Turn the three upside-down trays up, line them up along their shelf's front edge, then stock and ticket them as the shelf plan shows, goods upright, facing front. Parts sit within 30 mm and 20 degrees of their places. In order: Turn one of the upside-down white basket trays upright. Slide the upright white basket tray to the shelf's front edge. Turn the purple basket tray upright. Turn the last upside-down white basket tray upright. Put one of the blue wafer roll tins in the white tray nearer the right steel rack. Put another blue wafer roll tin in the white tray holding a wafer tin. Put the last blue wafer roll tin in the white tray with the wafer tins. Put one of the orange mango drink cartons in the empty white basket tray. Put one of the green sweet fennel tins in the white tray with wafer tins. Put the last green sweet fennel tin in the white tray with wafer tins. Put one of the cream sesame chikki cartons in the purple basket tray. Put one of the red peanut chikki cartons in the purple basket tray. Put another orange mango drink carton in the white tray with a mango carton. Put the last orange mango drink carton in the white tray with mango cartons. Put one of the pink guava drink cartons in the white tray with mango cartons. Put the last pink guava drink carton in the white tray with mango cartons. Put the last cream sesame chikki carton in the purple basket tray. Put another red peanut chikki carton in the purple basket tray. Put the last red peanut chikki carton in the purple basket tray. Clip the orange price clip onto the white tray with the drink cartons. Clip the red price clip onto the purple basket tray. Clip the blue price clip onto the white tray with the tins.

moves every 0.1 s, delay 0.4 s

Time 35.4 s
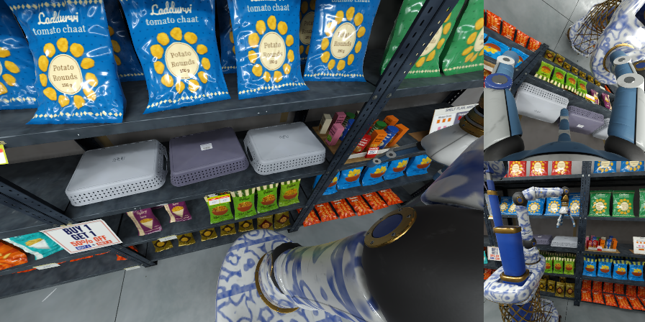C548 R594578305500600500403501477142t500418647i571541647m429541647e533533254 E487548

hold
B500501500
B500503500
B501507500
B501511500
B501515500
B501518500
B502521500
B502524500
B502528500
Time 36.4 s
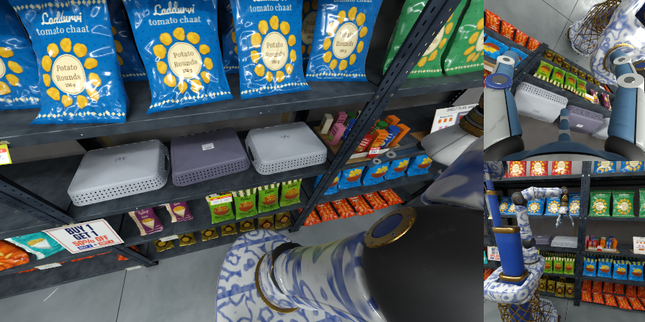C548 R594578305500600500403500477142t500418647i571541647m429541647e533533254 E487548

B503531500
B503534500
B503537500
B503540500
B504542500
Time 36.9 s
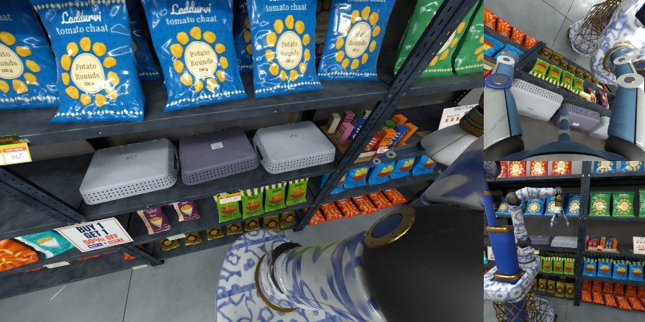C548 R594578305500600500403500477142t500418647i571541647m429541647e533533254 E487548

B504545500
B504547500
B504549500
B504551500
B504553500
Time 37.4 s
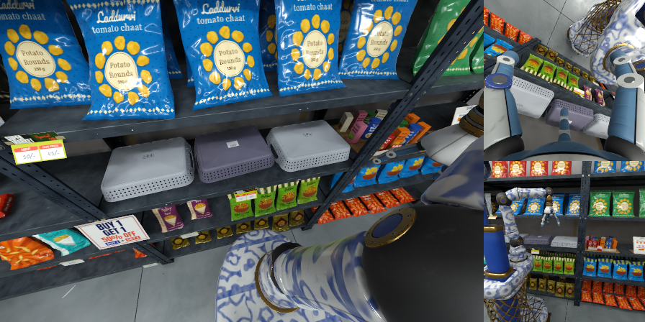C548 R594578305500600500403500477142t500418647i571541647m429541647e533533254 E487548

B504554500
B505556500
B505557500
B505558500
B504558500
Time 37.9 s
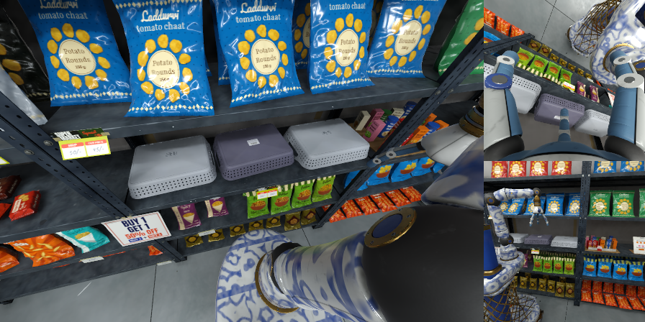C548 R594578305500600500403500477142t500418647i571541647m429541647e533533254 E487548

B505559500
B505559500
B505559500
B505559500
B505559500
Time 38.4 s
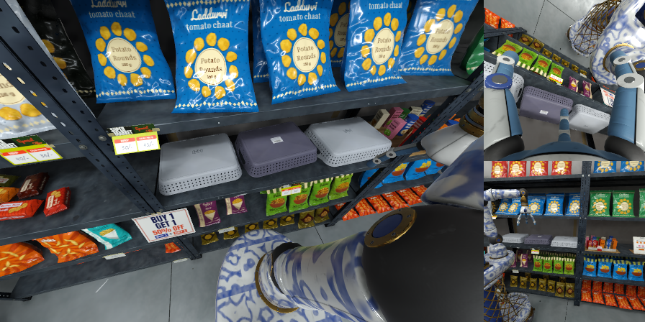C548 R594578305500600500403501477142t500418647i571541647m429541647e533533254 E487548

B505558500
B504557500
B504556500
B505555500
B505553500
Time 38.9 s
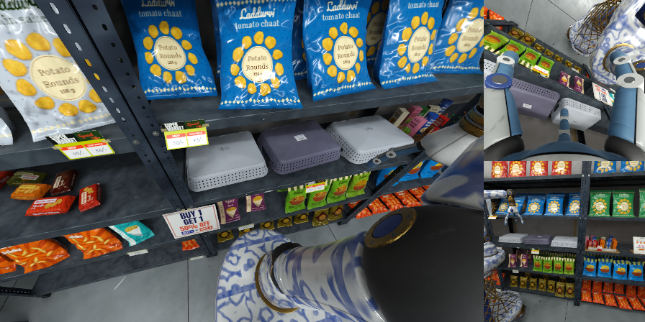C548 R594578305500600500403501477142t500418647i571541647m429541647e533533254 E487548

B504552500
B504550500
B504548500
B504545500
B503543500
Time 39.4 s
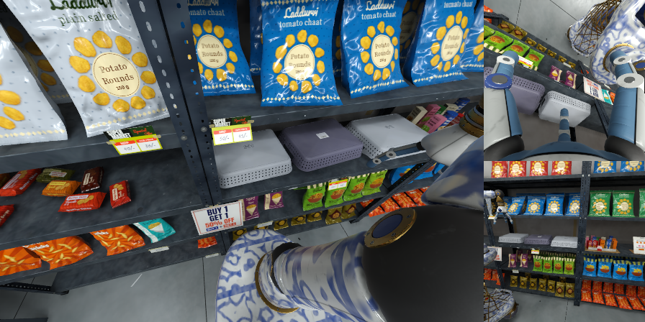C548 R594578305500600500403501477142t500418647i571541647m429541647e533533254 E487548

B503541500
B503538500
B503535500
B503532500
B503529500
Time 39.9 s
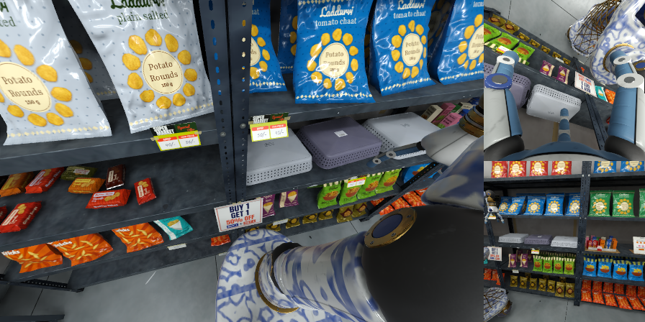C548 R594578305500600500403501477142t500418647i571541647m429541647e533533254 E487548

B502525500
B502522500
B501519500
B501516500
B501512500
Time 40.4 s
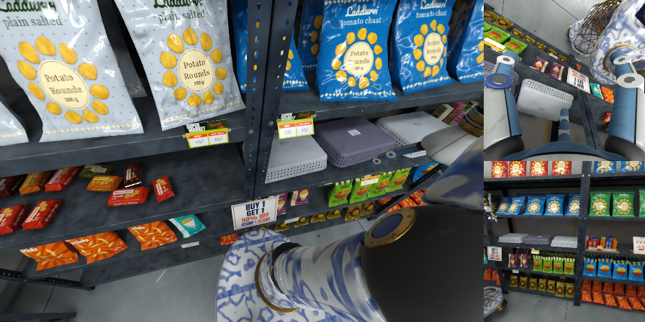C548 R594578305501600500403501477142t500418647i571541647m429541647e533533254 E487548

B501508500
B500504500
hold
hold
hold
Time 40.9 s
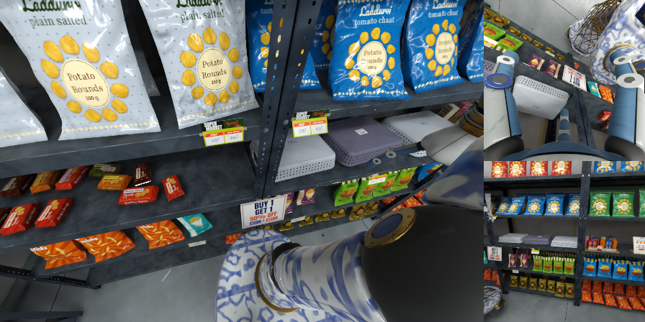C548 R594578305501600501403501477142t500418647i571541647m429541647e533533254 E487548

hold
hold
hold
R500502500
R500505500e500505500
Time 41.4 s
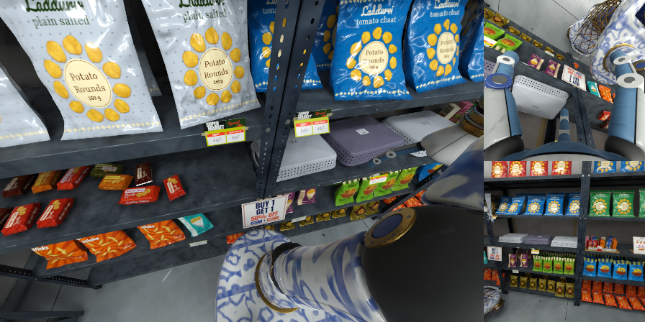C548 R594578305500600500403501477142t500418647i571541647m429541647e533533254 E487548

R500509500e500511500
R500514500e500516500
R500518500e500519500
R500522500e500521500
R500525500e500521499
R500525500e500521499
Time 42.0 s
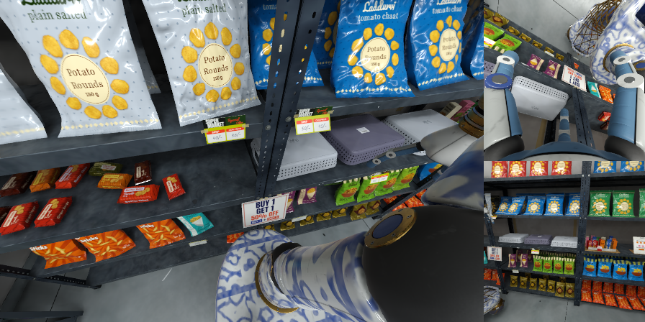C548 R594579305500600500403501477142t500418647i571541647m429541647e533532254 E487548

R500522500e500521500
R500520500e500521500
R500520500e500521500
R500521500e500521500
R500522501e500521500
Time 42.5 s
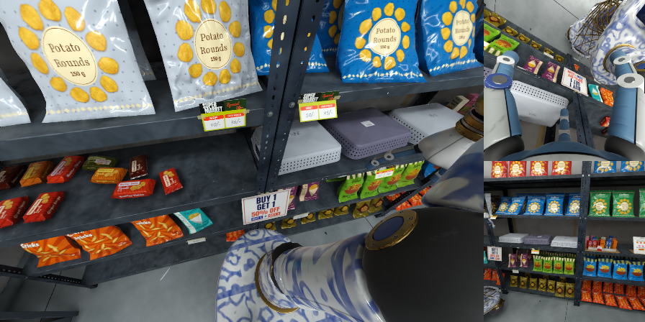C548 R594580305500600500403500477142t500418647i571541647m429541647e533531253 E487548

R500520500e500521500
R500520500e500521500
R500520500e500521500
R500521500e500521500
R500521500e500521500
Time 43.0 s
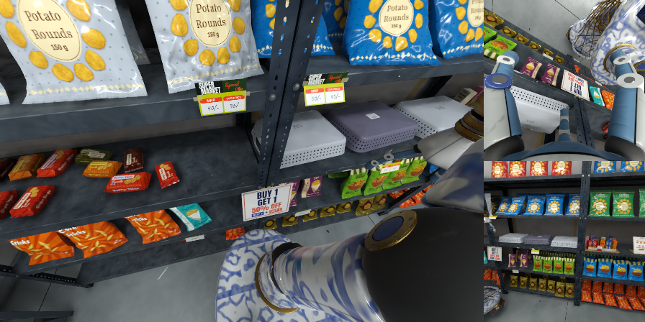C548 R594580305500600500403501477142t500418647i571541647m429541647e533532253 E487548

R500521500e500521500
R500520500e500521500
R500520500e500521500
R500521500e500521500
R500521500e500521500
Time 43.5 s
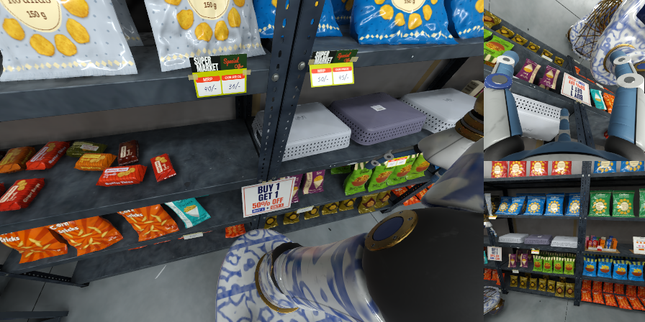C548 R594580305500600500403501477142t500418647i571541647m429541647e533532253 E487548

R500520500e500521500
R500520500e500521500
R500520500e500521500
R500521500e500521500
R500521500e500521500
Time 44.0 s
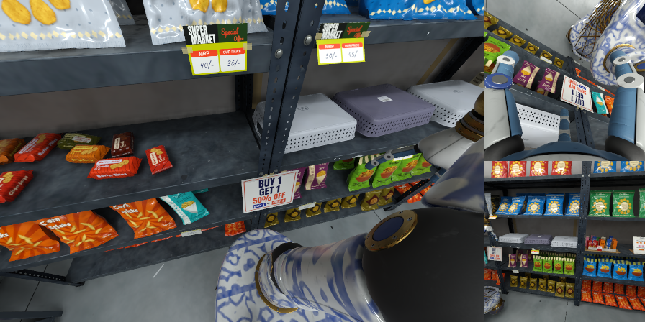C548 R594580305500600500403501477142t500418647i571541647m429541647e533533253 E487548

R500520500e500521500
R500519500e500521501
R500517501e500521502
R500513501e501518502
R500508500e500511500
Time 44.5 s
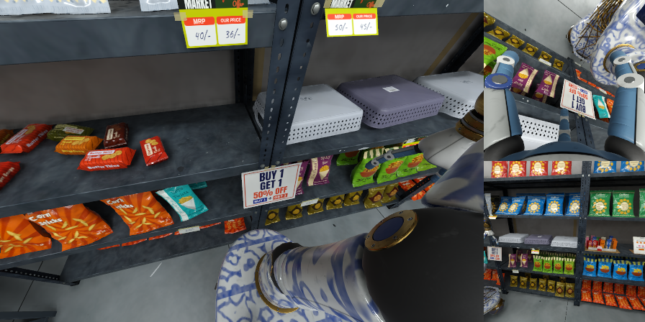C548 R594580305500600500403501477142t500418647i571541647m429541647e533533253 E487548

hold
hold
hold
hold
E500499
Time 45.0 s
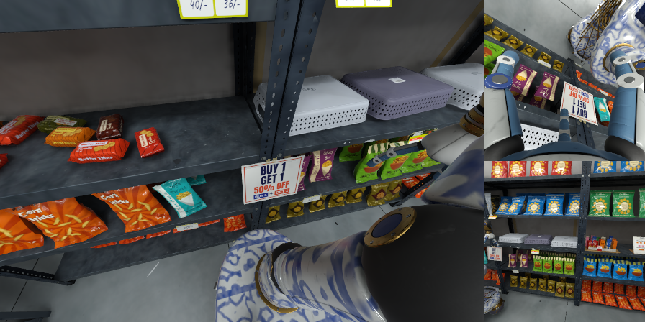C548 R594578305501600501403501477142t500418647i571541647m429541647e533532254 E487548

E498485
E495461
E493439
E492434
E494452
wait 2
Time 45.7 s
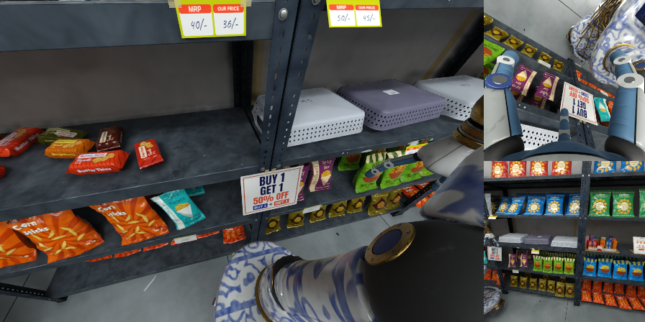C543 R593580305500600500403501476142t500418647i571541647m429541647e533534253 E486543

hold
hold
hold
hold
Rt500494497i499499499m501499499
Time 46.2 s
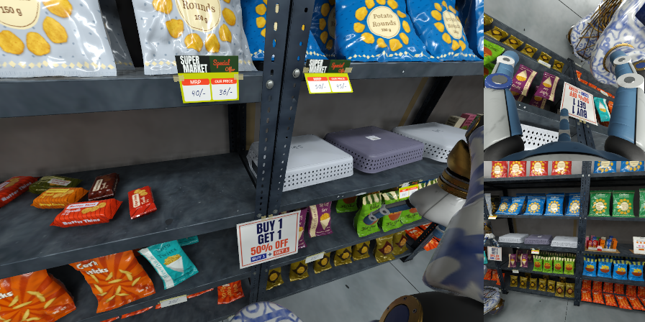C531 R591584306500600501404501474142t500418647i571541647m429541647e532539252 E485532

Rt500492496i493496502m507496502
Ri484491505m516491505
Rt500496498i484491505m516491505
Ri483491504m517491504
Ri486492502m514492502
Ri489494501m511494501
Ri492495500m508495500
Ri494496499m506496499
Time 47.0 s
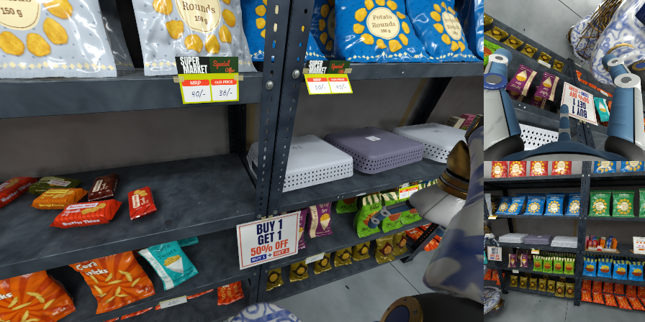C531 R591584306500600501404501474134t500411643i559534650m441534650e532539252 E485532

Ri495497499m505497499
Rt500499500i495497499m505497499
Rt500498499i495497498m505497498
R500500500500502500500
R498499500500510501500t500498499i496498498m504498498
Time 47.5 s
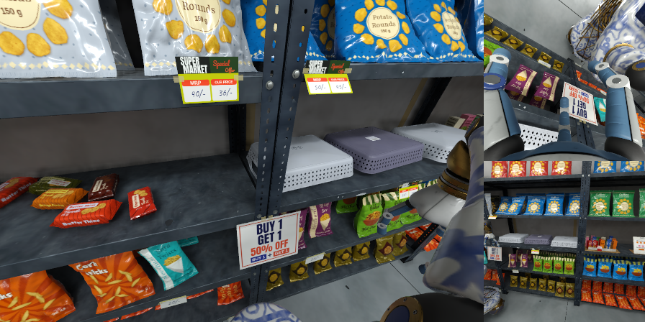C531 R591584306500600501404501474110t500410643i543525652m457525652e532539252 E485532

R496499499501519502500i496498498m504498498
R495499499502525502500i496498498m504498498
R495498499502529502500t500499500i496498498m504498498
R495498500501532503500t500499500
R494498500501534504500
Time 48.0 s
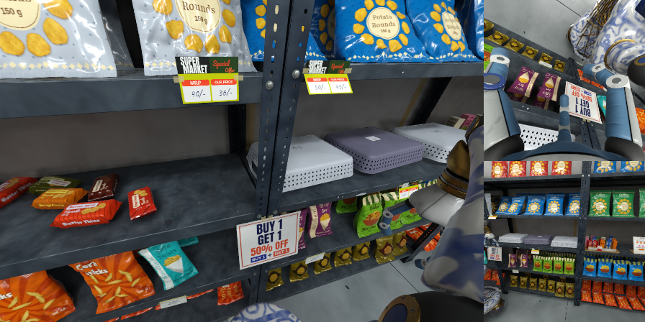C531 R591584306500600501402500480101t500408642i536521650m464521650e532539252 E485532

R494498501502537505500
R494498501503539506500
R494499503502541507500
R494499504502543508500
R494499505503544509500
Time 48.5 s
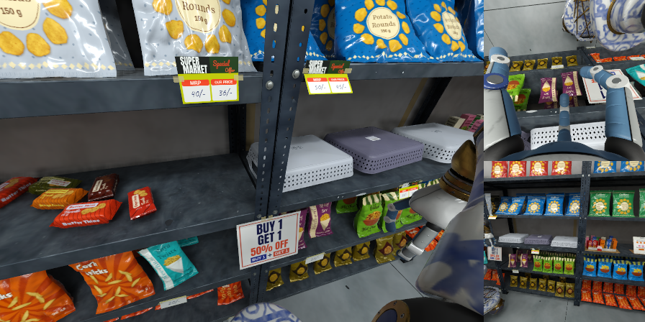C531 R588584305496600504406495534095t500406641i531518647m469518647e529539251 E485532

R494498505503545511500
R494498507503545513500
R494499509503546514500
R495499510503546516500
R495500511504546518500
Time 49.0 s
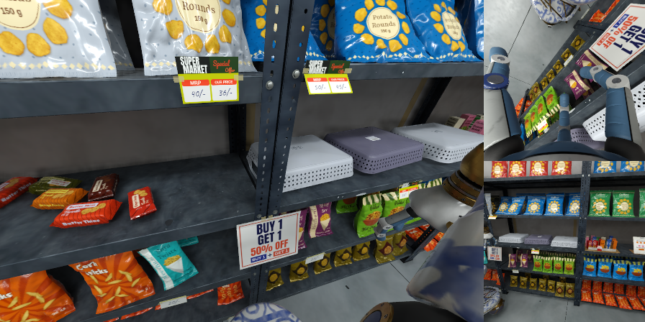C531 R584583307490598515458482589095t500406641i531518647m469518647e527539251 E485532

R496500512504545521500
R496500513504544522500
R497500515504542524500
R497500516504541526500
R497501517504539528500
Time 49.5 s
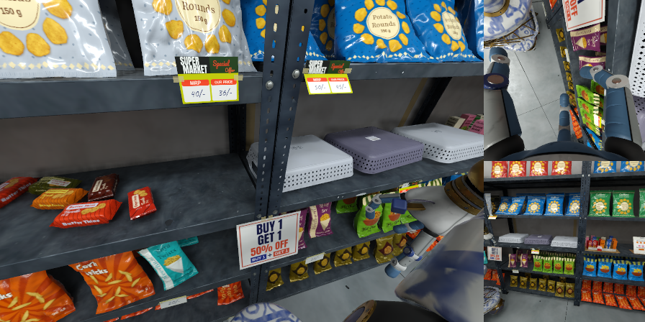C531 R581582313483593532545478587095t500406641i531518647m469518647e523539251 E485532

R498502517504537529500e495500505
R498501518504534530500
R499501519505532531500
R499502519505529532500
R499502518505526532500
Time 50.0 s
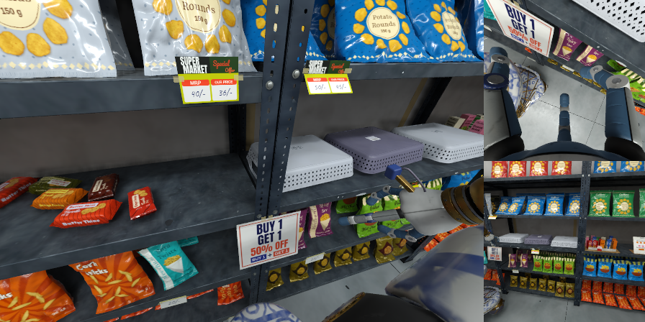C531 R579582323475579557597515521095t500406641i531518647m469518647e521539252 E485532

R500502519505522531500
R500502518505519531500
R500502518504517529500
R500502516504515527500
R500502515504512525500t500499500
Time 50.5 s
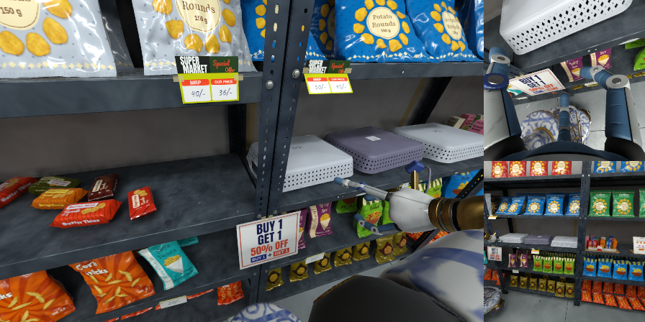C531 R578582333471557577569568475095t500406641i531518647m469518647e521538255 E485532

R500502513504509522500
R500501508502505513500t500501500
R500500503
hold
Rt500499500
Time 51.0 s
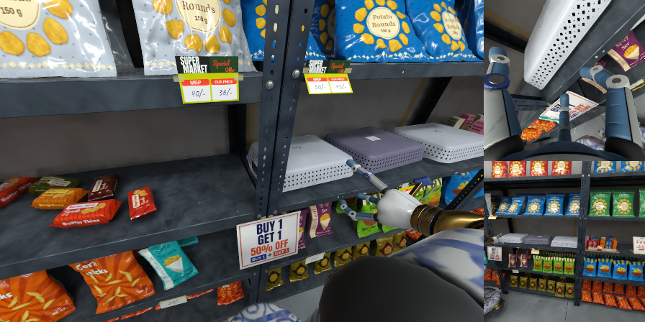C531 R578583343470536588518593468095t500405641i531518647m469518647e524538258 E485532

R499501501
R497507510t500499500
R494513520499500500500t500502500
R493518526498500499500
R492519528498500499500t500501500
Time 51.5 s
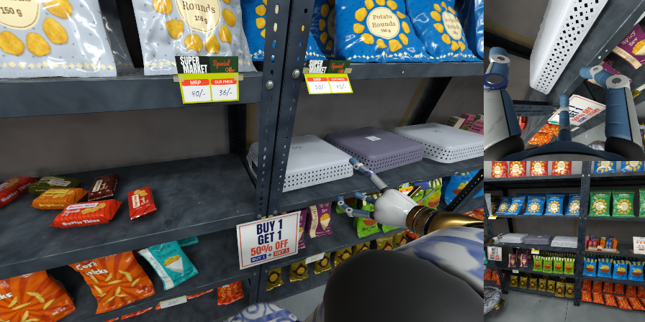C531 R578583344469533589511594469095t500406641i531518647m469518647e525538259 E485532

R492519529498500499500t500499499
R491518528498500499500t500498499
R491513527
R492507527
R492503526
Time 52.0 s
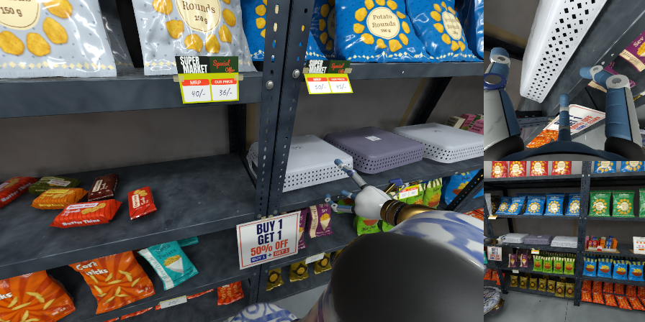C531 R574591356469535588511594467094t500407642i531518647m469518647e528537262 E485532

R491501525
R491500526501501500500i500500499
R492499525
R494496518503500500500m500499499
R497490510505500501500
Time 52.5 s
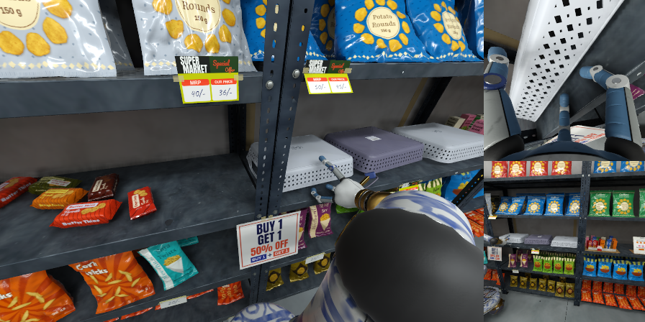C531 R570596371469537588512593465095t500405641i531518647m469518647e532537269 E485532

R499479505510501503500
R499468501514501505500
R500461499516501505500m500501500
R501457499517501505500
R501453498517502505500i500499501m500500501
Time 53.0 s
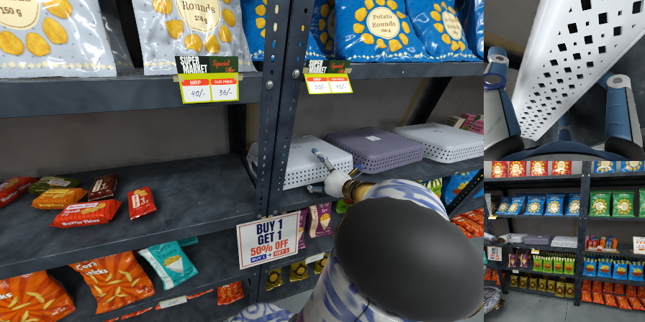C531 R566593380469531590511595471095t500405641i531518646m469517646e534538273 E485532

R500451497515502505500m499500501
R500451496513502504500m499499501
R500452497511502503500i500497501
R500454497509502503500m501498500
R500456497507502502500i499497500m502498499
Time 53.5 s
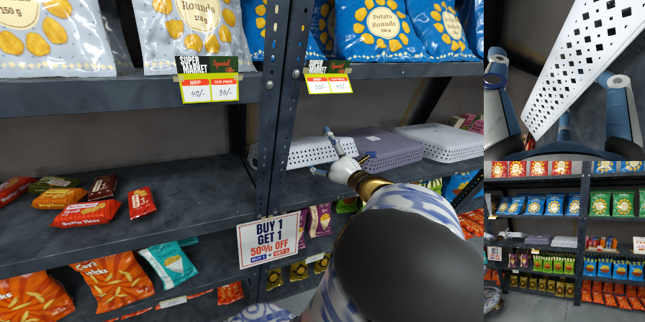C531 R566572380470504595502600496095t500405641i531519646m469518646e532537269 E485532

R500465497505502501500i499498498m501499499
R500475498i498500497m500500499
R500486499i499501497
R500495500501500500500i500503498m500502500
hold
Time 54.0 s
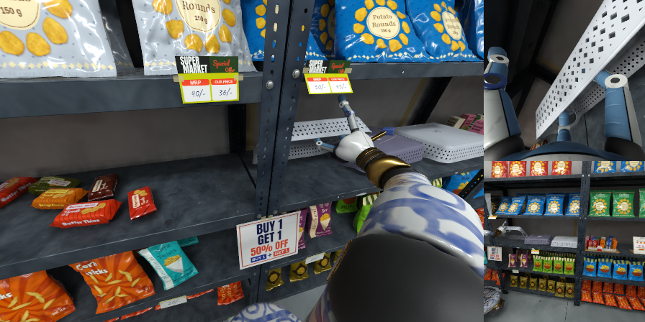C531 R566545378474484595496599515094t500405641i531516648m469517647e528537262 E485532

Ri502502502m500501501
Ri501500502m500499500
Rt500510504i498496502m498499500
Rt500520508i496496501
Rt500527510
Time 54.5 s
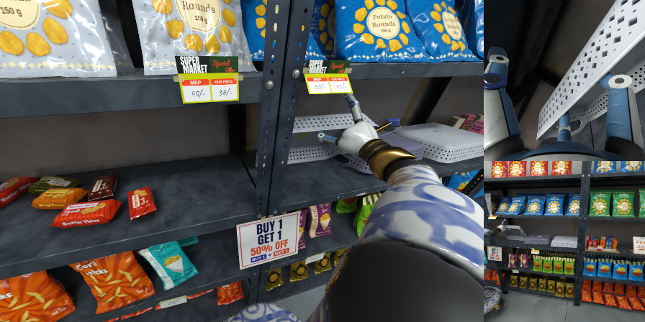C531 R566539378474482595496598517095t500405641i530519644m469519646e527537261 E485532

Rt500529508i500499500m505496500
Rt500532504i498498500m505497500
Rt500532501i497497499m505497500
Rt500531498i496496499m506497500
Rt500530493i496496498m506496499
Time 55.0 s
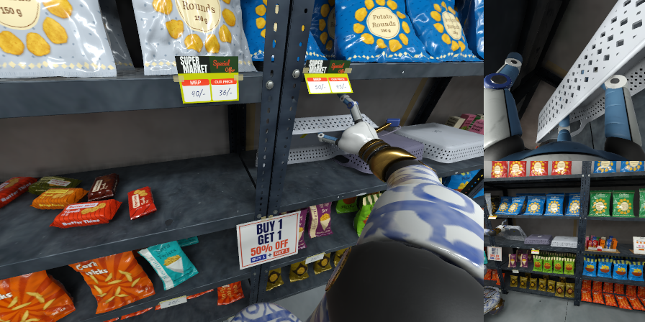C531 R566540378474482595496598517083t500423648i529517647m467519647e527537261 E485532

Rt500528492m506496499
Rt500524492i499498499
Rt500519493i501500500m500498499
Rt500517493i503502501m496499499
Rt500516492i505504502m492501499
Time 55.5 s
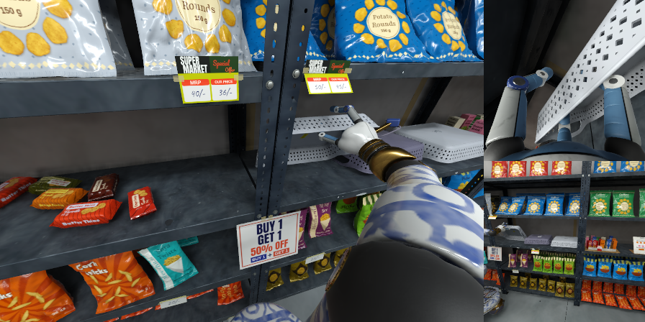C531 R566540378474482595496598517040t500475648i526515646m474515647e527537261 E485532

R500498500t500506498i503503502m495500500
R501489502497500500500t500505499i501501501m494501501
R501479503494500499500t500505499i498498499m496498501
R500473503492501498500t500506497i497497498m497496501
R500476505491501498500t500509494i497495498m500493501
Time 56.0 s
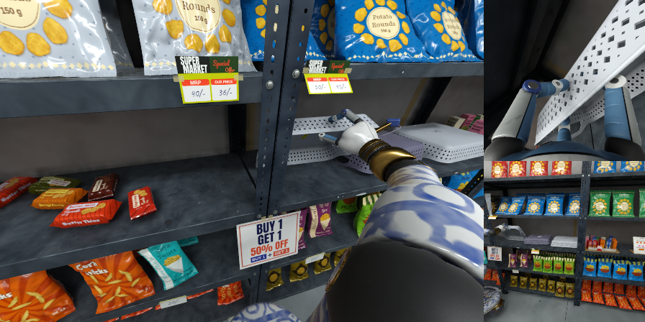C531 R566539378474482595496598517029t500502639i529517647m473516646e527537261 E485532

R499486508492500499500t500507495i497493498
R498498512493500499500t500506496i497491498m502493500
R495505518494500499500
R494509523494500498500
R492512530495500498500t500499500
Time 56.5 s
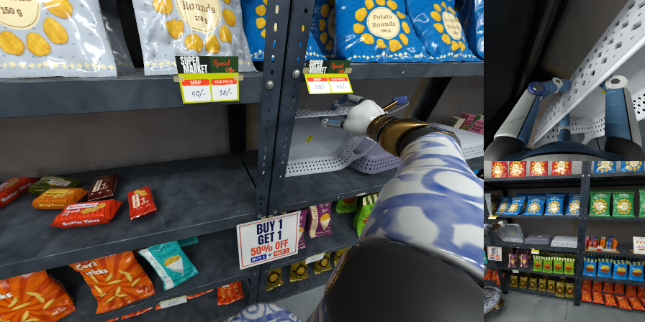C531 R566529380475495597499600504033t500504640i528519647m469519648e526537260 E485532

R490513535496500499500t500499500i499496500m501495500
R489514537496500499500i499498500
R489513538495500499500t500504498i500499500
R490513539494500499500t500503498
R489512541494500498500m501497499
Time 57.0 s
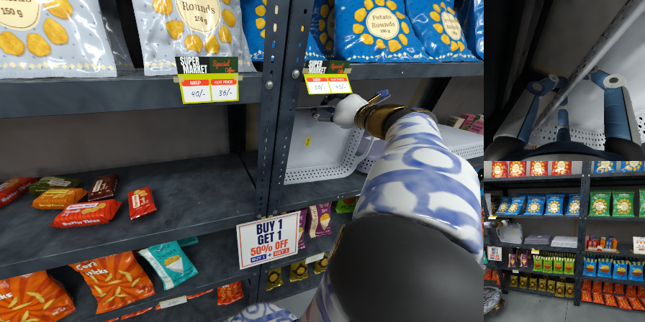C531 R564533392475506596502600494028t500496645i526512645m471513647e529537267 E485532

R489513541494501498500t500502499m501495499
R489516541493501498500m501495499
R489519539492500498500t500503498e511510533
R489522537490500497500m501495500
R491527534488500497500t500504498
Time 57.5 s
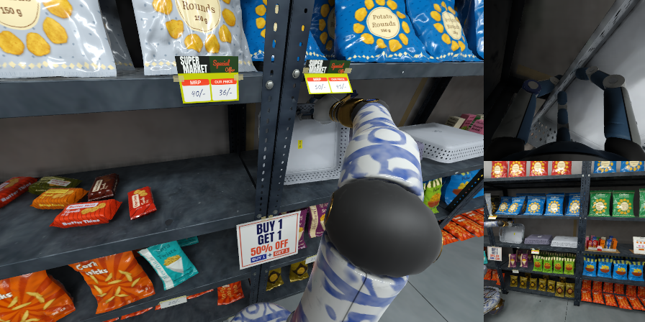C531 R558539413475517595504599483029t500493646i526513646m471512648e535539281 E485532

R491531529487500497500
R495535520486500496500
R497537510485500496500m501497500
R499540504485500496500i501497500
R499540501486500496500
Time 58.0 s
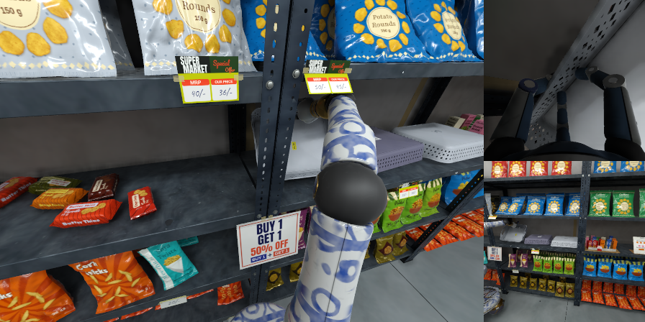C531 R553551432476537590509593464034t500485649i526513645m471511648e540545300 E485532

R500538499487499497500m501494499
R501535498489499498500t500507498
R502530497492500498500i503493500m501494499
R501525496494500498500
R501522495495499499500
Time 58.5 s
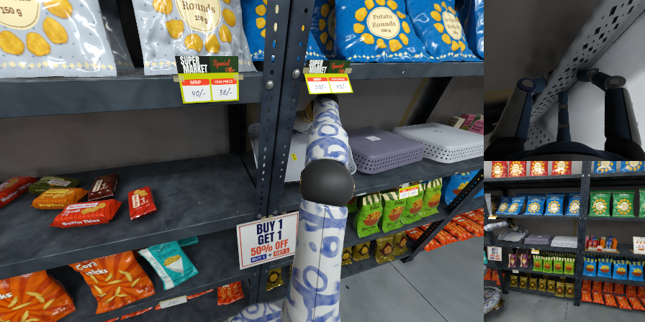C531 R552571435481564574516576438038t500481650i524517645m471514649e539552314 E485532

R502522495496499499500
R502521496496499498500
R501518496497499499500
R501511498500500500500
hold
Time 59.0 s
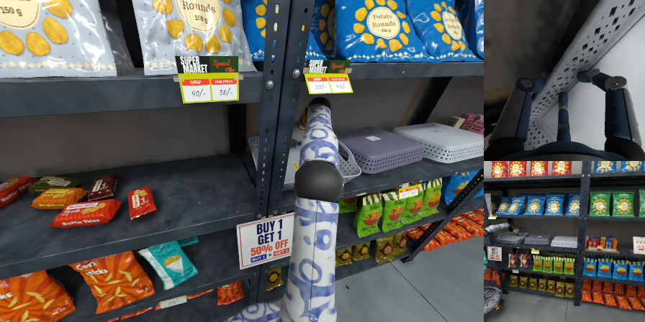C531 R552585433483578560519562424041t500477651i524518644m470514648e539556320 E485532

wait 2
Rt500496499i504502500m499505499
Rt500492501i503502499m500507499
Rt500489502
Rt500489502i504501500m498503499
R500500500t500489501i505501501m499498499
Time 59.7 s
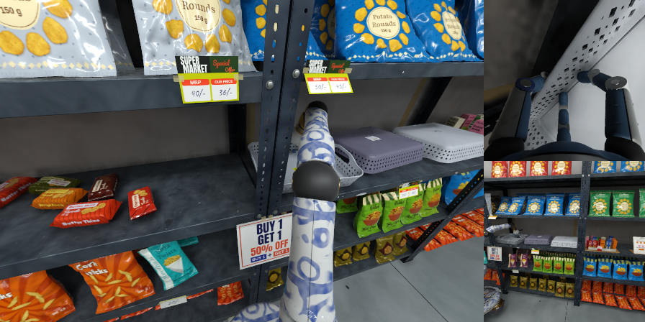C531 R553591431485583554521556420042t500476651i523518644m470515648e538558322 E485532

Rt500489501i503499502
Rt500489501i501497502
Rt500489500i500497501m500499500
Rt500489499i500498501m500499500
Rt500489499i500497501
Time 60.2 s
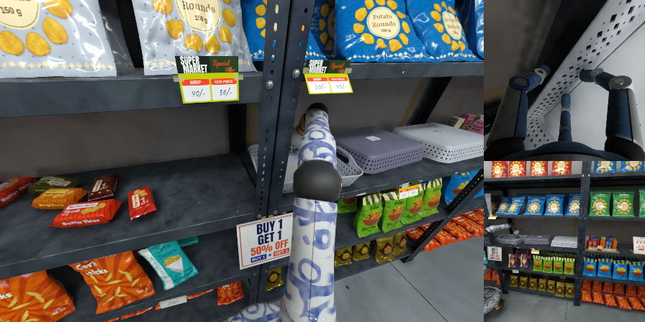C531 R553591431484581556521559422056t500463653i528520643m469521647e538556320 E485532

Rt500489499i500497501
Rt500489498i500496501
Rt500489498i501498501
Rt500489497i502500501
Rt500489497i503503501
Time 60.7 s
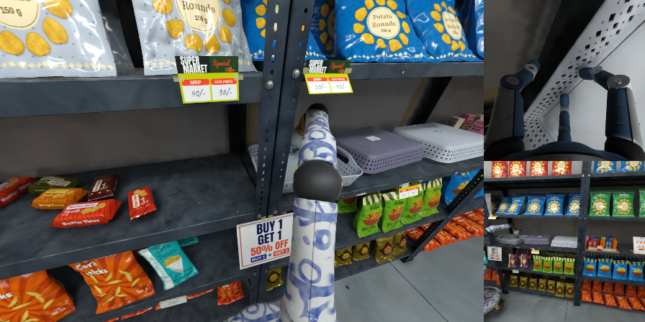C531 R553592431484581557521559422066t500448653i529518645m469518646e538556320 E485532

R500499500t500480493i504505501
R501493496503500501500i501503500
R503484491508500502500t500487495i499501499
R505475485512501503500t500492497
R505472481513501503500t500494498i499499500
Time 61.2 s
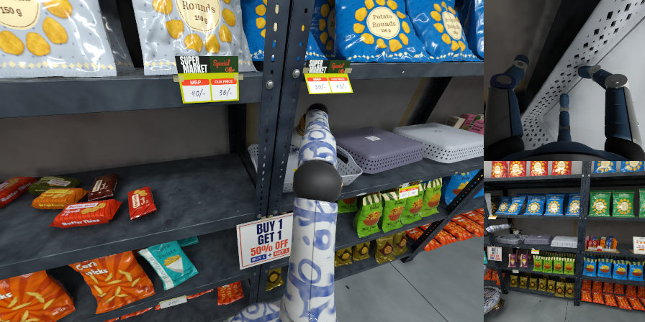C531 R553592431484581557521559422077t500431650i530516647m469518646e538556320 E485532

R506473473513500503500t500494498
R508476465513500503500t500496498
R510478458512500504500
R510479455511500504500
R511481453511500503500
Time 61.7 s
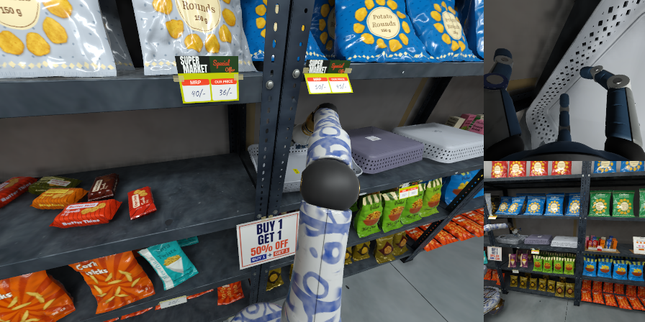C531 R554582426482571568518571432092t500409643i531518646m469518646e538548307 E485532

R510484452510500503500
R511488451509499503500
R512493451507499502500
R513498450506500502500
R512503450505499502500
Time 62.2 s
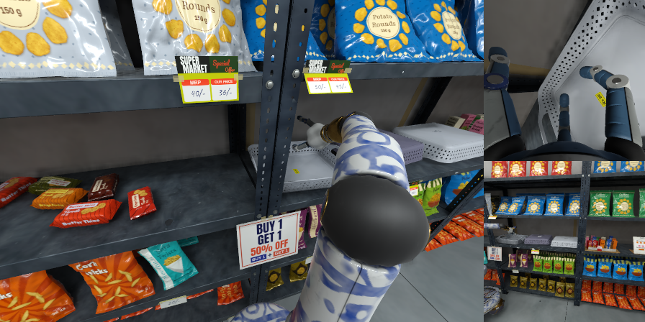C531 R559570404479552583513586450095t500405641i531518647m469518646e534539281 E485532

R512506450504499501500
R513507451503499501500
R512511451503499501500
R512517453502499501500
R511522457501500501500
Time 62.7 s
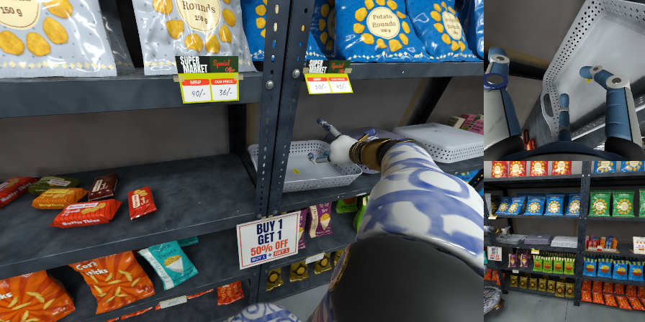C531 R566567378477538590509593463095t500405641i531518647m469518646e527537260 E485532

R510525462501500501500
R507522471
R505517480
R503510489499499500500
hold
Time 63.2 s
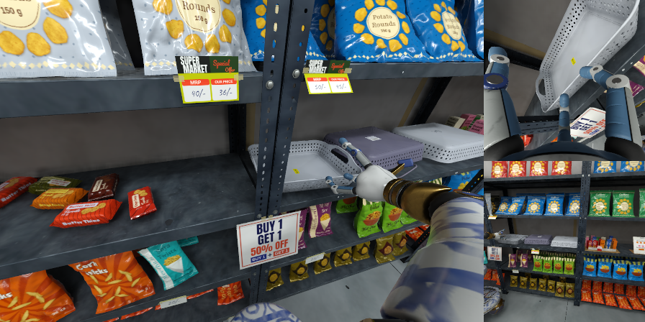C531 R572574352477532592508595469095t500405641i531518647m469518646e522539248 E485532

R501501500
hold
hold
hold
R496498505493500499500
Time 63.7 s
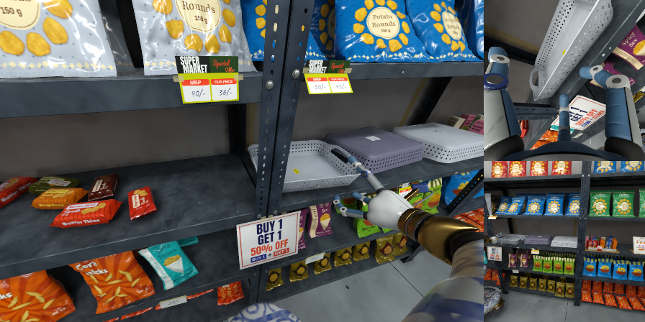C531 R575581343476530592508595471095t500405641i531518647m469518646e521540247 E485532

R492495510486501498500
R489493512483502496500
R490493513482502496500
R490493513482502496500
R489493514482502496500
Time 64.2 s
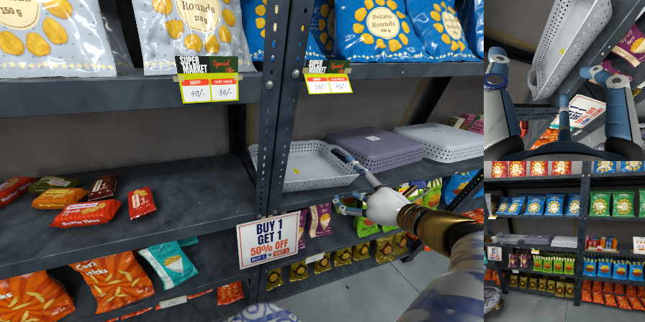C531 R574581343476535591508594466095t500405641i531518647m469518646e521540247 E485532

R489493514482502496500
R489494514482502496500
R490497514482502496500
R491501514483501497500
R493508514487501498500
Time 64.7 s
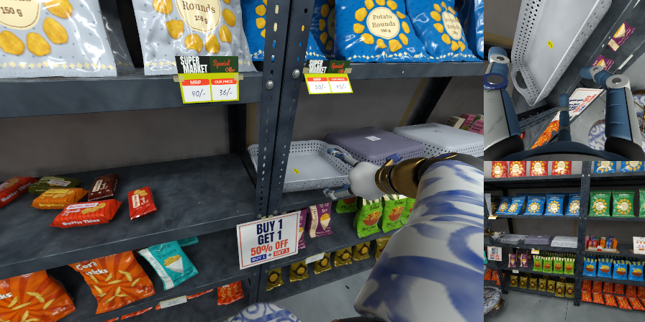C531 R569578350483564575513577437095t500405641i531518647m469518646e518540249 E485532

R496514513490500498500
R497517511491500498500
R498518512492500499500
R498516512493500499500
R498513512495500499500
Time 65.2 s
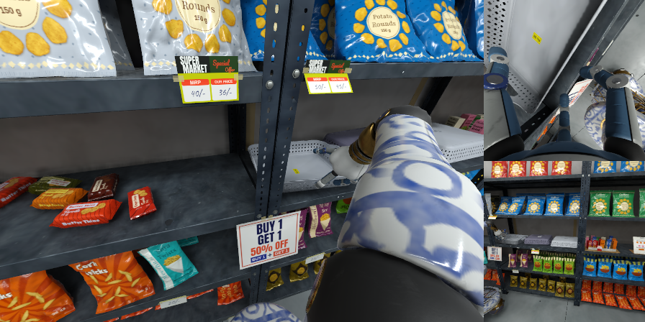C531 R564580357490586551515551416095t500405641i531518647m469518646e523538259 E485532

R497510512496500499500
R498508511497500499500
R499505507
hold
R500499500500500500500
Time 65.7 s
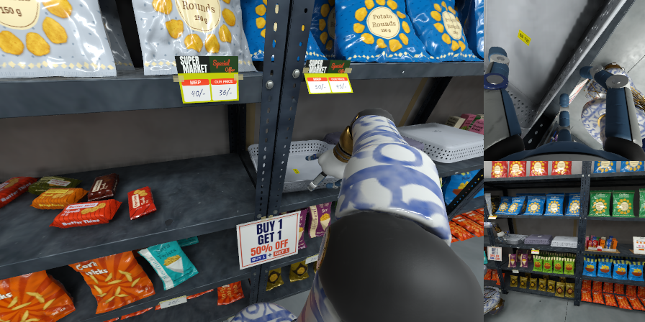C531 R563588363492592540516540410095t500405641i531518647m469518646e527537268 E485532

hold
R500500500
Rt500510504
Rt500516507
Rt500527510
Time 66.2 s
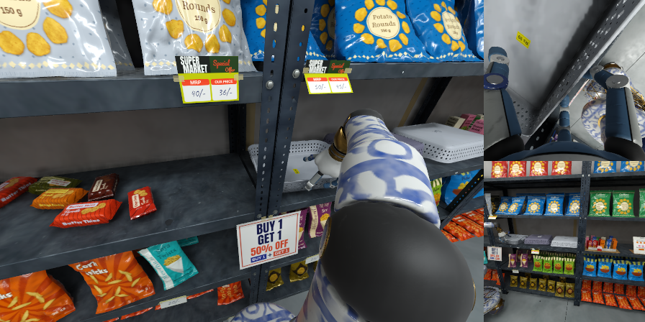C531 R562590366493593537517537409095t500405641i531518647m469518646e529537271 E485532

Rt500528508
Rt500532505
Rt500532501
Rt500532498
Rt500531494
Rt500529491
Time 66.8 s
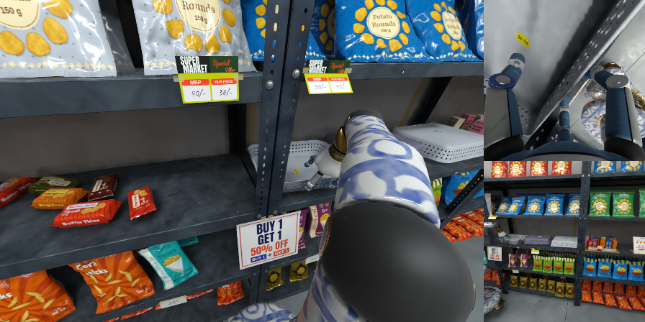C531 R562590366493593537517537409078t500431651i531518647m469518646e529537271 E485532

Rt500525491
Rt500520492
Rt500517493
Rt500516493
R501500500t500515493
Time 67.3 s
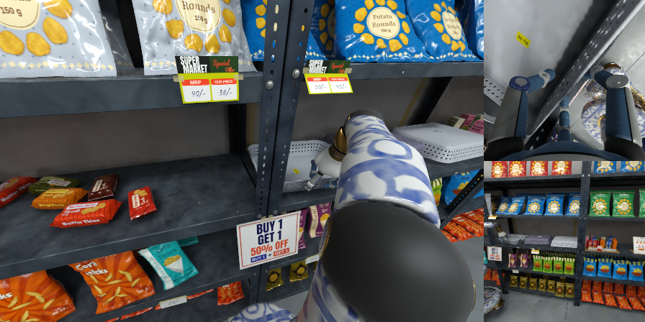C531 R562590366493593537517537409046t500479648i531518647m469518646e529537271 E485532

R507500501500498500500t500513495
R513500502500496500500t500512495i500497499
R517500503500495500500t500515490i501494498m500496500
R517501504500495500500t500511491i501490498m500492500
R516501504500495500500t500502497i501487498m501489500
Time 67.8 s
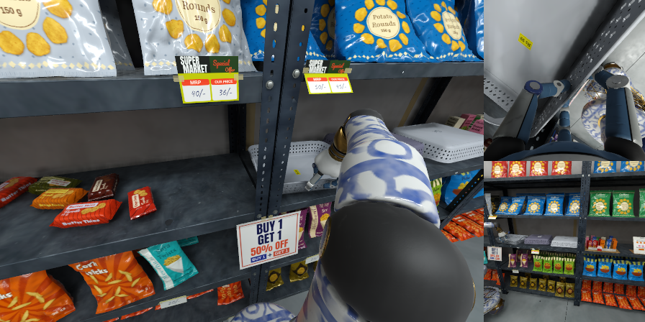C531 R562590366493593537517537409035t500503639i531519647m469519646e529537271 E485532

R513500503501496499500t500494501i499485498m501485499
R508500502
R503500501500499500500
Rt500506496i499505502m501506499
Rt500509494i498511502m501512498
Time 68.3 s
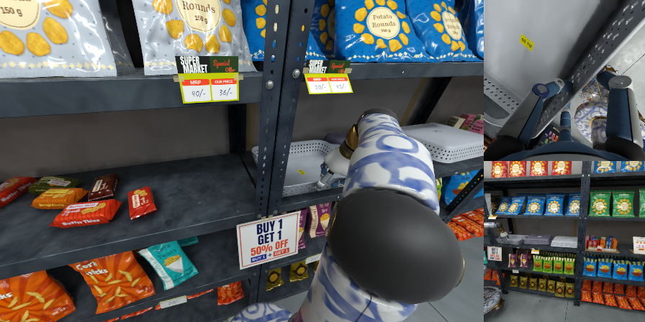C531 R569590367490593536523537410039t500507640i531522646m469521647e534538276 E485532

Rt500494504i501509502m498509499
Rt500484505i503501500m496501500
Rt500478509i504494498m497494501
Rt500477508i501495499m500494501
Rt500477506i499495499
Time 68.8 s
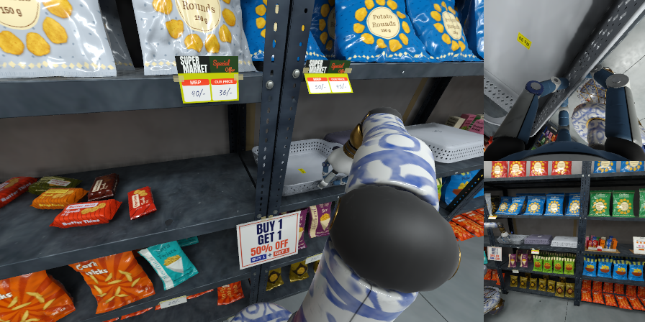C531 R572590368489593536526537411033t500502641i531519647m470518646e535538278 E485532

Rt500476504i497494499m503495501
Rt500476502i498497499m503496500
Rt500476500i497497499m502498500
Rt500476499i498499500m500501500
Rt500476496i500501500
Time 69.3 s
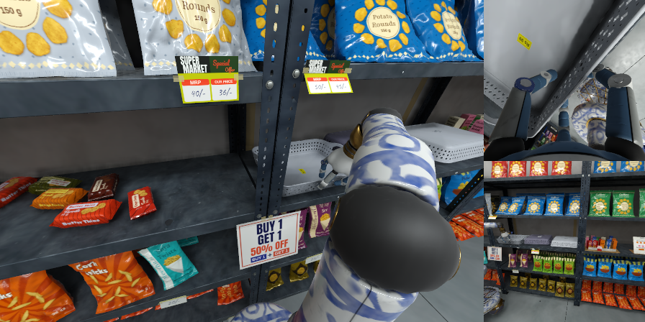C531 R572590368489593536526537411049t500478650i534518646m467517647e535538277 E485532

Rt500476495
Rt500476493
Rt500482494i501502501m500501500
R500499498501500500500t500486495i500502501m500502500
R502493493504500501500t500489495i500502501
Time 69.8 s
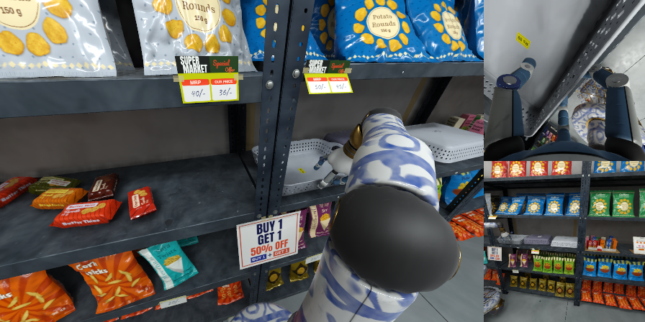C531 R572590368489593536526537411071t500438652i531514646m469515647e535538277 E485532

R504485487508500502500t500492495
R505480484513500504500t500496497
R505479482517500505500
R505481481518500505500m500501499
R505486481518500505500
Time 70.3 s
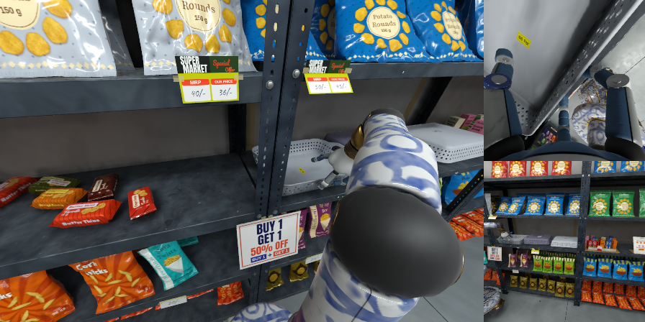C531 R572589367489592538526539412092t500409643i532517647m469517647e534538276 E485532

R504493482518501505500
R504498482518501505500
R503502482518501505500
R504505482518501505500e490501490
R503505481518501505500
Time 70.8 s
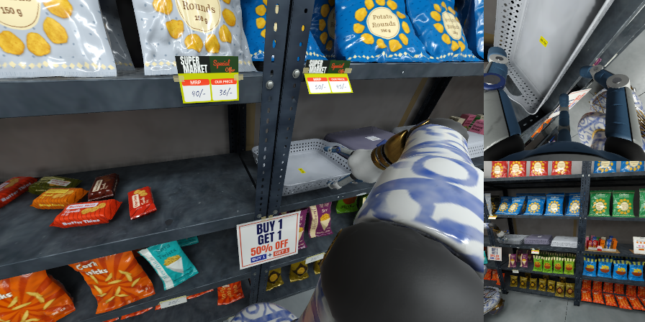C531 R575579358482576563522565428095t500405640i532517647m469518647e527537264 E485532

R503505482517501505500
R503504485515500504500
R502504488513500504500
R501503493
R500501498502500501500
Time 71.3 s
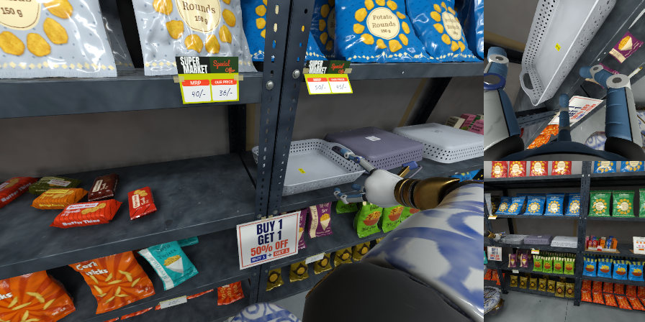C531 R577579349477548585513588454095t500405640i532517647m469518646e521538256 E485532

R500500501500500500500
hold
hold
B500496500
B500490500
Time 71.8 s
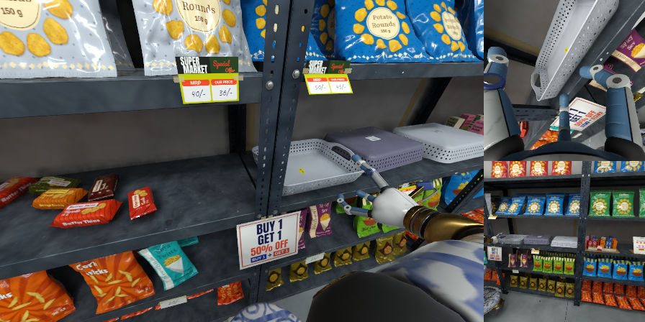C531 R578580344476531592508595471095t500405640i532517647m469518646e521538255 E485532

B500482500
B500475500
R501500500 B501468500
B501462499
B501457499
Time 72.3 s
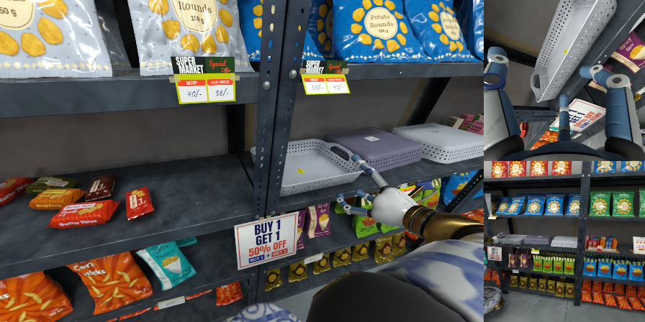C531 R578580344476531592508595471095t500405640i532517647m469518646e520538255 E485532

B500452500
B500448500
B500445500
B501443499
B501442499
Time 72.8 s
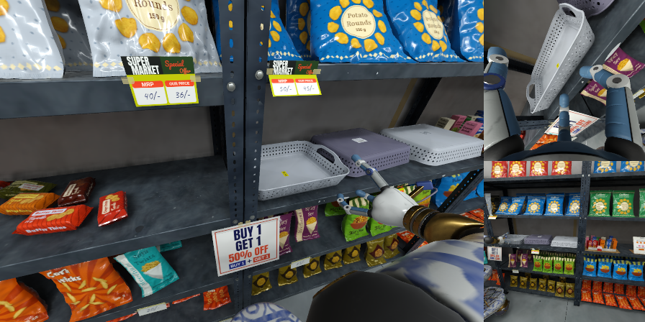C531 R578580344476531592508595471095t500405640i532517647m469518646e519538255 E485532

B501442499
B501442500
B501443500
B500446500
B500450499
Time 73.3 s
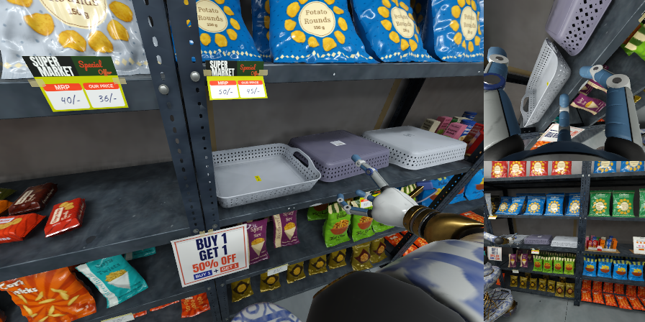C531 R578580344476531592508595470095t500405640i532517647m469518646e518538254 E485532

B500455499
B501460500
B501465500
B500471500
B500478500
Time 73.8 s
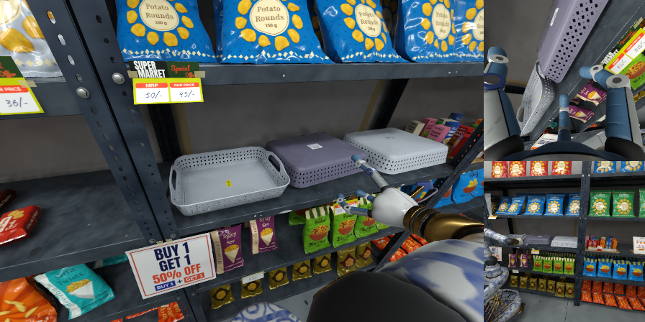C531 R578580344476531592508595471095t500405640i532517647m469518646e519538255 E485532

B500486500
B500493500
hold
hold
R498507510499499500500
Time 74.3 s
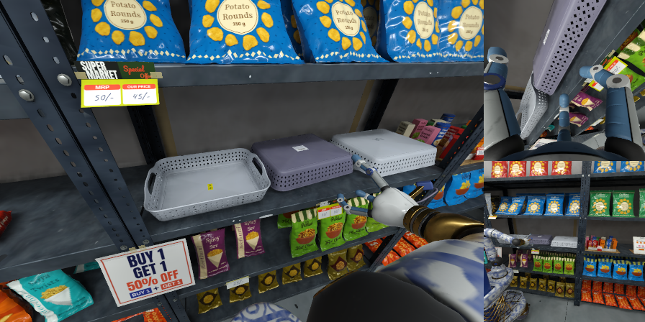C531 R578580344476531592508595471095t500405640i532517647m469518646e520538255 E485532

R497514520498498500500
R497518526497497499500
R496519527498496499500
R497520528498497499500
R496520528497497499500
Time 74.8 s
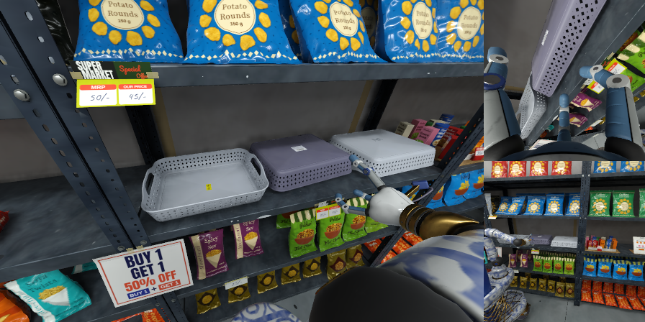C531 R577582347475531592508595470095t500405640i532517647m469518646e522538256 E485532

R495518527497497499500
R495515527
R494509526500499500500
R492504525
R491501525
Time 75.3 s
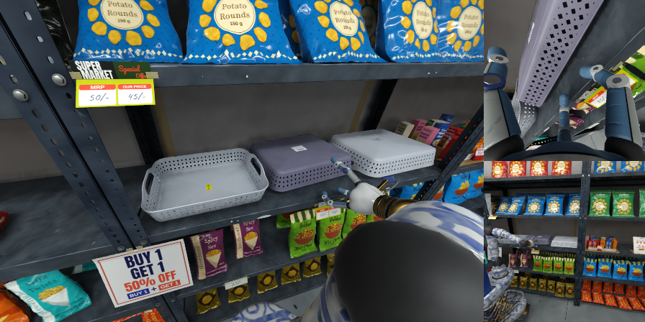C531 R575593361469536588512593466095t500405640i532517647m469518646e530537265 E485532

R491500524i499501500
R492500524501500500500m501500501
R493499522502501500500
R495494515504501501500i499502500m501501502
R497486507507501502500m501501501
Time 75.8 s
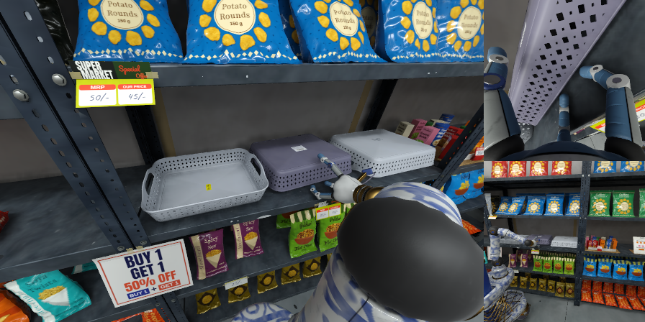C531 R571596375468537587513593465095t500405640i532517647m469518646e535538273 E485532

R499475502511501504500i500501500
R500466500514501505500i501499500m500499499
R501460499516501506500
R500457498517502506500m499498498
R499455497516502505500m498498498
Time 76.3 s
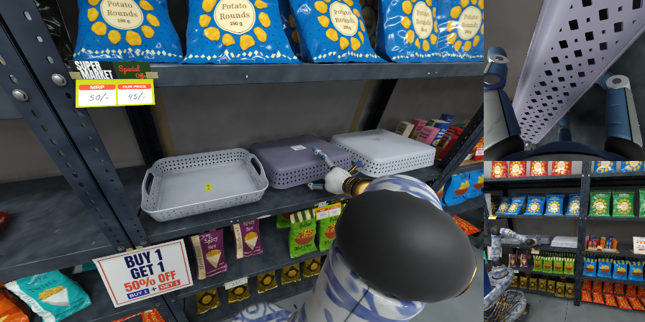C531 R568592383468529590510596472095t500405640i530519647m470519648e536538276 E485532

R498453497514502504500i501499500m498497498
R498453497512503504500i501498500m497498499
R498454496510503503500
R498455496508502502500m499501501
R499458497506502502500m501503503
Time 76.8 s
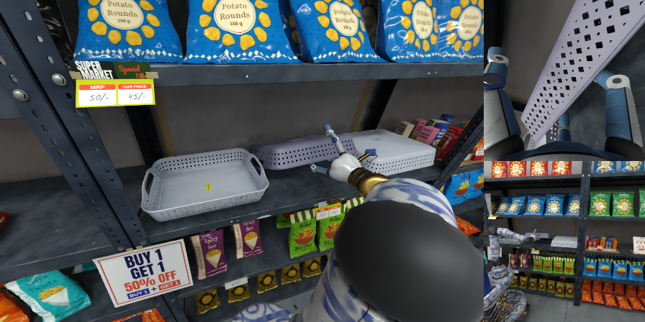C531 R568569383469500595500600500095t500405640i531518647m469517646e533537272 E485532

R499466498504502501500m502502502
R499476498503501500500i500499500
R500487499502501500500i499500499m501499499
hold
Ri498500499
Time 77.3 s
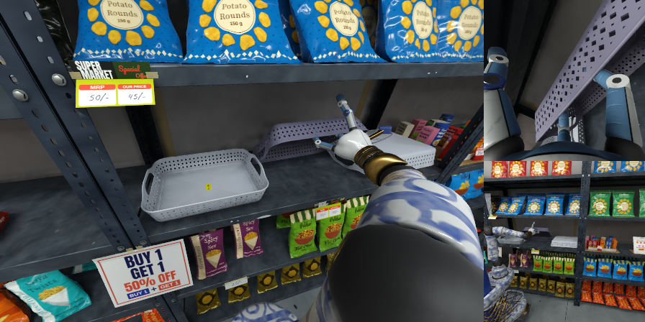C531 R567545381473485595496599515096t500405640i531517647m467518647e529537264 E485532

Rm501499500
Rt500510504i495496500m505497499
Rt500521509i492494501m509494500
Rt500527510i494494501m510493499
Rt500529507i494493501m510493499
Rt500532504i497495501m506495499
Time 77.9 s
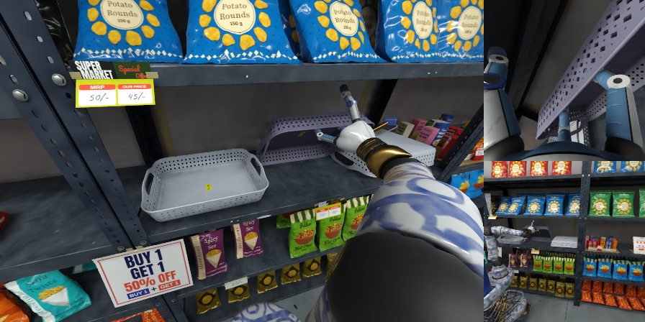C531 R567540380474483595496598517095t500405640i530519646m469518647e527537263 E485532

Rt500532501i501498500m501498500
Rt500531497i505502498m493503500
Rt500530493i506505498m490505500
Rt500527492i505507498m491505500
Rt500522493i505508498
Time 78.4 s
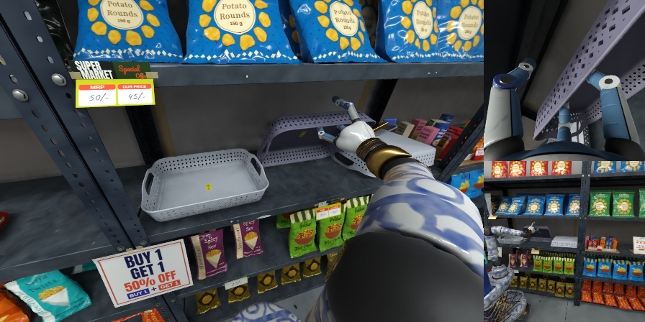C531 R567540380475483595496598517053t500447652i524512648m479512646e528537263 E485532

Rt500518494i503506498m500501500
Rt500517494i500500501m503499501
Rt500516493i498496502m506498501
R500498500t500506498i498496501m503499501
R501488497497500500500t500505498i497497500m504498500
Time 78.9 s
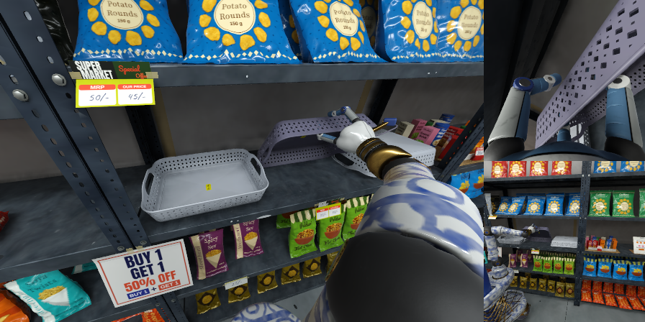C531 R567540380475483595496598517039t500486644i529518645m470517646e528537263 E485532

R502478494495500499500t500505499i497497500m502497499
R502473494493499499500t500506498i498497501m501496499
R501474499491499499500t500509494i499495501m498495499
R499482505492500498500t500508495i499494501m496495499
R497493509493501498500i498492500m496496499
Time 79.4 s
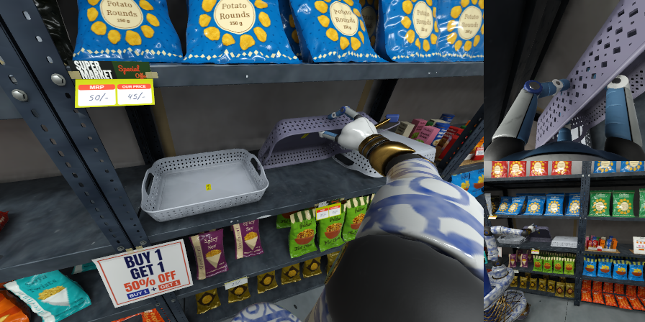C531 R567537380474485595496599515029t500502640i529518646m474517647e527537262 E485532

R496502515493500498500
R494507520494500498500
R493510528496500499500
R491510534496500499500
R491513538496500499500t500497501i499495499
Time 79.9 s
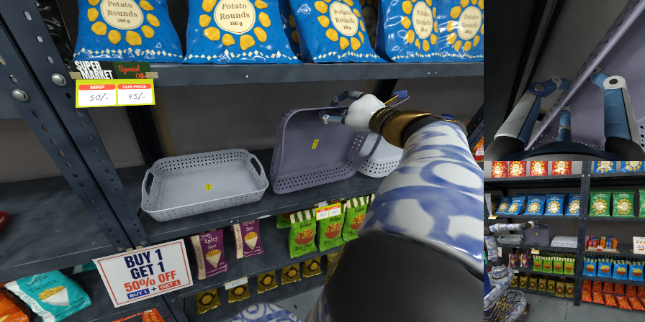C531 R566529381474500597500600500030t500502641i528519648m472519646e527537262 E485532

R492514539495501499500t500496501m498496499
R491514540495501499500t500496501i499497499
R489511541495500498500t500500499
R488512542494500498500t500505497m499496499
R489515542493500498500t500509495
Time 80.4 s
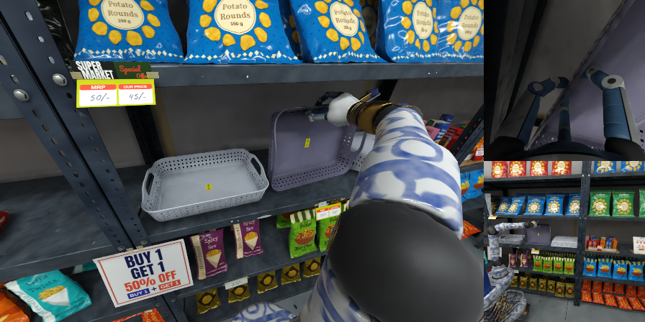C531 R562534398473509596502600491029t500498644i528514648m471517646e531537271 E485532

R489519540492500498500t500512492
R490523539490500497500m499497499
R492529535488501497500m498497499
R493534531486501497500t500510494m497497499
R494536521485500496500
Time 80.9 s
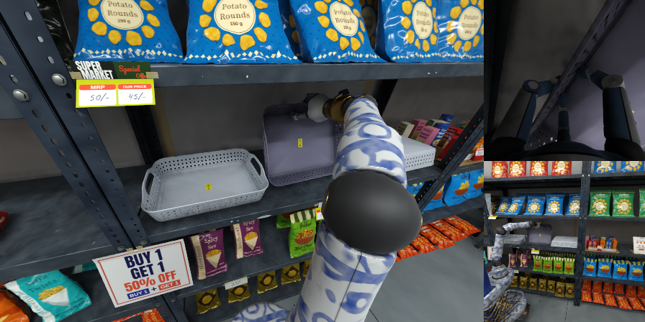C531 R556540418474520594505598480031t500495645i527513647m469515645e537540287 E485532

R497538512485500496500m498497500
R499540504485500496500
R500541501484499496500
R501539499486499497500
R502536498488500498500
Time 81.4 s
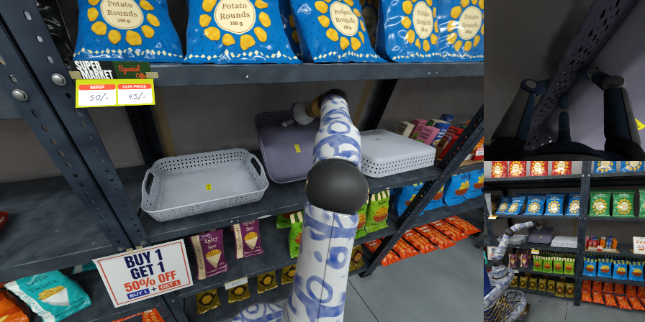C531 R551557435477547585513588454035t500491646i527517647m469517644e539548307 E485532

R501530497490500498500i499495500m499496500
R501526497492499498500
R502524496494499499500i499493499
R502522495495500499500t500507497m499494501
R502520496495500499500
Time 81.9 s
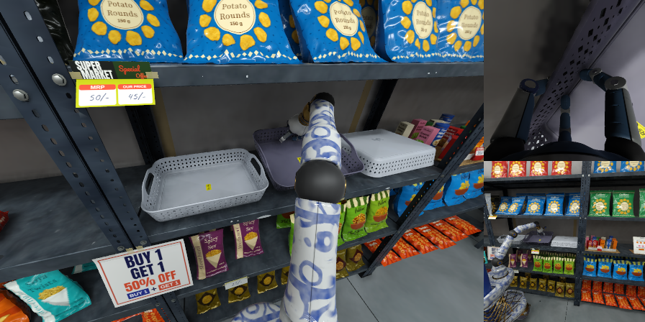C531 R552577434482572567519569430038t500490646i527521647m469521643e539555318 E485532

R502517497496500500500
R502511499499500500500
hold
hold
hold
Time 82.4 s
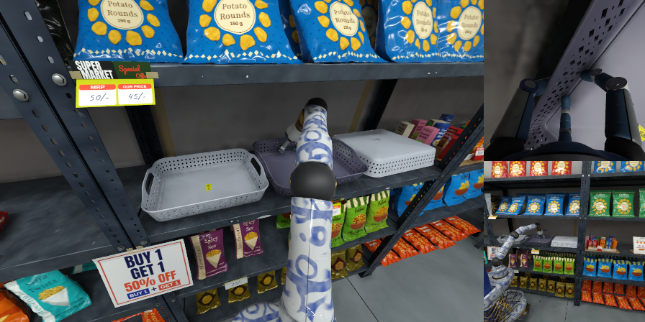C531 R552589432485583554522556420039t500490646i527522647m469521643e538559323 E485532

Rt500496499i503497500m501497501
hold
Rt500490503
Rt500490503i502499500
Rt500490503i501499500m500499500
Rt500490502
Rt500490502
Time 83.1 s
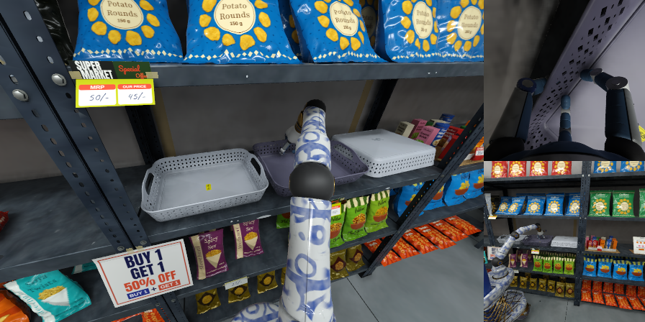C531 R552591431486584552523554419041t500486646i528521647m470520644e538560324 E485532

Rt500489502
Rt500489501
R500500500t500489501
Rt500489501
Rt500489500
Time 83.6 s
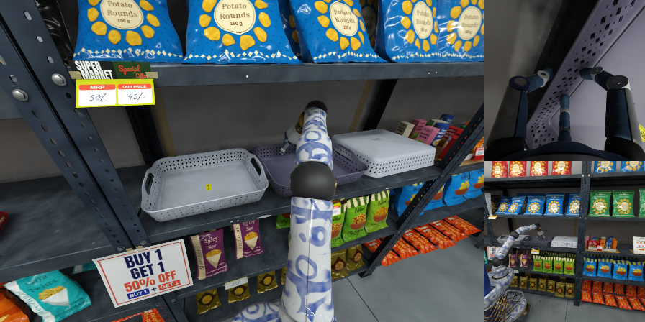C531 R553591432485583554522556420051t500471650i530520647m470519644e538559323 E485532

R500498499t500476498
R501491495505500502500t500476497e503489486
R503483491510500503500t500476496e502478472
R504476484513500504500t500481495
R505474480515501504500t500486496
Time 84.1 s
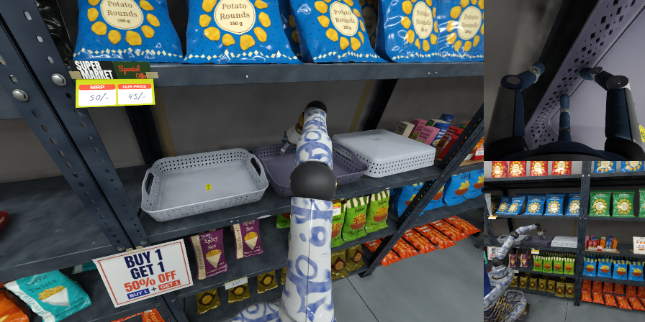C531 R553591432485583554522556420062t500454652i530520647m470519644e538559323 E485532

R507474471515501504500t500489497
R510476464513500503500t500493498
R510479458512500503500t500493498
R511481454511500504500t500493498
R511482452510500503500t500493497
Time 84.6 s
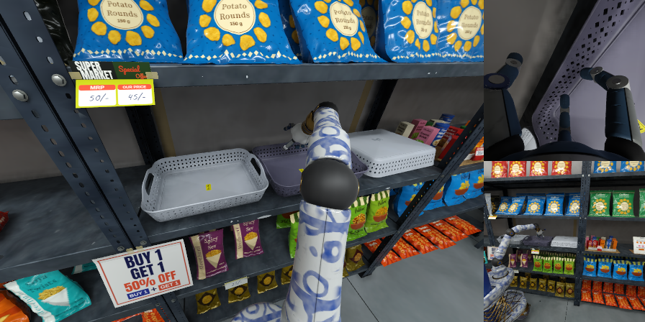C531 R554583427481573566519568430082t500423647i530520647m470519644e538548308 E485532

R512485452510499503500t500493497
R512489451509499503500t500496498
R513494450507500503500
R512499450505500502500
R513503450504499502500
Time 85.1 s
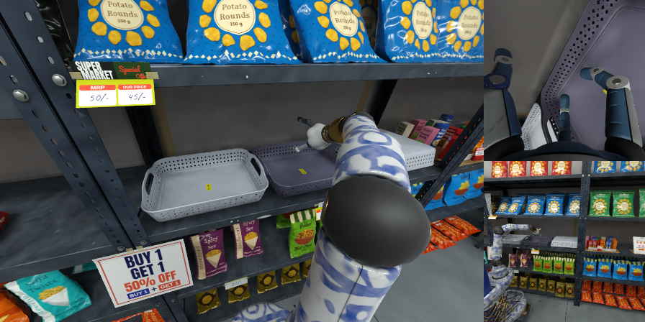C531 R559570404478552583513586450092t500409643i530520647m470519644e534539281 E485532

R513505450504499502500
R513507451504499501500
R512511451503499501500
R512516453502499501500
R512521457501499501500
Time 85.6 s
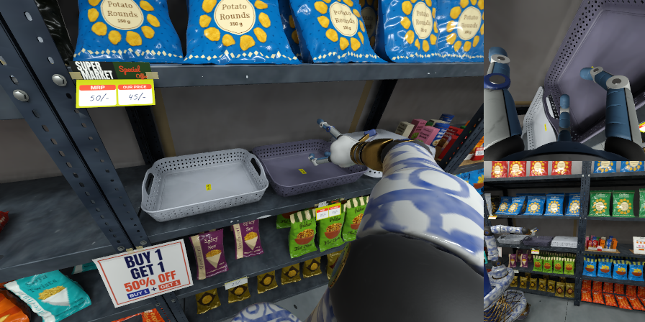C531 R566567377476539589510592463094t500405641i530520647m470519644e528537261 E485532

R510523462501499501500
R508520471
R505515480
R503509491
hold
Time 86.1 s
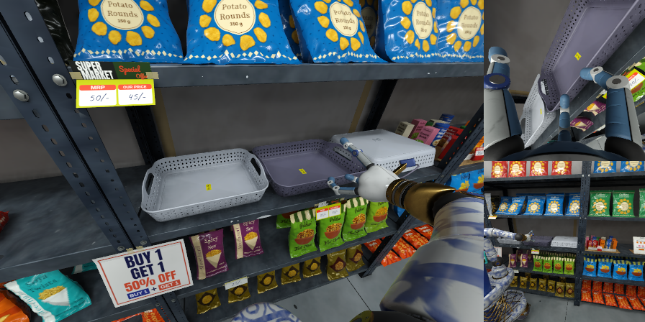C531 R573573352476532592508595470094t500405641i530520647m470519644e522539249 E485532

hold
R500500500
hold
B500496500
B500490500
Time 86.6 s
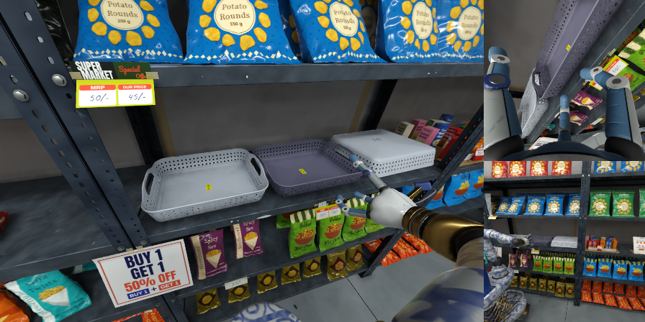C531 R576580343475531592508595470094t500405641i530520647m470519644e522539248 E485532

B500482500
B500476501
B500469501
B500463501
B500458501
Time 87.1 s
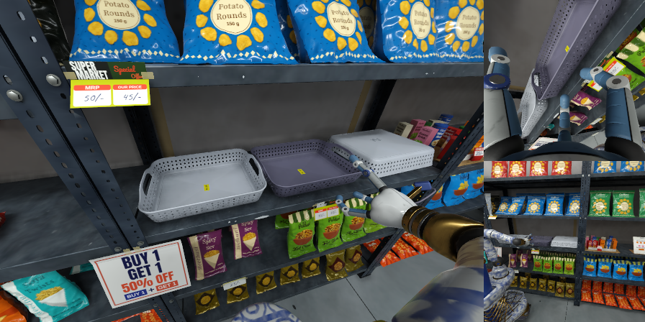C531 R576580343475531592508595470094t500405641i530520647m470519644e521539248 E485532

B500454501
B500450501
B500446501
B501443501
B501442501
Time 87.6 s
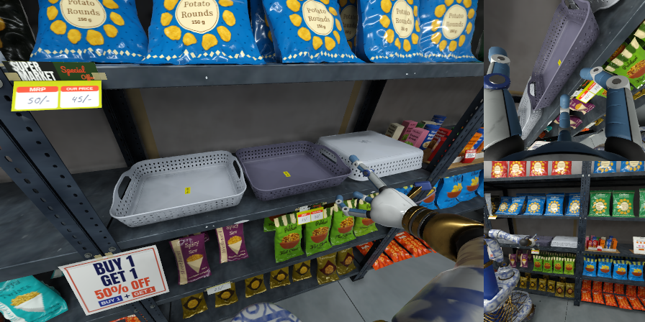C531 R576580343475531592508595470094t500405641i530520647m470519644e520539248 E485532

B500442501
B500442501
B500443501
B500445501
B500449501
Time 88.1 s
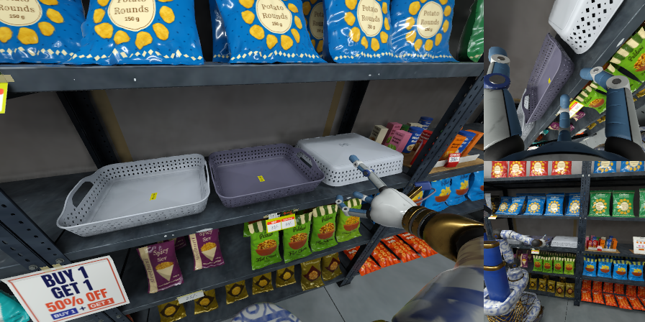C531 R576580343475531592508595470094t500405641i530520647m470519644e519539248 E485532

B501452501
B501457501
B500462501
B500468501
B500474501
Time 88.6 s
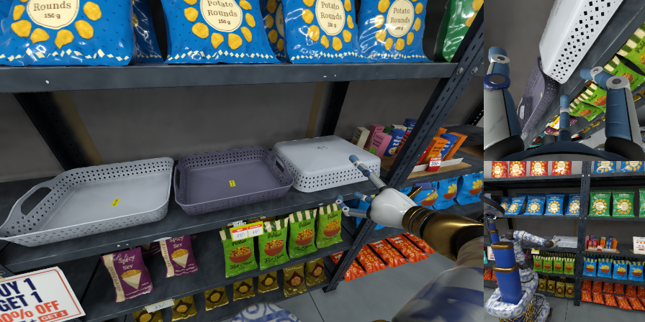C531 R576580343475531592508595470094t500405641i530520647m470519644e519539248 E485532

B500481500
B500489500
hold
hold
hold
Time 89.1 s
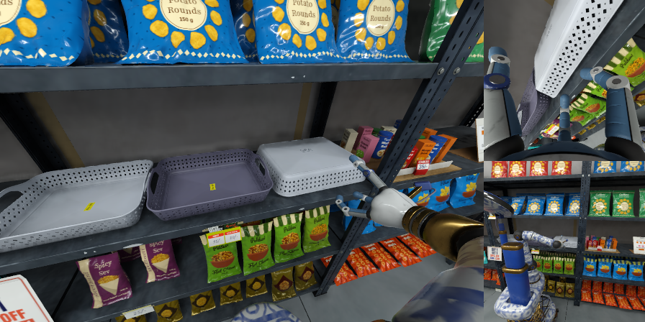C531 R576580343475531592508595470094t500405641i530520647m470519644e521539248 E485532

hold
R500508508499500500500
R499516517498500499500
R499522523497500499500
R498523524497500499500
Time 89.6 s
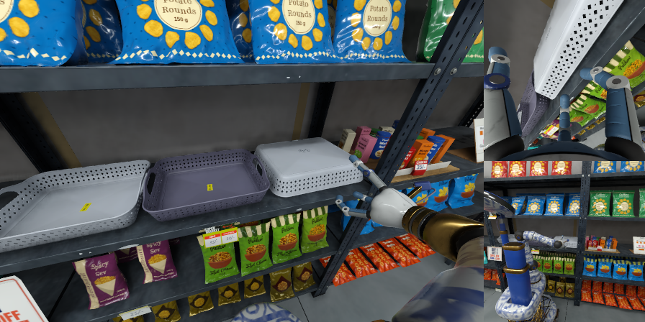C531 R576580343475531592508595470094t500405641i530520647m470519644e522539249 E485532

R498524525
R498522525498500499500
R498516524
R496510523499500500500
R494505523
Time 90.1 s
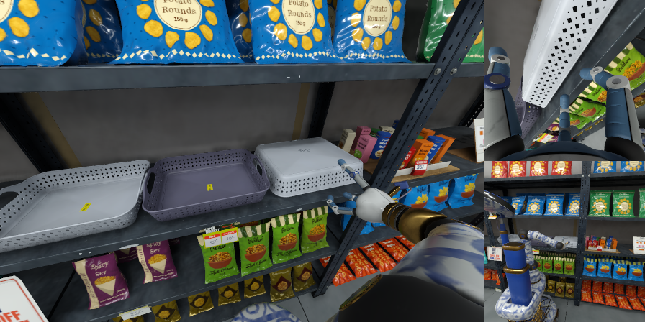C531 R575590353475535590509594466095t500405641i530520647m470519644e526538255 E485532

R494501524
R493500524501500500500i501500500
R494499521502500500500i501499500
R496493514505500501500
R498484506508500502500i501499500
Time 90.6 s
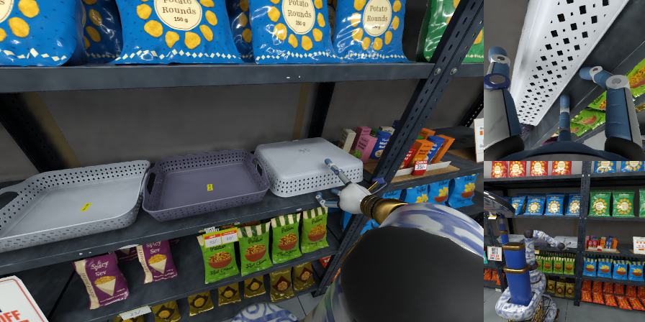C531 R573596366475537589510593464094t500405641i530518647m470519644e531537264 E485532

R500473501512501503500i501498500
R500465500515501504500
R500461501517501505500i501499500
R499457502517500504500i501498500
R498455504515500504500i502498500
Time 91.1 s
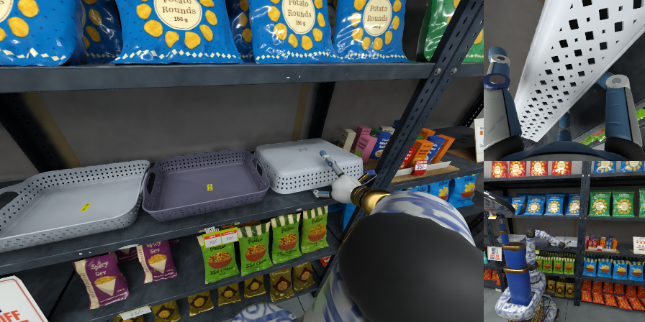C531 R571591373474529592508596472094t500405641i531518647m470519644e533537268 E485532

R497454505514501504500
R497454505512501503500
R498454503510501502500i501498499
R499456501508501502500i501498499
R499459499506501501500i502498500
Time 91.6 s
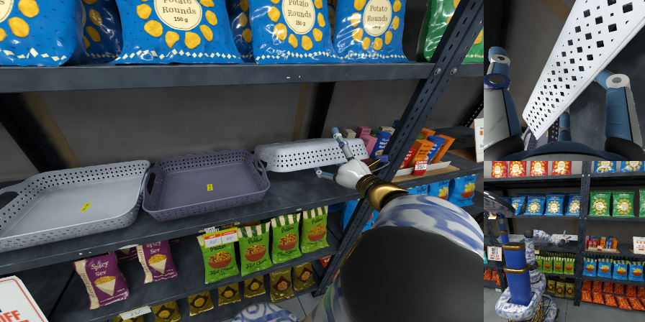C531 R570571374473502596501600498095t500405641i532517647m470519644e531537264 E485532

R499467498504501501500i502498500
R500476498503501501500
R500487499502500500500
Ri501498499
hold
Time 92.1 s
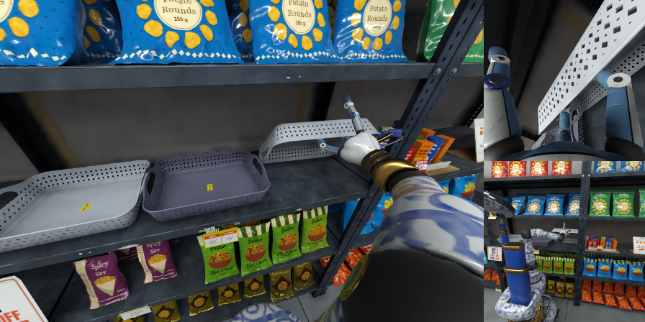C531 R569545376475485596496599515095t500405641i534516646m470519644e529538259 E485532

Ri502498500
Ri502498500
hold
Rt500510505i499505501m502497503
Rt500509504i498506501
Rt500527510i493502500
Rt500527509i493498500m500499501
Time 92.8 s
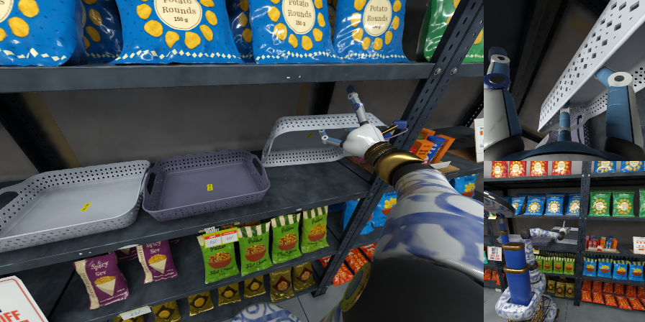C531 R569540375476483595496598517096t500405641i536514646m470519644e529538258 E485532

Rt500531507i494497500m500499500
Rt500532502m502497499
Rt500532500m503496499
Rt500531496m504495499
Rt500530492m504495499
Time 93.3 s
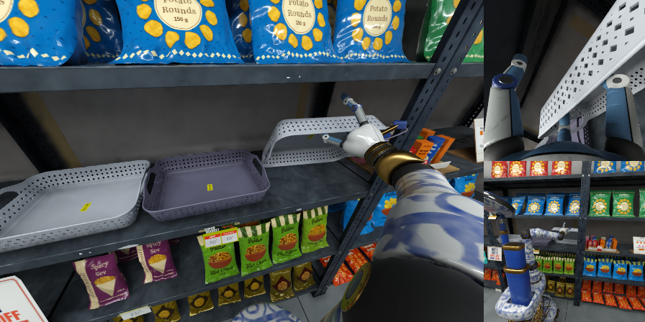C531 R569540375476483595496598517074t500433652i530517646m471517647e529538258 E485532

Rt500529489
Rt500525488m501497499
Rt500520490m498499500
Rt500515492m496501500
R500497500t500505499m494503501
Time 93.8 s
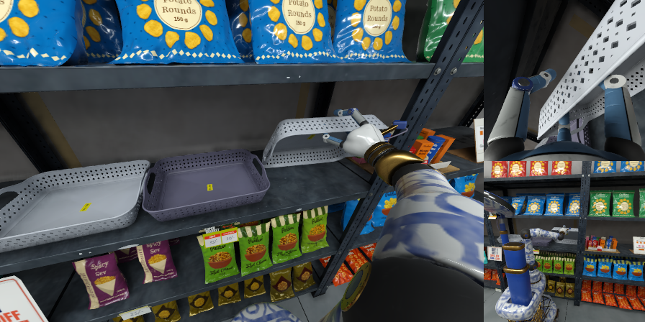C531 R569540375476483595496598517038t500481648i528516647m474515646e529538258 E485532

R500489502497500500500t500505499m493502501
R500478503495500499500t500505499
R499473503493500498500t500507496i500498500m496497501
R499475505491500498500t500507495i499496499m500494500
R498485507492500498500t500503498i499493499m502492500
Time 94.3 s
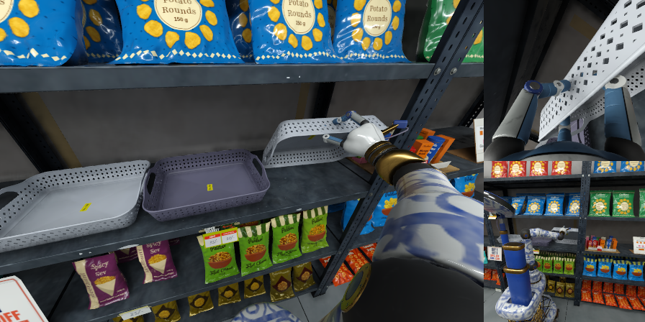C531 R569539375476483595496599516030t500503639i528517647m472518646e528538257 E485532

R498496511493501498500
R496504517494501499500t500498500i500495499m505495498
R494508523495500499500t500497501i500493499m507495498
R493510529495500499500t500497501i499493499
R492510534496500499500t500500499i498492499m506495498
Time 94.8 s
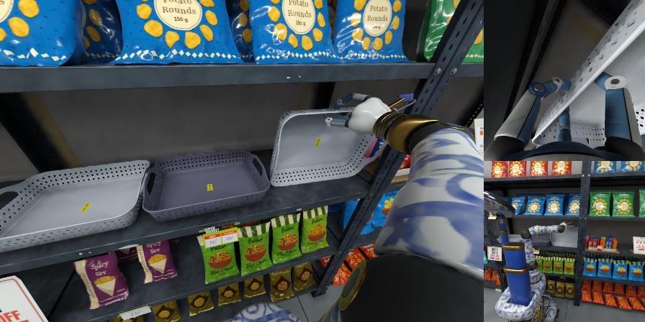C531 R568529378475498597500600502033t500503641i528519647m469519648e528538258 E485532

R490510536496500499500t500505497m502498499
R490510537496500499500t500509495i497495499m499500500
R490510539495500498500
R490511541495500498500
R489513541494500498500t500511492i501499500m497500501
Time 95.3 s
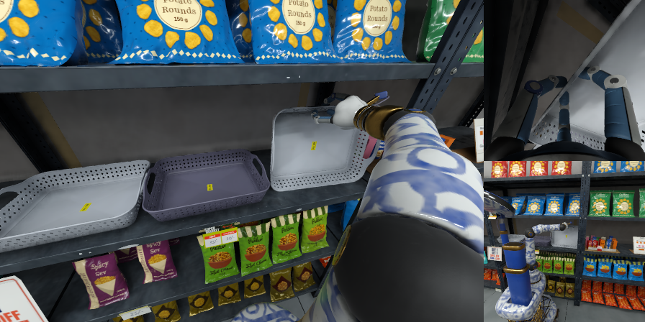C531 R564534393475508597502600492027t500496644i528515647m475514646e531537267 E485532

R489515541493500498500i501497500m495500502
R490519540492500498500m493499502
R490523538490500497500t500510494
R491527534488500497500m496496500
R492531529487500497500i500496500m499494500
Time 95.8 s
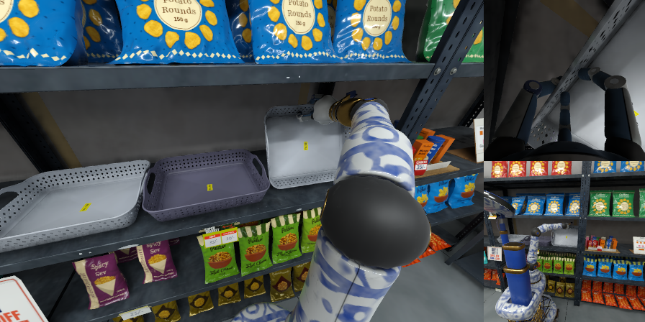C531 R559540415475520595505598481029t500496644i527518647m474517646e535539283 E485532

R495535519486500496500
R498538510486500496500
R500539504486500497500t500509496i500494500
R501540501486500497500i500495500
R500537499487500497500t500510495
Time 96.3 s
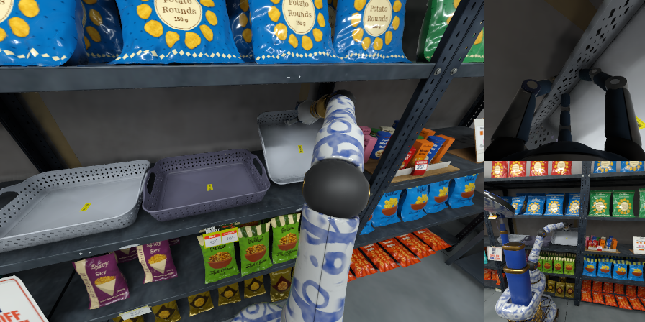C531 R554554432477543587510590458036t500492646i527520646m470520647e537546303 E485532

R501534497489500497500
R502529496491499498500i500493500m501495500
R502524496493499499500t500508496
R502522496494500499500
R502521495495500498500
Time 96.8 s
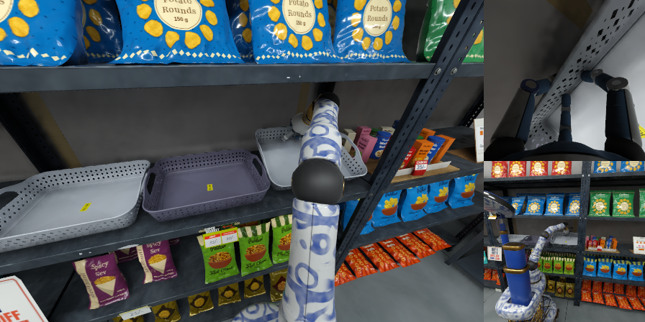C531 R554573433482567572517574435040t500489647i526523646m469522648e536553315 E485532

R502520495495500499500
R502516496496500499500
R502509499
R501503500
hold
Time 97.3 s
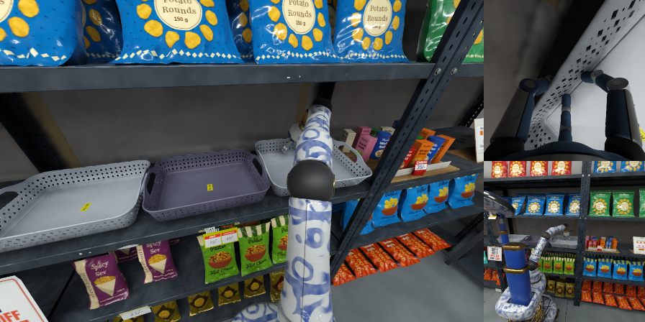C531 R555588430485581556521558421041t500487648i526524646m469522648e536557321 E485532

hold
Rt500496499i502501500m499498499
Ri504502500
Rt500490503i505503500
Rt500490503i505503500m499498500
Rt500490503i501500500
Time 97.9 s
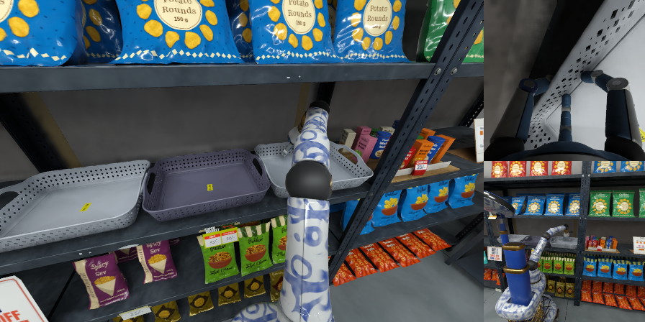C531 R555592429487584552521554418041t500487648i526524646m469522648e535558322 E485532

R500500500500500500500t500489502i499497500
R500500500t500489502i499494501
Rt500489501i500494500
Rt500489501i501496501
Rt500489501i501494501
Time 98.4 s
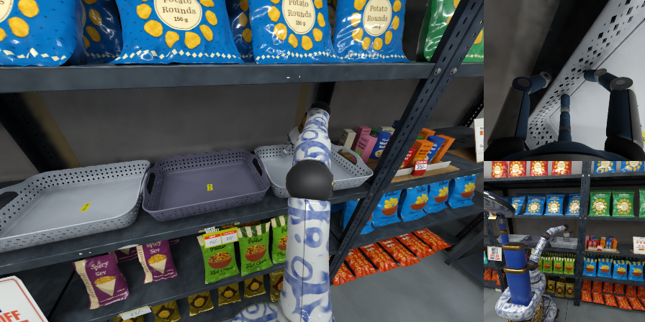C531 R555592429486583554521556420052t500476650i530526646m468520647e535557321 E485532

Rt500489500i501494501
Rt500489500i500494500
Rt500489500
Rt500489499i499499499
Rt500480497i498503499
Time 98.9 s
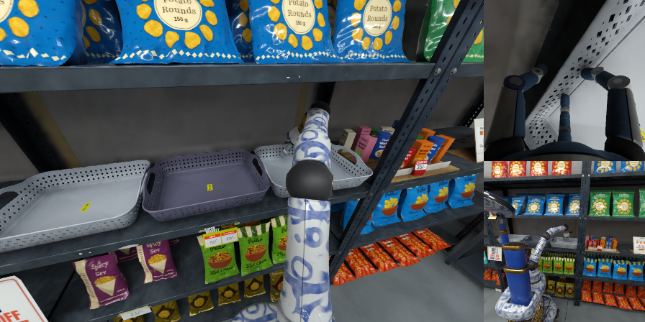C531 R555592429486583554521556420061t500458652i530520647m468520647e535557321 E485532

R501493497504500501500t500476495i499505499
R502485492508500502500t500478494i500503500
R504477485512500503500t500483495i502501501
R504474481515501504500t500488496i502499501
R506473474516501504500t500492497
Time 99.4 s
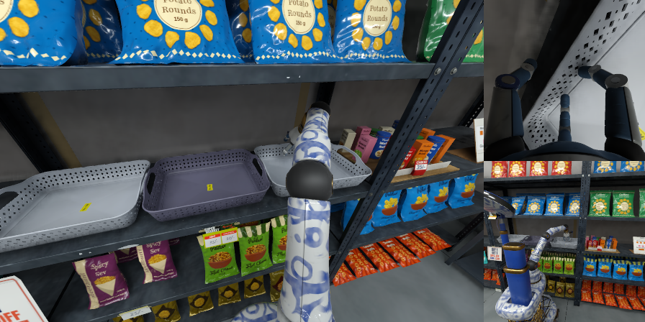C531 R555592429486583554521556420072t500440652i530516646m468520647e535557321 E485532

R508475466514500504500t500492496
R509478459513500504500t500492496
R509479455512500503500
R510481453511500503500
R511484452510500503500
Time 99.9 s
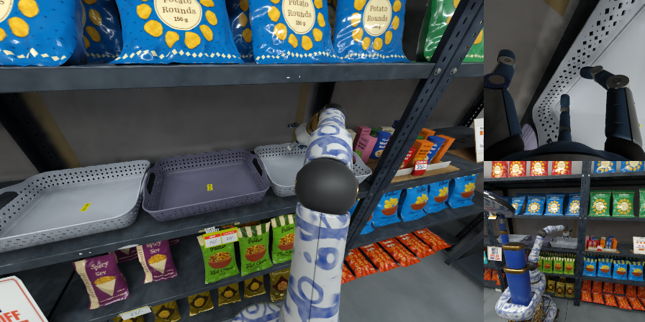C531 R557580421482568571517574434091t500413644i531519647m468520647e534545303 E485532

R511488451508499502500
R511493451507499502500
R512498451506499502500
R513502450505500502500
R512506450504500502500
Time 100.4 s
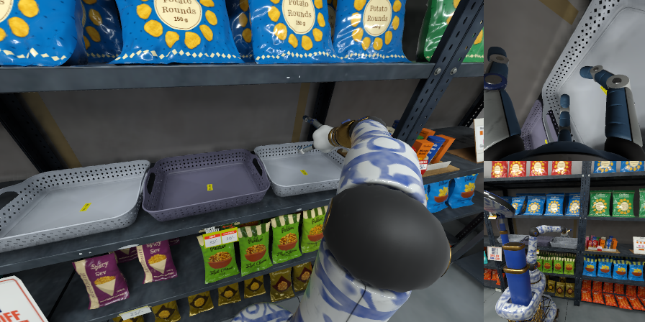C531 R562568398479548585512588453097t500405640i531518647m468520647e533538275 E485532

R512507450504499501500
R512511452503499501500
R512515453502499501500
R511520456501499501500
R510525460501500501500
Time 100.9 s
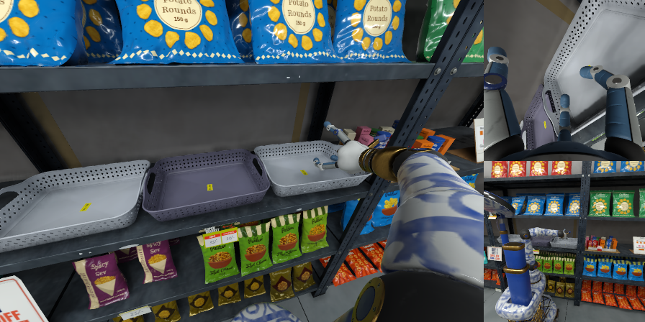C531 R569567371478536590509593465097t500405641i531518647m468520647e529538253 E485532

R508523469
R506517479
R503510489499499500500
R501504496
R500501499
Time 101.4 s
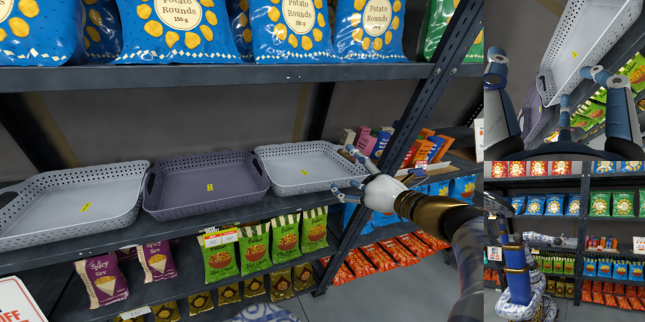C531 R575576346477530592507595471097t500405641i531518647m468520647e525541241 E485532

hold
hold
R500497501e499496504
R500491501e499490503
R500485500e500484501
R501478499e500480500
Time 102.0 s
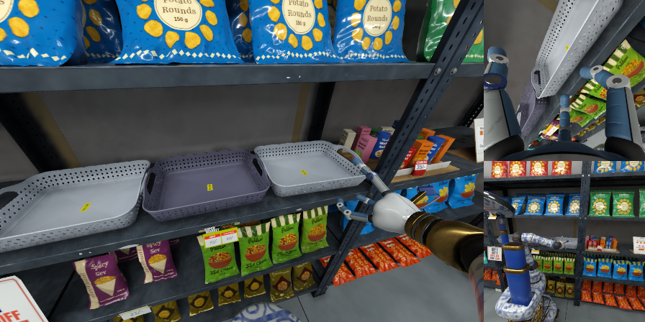C531 R576581340477531592507595470097t500405641i531518647m468520647e525542239 E485532

R500473500e499479499
R500474500e499479499
R500478500e500479500
R500480500e500479501
R500479500e500479500
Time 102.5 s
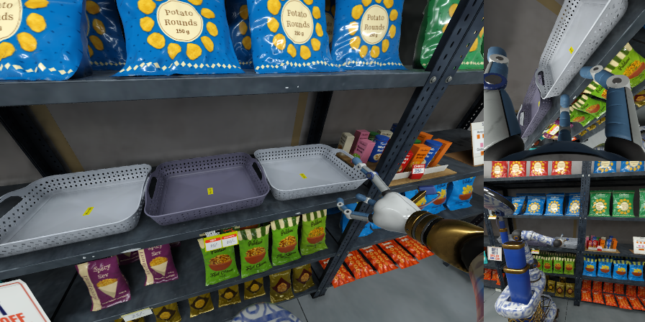C531 R576580340476531592507595470097t500405641i531518647m468520647e525542240 E485532

R500479500e500479500
R500480500e501479500
R500480501e500479500
R500481500e501479501
R500487500e501480502
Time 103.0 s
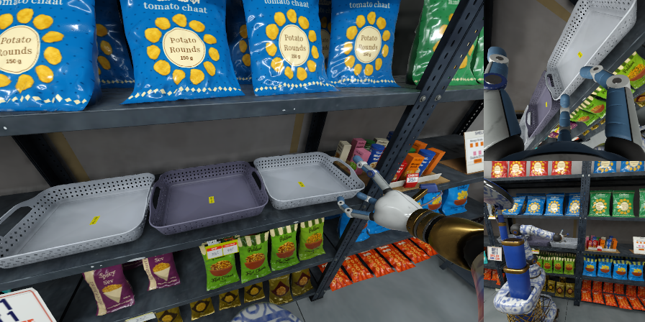C531 R576579340477531592507595470097t500405641i531518647m468520647e524541240 E485532

R500494500e501488501
hold
hold
hold
hold
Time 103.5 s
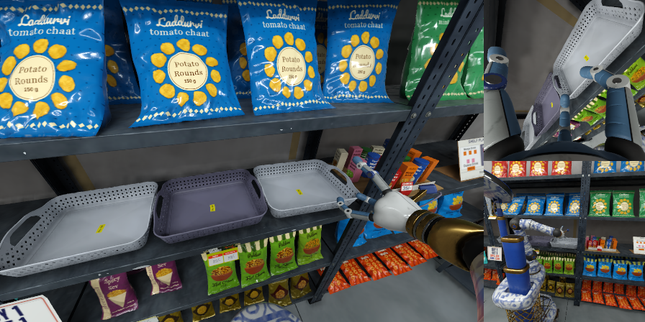C531 R576581340477531592507595470097t500405641i531518647m468520647e525542240 E485532

hold
B500498500
B500495500
B499491500
B499487500
B499483500
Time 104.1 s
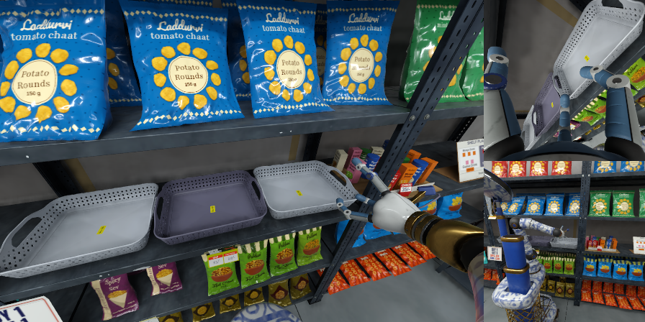C531 R576581340477531592507595470097t500405641i531518647m468520647e525542240 E485532

B499479500
B499476499
R501500500 B499473499
B499470500
B498466500
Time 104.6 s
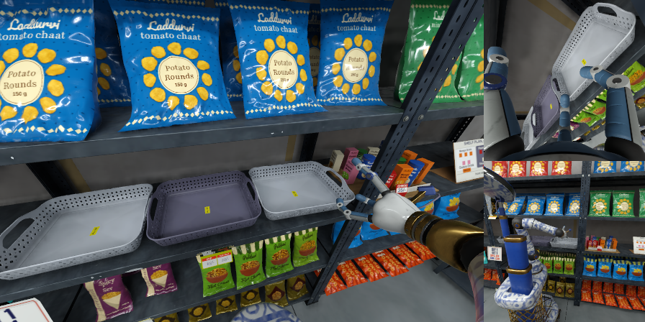C531 R576581340477531592508595470097t500405641i531518647m468520647e525542240 E485532

B498463500
B498460500
B498457500
B497454499
B497452499
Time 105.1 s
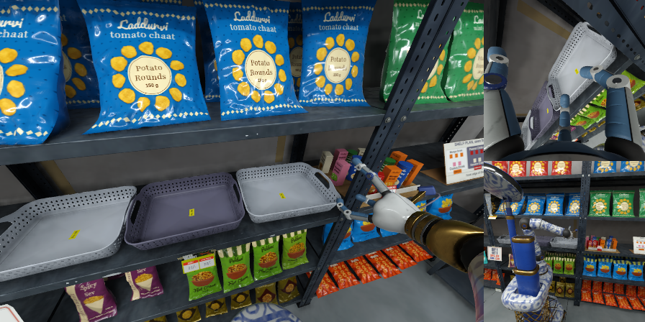C531 R577581340477531592508595470097t500405641i531518647m468520647e525542240 E485532

B498451499
B498449500
B497447500
B497445499
B497444499
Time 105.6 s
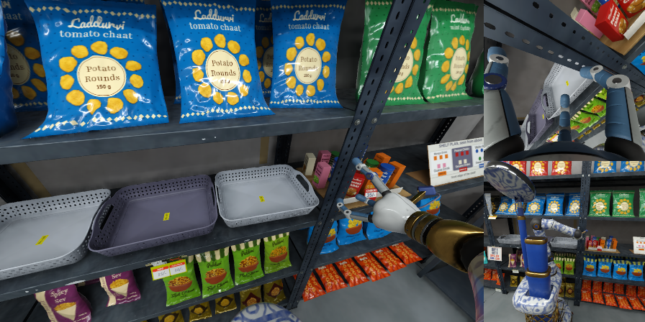C531 R576581340477531592507595470097t500405641i531518647m468520647e522542240 E485532

B497443500
B497442500
B497442499
B497442499
B497442499
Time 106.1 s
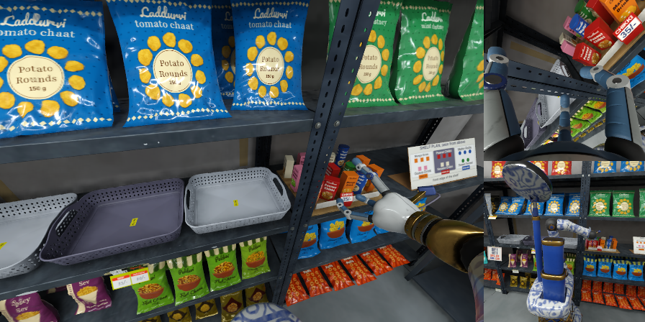C531 R576581340477531592507595470097t500405641i531518647m468520647e522542240 E485532

B497442500
B497442500
B497443499
B497444499
B498446500
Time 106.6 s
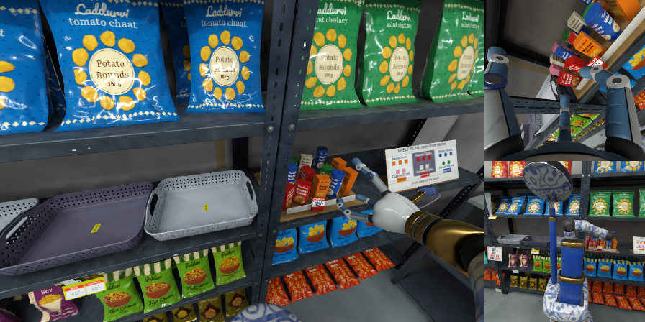C531 R576581340477531592507595470097t500405641i531518647m468520647e525542240 E485532

B498447500
B497449499
B497451499
B498453500
B498456500
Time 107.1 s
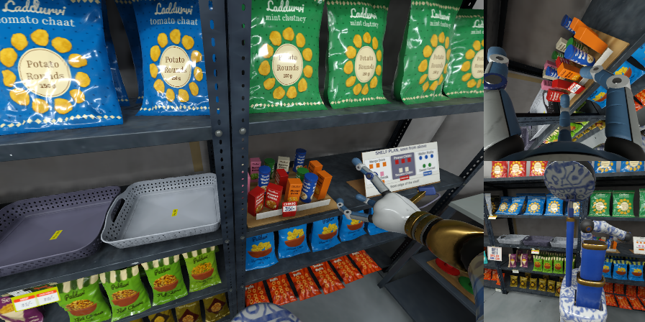C531 R576581340477531592507595470097t500405641i531518647m468520647e522542240 E485532

B498458499
B498461499
B498464500
B498467500
B498470500
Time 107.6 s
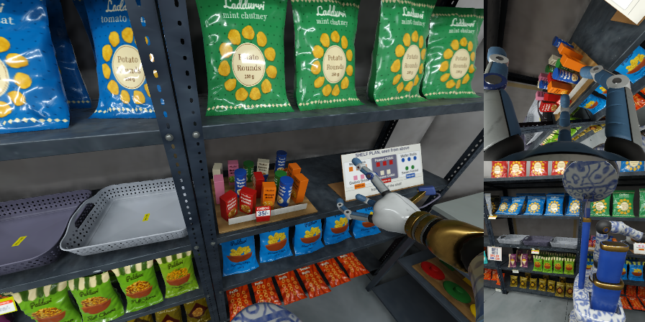C531 R576581340476531592507595470097t500405641i531518647m468520647e522542240 E485532

B499473500
B499477500
B499481499
B499485499
B499488500
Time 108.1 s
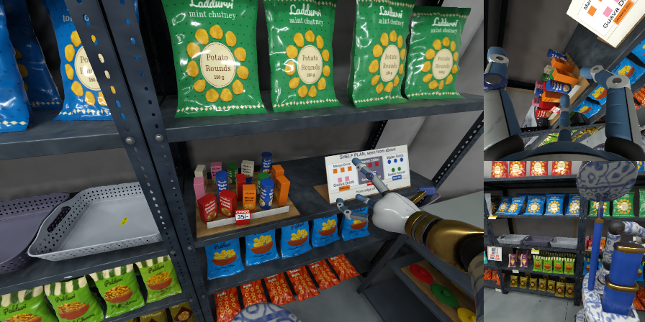C531 R576581340476531592507595470097t500405641i531518647m468520647e523542240 E485532

B500491500
hold
hold
hold
hold
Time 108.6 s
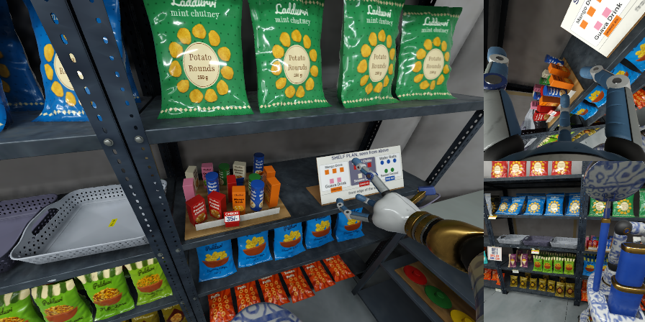C531 R576581340476531592507595470097t500405641i531518647m468520647e524542240 E485532

hold
R504499501499496495500
R509498502498492491500
R511497503497490489500
R511497502498490488500
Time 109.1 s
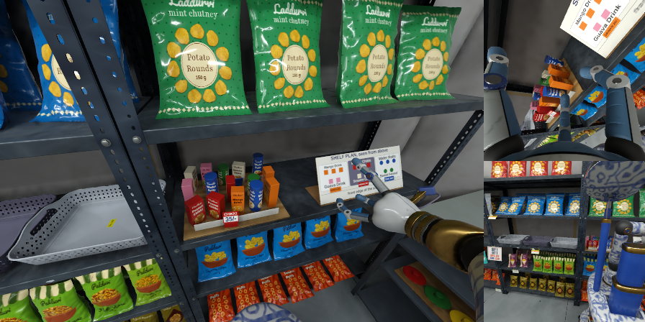C531 R576581340477531592507595470097t500405641i531518647m468520647e525542240 E485532

R510497501498491489500
R509498502498492491500
R505499501499495494500
R502499501
hold
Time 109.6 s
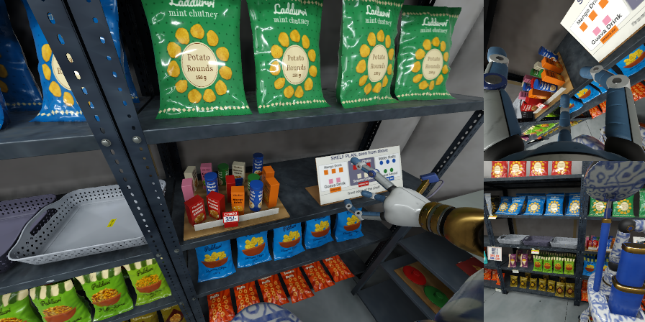C531 R581580341469539587529591469097t500405641i531518647m468520647e529539249 E485532

hold
hold
B499505500
B498514500
B497525500
B496533500
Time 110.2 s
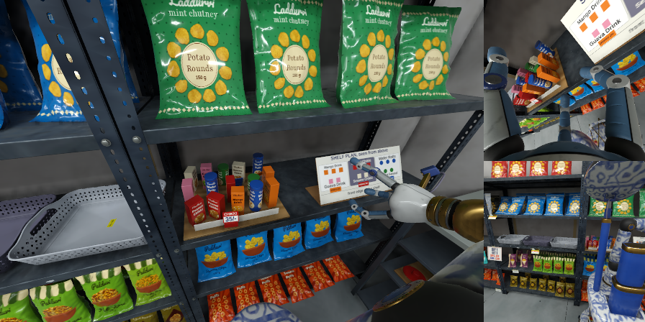C531 R583580341467542584537588470097t500405641i531518647m468520647e532538254 E485532

B495539500
B495543500
B495544500
B495543500
B495539500
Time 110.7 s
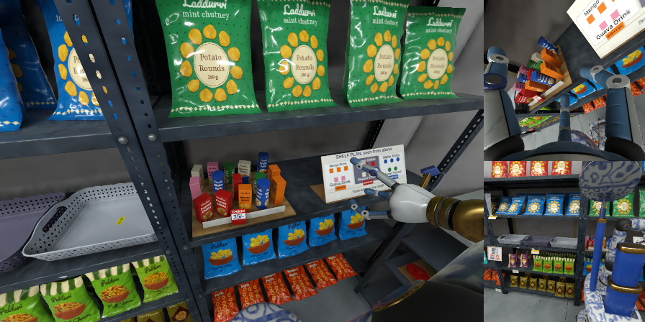C531 R583580341467542584537588470097t500405641i531518647m468520647e531538254 E485532

B496532500
B497523500
B498514500
hold
hold
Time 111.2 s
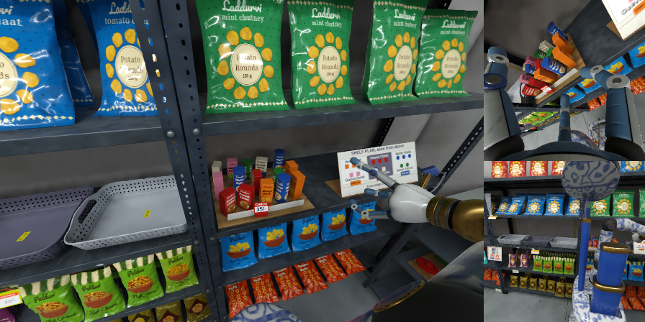C531 R583580341467542584537588470097t500405641i531518647m468520647e532538254 E485532

hold
hold
Rt500508504i495497500m504496500
Rt500513505i494496502m506495502
Rt500513504i494496502m506495502
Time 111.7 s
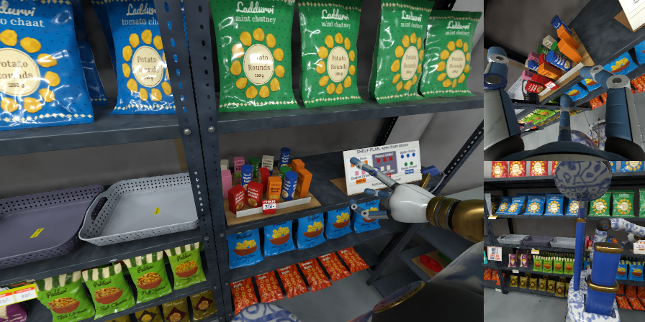C531 R583580341467542584537588470097t500405641i531518647m468520647e531538254 E485532

Rt500512503i493496502m507496502
Rt500508501i491495500m509495500
Rt500505501i490494499m510494499
Ri489494498m511494498
Rm509495498
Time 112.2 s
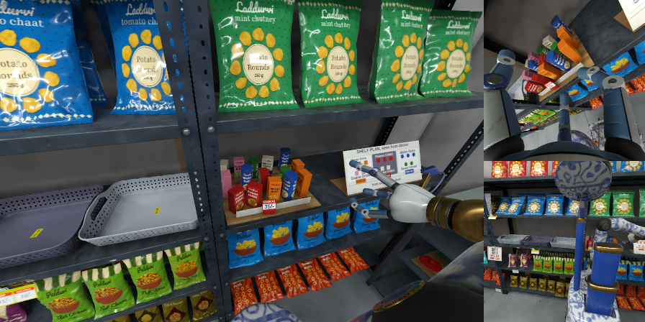C531 R583580341467542584537588470082t500416645i527515648m472516648e532538254 E485532

hold
Rm503498499
hold
hold
R498502515501497495500
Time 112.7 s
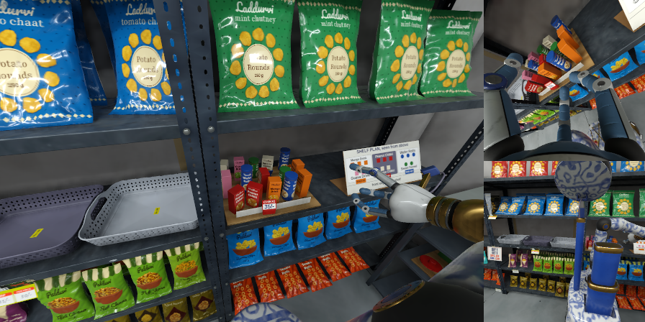C531 R583580341467542584537588470057t500424647i514508648m485509647e532538254 E485532

R495504531502493490500
R494505542503491486500
R493505545504490485500
R493505547505489484500
R493506548505489484500
R494505548505490484500
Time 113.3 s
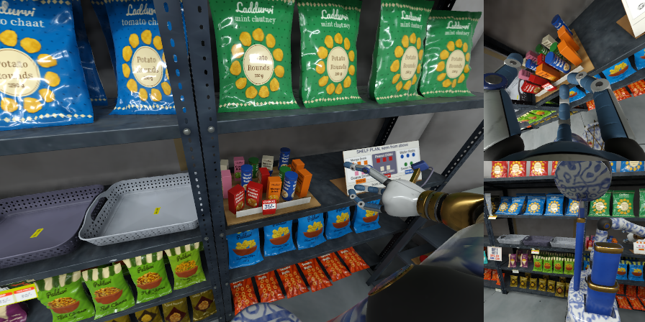C531 R582581348466544583544586473053t500424647i512507647m488507647e533538258 E485532

R493505548505490484500
R494505548504490484500
R495505549504490484500
R495505549505490484500
R495505549505489484500
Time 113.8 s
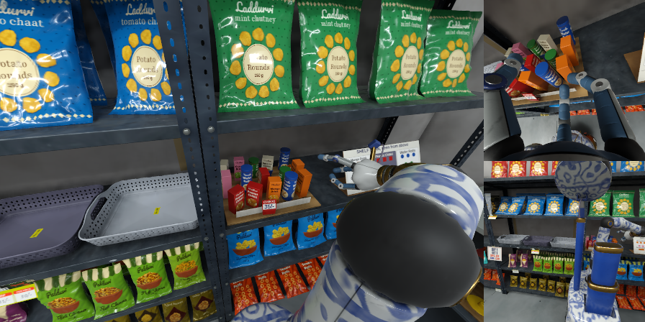C531 R578584373463548580571570491053t500424647i512507647m488507647e536538277 E485532

R496506549504489484500
R496507550504490484500
R495509550503490484500
R493512549502490484500
R490516546501490485500
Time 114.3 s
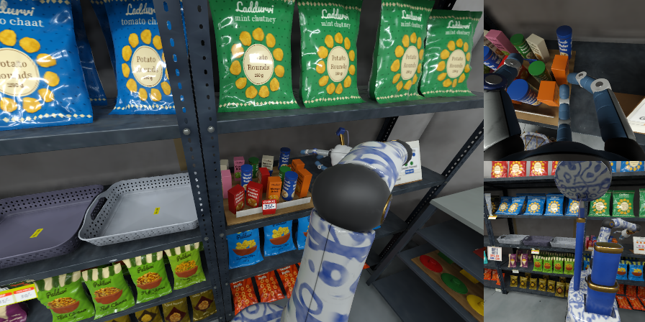C531 R574587399462553576588546512053t500424647i512507647m488507647e538544298 E485532

R487518541501491486500
R488516531501493489500
R491512521501496493500
R496506509500498496500
R499502502e496503504
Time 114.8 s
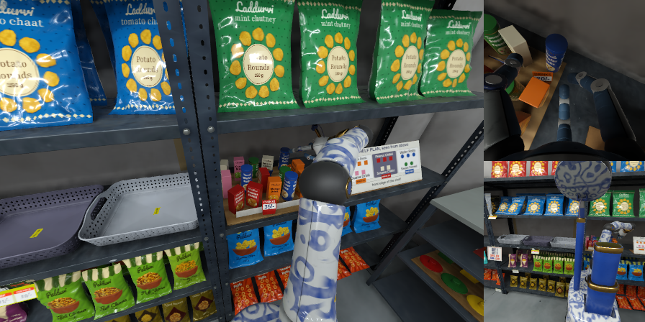C531 R570593425463562570593519532053t500424647i512507647m488507647e541556319 E485532

hold
hold
R496506506501499499500t500499500
R492513513500498497500
R489516518500497496500t500499500
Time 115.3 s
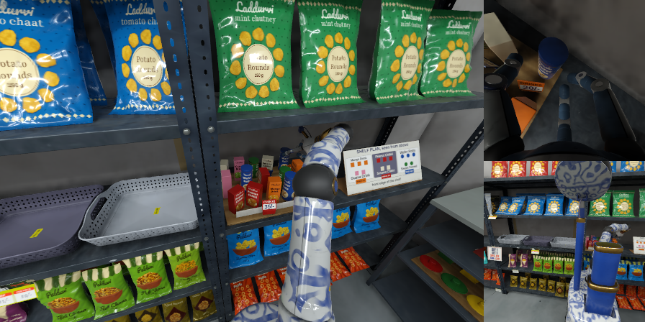C531 R566599435466566567592507539053t500424647i512507647m488507647e541563326 E485532

R490515518500497495500
R490512515499497496500
R490508511499498497500
R494504505500499498500
hold
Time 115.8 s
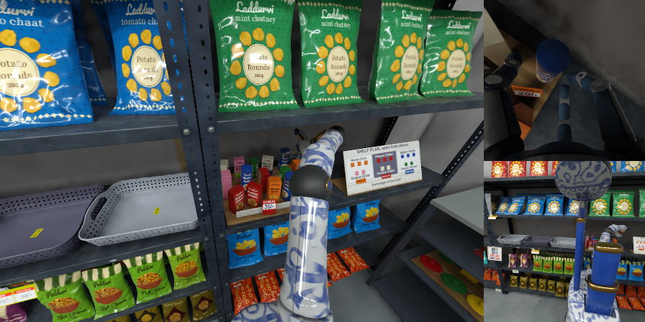C531 R564603438466567566591505541054t500423646i512507647m488507647e540566330 E485532

hold
Rt500509501
Rt500517504
Rt500517503
Rt500517502
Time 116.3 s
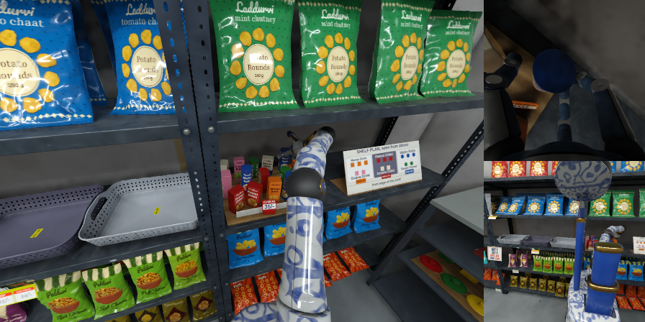C531 R559608444468569565589500545054t500423646i512507647m488507647e539570333 E485532

Rt500514501
Rt500512500
Rt500514499
Rt500514499i500498499m500498500
Rt500516498i500496498m500496499
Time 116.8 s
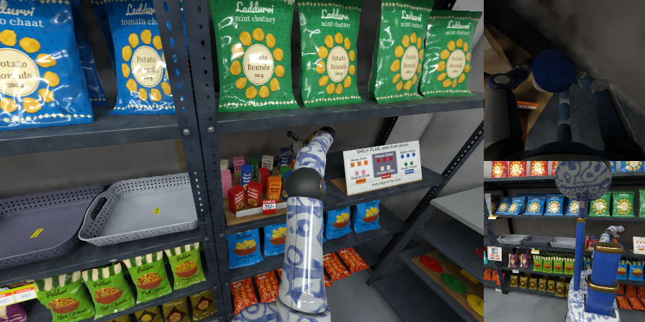C531 R559608444468569565589500545042t500441650i512507647m488507647e539570333 E485532

Rt500517498i500493498m500492499
Rt500518498i499490497m502490498
Rt500518497i497489496m503489497
R500499500
R500493500
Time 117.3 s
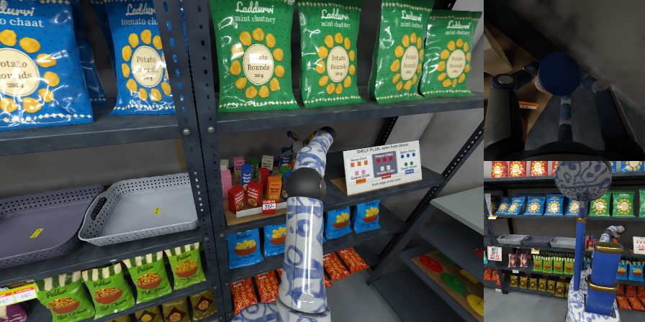C531 R559608444468569565589500545038t500451649i512510647m488511647e539570333 E485532

R499486499501500500500
R498482495505501502500
R497479491510501504500
R498472485514501506500
R500465479515501508500
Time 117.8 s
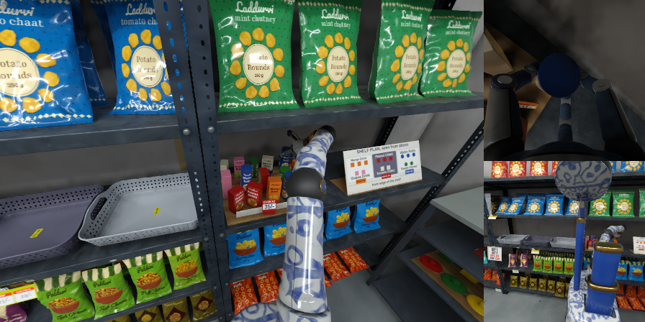C531 R559606444468569565590500545037t500451649i512510647m489510647e539570333 E485532

R502462470516500509500
R503464463516499509500
R502468457515498509500e499475461
R501473454513497508500
R503480450512496506500
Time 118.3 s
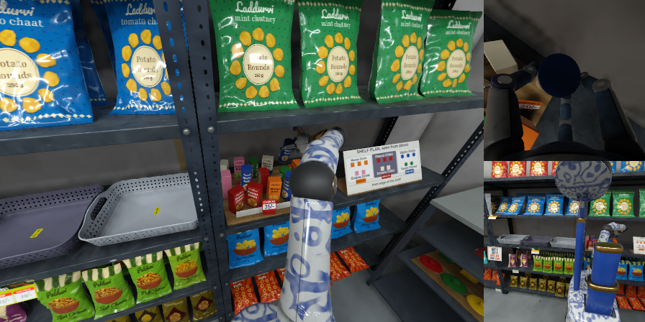C531 R559591437463550579590500543037t500451649i512510647m489510647e537558322 E485532

R507486448510497505500
R510490447507497503500
R512492447504497500500
R515492447499498498500
R515491448495498496500
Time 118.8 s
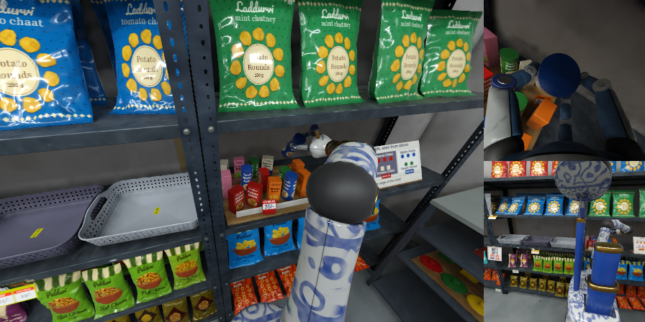C531 R560576413455522587589500546037t500451649i512510647m489510647e537544300 E485532

R513491448491498495500
R511493447488498495500
R509495445487498495500
R508497446488498495500
R506498449489498496500
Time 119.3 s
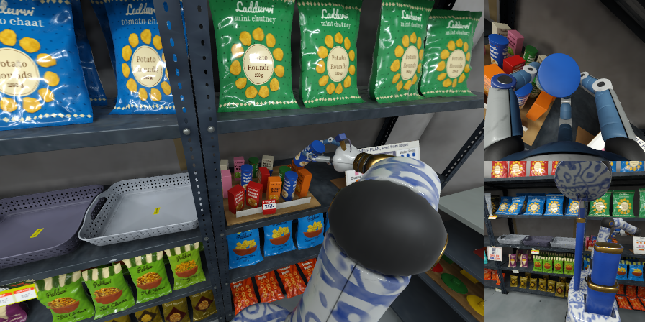C531 R567571384453522586587497548037t500451649i512510647m489510647e537539281 E485532

R504498453491497497500
R503498464493498498500
R503499476495499498500
R502500488
hold
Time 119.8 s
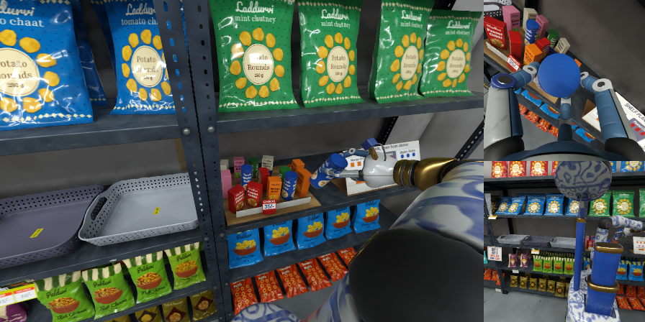C531 R571570356454542578586499551037t500451649i513510647m489510647e533537263 E485532

R501500500
hold
hold
B500503500
B500508500
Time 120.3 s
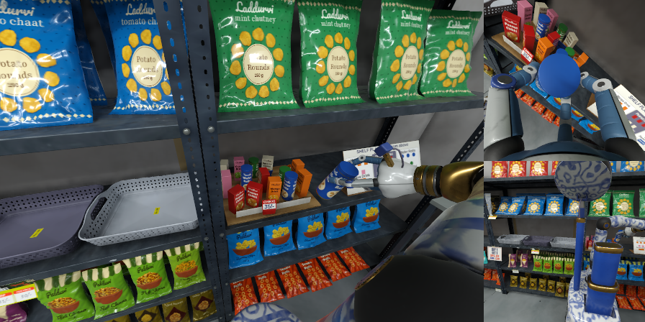C531 R572570347454547575585500552037t500451649i513510647m489510647e531538258 E485532

B500515500
B500521500
B500527500
B500532500
B500536499
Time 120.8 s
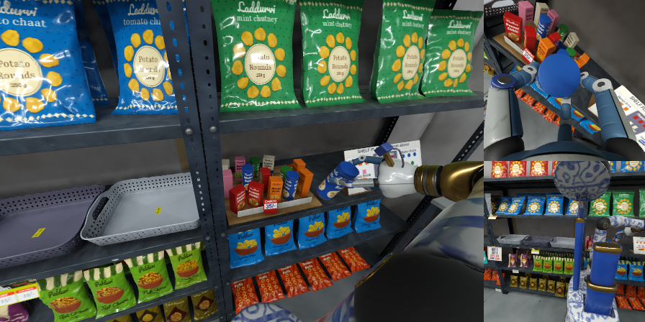C531 R572570347454547575585500552037t500451649i513510647m489510647e531538258 E485532

B501541499
B501545500
B500549500
B500551500
B500553499
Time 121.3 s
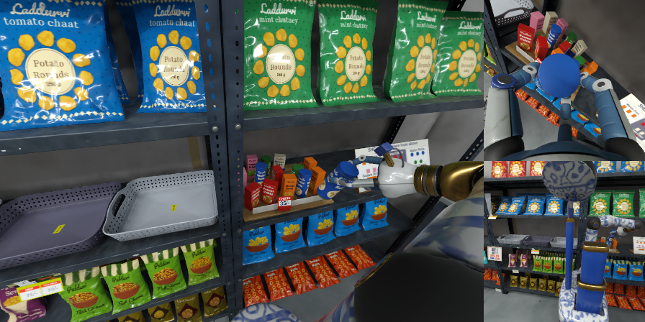C531 R572570347454547575585500552037t500451649i513510647m489510647e533538259 E485532

B500555499
B500556500
B500556500
R500500500 B500556500
B500555499
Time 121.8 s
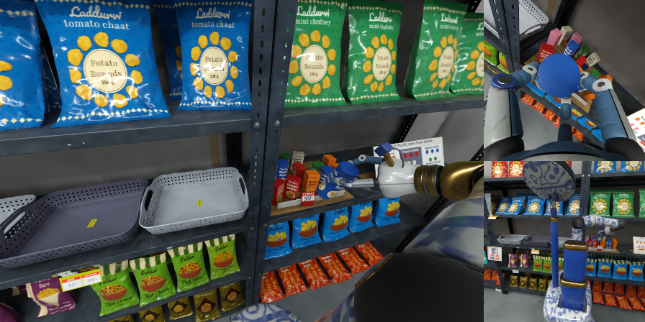C531 R572570347454547575585500552037t500451649i513510647m489510647e534538259 E485532

B501553499
B501550500
B500547500
B500543500
B500539499
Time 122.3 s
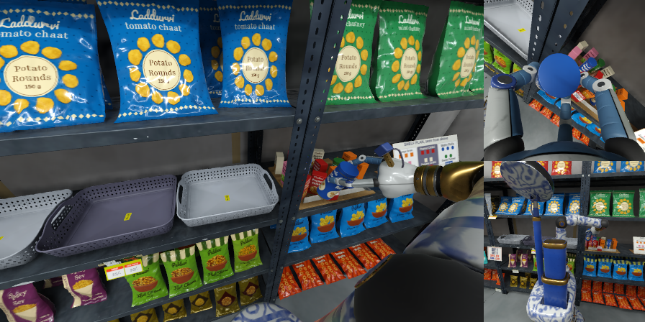C531 R572570347454547575585500552037t500451649i513510647m489510647e534538259 E485532

B500534500
B500529500
B500524500
B500518499
B500512500
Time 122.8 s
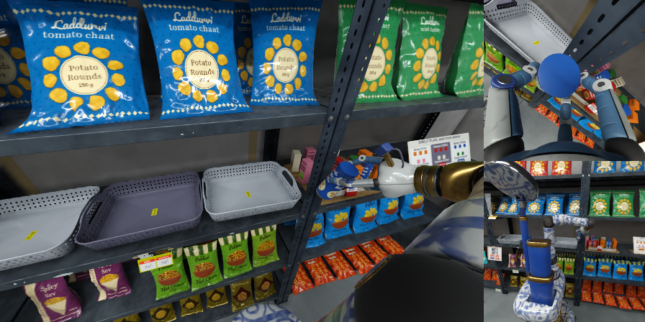C531 R572570347454547575585500552037t500451649i513510647m489510647e533538259 E485532

hold
hold
hold
hold
hold
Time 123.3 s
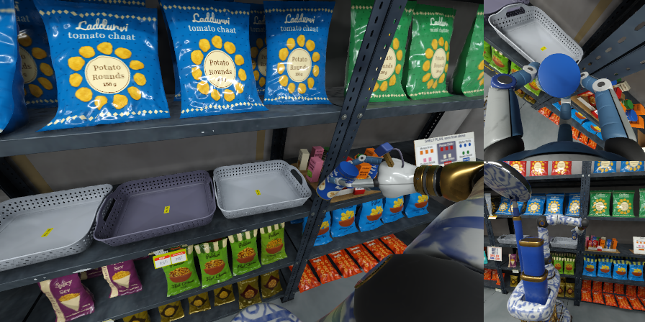C531 R572570347454547575585500552037t500451649i513510647m489510647e531538258 E485532

hold
R490505512498500499500
R479510524496499498500
R471514533495499497500
R468516537495499497500
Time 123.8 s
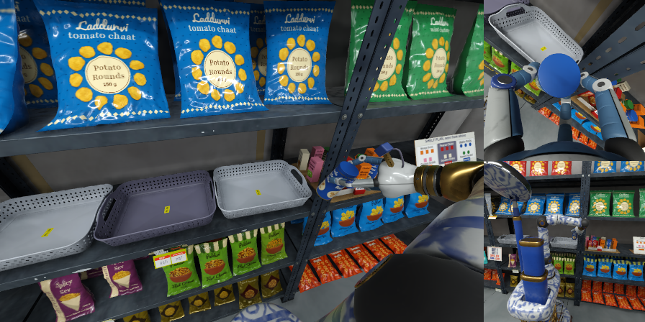C531 R572570347454547575585500552037t500451649i513510647m489510647e531538258 E485532

R466517539495499497500
R466518539496499497500
R466518539497499497500
R467517540497499498500
R467518541497499498500
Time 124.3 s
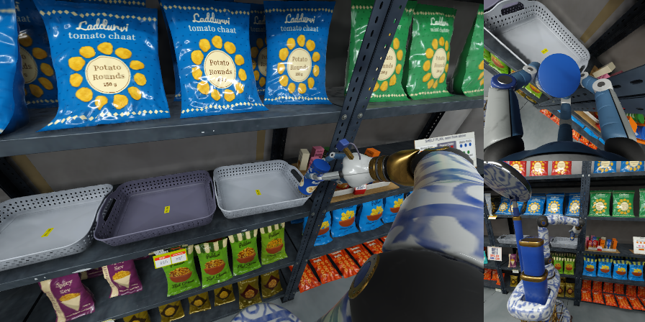C531 R559576362455554571584500554037t500451649i512510647m489510647e531538259 E485532

R468519540498499498500
R468520540498500498500
R469520541498500499500
R469521541498499499500
R469521540499499498500
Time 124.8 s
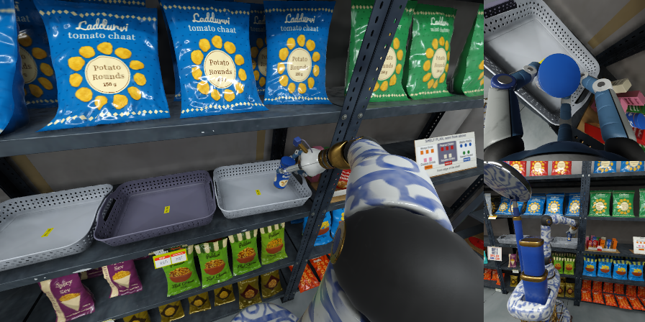C531 R540586383456561566583500556037t500451649i512510647m489510647e531537269 E485532

R470520540499500498500
R472519538498500498500
R478515532497499498500
R483511523497499498500
R492509513498500498500
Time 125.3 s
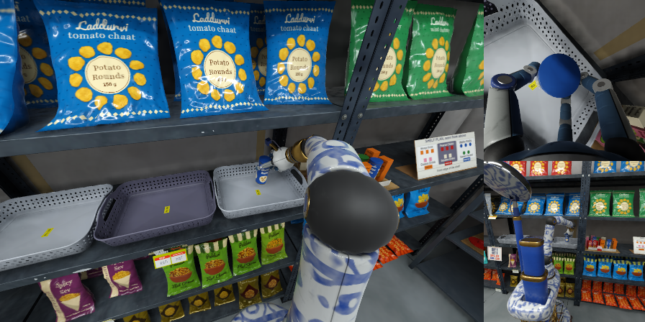C531 R525597402456565562582500557037t500451649i512510647m489510647e531540287 E485532

R497510504
R500510500
R501510500
R501506500
hold
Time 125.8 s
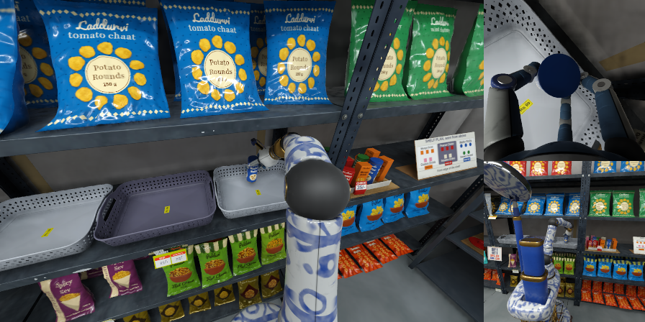C531 R514605417458570558581500558037t500451649i512510647m489510647e528545302 E485532

hold
hold
Rt500493499
Rt500486499
Rt500486499i497491497m502491497
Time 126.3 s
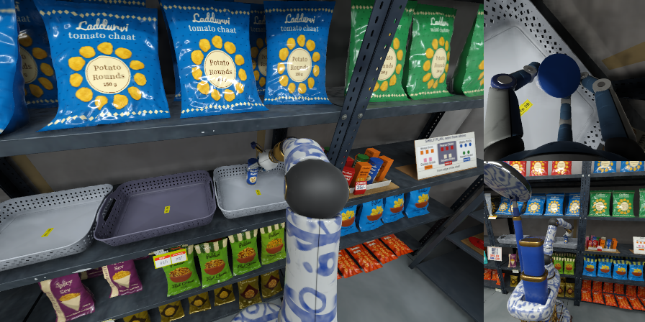C531 R514608417458569559582500558037t500451649i513510647m489510647e528545303 E485532

R500500500t500486497i497497498
Rt500486497i499499500
hold
Rt500496500
Rt500499501
Rt500499501
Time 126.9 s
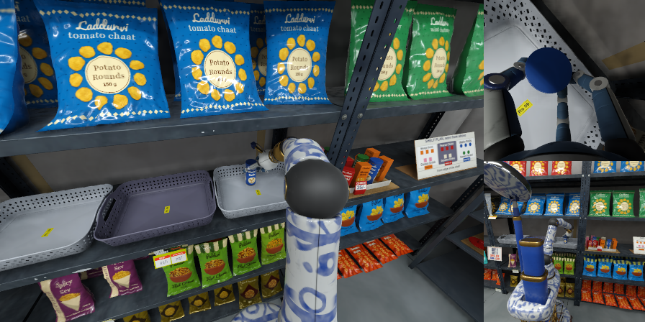C531 R515609417458570559582500558040t500437648i511501644m490501645e528545303 E485532

Rt500498500
Rt500497500
Rt500496499
Rt500494499
R505497498t500494499
R510493493501500501500
R516488483502501503500
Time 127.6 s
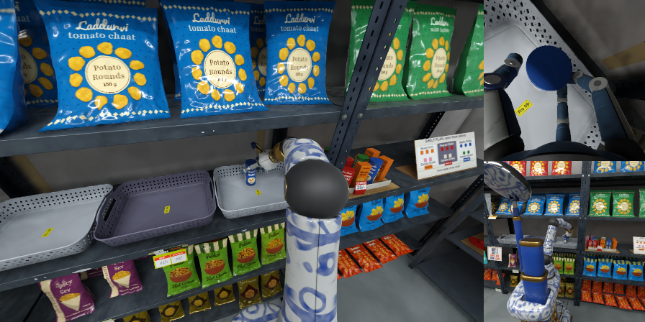C531 R515609417458569559582500558049t500423646i511501644m491501644e528545303 E485532

R520483473502503505500t500501500
R524481463502504506500t500504501
R526480457502505507500t500506501
R527482454501505507500t500505501
R528485454500505507500t500504501
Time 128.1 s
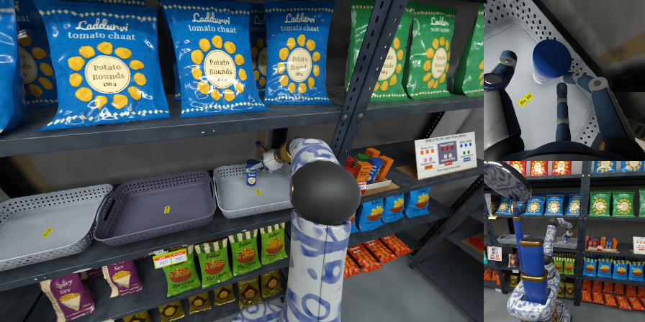C531 R518606414457568560582501557053t500416645i511501645m491501644e529543299 E485532

R530489454499506507500
R531491453498506508500
R532493454498506508500
R534495456498505507500
R537497458497505507500
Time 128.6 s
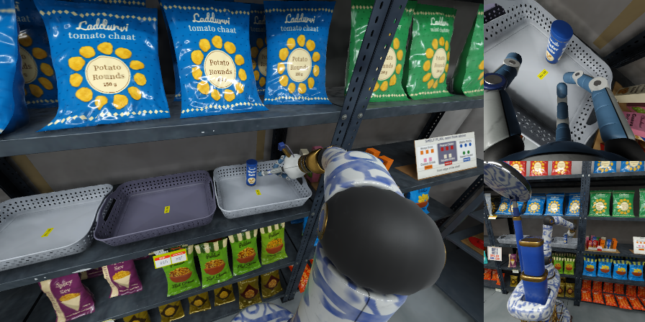C531 R534596389455560567587510549049t500423646i511500644m491501644e531538277 E485532

R540498461497506508500
R544499466496506509500
R545500471495504509500
R541501478496503508500
R533501484497503507500
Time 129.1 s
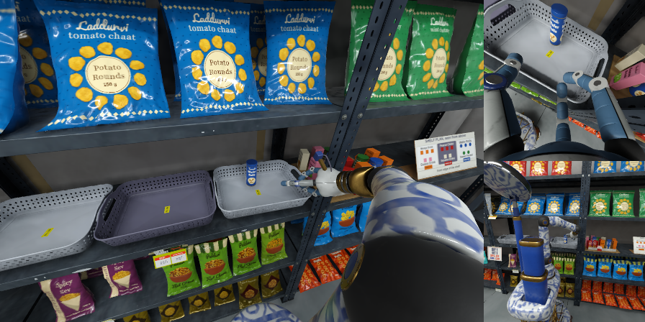C531 R553592366455555570589524538048t500424647i511500644m491501644e531537262 E485532

R519500491
R507500497
R500500500499500500500
hold
R500500500
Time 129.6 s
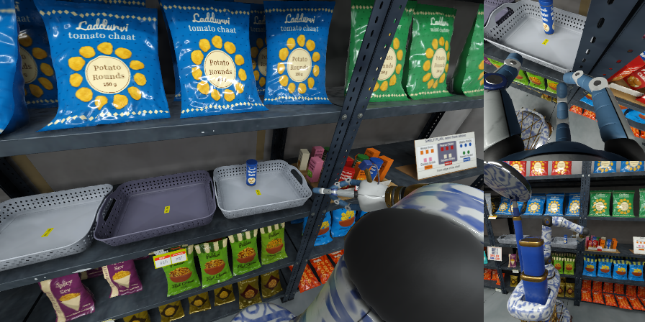C531 R573592353453553571587538530048t500424647i511500644m491501644e535537269 E485532

B500499500
B499493500
B497483501
B495472501
B493465501
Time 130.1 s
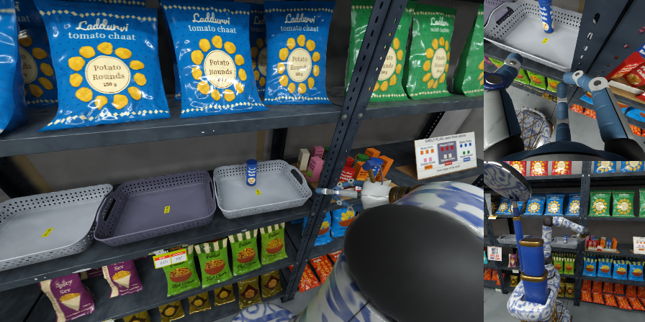C531 R574592353452553570587539530048t500424647i511500644m491501644e535538270 E485532

B493463501
B494466501
B495473501
B497484501
hold
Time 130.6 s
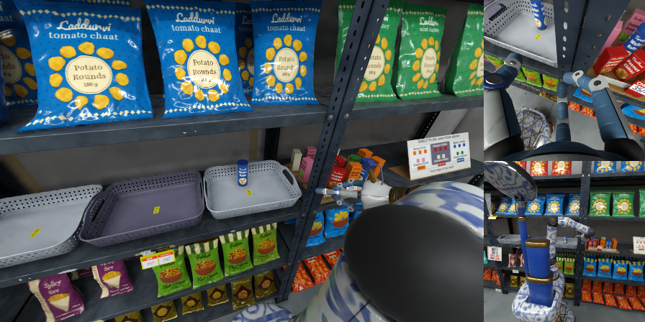C531 R574592353452553570587539530048t500424647i511500644m491501644e533538270 E485532

hold
hold
hold
hold
hold
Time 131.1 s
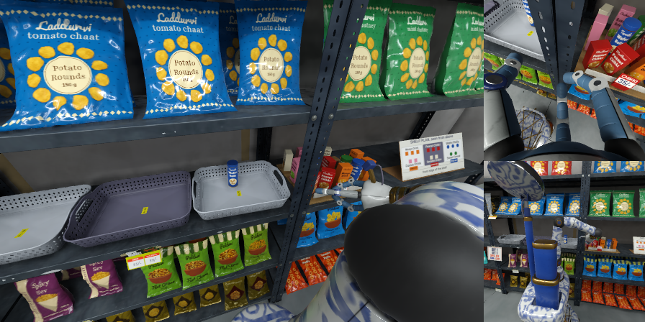C531 R574592353452553570587539530048t500424647i511500644m491501644e536538270 E485532

Ri501506502m498506502
hold
hold
hold
hold
hold
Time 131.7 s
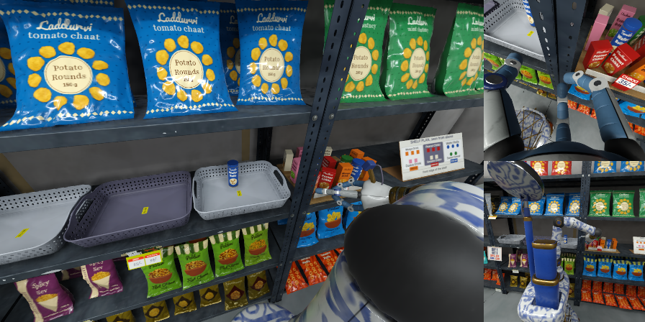C531 R574592353452553570587539530049t500424647i511503645m490503645e535538270 E485532

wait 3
R510499512500500498500
R521497525500501495500
R529497535499501493500
R530496540500502493500
R528497545500503492500
R524497548499505491500
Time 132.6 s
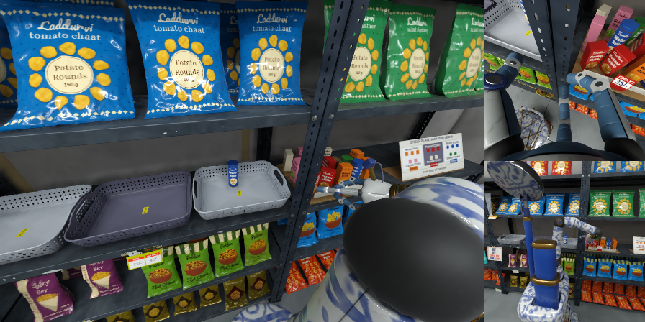C531 R577592356454554570588537530052t500424647i511506646m489506646e536538273 E485532

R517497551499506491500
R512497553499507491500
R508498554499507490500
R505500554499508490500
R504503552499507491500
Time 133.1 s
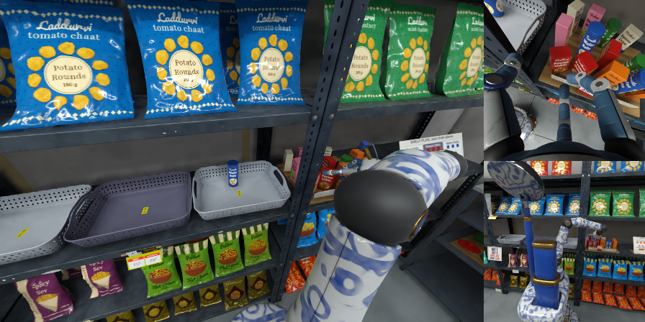C531 R590591376463561570593526526052t500424647i511506646m489506646e544542291 E485532

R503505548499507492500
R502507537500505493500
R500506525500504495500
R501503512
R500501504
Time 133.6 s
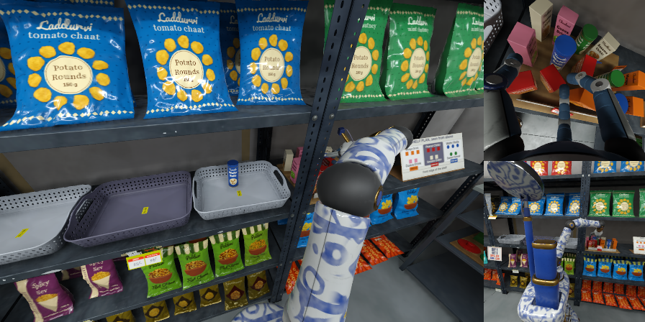C531 R595591407483568571599510513052t500424647i511506646m489506646e545549307 E485532

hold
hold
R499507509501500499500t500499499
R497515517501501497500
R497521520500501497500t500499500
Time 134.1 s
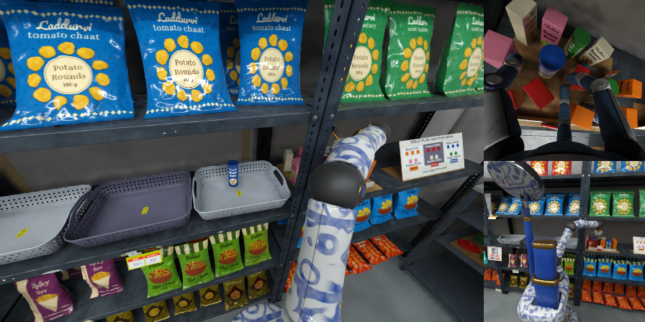C531 R595594417491570571600505508052t500424647i511506646m489506646e545553314 E485532

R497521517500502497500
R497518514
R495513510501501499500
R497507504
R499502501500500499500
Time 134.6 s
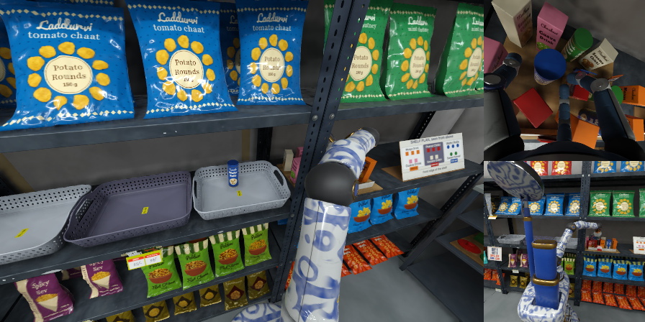C531 R594600423494569572600502507053t500423646i511506646m489506646e544555317 E485532

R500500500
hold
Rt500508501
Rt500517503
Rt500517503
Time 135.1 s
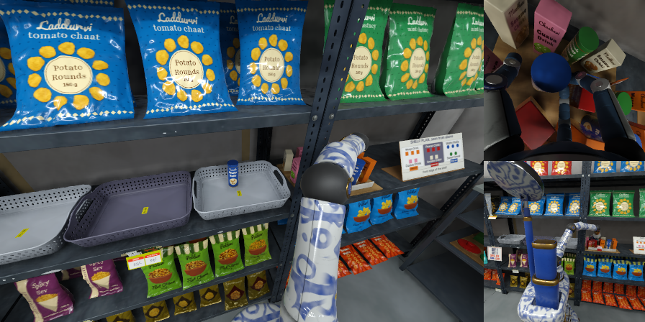C531 R593605427496569572600499506053t500423647i511506646m489506646e543557320 E485532

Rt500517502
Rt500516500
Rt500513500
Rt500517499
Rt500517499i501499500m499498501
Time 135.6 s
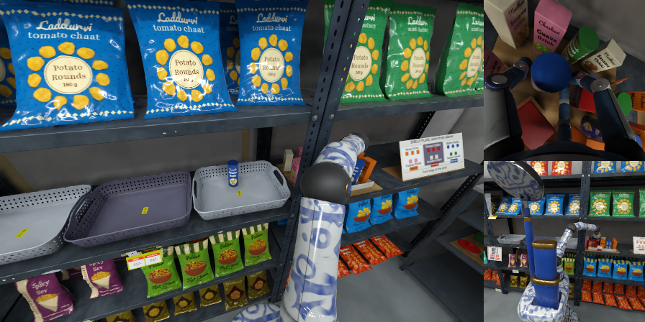C531 R593605427496569572600499506042t500438649i511506646m489506646e543557320 E485532

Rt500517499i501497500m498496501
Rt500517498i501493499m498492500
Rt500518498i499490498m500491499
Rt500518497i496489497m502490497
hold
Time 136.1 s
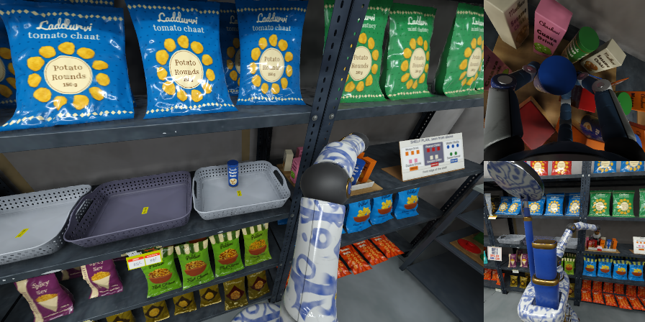C531 R593605427496569572600499506038t500451649i512511647m489511647e543557320 E485532

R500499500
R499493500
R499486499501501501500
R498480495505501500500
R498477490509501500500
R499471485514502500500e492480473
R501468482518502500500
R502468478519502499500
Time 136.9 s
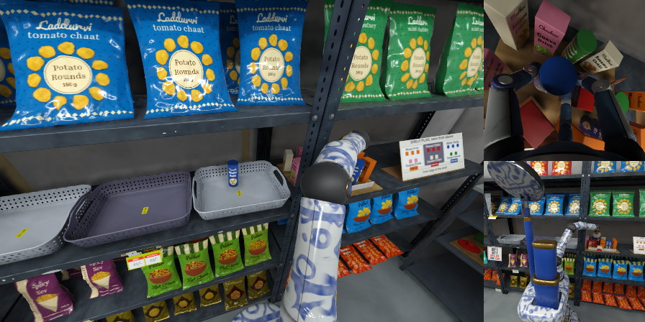C531 R593602426496569572600500505037t500452649i512511648m488511648e543557319 E485532

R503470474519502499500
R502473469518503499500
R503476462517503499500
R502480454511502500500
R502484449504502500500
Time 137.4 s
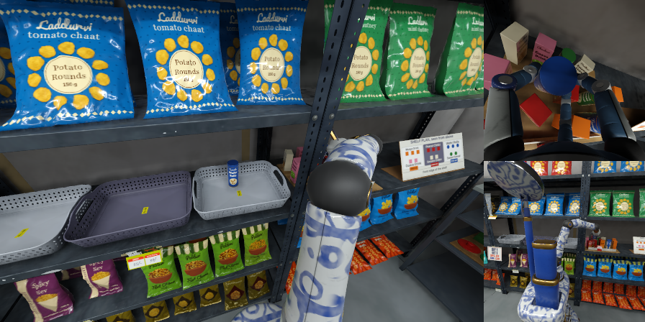C531 R593586419499547588600498502037t500452649i512511648m488511648e540546303 E485532

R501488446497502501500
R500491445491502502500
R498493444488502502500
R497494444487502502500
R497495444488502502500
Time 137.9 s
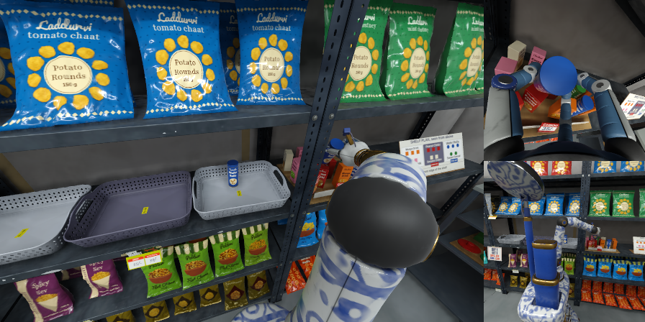C531 R594574397504525597600497496037t500452649i512511648m488511648e536539280 E485532

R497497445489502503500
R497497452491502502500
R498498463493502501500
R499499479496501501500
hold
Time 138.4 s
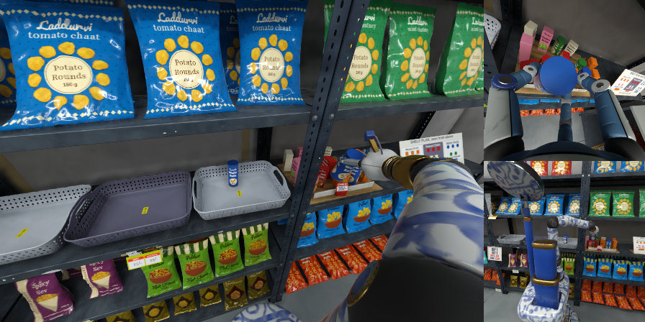C531 R593571370507540592600499493037t500452649i512511648m488511648e529538256 E485532

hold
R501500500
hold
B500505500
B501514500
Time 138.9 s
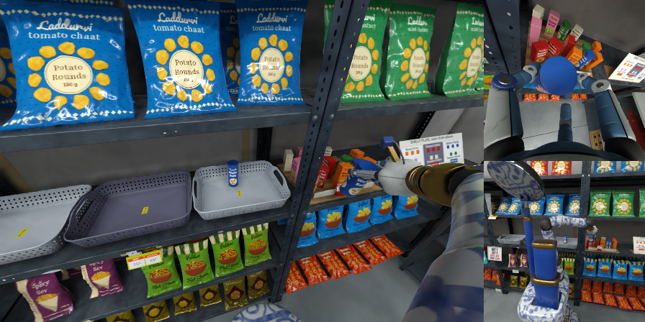C531 R592570351509549587599500490037t500452649i512511648m488511648e523540246 E485532

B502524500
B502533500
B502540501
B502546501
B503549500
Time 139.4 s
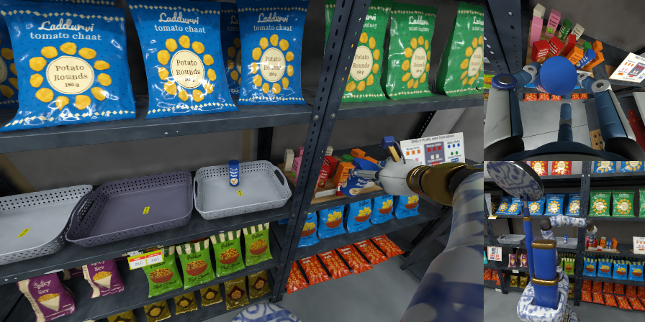C531 R592571351509550586599500490037t500452649i512511648m488511648e523540246 E485532

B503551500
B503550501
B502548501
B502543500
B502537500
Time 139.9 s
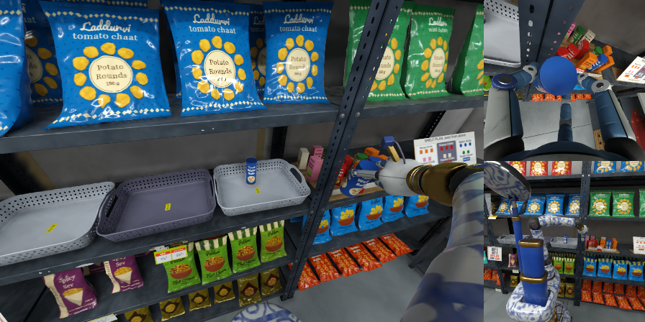C531 R592570351509550586600500490037t500452649i512511648m488511648e523540246 E485532

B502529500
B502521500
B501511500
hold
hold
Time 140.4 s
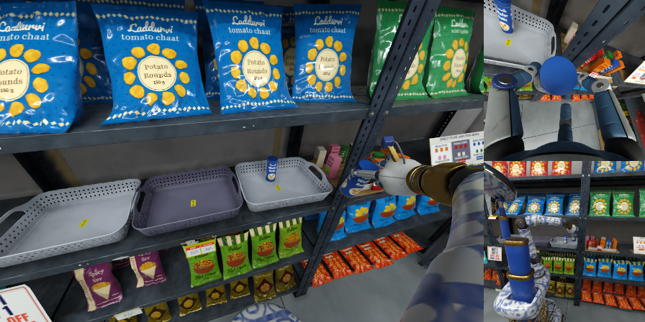C531 R592570351509550586599500490037t500452649i512511648m488511648e523540246 E485532

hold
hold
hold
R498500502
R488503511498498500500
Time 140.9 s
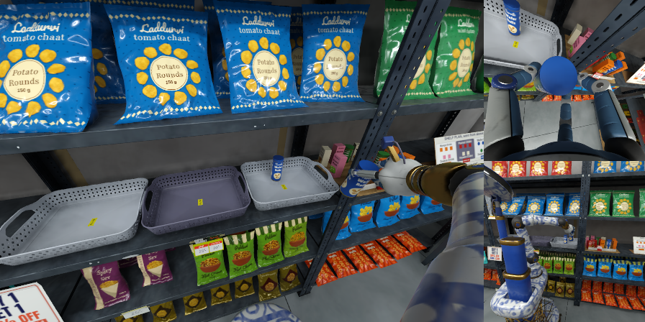C531 R592570351509550586599500490037t500452649i512511648m488511648e523540246 E485532

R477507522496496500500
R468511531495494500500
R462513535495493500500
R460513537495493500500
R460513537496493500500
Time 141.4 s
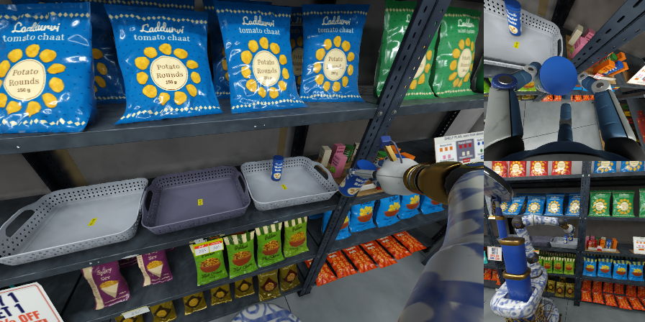C531 R590571353508551586600500491037t500452649i512511648m488511648e523540247 E485532

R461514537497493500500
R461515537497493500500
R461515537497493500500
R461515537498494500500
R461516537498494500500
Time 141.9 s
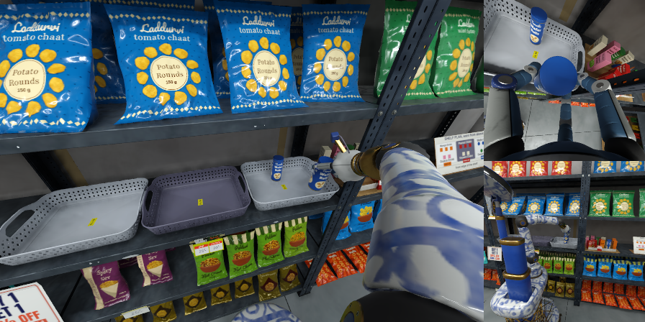C531 R572577369499558581600499502037t500452649i512511648m488511648e525538253 E485532

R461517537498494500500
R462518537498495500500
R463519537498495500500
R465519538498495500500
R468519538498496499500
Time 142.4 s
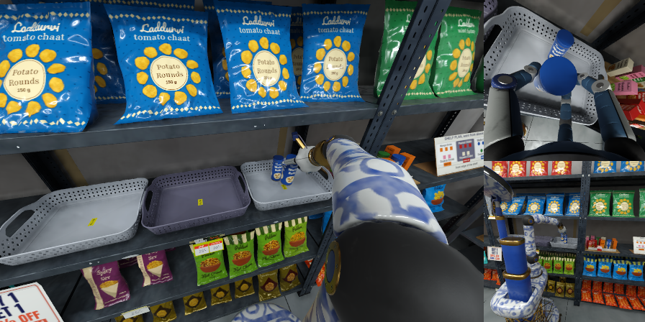C531 R548587391489563577599499515037t500452649i512511648m488511648e529537267 E485532

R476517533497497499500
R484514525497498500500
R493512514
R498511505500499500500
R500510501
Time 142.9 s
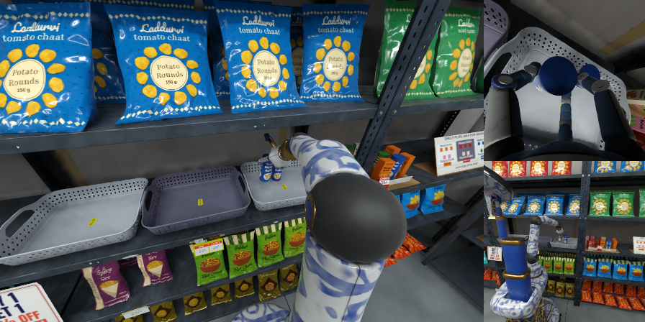C531 R529597411483567572597500523037t500452649i512511648m488511648e530539286 E485532

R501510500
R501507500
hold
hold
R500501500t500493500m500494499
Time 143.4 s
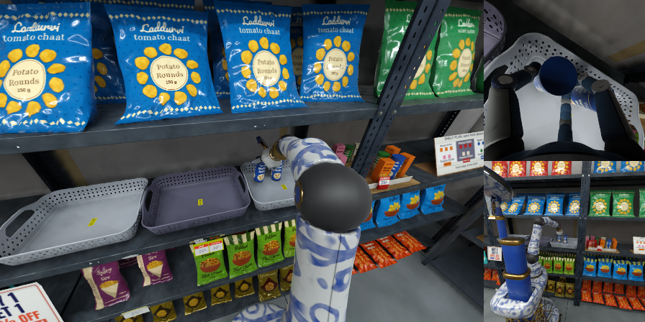C531 R524605418481569569597500526037t500452649i512511648m488511648e531542295 E485532

Rt500486499m499491498
Rt500486499i497491497m500491497
Rt500486497i498496498m500492497
Rt500486497m501498499
Rm500503501
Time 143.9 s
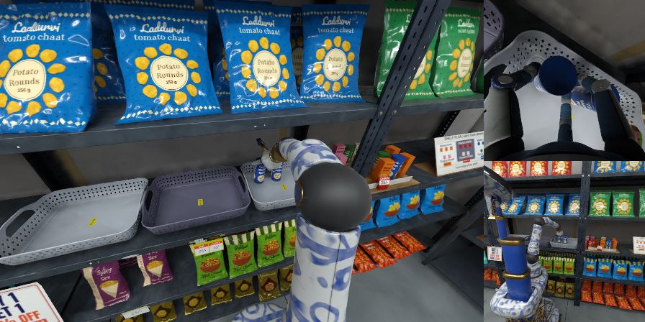C531 R524606418481569570597500526038t500450649i512510648m489510647e531542296 E485532

Rt500495500m500506502
Rt500498501
Rt500499501
Rt500497500
Rt500496499
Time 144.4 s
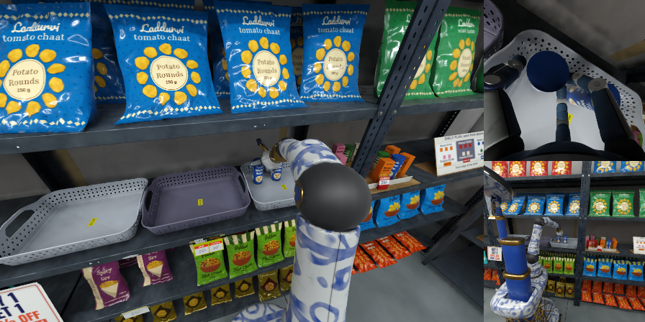C531 R524606418481569570597500526047t500427646i510501645m488502645e531542296 E485532

Rt500495499
R501500499t500494499
R504497497t500495499
R507493492
R510490483501499501500t500501500
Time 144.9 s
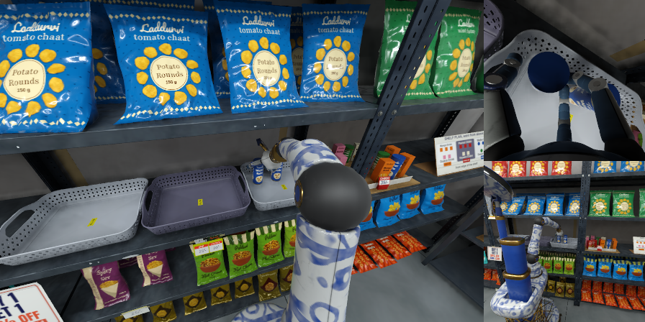C531 R524606418481569570597500526051t500423646i510501645m488506646e531542296 E485532

R512486474t500504501
R516482466500500501500t500505501
R520479462500500502500t500505501
R524478461499500502500
R526479461497501501500
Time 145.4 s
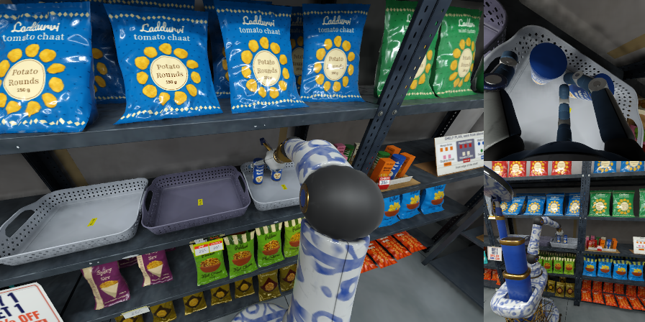C531 R528603412480569570596501526054t500418645i510501645m488506646e531541292 E485532

R526481460496501501500
R526482459496500501500
R526483459495500501500
R526484459495500500500
R525483458495499500500
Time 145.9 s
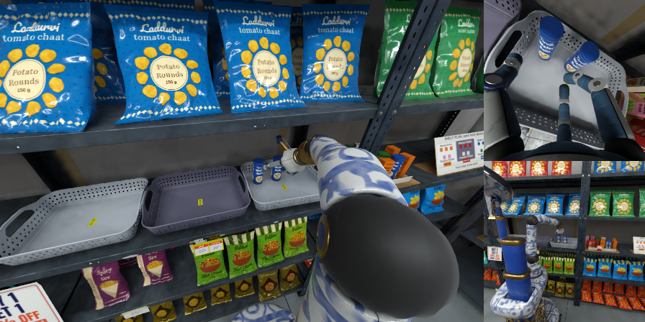C531 R539592392480569569597503525050t500424646i510501645m488506646e530537273 E485532

R523483458494498501500
R523482458494498500500
R522482460495497500500
R518484465496497500500
R514488474497498500500
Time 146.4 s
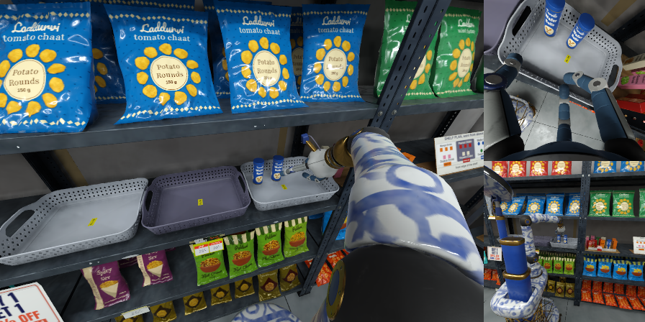C531 R553583370478574564596506526050t500424646i510501645m488506646e527537260 E485532

R508493485
R503498495498500500500
R501500500
hold
hold
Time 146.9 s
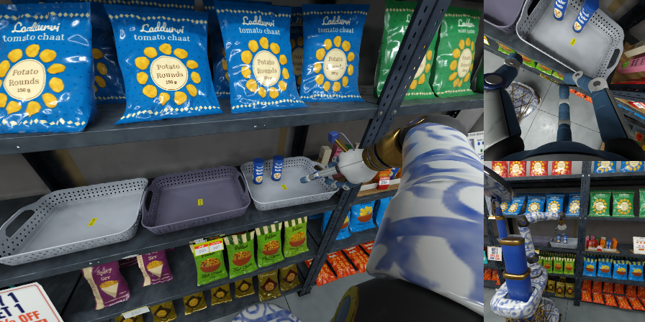C531 R562575352476577559595507529050t500424646i510501645m488506646e525538254 E485532

B500497500
B499493500
B499488500
B499483500
B498478500
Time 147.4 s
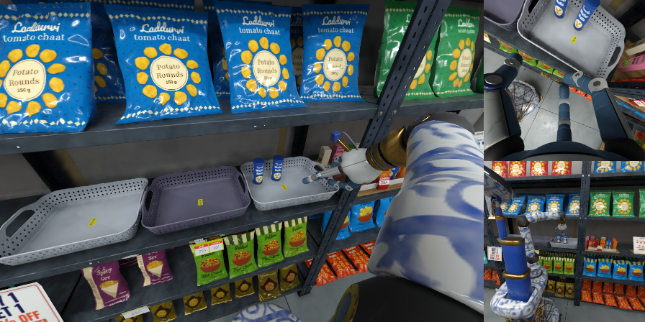C531 R563575351476578558595508529050t500424646i510501645m488506646e525538255 E485532

B497474500
B497470500
B497465500
B497461499
B496458499
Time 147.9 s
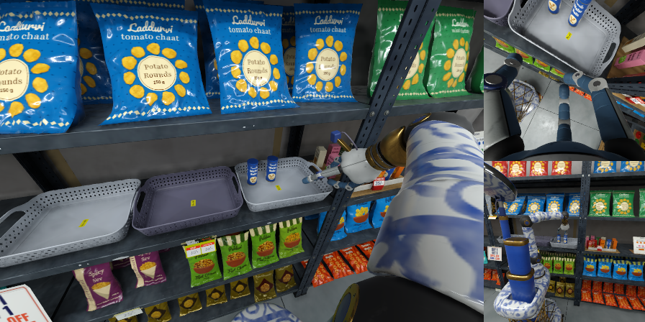C531 R563575351476578557595508529050t500424646i510501645m488506646e524538254 E485532

B496455500
B496452500
B496449500
B495447500
R500500500 B495446500
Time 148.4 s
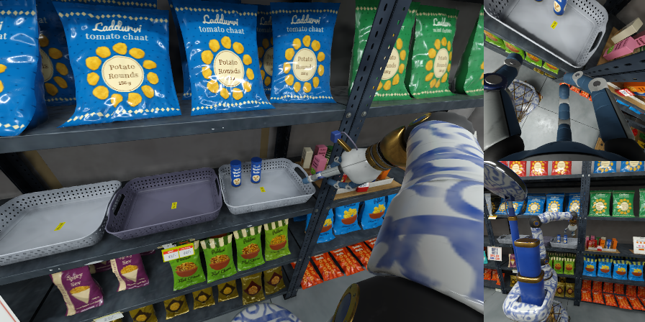C531 R563575351476578557595508529050t500424646i510501645m488506646e523538254 E485532

B495445499
B495444499
B495443500
B495443500
B495444500
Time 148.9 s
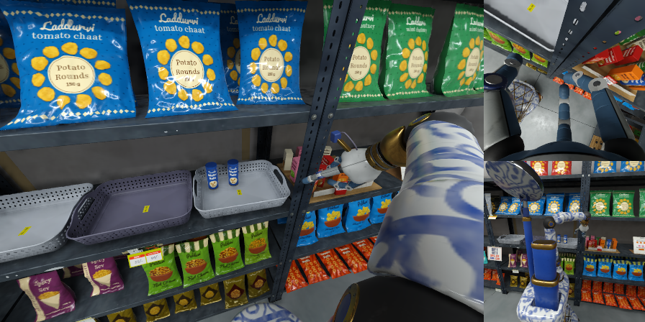C531 R563575351476578558595508529050t500424646i510501645m488506646e522538254 E485532

B495445499
B495447499
B495449500
B496451500
B496453500
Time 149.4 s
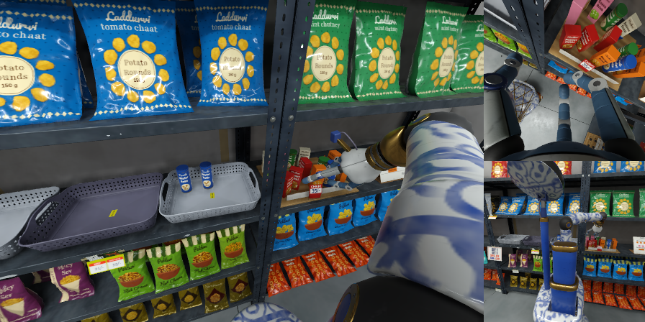C531 R563575351476578557595508529050t500424646i510501645m488506646e522538254 E485532

B496456500
B496460500
B497464499
B497468499
B498472500
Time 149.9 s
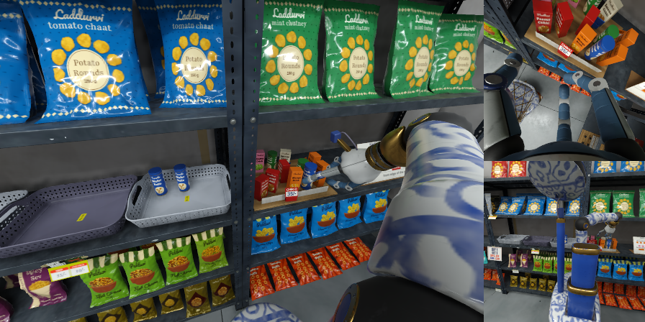C531 R563575351476578557595508529050t500424646i510501645m488506646e523538254 E485532

B498476500
B498481500
B499486500
B499491500
B500495500
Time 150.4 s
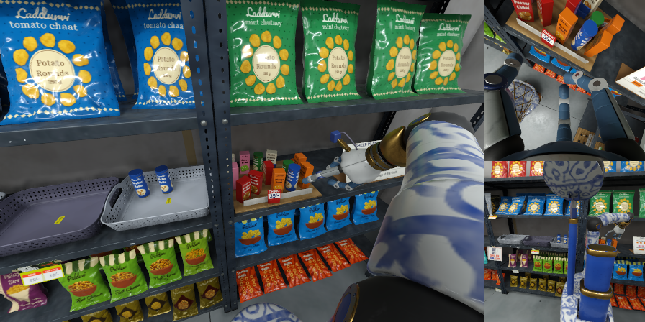C531 R563575351476578558595508529050t500424646i510501645m488506646e524538254 E485532

hold
hold
hold
hold
hold
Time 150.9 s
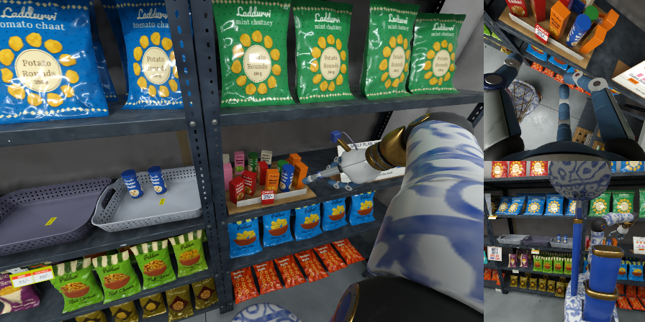C531 R563575351476578558595508529050t500424646i510501645m488506646e525538255 E485532

Rt500514501i506507500
Rt500528504i505507500
Rt500528503i514512506
Rt500523501i515510505
Rt500521500i515509505
Rt500519499i516510503
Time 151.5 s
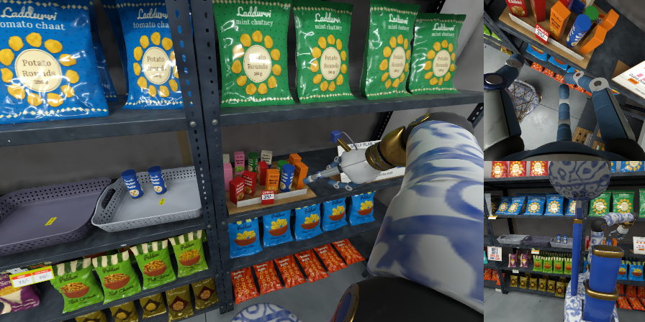C531 R563575351476578557595508529047t500430647i512504645m488506646e525538255 E485532

Rt500517499i516510502
Rt500517498i516509501
Rt500516497i514508499
Rt500512498i513507498
Ri512507498
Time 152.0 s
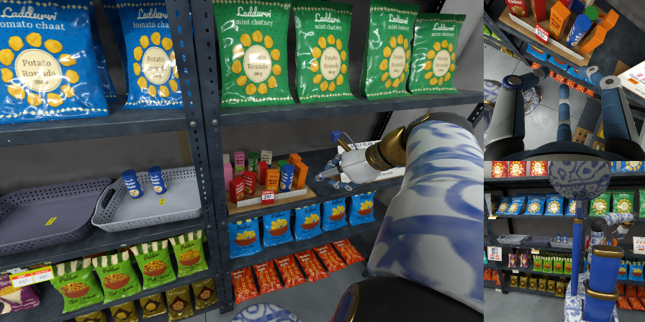C531 R563575351476578557595508529039t500468649i532518651m488506646e525538255 E485532

Ri512507497
R499500502i512507497
R496504513498500503500i510506497
R491508526495500506500
R488512539493500509500
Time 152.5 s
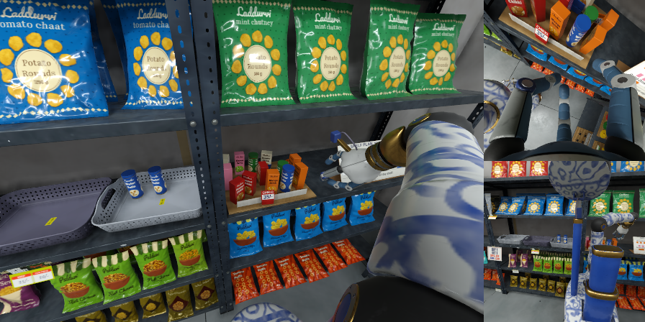C531 R563575351476578557595508529042t500486647i552530650m488506646e525538255 E485532

R485514545492501511500
R484516548491500511500
R483517547491500511500
R484518544492500510500
R486518539492500509500
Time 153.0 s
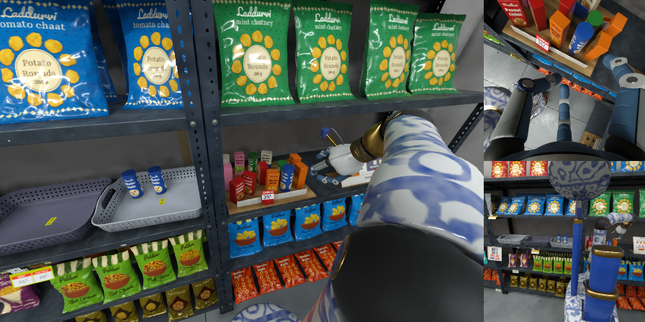C531 R558579364468580551594520528050t500486647i563536647m488506646e529537264 E485532

R490517529494500508500
R493514518496500505500
R496507508498500503500
hold
R501500500
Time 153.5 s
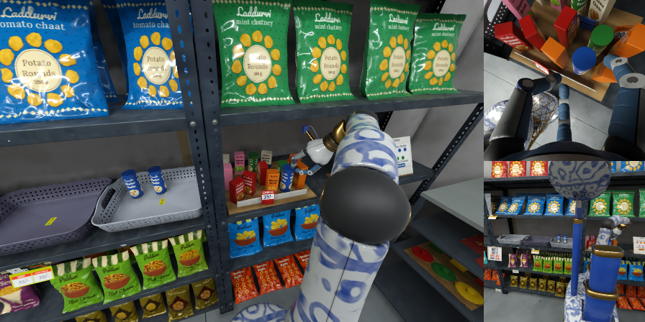C531 R549589386453580537588541523050t500486647i563536647m488506646e538541291 E485532

hold
hold
hold
R498509503498500501500
R496518507496500503500
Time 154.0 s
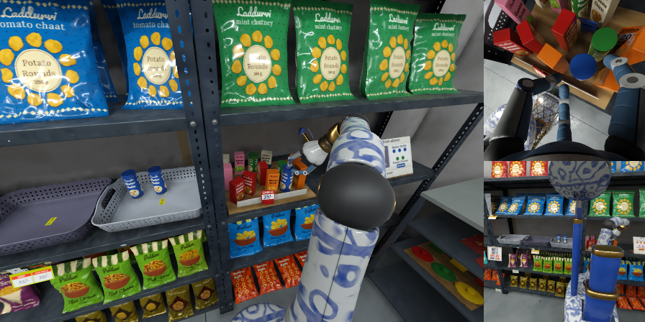C531 R548591390450579534586545522050t500486647i563536647m488506646e540544297 E485532

R496524509495501504500
R496524508495502504500
R498520506495502503500
R500515505496501502500
R500508503
R500503501i500500499
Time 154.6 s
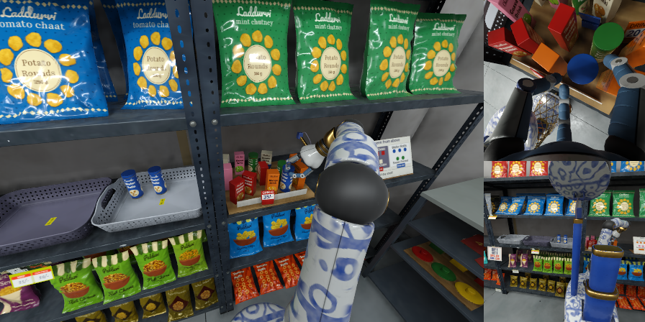C531 R547598392447579531585549519050t500486647i563536647m488506646e541545301 E485532

hold
Ri500501498
Ri494497500
Ri484491503
Ri484491502
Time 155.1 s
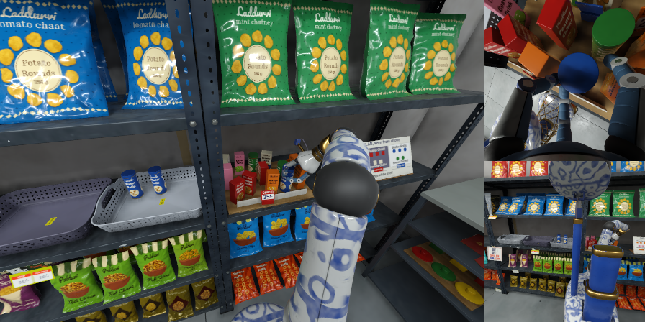C531 R546605394445579527583553515050t500486647i563536647m488506646e542548306 E485532

Ri484491501
Ri484491500
Ri484491499
Ri484491499
Rt500503499i484491499m501502501
Rt500505497m502503500
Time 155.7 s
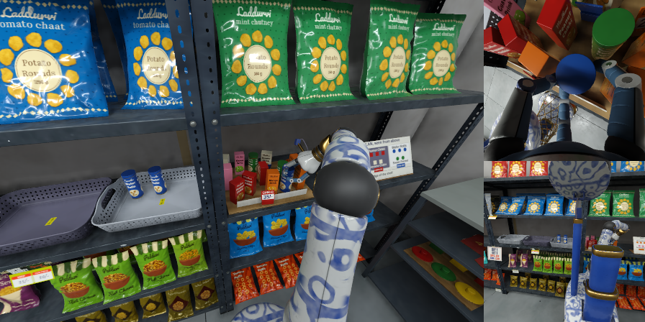C531 R546605394445579527583553515039t500486647i548528648m488506646e542548305 E485532

Rt500507496m504504500
Rt500509495i486490498m506505499
hold
hold
R500493501t500500501m501499499
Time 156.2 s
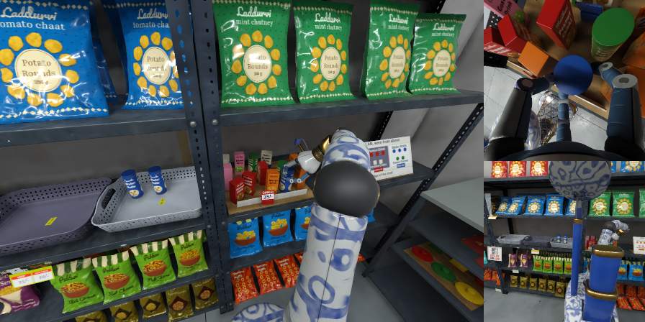C531 R546605394445579527583553515038t500484648i543527648m487506647e542548305 E485532

R501486500500501501500
R502479497503502502500t500500502m502497498
R505474492506503504500t500504500m504499498
R508470483507505507500t500507499m506501498
R511467473506507509500t500510496m508503498
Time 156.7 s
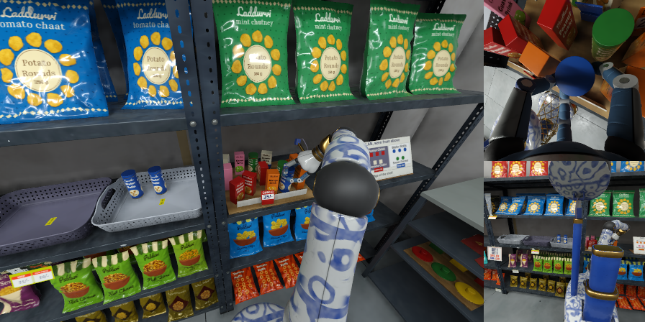C531 R546604394445579527583553515038t500486646i544527648m487508647e542548305 E485532

R516467464505509509500
R519469459503511509500
R520471456502512507500
R519472456501512504500
R518472456500511502500
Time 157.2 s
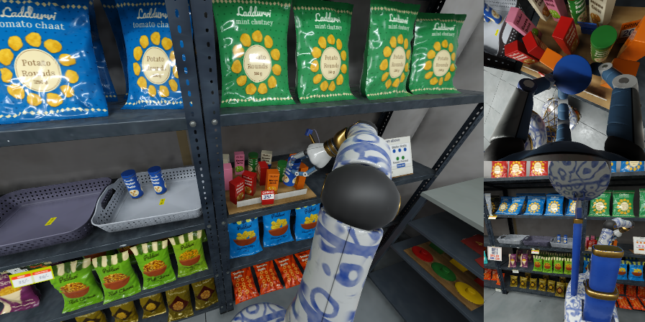C531 R549591389441572537580558514038t500484649i543527648m487505646e542543295 E485532

R517474457500510502500t500500498m501499500
R514479462500508502500t500500497m502498500
R511484471500506501500t500501496m502497499
R507492484t500504496m505499499
R502497495t500508496m506502498
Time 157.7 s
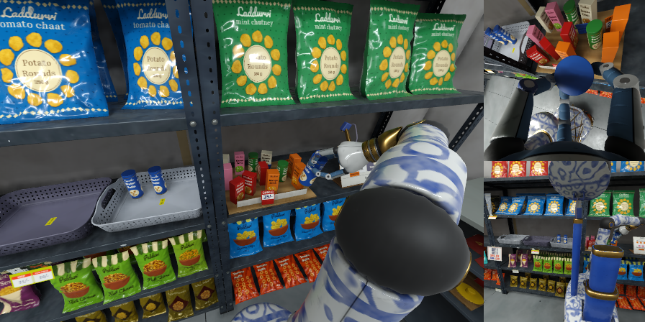C531 R559575367443563553574567501037t500486648i544527648m488508647e536538275 E485532

Rt500511497m508505498
hold
hold
B500503500
B500507500
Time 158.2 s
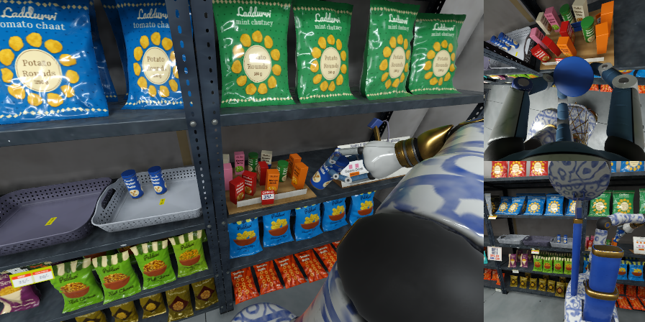C531 R565567352448561560573568493038t500483646i542526648m486504647e532537267 E485532

B500512500
B500517500
B500523500
B500527501
B500532501
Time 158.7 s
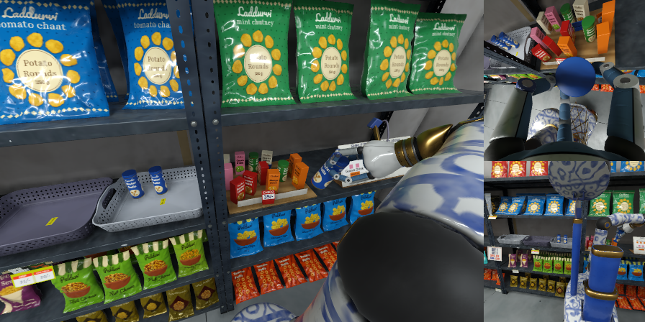C531 R565567352448561559572569493037t500487646i545528648m488508647e531537267 E485532

B499536501
B499540500
B500543500
B500546501
B499549501
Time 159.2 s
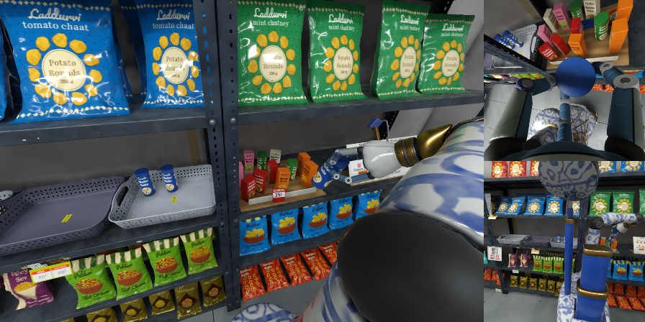C531 R565567352448561559572569493037t500487646i545528648m488508647e532537268 E485532

B499552501
B500554501
B500556501
B500557501
B499558501
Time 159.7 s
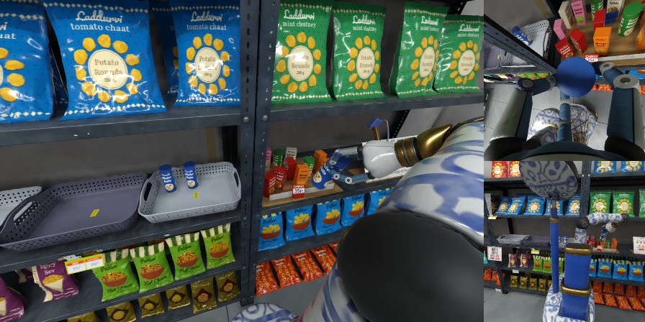C531 R565567352448562559573568493037t500487646i545527648m488509647e532537268 E485532

B499558501
B499557500
B500556500
B500556501
B500555501
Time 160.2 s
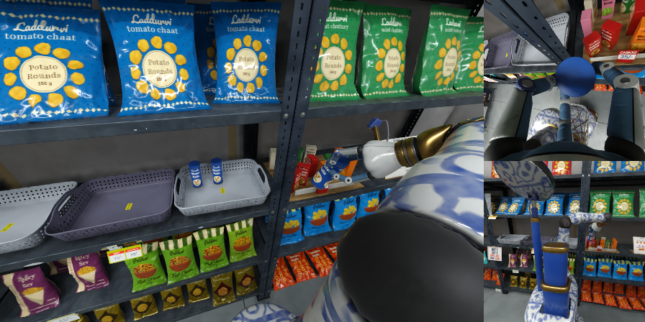C531 R565567352448562559573568493037t500487646i545527648m488509647e532537268 E485532

B499552501
B499549501
B499546501
B500544500
B500540500
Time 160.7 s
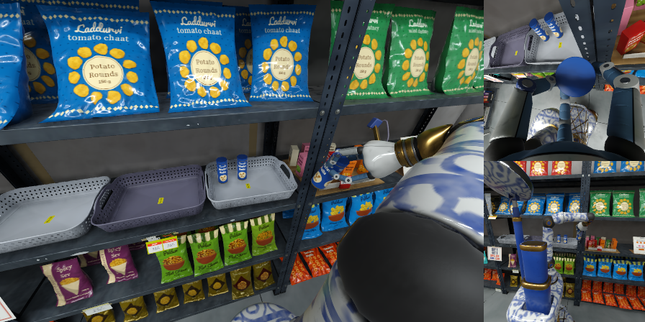C531 R565567352448562559573568493037t500487646i545527648m488508647e532537268 E485532

B500536500
B500531501
B500527501
B500522500
B500518500
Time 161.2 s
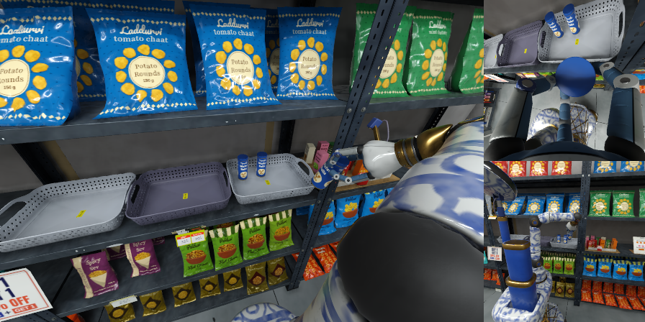C531 R565567352448562559573568493037t500487646i545527648m488509647e532537268 E485532

B500513500
B500507500
hold
hold
hold
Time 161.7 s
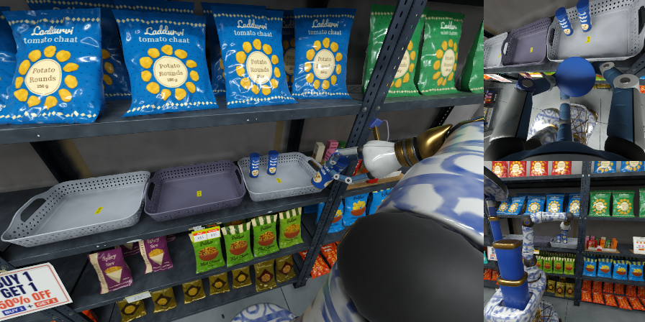C531 R565567352448562559573568493037t500487646i545527648m488509647e532537267 E485532

hold
R501506515499502499500
R501513531499504499500
R501518543499506499500
R501519548499507499500
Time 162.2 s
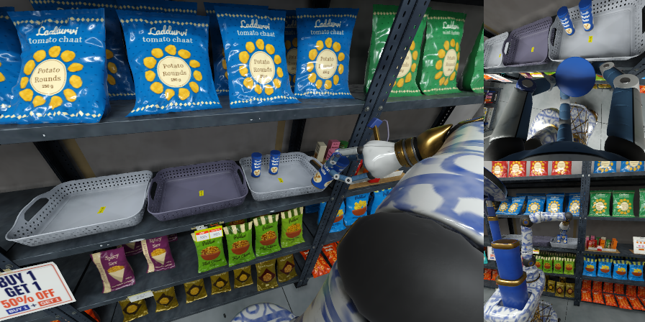C531 R565567352448562559573568493037t500487646i545527648m488509647e532537268 E485532

R501520551499507498500
R500520552500507498500
R499519551500508499500
R499518552500508499500
R498518553500508499500
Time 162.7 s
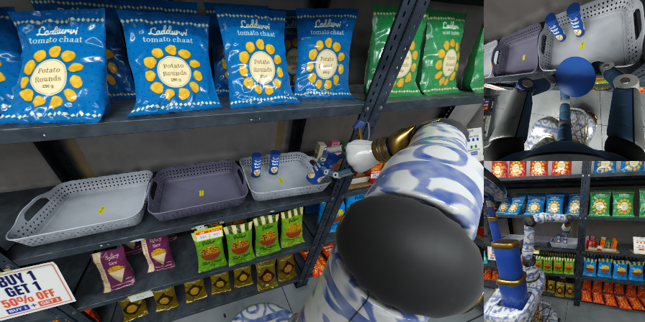C531 R565573369453563561572567486037t500487646i545527648m488509647e536538275 E485532

R498518553500508499500
R497518552501508499500
R496519552501508499500
R495519552501509499500
R495519551500509498500
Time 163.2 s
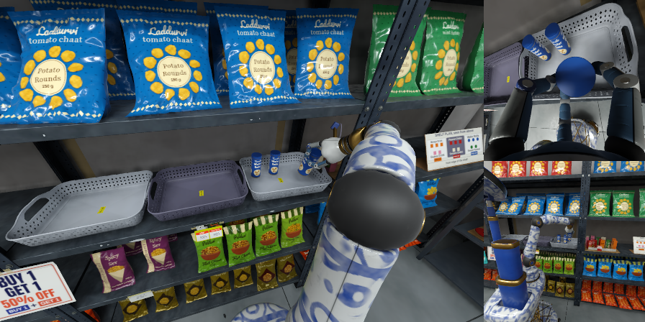C531 R565583394461565565571566476037t500487646i545527648m488509647e540541290 E485532

R494519549496509498500
R493518546492509497500
R493514536490507496500
R494509524489505496500
R496508511493504497500
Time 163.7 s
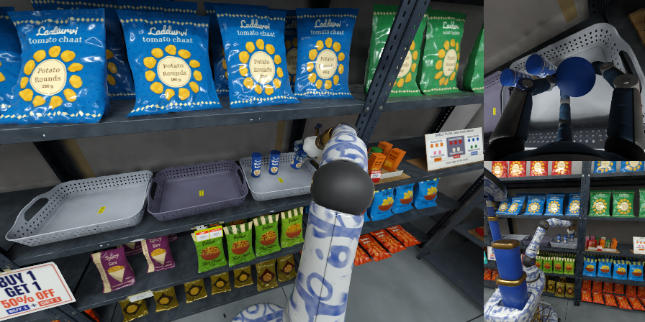C531 R563594425473566570568565465037t500487646i545527648m488509647e542550309 E485532

R498511504
R500510499
R501509500
R500505500500500500500
R500502499
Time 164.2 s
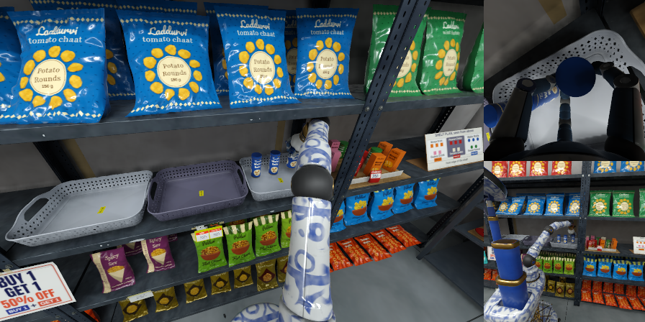C531 R560602440484579560566553447037t500487646i545527648m488509647e540565328 E485532

hold
hold
Rt500499501i509505500m499498500
Rt500498502i513508499m499496500
Ri516509498m499495500
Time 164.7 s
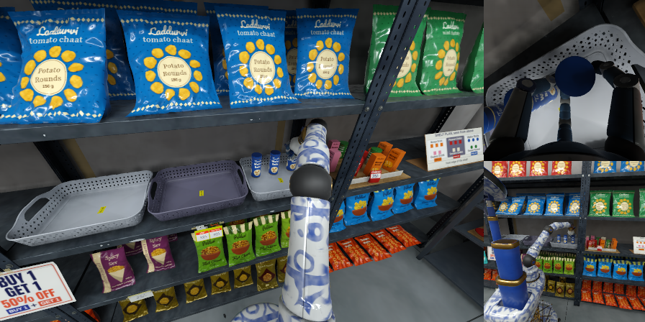C531 R560606441485579560566553447037t500487646i546526648m489508647e540564328 E485532

R500500500i514508497m499498500
Ri508505499m500501500
Rt500501499i503502500m501502500
R500500500m501502500
hold
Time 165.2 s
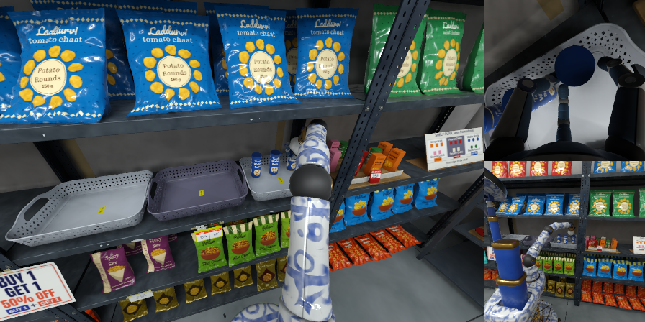C531 R560606441485579560566553446048t500485648i559533647m488505647e540564328 E485532

hold
R498496495501499500500i499500500
R498492489502499499500
R501487477505498498500
R506484466508496497500
R510483455509495495500
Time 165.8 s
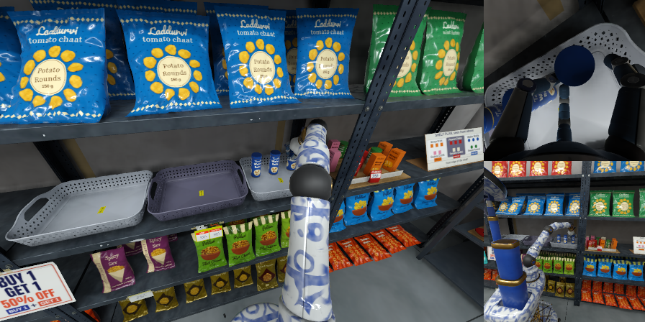C531 R560606441485579560566553447051t500486647i564537647m488507647e540564328 E485532

R511484450509494493500
R511486447507494492500
R513489446504495491500
R513493446502495491500
R513495447502496492500
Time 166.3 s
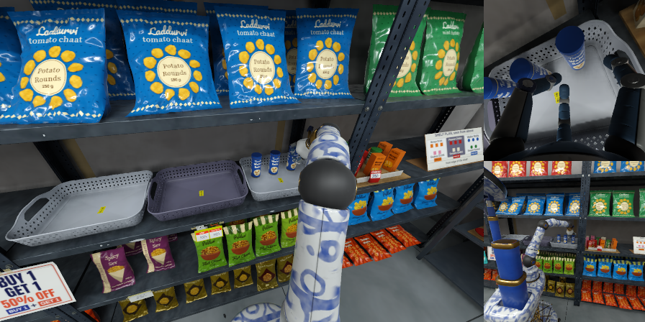C531 R562599427485572568571555457050t500486647i563536647m488507647e538550311 E485532

R517496447501498492500
R520498449500499492500
R526500454499500494500
R533501460498500495500
R541502467498501496500
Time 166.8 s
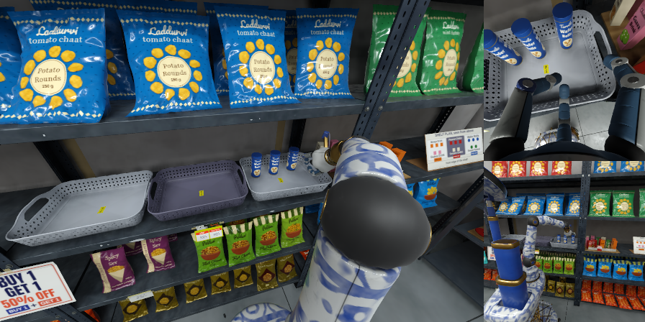C531 R570593396491566575584546470050t500486647i563536647m488507647e535539283 E485532

R545502473498501497500
R541502480498501498500
R533502486498501498500
R519501493
hold
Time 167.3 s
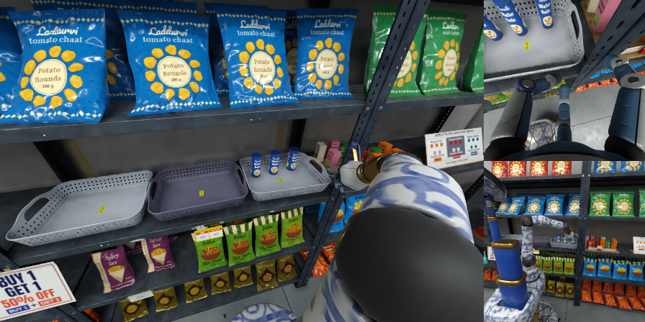C531 R587593374499567574588536469050t500486647i563536647m488507647e532537269 E485532

R501500500
hold
hold
B500495500
B501487500
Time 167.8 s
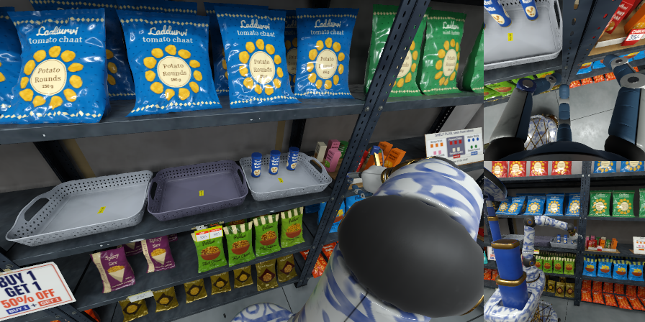C531 R599594369501568573588534468050t500486647i563536647m488507647e536538274 E485532

B501478499
B501470499
B502462499
B502455499
B502450499
B503448499
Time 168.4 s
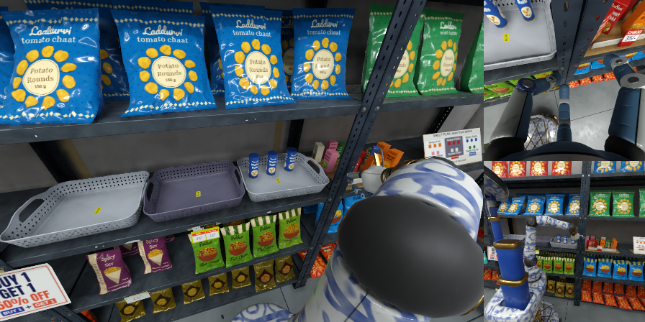C531 R599594369501568573588534468050t500486647i563536647m488507647e537538274 E485532

B503446498
B503445498
B502447498
B502450499
B502455499
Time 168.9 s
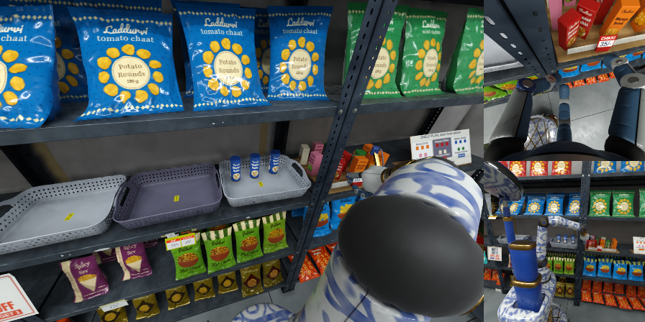C531 R599594369501568573588534467050t500486647i563536647m488507647e538538275 E485532

B502460499
B502468499
B501476499
B501485500
hold
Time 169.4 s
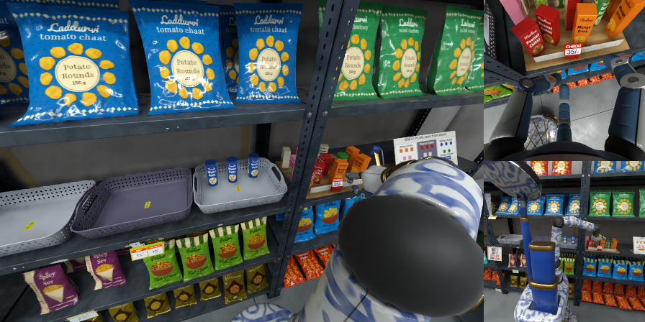C531 R599594369501568573588534468050t500486647i563536647m488507647e538538274 E485532

hold
hold
hold
R500500500
hold
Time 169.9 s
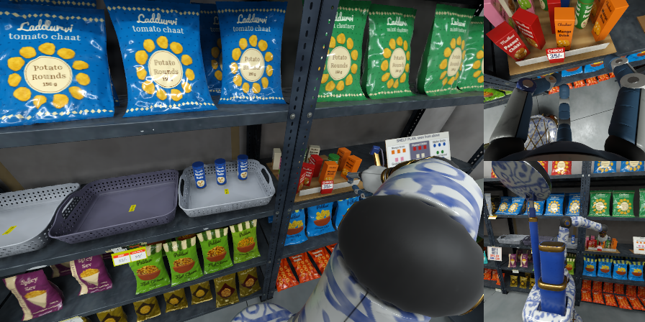C531 R599594369501568573588534468050t500486647i563536647m488507647e535538274 E485532

hold
hold
Rt500490499i488493502m498501500
Rt500485502i484490503
Rt500477505i484490502
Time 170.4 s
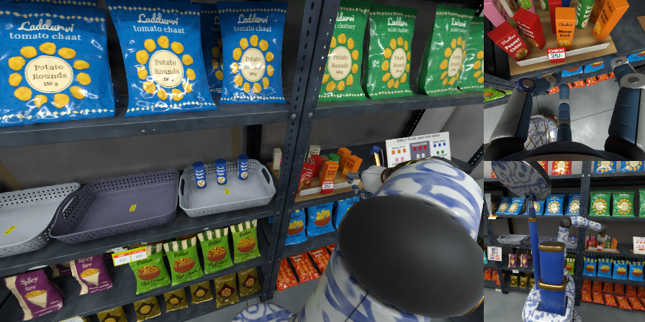C531 R599594369501568573588534468050t500486647i563536647m488507647e535538274 E485532

Rt500477504i484491501
Rt500476502i485491500
Rt500476500i486492500
Rt500476498i488493500
Rt500478497i488494500
Rt500484496i489494499
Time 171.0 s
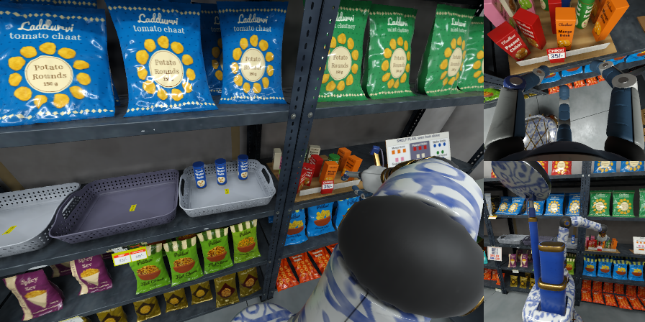C531 R599594369501568573588534468054t500461651i544525649m487508647e536538274 E485532

Ri489494499
Ri489493498
Ri489493498
R501500502500499499500i492495498
R504504511500496497500
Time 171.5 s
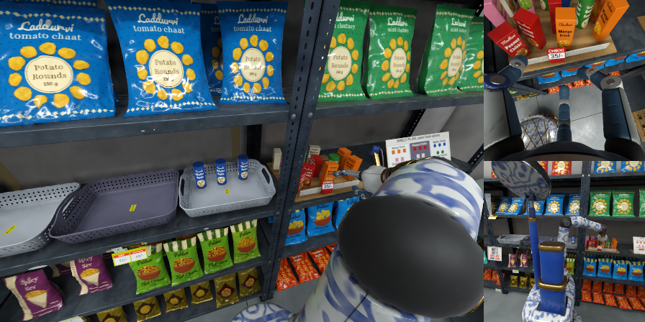C531 R599594369501568573588534468062t500429648i526515649m487508647e536538274 E485532

R508508521500492494500
R512511531500488491500
R515513537500486489500
R515516541500486488500
R513516540500487488500
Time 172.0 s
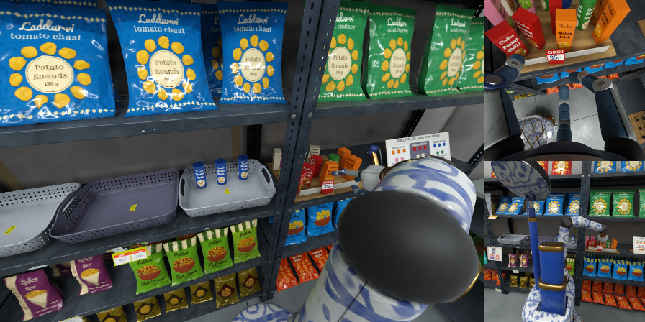C531 R600595371500568573590532470054t500426647i514508647m487508647e537538276 E485532

R508512533501490491500
R505508524501494494500
R502503513
hold
hold
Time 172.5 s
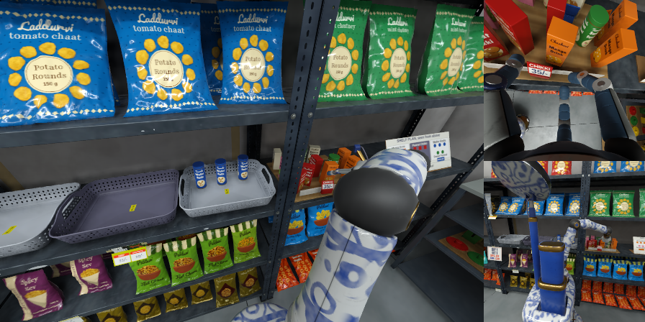C531 R607603392495570572599512495054t500426647i514508647m487508647e546544295 E485532

hold
R499504511500498498500t500499500
R498507521500496496500
R498508527500497495500
R498506527500498495500
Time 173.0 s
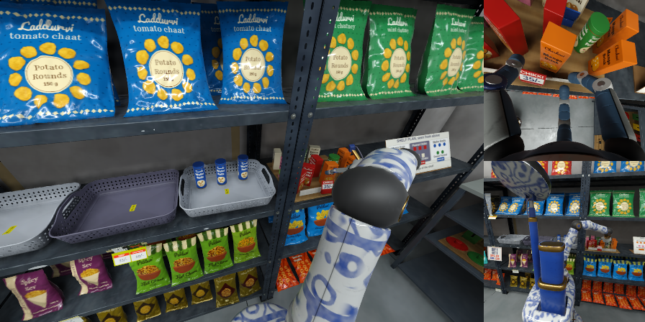C531 R608604397495569572600508498054t500426647i514508647m487508647e549547300 E485532

R497504523500499496500
R496503517500499497500
R496501508
hold
R500499500
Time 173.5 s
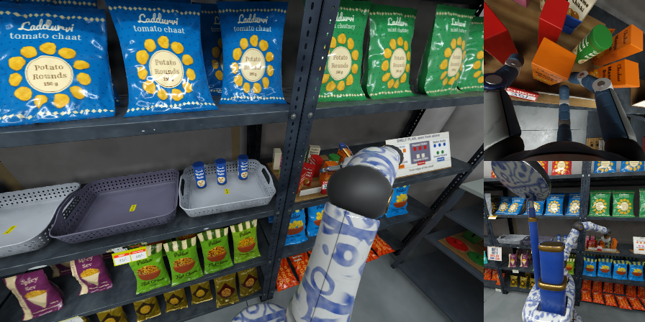C531 R606608408497570572600501503054t500425647i514508647m487508647e550551307 E485532

hold
Rt500509501
Rt500517503
Rt500517503
Rt500517501
Rt500516500
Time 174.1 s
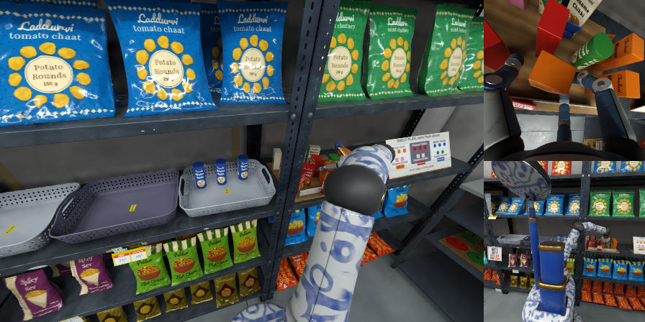C531 R605608412498570572600500504054t500426647i514508647m487508647e550552310 E485532

Rt500515499
Rt500517499
Rt500517498i500498500m500498499
Rt500517498i500495500m500495499
Rt500517497i500491499m501491498
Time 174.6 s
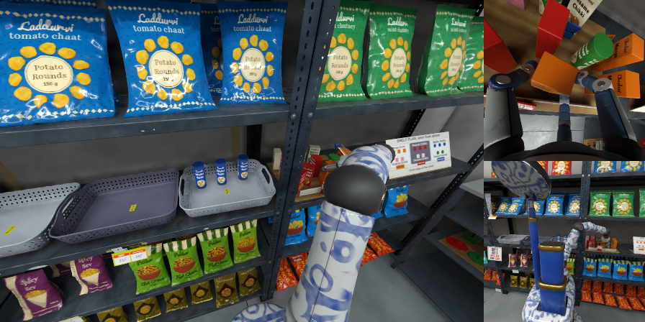C531 R605608412498570572600500504040t500447649i513508647m487508647e550552310 E485532

Rt500517497i498490498m502490498
Rt500518497i496489497m504489497
hold
R500499500
R500493500
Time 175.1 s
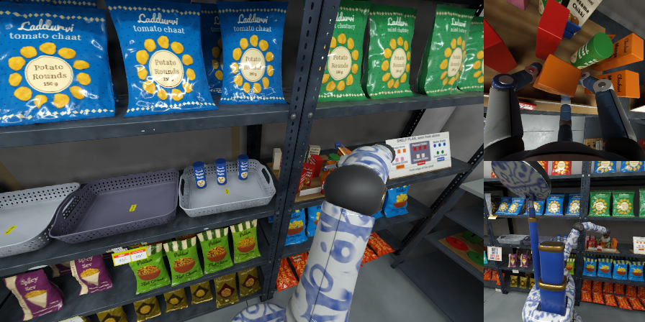C531 R605608411498570572600500504039t500454649i513512648m486512647e550552310 E485532

R499486501501500501500
R497479500503500500500
R495474498504499500500
R492466494504497499500
R491461489504495499500
R488465482502493499500
R484472475500492499500
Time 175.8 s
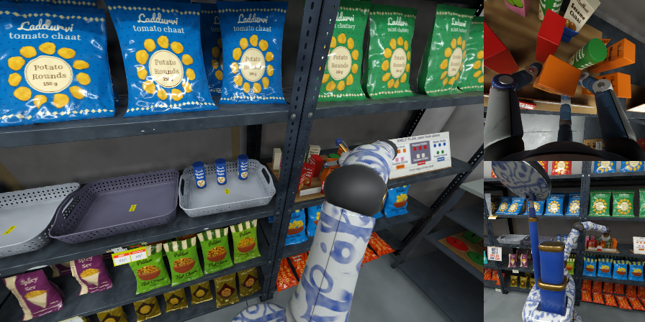C531 R605604412497569572600500504038t500454649i513511648m487511647e550551308 E485532

R478479468498490499500
R472483462496489500500
R468489459496488500500
R466493458496487500500
R465495458496487501500
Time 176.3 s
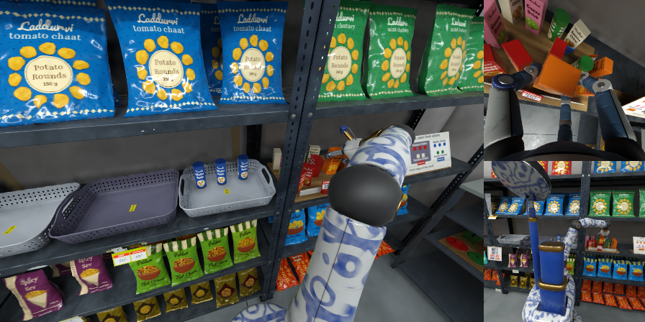C531 R600587406493565576599497512038t500454649i513511648m486511647e546546299 E485532

R464497459496488501500
R464499459496488501500
R465499460496488500500
R470500466496489500500
R477500474497491501500
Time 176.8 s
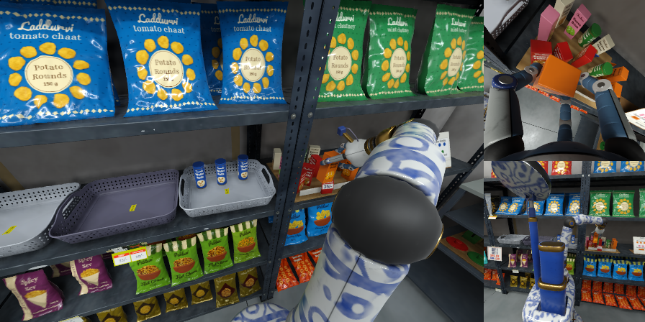C531 R582580382477569568594497534038t500454649i513511648m486511647e538539282 E485532

R487500486498495501500
hold
hold
hold
hold
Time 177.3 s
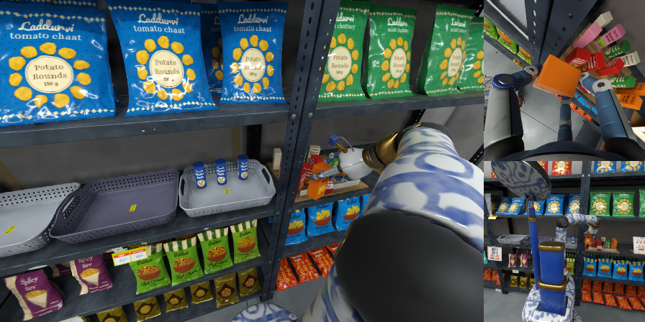C531 R565580363465573559586499551038t500454649i513511648m486511647e531537267 E485532

B500502500
B500504500
B500508500
B500511500
B500514500
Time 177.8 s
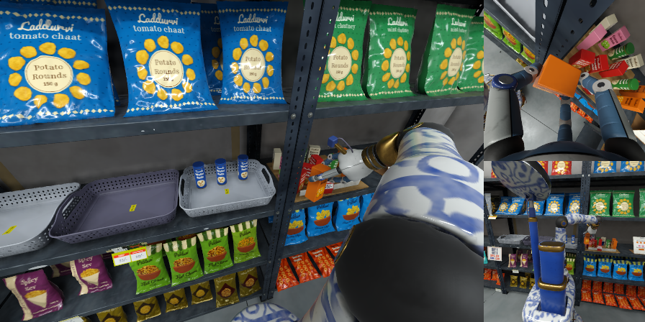C531 R564580362464573558585500553038t500454649i513511648m486511647e531537266 E485532

B500517500
B500521501
B500524501
B500526500
B500529500
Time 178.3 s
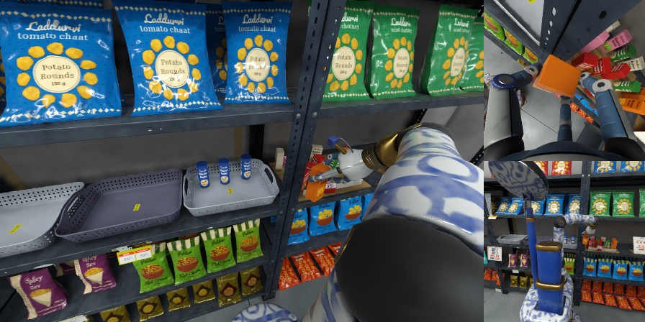C531 R564580362464573558585500553038t500454649i513511648m486511647e530537266 E485532

B500532501
B500535501
B500537500
B500540500
B500543501
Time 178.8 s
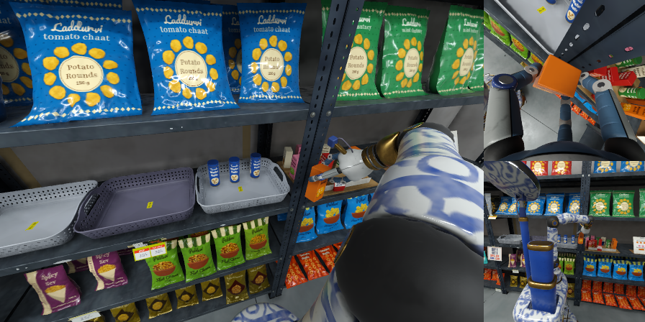C531 R564580362464573558585500553038t500454649i513511648m486511647e531537266 E485532

B500545501
B500546501
B500548501
B500551501
B500553500
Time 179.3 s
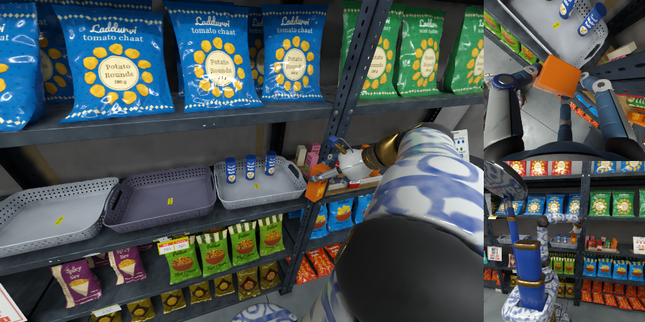C531 R564580362464573558585500553038t500454649i513511648m486511647e531537266 E485532

B500554500
B500555501
B500556501
B500557501
B501558501
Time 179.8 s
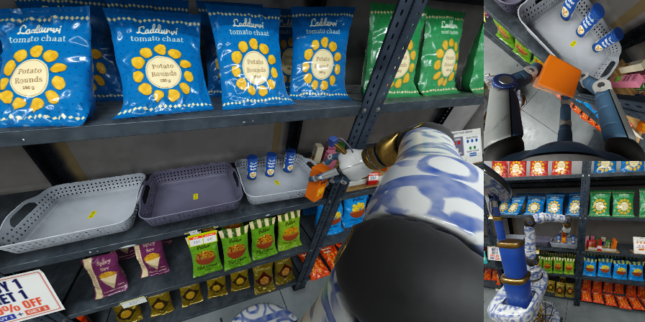C531 R564580362464573558585500553038t500454649i513511648m486511647e531537266 E485532

B501559501
B500560501
B500560501
B500560501
R500500500 B500560501
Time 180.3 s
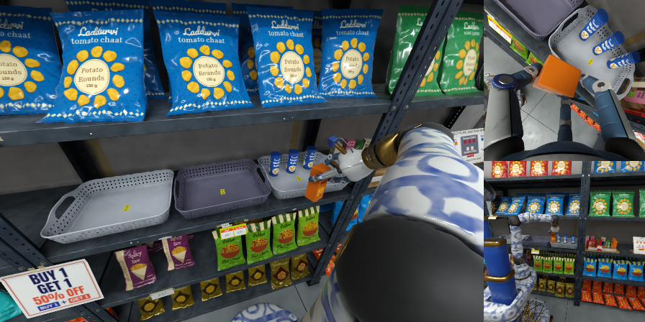C531 R564580362464573558585500553038t500454649i513511648m486511647e528537265 E485532

B500560501
B500560501
B500560501
B500559500
B500558500
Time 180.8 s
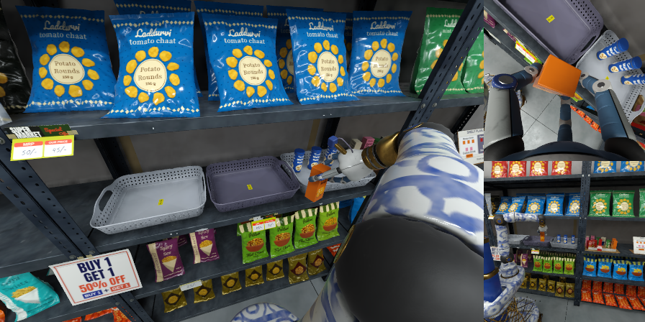C531 R564580362464573558585500553038t500454649i513511648m486511647e531537266 E485532

B500556501
B500555501
B500554501
B500553501
B500551501
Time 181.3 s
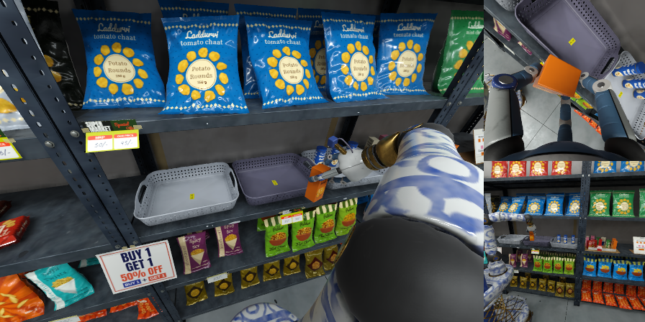C531 R564580362464573558585500553038t500454649i513511648m486511647e528537265 E485532

B500549501
B500547501
B500546500
B500544500
B500541501
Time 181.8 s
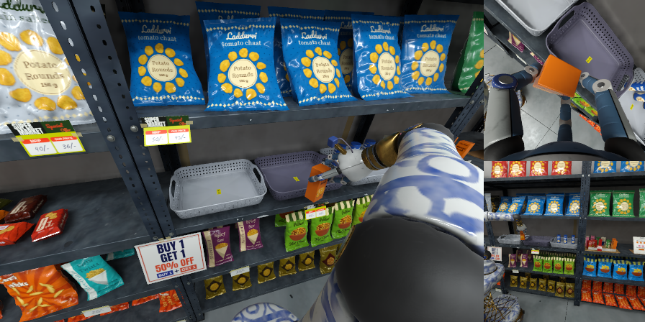C531 R564580362464573558585500553038t500454649i513511648m486511647e529537265 E485532

B500538501
B500535500
B500533500
B500530501
B500527501
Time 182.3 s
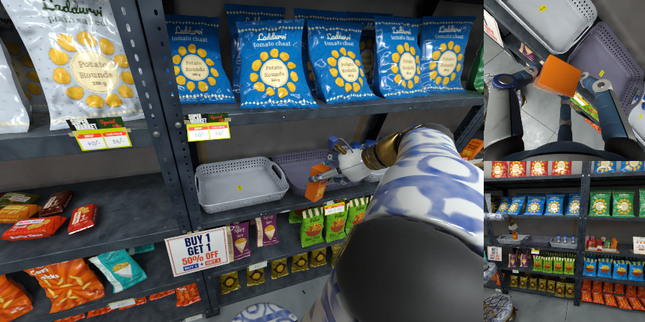C531 R564580362464573558585500553038t500454649i513511648m486511647e529537266 E485532

B500524500
B500522500
B500519500
B500515500
B500512500
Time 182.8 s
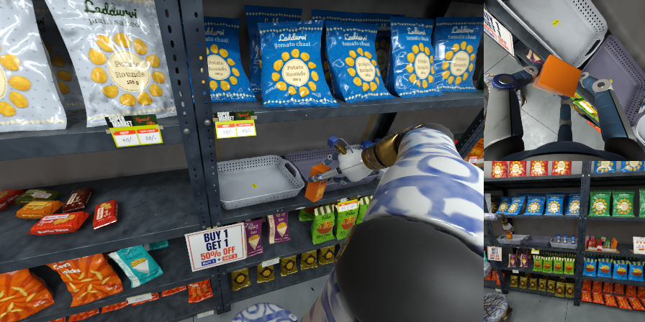C531 R564580362464573558585500553038t500454649i513511648m486511647e530537266 E485532

B500509501
B500506500
hold
hold
hold
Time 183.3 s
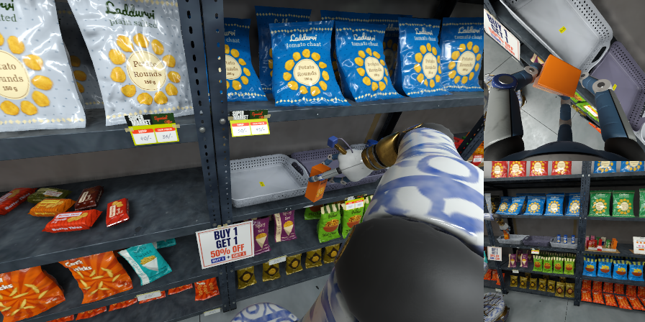C531 R564580362464573558585500553038t500454649i513511648m486511647e531537266 E485532

R493501513501502501500
R485503528501504501500
R479506539502506501500
R476506543503507502500
R475507545502507502500
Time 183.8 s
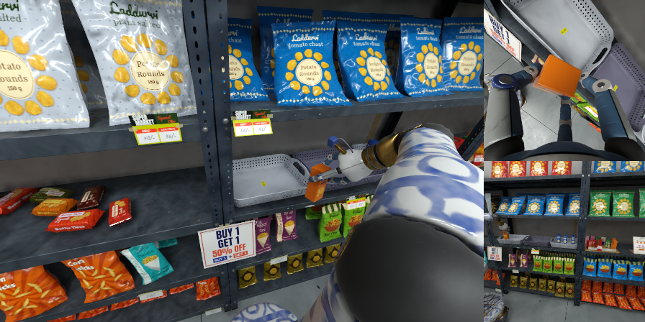C531 R564580362464573558585500553038t500454649i513511648m486511647e531537266 E485532

R475509546502507501500
R475513546502507501500
R475515545502507501500
R476517545502507500500
R477518545502506499500
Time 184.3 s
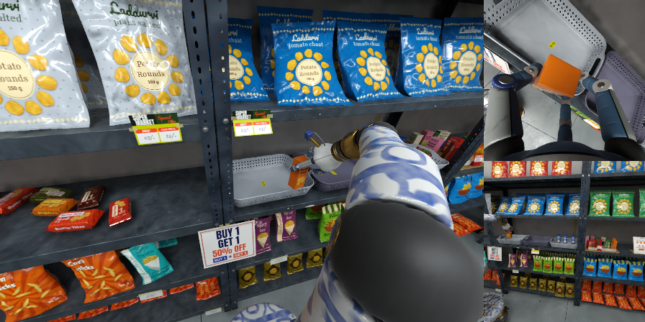C531 R553583382468570564590501544038t500454649i513511648m486511647e532537272 E485532

R477520544501506499500
R477521543500506500500
R478522542500505500500
R480521540501505500500
R483518533501504500500
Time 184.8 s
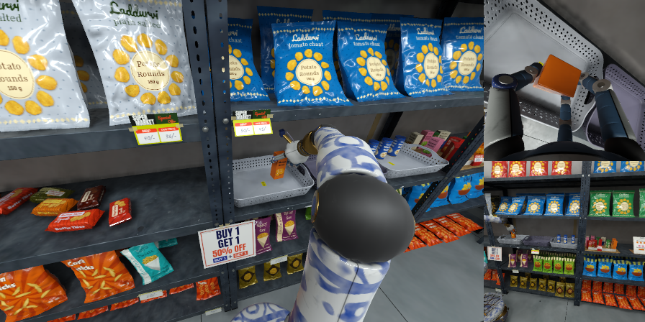C531 R541592406476569568595500533038t500454649i513511648m486511647e532539286 E485532

R487514524500503499500
R493512513
R497511505
R500510500
R501509500
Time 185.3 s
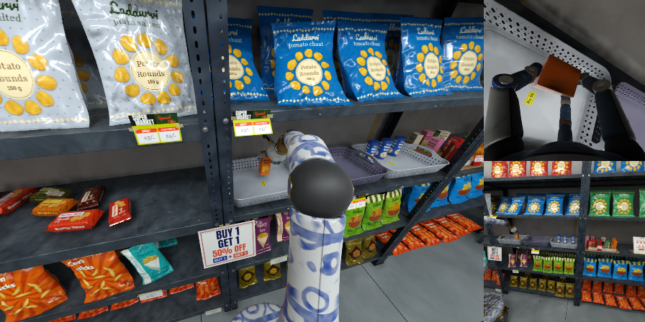C531 R530603427482569570597501524038t500454649i513511648m486511647e530546304 E485532

R500506500
R500502499
hold
hold
Rt500494500
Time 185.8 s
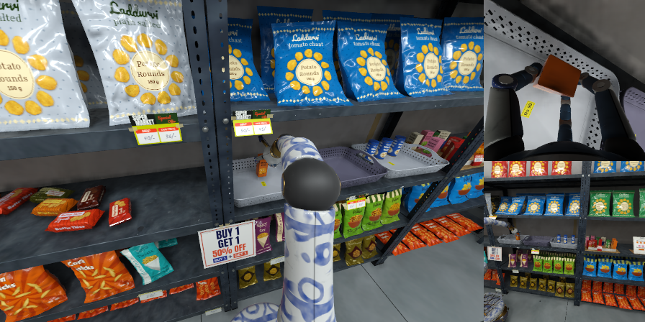C531 R528609431484569570597500522038t500454649i513511648m487511647e529548308 E485532

Rt500486499
Rt500486499i497491497
Rt500486498i499496499m500496499
Rt500486497i500499499m500498499
Rt500488498m500499500
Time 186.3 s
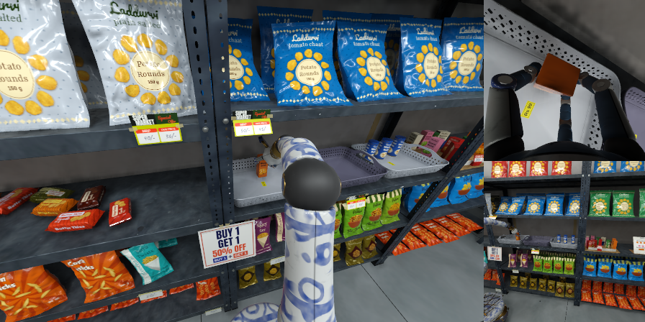C531 R528609431484569570597500522038t500449649i513508647m488508647e529548308 E485532

Rt500494500
hold
R500500500t500499501
Rt500497500
Rt500496500
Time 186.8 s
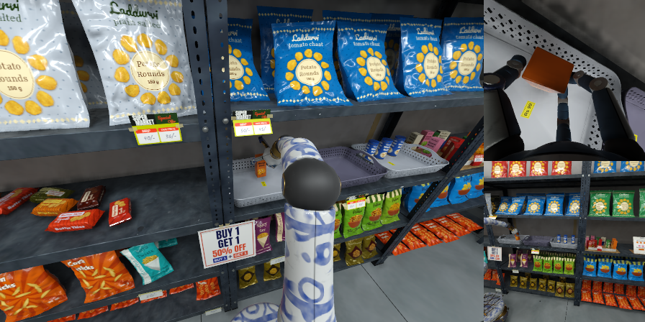C531 R528610431484569570597500523047t500428646i511502645m490502645e529548308 E485532

Rt500496500
hold
R503497497500500501500
R506494492
R508492484501500502500
R509491478501500503500
R511487471502500504500
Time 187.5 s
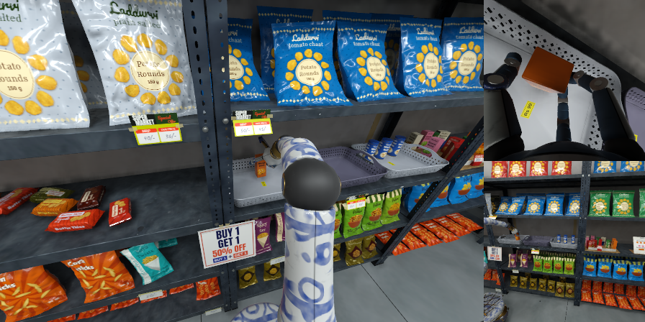C531 R528610431484569570597500523050t500422647i511502645m490502645e529548308 E485532

R516482465502502505500t500502500
R521478462502505506500t500503500
R526476462501509507500t500504500
R529478462500511509500
R531480462500512509500
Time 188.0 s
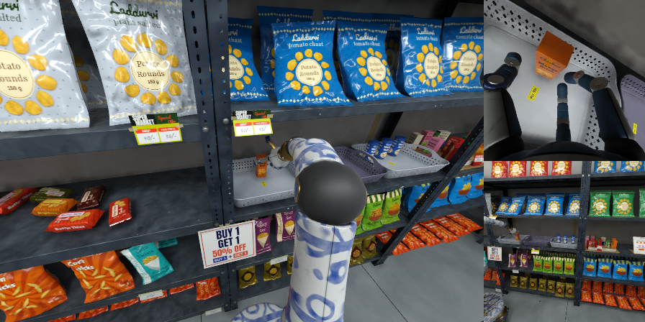C531 R533604420481567572597504522051t500422647i511502645m490502645e532543299 E485532

R533482462499513509500
R533484461498514510500
R532485461498515510500
R532486462498516510500
R531487464498516510500
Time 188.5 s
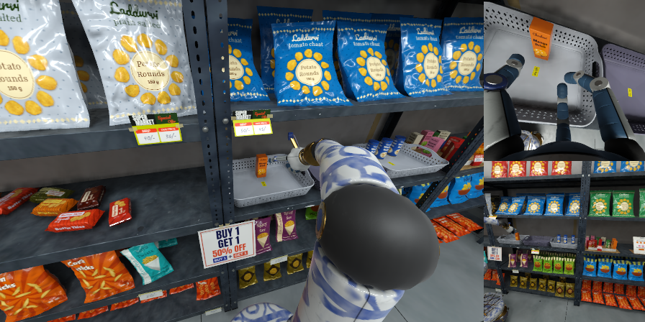C531 R548592399485562577598518505048t500426647i511502645m490502645e531538278 E485532

R530488465498516510500
R529487467499516510500
R528487468499516510500
R526488469499515509500
R525488471499515509500
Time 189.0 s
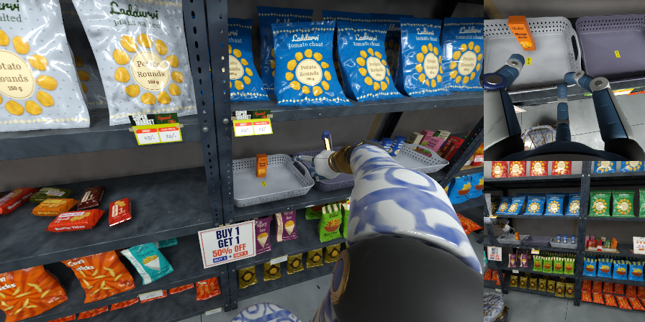C531 R565585379495562578591536477048t500426647i511502645m490502645e528537262 E485532

R523489475499514508500
R518491480499512506500
R510495488500507503500
R503499496500502501500
hold
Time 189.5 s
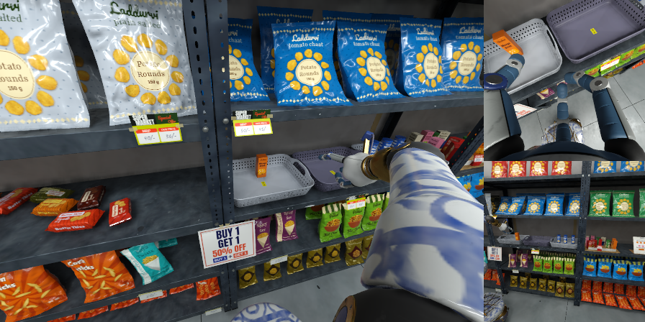C531 R580578363506563577573550453048t500426647i511502645m490502645e524538253 E485532

R500500501
hold
B500499500
B500496500
B500492500
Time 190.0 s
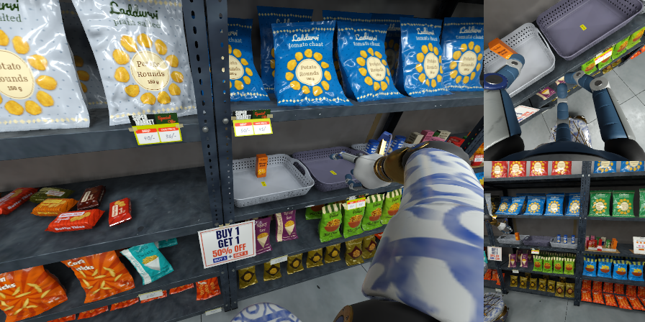C531 R584577358509564577566553447048t500426647i511502645m490502645e522539251 E485532

R501500500 B500489500
B500486499
B500482499
B500479500
B500477500
B499474499
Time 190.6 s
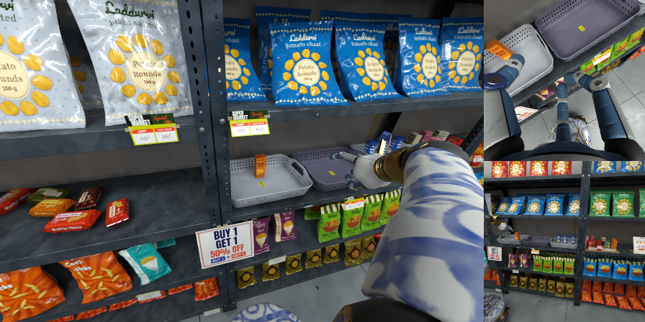C531 R584577358509564576566553447048t500426647i511502645m490502645e522539251 E485532

B499470499
B500467499
B500465499
B500463499
B499460499
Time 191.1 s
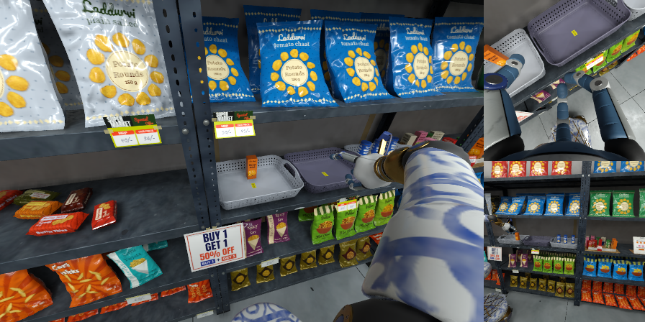C531 R584576358509564576566553447048t500426647i511502645m490502645e523539251 E485532

B499457499
B500455499
B500453499
B500451499
B499449499
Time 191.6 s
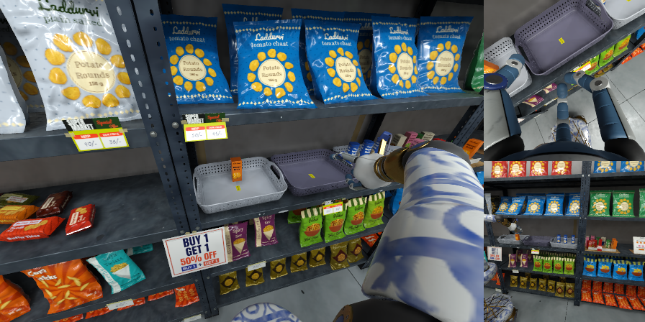C531 R584576358509564576566553447048t500426647i511502645m490502645e522539251 E485532

B499448499
B499446498
B500444498
B500443499
B499442499
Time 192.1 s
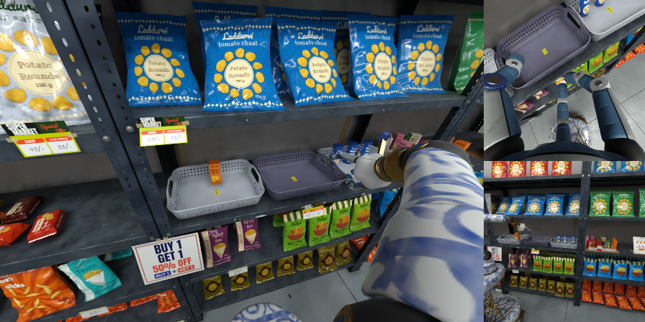C531 R584576358509564576566553447048t500426647i511502645m490502645e525539252 E485532

B499441498
B499440498
B500439499
B500439499
B499439498
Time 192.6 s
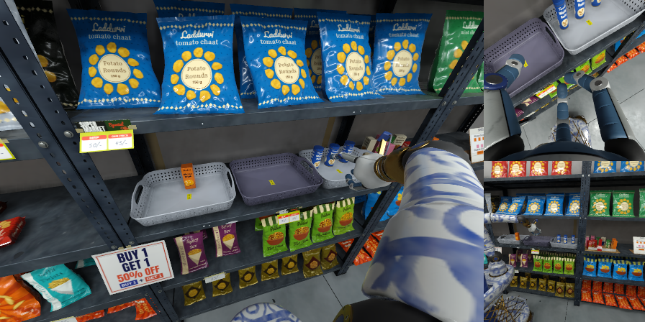C531 R584577358509564576566553447048t500426647i511502645m490502645e522539251 E485532

B499439498
B499439499
B500439499
B499439498
B499440498
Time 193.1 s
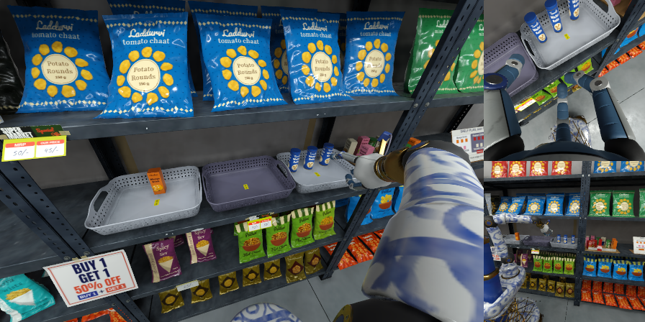C531 R584577358509564576566553447048t500426647i511502645m490502645e525539252 E485532

B499441498
B500441499
B500442499
B499444499
B499446498
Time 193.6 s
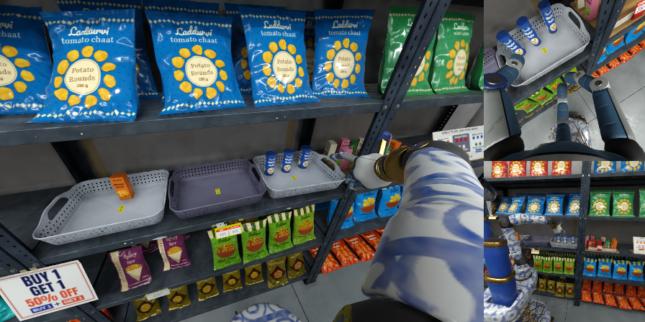C531 R584577358509564576566553447048t500426647i511502645m490502645e522539251 E485532

B500447498
B500449499
B499450499
B499452499
B500455499
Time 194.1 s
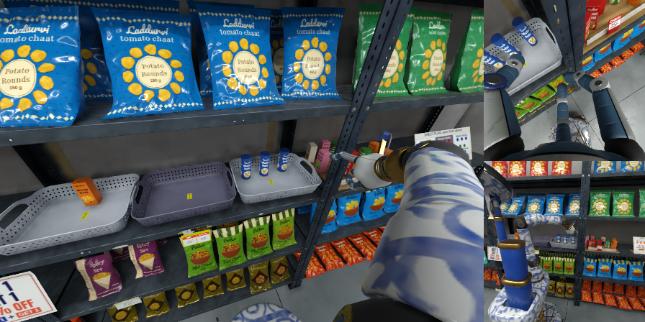C531 R584577358509564576566553447048t500426647i511502645m490502645e525539252 E485532

B500457499
B500459499
B499462499
B499465499
B500467499
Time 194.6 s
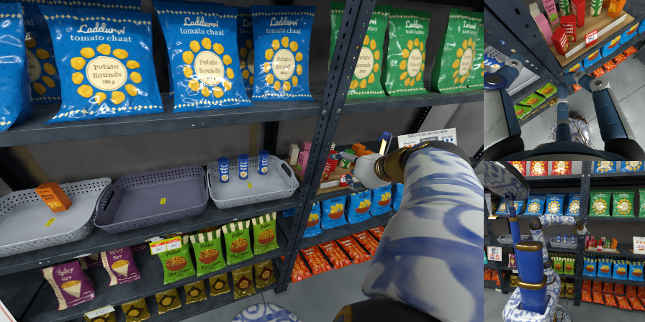C531 R584577358509564576566553447048t500426647i511502645m490502645e522539251 E485532

B500470499
B500473499
B500476500
B500479500
B500482499
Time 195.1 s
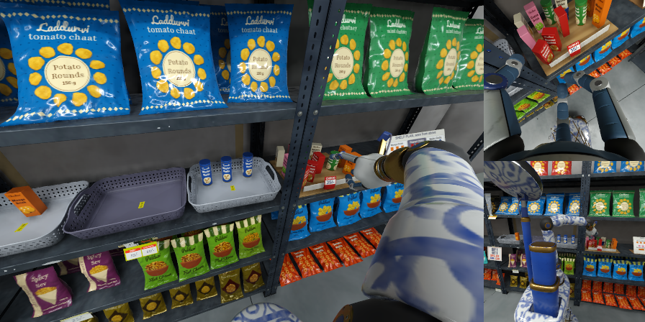C531 R584576358509564577566553448048t500426647i511502645m490502645e522539251 E485532

B500485499
B500488500
B499491500
B499495500
hold
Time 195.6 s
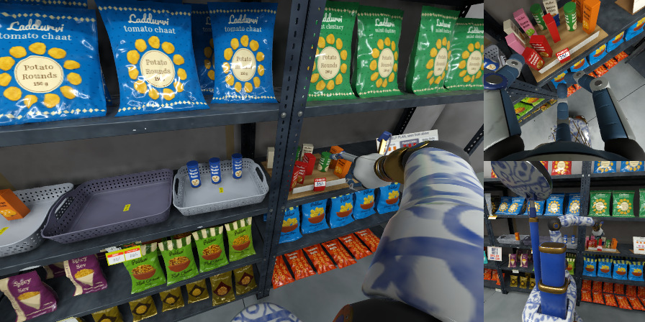C531 R584577358509564576566553447048t500426647i511502645m490502645e522539251 E485532

hold
Rt500498500i501505502m499505502
hold
hold
hold
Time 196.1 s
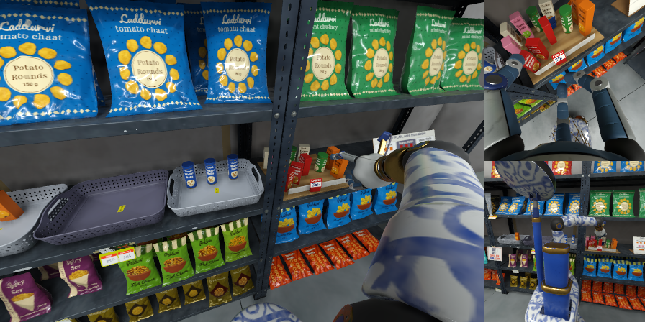C531 R584577358509564576566553448048t500426647i511502645m490502645e522539251 E485532

Rm499501500
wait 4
R504503513499501498500
R508507528499503496500
R510511539498504494500
R511512543498505493500
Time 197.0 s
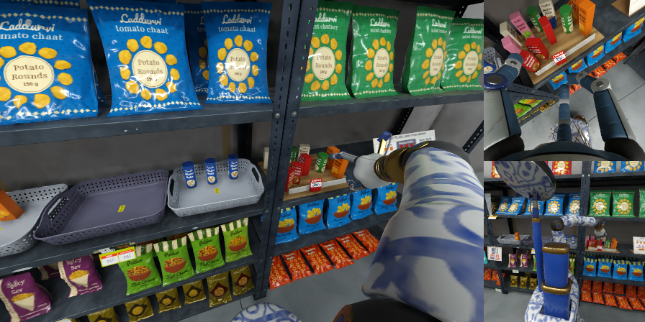C531 R584577358509564576566553447053t500424647i512507647m488507647e522539251 E485532

R512512547498505492500
R512513548498505492500
R512513548498504492500
R512513548498504491500
R511514548498503491500
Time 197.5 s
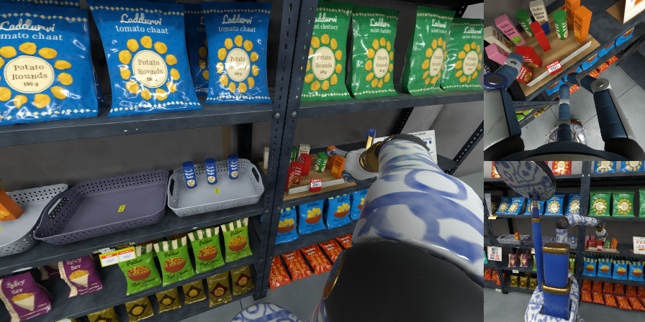C531 R588581373518565574567546442053t500424647i512507647m488507647e527537263 E485532

R511515547498503491500
R511517546498503490500
R511518546497502490500
R511518542497502490500
R511518537497502490500
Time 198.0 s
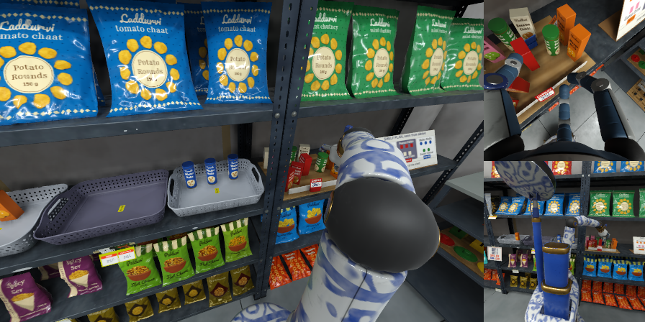C531 R595588399533565569569533435053t500424647i512507647m488507647e536539284 E485532

R509515528497502492500
R507512518498501494500
R504506509
hold
hold
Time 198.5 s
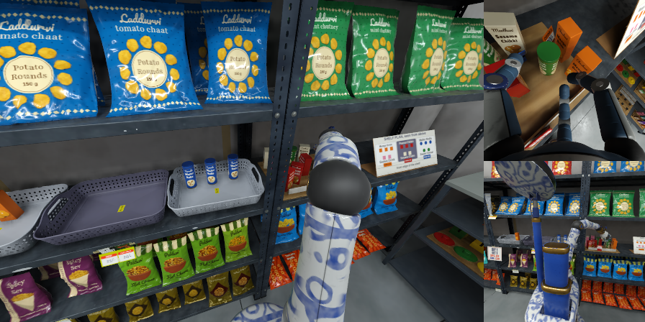C531 R601598421546563563570518431053t500424647i512507647m488507647e539549308 E485532

hold
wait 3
R501500499
hold
hold
hold
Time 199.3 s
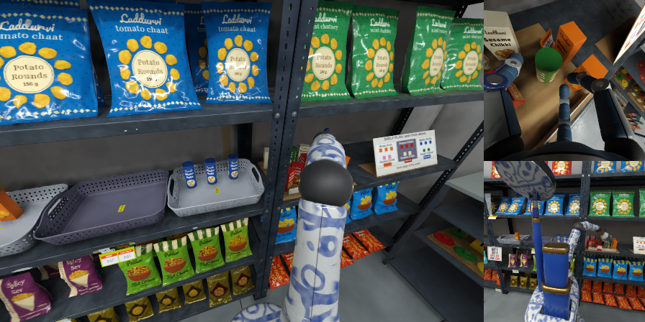C531 R603601426550561561570513430053t500424647i512507647m488507647e539552314 E485532

R501507507498501498500t500498499
R503515513497501496500
R505519516497501494500
R508518513497501493500
R506515513497501494500
R504512511498501495500
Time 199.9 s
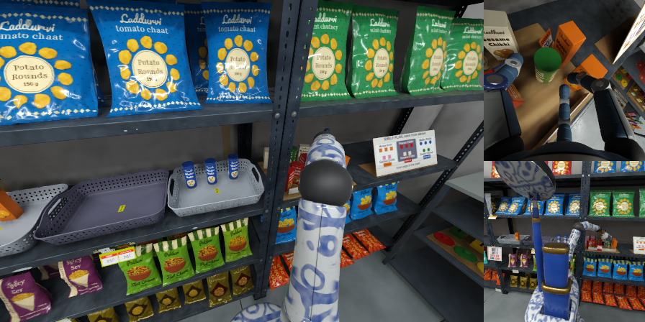C531 R603602427551561560570512430053t500424647i512507647m488507647e539553316 E485532

R501506506
R500502501
hold
hold
Rt500510501
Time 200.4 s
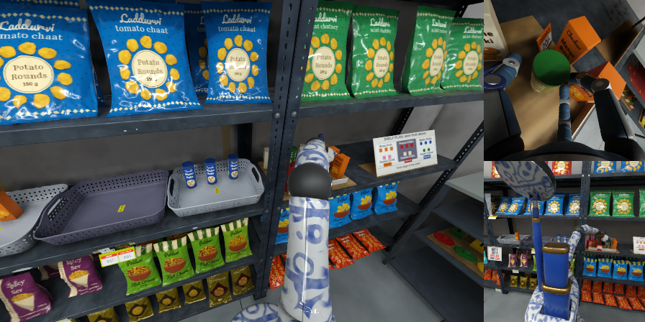C531 R606611434557560556569501428054t500422646i512507647m488507647e537562326 E485532

Rt500517504
Rt500517503
Rt500517502
Rt500516501
Rt500514500
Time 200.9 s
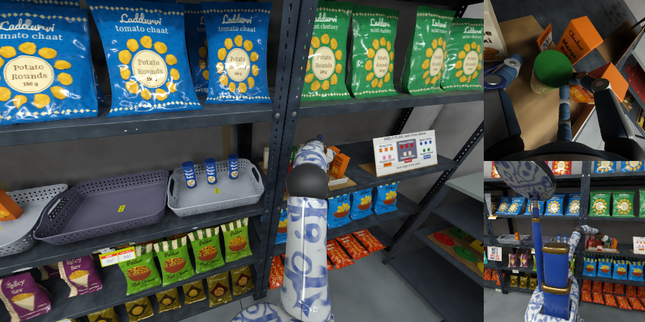C531 R606612435558559556569500428053t500424646i512507647m488507647e537562326 E485532

Rt500517499
Rt500517499i499497499m500498500
Rt500517499i499494499m500496500
Rt500517498i498490498m500492499
Rt500518497i496489496m502490498
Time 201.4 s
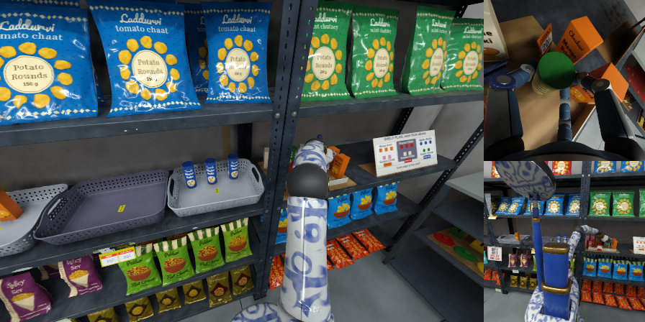C531 R606612435558559556569500428039t500447650i512509647m488508647e537562326 E485532

Ri495488495m503489497
R500499501
R500493501
R499487500
R496482495500499499500
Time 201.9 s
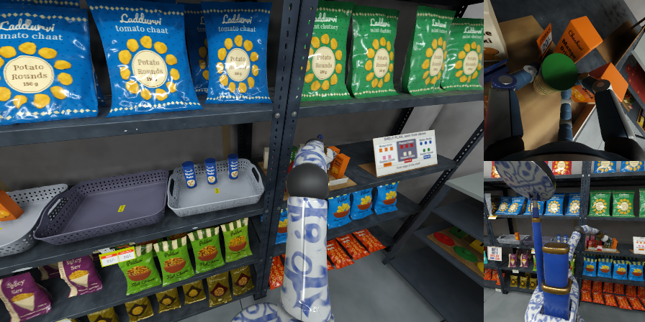C531 R606612435558559556569500428038t500451649i512511648m488510648e537562326 E485532

R493479489500498499500
R490473480501496498500
R487468472501493497500
R484468464500491497500
R482471460499490498500
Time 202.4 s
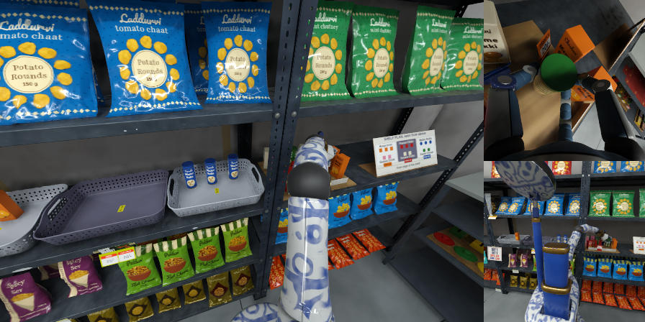C531 R605606433558558556570499428038t500451649i512511647m488510648e537561325 E485532

R477474459497488500500
R473478459497487501500
R471482458497486502500
R469485458496485503500
R469486458495485504500
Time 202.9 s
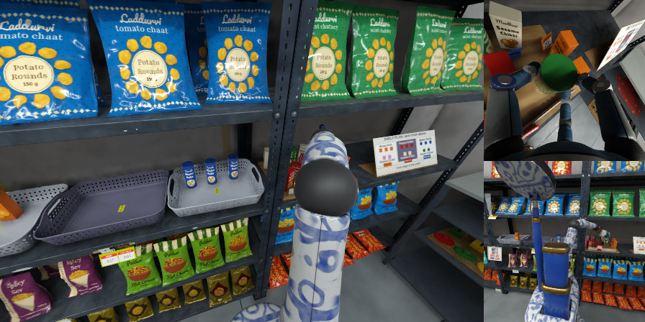C531 R597590416552555565580496440038t500451649i512511647m488510648e533546304 E485532

R469487459494484504500
R469488459494483504500
R470489459494483505500
R471489460494483505500
R473489462493482504500
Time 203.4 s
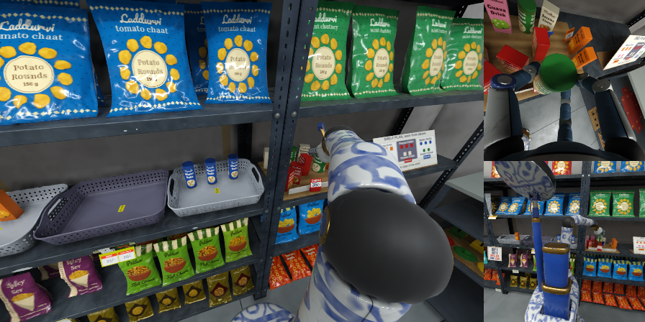C531 R581581394532561573593496463038t500451649i512511647m488510648e531538276 E485532

R473488464492483503500
R474487466491486503500
R478488472492490502500
R484491480493493500500
R491495489
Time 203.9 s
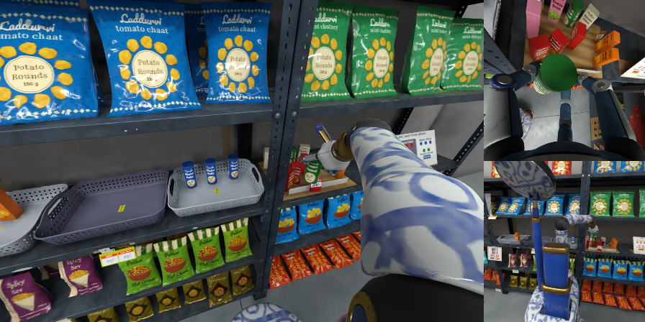C531 R565576372505570571600499494038t500451649i512511647m488510648e528538255 E485532

R497498497
hold
hold
hold
hold
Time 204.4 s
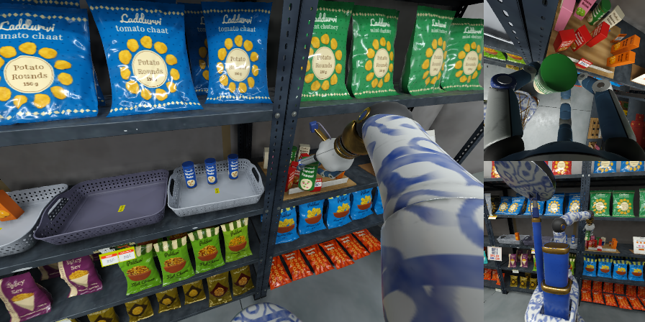C531 R556572361496577564600499508038t500451649i512511647m488510648e528539247 E485532

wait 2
R499499501
hold
R500500500
hold
B500502500
B501508500
B501517501
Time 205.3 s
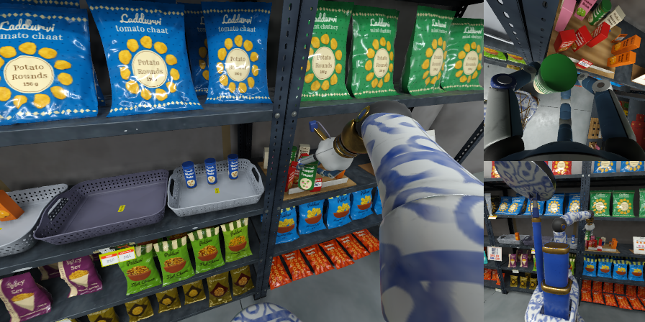C531 R556572361495577563600500508038t500451649i512511647m488510648e528539248 E485532

B502527502
B502536502
B503542503
B503547503
B504550503
B504552503
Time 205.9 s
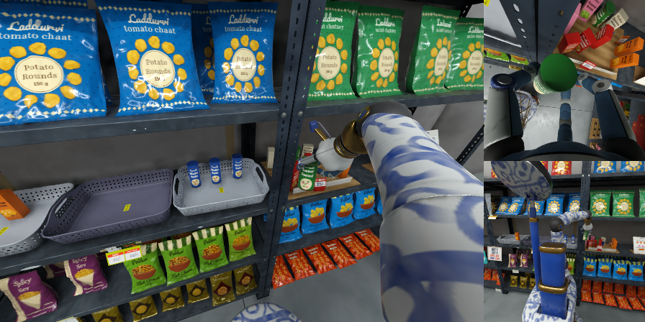C531 R556572361495577563600500508038t500451649i512511647m488510648e527539248 E485532

B504552503
B503550503
B503547503
B503541503
B503534502
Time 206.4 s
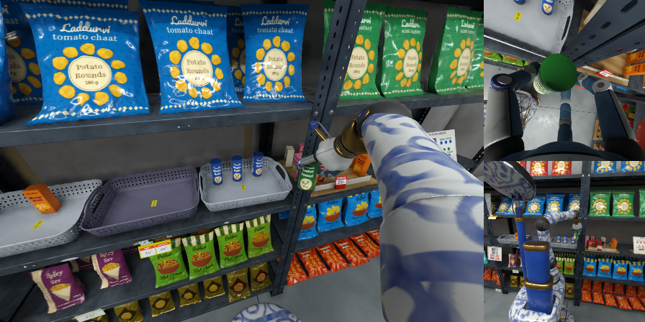C531 R556572361495577563600500508038t500451649i512511647m488510648e525539247 E485532

B502526501
B501518501
B501509501
hold
hold
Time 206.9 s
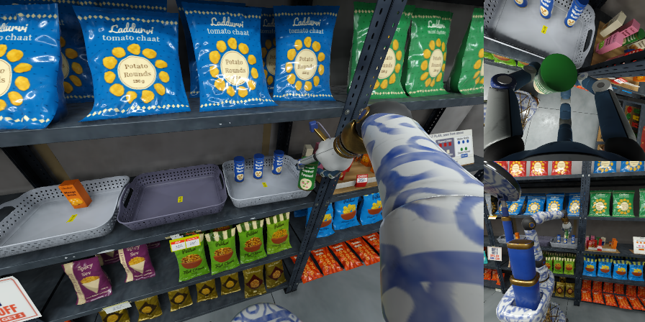C531 R556572361495577563600500508038t500451649i512511647m488510648e528539248 E485532

hold
hold
hold
R494505510502495501500
R486512520505491502500
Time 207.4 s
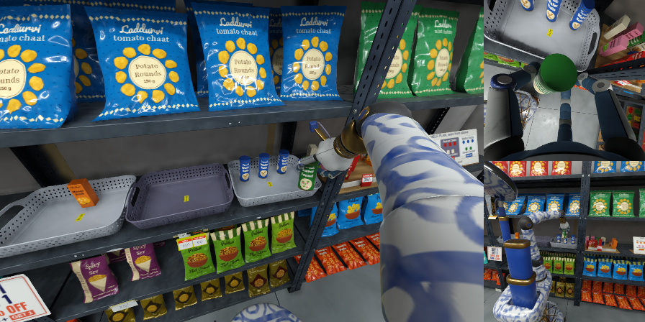C531 R556572361495577563600500508038t500451649i512511647m488510648e528539248 E485532

R482517528507487502500
R479519532508485503500
R478521535507484503500
R477523536507484503500
R477525537507484503500
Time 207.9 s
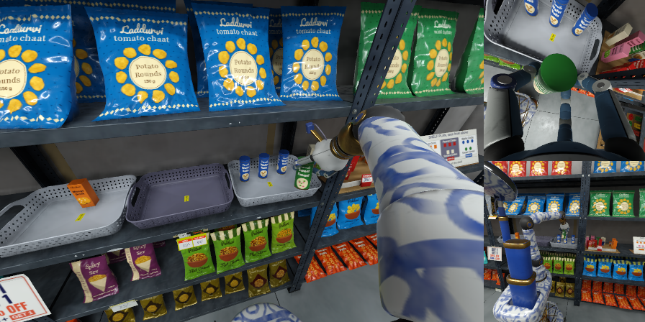C531 R554573364492576565599500513038t500451649i512511647m488510648e529539250 E485532

R477527537506483502500
R478531535505483502500
R479533532505484502500
R481534528504485501500
R482533524503486501500
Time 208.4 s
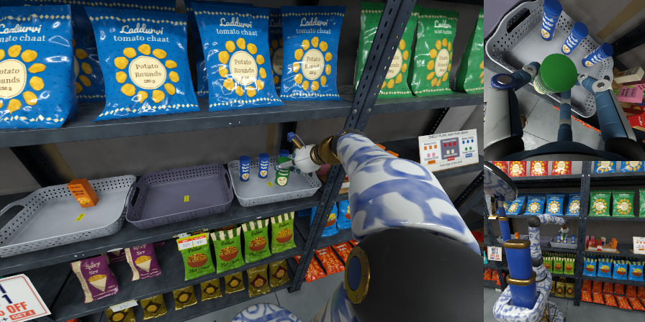C531 R540586384467565568591502542038t500451649i512511647m488510648e532537266 E485532

R487527518502490501500
R492520512502494501500
R495514505501497500500
R499512501
R500510499
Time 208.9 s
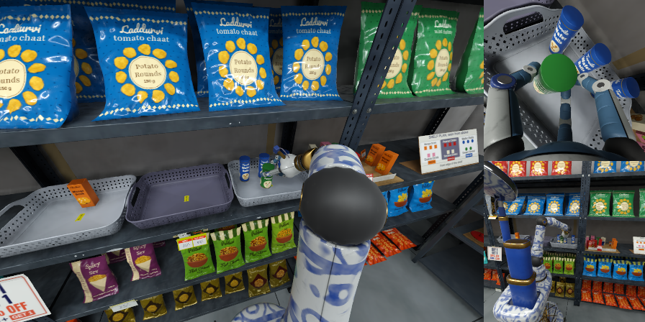C531 R529603400446560559575501567038t500451649i512511647m488510648e530541292 E485532

R500509499
R500506500
hold
hold
Rt500493499
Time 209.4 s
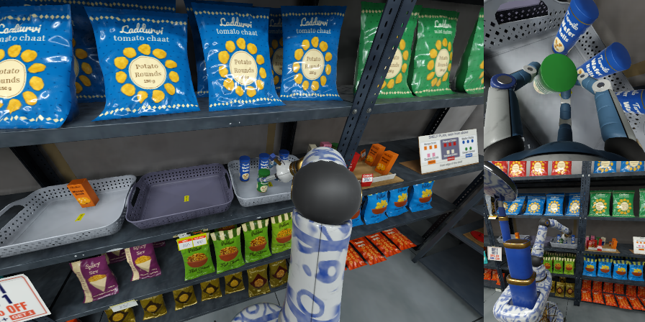C531 R526611403443559557571500571038t500451649i512511647m488510648e530544299 E485532

Rt500486499
Rt500486499i495491496
Rt500486497i498496498m500496499
Rt500486496i499498499m501499499
Rt500491498i500499500
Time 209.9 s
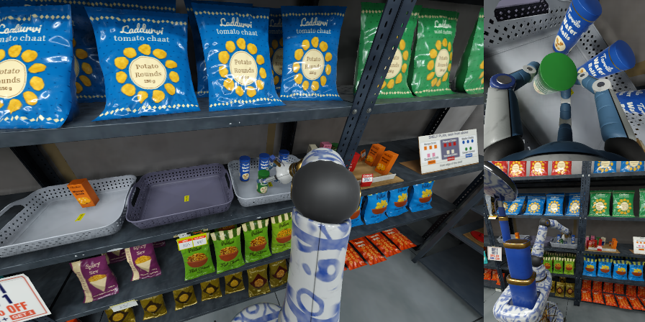C531 R526613403443559557571500571038t500449649i513509647m489509647e530544300 E485532

Rt500498501
hold
Rt500500502
Rt500497500
Rt500496500
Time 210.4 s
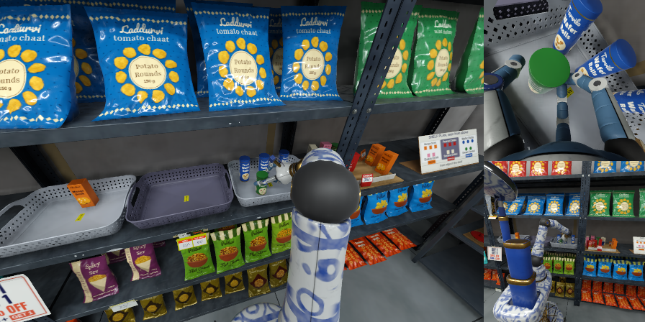C531 R526613403443559557571500571045t500426645i509501644m491500645e530544300 E485532

Rt500495499
R501499500t500493499
R505496499
R509493497500500501500
R514487490500500502500t500502500
R519482481500501502500t500505501
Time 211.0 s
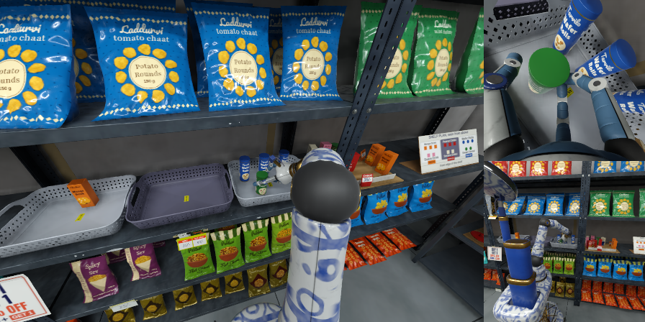C531 R526613403443559557571500571048t500422647i509500644m491501644e530544300 E485532

R520475472499502503500
R518472466498504505500t500503501
R517472461498505506500t500502500
R516474458498506506500
R515476456497506507500
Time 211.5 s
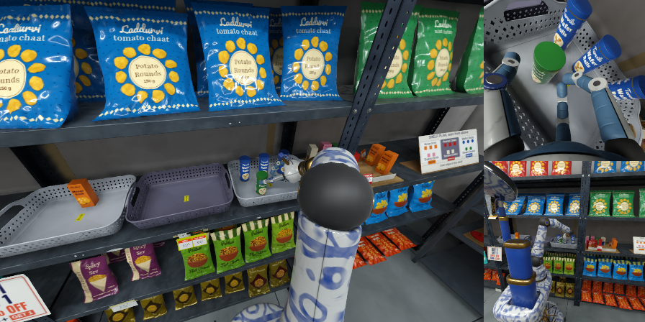C531 R532608399442558558571501570049t500420646i509500644m491501644e532542296 E485532

R516479455497506508500
R517482455497506508500
R517484457497507508500
R515487464497506507500
R511490472497504506500
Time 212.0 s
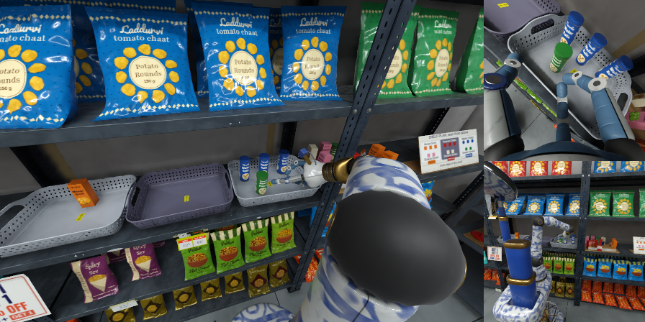C531 R542592376442553562578513562047t500424647i509500644m491501644e533538275 E485532

R506494485
R502498495
hold
hold
hold
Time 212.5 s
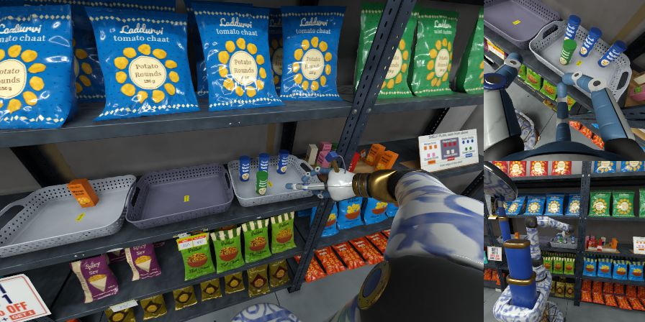C531 R550585357443549566581525552047t500424647i509500644m491501644e532538258 E485532

B500498500
B500494500
B500489500
B500485500
B500480500
B501476500
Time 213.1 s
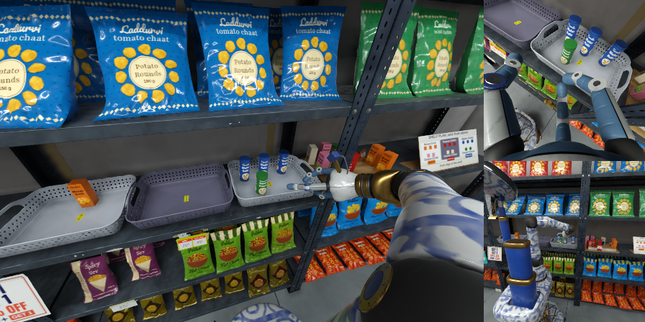C531 R550585356442549565581525553047t500424647i509500644m491501644e532538257 E485532

B501472500
B500469500
B500465500
B501461500
B501457499
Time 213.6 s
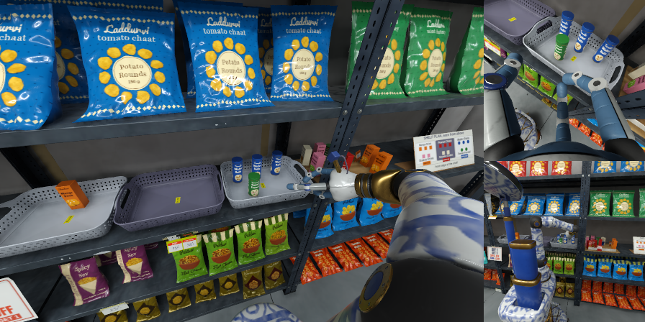C531 R550585356442549565581525552047t500424647i509500644m491501644e530538257 E485532

B500455499
B500452500
B501449500
B501447500
B501445500
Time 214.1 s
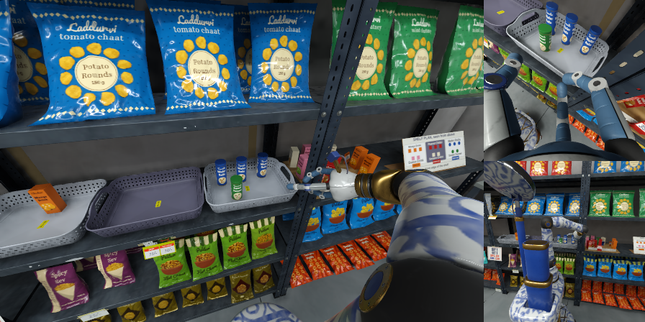C531 R550585356442549565581525552047t500424647i509500644m491501644e530538257 E485532

B501443500
B501442499
B501441499
B501440500
B501439500
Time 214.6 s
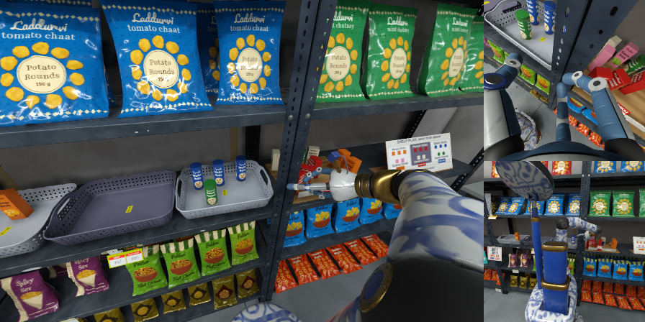C531 R550585356442549565581525553047t500424647i509500644m491501644e529538257 E485532

B500439500
B500440500
B501441500
B501442499
B501442499
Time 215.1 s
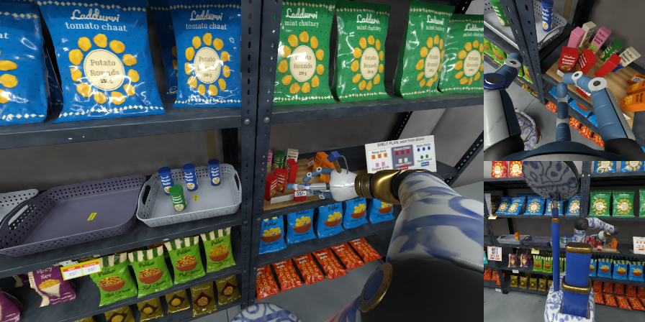C531 R550585356442549565581525553047t500424647i509500644m491501644e529538256 E485532

B501444500
B501446500
B500448500
B500450500
B501454500
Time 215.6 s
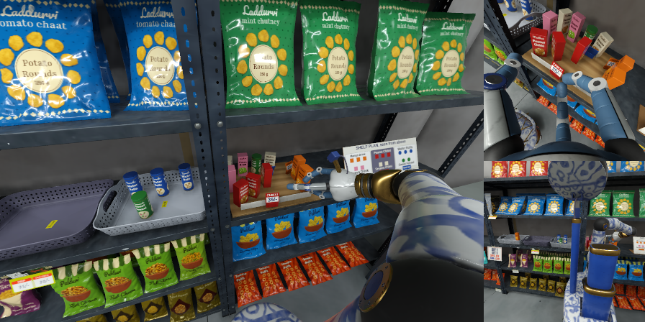C531 R550585356442549565581525553047t500424647i509500644m491501644e529538257 E485532

B501457500
B501460500
B500463500
B500467499
B500470499
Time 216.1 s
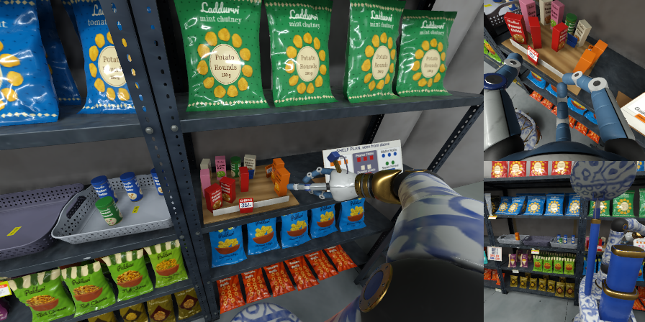C531 R550585356442549565581525553047t500424647i509500644m491501644e532538257 E485532

B501474500
B501479500
B500483500
B500487500
B500492500
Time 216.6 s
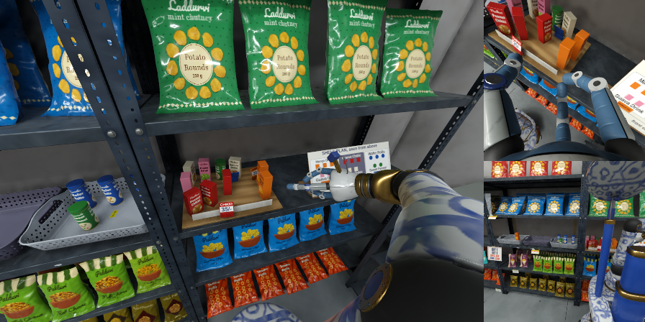C531 R550585356442549565581525553047t500424647i509500644m491501644e530538257 E485532

hold
hold
hold
hold
Rt500507500i503507503m497506502
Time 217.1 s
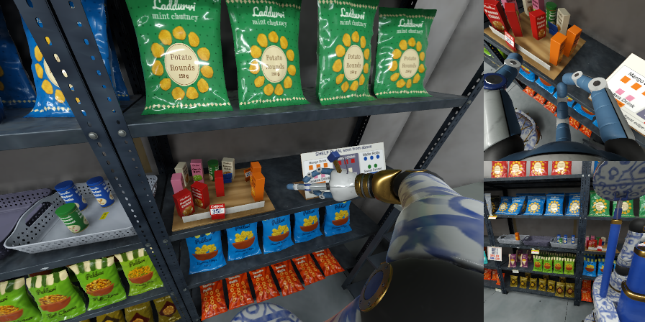C531 R550585356442549565581525553047t500424647i509500644m491501644e532538257 E485532

Rt500523503i505508500
Rt500528503i509509503
Rt500524502i515510506
Rt500521501i515509506
Rt500519500i516509504
Rt500518500i516510503
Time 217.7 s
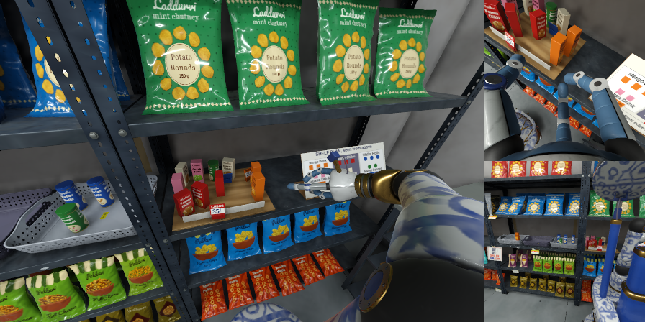C531 R550585356442549565581525553045t500431647i511505645m490504646e532538257 E485532

Rt500518498i516509501
Rt500518497i515509500
Rt500514497i513508499
Ri513507498
Ri512507497
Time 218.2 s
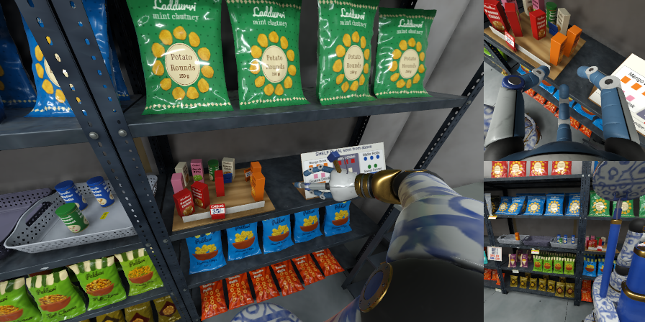C531 R550585356442549565581525553038t500467650i531517651m488506646e532538257 E485532

R498500501i512507497
R488500509498497501500i512507496
R475499517496494502500
R465500525495493503500
R459499528494492504500
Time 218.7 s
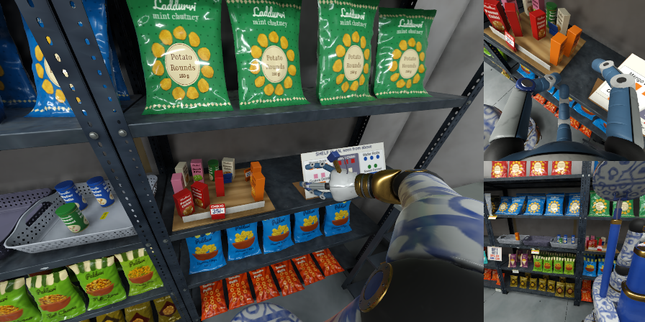C531 R550585356442549565581525553041t500486647i551529650m488506646e532538257 E485532

R457499530494491505500
R457499531494491505500
R457500531494492505500
R457500531493492505500
R457500532493493506500
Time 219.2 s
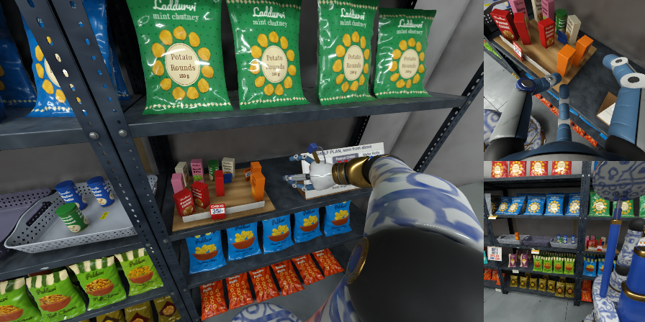C531 R538585364436551557576531557050t500486647i562536647m488506646e532537265 E485532

R458501532493493506500
R458502532494493506500
R459505534494494506500
R460509535493494505500
R462513535493494504500
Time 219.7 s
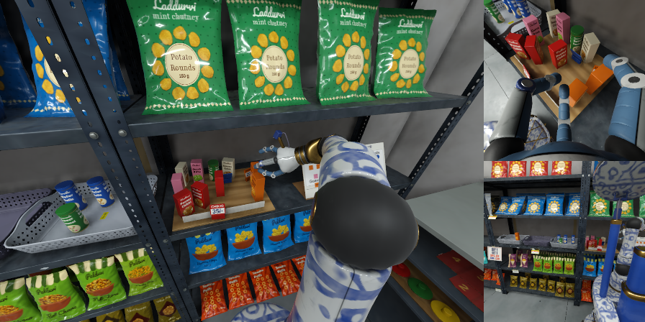C531 R512585382422551537561547564050t500486647i563536647m488506646e531539284 E485532

R463515535493494501500
R464517534493494498500
R466517530493496492500
R468516523493499488500
R475512514495502488500
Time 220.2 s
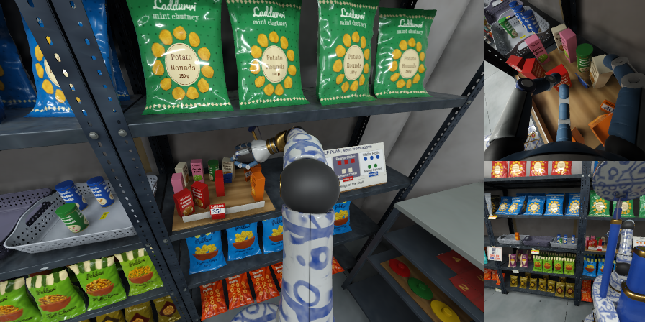C531 R489588399414548519548561563050t500486647i563536647m488506646e527548308 E485532

R484509507497503490500
R493505503498502495500
R498502501
hold
hold
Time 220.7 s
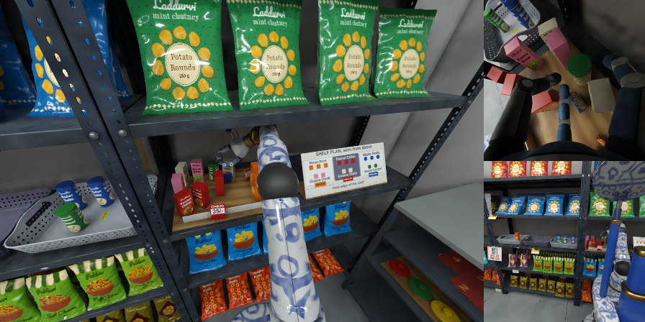C531 R473597412420560506552562558050t500486647i563536647m488506646e519563327 E485532

hold
hold
R494508498499502496500
R488516497497504492500
R485520498495505490500
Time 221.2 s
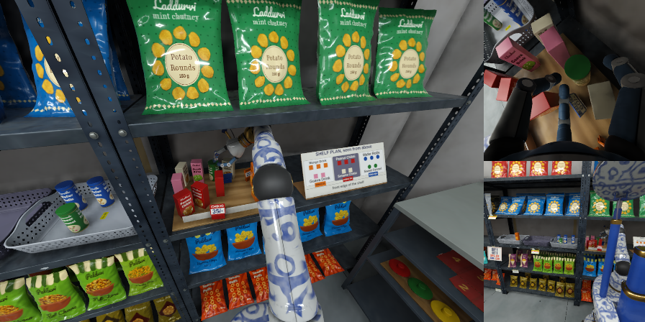C531 R470599413425565507557560556050t500486647i563536647m488506646e517564328 E485532

R486520500495506490500
R489518503495505492500
R493513504496504494500
R497508503498503496500
R498502500
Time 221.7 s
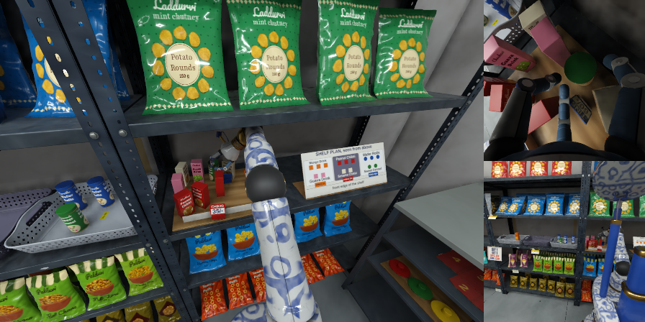C531 R466606412433574507567556549050t500486647i563536647m488506646e513564327 E485532

R500499500500500500500
hold
R500500500
Ri493496500
Ri484491503
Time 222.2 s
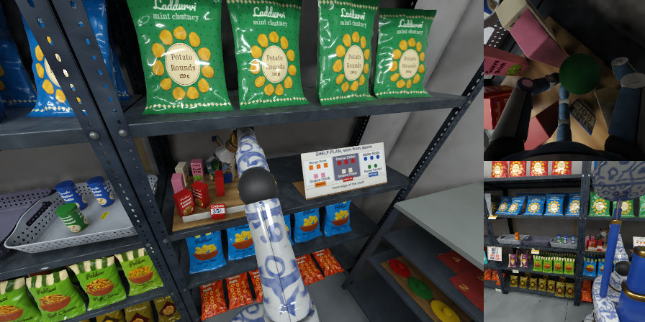C531 R463611413439579507574553543050t500486647i563536647m488506646e509567328 E485532

Ri484491502
Ri484491501
Ri484491500
Ri484491499
Rt500501500i484491499m501502501
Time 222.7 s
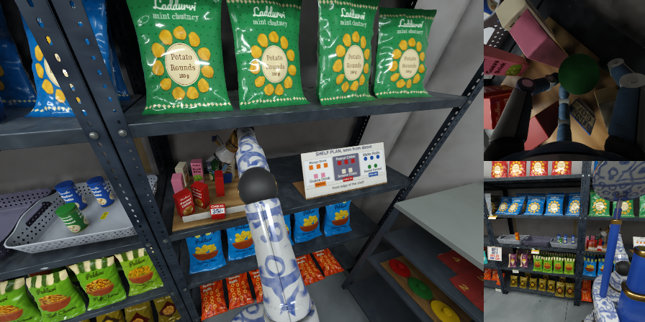C531 R463611413439579507573553543044t500486647i554531648m488506646e509567328 E485532

Rt500503500i484491499m502503501
Rt500505499i484491498m505505500
Rt500507497i485491498m507506499
Rt500508496m509507498
Rt500509495m510507497
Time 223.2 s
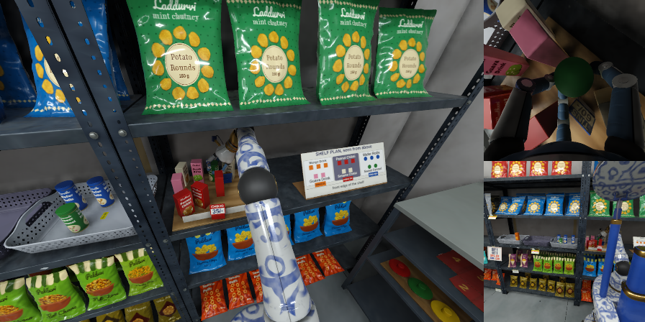C531 R463611413439579507573553543038t500484647i544526649m486505647e509567328 E485532

hold
R500499500
R500494501
R501488502501500501500t500497501m502497499
R502486504504501505500t500495503m502493498
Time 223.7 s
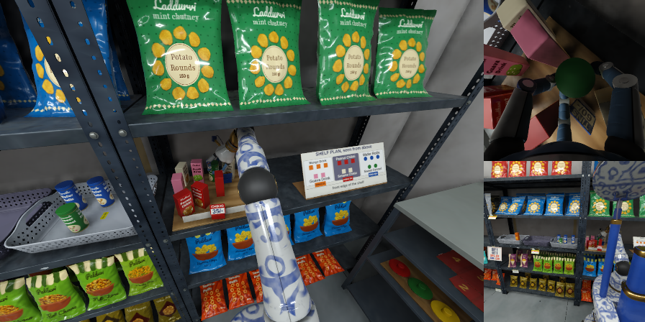C531 R463611413439579507573553543037t500487646i545527648m487508647e509567329 E485532

R502485507508502509500t500493503m502490497
R503483509510502513500t500497502m506494497
R504480510510501515500t500502500m510499497
R506477506509501516500t500509497m514505497e512490493
R509476501508501517500e513488490
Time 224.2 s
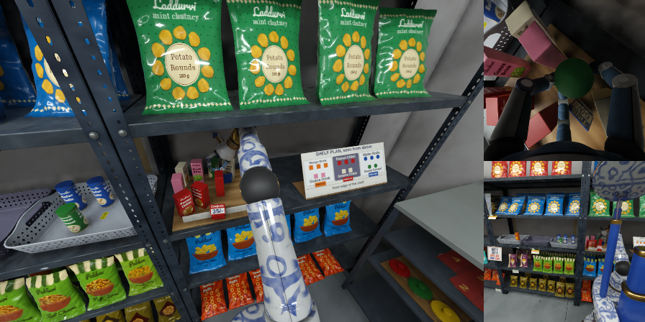C531 R463606415435576510571555544039t500483648i543525648m485504647e510566328 E485532

R513476491506500518500e515484485
R516476482504500518500t500506496m505506498
R518476470502501515500t500507495m507507497
R520476461500501511500t500508494m508508496
R521478456498501507500t500508494m511506495
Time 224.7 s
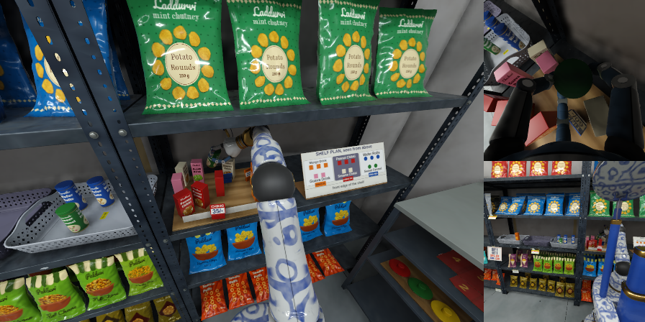C531 R466594418417552522555565552038t500484648i543525648m486505648e516560323 E485532

R522482455496502503500t500507496m513504495
R523486453495502500500t500505499m513500497
R524490452495502498500
R526494453495502497500
R527496453495502498500
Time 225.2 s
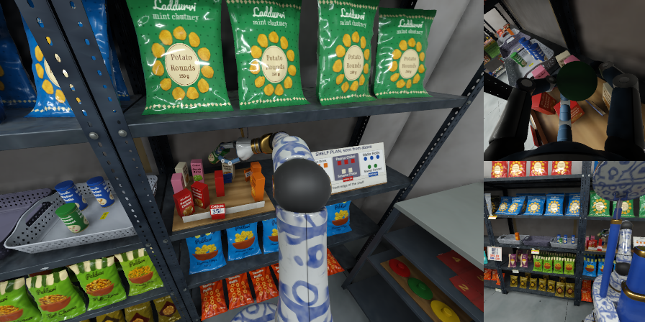C531 R475583402409533525541575552038t500488644i545526648m486510646e524547307 E485532

R528498453495502499500
R530498454496503500500
R531497456498503501500
R532496457499503502500
R533496457499503503500
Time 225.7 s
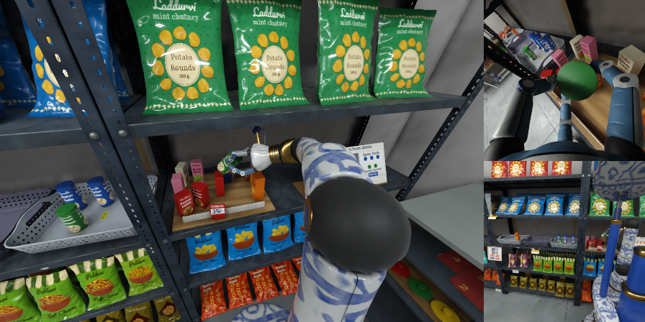C531 R490578374411536528545578543037t500489645i546525648m488511647e529538282 E485532

R535496458500503504500
R536495460501504506500
R535495462501504507500
R530496467501503507500
R523497475501502506500
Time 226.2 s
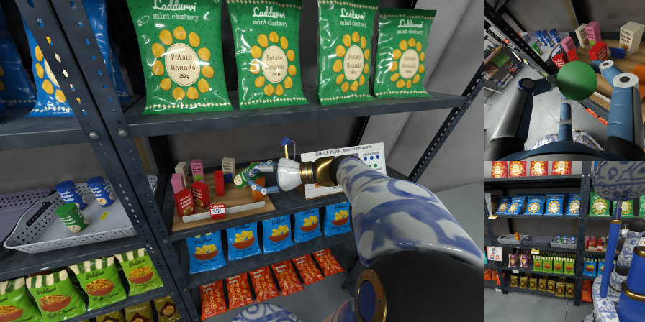C531 R507576351412532534544581538037t500489645i546525648m488511647e532538259 E485532

R513498487
R505500496
R502500500
hold
hold
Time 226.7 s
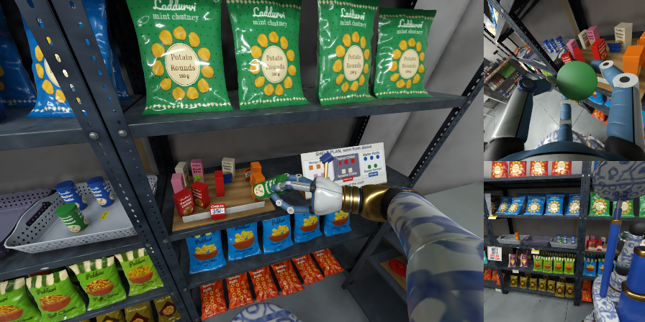C531 R522574335411520541537585538037t500489645i546525648m488511647e531540246 E485532

B500502500
B500507500
B500512500
B499517500
B499521500
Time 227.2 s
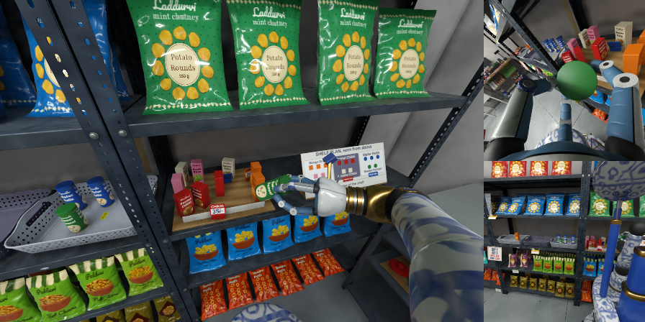C531 R523574334411521540537585538037t500489645i546525648m488511647e531540246 E485532

R499500500501500500500 B499526500
R499500500 B500531499
B500535499
B499538500
B499541500
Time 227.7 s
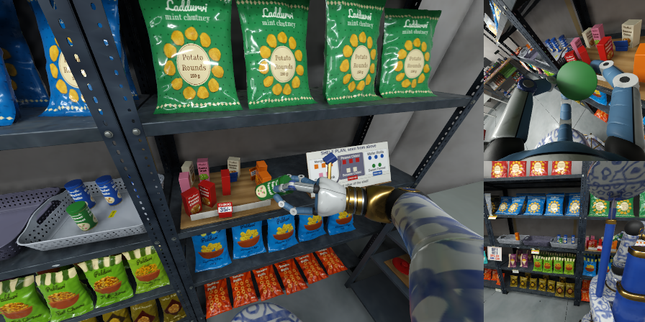C531 R523574334411521540537585538037t500489645i546525648m488511647e532540247 E485532

B499545500
B499548499
B499550499
B499551500
B498553500
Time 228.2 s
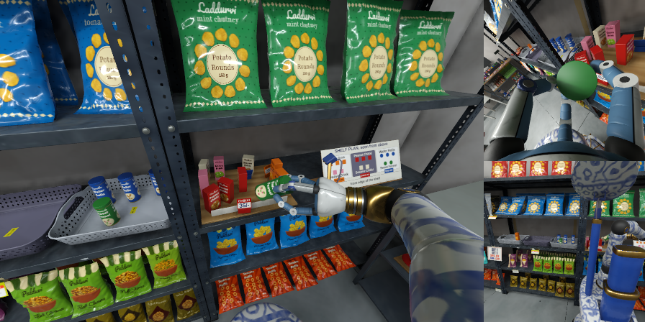C531 R523574334411520540537585539037t500489645i546525648m488511647e531540247 E485532

B498555499
B499556499
B499555500
B499555500
B499555499
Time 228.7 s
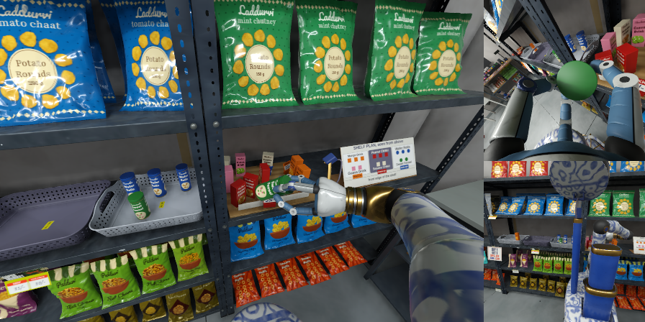C531 R523574334411520540537585538037t500489645i546525648m488511647e531540246 E485532

B499554499
B499552500
B498549500
B498547500
B499545499
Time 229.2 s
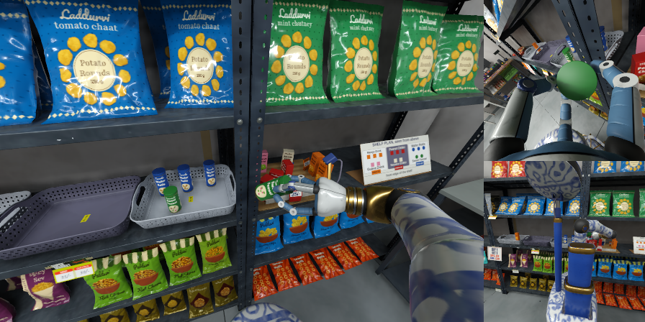C531 R523574334411520540537585538037t500489645i546525648m488511647e534540247 E485532

B500542499
B499538500
B499534500
B499530500
B499526500
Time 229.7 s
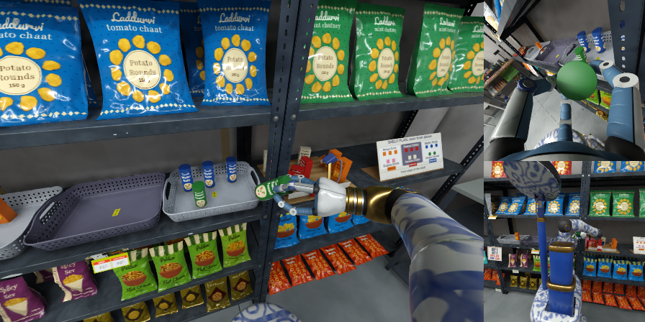C531 R523574334411520540537585538037t500489645i546525648m488511647e534540247 E485532

B499522500
B500517500
B500512500
B500507500
hold
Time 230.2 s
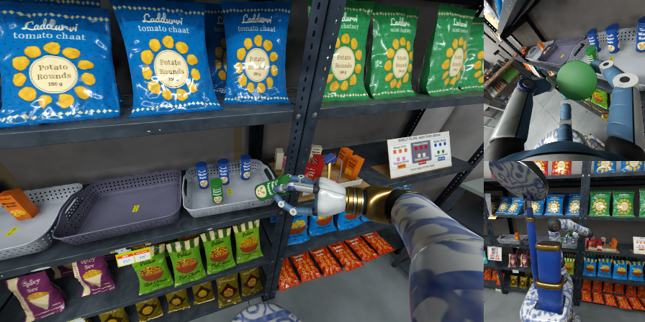C531 R523574334411521540537585538037t500489645i546525648m488511647e531540246 E485532

hold
R495503511497503495500
R489506522493507490500
R485508529492509488500
R485509532492510487500
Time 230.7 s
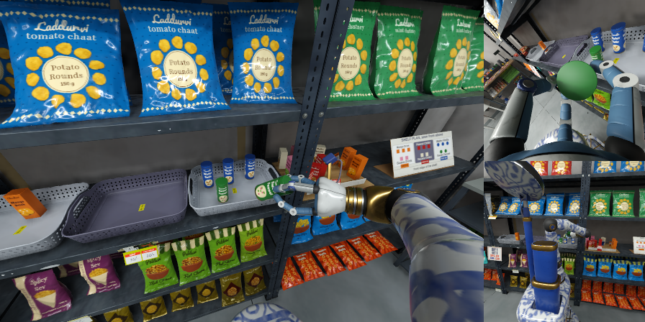C531 R523574334411520540537585538037t500489645i546525648m488511647e531540246 E485532

R484509534491511487500
R483510536491512488500
R482512538492513488500
R480515540492513488500
R479518541492514489500
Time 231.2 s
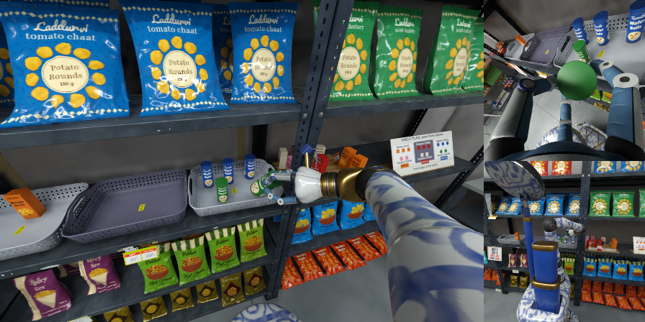C531 R517579348423542547556580522038t500489645i546525648m488511647e529540246 E485532

R480521542492515491500
R480525541493516492500
R480529539493516492500
R480531536493515493500
R482530533494514495500
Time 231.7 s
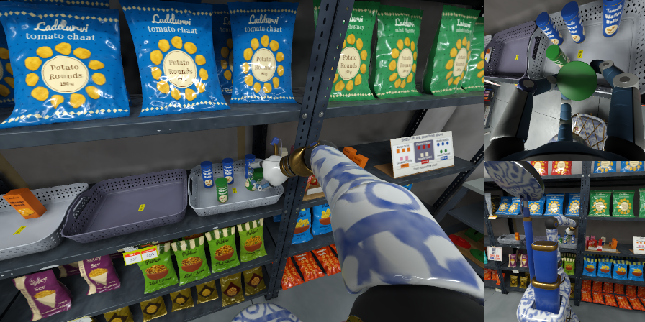C531 R507588369446564554574567494037t500489645i547525648m488511647e527538254 E485532

R486525526496511496500
R490519518497508497500
R494514509
R498512503500502499500
R500511500
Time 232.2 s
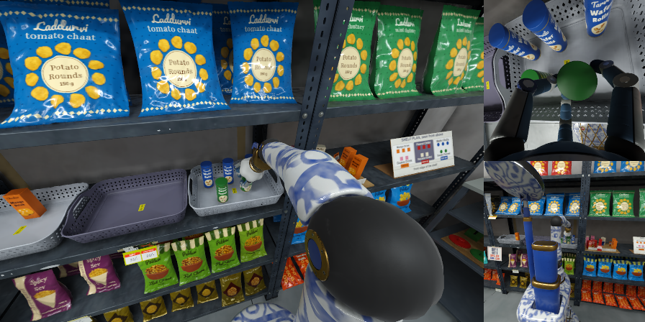C531 R497604388468577555576556465037t500489645i547525648m488511647e527537273 E485532

R500510499
R500506500
hold
R501502500
hold
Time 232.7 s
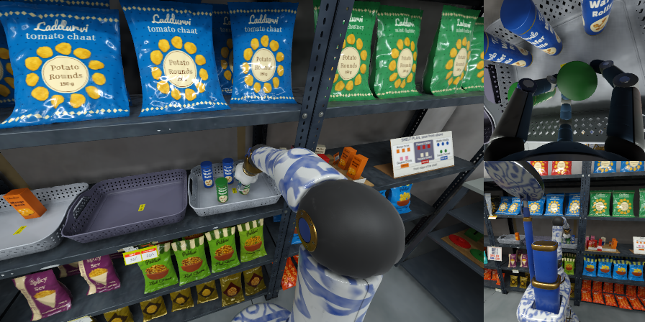C531 R495611392474579556575553460037t500489645i547525648m488511647e527538280 E485532

Rt500497502i509506500m499495500
Rt500495503i513508499m499493499
Rt500494503i516510497m498491498
Rt500497501i515509496m499497499
Rt500501499i508507498m500502500
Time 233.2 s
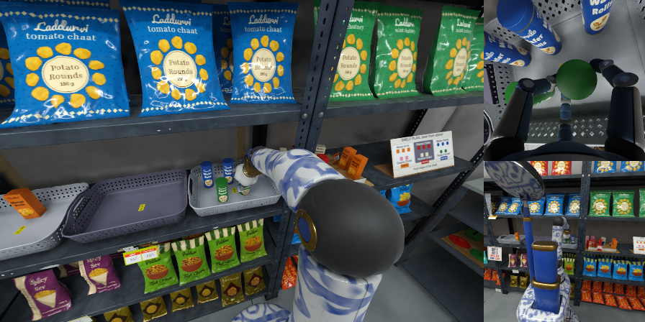C531 R495612392474579556575553460037t500489645i547524648m489510647e527538281 E485532

Rt500503498i502504500m501505501
Ri498501501
hold
hold
hold
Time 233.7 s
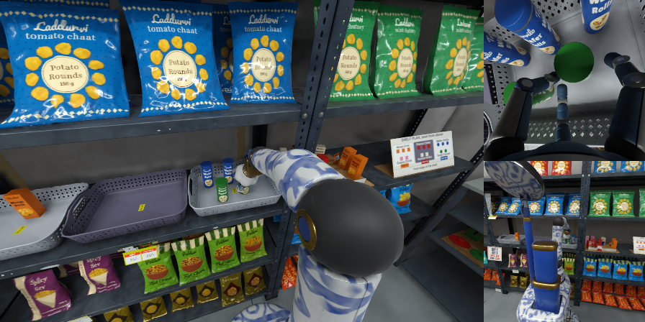C531 R496612392474579556575553460053t500484648i566536646m488504646e527538281 E485532

hold
hold
R499500500
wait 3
R499495495
R500490490502498501500
R506483481504496501500
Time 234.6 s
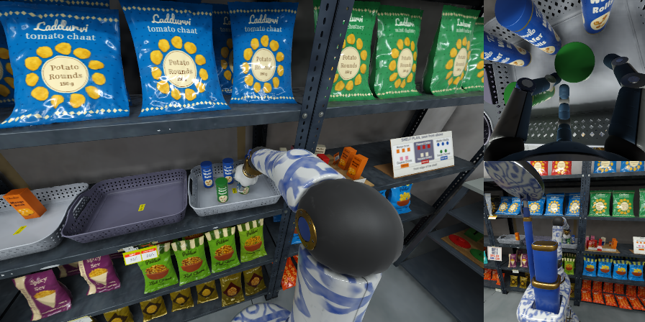C531 R495612392474579556575553460051t500486647i564536647m488506646e527538281 E485532

R515478474505495500500
R522475467506493499500
R527474463507492499500
R530476460506491499500
R531480459505491499500
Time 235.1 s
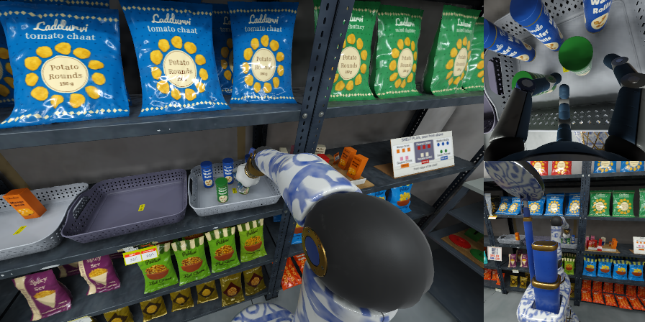C531 R497607386471576558576555465051t500486647i564536647m488506646e526537274 E485532

R534483461505490499500
R537485462505490498500
R541487468505491498500
R544489474505491498500
R548491483506491498500
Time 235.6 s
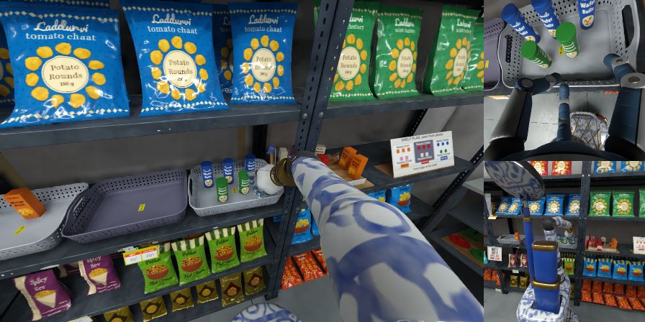C531 R510596368464570562580557482051t500486647i564536647m488506646e526539249 E485532

R550492489507491497500
R545493494507492497500
R535495496505494498500
R520497498503497499500
hold
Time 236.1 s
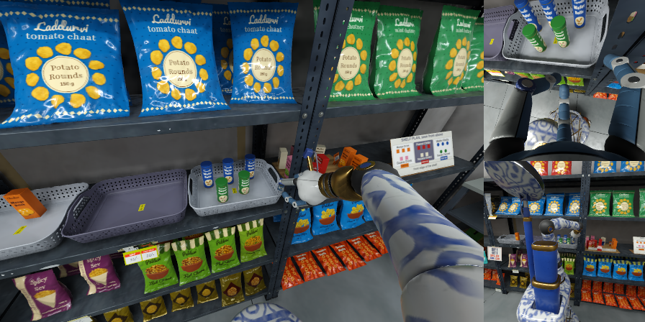C531 R535588352455563563583555505051t500486646i564536647m488506646e529542238 E485532

R501500500
hold
hold
hold
Rt500489499i488494502
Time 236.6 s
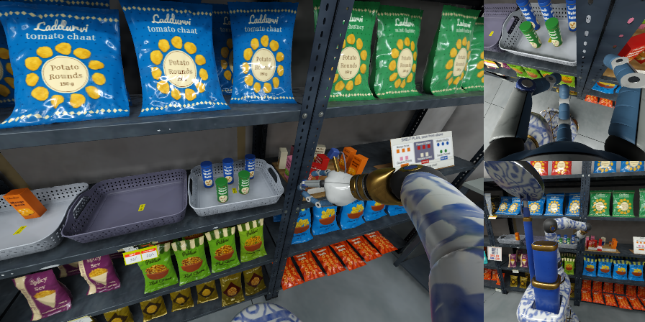C531 R547586350451559564584552515051t500486646i564536647m488506646e533541243 E485532

Rt500484502i483491503
Rt500477505i484491502
Rt500477503i485491501
Rt500476502i486492501
Rt500476500i488493501
Rt500476498i488493500
Rt500477496i488493500
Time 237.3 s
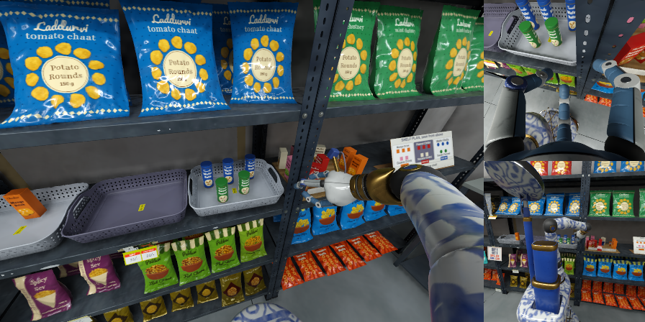C531 R547586350451560564584552515051t500471648i550529649m488506646e533541243 E485532

Rt500483496i488493499
Ri489494499
Ri489494498
Ri489494498
R498500502500500499500t500499500i489494498
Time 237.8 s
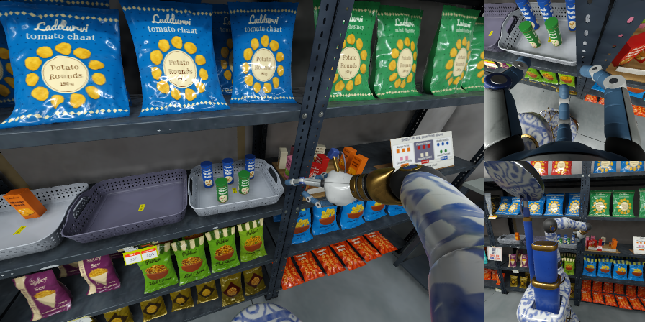C531 R547586350451560564584552515061t500435649i532518650m488506646e533541243 E485532

R488502508501500496500
R476505516501500492500
R466508523502500489500
R461511529503499487500
R460513533502499486500
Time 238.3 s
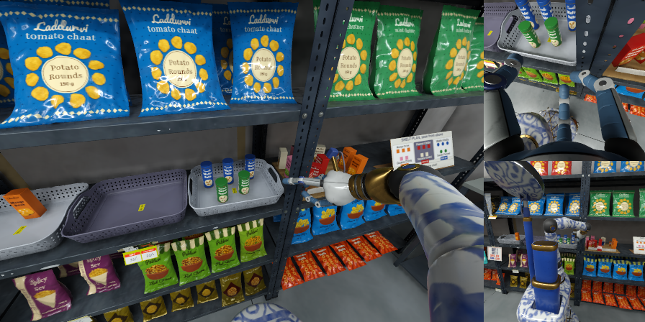C531 R547586351452560564584552515056t500425646i516510648m488506646e532541243 E485532

R462515535502498486500
R466518538501497486500
R471520539500496487500
R475523539499496489500
R479523535499496490500
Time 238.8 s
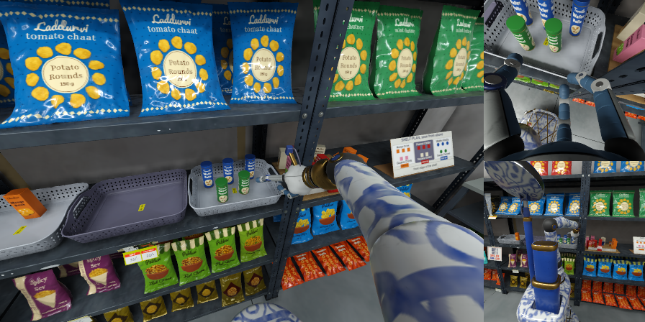C531 R530591363464567565593533517053t500424646i512507647m488507646e531540245 E485532

R484519527499497492500
R490513519499498495500
R495507510500499498500
hold
hold
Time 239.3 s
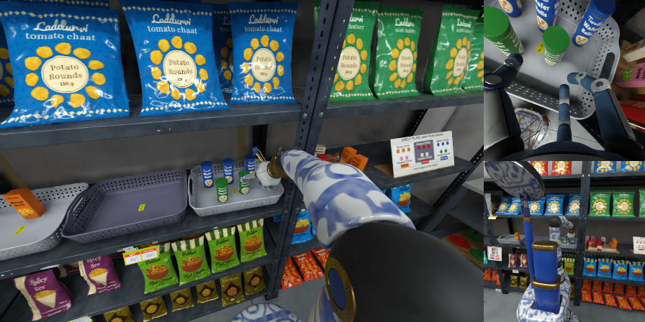C531 R514603384476575562596510524053t500424646i512507647m488507646e528537265 E485532

hold
R497508508500499498500t500499500
R494515516499499496500
R491518522498499495500t500499500
R490515523499499495500
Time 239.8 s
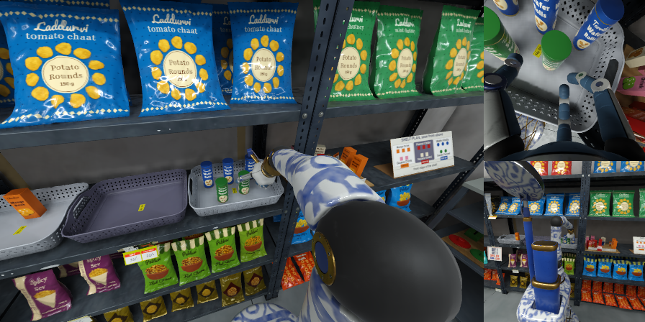C531 R512606388478576562596508526053t500424646i512507647m488507646e528537271 E485532

R490511520499500496500
R491507514499500497500
R494503507
hold
hold
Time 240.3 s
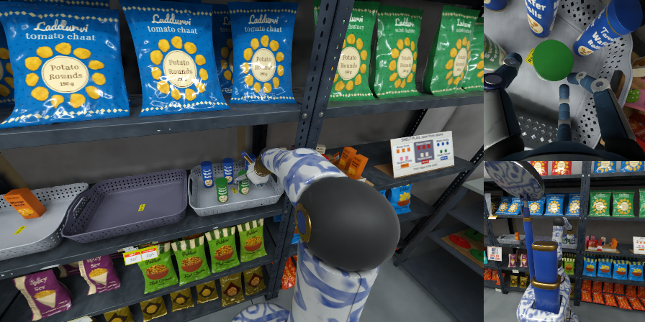C531 R508613398482578560596501527053t500423646i512507647m488507646e527538282 E485532

hold
Rt500514503
Rt500517504
Rt500517503
Rt500516502
Rt500513500
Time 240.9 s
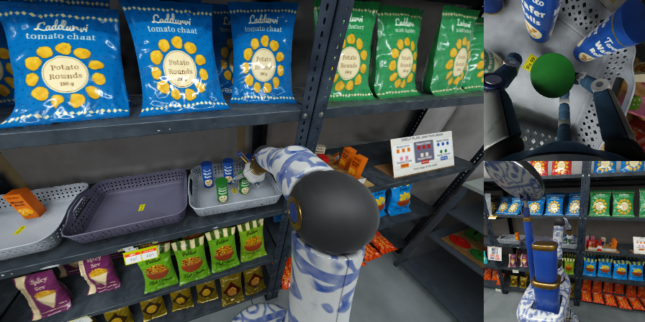C531 R506615400484579559596499527053t500423646i512507647m488507646e526540287 E485532

Rt500511500
Rt500511499
Rt500513498i500498499m500498500
Rt500514499i500497499m500496500
Rt500516498i499494498m499493499
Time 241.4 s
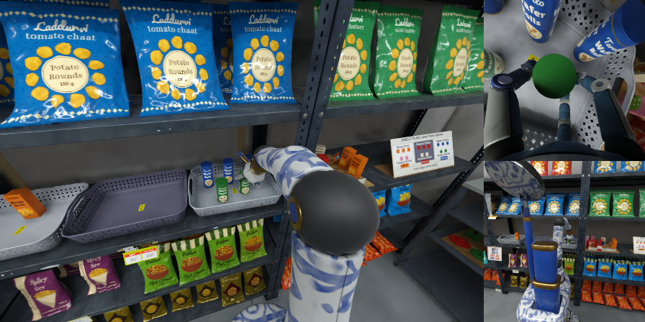C531 R506615400484579559596499527038t500446650i512507647m488508647e526539287 E485532

Rt500518498i499492498m501491499
Ri498490497m502490498
R500499500
R500495500
R500492500501501501500
R500493500
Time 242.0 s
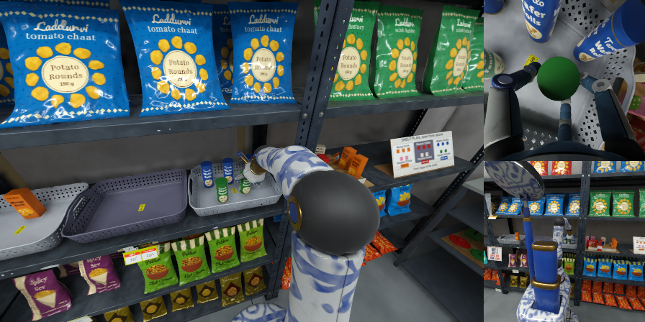C531 R506615400484579559596499527037t500451649i512509647m488510648e526539287 E485532

hold
hold
R500499500
R501499499
R503499495
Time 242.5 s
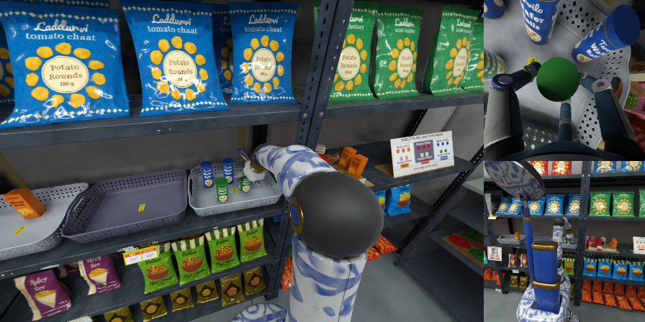C531 R506612400484578560596500526037t500451649i512509647m488510648e526539286 E485532

R507499490500499500500
R508500488
R507502490
R504505494499500500500
R502507498
hold
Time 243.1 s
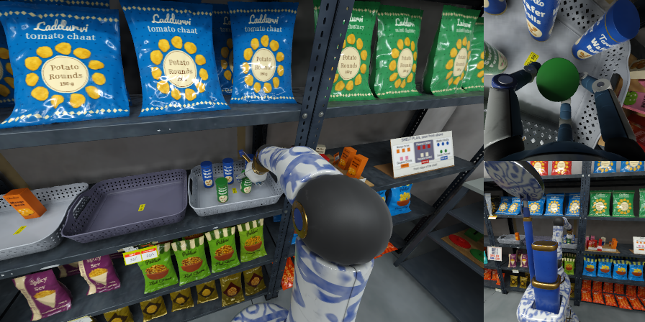C531 R508612397483578560596500527037t500451649i512509647m488510648e526539284 E485532

hold
hold
Rt500486499i499496499
R500500500i498494499
Rt500486499i497492498
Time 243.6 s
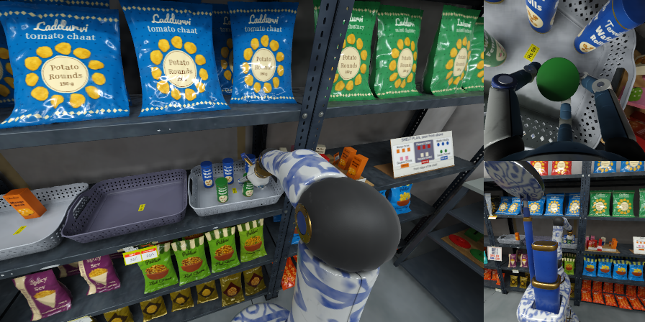C531 R510614395483579559596500527037t500451649i512509647m489510648e527538282 E485532

Rt500486497i498498499m501497498
Rt500486497i500502500m501499499
Rt500491498i501504501
Rt500496500
Rt500498501i501502501
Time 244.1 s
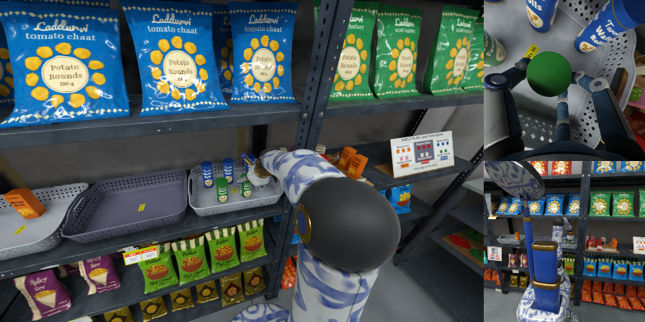C531 R509614395483579559596500527041t500437648i511503646m489502646e527538282 E485532

hold
Rt500497500
Rt500495499
Rt500495499
Rt500494499
R503497497t500496499
R507493493500500501500t500499500
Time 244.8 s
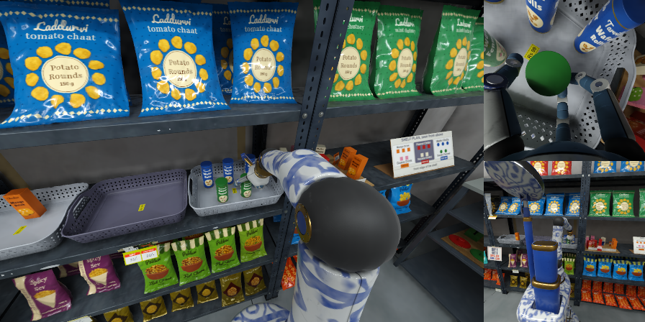C531 R509614395483579559596500527050t500424647i511506647m490501645e527538282 E485532

R510487484500500503500t500503501
R512482476500500504500t500505501
R514475469500502505500t500505501
R516472465500504507500t500504500
R519473462499507509500
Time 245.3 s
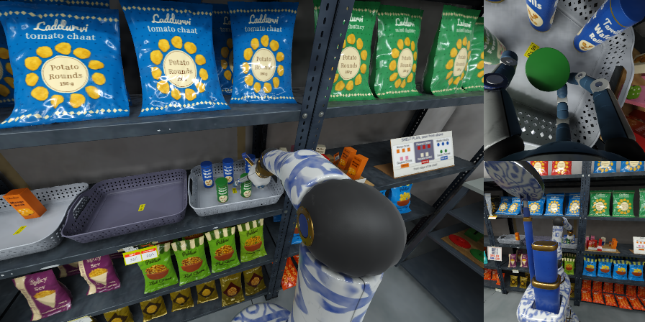C531 R510614395483579559596500527055t500417646i511506647m490501645e527538280 E485532

R522475461498509510500
R526479462496510511500
R529484463495510512500
R532487465495510512500
R532489467495510512500
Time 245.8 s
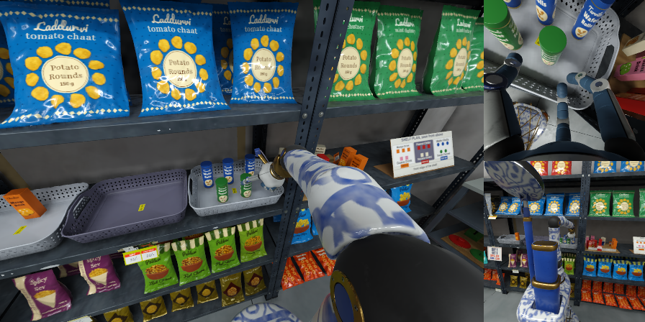C531 R518602380478576561597509523051t500423647i511506647m490501645e529537260 E485532

R528492474495508510500
R522495481496506508500
R513497490
R504499496499502501500
hold
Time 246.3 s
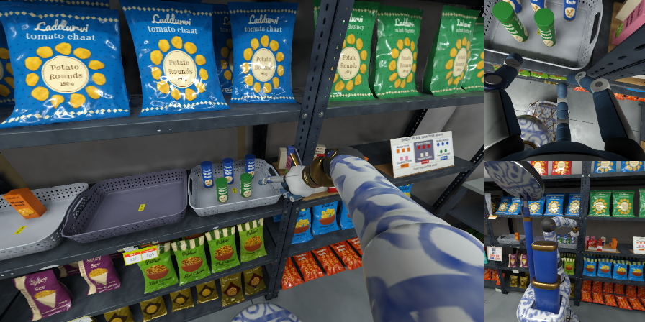C531 R534592358472575560594533503050t500424646i511507647m490501645e528541243 E485532

hold
hold
B500494500
B500482501
B500469501
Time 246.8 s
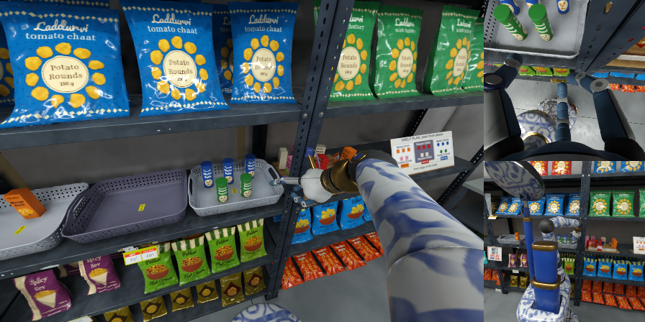C531 R540590353470575560592540496050t500424646i511507647m490501645e527541240 E485532

B500460501
B500455501
B500454502
B500457502
B500463501
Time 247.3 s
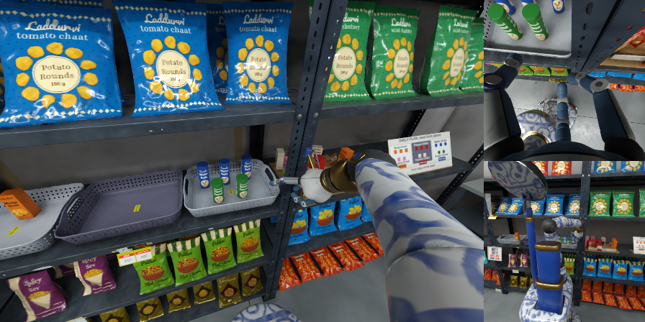C531 R540590353471575560592539495050t500424646i511507647m490501645e527541241 E485532

B501473501
B501486500
hold
hold
hold
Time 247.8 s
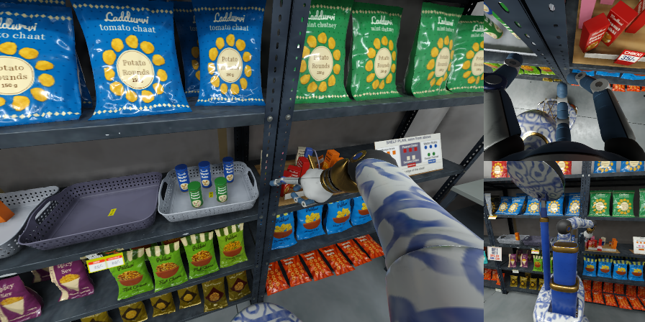C531 R540590353471575560592540496050t500424646i511507647m490501645e529541241 E485532

hold
Rt500499501i502501500m497506501
hold
Rt500498501
Rt500496500
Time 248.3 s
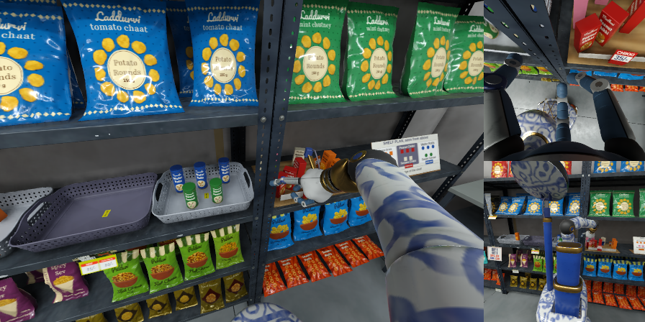C531 R540590353471575560592540496050t500424646i511507647m490501645e527541241 E485532

Rt500495499
Rt500494499
hold
hold
hold
R512500510502500498500
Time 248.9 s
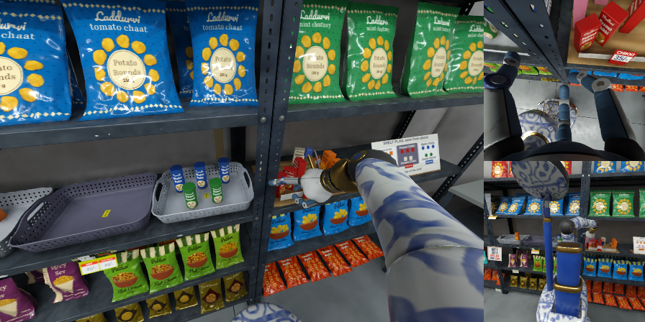C531 R540590353471575560592540496057t500420647i513508647m487507646e527541241 E485532

R525499521503499496500
R534500531504499495500
R537500536506500494500
R535499541506501493500
R530499545506501492500
R525500549506502491500
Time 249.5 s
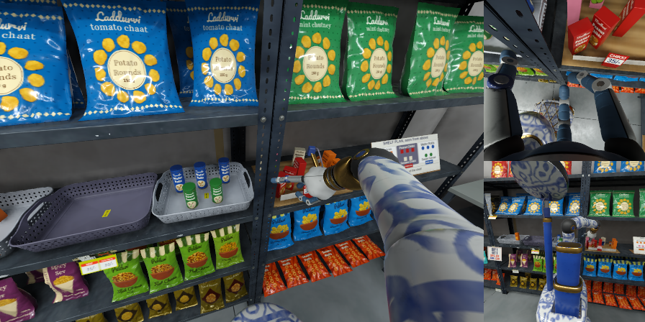C531 R545590357472574561593537497061t500415646i513508647m487507646e529540245 E485532

R523500550506504492500
R521501551506504492500
R519501552505504492500
R518502552505505493500
R518503551505505493500
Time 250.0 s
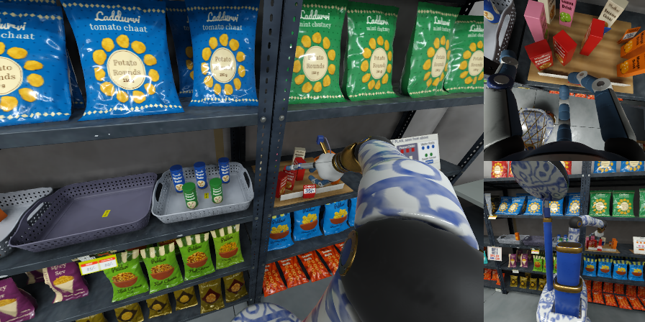C531 R561590377480571567596527500061t500415646i513508647m487507646e532537268 E485532

R519505551504506494500
R518508551503506494500
R517511549503506495500
R515512545502505496500
R511510535501504497500
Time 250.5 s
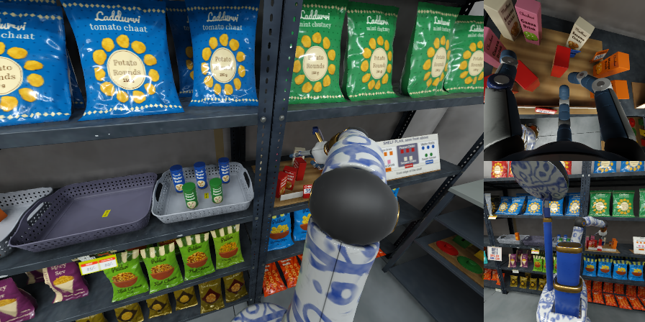C531 R573591408495567574599513494061t500415646i513508647m487507646e534541292 E485532

R506508525500503498500
R503504512
R501501504
hold
R500499500
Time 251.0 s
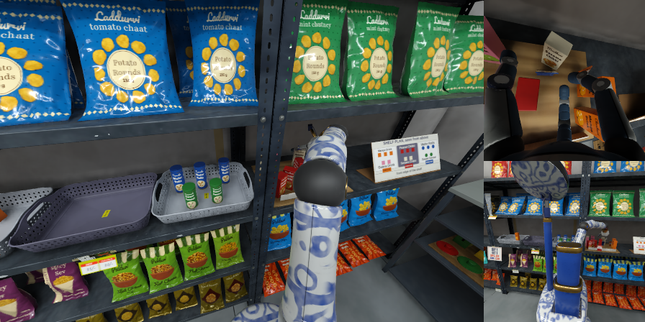C531 R581597432507566575599506485061t500415646i513508647m487507646e536552314 E485532

R500501501t500499499
R501505508500501499500
R501510516499502498500
R502515523498503498500
R502517526498503498500
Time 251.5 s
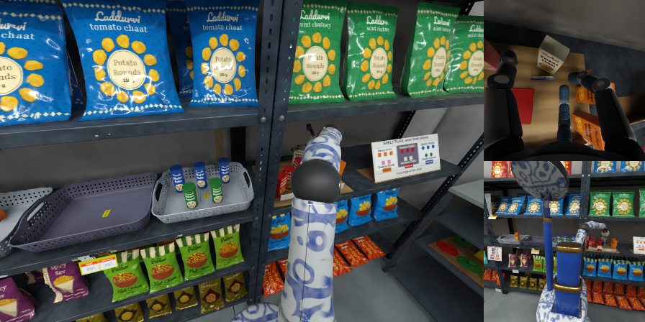C531 R582598435509566575599505484061t500415646i513508647m487507646e537555318 E485532

R503517524498502498500
R503515520498502499500
R501512516498501499500
R499509512
R499504506
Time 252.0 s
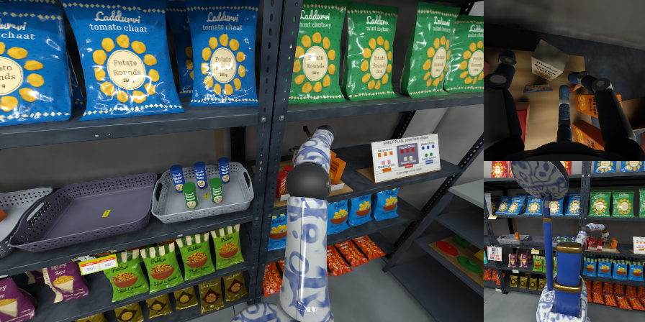C531 R583604444513567573598502480061t500414645i513508647m487507646e537563327 E485532

R499501502
hold
hold
R500499500500501500500t500501500
Rt500510504
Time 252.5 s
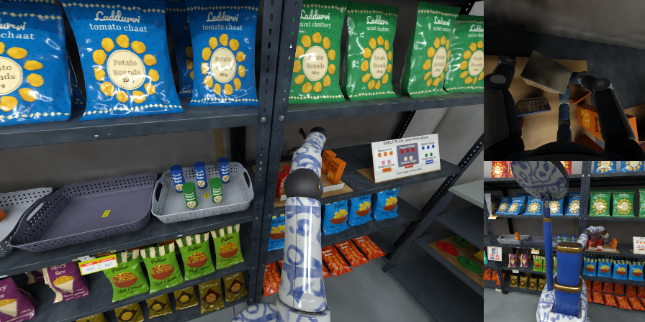C531 R584610452515569570598500479061t500414645i513508647m487507646e539572334 E485532

hold
Rt500510503
hold
Rt500504501
Rt500505501
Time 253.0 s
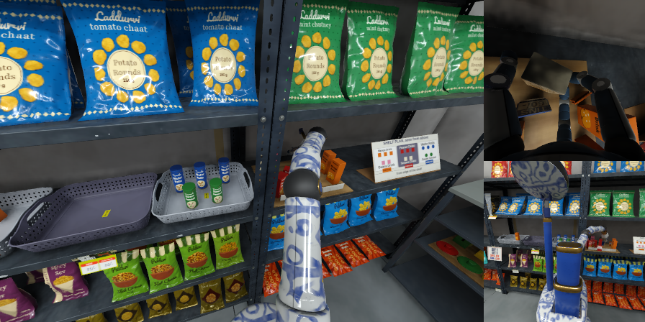C531 R583610452516569570598500478058t500419647i513508647m487507646e538572335 E485532

Rt500505501
Rt500504500
Rt500504500
Rt500503499
Rt500503499
Rt500503499
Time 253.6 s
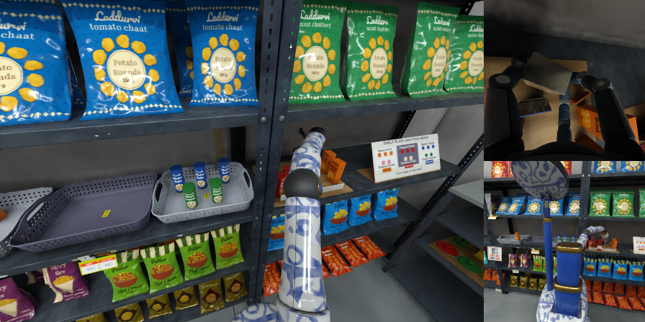C531 R583610452516569570598500478051t500430650i513508647m487507646e538572335 E485532

Rt500506500
Rt500509500
Rt500512501
Rt500515501m499500501
Rt500516500m499498501
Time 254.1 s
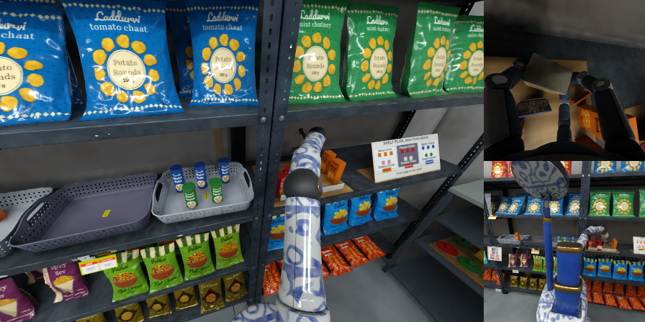C531 R583610452516569570598500478048t500434649i513508647m487507646e538572335 E485532

Rt500516500i500497499m498496501
Rt500514499i500494498m499493499
R500496499500499500500i500492498m500492498
R500489499501499500500i499491497m501491497
R501482497505500499500
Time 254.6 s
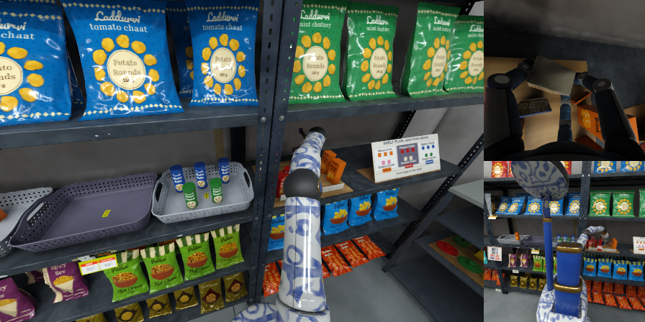C531 R583610452516569570598500478045t500443649i513510647m487511647e538572335 E485532

R502478494509500498500
R505472488512501497500
R509465481514501497500
R511465471511500498500
R512469463507500499500
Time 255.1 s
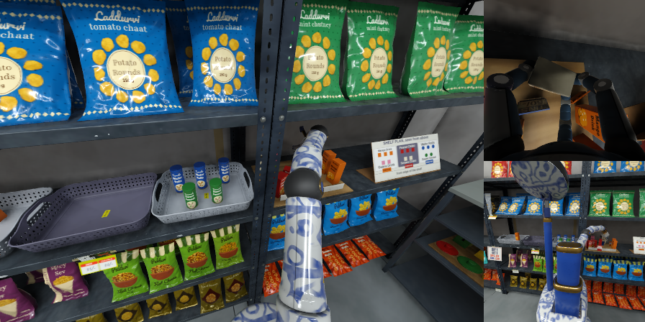C531 R584606451516567572598500479044t500444649i513510646m486511647e538570333 E485532

R512476456503499499500
R512482450501499499500
R513486447499499499500
R511489446498498500500
R511492446498498501500
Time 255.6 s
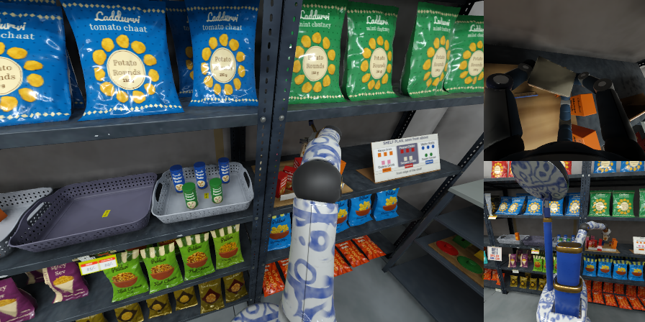C531 R588589440519550584598500478044t500444649i513510646m486510647e537553316 E485532

R512493445498498501500
R512492445498498501500
R512491446498498501500
R512490446498499501500
R513488446498499502500
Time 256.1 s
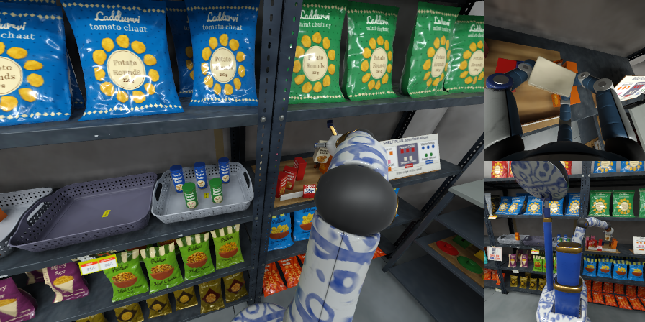C531 R594581412518550585598498481044t500444649i513510646m486510647e538542292 E485532

R513487447
R513486448
R512487453
R510489461500499501500
R507493476
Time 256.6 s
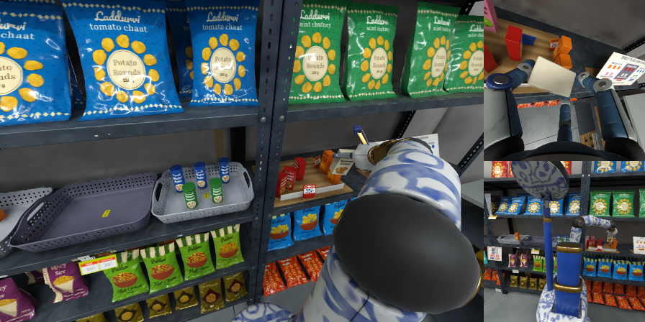C531 R601576383515551584599499483044t500444649i513510646m486510647e534538273 E485532

R503497490
hold
hold
hold
hold
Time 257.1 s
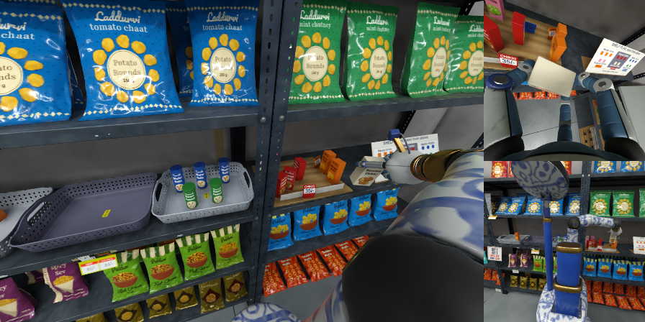C531 R606571361514551585599499485044t500444649i513510646m486510647e530537262 E485532

hold
B500503500
B500508500
B500513500
B500517500
B500521500
B500526500
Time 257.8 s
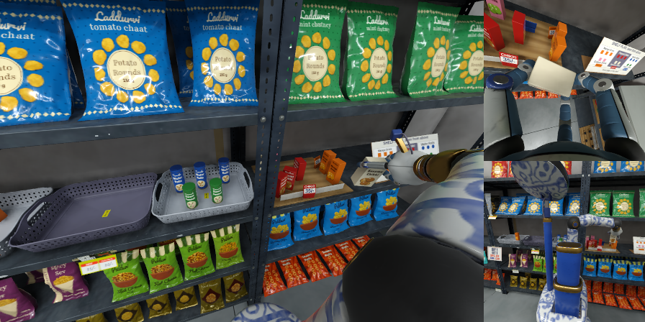C531 R606571360513552584599500484044t500444649i513510646m486510647e530537262 E485532

B501530500
B501534500
B500538500
B500542500
B500545500
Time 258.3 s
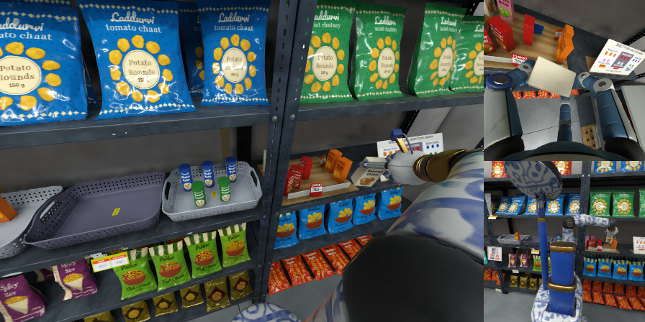C531 R606571360513552584599500484044t500444649i513510646m486510647e529537261 E485532

B501548500
B501550500
B500553500
B500555500
R500499499 B501556500
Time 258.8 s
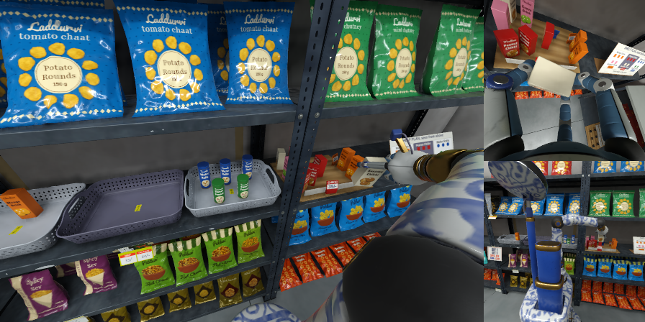C531 R606571360513552584599500484044t500444649i513510646m486510647e531537262 E485532

B501557500
B500558500
B500559500
B501559500
B501558500
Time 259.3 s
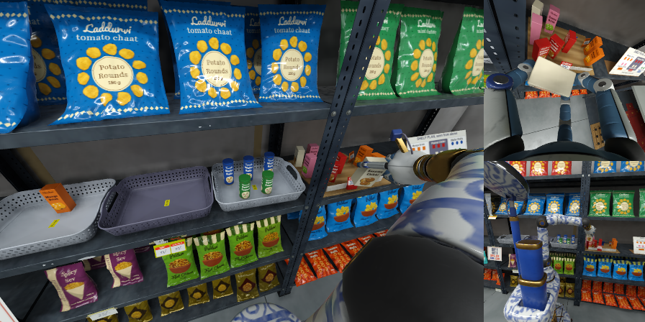C531 R606571360514552584599499485044t500444649i513510646m486510647e531537262 E485532

B501558500
B500557500
B500555500
B500553500
B501551500
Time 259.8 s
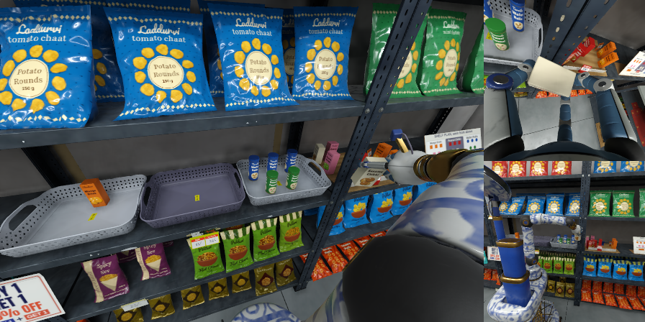C531 R606571360514552584599499484044t500444649i513510646m486510647e531537262 E485532

B501548500
B501545500
B500542500
B500539500
B500535500
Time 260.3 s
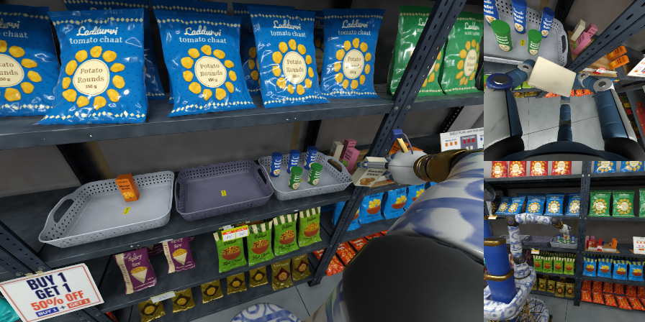C531 R606571360514552584599499484044t500444649i513510646m486510647e531537262 E485532

B500531500
B500527500
B500523500
B501518500
B501513500
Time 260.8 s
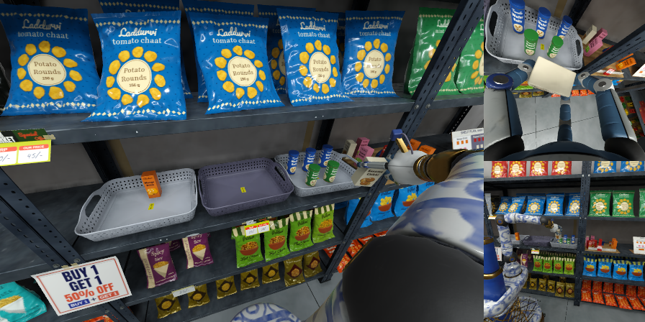C531 R606571360514552584599499484044t500444649i513510646m486510647e531537262 E485532

B500509500
hold
hold
hold
hold
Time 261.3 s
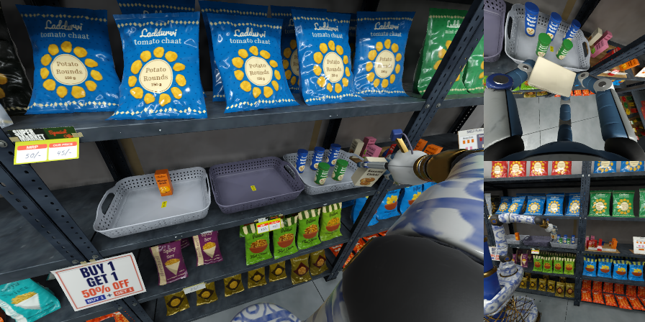C531 R606571360514552584599499484044t500444649i513510646m486510647e531537262 E485532

hold
hold
R487503507498498500500
R474507514496496501500
R464510520495495501500
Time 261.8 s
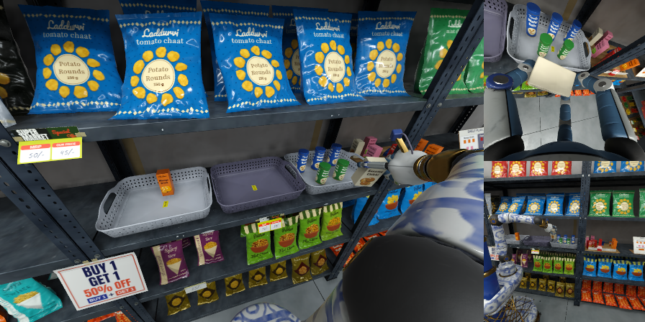C531 R606571360514552584599500484044t500444649i513510646m486510647e531537262 E485532

R459512523495495501500
R456512525495495501500
R455513525496494501500
R457513525496493501500
R457513525497494501500
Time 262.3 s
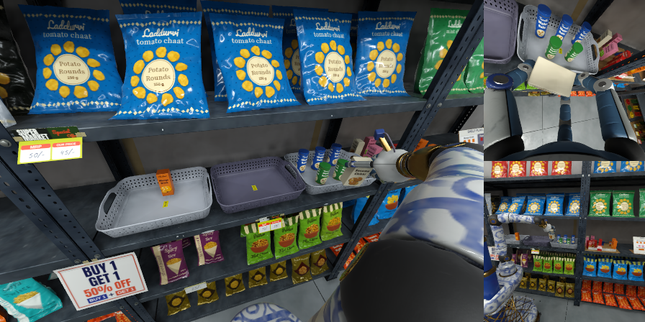C531 R597574365509556582599500489044t500444649i513510646m486510647e529537261 E485532

R458515526497494501500
R458516526498493500500
R460519526498493500500
R460522524498494500500
R461525523497494500500
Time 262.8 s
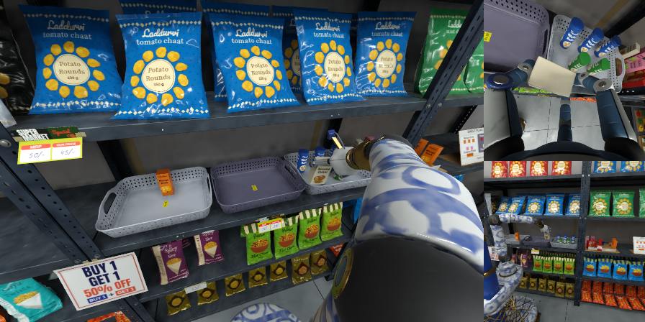C531 R573581379501562578600500499044t500444649i513510646m486510647e528537262 E485532

R463527521497493500500
R466528520497493500500
R468528518498494500500
R475523514499496500500
R483517509499497500500
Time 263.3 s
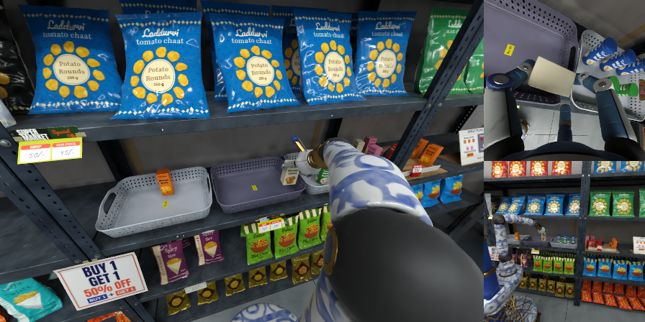C531 R551593392492566574599500511044t500444649i513510646m486510647e530537270 E485532

R491513504
R496511502
R500510500
R501509499
R500505499
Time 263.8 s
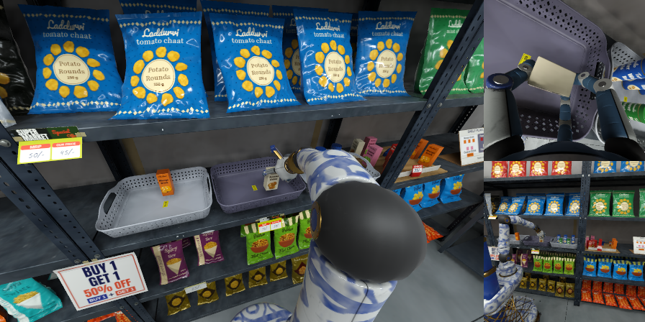C531 R536606400486569571598500520044t500444649i513510646m486510647e530538280 E485532

hold
hold
R501501500
hold
Rt500489499i499498501
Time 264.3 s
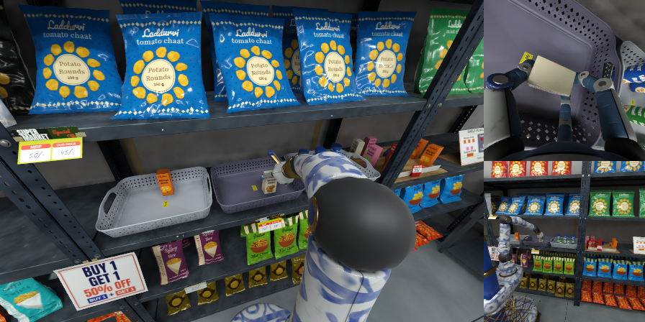C531 R535611401485569571598500520044t500443649i514509646m487510646e531539282 E485532

Rt500493500i498496501
Rt500492499i498496500
Rt500494500i499498500m500497500
Ri500501500
Rt500499501
Rt500500501i501502500
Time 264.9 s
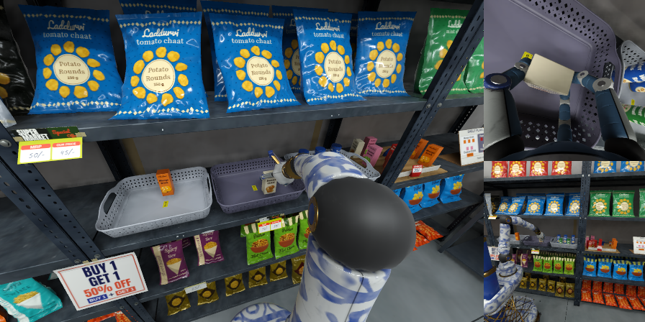C531 R535611401485569571598500521046t500436648i514507647m488507646e531539282 E485532

hold
Rt500500501
Rt500499501
Rt500498501
Rt500495499
Rt500491497
Rt500488496
Rt500489496
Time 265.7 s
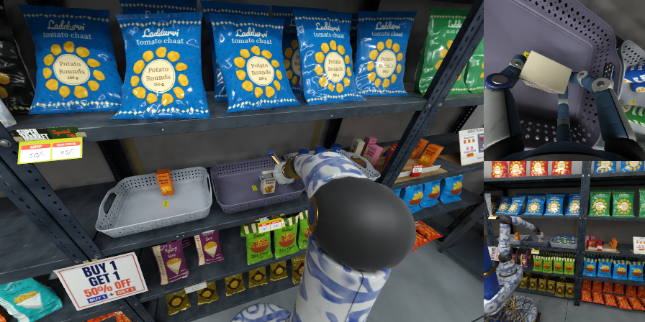C531 R535611401485569571598500521050t500429649i513507647m488504646e531539282 E485532

Rt500492498
R502495500
R505490499499500500500t500500501
R505486498499500501500t500503501
R503485497499500502500
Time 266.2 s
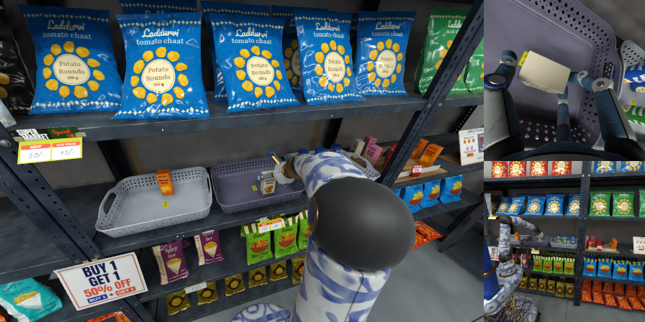C531 R535611401485569571598500521059t500416646i513507647m488504646e531539282 E485532

R503485496499501502500
R505484495499501502500t500501500
R510480493498502502500
R515476489497504502500
R523475482496507501500
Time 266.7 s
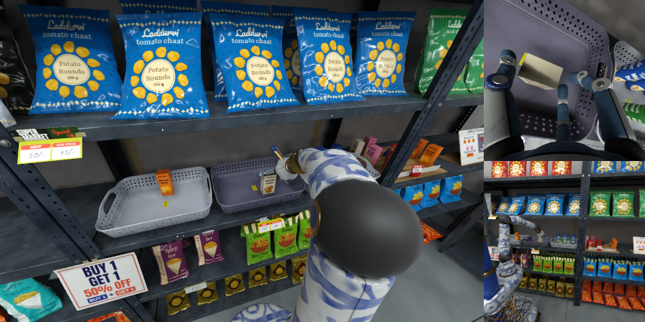C531 R537605400484570570598502520059t500415646i513507647m488504646e531538280 E485532

R530477475494511500500
R537482470492514500500
R541487467490515499500
R542492466489514499500
R542493465489514499500
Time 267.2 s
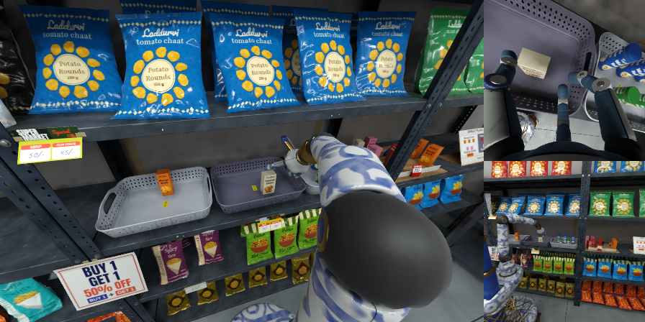C531 R545594393488573567599506512059t500416646i513507647m488504646e530538275 E485532

R542494464488514499500
R542495463488513500500
R540495463488512500500
R538496464489511500500
R533496469491509500500
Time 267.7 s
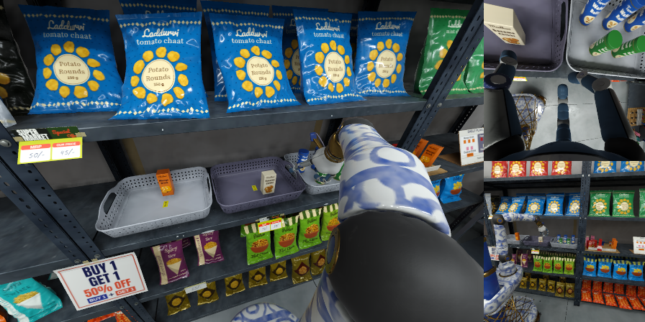C531 R568588375505584554599504485059t500416646i513507647m488504646e530537268 E485532

R526497476492506501500
R515499486495504500500
hold
hold
hold
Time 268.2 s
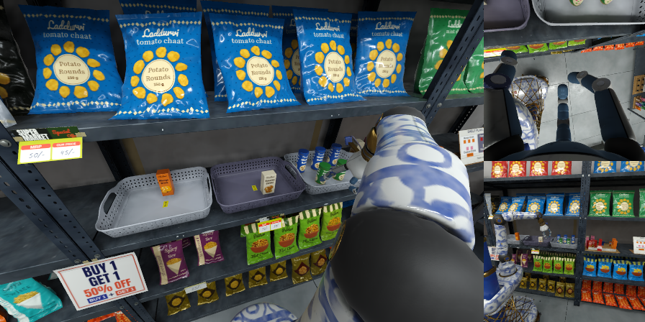C531 R588586356513592536594500465059t500416646i513507647m488504646e531537268 E485532

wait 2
B500499500
B500496500
B500491500
B500485500
B500480500
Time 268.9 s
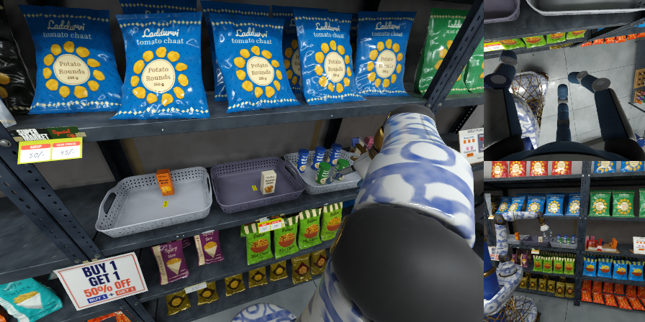C531 R590586354514593533593499463059t500416646i513507647m488504646e532537270 E485532

B500476500
B500471500
B500467500
B501463500
B501459501
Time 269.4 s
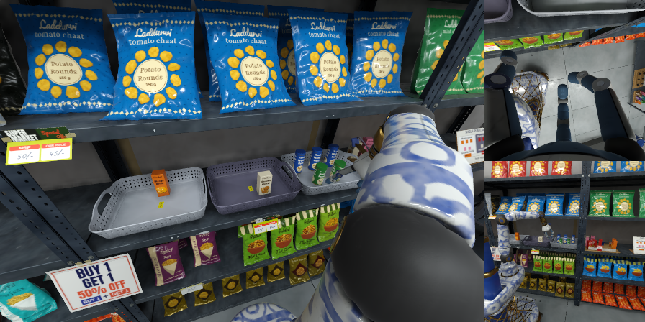C531 R590586354514593533593499463059t500416646i513507647m488504646e532537270 E485532

B500455501
B500452500
B500450500
B500447500
B500445500
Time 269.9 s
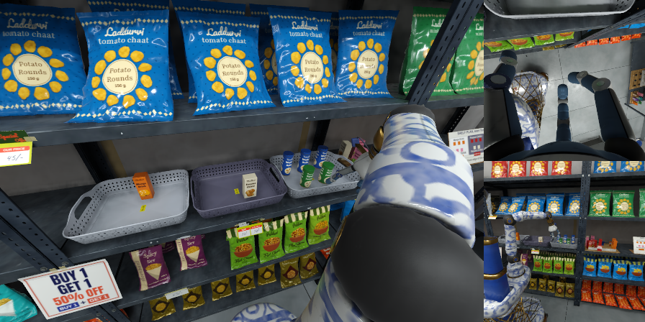C531 R590586354514593533593499463059t500416646i513507647m488504646e534537270 E485532

B501443500
B501442501
B500441501
B500440500
B500440500
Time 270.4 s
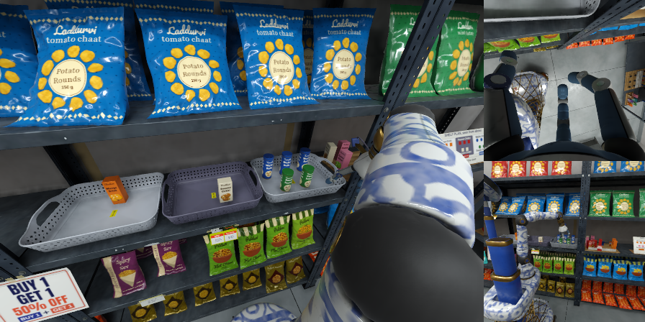C531 R590586354514593533593499463059t500416646i513507647m488504646e535537270 E485532

B501441500
B501442501
B501443501
B500445500
B500447500
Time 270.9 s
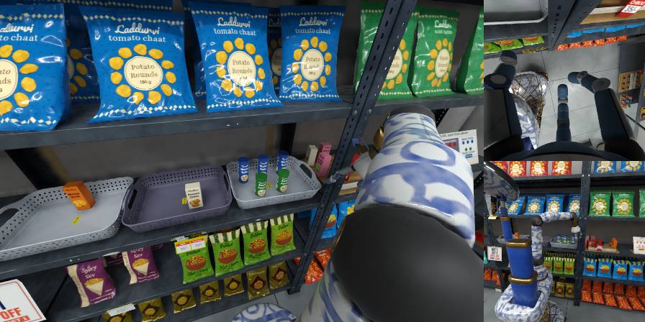C531 R590586354514593533593499463059t500416646i513507647m488504646e532537269 E485532

B500449500
B500451500
B500455500
B501459501
B501463500
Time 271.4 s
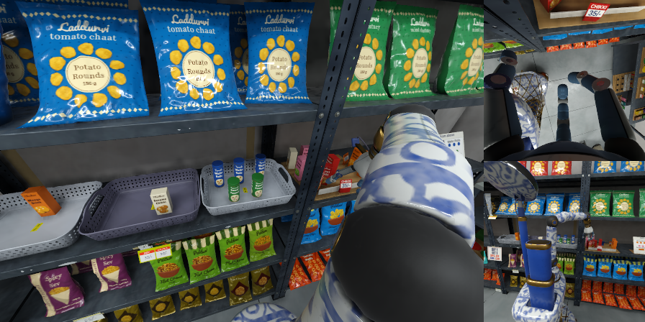C531 R590586354514593533593499463059t500416646i513507647m488504646e532537270 E485532

B500466500
B500471500
B500475500
B500480500
B500485500
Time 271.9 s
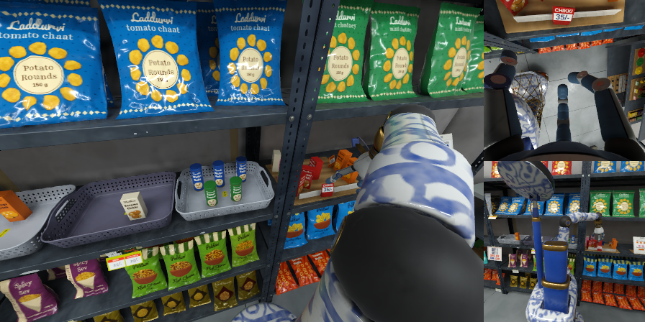C531 R590586354514593533593499463059t500416646i513507647m488504646e533537270 E485532

B500490500
B500495500
hold
hold
hold
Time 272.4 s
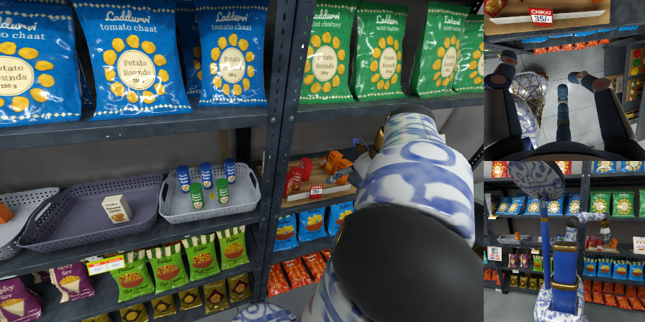C531 R590586354514593533593499463059t500416646i513507647m488504646e531537270 E485532

hold
Rt500508501i503502500m496506501
hold
Rt500508501
Rt500510501
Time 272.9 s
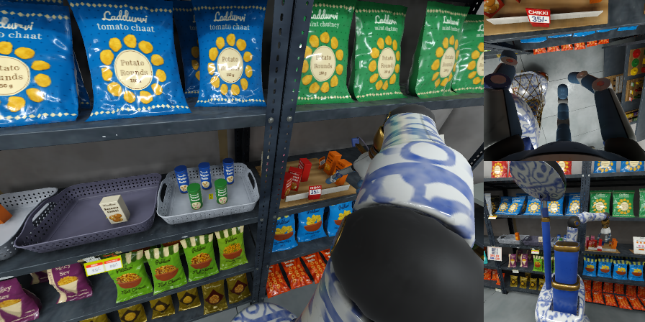C531 R590586354514593533593499463059t500416646i513507647m488504646e532537270 E485532

Rt500511501
Rt500511500
Rt500511499
Rt500508499
hold
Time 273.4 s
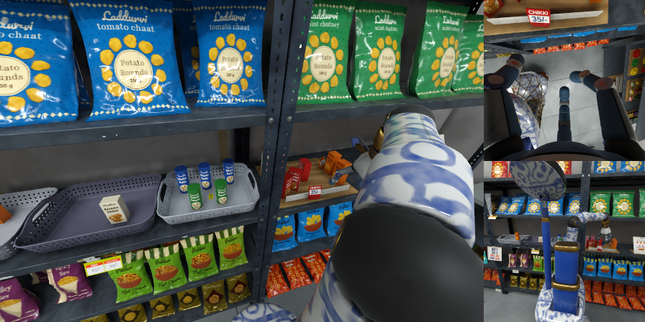C531 R590586354514593533593499463057t500428648i516509647m484509647e532537270 E485532

hold
hold
R498500514503497500500
R497501529506493500500
R496502541508490500500
R495502547510489500500
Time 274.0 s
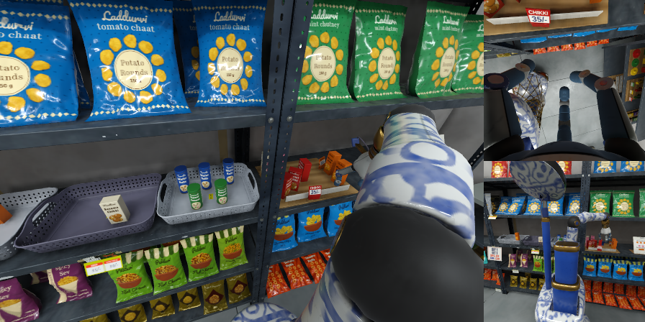C531 R590586354514593533593499463048t500441647i516509647m484510647e532537270 E485532

R494502551511488500500
R493502552512488500500
R493504552512488500500
R494505551512488500500
R494508549511489500500
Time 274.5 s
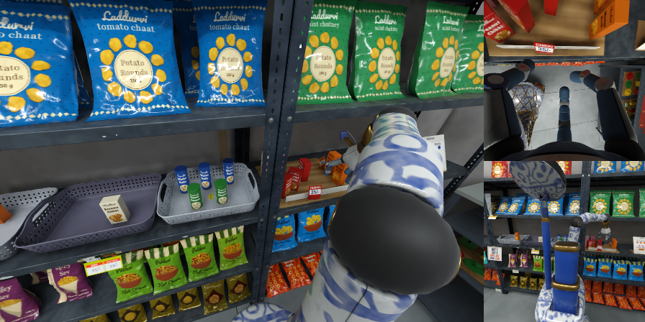C531 R588587373508588546597503478048t500442647i516509647m484510647e535538277 E485532

R494511543509490501500
R495511533507493500500
R498510522505495500500
R498505511
hold
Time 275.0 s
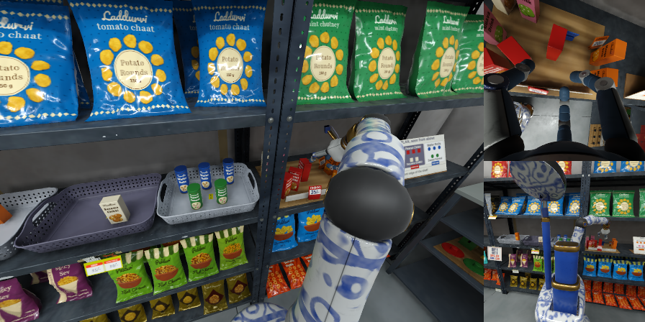C531 R584589400495578562600506500048t500442647i516509647m484510647e540542292 E485532

hold
hold
R498511509502497499500
R496521518503495499500
R495528523503495498500
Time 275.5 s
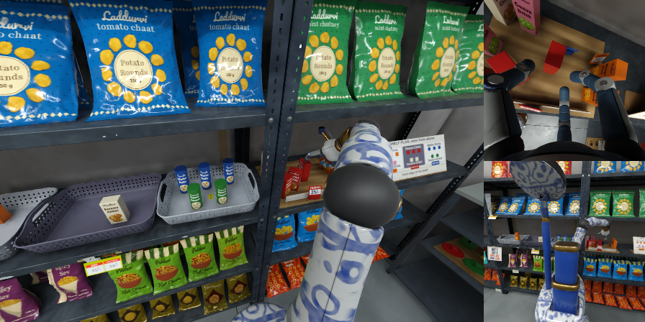C531 R582593408491575566600506506048t500442647i516509647m484510647e543545299 E485532

R495529522504497498500
R495528519504498498500
R497526515503498498500
R496521511502499498500
R496516508502500498500
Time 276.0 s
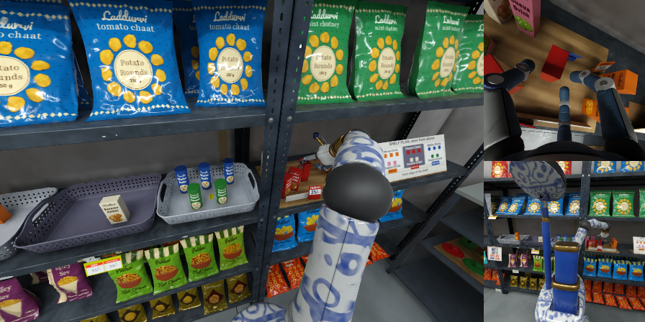C531 R581602415489572568599504513048t500442647i516509647m484510647e545547303 E485532

R496509503
hold
R500499500
hold
Rt500513500
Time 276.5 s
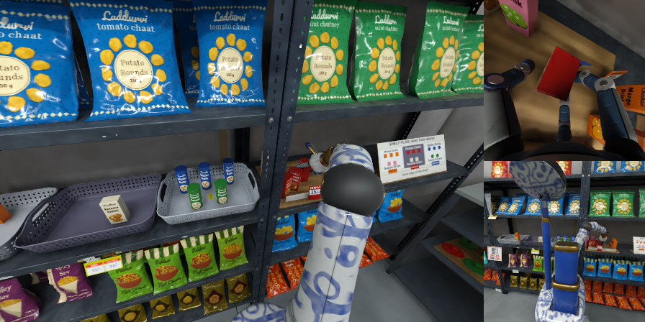C531 R579613422490570571599500515048t500442647i516509647m484510647e547550308 E485532

hold
Rt500512500
Rt500509501
Rt500508501
Rt500509501
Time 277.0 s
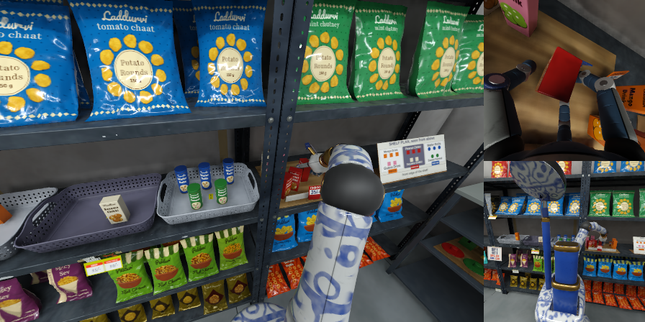C531 R578613422490569571599500515044t500447647i516509647m484510647e547550308 E485532

Rt500510500
Rt500511499
Rt500511498i500499499m499499500
Rt500510498i500497499m499497500
Ri500494498m499494499
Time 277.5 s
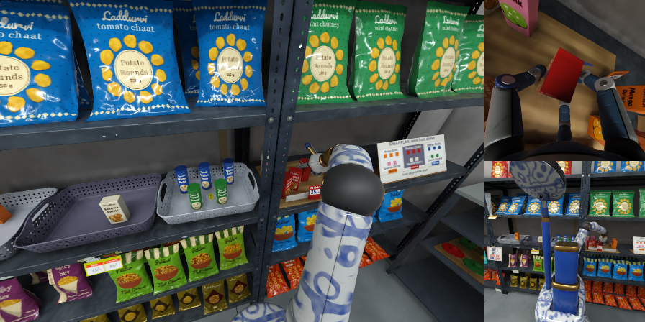C531 R578613422490569571599500515036t500461648i516510647m484510647e547550308 E485532

Ri500492498m499493499
Ri499492498m500492499
R500499500
R499493500500499500500
R499486498
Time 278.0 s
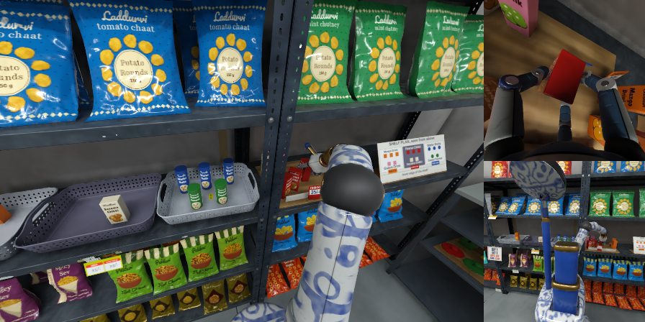C531 R578613422490569571599500515035t500464648i517512647m483512647e547550308 E485532

R501482494501500501500
R503480488502502502500
R506474479504503501500
R508468470505504501500
R510468461504505501500
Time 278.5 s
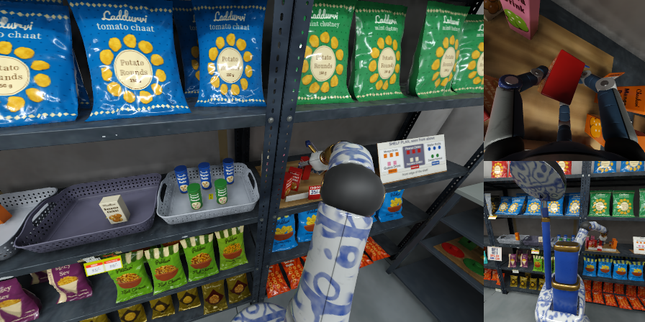C531 R578611422489569571599500515034t500463649i516511646m483510647e547550307 E485532

R510471456503505501500
R511476452502505500500
R512481450501505500500
R513485449500506500500
R513488448500506500500
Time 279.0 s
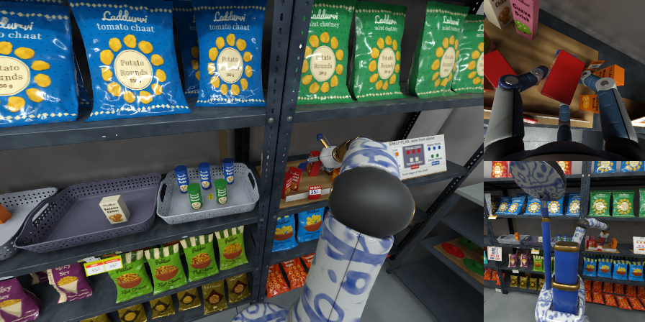C531 R582595407493564577600501508034t500463649i516511646m483510647e543543294 E485532

R513491448500505500500
R514494448499505500500
R514495447500504501500
R514496446500504500500
R514497447501504500500
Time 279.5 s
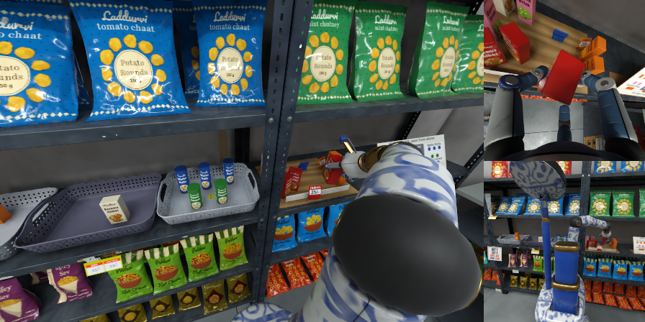C531 R589586380501562579600500498034t500463649i516511646m483510647e534538274 E485532

R514498449501503500500
R512499456501502500500
R509499465501502500500
R505500480
hold
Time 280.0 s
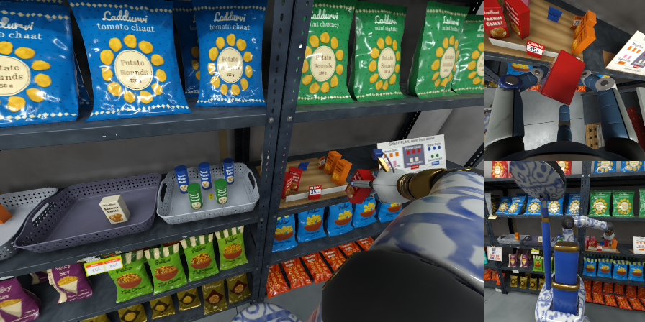C531 R596584355507560579600500491034t500463649i516511646m483510647e525538259 E485532

hold
hold
hold
B500502500
B500506500
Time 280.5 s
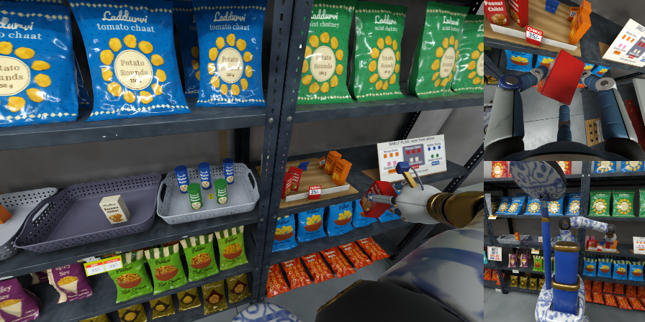C531 R600584340509559580599500488034t500463649i516511646m483510647e522538254 E485532

B501510500
B501514500
B501519500
B501523500
B501527500
B502530500
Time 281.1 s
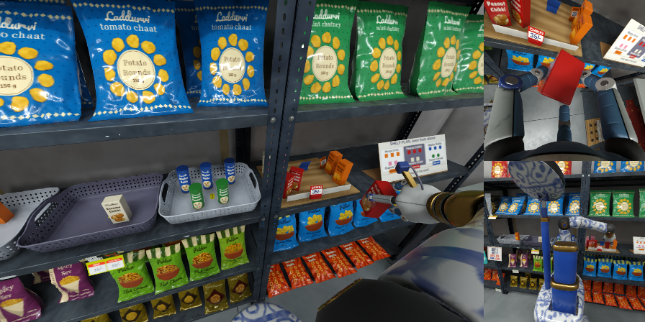C531 R600584340509559580599500488034t500463649i516511646m483510647e522538254 E485532

B502534500
B502537500
B502540500
B502543500
B502547500
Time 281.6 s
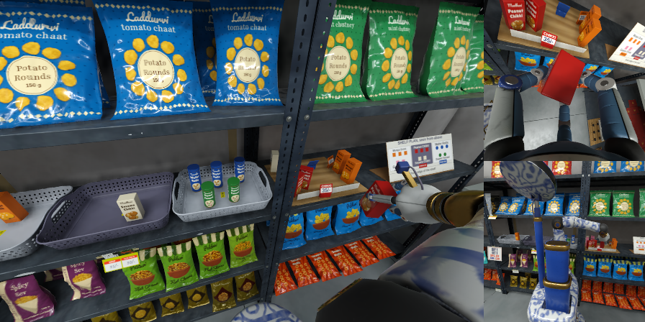C531 R600584340509559580599500488034t500463649i516511646m483510647e522538254 E485532

B503549500
B503551500
B503553500
B503555500
B503557500
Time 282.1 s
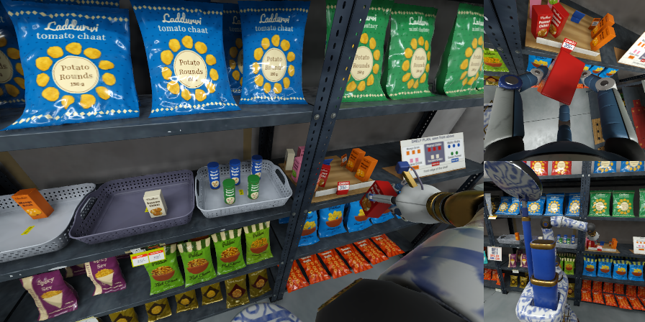C531 R600584340509559580599500488034t500463649i516511646m483510647e522538254 E485532

B503558500
B503559500
B503559500
B503559499
B503559499
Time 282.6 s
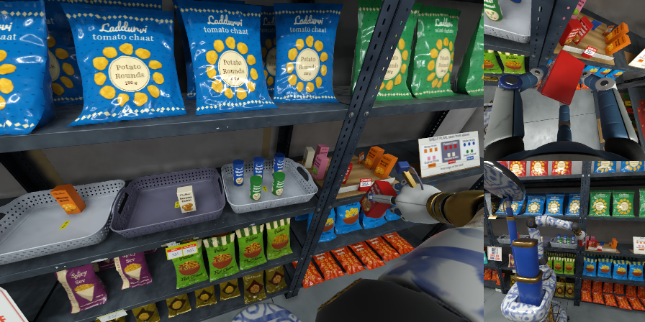C531 R600584340509559580599500488034t500463649i516511646m483510647e522538254 E485532

B503559500
B503559500
B503558500
B503556500
B503554500
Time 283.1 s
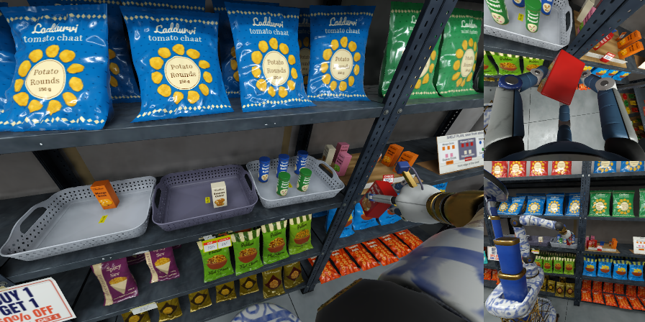C531 R600584340509559580599500488034t500463649i516511646m483510647e522538254 E485532

B503553500
B503551500
B503549500
B503546500
B502543500
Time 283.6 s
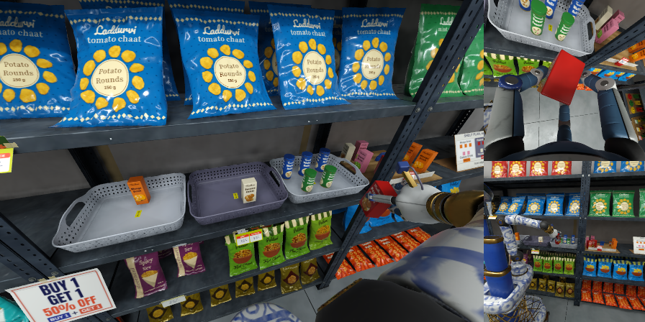C531 R600584340509559580599500488034t500463649i516511646m483510647e522538254 E485532

B502540500
B502537500
B502533500
B501529500
B501526500
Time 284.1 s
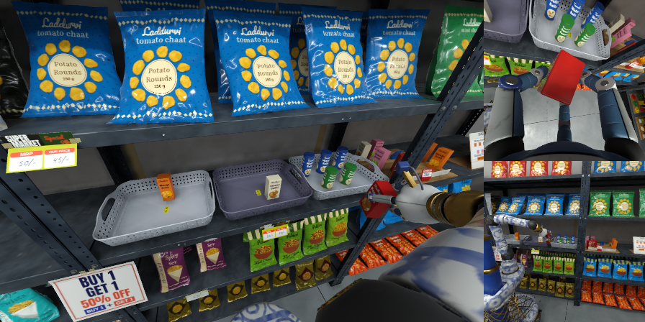C531 R600584340509559580599500488034t500463649i516511646m483510647e522538254 E485532

B501522500
B501518500
B501513500
B501509500
B500505500
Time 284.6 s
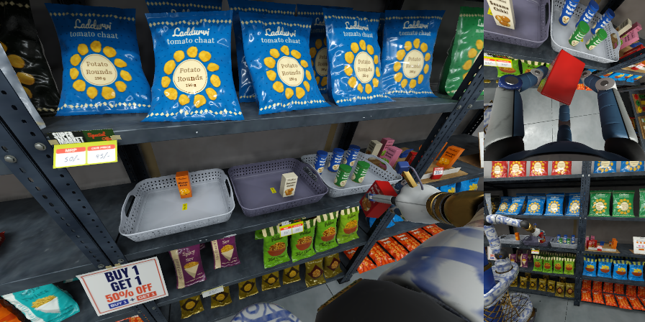C531 R600584340509559580599500488034t500463649i516511646m483510647e520538254 E485532

hold
hold
hold
hold
hold
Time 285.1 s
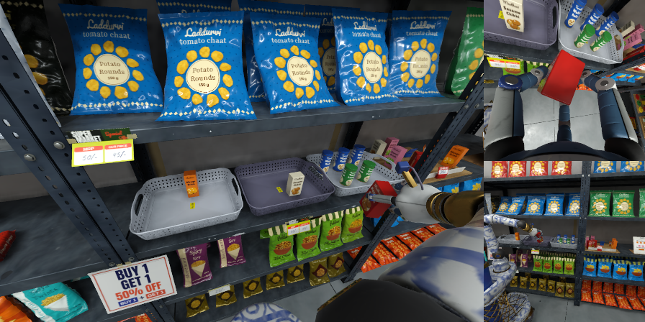C531 R600584340509559580599500488034t500463649i516511646m483510647e522538254 E485532

R489498512499504501500
R476497525498508502500
R466496534498510502500
R463496538499511502500
R461496540500512502500
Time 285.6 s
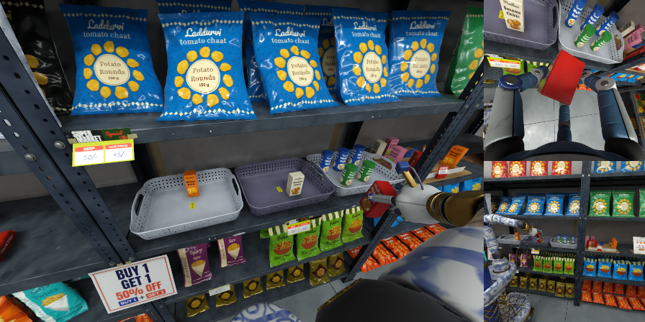C531 R600584340509559580599500488034t500463649i516511646m483510647e522538254 E485532

R459496539501512502500
R458495538503512502500
R457495537505512501500
R456495535508512500500e467507514
R454495534510512500500
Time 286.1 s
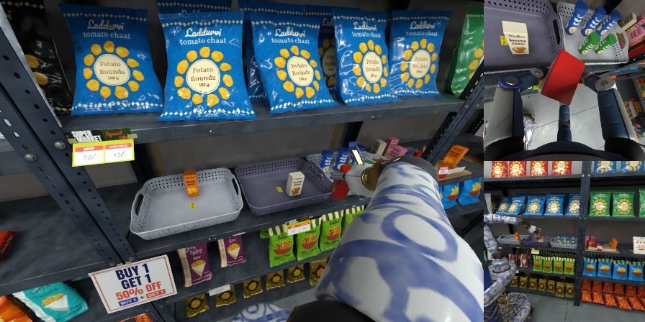C531 R581582359523562575595503468034t500463649i516511646m483510647e514540251 E485532

R454497535510513501500
R456500536509513502500
R461507536507513502500
R467513536504513502500
R476521535499514503500
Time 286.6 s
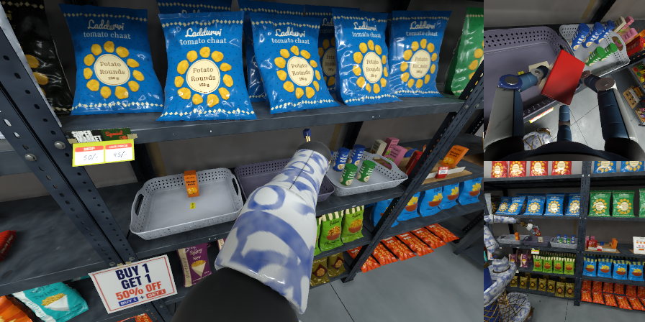C531 R561580377538555574586508450034t500463649i516511646m483510647e498543258 E485532

R484526532494515504500
R490528529491515505500
R493529527490515505500
R496530526490514505500
R498529524490514504500
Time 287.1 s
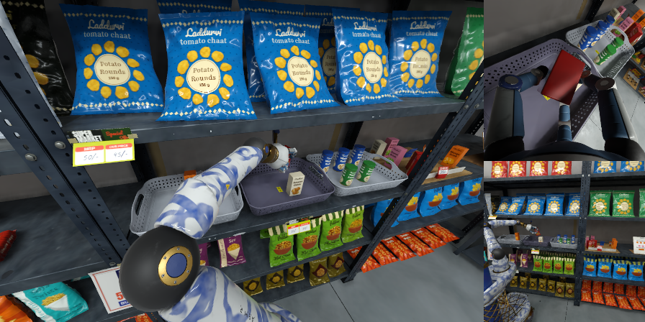C531 R541588397557552564568515428034t500463649i516511646m483510647e473559281 E485532

R499525520491512504500
R500521515493509503500
R500516508496505502500
R500513503
R499511500
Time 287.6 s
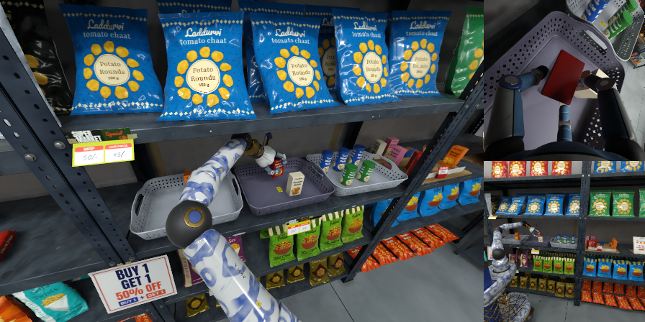C531 R539605410567566535544503410034t500463649i516511646m483510647e471576310 E485532

R500510500
R500505500
hold
hold
hold
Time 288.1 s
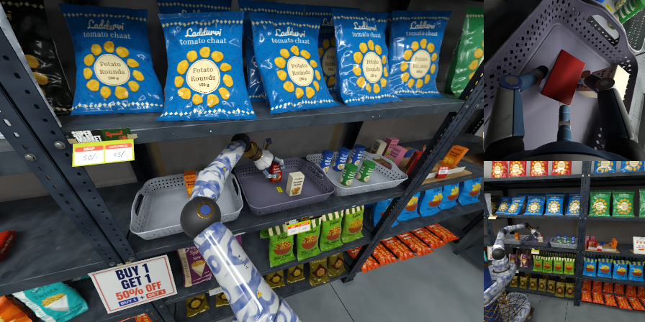C531 R539614413567569527538500407034t500463649i516510646m483510647e474582319 E485532

Rt500491500i501499501m501499499
Rt500487501i502498501
Ri502497501m502499498
R500500500t500488500i501498500m501500499
Rt500489499i499500500
Rt500490499m499501501
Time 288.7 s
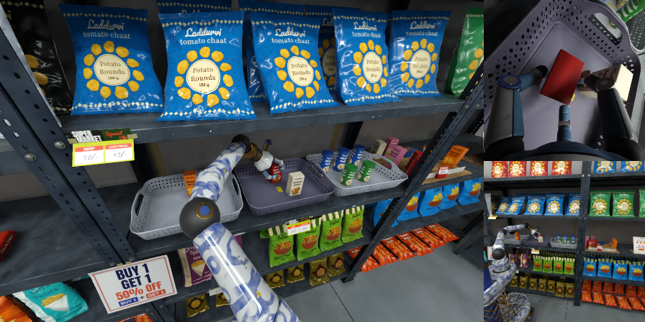C531 R539614413567569527538500407037t500459649i516510647m483509647e474583319 E485532

Rt500492499i499501500
Rt500497499
Rt500500498
Rt500502498
Rt500502499
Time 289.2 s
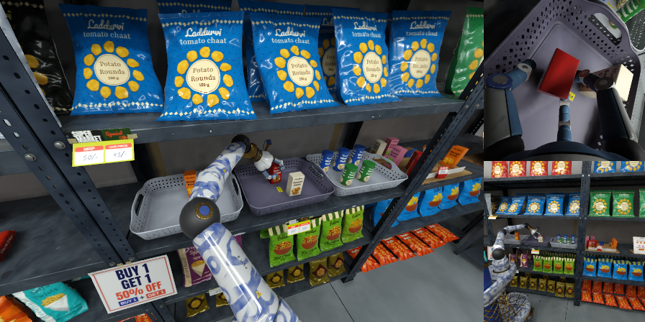C531 R539614413567569527538500407048t500442649i517509647m484509646e474583319 E485532

hold
R500499499
R501494497
R501488496501499500500
R501481496502499499500
R501475497503499499500
R502471496504499498500
R504471493504498498500
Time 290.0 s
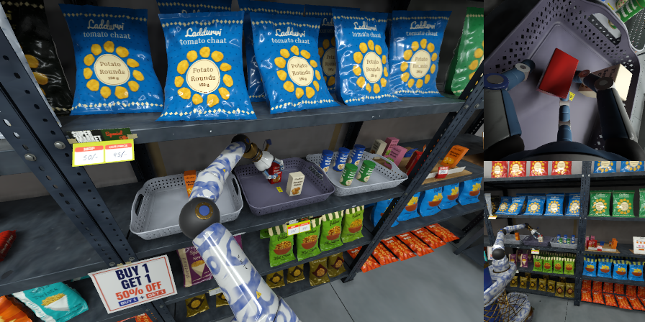C531 R539613413567569527538500407048t500442647i517509647m484510647e474582319 E485532

R508473488504499497500
R514475484505500496500
R521481478505501495500
R527487472505502495500
R533493468505502497500
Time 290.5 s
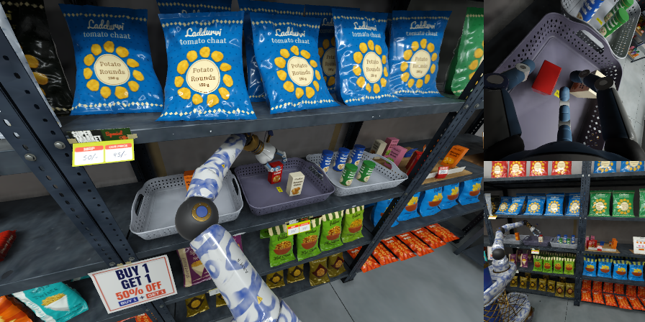C531 R540600411567566533540504409048t500442647i517509647m484510647e474577314 E485532

R538497465505503499500
R540499464504503500500
R540500464503502501500
R540500465502501503500
R541499465502501504500
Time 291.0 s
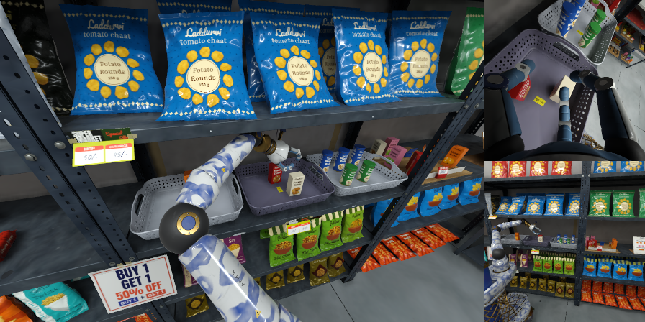C531 R552591398572558538540510409048t500442647i517509647m484510647e470572304 E485532

R540498464501502506500e526470482
R540496464501502509500e532469481
R540495464500501511500
R540494464499500511500
R539493464498500512500
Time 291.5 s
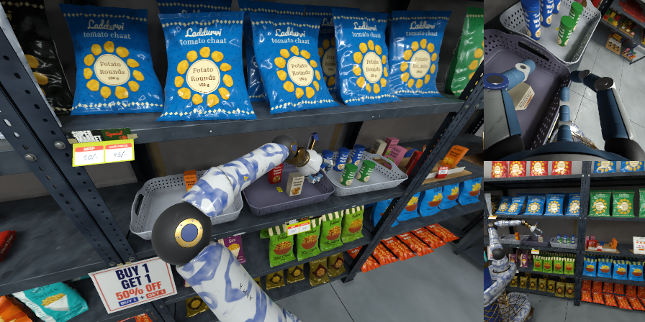C531 R572590381571558539537517409048t500442647i517509647m484510647e476561295 E485532

R539493464498500513500
R539492464499500513500
R537492465499500513500
R531494470498500512500
R524495477499500509500
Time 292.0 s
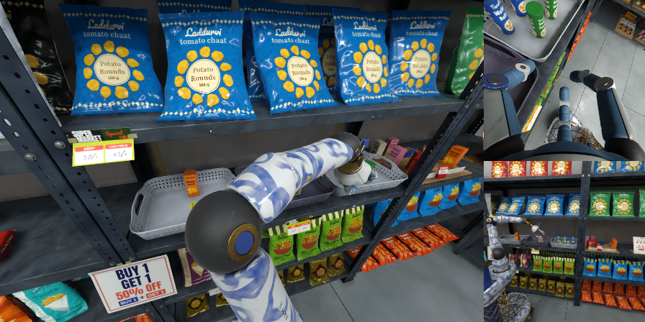C531 R595587360558571539532524408048t500442647i517509647m484510647e496545284 E485532

R513497488
R504499496499500501500
hold
hold
hold
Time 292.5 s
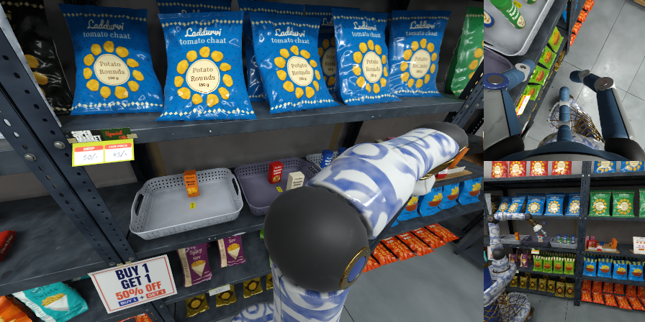C531 R613584343541583537526528408048t500442647i517509647m484510647e518538277 E485532

B500498500
B500494500
B500490500
B500486500
B500481500
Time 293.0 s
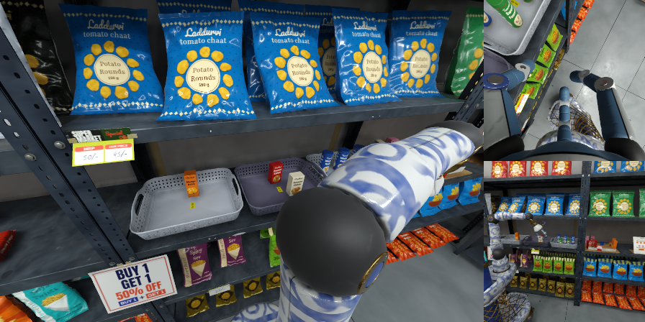C531 R614584342540584537526528408048t500442647i517509647m484510647e520538277 E485532

B500477500
B501474500
B501470500
B500466500
B500463500
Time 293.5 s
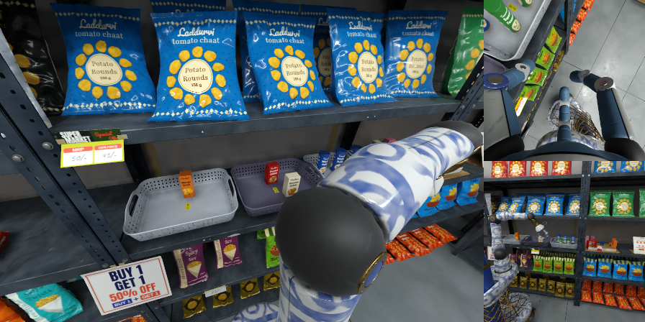C531 R614584342540584537526528408048t500442647i517509647m484510647e520538277 E485532

B500460500
B501456500
B501453500
B501451501
B500449501
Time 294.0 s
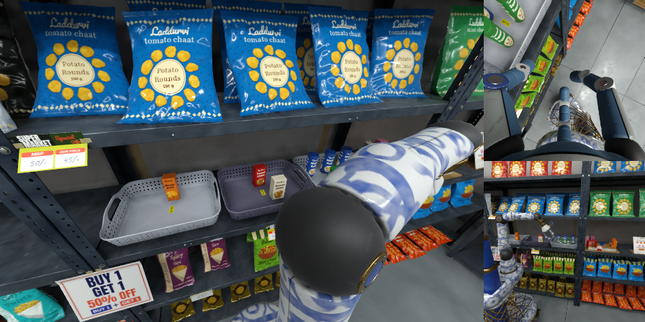C531 R614584342540584537526528408048t500442647i517509647m484510647e520538277 E485532

B500446500
B500444500
B501443500
B501442500
B501441500
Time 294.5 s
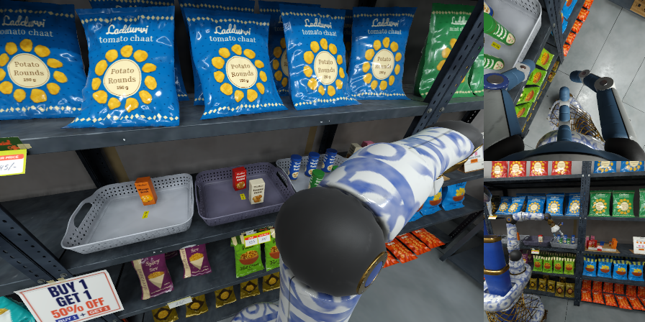C531 R614584342540584537526528408048t500442647i517509647m484510647e520538277 E485532

B500439500
B500439500
B501439500
B501439500
B501440501
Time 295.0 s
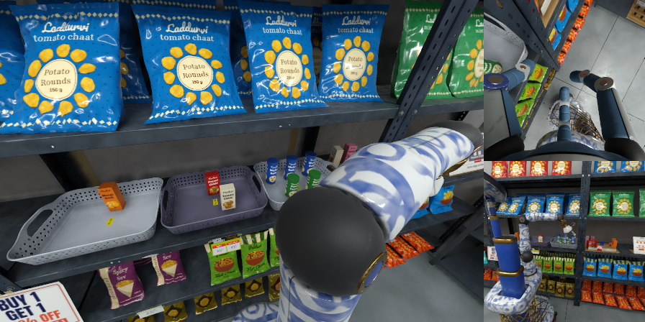C531 R614584342540584537526528408048t500442647i517509647m484510647e520538277 E485532

B500441501
B500441500
B501442500
B501444500
B501446500
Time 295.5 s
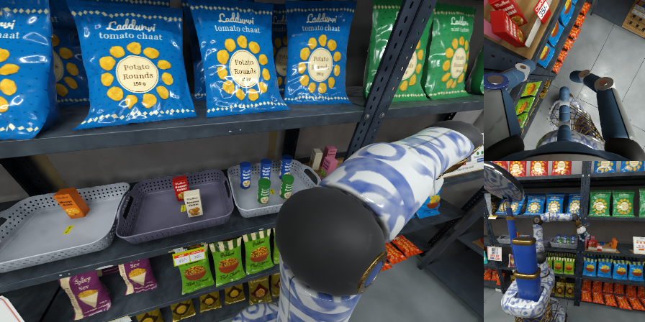C531 R614584342540584537526528408048t500442647i517509647m484510647e519538277 E485532

B500448500
B500451500
B500454500
B501456500
B501459500
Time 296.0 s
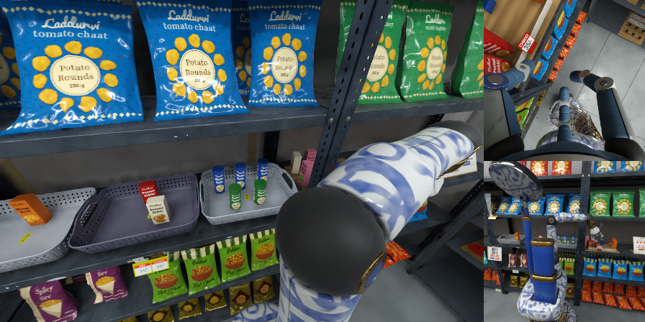C531 R614584342540584537526528408048t500442647i517509647m484510647e520538277 E485532

B501462500
B500466500
B500469500
B500473500
B500477501
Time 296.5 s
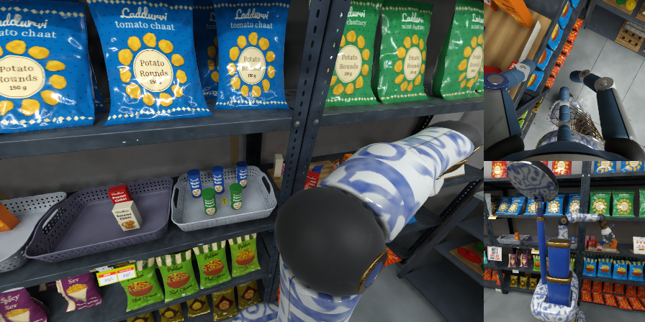C531 R614584342540584537526528408048t500442647i517509647m484510647e522538278 E485532

B500481500
B500485500
B500490500
B500494500
hold
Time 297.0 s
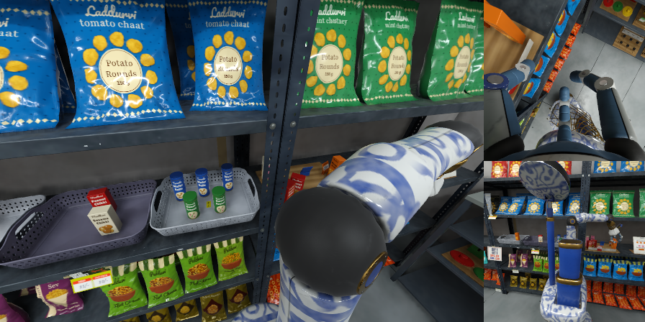C531 R614584342540584537526528408048t500442647i517509647m484510647e521538277 E485532

hold
hold
R501500509501493498500
R503501518501486497500
R504502522501483496500
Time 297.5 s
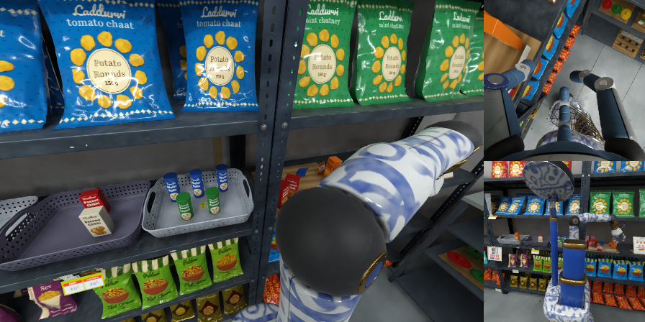C531 R614584342540584537526528408048t500442647i517509647m484510647e520538277 E485532

R504501522502483496500
R503501523502482496500
R503502523502482496500
R503502522502482496500
R503501522502482496500
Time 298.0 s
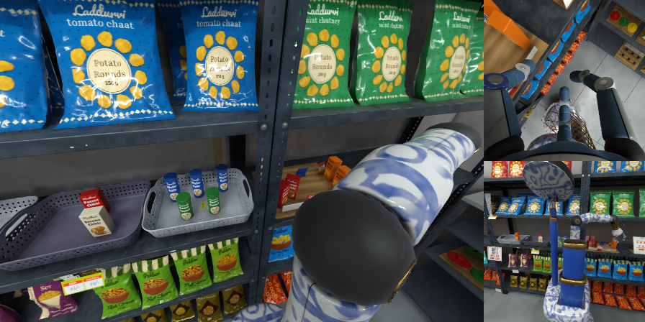C531 R614584347537583542539528412048t500442647i517509647m484510647e525538275 E485532

R504501521502483495500
R503502521502483495500
R502502521502482496500
R503503521502482496500
R503503520502482496500e534510497
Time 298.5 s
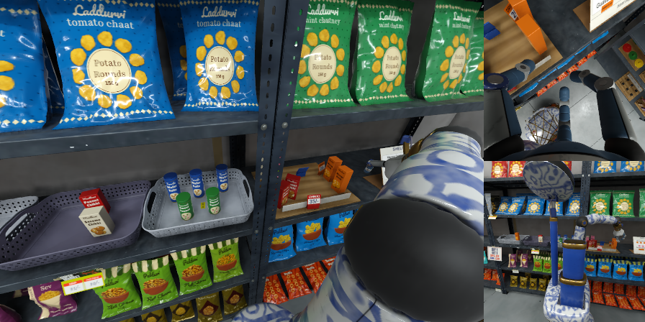C531 R616585361526578557570526433048t500442647i517509647m484510647e538538272 E485532

R502503520502483496500
R503504518503483496500
R501505519503482496500
R501505519502482496500
R501506519502483496500
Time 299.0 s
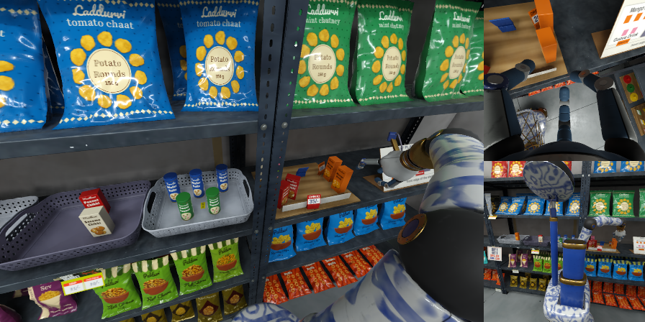C531 R617586372512575565590521460048t500442647i517509647m484510647e554542272 E485532

R501509519503483496500
R500511519503483495500
R500513519502484495500
R499513517502487496500
R500509510501493498500
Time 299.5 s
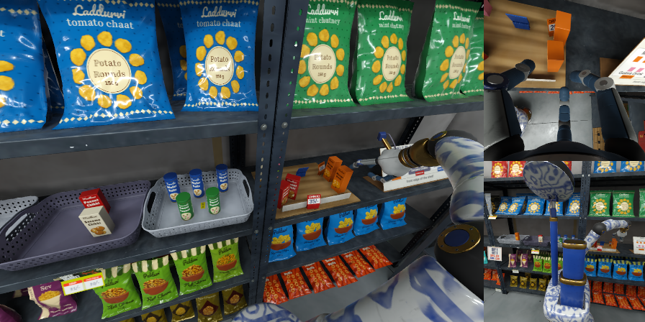C531 R617588382495572569599514492048t500442647i517509647m484510647e571549275 E485532

hold
hold
hold
hold
hold
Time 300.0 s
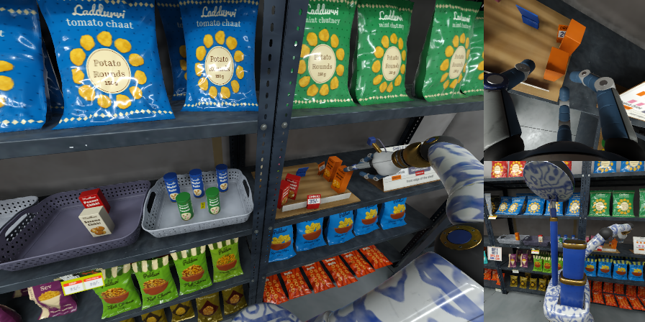C531 R617594391483570569598507517048t500442647i517509647m484510647e582558281 E485532

hold
R500499500
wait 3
R500509507501496498500
R500518514502493497500
R499522519502493497500
R496521518502494497500
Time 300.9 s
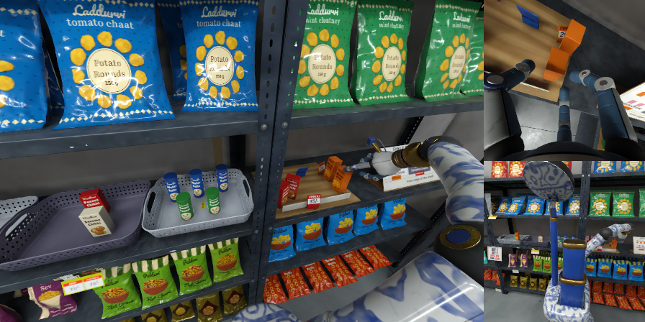C531 R617594391483570569598507517048t500442647i517509647m484510647e582558281 E485532

R494518515501495497500
R494514510501497498500e506507504
R496507505
R499502501500500499500
hold
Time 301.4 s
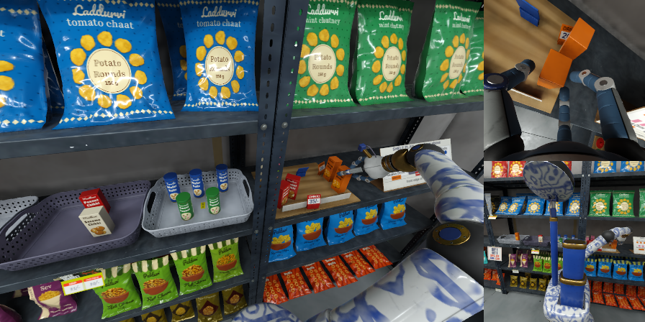C531 R616603399479569569596501528048t500442647i517509647m484510647e586563286 E485532

hold
Rt500513500
Rt500514500
Rt500513500
Rt500511500
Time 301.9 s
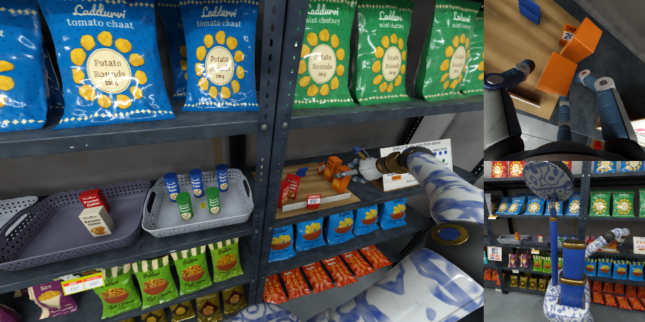C531 R615606401479569569596499530048t500442647i517509647m484510647e587565287 E485532

Rt500510500
Rt500509501
Rt500509501i500500499
Rt500510500i500498498m500498500
Rt500511499i500497498m500496500
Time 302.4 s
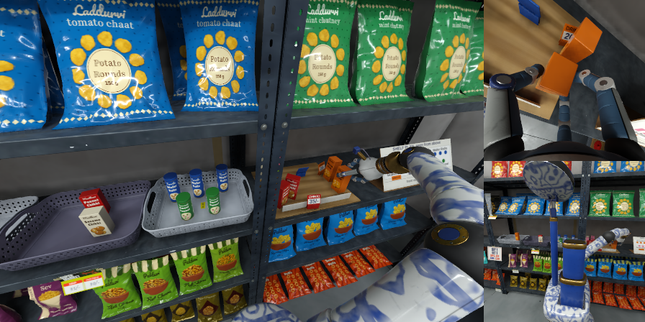C531 R615606401479569569596499529039t500456647i517509647m484510647e587565287 E485532

Ri500494498m500494499
Ri499492498m500492498
Ri499490498m500491498
hold
R500500500
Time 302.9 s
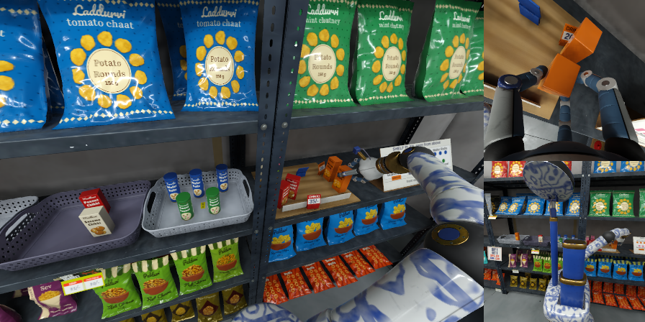C531 R614606401479569569596500529036t500463649i517512646m483512647e587565287 E485532

R500497500
R499490500
R498483498501499501500
R496480495502499501500
R496475488503499501500
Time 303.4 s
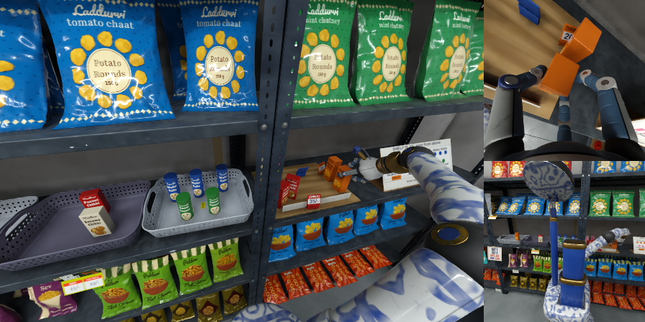C531 R615606401479569569596500529036t500461649i517510646m484510647e587565287 E485532

R495468480503499501500
R495465471502498501500
R494467463500497500500
R494469458498496500500e488486474
R494473455497495499500e488488475
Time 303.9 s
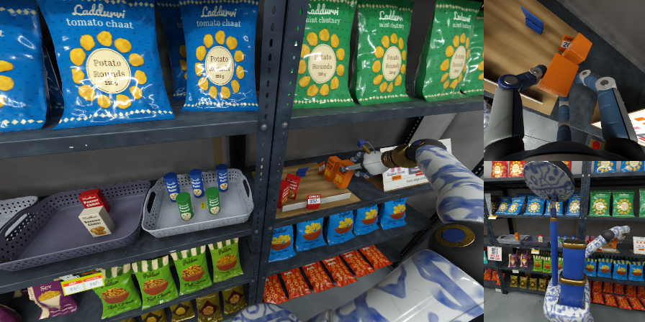C531 R613596397477567571595500531035t500461649i517509646m483509647e585562285 E485532

R495476453496495499500
R494479451495495499500
R494481451494496499500
R495483451494496498500
R495485455495496499500
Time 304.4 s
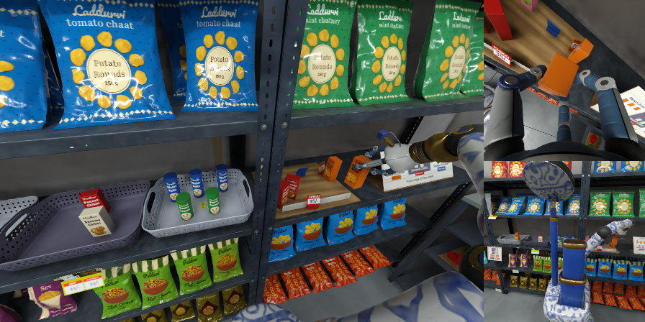C531 R610580376474569568593499536036t500461649i516509646m483509647e578554271 E485532

R497488463495496499500e491496488
R498492475e496499492
Re499500497
R500499497
hold
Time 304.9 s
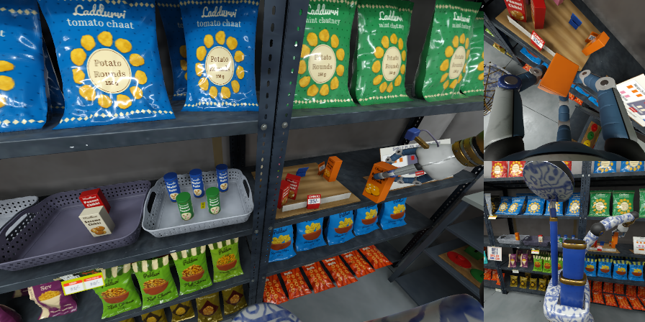C531 R607571351473575560591499542036t500461649i516509646m483509647e568547261 E485532

hold
hold
hold
R500500500
hold
hold
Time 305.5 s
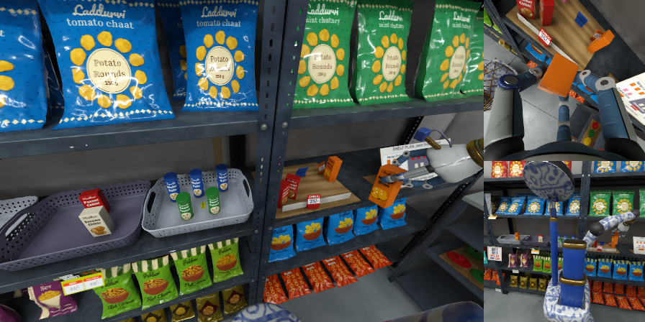C531 R607569347472577558590500544036t500461649i516509646m483509647e567547259 E485532

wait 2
B500503500
B500507500
B501512500
B501515500
B501518500
B501522500
B501526500
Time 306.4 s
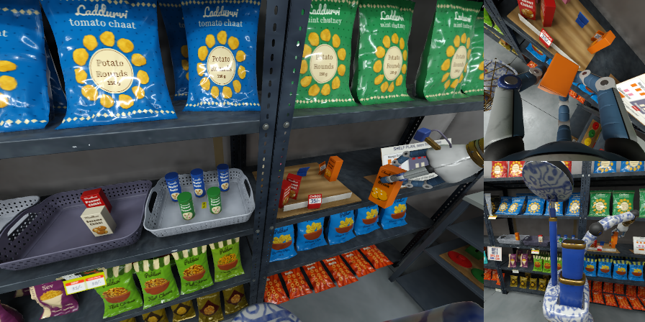C531 R607570347472577558590500544036t500461649i516509646m483509647e567547259 E485532

B501529500
B501532501
B501536501
B501539500
B502542500
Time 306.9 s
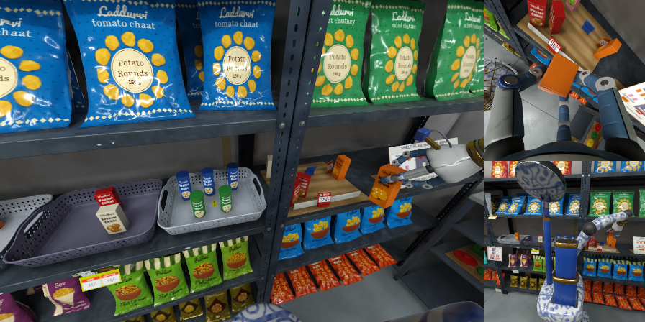C531 R607570347472577558590500544036t500461649i516509646m483509647e568547259 E485532

B502544500
B502547500
B502550500
B502552501
B502554501
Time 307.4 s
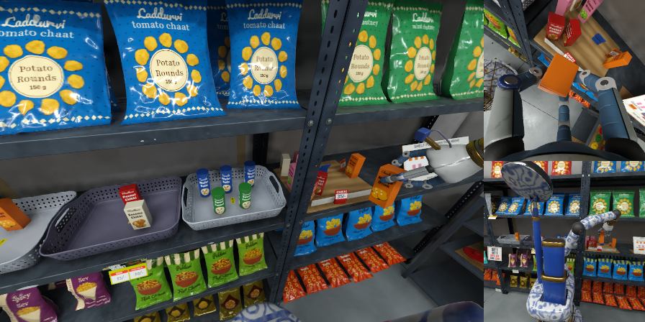C531 R607570347472577558590500544036t500461649i516509646m483509647e569547260 E485532

B502556500
B503557500
B503559500
B502560501
B502562501
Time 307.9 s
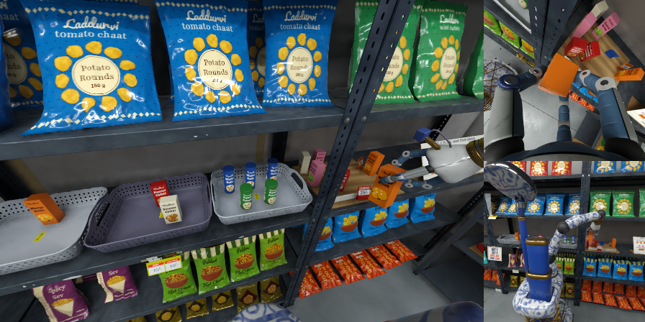C531 R607570347472577558590500544036t500461649i516509646m483509647e569547260 E485532

B503562500
B503563500
B503563500
B502563501
B502563501
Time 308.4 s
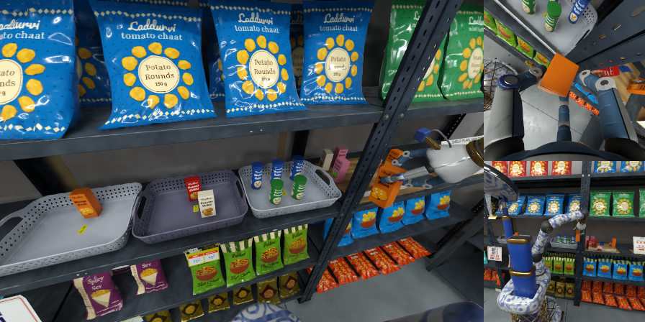C531 R607570347472577558590500544036t500461649i516509646m483509647e570547260 E485532

B502563501
B503563500
B503562500
B503561500
B502559500
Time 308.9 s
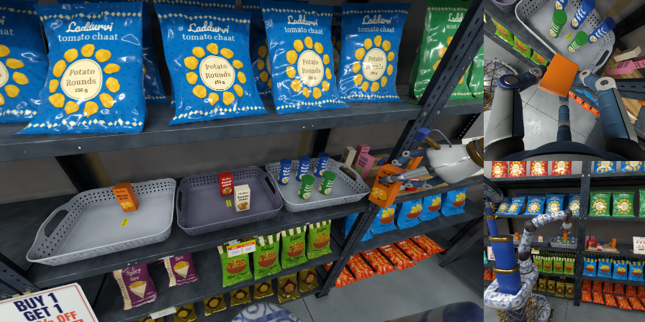C531 R607570347472577558590500544036t500461649i516509646m483509647e570547260 E485532

B502558500
B502556501
B502554501
B502552500
B502550500
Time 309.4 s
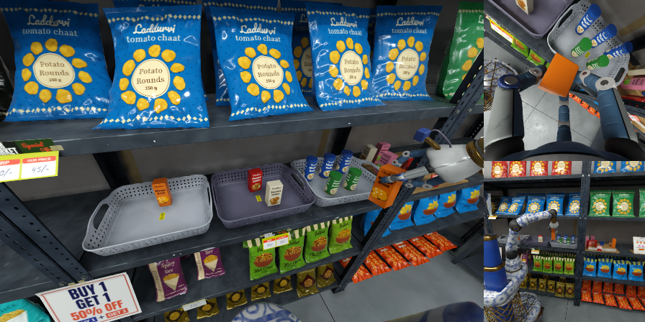C531 R607570347472577558590500544036t500461649i516509646m483509647e570547260 E485532

B502548500
B502545501
B502542501
B502540500
B502537500
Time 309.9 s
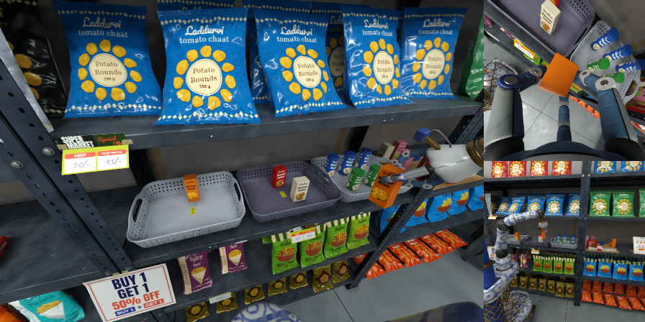C531 R607570347472577558590500544036t500461649i516509646m483509647e567547259 E485532

B501533500
B501529500
B501526500
B501523500
B501520500
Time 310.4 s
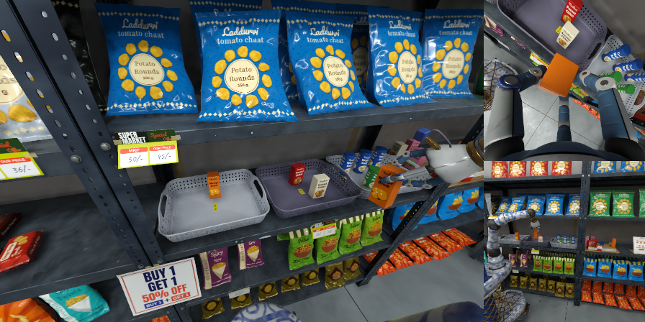C531 R607570347472577558590500544036t500461649i516509646m483509647e569547260 E485532

B501516500
B500512500
B500508500
hold
hold
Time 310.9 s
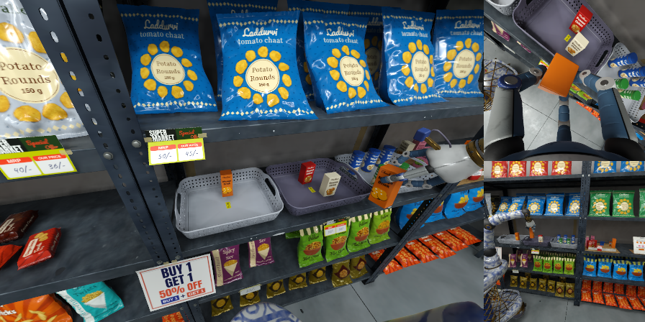C531 R607570347472577558590500544036t500461649i516509646m483509647e568547259 E485532

hold
hold
hold
hold
R491501502501496501500
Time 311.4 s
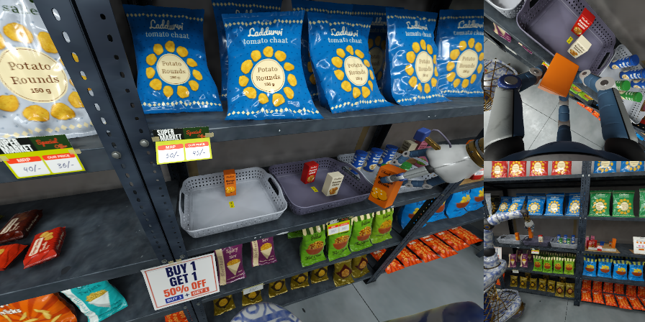C531 R607570347472577558590500544036t500461649i516509646m483509647e566547259 E485532

R480503504502491503500
R470506507503487504500
R464507509503484505500
R460507510504483506500
R459508510504483506500
R458508510504483506500e509505500
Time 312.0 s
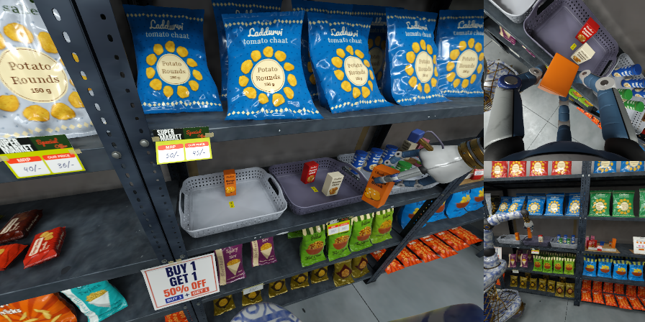C531 R601571348465575556586501552035t500461649i516509646m483509647e567547259 E485532

R457508511503482506500e512507502
R456509511503482507500
R454509512504482507500
R452508513504483507500
R451508514504483507500
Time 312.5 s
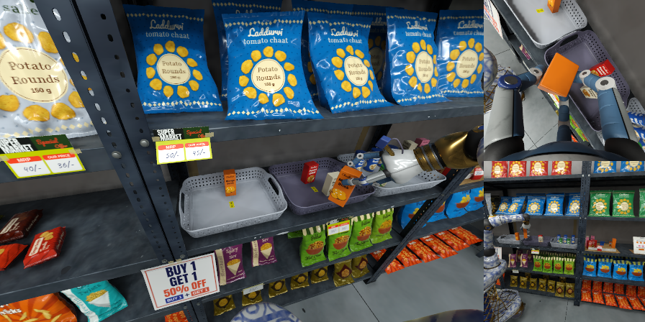C531 R578575353441566546565504576036t500461649i516509646m483509647e568548258 E485532

R450509515504484507500
R450509516503485507500
R449508516503486506500
R449507516503486505500
R449506517502486503500
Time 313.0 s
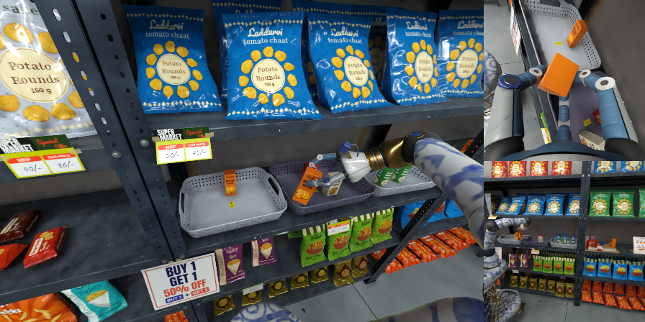C531 R552580359422555528537505593035t500461649i516509646m483509647e575551264 E485532

R449504518502487502500
R448503518501488501500
R448502517501489500500
R448502518501490500500
R448502518501490500500e486510543
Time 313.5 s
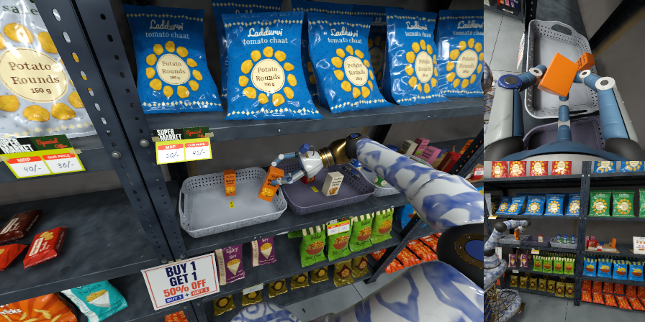C531 R524584367412548507510503599035t500461649i516509646m483509647e579555279 E485532

R448502518501491499500e482511543
R448502519501492498500
R449502520502492498500
R450504522503493497500
R453507525504494495500
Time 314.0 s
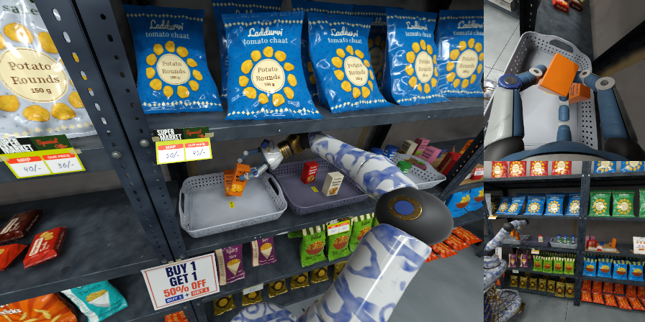C531 R496585375413547489488502599035t500461649i516509646m483509647e574559301 E485532

R456511527505495493500
R464517526505497491500
R473522522504499490500
R483526516503500489500
R489528512501501490500
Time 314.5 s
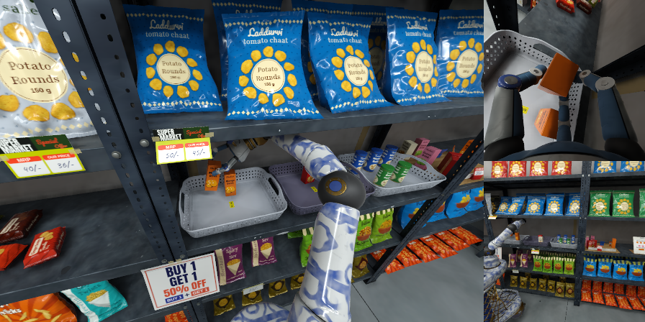C531 R470588386418554478474499596035t500461649i516509646m483509647e556566324 E485532

R495523506500501493500
R499516503
R501511500
R501510500
R501506500500500499500
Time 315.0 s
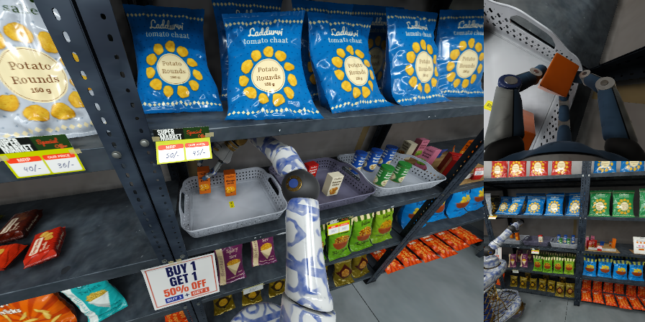C531 R459602395430568479471500596035t500461649i516509646m483509647e538573336 E485532

hold
hold
Rt500490499i500500501m500501500
Rt500486500i500501501m501502500
Rt500486500i499501501
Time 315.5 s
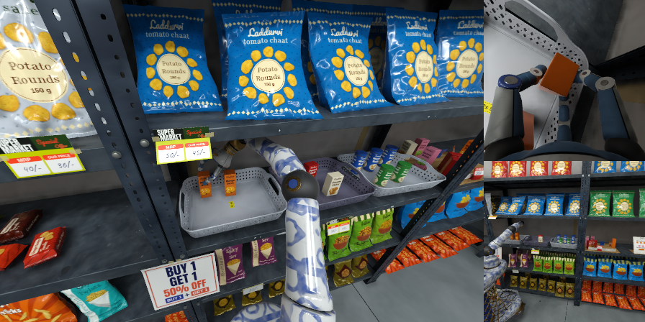C531 R459607396431569479471500596035t500461649i517509646m483509646e538574336 E485532

R500500500t500486499
Rt500485498m499500500
Ri498498499m499499500
Ri499497498
Rt500498500i499496498
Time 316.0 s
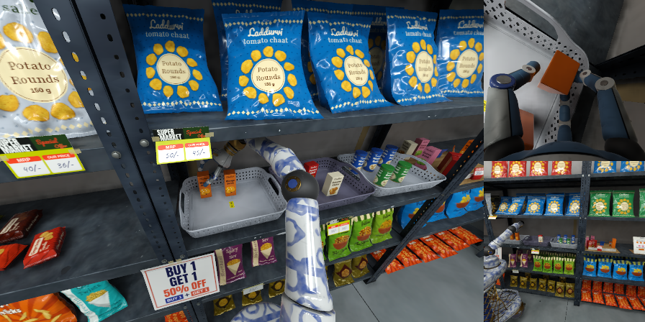C531 R459607396431569479471500596045t500447649i517511647m484510646e538574336 E485532

Ri500496498
Ri501498499
Ri502500500
Ri502502501
R500499500i501502501
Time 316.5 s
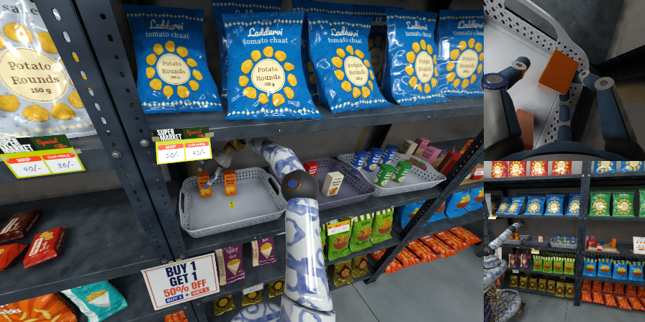C531 R459607396431569479471500596052t500434647i516508646m483510646e538574336 E485532

R502494503501501501500i500502501
R505488506501502503500i499503502
R511481506502503505500i499501501
R517476505502503507500t500503499
R525471501501503509500t500504499i500499499
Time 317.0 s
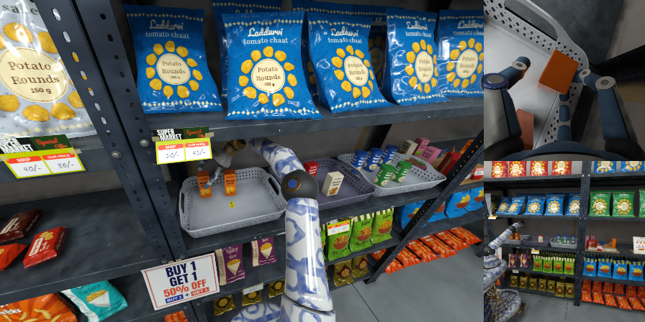C531 R459607396431569479471500596053t500434648i517509646m483510646e537574336 E485532

R531470498500502510500t500504499e528496490
R538474492499502509500t500503500e534495486
R543481485497502507500
R547488479496502505500
R549493476495502504500
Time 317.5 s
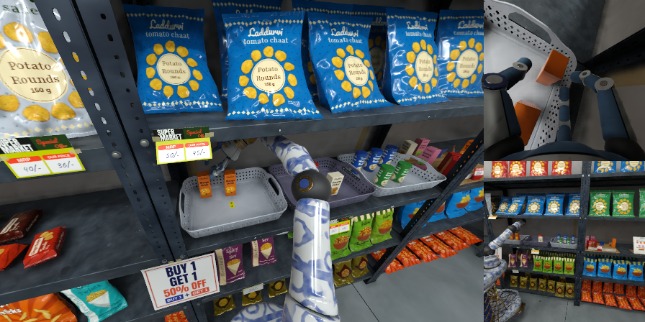C531 R466596398423562484476495597052t500437647i516510647m483510646e544572334 E485532

R550497474495502502500
R551499473495502501500
R551500473495503500500
R551501474495504500500e524494468
R550501474496504499500e522496468
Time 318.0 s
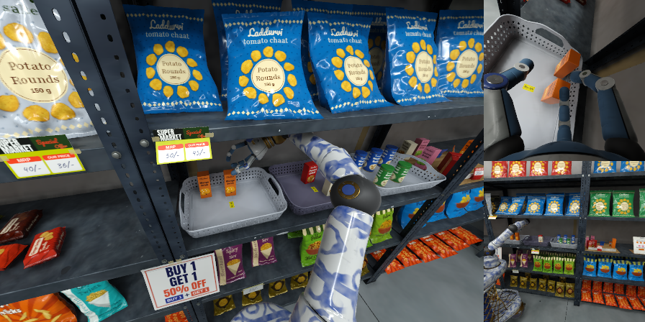C531 R489587390416552486481497598050t500440647i517510646m483510646e563567321 E485532

R551501474496505499500
R552500475496506500500
R552500475496507500500
R552501476496508500500
R552500476496509500500
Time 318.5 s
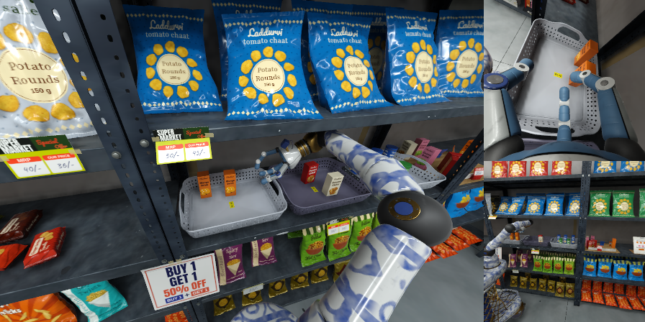C531 R516587376415551488489504599050t500440647i517510646m483510646e577563303 E485532

R552500477496511501500
R552499478496513501500
R553499478496514501500e507502471
R553499478496516501500e506503472
R553498479497517501500e504502473
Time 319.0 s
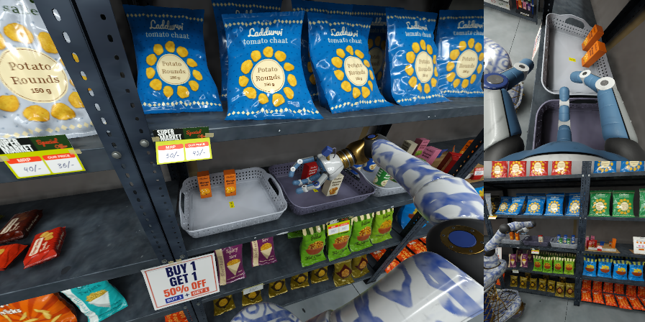C531 R546587362413550500506511599050t500440647i517510646m483510646e583560285 E485532

R551497480497518501500
R550498481497519502500
R549498482497519502500
R548497483497519502500
R547497483497519502500
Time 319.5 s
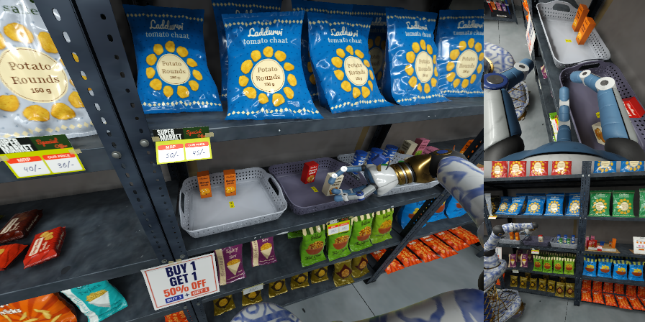C531 R575586352415548523534517592050t500440647i517510646m483510646e586561269 E485532

R546497483497519502500
R545496484497518502500
R540497487497516502500
R532498490498513501500e504506493
R517498494499508500500
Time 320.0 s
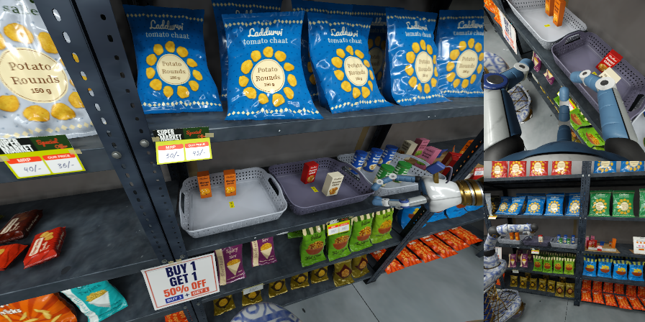C531 R602585343426547549564524573050t500440647i517510646m483510646e587562259 E485532

R505499498
hold
hold
hold
B500499500
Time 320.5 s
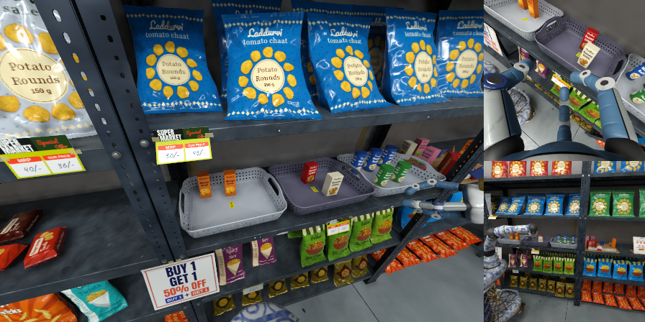C531 R618583338438547563578528556050t500440647i517510646m483510646e589564255 E485532

R500500500 B500496500
B500493500
B500490500
B500487500
B500484500
B500482500
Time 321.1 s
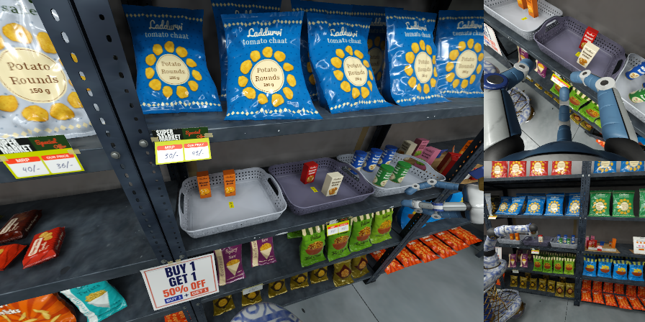C531 R618583338438547563578528556050t500440647i517510646m483510646e589564255 E485532

B500479500
B500476500
B500474499
B500472499
B500469500
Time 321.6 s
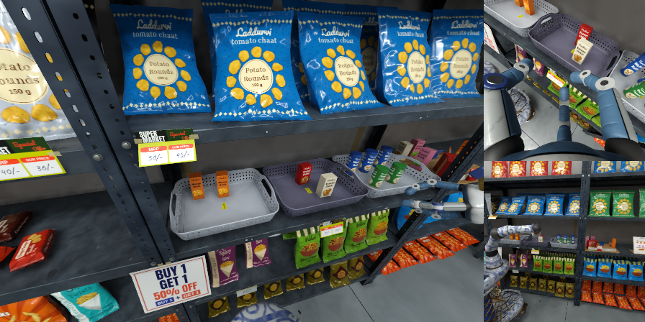C531 R618583338438547563578528556050t500440647i517510646m483510646e588564255 E485532

B500466500
B500464500
B500462500
B500460500
B500458499
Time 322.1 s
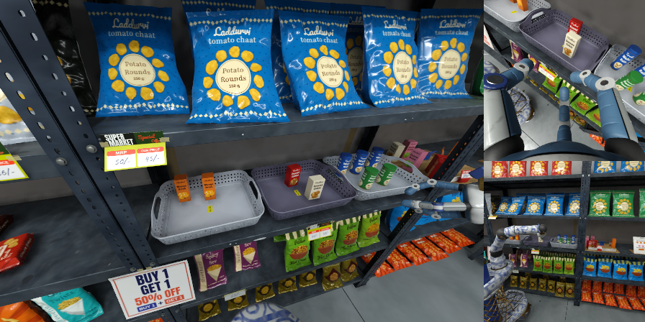C531 R618583338438547563578528556050t500440647i517510646m483510646e589564255 E485532

B500456499
B500455500
B500453500
B500451500
B500450499
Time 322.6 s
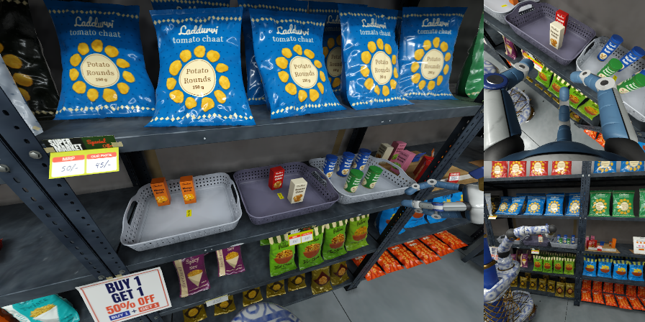C531 R618583338438547563578528556050t500440647i517510646m483510646e587564255 E485532

B500449499
B500448500
B500447500
B500447499
B500446499
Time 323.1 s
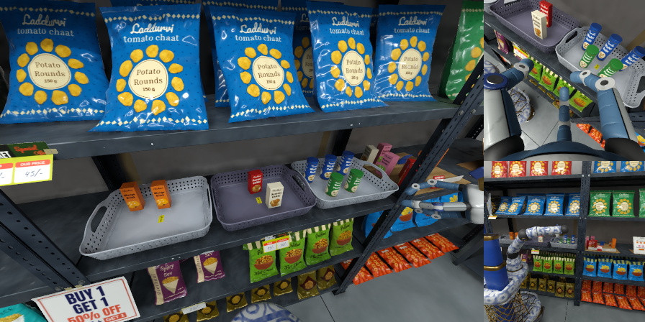C531 R618583338438547563578528556050t500440647i517510646m483510646e586564254 E485532

B500446500
B500445500
B500445500
B500445499
B500446499
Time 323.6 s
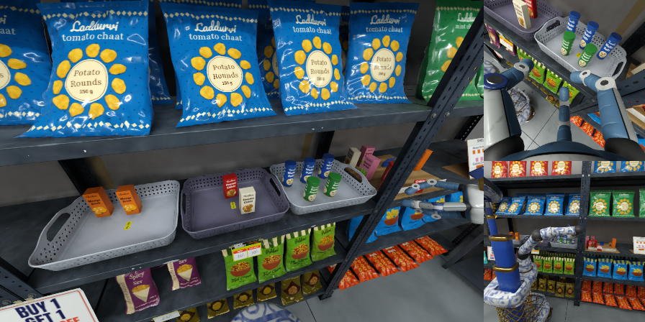C531 R618583338438547563578528556050t500440647i517510646m483510646e586564254 E485532

B500446500
B500446500
B500447500
B500448499
B500449499
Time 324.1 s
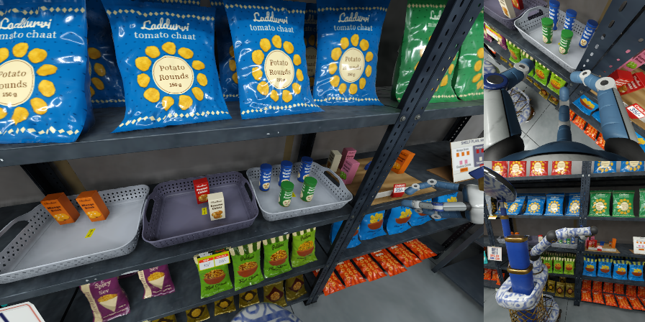C531 R618583338438547563578528556050t500440647i517510646m483510646e589564255 E485532

B500450500
B500451500
B500452500
B500454499
B500456499
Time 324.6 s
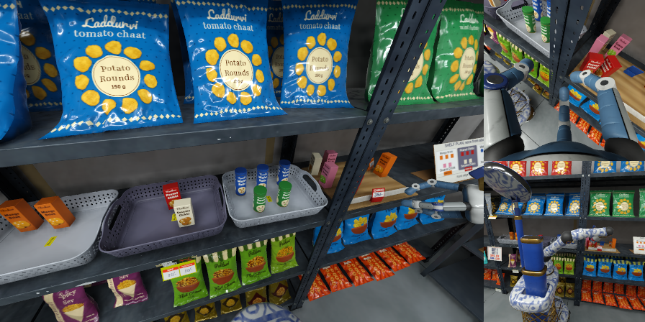C531 R618583338438547563578528556050t500440647i517510646m483510646e586564254 E485532

B500458500
B500459500
B500461500
B500463499
B500466500
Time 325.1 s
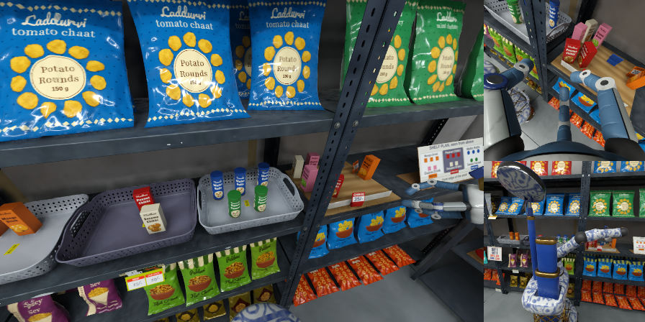C531 R618583338438547563578528556050t500440647i517510646m483510646e587564255 E485532

B500468500
B500471500
B500473499
B500475500
B500478500
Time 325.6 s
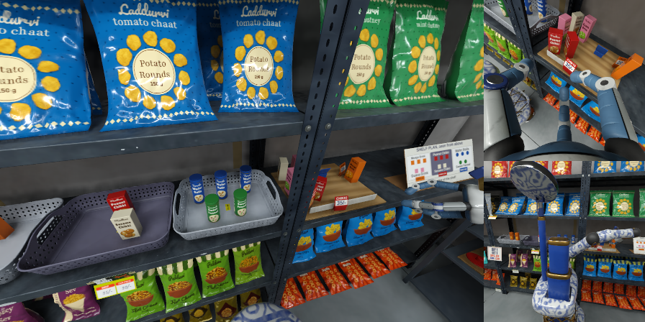C531 R618583338438547563578528556050t500440647i517510646m483510646e587564255 E485532

B500481500
B500484500
B500486500
B500489500
B500492500
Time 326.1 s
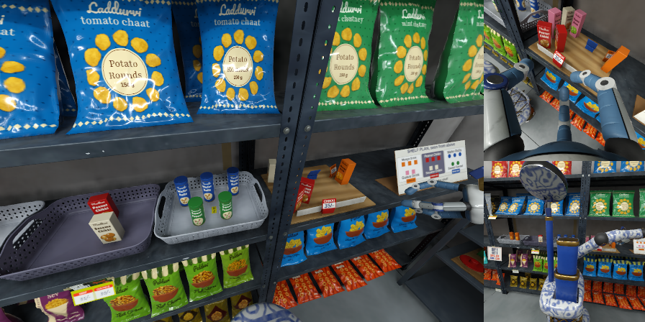C531 R618583338438547563578528556050t500440647i517510646m483510646e589564255 E485532

B500495500
hold
hold
hold
R500502513499503498500
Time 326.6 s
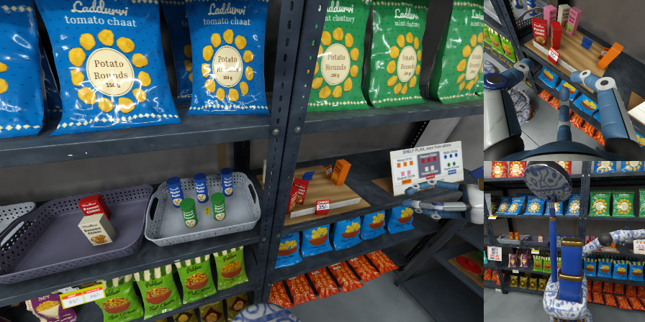C531 R618583338438547563578528556050t500440647i517510646m483510646e589564255 E485532

R501505528499506497500
R501507540499509495500
R503508546498511494500
R503509549498512494500
R503511550498511493500
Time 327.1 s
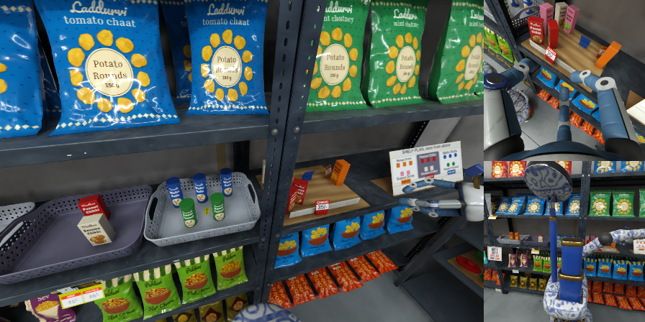C531 R618584341441549564580527554050t500440647i517510646m483510646e588564256 E485532

R504512549498511493500
R505514549498511493500
R506516548497510493500e500502526
R505518547496509493500e501504528
R504518545497509493500e499504529
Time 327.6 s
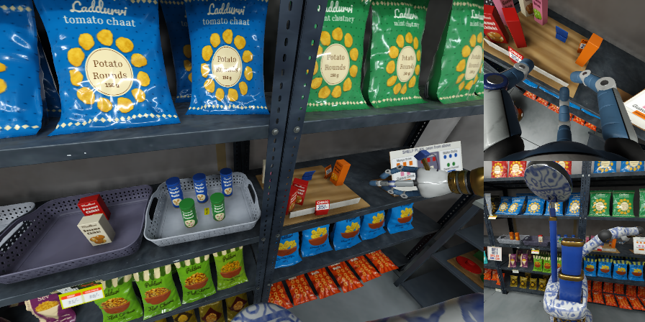C531 R620589367458556571591520537050t500440647i517510646m483510646e586561266 E485532

R502518540497508494500
R500514530498505495500
R500510521499503496500
R500505511
hold
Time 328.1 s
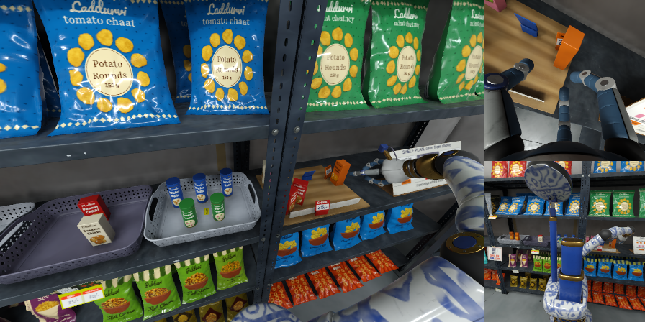C531 R623598389475564573597512523050t500440647i517510646m483510646e586562281 E485532

hold
hold
R500504512499499498500
R499509524498497497500
R496512531498498496500
R493511529499500495500
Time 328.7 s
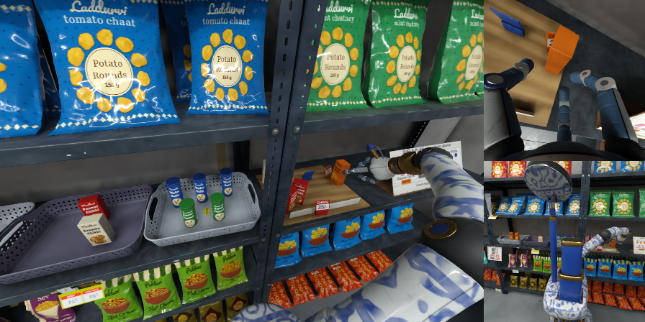C531 R623603399482566573598507518050t500440647i517510646m483510646e586564288 E485532

R491508524499501496500
R491506518500501497500
R495503509
R498500502500500499500
hold
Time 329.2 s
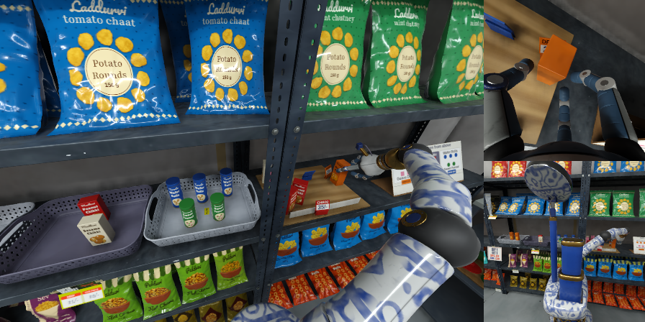C531 R622607410484569571598502520050t500440647i517510646m483510646e586569299 E485532

hold
R500500500t500513500
Rt500516500
Rt500515500
Rt500512500
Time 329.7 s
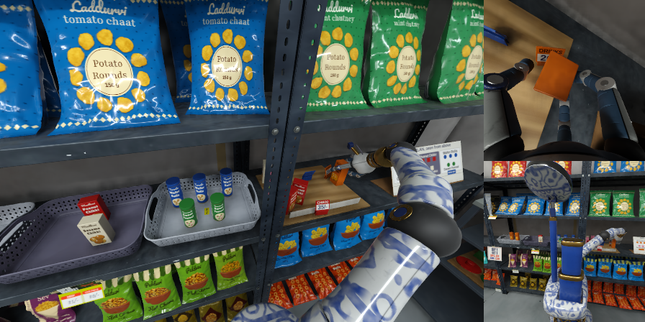C531 R619609415486570570598500519050t500440647i517510646m483510646e584570302 E485532

Rt500511500
Rt500511500
Rt500511499i500499500
Rt500512499i500497500
Ri500495500m500497500
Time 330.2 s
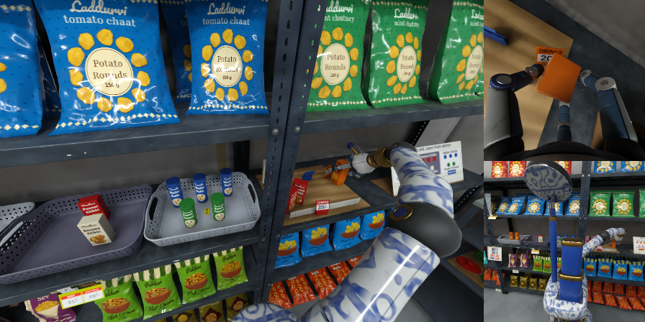C531 R619609415486570570598500519038t500457647i517510646m483510646e584570302 E485532

Ri500492500m500494500
Ri499490499m500492499
Ri497490498m501491499
R500499500
R500494500
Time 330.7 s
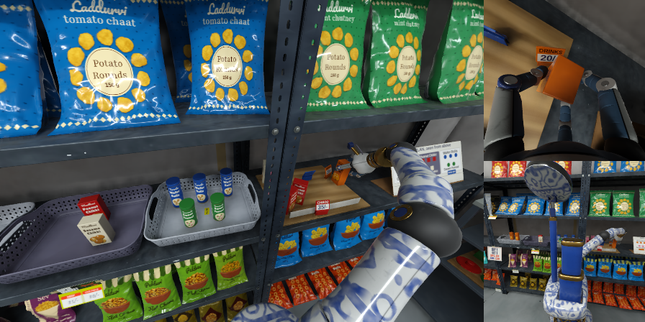C531 R619609415486570570598500519036t500463648i517512647m483512647e584569302 E485532

R500487500
R499483494502499501500
R499482487504498501500
R501476477506497502500
R501471470506495502500
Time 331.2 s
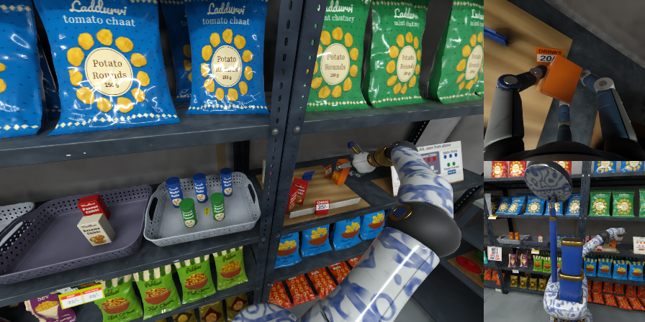C531 R619607415486570570598500519035t500461649i516510648m483510648e584569302 E485532

R501469462506494502500e504488464
R500471457506493502500
R500475453505493502500
R499479451504492502500
R498484449503492502500
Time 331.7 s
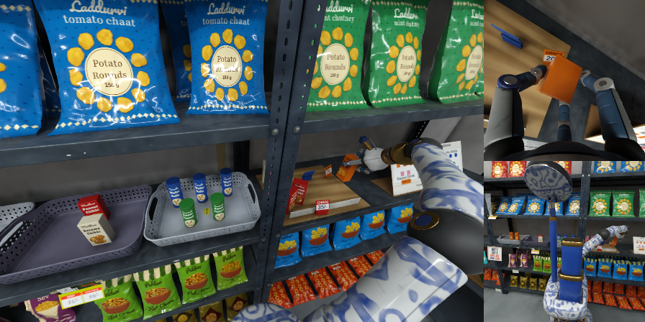C531 R619595404481563575597500525035t500461649i516510647m483509648e584564293 E485532

R497487448502492502500
R496489448502492502500
R495490448503492502500e495498467
R495492448504492503500e496500466
R495494449504492503500
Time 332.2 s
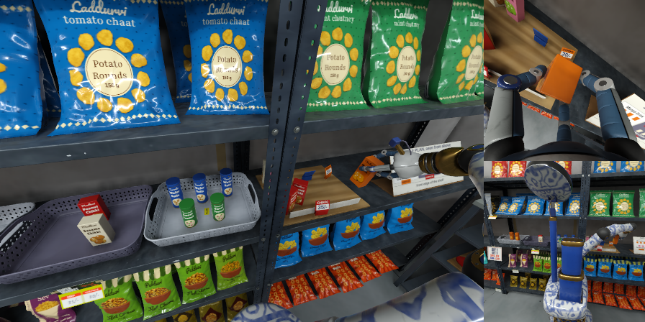C531 R619584379470556577593500536035t500461649i516510647m483509648e583558272 E485532

R496496457504492503500
R496497466503494502500
R498498481502496502500
hold
R500500500
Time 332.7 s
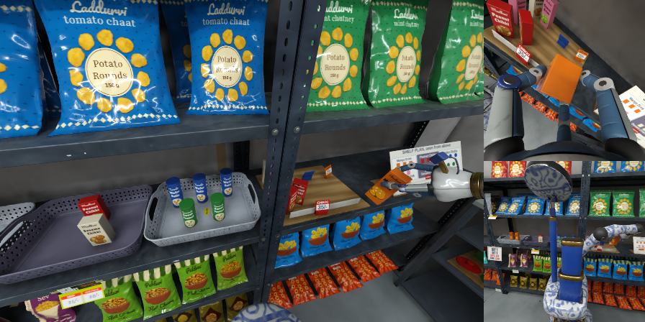C531 R616580352459550576588499548035t500461649i516510647m483509648e579556255 E485532

hold
hold
B500502500
B500506500
B500510500
B500514500
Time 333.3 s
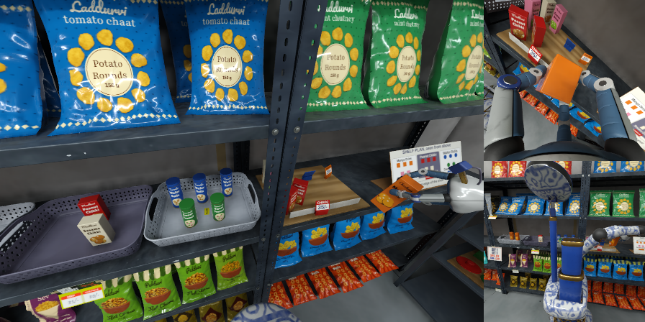C531 R615579345454548575585500552035t500461649i516510647m483509648e579556250 E485532

B500519500
B500523500
B500527500
B500531500
B500534499
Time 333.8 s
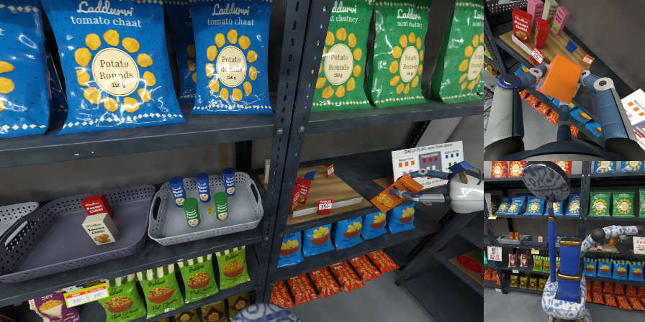C531 R615579345454548575585500552035t500461649i516510647m483509648e579557250 E485532

B500538499
B500541500
B500544500
B500547500
B500550499
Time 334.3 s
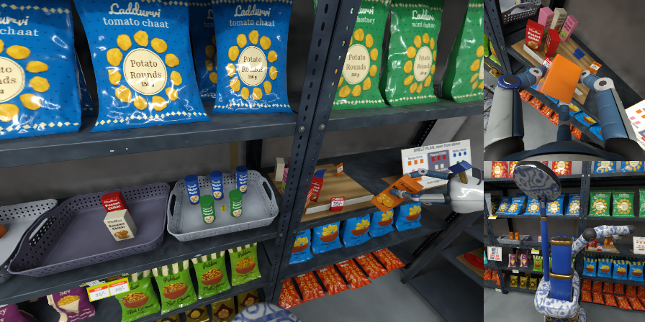C531 R615579345454548575585500552035t500461649i516510647m483509648e579557250 E485532

B500552499
B500554500
B499556500
B499558500
B500560499
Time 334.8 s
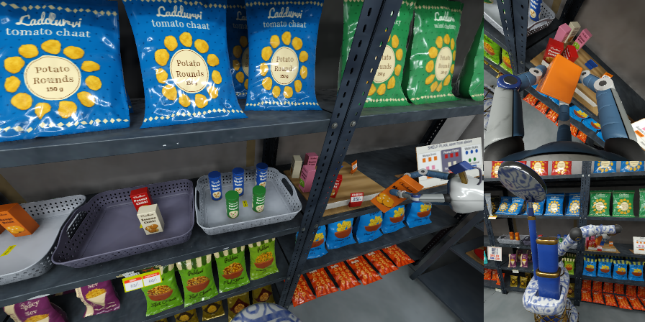C531 R615579345454548575585500552035t500461649i516510647m483509648e579557250 E485532

B500561499
B500561499
B500561500
B500561500
B500562500
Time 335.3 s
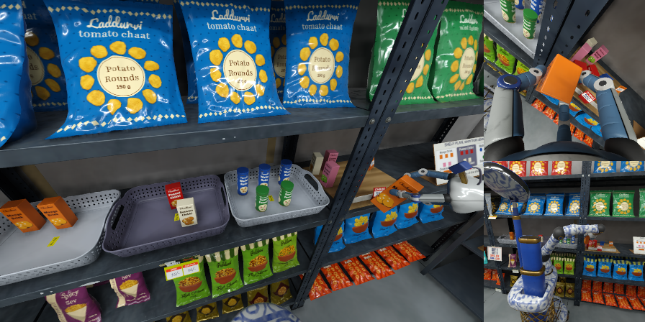C531 R615579345454548575585500552035t500461649i516510647m483509648e579557250 E485532

B500561499
B500560499
B500559500
B500558500
B500557500
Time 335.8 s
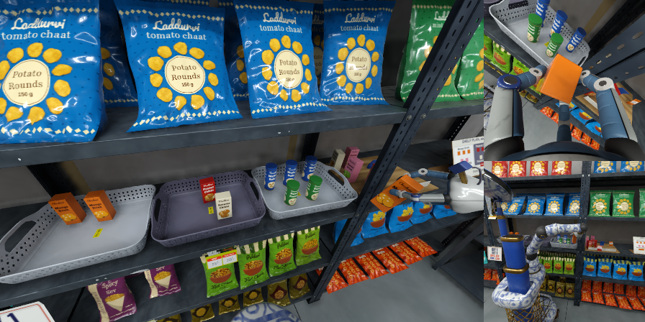C531 R615579345454548575585500552035t500461649i516510647m483509648e576557249 E485532

B500554499
B500552499
B500550500
B500547500
B500544500
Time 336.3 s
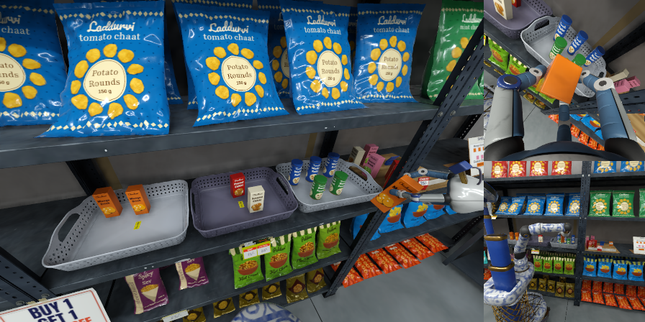C531 R615579345454548575585500552035t500461649i516510647m483509648e579557250 E485532

B500541500
B499538500
B499534499
B500530499
B500526500
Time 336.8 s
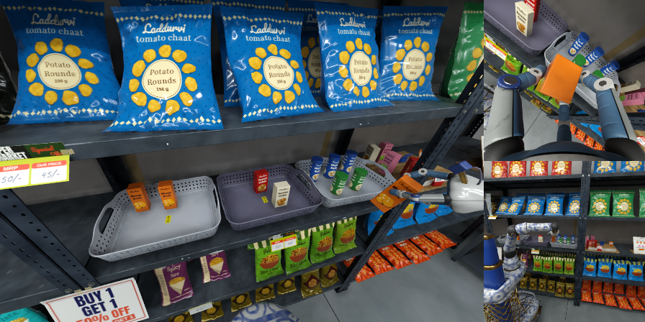C531 R615579345454548575585500552035t500461649i516510647m483509648e579557250 E485532

B500522500
B500518500
B500514500
B500510500
B500506500
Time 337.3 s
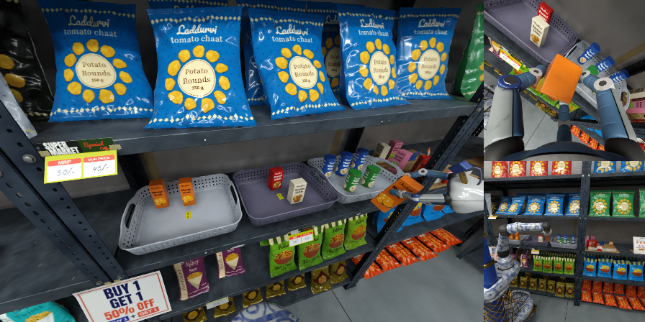C531 R615579345454548575585500552035t500461649i516510647m483509648e579557250 E485532

hold
hold
hold
hold
R490500503499497500500
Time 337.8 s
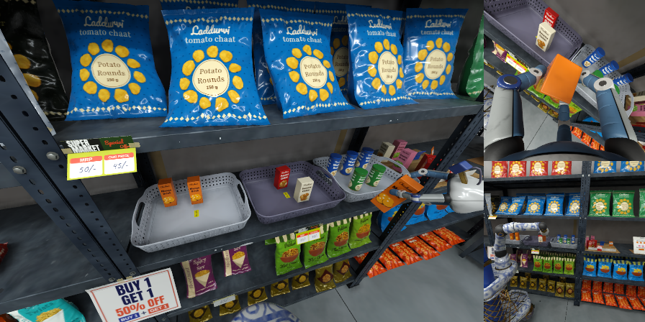C531 R615579345454548575585500552035t500461649i516510647m483509648e579557250 E485532

R479501507499493499500
R466501512498489499500
R458501515498486499500
R453502517498484499500
R451502518498483499500
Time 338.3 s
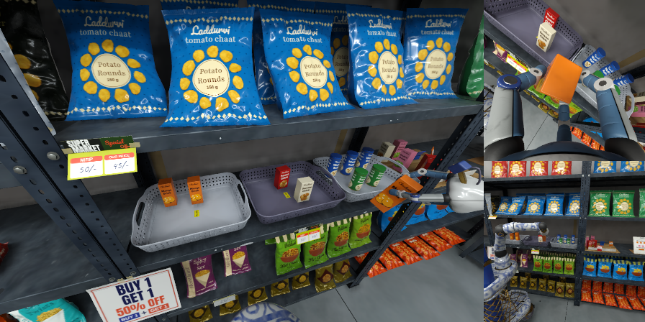C531 R614579345453548574584500554035t500461649i516510647m483509648e578556250 E485532

R450502518498484499500
R449502518499484500500e500498514
R450501517500485502500e503500514
R451501518500485502500e503501516
R450501518500486503500
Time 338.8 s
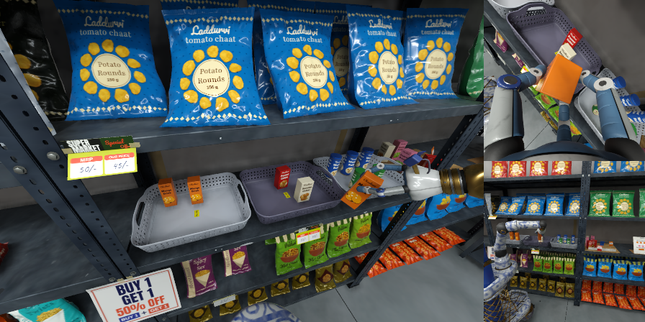C531 R591580353437552558568500574035t500461649i516510647m483509648e576553256 E485532

R449500518500487504500
R450499518500487504500
R450499518501488504500
R450499518501489505500
R449498517501489505500
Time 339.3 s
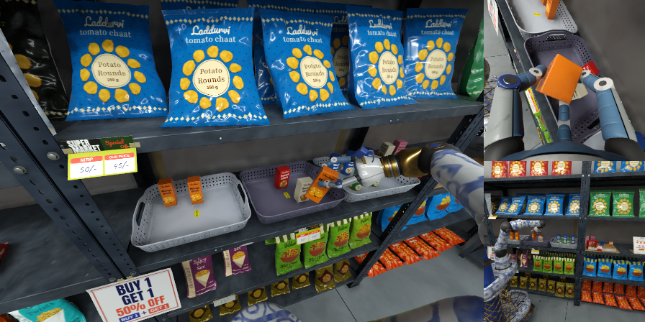C531 R563582362422551537545502589035t500461649i516510647m483509648e577553265 E485532

R449496517501489505500
R450495518500490504500
R450496518500491503500
R449498518500491502500
R450501518501492501500
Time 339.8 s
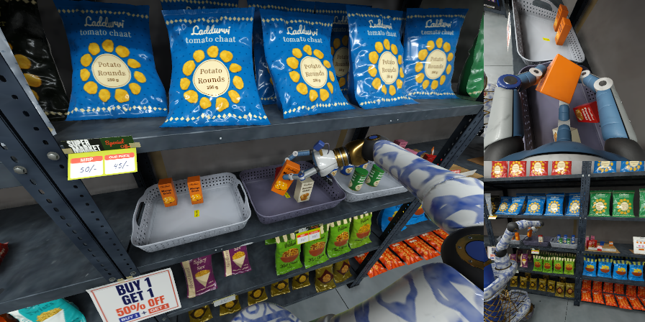C531 R535581370412544518523504597035t500461649i516510647m483509648e578554278 E485532

R451506519501492499500
R453513520501492495500
R455520520502492491500
R458526520503493489500
R461530520504494487500
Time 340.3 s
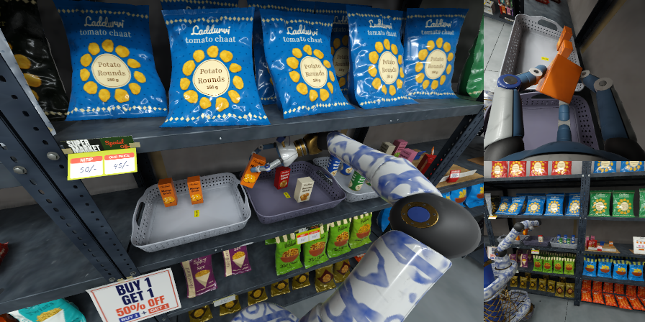C531 R507580379408540502504505600035t500461649i516510647m483509648e574558297 E485532

R464532520504495486500
R467532518503495486500
R474527515503496488500
R481521511503498491500
R491515506502499494500
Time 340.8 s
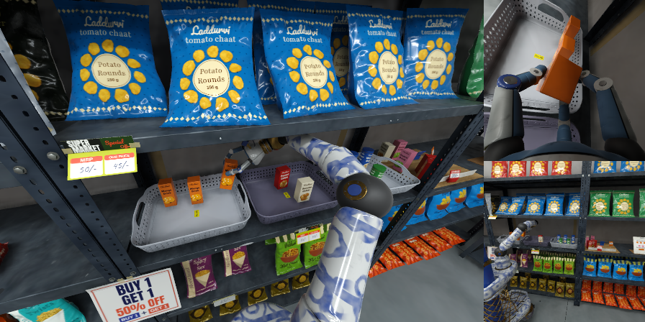C531 R486590388415552490490502599035t500461649i516510647m483509648e561563318 E485532

R497513503e499505504
R500511501
R501509500
R501505499
hold
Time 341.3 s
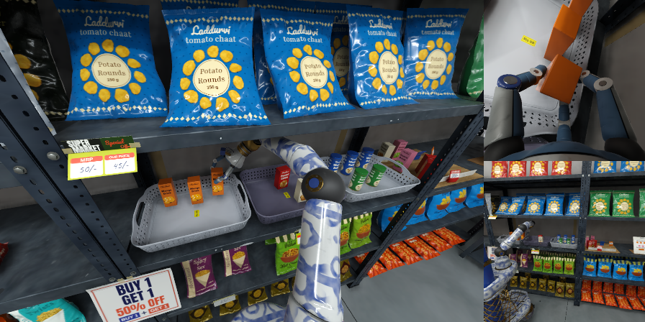C531 R471606395429569487482500598035t500461649i516510647m483509648e548567329 E485532

hold
hold
Rt500485501i501501499m499501499
Rt500486500i502502499m498502499
Rt500486500i503503499m497503499
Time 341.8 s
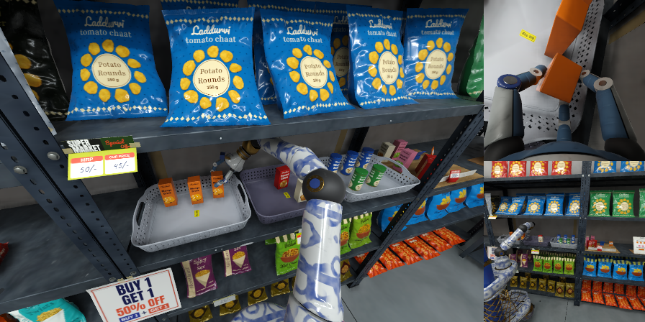C531 R471610396429569487482500598035t500461649i516509648m484509648e549568329 E485532

R500500500t500486499i501501500m499502500
Rt500489498i499499500m501500500
Rm502499500
Rt500499498
Rm501499500
hold
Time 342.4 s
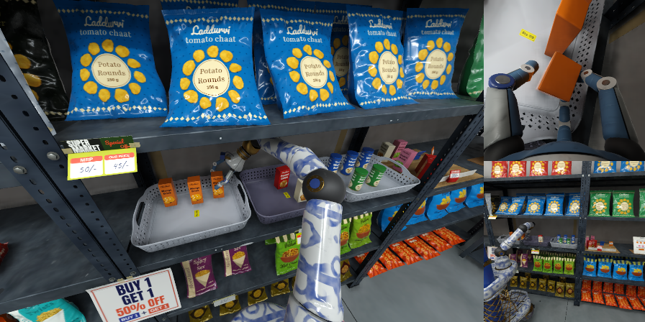C531 R471610396429570487482500598049t500445649i519511647m482511646e549568329 E485532

Rt500501500
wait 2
R500494503500500501500
R501486505499500502500
R503480505499500503500
R504475503499499504500
R506471503499499506500
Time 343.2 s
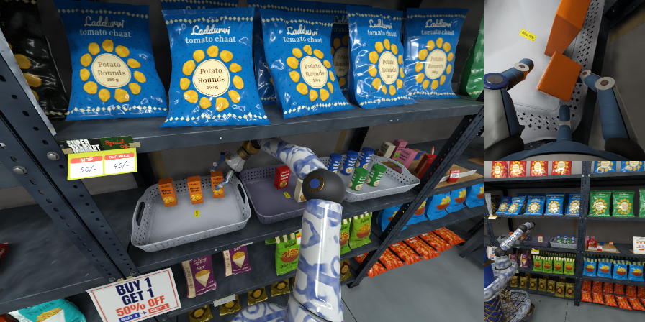C531 R471610396429570487482500598050t500440647i517510647m484510646e549568329 E485532

R507471503498500507500
R508474498497500508500
R510477490497500509500
R513482478496501509500
R516487467495501508500
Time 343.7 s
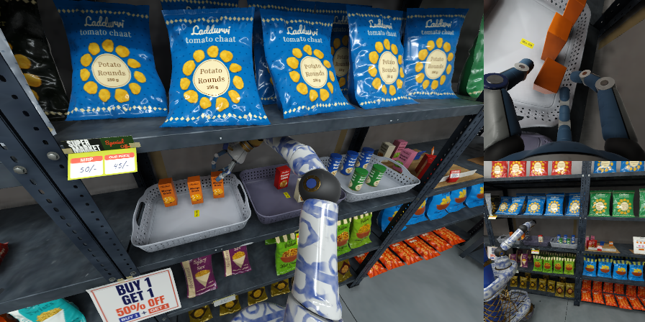C531 R473599398425565486481500598050t500440647i517510647m484510646e547570331 E485532

R518492456494501508500e536482462
R519496450493501507500e535482455
R520498447494501505500e529481452
R519498447494501504500
R519498447494500503500
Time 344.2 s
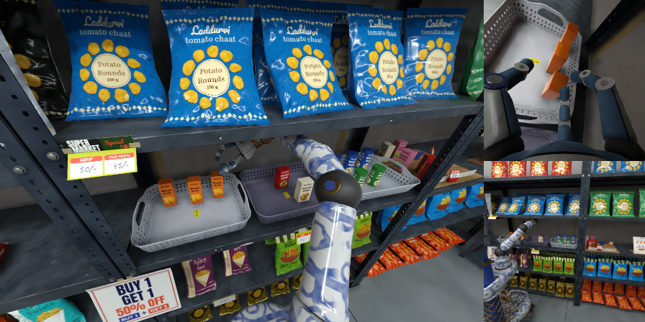C531 R479587389416552483483504598050t500440647i517510647m484510646e557565323 E485532

R519497447494499503500
R519496447494499503500
R520496447494499502500e508492451
R520495447495498502500
R520493448496497502500
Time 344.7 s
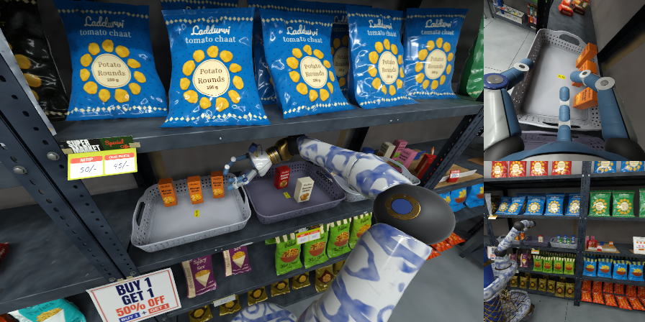C531 R489586362411542481485513598050t500440647i517510647m484510646e570555297 E485532

R520492448496497502500
R520492449496497502500
R518493456496497502500
R515494466497497501500
R508497480
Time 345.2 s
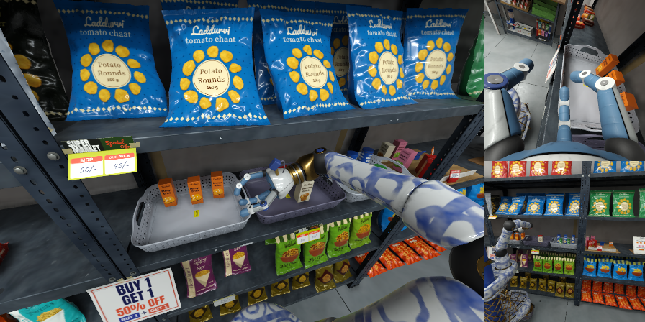C531 R499583334410537477484521597050t500440647i517510647m484510646e574551269 E485532

hold
hold
hold
hold
B500498500
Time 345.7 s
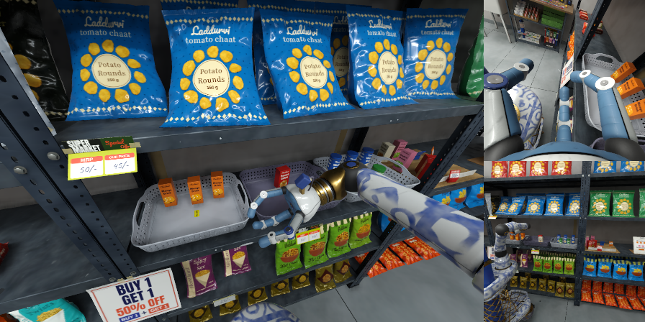C531 R507580315410533474481525595050t500440647i517510647m484510646e578556251 E485532

B500495500
B500492500
B500488500
B500485500
B500482500
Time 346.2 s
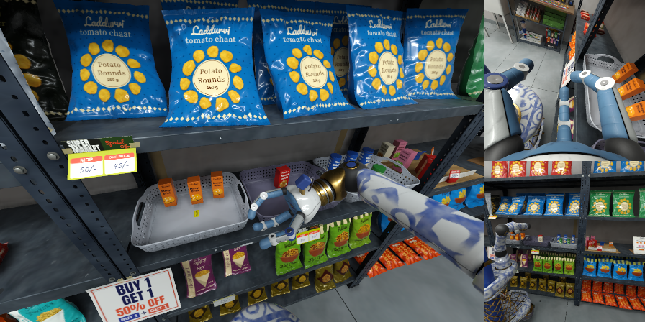C531 R508580314410533472480525595050t500440647i517510647m484510646e579556251 E485532

B500478500
B500475500
B500472500
B500469500
B500466500
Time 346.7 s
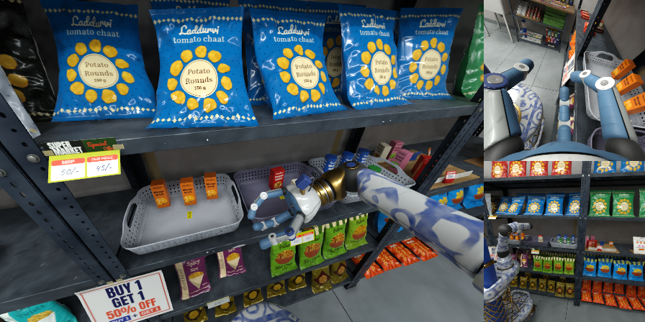C531 R508580314410533472480525595050t500440647i517510647m484510646e578556251 E485532

B500463500
B500460500
B500458500
B501456500
B501453500
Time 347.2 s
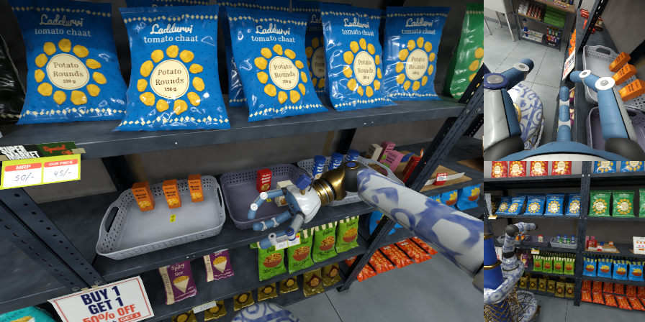C531 R508580314410533472480525595050t500440647i517510647m484510646e577556250 E485532

B500451501
B500449501
B500448500
B500446500
R501499500 B500445500
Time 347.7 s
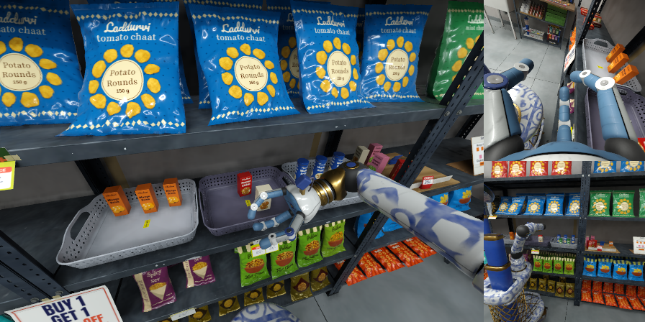C531 R508580314410533472480525595050t500440647i517510647m484510646e576556250 E485532

B500443500
B500443500
B500442500
B500441500
B500440500
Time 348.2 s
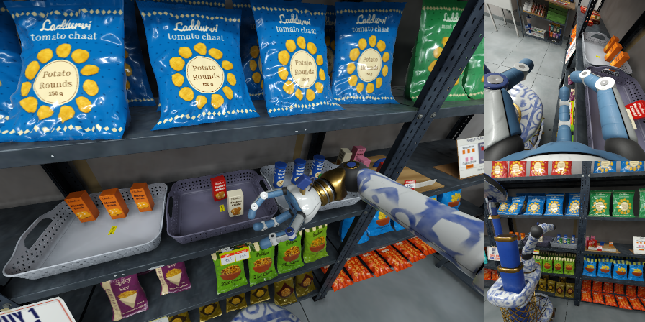C531 R508580314410533472480525595050t500440647i517510647m484510646e576556250 E485532

B500440500
B500441500
B501441500
B501441501
B500442501
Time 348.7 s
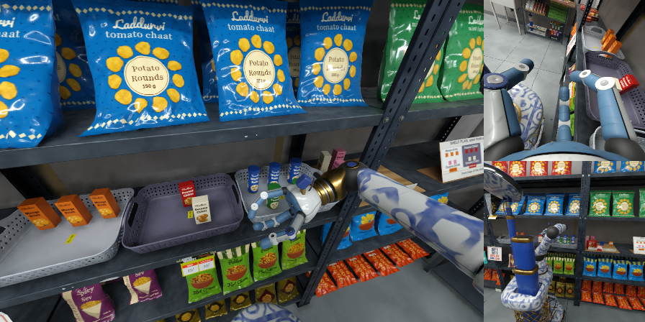C531 R508580314410533472480525595050t500440647i517510647m484510646e579556251 E485532

B500443500
B500444500
B500445500
B500446500
B500448500
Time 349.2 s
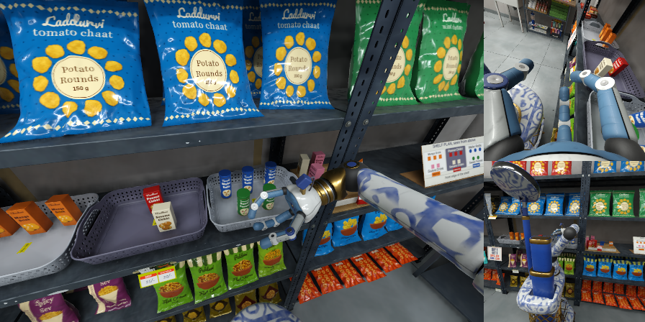C531 R508580314410533472480525595050t500440647i517510647m484510646e576556250 E485532

B500450500
B500452500
B500453500
B500456500
B500458500
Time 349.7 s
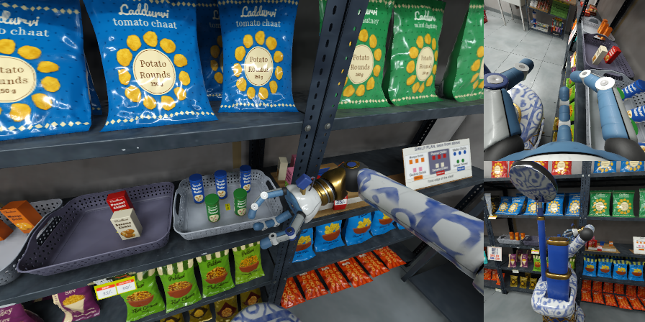C531 R508580314410533472480525595050t500440647i517510647m484510646e579556251 E485532

B500461500
B501464500
B501467500
B500469500
B499472500
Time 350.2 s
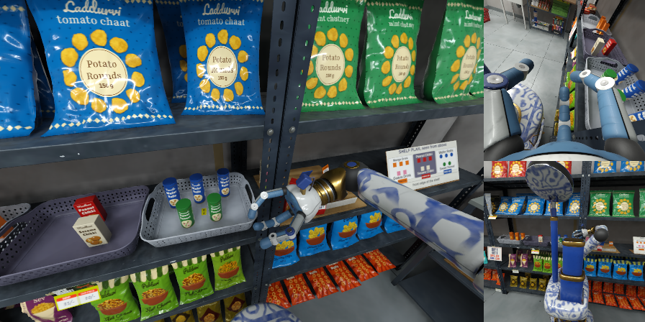C531 R508580314410533472480525595050t500440647i517510647m484510646e579556251 E485532

B500475500
B500479500
B500482500
B500486500
B500489501
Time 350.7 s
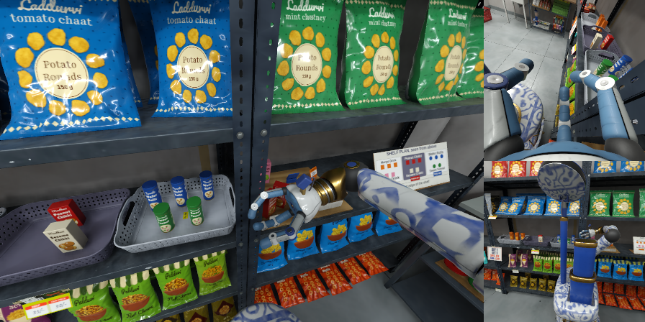C531 R508580314410533472480525595050t500440647i517510647m484510646e577556251 E485532

B500492500
hold
hold
hold
hold
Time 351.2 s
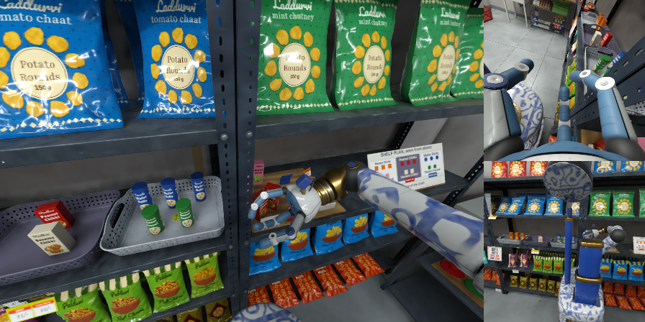C531 R508580314410533472480525595050t500440647i517510647m484510646e578556251 E485532

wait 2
Rt500491500i497498500m503498500
hold
Rt500491500i497498500
Rt500493500
hold
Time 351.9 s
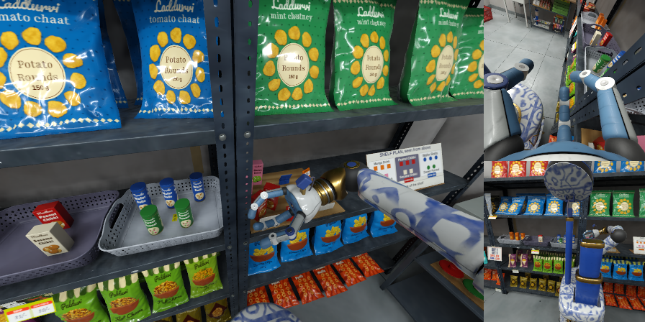C531 R508580314410533472480525595050t500440647i517510647m484510646e579556251 E485532

hold
hold
hold
hold
R504501514501500499500
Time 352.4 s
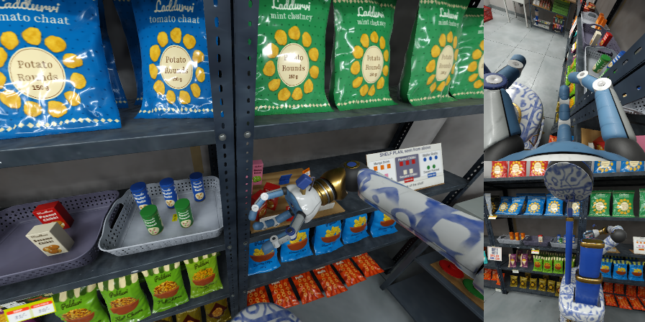C531 R508580314410533472480525595053t500428647i514508647m487508646e579556251 E485532

R509502528503500499500
R512504540504500498500
R512504545505500498500
R510504549505500498500
R508504550505500497500
R504504550505500497500
R499504550505500497500
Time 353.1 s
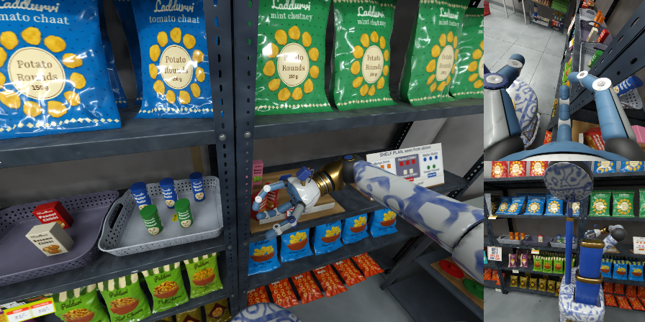C531 R510581322410535473480523595054t500426647i514508647m487508646e579555260 E485532

R495503550505500497500
R492503550505500497500
R490504550505500497500
R489505549505501497500
R489505546505501497500
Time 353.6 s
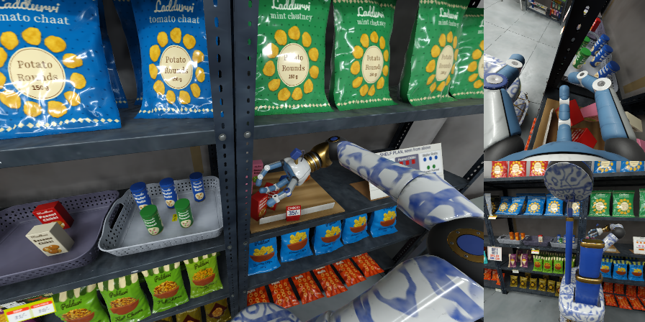C531 R514583351412541475479515597054t500426647i514508647m487508646e580558286 E485532

R489505541505500496500
R491506532504500496500
R494505522503501497500
R497502511
hold
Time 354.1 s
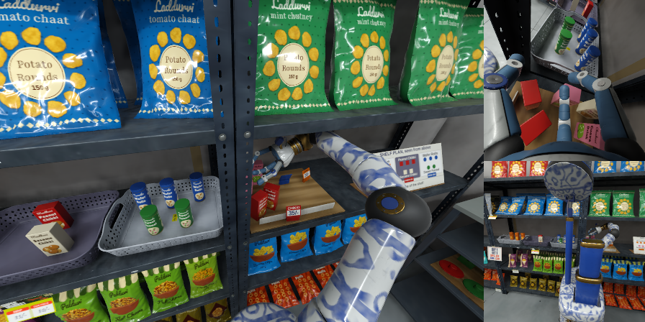C531 R510585374415547477479508597054t500426647i514508647m487508646e574566310 E485532

hold
hold
R498504508501500498500t500499499
R496509515502499496500
R494514515503499493500t500499500
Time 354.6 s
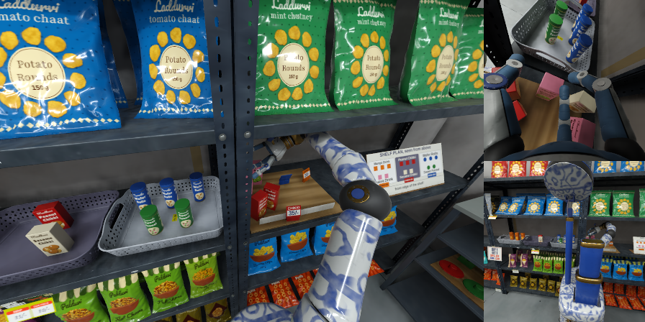C531 R506587387417552480479505598054t500426647i514508647m487508646e568570320 E485532

R495518511504500492500
R496522505504501492500
R496525500503501493500
R497524497503501494500
R498523496502500495500e506497494
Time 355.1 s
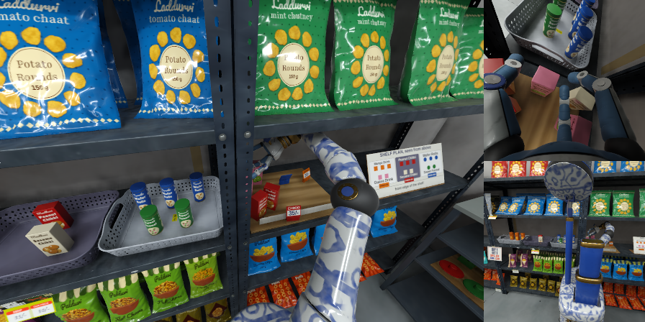C531 R505591391420557481479503598054t500425646i514508647m487508646e565571324 E485532

R499519496501500496500e505499495
R499514496501501497500e504498496
R500507497e502498496
hold
hold
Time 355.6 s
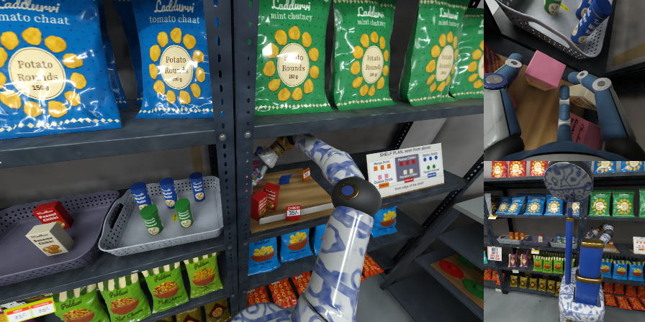C531 R503604392427567485480500598055t500425647i514508647m487508646e565570322 E485532

hold
hold
Rt500509501
Rt500517503
Rt500517503
Rt500517501
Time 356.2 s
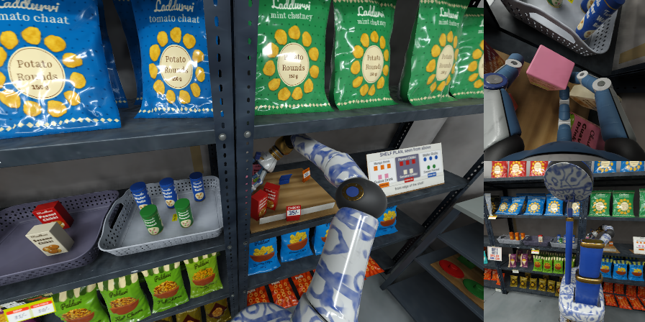C531 R503608391429569486481500598055t500425647i514508647m487508646e566569321 E485532

Rt500517500
Rt500517499
Rt500517499
Rt500517498i500497500m500497500
Rt500517498i499494499m500494500
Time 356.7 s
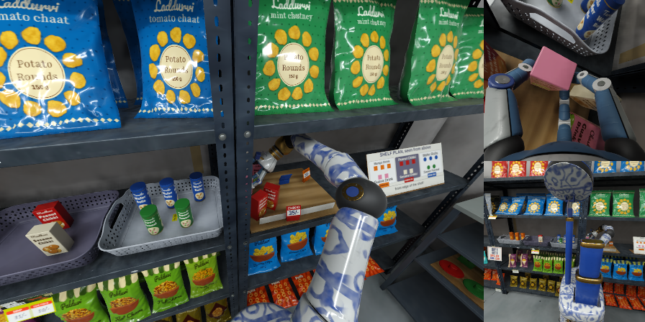C531 R503607391429569486481500598043t500443650i514508647m487508646e566569321 E485532

Rt500518497i499490498m500491499
Ri497489497m502490498
Rt500518497i495488496m503489497
R500499500
R500493501
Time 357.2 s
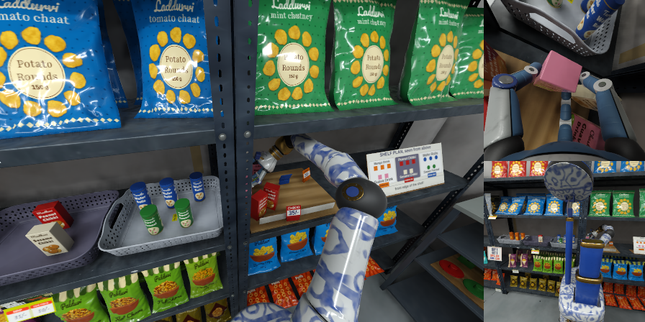C531 R503607391429569486481500598039t500453649i514511648m487511648e566569321 E485532

R500486501
R502481498500500503500
R505476494500501507500
R508469491499503512500
R510462488499504516500
R513460485500505518500
R516462481500505518500
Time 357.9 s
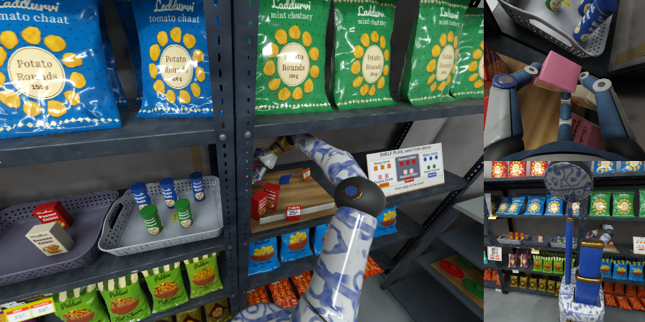C531 R503603391428568486481500598038t500453649i513511647m487511648e566568320 E485532

R520468475499504517500e527499468
R523475471499504514500e527499464
R528483465499503511500
R530491459498503507500
R533497457498503502500
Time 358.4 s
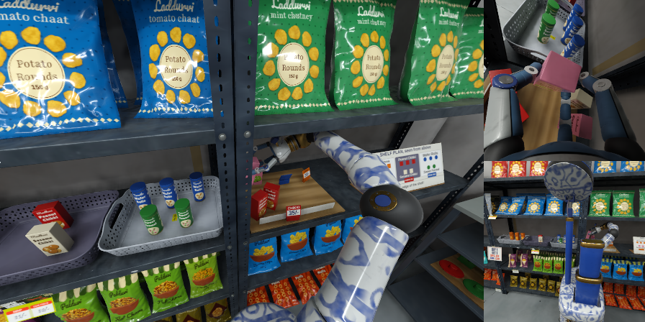C531 R509583384412546492489496599038t500453649i513511647m487511648e575565309 E485532

R533501456498503499500
R533503455498504497500
R534504455498505496500
R534506455498505495500e496497451
R532507457498505496500
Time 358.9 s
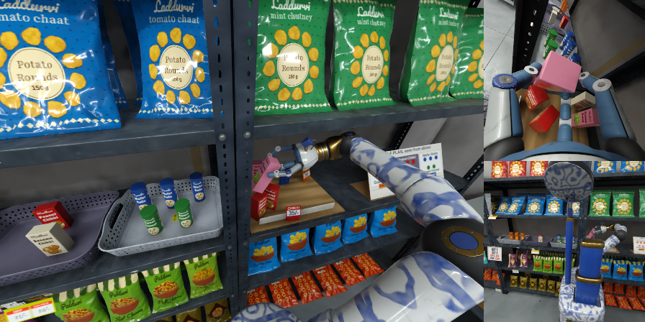C531 R522575367405531498497496600038t500453649i513511647m487511648e585562285 E485532

R528505463498505497500
R522504471498504498500
R513503483
hold
hold
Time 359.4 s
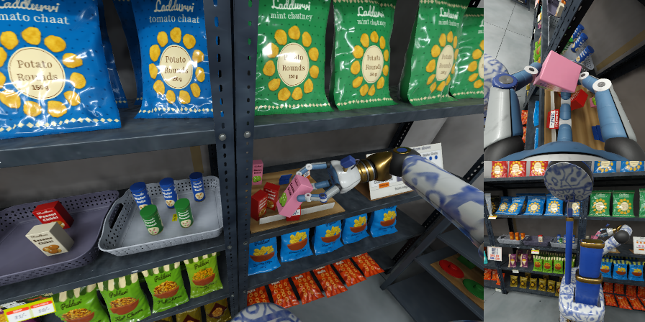C531 R540577344407537507507498600038t500453649i513511647m487511648e584559257 E485532

hold
hold
B500501500
B500503500
B499506500
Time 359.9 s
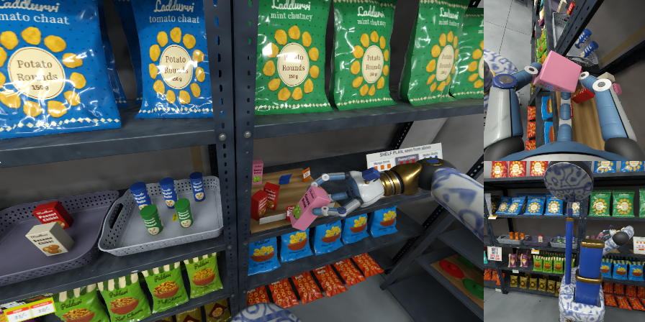C531 R547579334409539511512500599038t500453649i513511647m487511648e582560249 E485532

B499509500
B499512500
B499514500
B499516500
B499518500
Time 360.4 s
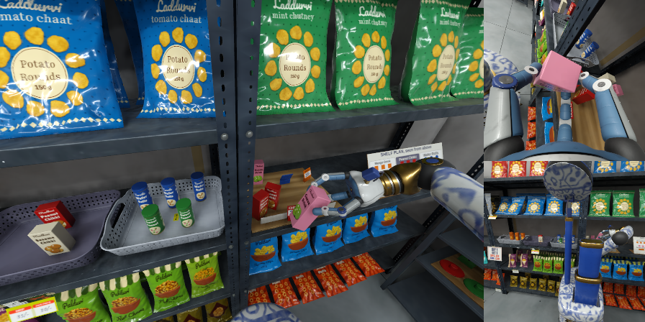C531 R547579334409539511512500599038t500453649i513511647m487511648e583560249 E485532

B499521500
B498524500
B498526500
B498528500
B498530500
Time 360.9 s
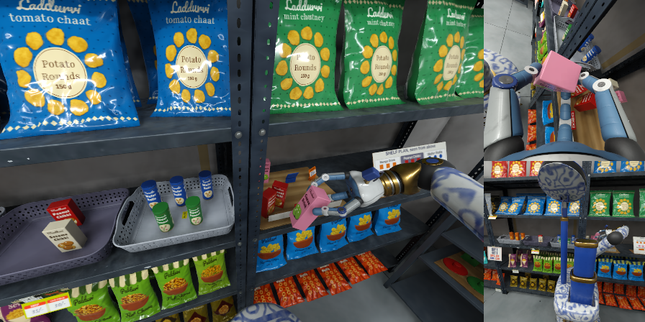C531 R547579334409539511512500599038t500453649i513511647m487511648e583560249 E485532

B497533500
B497535500
B497537500
B497538500
B497540501
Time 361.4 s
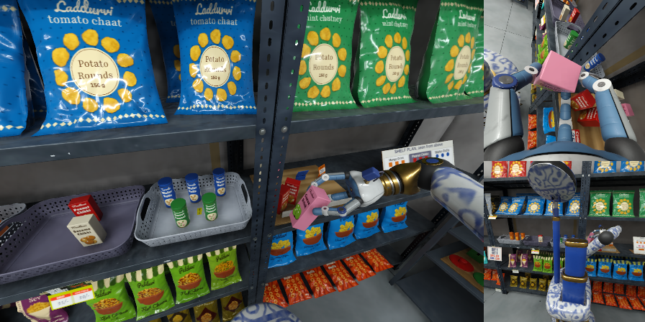C531 R547579334409539511512500599038t500453649i513511647m487511648e584560250 E485532

B497543501
B497545500
B496546500
B496547500
B496549500
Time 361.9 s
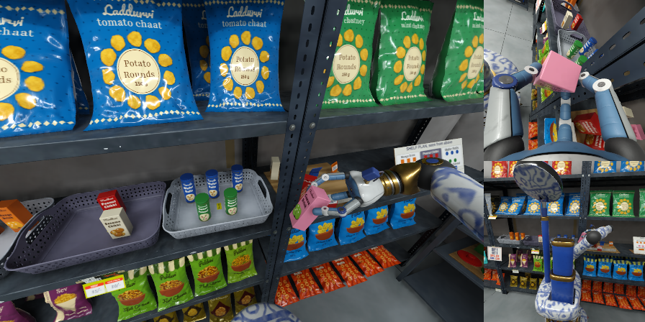C531 R547579334409539511512500599038t500453649i513511647m487511648e584560250 E485532

B496551500
B496552500
B496553500
B496554500
B496555500
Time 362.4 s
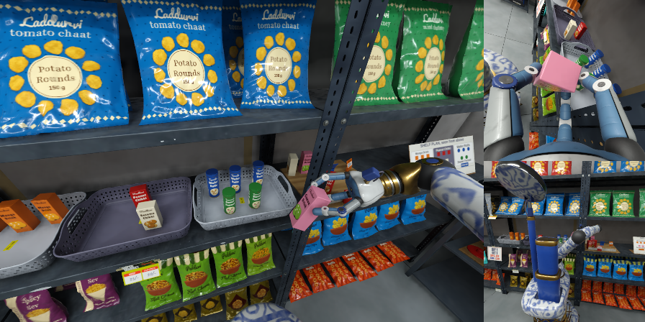C531 R547579334409539511512500599038t500453649i513511647m487511648e582560249 E485532

B496556500
B496558500
B495558500
B495559500
B496559501
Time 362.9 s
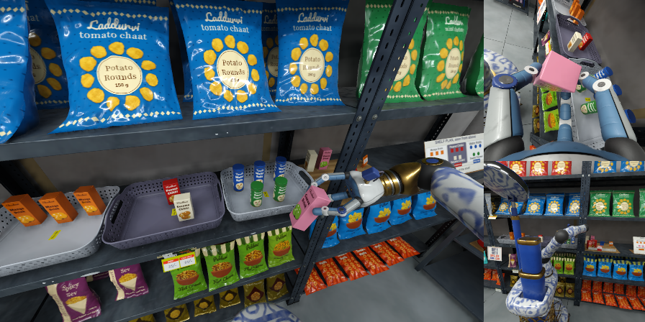C531 R547579334409539511512500599038t500453649i513511647m487511648e582560249 E485532

B496560501
B495560500
B495560500
B496560500
B496560500
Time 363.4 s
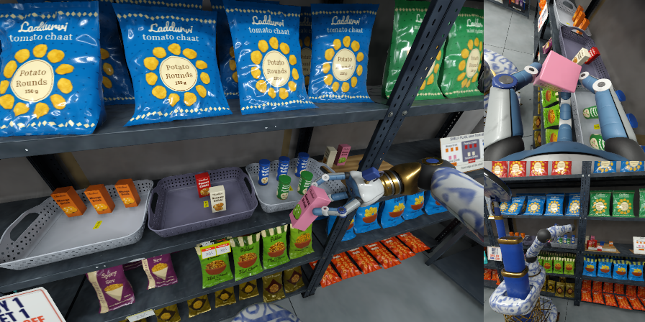C531 R547579334409539511512500599038t500453649i513511647m487511648e582560249 E485532

B495560500
B495560500
B495560500
B496559500
B496559500
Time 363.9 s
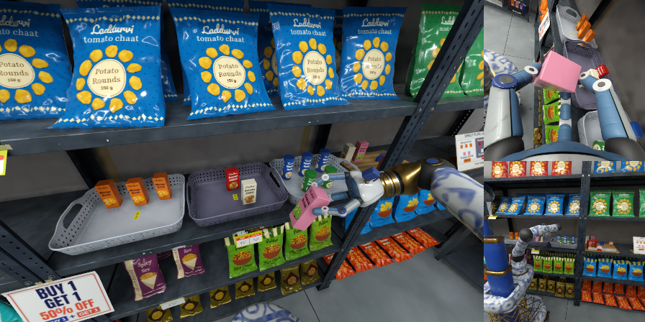C531 R547579334409539511512500599038t500453649i513511647m487511648e585559250 E485532

B496558500
B495557501
B495556501
B496556500
B496555500
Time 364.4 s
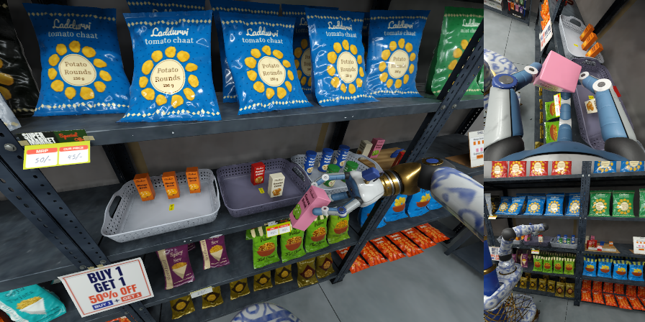C531 R547579334409539511512500599038t500453649i513511647m487511648e585560250 E485532

B496553500
B496551500
B496550500
B496550500
B496548500
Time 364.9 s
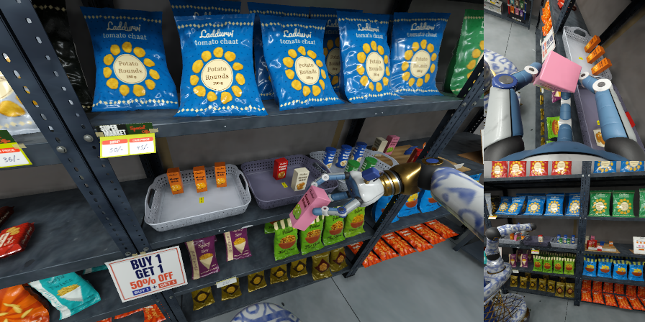C531 R547579334409539511512500599038t500453649i513511647m487511648e585559250 E485532

B497546500
B497544500
B497543500
B497541500
B497539500
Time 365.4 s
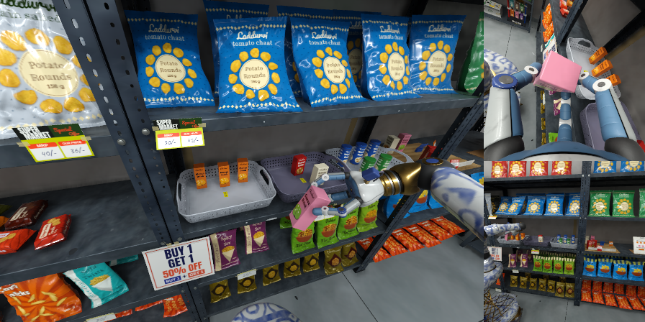C531 R547579334409539511512500599038t500453649i513511647m487511648e582559249 E485532

B497537500
B497534500
B497532500
B498530500
B498529500
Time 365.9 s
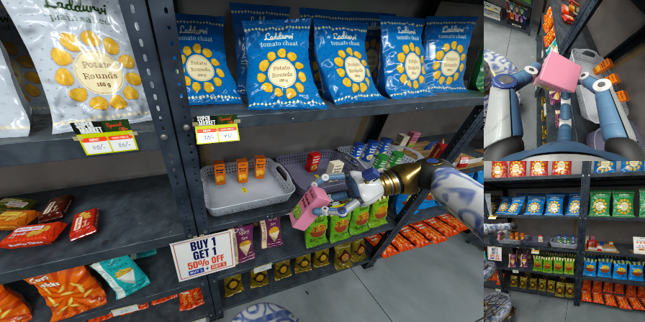C531 R547579334409539511512500599038t500453649i513511647m487511648e584559250 E485532

B498526501
B498523501
B499521500
B499519499
B499517500
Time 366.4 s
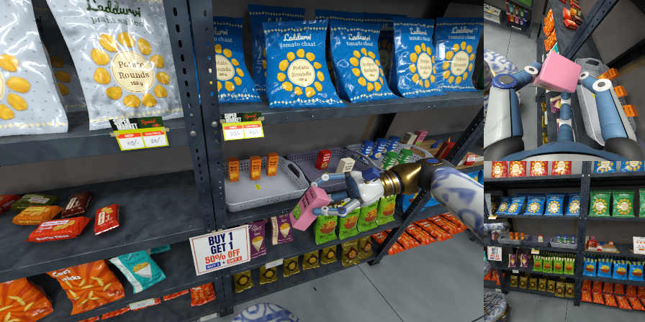C531 R547579334409539511512500599038t500453649i513511647m487511648e582559249 E485532

B499514500
B499511500
B499508500
B499506500
B500504500
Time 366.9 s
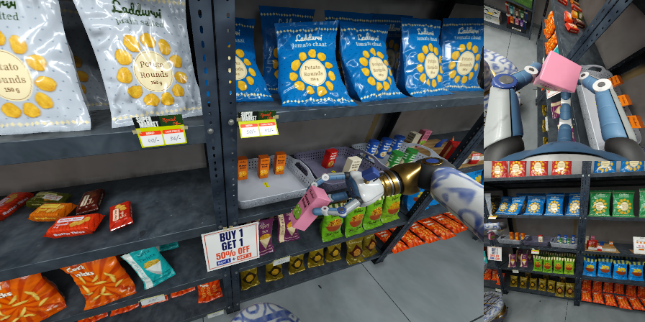C531 R547579334409539511512500599038t500453649i513511647m487511648e583560249 E485532

hold
hold
hold
hold
R500500514498506497500
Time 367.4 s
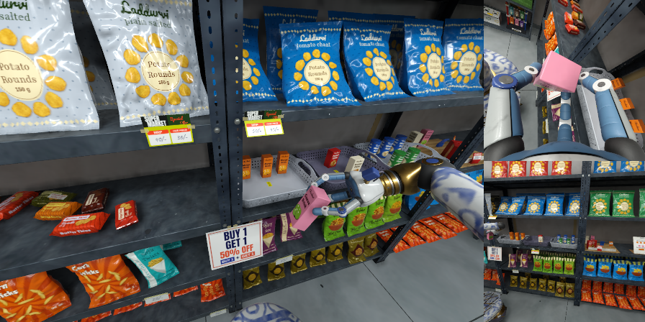C531 R547579334409539511512500599038t500453649i513511647m487511648e582559249 E485532

R501501528497512494500
R500502536496515493500
R500502539496517493500
R501501541496519493500
R501501541497519494500
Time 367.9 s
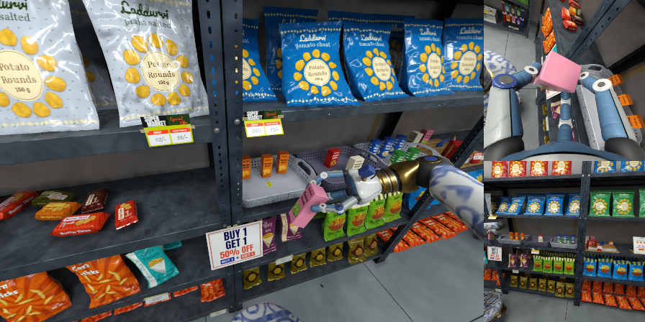C531 R548579338411542515517501598038t500453649i513511647m487511648e581558250 E485532

R501502542497519495500
R501503542497520495500
R501504542497520496500
R502504541497520497500
R503507540498521497500
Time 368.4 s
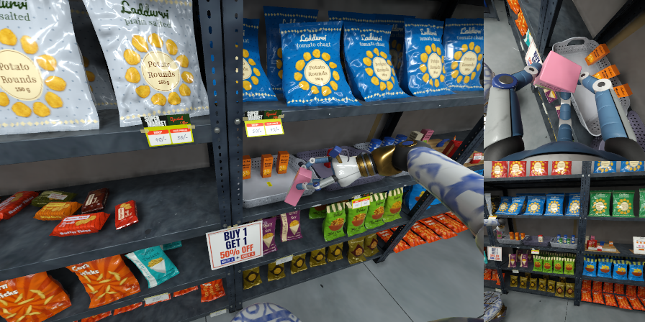C531 R548581360425554538547504588038t500453649i513511647m487511648e572550258 E485532

R502510539498521498500
R503515537497520497500
R504521535497520496500
R505527532497520496500
R505531530497519496500
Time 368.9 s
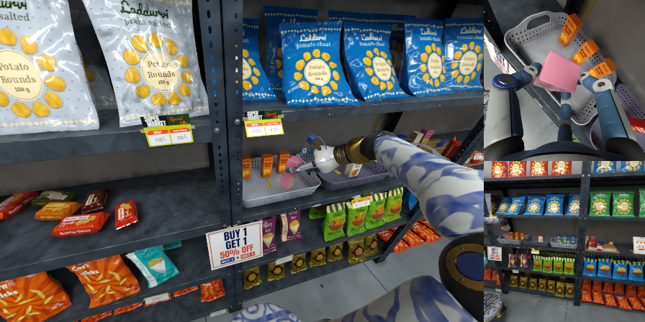C531 R549584383446561558575505566038t500453649i513511647m487511648e561544267 E485532

R505531526497517496500
R504527521498515496500
R503521513498510497500
R502516506499505498500
R501513501
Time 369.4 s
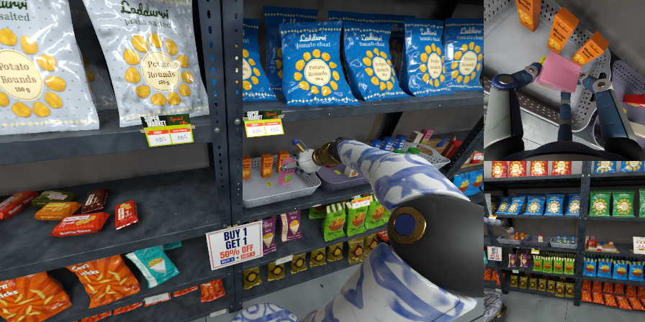C531 R552598401471567568593503536038t500453649i513511647m487511648e554542278 E485532

R500511500500501500500
R500506500
hold
R500501500
hold
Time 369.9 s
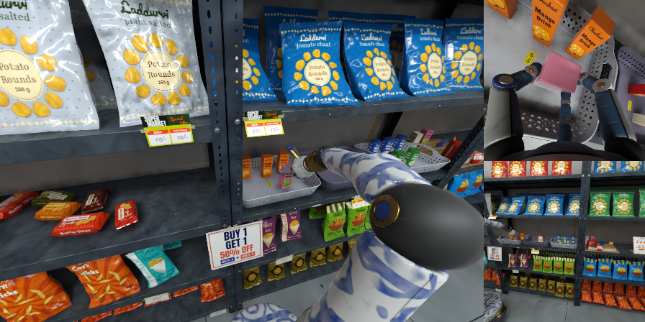C531 R553608406483570570597500524038t500453649i513511647m487511648e553543284 E485532

Rt500494499
Rt500486499
Rt500486499
Rt500486498i497495498m500496499
Rt500486497m501499499
Rt500486497i499498499
Rt500493499
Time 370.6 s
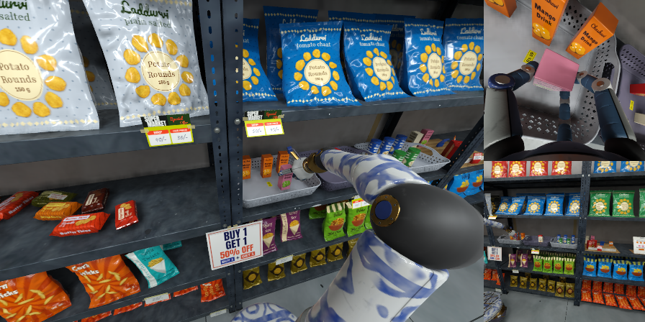C531 R554609406483569570597500524038t500445648i513505646m488506646e554543285 E485532

hold
Rt500499501
Rt500498500
R500500500t500497500
Rt500497500
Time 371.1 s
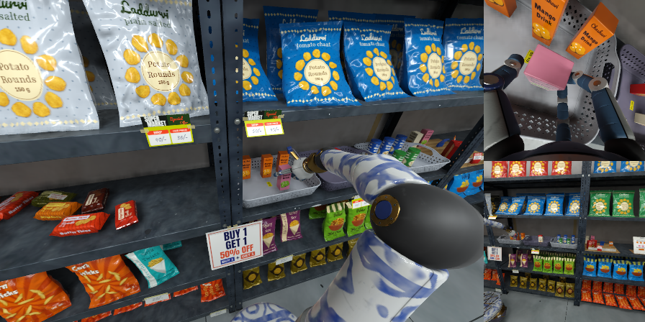C531 R553609406483570570597500524048t500425645i510500644m490502645e554543285 E485532

Rt500497500
R500500499t500497500
R503497496500499500500
R507493491500498501500
R511489482501497502500
R513485473501495502500e503497476
R519481466502493503500t500503501e504498471
R526477462504492505500t500505501e506500468
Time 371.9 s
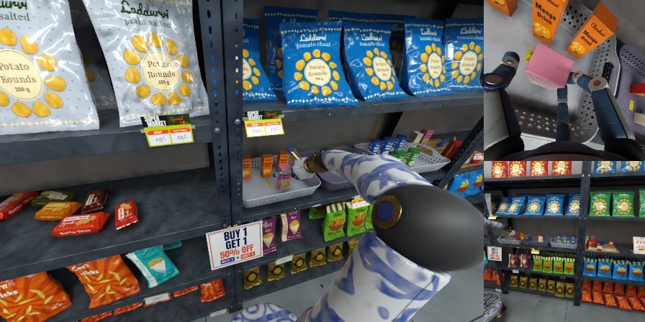C531 R554608405482569570597500525051t500419646i510500644m490502645e554543284 E485532

R531477460506492506500t500506501e514504467
R535480460507492507500
R538484461507491507500t500503500
R538488463507491507500
R532492469505492507500
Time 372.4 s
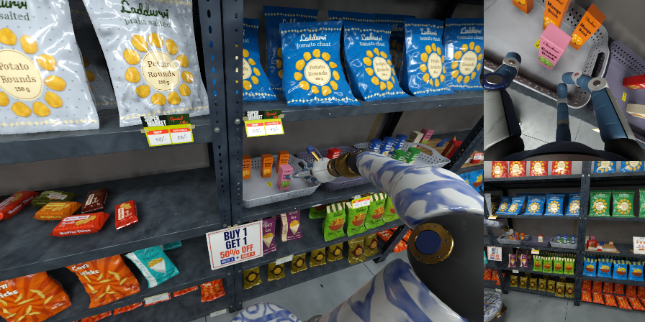C531 R564599388471565570594504535049t500423647i510499644m490502645e555542271 E485532

R525495476504494506500
R515498487502496503500
hold
hold
R500500500
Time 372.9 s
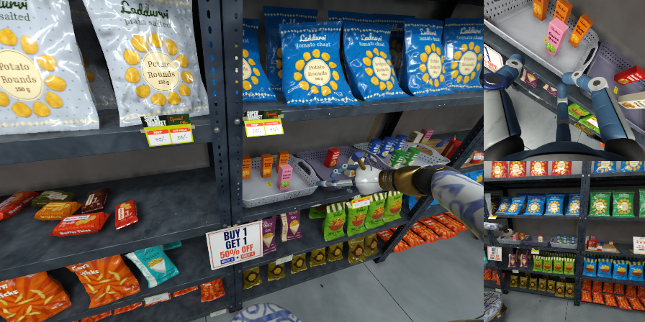C531 R581591371455553572587509548046t500427647i510499644m490502645e569549256 E485532

hold
B500499500
B500496500
B500493500
B500489500
B500487500
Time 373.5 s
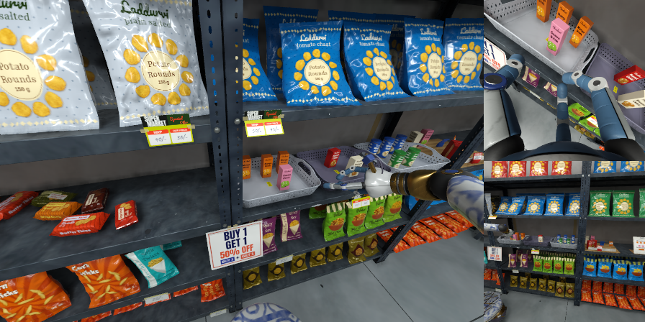C531 R585591367451550571585510551046t500427647i510499644m490502645e572551254 E485532

B500484500
B500481500
B500478500
B500476500
B500473500
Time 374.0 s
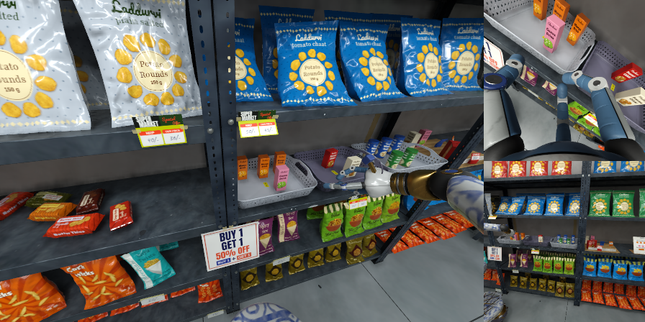C531 R585591367451550571585510551046t500427647i510499644m490502645e572551254 E485532

B500470500
B500468501
B500466501
B500463500
B500460500
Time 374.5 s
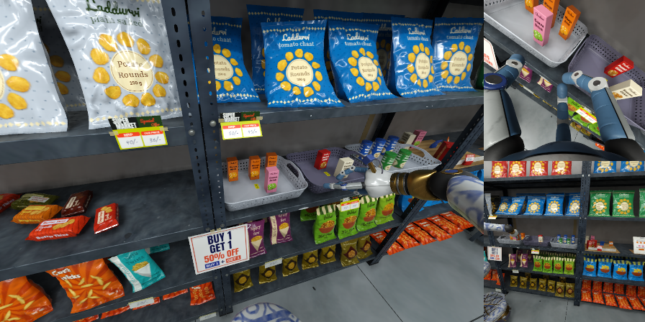C531 R585591368451550571585510551046t500427647i510499644m490502645e571551254 E485532

B500458500
B500457500
B500455500
B500453500
B500451500
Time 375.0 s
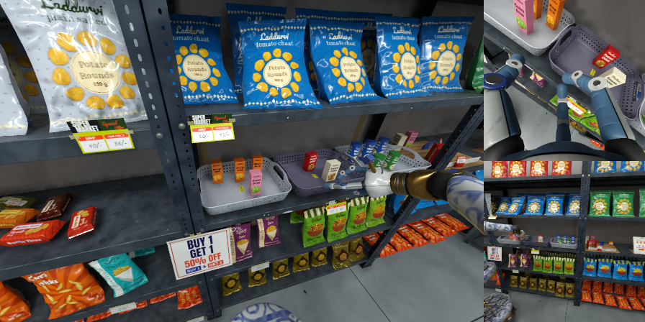C531 R585591368451550571585510551046t500427647i510499644m490502645e572551254 E485532

B500450501
B500448501
B500447500
B500446500
B501445500
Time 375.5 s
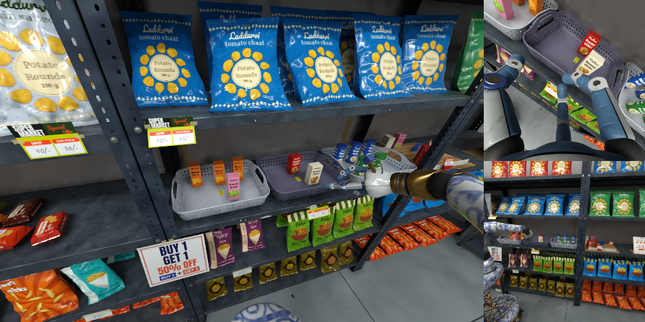C531 R585591368451550571585510551046t500427647i510499644m490502645e570551253 E485532

B501444500
B500443500
B500443501
B500442501
B500442500
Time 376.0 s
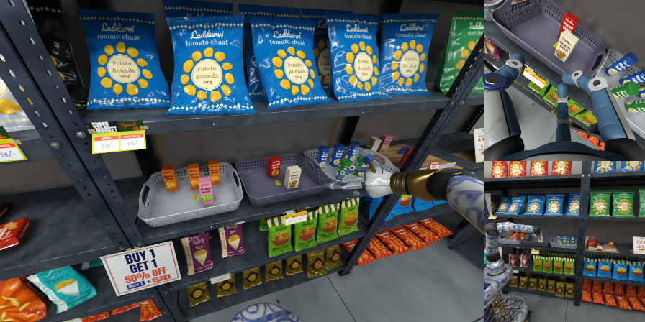C531 R585591368451550571585510551046t500427647i510499644m490502645e570551253 E485532

B500442500
B500442500
B500442500
B500443500
B500444501
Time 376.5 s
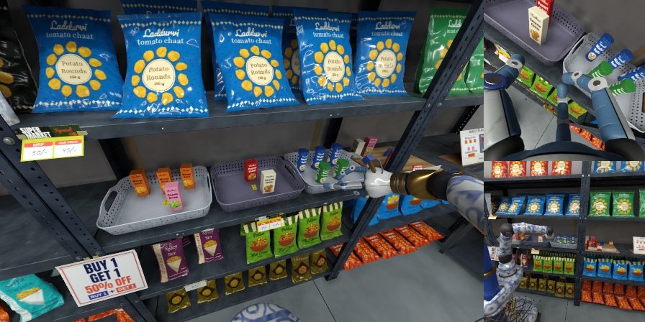C531 R585591367451550571585511551046t500427647i510499644m490502645e569551253 E485532

B500444501
B500445500
R500500500 B500446500
B500447500
B500448500
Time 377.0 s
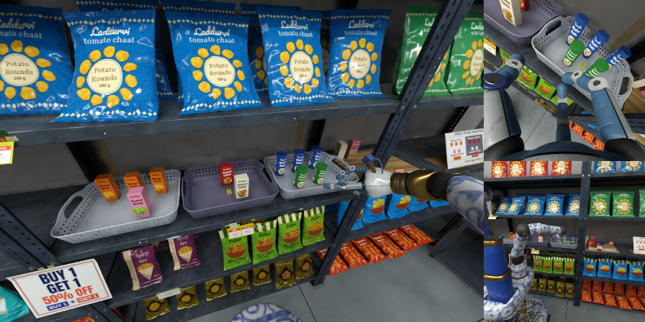C531 R585591367451550571585510551046t500427647i510499644m490502645e570551253 E485532

B500450500
B500451500
B500453500
B500455501
B500457501
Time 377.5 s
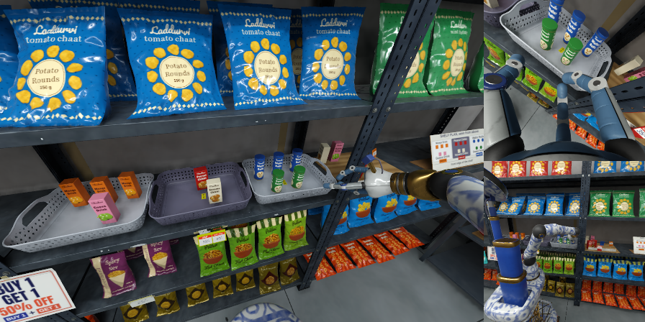C531 R585591367451550571585511551046t500427647i510499644m490502645e570551253 E485532

B500459500
B500461500
B500463500
B500465500
B500468500
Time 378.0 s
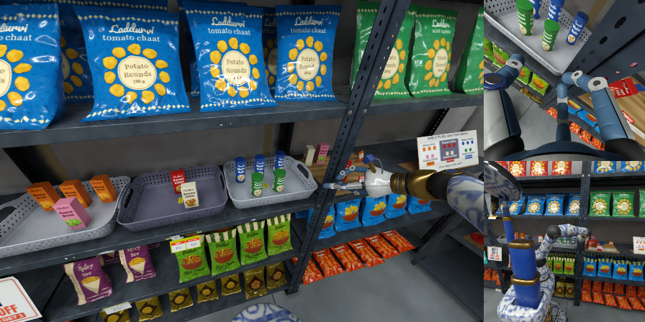C531 R585591367451550571585511551046t500427647i510499644m490502645e570551253 E485532

B500471500
B500473500
B500476500
B500479500
B500481500
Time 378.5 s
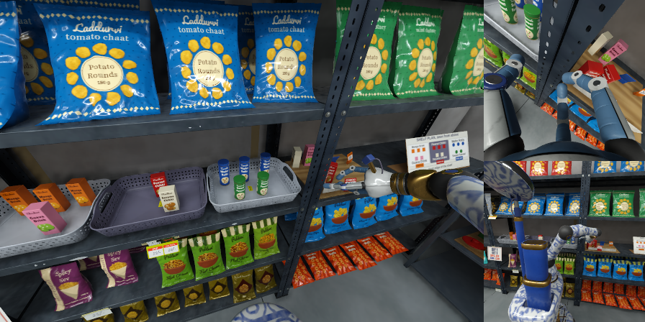C531 R585591367451550571585511551046t500427647i510499644m490502645e571551254 E485532

B501484501
B501487501
B500490500
B499493499
B500496500
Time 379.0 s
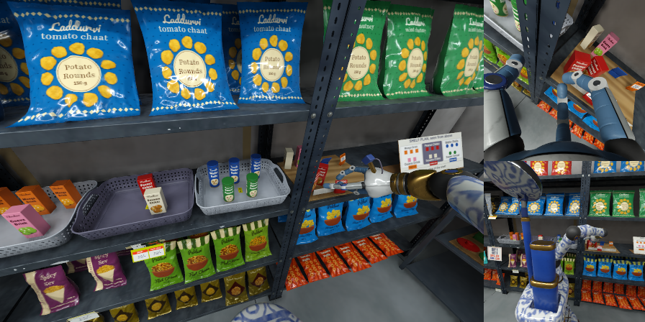C531 R585591367451550571585511551046t500427647i510499644m490502645e571551254 E485532

hold
hold
hold
hold
hold
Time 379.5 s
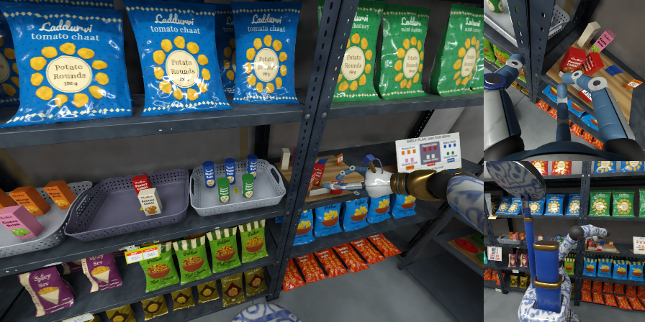C531 R585591367451550571585511551046t500427647i510499644m490502645e572551254 E485532

Ri504509503m497506502
hold
hold
Ri502503501
hold
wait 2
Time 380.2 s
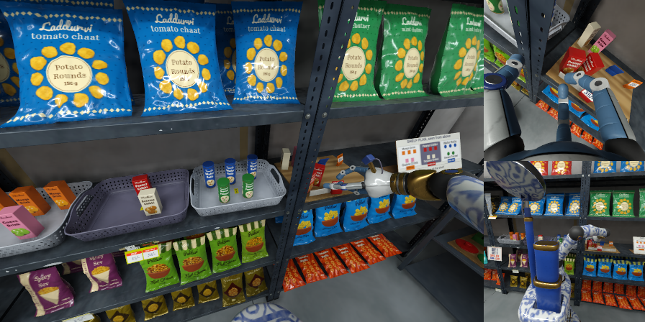C531 R585591367451550571585510551050t500427647i512505646m488505646e572551254 E485532

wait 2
R501499516499502499500
R503499534499504498500
R503499548499506497500
R504498553498507496500
R503498556498507495500
R502499557498507495500
R502500556498508496500
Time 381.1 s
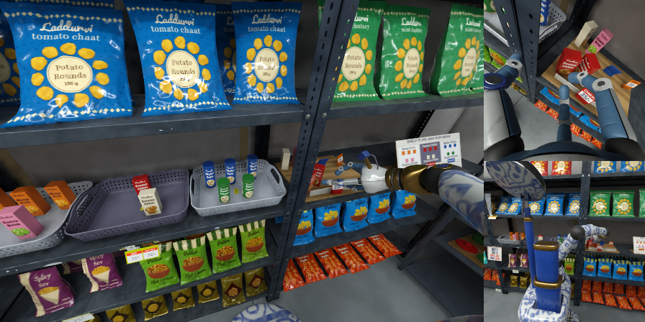C531 R585591374454552572587510549053t500427647i513508647m487507646e574551259 E485532

R502502557498508496500
R501505557498508495500
R499509556499508496500
R497514552500508497500
R496518546500508497500
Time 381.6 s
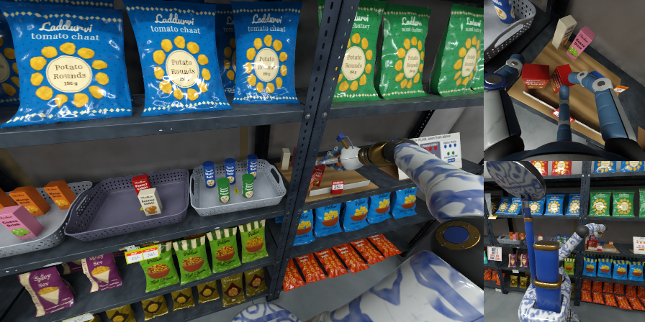C531 R587590403466558574592506538053t500427647i513508647m487507646e576554282 E485532

R495517535501507498500
R496513523501505499500
R498507511
R499503504
hold
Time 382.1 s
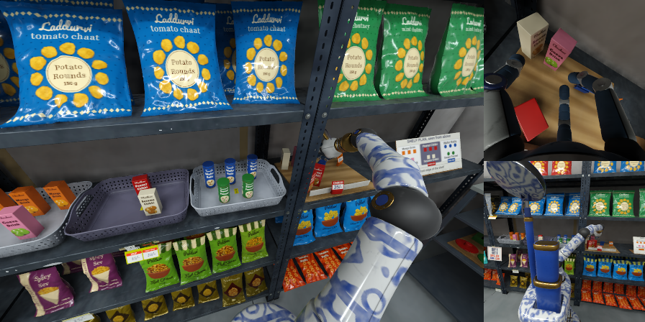C531 R587597431478561576597502526053t500427647i513508647m487507646e574563307 E485532

hold
R496506509501504500500t500499500
R493513518502507499500
R492517525502507499500
R493515525502507499500t500499500
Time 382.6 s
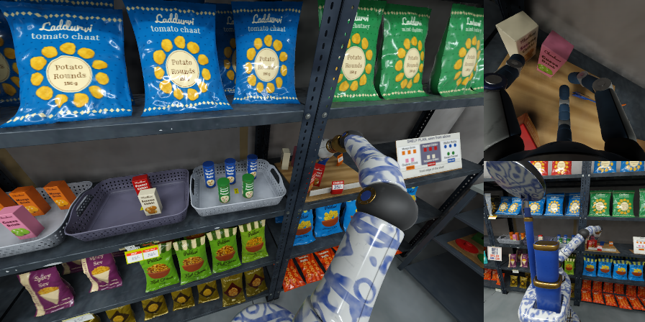C531 R586600438482561577598502521053t500427647i513508647m487507646e572565312 E485532

R493512522501506499500e492510517
R493507516501504499500
R497504509
Rt500497499
hold
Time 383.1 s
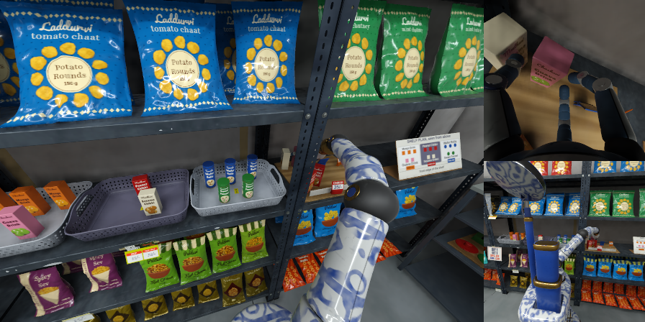C531 R583606446489559580599501513054t500426647i513508647m487507646e568568318 E485532

Rt500497499
Rt500497499
Rt500499500
Rt500508501
Rt500517504
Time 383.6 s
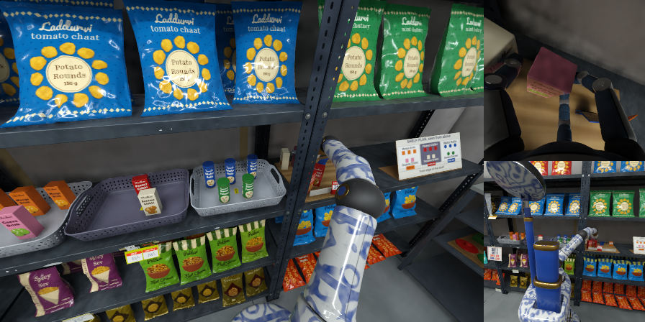C531 R581609452494559581600500508055t500424646i513508647m487507646e567570322 E485532

Rt500517503
Rt500517502
Rt500517501
Rt500516500
Rt500517499
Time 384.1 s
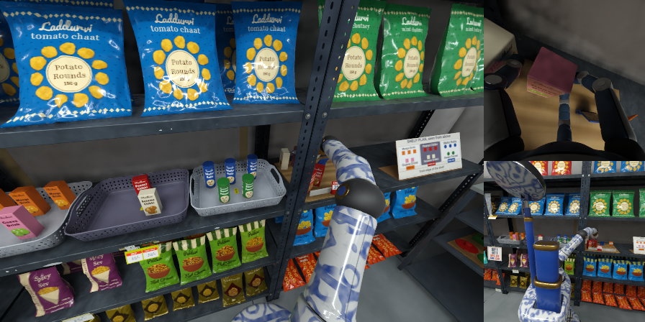C531 R581609451494559581600500508051t500429647i513508647m487507646e567570322 E485532

R500500500500501500500t500517498i500498500
Rt500517498i500496500m500497500
Rt500517497i500492499m500494499
Rt500517497i499490498m500491498
Rt500518497i497489497m502490498
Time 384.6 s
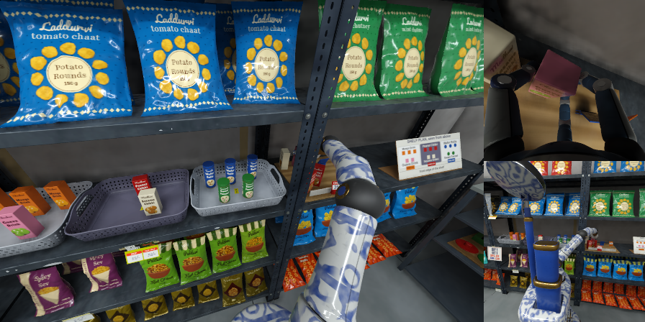C531 R581609451494559581600500508039t500450649i513510647m487509647e567570322 E485532

Ri495489496m503489497
hold
R501494500
R500487499500499500500
R499480498503499500500
R499474495506500501500
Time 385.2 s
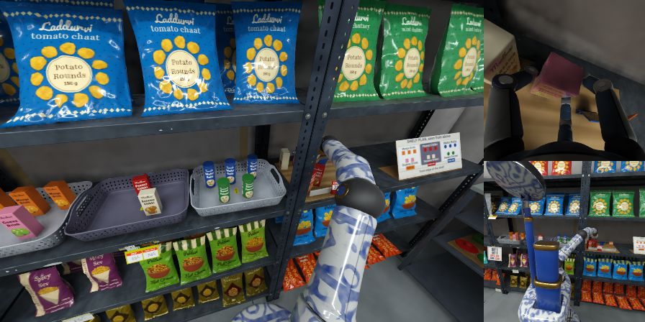C531 R581609451494559581600500507038t500454649i513511647m487511647e566570322 E485532

R500466493510500501500
R501457492513500501500
R502457490513500501500
R502462488510500501500
R503472483507500501500
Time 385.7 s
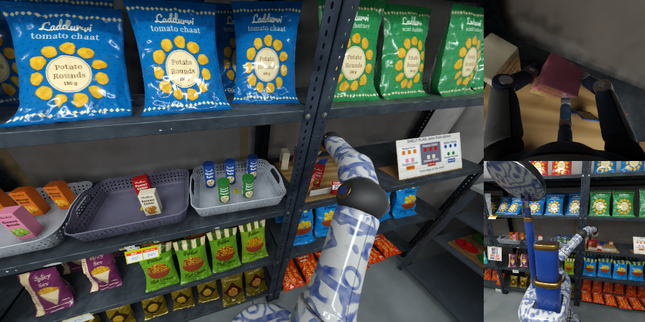C531 R581601450493555583600500508038t500454649i513511647m487511647e566567319 E485532

R504480476
R507489467499501500500
R509495459496502500500
R511498453495502500500
R513499450495502500500
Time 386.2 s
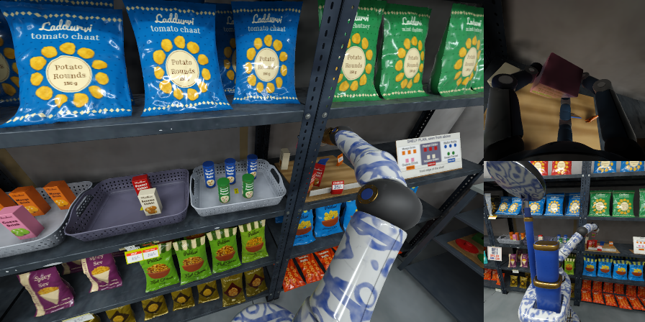C531 R582582446493539592600500507038t500454649i513511647m487511647e569560307 E485532

R513498450495502499500e492485460
R512498451495501499500
R512499452494501500500
R512501453492501500500
R510501454491501500500
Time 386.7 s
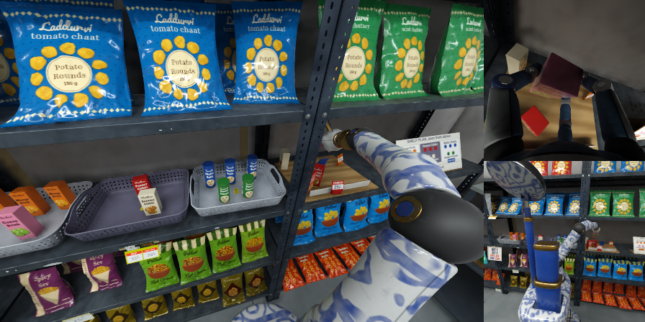C531 R587578423497542591600499504038t500454649i513511647m487511647e567549288 E485532

R508500455490502501500
R503497460491502502500
R498493466493503502500
R496494469494503502500e445489514
R493496467494504502500e426494536
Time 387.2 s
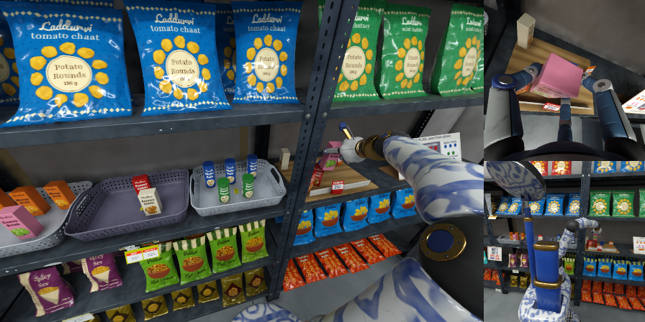C531 R593578397500553585600497502038t500454649i512511647m487511647e558543271 E485532

R487492461495505501500e420502540
R482487455496505500500e431508527
R485490458497504500500e452509514
R490494470498503501500
R494497485
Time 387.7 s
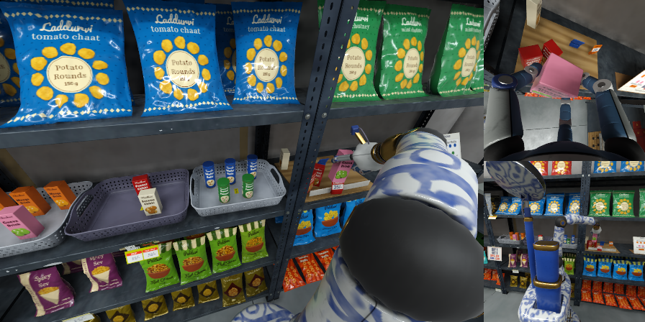C531 R593578378503564577600500496038t500454649i512511647m486511647e531538275 E485532

hold
hold
hold
B500501500
B500504500
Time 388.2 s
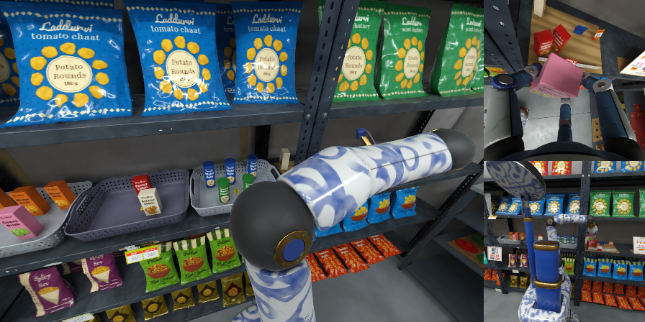C531 R587575361508567574599500489038t500454649i512511647m486511647e507541283 E485532

B500508500
B500512500
B500516500
B500520500
B500523499
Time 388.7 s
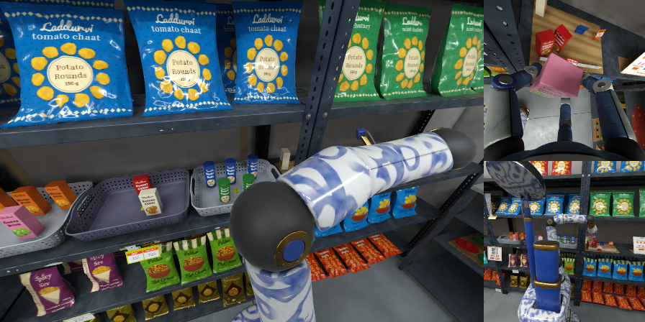C531 R587575361508567574599500489038t500454649i512511647m486511647e507541283 E485532

B500526499
B500530500
B500533500
B500536500
B500539499
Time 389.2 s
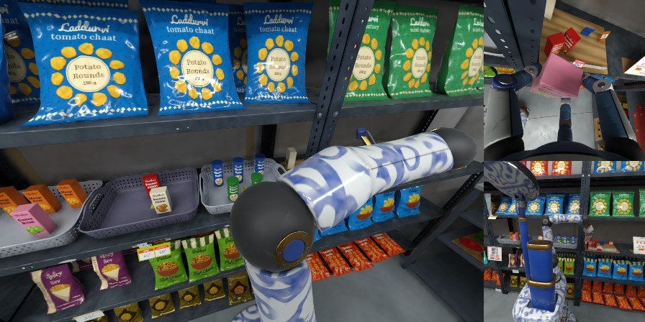C531 R587575361508567574599500489038t500454649i512511647m486511647e509541284 E485532

B500542499
B500544500
B499546500
R500499500 B499549499
B500551499
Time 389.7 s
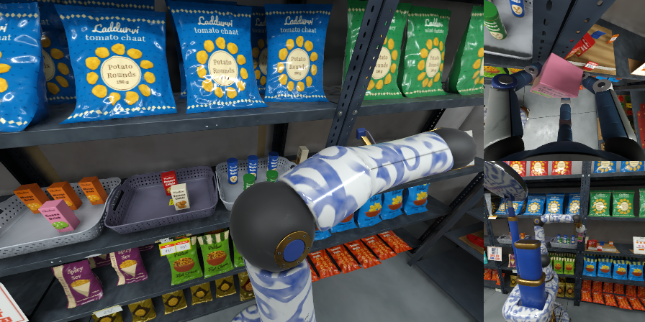C531 R587575361508567574599500489038t500454649i512511647m486511647e507541283 E485532

B500553500
B500554500
B500555499
B500557499
B500558499
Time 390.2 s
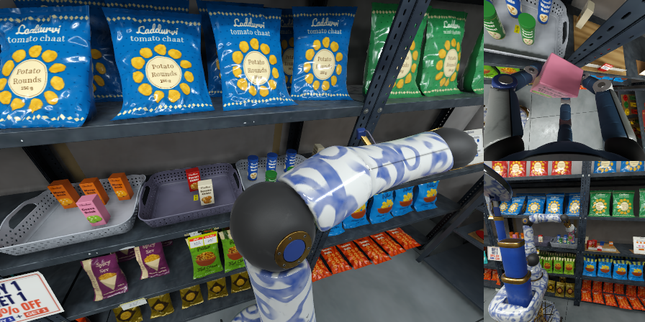C531 R587575361508567574599500489038t500454649i512511647m486511647e510541284 E485532

B500559499
B500559500
B500559500
B500558499
B500558499
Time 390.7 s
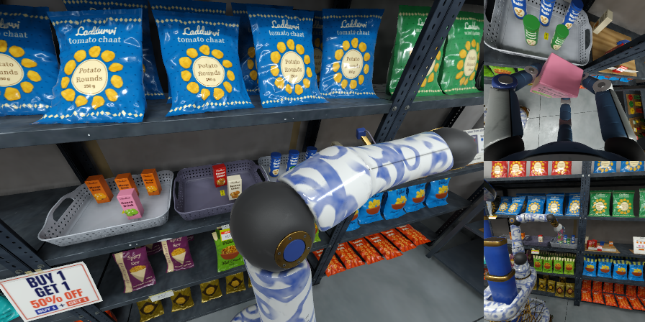C531 R587575361508567574599500489038t500454649i512511647m486511647e508541283 E485532

B500558499
B500558500
B499556500
B499555499
B500554499
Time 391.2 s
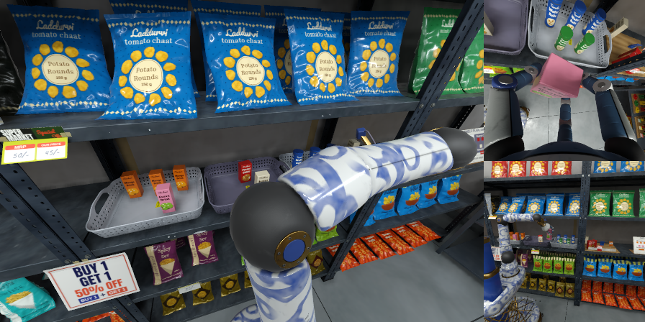C531 R587575361508567574599500489038t500454649i512511647m486511647e510541284 E485532

B500552499
B500550500
B500548500
B500545499
B500543499
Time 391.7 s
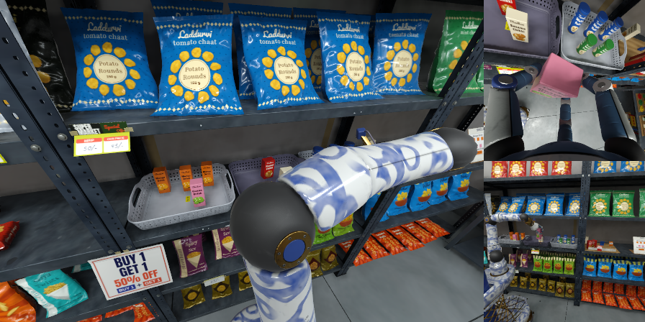C531 R587575361508567574599500489038t500454649i512511647m486511647e510541284 E485532

B500540500
B500537500
B500534499
B500532499
B500528500
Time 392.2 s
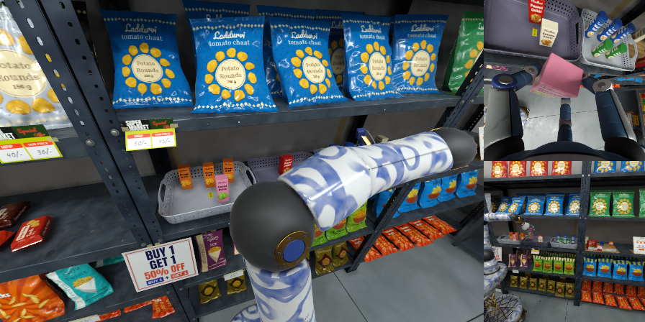C531 R587575361508567574599500489038t500454649i512511647m486511647e510541284 E485532

B500525500
B500521500
B500518500
B500514500
B500510500
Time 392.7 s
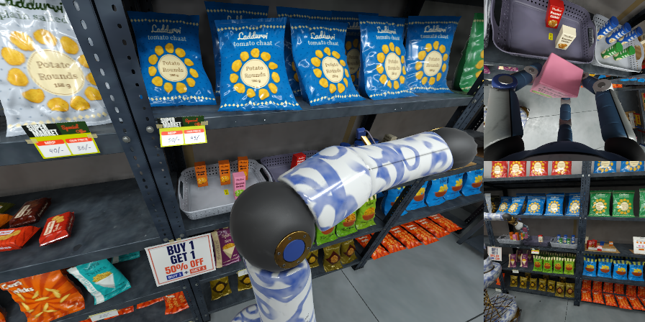C531 R587575361508567574599500489038t500454649i512511647m486511647e508541283 E485532

B500506500
hold
hold
hold
R485501502501499500500
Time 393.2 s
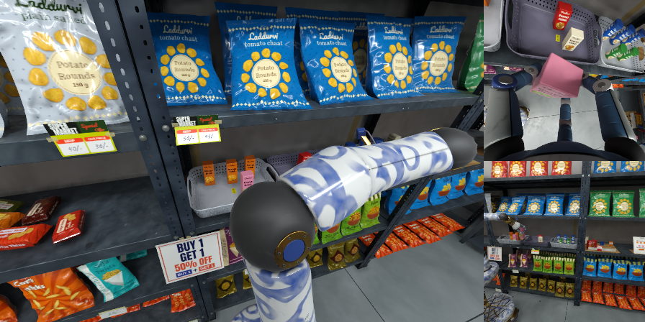C531 R587575361508567574599500489038t500454649i512511647m486511647e508541283 E485532

R468503505501497500500
R455504508502496501500e465512502
R451505509502496501500e462515501
R449505510502496501500e462517497
R448505509502495501500e465518494
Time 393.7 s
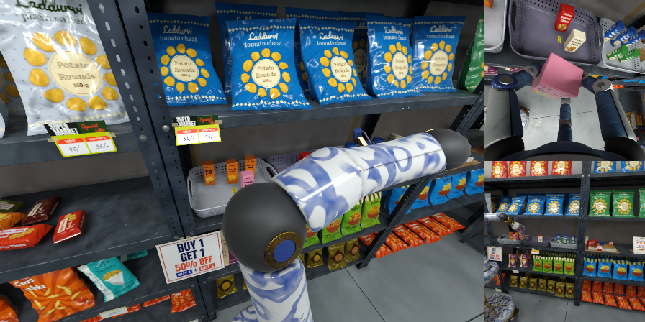C531 R583575361507566574600500490038t500454649i512511647m486511647e505542283 E485532

R449505509501495501500e468518492
R449505509501495502500e470518490
R449505509501495502500e473517489
R450505509501494502500e475517487
R449506509501494502500e477518486
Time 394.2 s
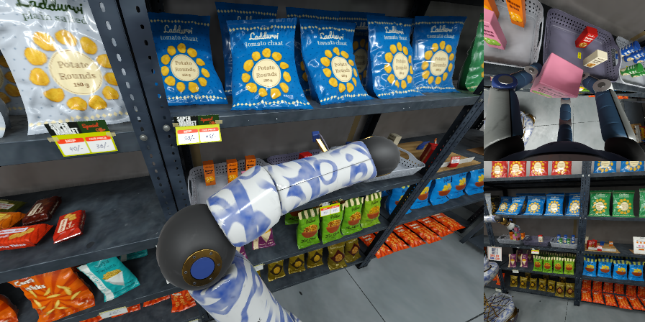C531 R556578366501564577600501498038t500454649i512511647m486511647e485550283 E485532

R450507509501494502500e479518486
R450507509501494502500e481517486
R450508509500494502500e483516486
R451511510500494502500e485516487
R452515511501494501500e486516488
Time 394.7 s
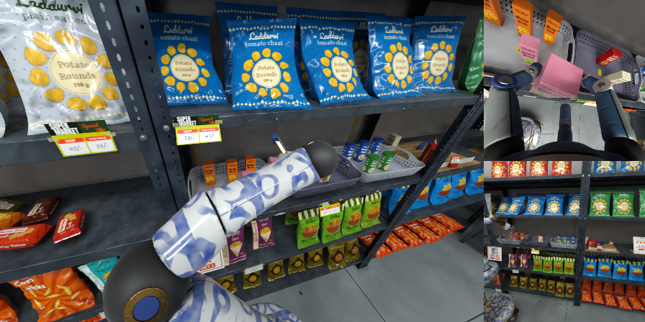C531 R528582371492562578600504507038t500454649i512511647m486511647e470561276 E485532

R456520514501494500500e487516491
R460525517502494499500e489515496
R468529522502494498500e491514503
R476530525503495497500e493512510
R485526523503496498500e495509512
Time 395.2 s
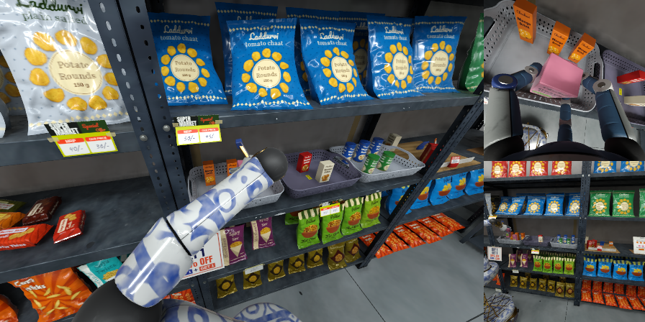C531 R501589376483561577598506517038t500454649i512511647m486511647e461570269 E485532

R492520518502497498500e497506512
R498515510e498504508
R500512504e498503503
R501510500e498503501
R501509500
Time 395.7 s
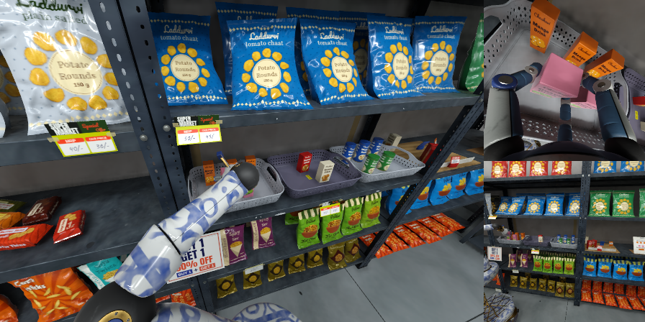C531 R486604388478559578597501526038t500454649i512511647m486511647e456578271 E485532

R501505500
hold
hold
Rt500486500
hold
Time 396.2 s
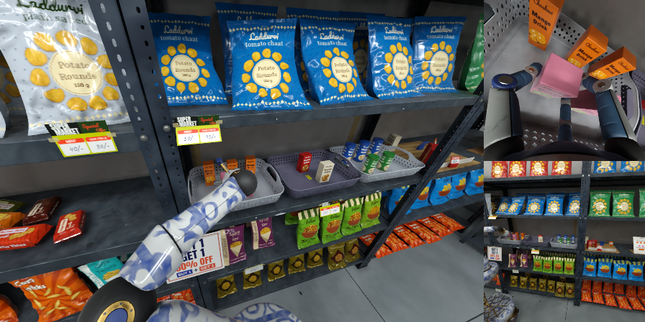C531 R486610390478559578596500527038t500454649i512511647m486511647e455580274 E485532

Rt500486499i497491497m503492497
Rt500486498i499497499
Rt500486497
R500501500t500488497
Rt500493499
hold
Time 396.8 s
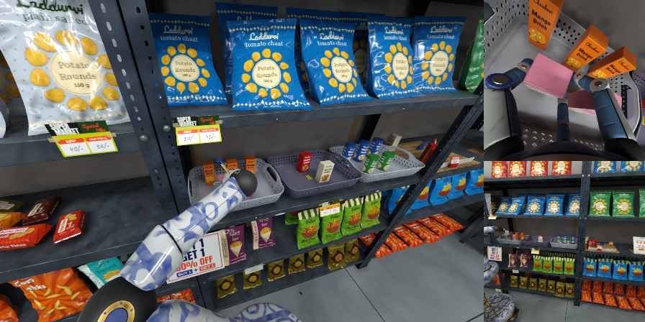C531 R486610390478559578596500527039t500440649i510502644m488502645e455580274 E485532

Rt500499501
Rt500498500
Rt500497500
Rt500496500
R501499499t500499500
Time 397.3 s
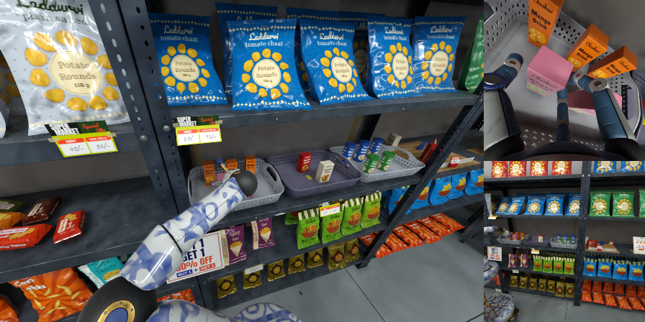C531 R486610390478559578596500527048t500424646i509502644m489502645e455580274 E485532

R503496496500499500500
R506493492500498500500t500501500
R509489484499497500500t500502500
R511485476499497500500t500503500e506490487
R517481471498497500500t500504500e508488488
R524478471498496499500e511483491
R533478473497497499500t500502500e515479497
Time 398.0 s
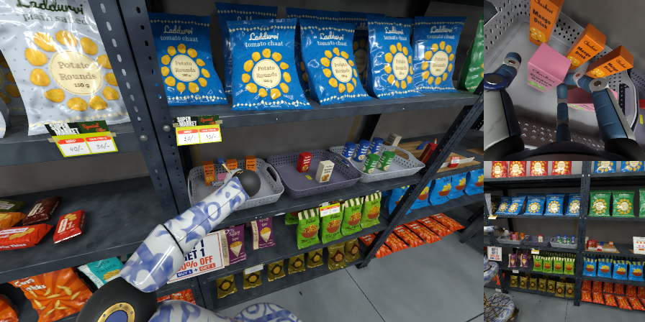C531 R488608387477559577596500529050t500422646i509502644m489502645e455579273 E485532

R539479475497497499500e519476502
R543482476497497499500e521475506
R545485477497497498500e523475508
R545487476496498498500e525476509
R545488475496497498500e527476509
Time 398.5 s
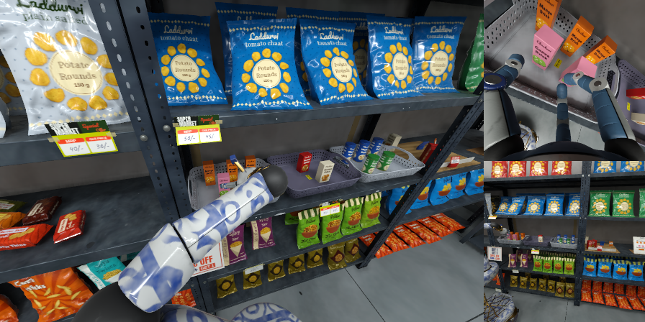C531 R498598374473561574594500534047t500426646i509502644m489502645e461570268 E485532

R545489475496497498500e529477509
R545491475496497498500e531478508
R545492474496497498500e532479507
R543492474496497498500e532480506
R537493478496497498500e529484504
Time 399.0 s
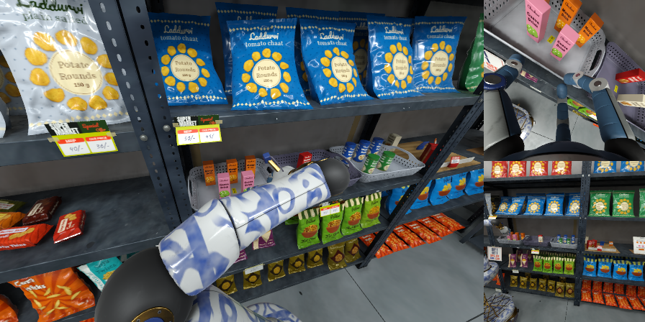C531 R524590359470566569592499540047t500427646i509502644m489502645e473557271 E485532

R529495482496498498500
R516497490
R505498497
hold
hold
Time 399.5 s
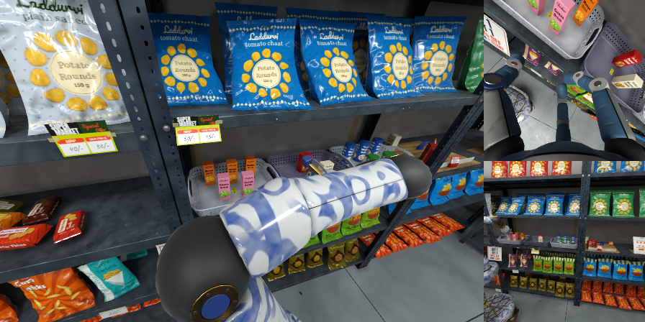C531 R544586347469571563589499545047t500427646i509502644m489502645e490547274 E485532

R500500500
B500499500
B500497500
B500493500
B500490500
R501500500500499500500 B501488500
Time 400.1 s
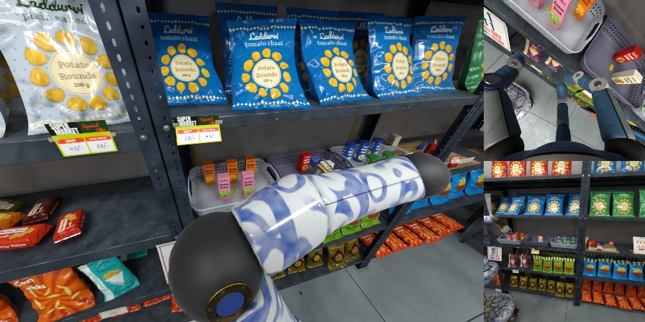C531 R548585345469572562589499545047t500427646i509502644m489502645e493545275 E485532

B501486500
B500483500
B500480500
B501477500
B501475500
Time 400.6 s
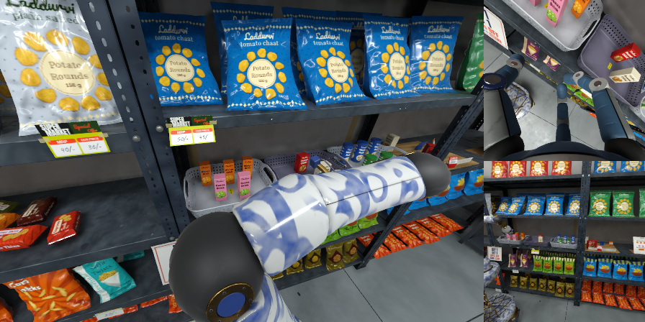C531 R548585345469572562589499546047t500427646i509502644m489502645e493545274 E485532

B501472500
B501470501
B501468501
B501465500
B501462500
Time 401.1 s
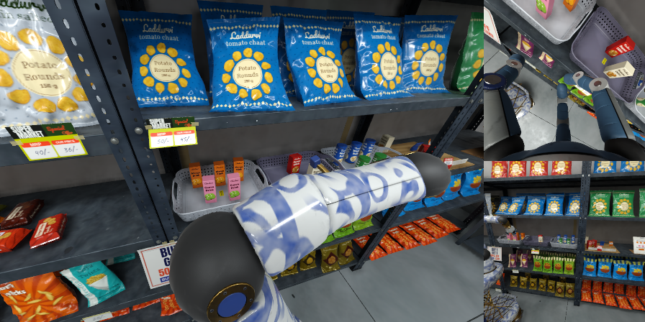C531 R548585345469572561589499546047t500427646i509502644m489502645e492545274 E485532

B501460500
B501459500
B501457500
B502454501
B502452501
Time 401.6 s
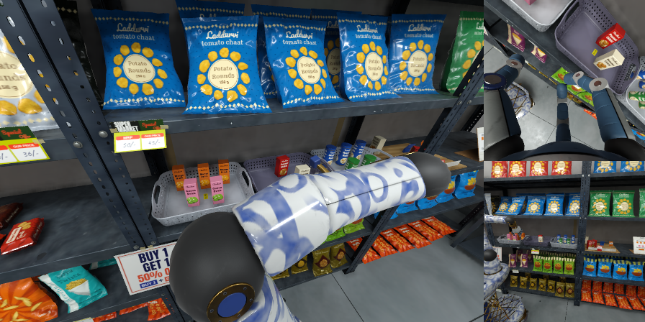C531 R548585345469572562589499546047t500427646i509502644m489502645e491545274 E485532

B502450500
B501449500
B501447500
B502445500
B502444500
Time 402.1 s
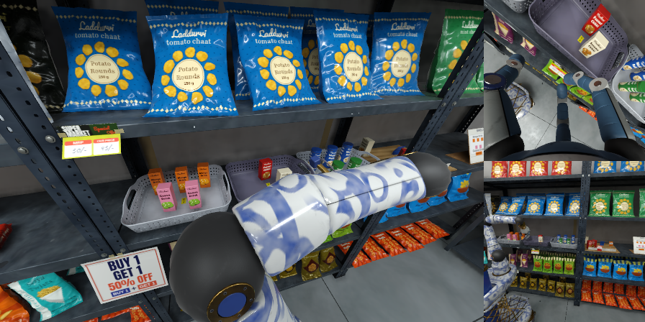C531 R548585345469572562589499546047t500427646i509502644m489502645e491545274 E485532

B502443501
B502441501
B502440500
B501439500
B501438500
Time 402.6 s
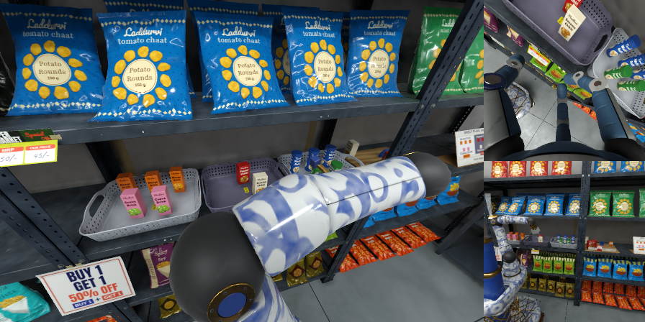C531 R548585345469572561589499546047t500427646i509502644m489502645e490545273 E485532

B502436501
B502436500
B502435500
B502435500
B502434501
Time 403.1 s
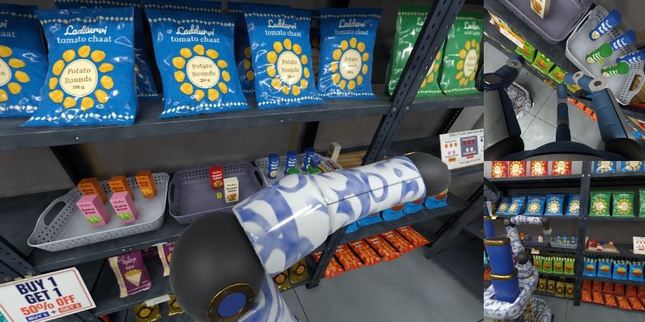C531 R548585345469572562589499546047t500427646i509502644m489502645e490545274 E485532

B502434501
B502434501
B502434500
B502433500
B502433500
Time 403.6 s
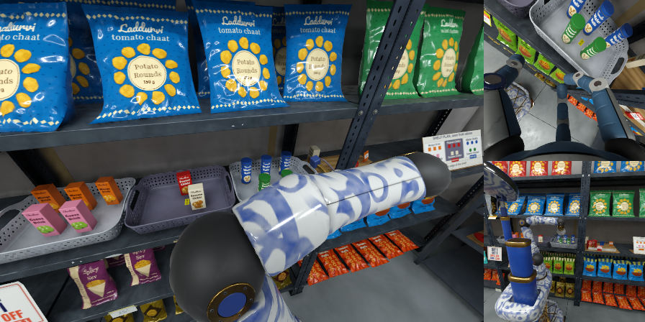C531 R548585345469572562589499546047t500427646i509502644m489502645e490545273 E485532

B502434501
B502434501
B502434500
B502435500
B502436500
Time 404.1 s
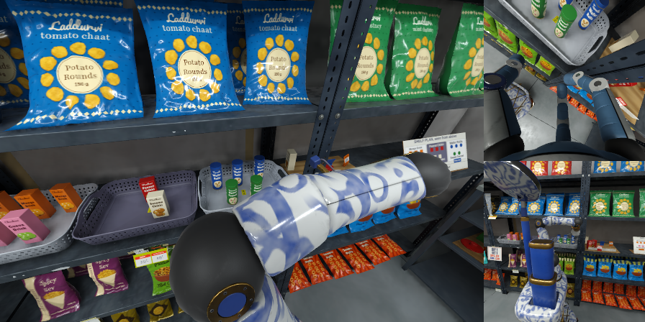C531 R548585345469572562589499546047t500427646i509502644m489502645e490545273 E485532

B502437500
B502437500
B502438501
B502439501
B502441500
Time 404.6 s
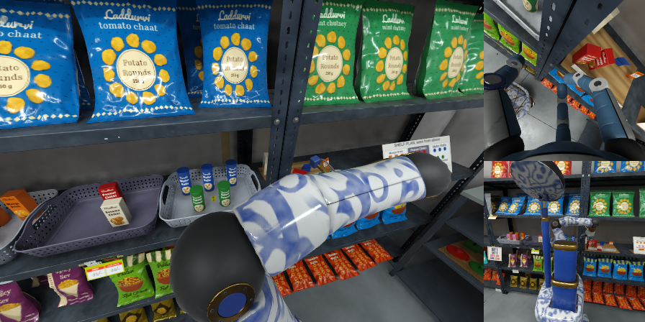C531 R548585345469572562589499546047t500427646i509502644m489502645e490545273 E485532

B502442500
B502443500
B502445501
B501446501
B501448500
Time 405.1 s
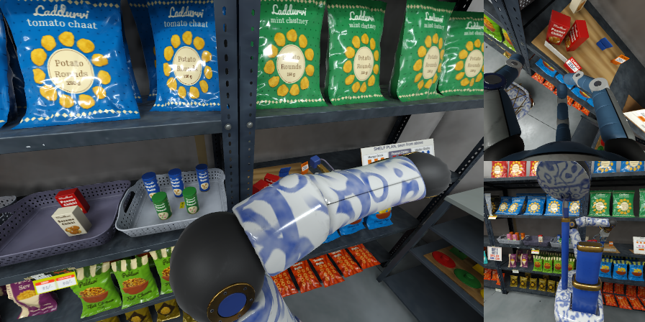C531 R548585345469572562589499546047t500427646i509502644m489502645e490545273 E485532

B501450500
B502452500
B502453500
B502455500
B501457501
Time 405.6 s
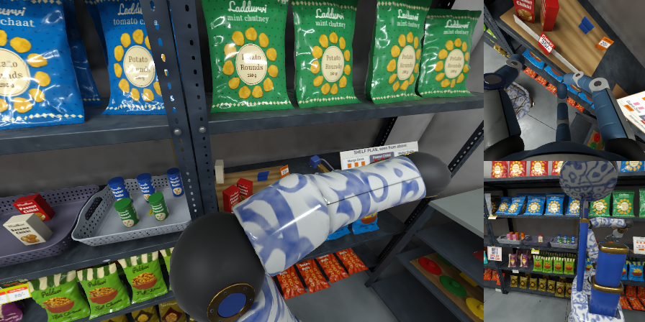C531 R548585345469572562589499546047t500427646i509502644m489502645e490545274 E485532

B501460501
B501462500
B501464500
B501466500
B501469500
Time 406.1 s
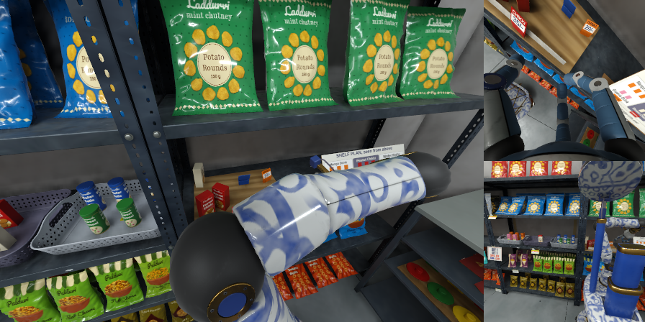C531 R548585345469572561589499546047t500427646i509502644m489502645e491545274 E485532

B501472500
B501474500
B501476500
B501479500
B500482500
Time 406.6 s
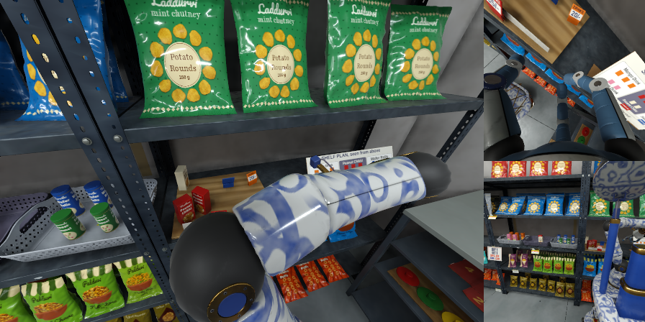C531 R548585345469572561589499546047t500427646i509502644m489502645e492545274 E485532

B500484500
B500486501
B501489501
B501493500
B500495499
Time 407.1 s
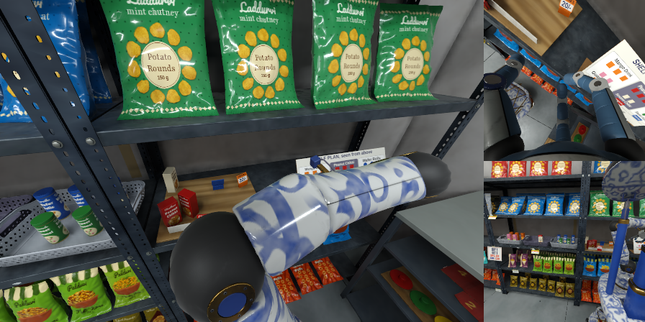C531 R548585345469572561589499546047t500427646i509502644m489502645e493545274 E485532

hold
hold
hold
hold
hold
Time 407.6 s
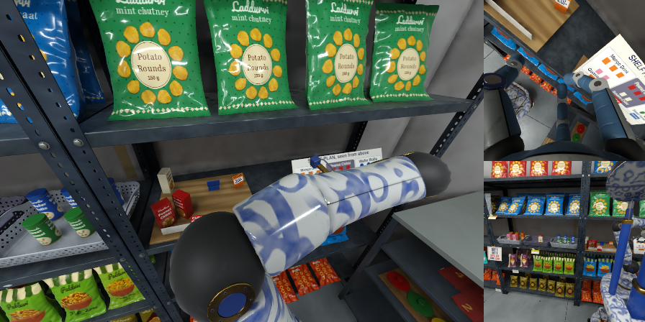C531 R548585345469572561589499546047t500427646i509502644m489502645e493545274 E485532

Rt500518501i507508501m501504502
Rt500528503
Rt500527502i514511506
Rt500521501i515509505
Rt500519499i516509504
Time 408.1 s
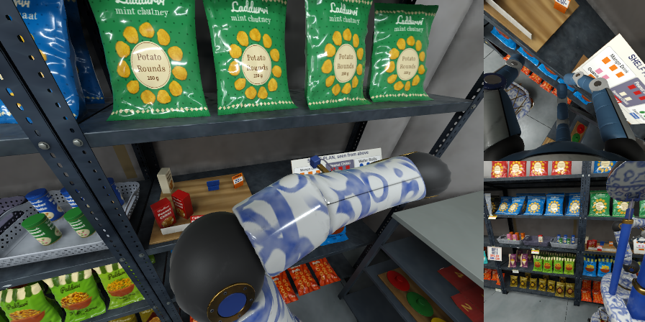C531 R548585345469572562589499546047t500427646i509502644m489502645e493545274 E485532

Rt500518499i516509503
Rt500517498i516509502
Rt500516498i516509501
Ri516510500
Ri516510498
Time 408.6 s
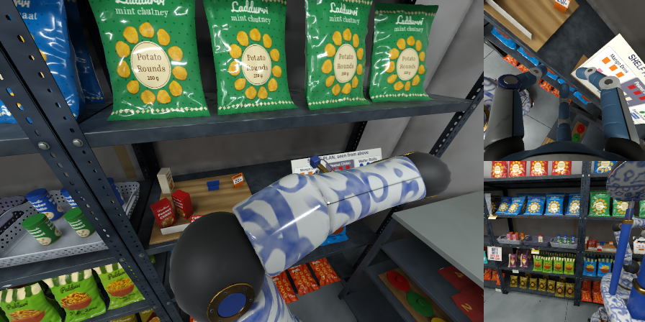C531 R548585345469572562589499546037t500464649i528516650m490506647e493545274 E485532

Rt500502500i516510498
Ri517509496
R497500500i514507497
R484501502499497502500i511506497
R469501505498494504500
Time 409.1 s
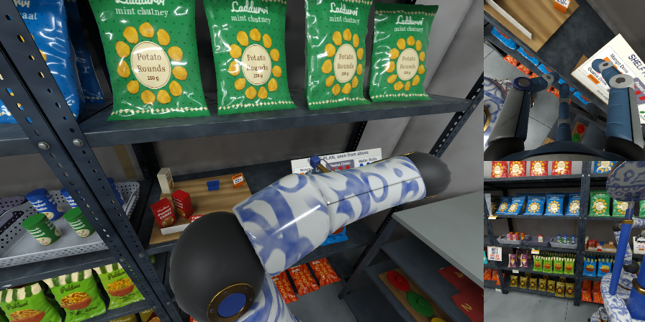C531 R548585345469572562589499546043t500483647i551530651m490506647e493545274 E485532

R457502507497492506500e487506495
R449503508497490507500e486507495
R446503509497490508500e487507493
R446503510497490509500e490505492
R446503511497490508500e492504492
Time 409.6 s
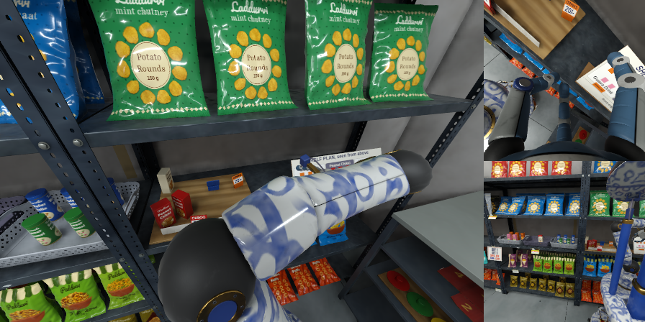C531 R539586346463572558586503551056t500483647i568539647m490506647e491546273 E485532

R446504511496491508500e494503493
R446504512496492508500e496502495
R447504514495492508500e499501498
R448505517495493508500e501500501
R448505518494495508500e503499504
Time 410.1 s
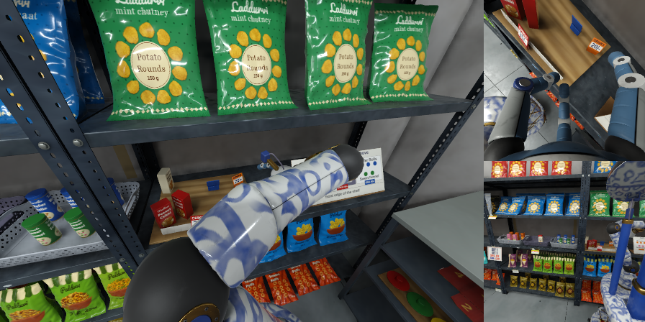C531 R509588350444569545574518565056t500483647i569540647m490506647e484549269 E485532

R449506520494496508500e503498508
R450507523493497508500e503499514
R451508526492499506500e501501519
R452508528491500505500e497504524
R454509530490502504500e492509529
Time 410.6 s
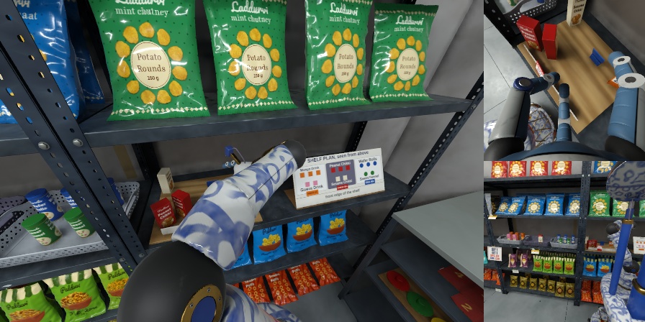C531 R483590357431566531563533570056t500483647i569540647m490506647e483550269 E485532

R455511532489503502500e487515532
R455514532488504501500e484520533
R457516532488505500500e484524533
R459517529489506500500e485525531
R462518525490505500500
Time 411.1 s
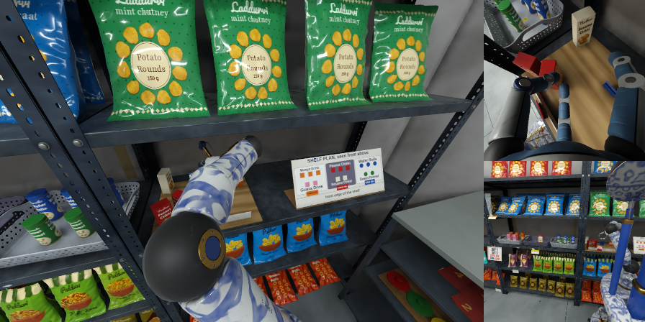C531 R454596372424563517558552563056t500483647i569540647m490506647e482552280 E485532

R471515519492504499500
R480510513494503499500
R489504507
R497501503
hold
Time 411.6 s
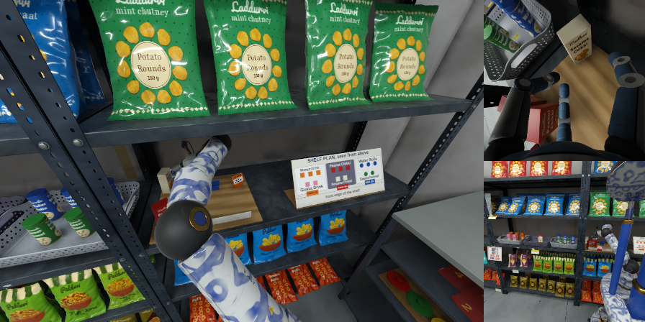C531 R432605386427567508563563546056t500483647i569540647m490506647e474564298 E485532

hold
hold
hold
R491506502498495500500
R481512504496491500500
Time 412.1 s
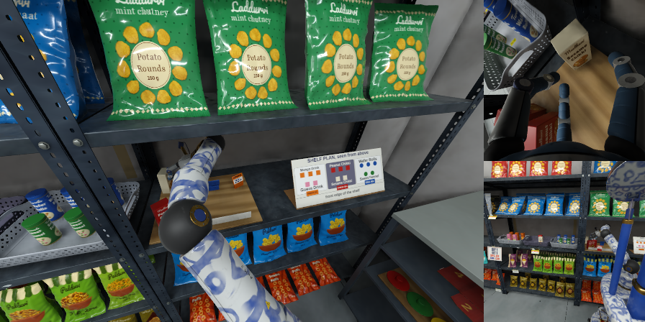C531 R428607388427568507564564542056t500483647i569540647m490506647e473568302 E485532

R475514506494492499500
R473511505494495499500
R476508506495497500500
R482505506497498500500
R491502503
R497500501499500501500
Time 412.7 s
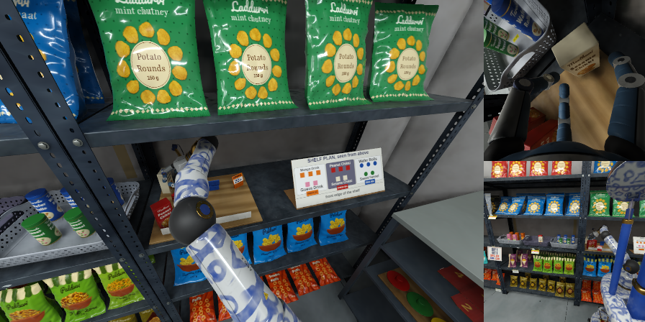C531 R421611389428569497561566544056t500483647i569540647m490506647e473574310 E485532

hold
hold
R500500499i498499499
Ri489494503
Ri488493503
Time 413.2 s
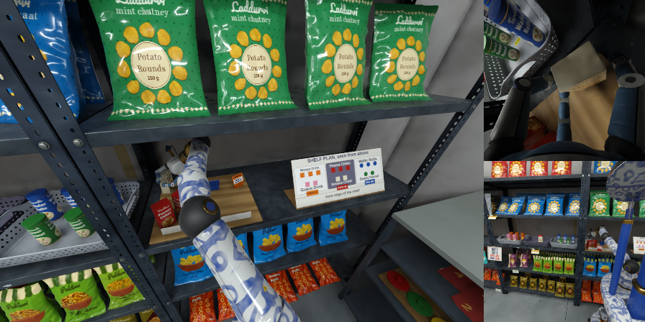C531 R414613391428569490560568543056t500483647i569540647m490506647e475580318 E485532

Ri487493503
Ri491495501
Ri491495501
Ri489494501
Ri487493501
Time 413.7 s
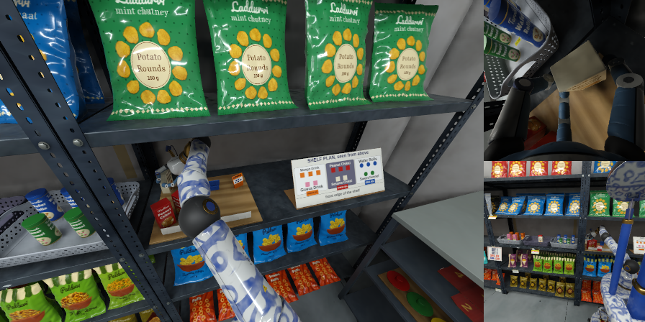C531 R414613391428569490559568542051t500483647i562536649m490506647e474580318 E485532

Ri486493501
Rt500500499i485492501m501501500
Rt500501499i486491501m502503500
Rt500503498m504504500
Rt500505498m505506499
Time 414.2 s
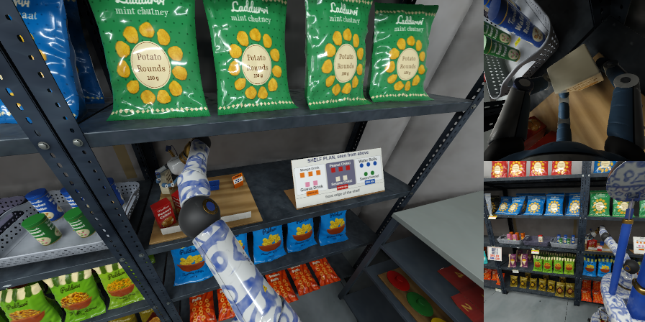C531 R414613391428569491559568542045t500482647i553531650m489505647e474580318 E485532

hold
R500499501
hold
hold
hold
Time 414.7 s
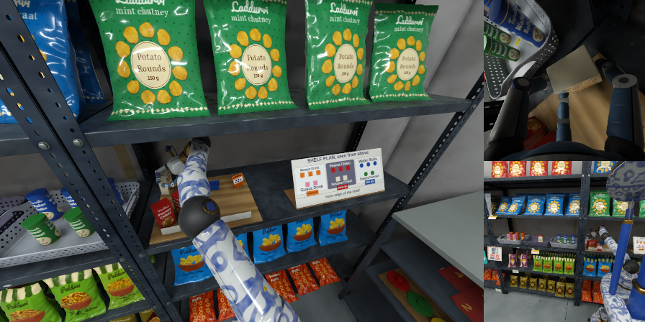C531 R413613391428569490559568542044t500482646i551531650m489505647e474580318 E485532

R501493500501501500500
R503486500
R508482497500500502500
R516480496500500505500
R525475491500501508500
R534471487500501509500
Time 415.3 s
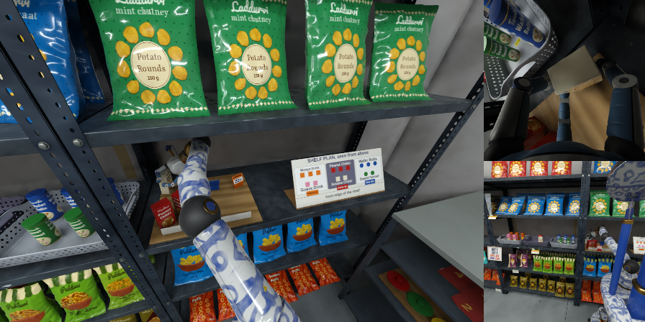C531 R414612391428569491560568542044t500483646i552532650m489507647e475580317 E485532

R540471483499501509500
R543475480499501509500
R545480477499501509500
R547484476499501508500
R548487476499502506500e522475480
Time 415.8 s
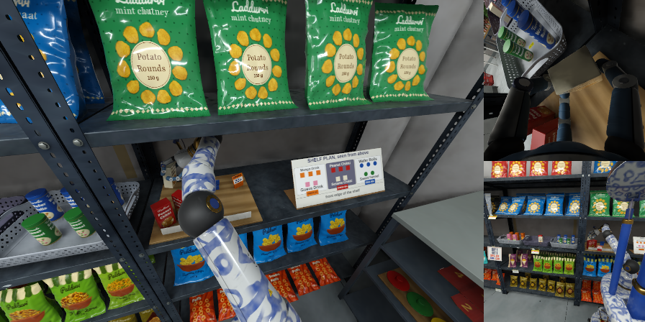C531 R422602388422562492554573542044t500483646i552532650m489507647e478570312 E485532

R548489476499502505500e528473480
R549490476500503503500e530474479
R549491476500503500500e537474476
R548492476500504499500e539477474
R550493478500505499500e536481474
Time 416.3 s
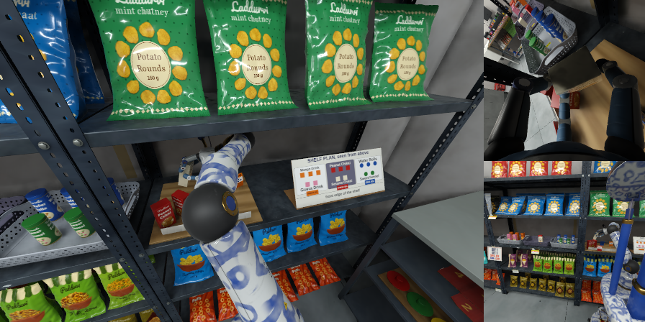C531 R448590376412548495542582539044t500483646i552532650m489507647e487555300 E485532

R551495481500506499500
R552496484500507499500
R553497488499507499500
R554498491498507499500
R554498494498507498500
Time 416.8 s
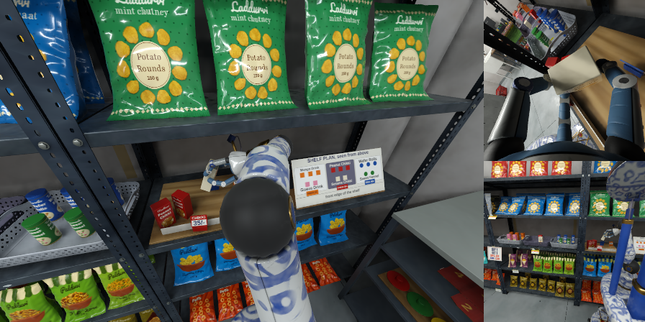C531 R474585364411545502542583536044t500484646i551532650m489507647e506542287 E485532

R554497494498507498500e519498499
R554495494498508498500e516499501
R554494494498509497500e511500503
R554492492498510497500
R553491490497511496500
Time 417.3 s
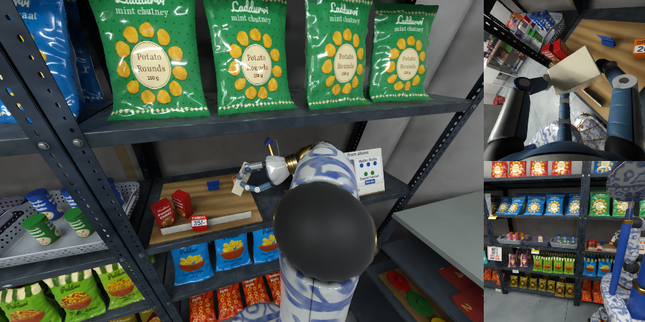C531 R502584359412546513548583528044t500484646i551532650m489507647e521538279 E485532

R551489485497512496500
R549488482497514496500e511499487
R550490482497515496500e510499487
R550493484496516496500e510499489
R549494487498518496500e508500492
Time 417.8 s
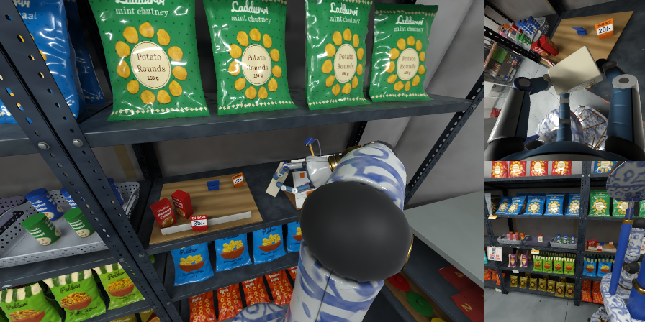C531 R531581355417550526555582516044t500484646i551532650m489507647e528538279 E485532

R546494490500518497500e504500495
R543491490501518497500e500500498
R541489488501519497500e497499499
R533489488501516497500
R525491489501513498500
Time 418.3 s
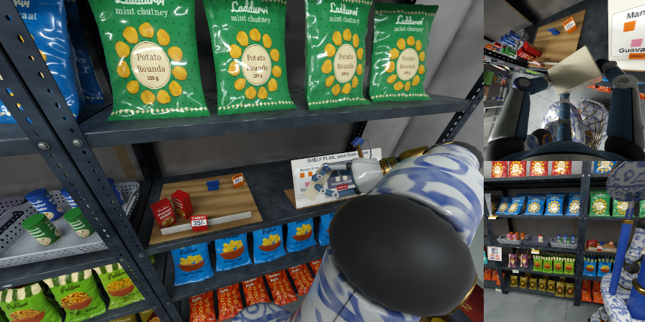C531 R557577347431557545561579495044t500484646i551532650m489507647e533538273 E485532

R515494493501508499500
hold
hold
hold
hold
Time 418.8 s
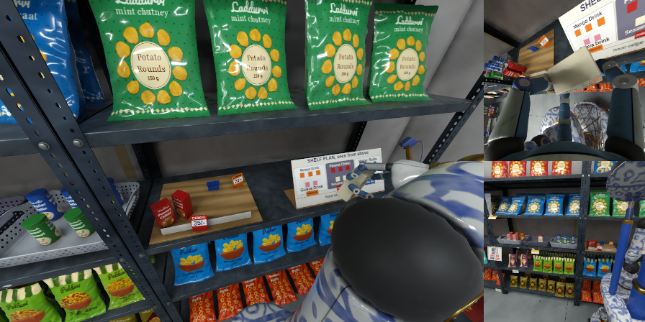C531 R577572342450558565560577478044t500484646i551532650m489507647e533537273 E485532

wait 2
B500502500
B500505500
B500508500
B499511500
B499513500
B499515500
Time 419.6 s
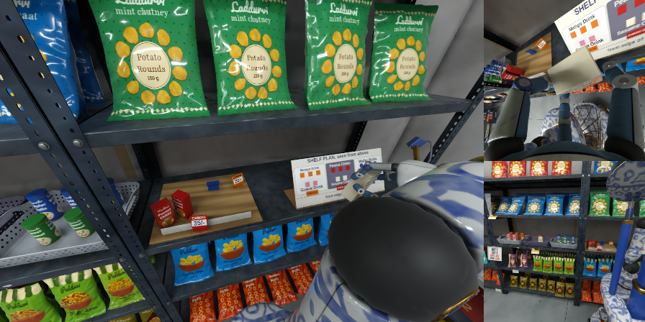C531 R579572342452558566560576477044t500484646i551532650m489507647e532537273 E485532

B499518500
B499521500
B499523500
B499525500
B499528500
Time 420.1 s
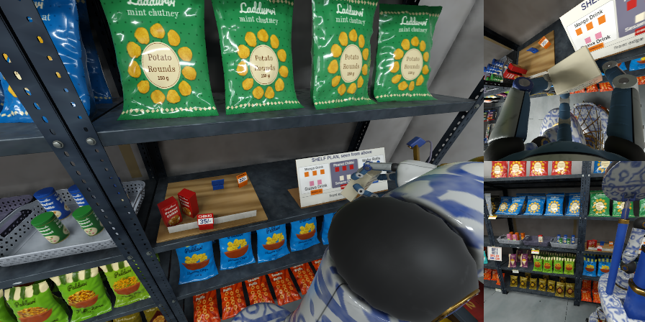C531 R579572342452558566560576477044t500484646i551532650m489507647e532537273 E485532

B499530500
B499533499
B498535499
B498537500
B498538500
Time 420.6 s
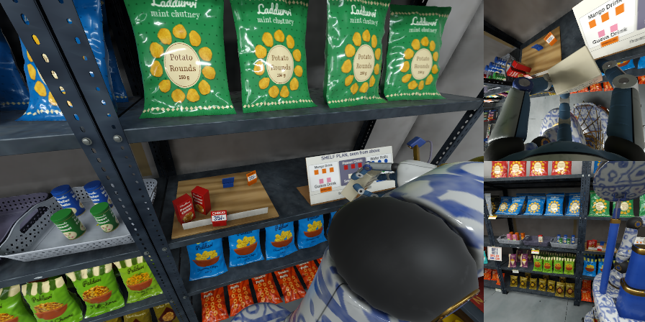C531 R579572342452558566560577477044t500484646i551532650m489507647e532537273 E485532

B499540500
B498543500
B498545500
B498546500
B498548500
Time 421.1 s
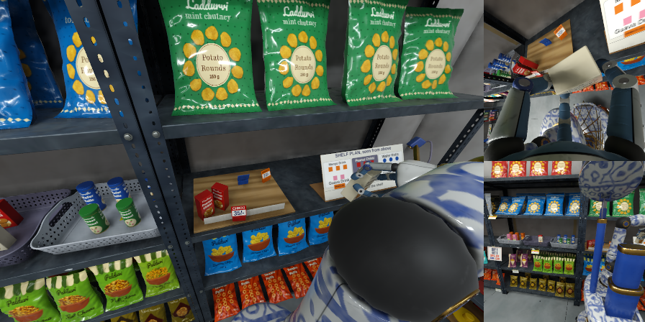C531 R579572342452558566560577477044t500484646i551532650m489507647e530537272 E485532

B498549500
B498551499
B498552499
B497553500
B497554500
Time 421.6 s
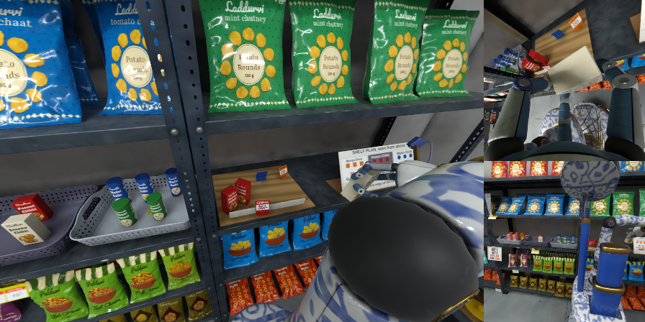C531 R579572342452558566560576476044t500484646i551532650m489507647e532537272 E485532

B498556500
B498557500
B497557500
B497558499
B497558499
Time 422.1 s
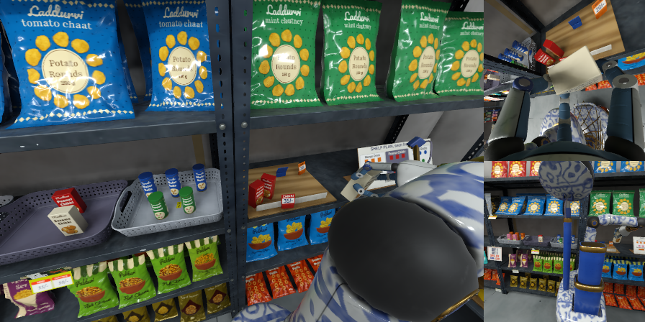C531 R579572342452558566560576477044t500484646i551532650m489507647e530537272 E485532

B498559500
B498559500
B497559500
B497559500
B497560500
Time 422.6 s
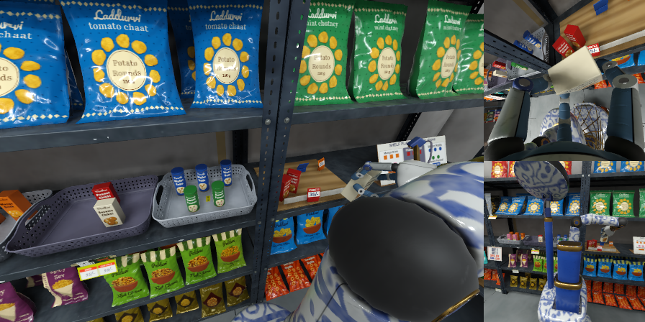C531 R579572342452558566560576477044t500484646i551532650m489507647e532537273 E485532

B498560499
B497559499
B497558500
B497558500
B498558500
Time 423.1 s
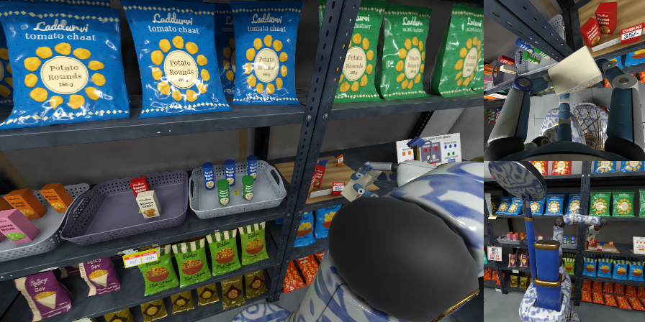C531 R579572342452558566560577477044t500484646i551532650m489507647e529537272 E485532

B498557500
B498556500
B497554499
B497553499
B498553500
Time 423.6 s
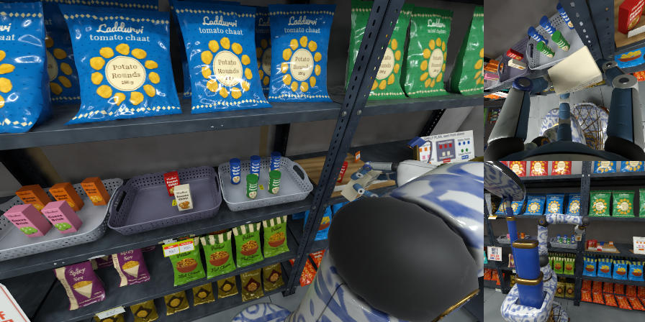C531 R579572342452558566560576477044t500484646i551532650m489507647e529537272 E485532

B498552500
B498550500
B498548500
B498547500
B498545500
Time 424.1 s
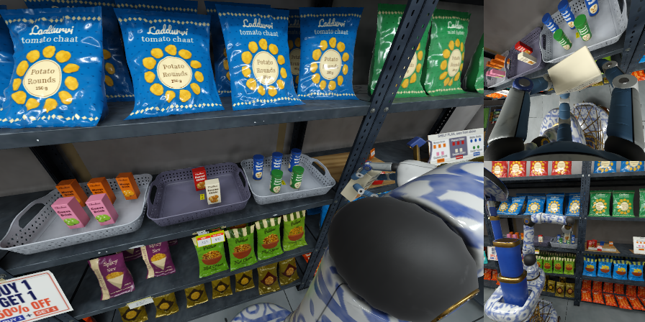C531 R579572342452558566560577477044t500484646i551532650m489507647e532537273 E485532

B498543500
B498542500
B498540499
B498538499
B498535500
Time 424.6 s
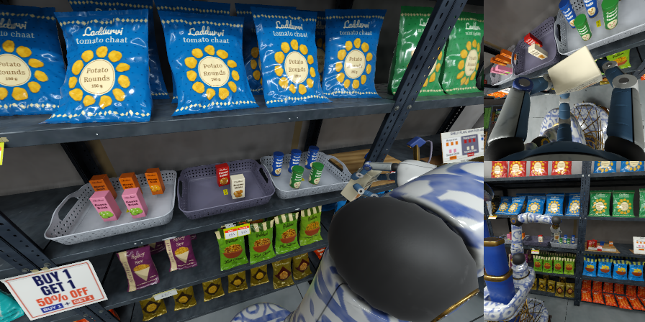C531 R579571342452558566560576477044t500484646i551532650m489507647e532537273 E485532

B499533500
B499531500
B499529500
B498527500
B499524500
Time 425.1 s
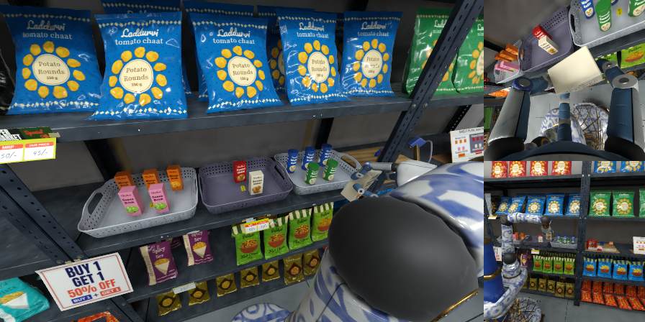C531 R579572342452558566560576477044t500484646i551532650m489507647e532537273 E485532

B499521500
B499519500
B499517500
B500514500
B500511500
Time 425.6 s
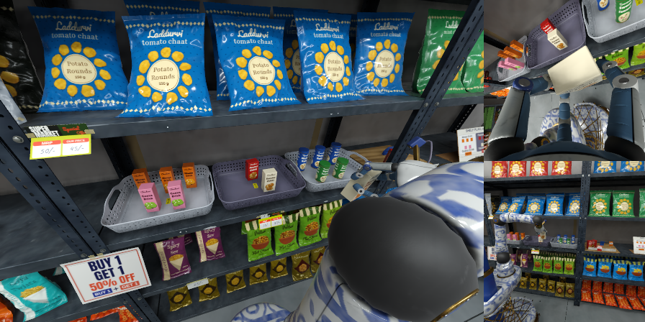C531 R579571342452558566560576477044t500484646i551532650m489507647e532537273 E485532

B499509500
B499506500
B500504500
hold
hold
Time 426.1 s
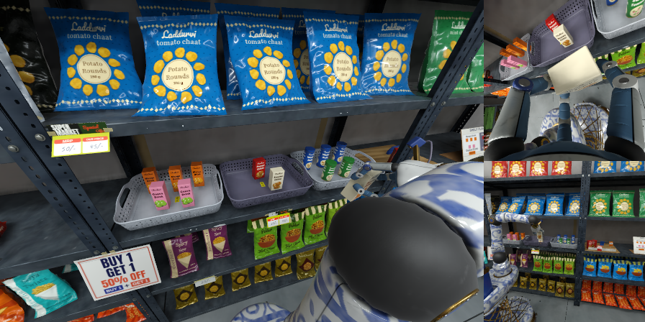C531 R579572342452558566560576477044t500484646i551532650m489507647e532537273 E485532

hold
hold
hold
R487504510499501499500
R473508522498501498500
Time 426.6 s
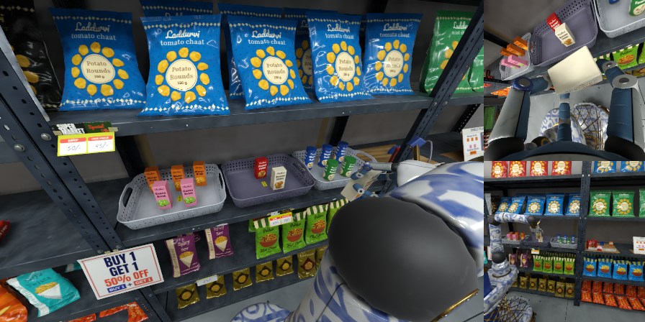C531 R579572342452558566560576477044t500484646i551532650m489507647e532537273 E485532

R462510531498501498500
R460511533498502498500e460506522
R458512533498502498500e458509522
R456512533498502498500e459511518
R456512532498502499500e461513514
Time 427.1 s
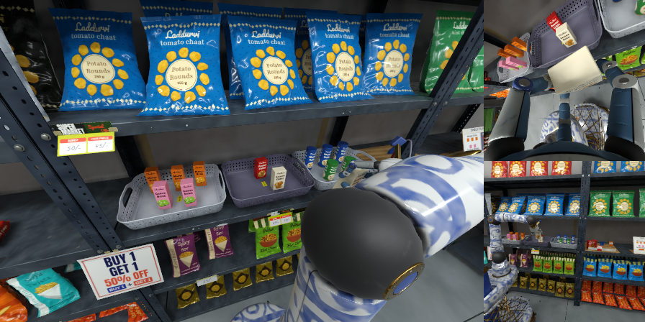C531 R571574348454560565561575474044t500484646i552532650m489507647e527538276 E485532

R455512532499502499500e463514511
R456512532499502499500e464515508
R456513531499503499500e466516505
R456515530499503499500e467517504
R456517529500503499500e469517503
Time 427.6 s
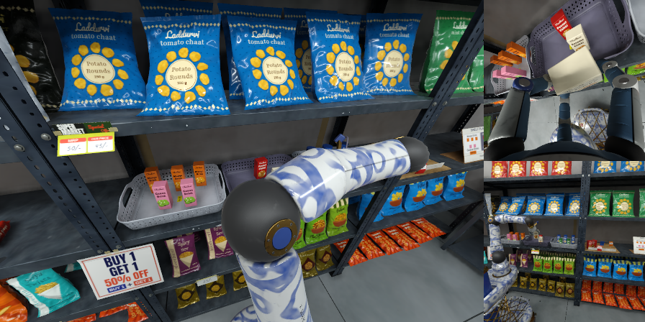C531 R548581365458564564562572469044t500484646i552532650m489507647e505543286 E485532

R458522528499503500500e471518503
R460527527499503500500e473519504
R465532526499504499500e476519506
R470534525499504498500e479519508
R478530521499503499500e485516509
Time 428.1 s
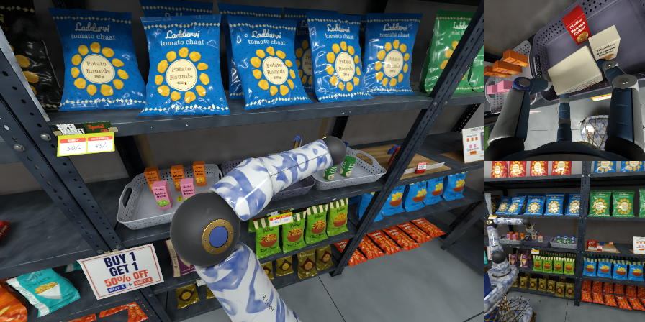C531 R524590382462566565562570464044t500484646i552532650m489507647e487551289 E485532

R486524516499502499500e491512508
R494517508e495507505
R498513502e497504503
R501511500e499503502
R501510500e499502502
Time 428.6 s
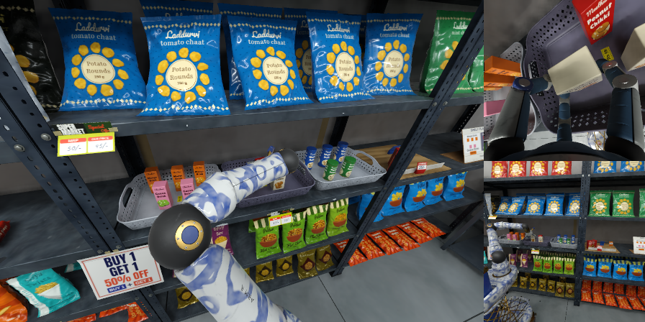C531 R508608395467569565560568459044t500484646i552532650m489507647e475561293 E485532

R500506500
hold
hold
hold
Rt500499502i503502501m501498500
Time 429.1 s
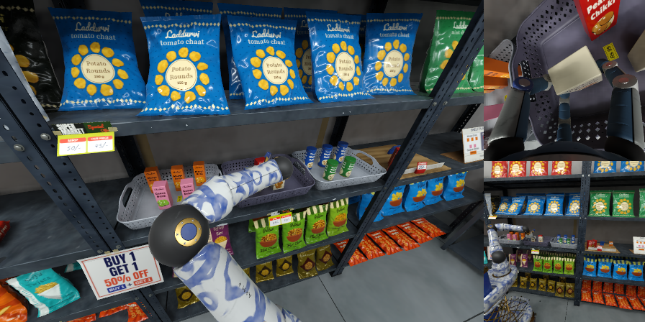C531 R507615396467569565560568458044t500484646i552532650m489507647e473564295 E485532

Rt500498502i502501501m502497500
Rt500498502m503496499
Ri502501501
Rt500500499m503499498
Rt500501499i504503500m503501499
Ri506504499m502504499
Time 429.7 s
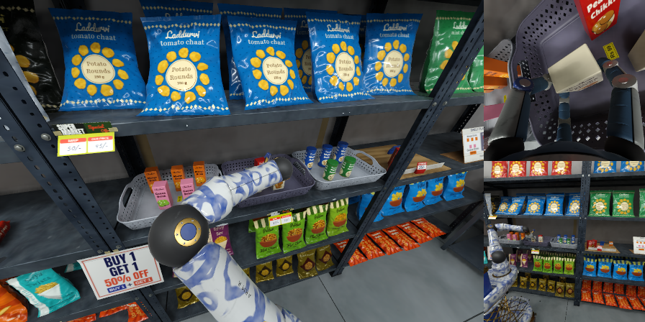C531 R507615396467569565561568458046t500482647i555533651m489506647e473564295 E485532

Rt500501499i507504498m500506499
Ri507504498m497506500
Ri506503498m495505501
Rm494502503
Ri504502499m498498502
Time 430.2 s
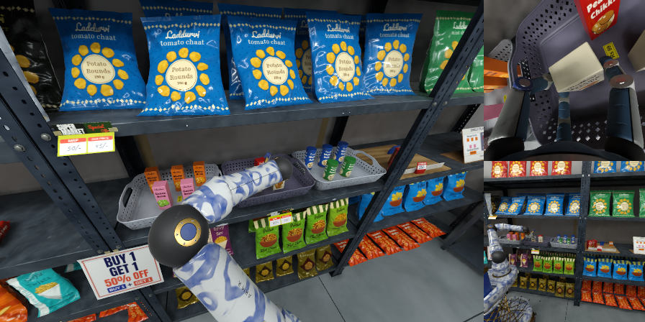C531 R507615396467569565561568458048t500482647i559535651m492505646e473564295 E485532

R500499499i503501498m501496500
R498495497m503496499
R498489494500501500500
R500485490500502499500
R502482487i501500499
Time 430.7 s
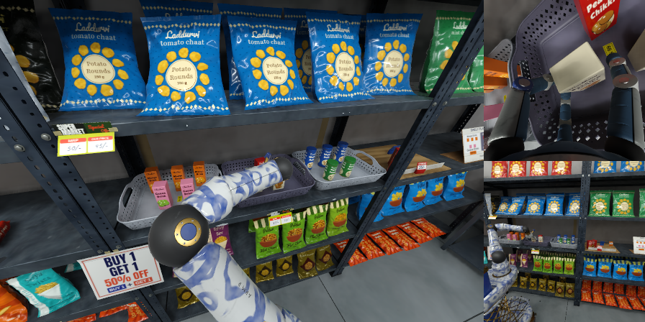C531 R507615396467569565561568458058t500483646i567540649m487510648e473564295 E485532

R504479485501501499500e497498487
R508477484501501499500e497498487
R513476483502501499500e502495488
R521475482503500500500e507490490
R532478483505499500500e515486496
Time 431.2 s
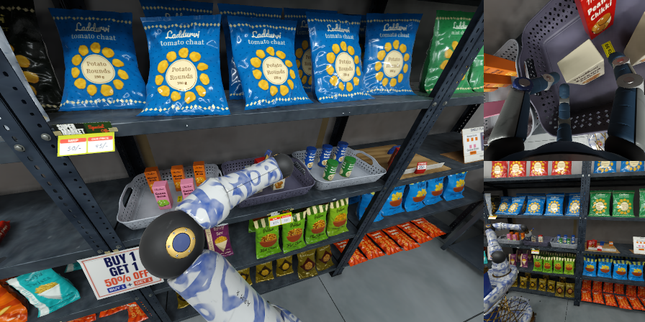C531 R507609392469569565560567457057t500483646i569540647m489506647e472563290 E485532

R541482484506499501500e522482501
R547488484506498501500e529479503
R550492483506498501500e534478504
R550494482506498501500e537478503
R550496481507498500500e540479501
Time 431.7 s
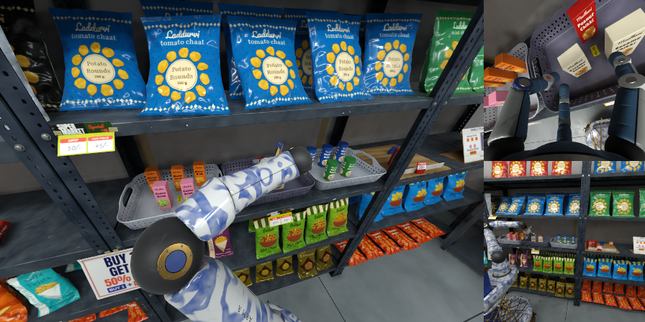C531 R516596383471566570561569461057t500483646i569540647m490506647e475559285 E485532

R550498480507498500500e542480498
R549498479506499500500e545482495
R548498477506499500500e547484491
R548499476506499500500e549486486
R548499476506499500500e551489481
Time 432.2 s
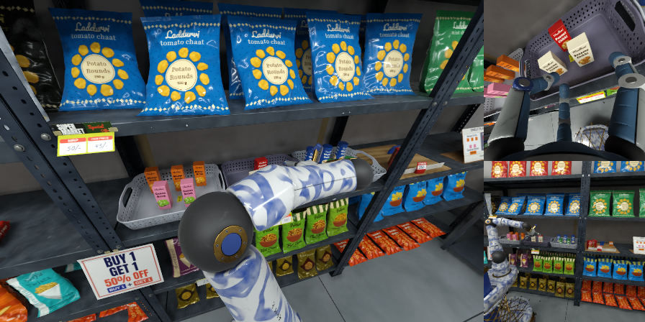C531 R543591374467556576561574472057t500483646i569540647m490506647e493547286 E485532

R548499475505499500500e553492476
R547500475505499500500
R545500475505499500500
R538500479505499500500
R530500483504499499500
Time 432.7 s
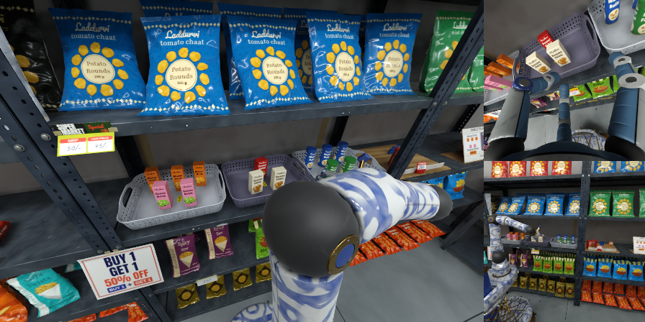C531 R569589362464546581561578483057t500483646i569540647m490506647e520539280 E485532

R516500491
R505500497
hold
hold
hold
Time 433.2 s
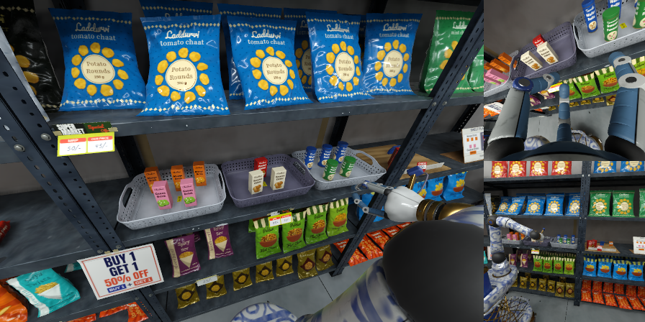C531 R591589350462538584561579492057t500483646i569540647m490506647e544539266 E485532

B500498500
B500496500
B501492500
B501489500
B501485500
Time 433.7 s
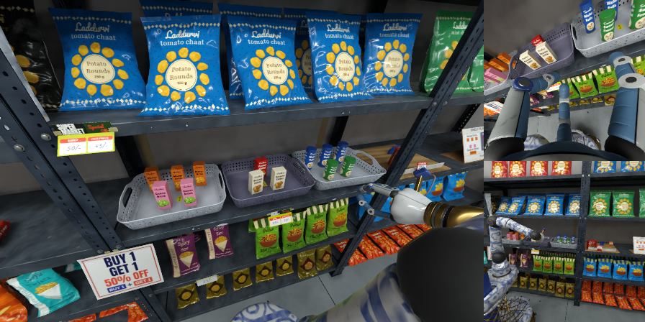C531 R592589349462538585562578492057t500483646i569540647m490506647e546539265 E485532

B501482500
B502479500
B502476500
B503473501
B503470501
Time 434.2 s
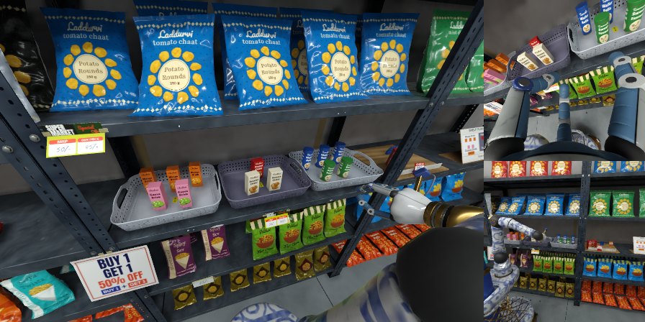C531 R592589349462538585562578492057t500483646i569540647m490506647e545539265 E485532

B503467500
B503465500
B503462500
B503459501
B503457501
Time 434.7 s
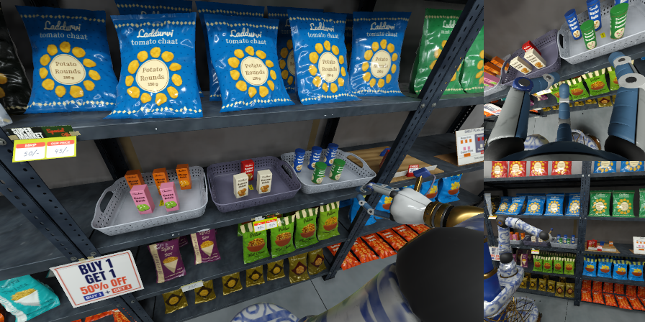C531 R592589349462538585562578492057t500483646i569540647m490506647e544539264 E485532

B504455500
B504452500
B504450500
B504448501
B505446501
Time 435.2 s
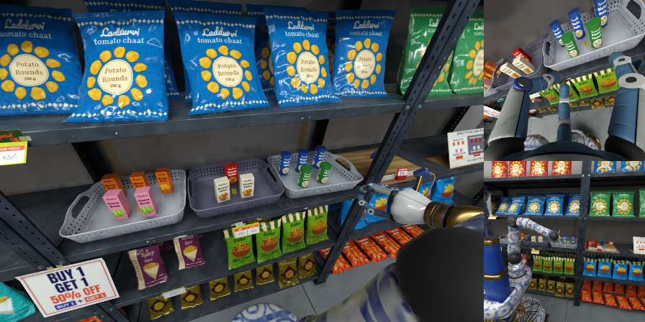C531 R592589349462538585562578492057t500483646i569540647m490506647e543539264 E485532

B505445501
B505444500
B504442500
B505441500
B505440501
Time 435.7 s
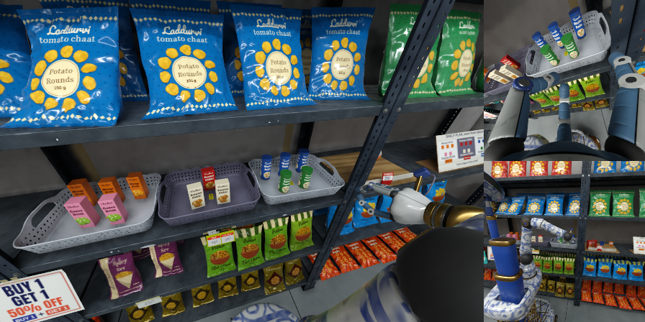C531 R592589349462538585562578492057t500483646i569540647m490506647e543539264 E485532

B505439501
B505439501
B505438500
B505438500
B505438501
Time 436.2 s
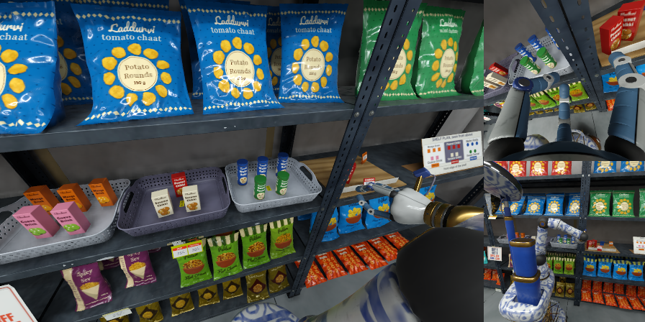C531 R592589349462538585562578492057t500483646i569540647m490506647e543539264 E485532

B506438501
B506438501
B505439500
B505440500
B505440500
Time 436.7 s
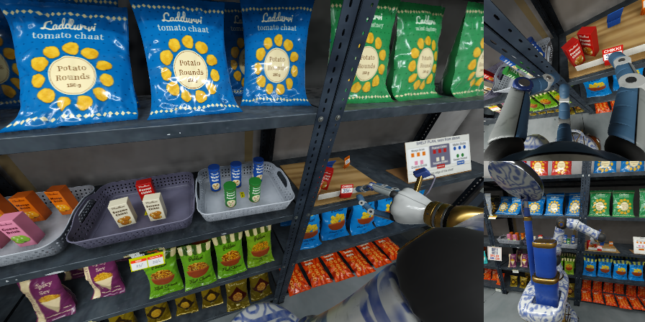C531 R592589349462538585562578492057t500483646i569540647m490506647e542539264 E485532

B505441501
B505442501
B504444501
B504445500
B504447500
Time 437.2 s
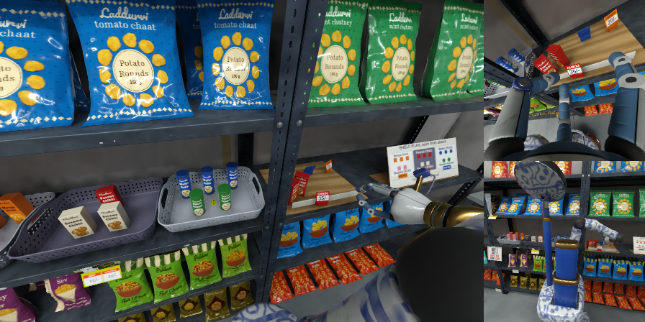C531 R592589349462538585562578492057t500483646i569540647m490506647e542539264 E485532

B505449500
B505451501
B504452501
B503455501
B503457500
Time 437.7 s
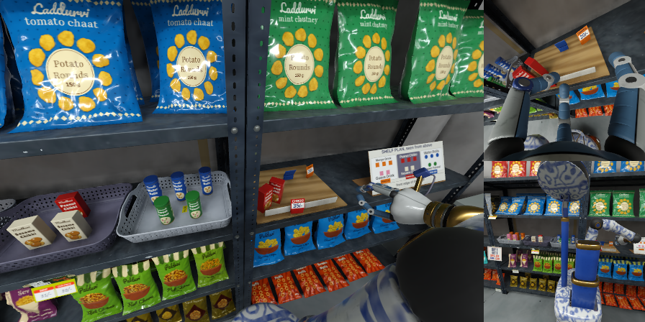C531 R592589349462538585562578492057t500483646i569540647m490506647e543539264 E485532

B503460500
B503462500
B503465500
B503468500
B503471501
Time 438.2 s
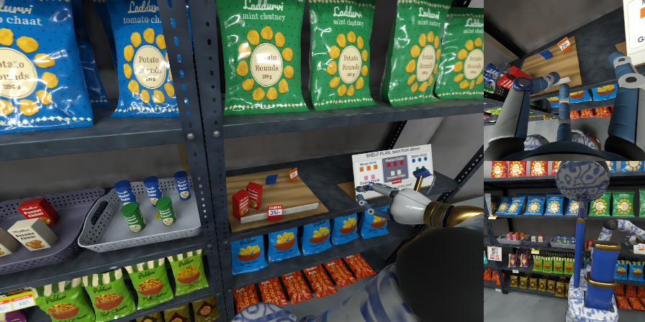C531 R592589349462538585562578492057t500483646i569540647m490506647e543539264 E485532

B502473501
B502476500
B502480500
B502483500
B501486500
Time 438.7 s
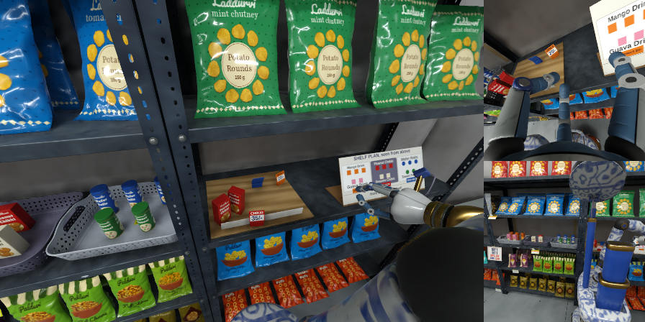C531 R592589349462538585562578492057t500483646i569540647m490506647e545539265 E485532

B501489500
B500493500
B500496500
hold
hold
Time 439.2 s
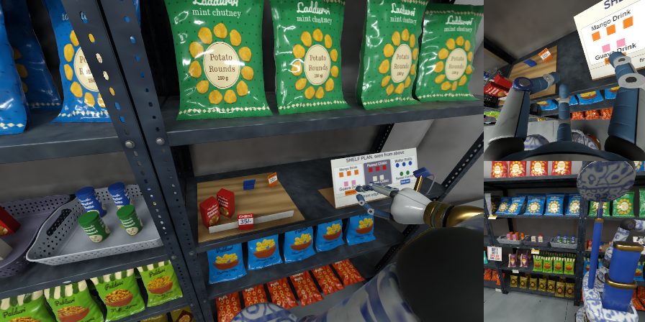C531 R592589349462538585562578492057t500483646i569540647m490506647e545539265 E485532

hold
hold
Rt500491500i498498499m494503500
Rt500486501i490494503
Rt500482502i484490504
Rt500481502i484491504m497502500
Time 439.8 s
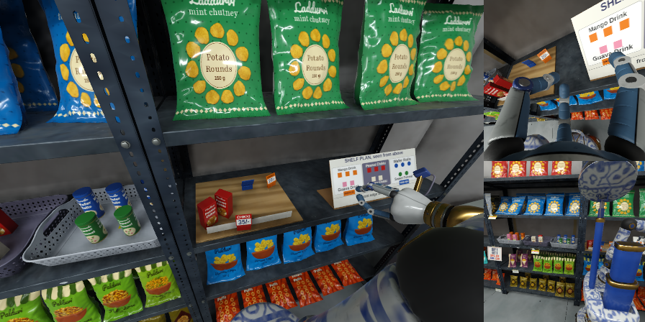C531 R592589349462538585562578492057t500483646i569540647m490506647e545539265 E485532

Rt500481501i483491503
Rt500482499i483491501
Rt500483498i484490500
Ri484490499
Ri484490498
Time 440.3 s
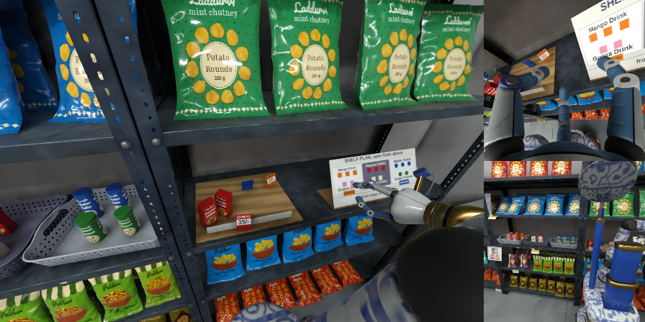C531 R592589349462538585562578492063t500465648i556532650m484509647e545539265 E485532

Ri484491497
Ri485492497
Ri489494497
R498500500500499500500i493496498
R489500501501493499500
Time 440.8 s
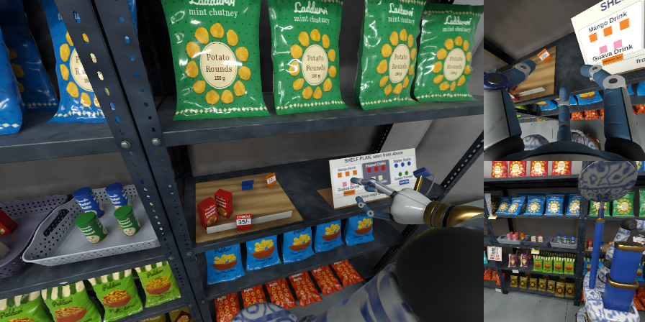C531 R592589349462538585562578492059t500442647i530517650m483510646e545539265 E485532

R479499503502486499500
R474499504503483499500
R472499504503482499500
R470499504503481499500
R471499504503481499500
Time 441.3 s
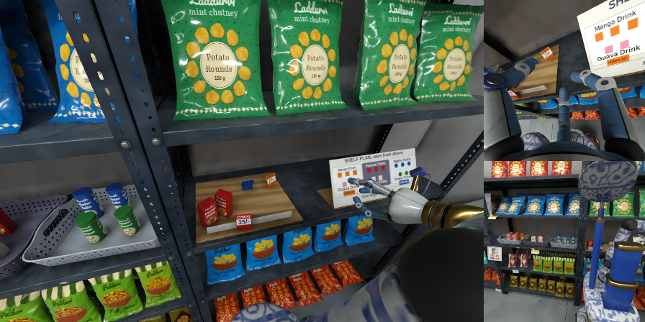C531 R590589349459538583562578495049t500442647i517510647m483510646e546539265 E485532

R472499504503482498500
R471499504503482499500
R470499504503481499500e516505500
R471499504504481499500
R471499504504482499500
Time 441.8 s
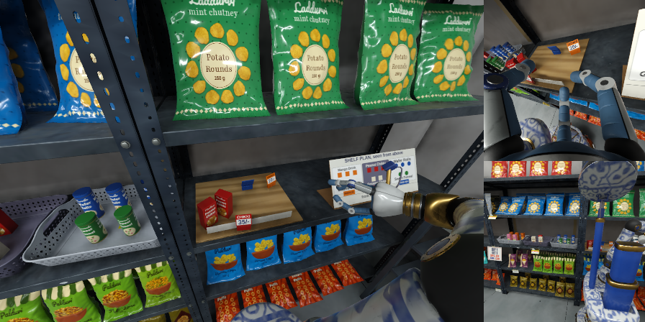C531 R573588351433535565561576523049t500442647i517510647m483510646e552541265 E485532

R470499505504482499500
R470499505505482498500
R470499504505482499500
R469499505505482499500
R469500505506483499500
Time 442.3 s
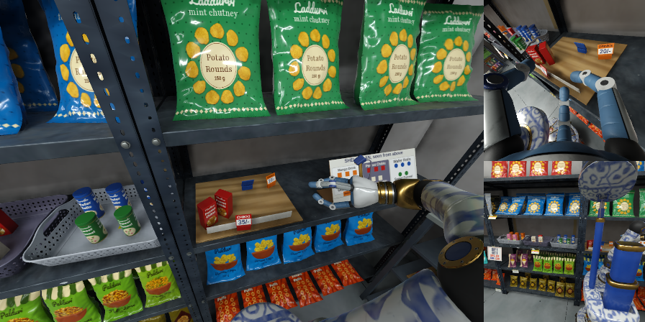C531 R556588352415533541551572547049t500442647i517510647m483510646e559543266 E485532

R469500505506483499500
R469499505506483499500e513508515
R469499505507483499500
R468499505507483499500
R467499505507483500500
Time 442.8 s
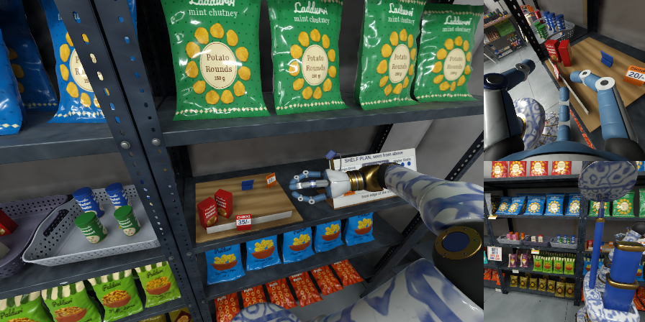C531 R541588353407533517535566567049t500442647i517510647m483510646e565546272 E485532

R468499505508483500500
R468499505509484500500
R467499505509484500500
R467500506509484500500
R467500506509484500500
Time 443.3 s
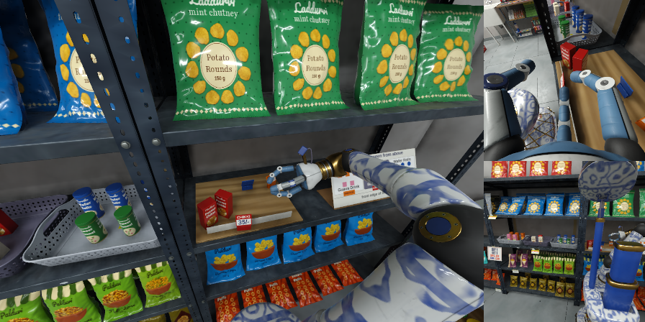C531 R522587355407533488508555583049t500442647i517510647m483510646e571550282 E485532

R466500506509485500500
R466500505509485500500
R466500505510485500500
R466500506510485500500
R466501506510485500500
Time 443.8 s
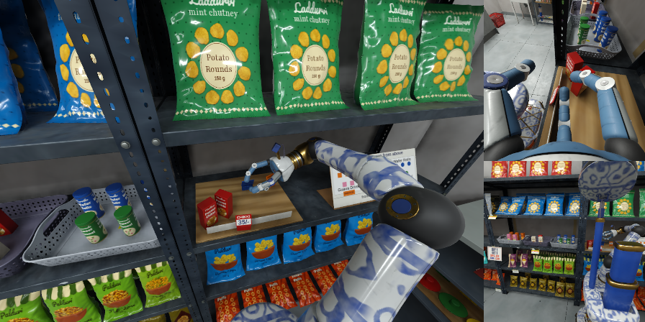C531 R506587357413537467484541590049t500442647i517510647m483510646e570555297 E485532

R466502506510485500500
R467502505511485500500
R469503504511486500500
R475503503509489499500
R482503502506493499500
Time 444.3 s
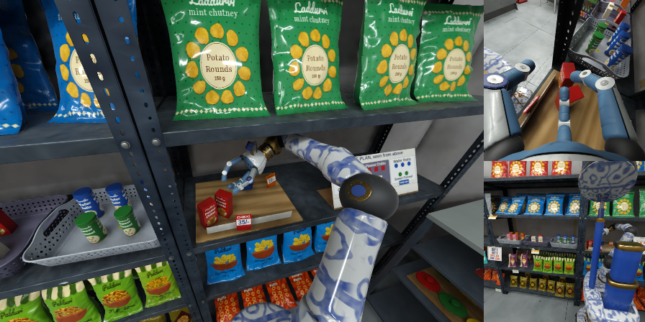C531 R486588360427545450455524586049t500442647i517510647m483510646e563560314 E485532

R491502501504496500500
hold
hold
R490505499504497499500
R480513499508493497500
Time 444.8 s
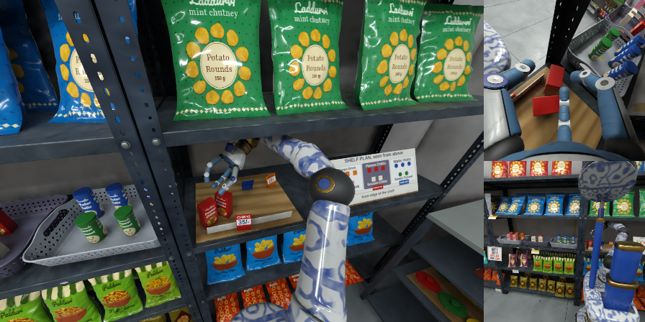C531 R473590361438554443438512578049t500442647i517510647m483510646e550565325 E485532

R479520498510491496500e484503507
R484525496512491495500e489500503
R490528493512494494500
R495529491511497493500
R500524492510499493500
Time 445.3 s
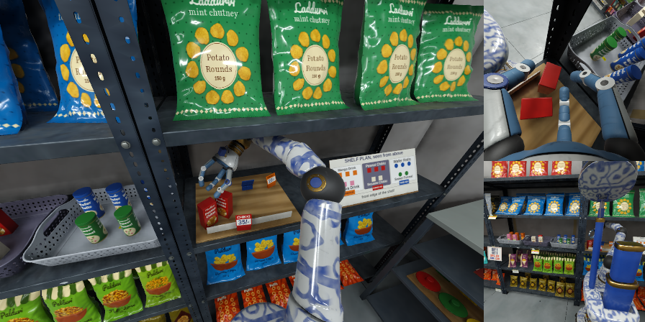C531 R468594361444561443433507574049t500442647i517510647m483510646e546565327 E485532

R501517493508500494500
R501509496505501496500
hold
hold
hold
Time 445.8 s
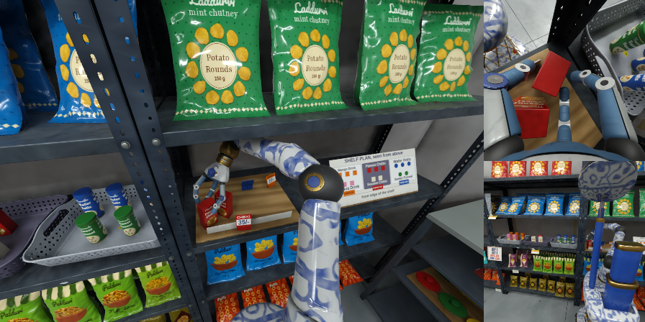C531 R465608358456576453427501569049t500442647i517510647m483510646e543562325 E485532

hold
hold
hold
R499500499
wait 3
Rt500513500
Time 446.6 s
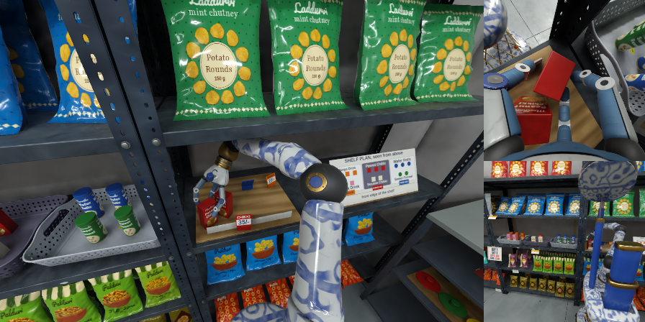C531 R465610357458579455428500569049t500442647i517510647m483510646e543560322 E485532

Rt500512501
Rt500511501
Rt500509501
Rt500509500
Rt500510500
Rt500511499
Rt500511499
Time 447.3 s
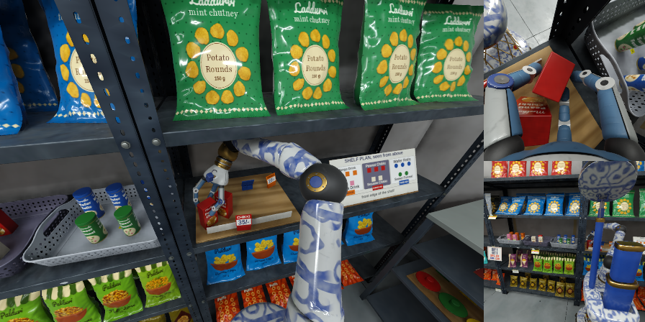C531 R465610357458579455428501569041t500453647i517510647m483510646e543560322 E485532

Rt500512498i499498500m500499500
Rt500512498i499495500m500497500
Rt500513497i498492499m500494500
Rt500512497i497491498m500492499
R500499500i496490497m502491499
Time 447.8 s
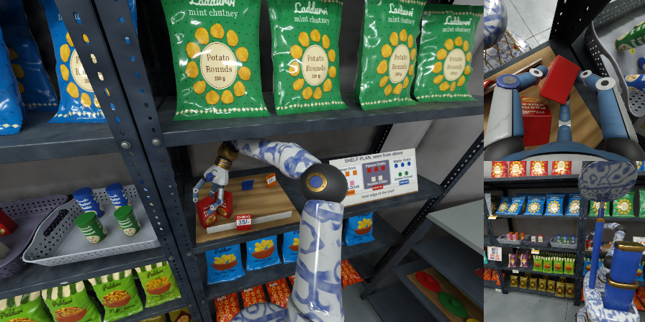C531 R465610357458579455428501569036t500463648i517512647m483511647e543560322 E485532

R500493500500500501500
R500486500500499502500
R499481500497498506500
R498478500493498511500
R502475498490499513500
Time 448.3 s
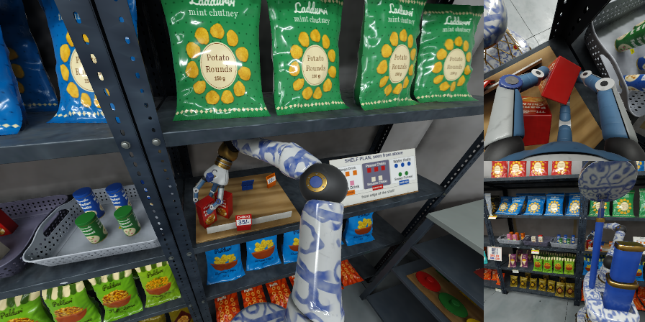C531 R465610357458579455428500569034t500465648i517512648m483511647e543560322 E485532

R508472495489500513500
R519473489489501513500
R529475483489504512500e535500484
R538478476489507510500
R543481470490508509500
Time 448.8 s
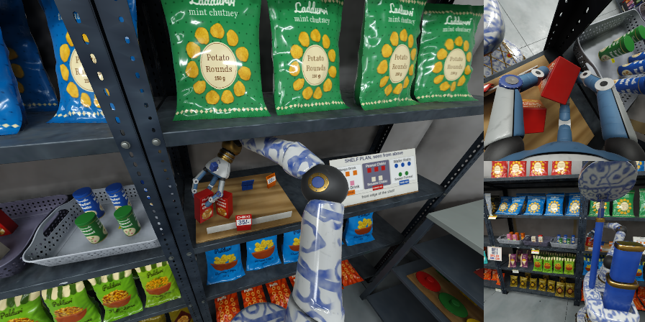C531 R464599356448568448427496568034t500465648i516512647m483511648e546562324 E485532

R544482466493508507500
R543484463495508505500
R541485461495508504500e524487440
R539485459495507503500e521492440
R537485458496506503500e517497441
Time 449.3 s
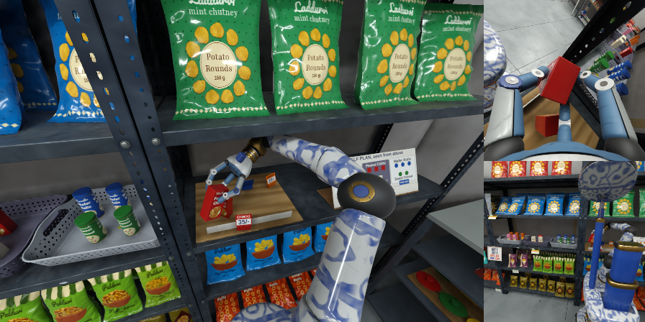C531 R478587348433548443433495574034t500465648i516512647m483511648e564559311 E485532

R535485457497505503500e515502443
R535484457496504503500
R534484459496503503500
R529486465496501502500
R522489473496500502500e512514474
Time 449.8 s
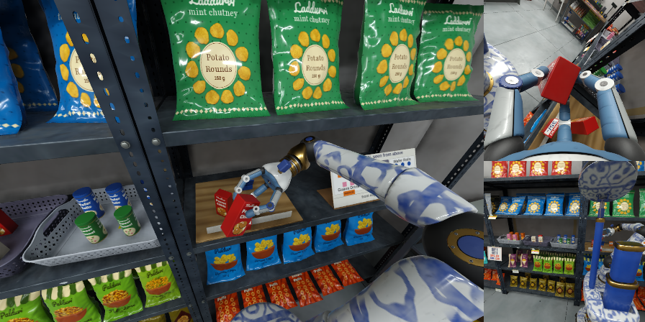C531 R501578326420536452447497585034t500465648i516512647m483511648e576553279 E485532

R512494485e510511487
hold
hold
R500500500
hold
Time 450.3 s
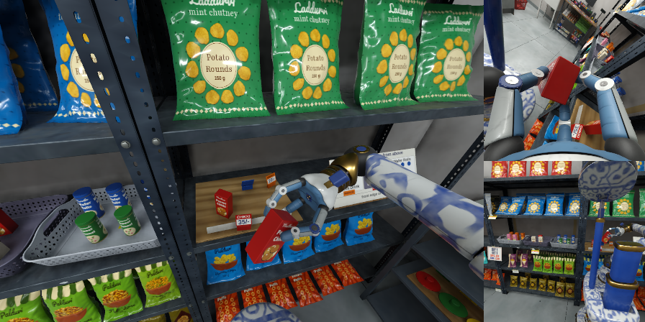C531 R517570307416530455453499588034t500465648i516512647m483511648e583559255 E485532

hold
B500501500
B500504500
B500509500
B500515500
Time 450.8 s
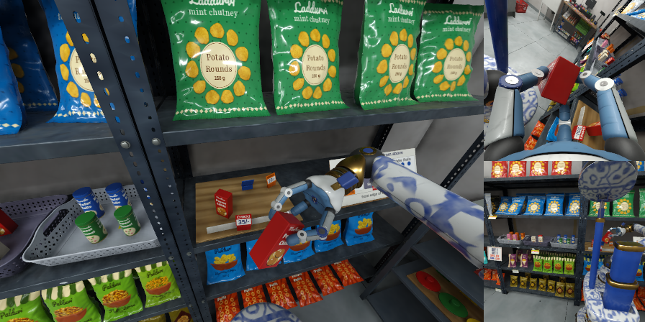C531 R518569305416529454452500588034t500465648i516512647m483511648e584560254 E485532

B500520500
B501524499
B501528499
B500532499
B500537500
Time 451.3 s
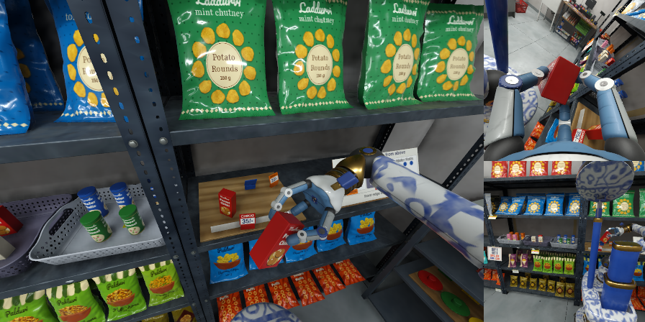C531 R518569305416529454452500588034t500465648i516512647m483511648e585560254 E485532

B500541500
B501544499
B501547499
B501550499
B501553499
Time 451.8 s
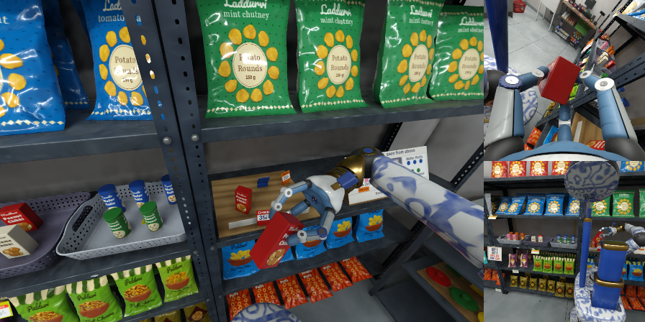C531 R518569305416529454452500588034t500465648i516512647m483511648e586560254 E485532

B501555499
B500557499
B500558499
B501559499
B501560500
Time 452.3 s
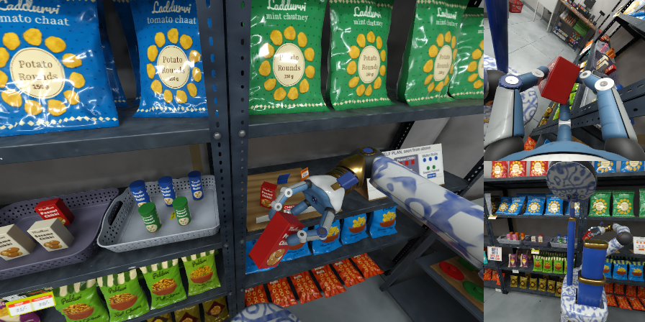C531 R518569305416529454452500588034t500465648i516512647m483511648e584560254 E485532

B501560499
B501559499
B501559499
B500558499
B500557499
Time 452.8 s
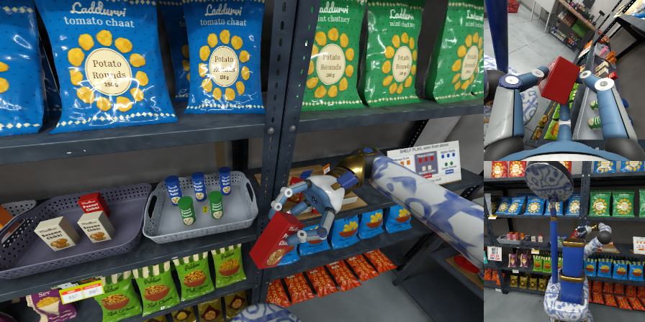C531 R518569305416529454452500588034t500465648i516512647m483511648e587560255 E485532

B501554499
B501552499
B501550499
B500547500
B500543500
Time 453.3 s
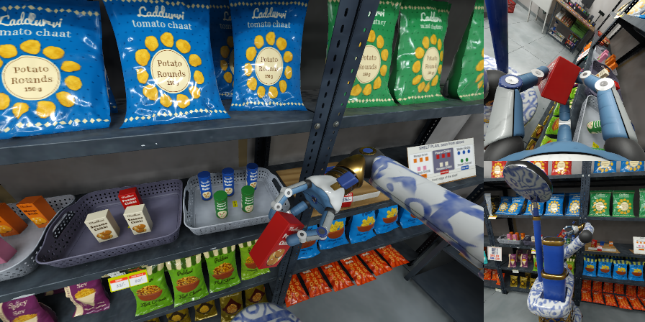C531 R518569305416529454452500588034t500465648i516512647m483511648e584560254 E485532

B500540499
B501536499
B501532499
B501527500
B500523500
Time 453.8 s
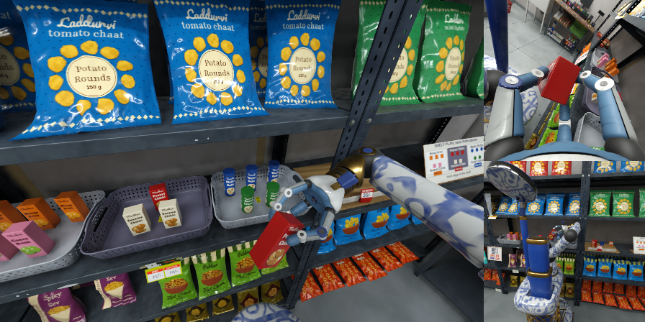C531 R518569305416529454452500588034t500465648i516512647m483511648e584560254 E485532

B500519500
B500514500
B500508500
B500503500
hold
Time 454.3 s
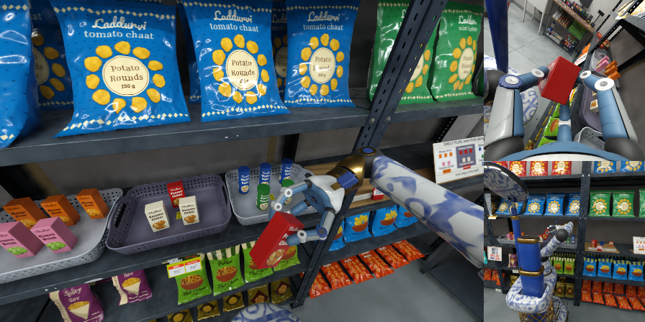C531 R518569305416529454452500588034t500465648i516512647m483511648e585560254 E485532

hold
hold
R493505512501502498500
R485510525502503497500
R478513535503504496500
R476515540504505495500
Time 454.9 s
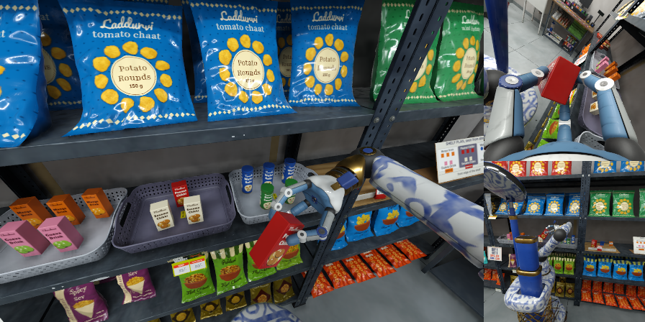C531 R518569305416529454452500588034t500465648i516512647m483511648e584560254 E485532

R475516543503505495500e483486533
R475515545503505495500
R474514545502504495500
R474513545502503496500
R474513546502503497500
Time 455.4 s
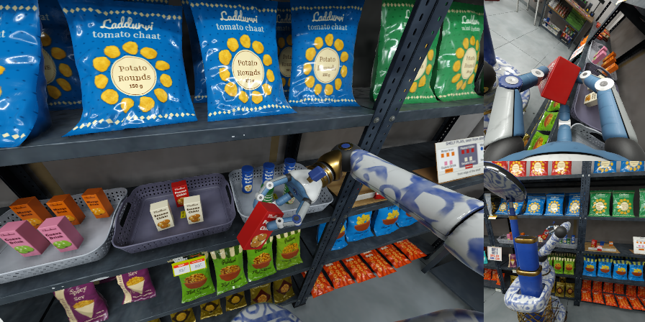C531 R510575319416536460457499590034t500465648i516512647m483511648e581556265 E485532

R475513545502503497500
R475514545502502496500
R474515545502502496500
R473516545502502495500
R474516544502502493500
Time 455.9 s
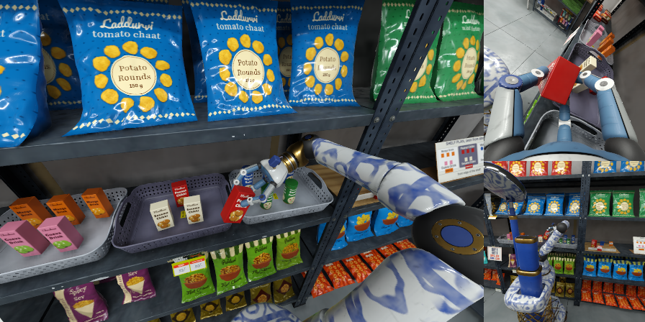C531 R496583343417543465461499592034t500465648i516512647m483511648e573553287 E485532

R473516544503501491500
R472517543504502489500
R469517540505504487500
R466517535505505485500
R464518530505506485500
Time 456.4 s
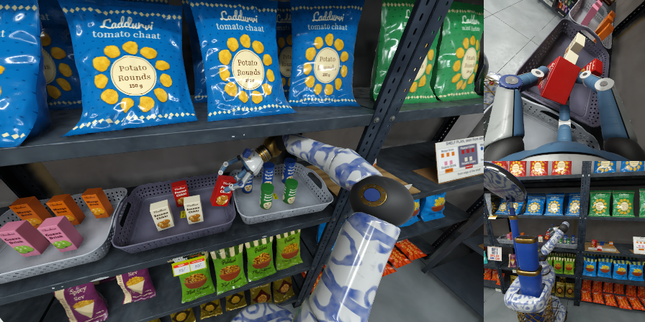C531 R482591367420551468462500593034t500465648i516512647m483511648e564559312 E485532

R465518526505507487500
R472515519505506490500
R480512513504505493500
R490511507502503496500
R497510502
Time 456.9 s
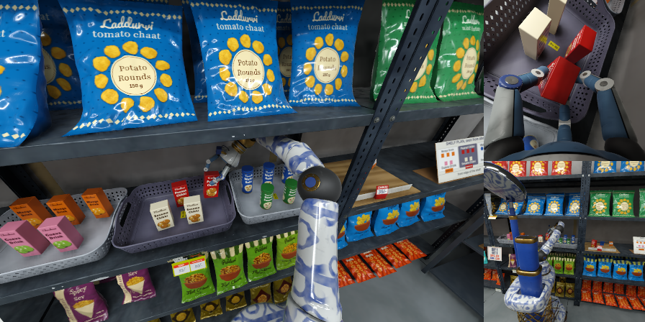C531 R468600385432569475466501594034t500465648i516512647m483511648e543566329 E485532

R500510500
R500509500
R500506500
hold
hold
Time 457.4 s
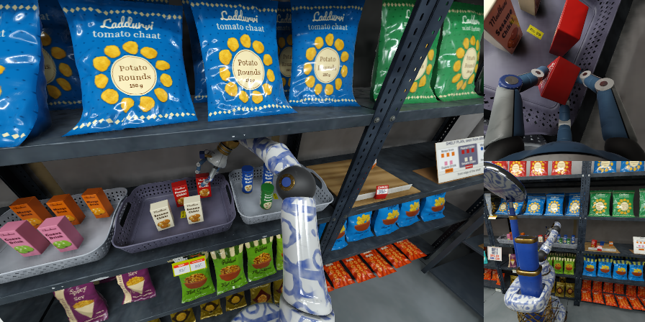C531 R457608393440579484474500596034t500465648i516512647m483511648e533568332 E485532

hold
Rt500487501i500498498m497500499
Ri501498499m495500500
Rt500488501i501498499m495500500
Rt500488500i501500500m498500500
Rt500490499i500501500m502500499
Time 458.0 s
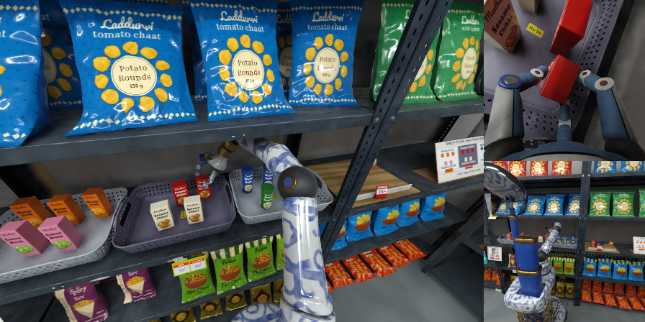C531 R456611393440578484474500597034t500464648i517510647m484510648e534568332 E485532

Rt500491498
Rt500494498i499502501m503500500
Ri499501501
hold
Rt500501500i500499500
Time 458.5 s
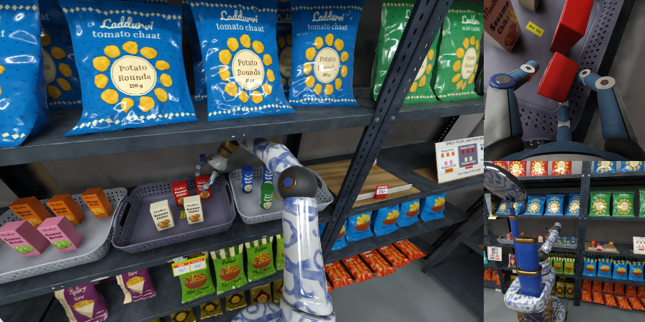C531 R457611393440579484474500597048t500446649i517509646m481510647e534568332 E485532

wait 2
R500495503500500501500t500501500
R501488505500500503500
R502479505500500506500
R503473504500500508500
R505471501500499511500
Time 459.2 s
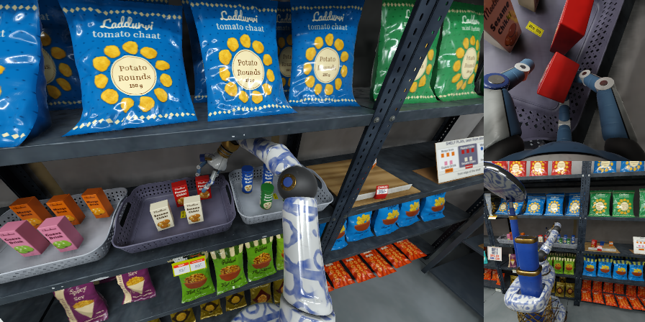C531 R457611393440579484474500597049t500441647i517510647m483510647e534568332 E485532

R507472497499499513500e519501498
R511476489497499513500
R513482480495499512500
R516488469494499511500
R520493461493498510500
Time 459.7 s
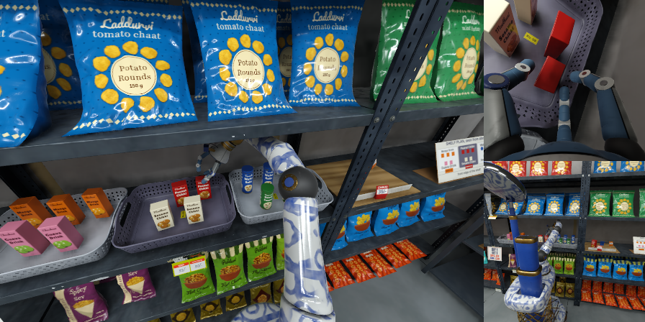C531 R458600395431571484474497596048t500441647i517510647m484510647e535569333 E485532

R523496455493498508500
R523499452493498507500e535486465
R523500450494498505500e532487463
R524500451494498504500
R524501452494498503500
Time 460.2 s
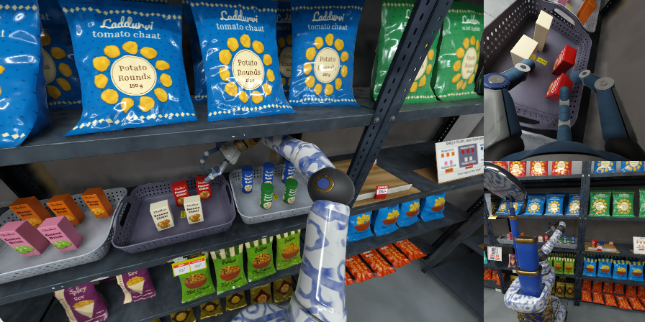C531 R465591382419553477473499596048t500441647i517510647m484510647e552564324 E485532

R526502452494498503500
R528502453494498504500
R530502454494498504500e521499461
R531503456494498504500
R533503457494498505500
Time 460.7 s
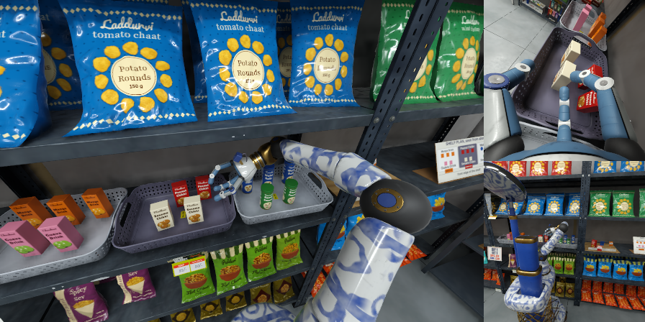C531 R478591357415543471471506595048t500441647i517510647m484510647e568556302 E485532

R534503458494498505500
R536504459494498505500
R537505461494498506500
R536504463495498506500
R531504468495498505500
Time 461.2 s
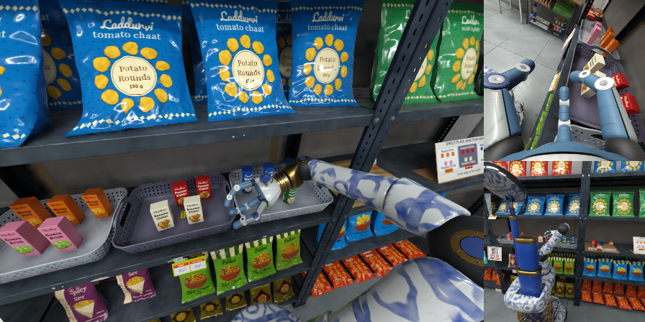C531 R494592333412533467469513594048t500441647i517510647m484510647e579555279 E485532

R524503475496498503500
R514502486
R505501495499498500500
hold
hold
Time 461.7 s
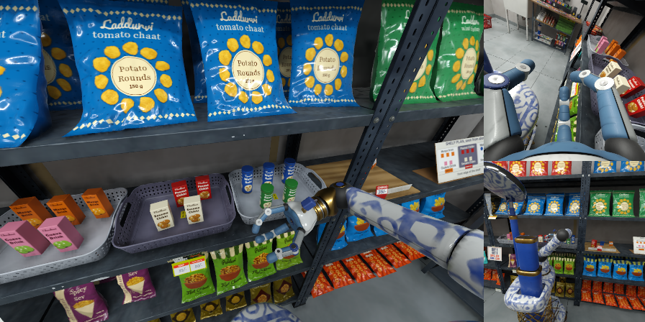C531 R512594313409521463467519592048t500441647i517510647m484510647e587562259 E485532

hold
hold
B500498500
B500492500
B500484500
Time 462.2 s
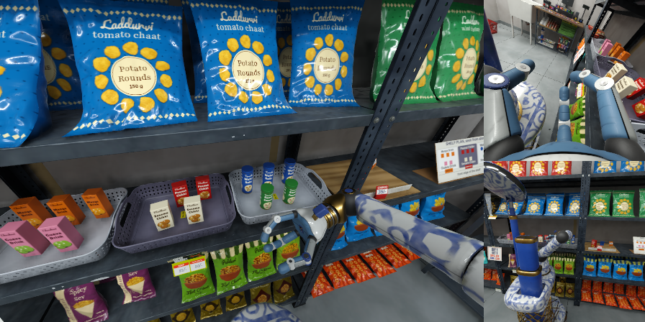C531 R516594309410519461465520591048t500441647i517510647m484510647e589564256 E485532

B501475500
B501467500
B501461500
B501456501
B502451501
B502448500
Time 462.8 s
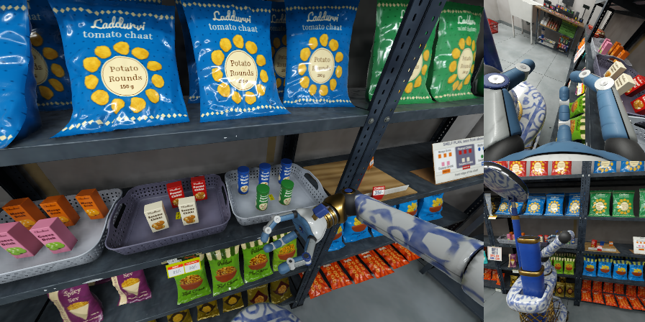C531 R516594309410519461465520591048t500441647i517510647m484510647e589564256 E485532

B502447500
B501448500
B501450501
B501452501
B502457500
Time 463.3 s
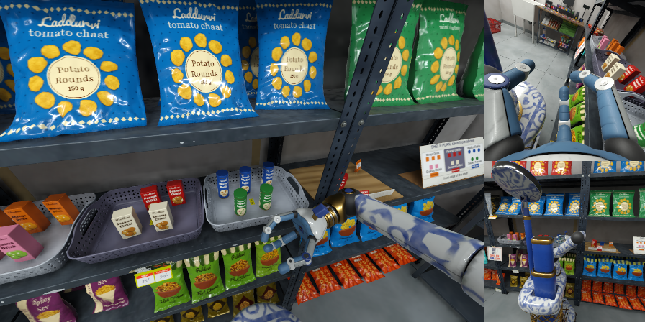C531 R516594309410519461465520591048t500441647i517510647m484510647e591564257 E485532

B501463500
B501470500
B501477500
B501485500
hold
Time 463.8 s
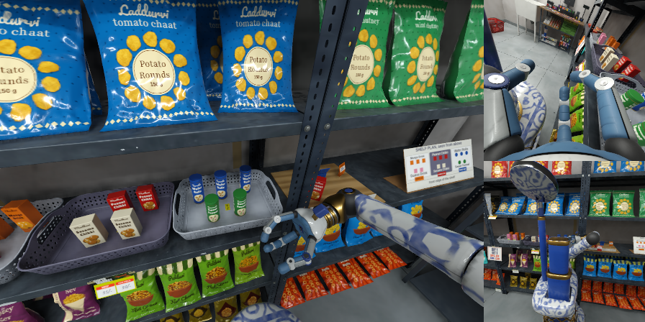C531 R516594309410519461465520591048t500441647i517510647m484510647e591564257 E485532

hold
hold
hold
hold
hold
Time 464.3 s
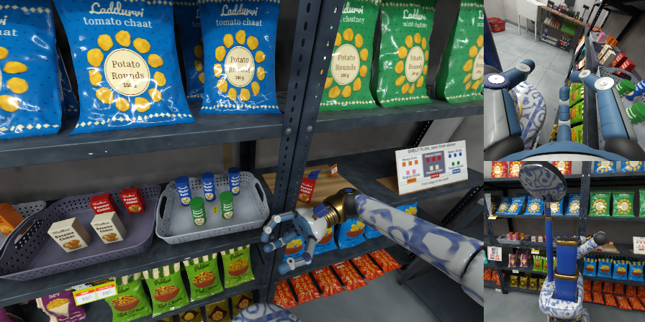C531 R516594309410519461465520591048t500441647i517510647m484510647e588564256 E485532

R512498510501504498500
R526497521501508495500
R536496529502511493500
R539495534502513492500
R542495536502514492500
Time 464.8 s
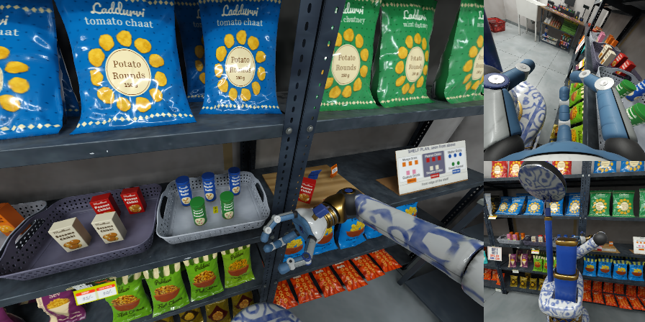C531 R516594309410519461465520591048t500441647i517510647m484510647e589564256 E485532

R542495537503513492500
R542495538503513492500
R540496539503514493500
R537496541503513493500
R534495544502513493500
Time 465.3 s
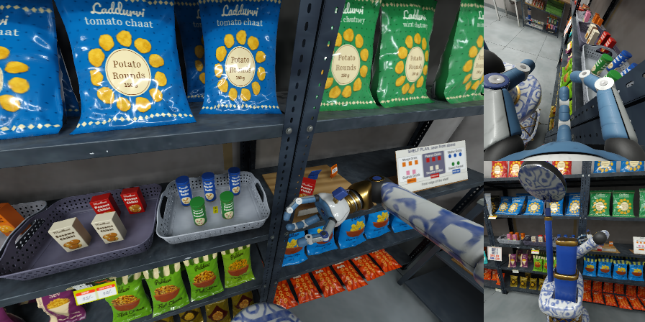C531 R534593325407531480486520597048t500441647i517510647m484510647e588563257 E485532

R529496548502512493500
R526497550503511493500
R523498552503511493500
R521498552503510493500
R519501552502509493500
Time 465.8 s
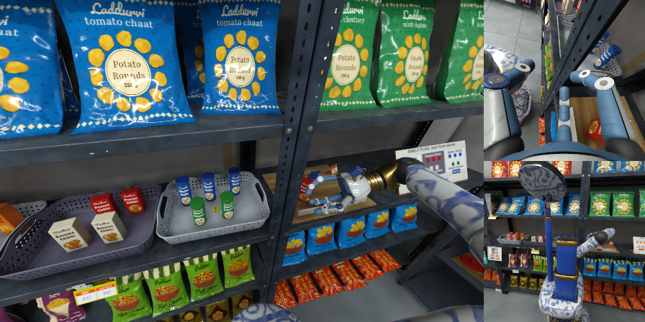C531 R555590347410543504512515598048t500441647i517510647m484510647e589563266 E485532

R516505549501509492500
R511510540500508490500
R505514529499507488500
R501517518499505488500e493496508
R499517509499504489500e495494500
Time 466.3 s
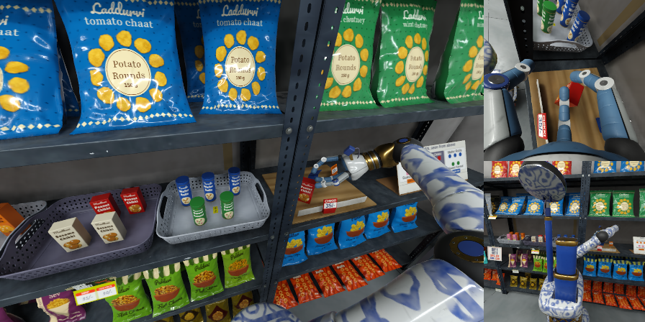C531 R567590375418553521530509595048t500441647i517510647m484510647e590568286 E485532

R499511503499503493500
R499503501
hold
hold
R498510500499499497500
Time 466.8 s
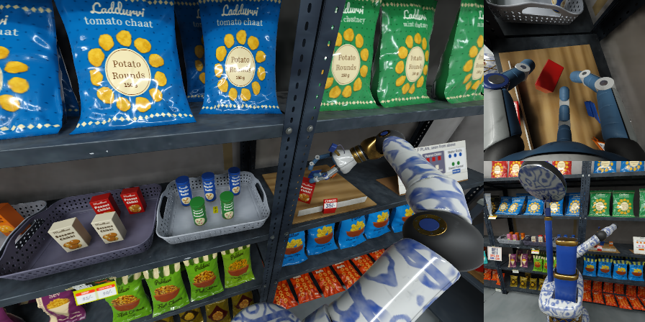C531 R571598389432568528541504591048t500441647i517510647m484510647e586568296 E485532

R496521500499499495500
R495526499498500493500
R496525498498501493500
R496520498499502494500
R497515498499502495500
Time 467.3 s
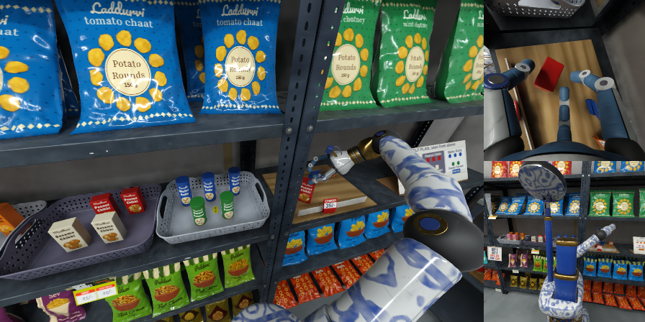C531 R570600389435571528542503591048t500441647i517510647m484510647e586567295 E485532

R498508498
R499503499500500499500
hold
hold
Rt500513500
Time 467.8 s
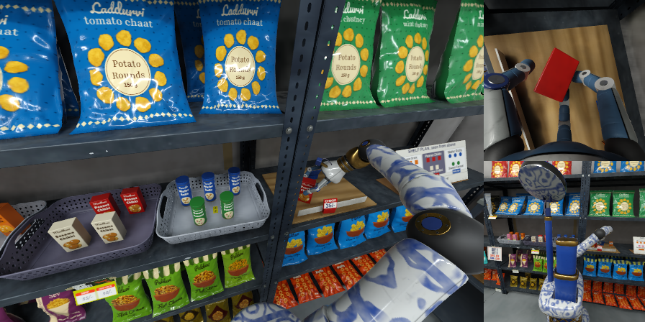C531 R568612389443578527544501590048t500441647i517510647m484510647e584564293 E485532

R500499500
Rt500513500
Rt500510500
Rt500509501
Rt500509500
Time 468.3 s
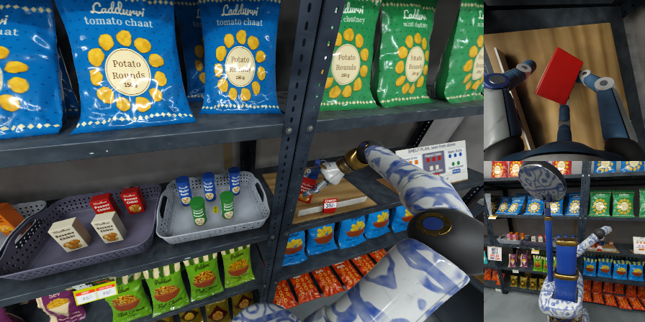C531 R568613388444579527544500590045t500447647i517510647m484510647e583563292 E485532

Rt500509500
Rt500511499
Ri500498499m499498499
Rm499497499
Ri499494498m499494498
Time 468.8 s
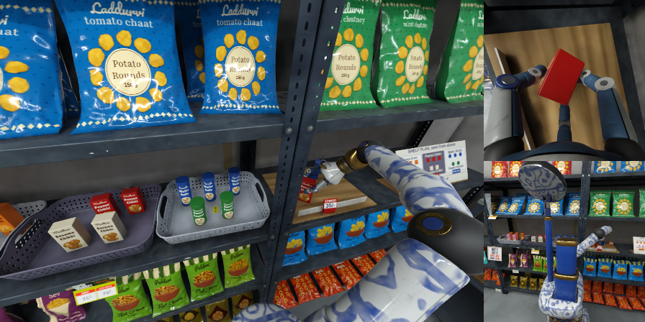C531 R568613388444579527544500590036t500461648i517510647m484510647e583563292 E485532

Ri499492498m499493498
R500499500m500492498
R500493500
R500486499
R500482493502500502500
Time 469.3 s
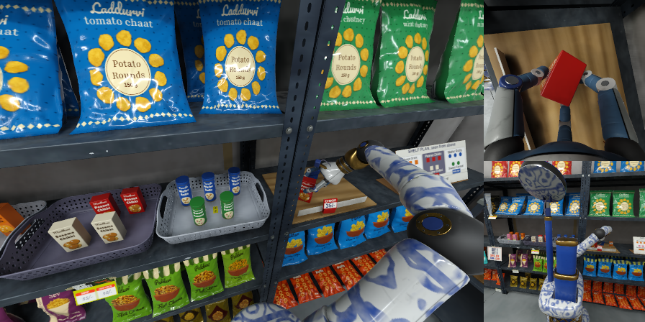C531 R568613388444579527544500590035t500464648i516512647m483511646e583563292 E485532

R500479486503500505500
R501472476504500508500
R501466468504499509500e502492467
R500465460504499507500e498489462
R500468454502499505500
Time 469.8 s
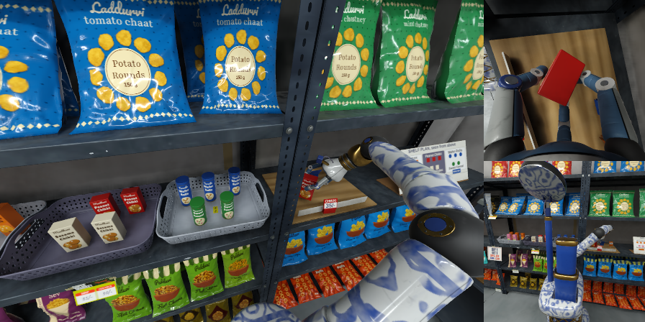C531 R568607386443577528544499590035t500463649i516510646m482509646e583562291 E485532

R497473449500498503500
R497478447500498502500
R497482446500498502500e480488460
R497485447e481492462
R498489454499497501500
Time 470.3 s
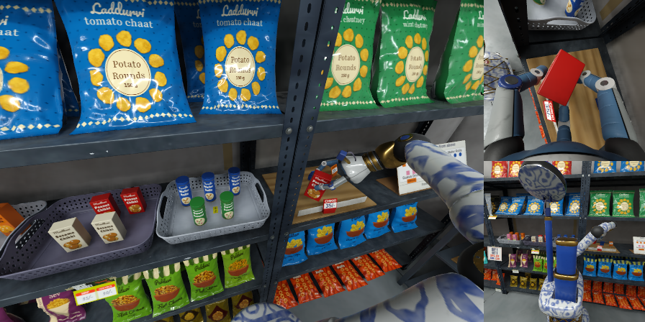C531 R568592369435569532543499590035t500463649i516510646m482509646e580556273 E485532

R498492464
R499496479
R499498492500499501500
hold
hold
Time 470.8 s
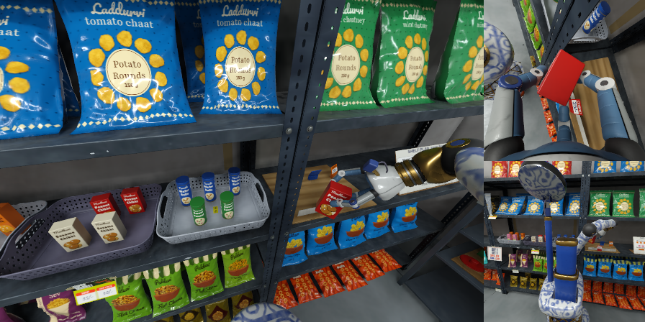C531 R567583340433568531541499591035t500463649i516510646m482509646e569549252 E485532

R500500500499500501500
B500503500
B500508500
B499513500
B499518500
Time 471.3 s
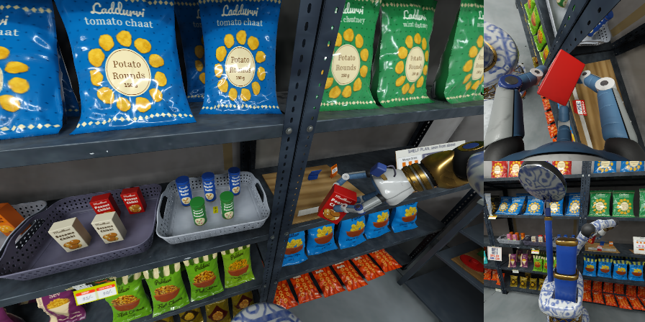C531 R566582337432567530540499592035t500463649i516510646m482509646e567549248 E485532

B499523500
B499529500
B498534500
B498538500
B498541500
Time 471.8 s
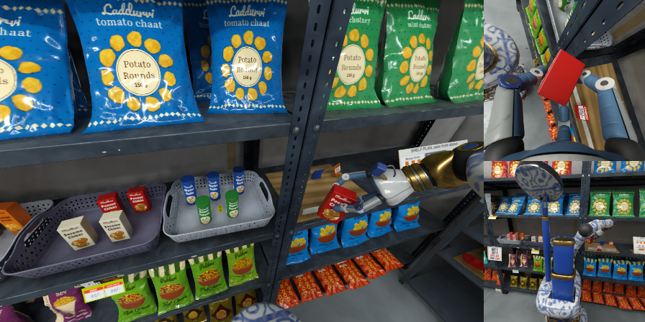C531 R566582337432567530540500592035t500463649i516510646m482509646e568549249 E485532

B498545500
B498548500
B498551500
B498553500
B498555500
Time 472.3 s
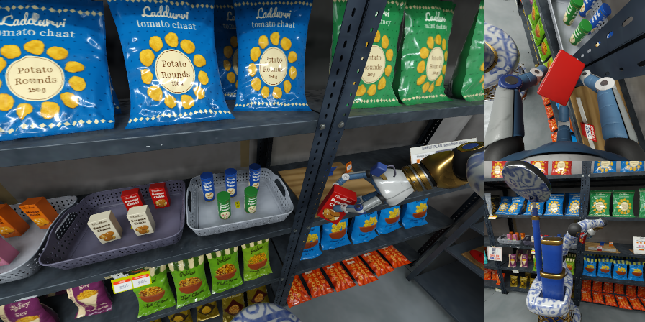C531 R566582337432567530540500592035t500463649i516510646m482509646e567549249 E485532

B498556500
B497557500
B497557500
B498557500
B498556500
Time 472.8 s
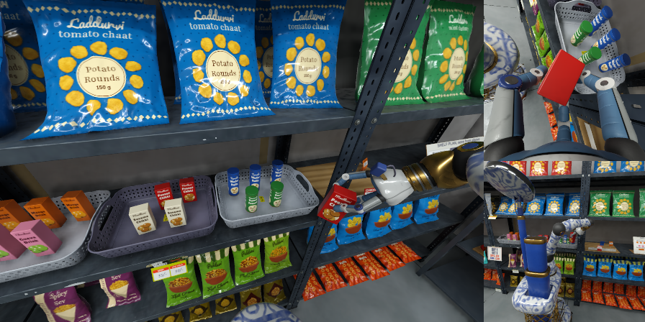C531 R566582337432567530540500592035t500463649i516510646m482509646e570549249 E485532

B498555500
B497553500
B498550500
B498547500
B498544500
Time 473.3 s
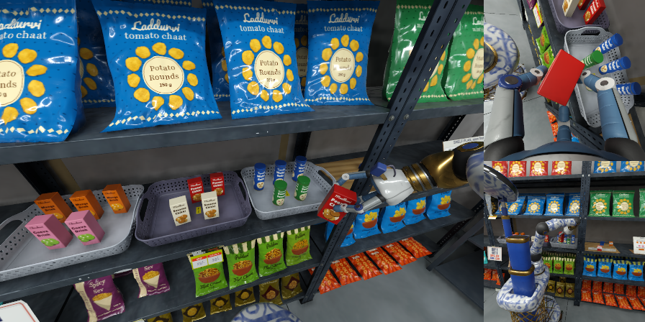C531 R566582337432567530540500592035t500463649i516510646m482509646e570549249 E485532

B498541500
B499536500
B499532500
B499527500
B499522500
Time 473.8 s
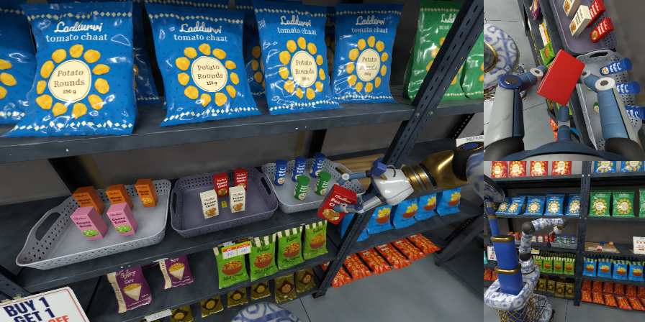C531 R566582337432567530540500592035t500463649i516510646m482509646e570549249 E485532

B499517500
B499512500
B499506500
hold
hold
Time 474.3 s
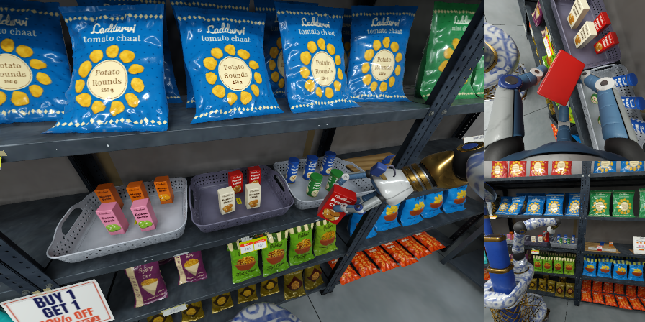C531 R566582337432567530540500592035t500463649i516510646m482509646e568549249 E485532

hold
hold
R491500507500497501500
R481501514500494503500
R470502523500492505500
R463502527500490506500
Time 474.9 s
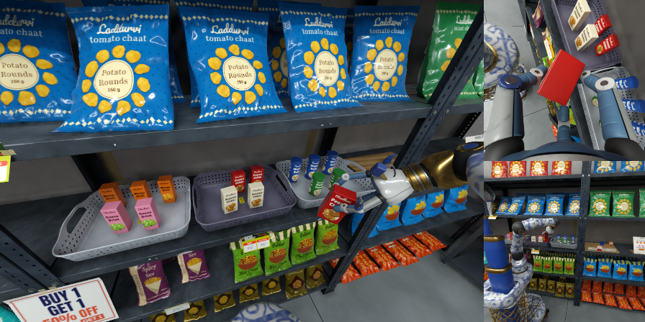C531 R566582337432567530540500592035t500463649i516510646m482509646e567549249 E485532

R459502531500489507500
R457501532500489508500
R457500532500490509500
R456499531501491510500
R456498531501491510500
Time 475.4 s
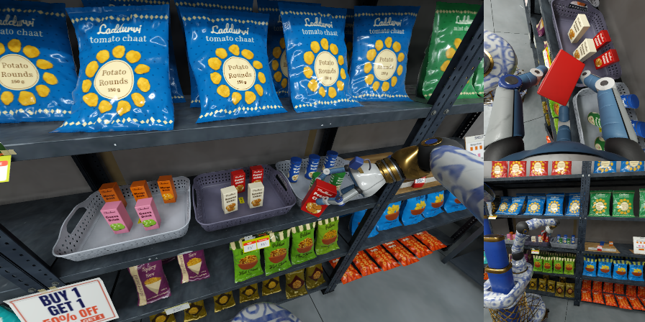C531 R554583345425562521529503596035t500463649i516510646m482509646e571550257 E485532

R456496532500491510500
R456494532500492508500
R456493532500493506500
R455493531501494504500
R456496532501494503500
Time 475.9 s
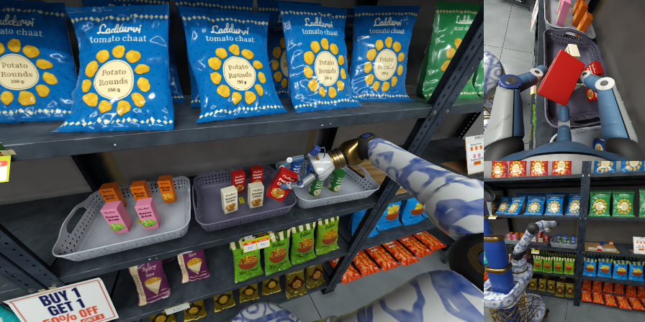C531 R530583361413549505509506599035t500463649i516510646m482509646e579555277 E485532

R456499532502495501500
R456502532503496499500
R455507530504496497500
R456513528504496493500
R459521526505496489500
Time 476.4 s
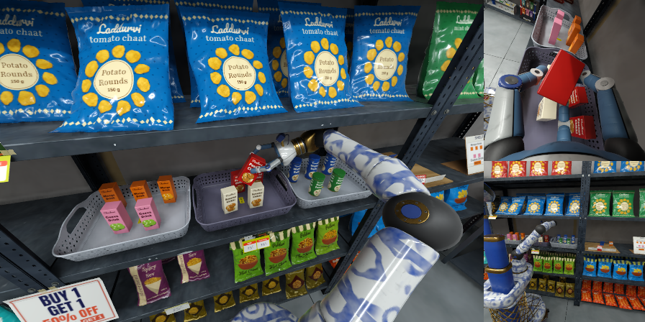C531 R509580376409540492494507600035t500463649i516510646m482509646e576562303 E485532

R462526523506496486500
R466530520506497484500
R470531517506498483500
R476533513505499482500
R482534509504500483500
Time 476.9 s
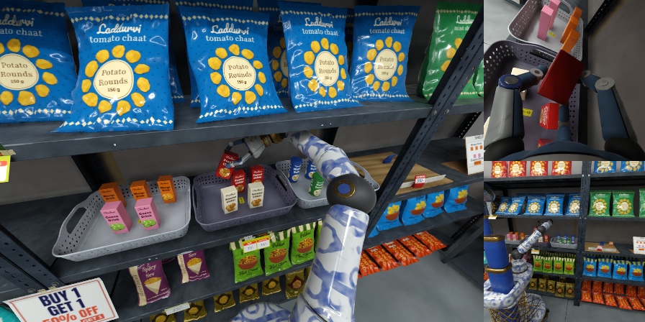C531 R483586392414549485484502599035t500463649i516510646m482509646e559568324 E485532

R488529505502500487500
R493521502501499491500
R497515501
R499511500
R501510500
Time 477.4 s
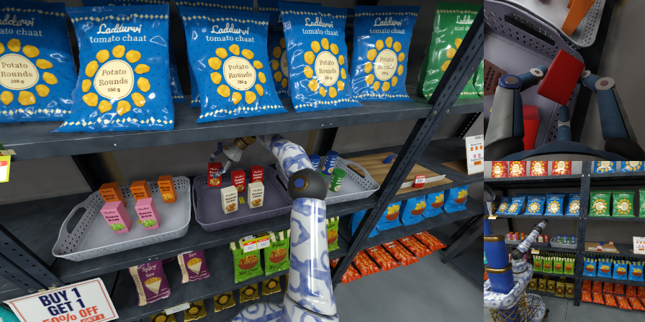C531 R470602400431571486479499598035t500463649i516510646m482509646e540572334 E485532

R501509499e506503501
R500505500e504503501
hold
R500501500
R501501499500500499500
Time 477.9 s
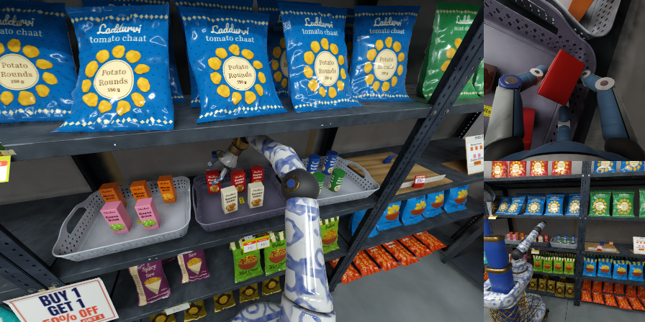C531 R467613401440579487478500598035t500463649i516510646m482509646e537573335 E485532

hold
R500501500t500491500i501499501m501501501
Rt500487501m502500501
Rm504500501
Rt500487500m502500501
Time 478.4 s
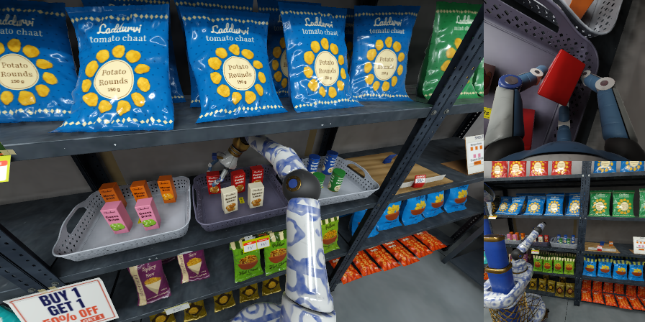C531 R467614401440579487479500598035t500463649i516510646m483509646e538573336 E485532

Rt500489499m499500500
Rt500491499
Rt500493498i499500499
hold
hold
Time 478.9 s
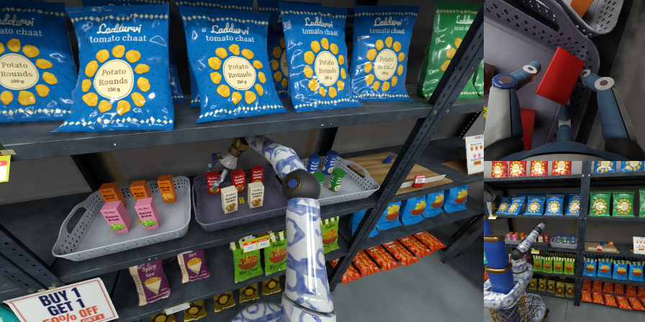C531 R467614401440579487479500598043t500449650i517510647m485510647e538573336 E485532

Rt500499500
hold
hold
R501494502501500501500
R502487505502500503500
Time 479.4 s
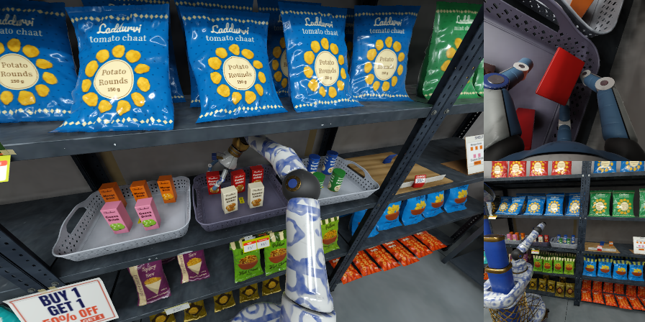C531 R467614401440579487479500598051t500438647i516510646m484510647e538573336 E485532

R504480505504500506500
R506474503507500508500
R509469500509500510500t500502500
R509467498510499512500t500503499
R510472494512500513500t500503499
R511478488513501513500t500502499
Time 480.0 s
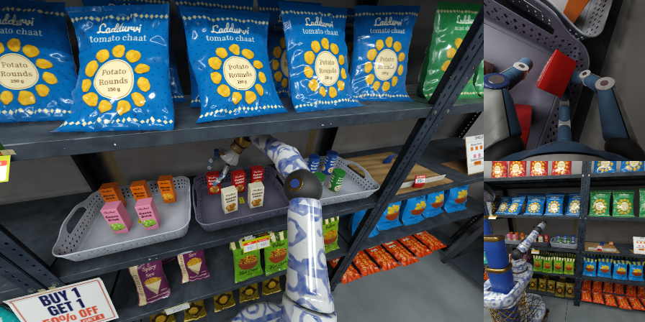C531 R468608403435576490479494598051t500438648i516510646m483510647e539573335 E485532

R514482480514501512500e543484463
R517485473515502511500e544485456
R521486463514503508500e541482445
R523488455513504504500e535482437
R525492452511504501500
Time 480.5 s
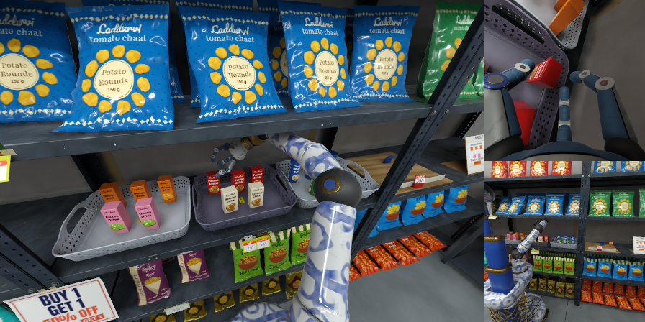C531 R473593400421561506483469594048t500441647i516510646m483510647e553564324 E485532

R527496452508503500500
R530499453506503501500
R532501455505502501500
R535501457505501502500
R538501460505501503500
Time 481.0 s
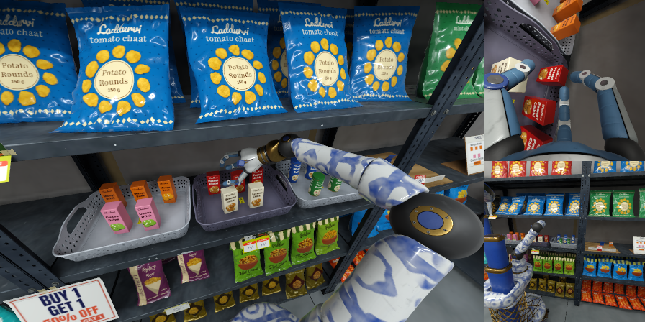C531 R485587379417550526493446584048t500442647i516510646m483510647e573555294 E485532

R542501463505501504500
R543501466507500504500
R545501470508500505500
R548501472509500506500
R550500475510500506500
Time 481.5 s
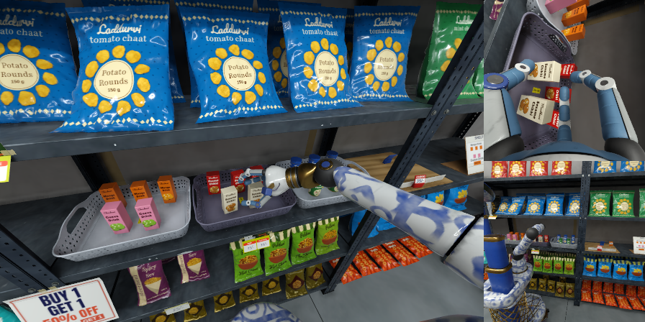C531 R503588356417543536500436577048t500442647i516510646m483510647e586561262 E485532

R550500477510500507500
R550501479510500507500
R550501480511500507500
R543501484510500506500
R533501488507500504500
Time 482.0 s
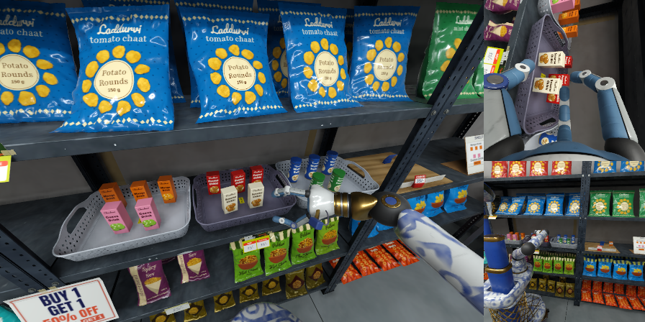C531 R526588342415530543507426566048t500442647i516510646m483510647e597583237 E485532

R519502494503500502500
hold
hold
hold
hold
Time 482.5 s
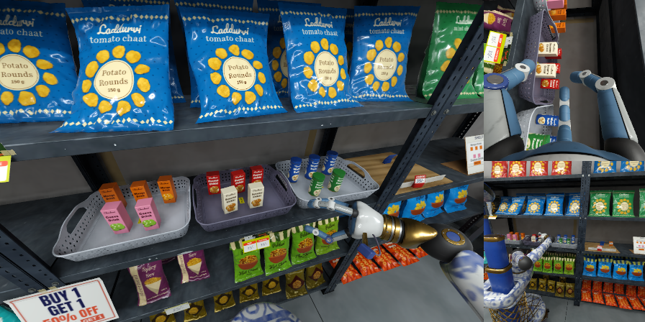C531 R550588332413511548517416551048t500442647i516510646m483510647e599605225 E485532

B500498500
B500495500
B500492500
B500489500
B500485500
B500481500
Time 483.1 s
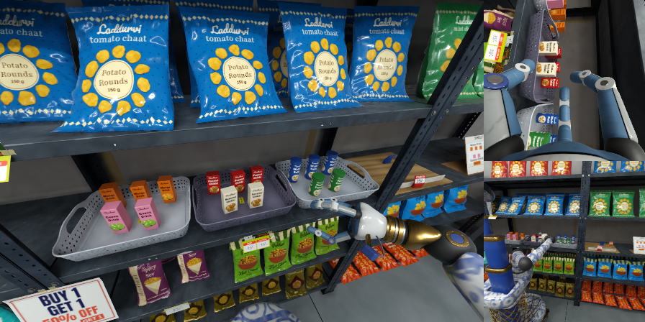C531 R551588332413511548517416551048t500442647i516510646m483510647e599606225 E485532

B500478500
B501476500
B501473500
B500469500
B500466499
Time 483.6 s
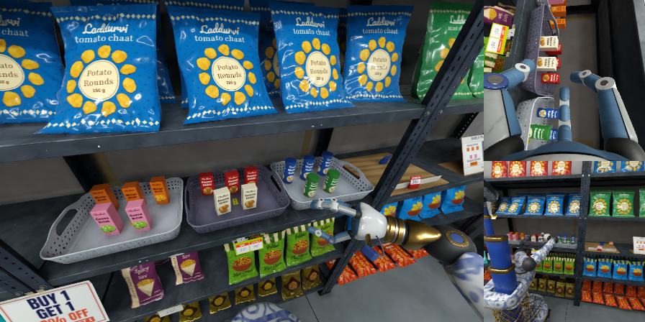C531 R551588332413511548517416551048t500442647i516510646m483510647e598606224 E485532

B500464499
B501462500
B501459500
B501456500
B500454500
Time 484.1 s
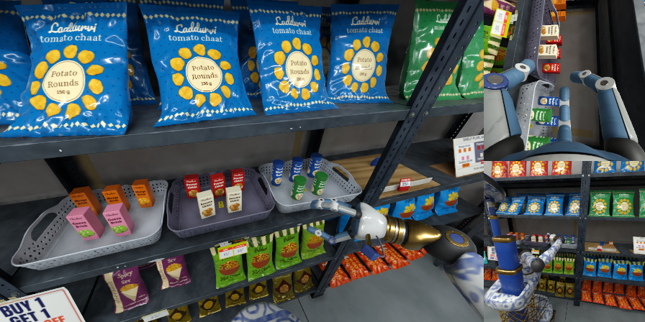C531 R551588332413511548517416551048t500442647i516510646m483510647e597606224 E485532

B500453500
B500451499
B501449499
B501448500
B501447500
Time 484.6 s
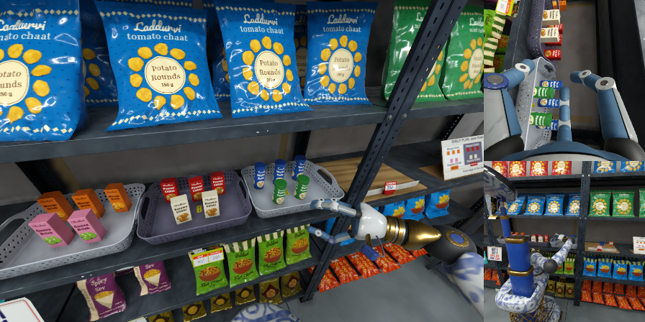C531 R551588332413511548517416551048t500442647i516510646m483510647e597606224 E485532

B501445500
B501444500
B500444500
B500444499
B501444499
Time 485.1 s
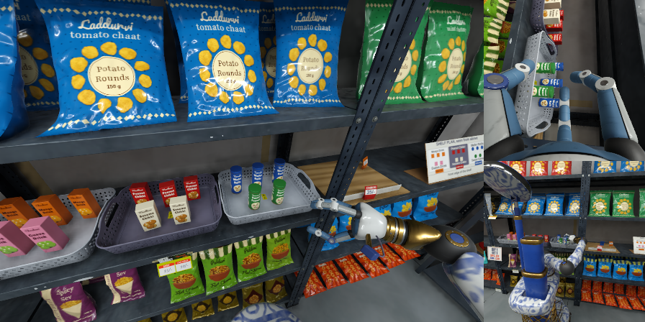C531 R551588332413511548517416551048t500442647i516510646m483510647e599606225 E485532

B501444500
B501444500
B500444500
B501445499
B501446499
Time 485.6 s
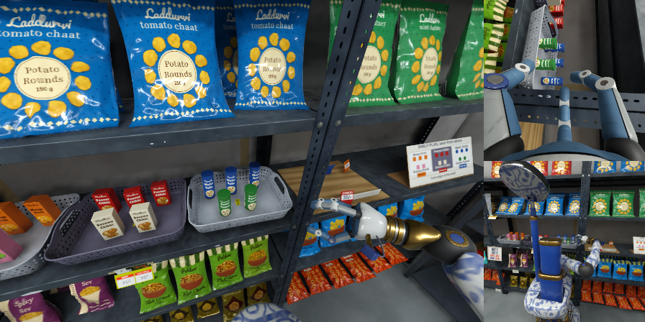C531 R551588332413511548517416551048t500442647i516510646m483510647e599606225 E485532

B501447500
B500448500
B500449500
B501451500
B501453500
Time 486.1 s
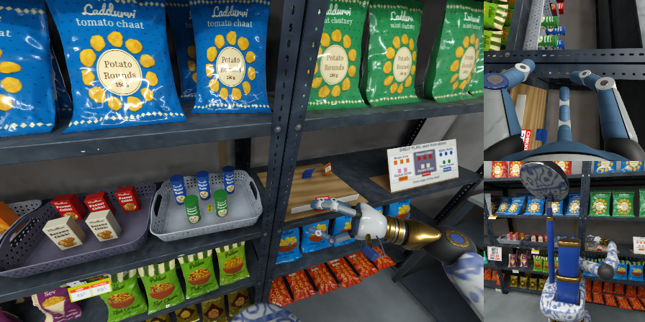C531 R551588332413511548517416551048t500442647i516510646m483510647e597606224 E485532

B500455499
B500457499
B501460500
B501462500
B500465500
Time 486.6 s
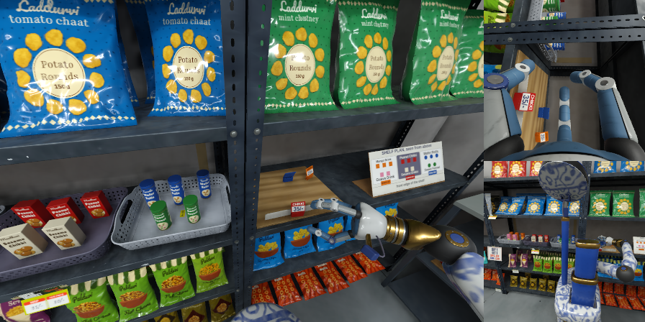C531 R551588332413511548517416551048t500442647i516510646m483510647e599606225 E485532

B500467500
B500470500
B500473500
B500477500
B501480500
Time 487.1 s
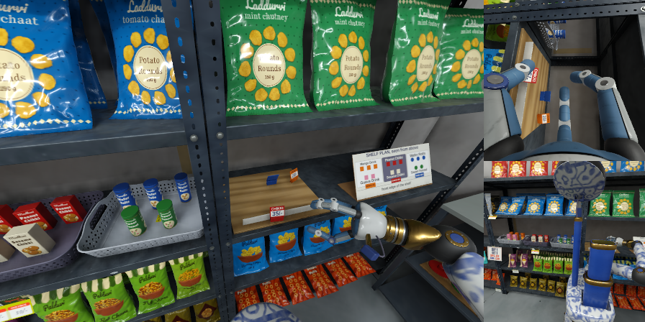C531 R550588332413511548517416551048t500442647i516510646m483510647e597606224 E485532

R500499500 B501483500
B500486500
B500489499
B500492499
hold
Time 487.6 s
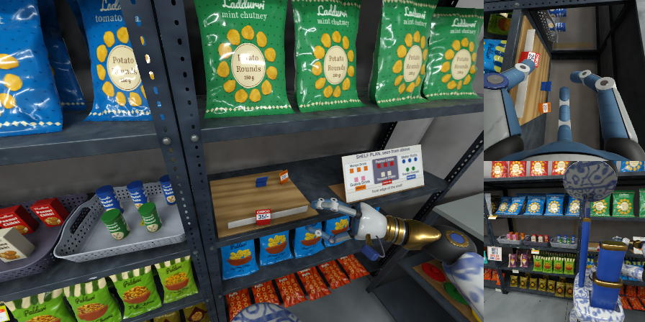C531 R551588332413511548517416551048t500442647i516510646m483510647e599606225 E485532

hold
hold
hold
hold
Rt500521500i495497500m505497500
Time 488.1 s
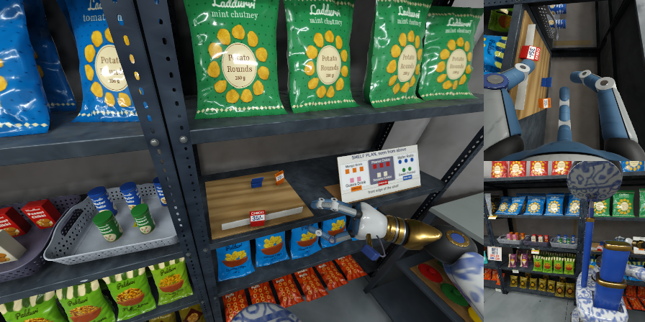C531 R551588332413511548518416551048t500442647i516510646m483510647e599606225 E485532

hold
hold
Ri498499500
hold
hold
hold
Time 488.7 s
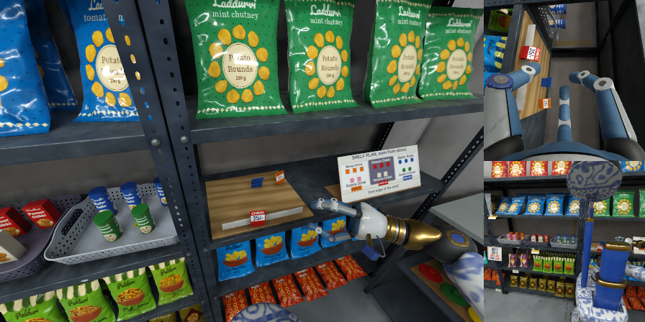C531 R551588332413511548517416551040t500451647i515509646m485509647e599606225 E485532

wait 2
R499503515499500495500
R498507531498501489500
R497510544498502485500
R497510549498502483500
R497510553498503481500
R498510553499504481500
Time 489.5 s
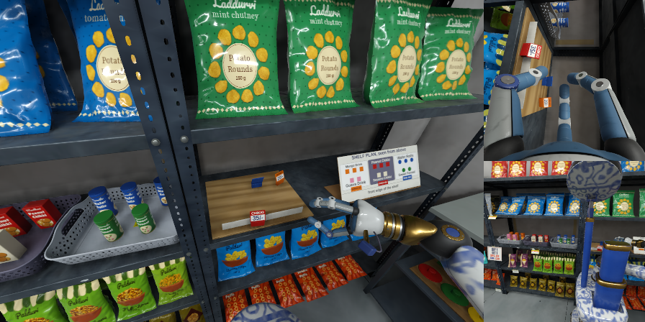C531 R550589337413516548513416552027t500462647i512507646m488507647e600604227 E485532

R498509552500504481500
R499509552500504480500
R499508552501504480500
R499507552502504480500
R500507552502504480500
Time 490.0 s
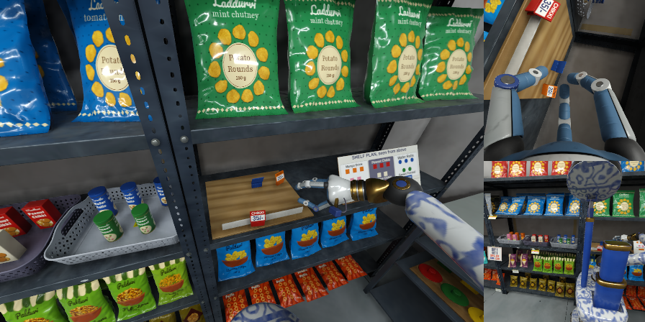C531 R549595363425543550488417554027t500462647i512507646m488507647e602584250 E485532

R501507551501504481500
R502507548501504482500
R502506544501503483500
R501504533501503487500
R501503522500502492500
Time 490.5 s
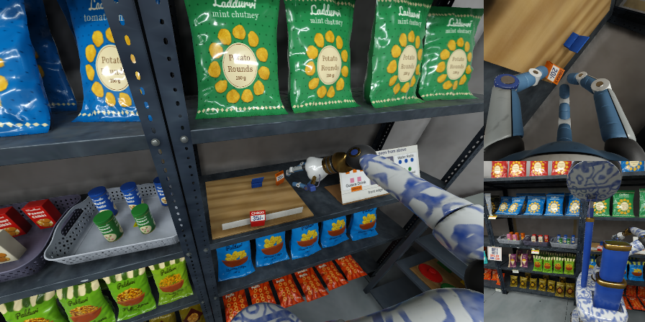C531 R549600391447565554462425554027t500462647i512507646m488507647e593568274 E485532

R502502510500502495500
hold
hold
R503502511500501497500
R505506523499502494500
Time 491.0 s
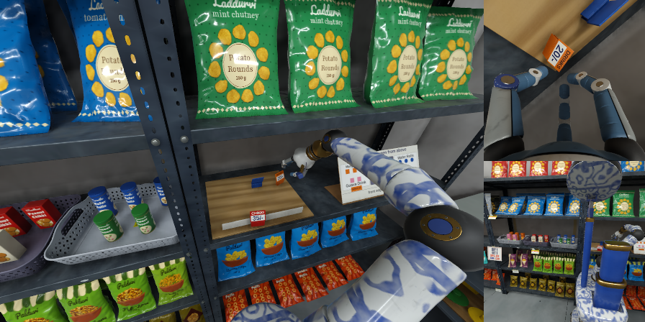C531 R550603409464575555449435555027t500463647i512507646m488507647e582562293 E485532

R504510532498503490500
R504511535496503486500
R502512533494503484500
R500513527492504484500
R498512517490504486500
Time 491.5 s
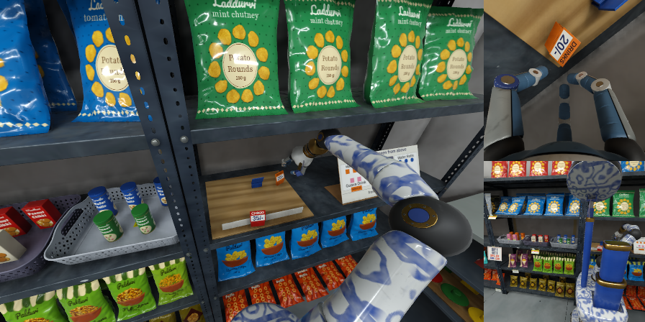C531 R552605416471578556446439557027t500462647i512507646m488507647e579562298 E485532

R496512509488504488500
R494513500486503490500
R492514493484503493500
R489516486483502496500
R488518481483502499500
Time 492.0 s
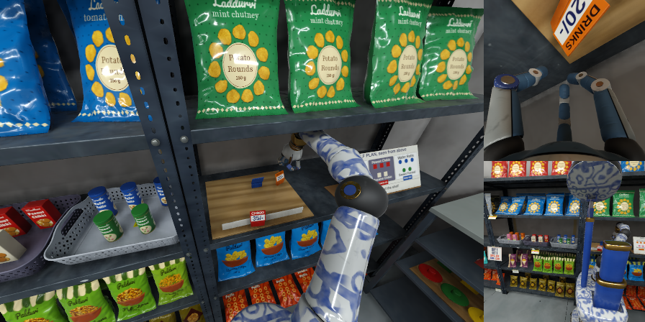C531 R553612429495590544436463568027t500463647i512507646m488507647e564566319 E485532

R488517480484501501500
R489514483486500503500
R491511486488500503500
R494508489491500502500
R497504494495500501500
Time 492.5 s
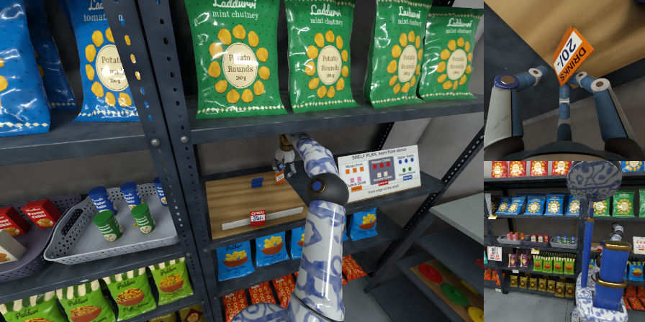C531 R548621422504599516437490577027t500463647i512507646m488507647e553573331 E485532

hold
hold
hold
hold
R500500500t500510500
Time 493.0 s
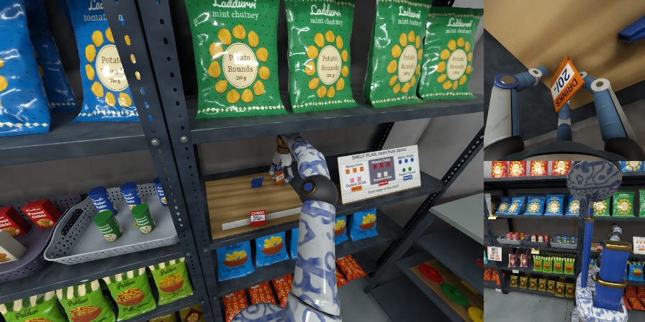C531 R545625416500600500437500578027t500463647i512507646m488507647e550578336 E485532

Rt500506503
Rt500507502
Rt500508501
Rt500511499
Rt500512499
Rt500512498
Rt500512497
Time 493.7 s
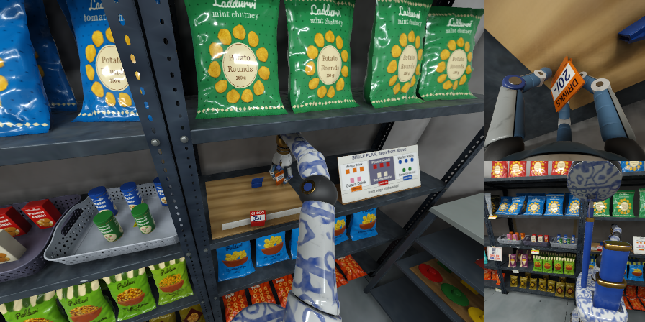C531 R545625416500600500437500578023t500469648i512507646m488507647e550578336 E485532

Rt500513496
Rt500513496i500499500m500499499
Rt500512496i501497500m499497499
Rt500513496i501494500m499494498
R500499500t500514495i501491499m499490498
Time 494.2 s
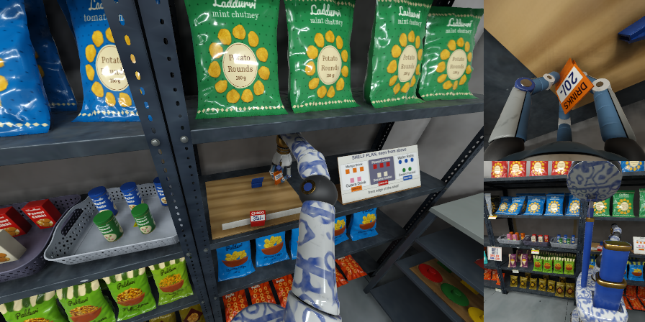C531 R545625416500600500437500578013t500484647i511508647m488508647e550578336 E485532

R500494499i501489498m500489497
R501489497502500501500t500513494i499489497m502488497
R502488491506500504500e523481478
R502491484510499508500e537471462
R501491480513498512500
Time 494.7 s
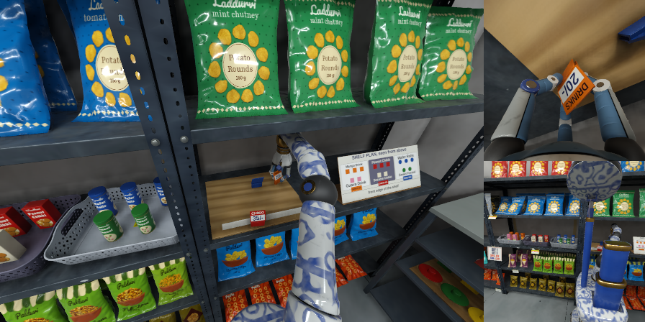C531 R545625416500600500437500578012t500489648i512510647m488510647e550578336 E485532

R500490477513498514500
R499488471512498515500
R497486464511498516500
R495483455507497517500
R493483450503496517500e524492447
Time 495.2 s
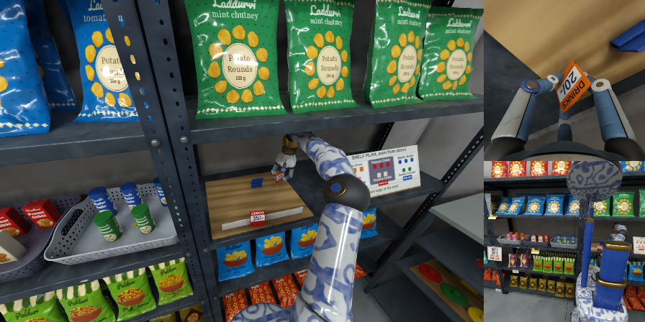C531 R545620411490599513437483576011t500488649i512508647m488509647e562567322 E485532

R490485448499496517500e522499454
R489487447495495516500
R488489447492494515500
R487491447490494514500
R486493447489495513500
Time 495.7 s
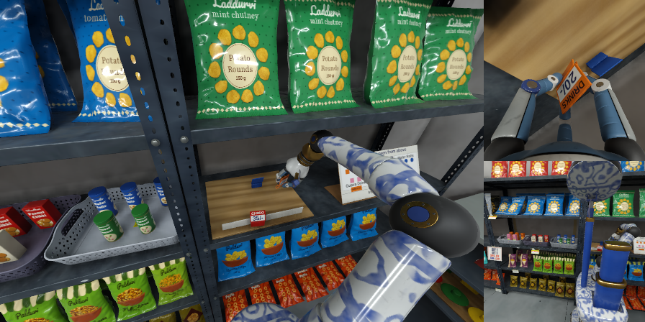C531 R542613391463589528442455568011t500488649i512508647m488509647e576557293 E485532

R485494447488494513500
R484494447488494513500
R483495448487495512500
R482495448487495511500
R482495450487495510500
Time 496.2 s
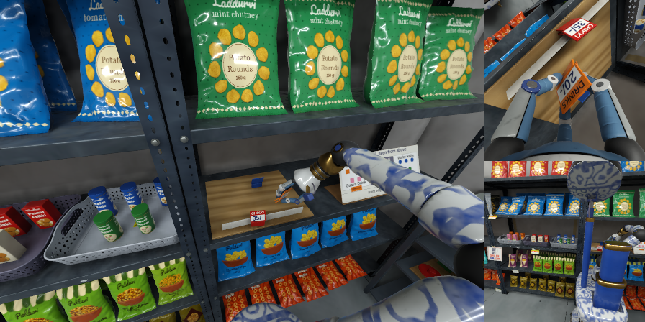C531 R535607362441579513449450570011t500488649i512508647m488509647e583558273 E485532

R484496457489496509500
R487497467491496507500
R493498481
hold
hold
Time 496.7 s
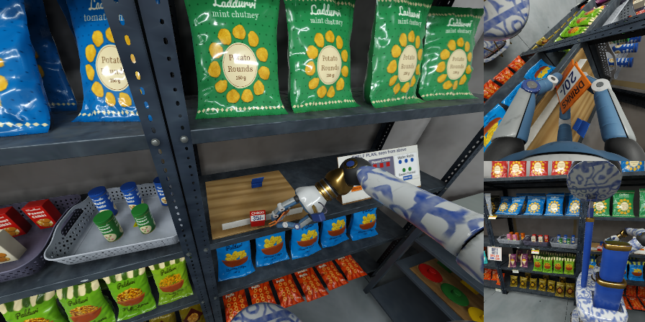C531 R526604334426567492452456576011t500488649i512508647m488508647e586561259 E485532

R500499500499500501500
hold
R500500500
B500502500
B500504500
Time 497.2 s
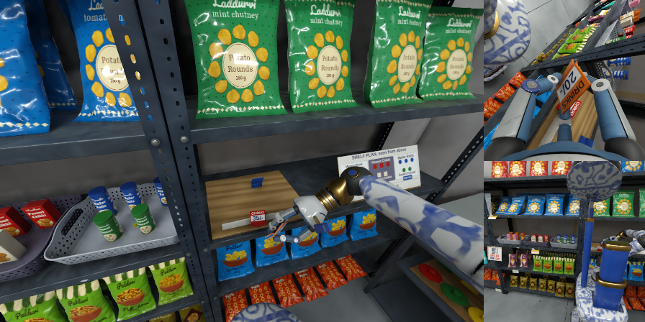C531 R522604325423561485452460578011t500488649i512508647m488509647e587562255 E485532

B499507500
B499510500
B499514500
B498517500
B498520500
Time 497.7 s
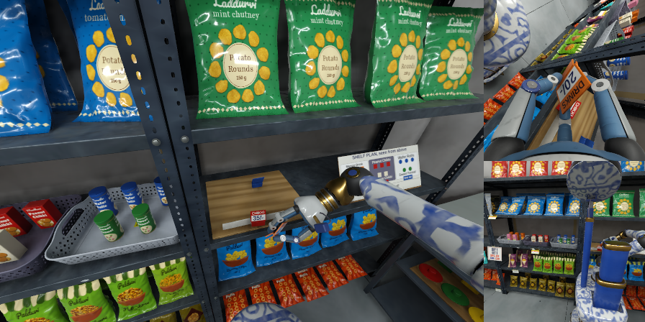C531 R522604325422561484453460579011t500488649i512508647m488509647e587563255 E485532

B498522500
B498525500
B497528500
B497531499
B497534499
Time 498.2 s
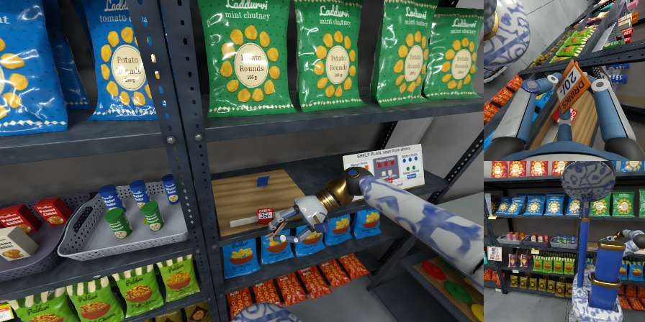C531 R522604325422561484453460579011t500488649i512508647m488509647e586563254 E485532

B497536500
B496538500
B496541500
B496543500
B496545500
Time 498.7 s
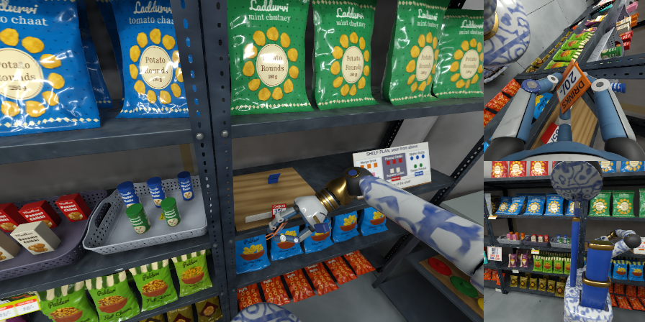C531 R522604325422561484453460579011t500488649i512508647m488508647e587563255 E485532

B495547500
B495549500
B495550499
B495552499
B495553500
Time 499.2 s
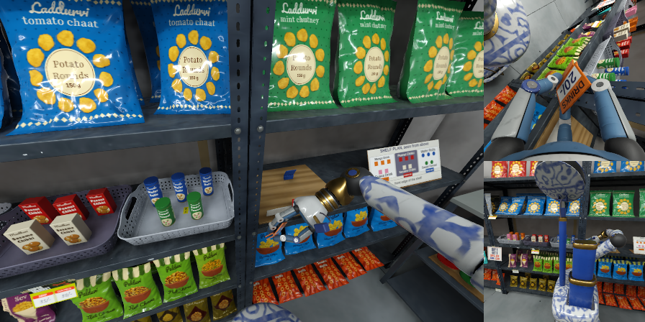C531 R522604325422561484453460579011t500488649i512508647m488508647e587563255 E485532

B495554500
B495555500
B494557500
B494558500
B494558499
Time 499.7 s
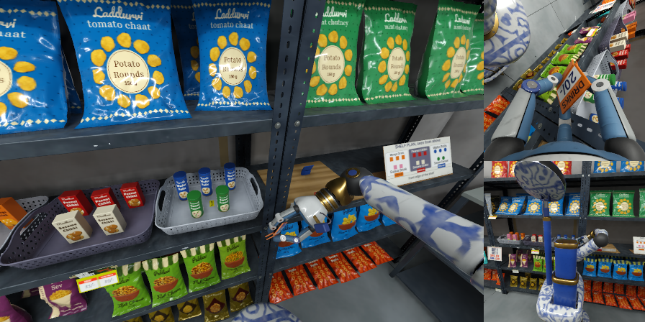C531 R522604325422561484453460579011t500488649i512508647m488508647e587563255 E485532

B495558499
B495558500
B494559500
B494559500
B495558499
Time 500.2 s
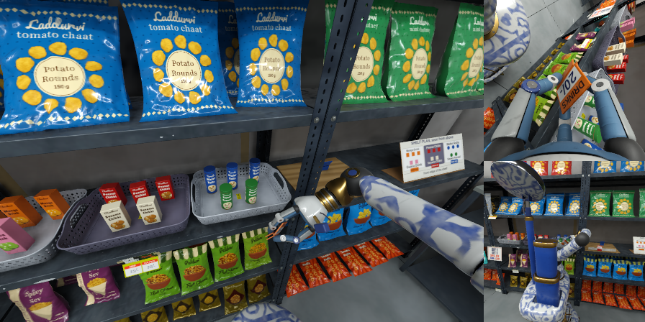C531 R522604325422561484453460579011t500488649i512508647m488508647e584563254 E485532

B495558499
B494557500
B494557500
B495556500
B495555500
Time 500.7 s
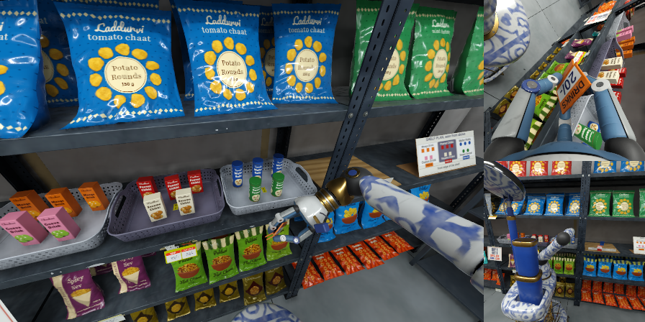C531 R522604325422561484453460579011t500488649i512508647m488509647e587563255 E485532

B495553500
B495552499
B495551499
B495549500
B496547500
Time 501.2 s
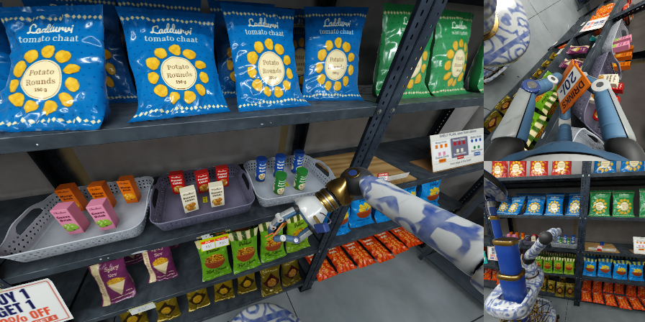C531 R522604325422561484453460579011t500488649i512508647m488509647e587563255 E485532

B496545500
B496544500
B496541500
B496539499
B496536500
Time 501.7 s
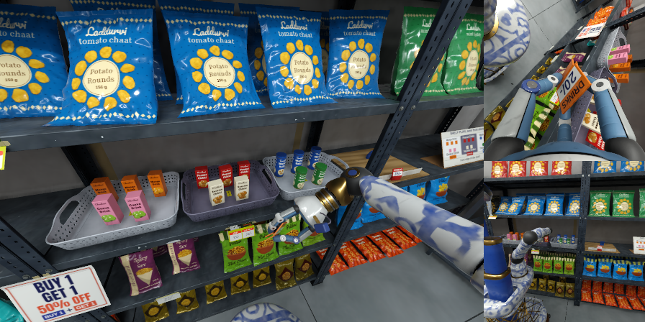C531 R522604325422561484453460578011t500488649i512508647m488509647e585563254 E485532

B497534500
B497532500
B497529500
B497526500
B498523500
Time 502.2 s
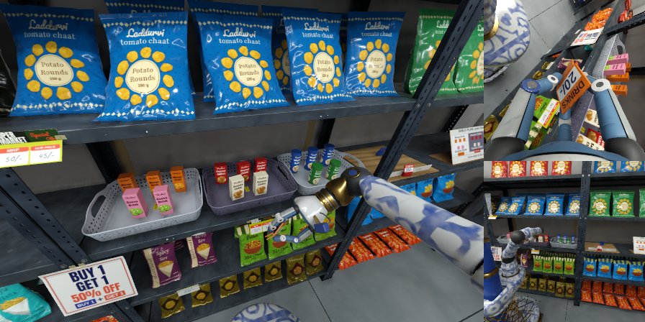C531 R522604325422561484453460579011t500488649i512508647m488508647e587563255 E485532

B498520499
B498517500
B499514500
B499511500
B499508500
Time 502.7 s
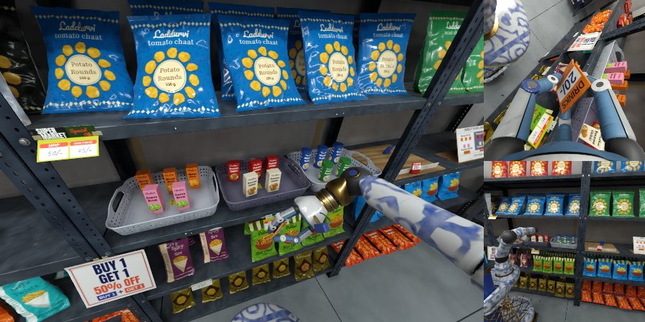C531 R522604325422561484453460579011t500488649i512508647m488509647e586563254 E485532

B499505500
hold
hold
hold
R486499506500502498500
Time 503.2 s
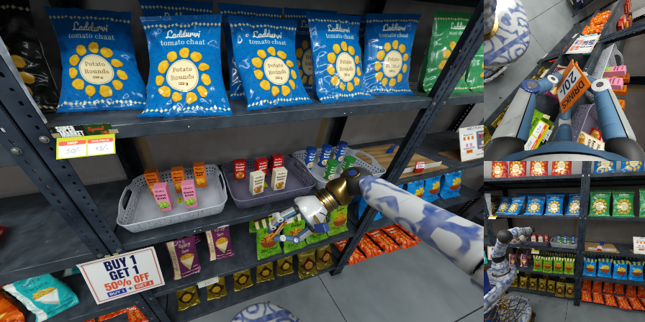C531 R522604325422561484453460579011t500488649i512508647m488508647e587563255 E485532

R470498513501503495500
R458498518501505493500
R453497520501506492500
R450497521501507491500
R449497521501507490500e457472517
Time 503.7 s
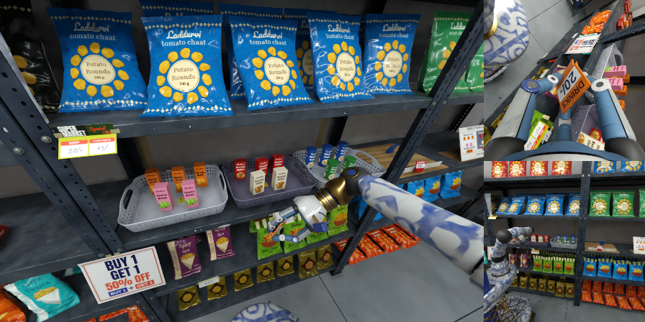C531 R520603326422561485453460579011t500488649i512508647m488508647e586562256 E485532

R449497520501508488500
R448497520501509487500
R449497519501509486500
R452497518501509485500
R455498516502510484500
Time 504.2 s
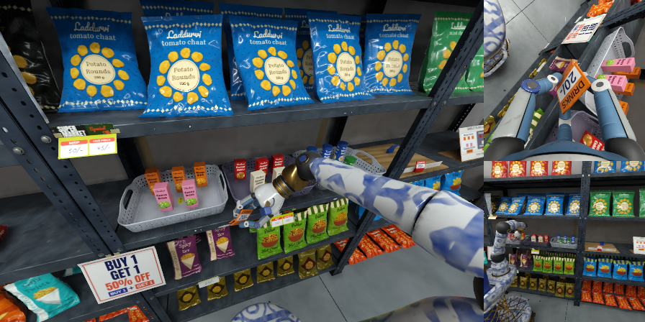C531 R496602336432573493455467583011t500488649i512508647m488508647e569548266 E485532

R458499514503510484500
R461500510505510485500
R464502507507510486500
R465504504508509486500e455503498
R465505503507508486500e447507495
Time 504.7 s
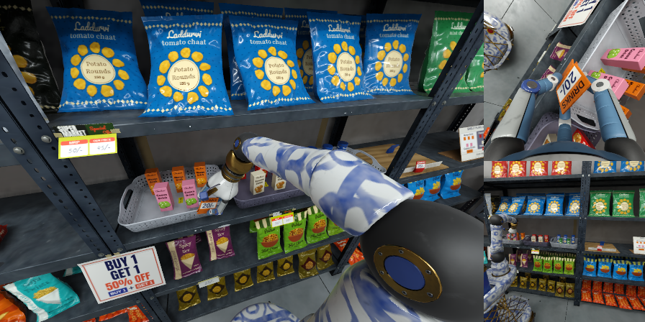C531 R472602345452588502460477589011t500488649i512508647m488508647e538538273 E485532

R469504502506505487500e450509494
R478504503504503490500
R488502502502501495500
hold
R500499500
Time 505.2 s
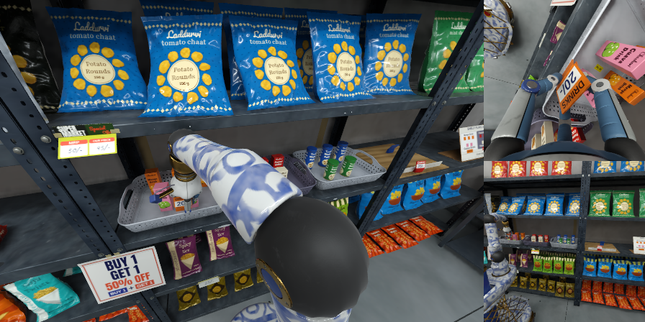C531 R451604349483597519471477593011t500488649i512508647m488508647e511539273 E485532

hold
R500501500
R501504499499501500500
R500508499
R499510499498501500500
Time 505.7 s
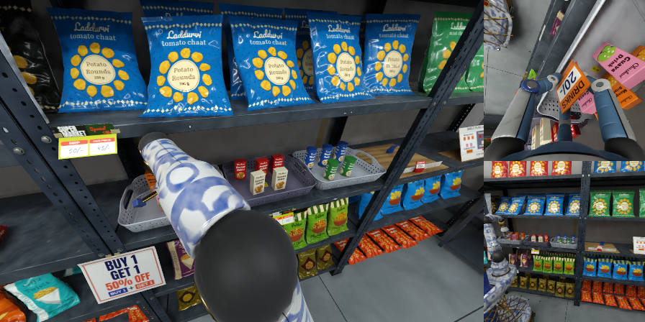C531 R445605350493597522471477593011t500488649i512508647m488508647e500542273 E485532

R500510499498501500500
R500509500
R499508501
R499507502
R500506502
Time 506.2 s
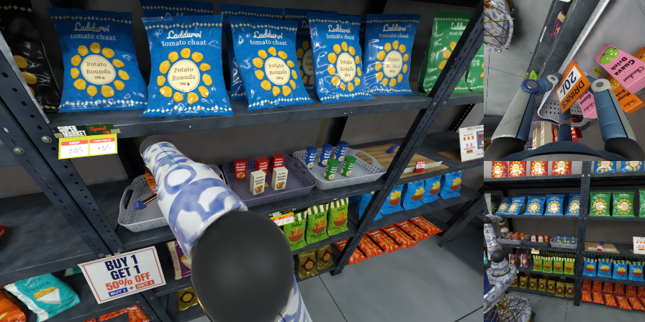C531 R445608350493597521472478593011t500488649i512508647m488508647e499542273 E485532

R500504501
hold
hold
hold
R501503501
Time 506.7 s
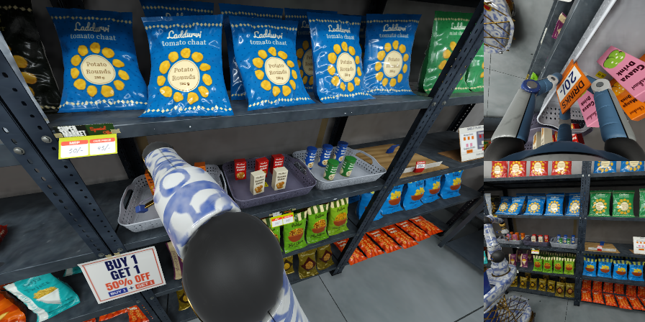C531 R444612350493598520473479594011t500488649i512508647m488508647e497543273 E485532

R500506503
R500508503
R500508503
R500504502500500501500
hold
hold
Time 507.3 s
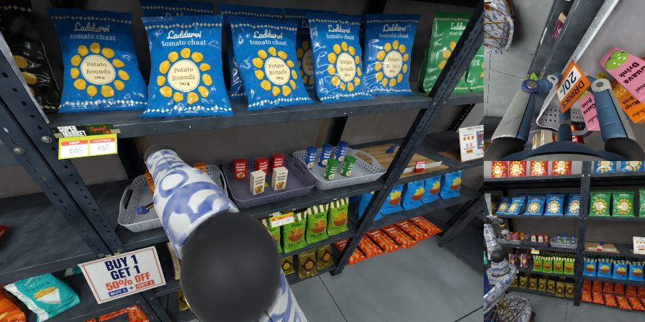C531 R444614351493598520473479594011t500488649i512508647m488508647e496544273 E485532

R500502500
Rt500499498i505503499m495503499
Rt500494499
Ri505503499
Rt500494498i506502499m494502499
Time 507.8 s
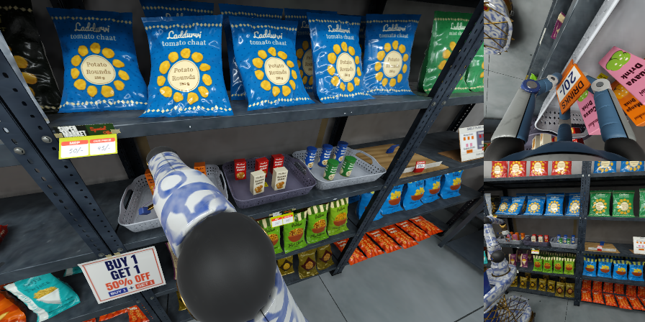C531 R444616352492598520473479594011t500488649i512508647m489508647e496544274 E485532

Rt500493498i507503500m493503500
Rt500493498i508504501m492504501
Rt500490500i508504502m492504502
Rt500488501
Rm497501501
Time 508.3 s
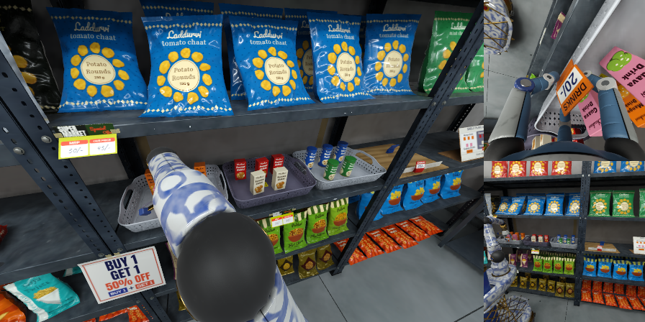C531 R444616352493598520473479594022t500482647i517511645m484511645e496544273 E485532

Ri501500500
hold
hold
R502494500500503501500
R504487500501506502500
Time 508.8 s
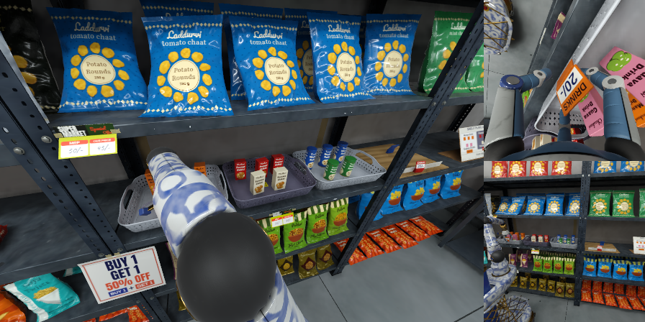C531 R444616352493598520473479594044t500469646i525515647m475515647e496544273 E485532

R506483500502507502500e514495498
R507480500503507502500
R510474502504509504500
R514468502505510505500
R521469500503510504500
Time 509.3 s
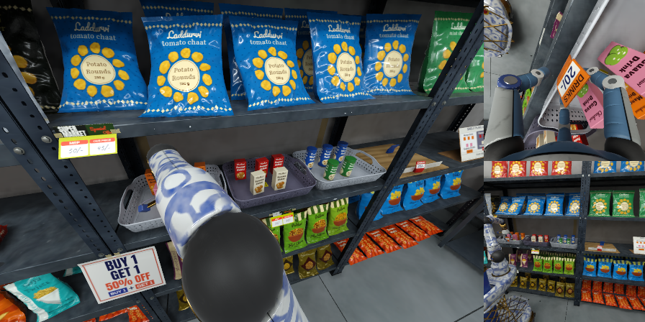C531 R445614352492597521477478595047t500466647i526515647m474515647e497543273 E485532

R528474498501508502500
R538481496498508502500
R546486495496508502500e560497516
R551491495495507501500e560502515
R552495495495507500500e555506510
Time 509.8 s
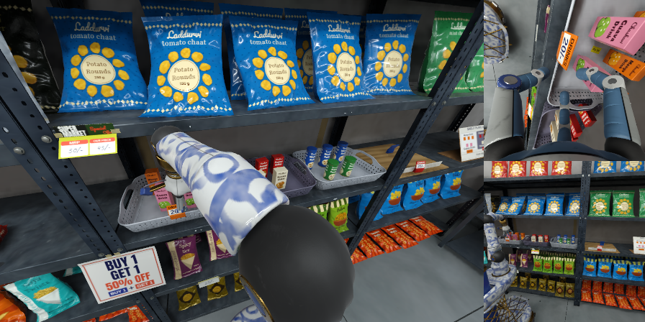C531 R452599352489595529495471595047t500466647i526515647m474515647e510539272 E485532

R553498496495508501500e549509504
R553499497496508501500
R554500497496507501500
R554501498496507500500
R554501499497506500500
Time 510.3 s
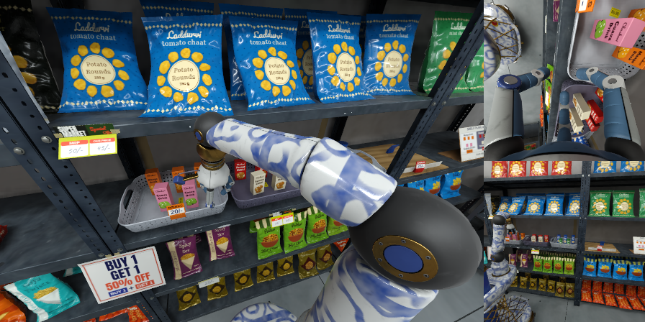C531 R479592350490596524510477597047t500466647i526515647m474515647e541539278 E485532

R553501499497505500500
R553502499497505501500e526512485
R553503499498505500500
R553503499498505500500
R551502500498504500500
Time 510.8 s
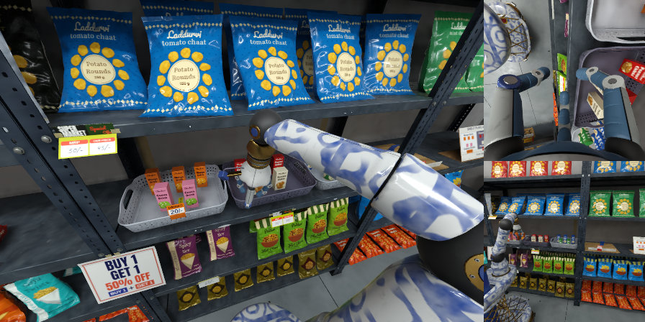C531 R508592349490597520523483596047t500466647i526515647m474515647e564546276 E485532

R545502500498504500500
R535502500499503500500
R519501500
hold
hold
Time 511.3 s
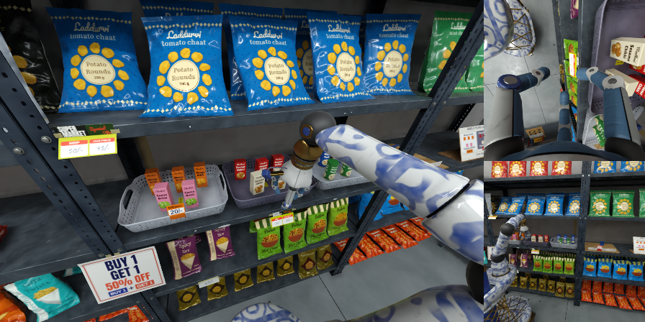C531 R536594349489598518532487594047t500466647i526515647m474515647e577553269 E485532

hold
hold
B500497500
B500492500
B500485500
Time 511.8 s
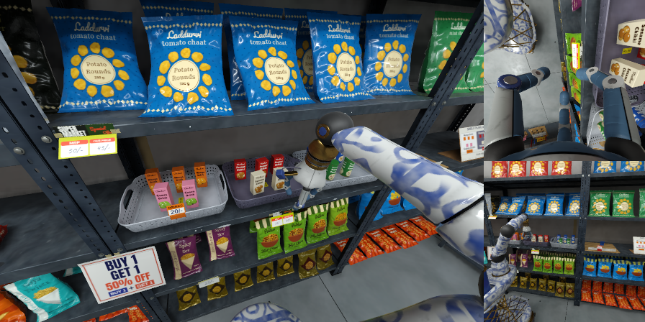C531 R543594349490598517534487593047t500466647i526515647m474515647e580556267 E485532

B500479500
B501473501
B501468501
B501463501
R501500500 B501458501
B501454501
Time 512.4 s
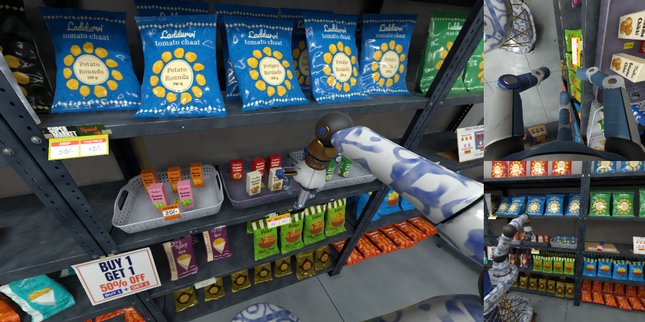C531 R543594349490598517534487593047t500466647i526515647m474515647e580555267 E485532

B501451501
B501448501
B501446501
B501444501
B501443501
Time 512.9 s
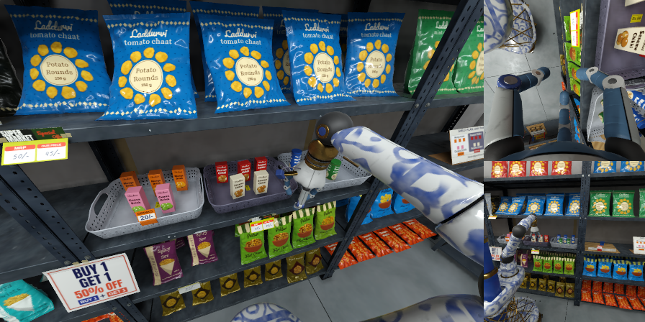C531 R543594349490598517534487593047t500466647i526515647m474515647e580555267 E485532

B501443501
B501443501
B501444501
B500446501
B500449501
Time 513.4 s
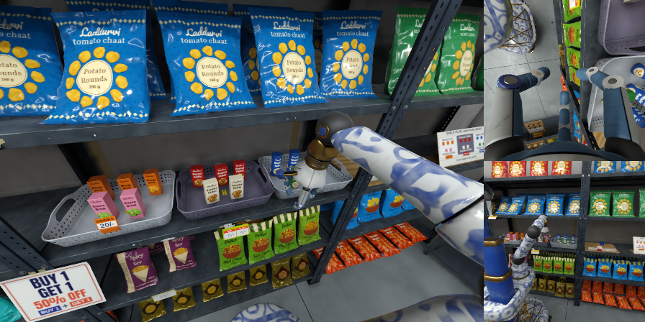C531 R543594349490598517534487593047t500466647i526515647m474515647e580555267 E485532

B501452501
B501456500
B501460500
B501465501
B501470501
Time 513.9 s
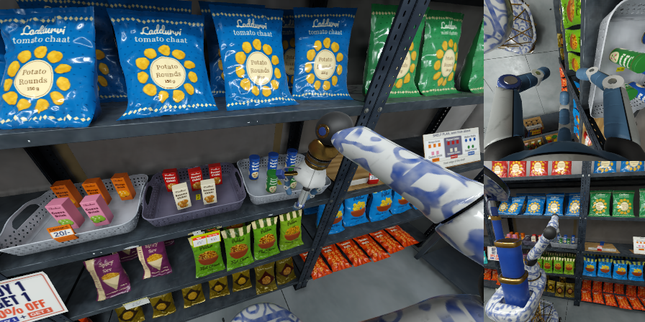C531 R543594349490598517534487593047t500466647i526515647m474515647e580555267 E485532

B500476500
B500481500
B500487501
B500493501
hold
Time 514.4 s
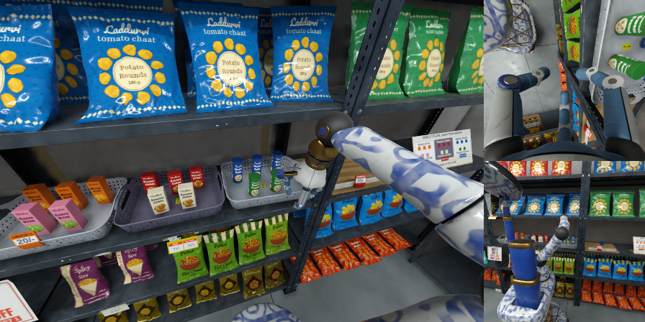C531 R543594349490598517534487593047t500466647i526515647m474515647e580555267 E485532

hold
hold
hold
Rt500485500i492495501m508495501
Rt500477501i493496502m506496502
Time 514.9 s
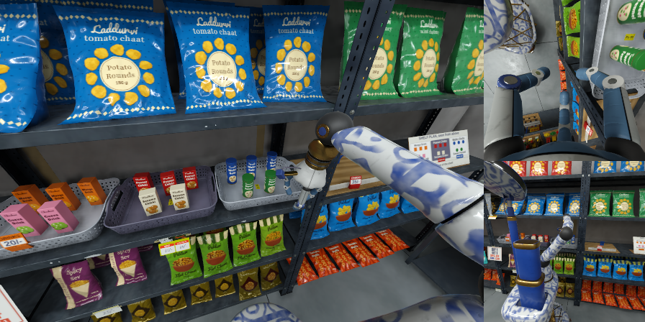C531 R543594349490598517534487593047t500466647i526515647m474515647e580555267 E485532

Ri493496502m506496502
Rt500487501i491495499m508495500
Rt500491501i492495498m509495499
Rt500492501m510494498
Rt500492500m507496498
Rt500492500
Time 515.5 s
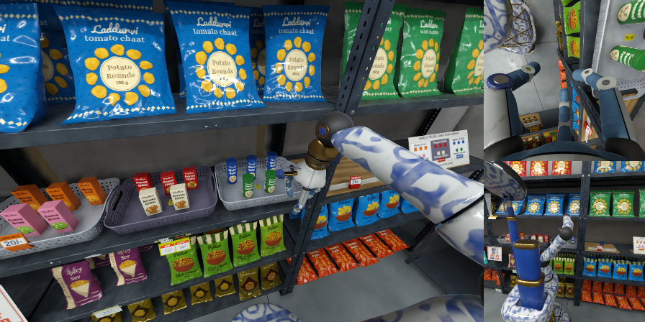C531 R543594349490598517534487593051t500446648i520511649m480512649e580555267 E485532

Rt500492500
Rt500493500
Rt500493499
Rt500492499
R502500501t500492498
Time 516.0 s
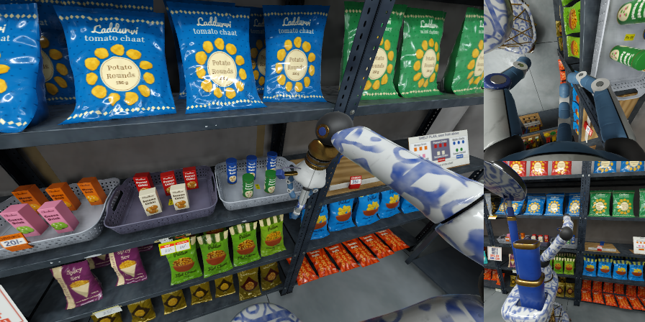C531 R543594349490598517534487593045t500435649i512507647m490506647e580555267 E485532

R513502506502503502500t500493498
R526504511505507505500t500494498
R538505515507510507500t500496499
R544506518508512508500
R547508521509513508500
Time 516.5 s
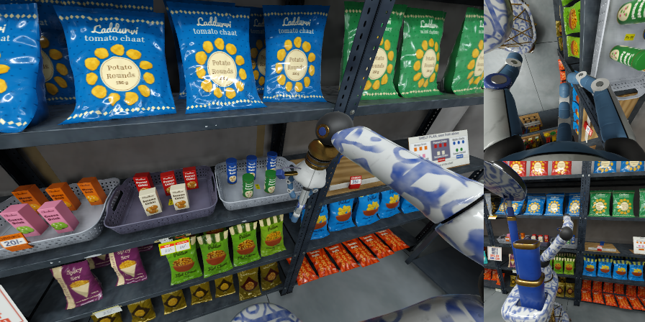C531 R543594349490598517534487593052t500423648i512507647m491505647e580555267 E485532

R548508521509513508500
R548508520509512508500e518521494
R548508521510513508500e519522496
R548509521510513508500e517521497
R546510521509513508500e515520499
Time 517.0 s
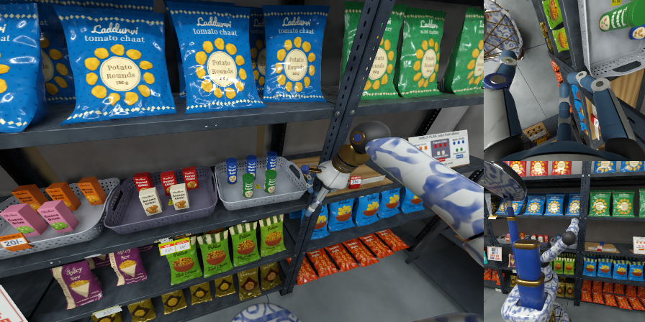C531 R562597359482593531552482583057t500416646i512507647m491505647e588563262 E485532

R546511522509513509500e514521502
R546511522509513509500e514522503
R546512522509512508500e513523503
R546514522509512508500e513524506
R545516522509513509500e513525507
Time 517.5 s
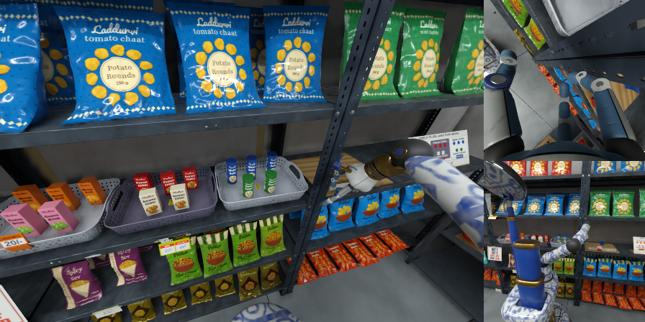C531 R586601369477584549571480568057t500416646i512507647m491505647e597574261 E485532

R544516522509513509500e512526508
R540516521509511508500
R536516519508510507500
R527513515506508505500
R518508511504506503500
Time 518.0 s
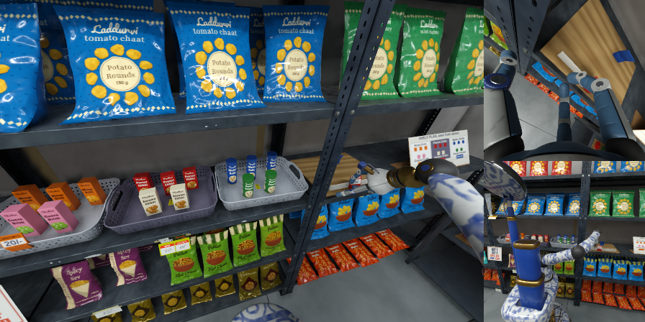C531 R613608383477570568588486545057t500416646i512507647m491505647e605586265 E485532

R508504506
hold
hold
hold
R509505504502503502500t500498499
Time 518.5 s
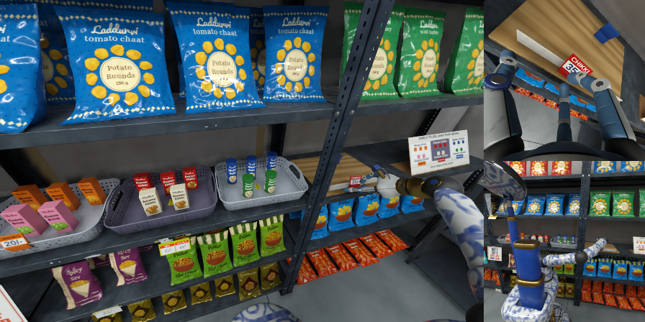C531 R629615391480559578595493530057t500416646i512507647m491505647e608597270 E485532

R517510509504506503500
R521515516505507504500
R519518519505507505500e504521515
R513517519504506505500e503519514
R505512516503504503500
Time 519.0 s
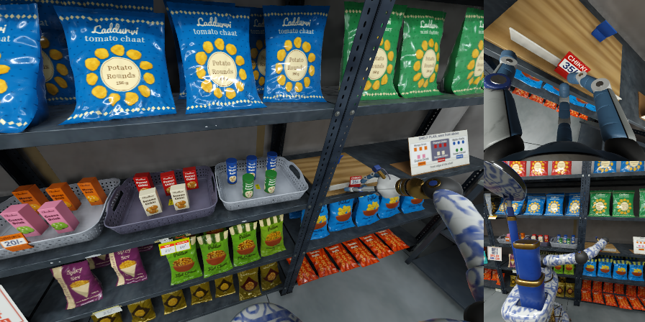C531 R631616392482558579596493528057t500416646i512507647m491505647e609598271 E485532

R500506509
R500502503
hold
hold
Rt500501500
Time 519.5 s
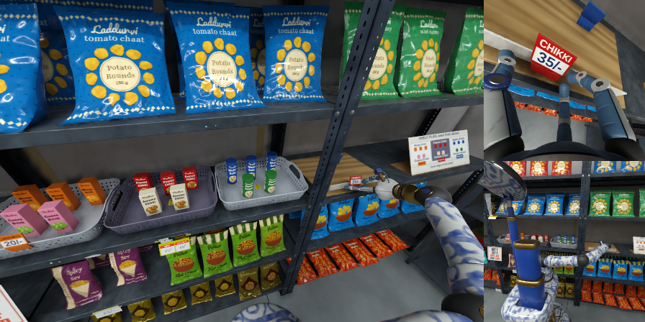C531 R640624401486550585599500516058t500414645i512507647m491505647e610606277 E485532

Rt500511504
Rt500512504
R500500500t500511504
Rt500508502
Rt500507501
hold
Rt500505500
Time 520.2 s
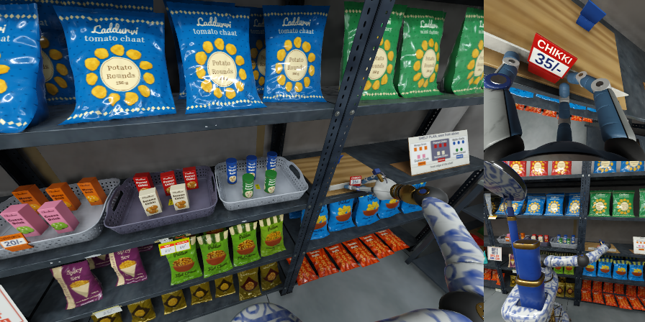C531 R640625403487550586599500515052t500422648i512507647m491505647e610607278 E485532

Rt500505500
Rt500506500
Rt500506500
Rt500506500
Rt500506500
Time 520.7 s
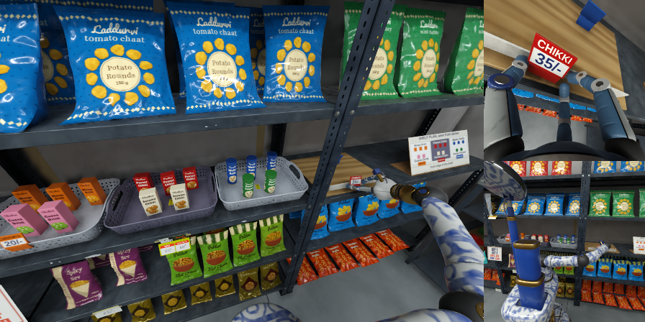C531 R640625403487550586599500515045t500432650i512507647m491505647e610607278 E485532

Rt500506500
R500499500t500506500i499499500
R500493500t500507499
R500487500t500507499i498497499
R500485500t500507499i497494498
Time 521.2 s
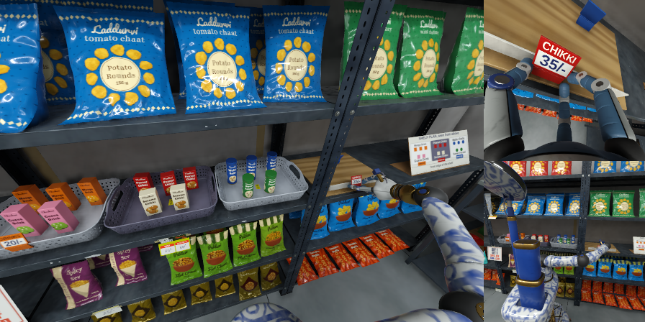C531 R640625403487550586599500515040t500440650i512507647m491505647e610607278 E485532

R500485500t500509499i497492497m501499500
R497486498t500511499
R495487495
R493486489499500500500
R491485483i498493498m500498499
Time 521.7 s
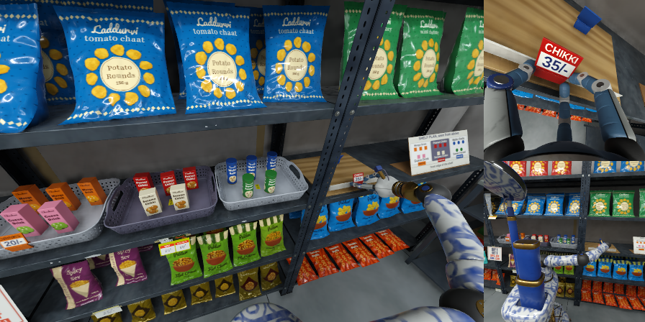C531 R640621403487550586599500515038t500445649i512510648m491506647e610604279 E485532

R487480474t500512499m500496499e498489470
R483475467t500513499m500495498e497487464
R481472463m500494498
R480473464500499501500t500513499m501493498
R482477468500498501500i498494498
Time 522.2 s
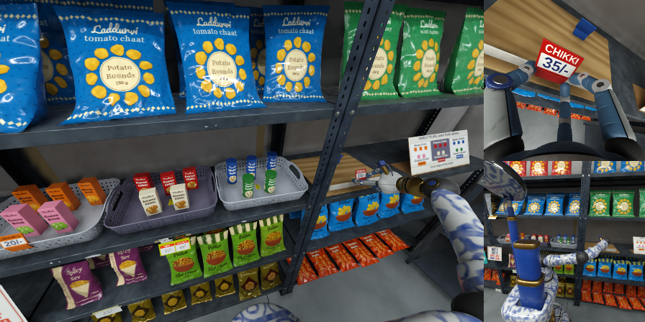C531 R638614399487550585599500515037t500446648i512510648m492506647e609599274 E485532

R485483475
R492490486
hold
R500499500
hold
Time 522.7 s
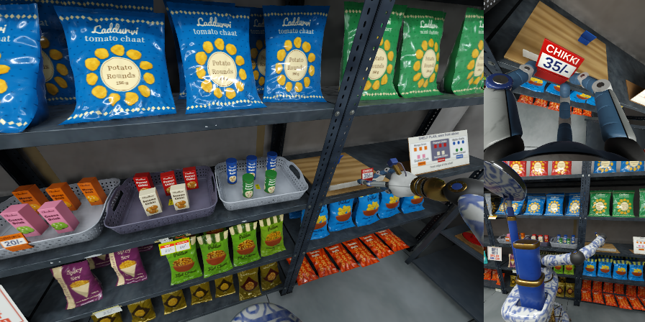C531 R628600380487550585599500516038t500447648i512511648m491507647e606591254 E485532

hold
B500503500
B500507500
B500513500
B500518500
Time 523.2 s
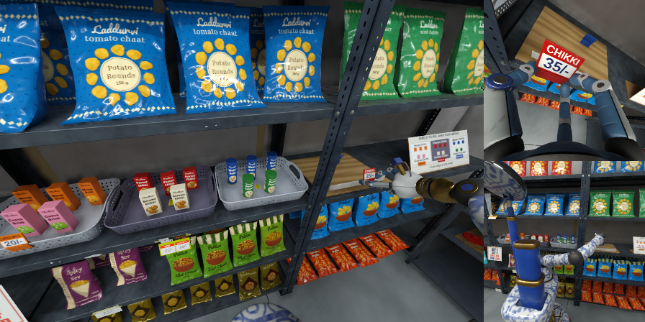C531 R626597376486550585599500517038t500447648i512511648m491507647e604589251 E485532

R499500500 B500523500
B500528500
B499533500
B499537500
B500541500
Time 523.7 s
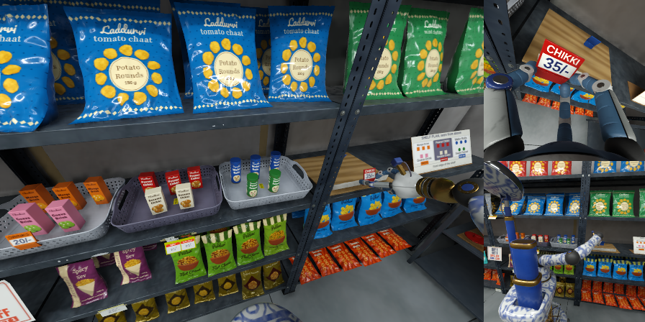C531 R626597376485550585599500517038t500447648i512511648m491507647e605589251 E485532

B500545500
B500549499
B499552499
B499555500
B500557500
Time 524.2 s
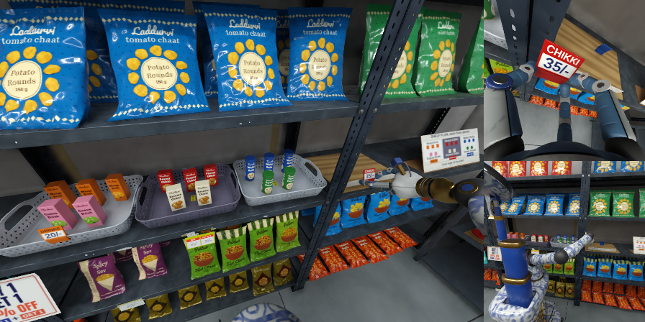C531 R625597376485550585599500517038t500447648i512511648m491507647e604590251 E485532

B500559500
B500560500
B499562500
B499563500
B499563500
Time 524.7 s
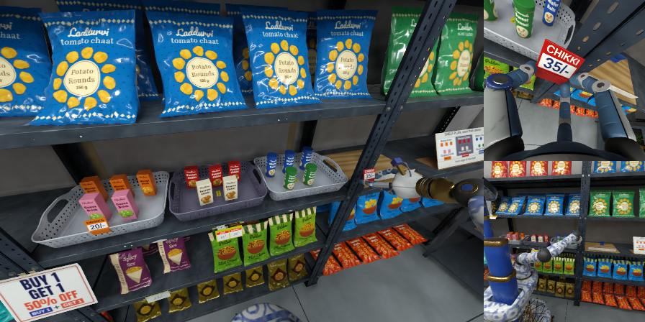C531 R625597376485550585599500517038t500447648i512511648m491507647e607589252 E485532

B500562499
B500561499
B500560500
B499559500
B499557500
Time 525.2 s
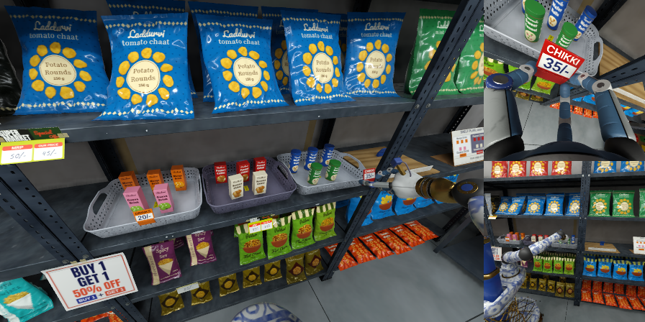C531 R626597376486550585599500517038t500447648i512511648m491507647e604589251 E485532

B499555500
B500552500
B500548500
B500545500
B499541500
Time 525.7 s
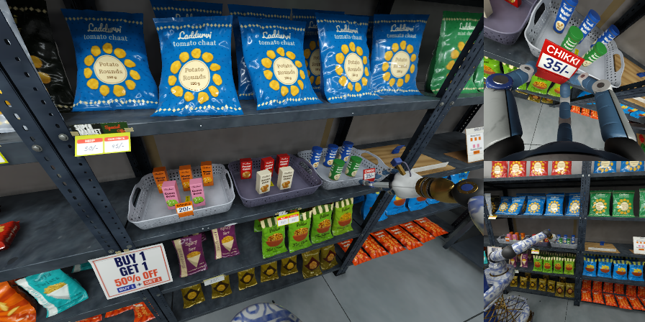C531 R626597376486550585599500517038t500447648i512511648m491507647e607589252 E485532

B499537499
B500532500
B500527500
B500523500
B500518500
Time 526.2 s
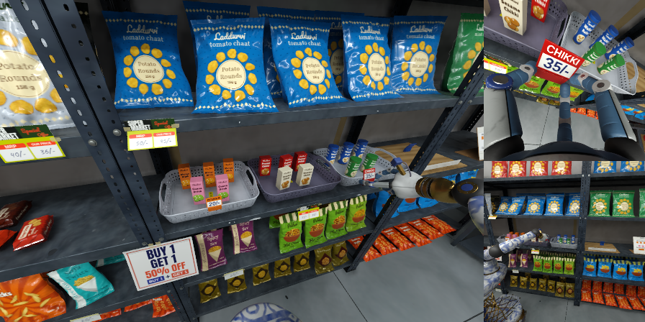C531 R626597376486550585599500517038t500447648i512511648m491507647e607589252 E485532

B500512500
B500507500
hold
hold
hold
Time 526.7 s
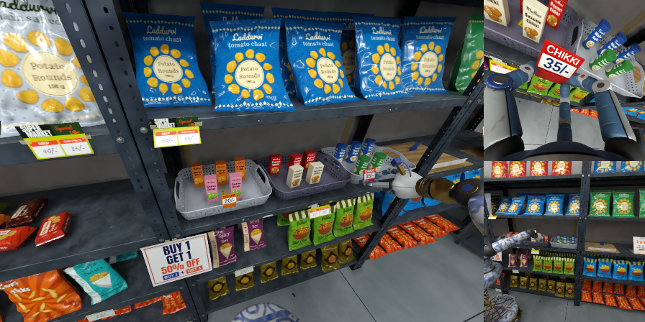C531 R626597376486550585599500517038t500447648i512511648m491507647e605589251 E485532

hold
hold
R490502503501500500500
R479504507502500501500
R469506510503499501500
R461508512504499501500
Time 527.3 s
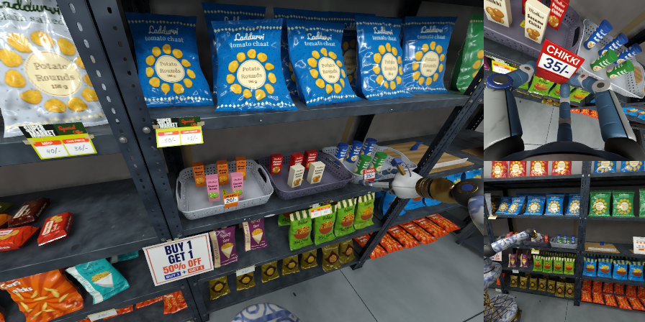C531 R625597376486550585599500517038t500447648i512511648m491507647e604589251 E485532

R456508513505499501500
R455509514505499501500e497494498
R457509514505499501500
R460509513505499502500
R468507510
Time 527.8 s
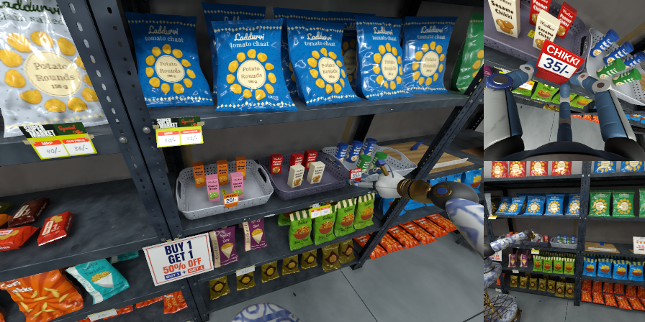C531 R613600381484546587598500517038t500447648i512511648m491507647e603588249 E485532

R477505508502499501500
R488502504
R496501501501500500500
hold
hold
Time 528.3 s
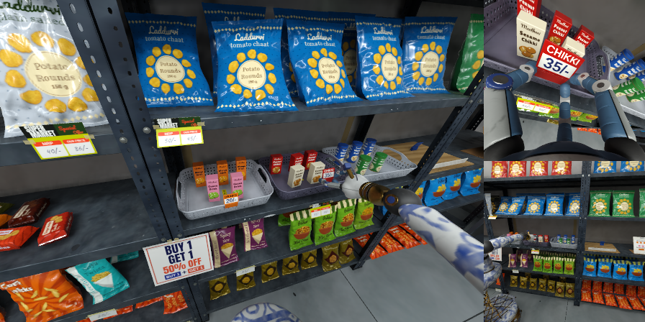C531 R591605388483539590598501518038t500447648i512511648m491507647e600582249 E485532

R502504499
R503508499501500499500
R503509500
R502509500501500499500
R501508501
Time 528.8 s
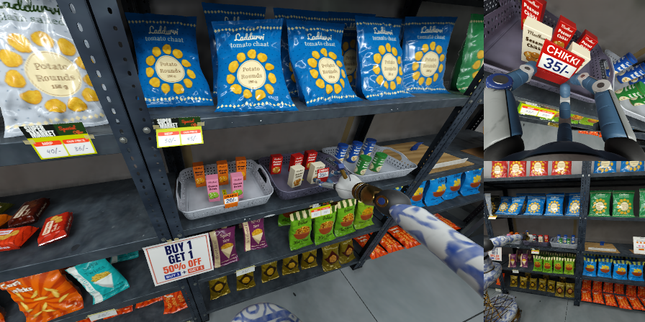C531 R588605389482537591598501519038t500447648i512511648m491507647e599580250 E485532

R500507501
R499506502
R499506502
R499505502
Rm500496499
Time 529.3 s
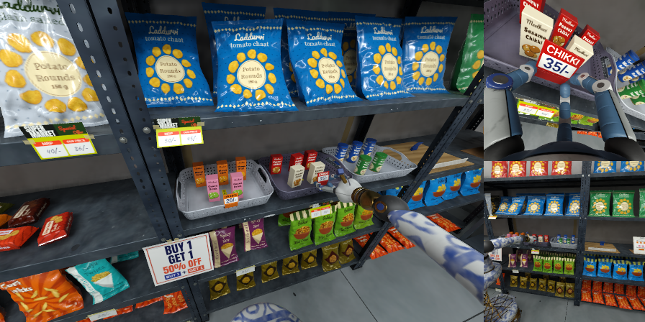C531 R589610389483536592598499519038t500447648i512511648m491507647e600582250 E485532

Rm499496500
Rm498496500
Rt500490499
Rt500495500
Rt500491499m498498500
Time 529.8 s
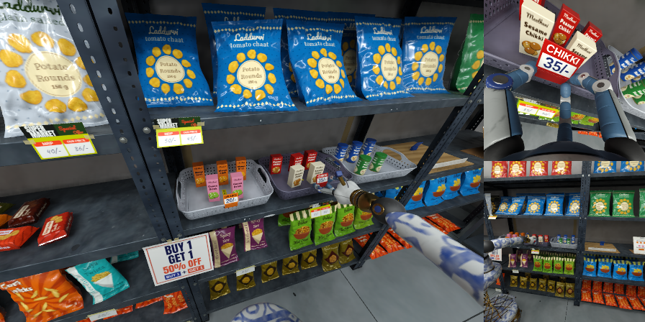C531 R589612389483536592598499518037t500447648i512511648m492507646e601582251 E485532

Rt500493499i500498499m498500501
Rt500494500
Rt500498501i499497499m500499501
Rm500499500
Rt500500501m500498500
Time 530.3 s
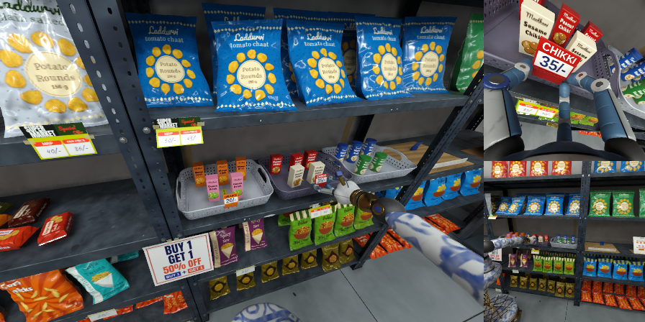C531 R589612389483536592598499518040t500439647i511507646m492505646e601582251 E485532

Rt500501501
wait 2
R502497497t500497501m500498500
R505493491t500496501
R507489484t500494500m500498500
R506488481t500491499e499509481
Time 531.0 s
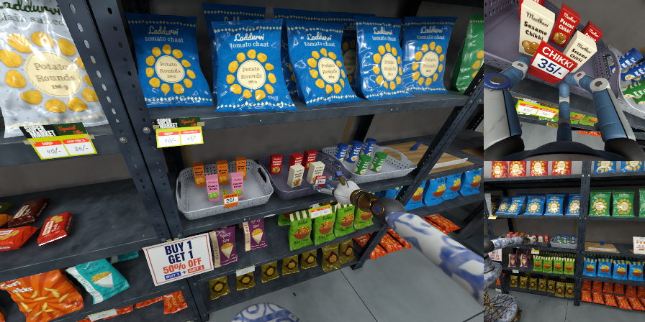C531 R589612389483536592598499518041t500435648i511504646m492505646e601582251 E485532

R509490485498500499500t500490498e500508487
R516492490495500497500t500490498
R527490490491499495500t500491498
R537487488487499493500t500492498
R543485486485499492500t500491497
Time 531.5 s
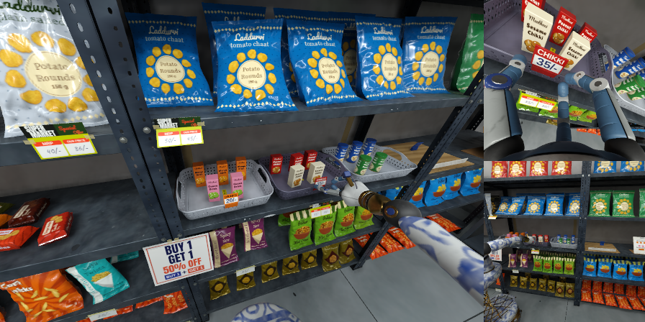C531 R592608383483536592598499518045t500429649i510503645m492502646e600585244 E485532

R546484485484499491500t500492497
R548484484483499490500
R548484485483499490500t500498499e497484529
R544485486484500491500t500501500e497486532
R540487488486500492500
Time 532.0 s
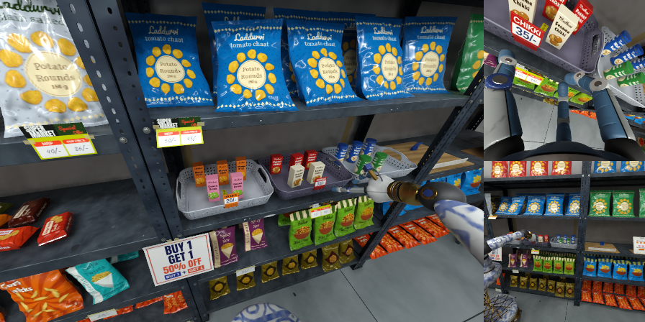C531 R610602375487556582597492521056t500412645i510503645m492502646e600584245 E485532

R530489491489500494500
R520493494493500495500t500499500
R510496497496500497500
hold
Rt500502500
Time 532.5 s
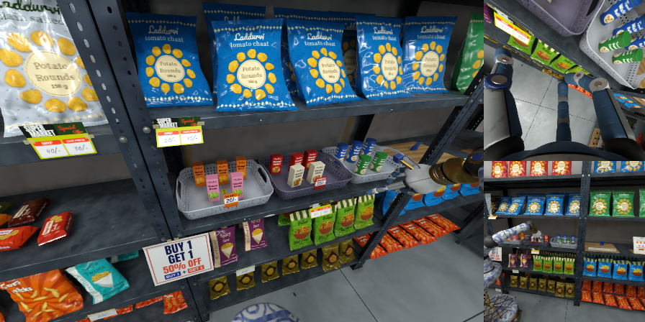C531 R633595367495578563595484527057t500410644i510503645m492502646e599576260 E485532

hold
hold
Rt500499500 B500498500
Rt500498500 B500496500
B501493500
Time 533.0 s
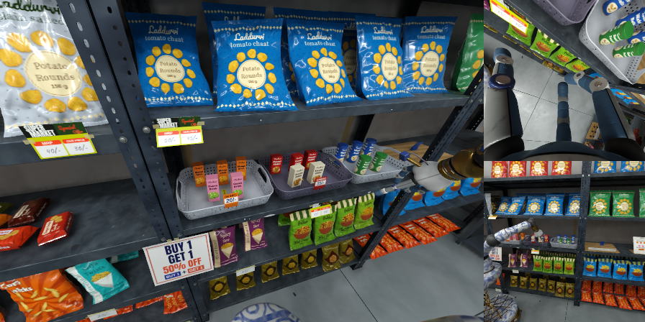C531 R637594366498581559594483528058t500409644i510503645m492502646e598574265 E485532

Rt500501500 B501489500
Rt500502500 B501486500
B501483500
Rt500499499 B502480500
Rt500498499 B502477500
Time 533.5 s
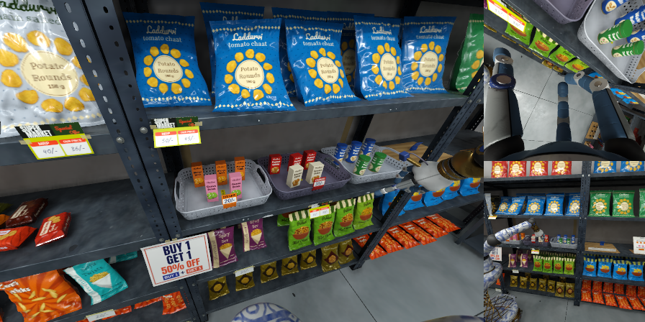C531 R637594366498581559594482528058t500409644i510503645m492502646e598574265 E485532

B502474500
B502472500
B502469500
B503466500
B503464500
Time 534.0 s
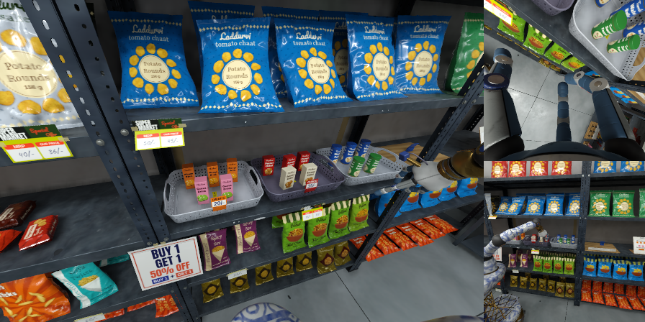C531 R637594366498581559594482528057t500409643i510503645m492502646e597574265 E485532

B503461500
B503459500
B503457500
B503455500
B504453500
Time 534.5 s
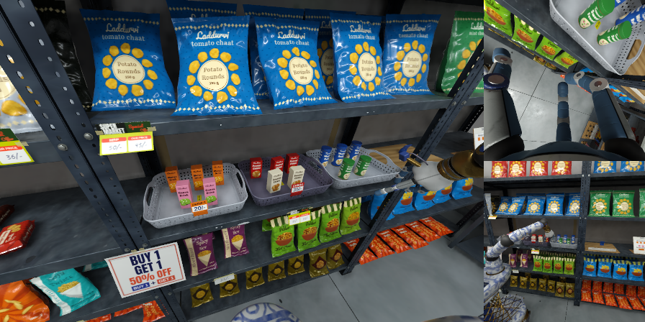C531 R637594366498581559594482528058t500409643i510503645m492502646e596574265 E485532

B504451500
B504449501
B504448501
B504447500
B504446500
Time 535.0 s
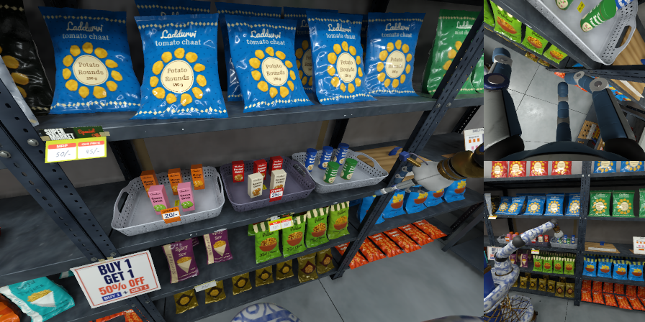C531 R637594366498581559594482528058t500409643i510503645m492502646e595574265 E485532

B504445500
B504444500
B505443500
B505443500
B504442500
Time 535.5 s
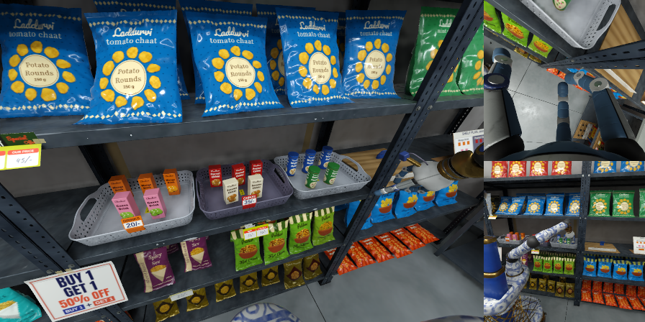C531 R637594366498581559594482528058t500409643i510503645m492502646e595574265 E485532

B504442500
B505442500
B505443500
B504444500
B504444500
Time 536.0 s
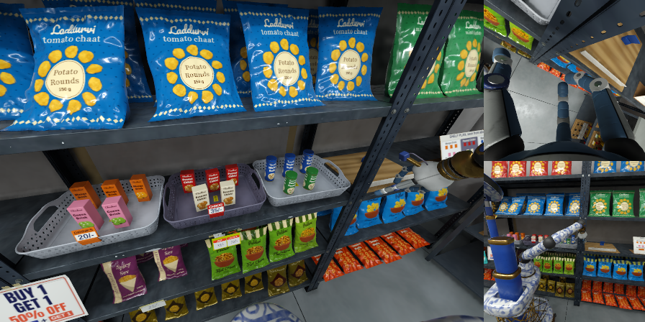C531 R637594366498581559594482528058t500409643i510503645m492502646e595574265 E485532

B504444501
B505445501
B504446500
B504448500
B504449500
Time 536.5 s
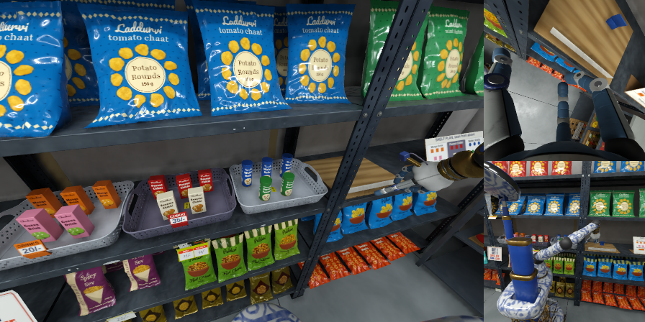C531 R637594366498581559594482528058t500409643i510503645m492502646e598574266 E485532

B504451500
B504452500
B503454500
B503456500
B503459500
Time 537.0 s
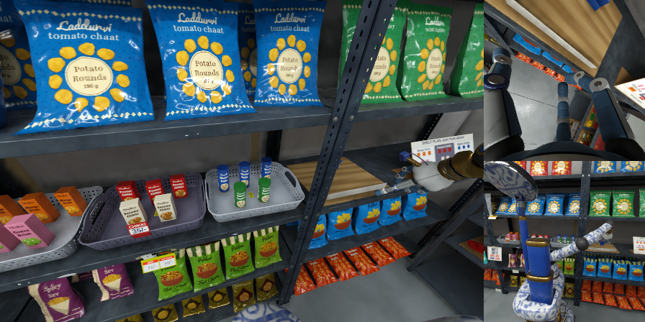C531 R637594366498581559594482528058t500409643i510503645m492502646e598574266 E485532

B503461500
B503463500
B503465500
B503468500
B502471500
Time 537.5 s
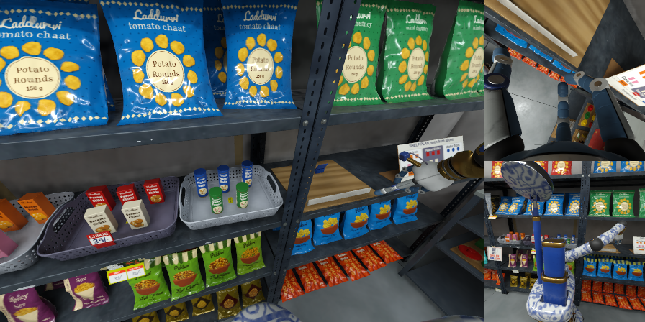C531 R637594366498581559594482528058t500409643i510503645m492502646e596574265 E485532

B502473500
B502476500
B502479500
B501482500
B501485500
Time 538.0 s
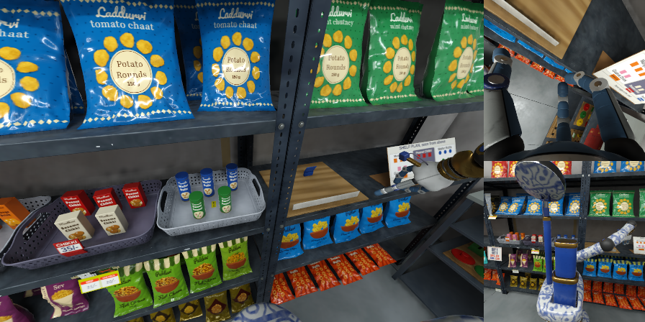C531 R637594366498581559594482528058t500409643i510503645m492502646e597574265 E485532

B501489500
B501492500
B500494500
hold
hold
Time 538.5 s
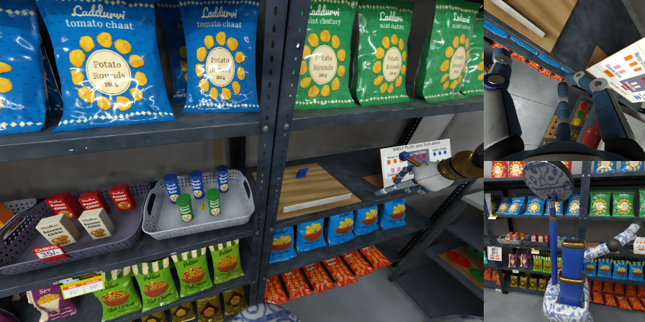C531 R637594366498581559594482528058t500409643i510503645m492502646e597574265 E485532

hold
hold
hold
Rt500510503i506506500m497505501
Rt500523508i506506499
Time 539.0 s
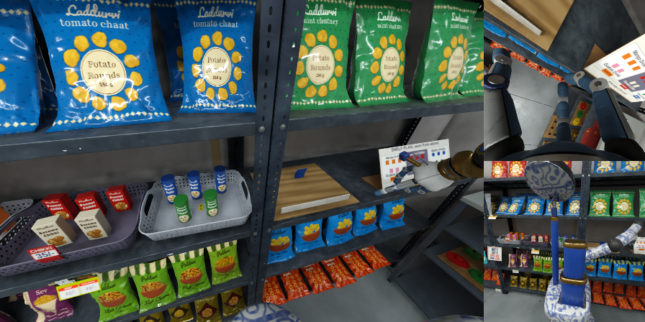C531 R637594366498581559594482528058t500409643i510503645m492502646e598574266 E485532

Rt500528509i506506500
Rt500528506i509506501m498502500
Rt500528503i510506502
Rt500528500i510506501
Rt500528498i510506501
Rt500527495i509505500
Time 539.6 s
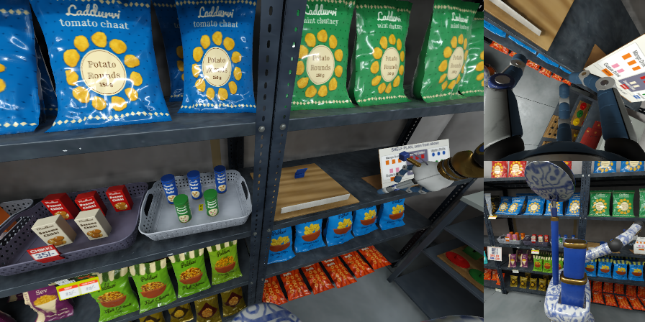C531 R637594366498581559594482528050t500432651i516509645m489506647e598574265 E485532

Rt500524495
Rt500516496
Ri502501500
hold
R498500502500500499500
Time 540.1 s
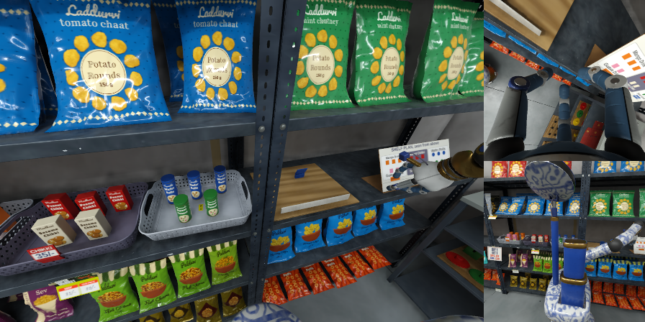C531 R637594366498581559594482528033t500475650i530517646m488507647e598574265 E485532

R488502509500499496500
R475504518500498492500
R464506525500498489500
R459507529499498487500e486482503
R457507532500497486500e485482509
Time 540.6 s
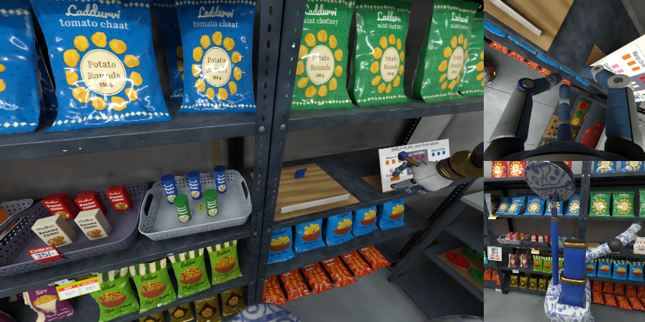C531 R636594367499581559594481528027t500486647i532518646m488507647e598574265 E485532

R456507533500496486500e483481513
R456507533500496487500e481481518
R457507533500495487500e480481522
R458508533499494487500e479483526
R458507533498494487500e479486530
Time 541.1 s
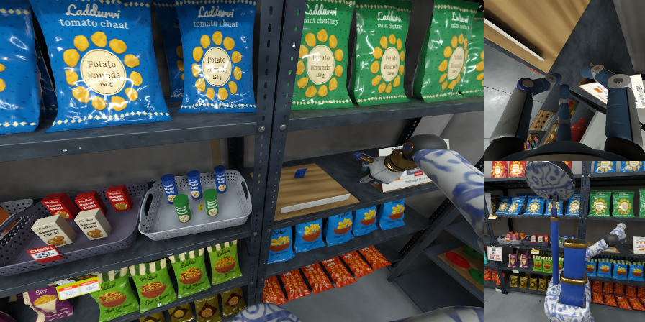C531 R617597381514580559586461532027t500486647i532518646m488507647e591566266 E485532

R457507534496493487500e479491536
R458506534493493487500e480496542
R462507531490493487500e481502546
R467509528487494488500e482508548
R474512524485496491500
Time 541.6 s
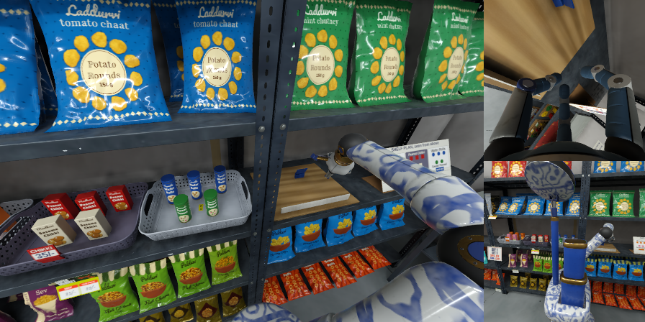C531 R594602400528576559571442541027t500486647i532518646m488507647e580557279 E485532

R479516521485498493500
R485518515487500494500
R491516510490501496500
R496510505494500498500
hold
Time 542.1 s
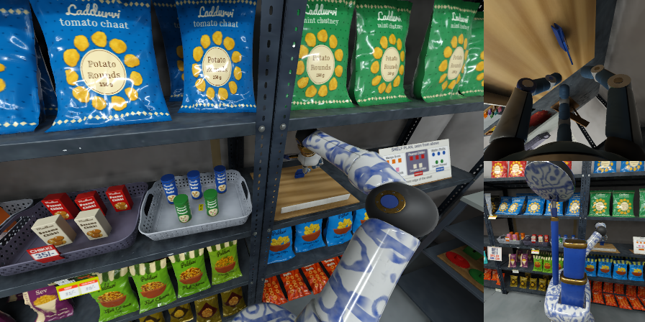C531 R577606413537580546554441559027t500486647i532518646m488507647e571559304 E485532

hold
hold
R500508504497505499500
R499517507494510499500
R497523511492510498500
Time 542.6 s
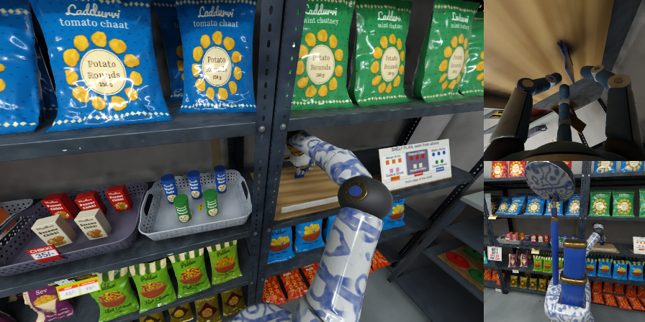C531 R573613418542584534551447568027t500486647i532518646m488507647e565565318 E485532

R498522510492507498500
R498519509493504498500
R499515507494502499500
R500508504
hold
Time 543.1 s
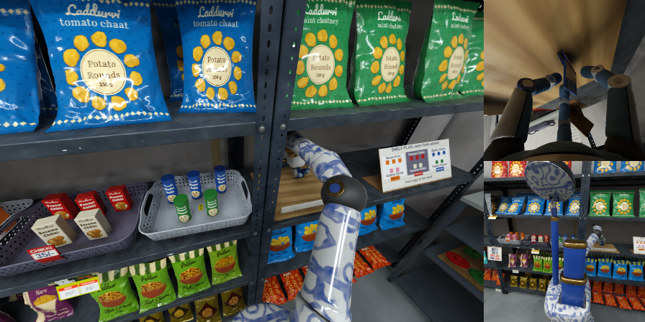C531 R572620420547586520558453566027t500486647i532518646m488507647e560571326 E485532

Rt500499501
Rt500498501
Ri491495500
Rt500499500i493496502
Rt500498500i493496502
Ri492495501
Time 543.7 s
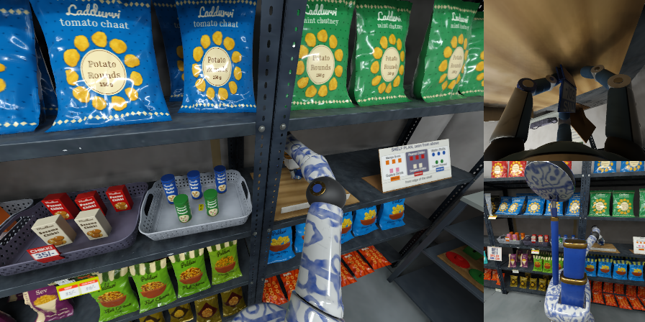C531 R572626423548587513559457568026t500487646i532518646m488507647e555578335 E485532

Rt500497501i490494499
Rt500497502i489494498
Ri489494497
Rt500497503i489494497
Rt500496503i489494496
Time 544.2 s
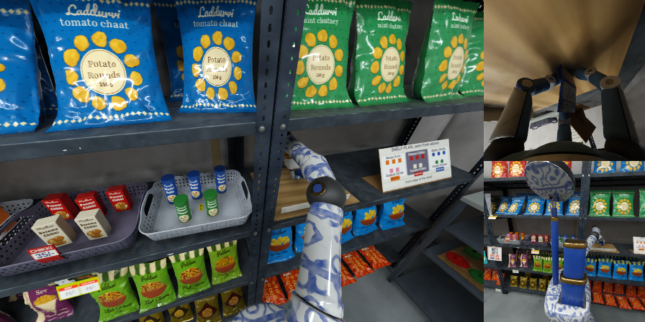C531 R572626423548587513559457568020t500487646i523513648m488507647e555578334 E485532

R500501500i489494496m501500500
Ri489493495
Rt500496500m504502499
Rt500496499m505502498
R500501500m506503498
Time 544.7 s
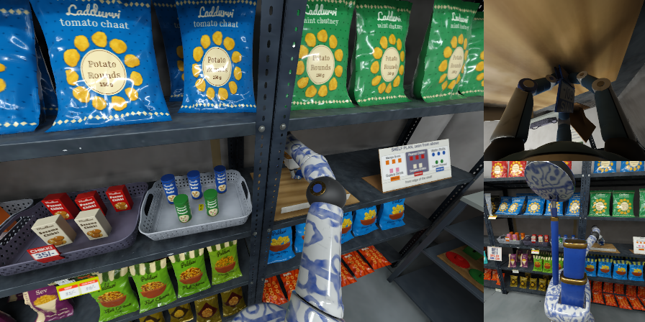C531 R572625423548587513559457568012t500487647i513508647m487506647e555578334 E485532

R499495500t500497499m507504498
R499488499501500500500
R498486493505500501500t500504501m500501501e511486486
R498487484509500502500t500507501m500501501e523475470
R497483472513499504500t500508502
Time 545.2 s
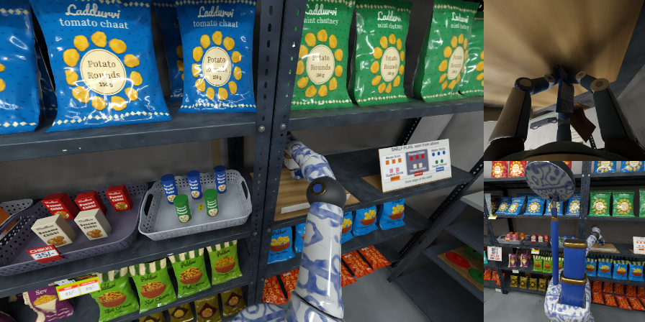C531 R572625423548587513559457568012t500485646i512506647m488506646e555578334 E485532

R495481462515499505500t500511499m503503500
R495481454513499506500t500510497m505503498e517458433
R496484450510499507500t500509494m506502497e510463432
R498486448507498507500e503469434
R498488447503497507500e499477437
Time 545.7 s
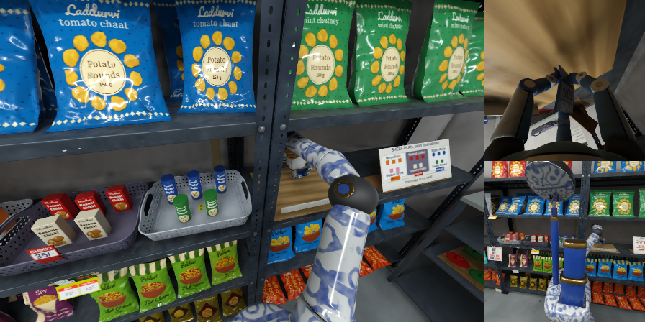C531 R571617415545585527560449561012t500487649i512508647m486506648e562568322 E485532

R498489448499496508500e501486442
R499489449497495508500e510496447
R499488449495494510500e520506453
R499487449493494511500e527514458
R499487450491493513500
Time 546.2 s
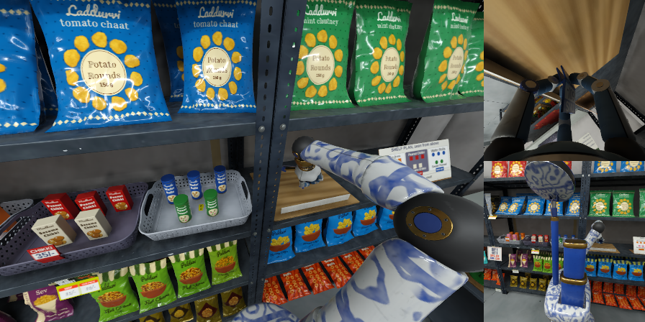C531 R569610388535584541563447556011t500490646i512510648m488508647e566549287 E485532

R499487450490493514500
R499487452490493514500
R498488455491493514500
R499490462492493512500
R500492470493495510500
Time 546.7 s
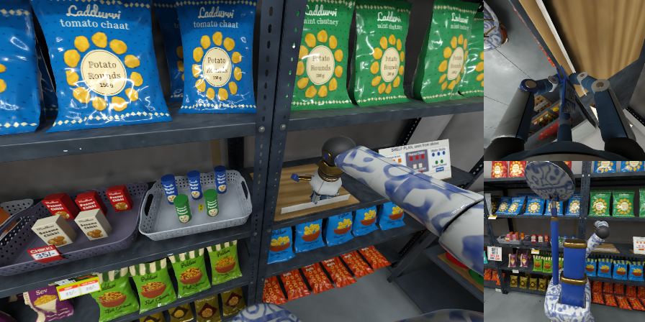C531 R567605363516592536565462566011t500490646i512510648m488508646e576552261 E485532

R500495483495497506500
hold
hold
hold
hold
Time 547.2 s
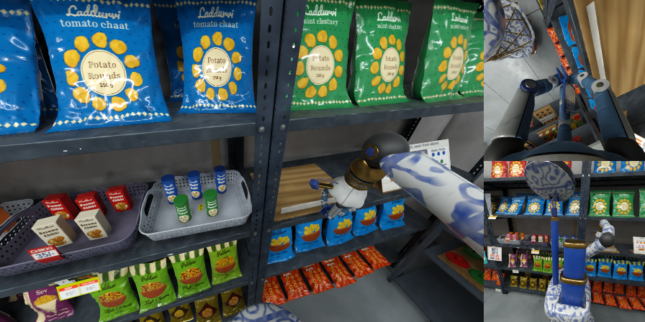C531 R566600340491597522562487578011t500490646i512510648m488508646e585562249 E485532

B500504500
B500511500
B500519500
B499526500
B499533500
B499539500
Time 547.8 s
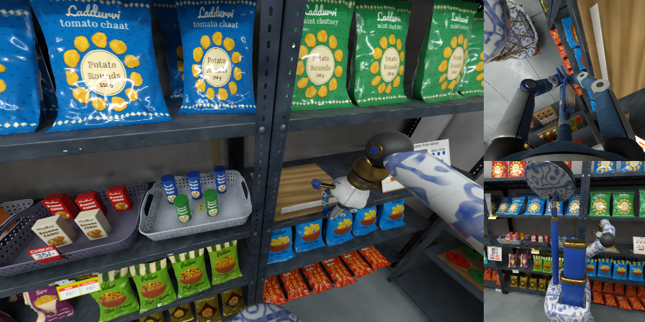C531 R566600339490597521561489578011t500490646i512510648m488508646e585562249 E485532

B499544500
B499549500
B499552500
R499500500 B499554500
B499555500
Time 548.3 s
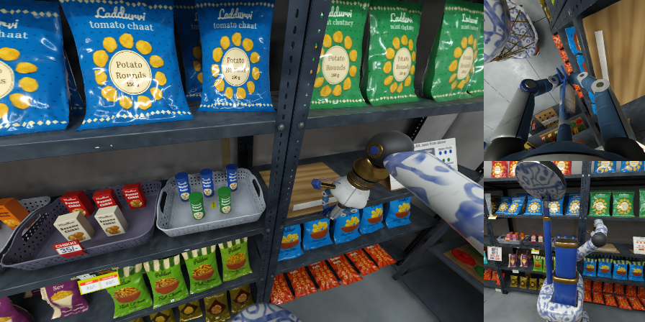C531 R566599339490597521561489578011t500490646i512510648m488508646e585562249 E485532

B499555500
B499553500
B499551500
B499548500
B499543500
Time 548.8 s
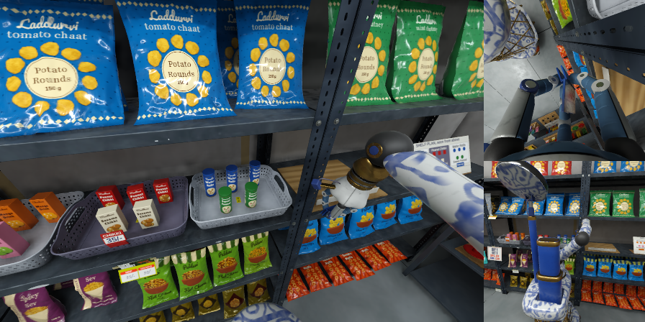C531 R566600339490597521561489578011t500490646i512510648m488508646e585562249 E485532

B499537500
B499531500
B500524500
B500517500
B500509500
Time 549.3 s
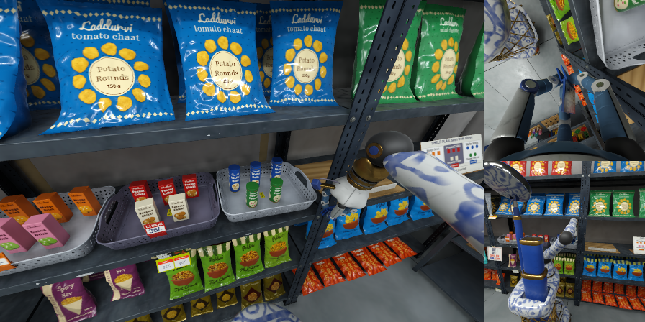C531 R566599339490597521561489578011t500490646i512510648m488508646e584562249 E485532

hold
hold
hold
hold
R499500502499507502500
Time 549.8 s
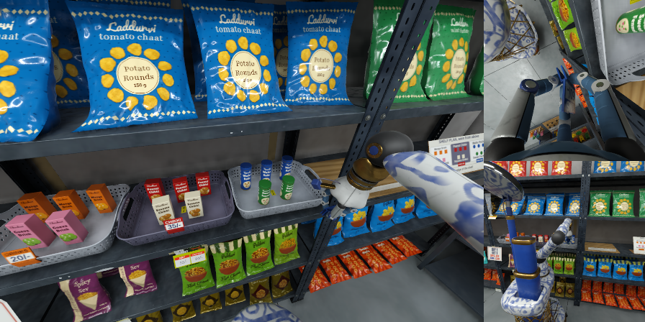C531 R566599339490597521561489578011t500490646i512510648m488508646e585562249 E485532

R497500504497514504500
R496500505496517505500
R497501505496518505500
R497501506497519505500
R496500506497519505500
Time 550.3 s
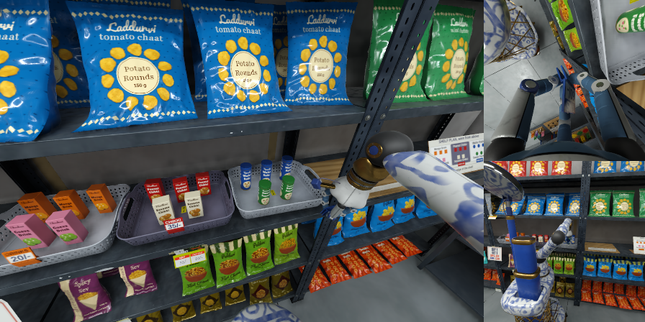C531 R566600339490597521564490576011t500490646i512510648m488508646e585562249 E485532

R496500505497518505500
R497501505497518505500
R497501505496518505500
R497500505496518506500
R497500506497518506500
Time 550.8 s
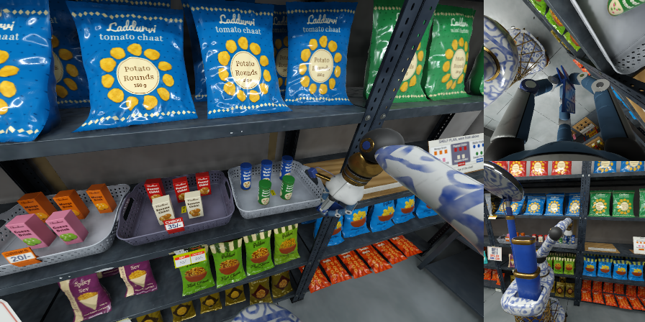C531 R564600342487598518586502551011t500490646i512510648m488508646e578556252 E485532

R497501505497518505500
R496501505496518505500
R496500505496518505500
R497500506496518505500
R497500505496518505500
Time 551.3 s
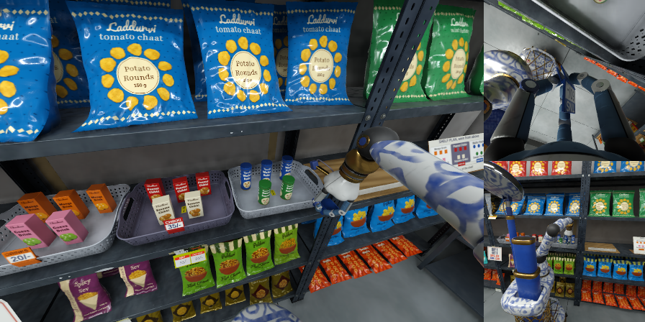C531 R562600345483597516597514519011t500490646i512510648m488508646e572551254 E485532

R496500505496518505500
R496500505496518505500e492495504
R496501505496518505500
R497501505496518505500
R496500505496518505500
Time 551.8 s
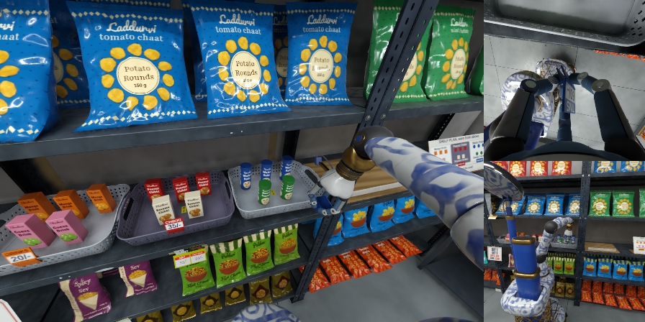C531 R560601348479597515596524484011t500490646i512510648m488508646e566547257 E485532

R496500505496518505500
R496500504496518505500
R495500504495518505500
R495500504495518506500
R495500504495518506500
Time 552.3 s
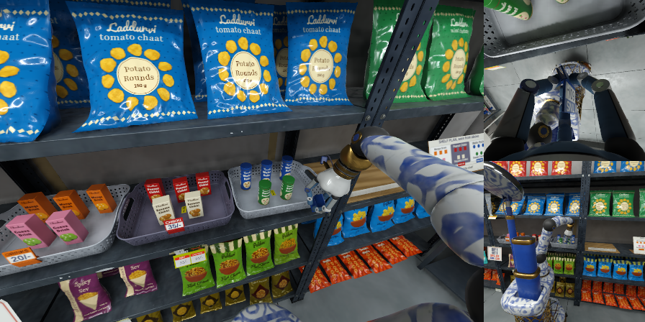C531 R558601351475596515582530451011t500490646i512510648m488508646e560544261 E485532

R495500504494518505500
R494500504494518505500
R493500504494517505500
R494500503494517505500
R493501503494517506500
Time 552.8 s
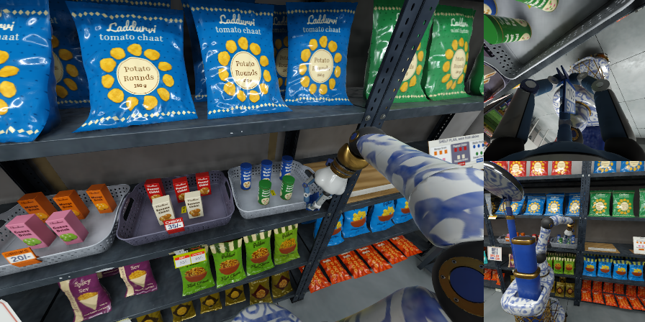C531 R555601353470594516558531424011t500490646i512510648m488508646e554541264 E485532

R493501503494517506500
R494501503494517507500
R495501503494517507500
R495501503494516508500
R496501503495516509500e502501501
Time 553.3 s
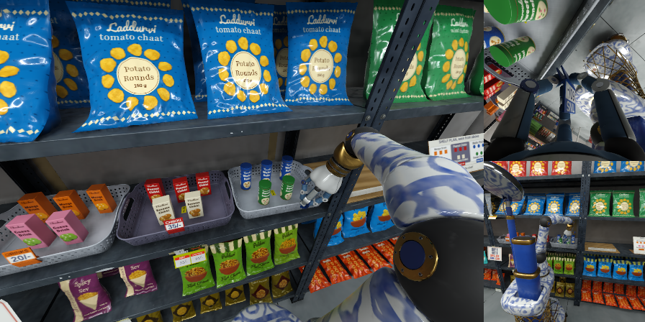C531 R551602355466593516527525407011t500490646i512510648m488508646e547539268 E485532

R497502503496516509500e502501499
R497502501497516510500e490499502
R495502500498516510500e468496511
R495503499499517510500e449497522
R494505499499517510500e450500524
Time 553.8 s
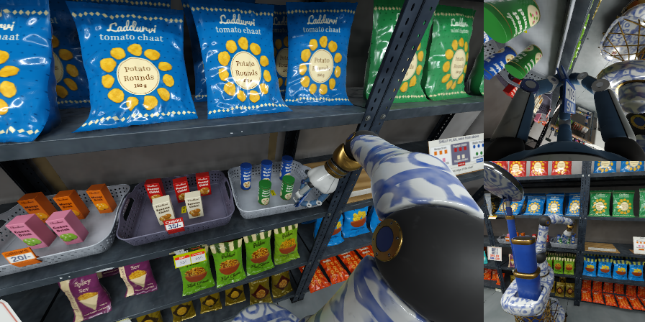C531 R548602356459590517497517401011t500490646i512510648m488508646e544539271 E485532

R493504500498516509500e466502517
R494503503494514508500e488502510
R493502507489512506500e494503515
R494501510485510505500e485508531
R495500511483508503500e477514545
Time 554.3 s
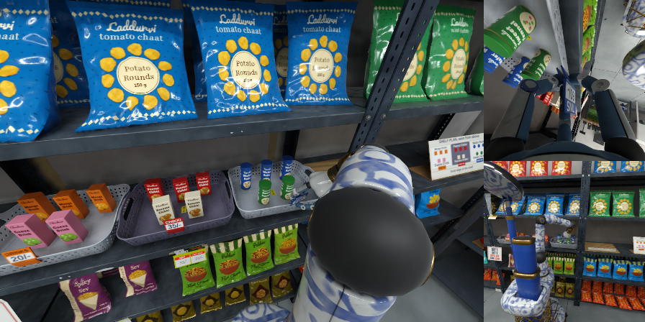C531 R545604357449581528461508408011t500490646i512510648m488508646e526538278 E485532

R496500511484507503500e482515543
R497500509486505502500
R499500505492503501500
hold
R499499500500500501500
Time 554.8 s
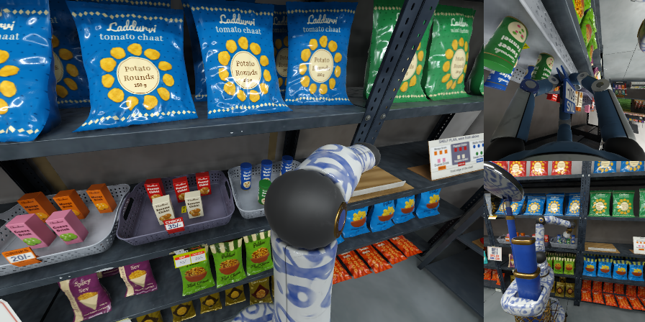C531 R542605361447582522442484420011t500490646i512510648m488508646e517541291 E485532

hold
R500500500
hold
hold
R500505500498496498500
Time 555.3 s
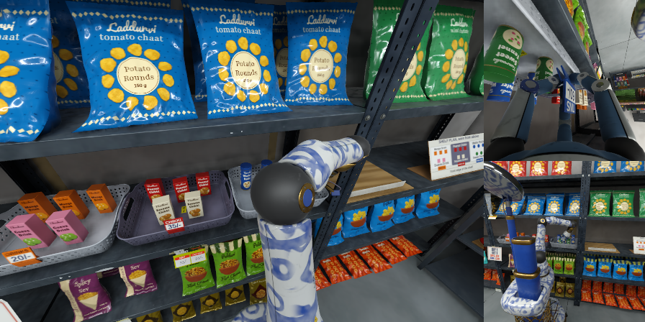C531 R541605363446583514439473426011t500490646i512510648m488508646e515545301 E485532

R500510500496492496500
R500512501495491495500
R500511501495492496500
R500509501497495498500
R500508502499498499500
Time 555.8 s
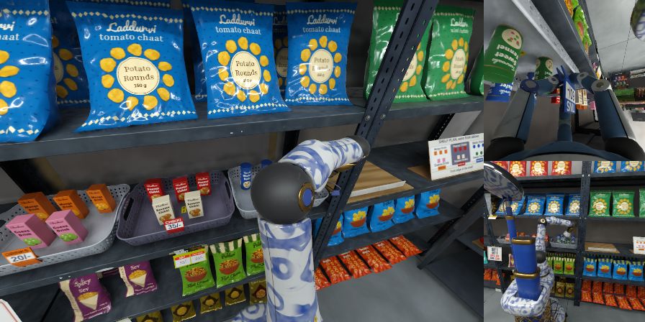C531 R541606363446584512440472425011t500490646i512510648m488508646e514546302 E485532

R500508502
R499507502
R500504501
R500501500
hold
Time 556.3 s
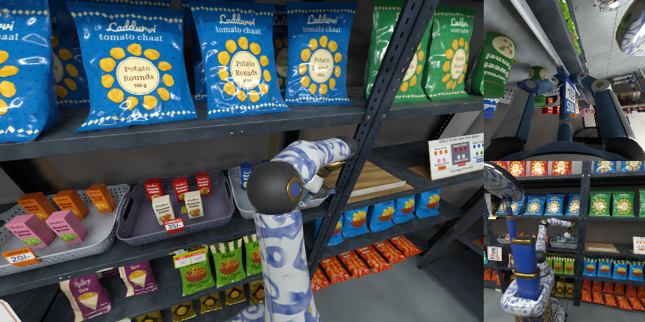C531 R541612363450587500448471420011t500490646i512510648m488508646e513549308 E485532

hold
R500503501
R499507502
R499509503
R500508503
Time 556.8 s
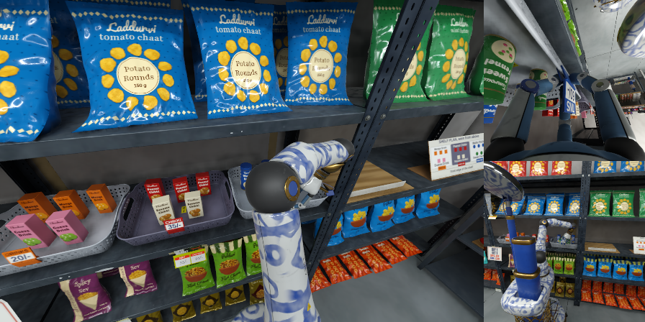C531 R541614364451587501448471420011t500490646i512510648m488508646e513550309 E485532

R500505502
hold
hold
Rt500490500i506503500m492504500
Rt500491498i507504499m493504499
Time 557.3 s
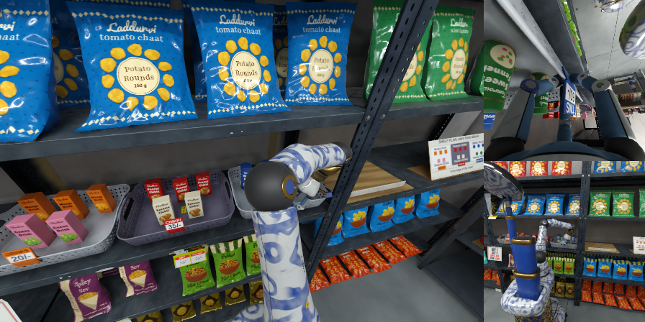C531 R541617365450587500448470420010t500492645i512511648m488508646e512551311 E485532

Rt500491498
Rt500491498i507504499m493504499
Rt500485502i510504500m491505501
Rt500488503i511503500m493504501
Rm495502501
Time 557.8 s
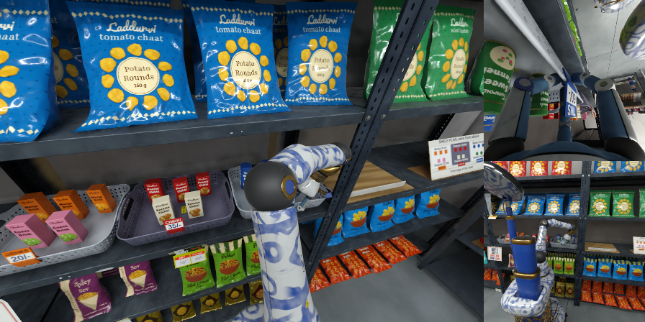C531 R541618365450587500448470420021t500485644i516513647m483511646e512551311 E485532

Rm498500501
hold
hold
R502491499502500499500
R505483499504500499500
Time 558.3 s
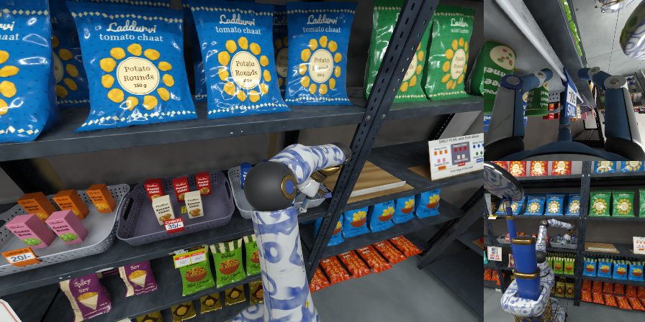C531 R541618365450587501448471420046t500470646i528517647m474515646e512551311 E485532

R507479498506499500500
R507478498507499500500
R507477498509498500500
R507476497511497499500
R508479497510497499500
R506484496509497500500
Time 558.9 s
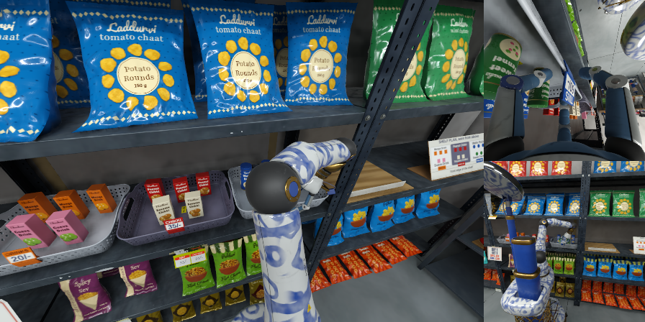C531 R542613365451587504447474419047t500470646i529517647m474515647e513549308 E485532

R503491498505498500500
hold
hold
hold
R503493494505499501500t500495501m496502500
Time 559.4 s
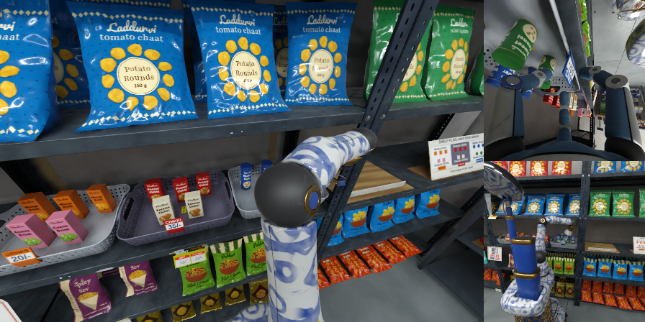C531 R546601364451586518452491413047t500470646i529517647m474515647e516544298 E485532

R506487486509498501500t500490501i505503500m492505500e512489470
R509487475507499503500t500485500i510505500m487508500e516488465
R509491469502500505500t500483500i515508500m485509500
R508496464497501507500t500482500i516509500m484510500
R507500462494502508500t500482500i517510500m483510500
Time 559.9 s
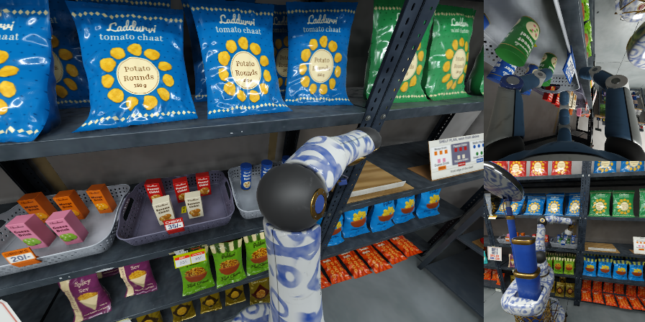C531 R546599363451585519452493412047t500470646i529517647m474515647e517543295 E485532

R507504468493502507500t500482500i517510500m483510500
R508508476495501505500t500483500i517510500m483509500e512498489
R511518479497500502500t500483500i517509500m483509500e517498486
R514527479498500501500t500486500i514508499m486508499e520498486
R517533480t500492500
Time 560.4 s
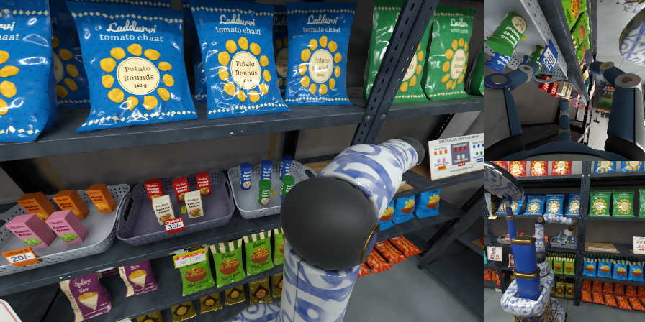C531 R551595346443579524452492413093t500445647i547527647m453527647e522539282 E485532

R518533481t500494500
R514527484t500496499
R510519489t500498499
R505509495
Rt500501500
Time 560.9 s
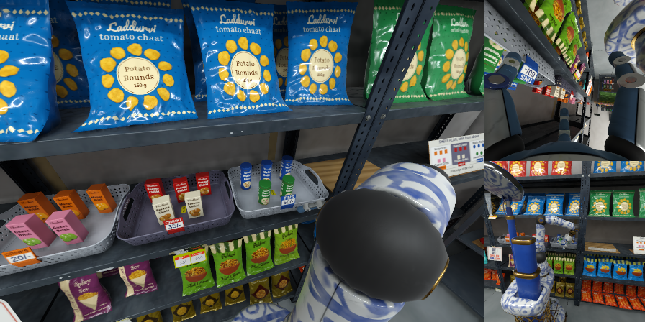C531 R558606334439577521451485414142t500421647i570541646m430541647e532538274 E485532

R500500500
R500500500
hold
hold
hold
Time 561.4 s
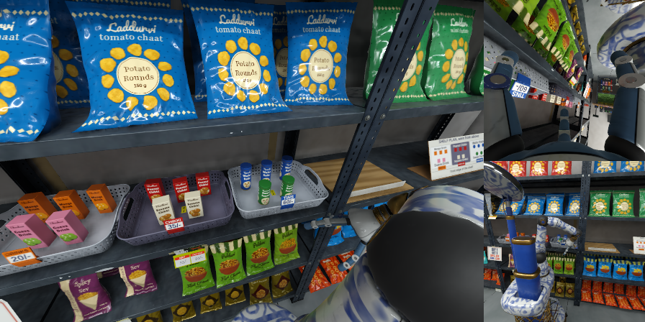C531 R563614329440577521451485414142t500418646i572541646m429541646e540538269 E485532

hold
hold
hold
hold
hold
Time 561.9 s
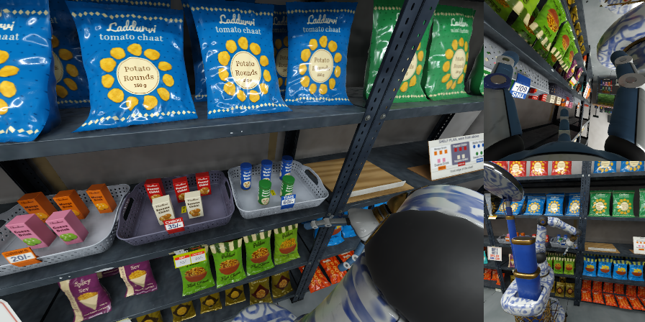C531 R563614329440577521451485414142t500418646i572541646m429541646e540538269 E485532

hold
hold
hold
hold
hold
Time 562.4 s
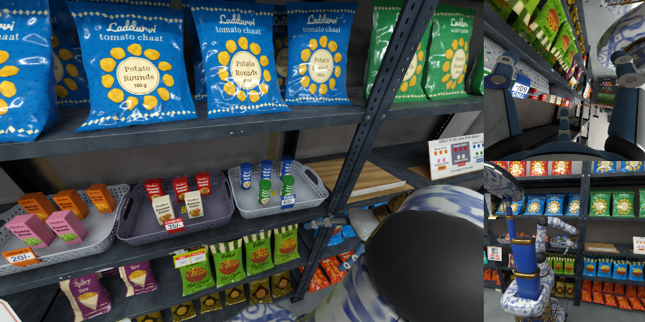C531 R563614329440577521451485414142t500418646i572541646m429541646e540538269 E485532

done
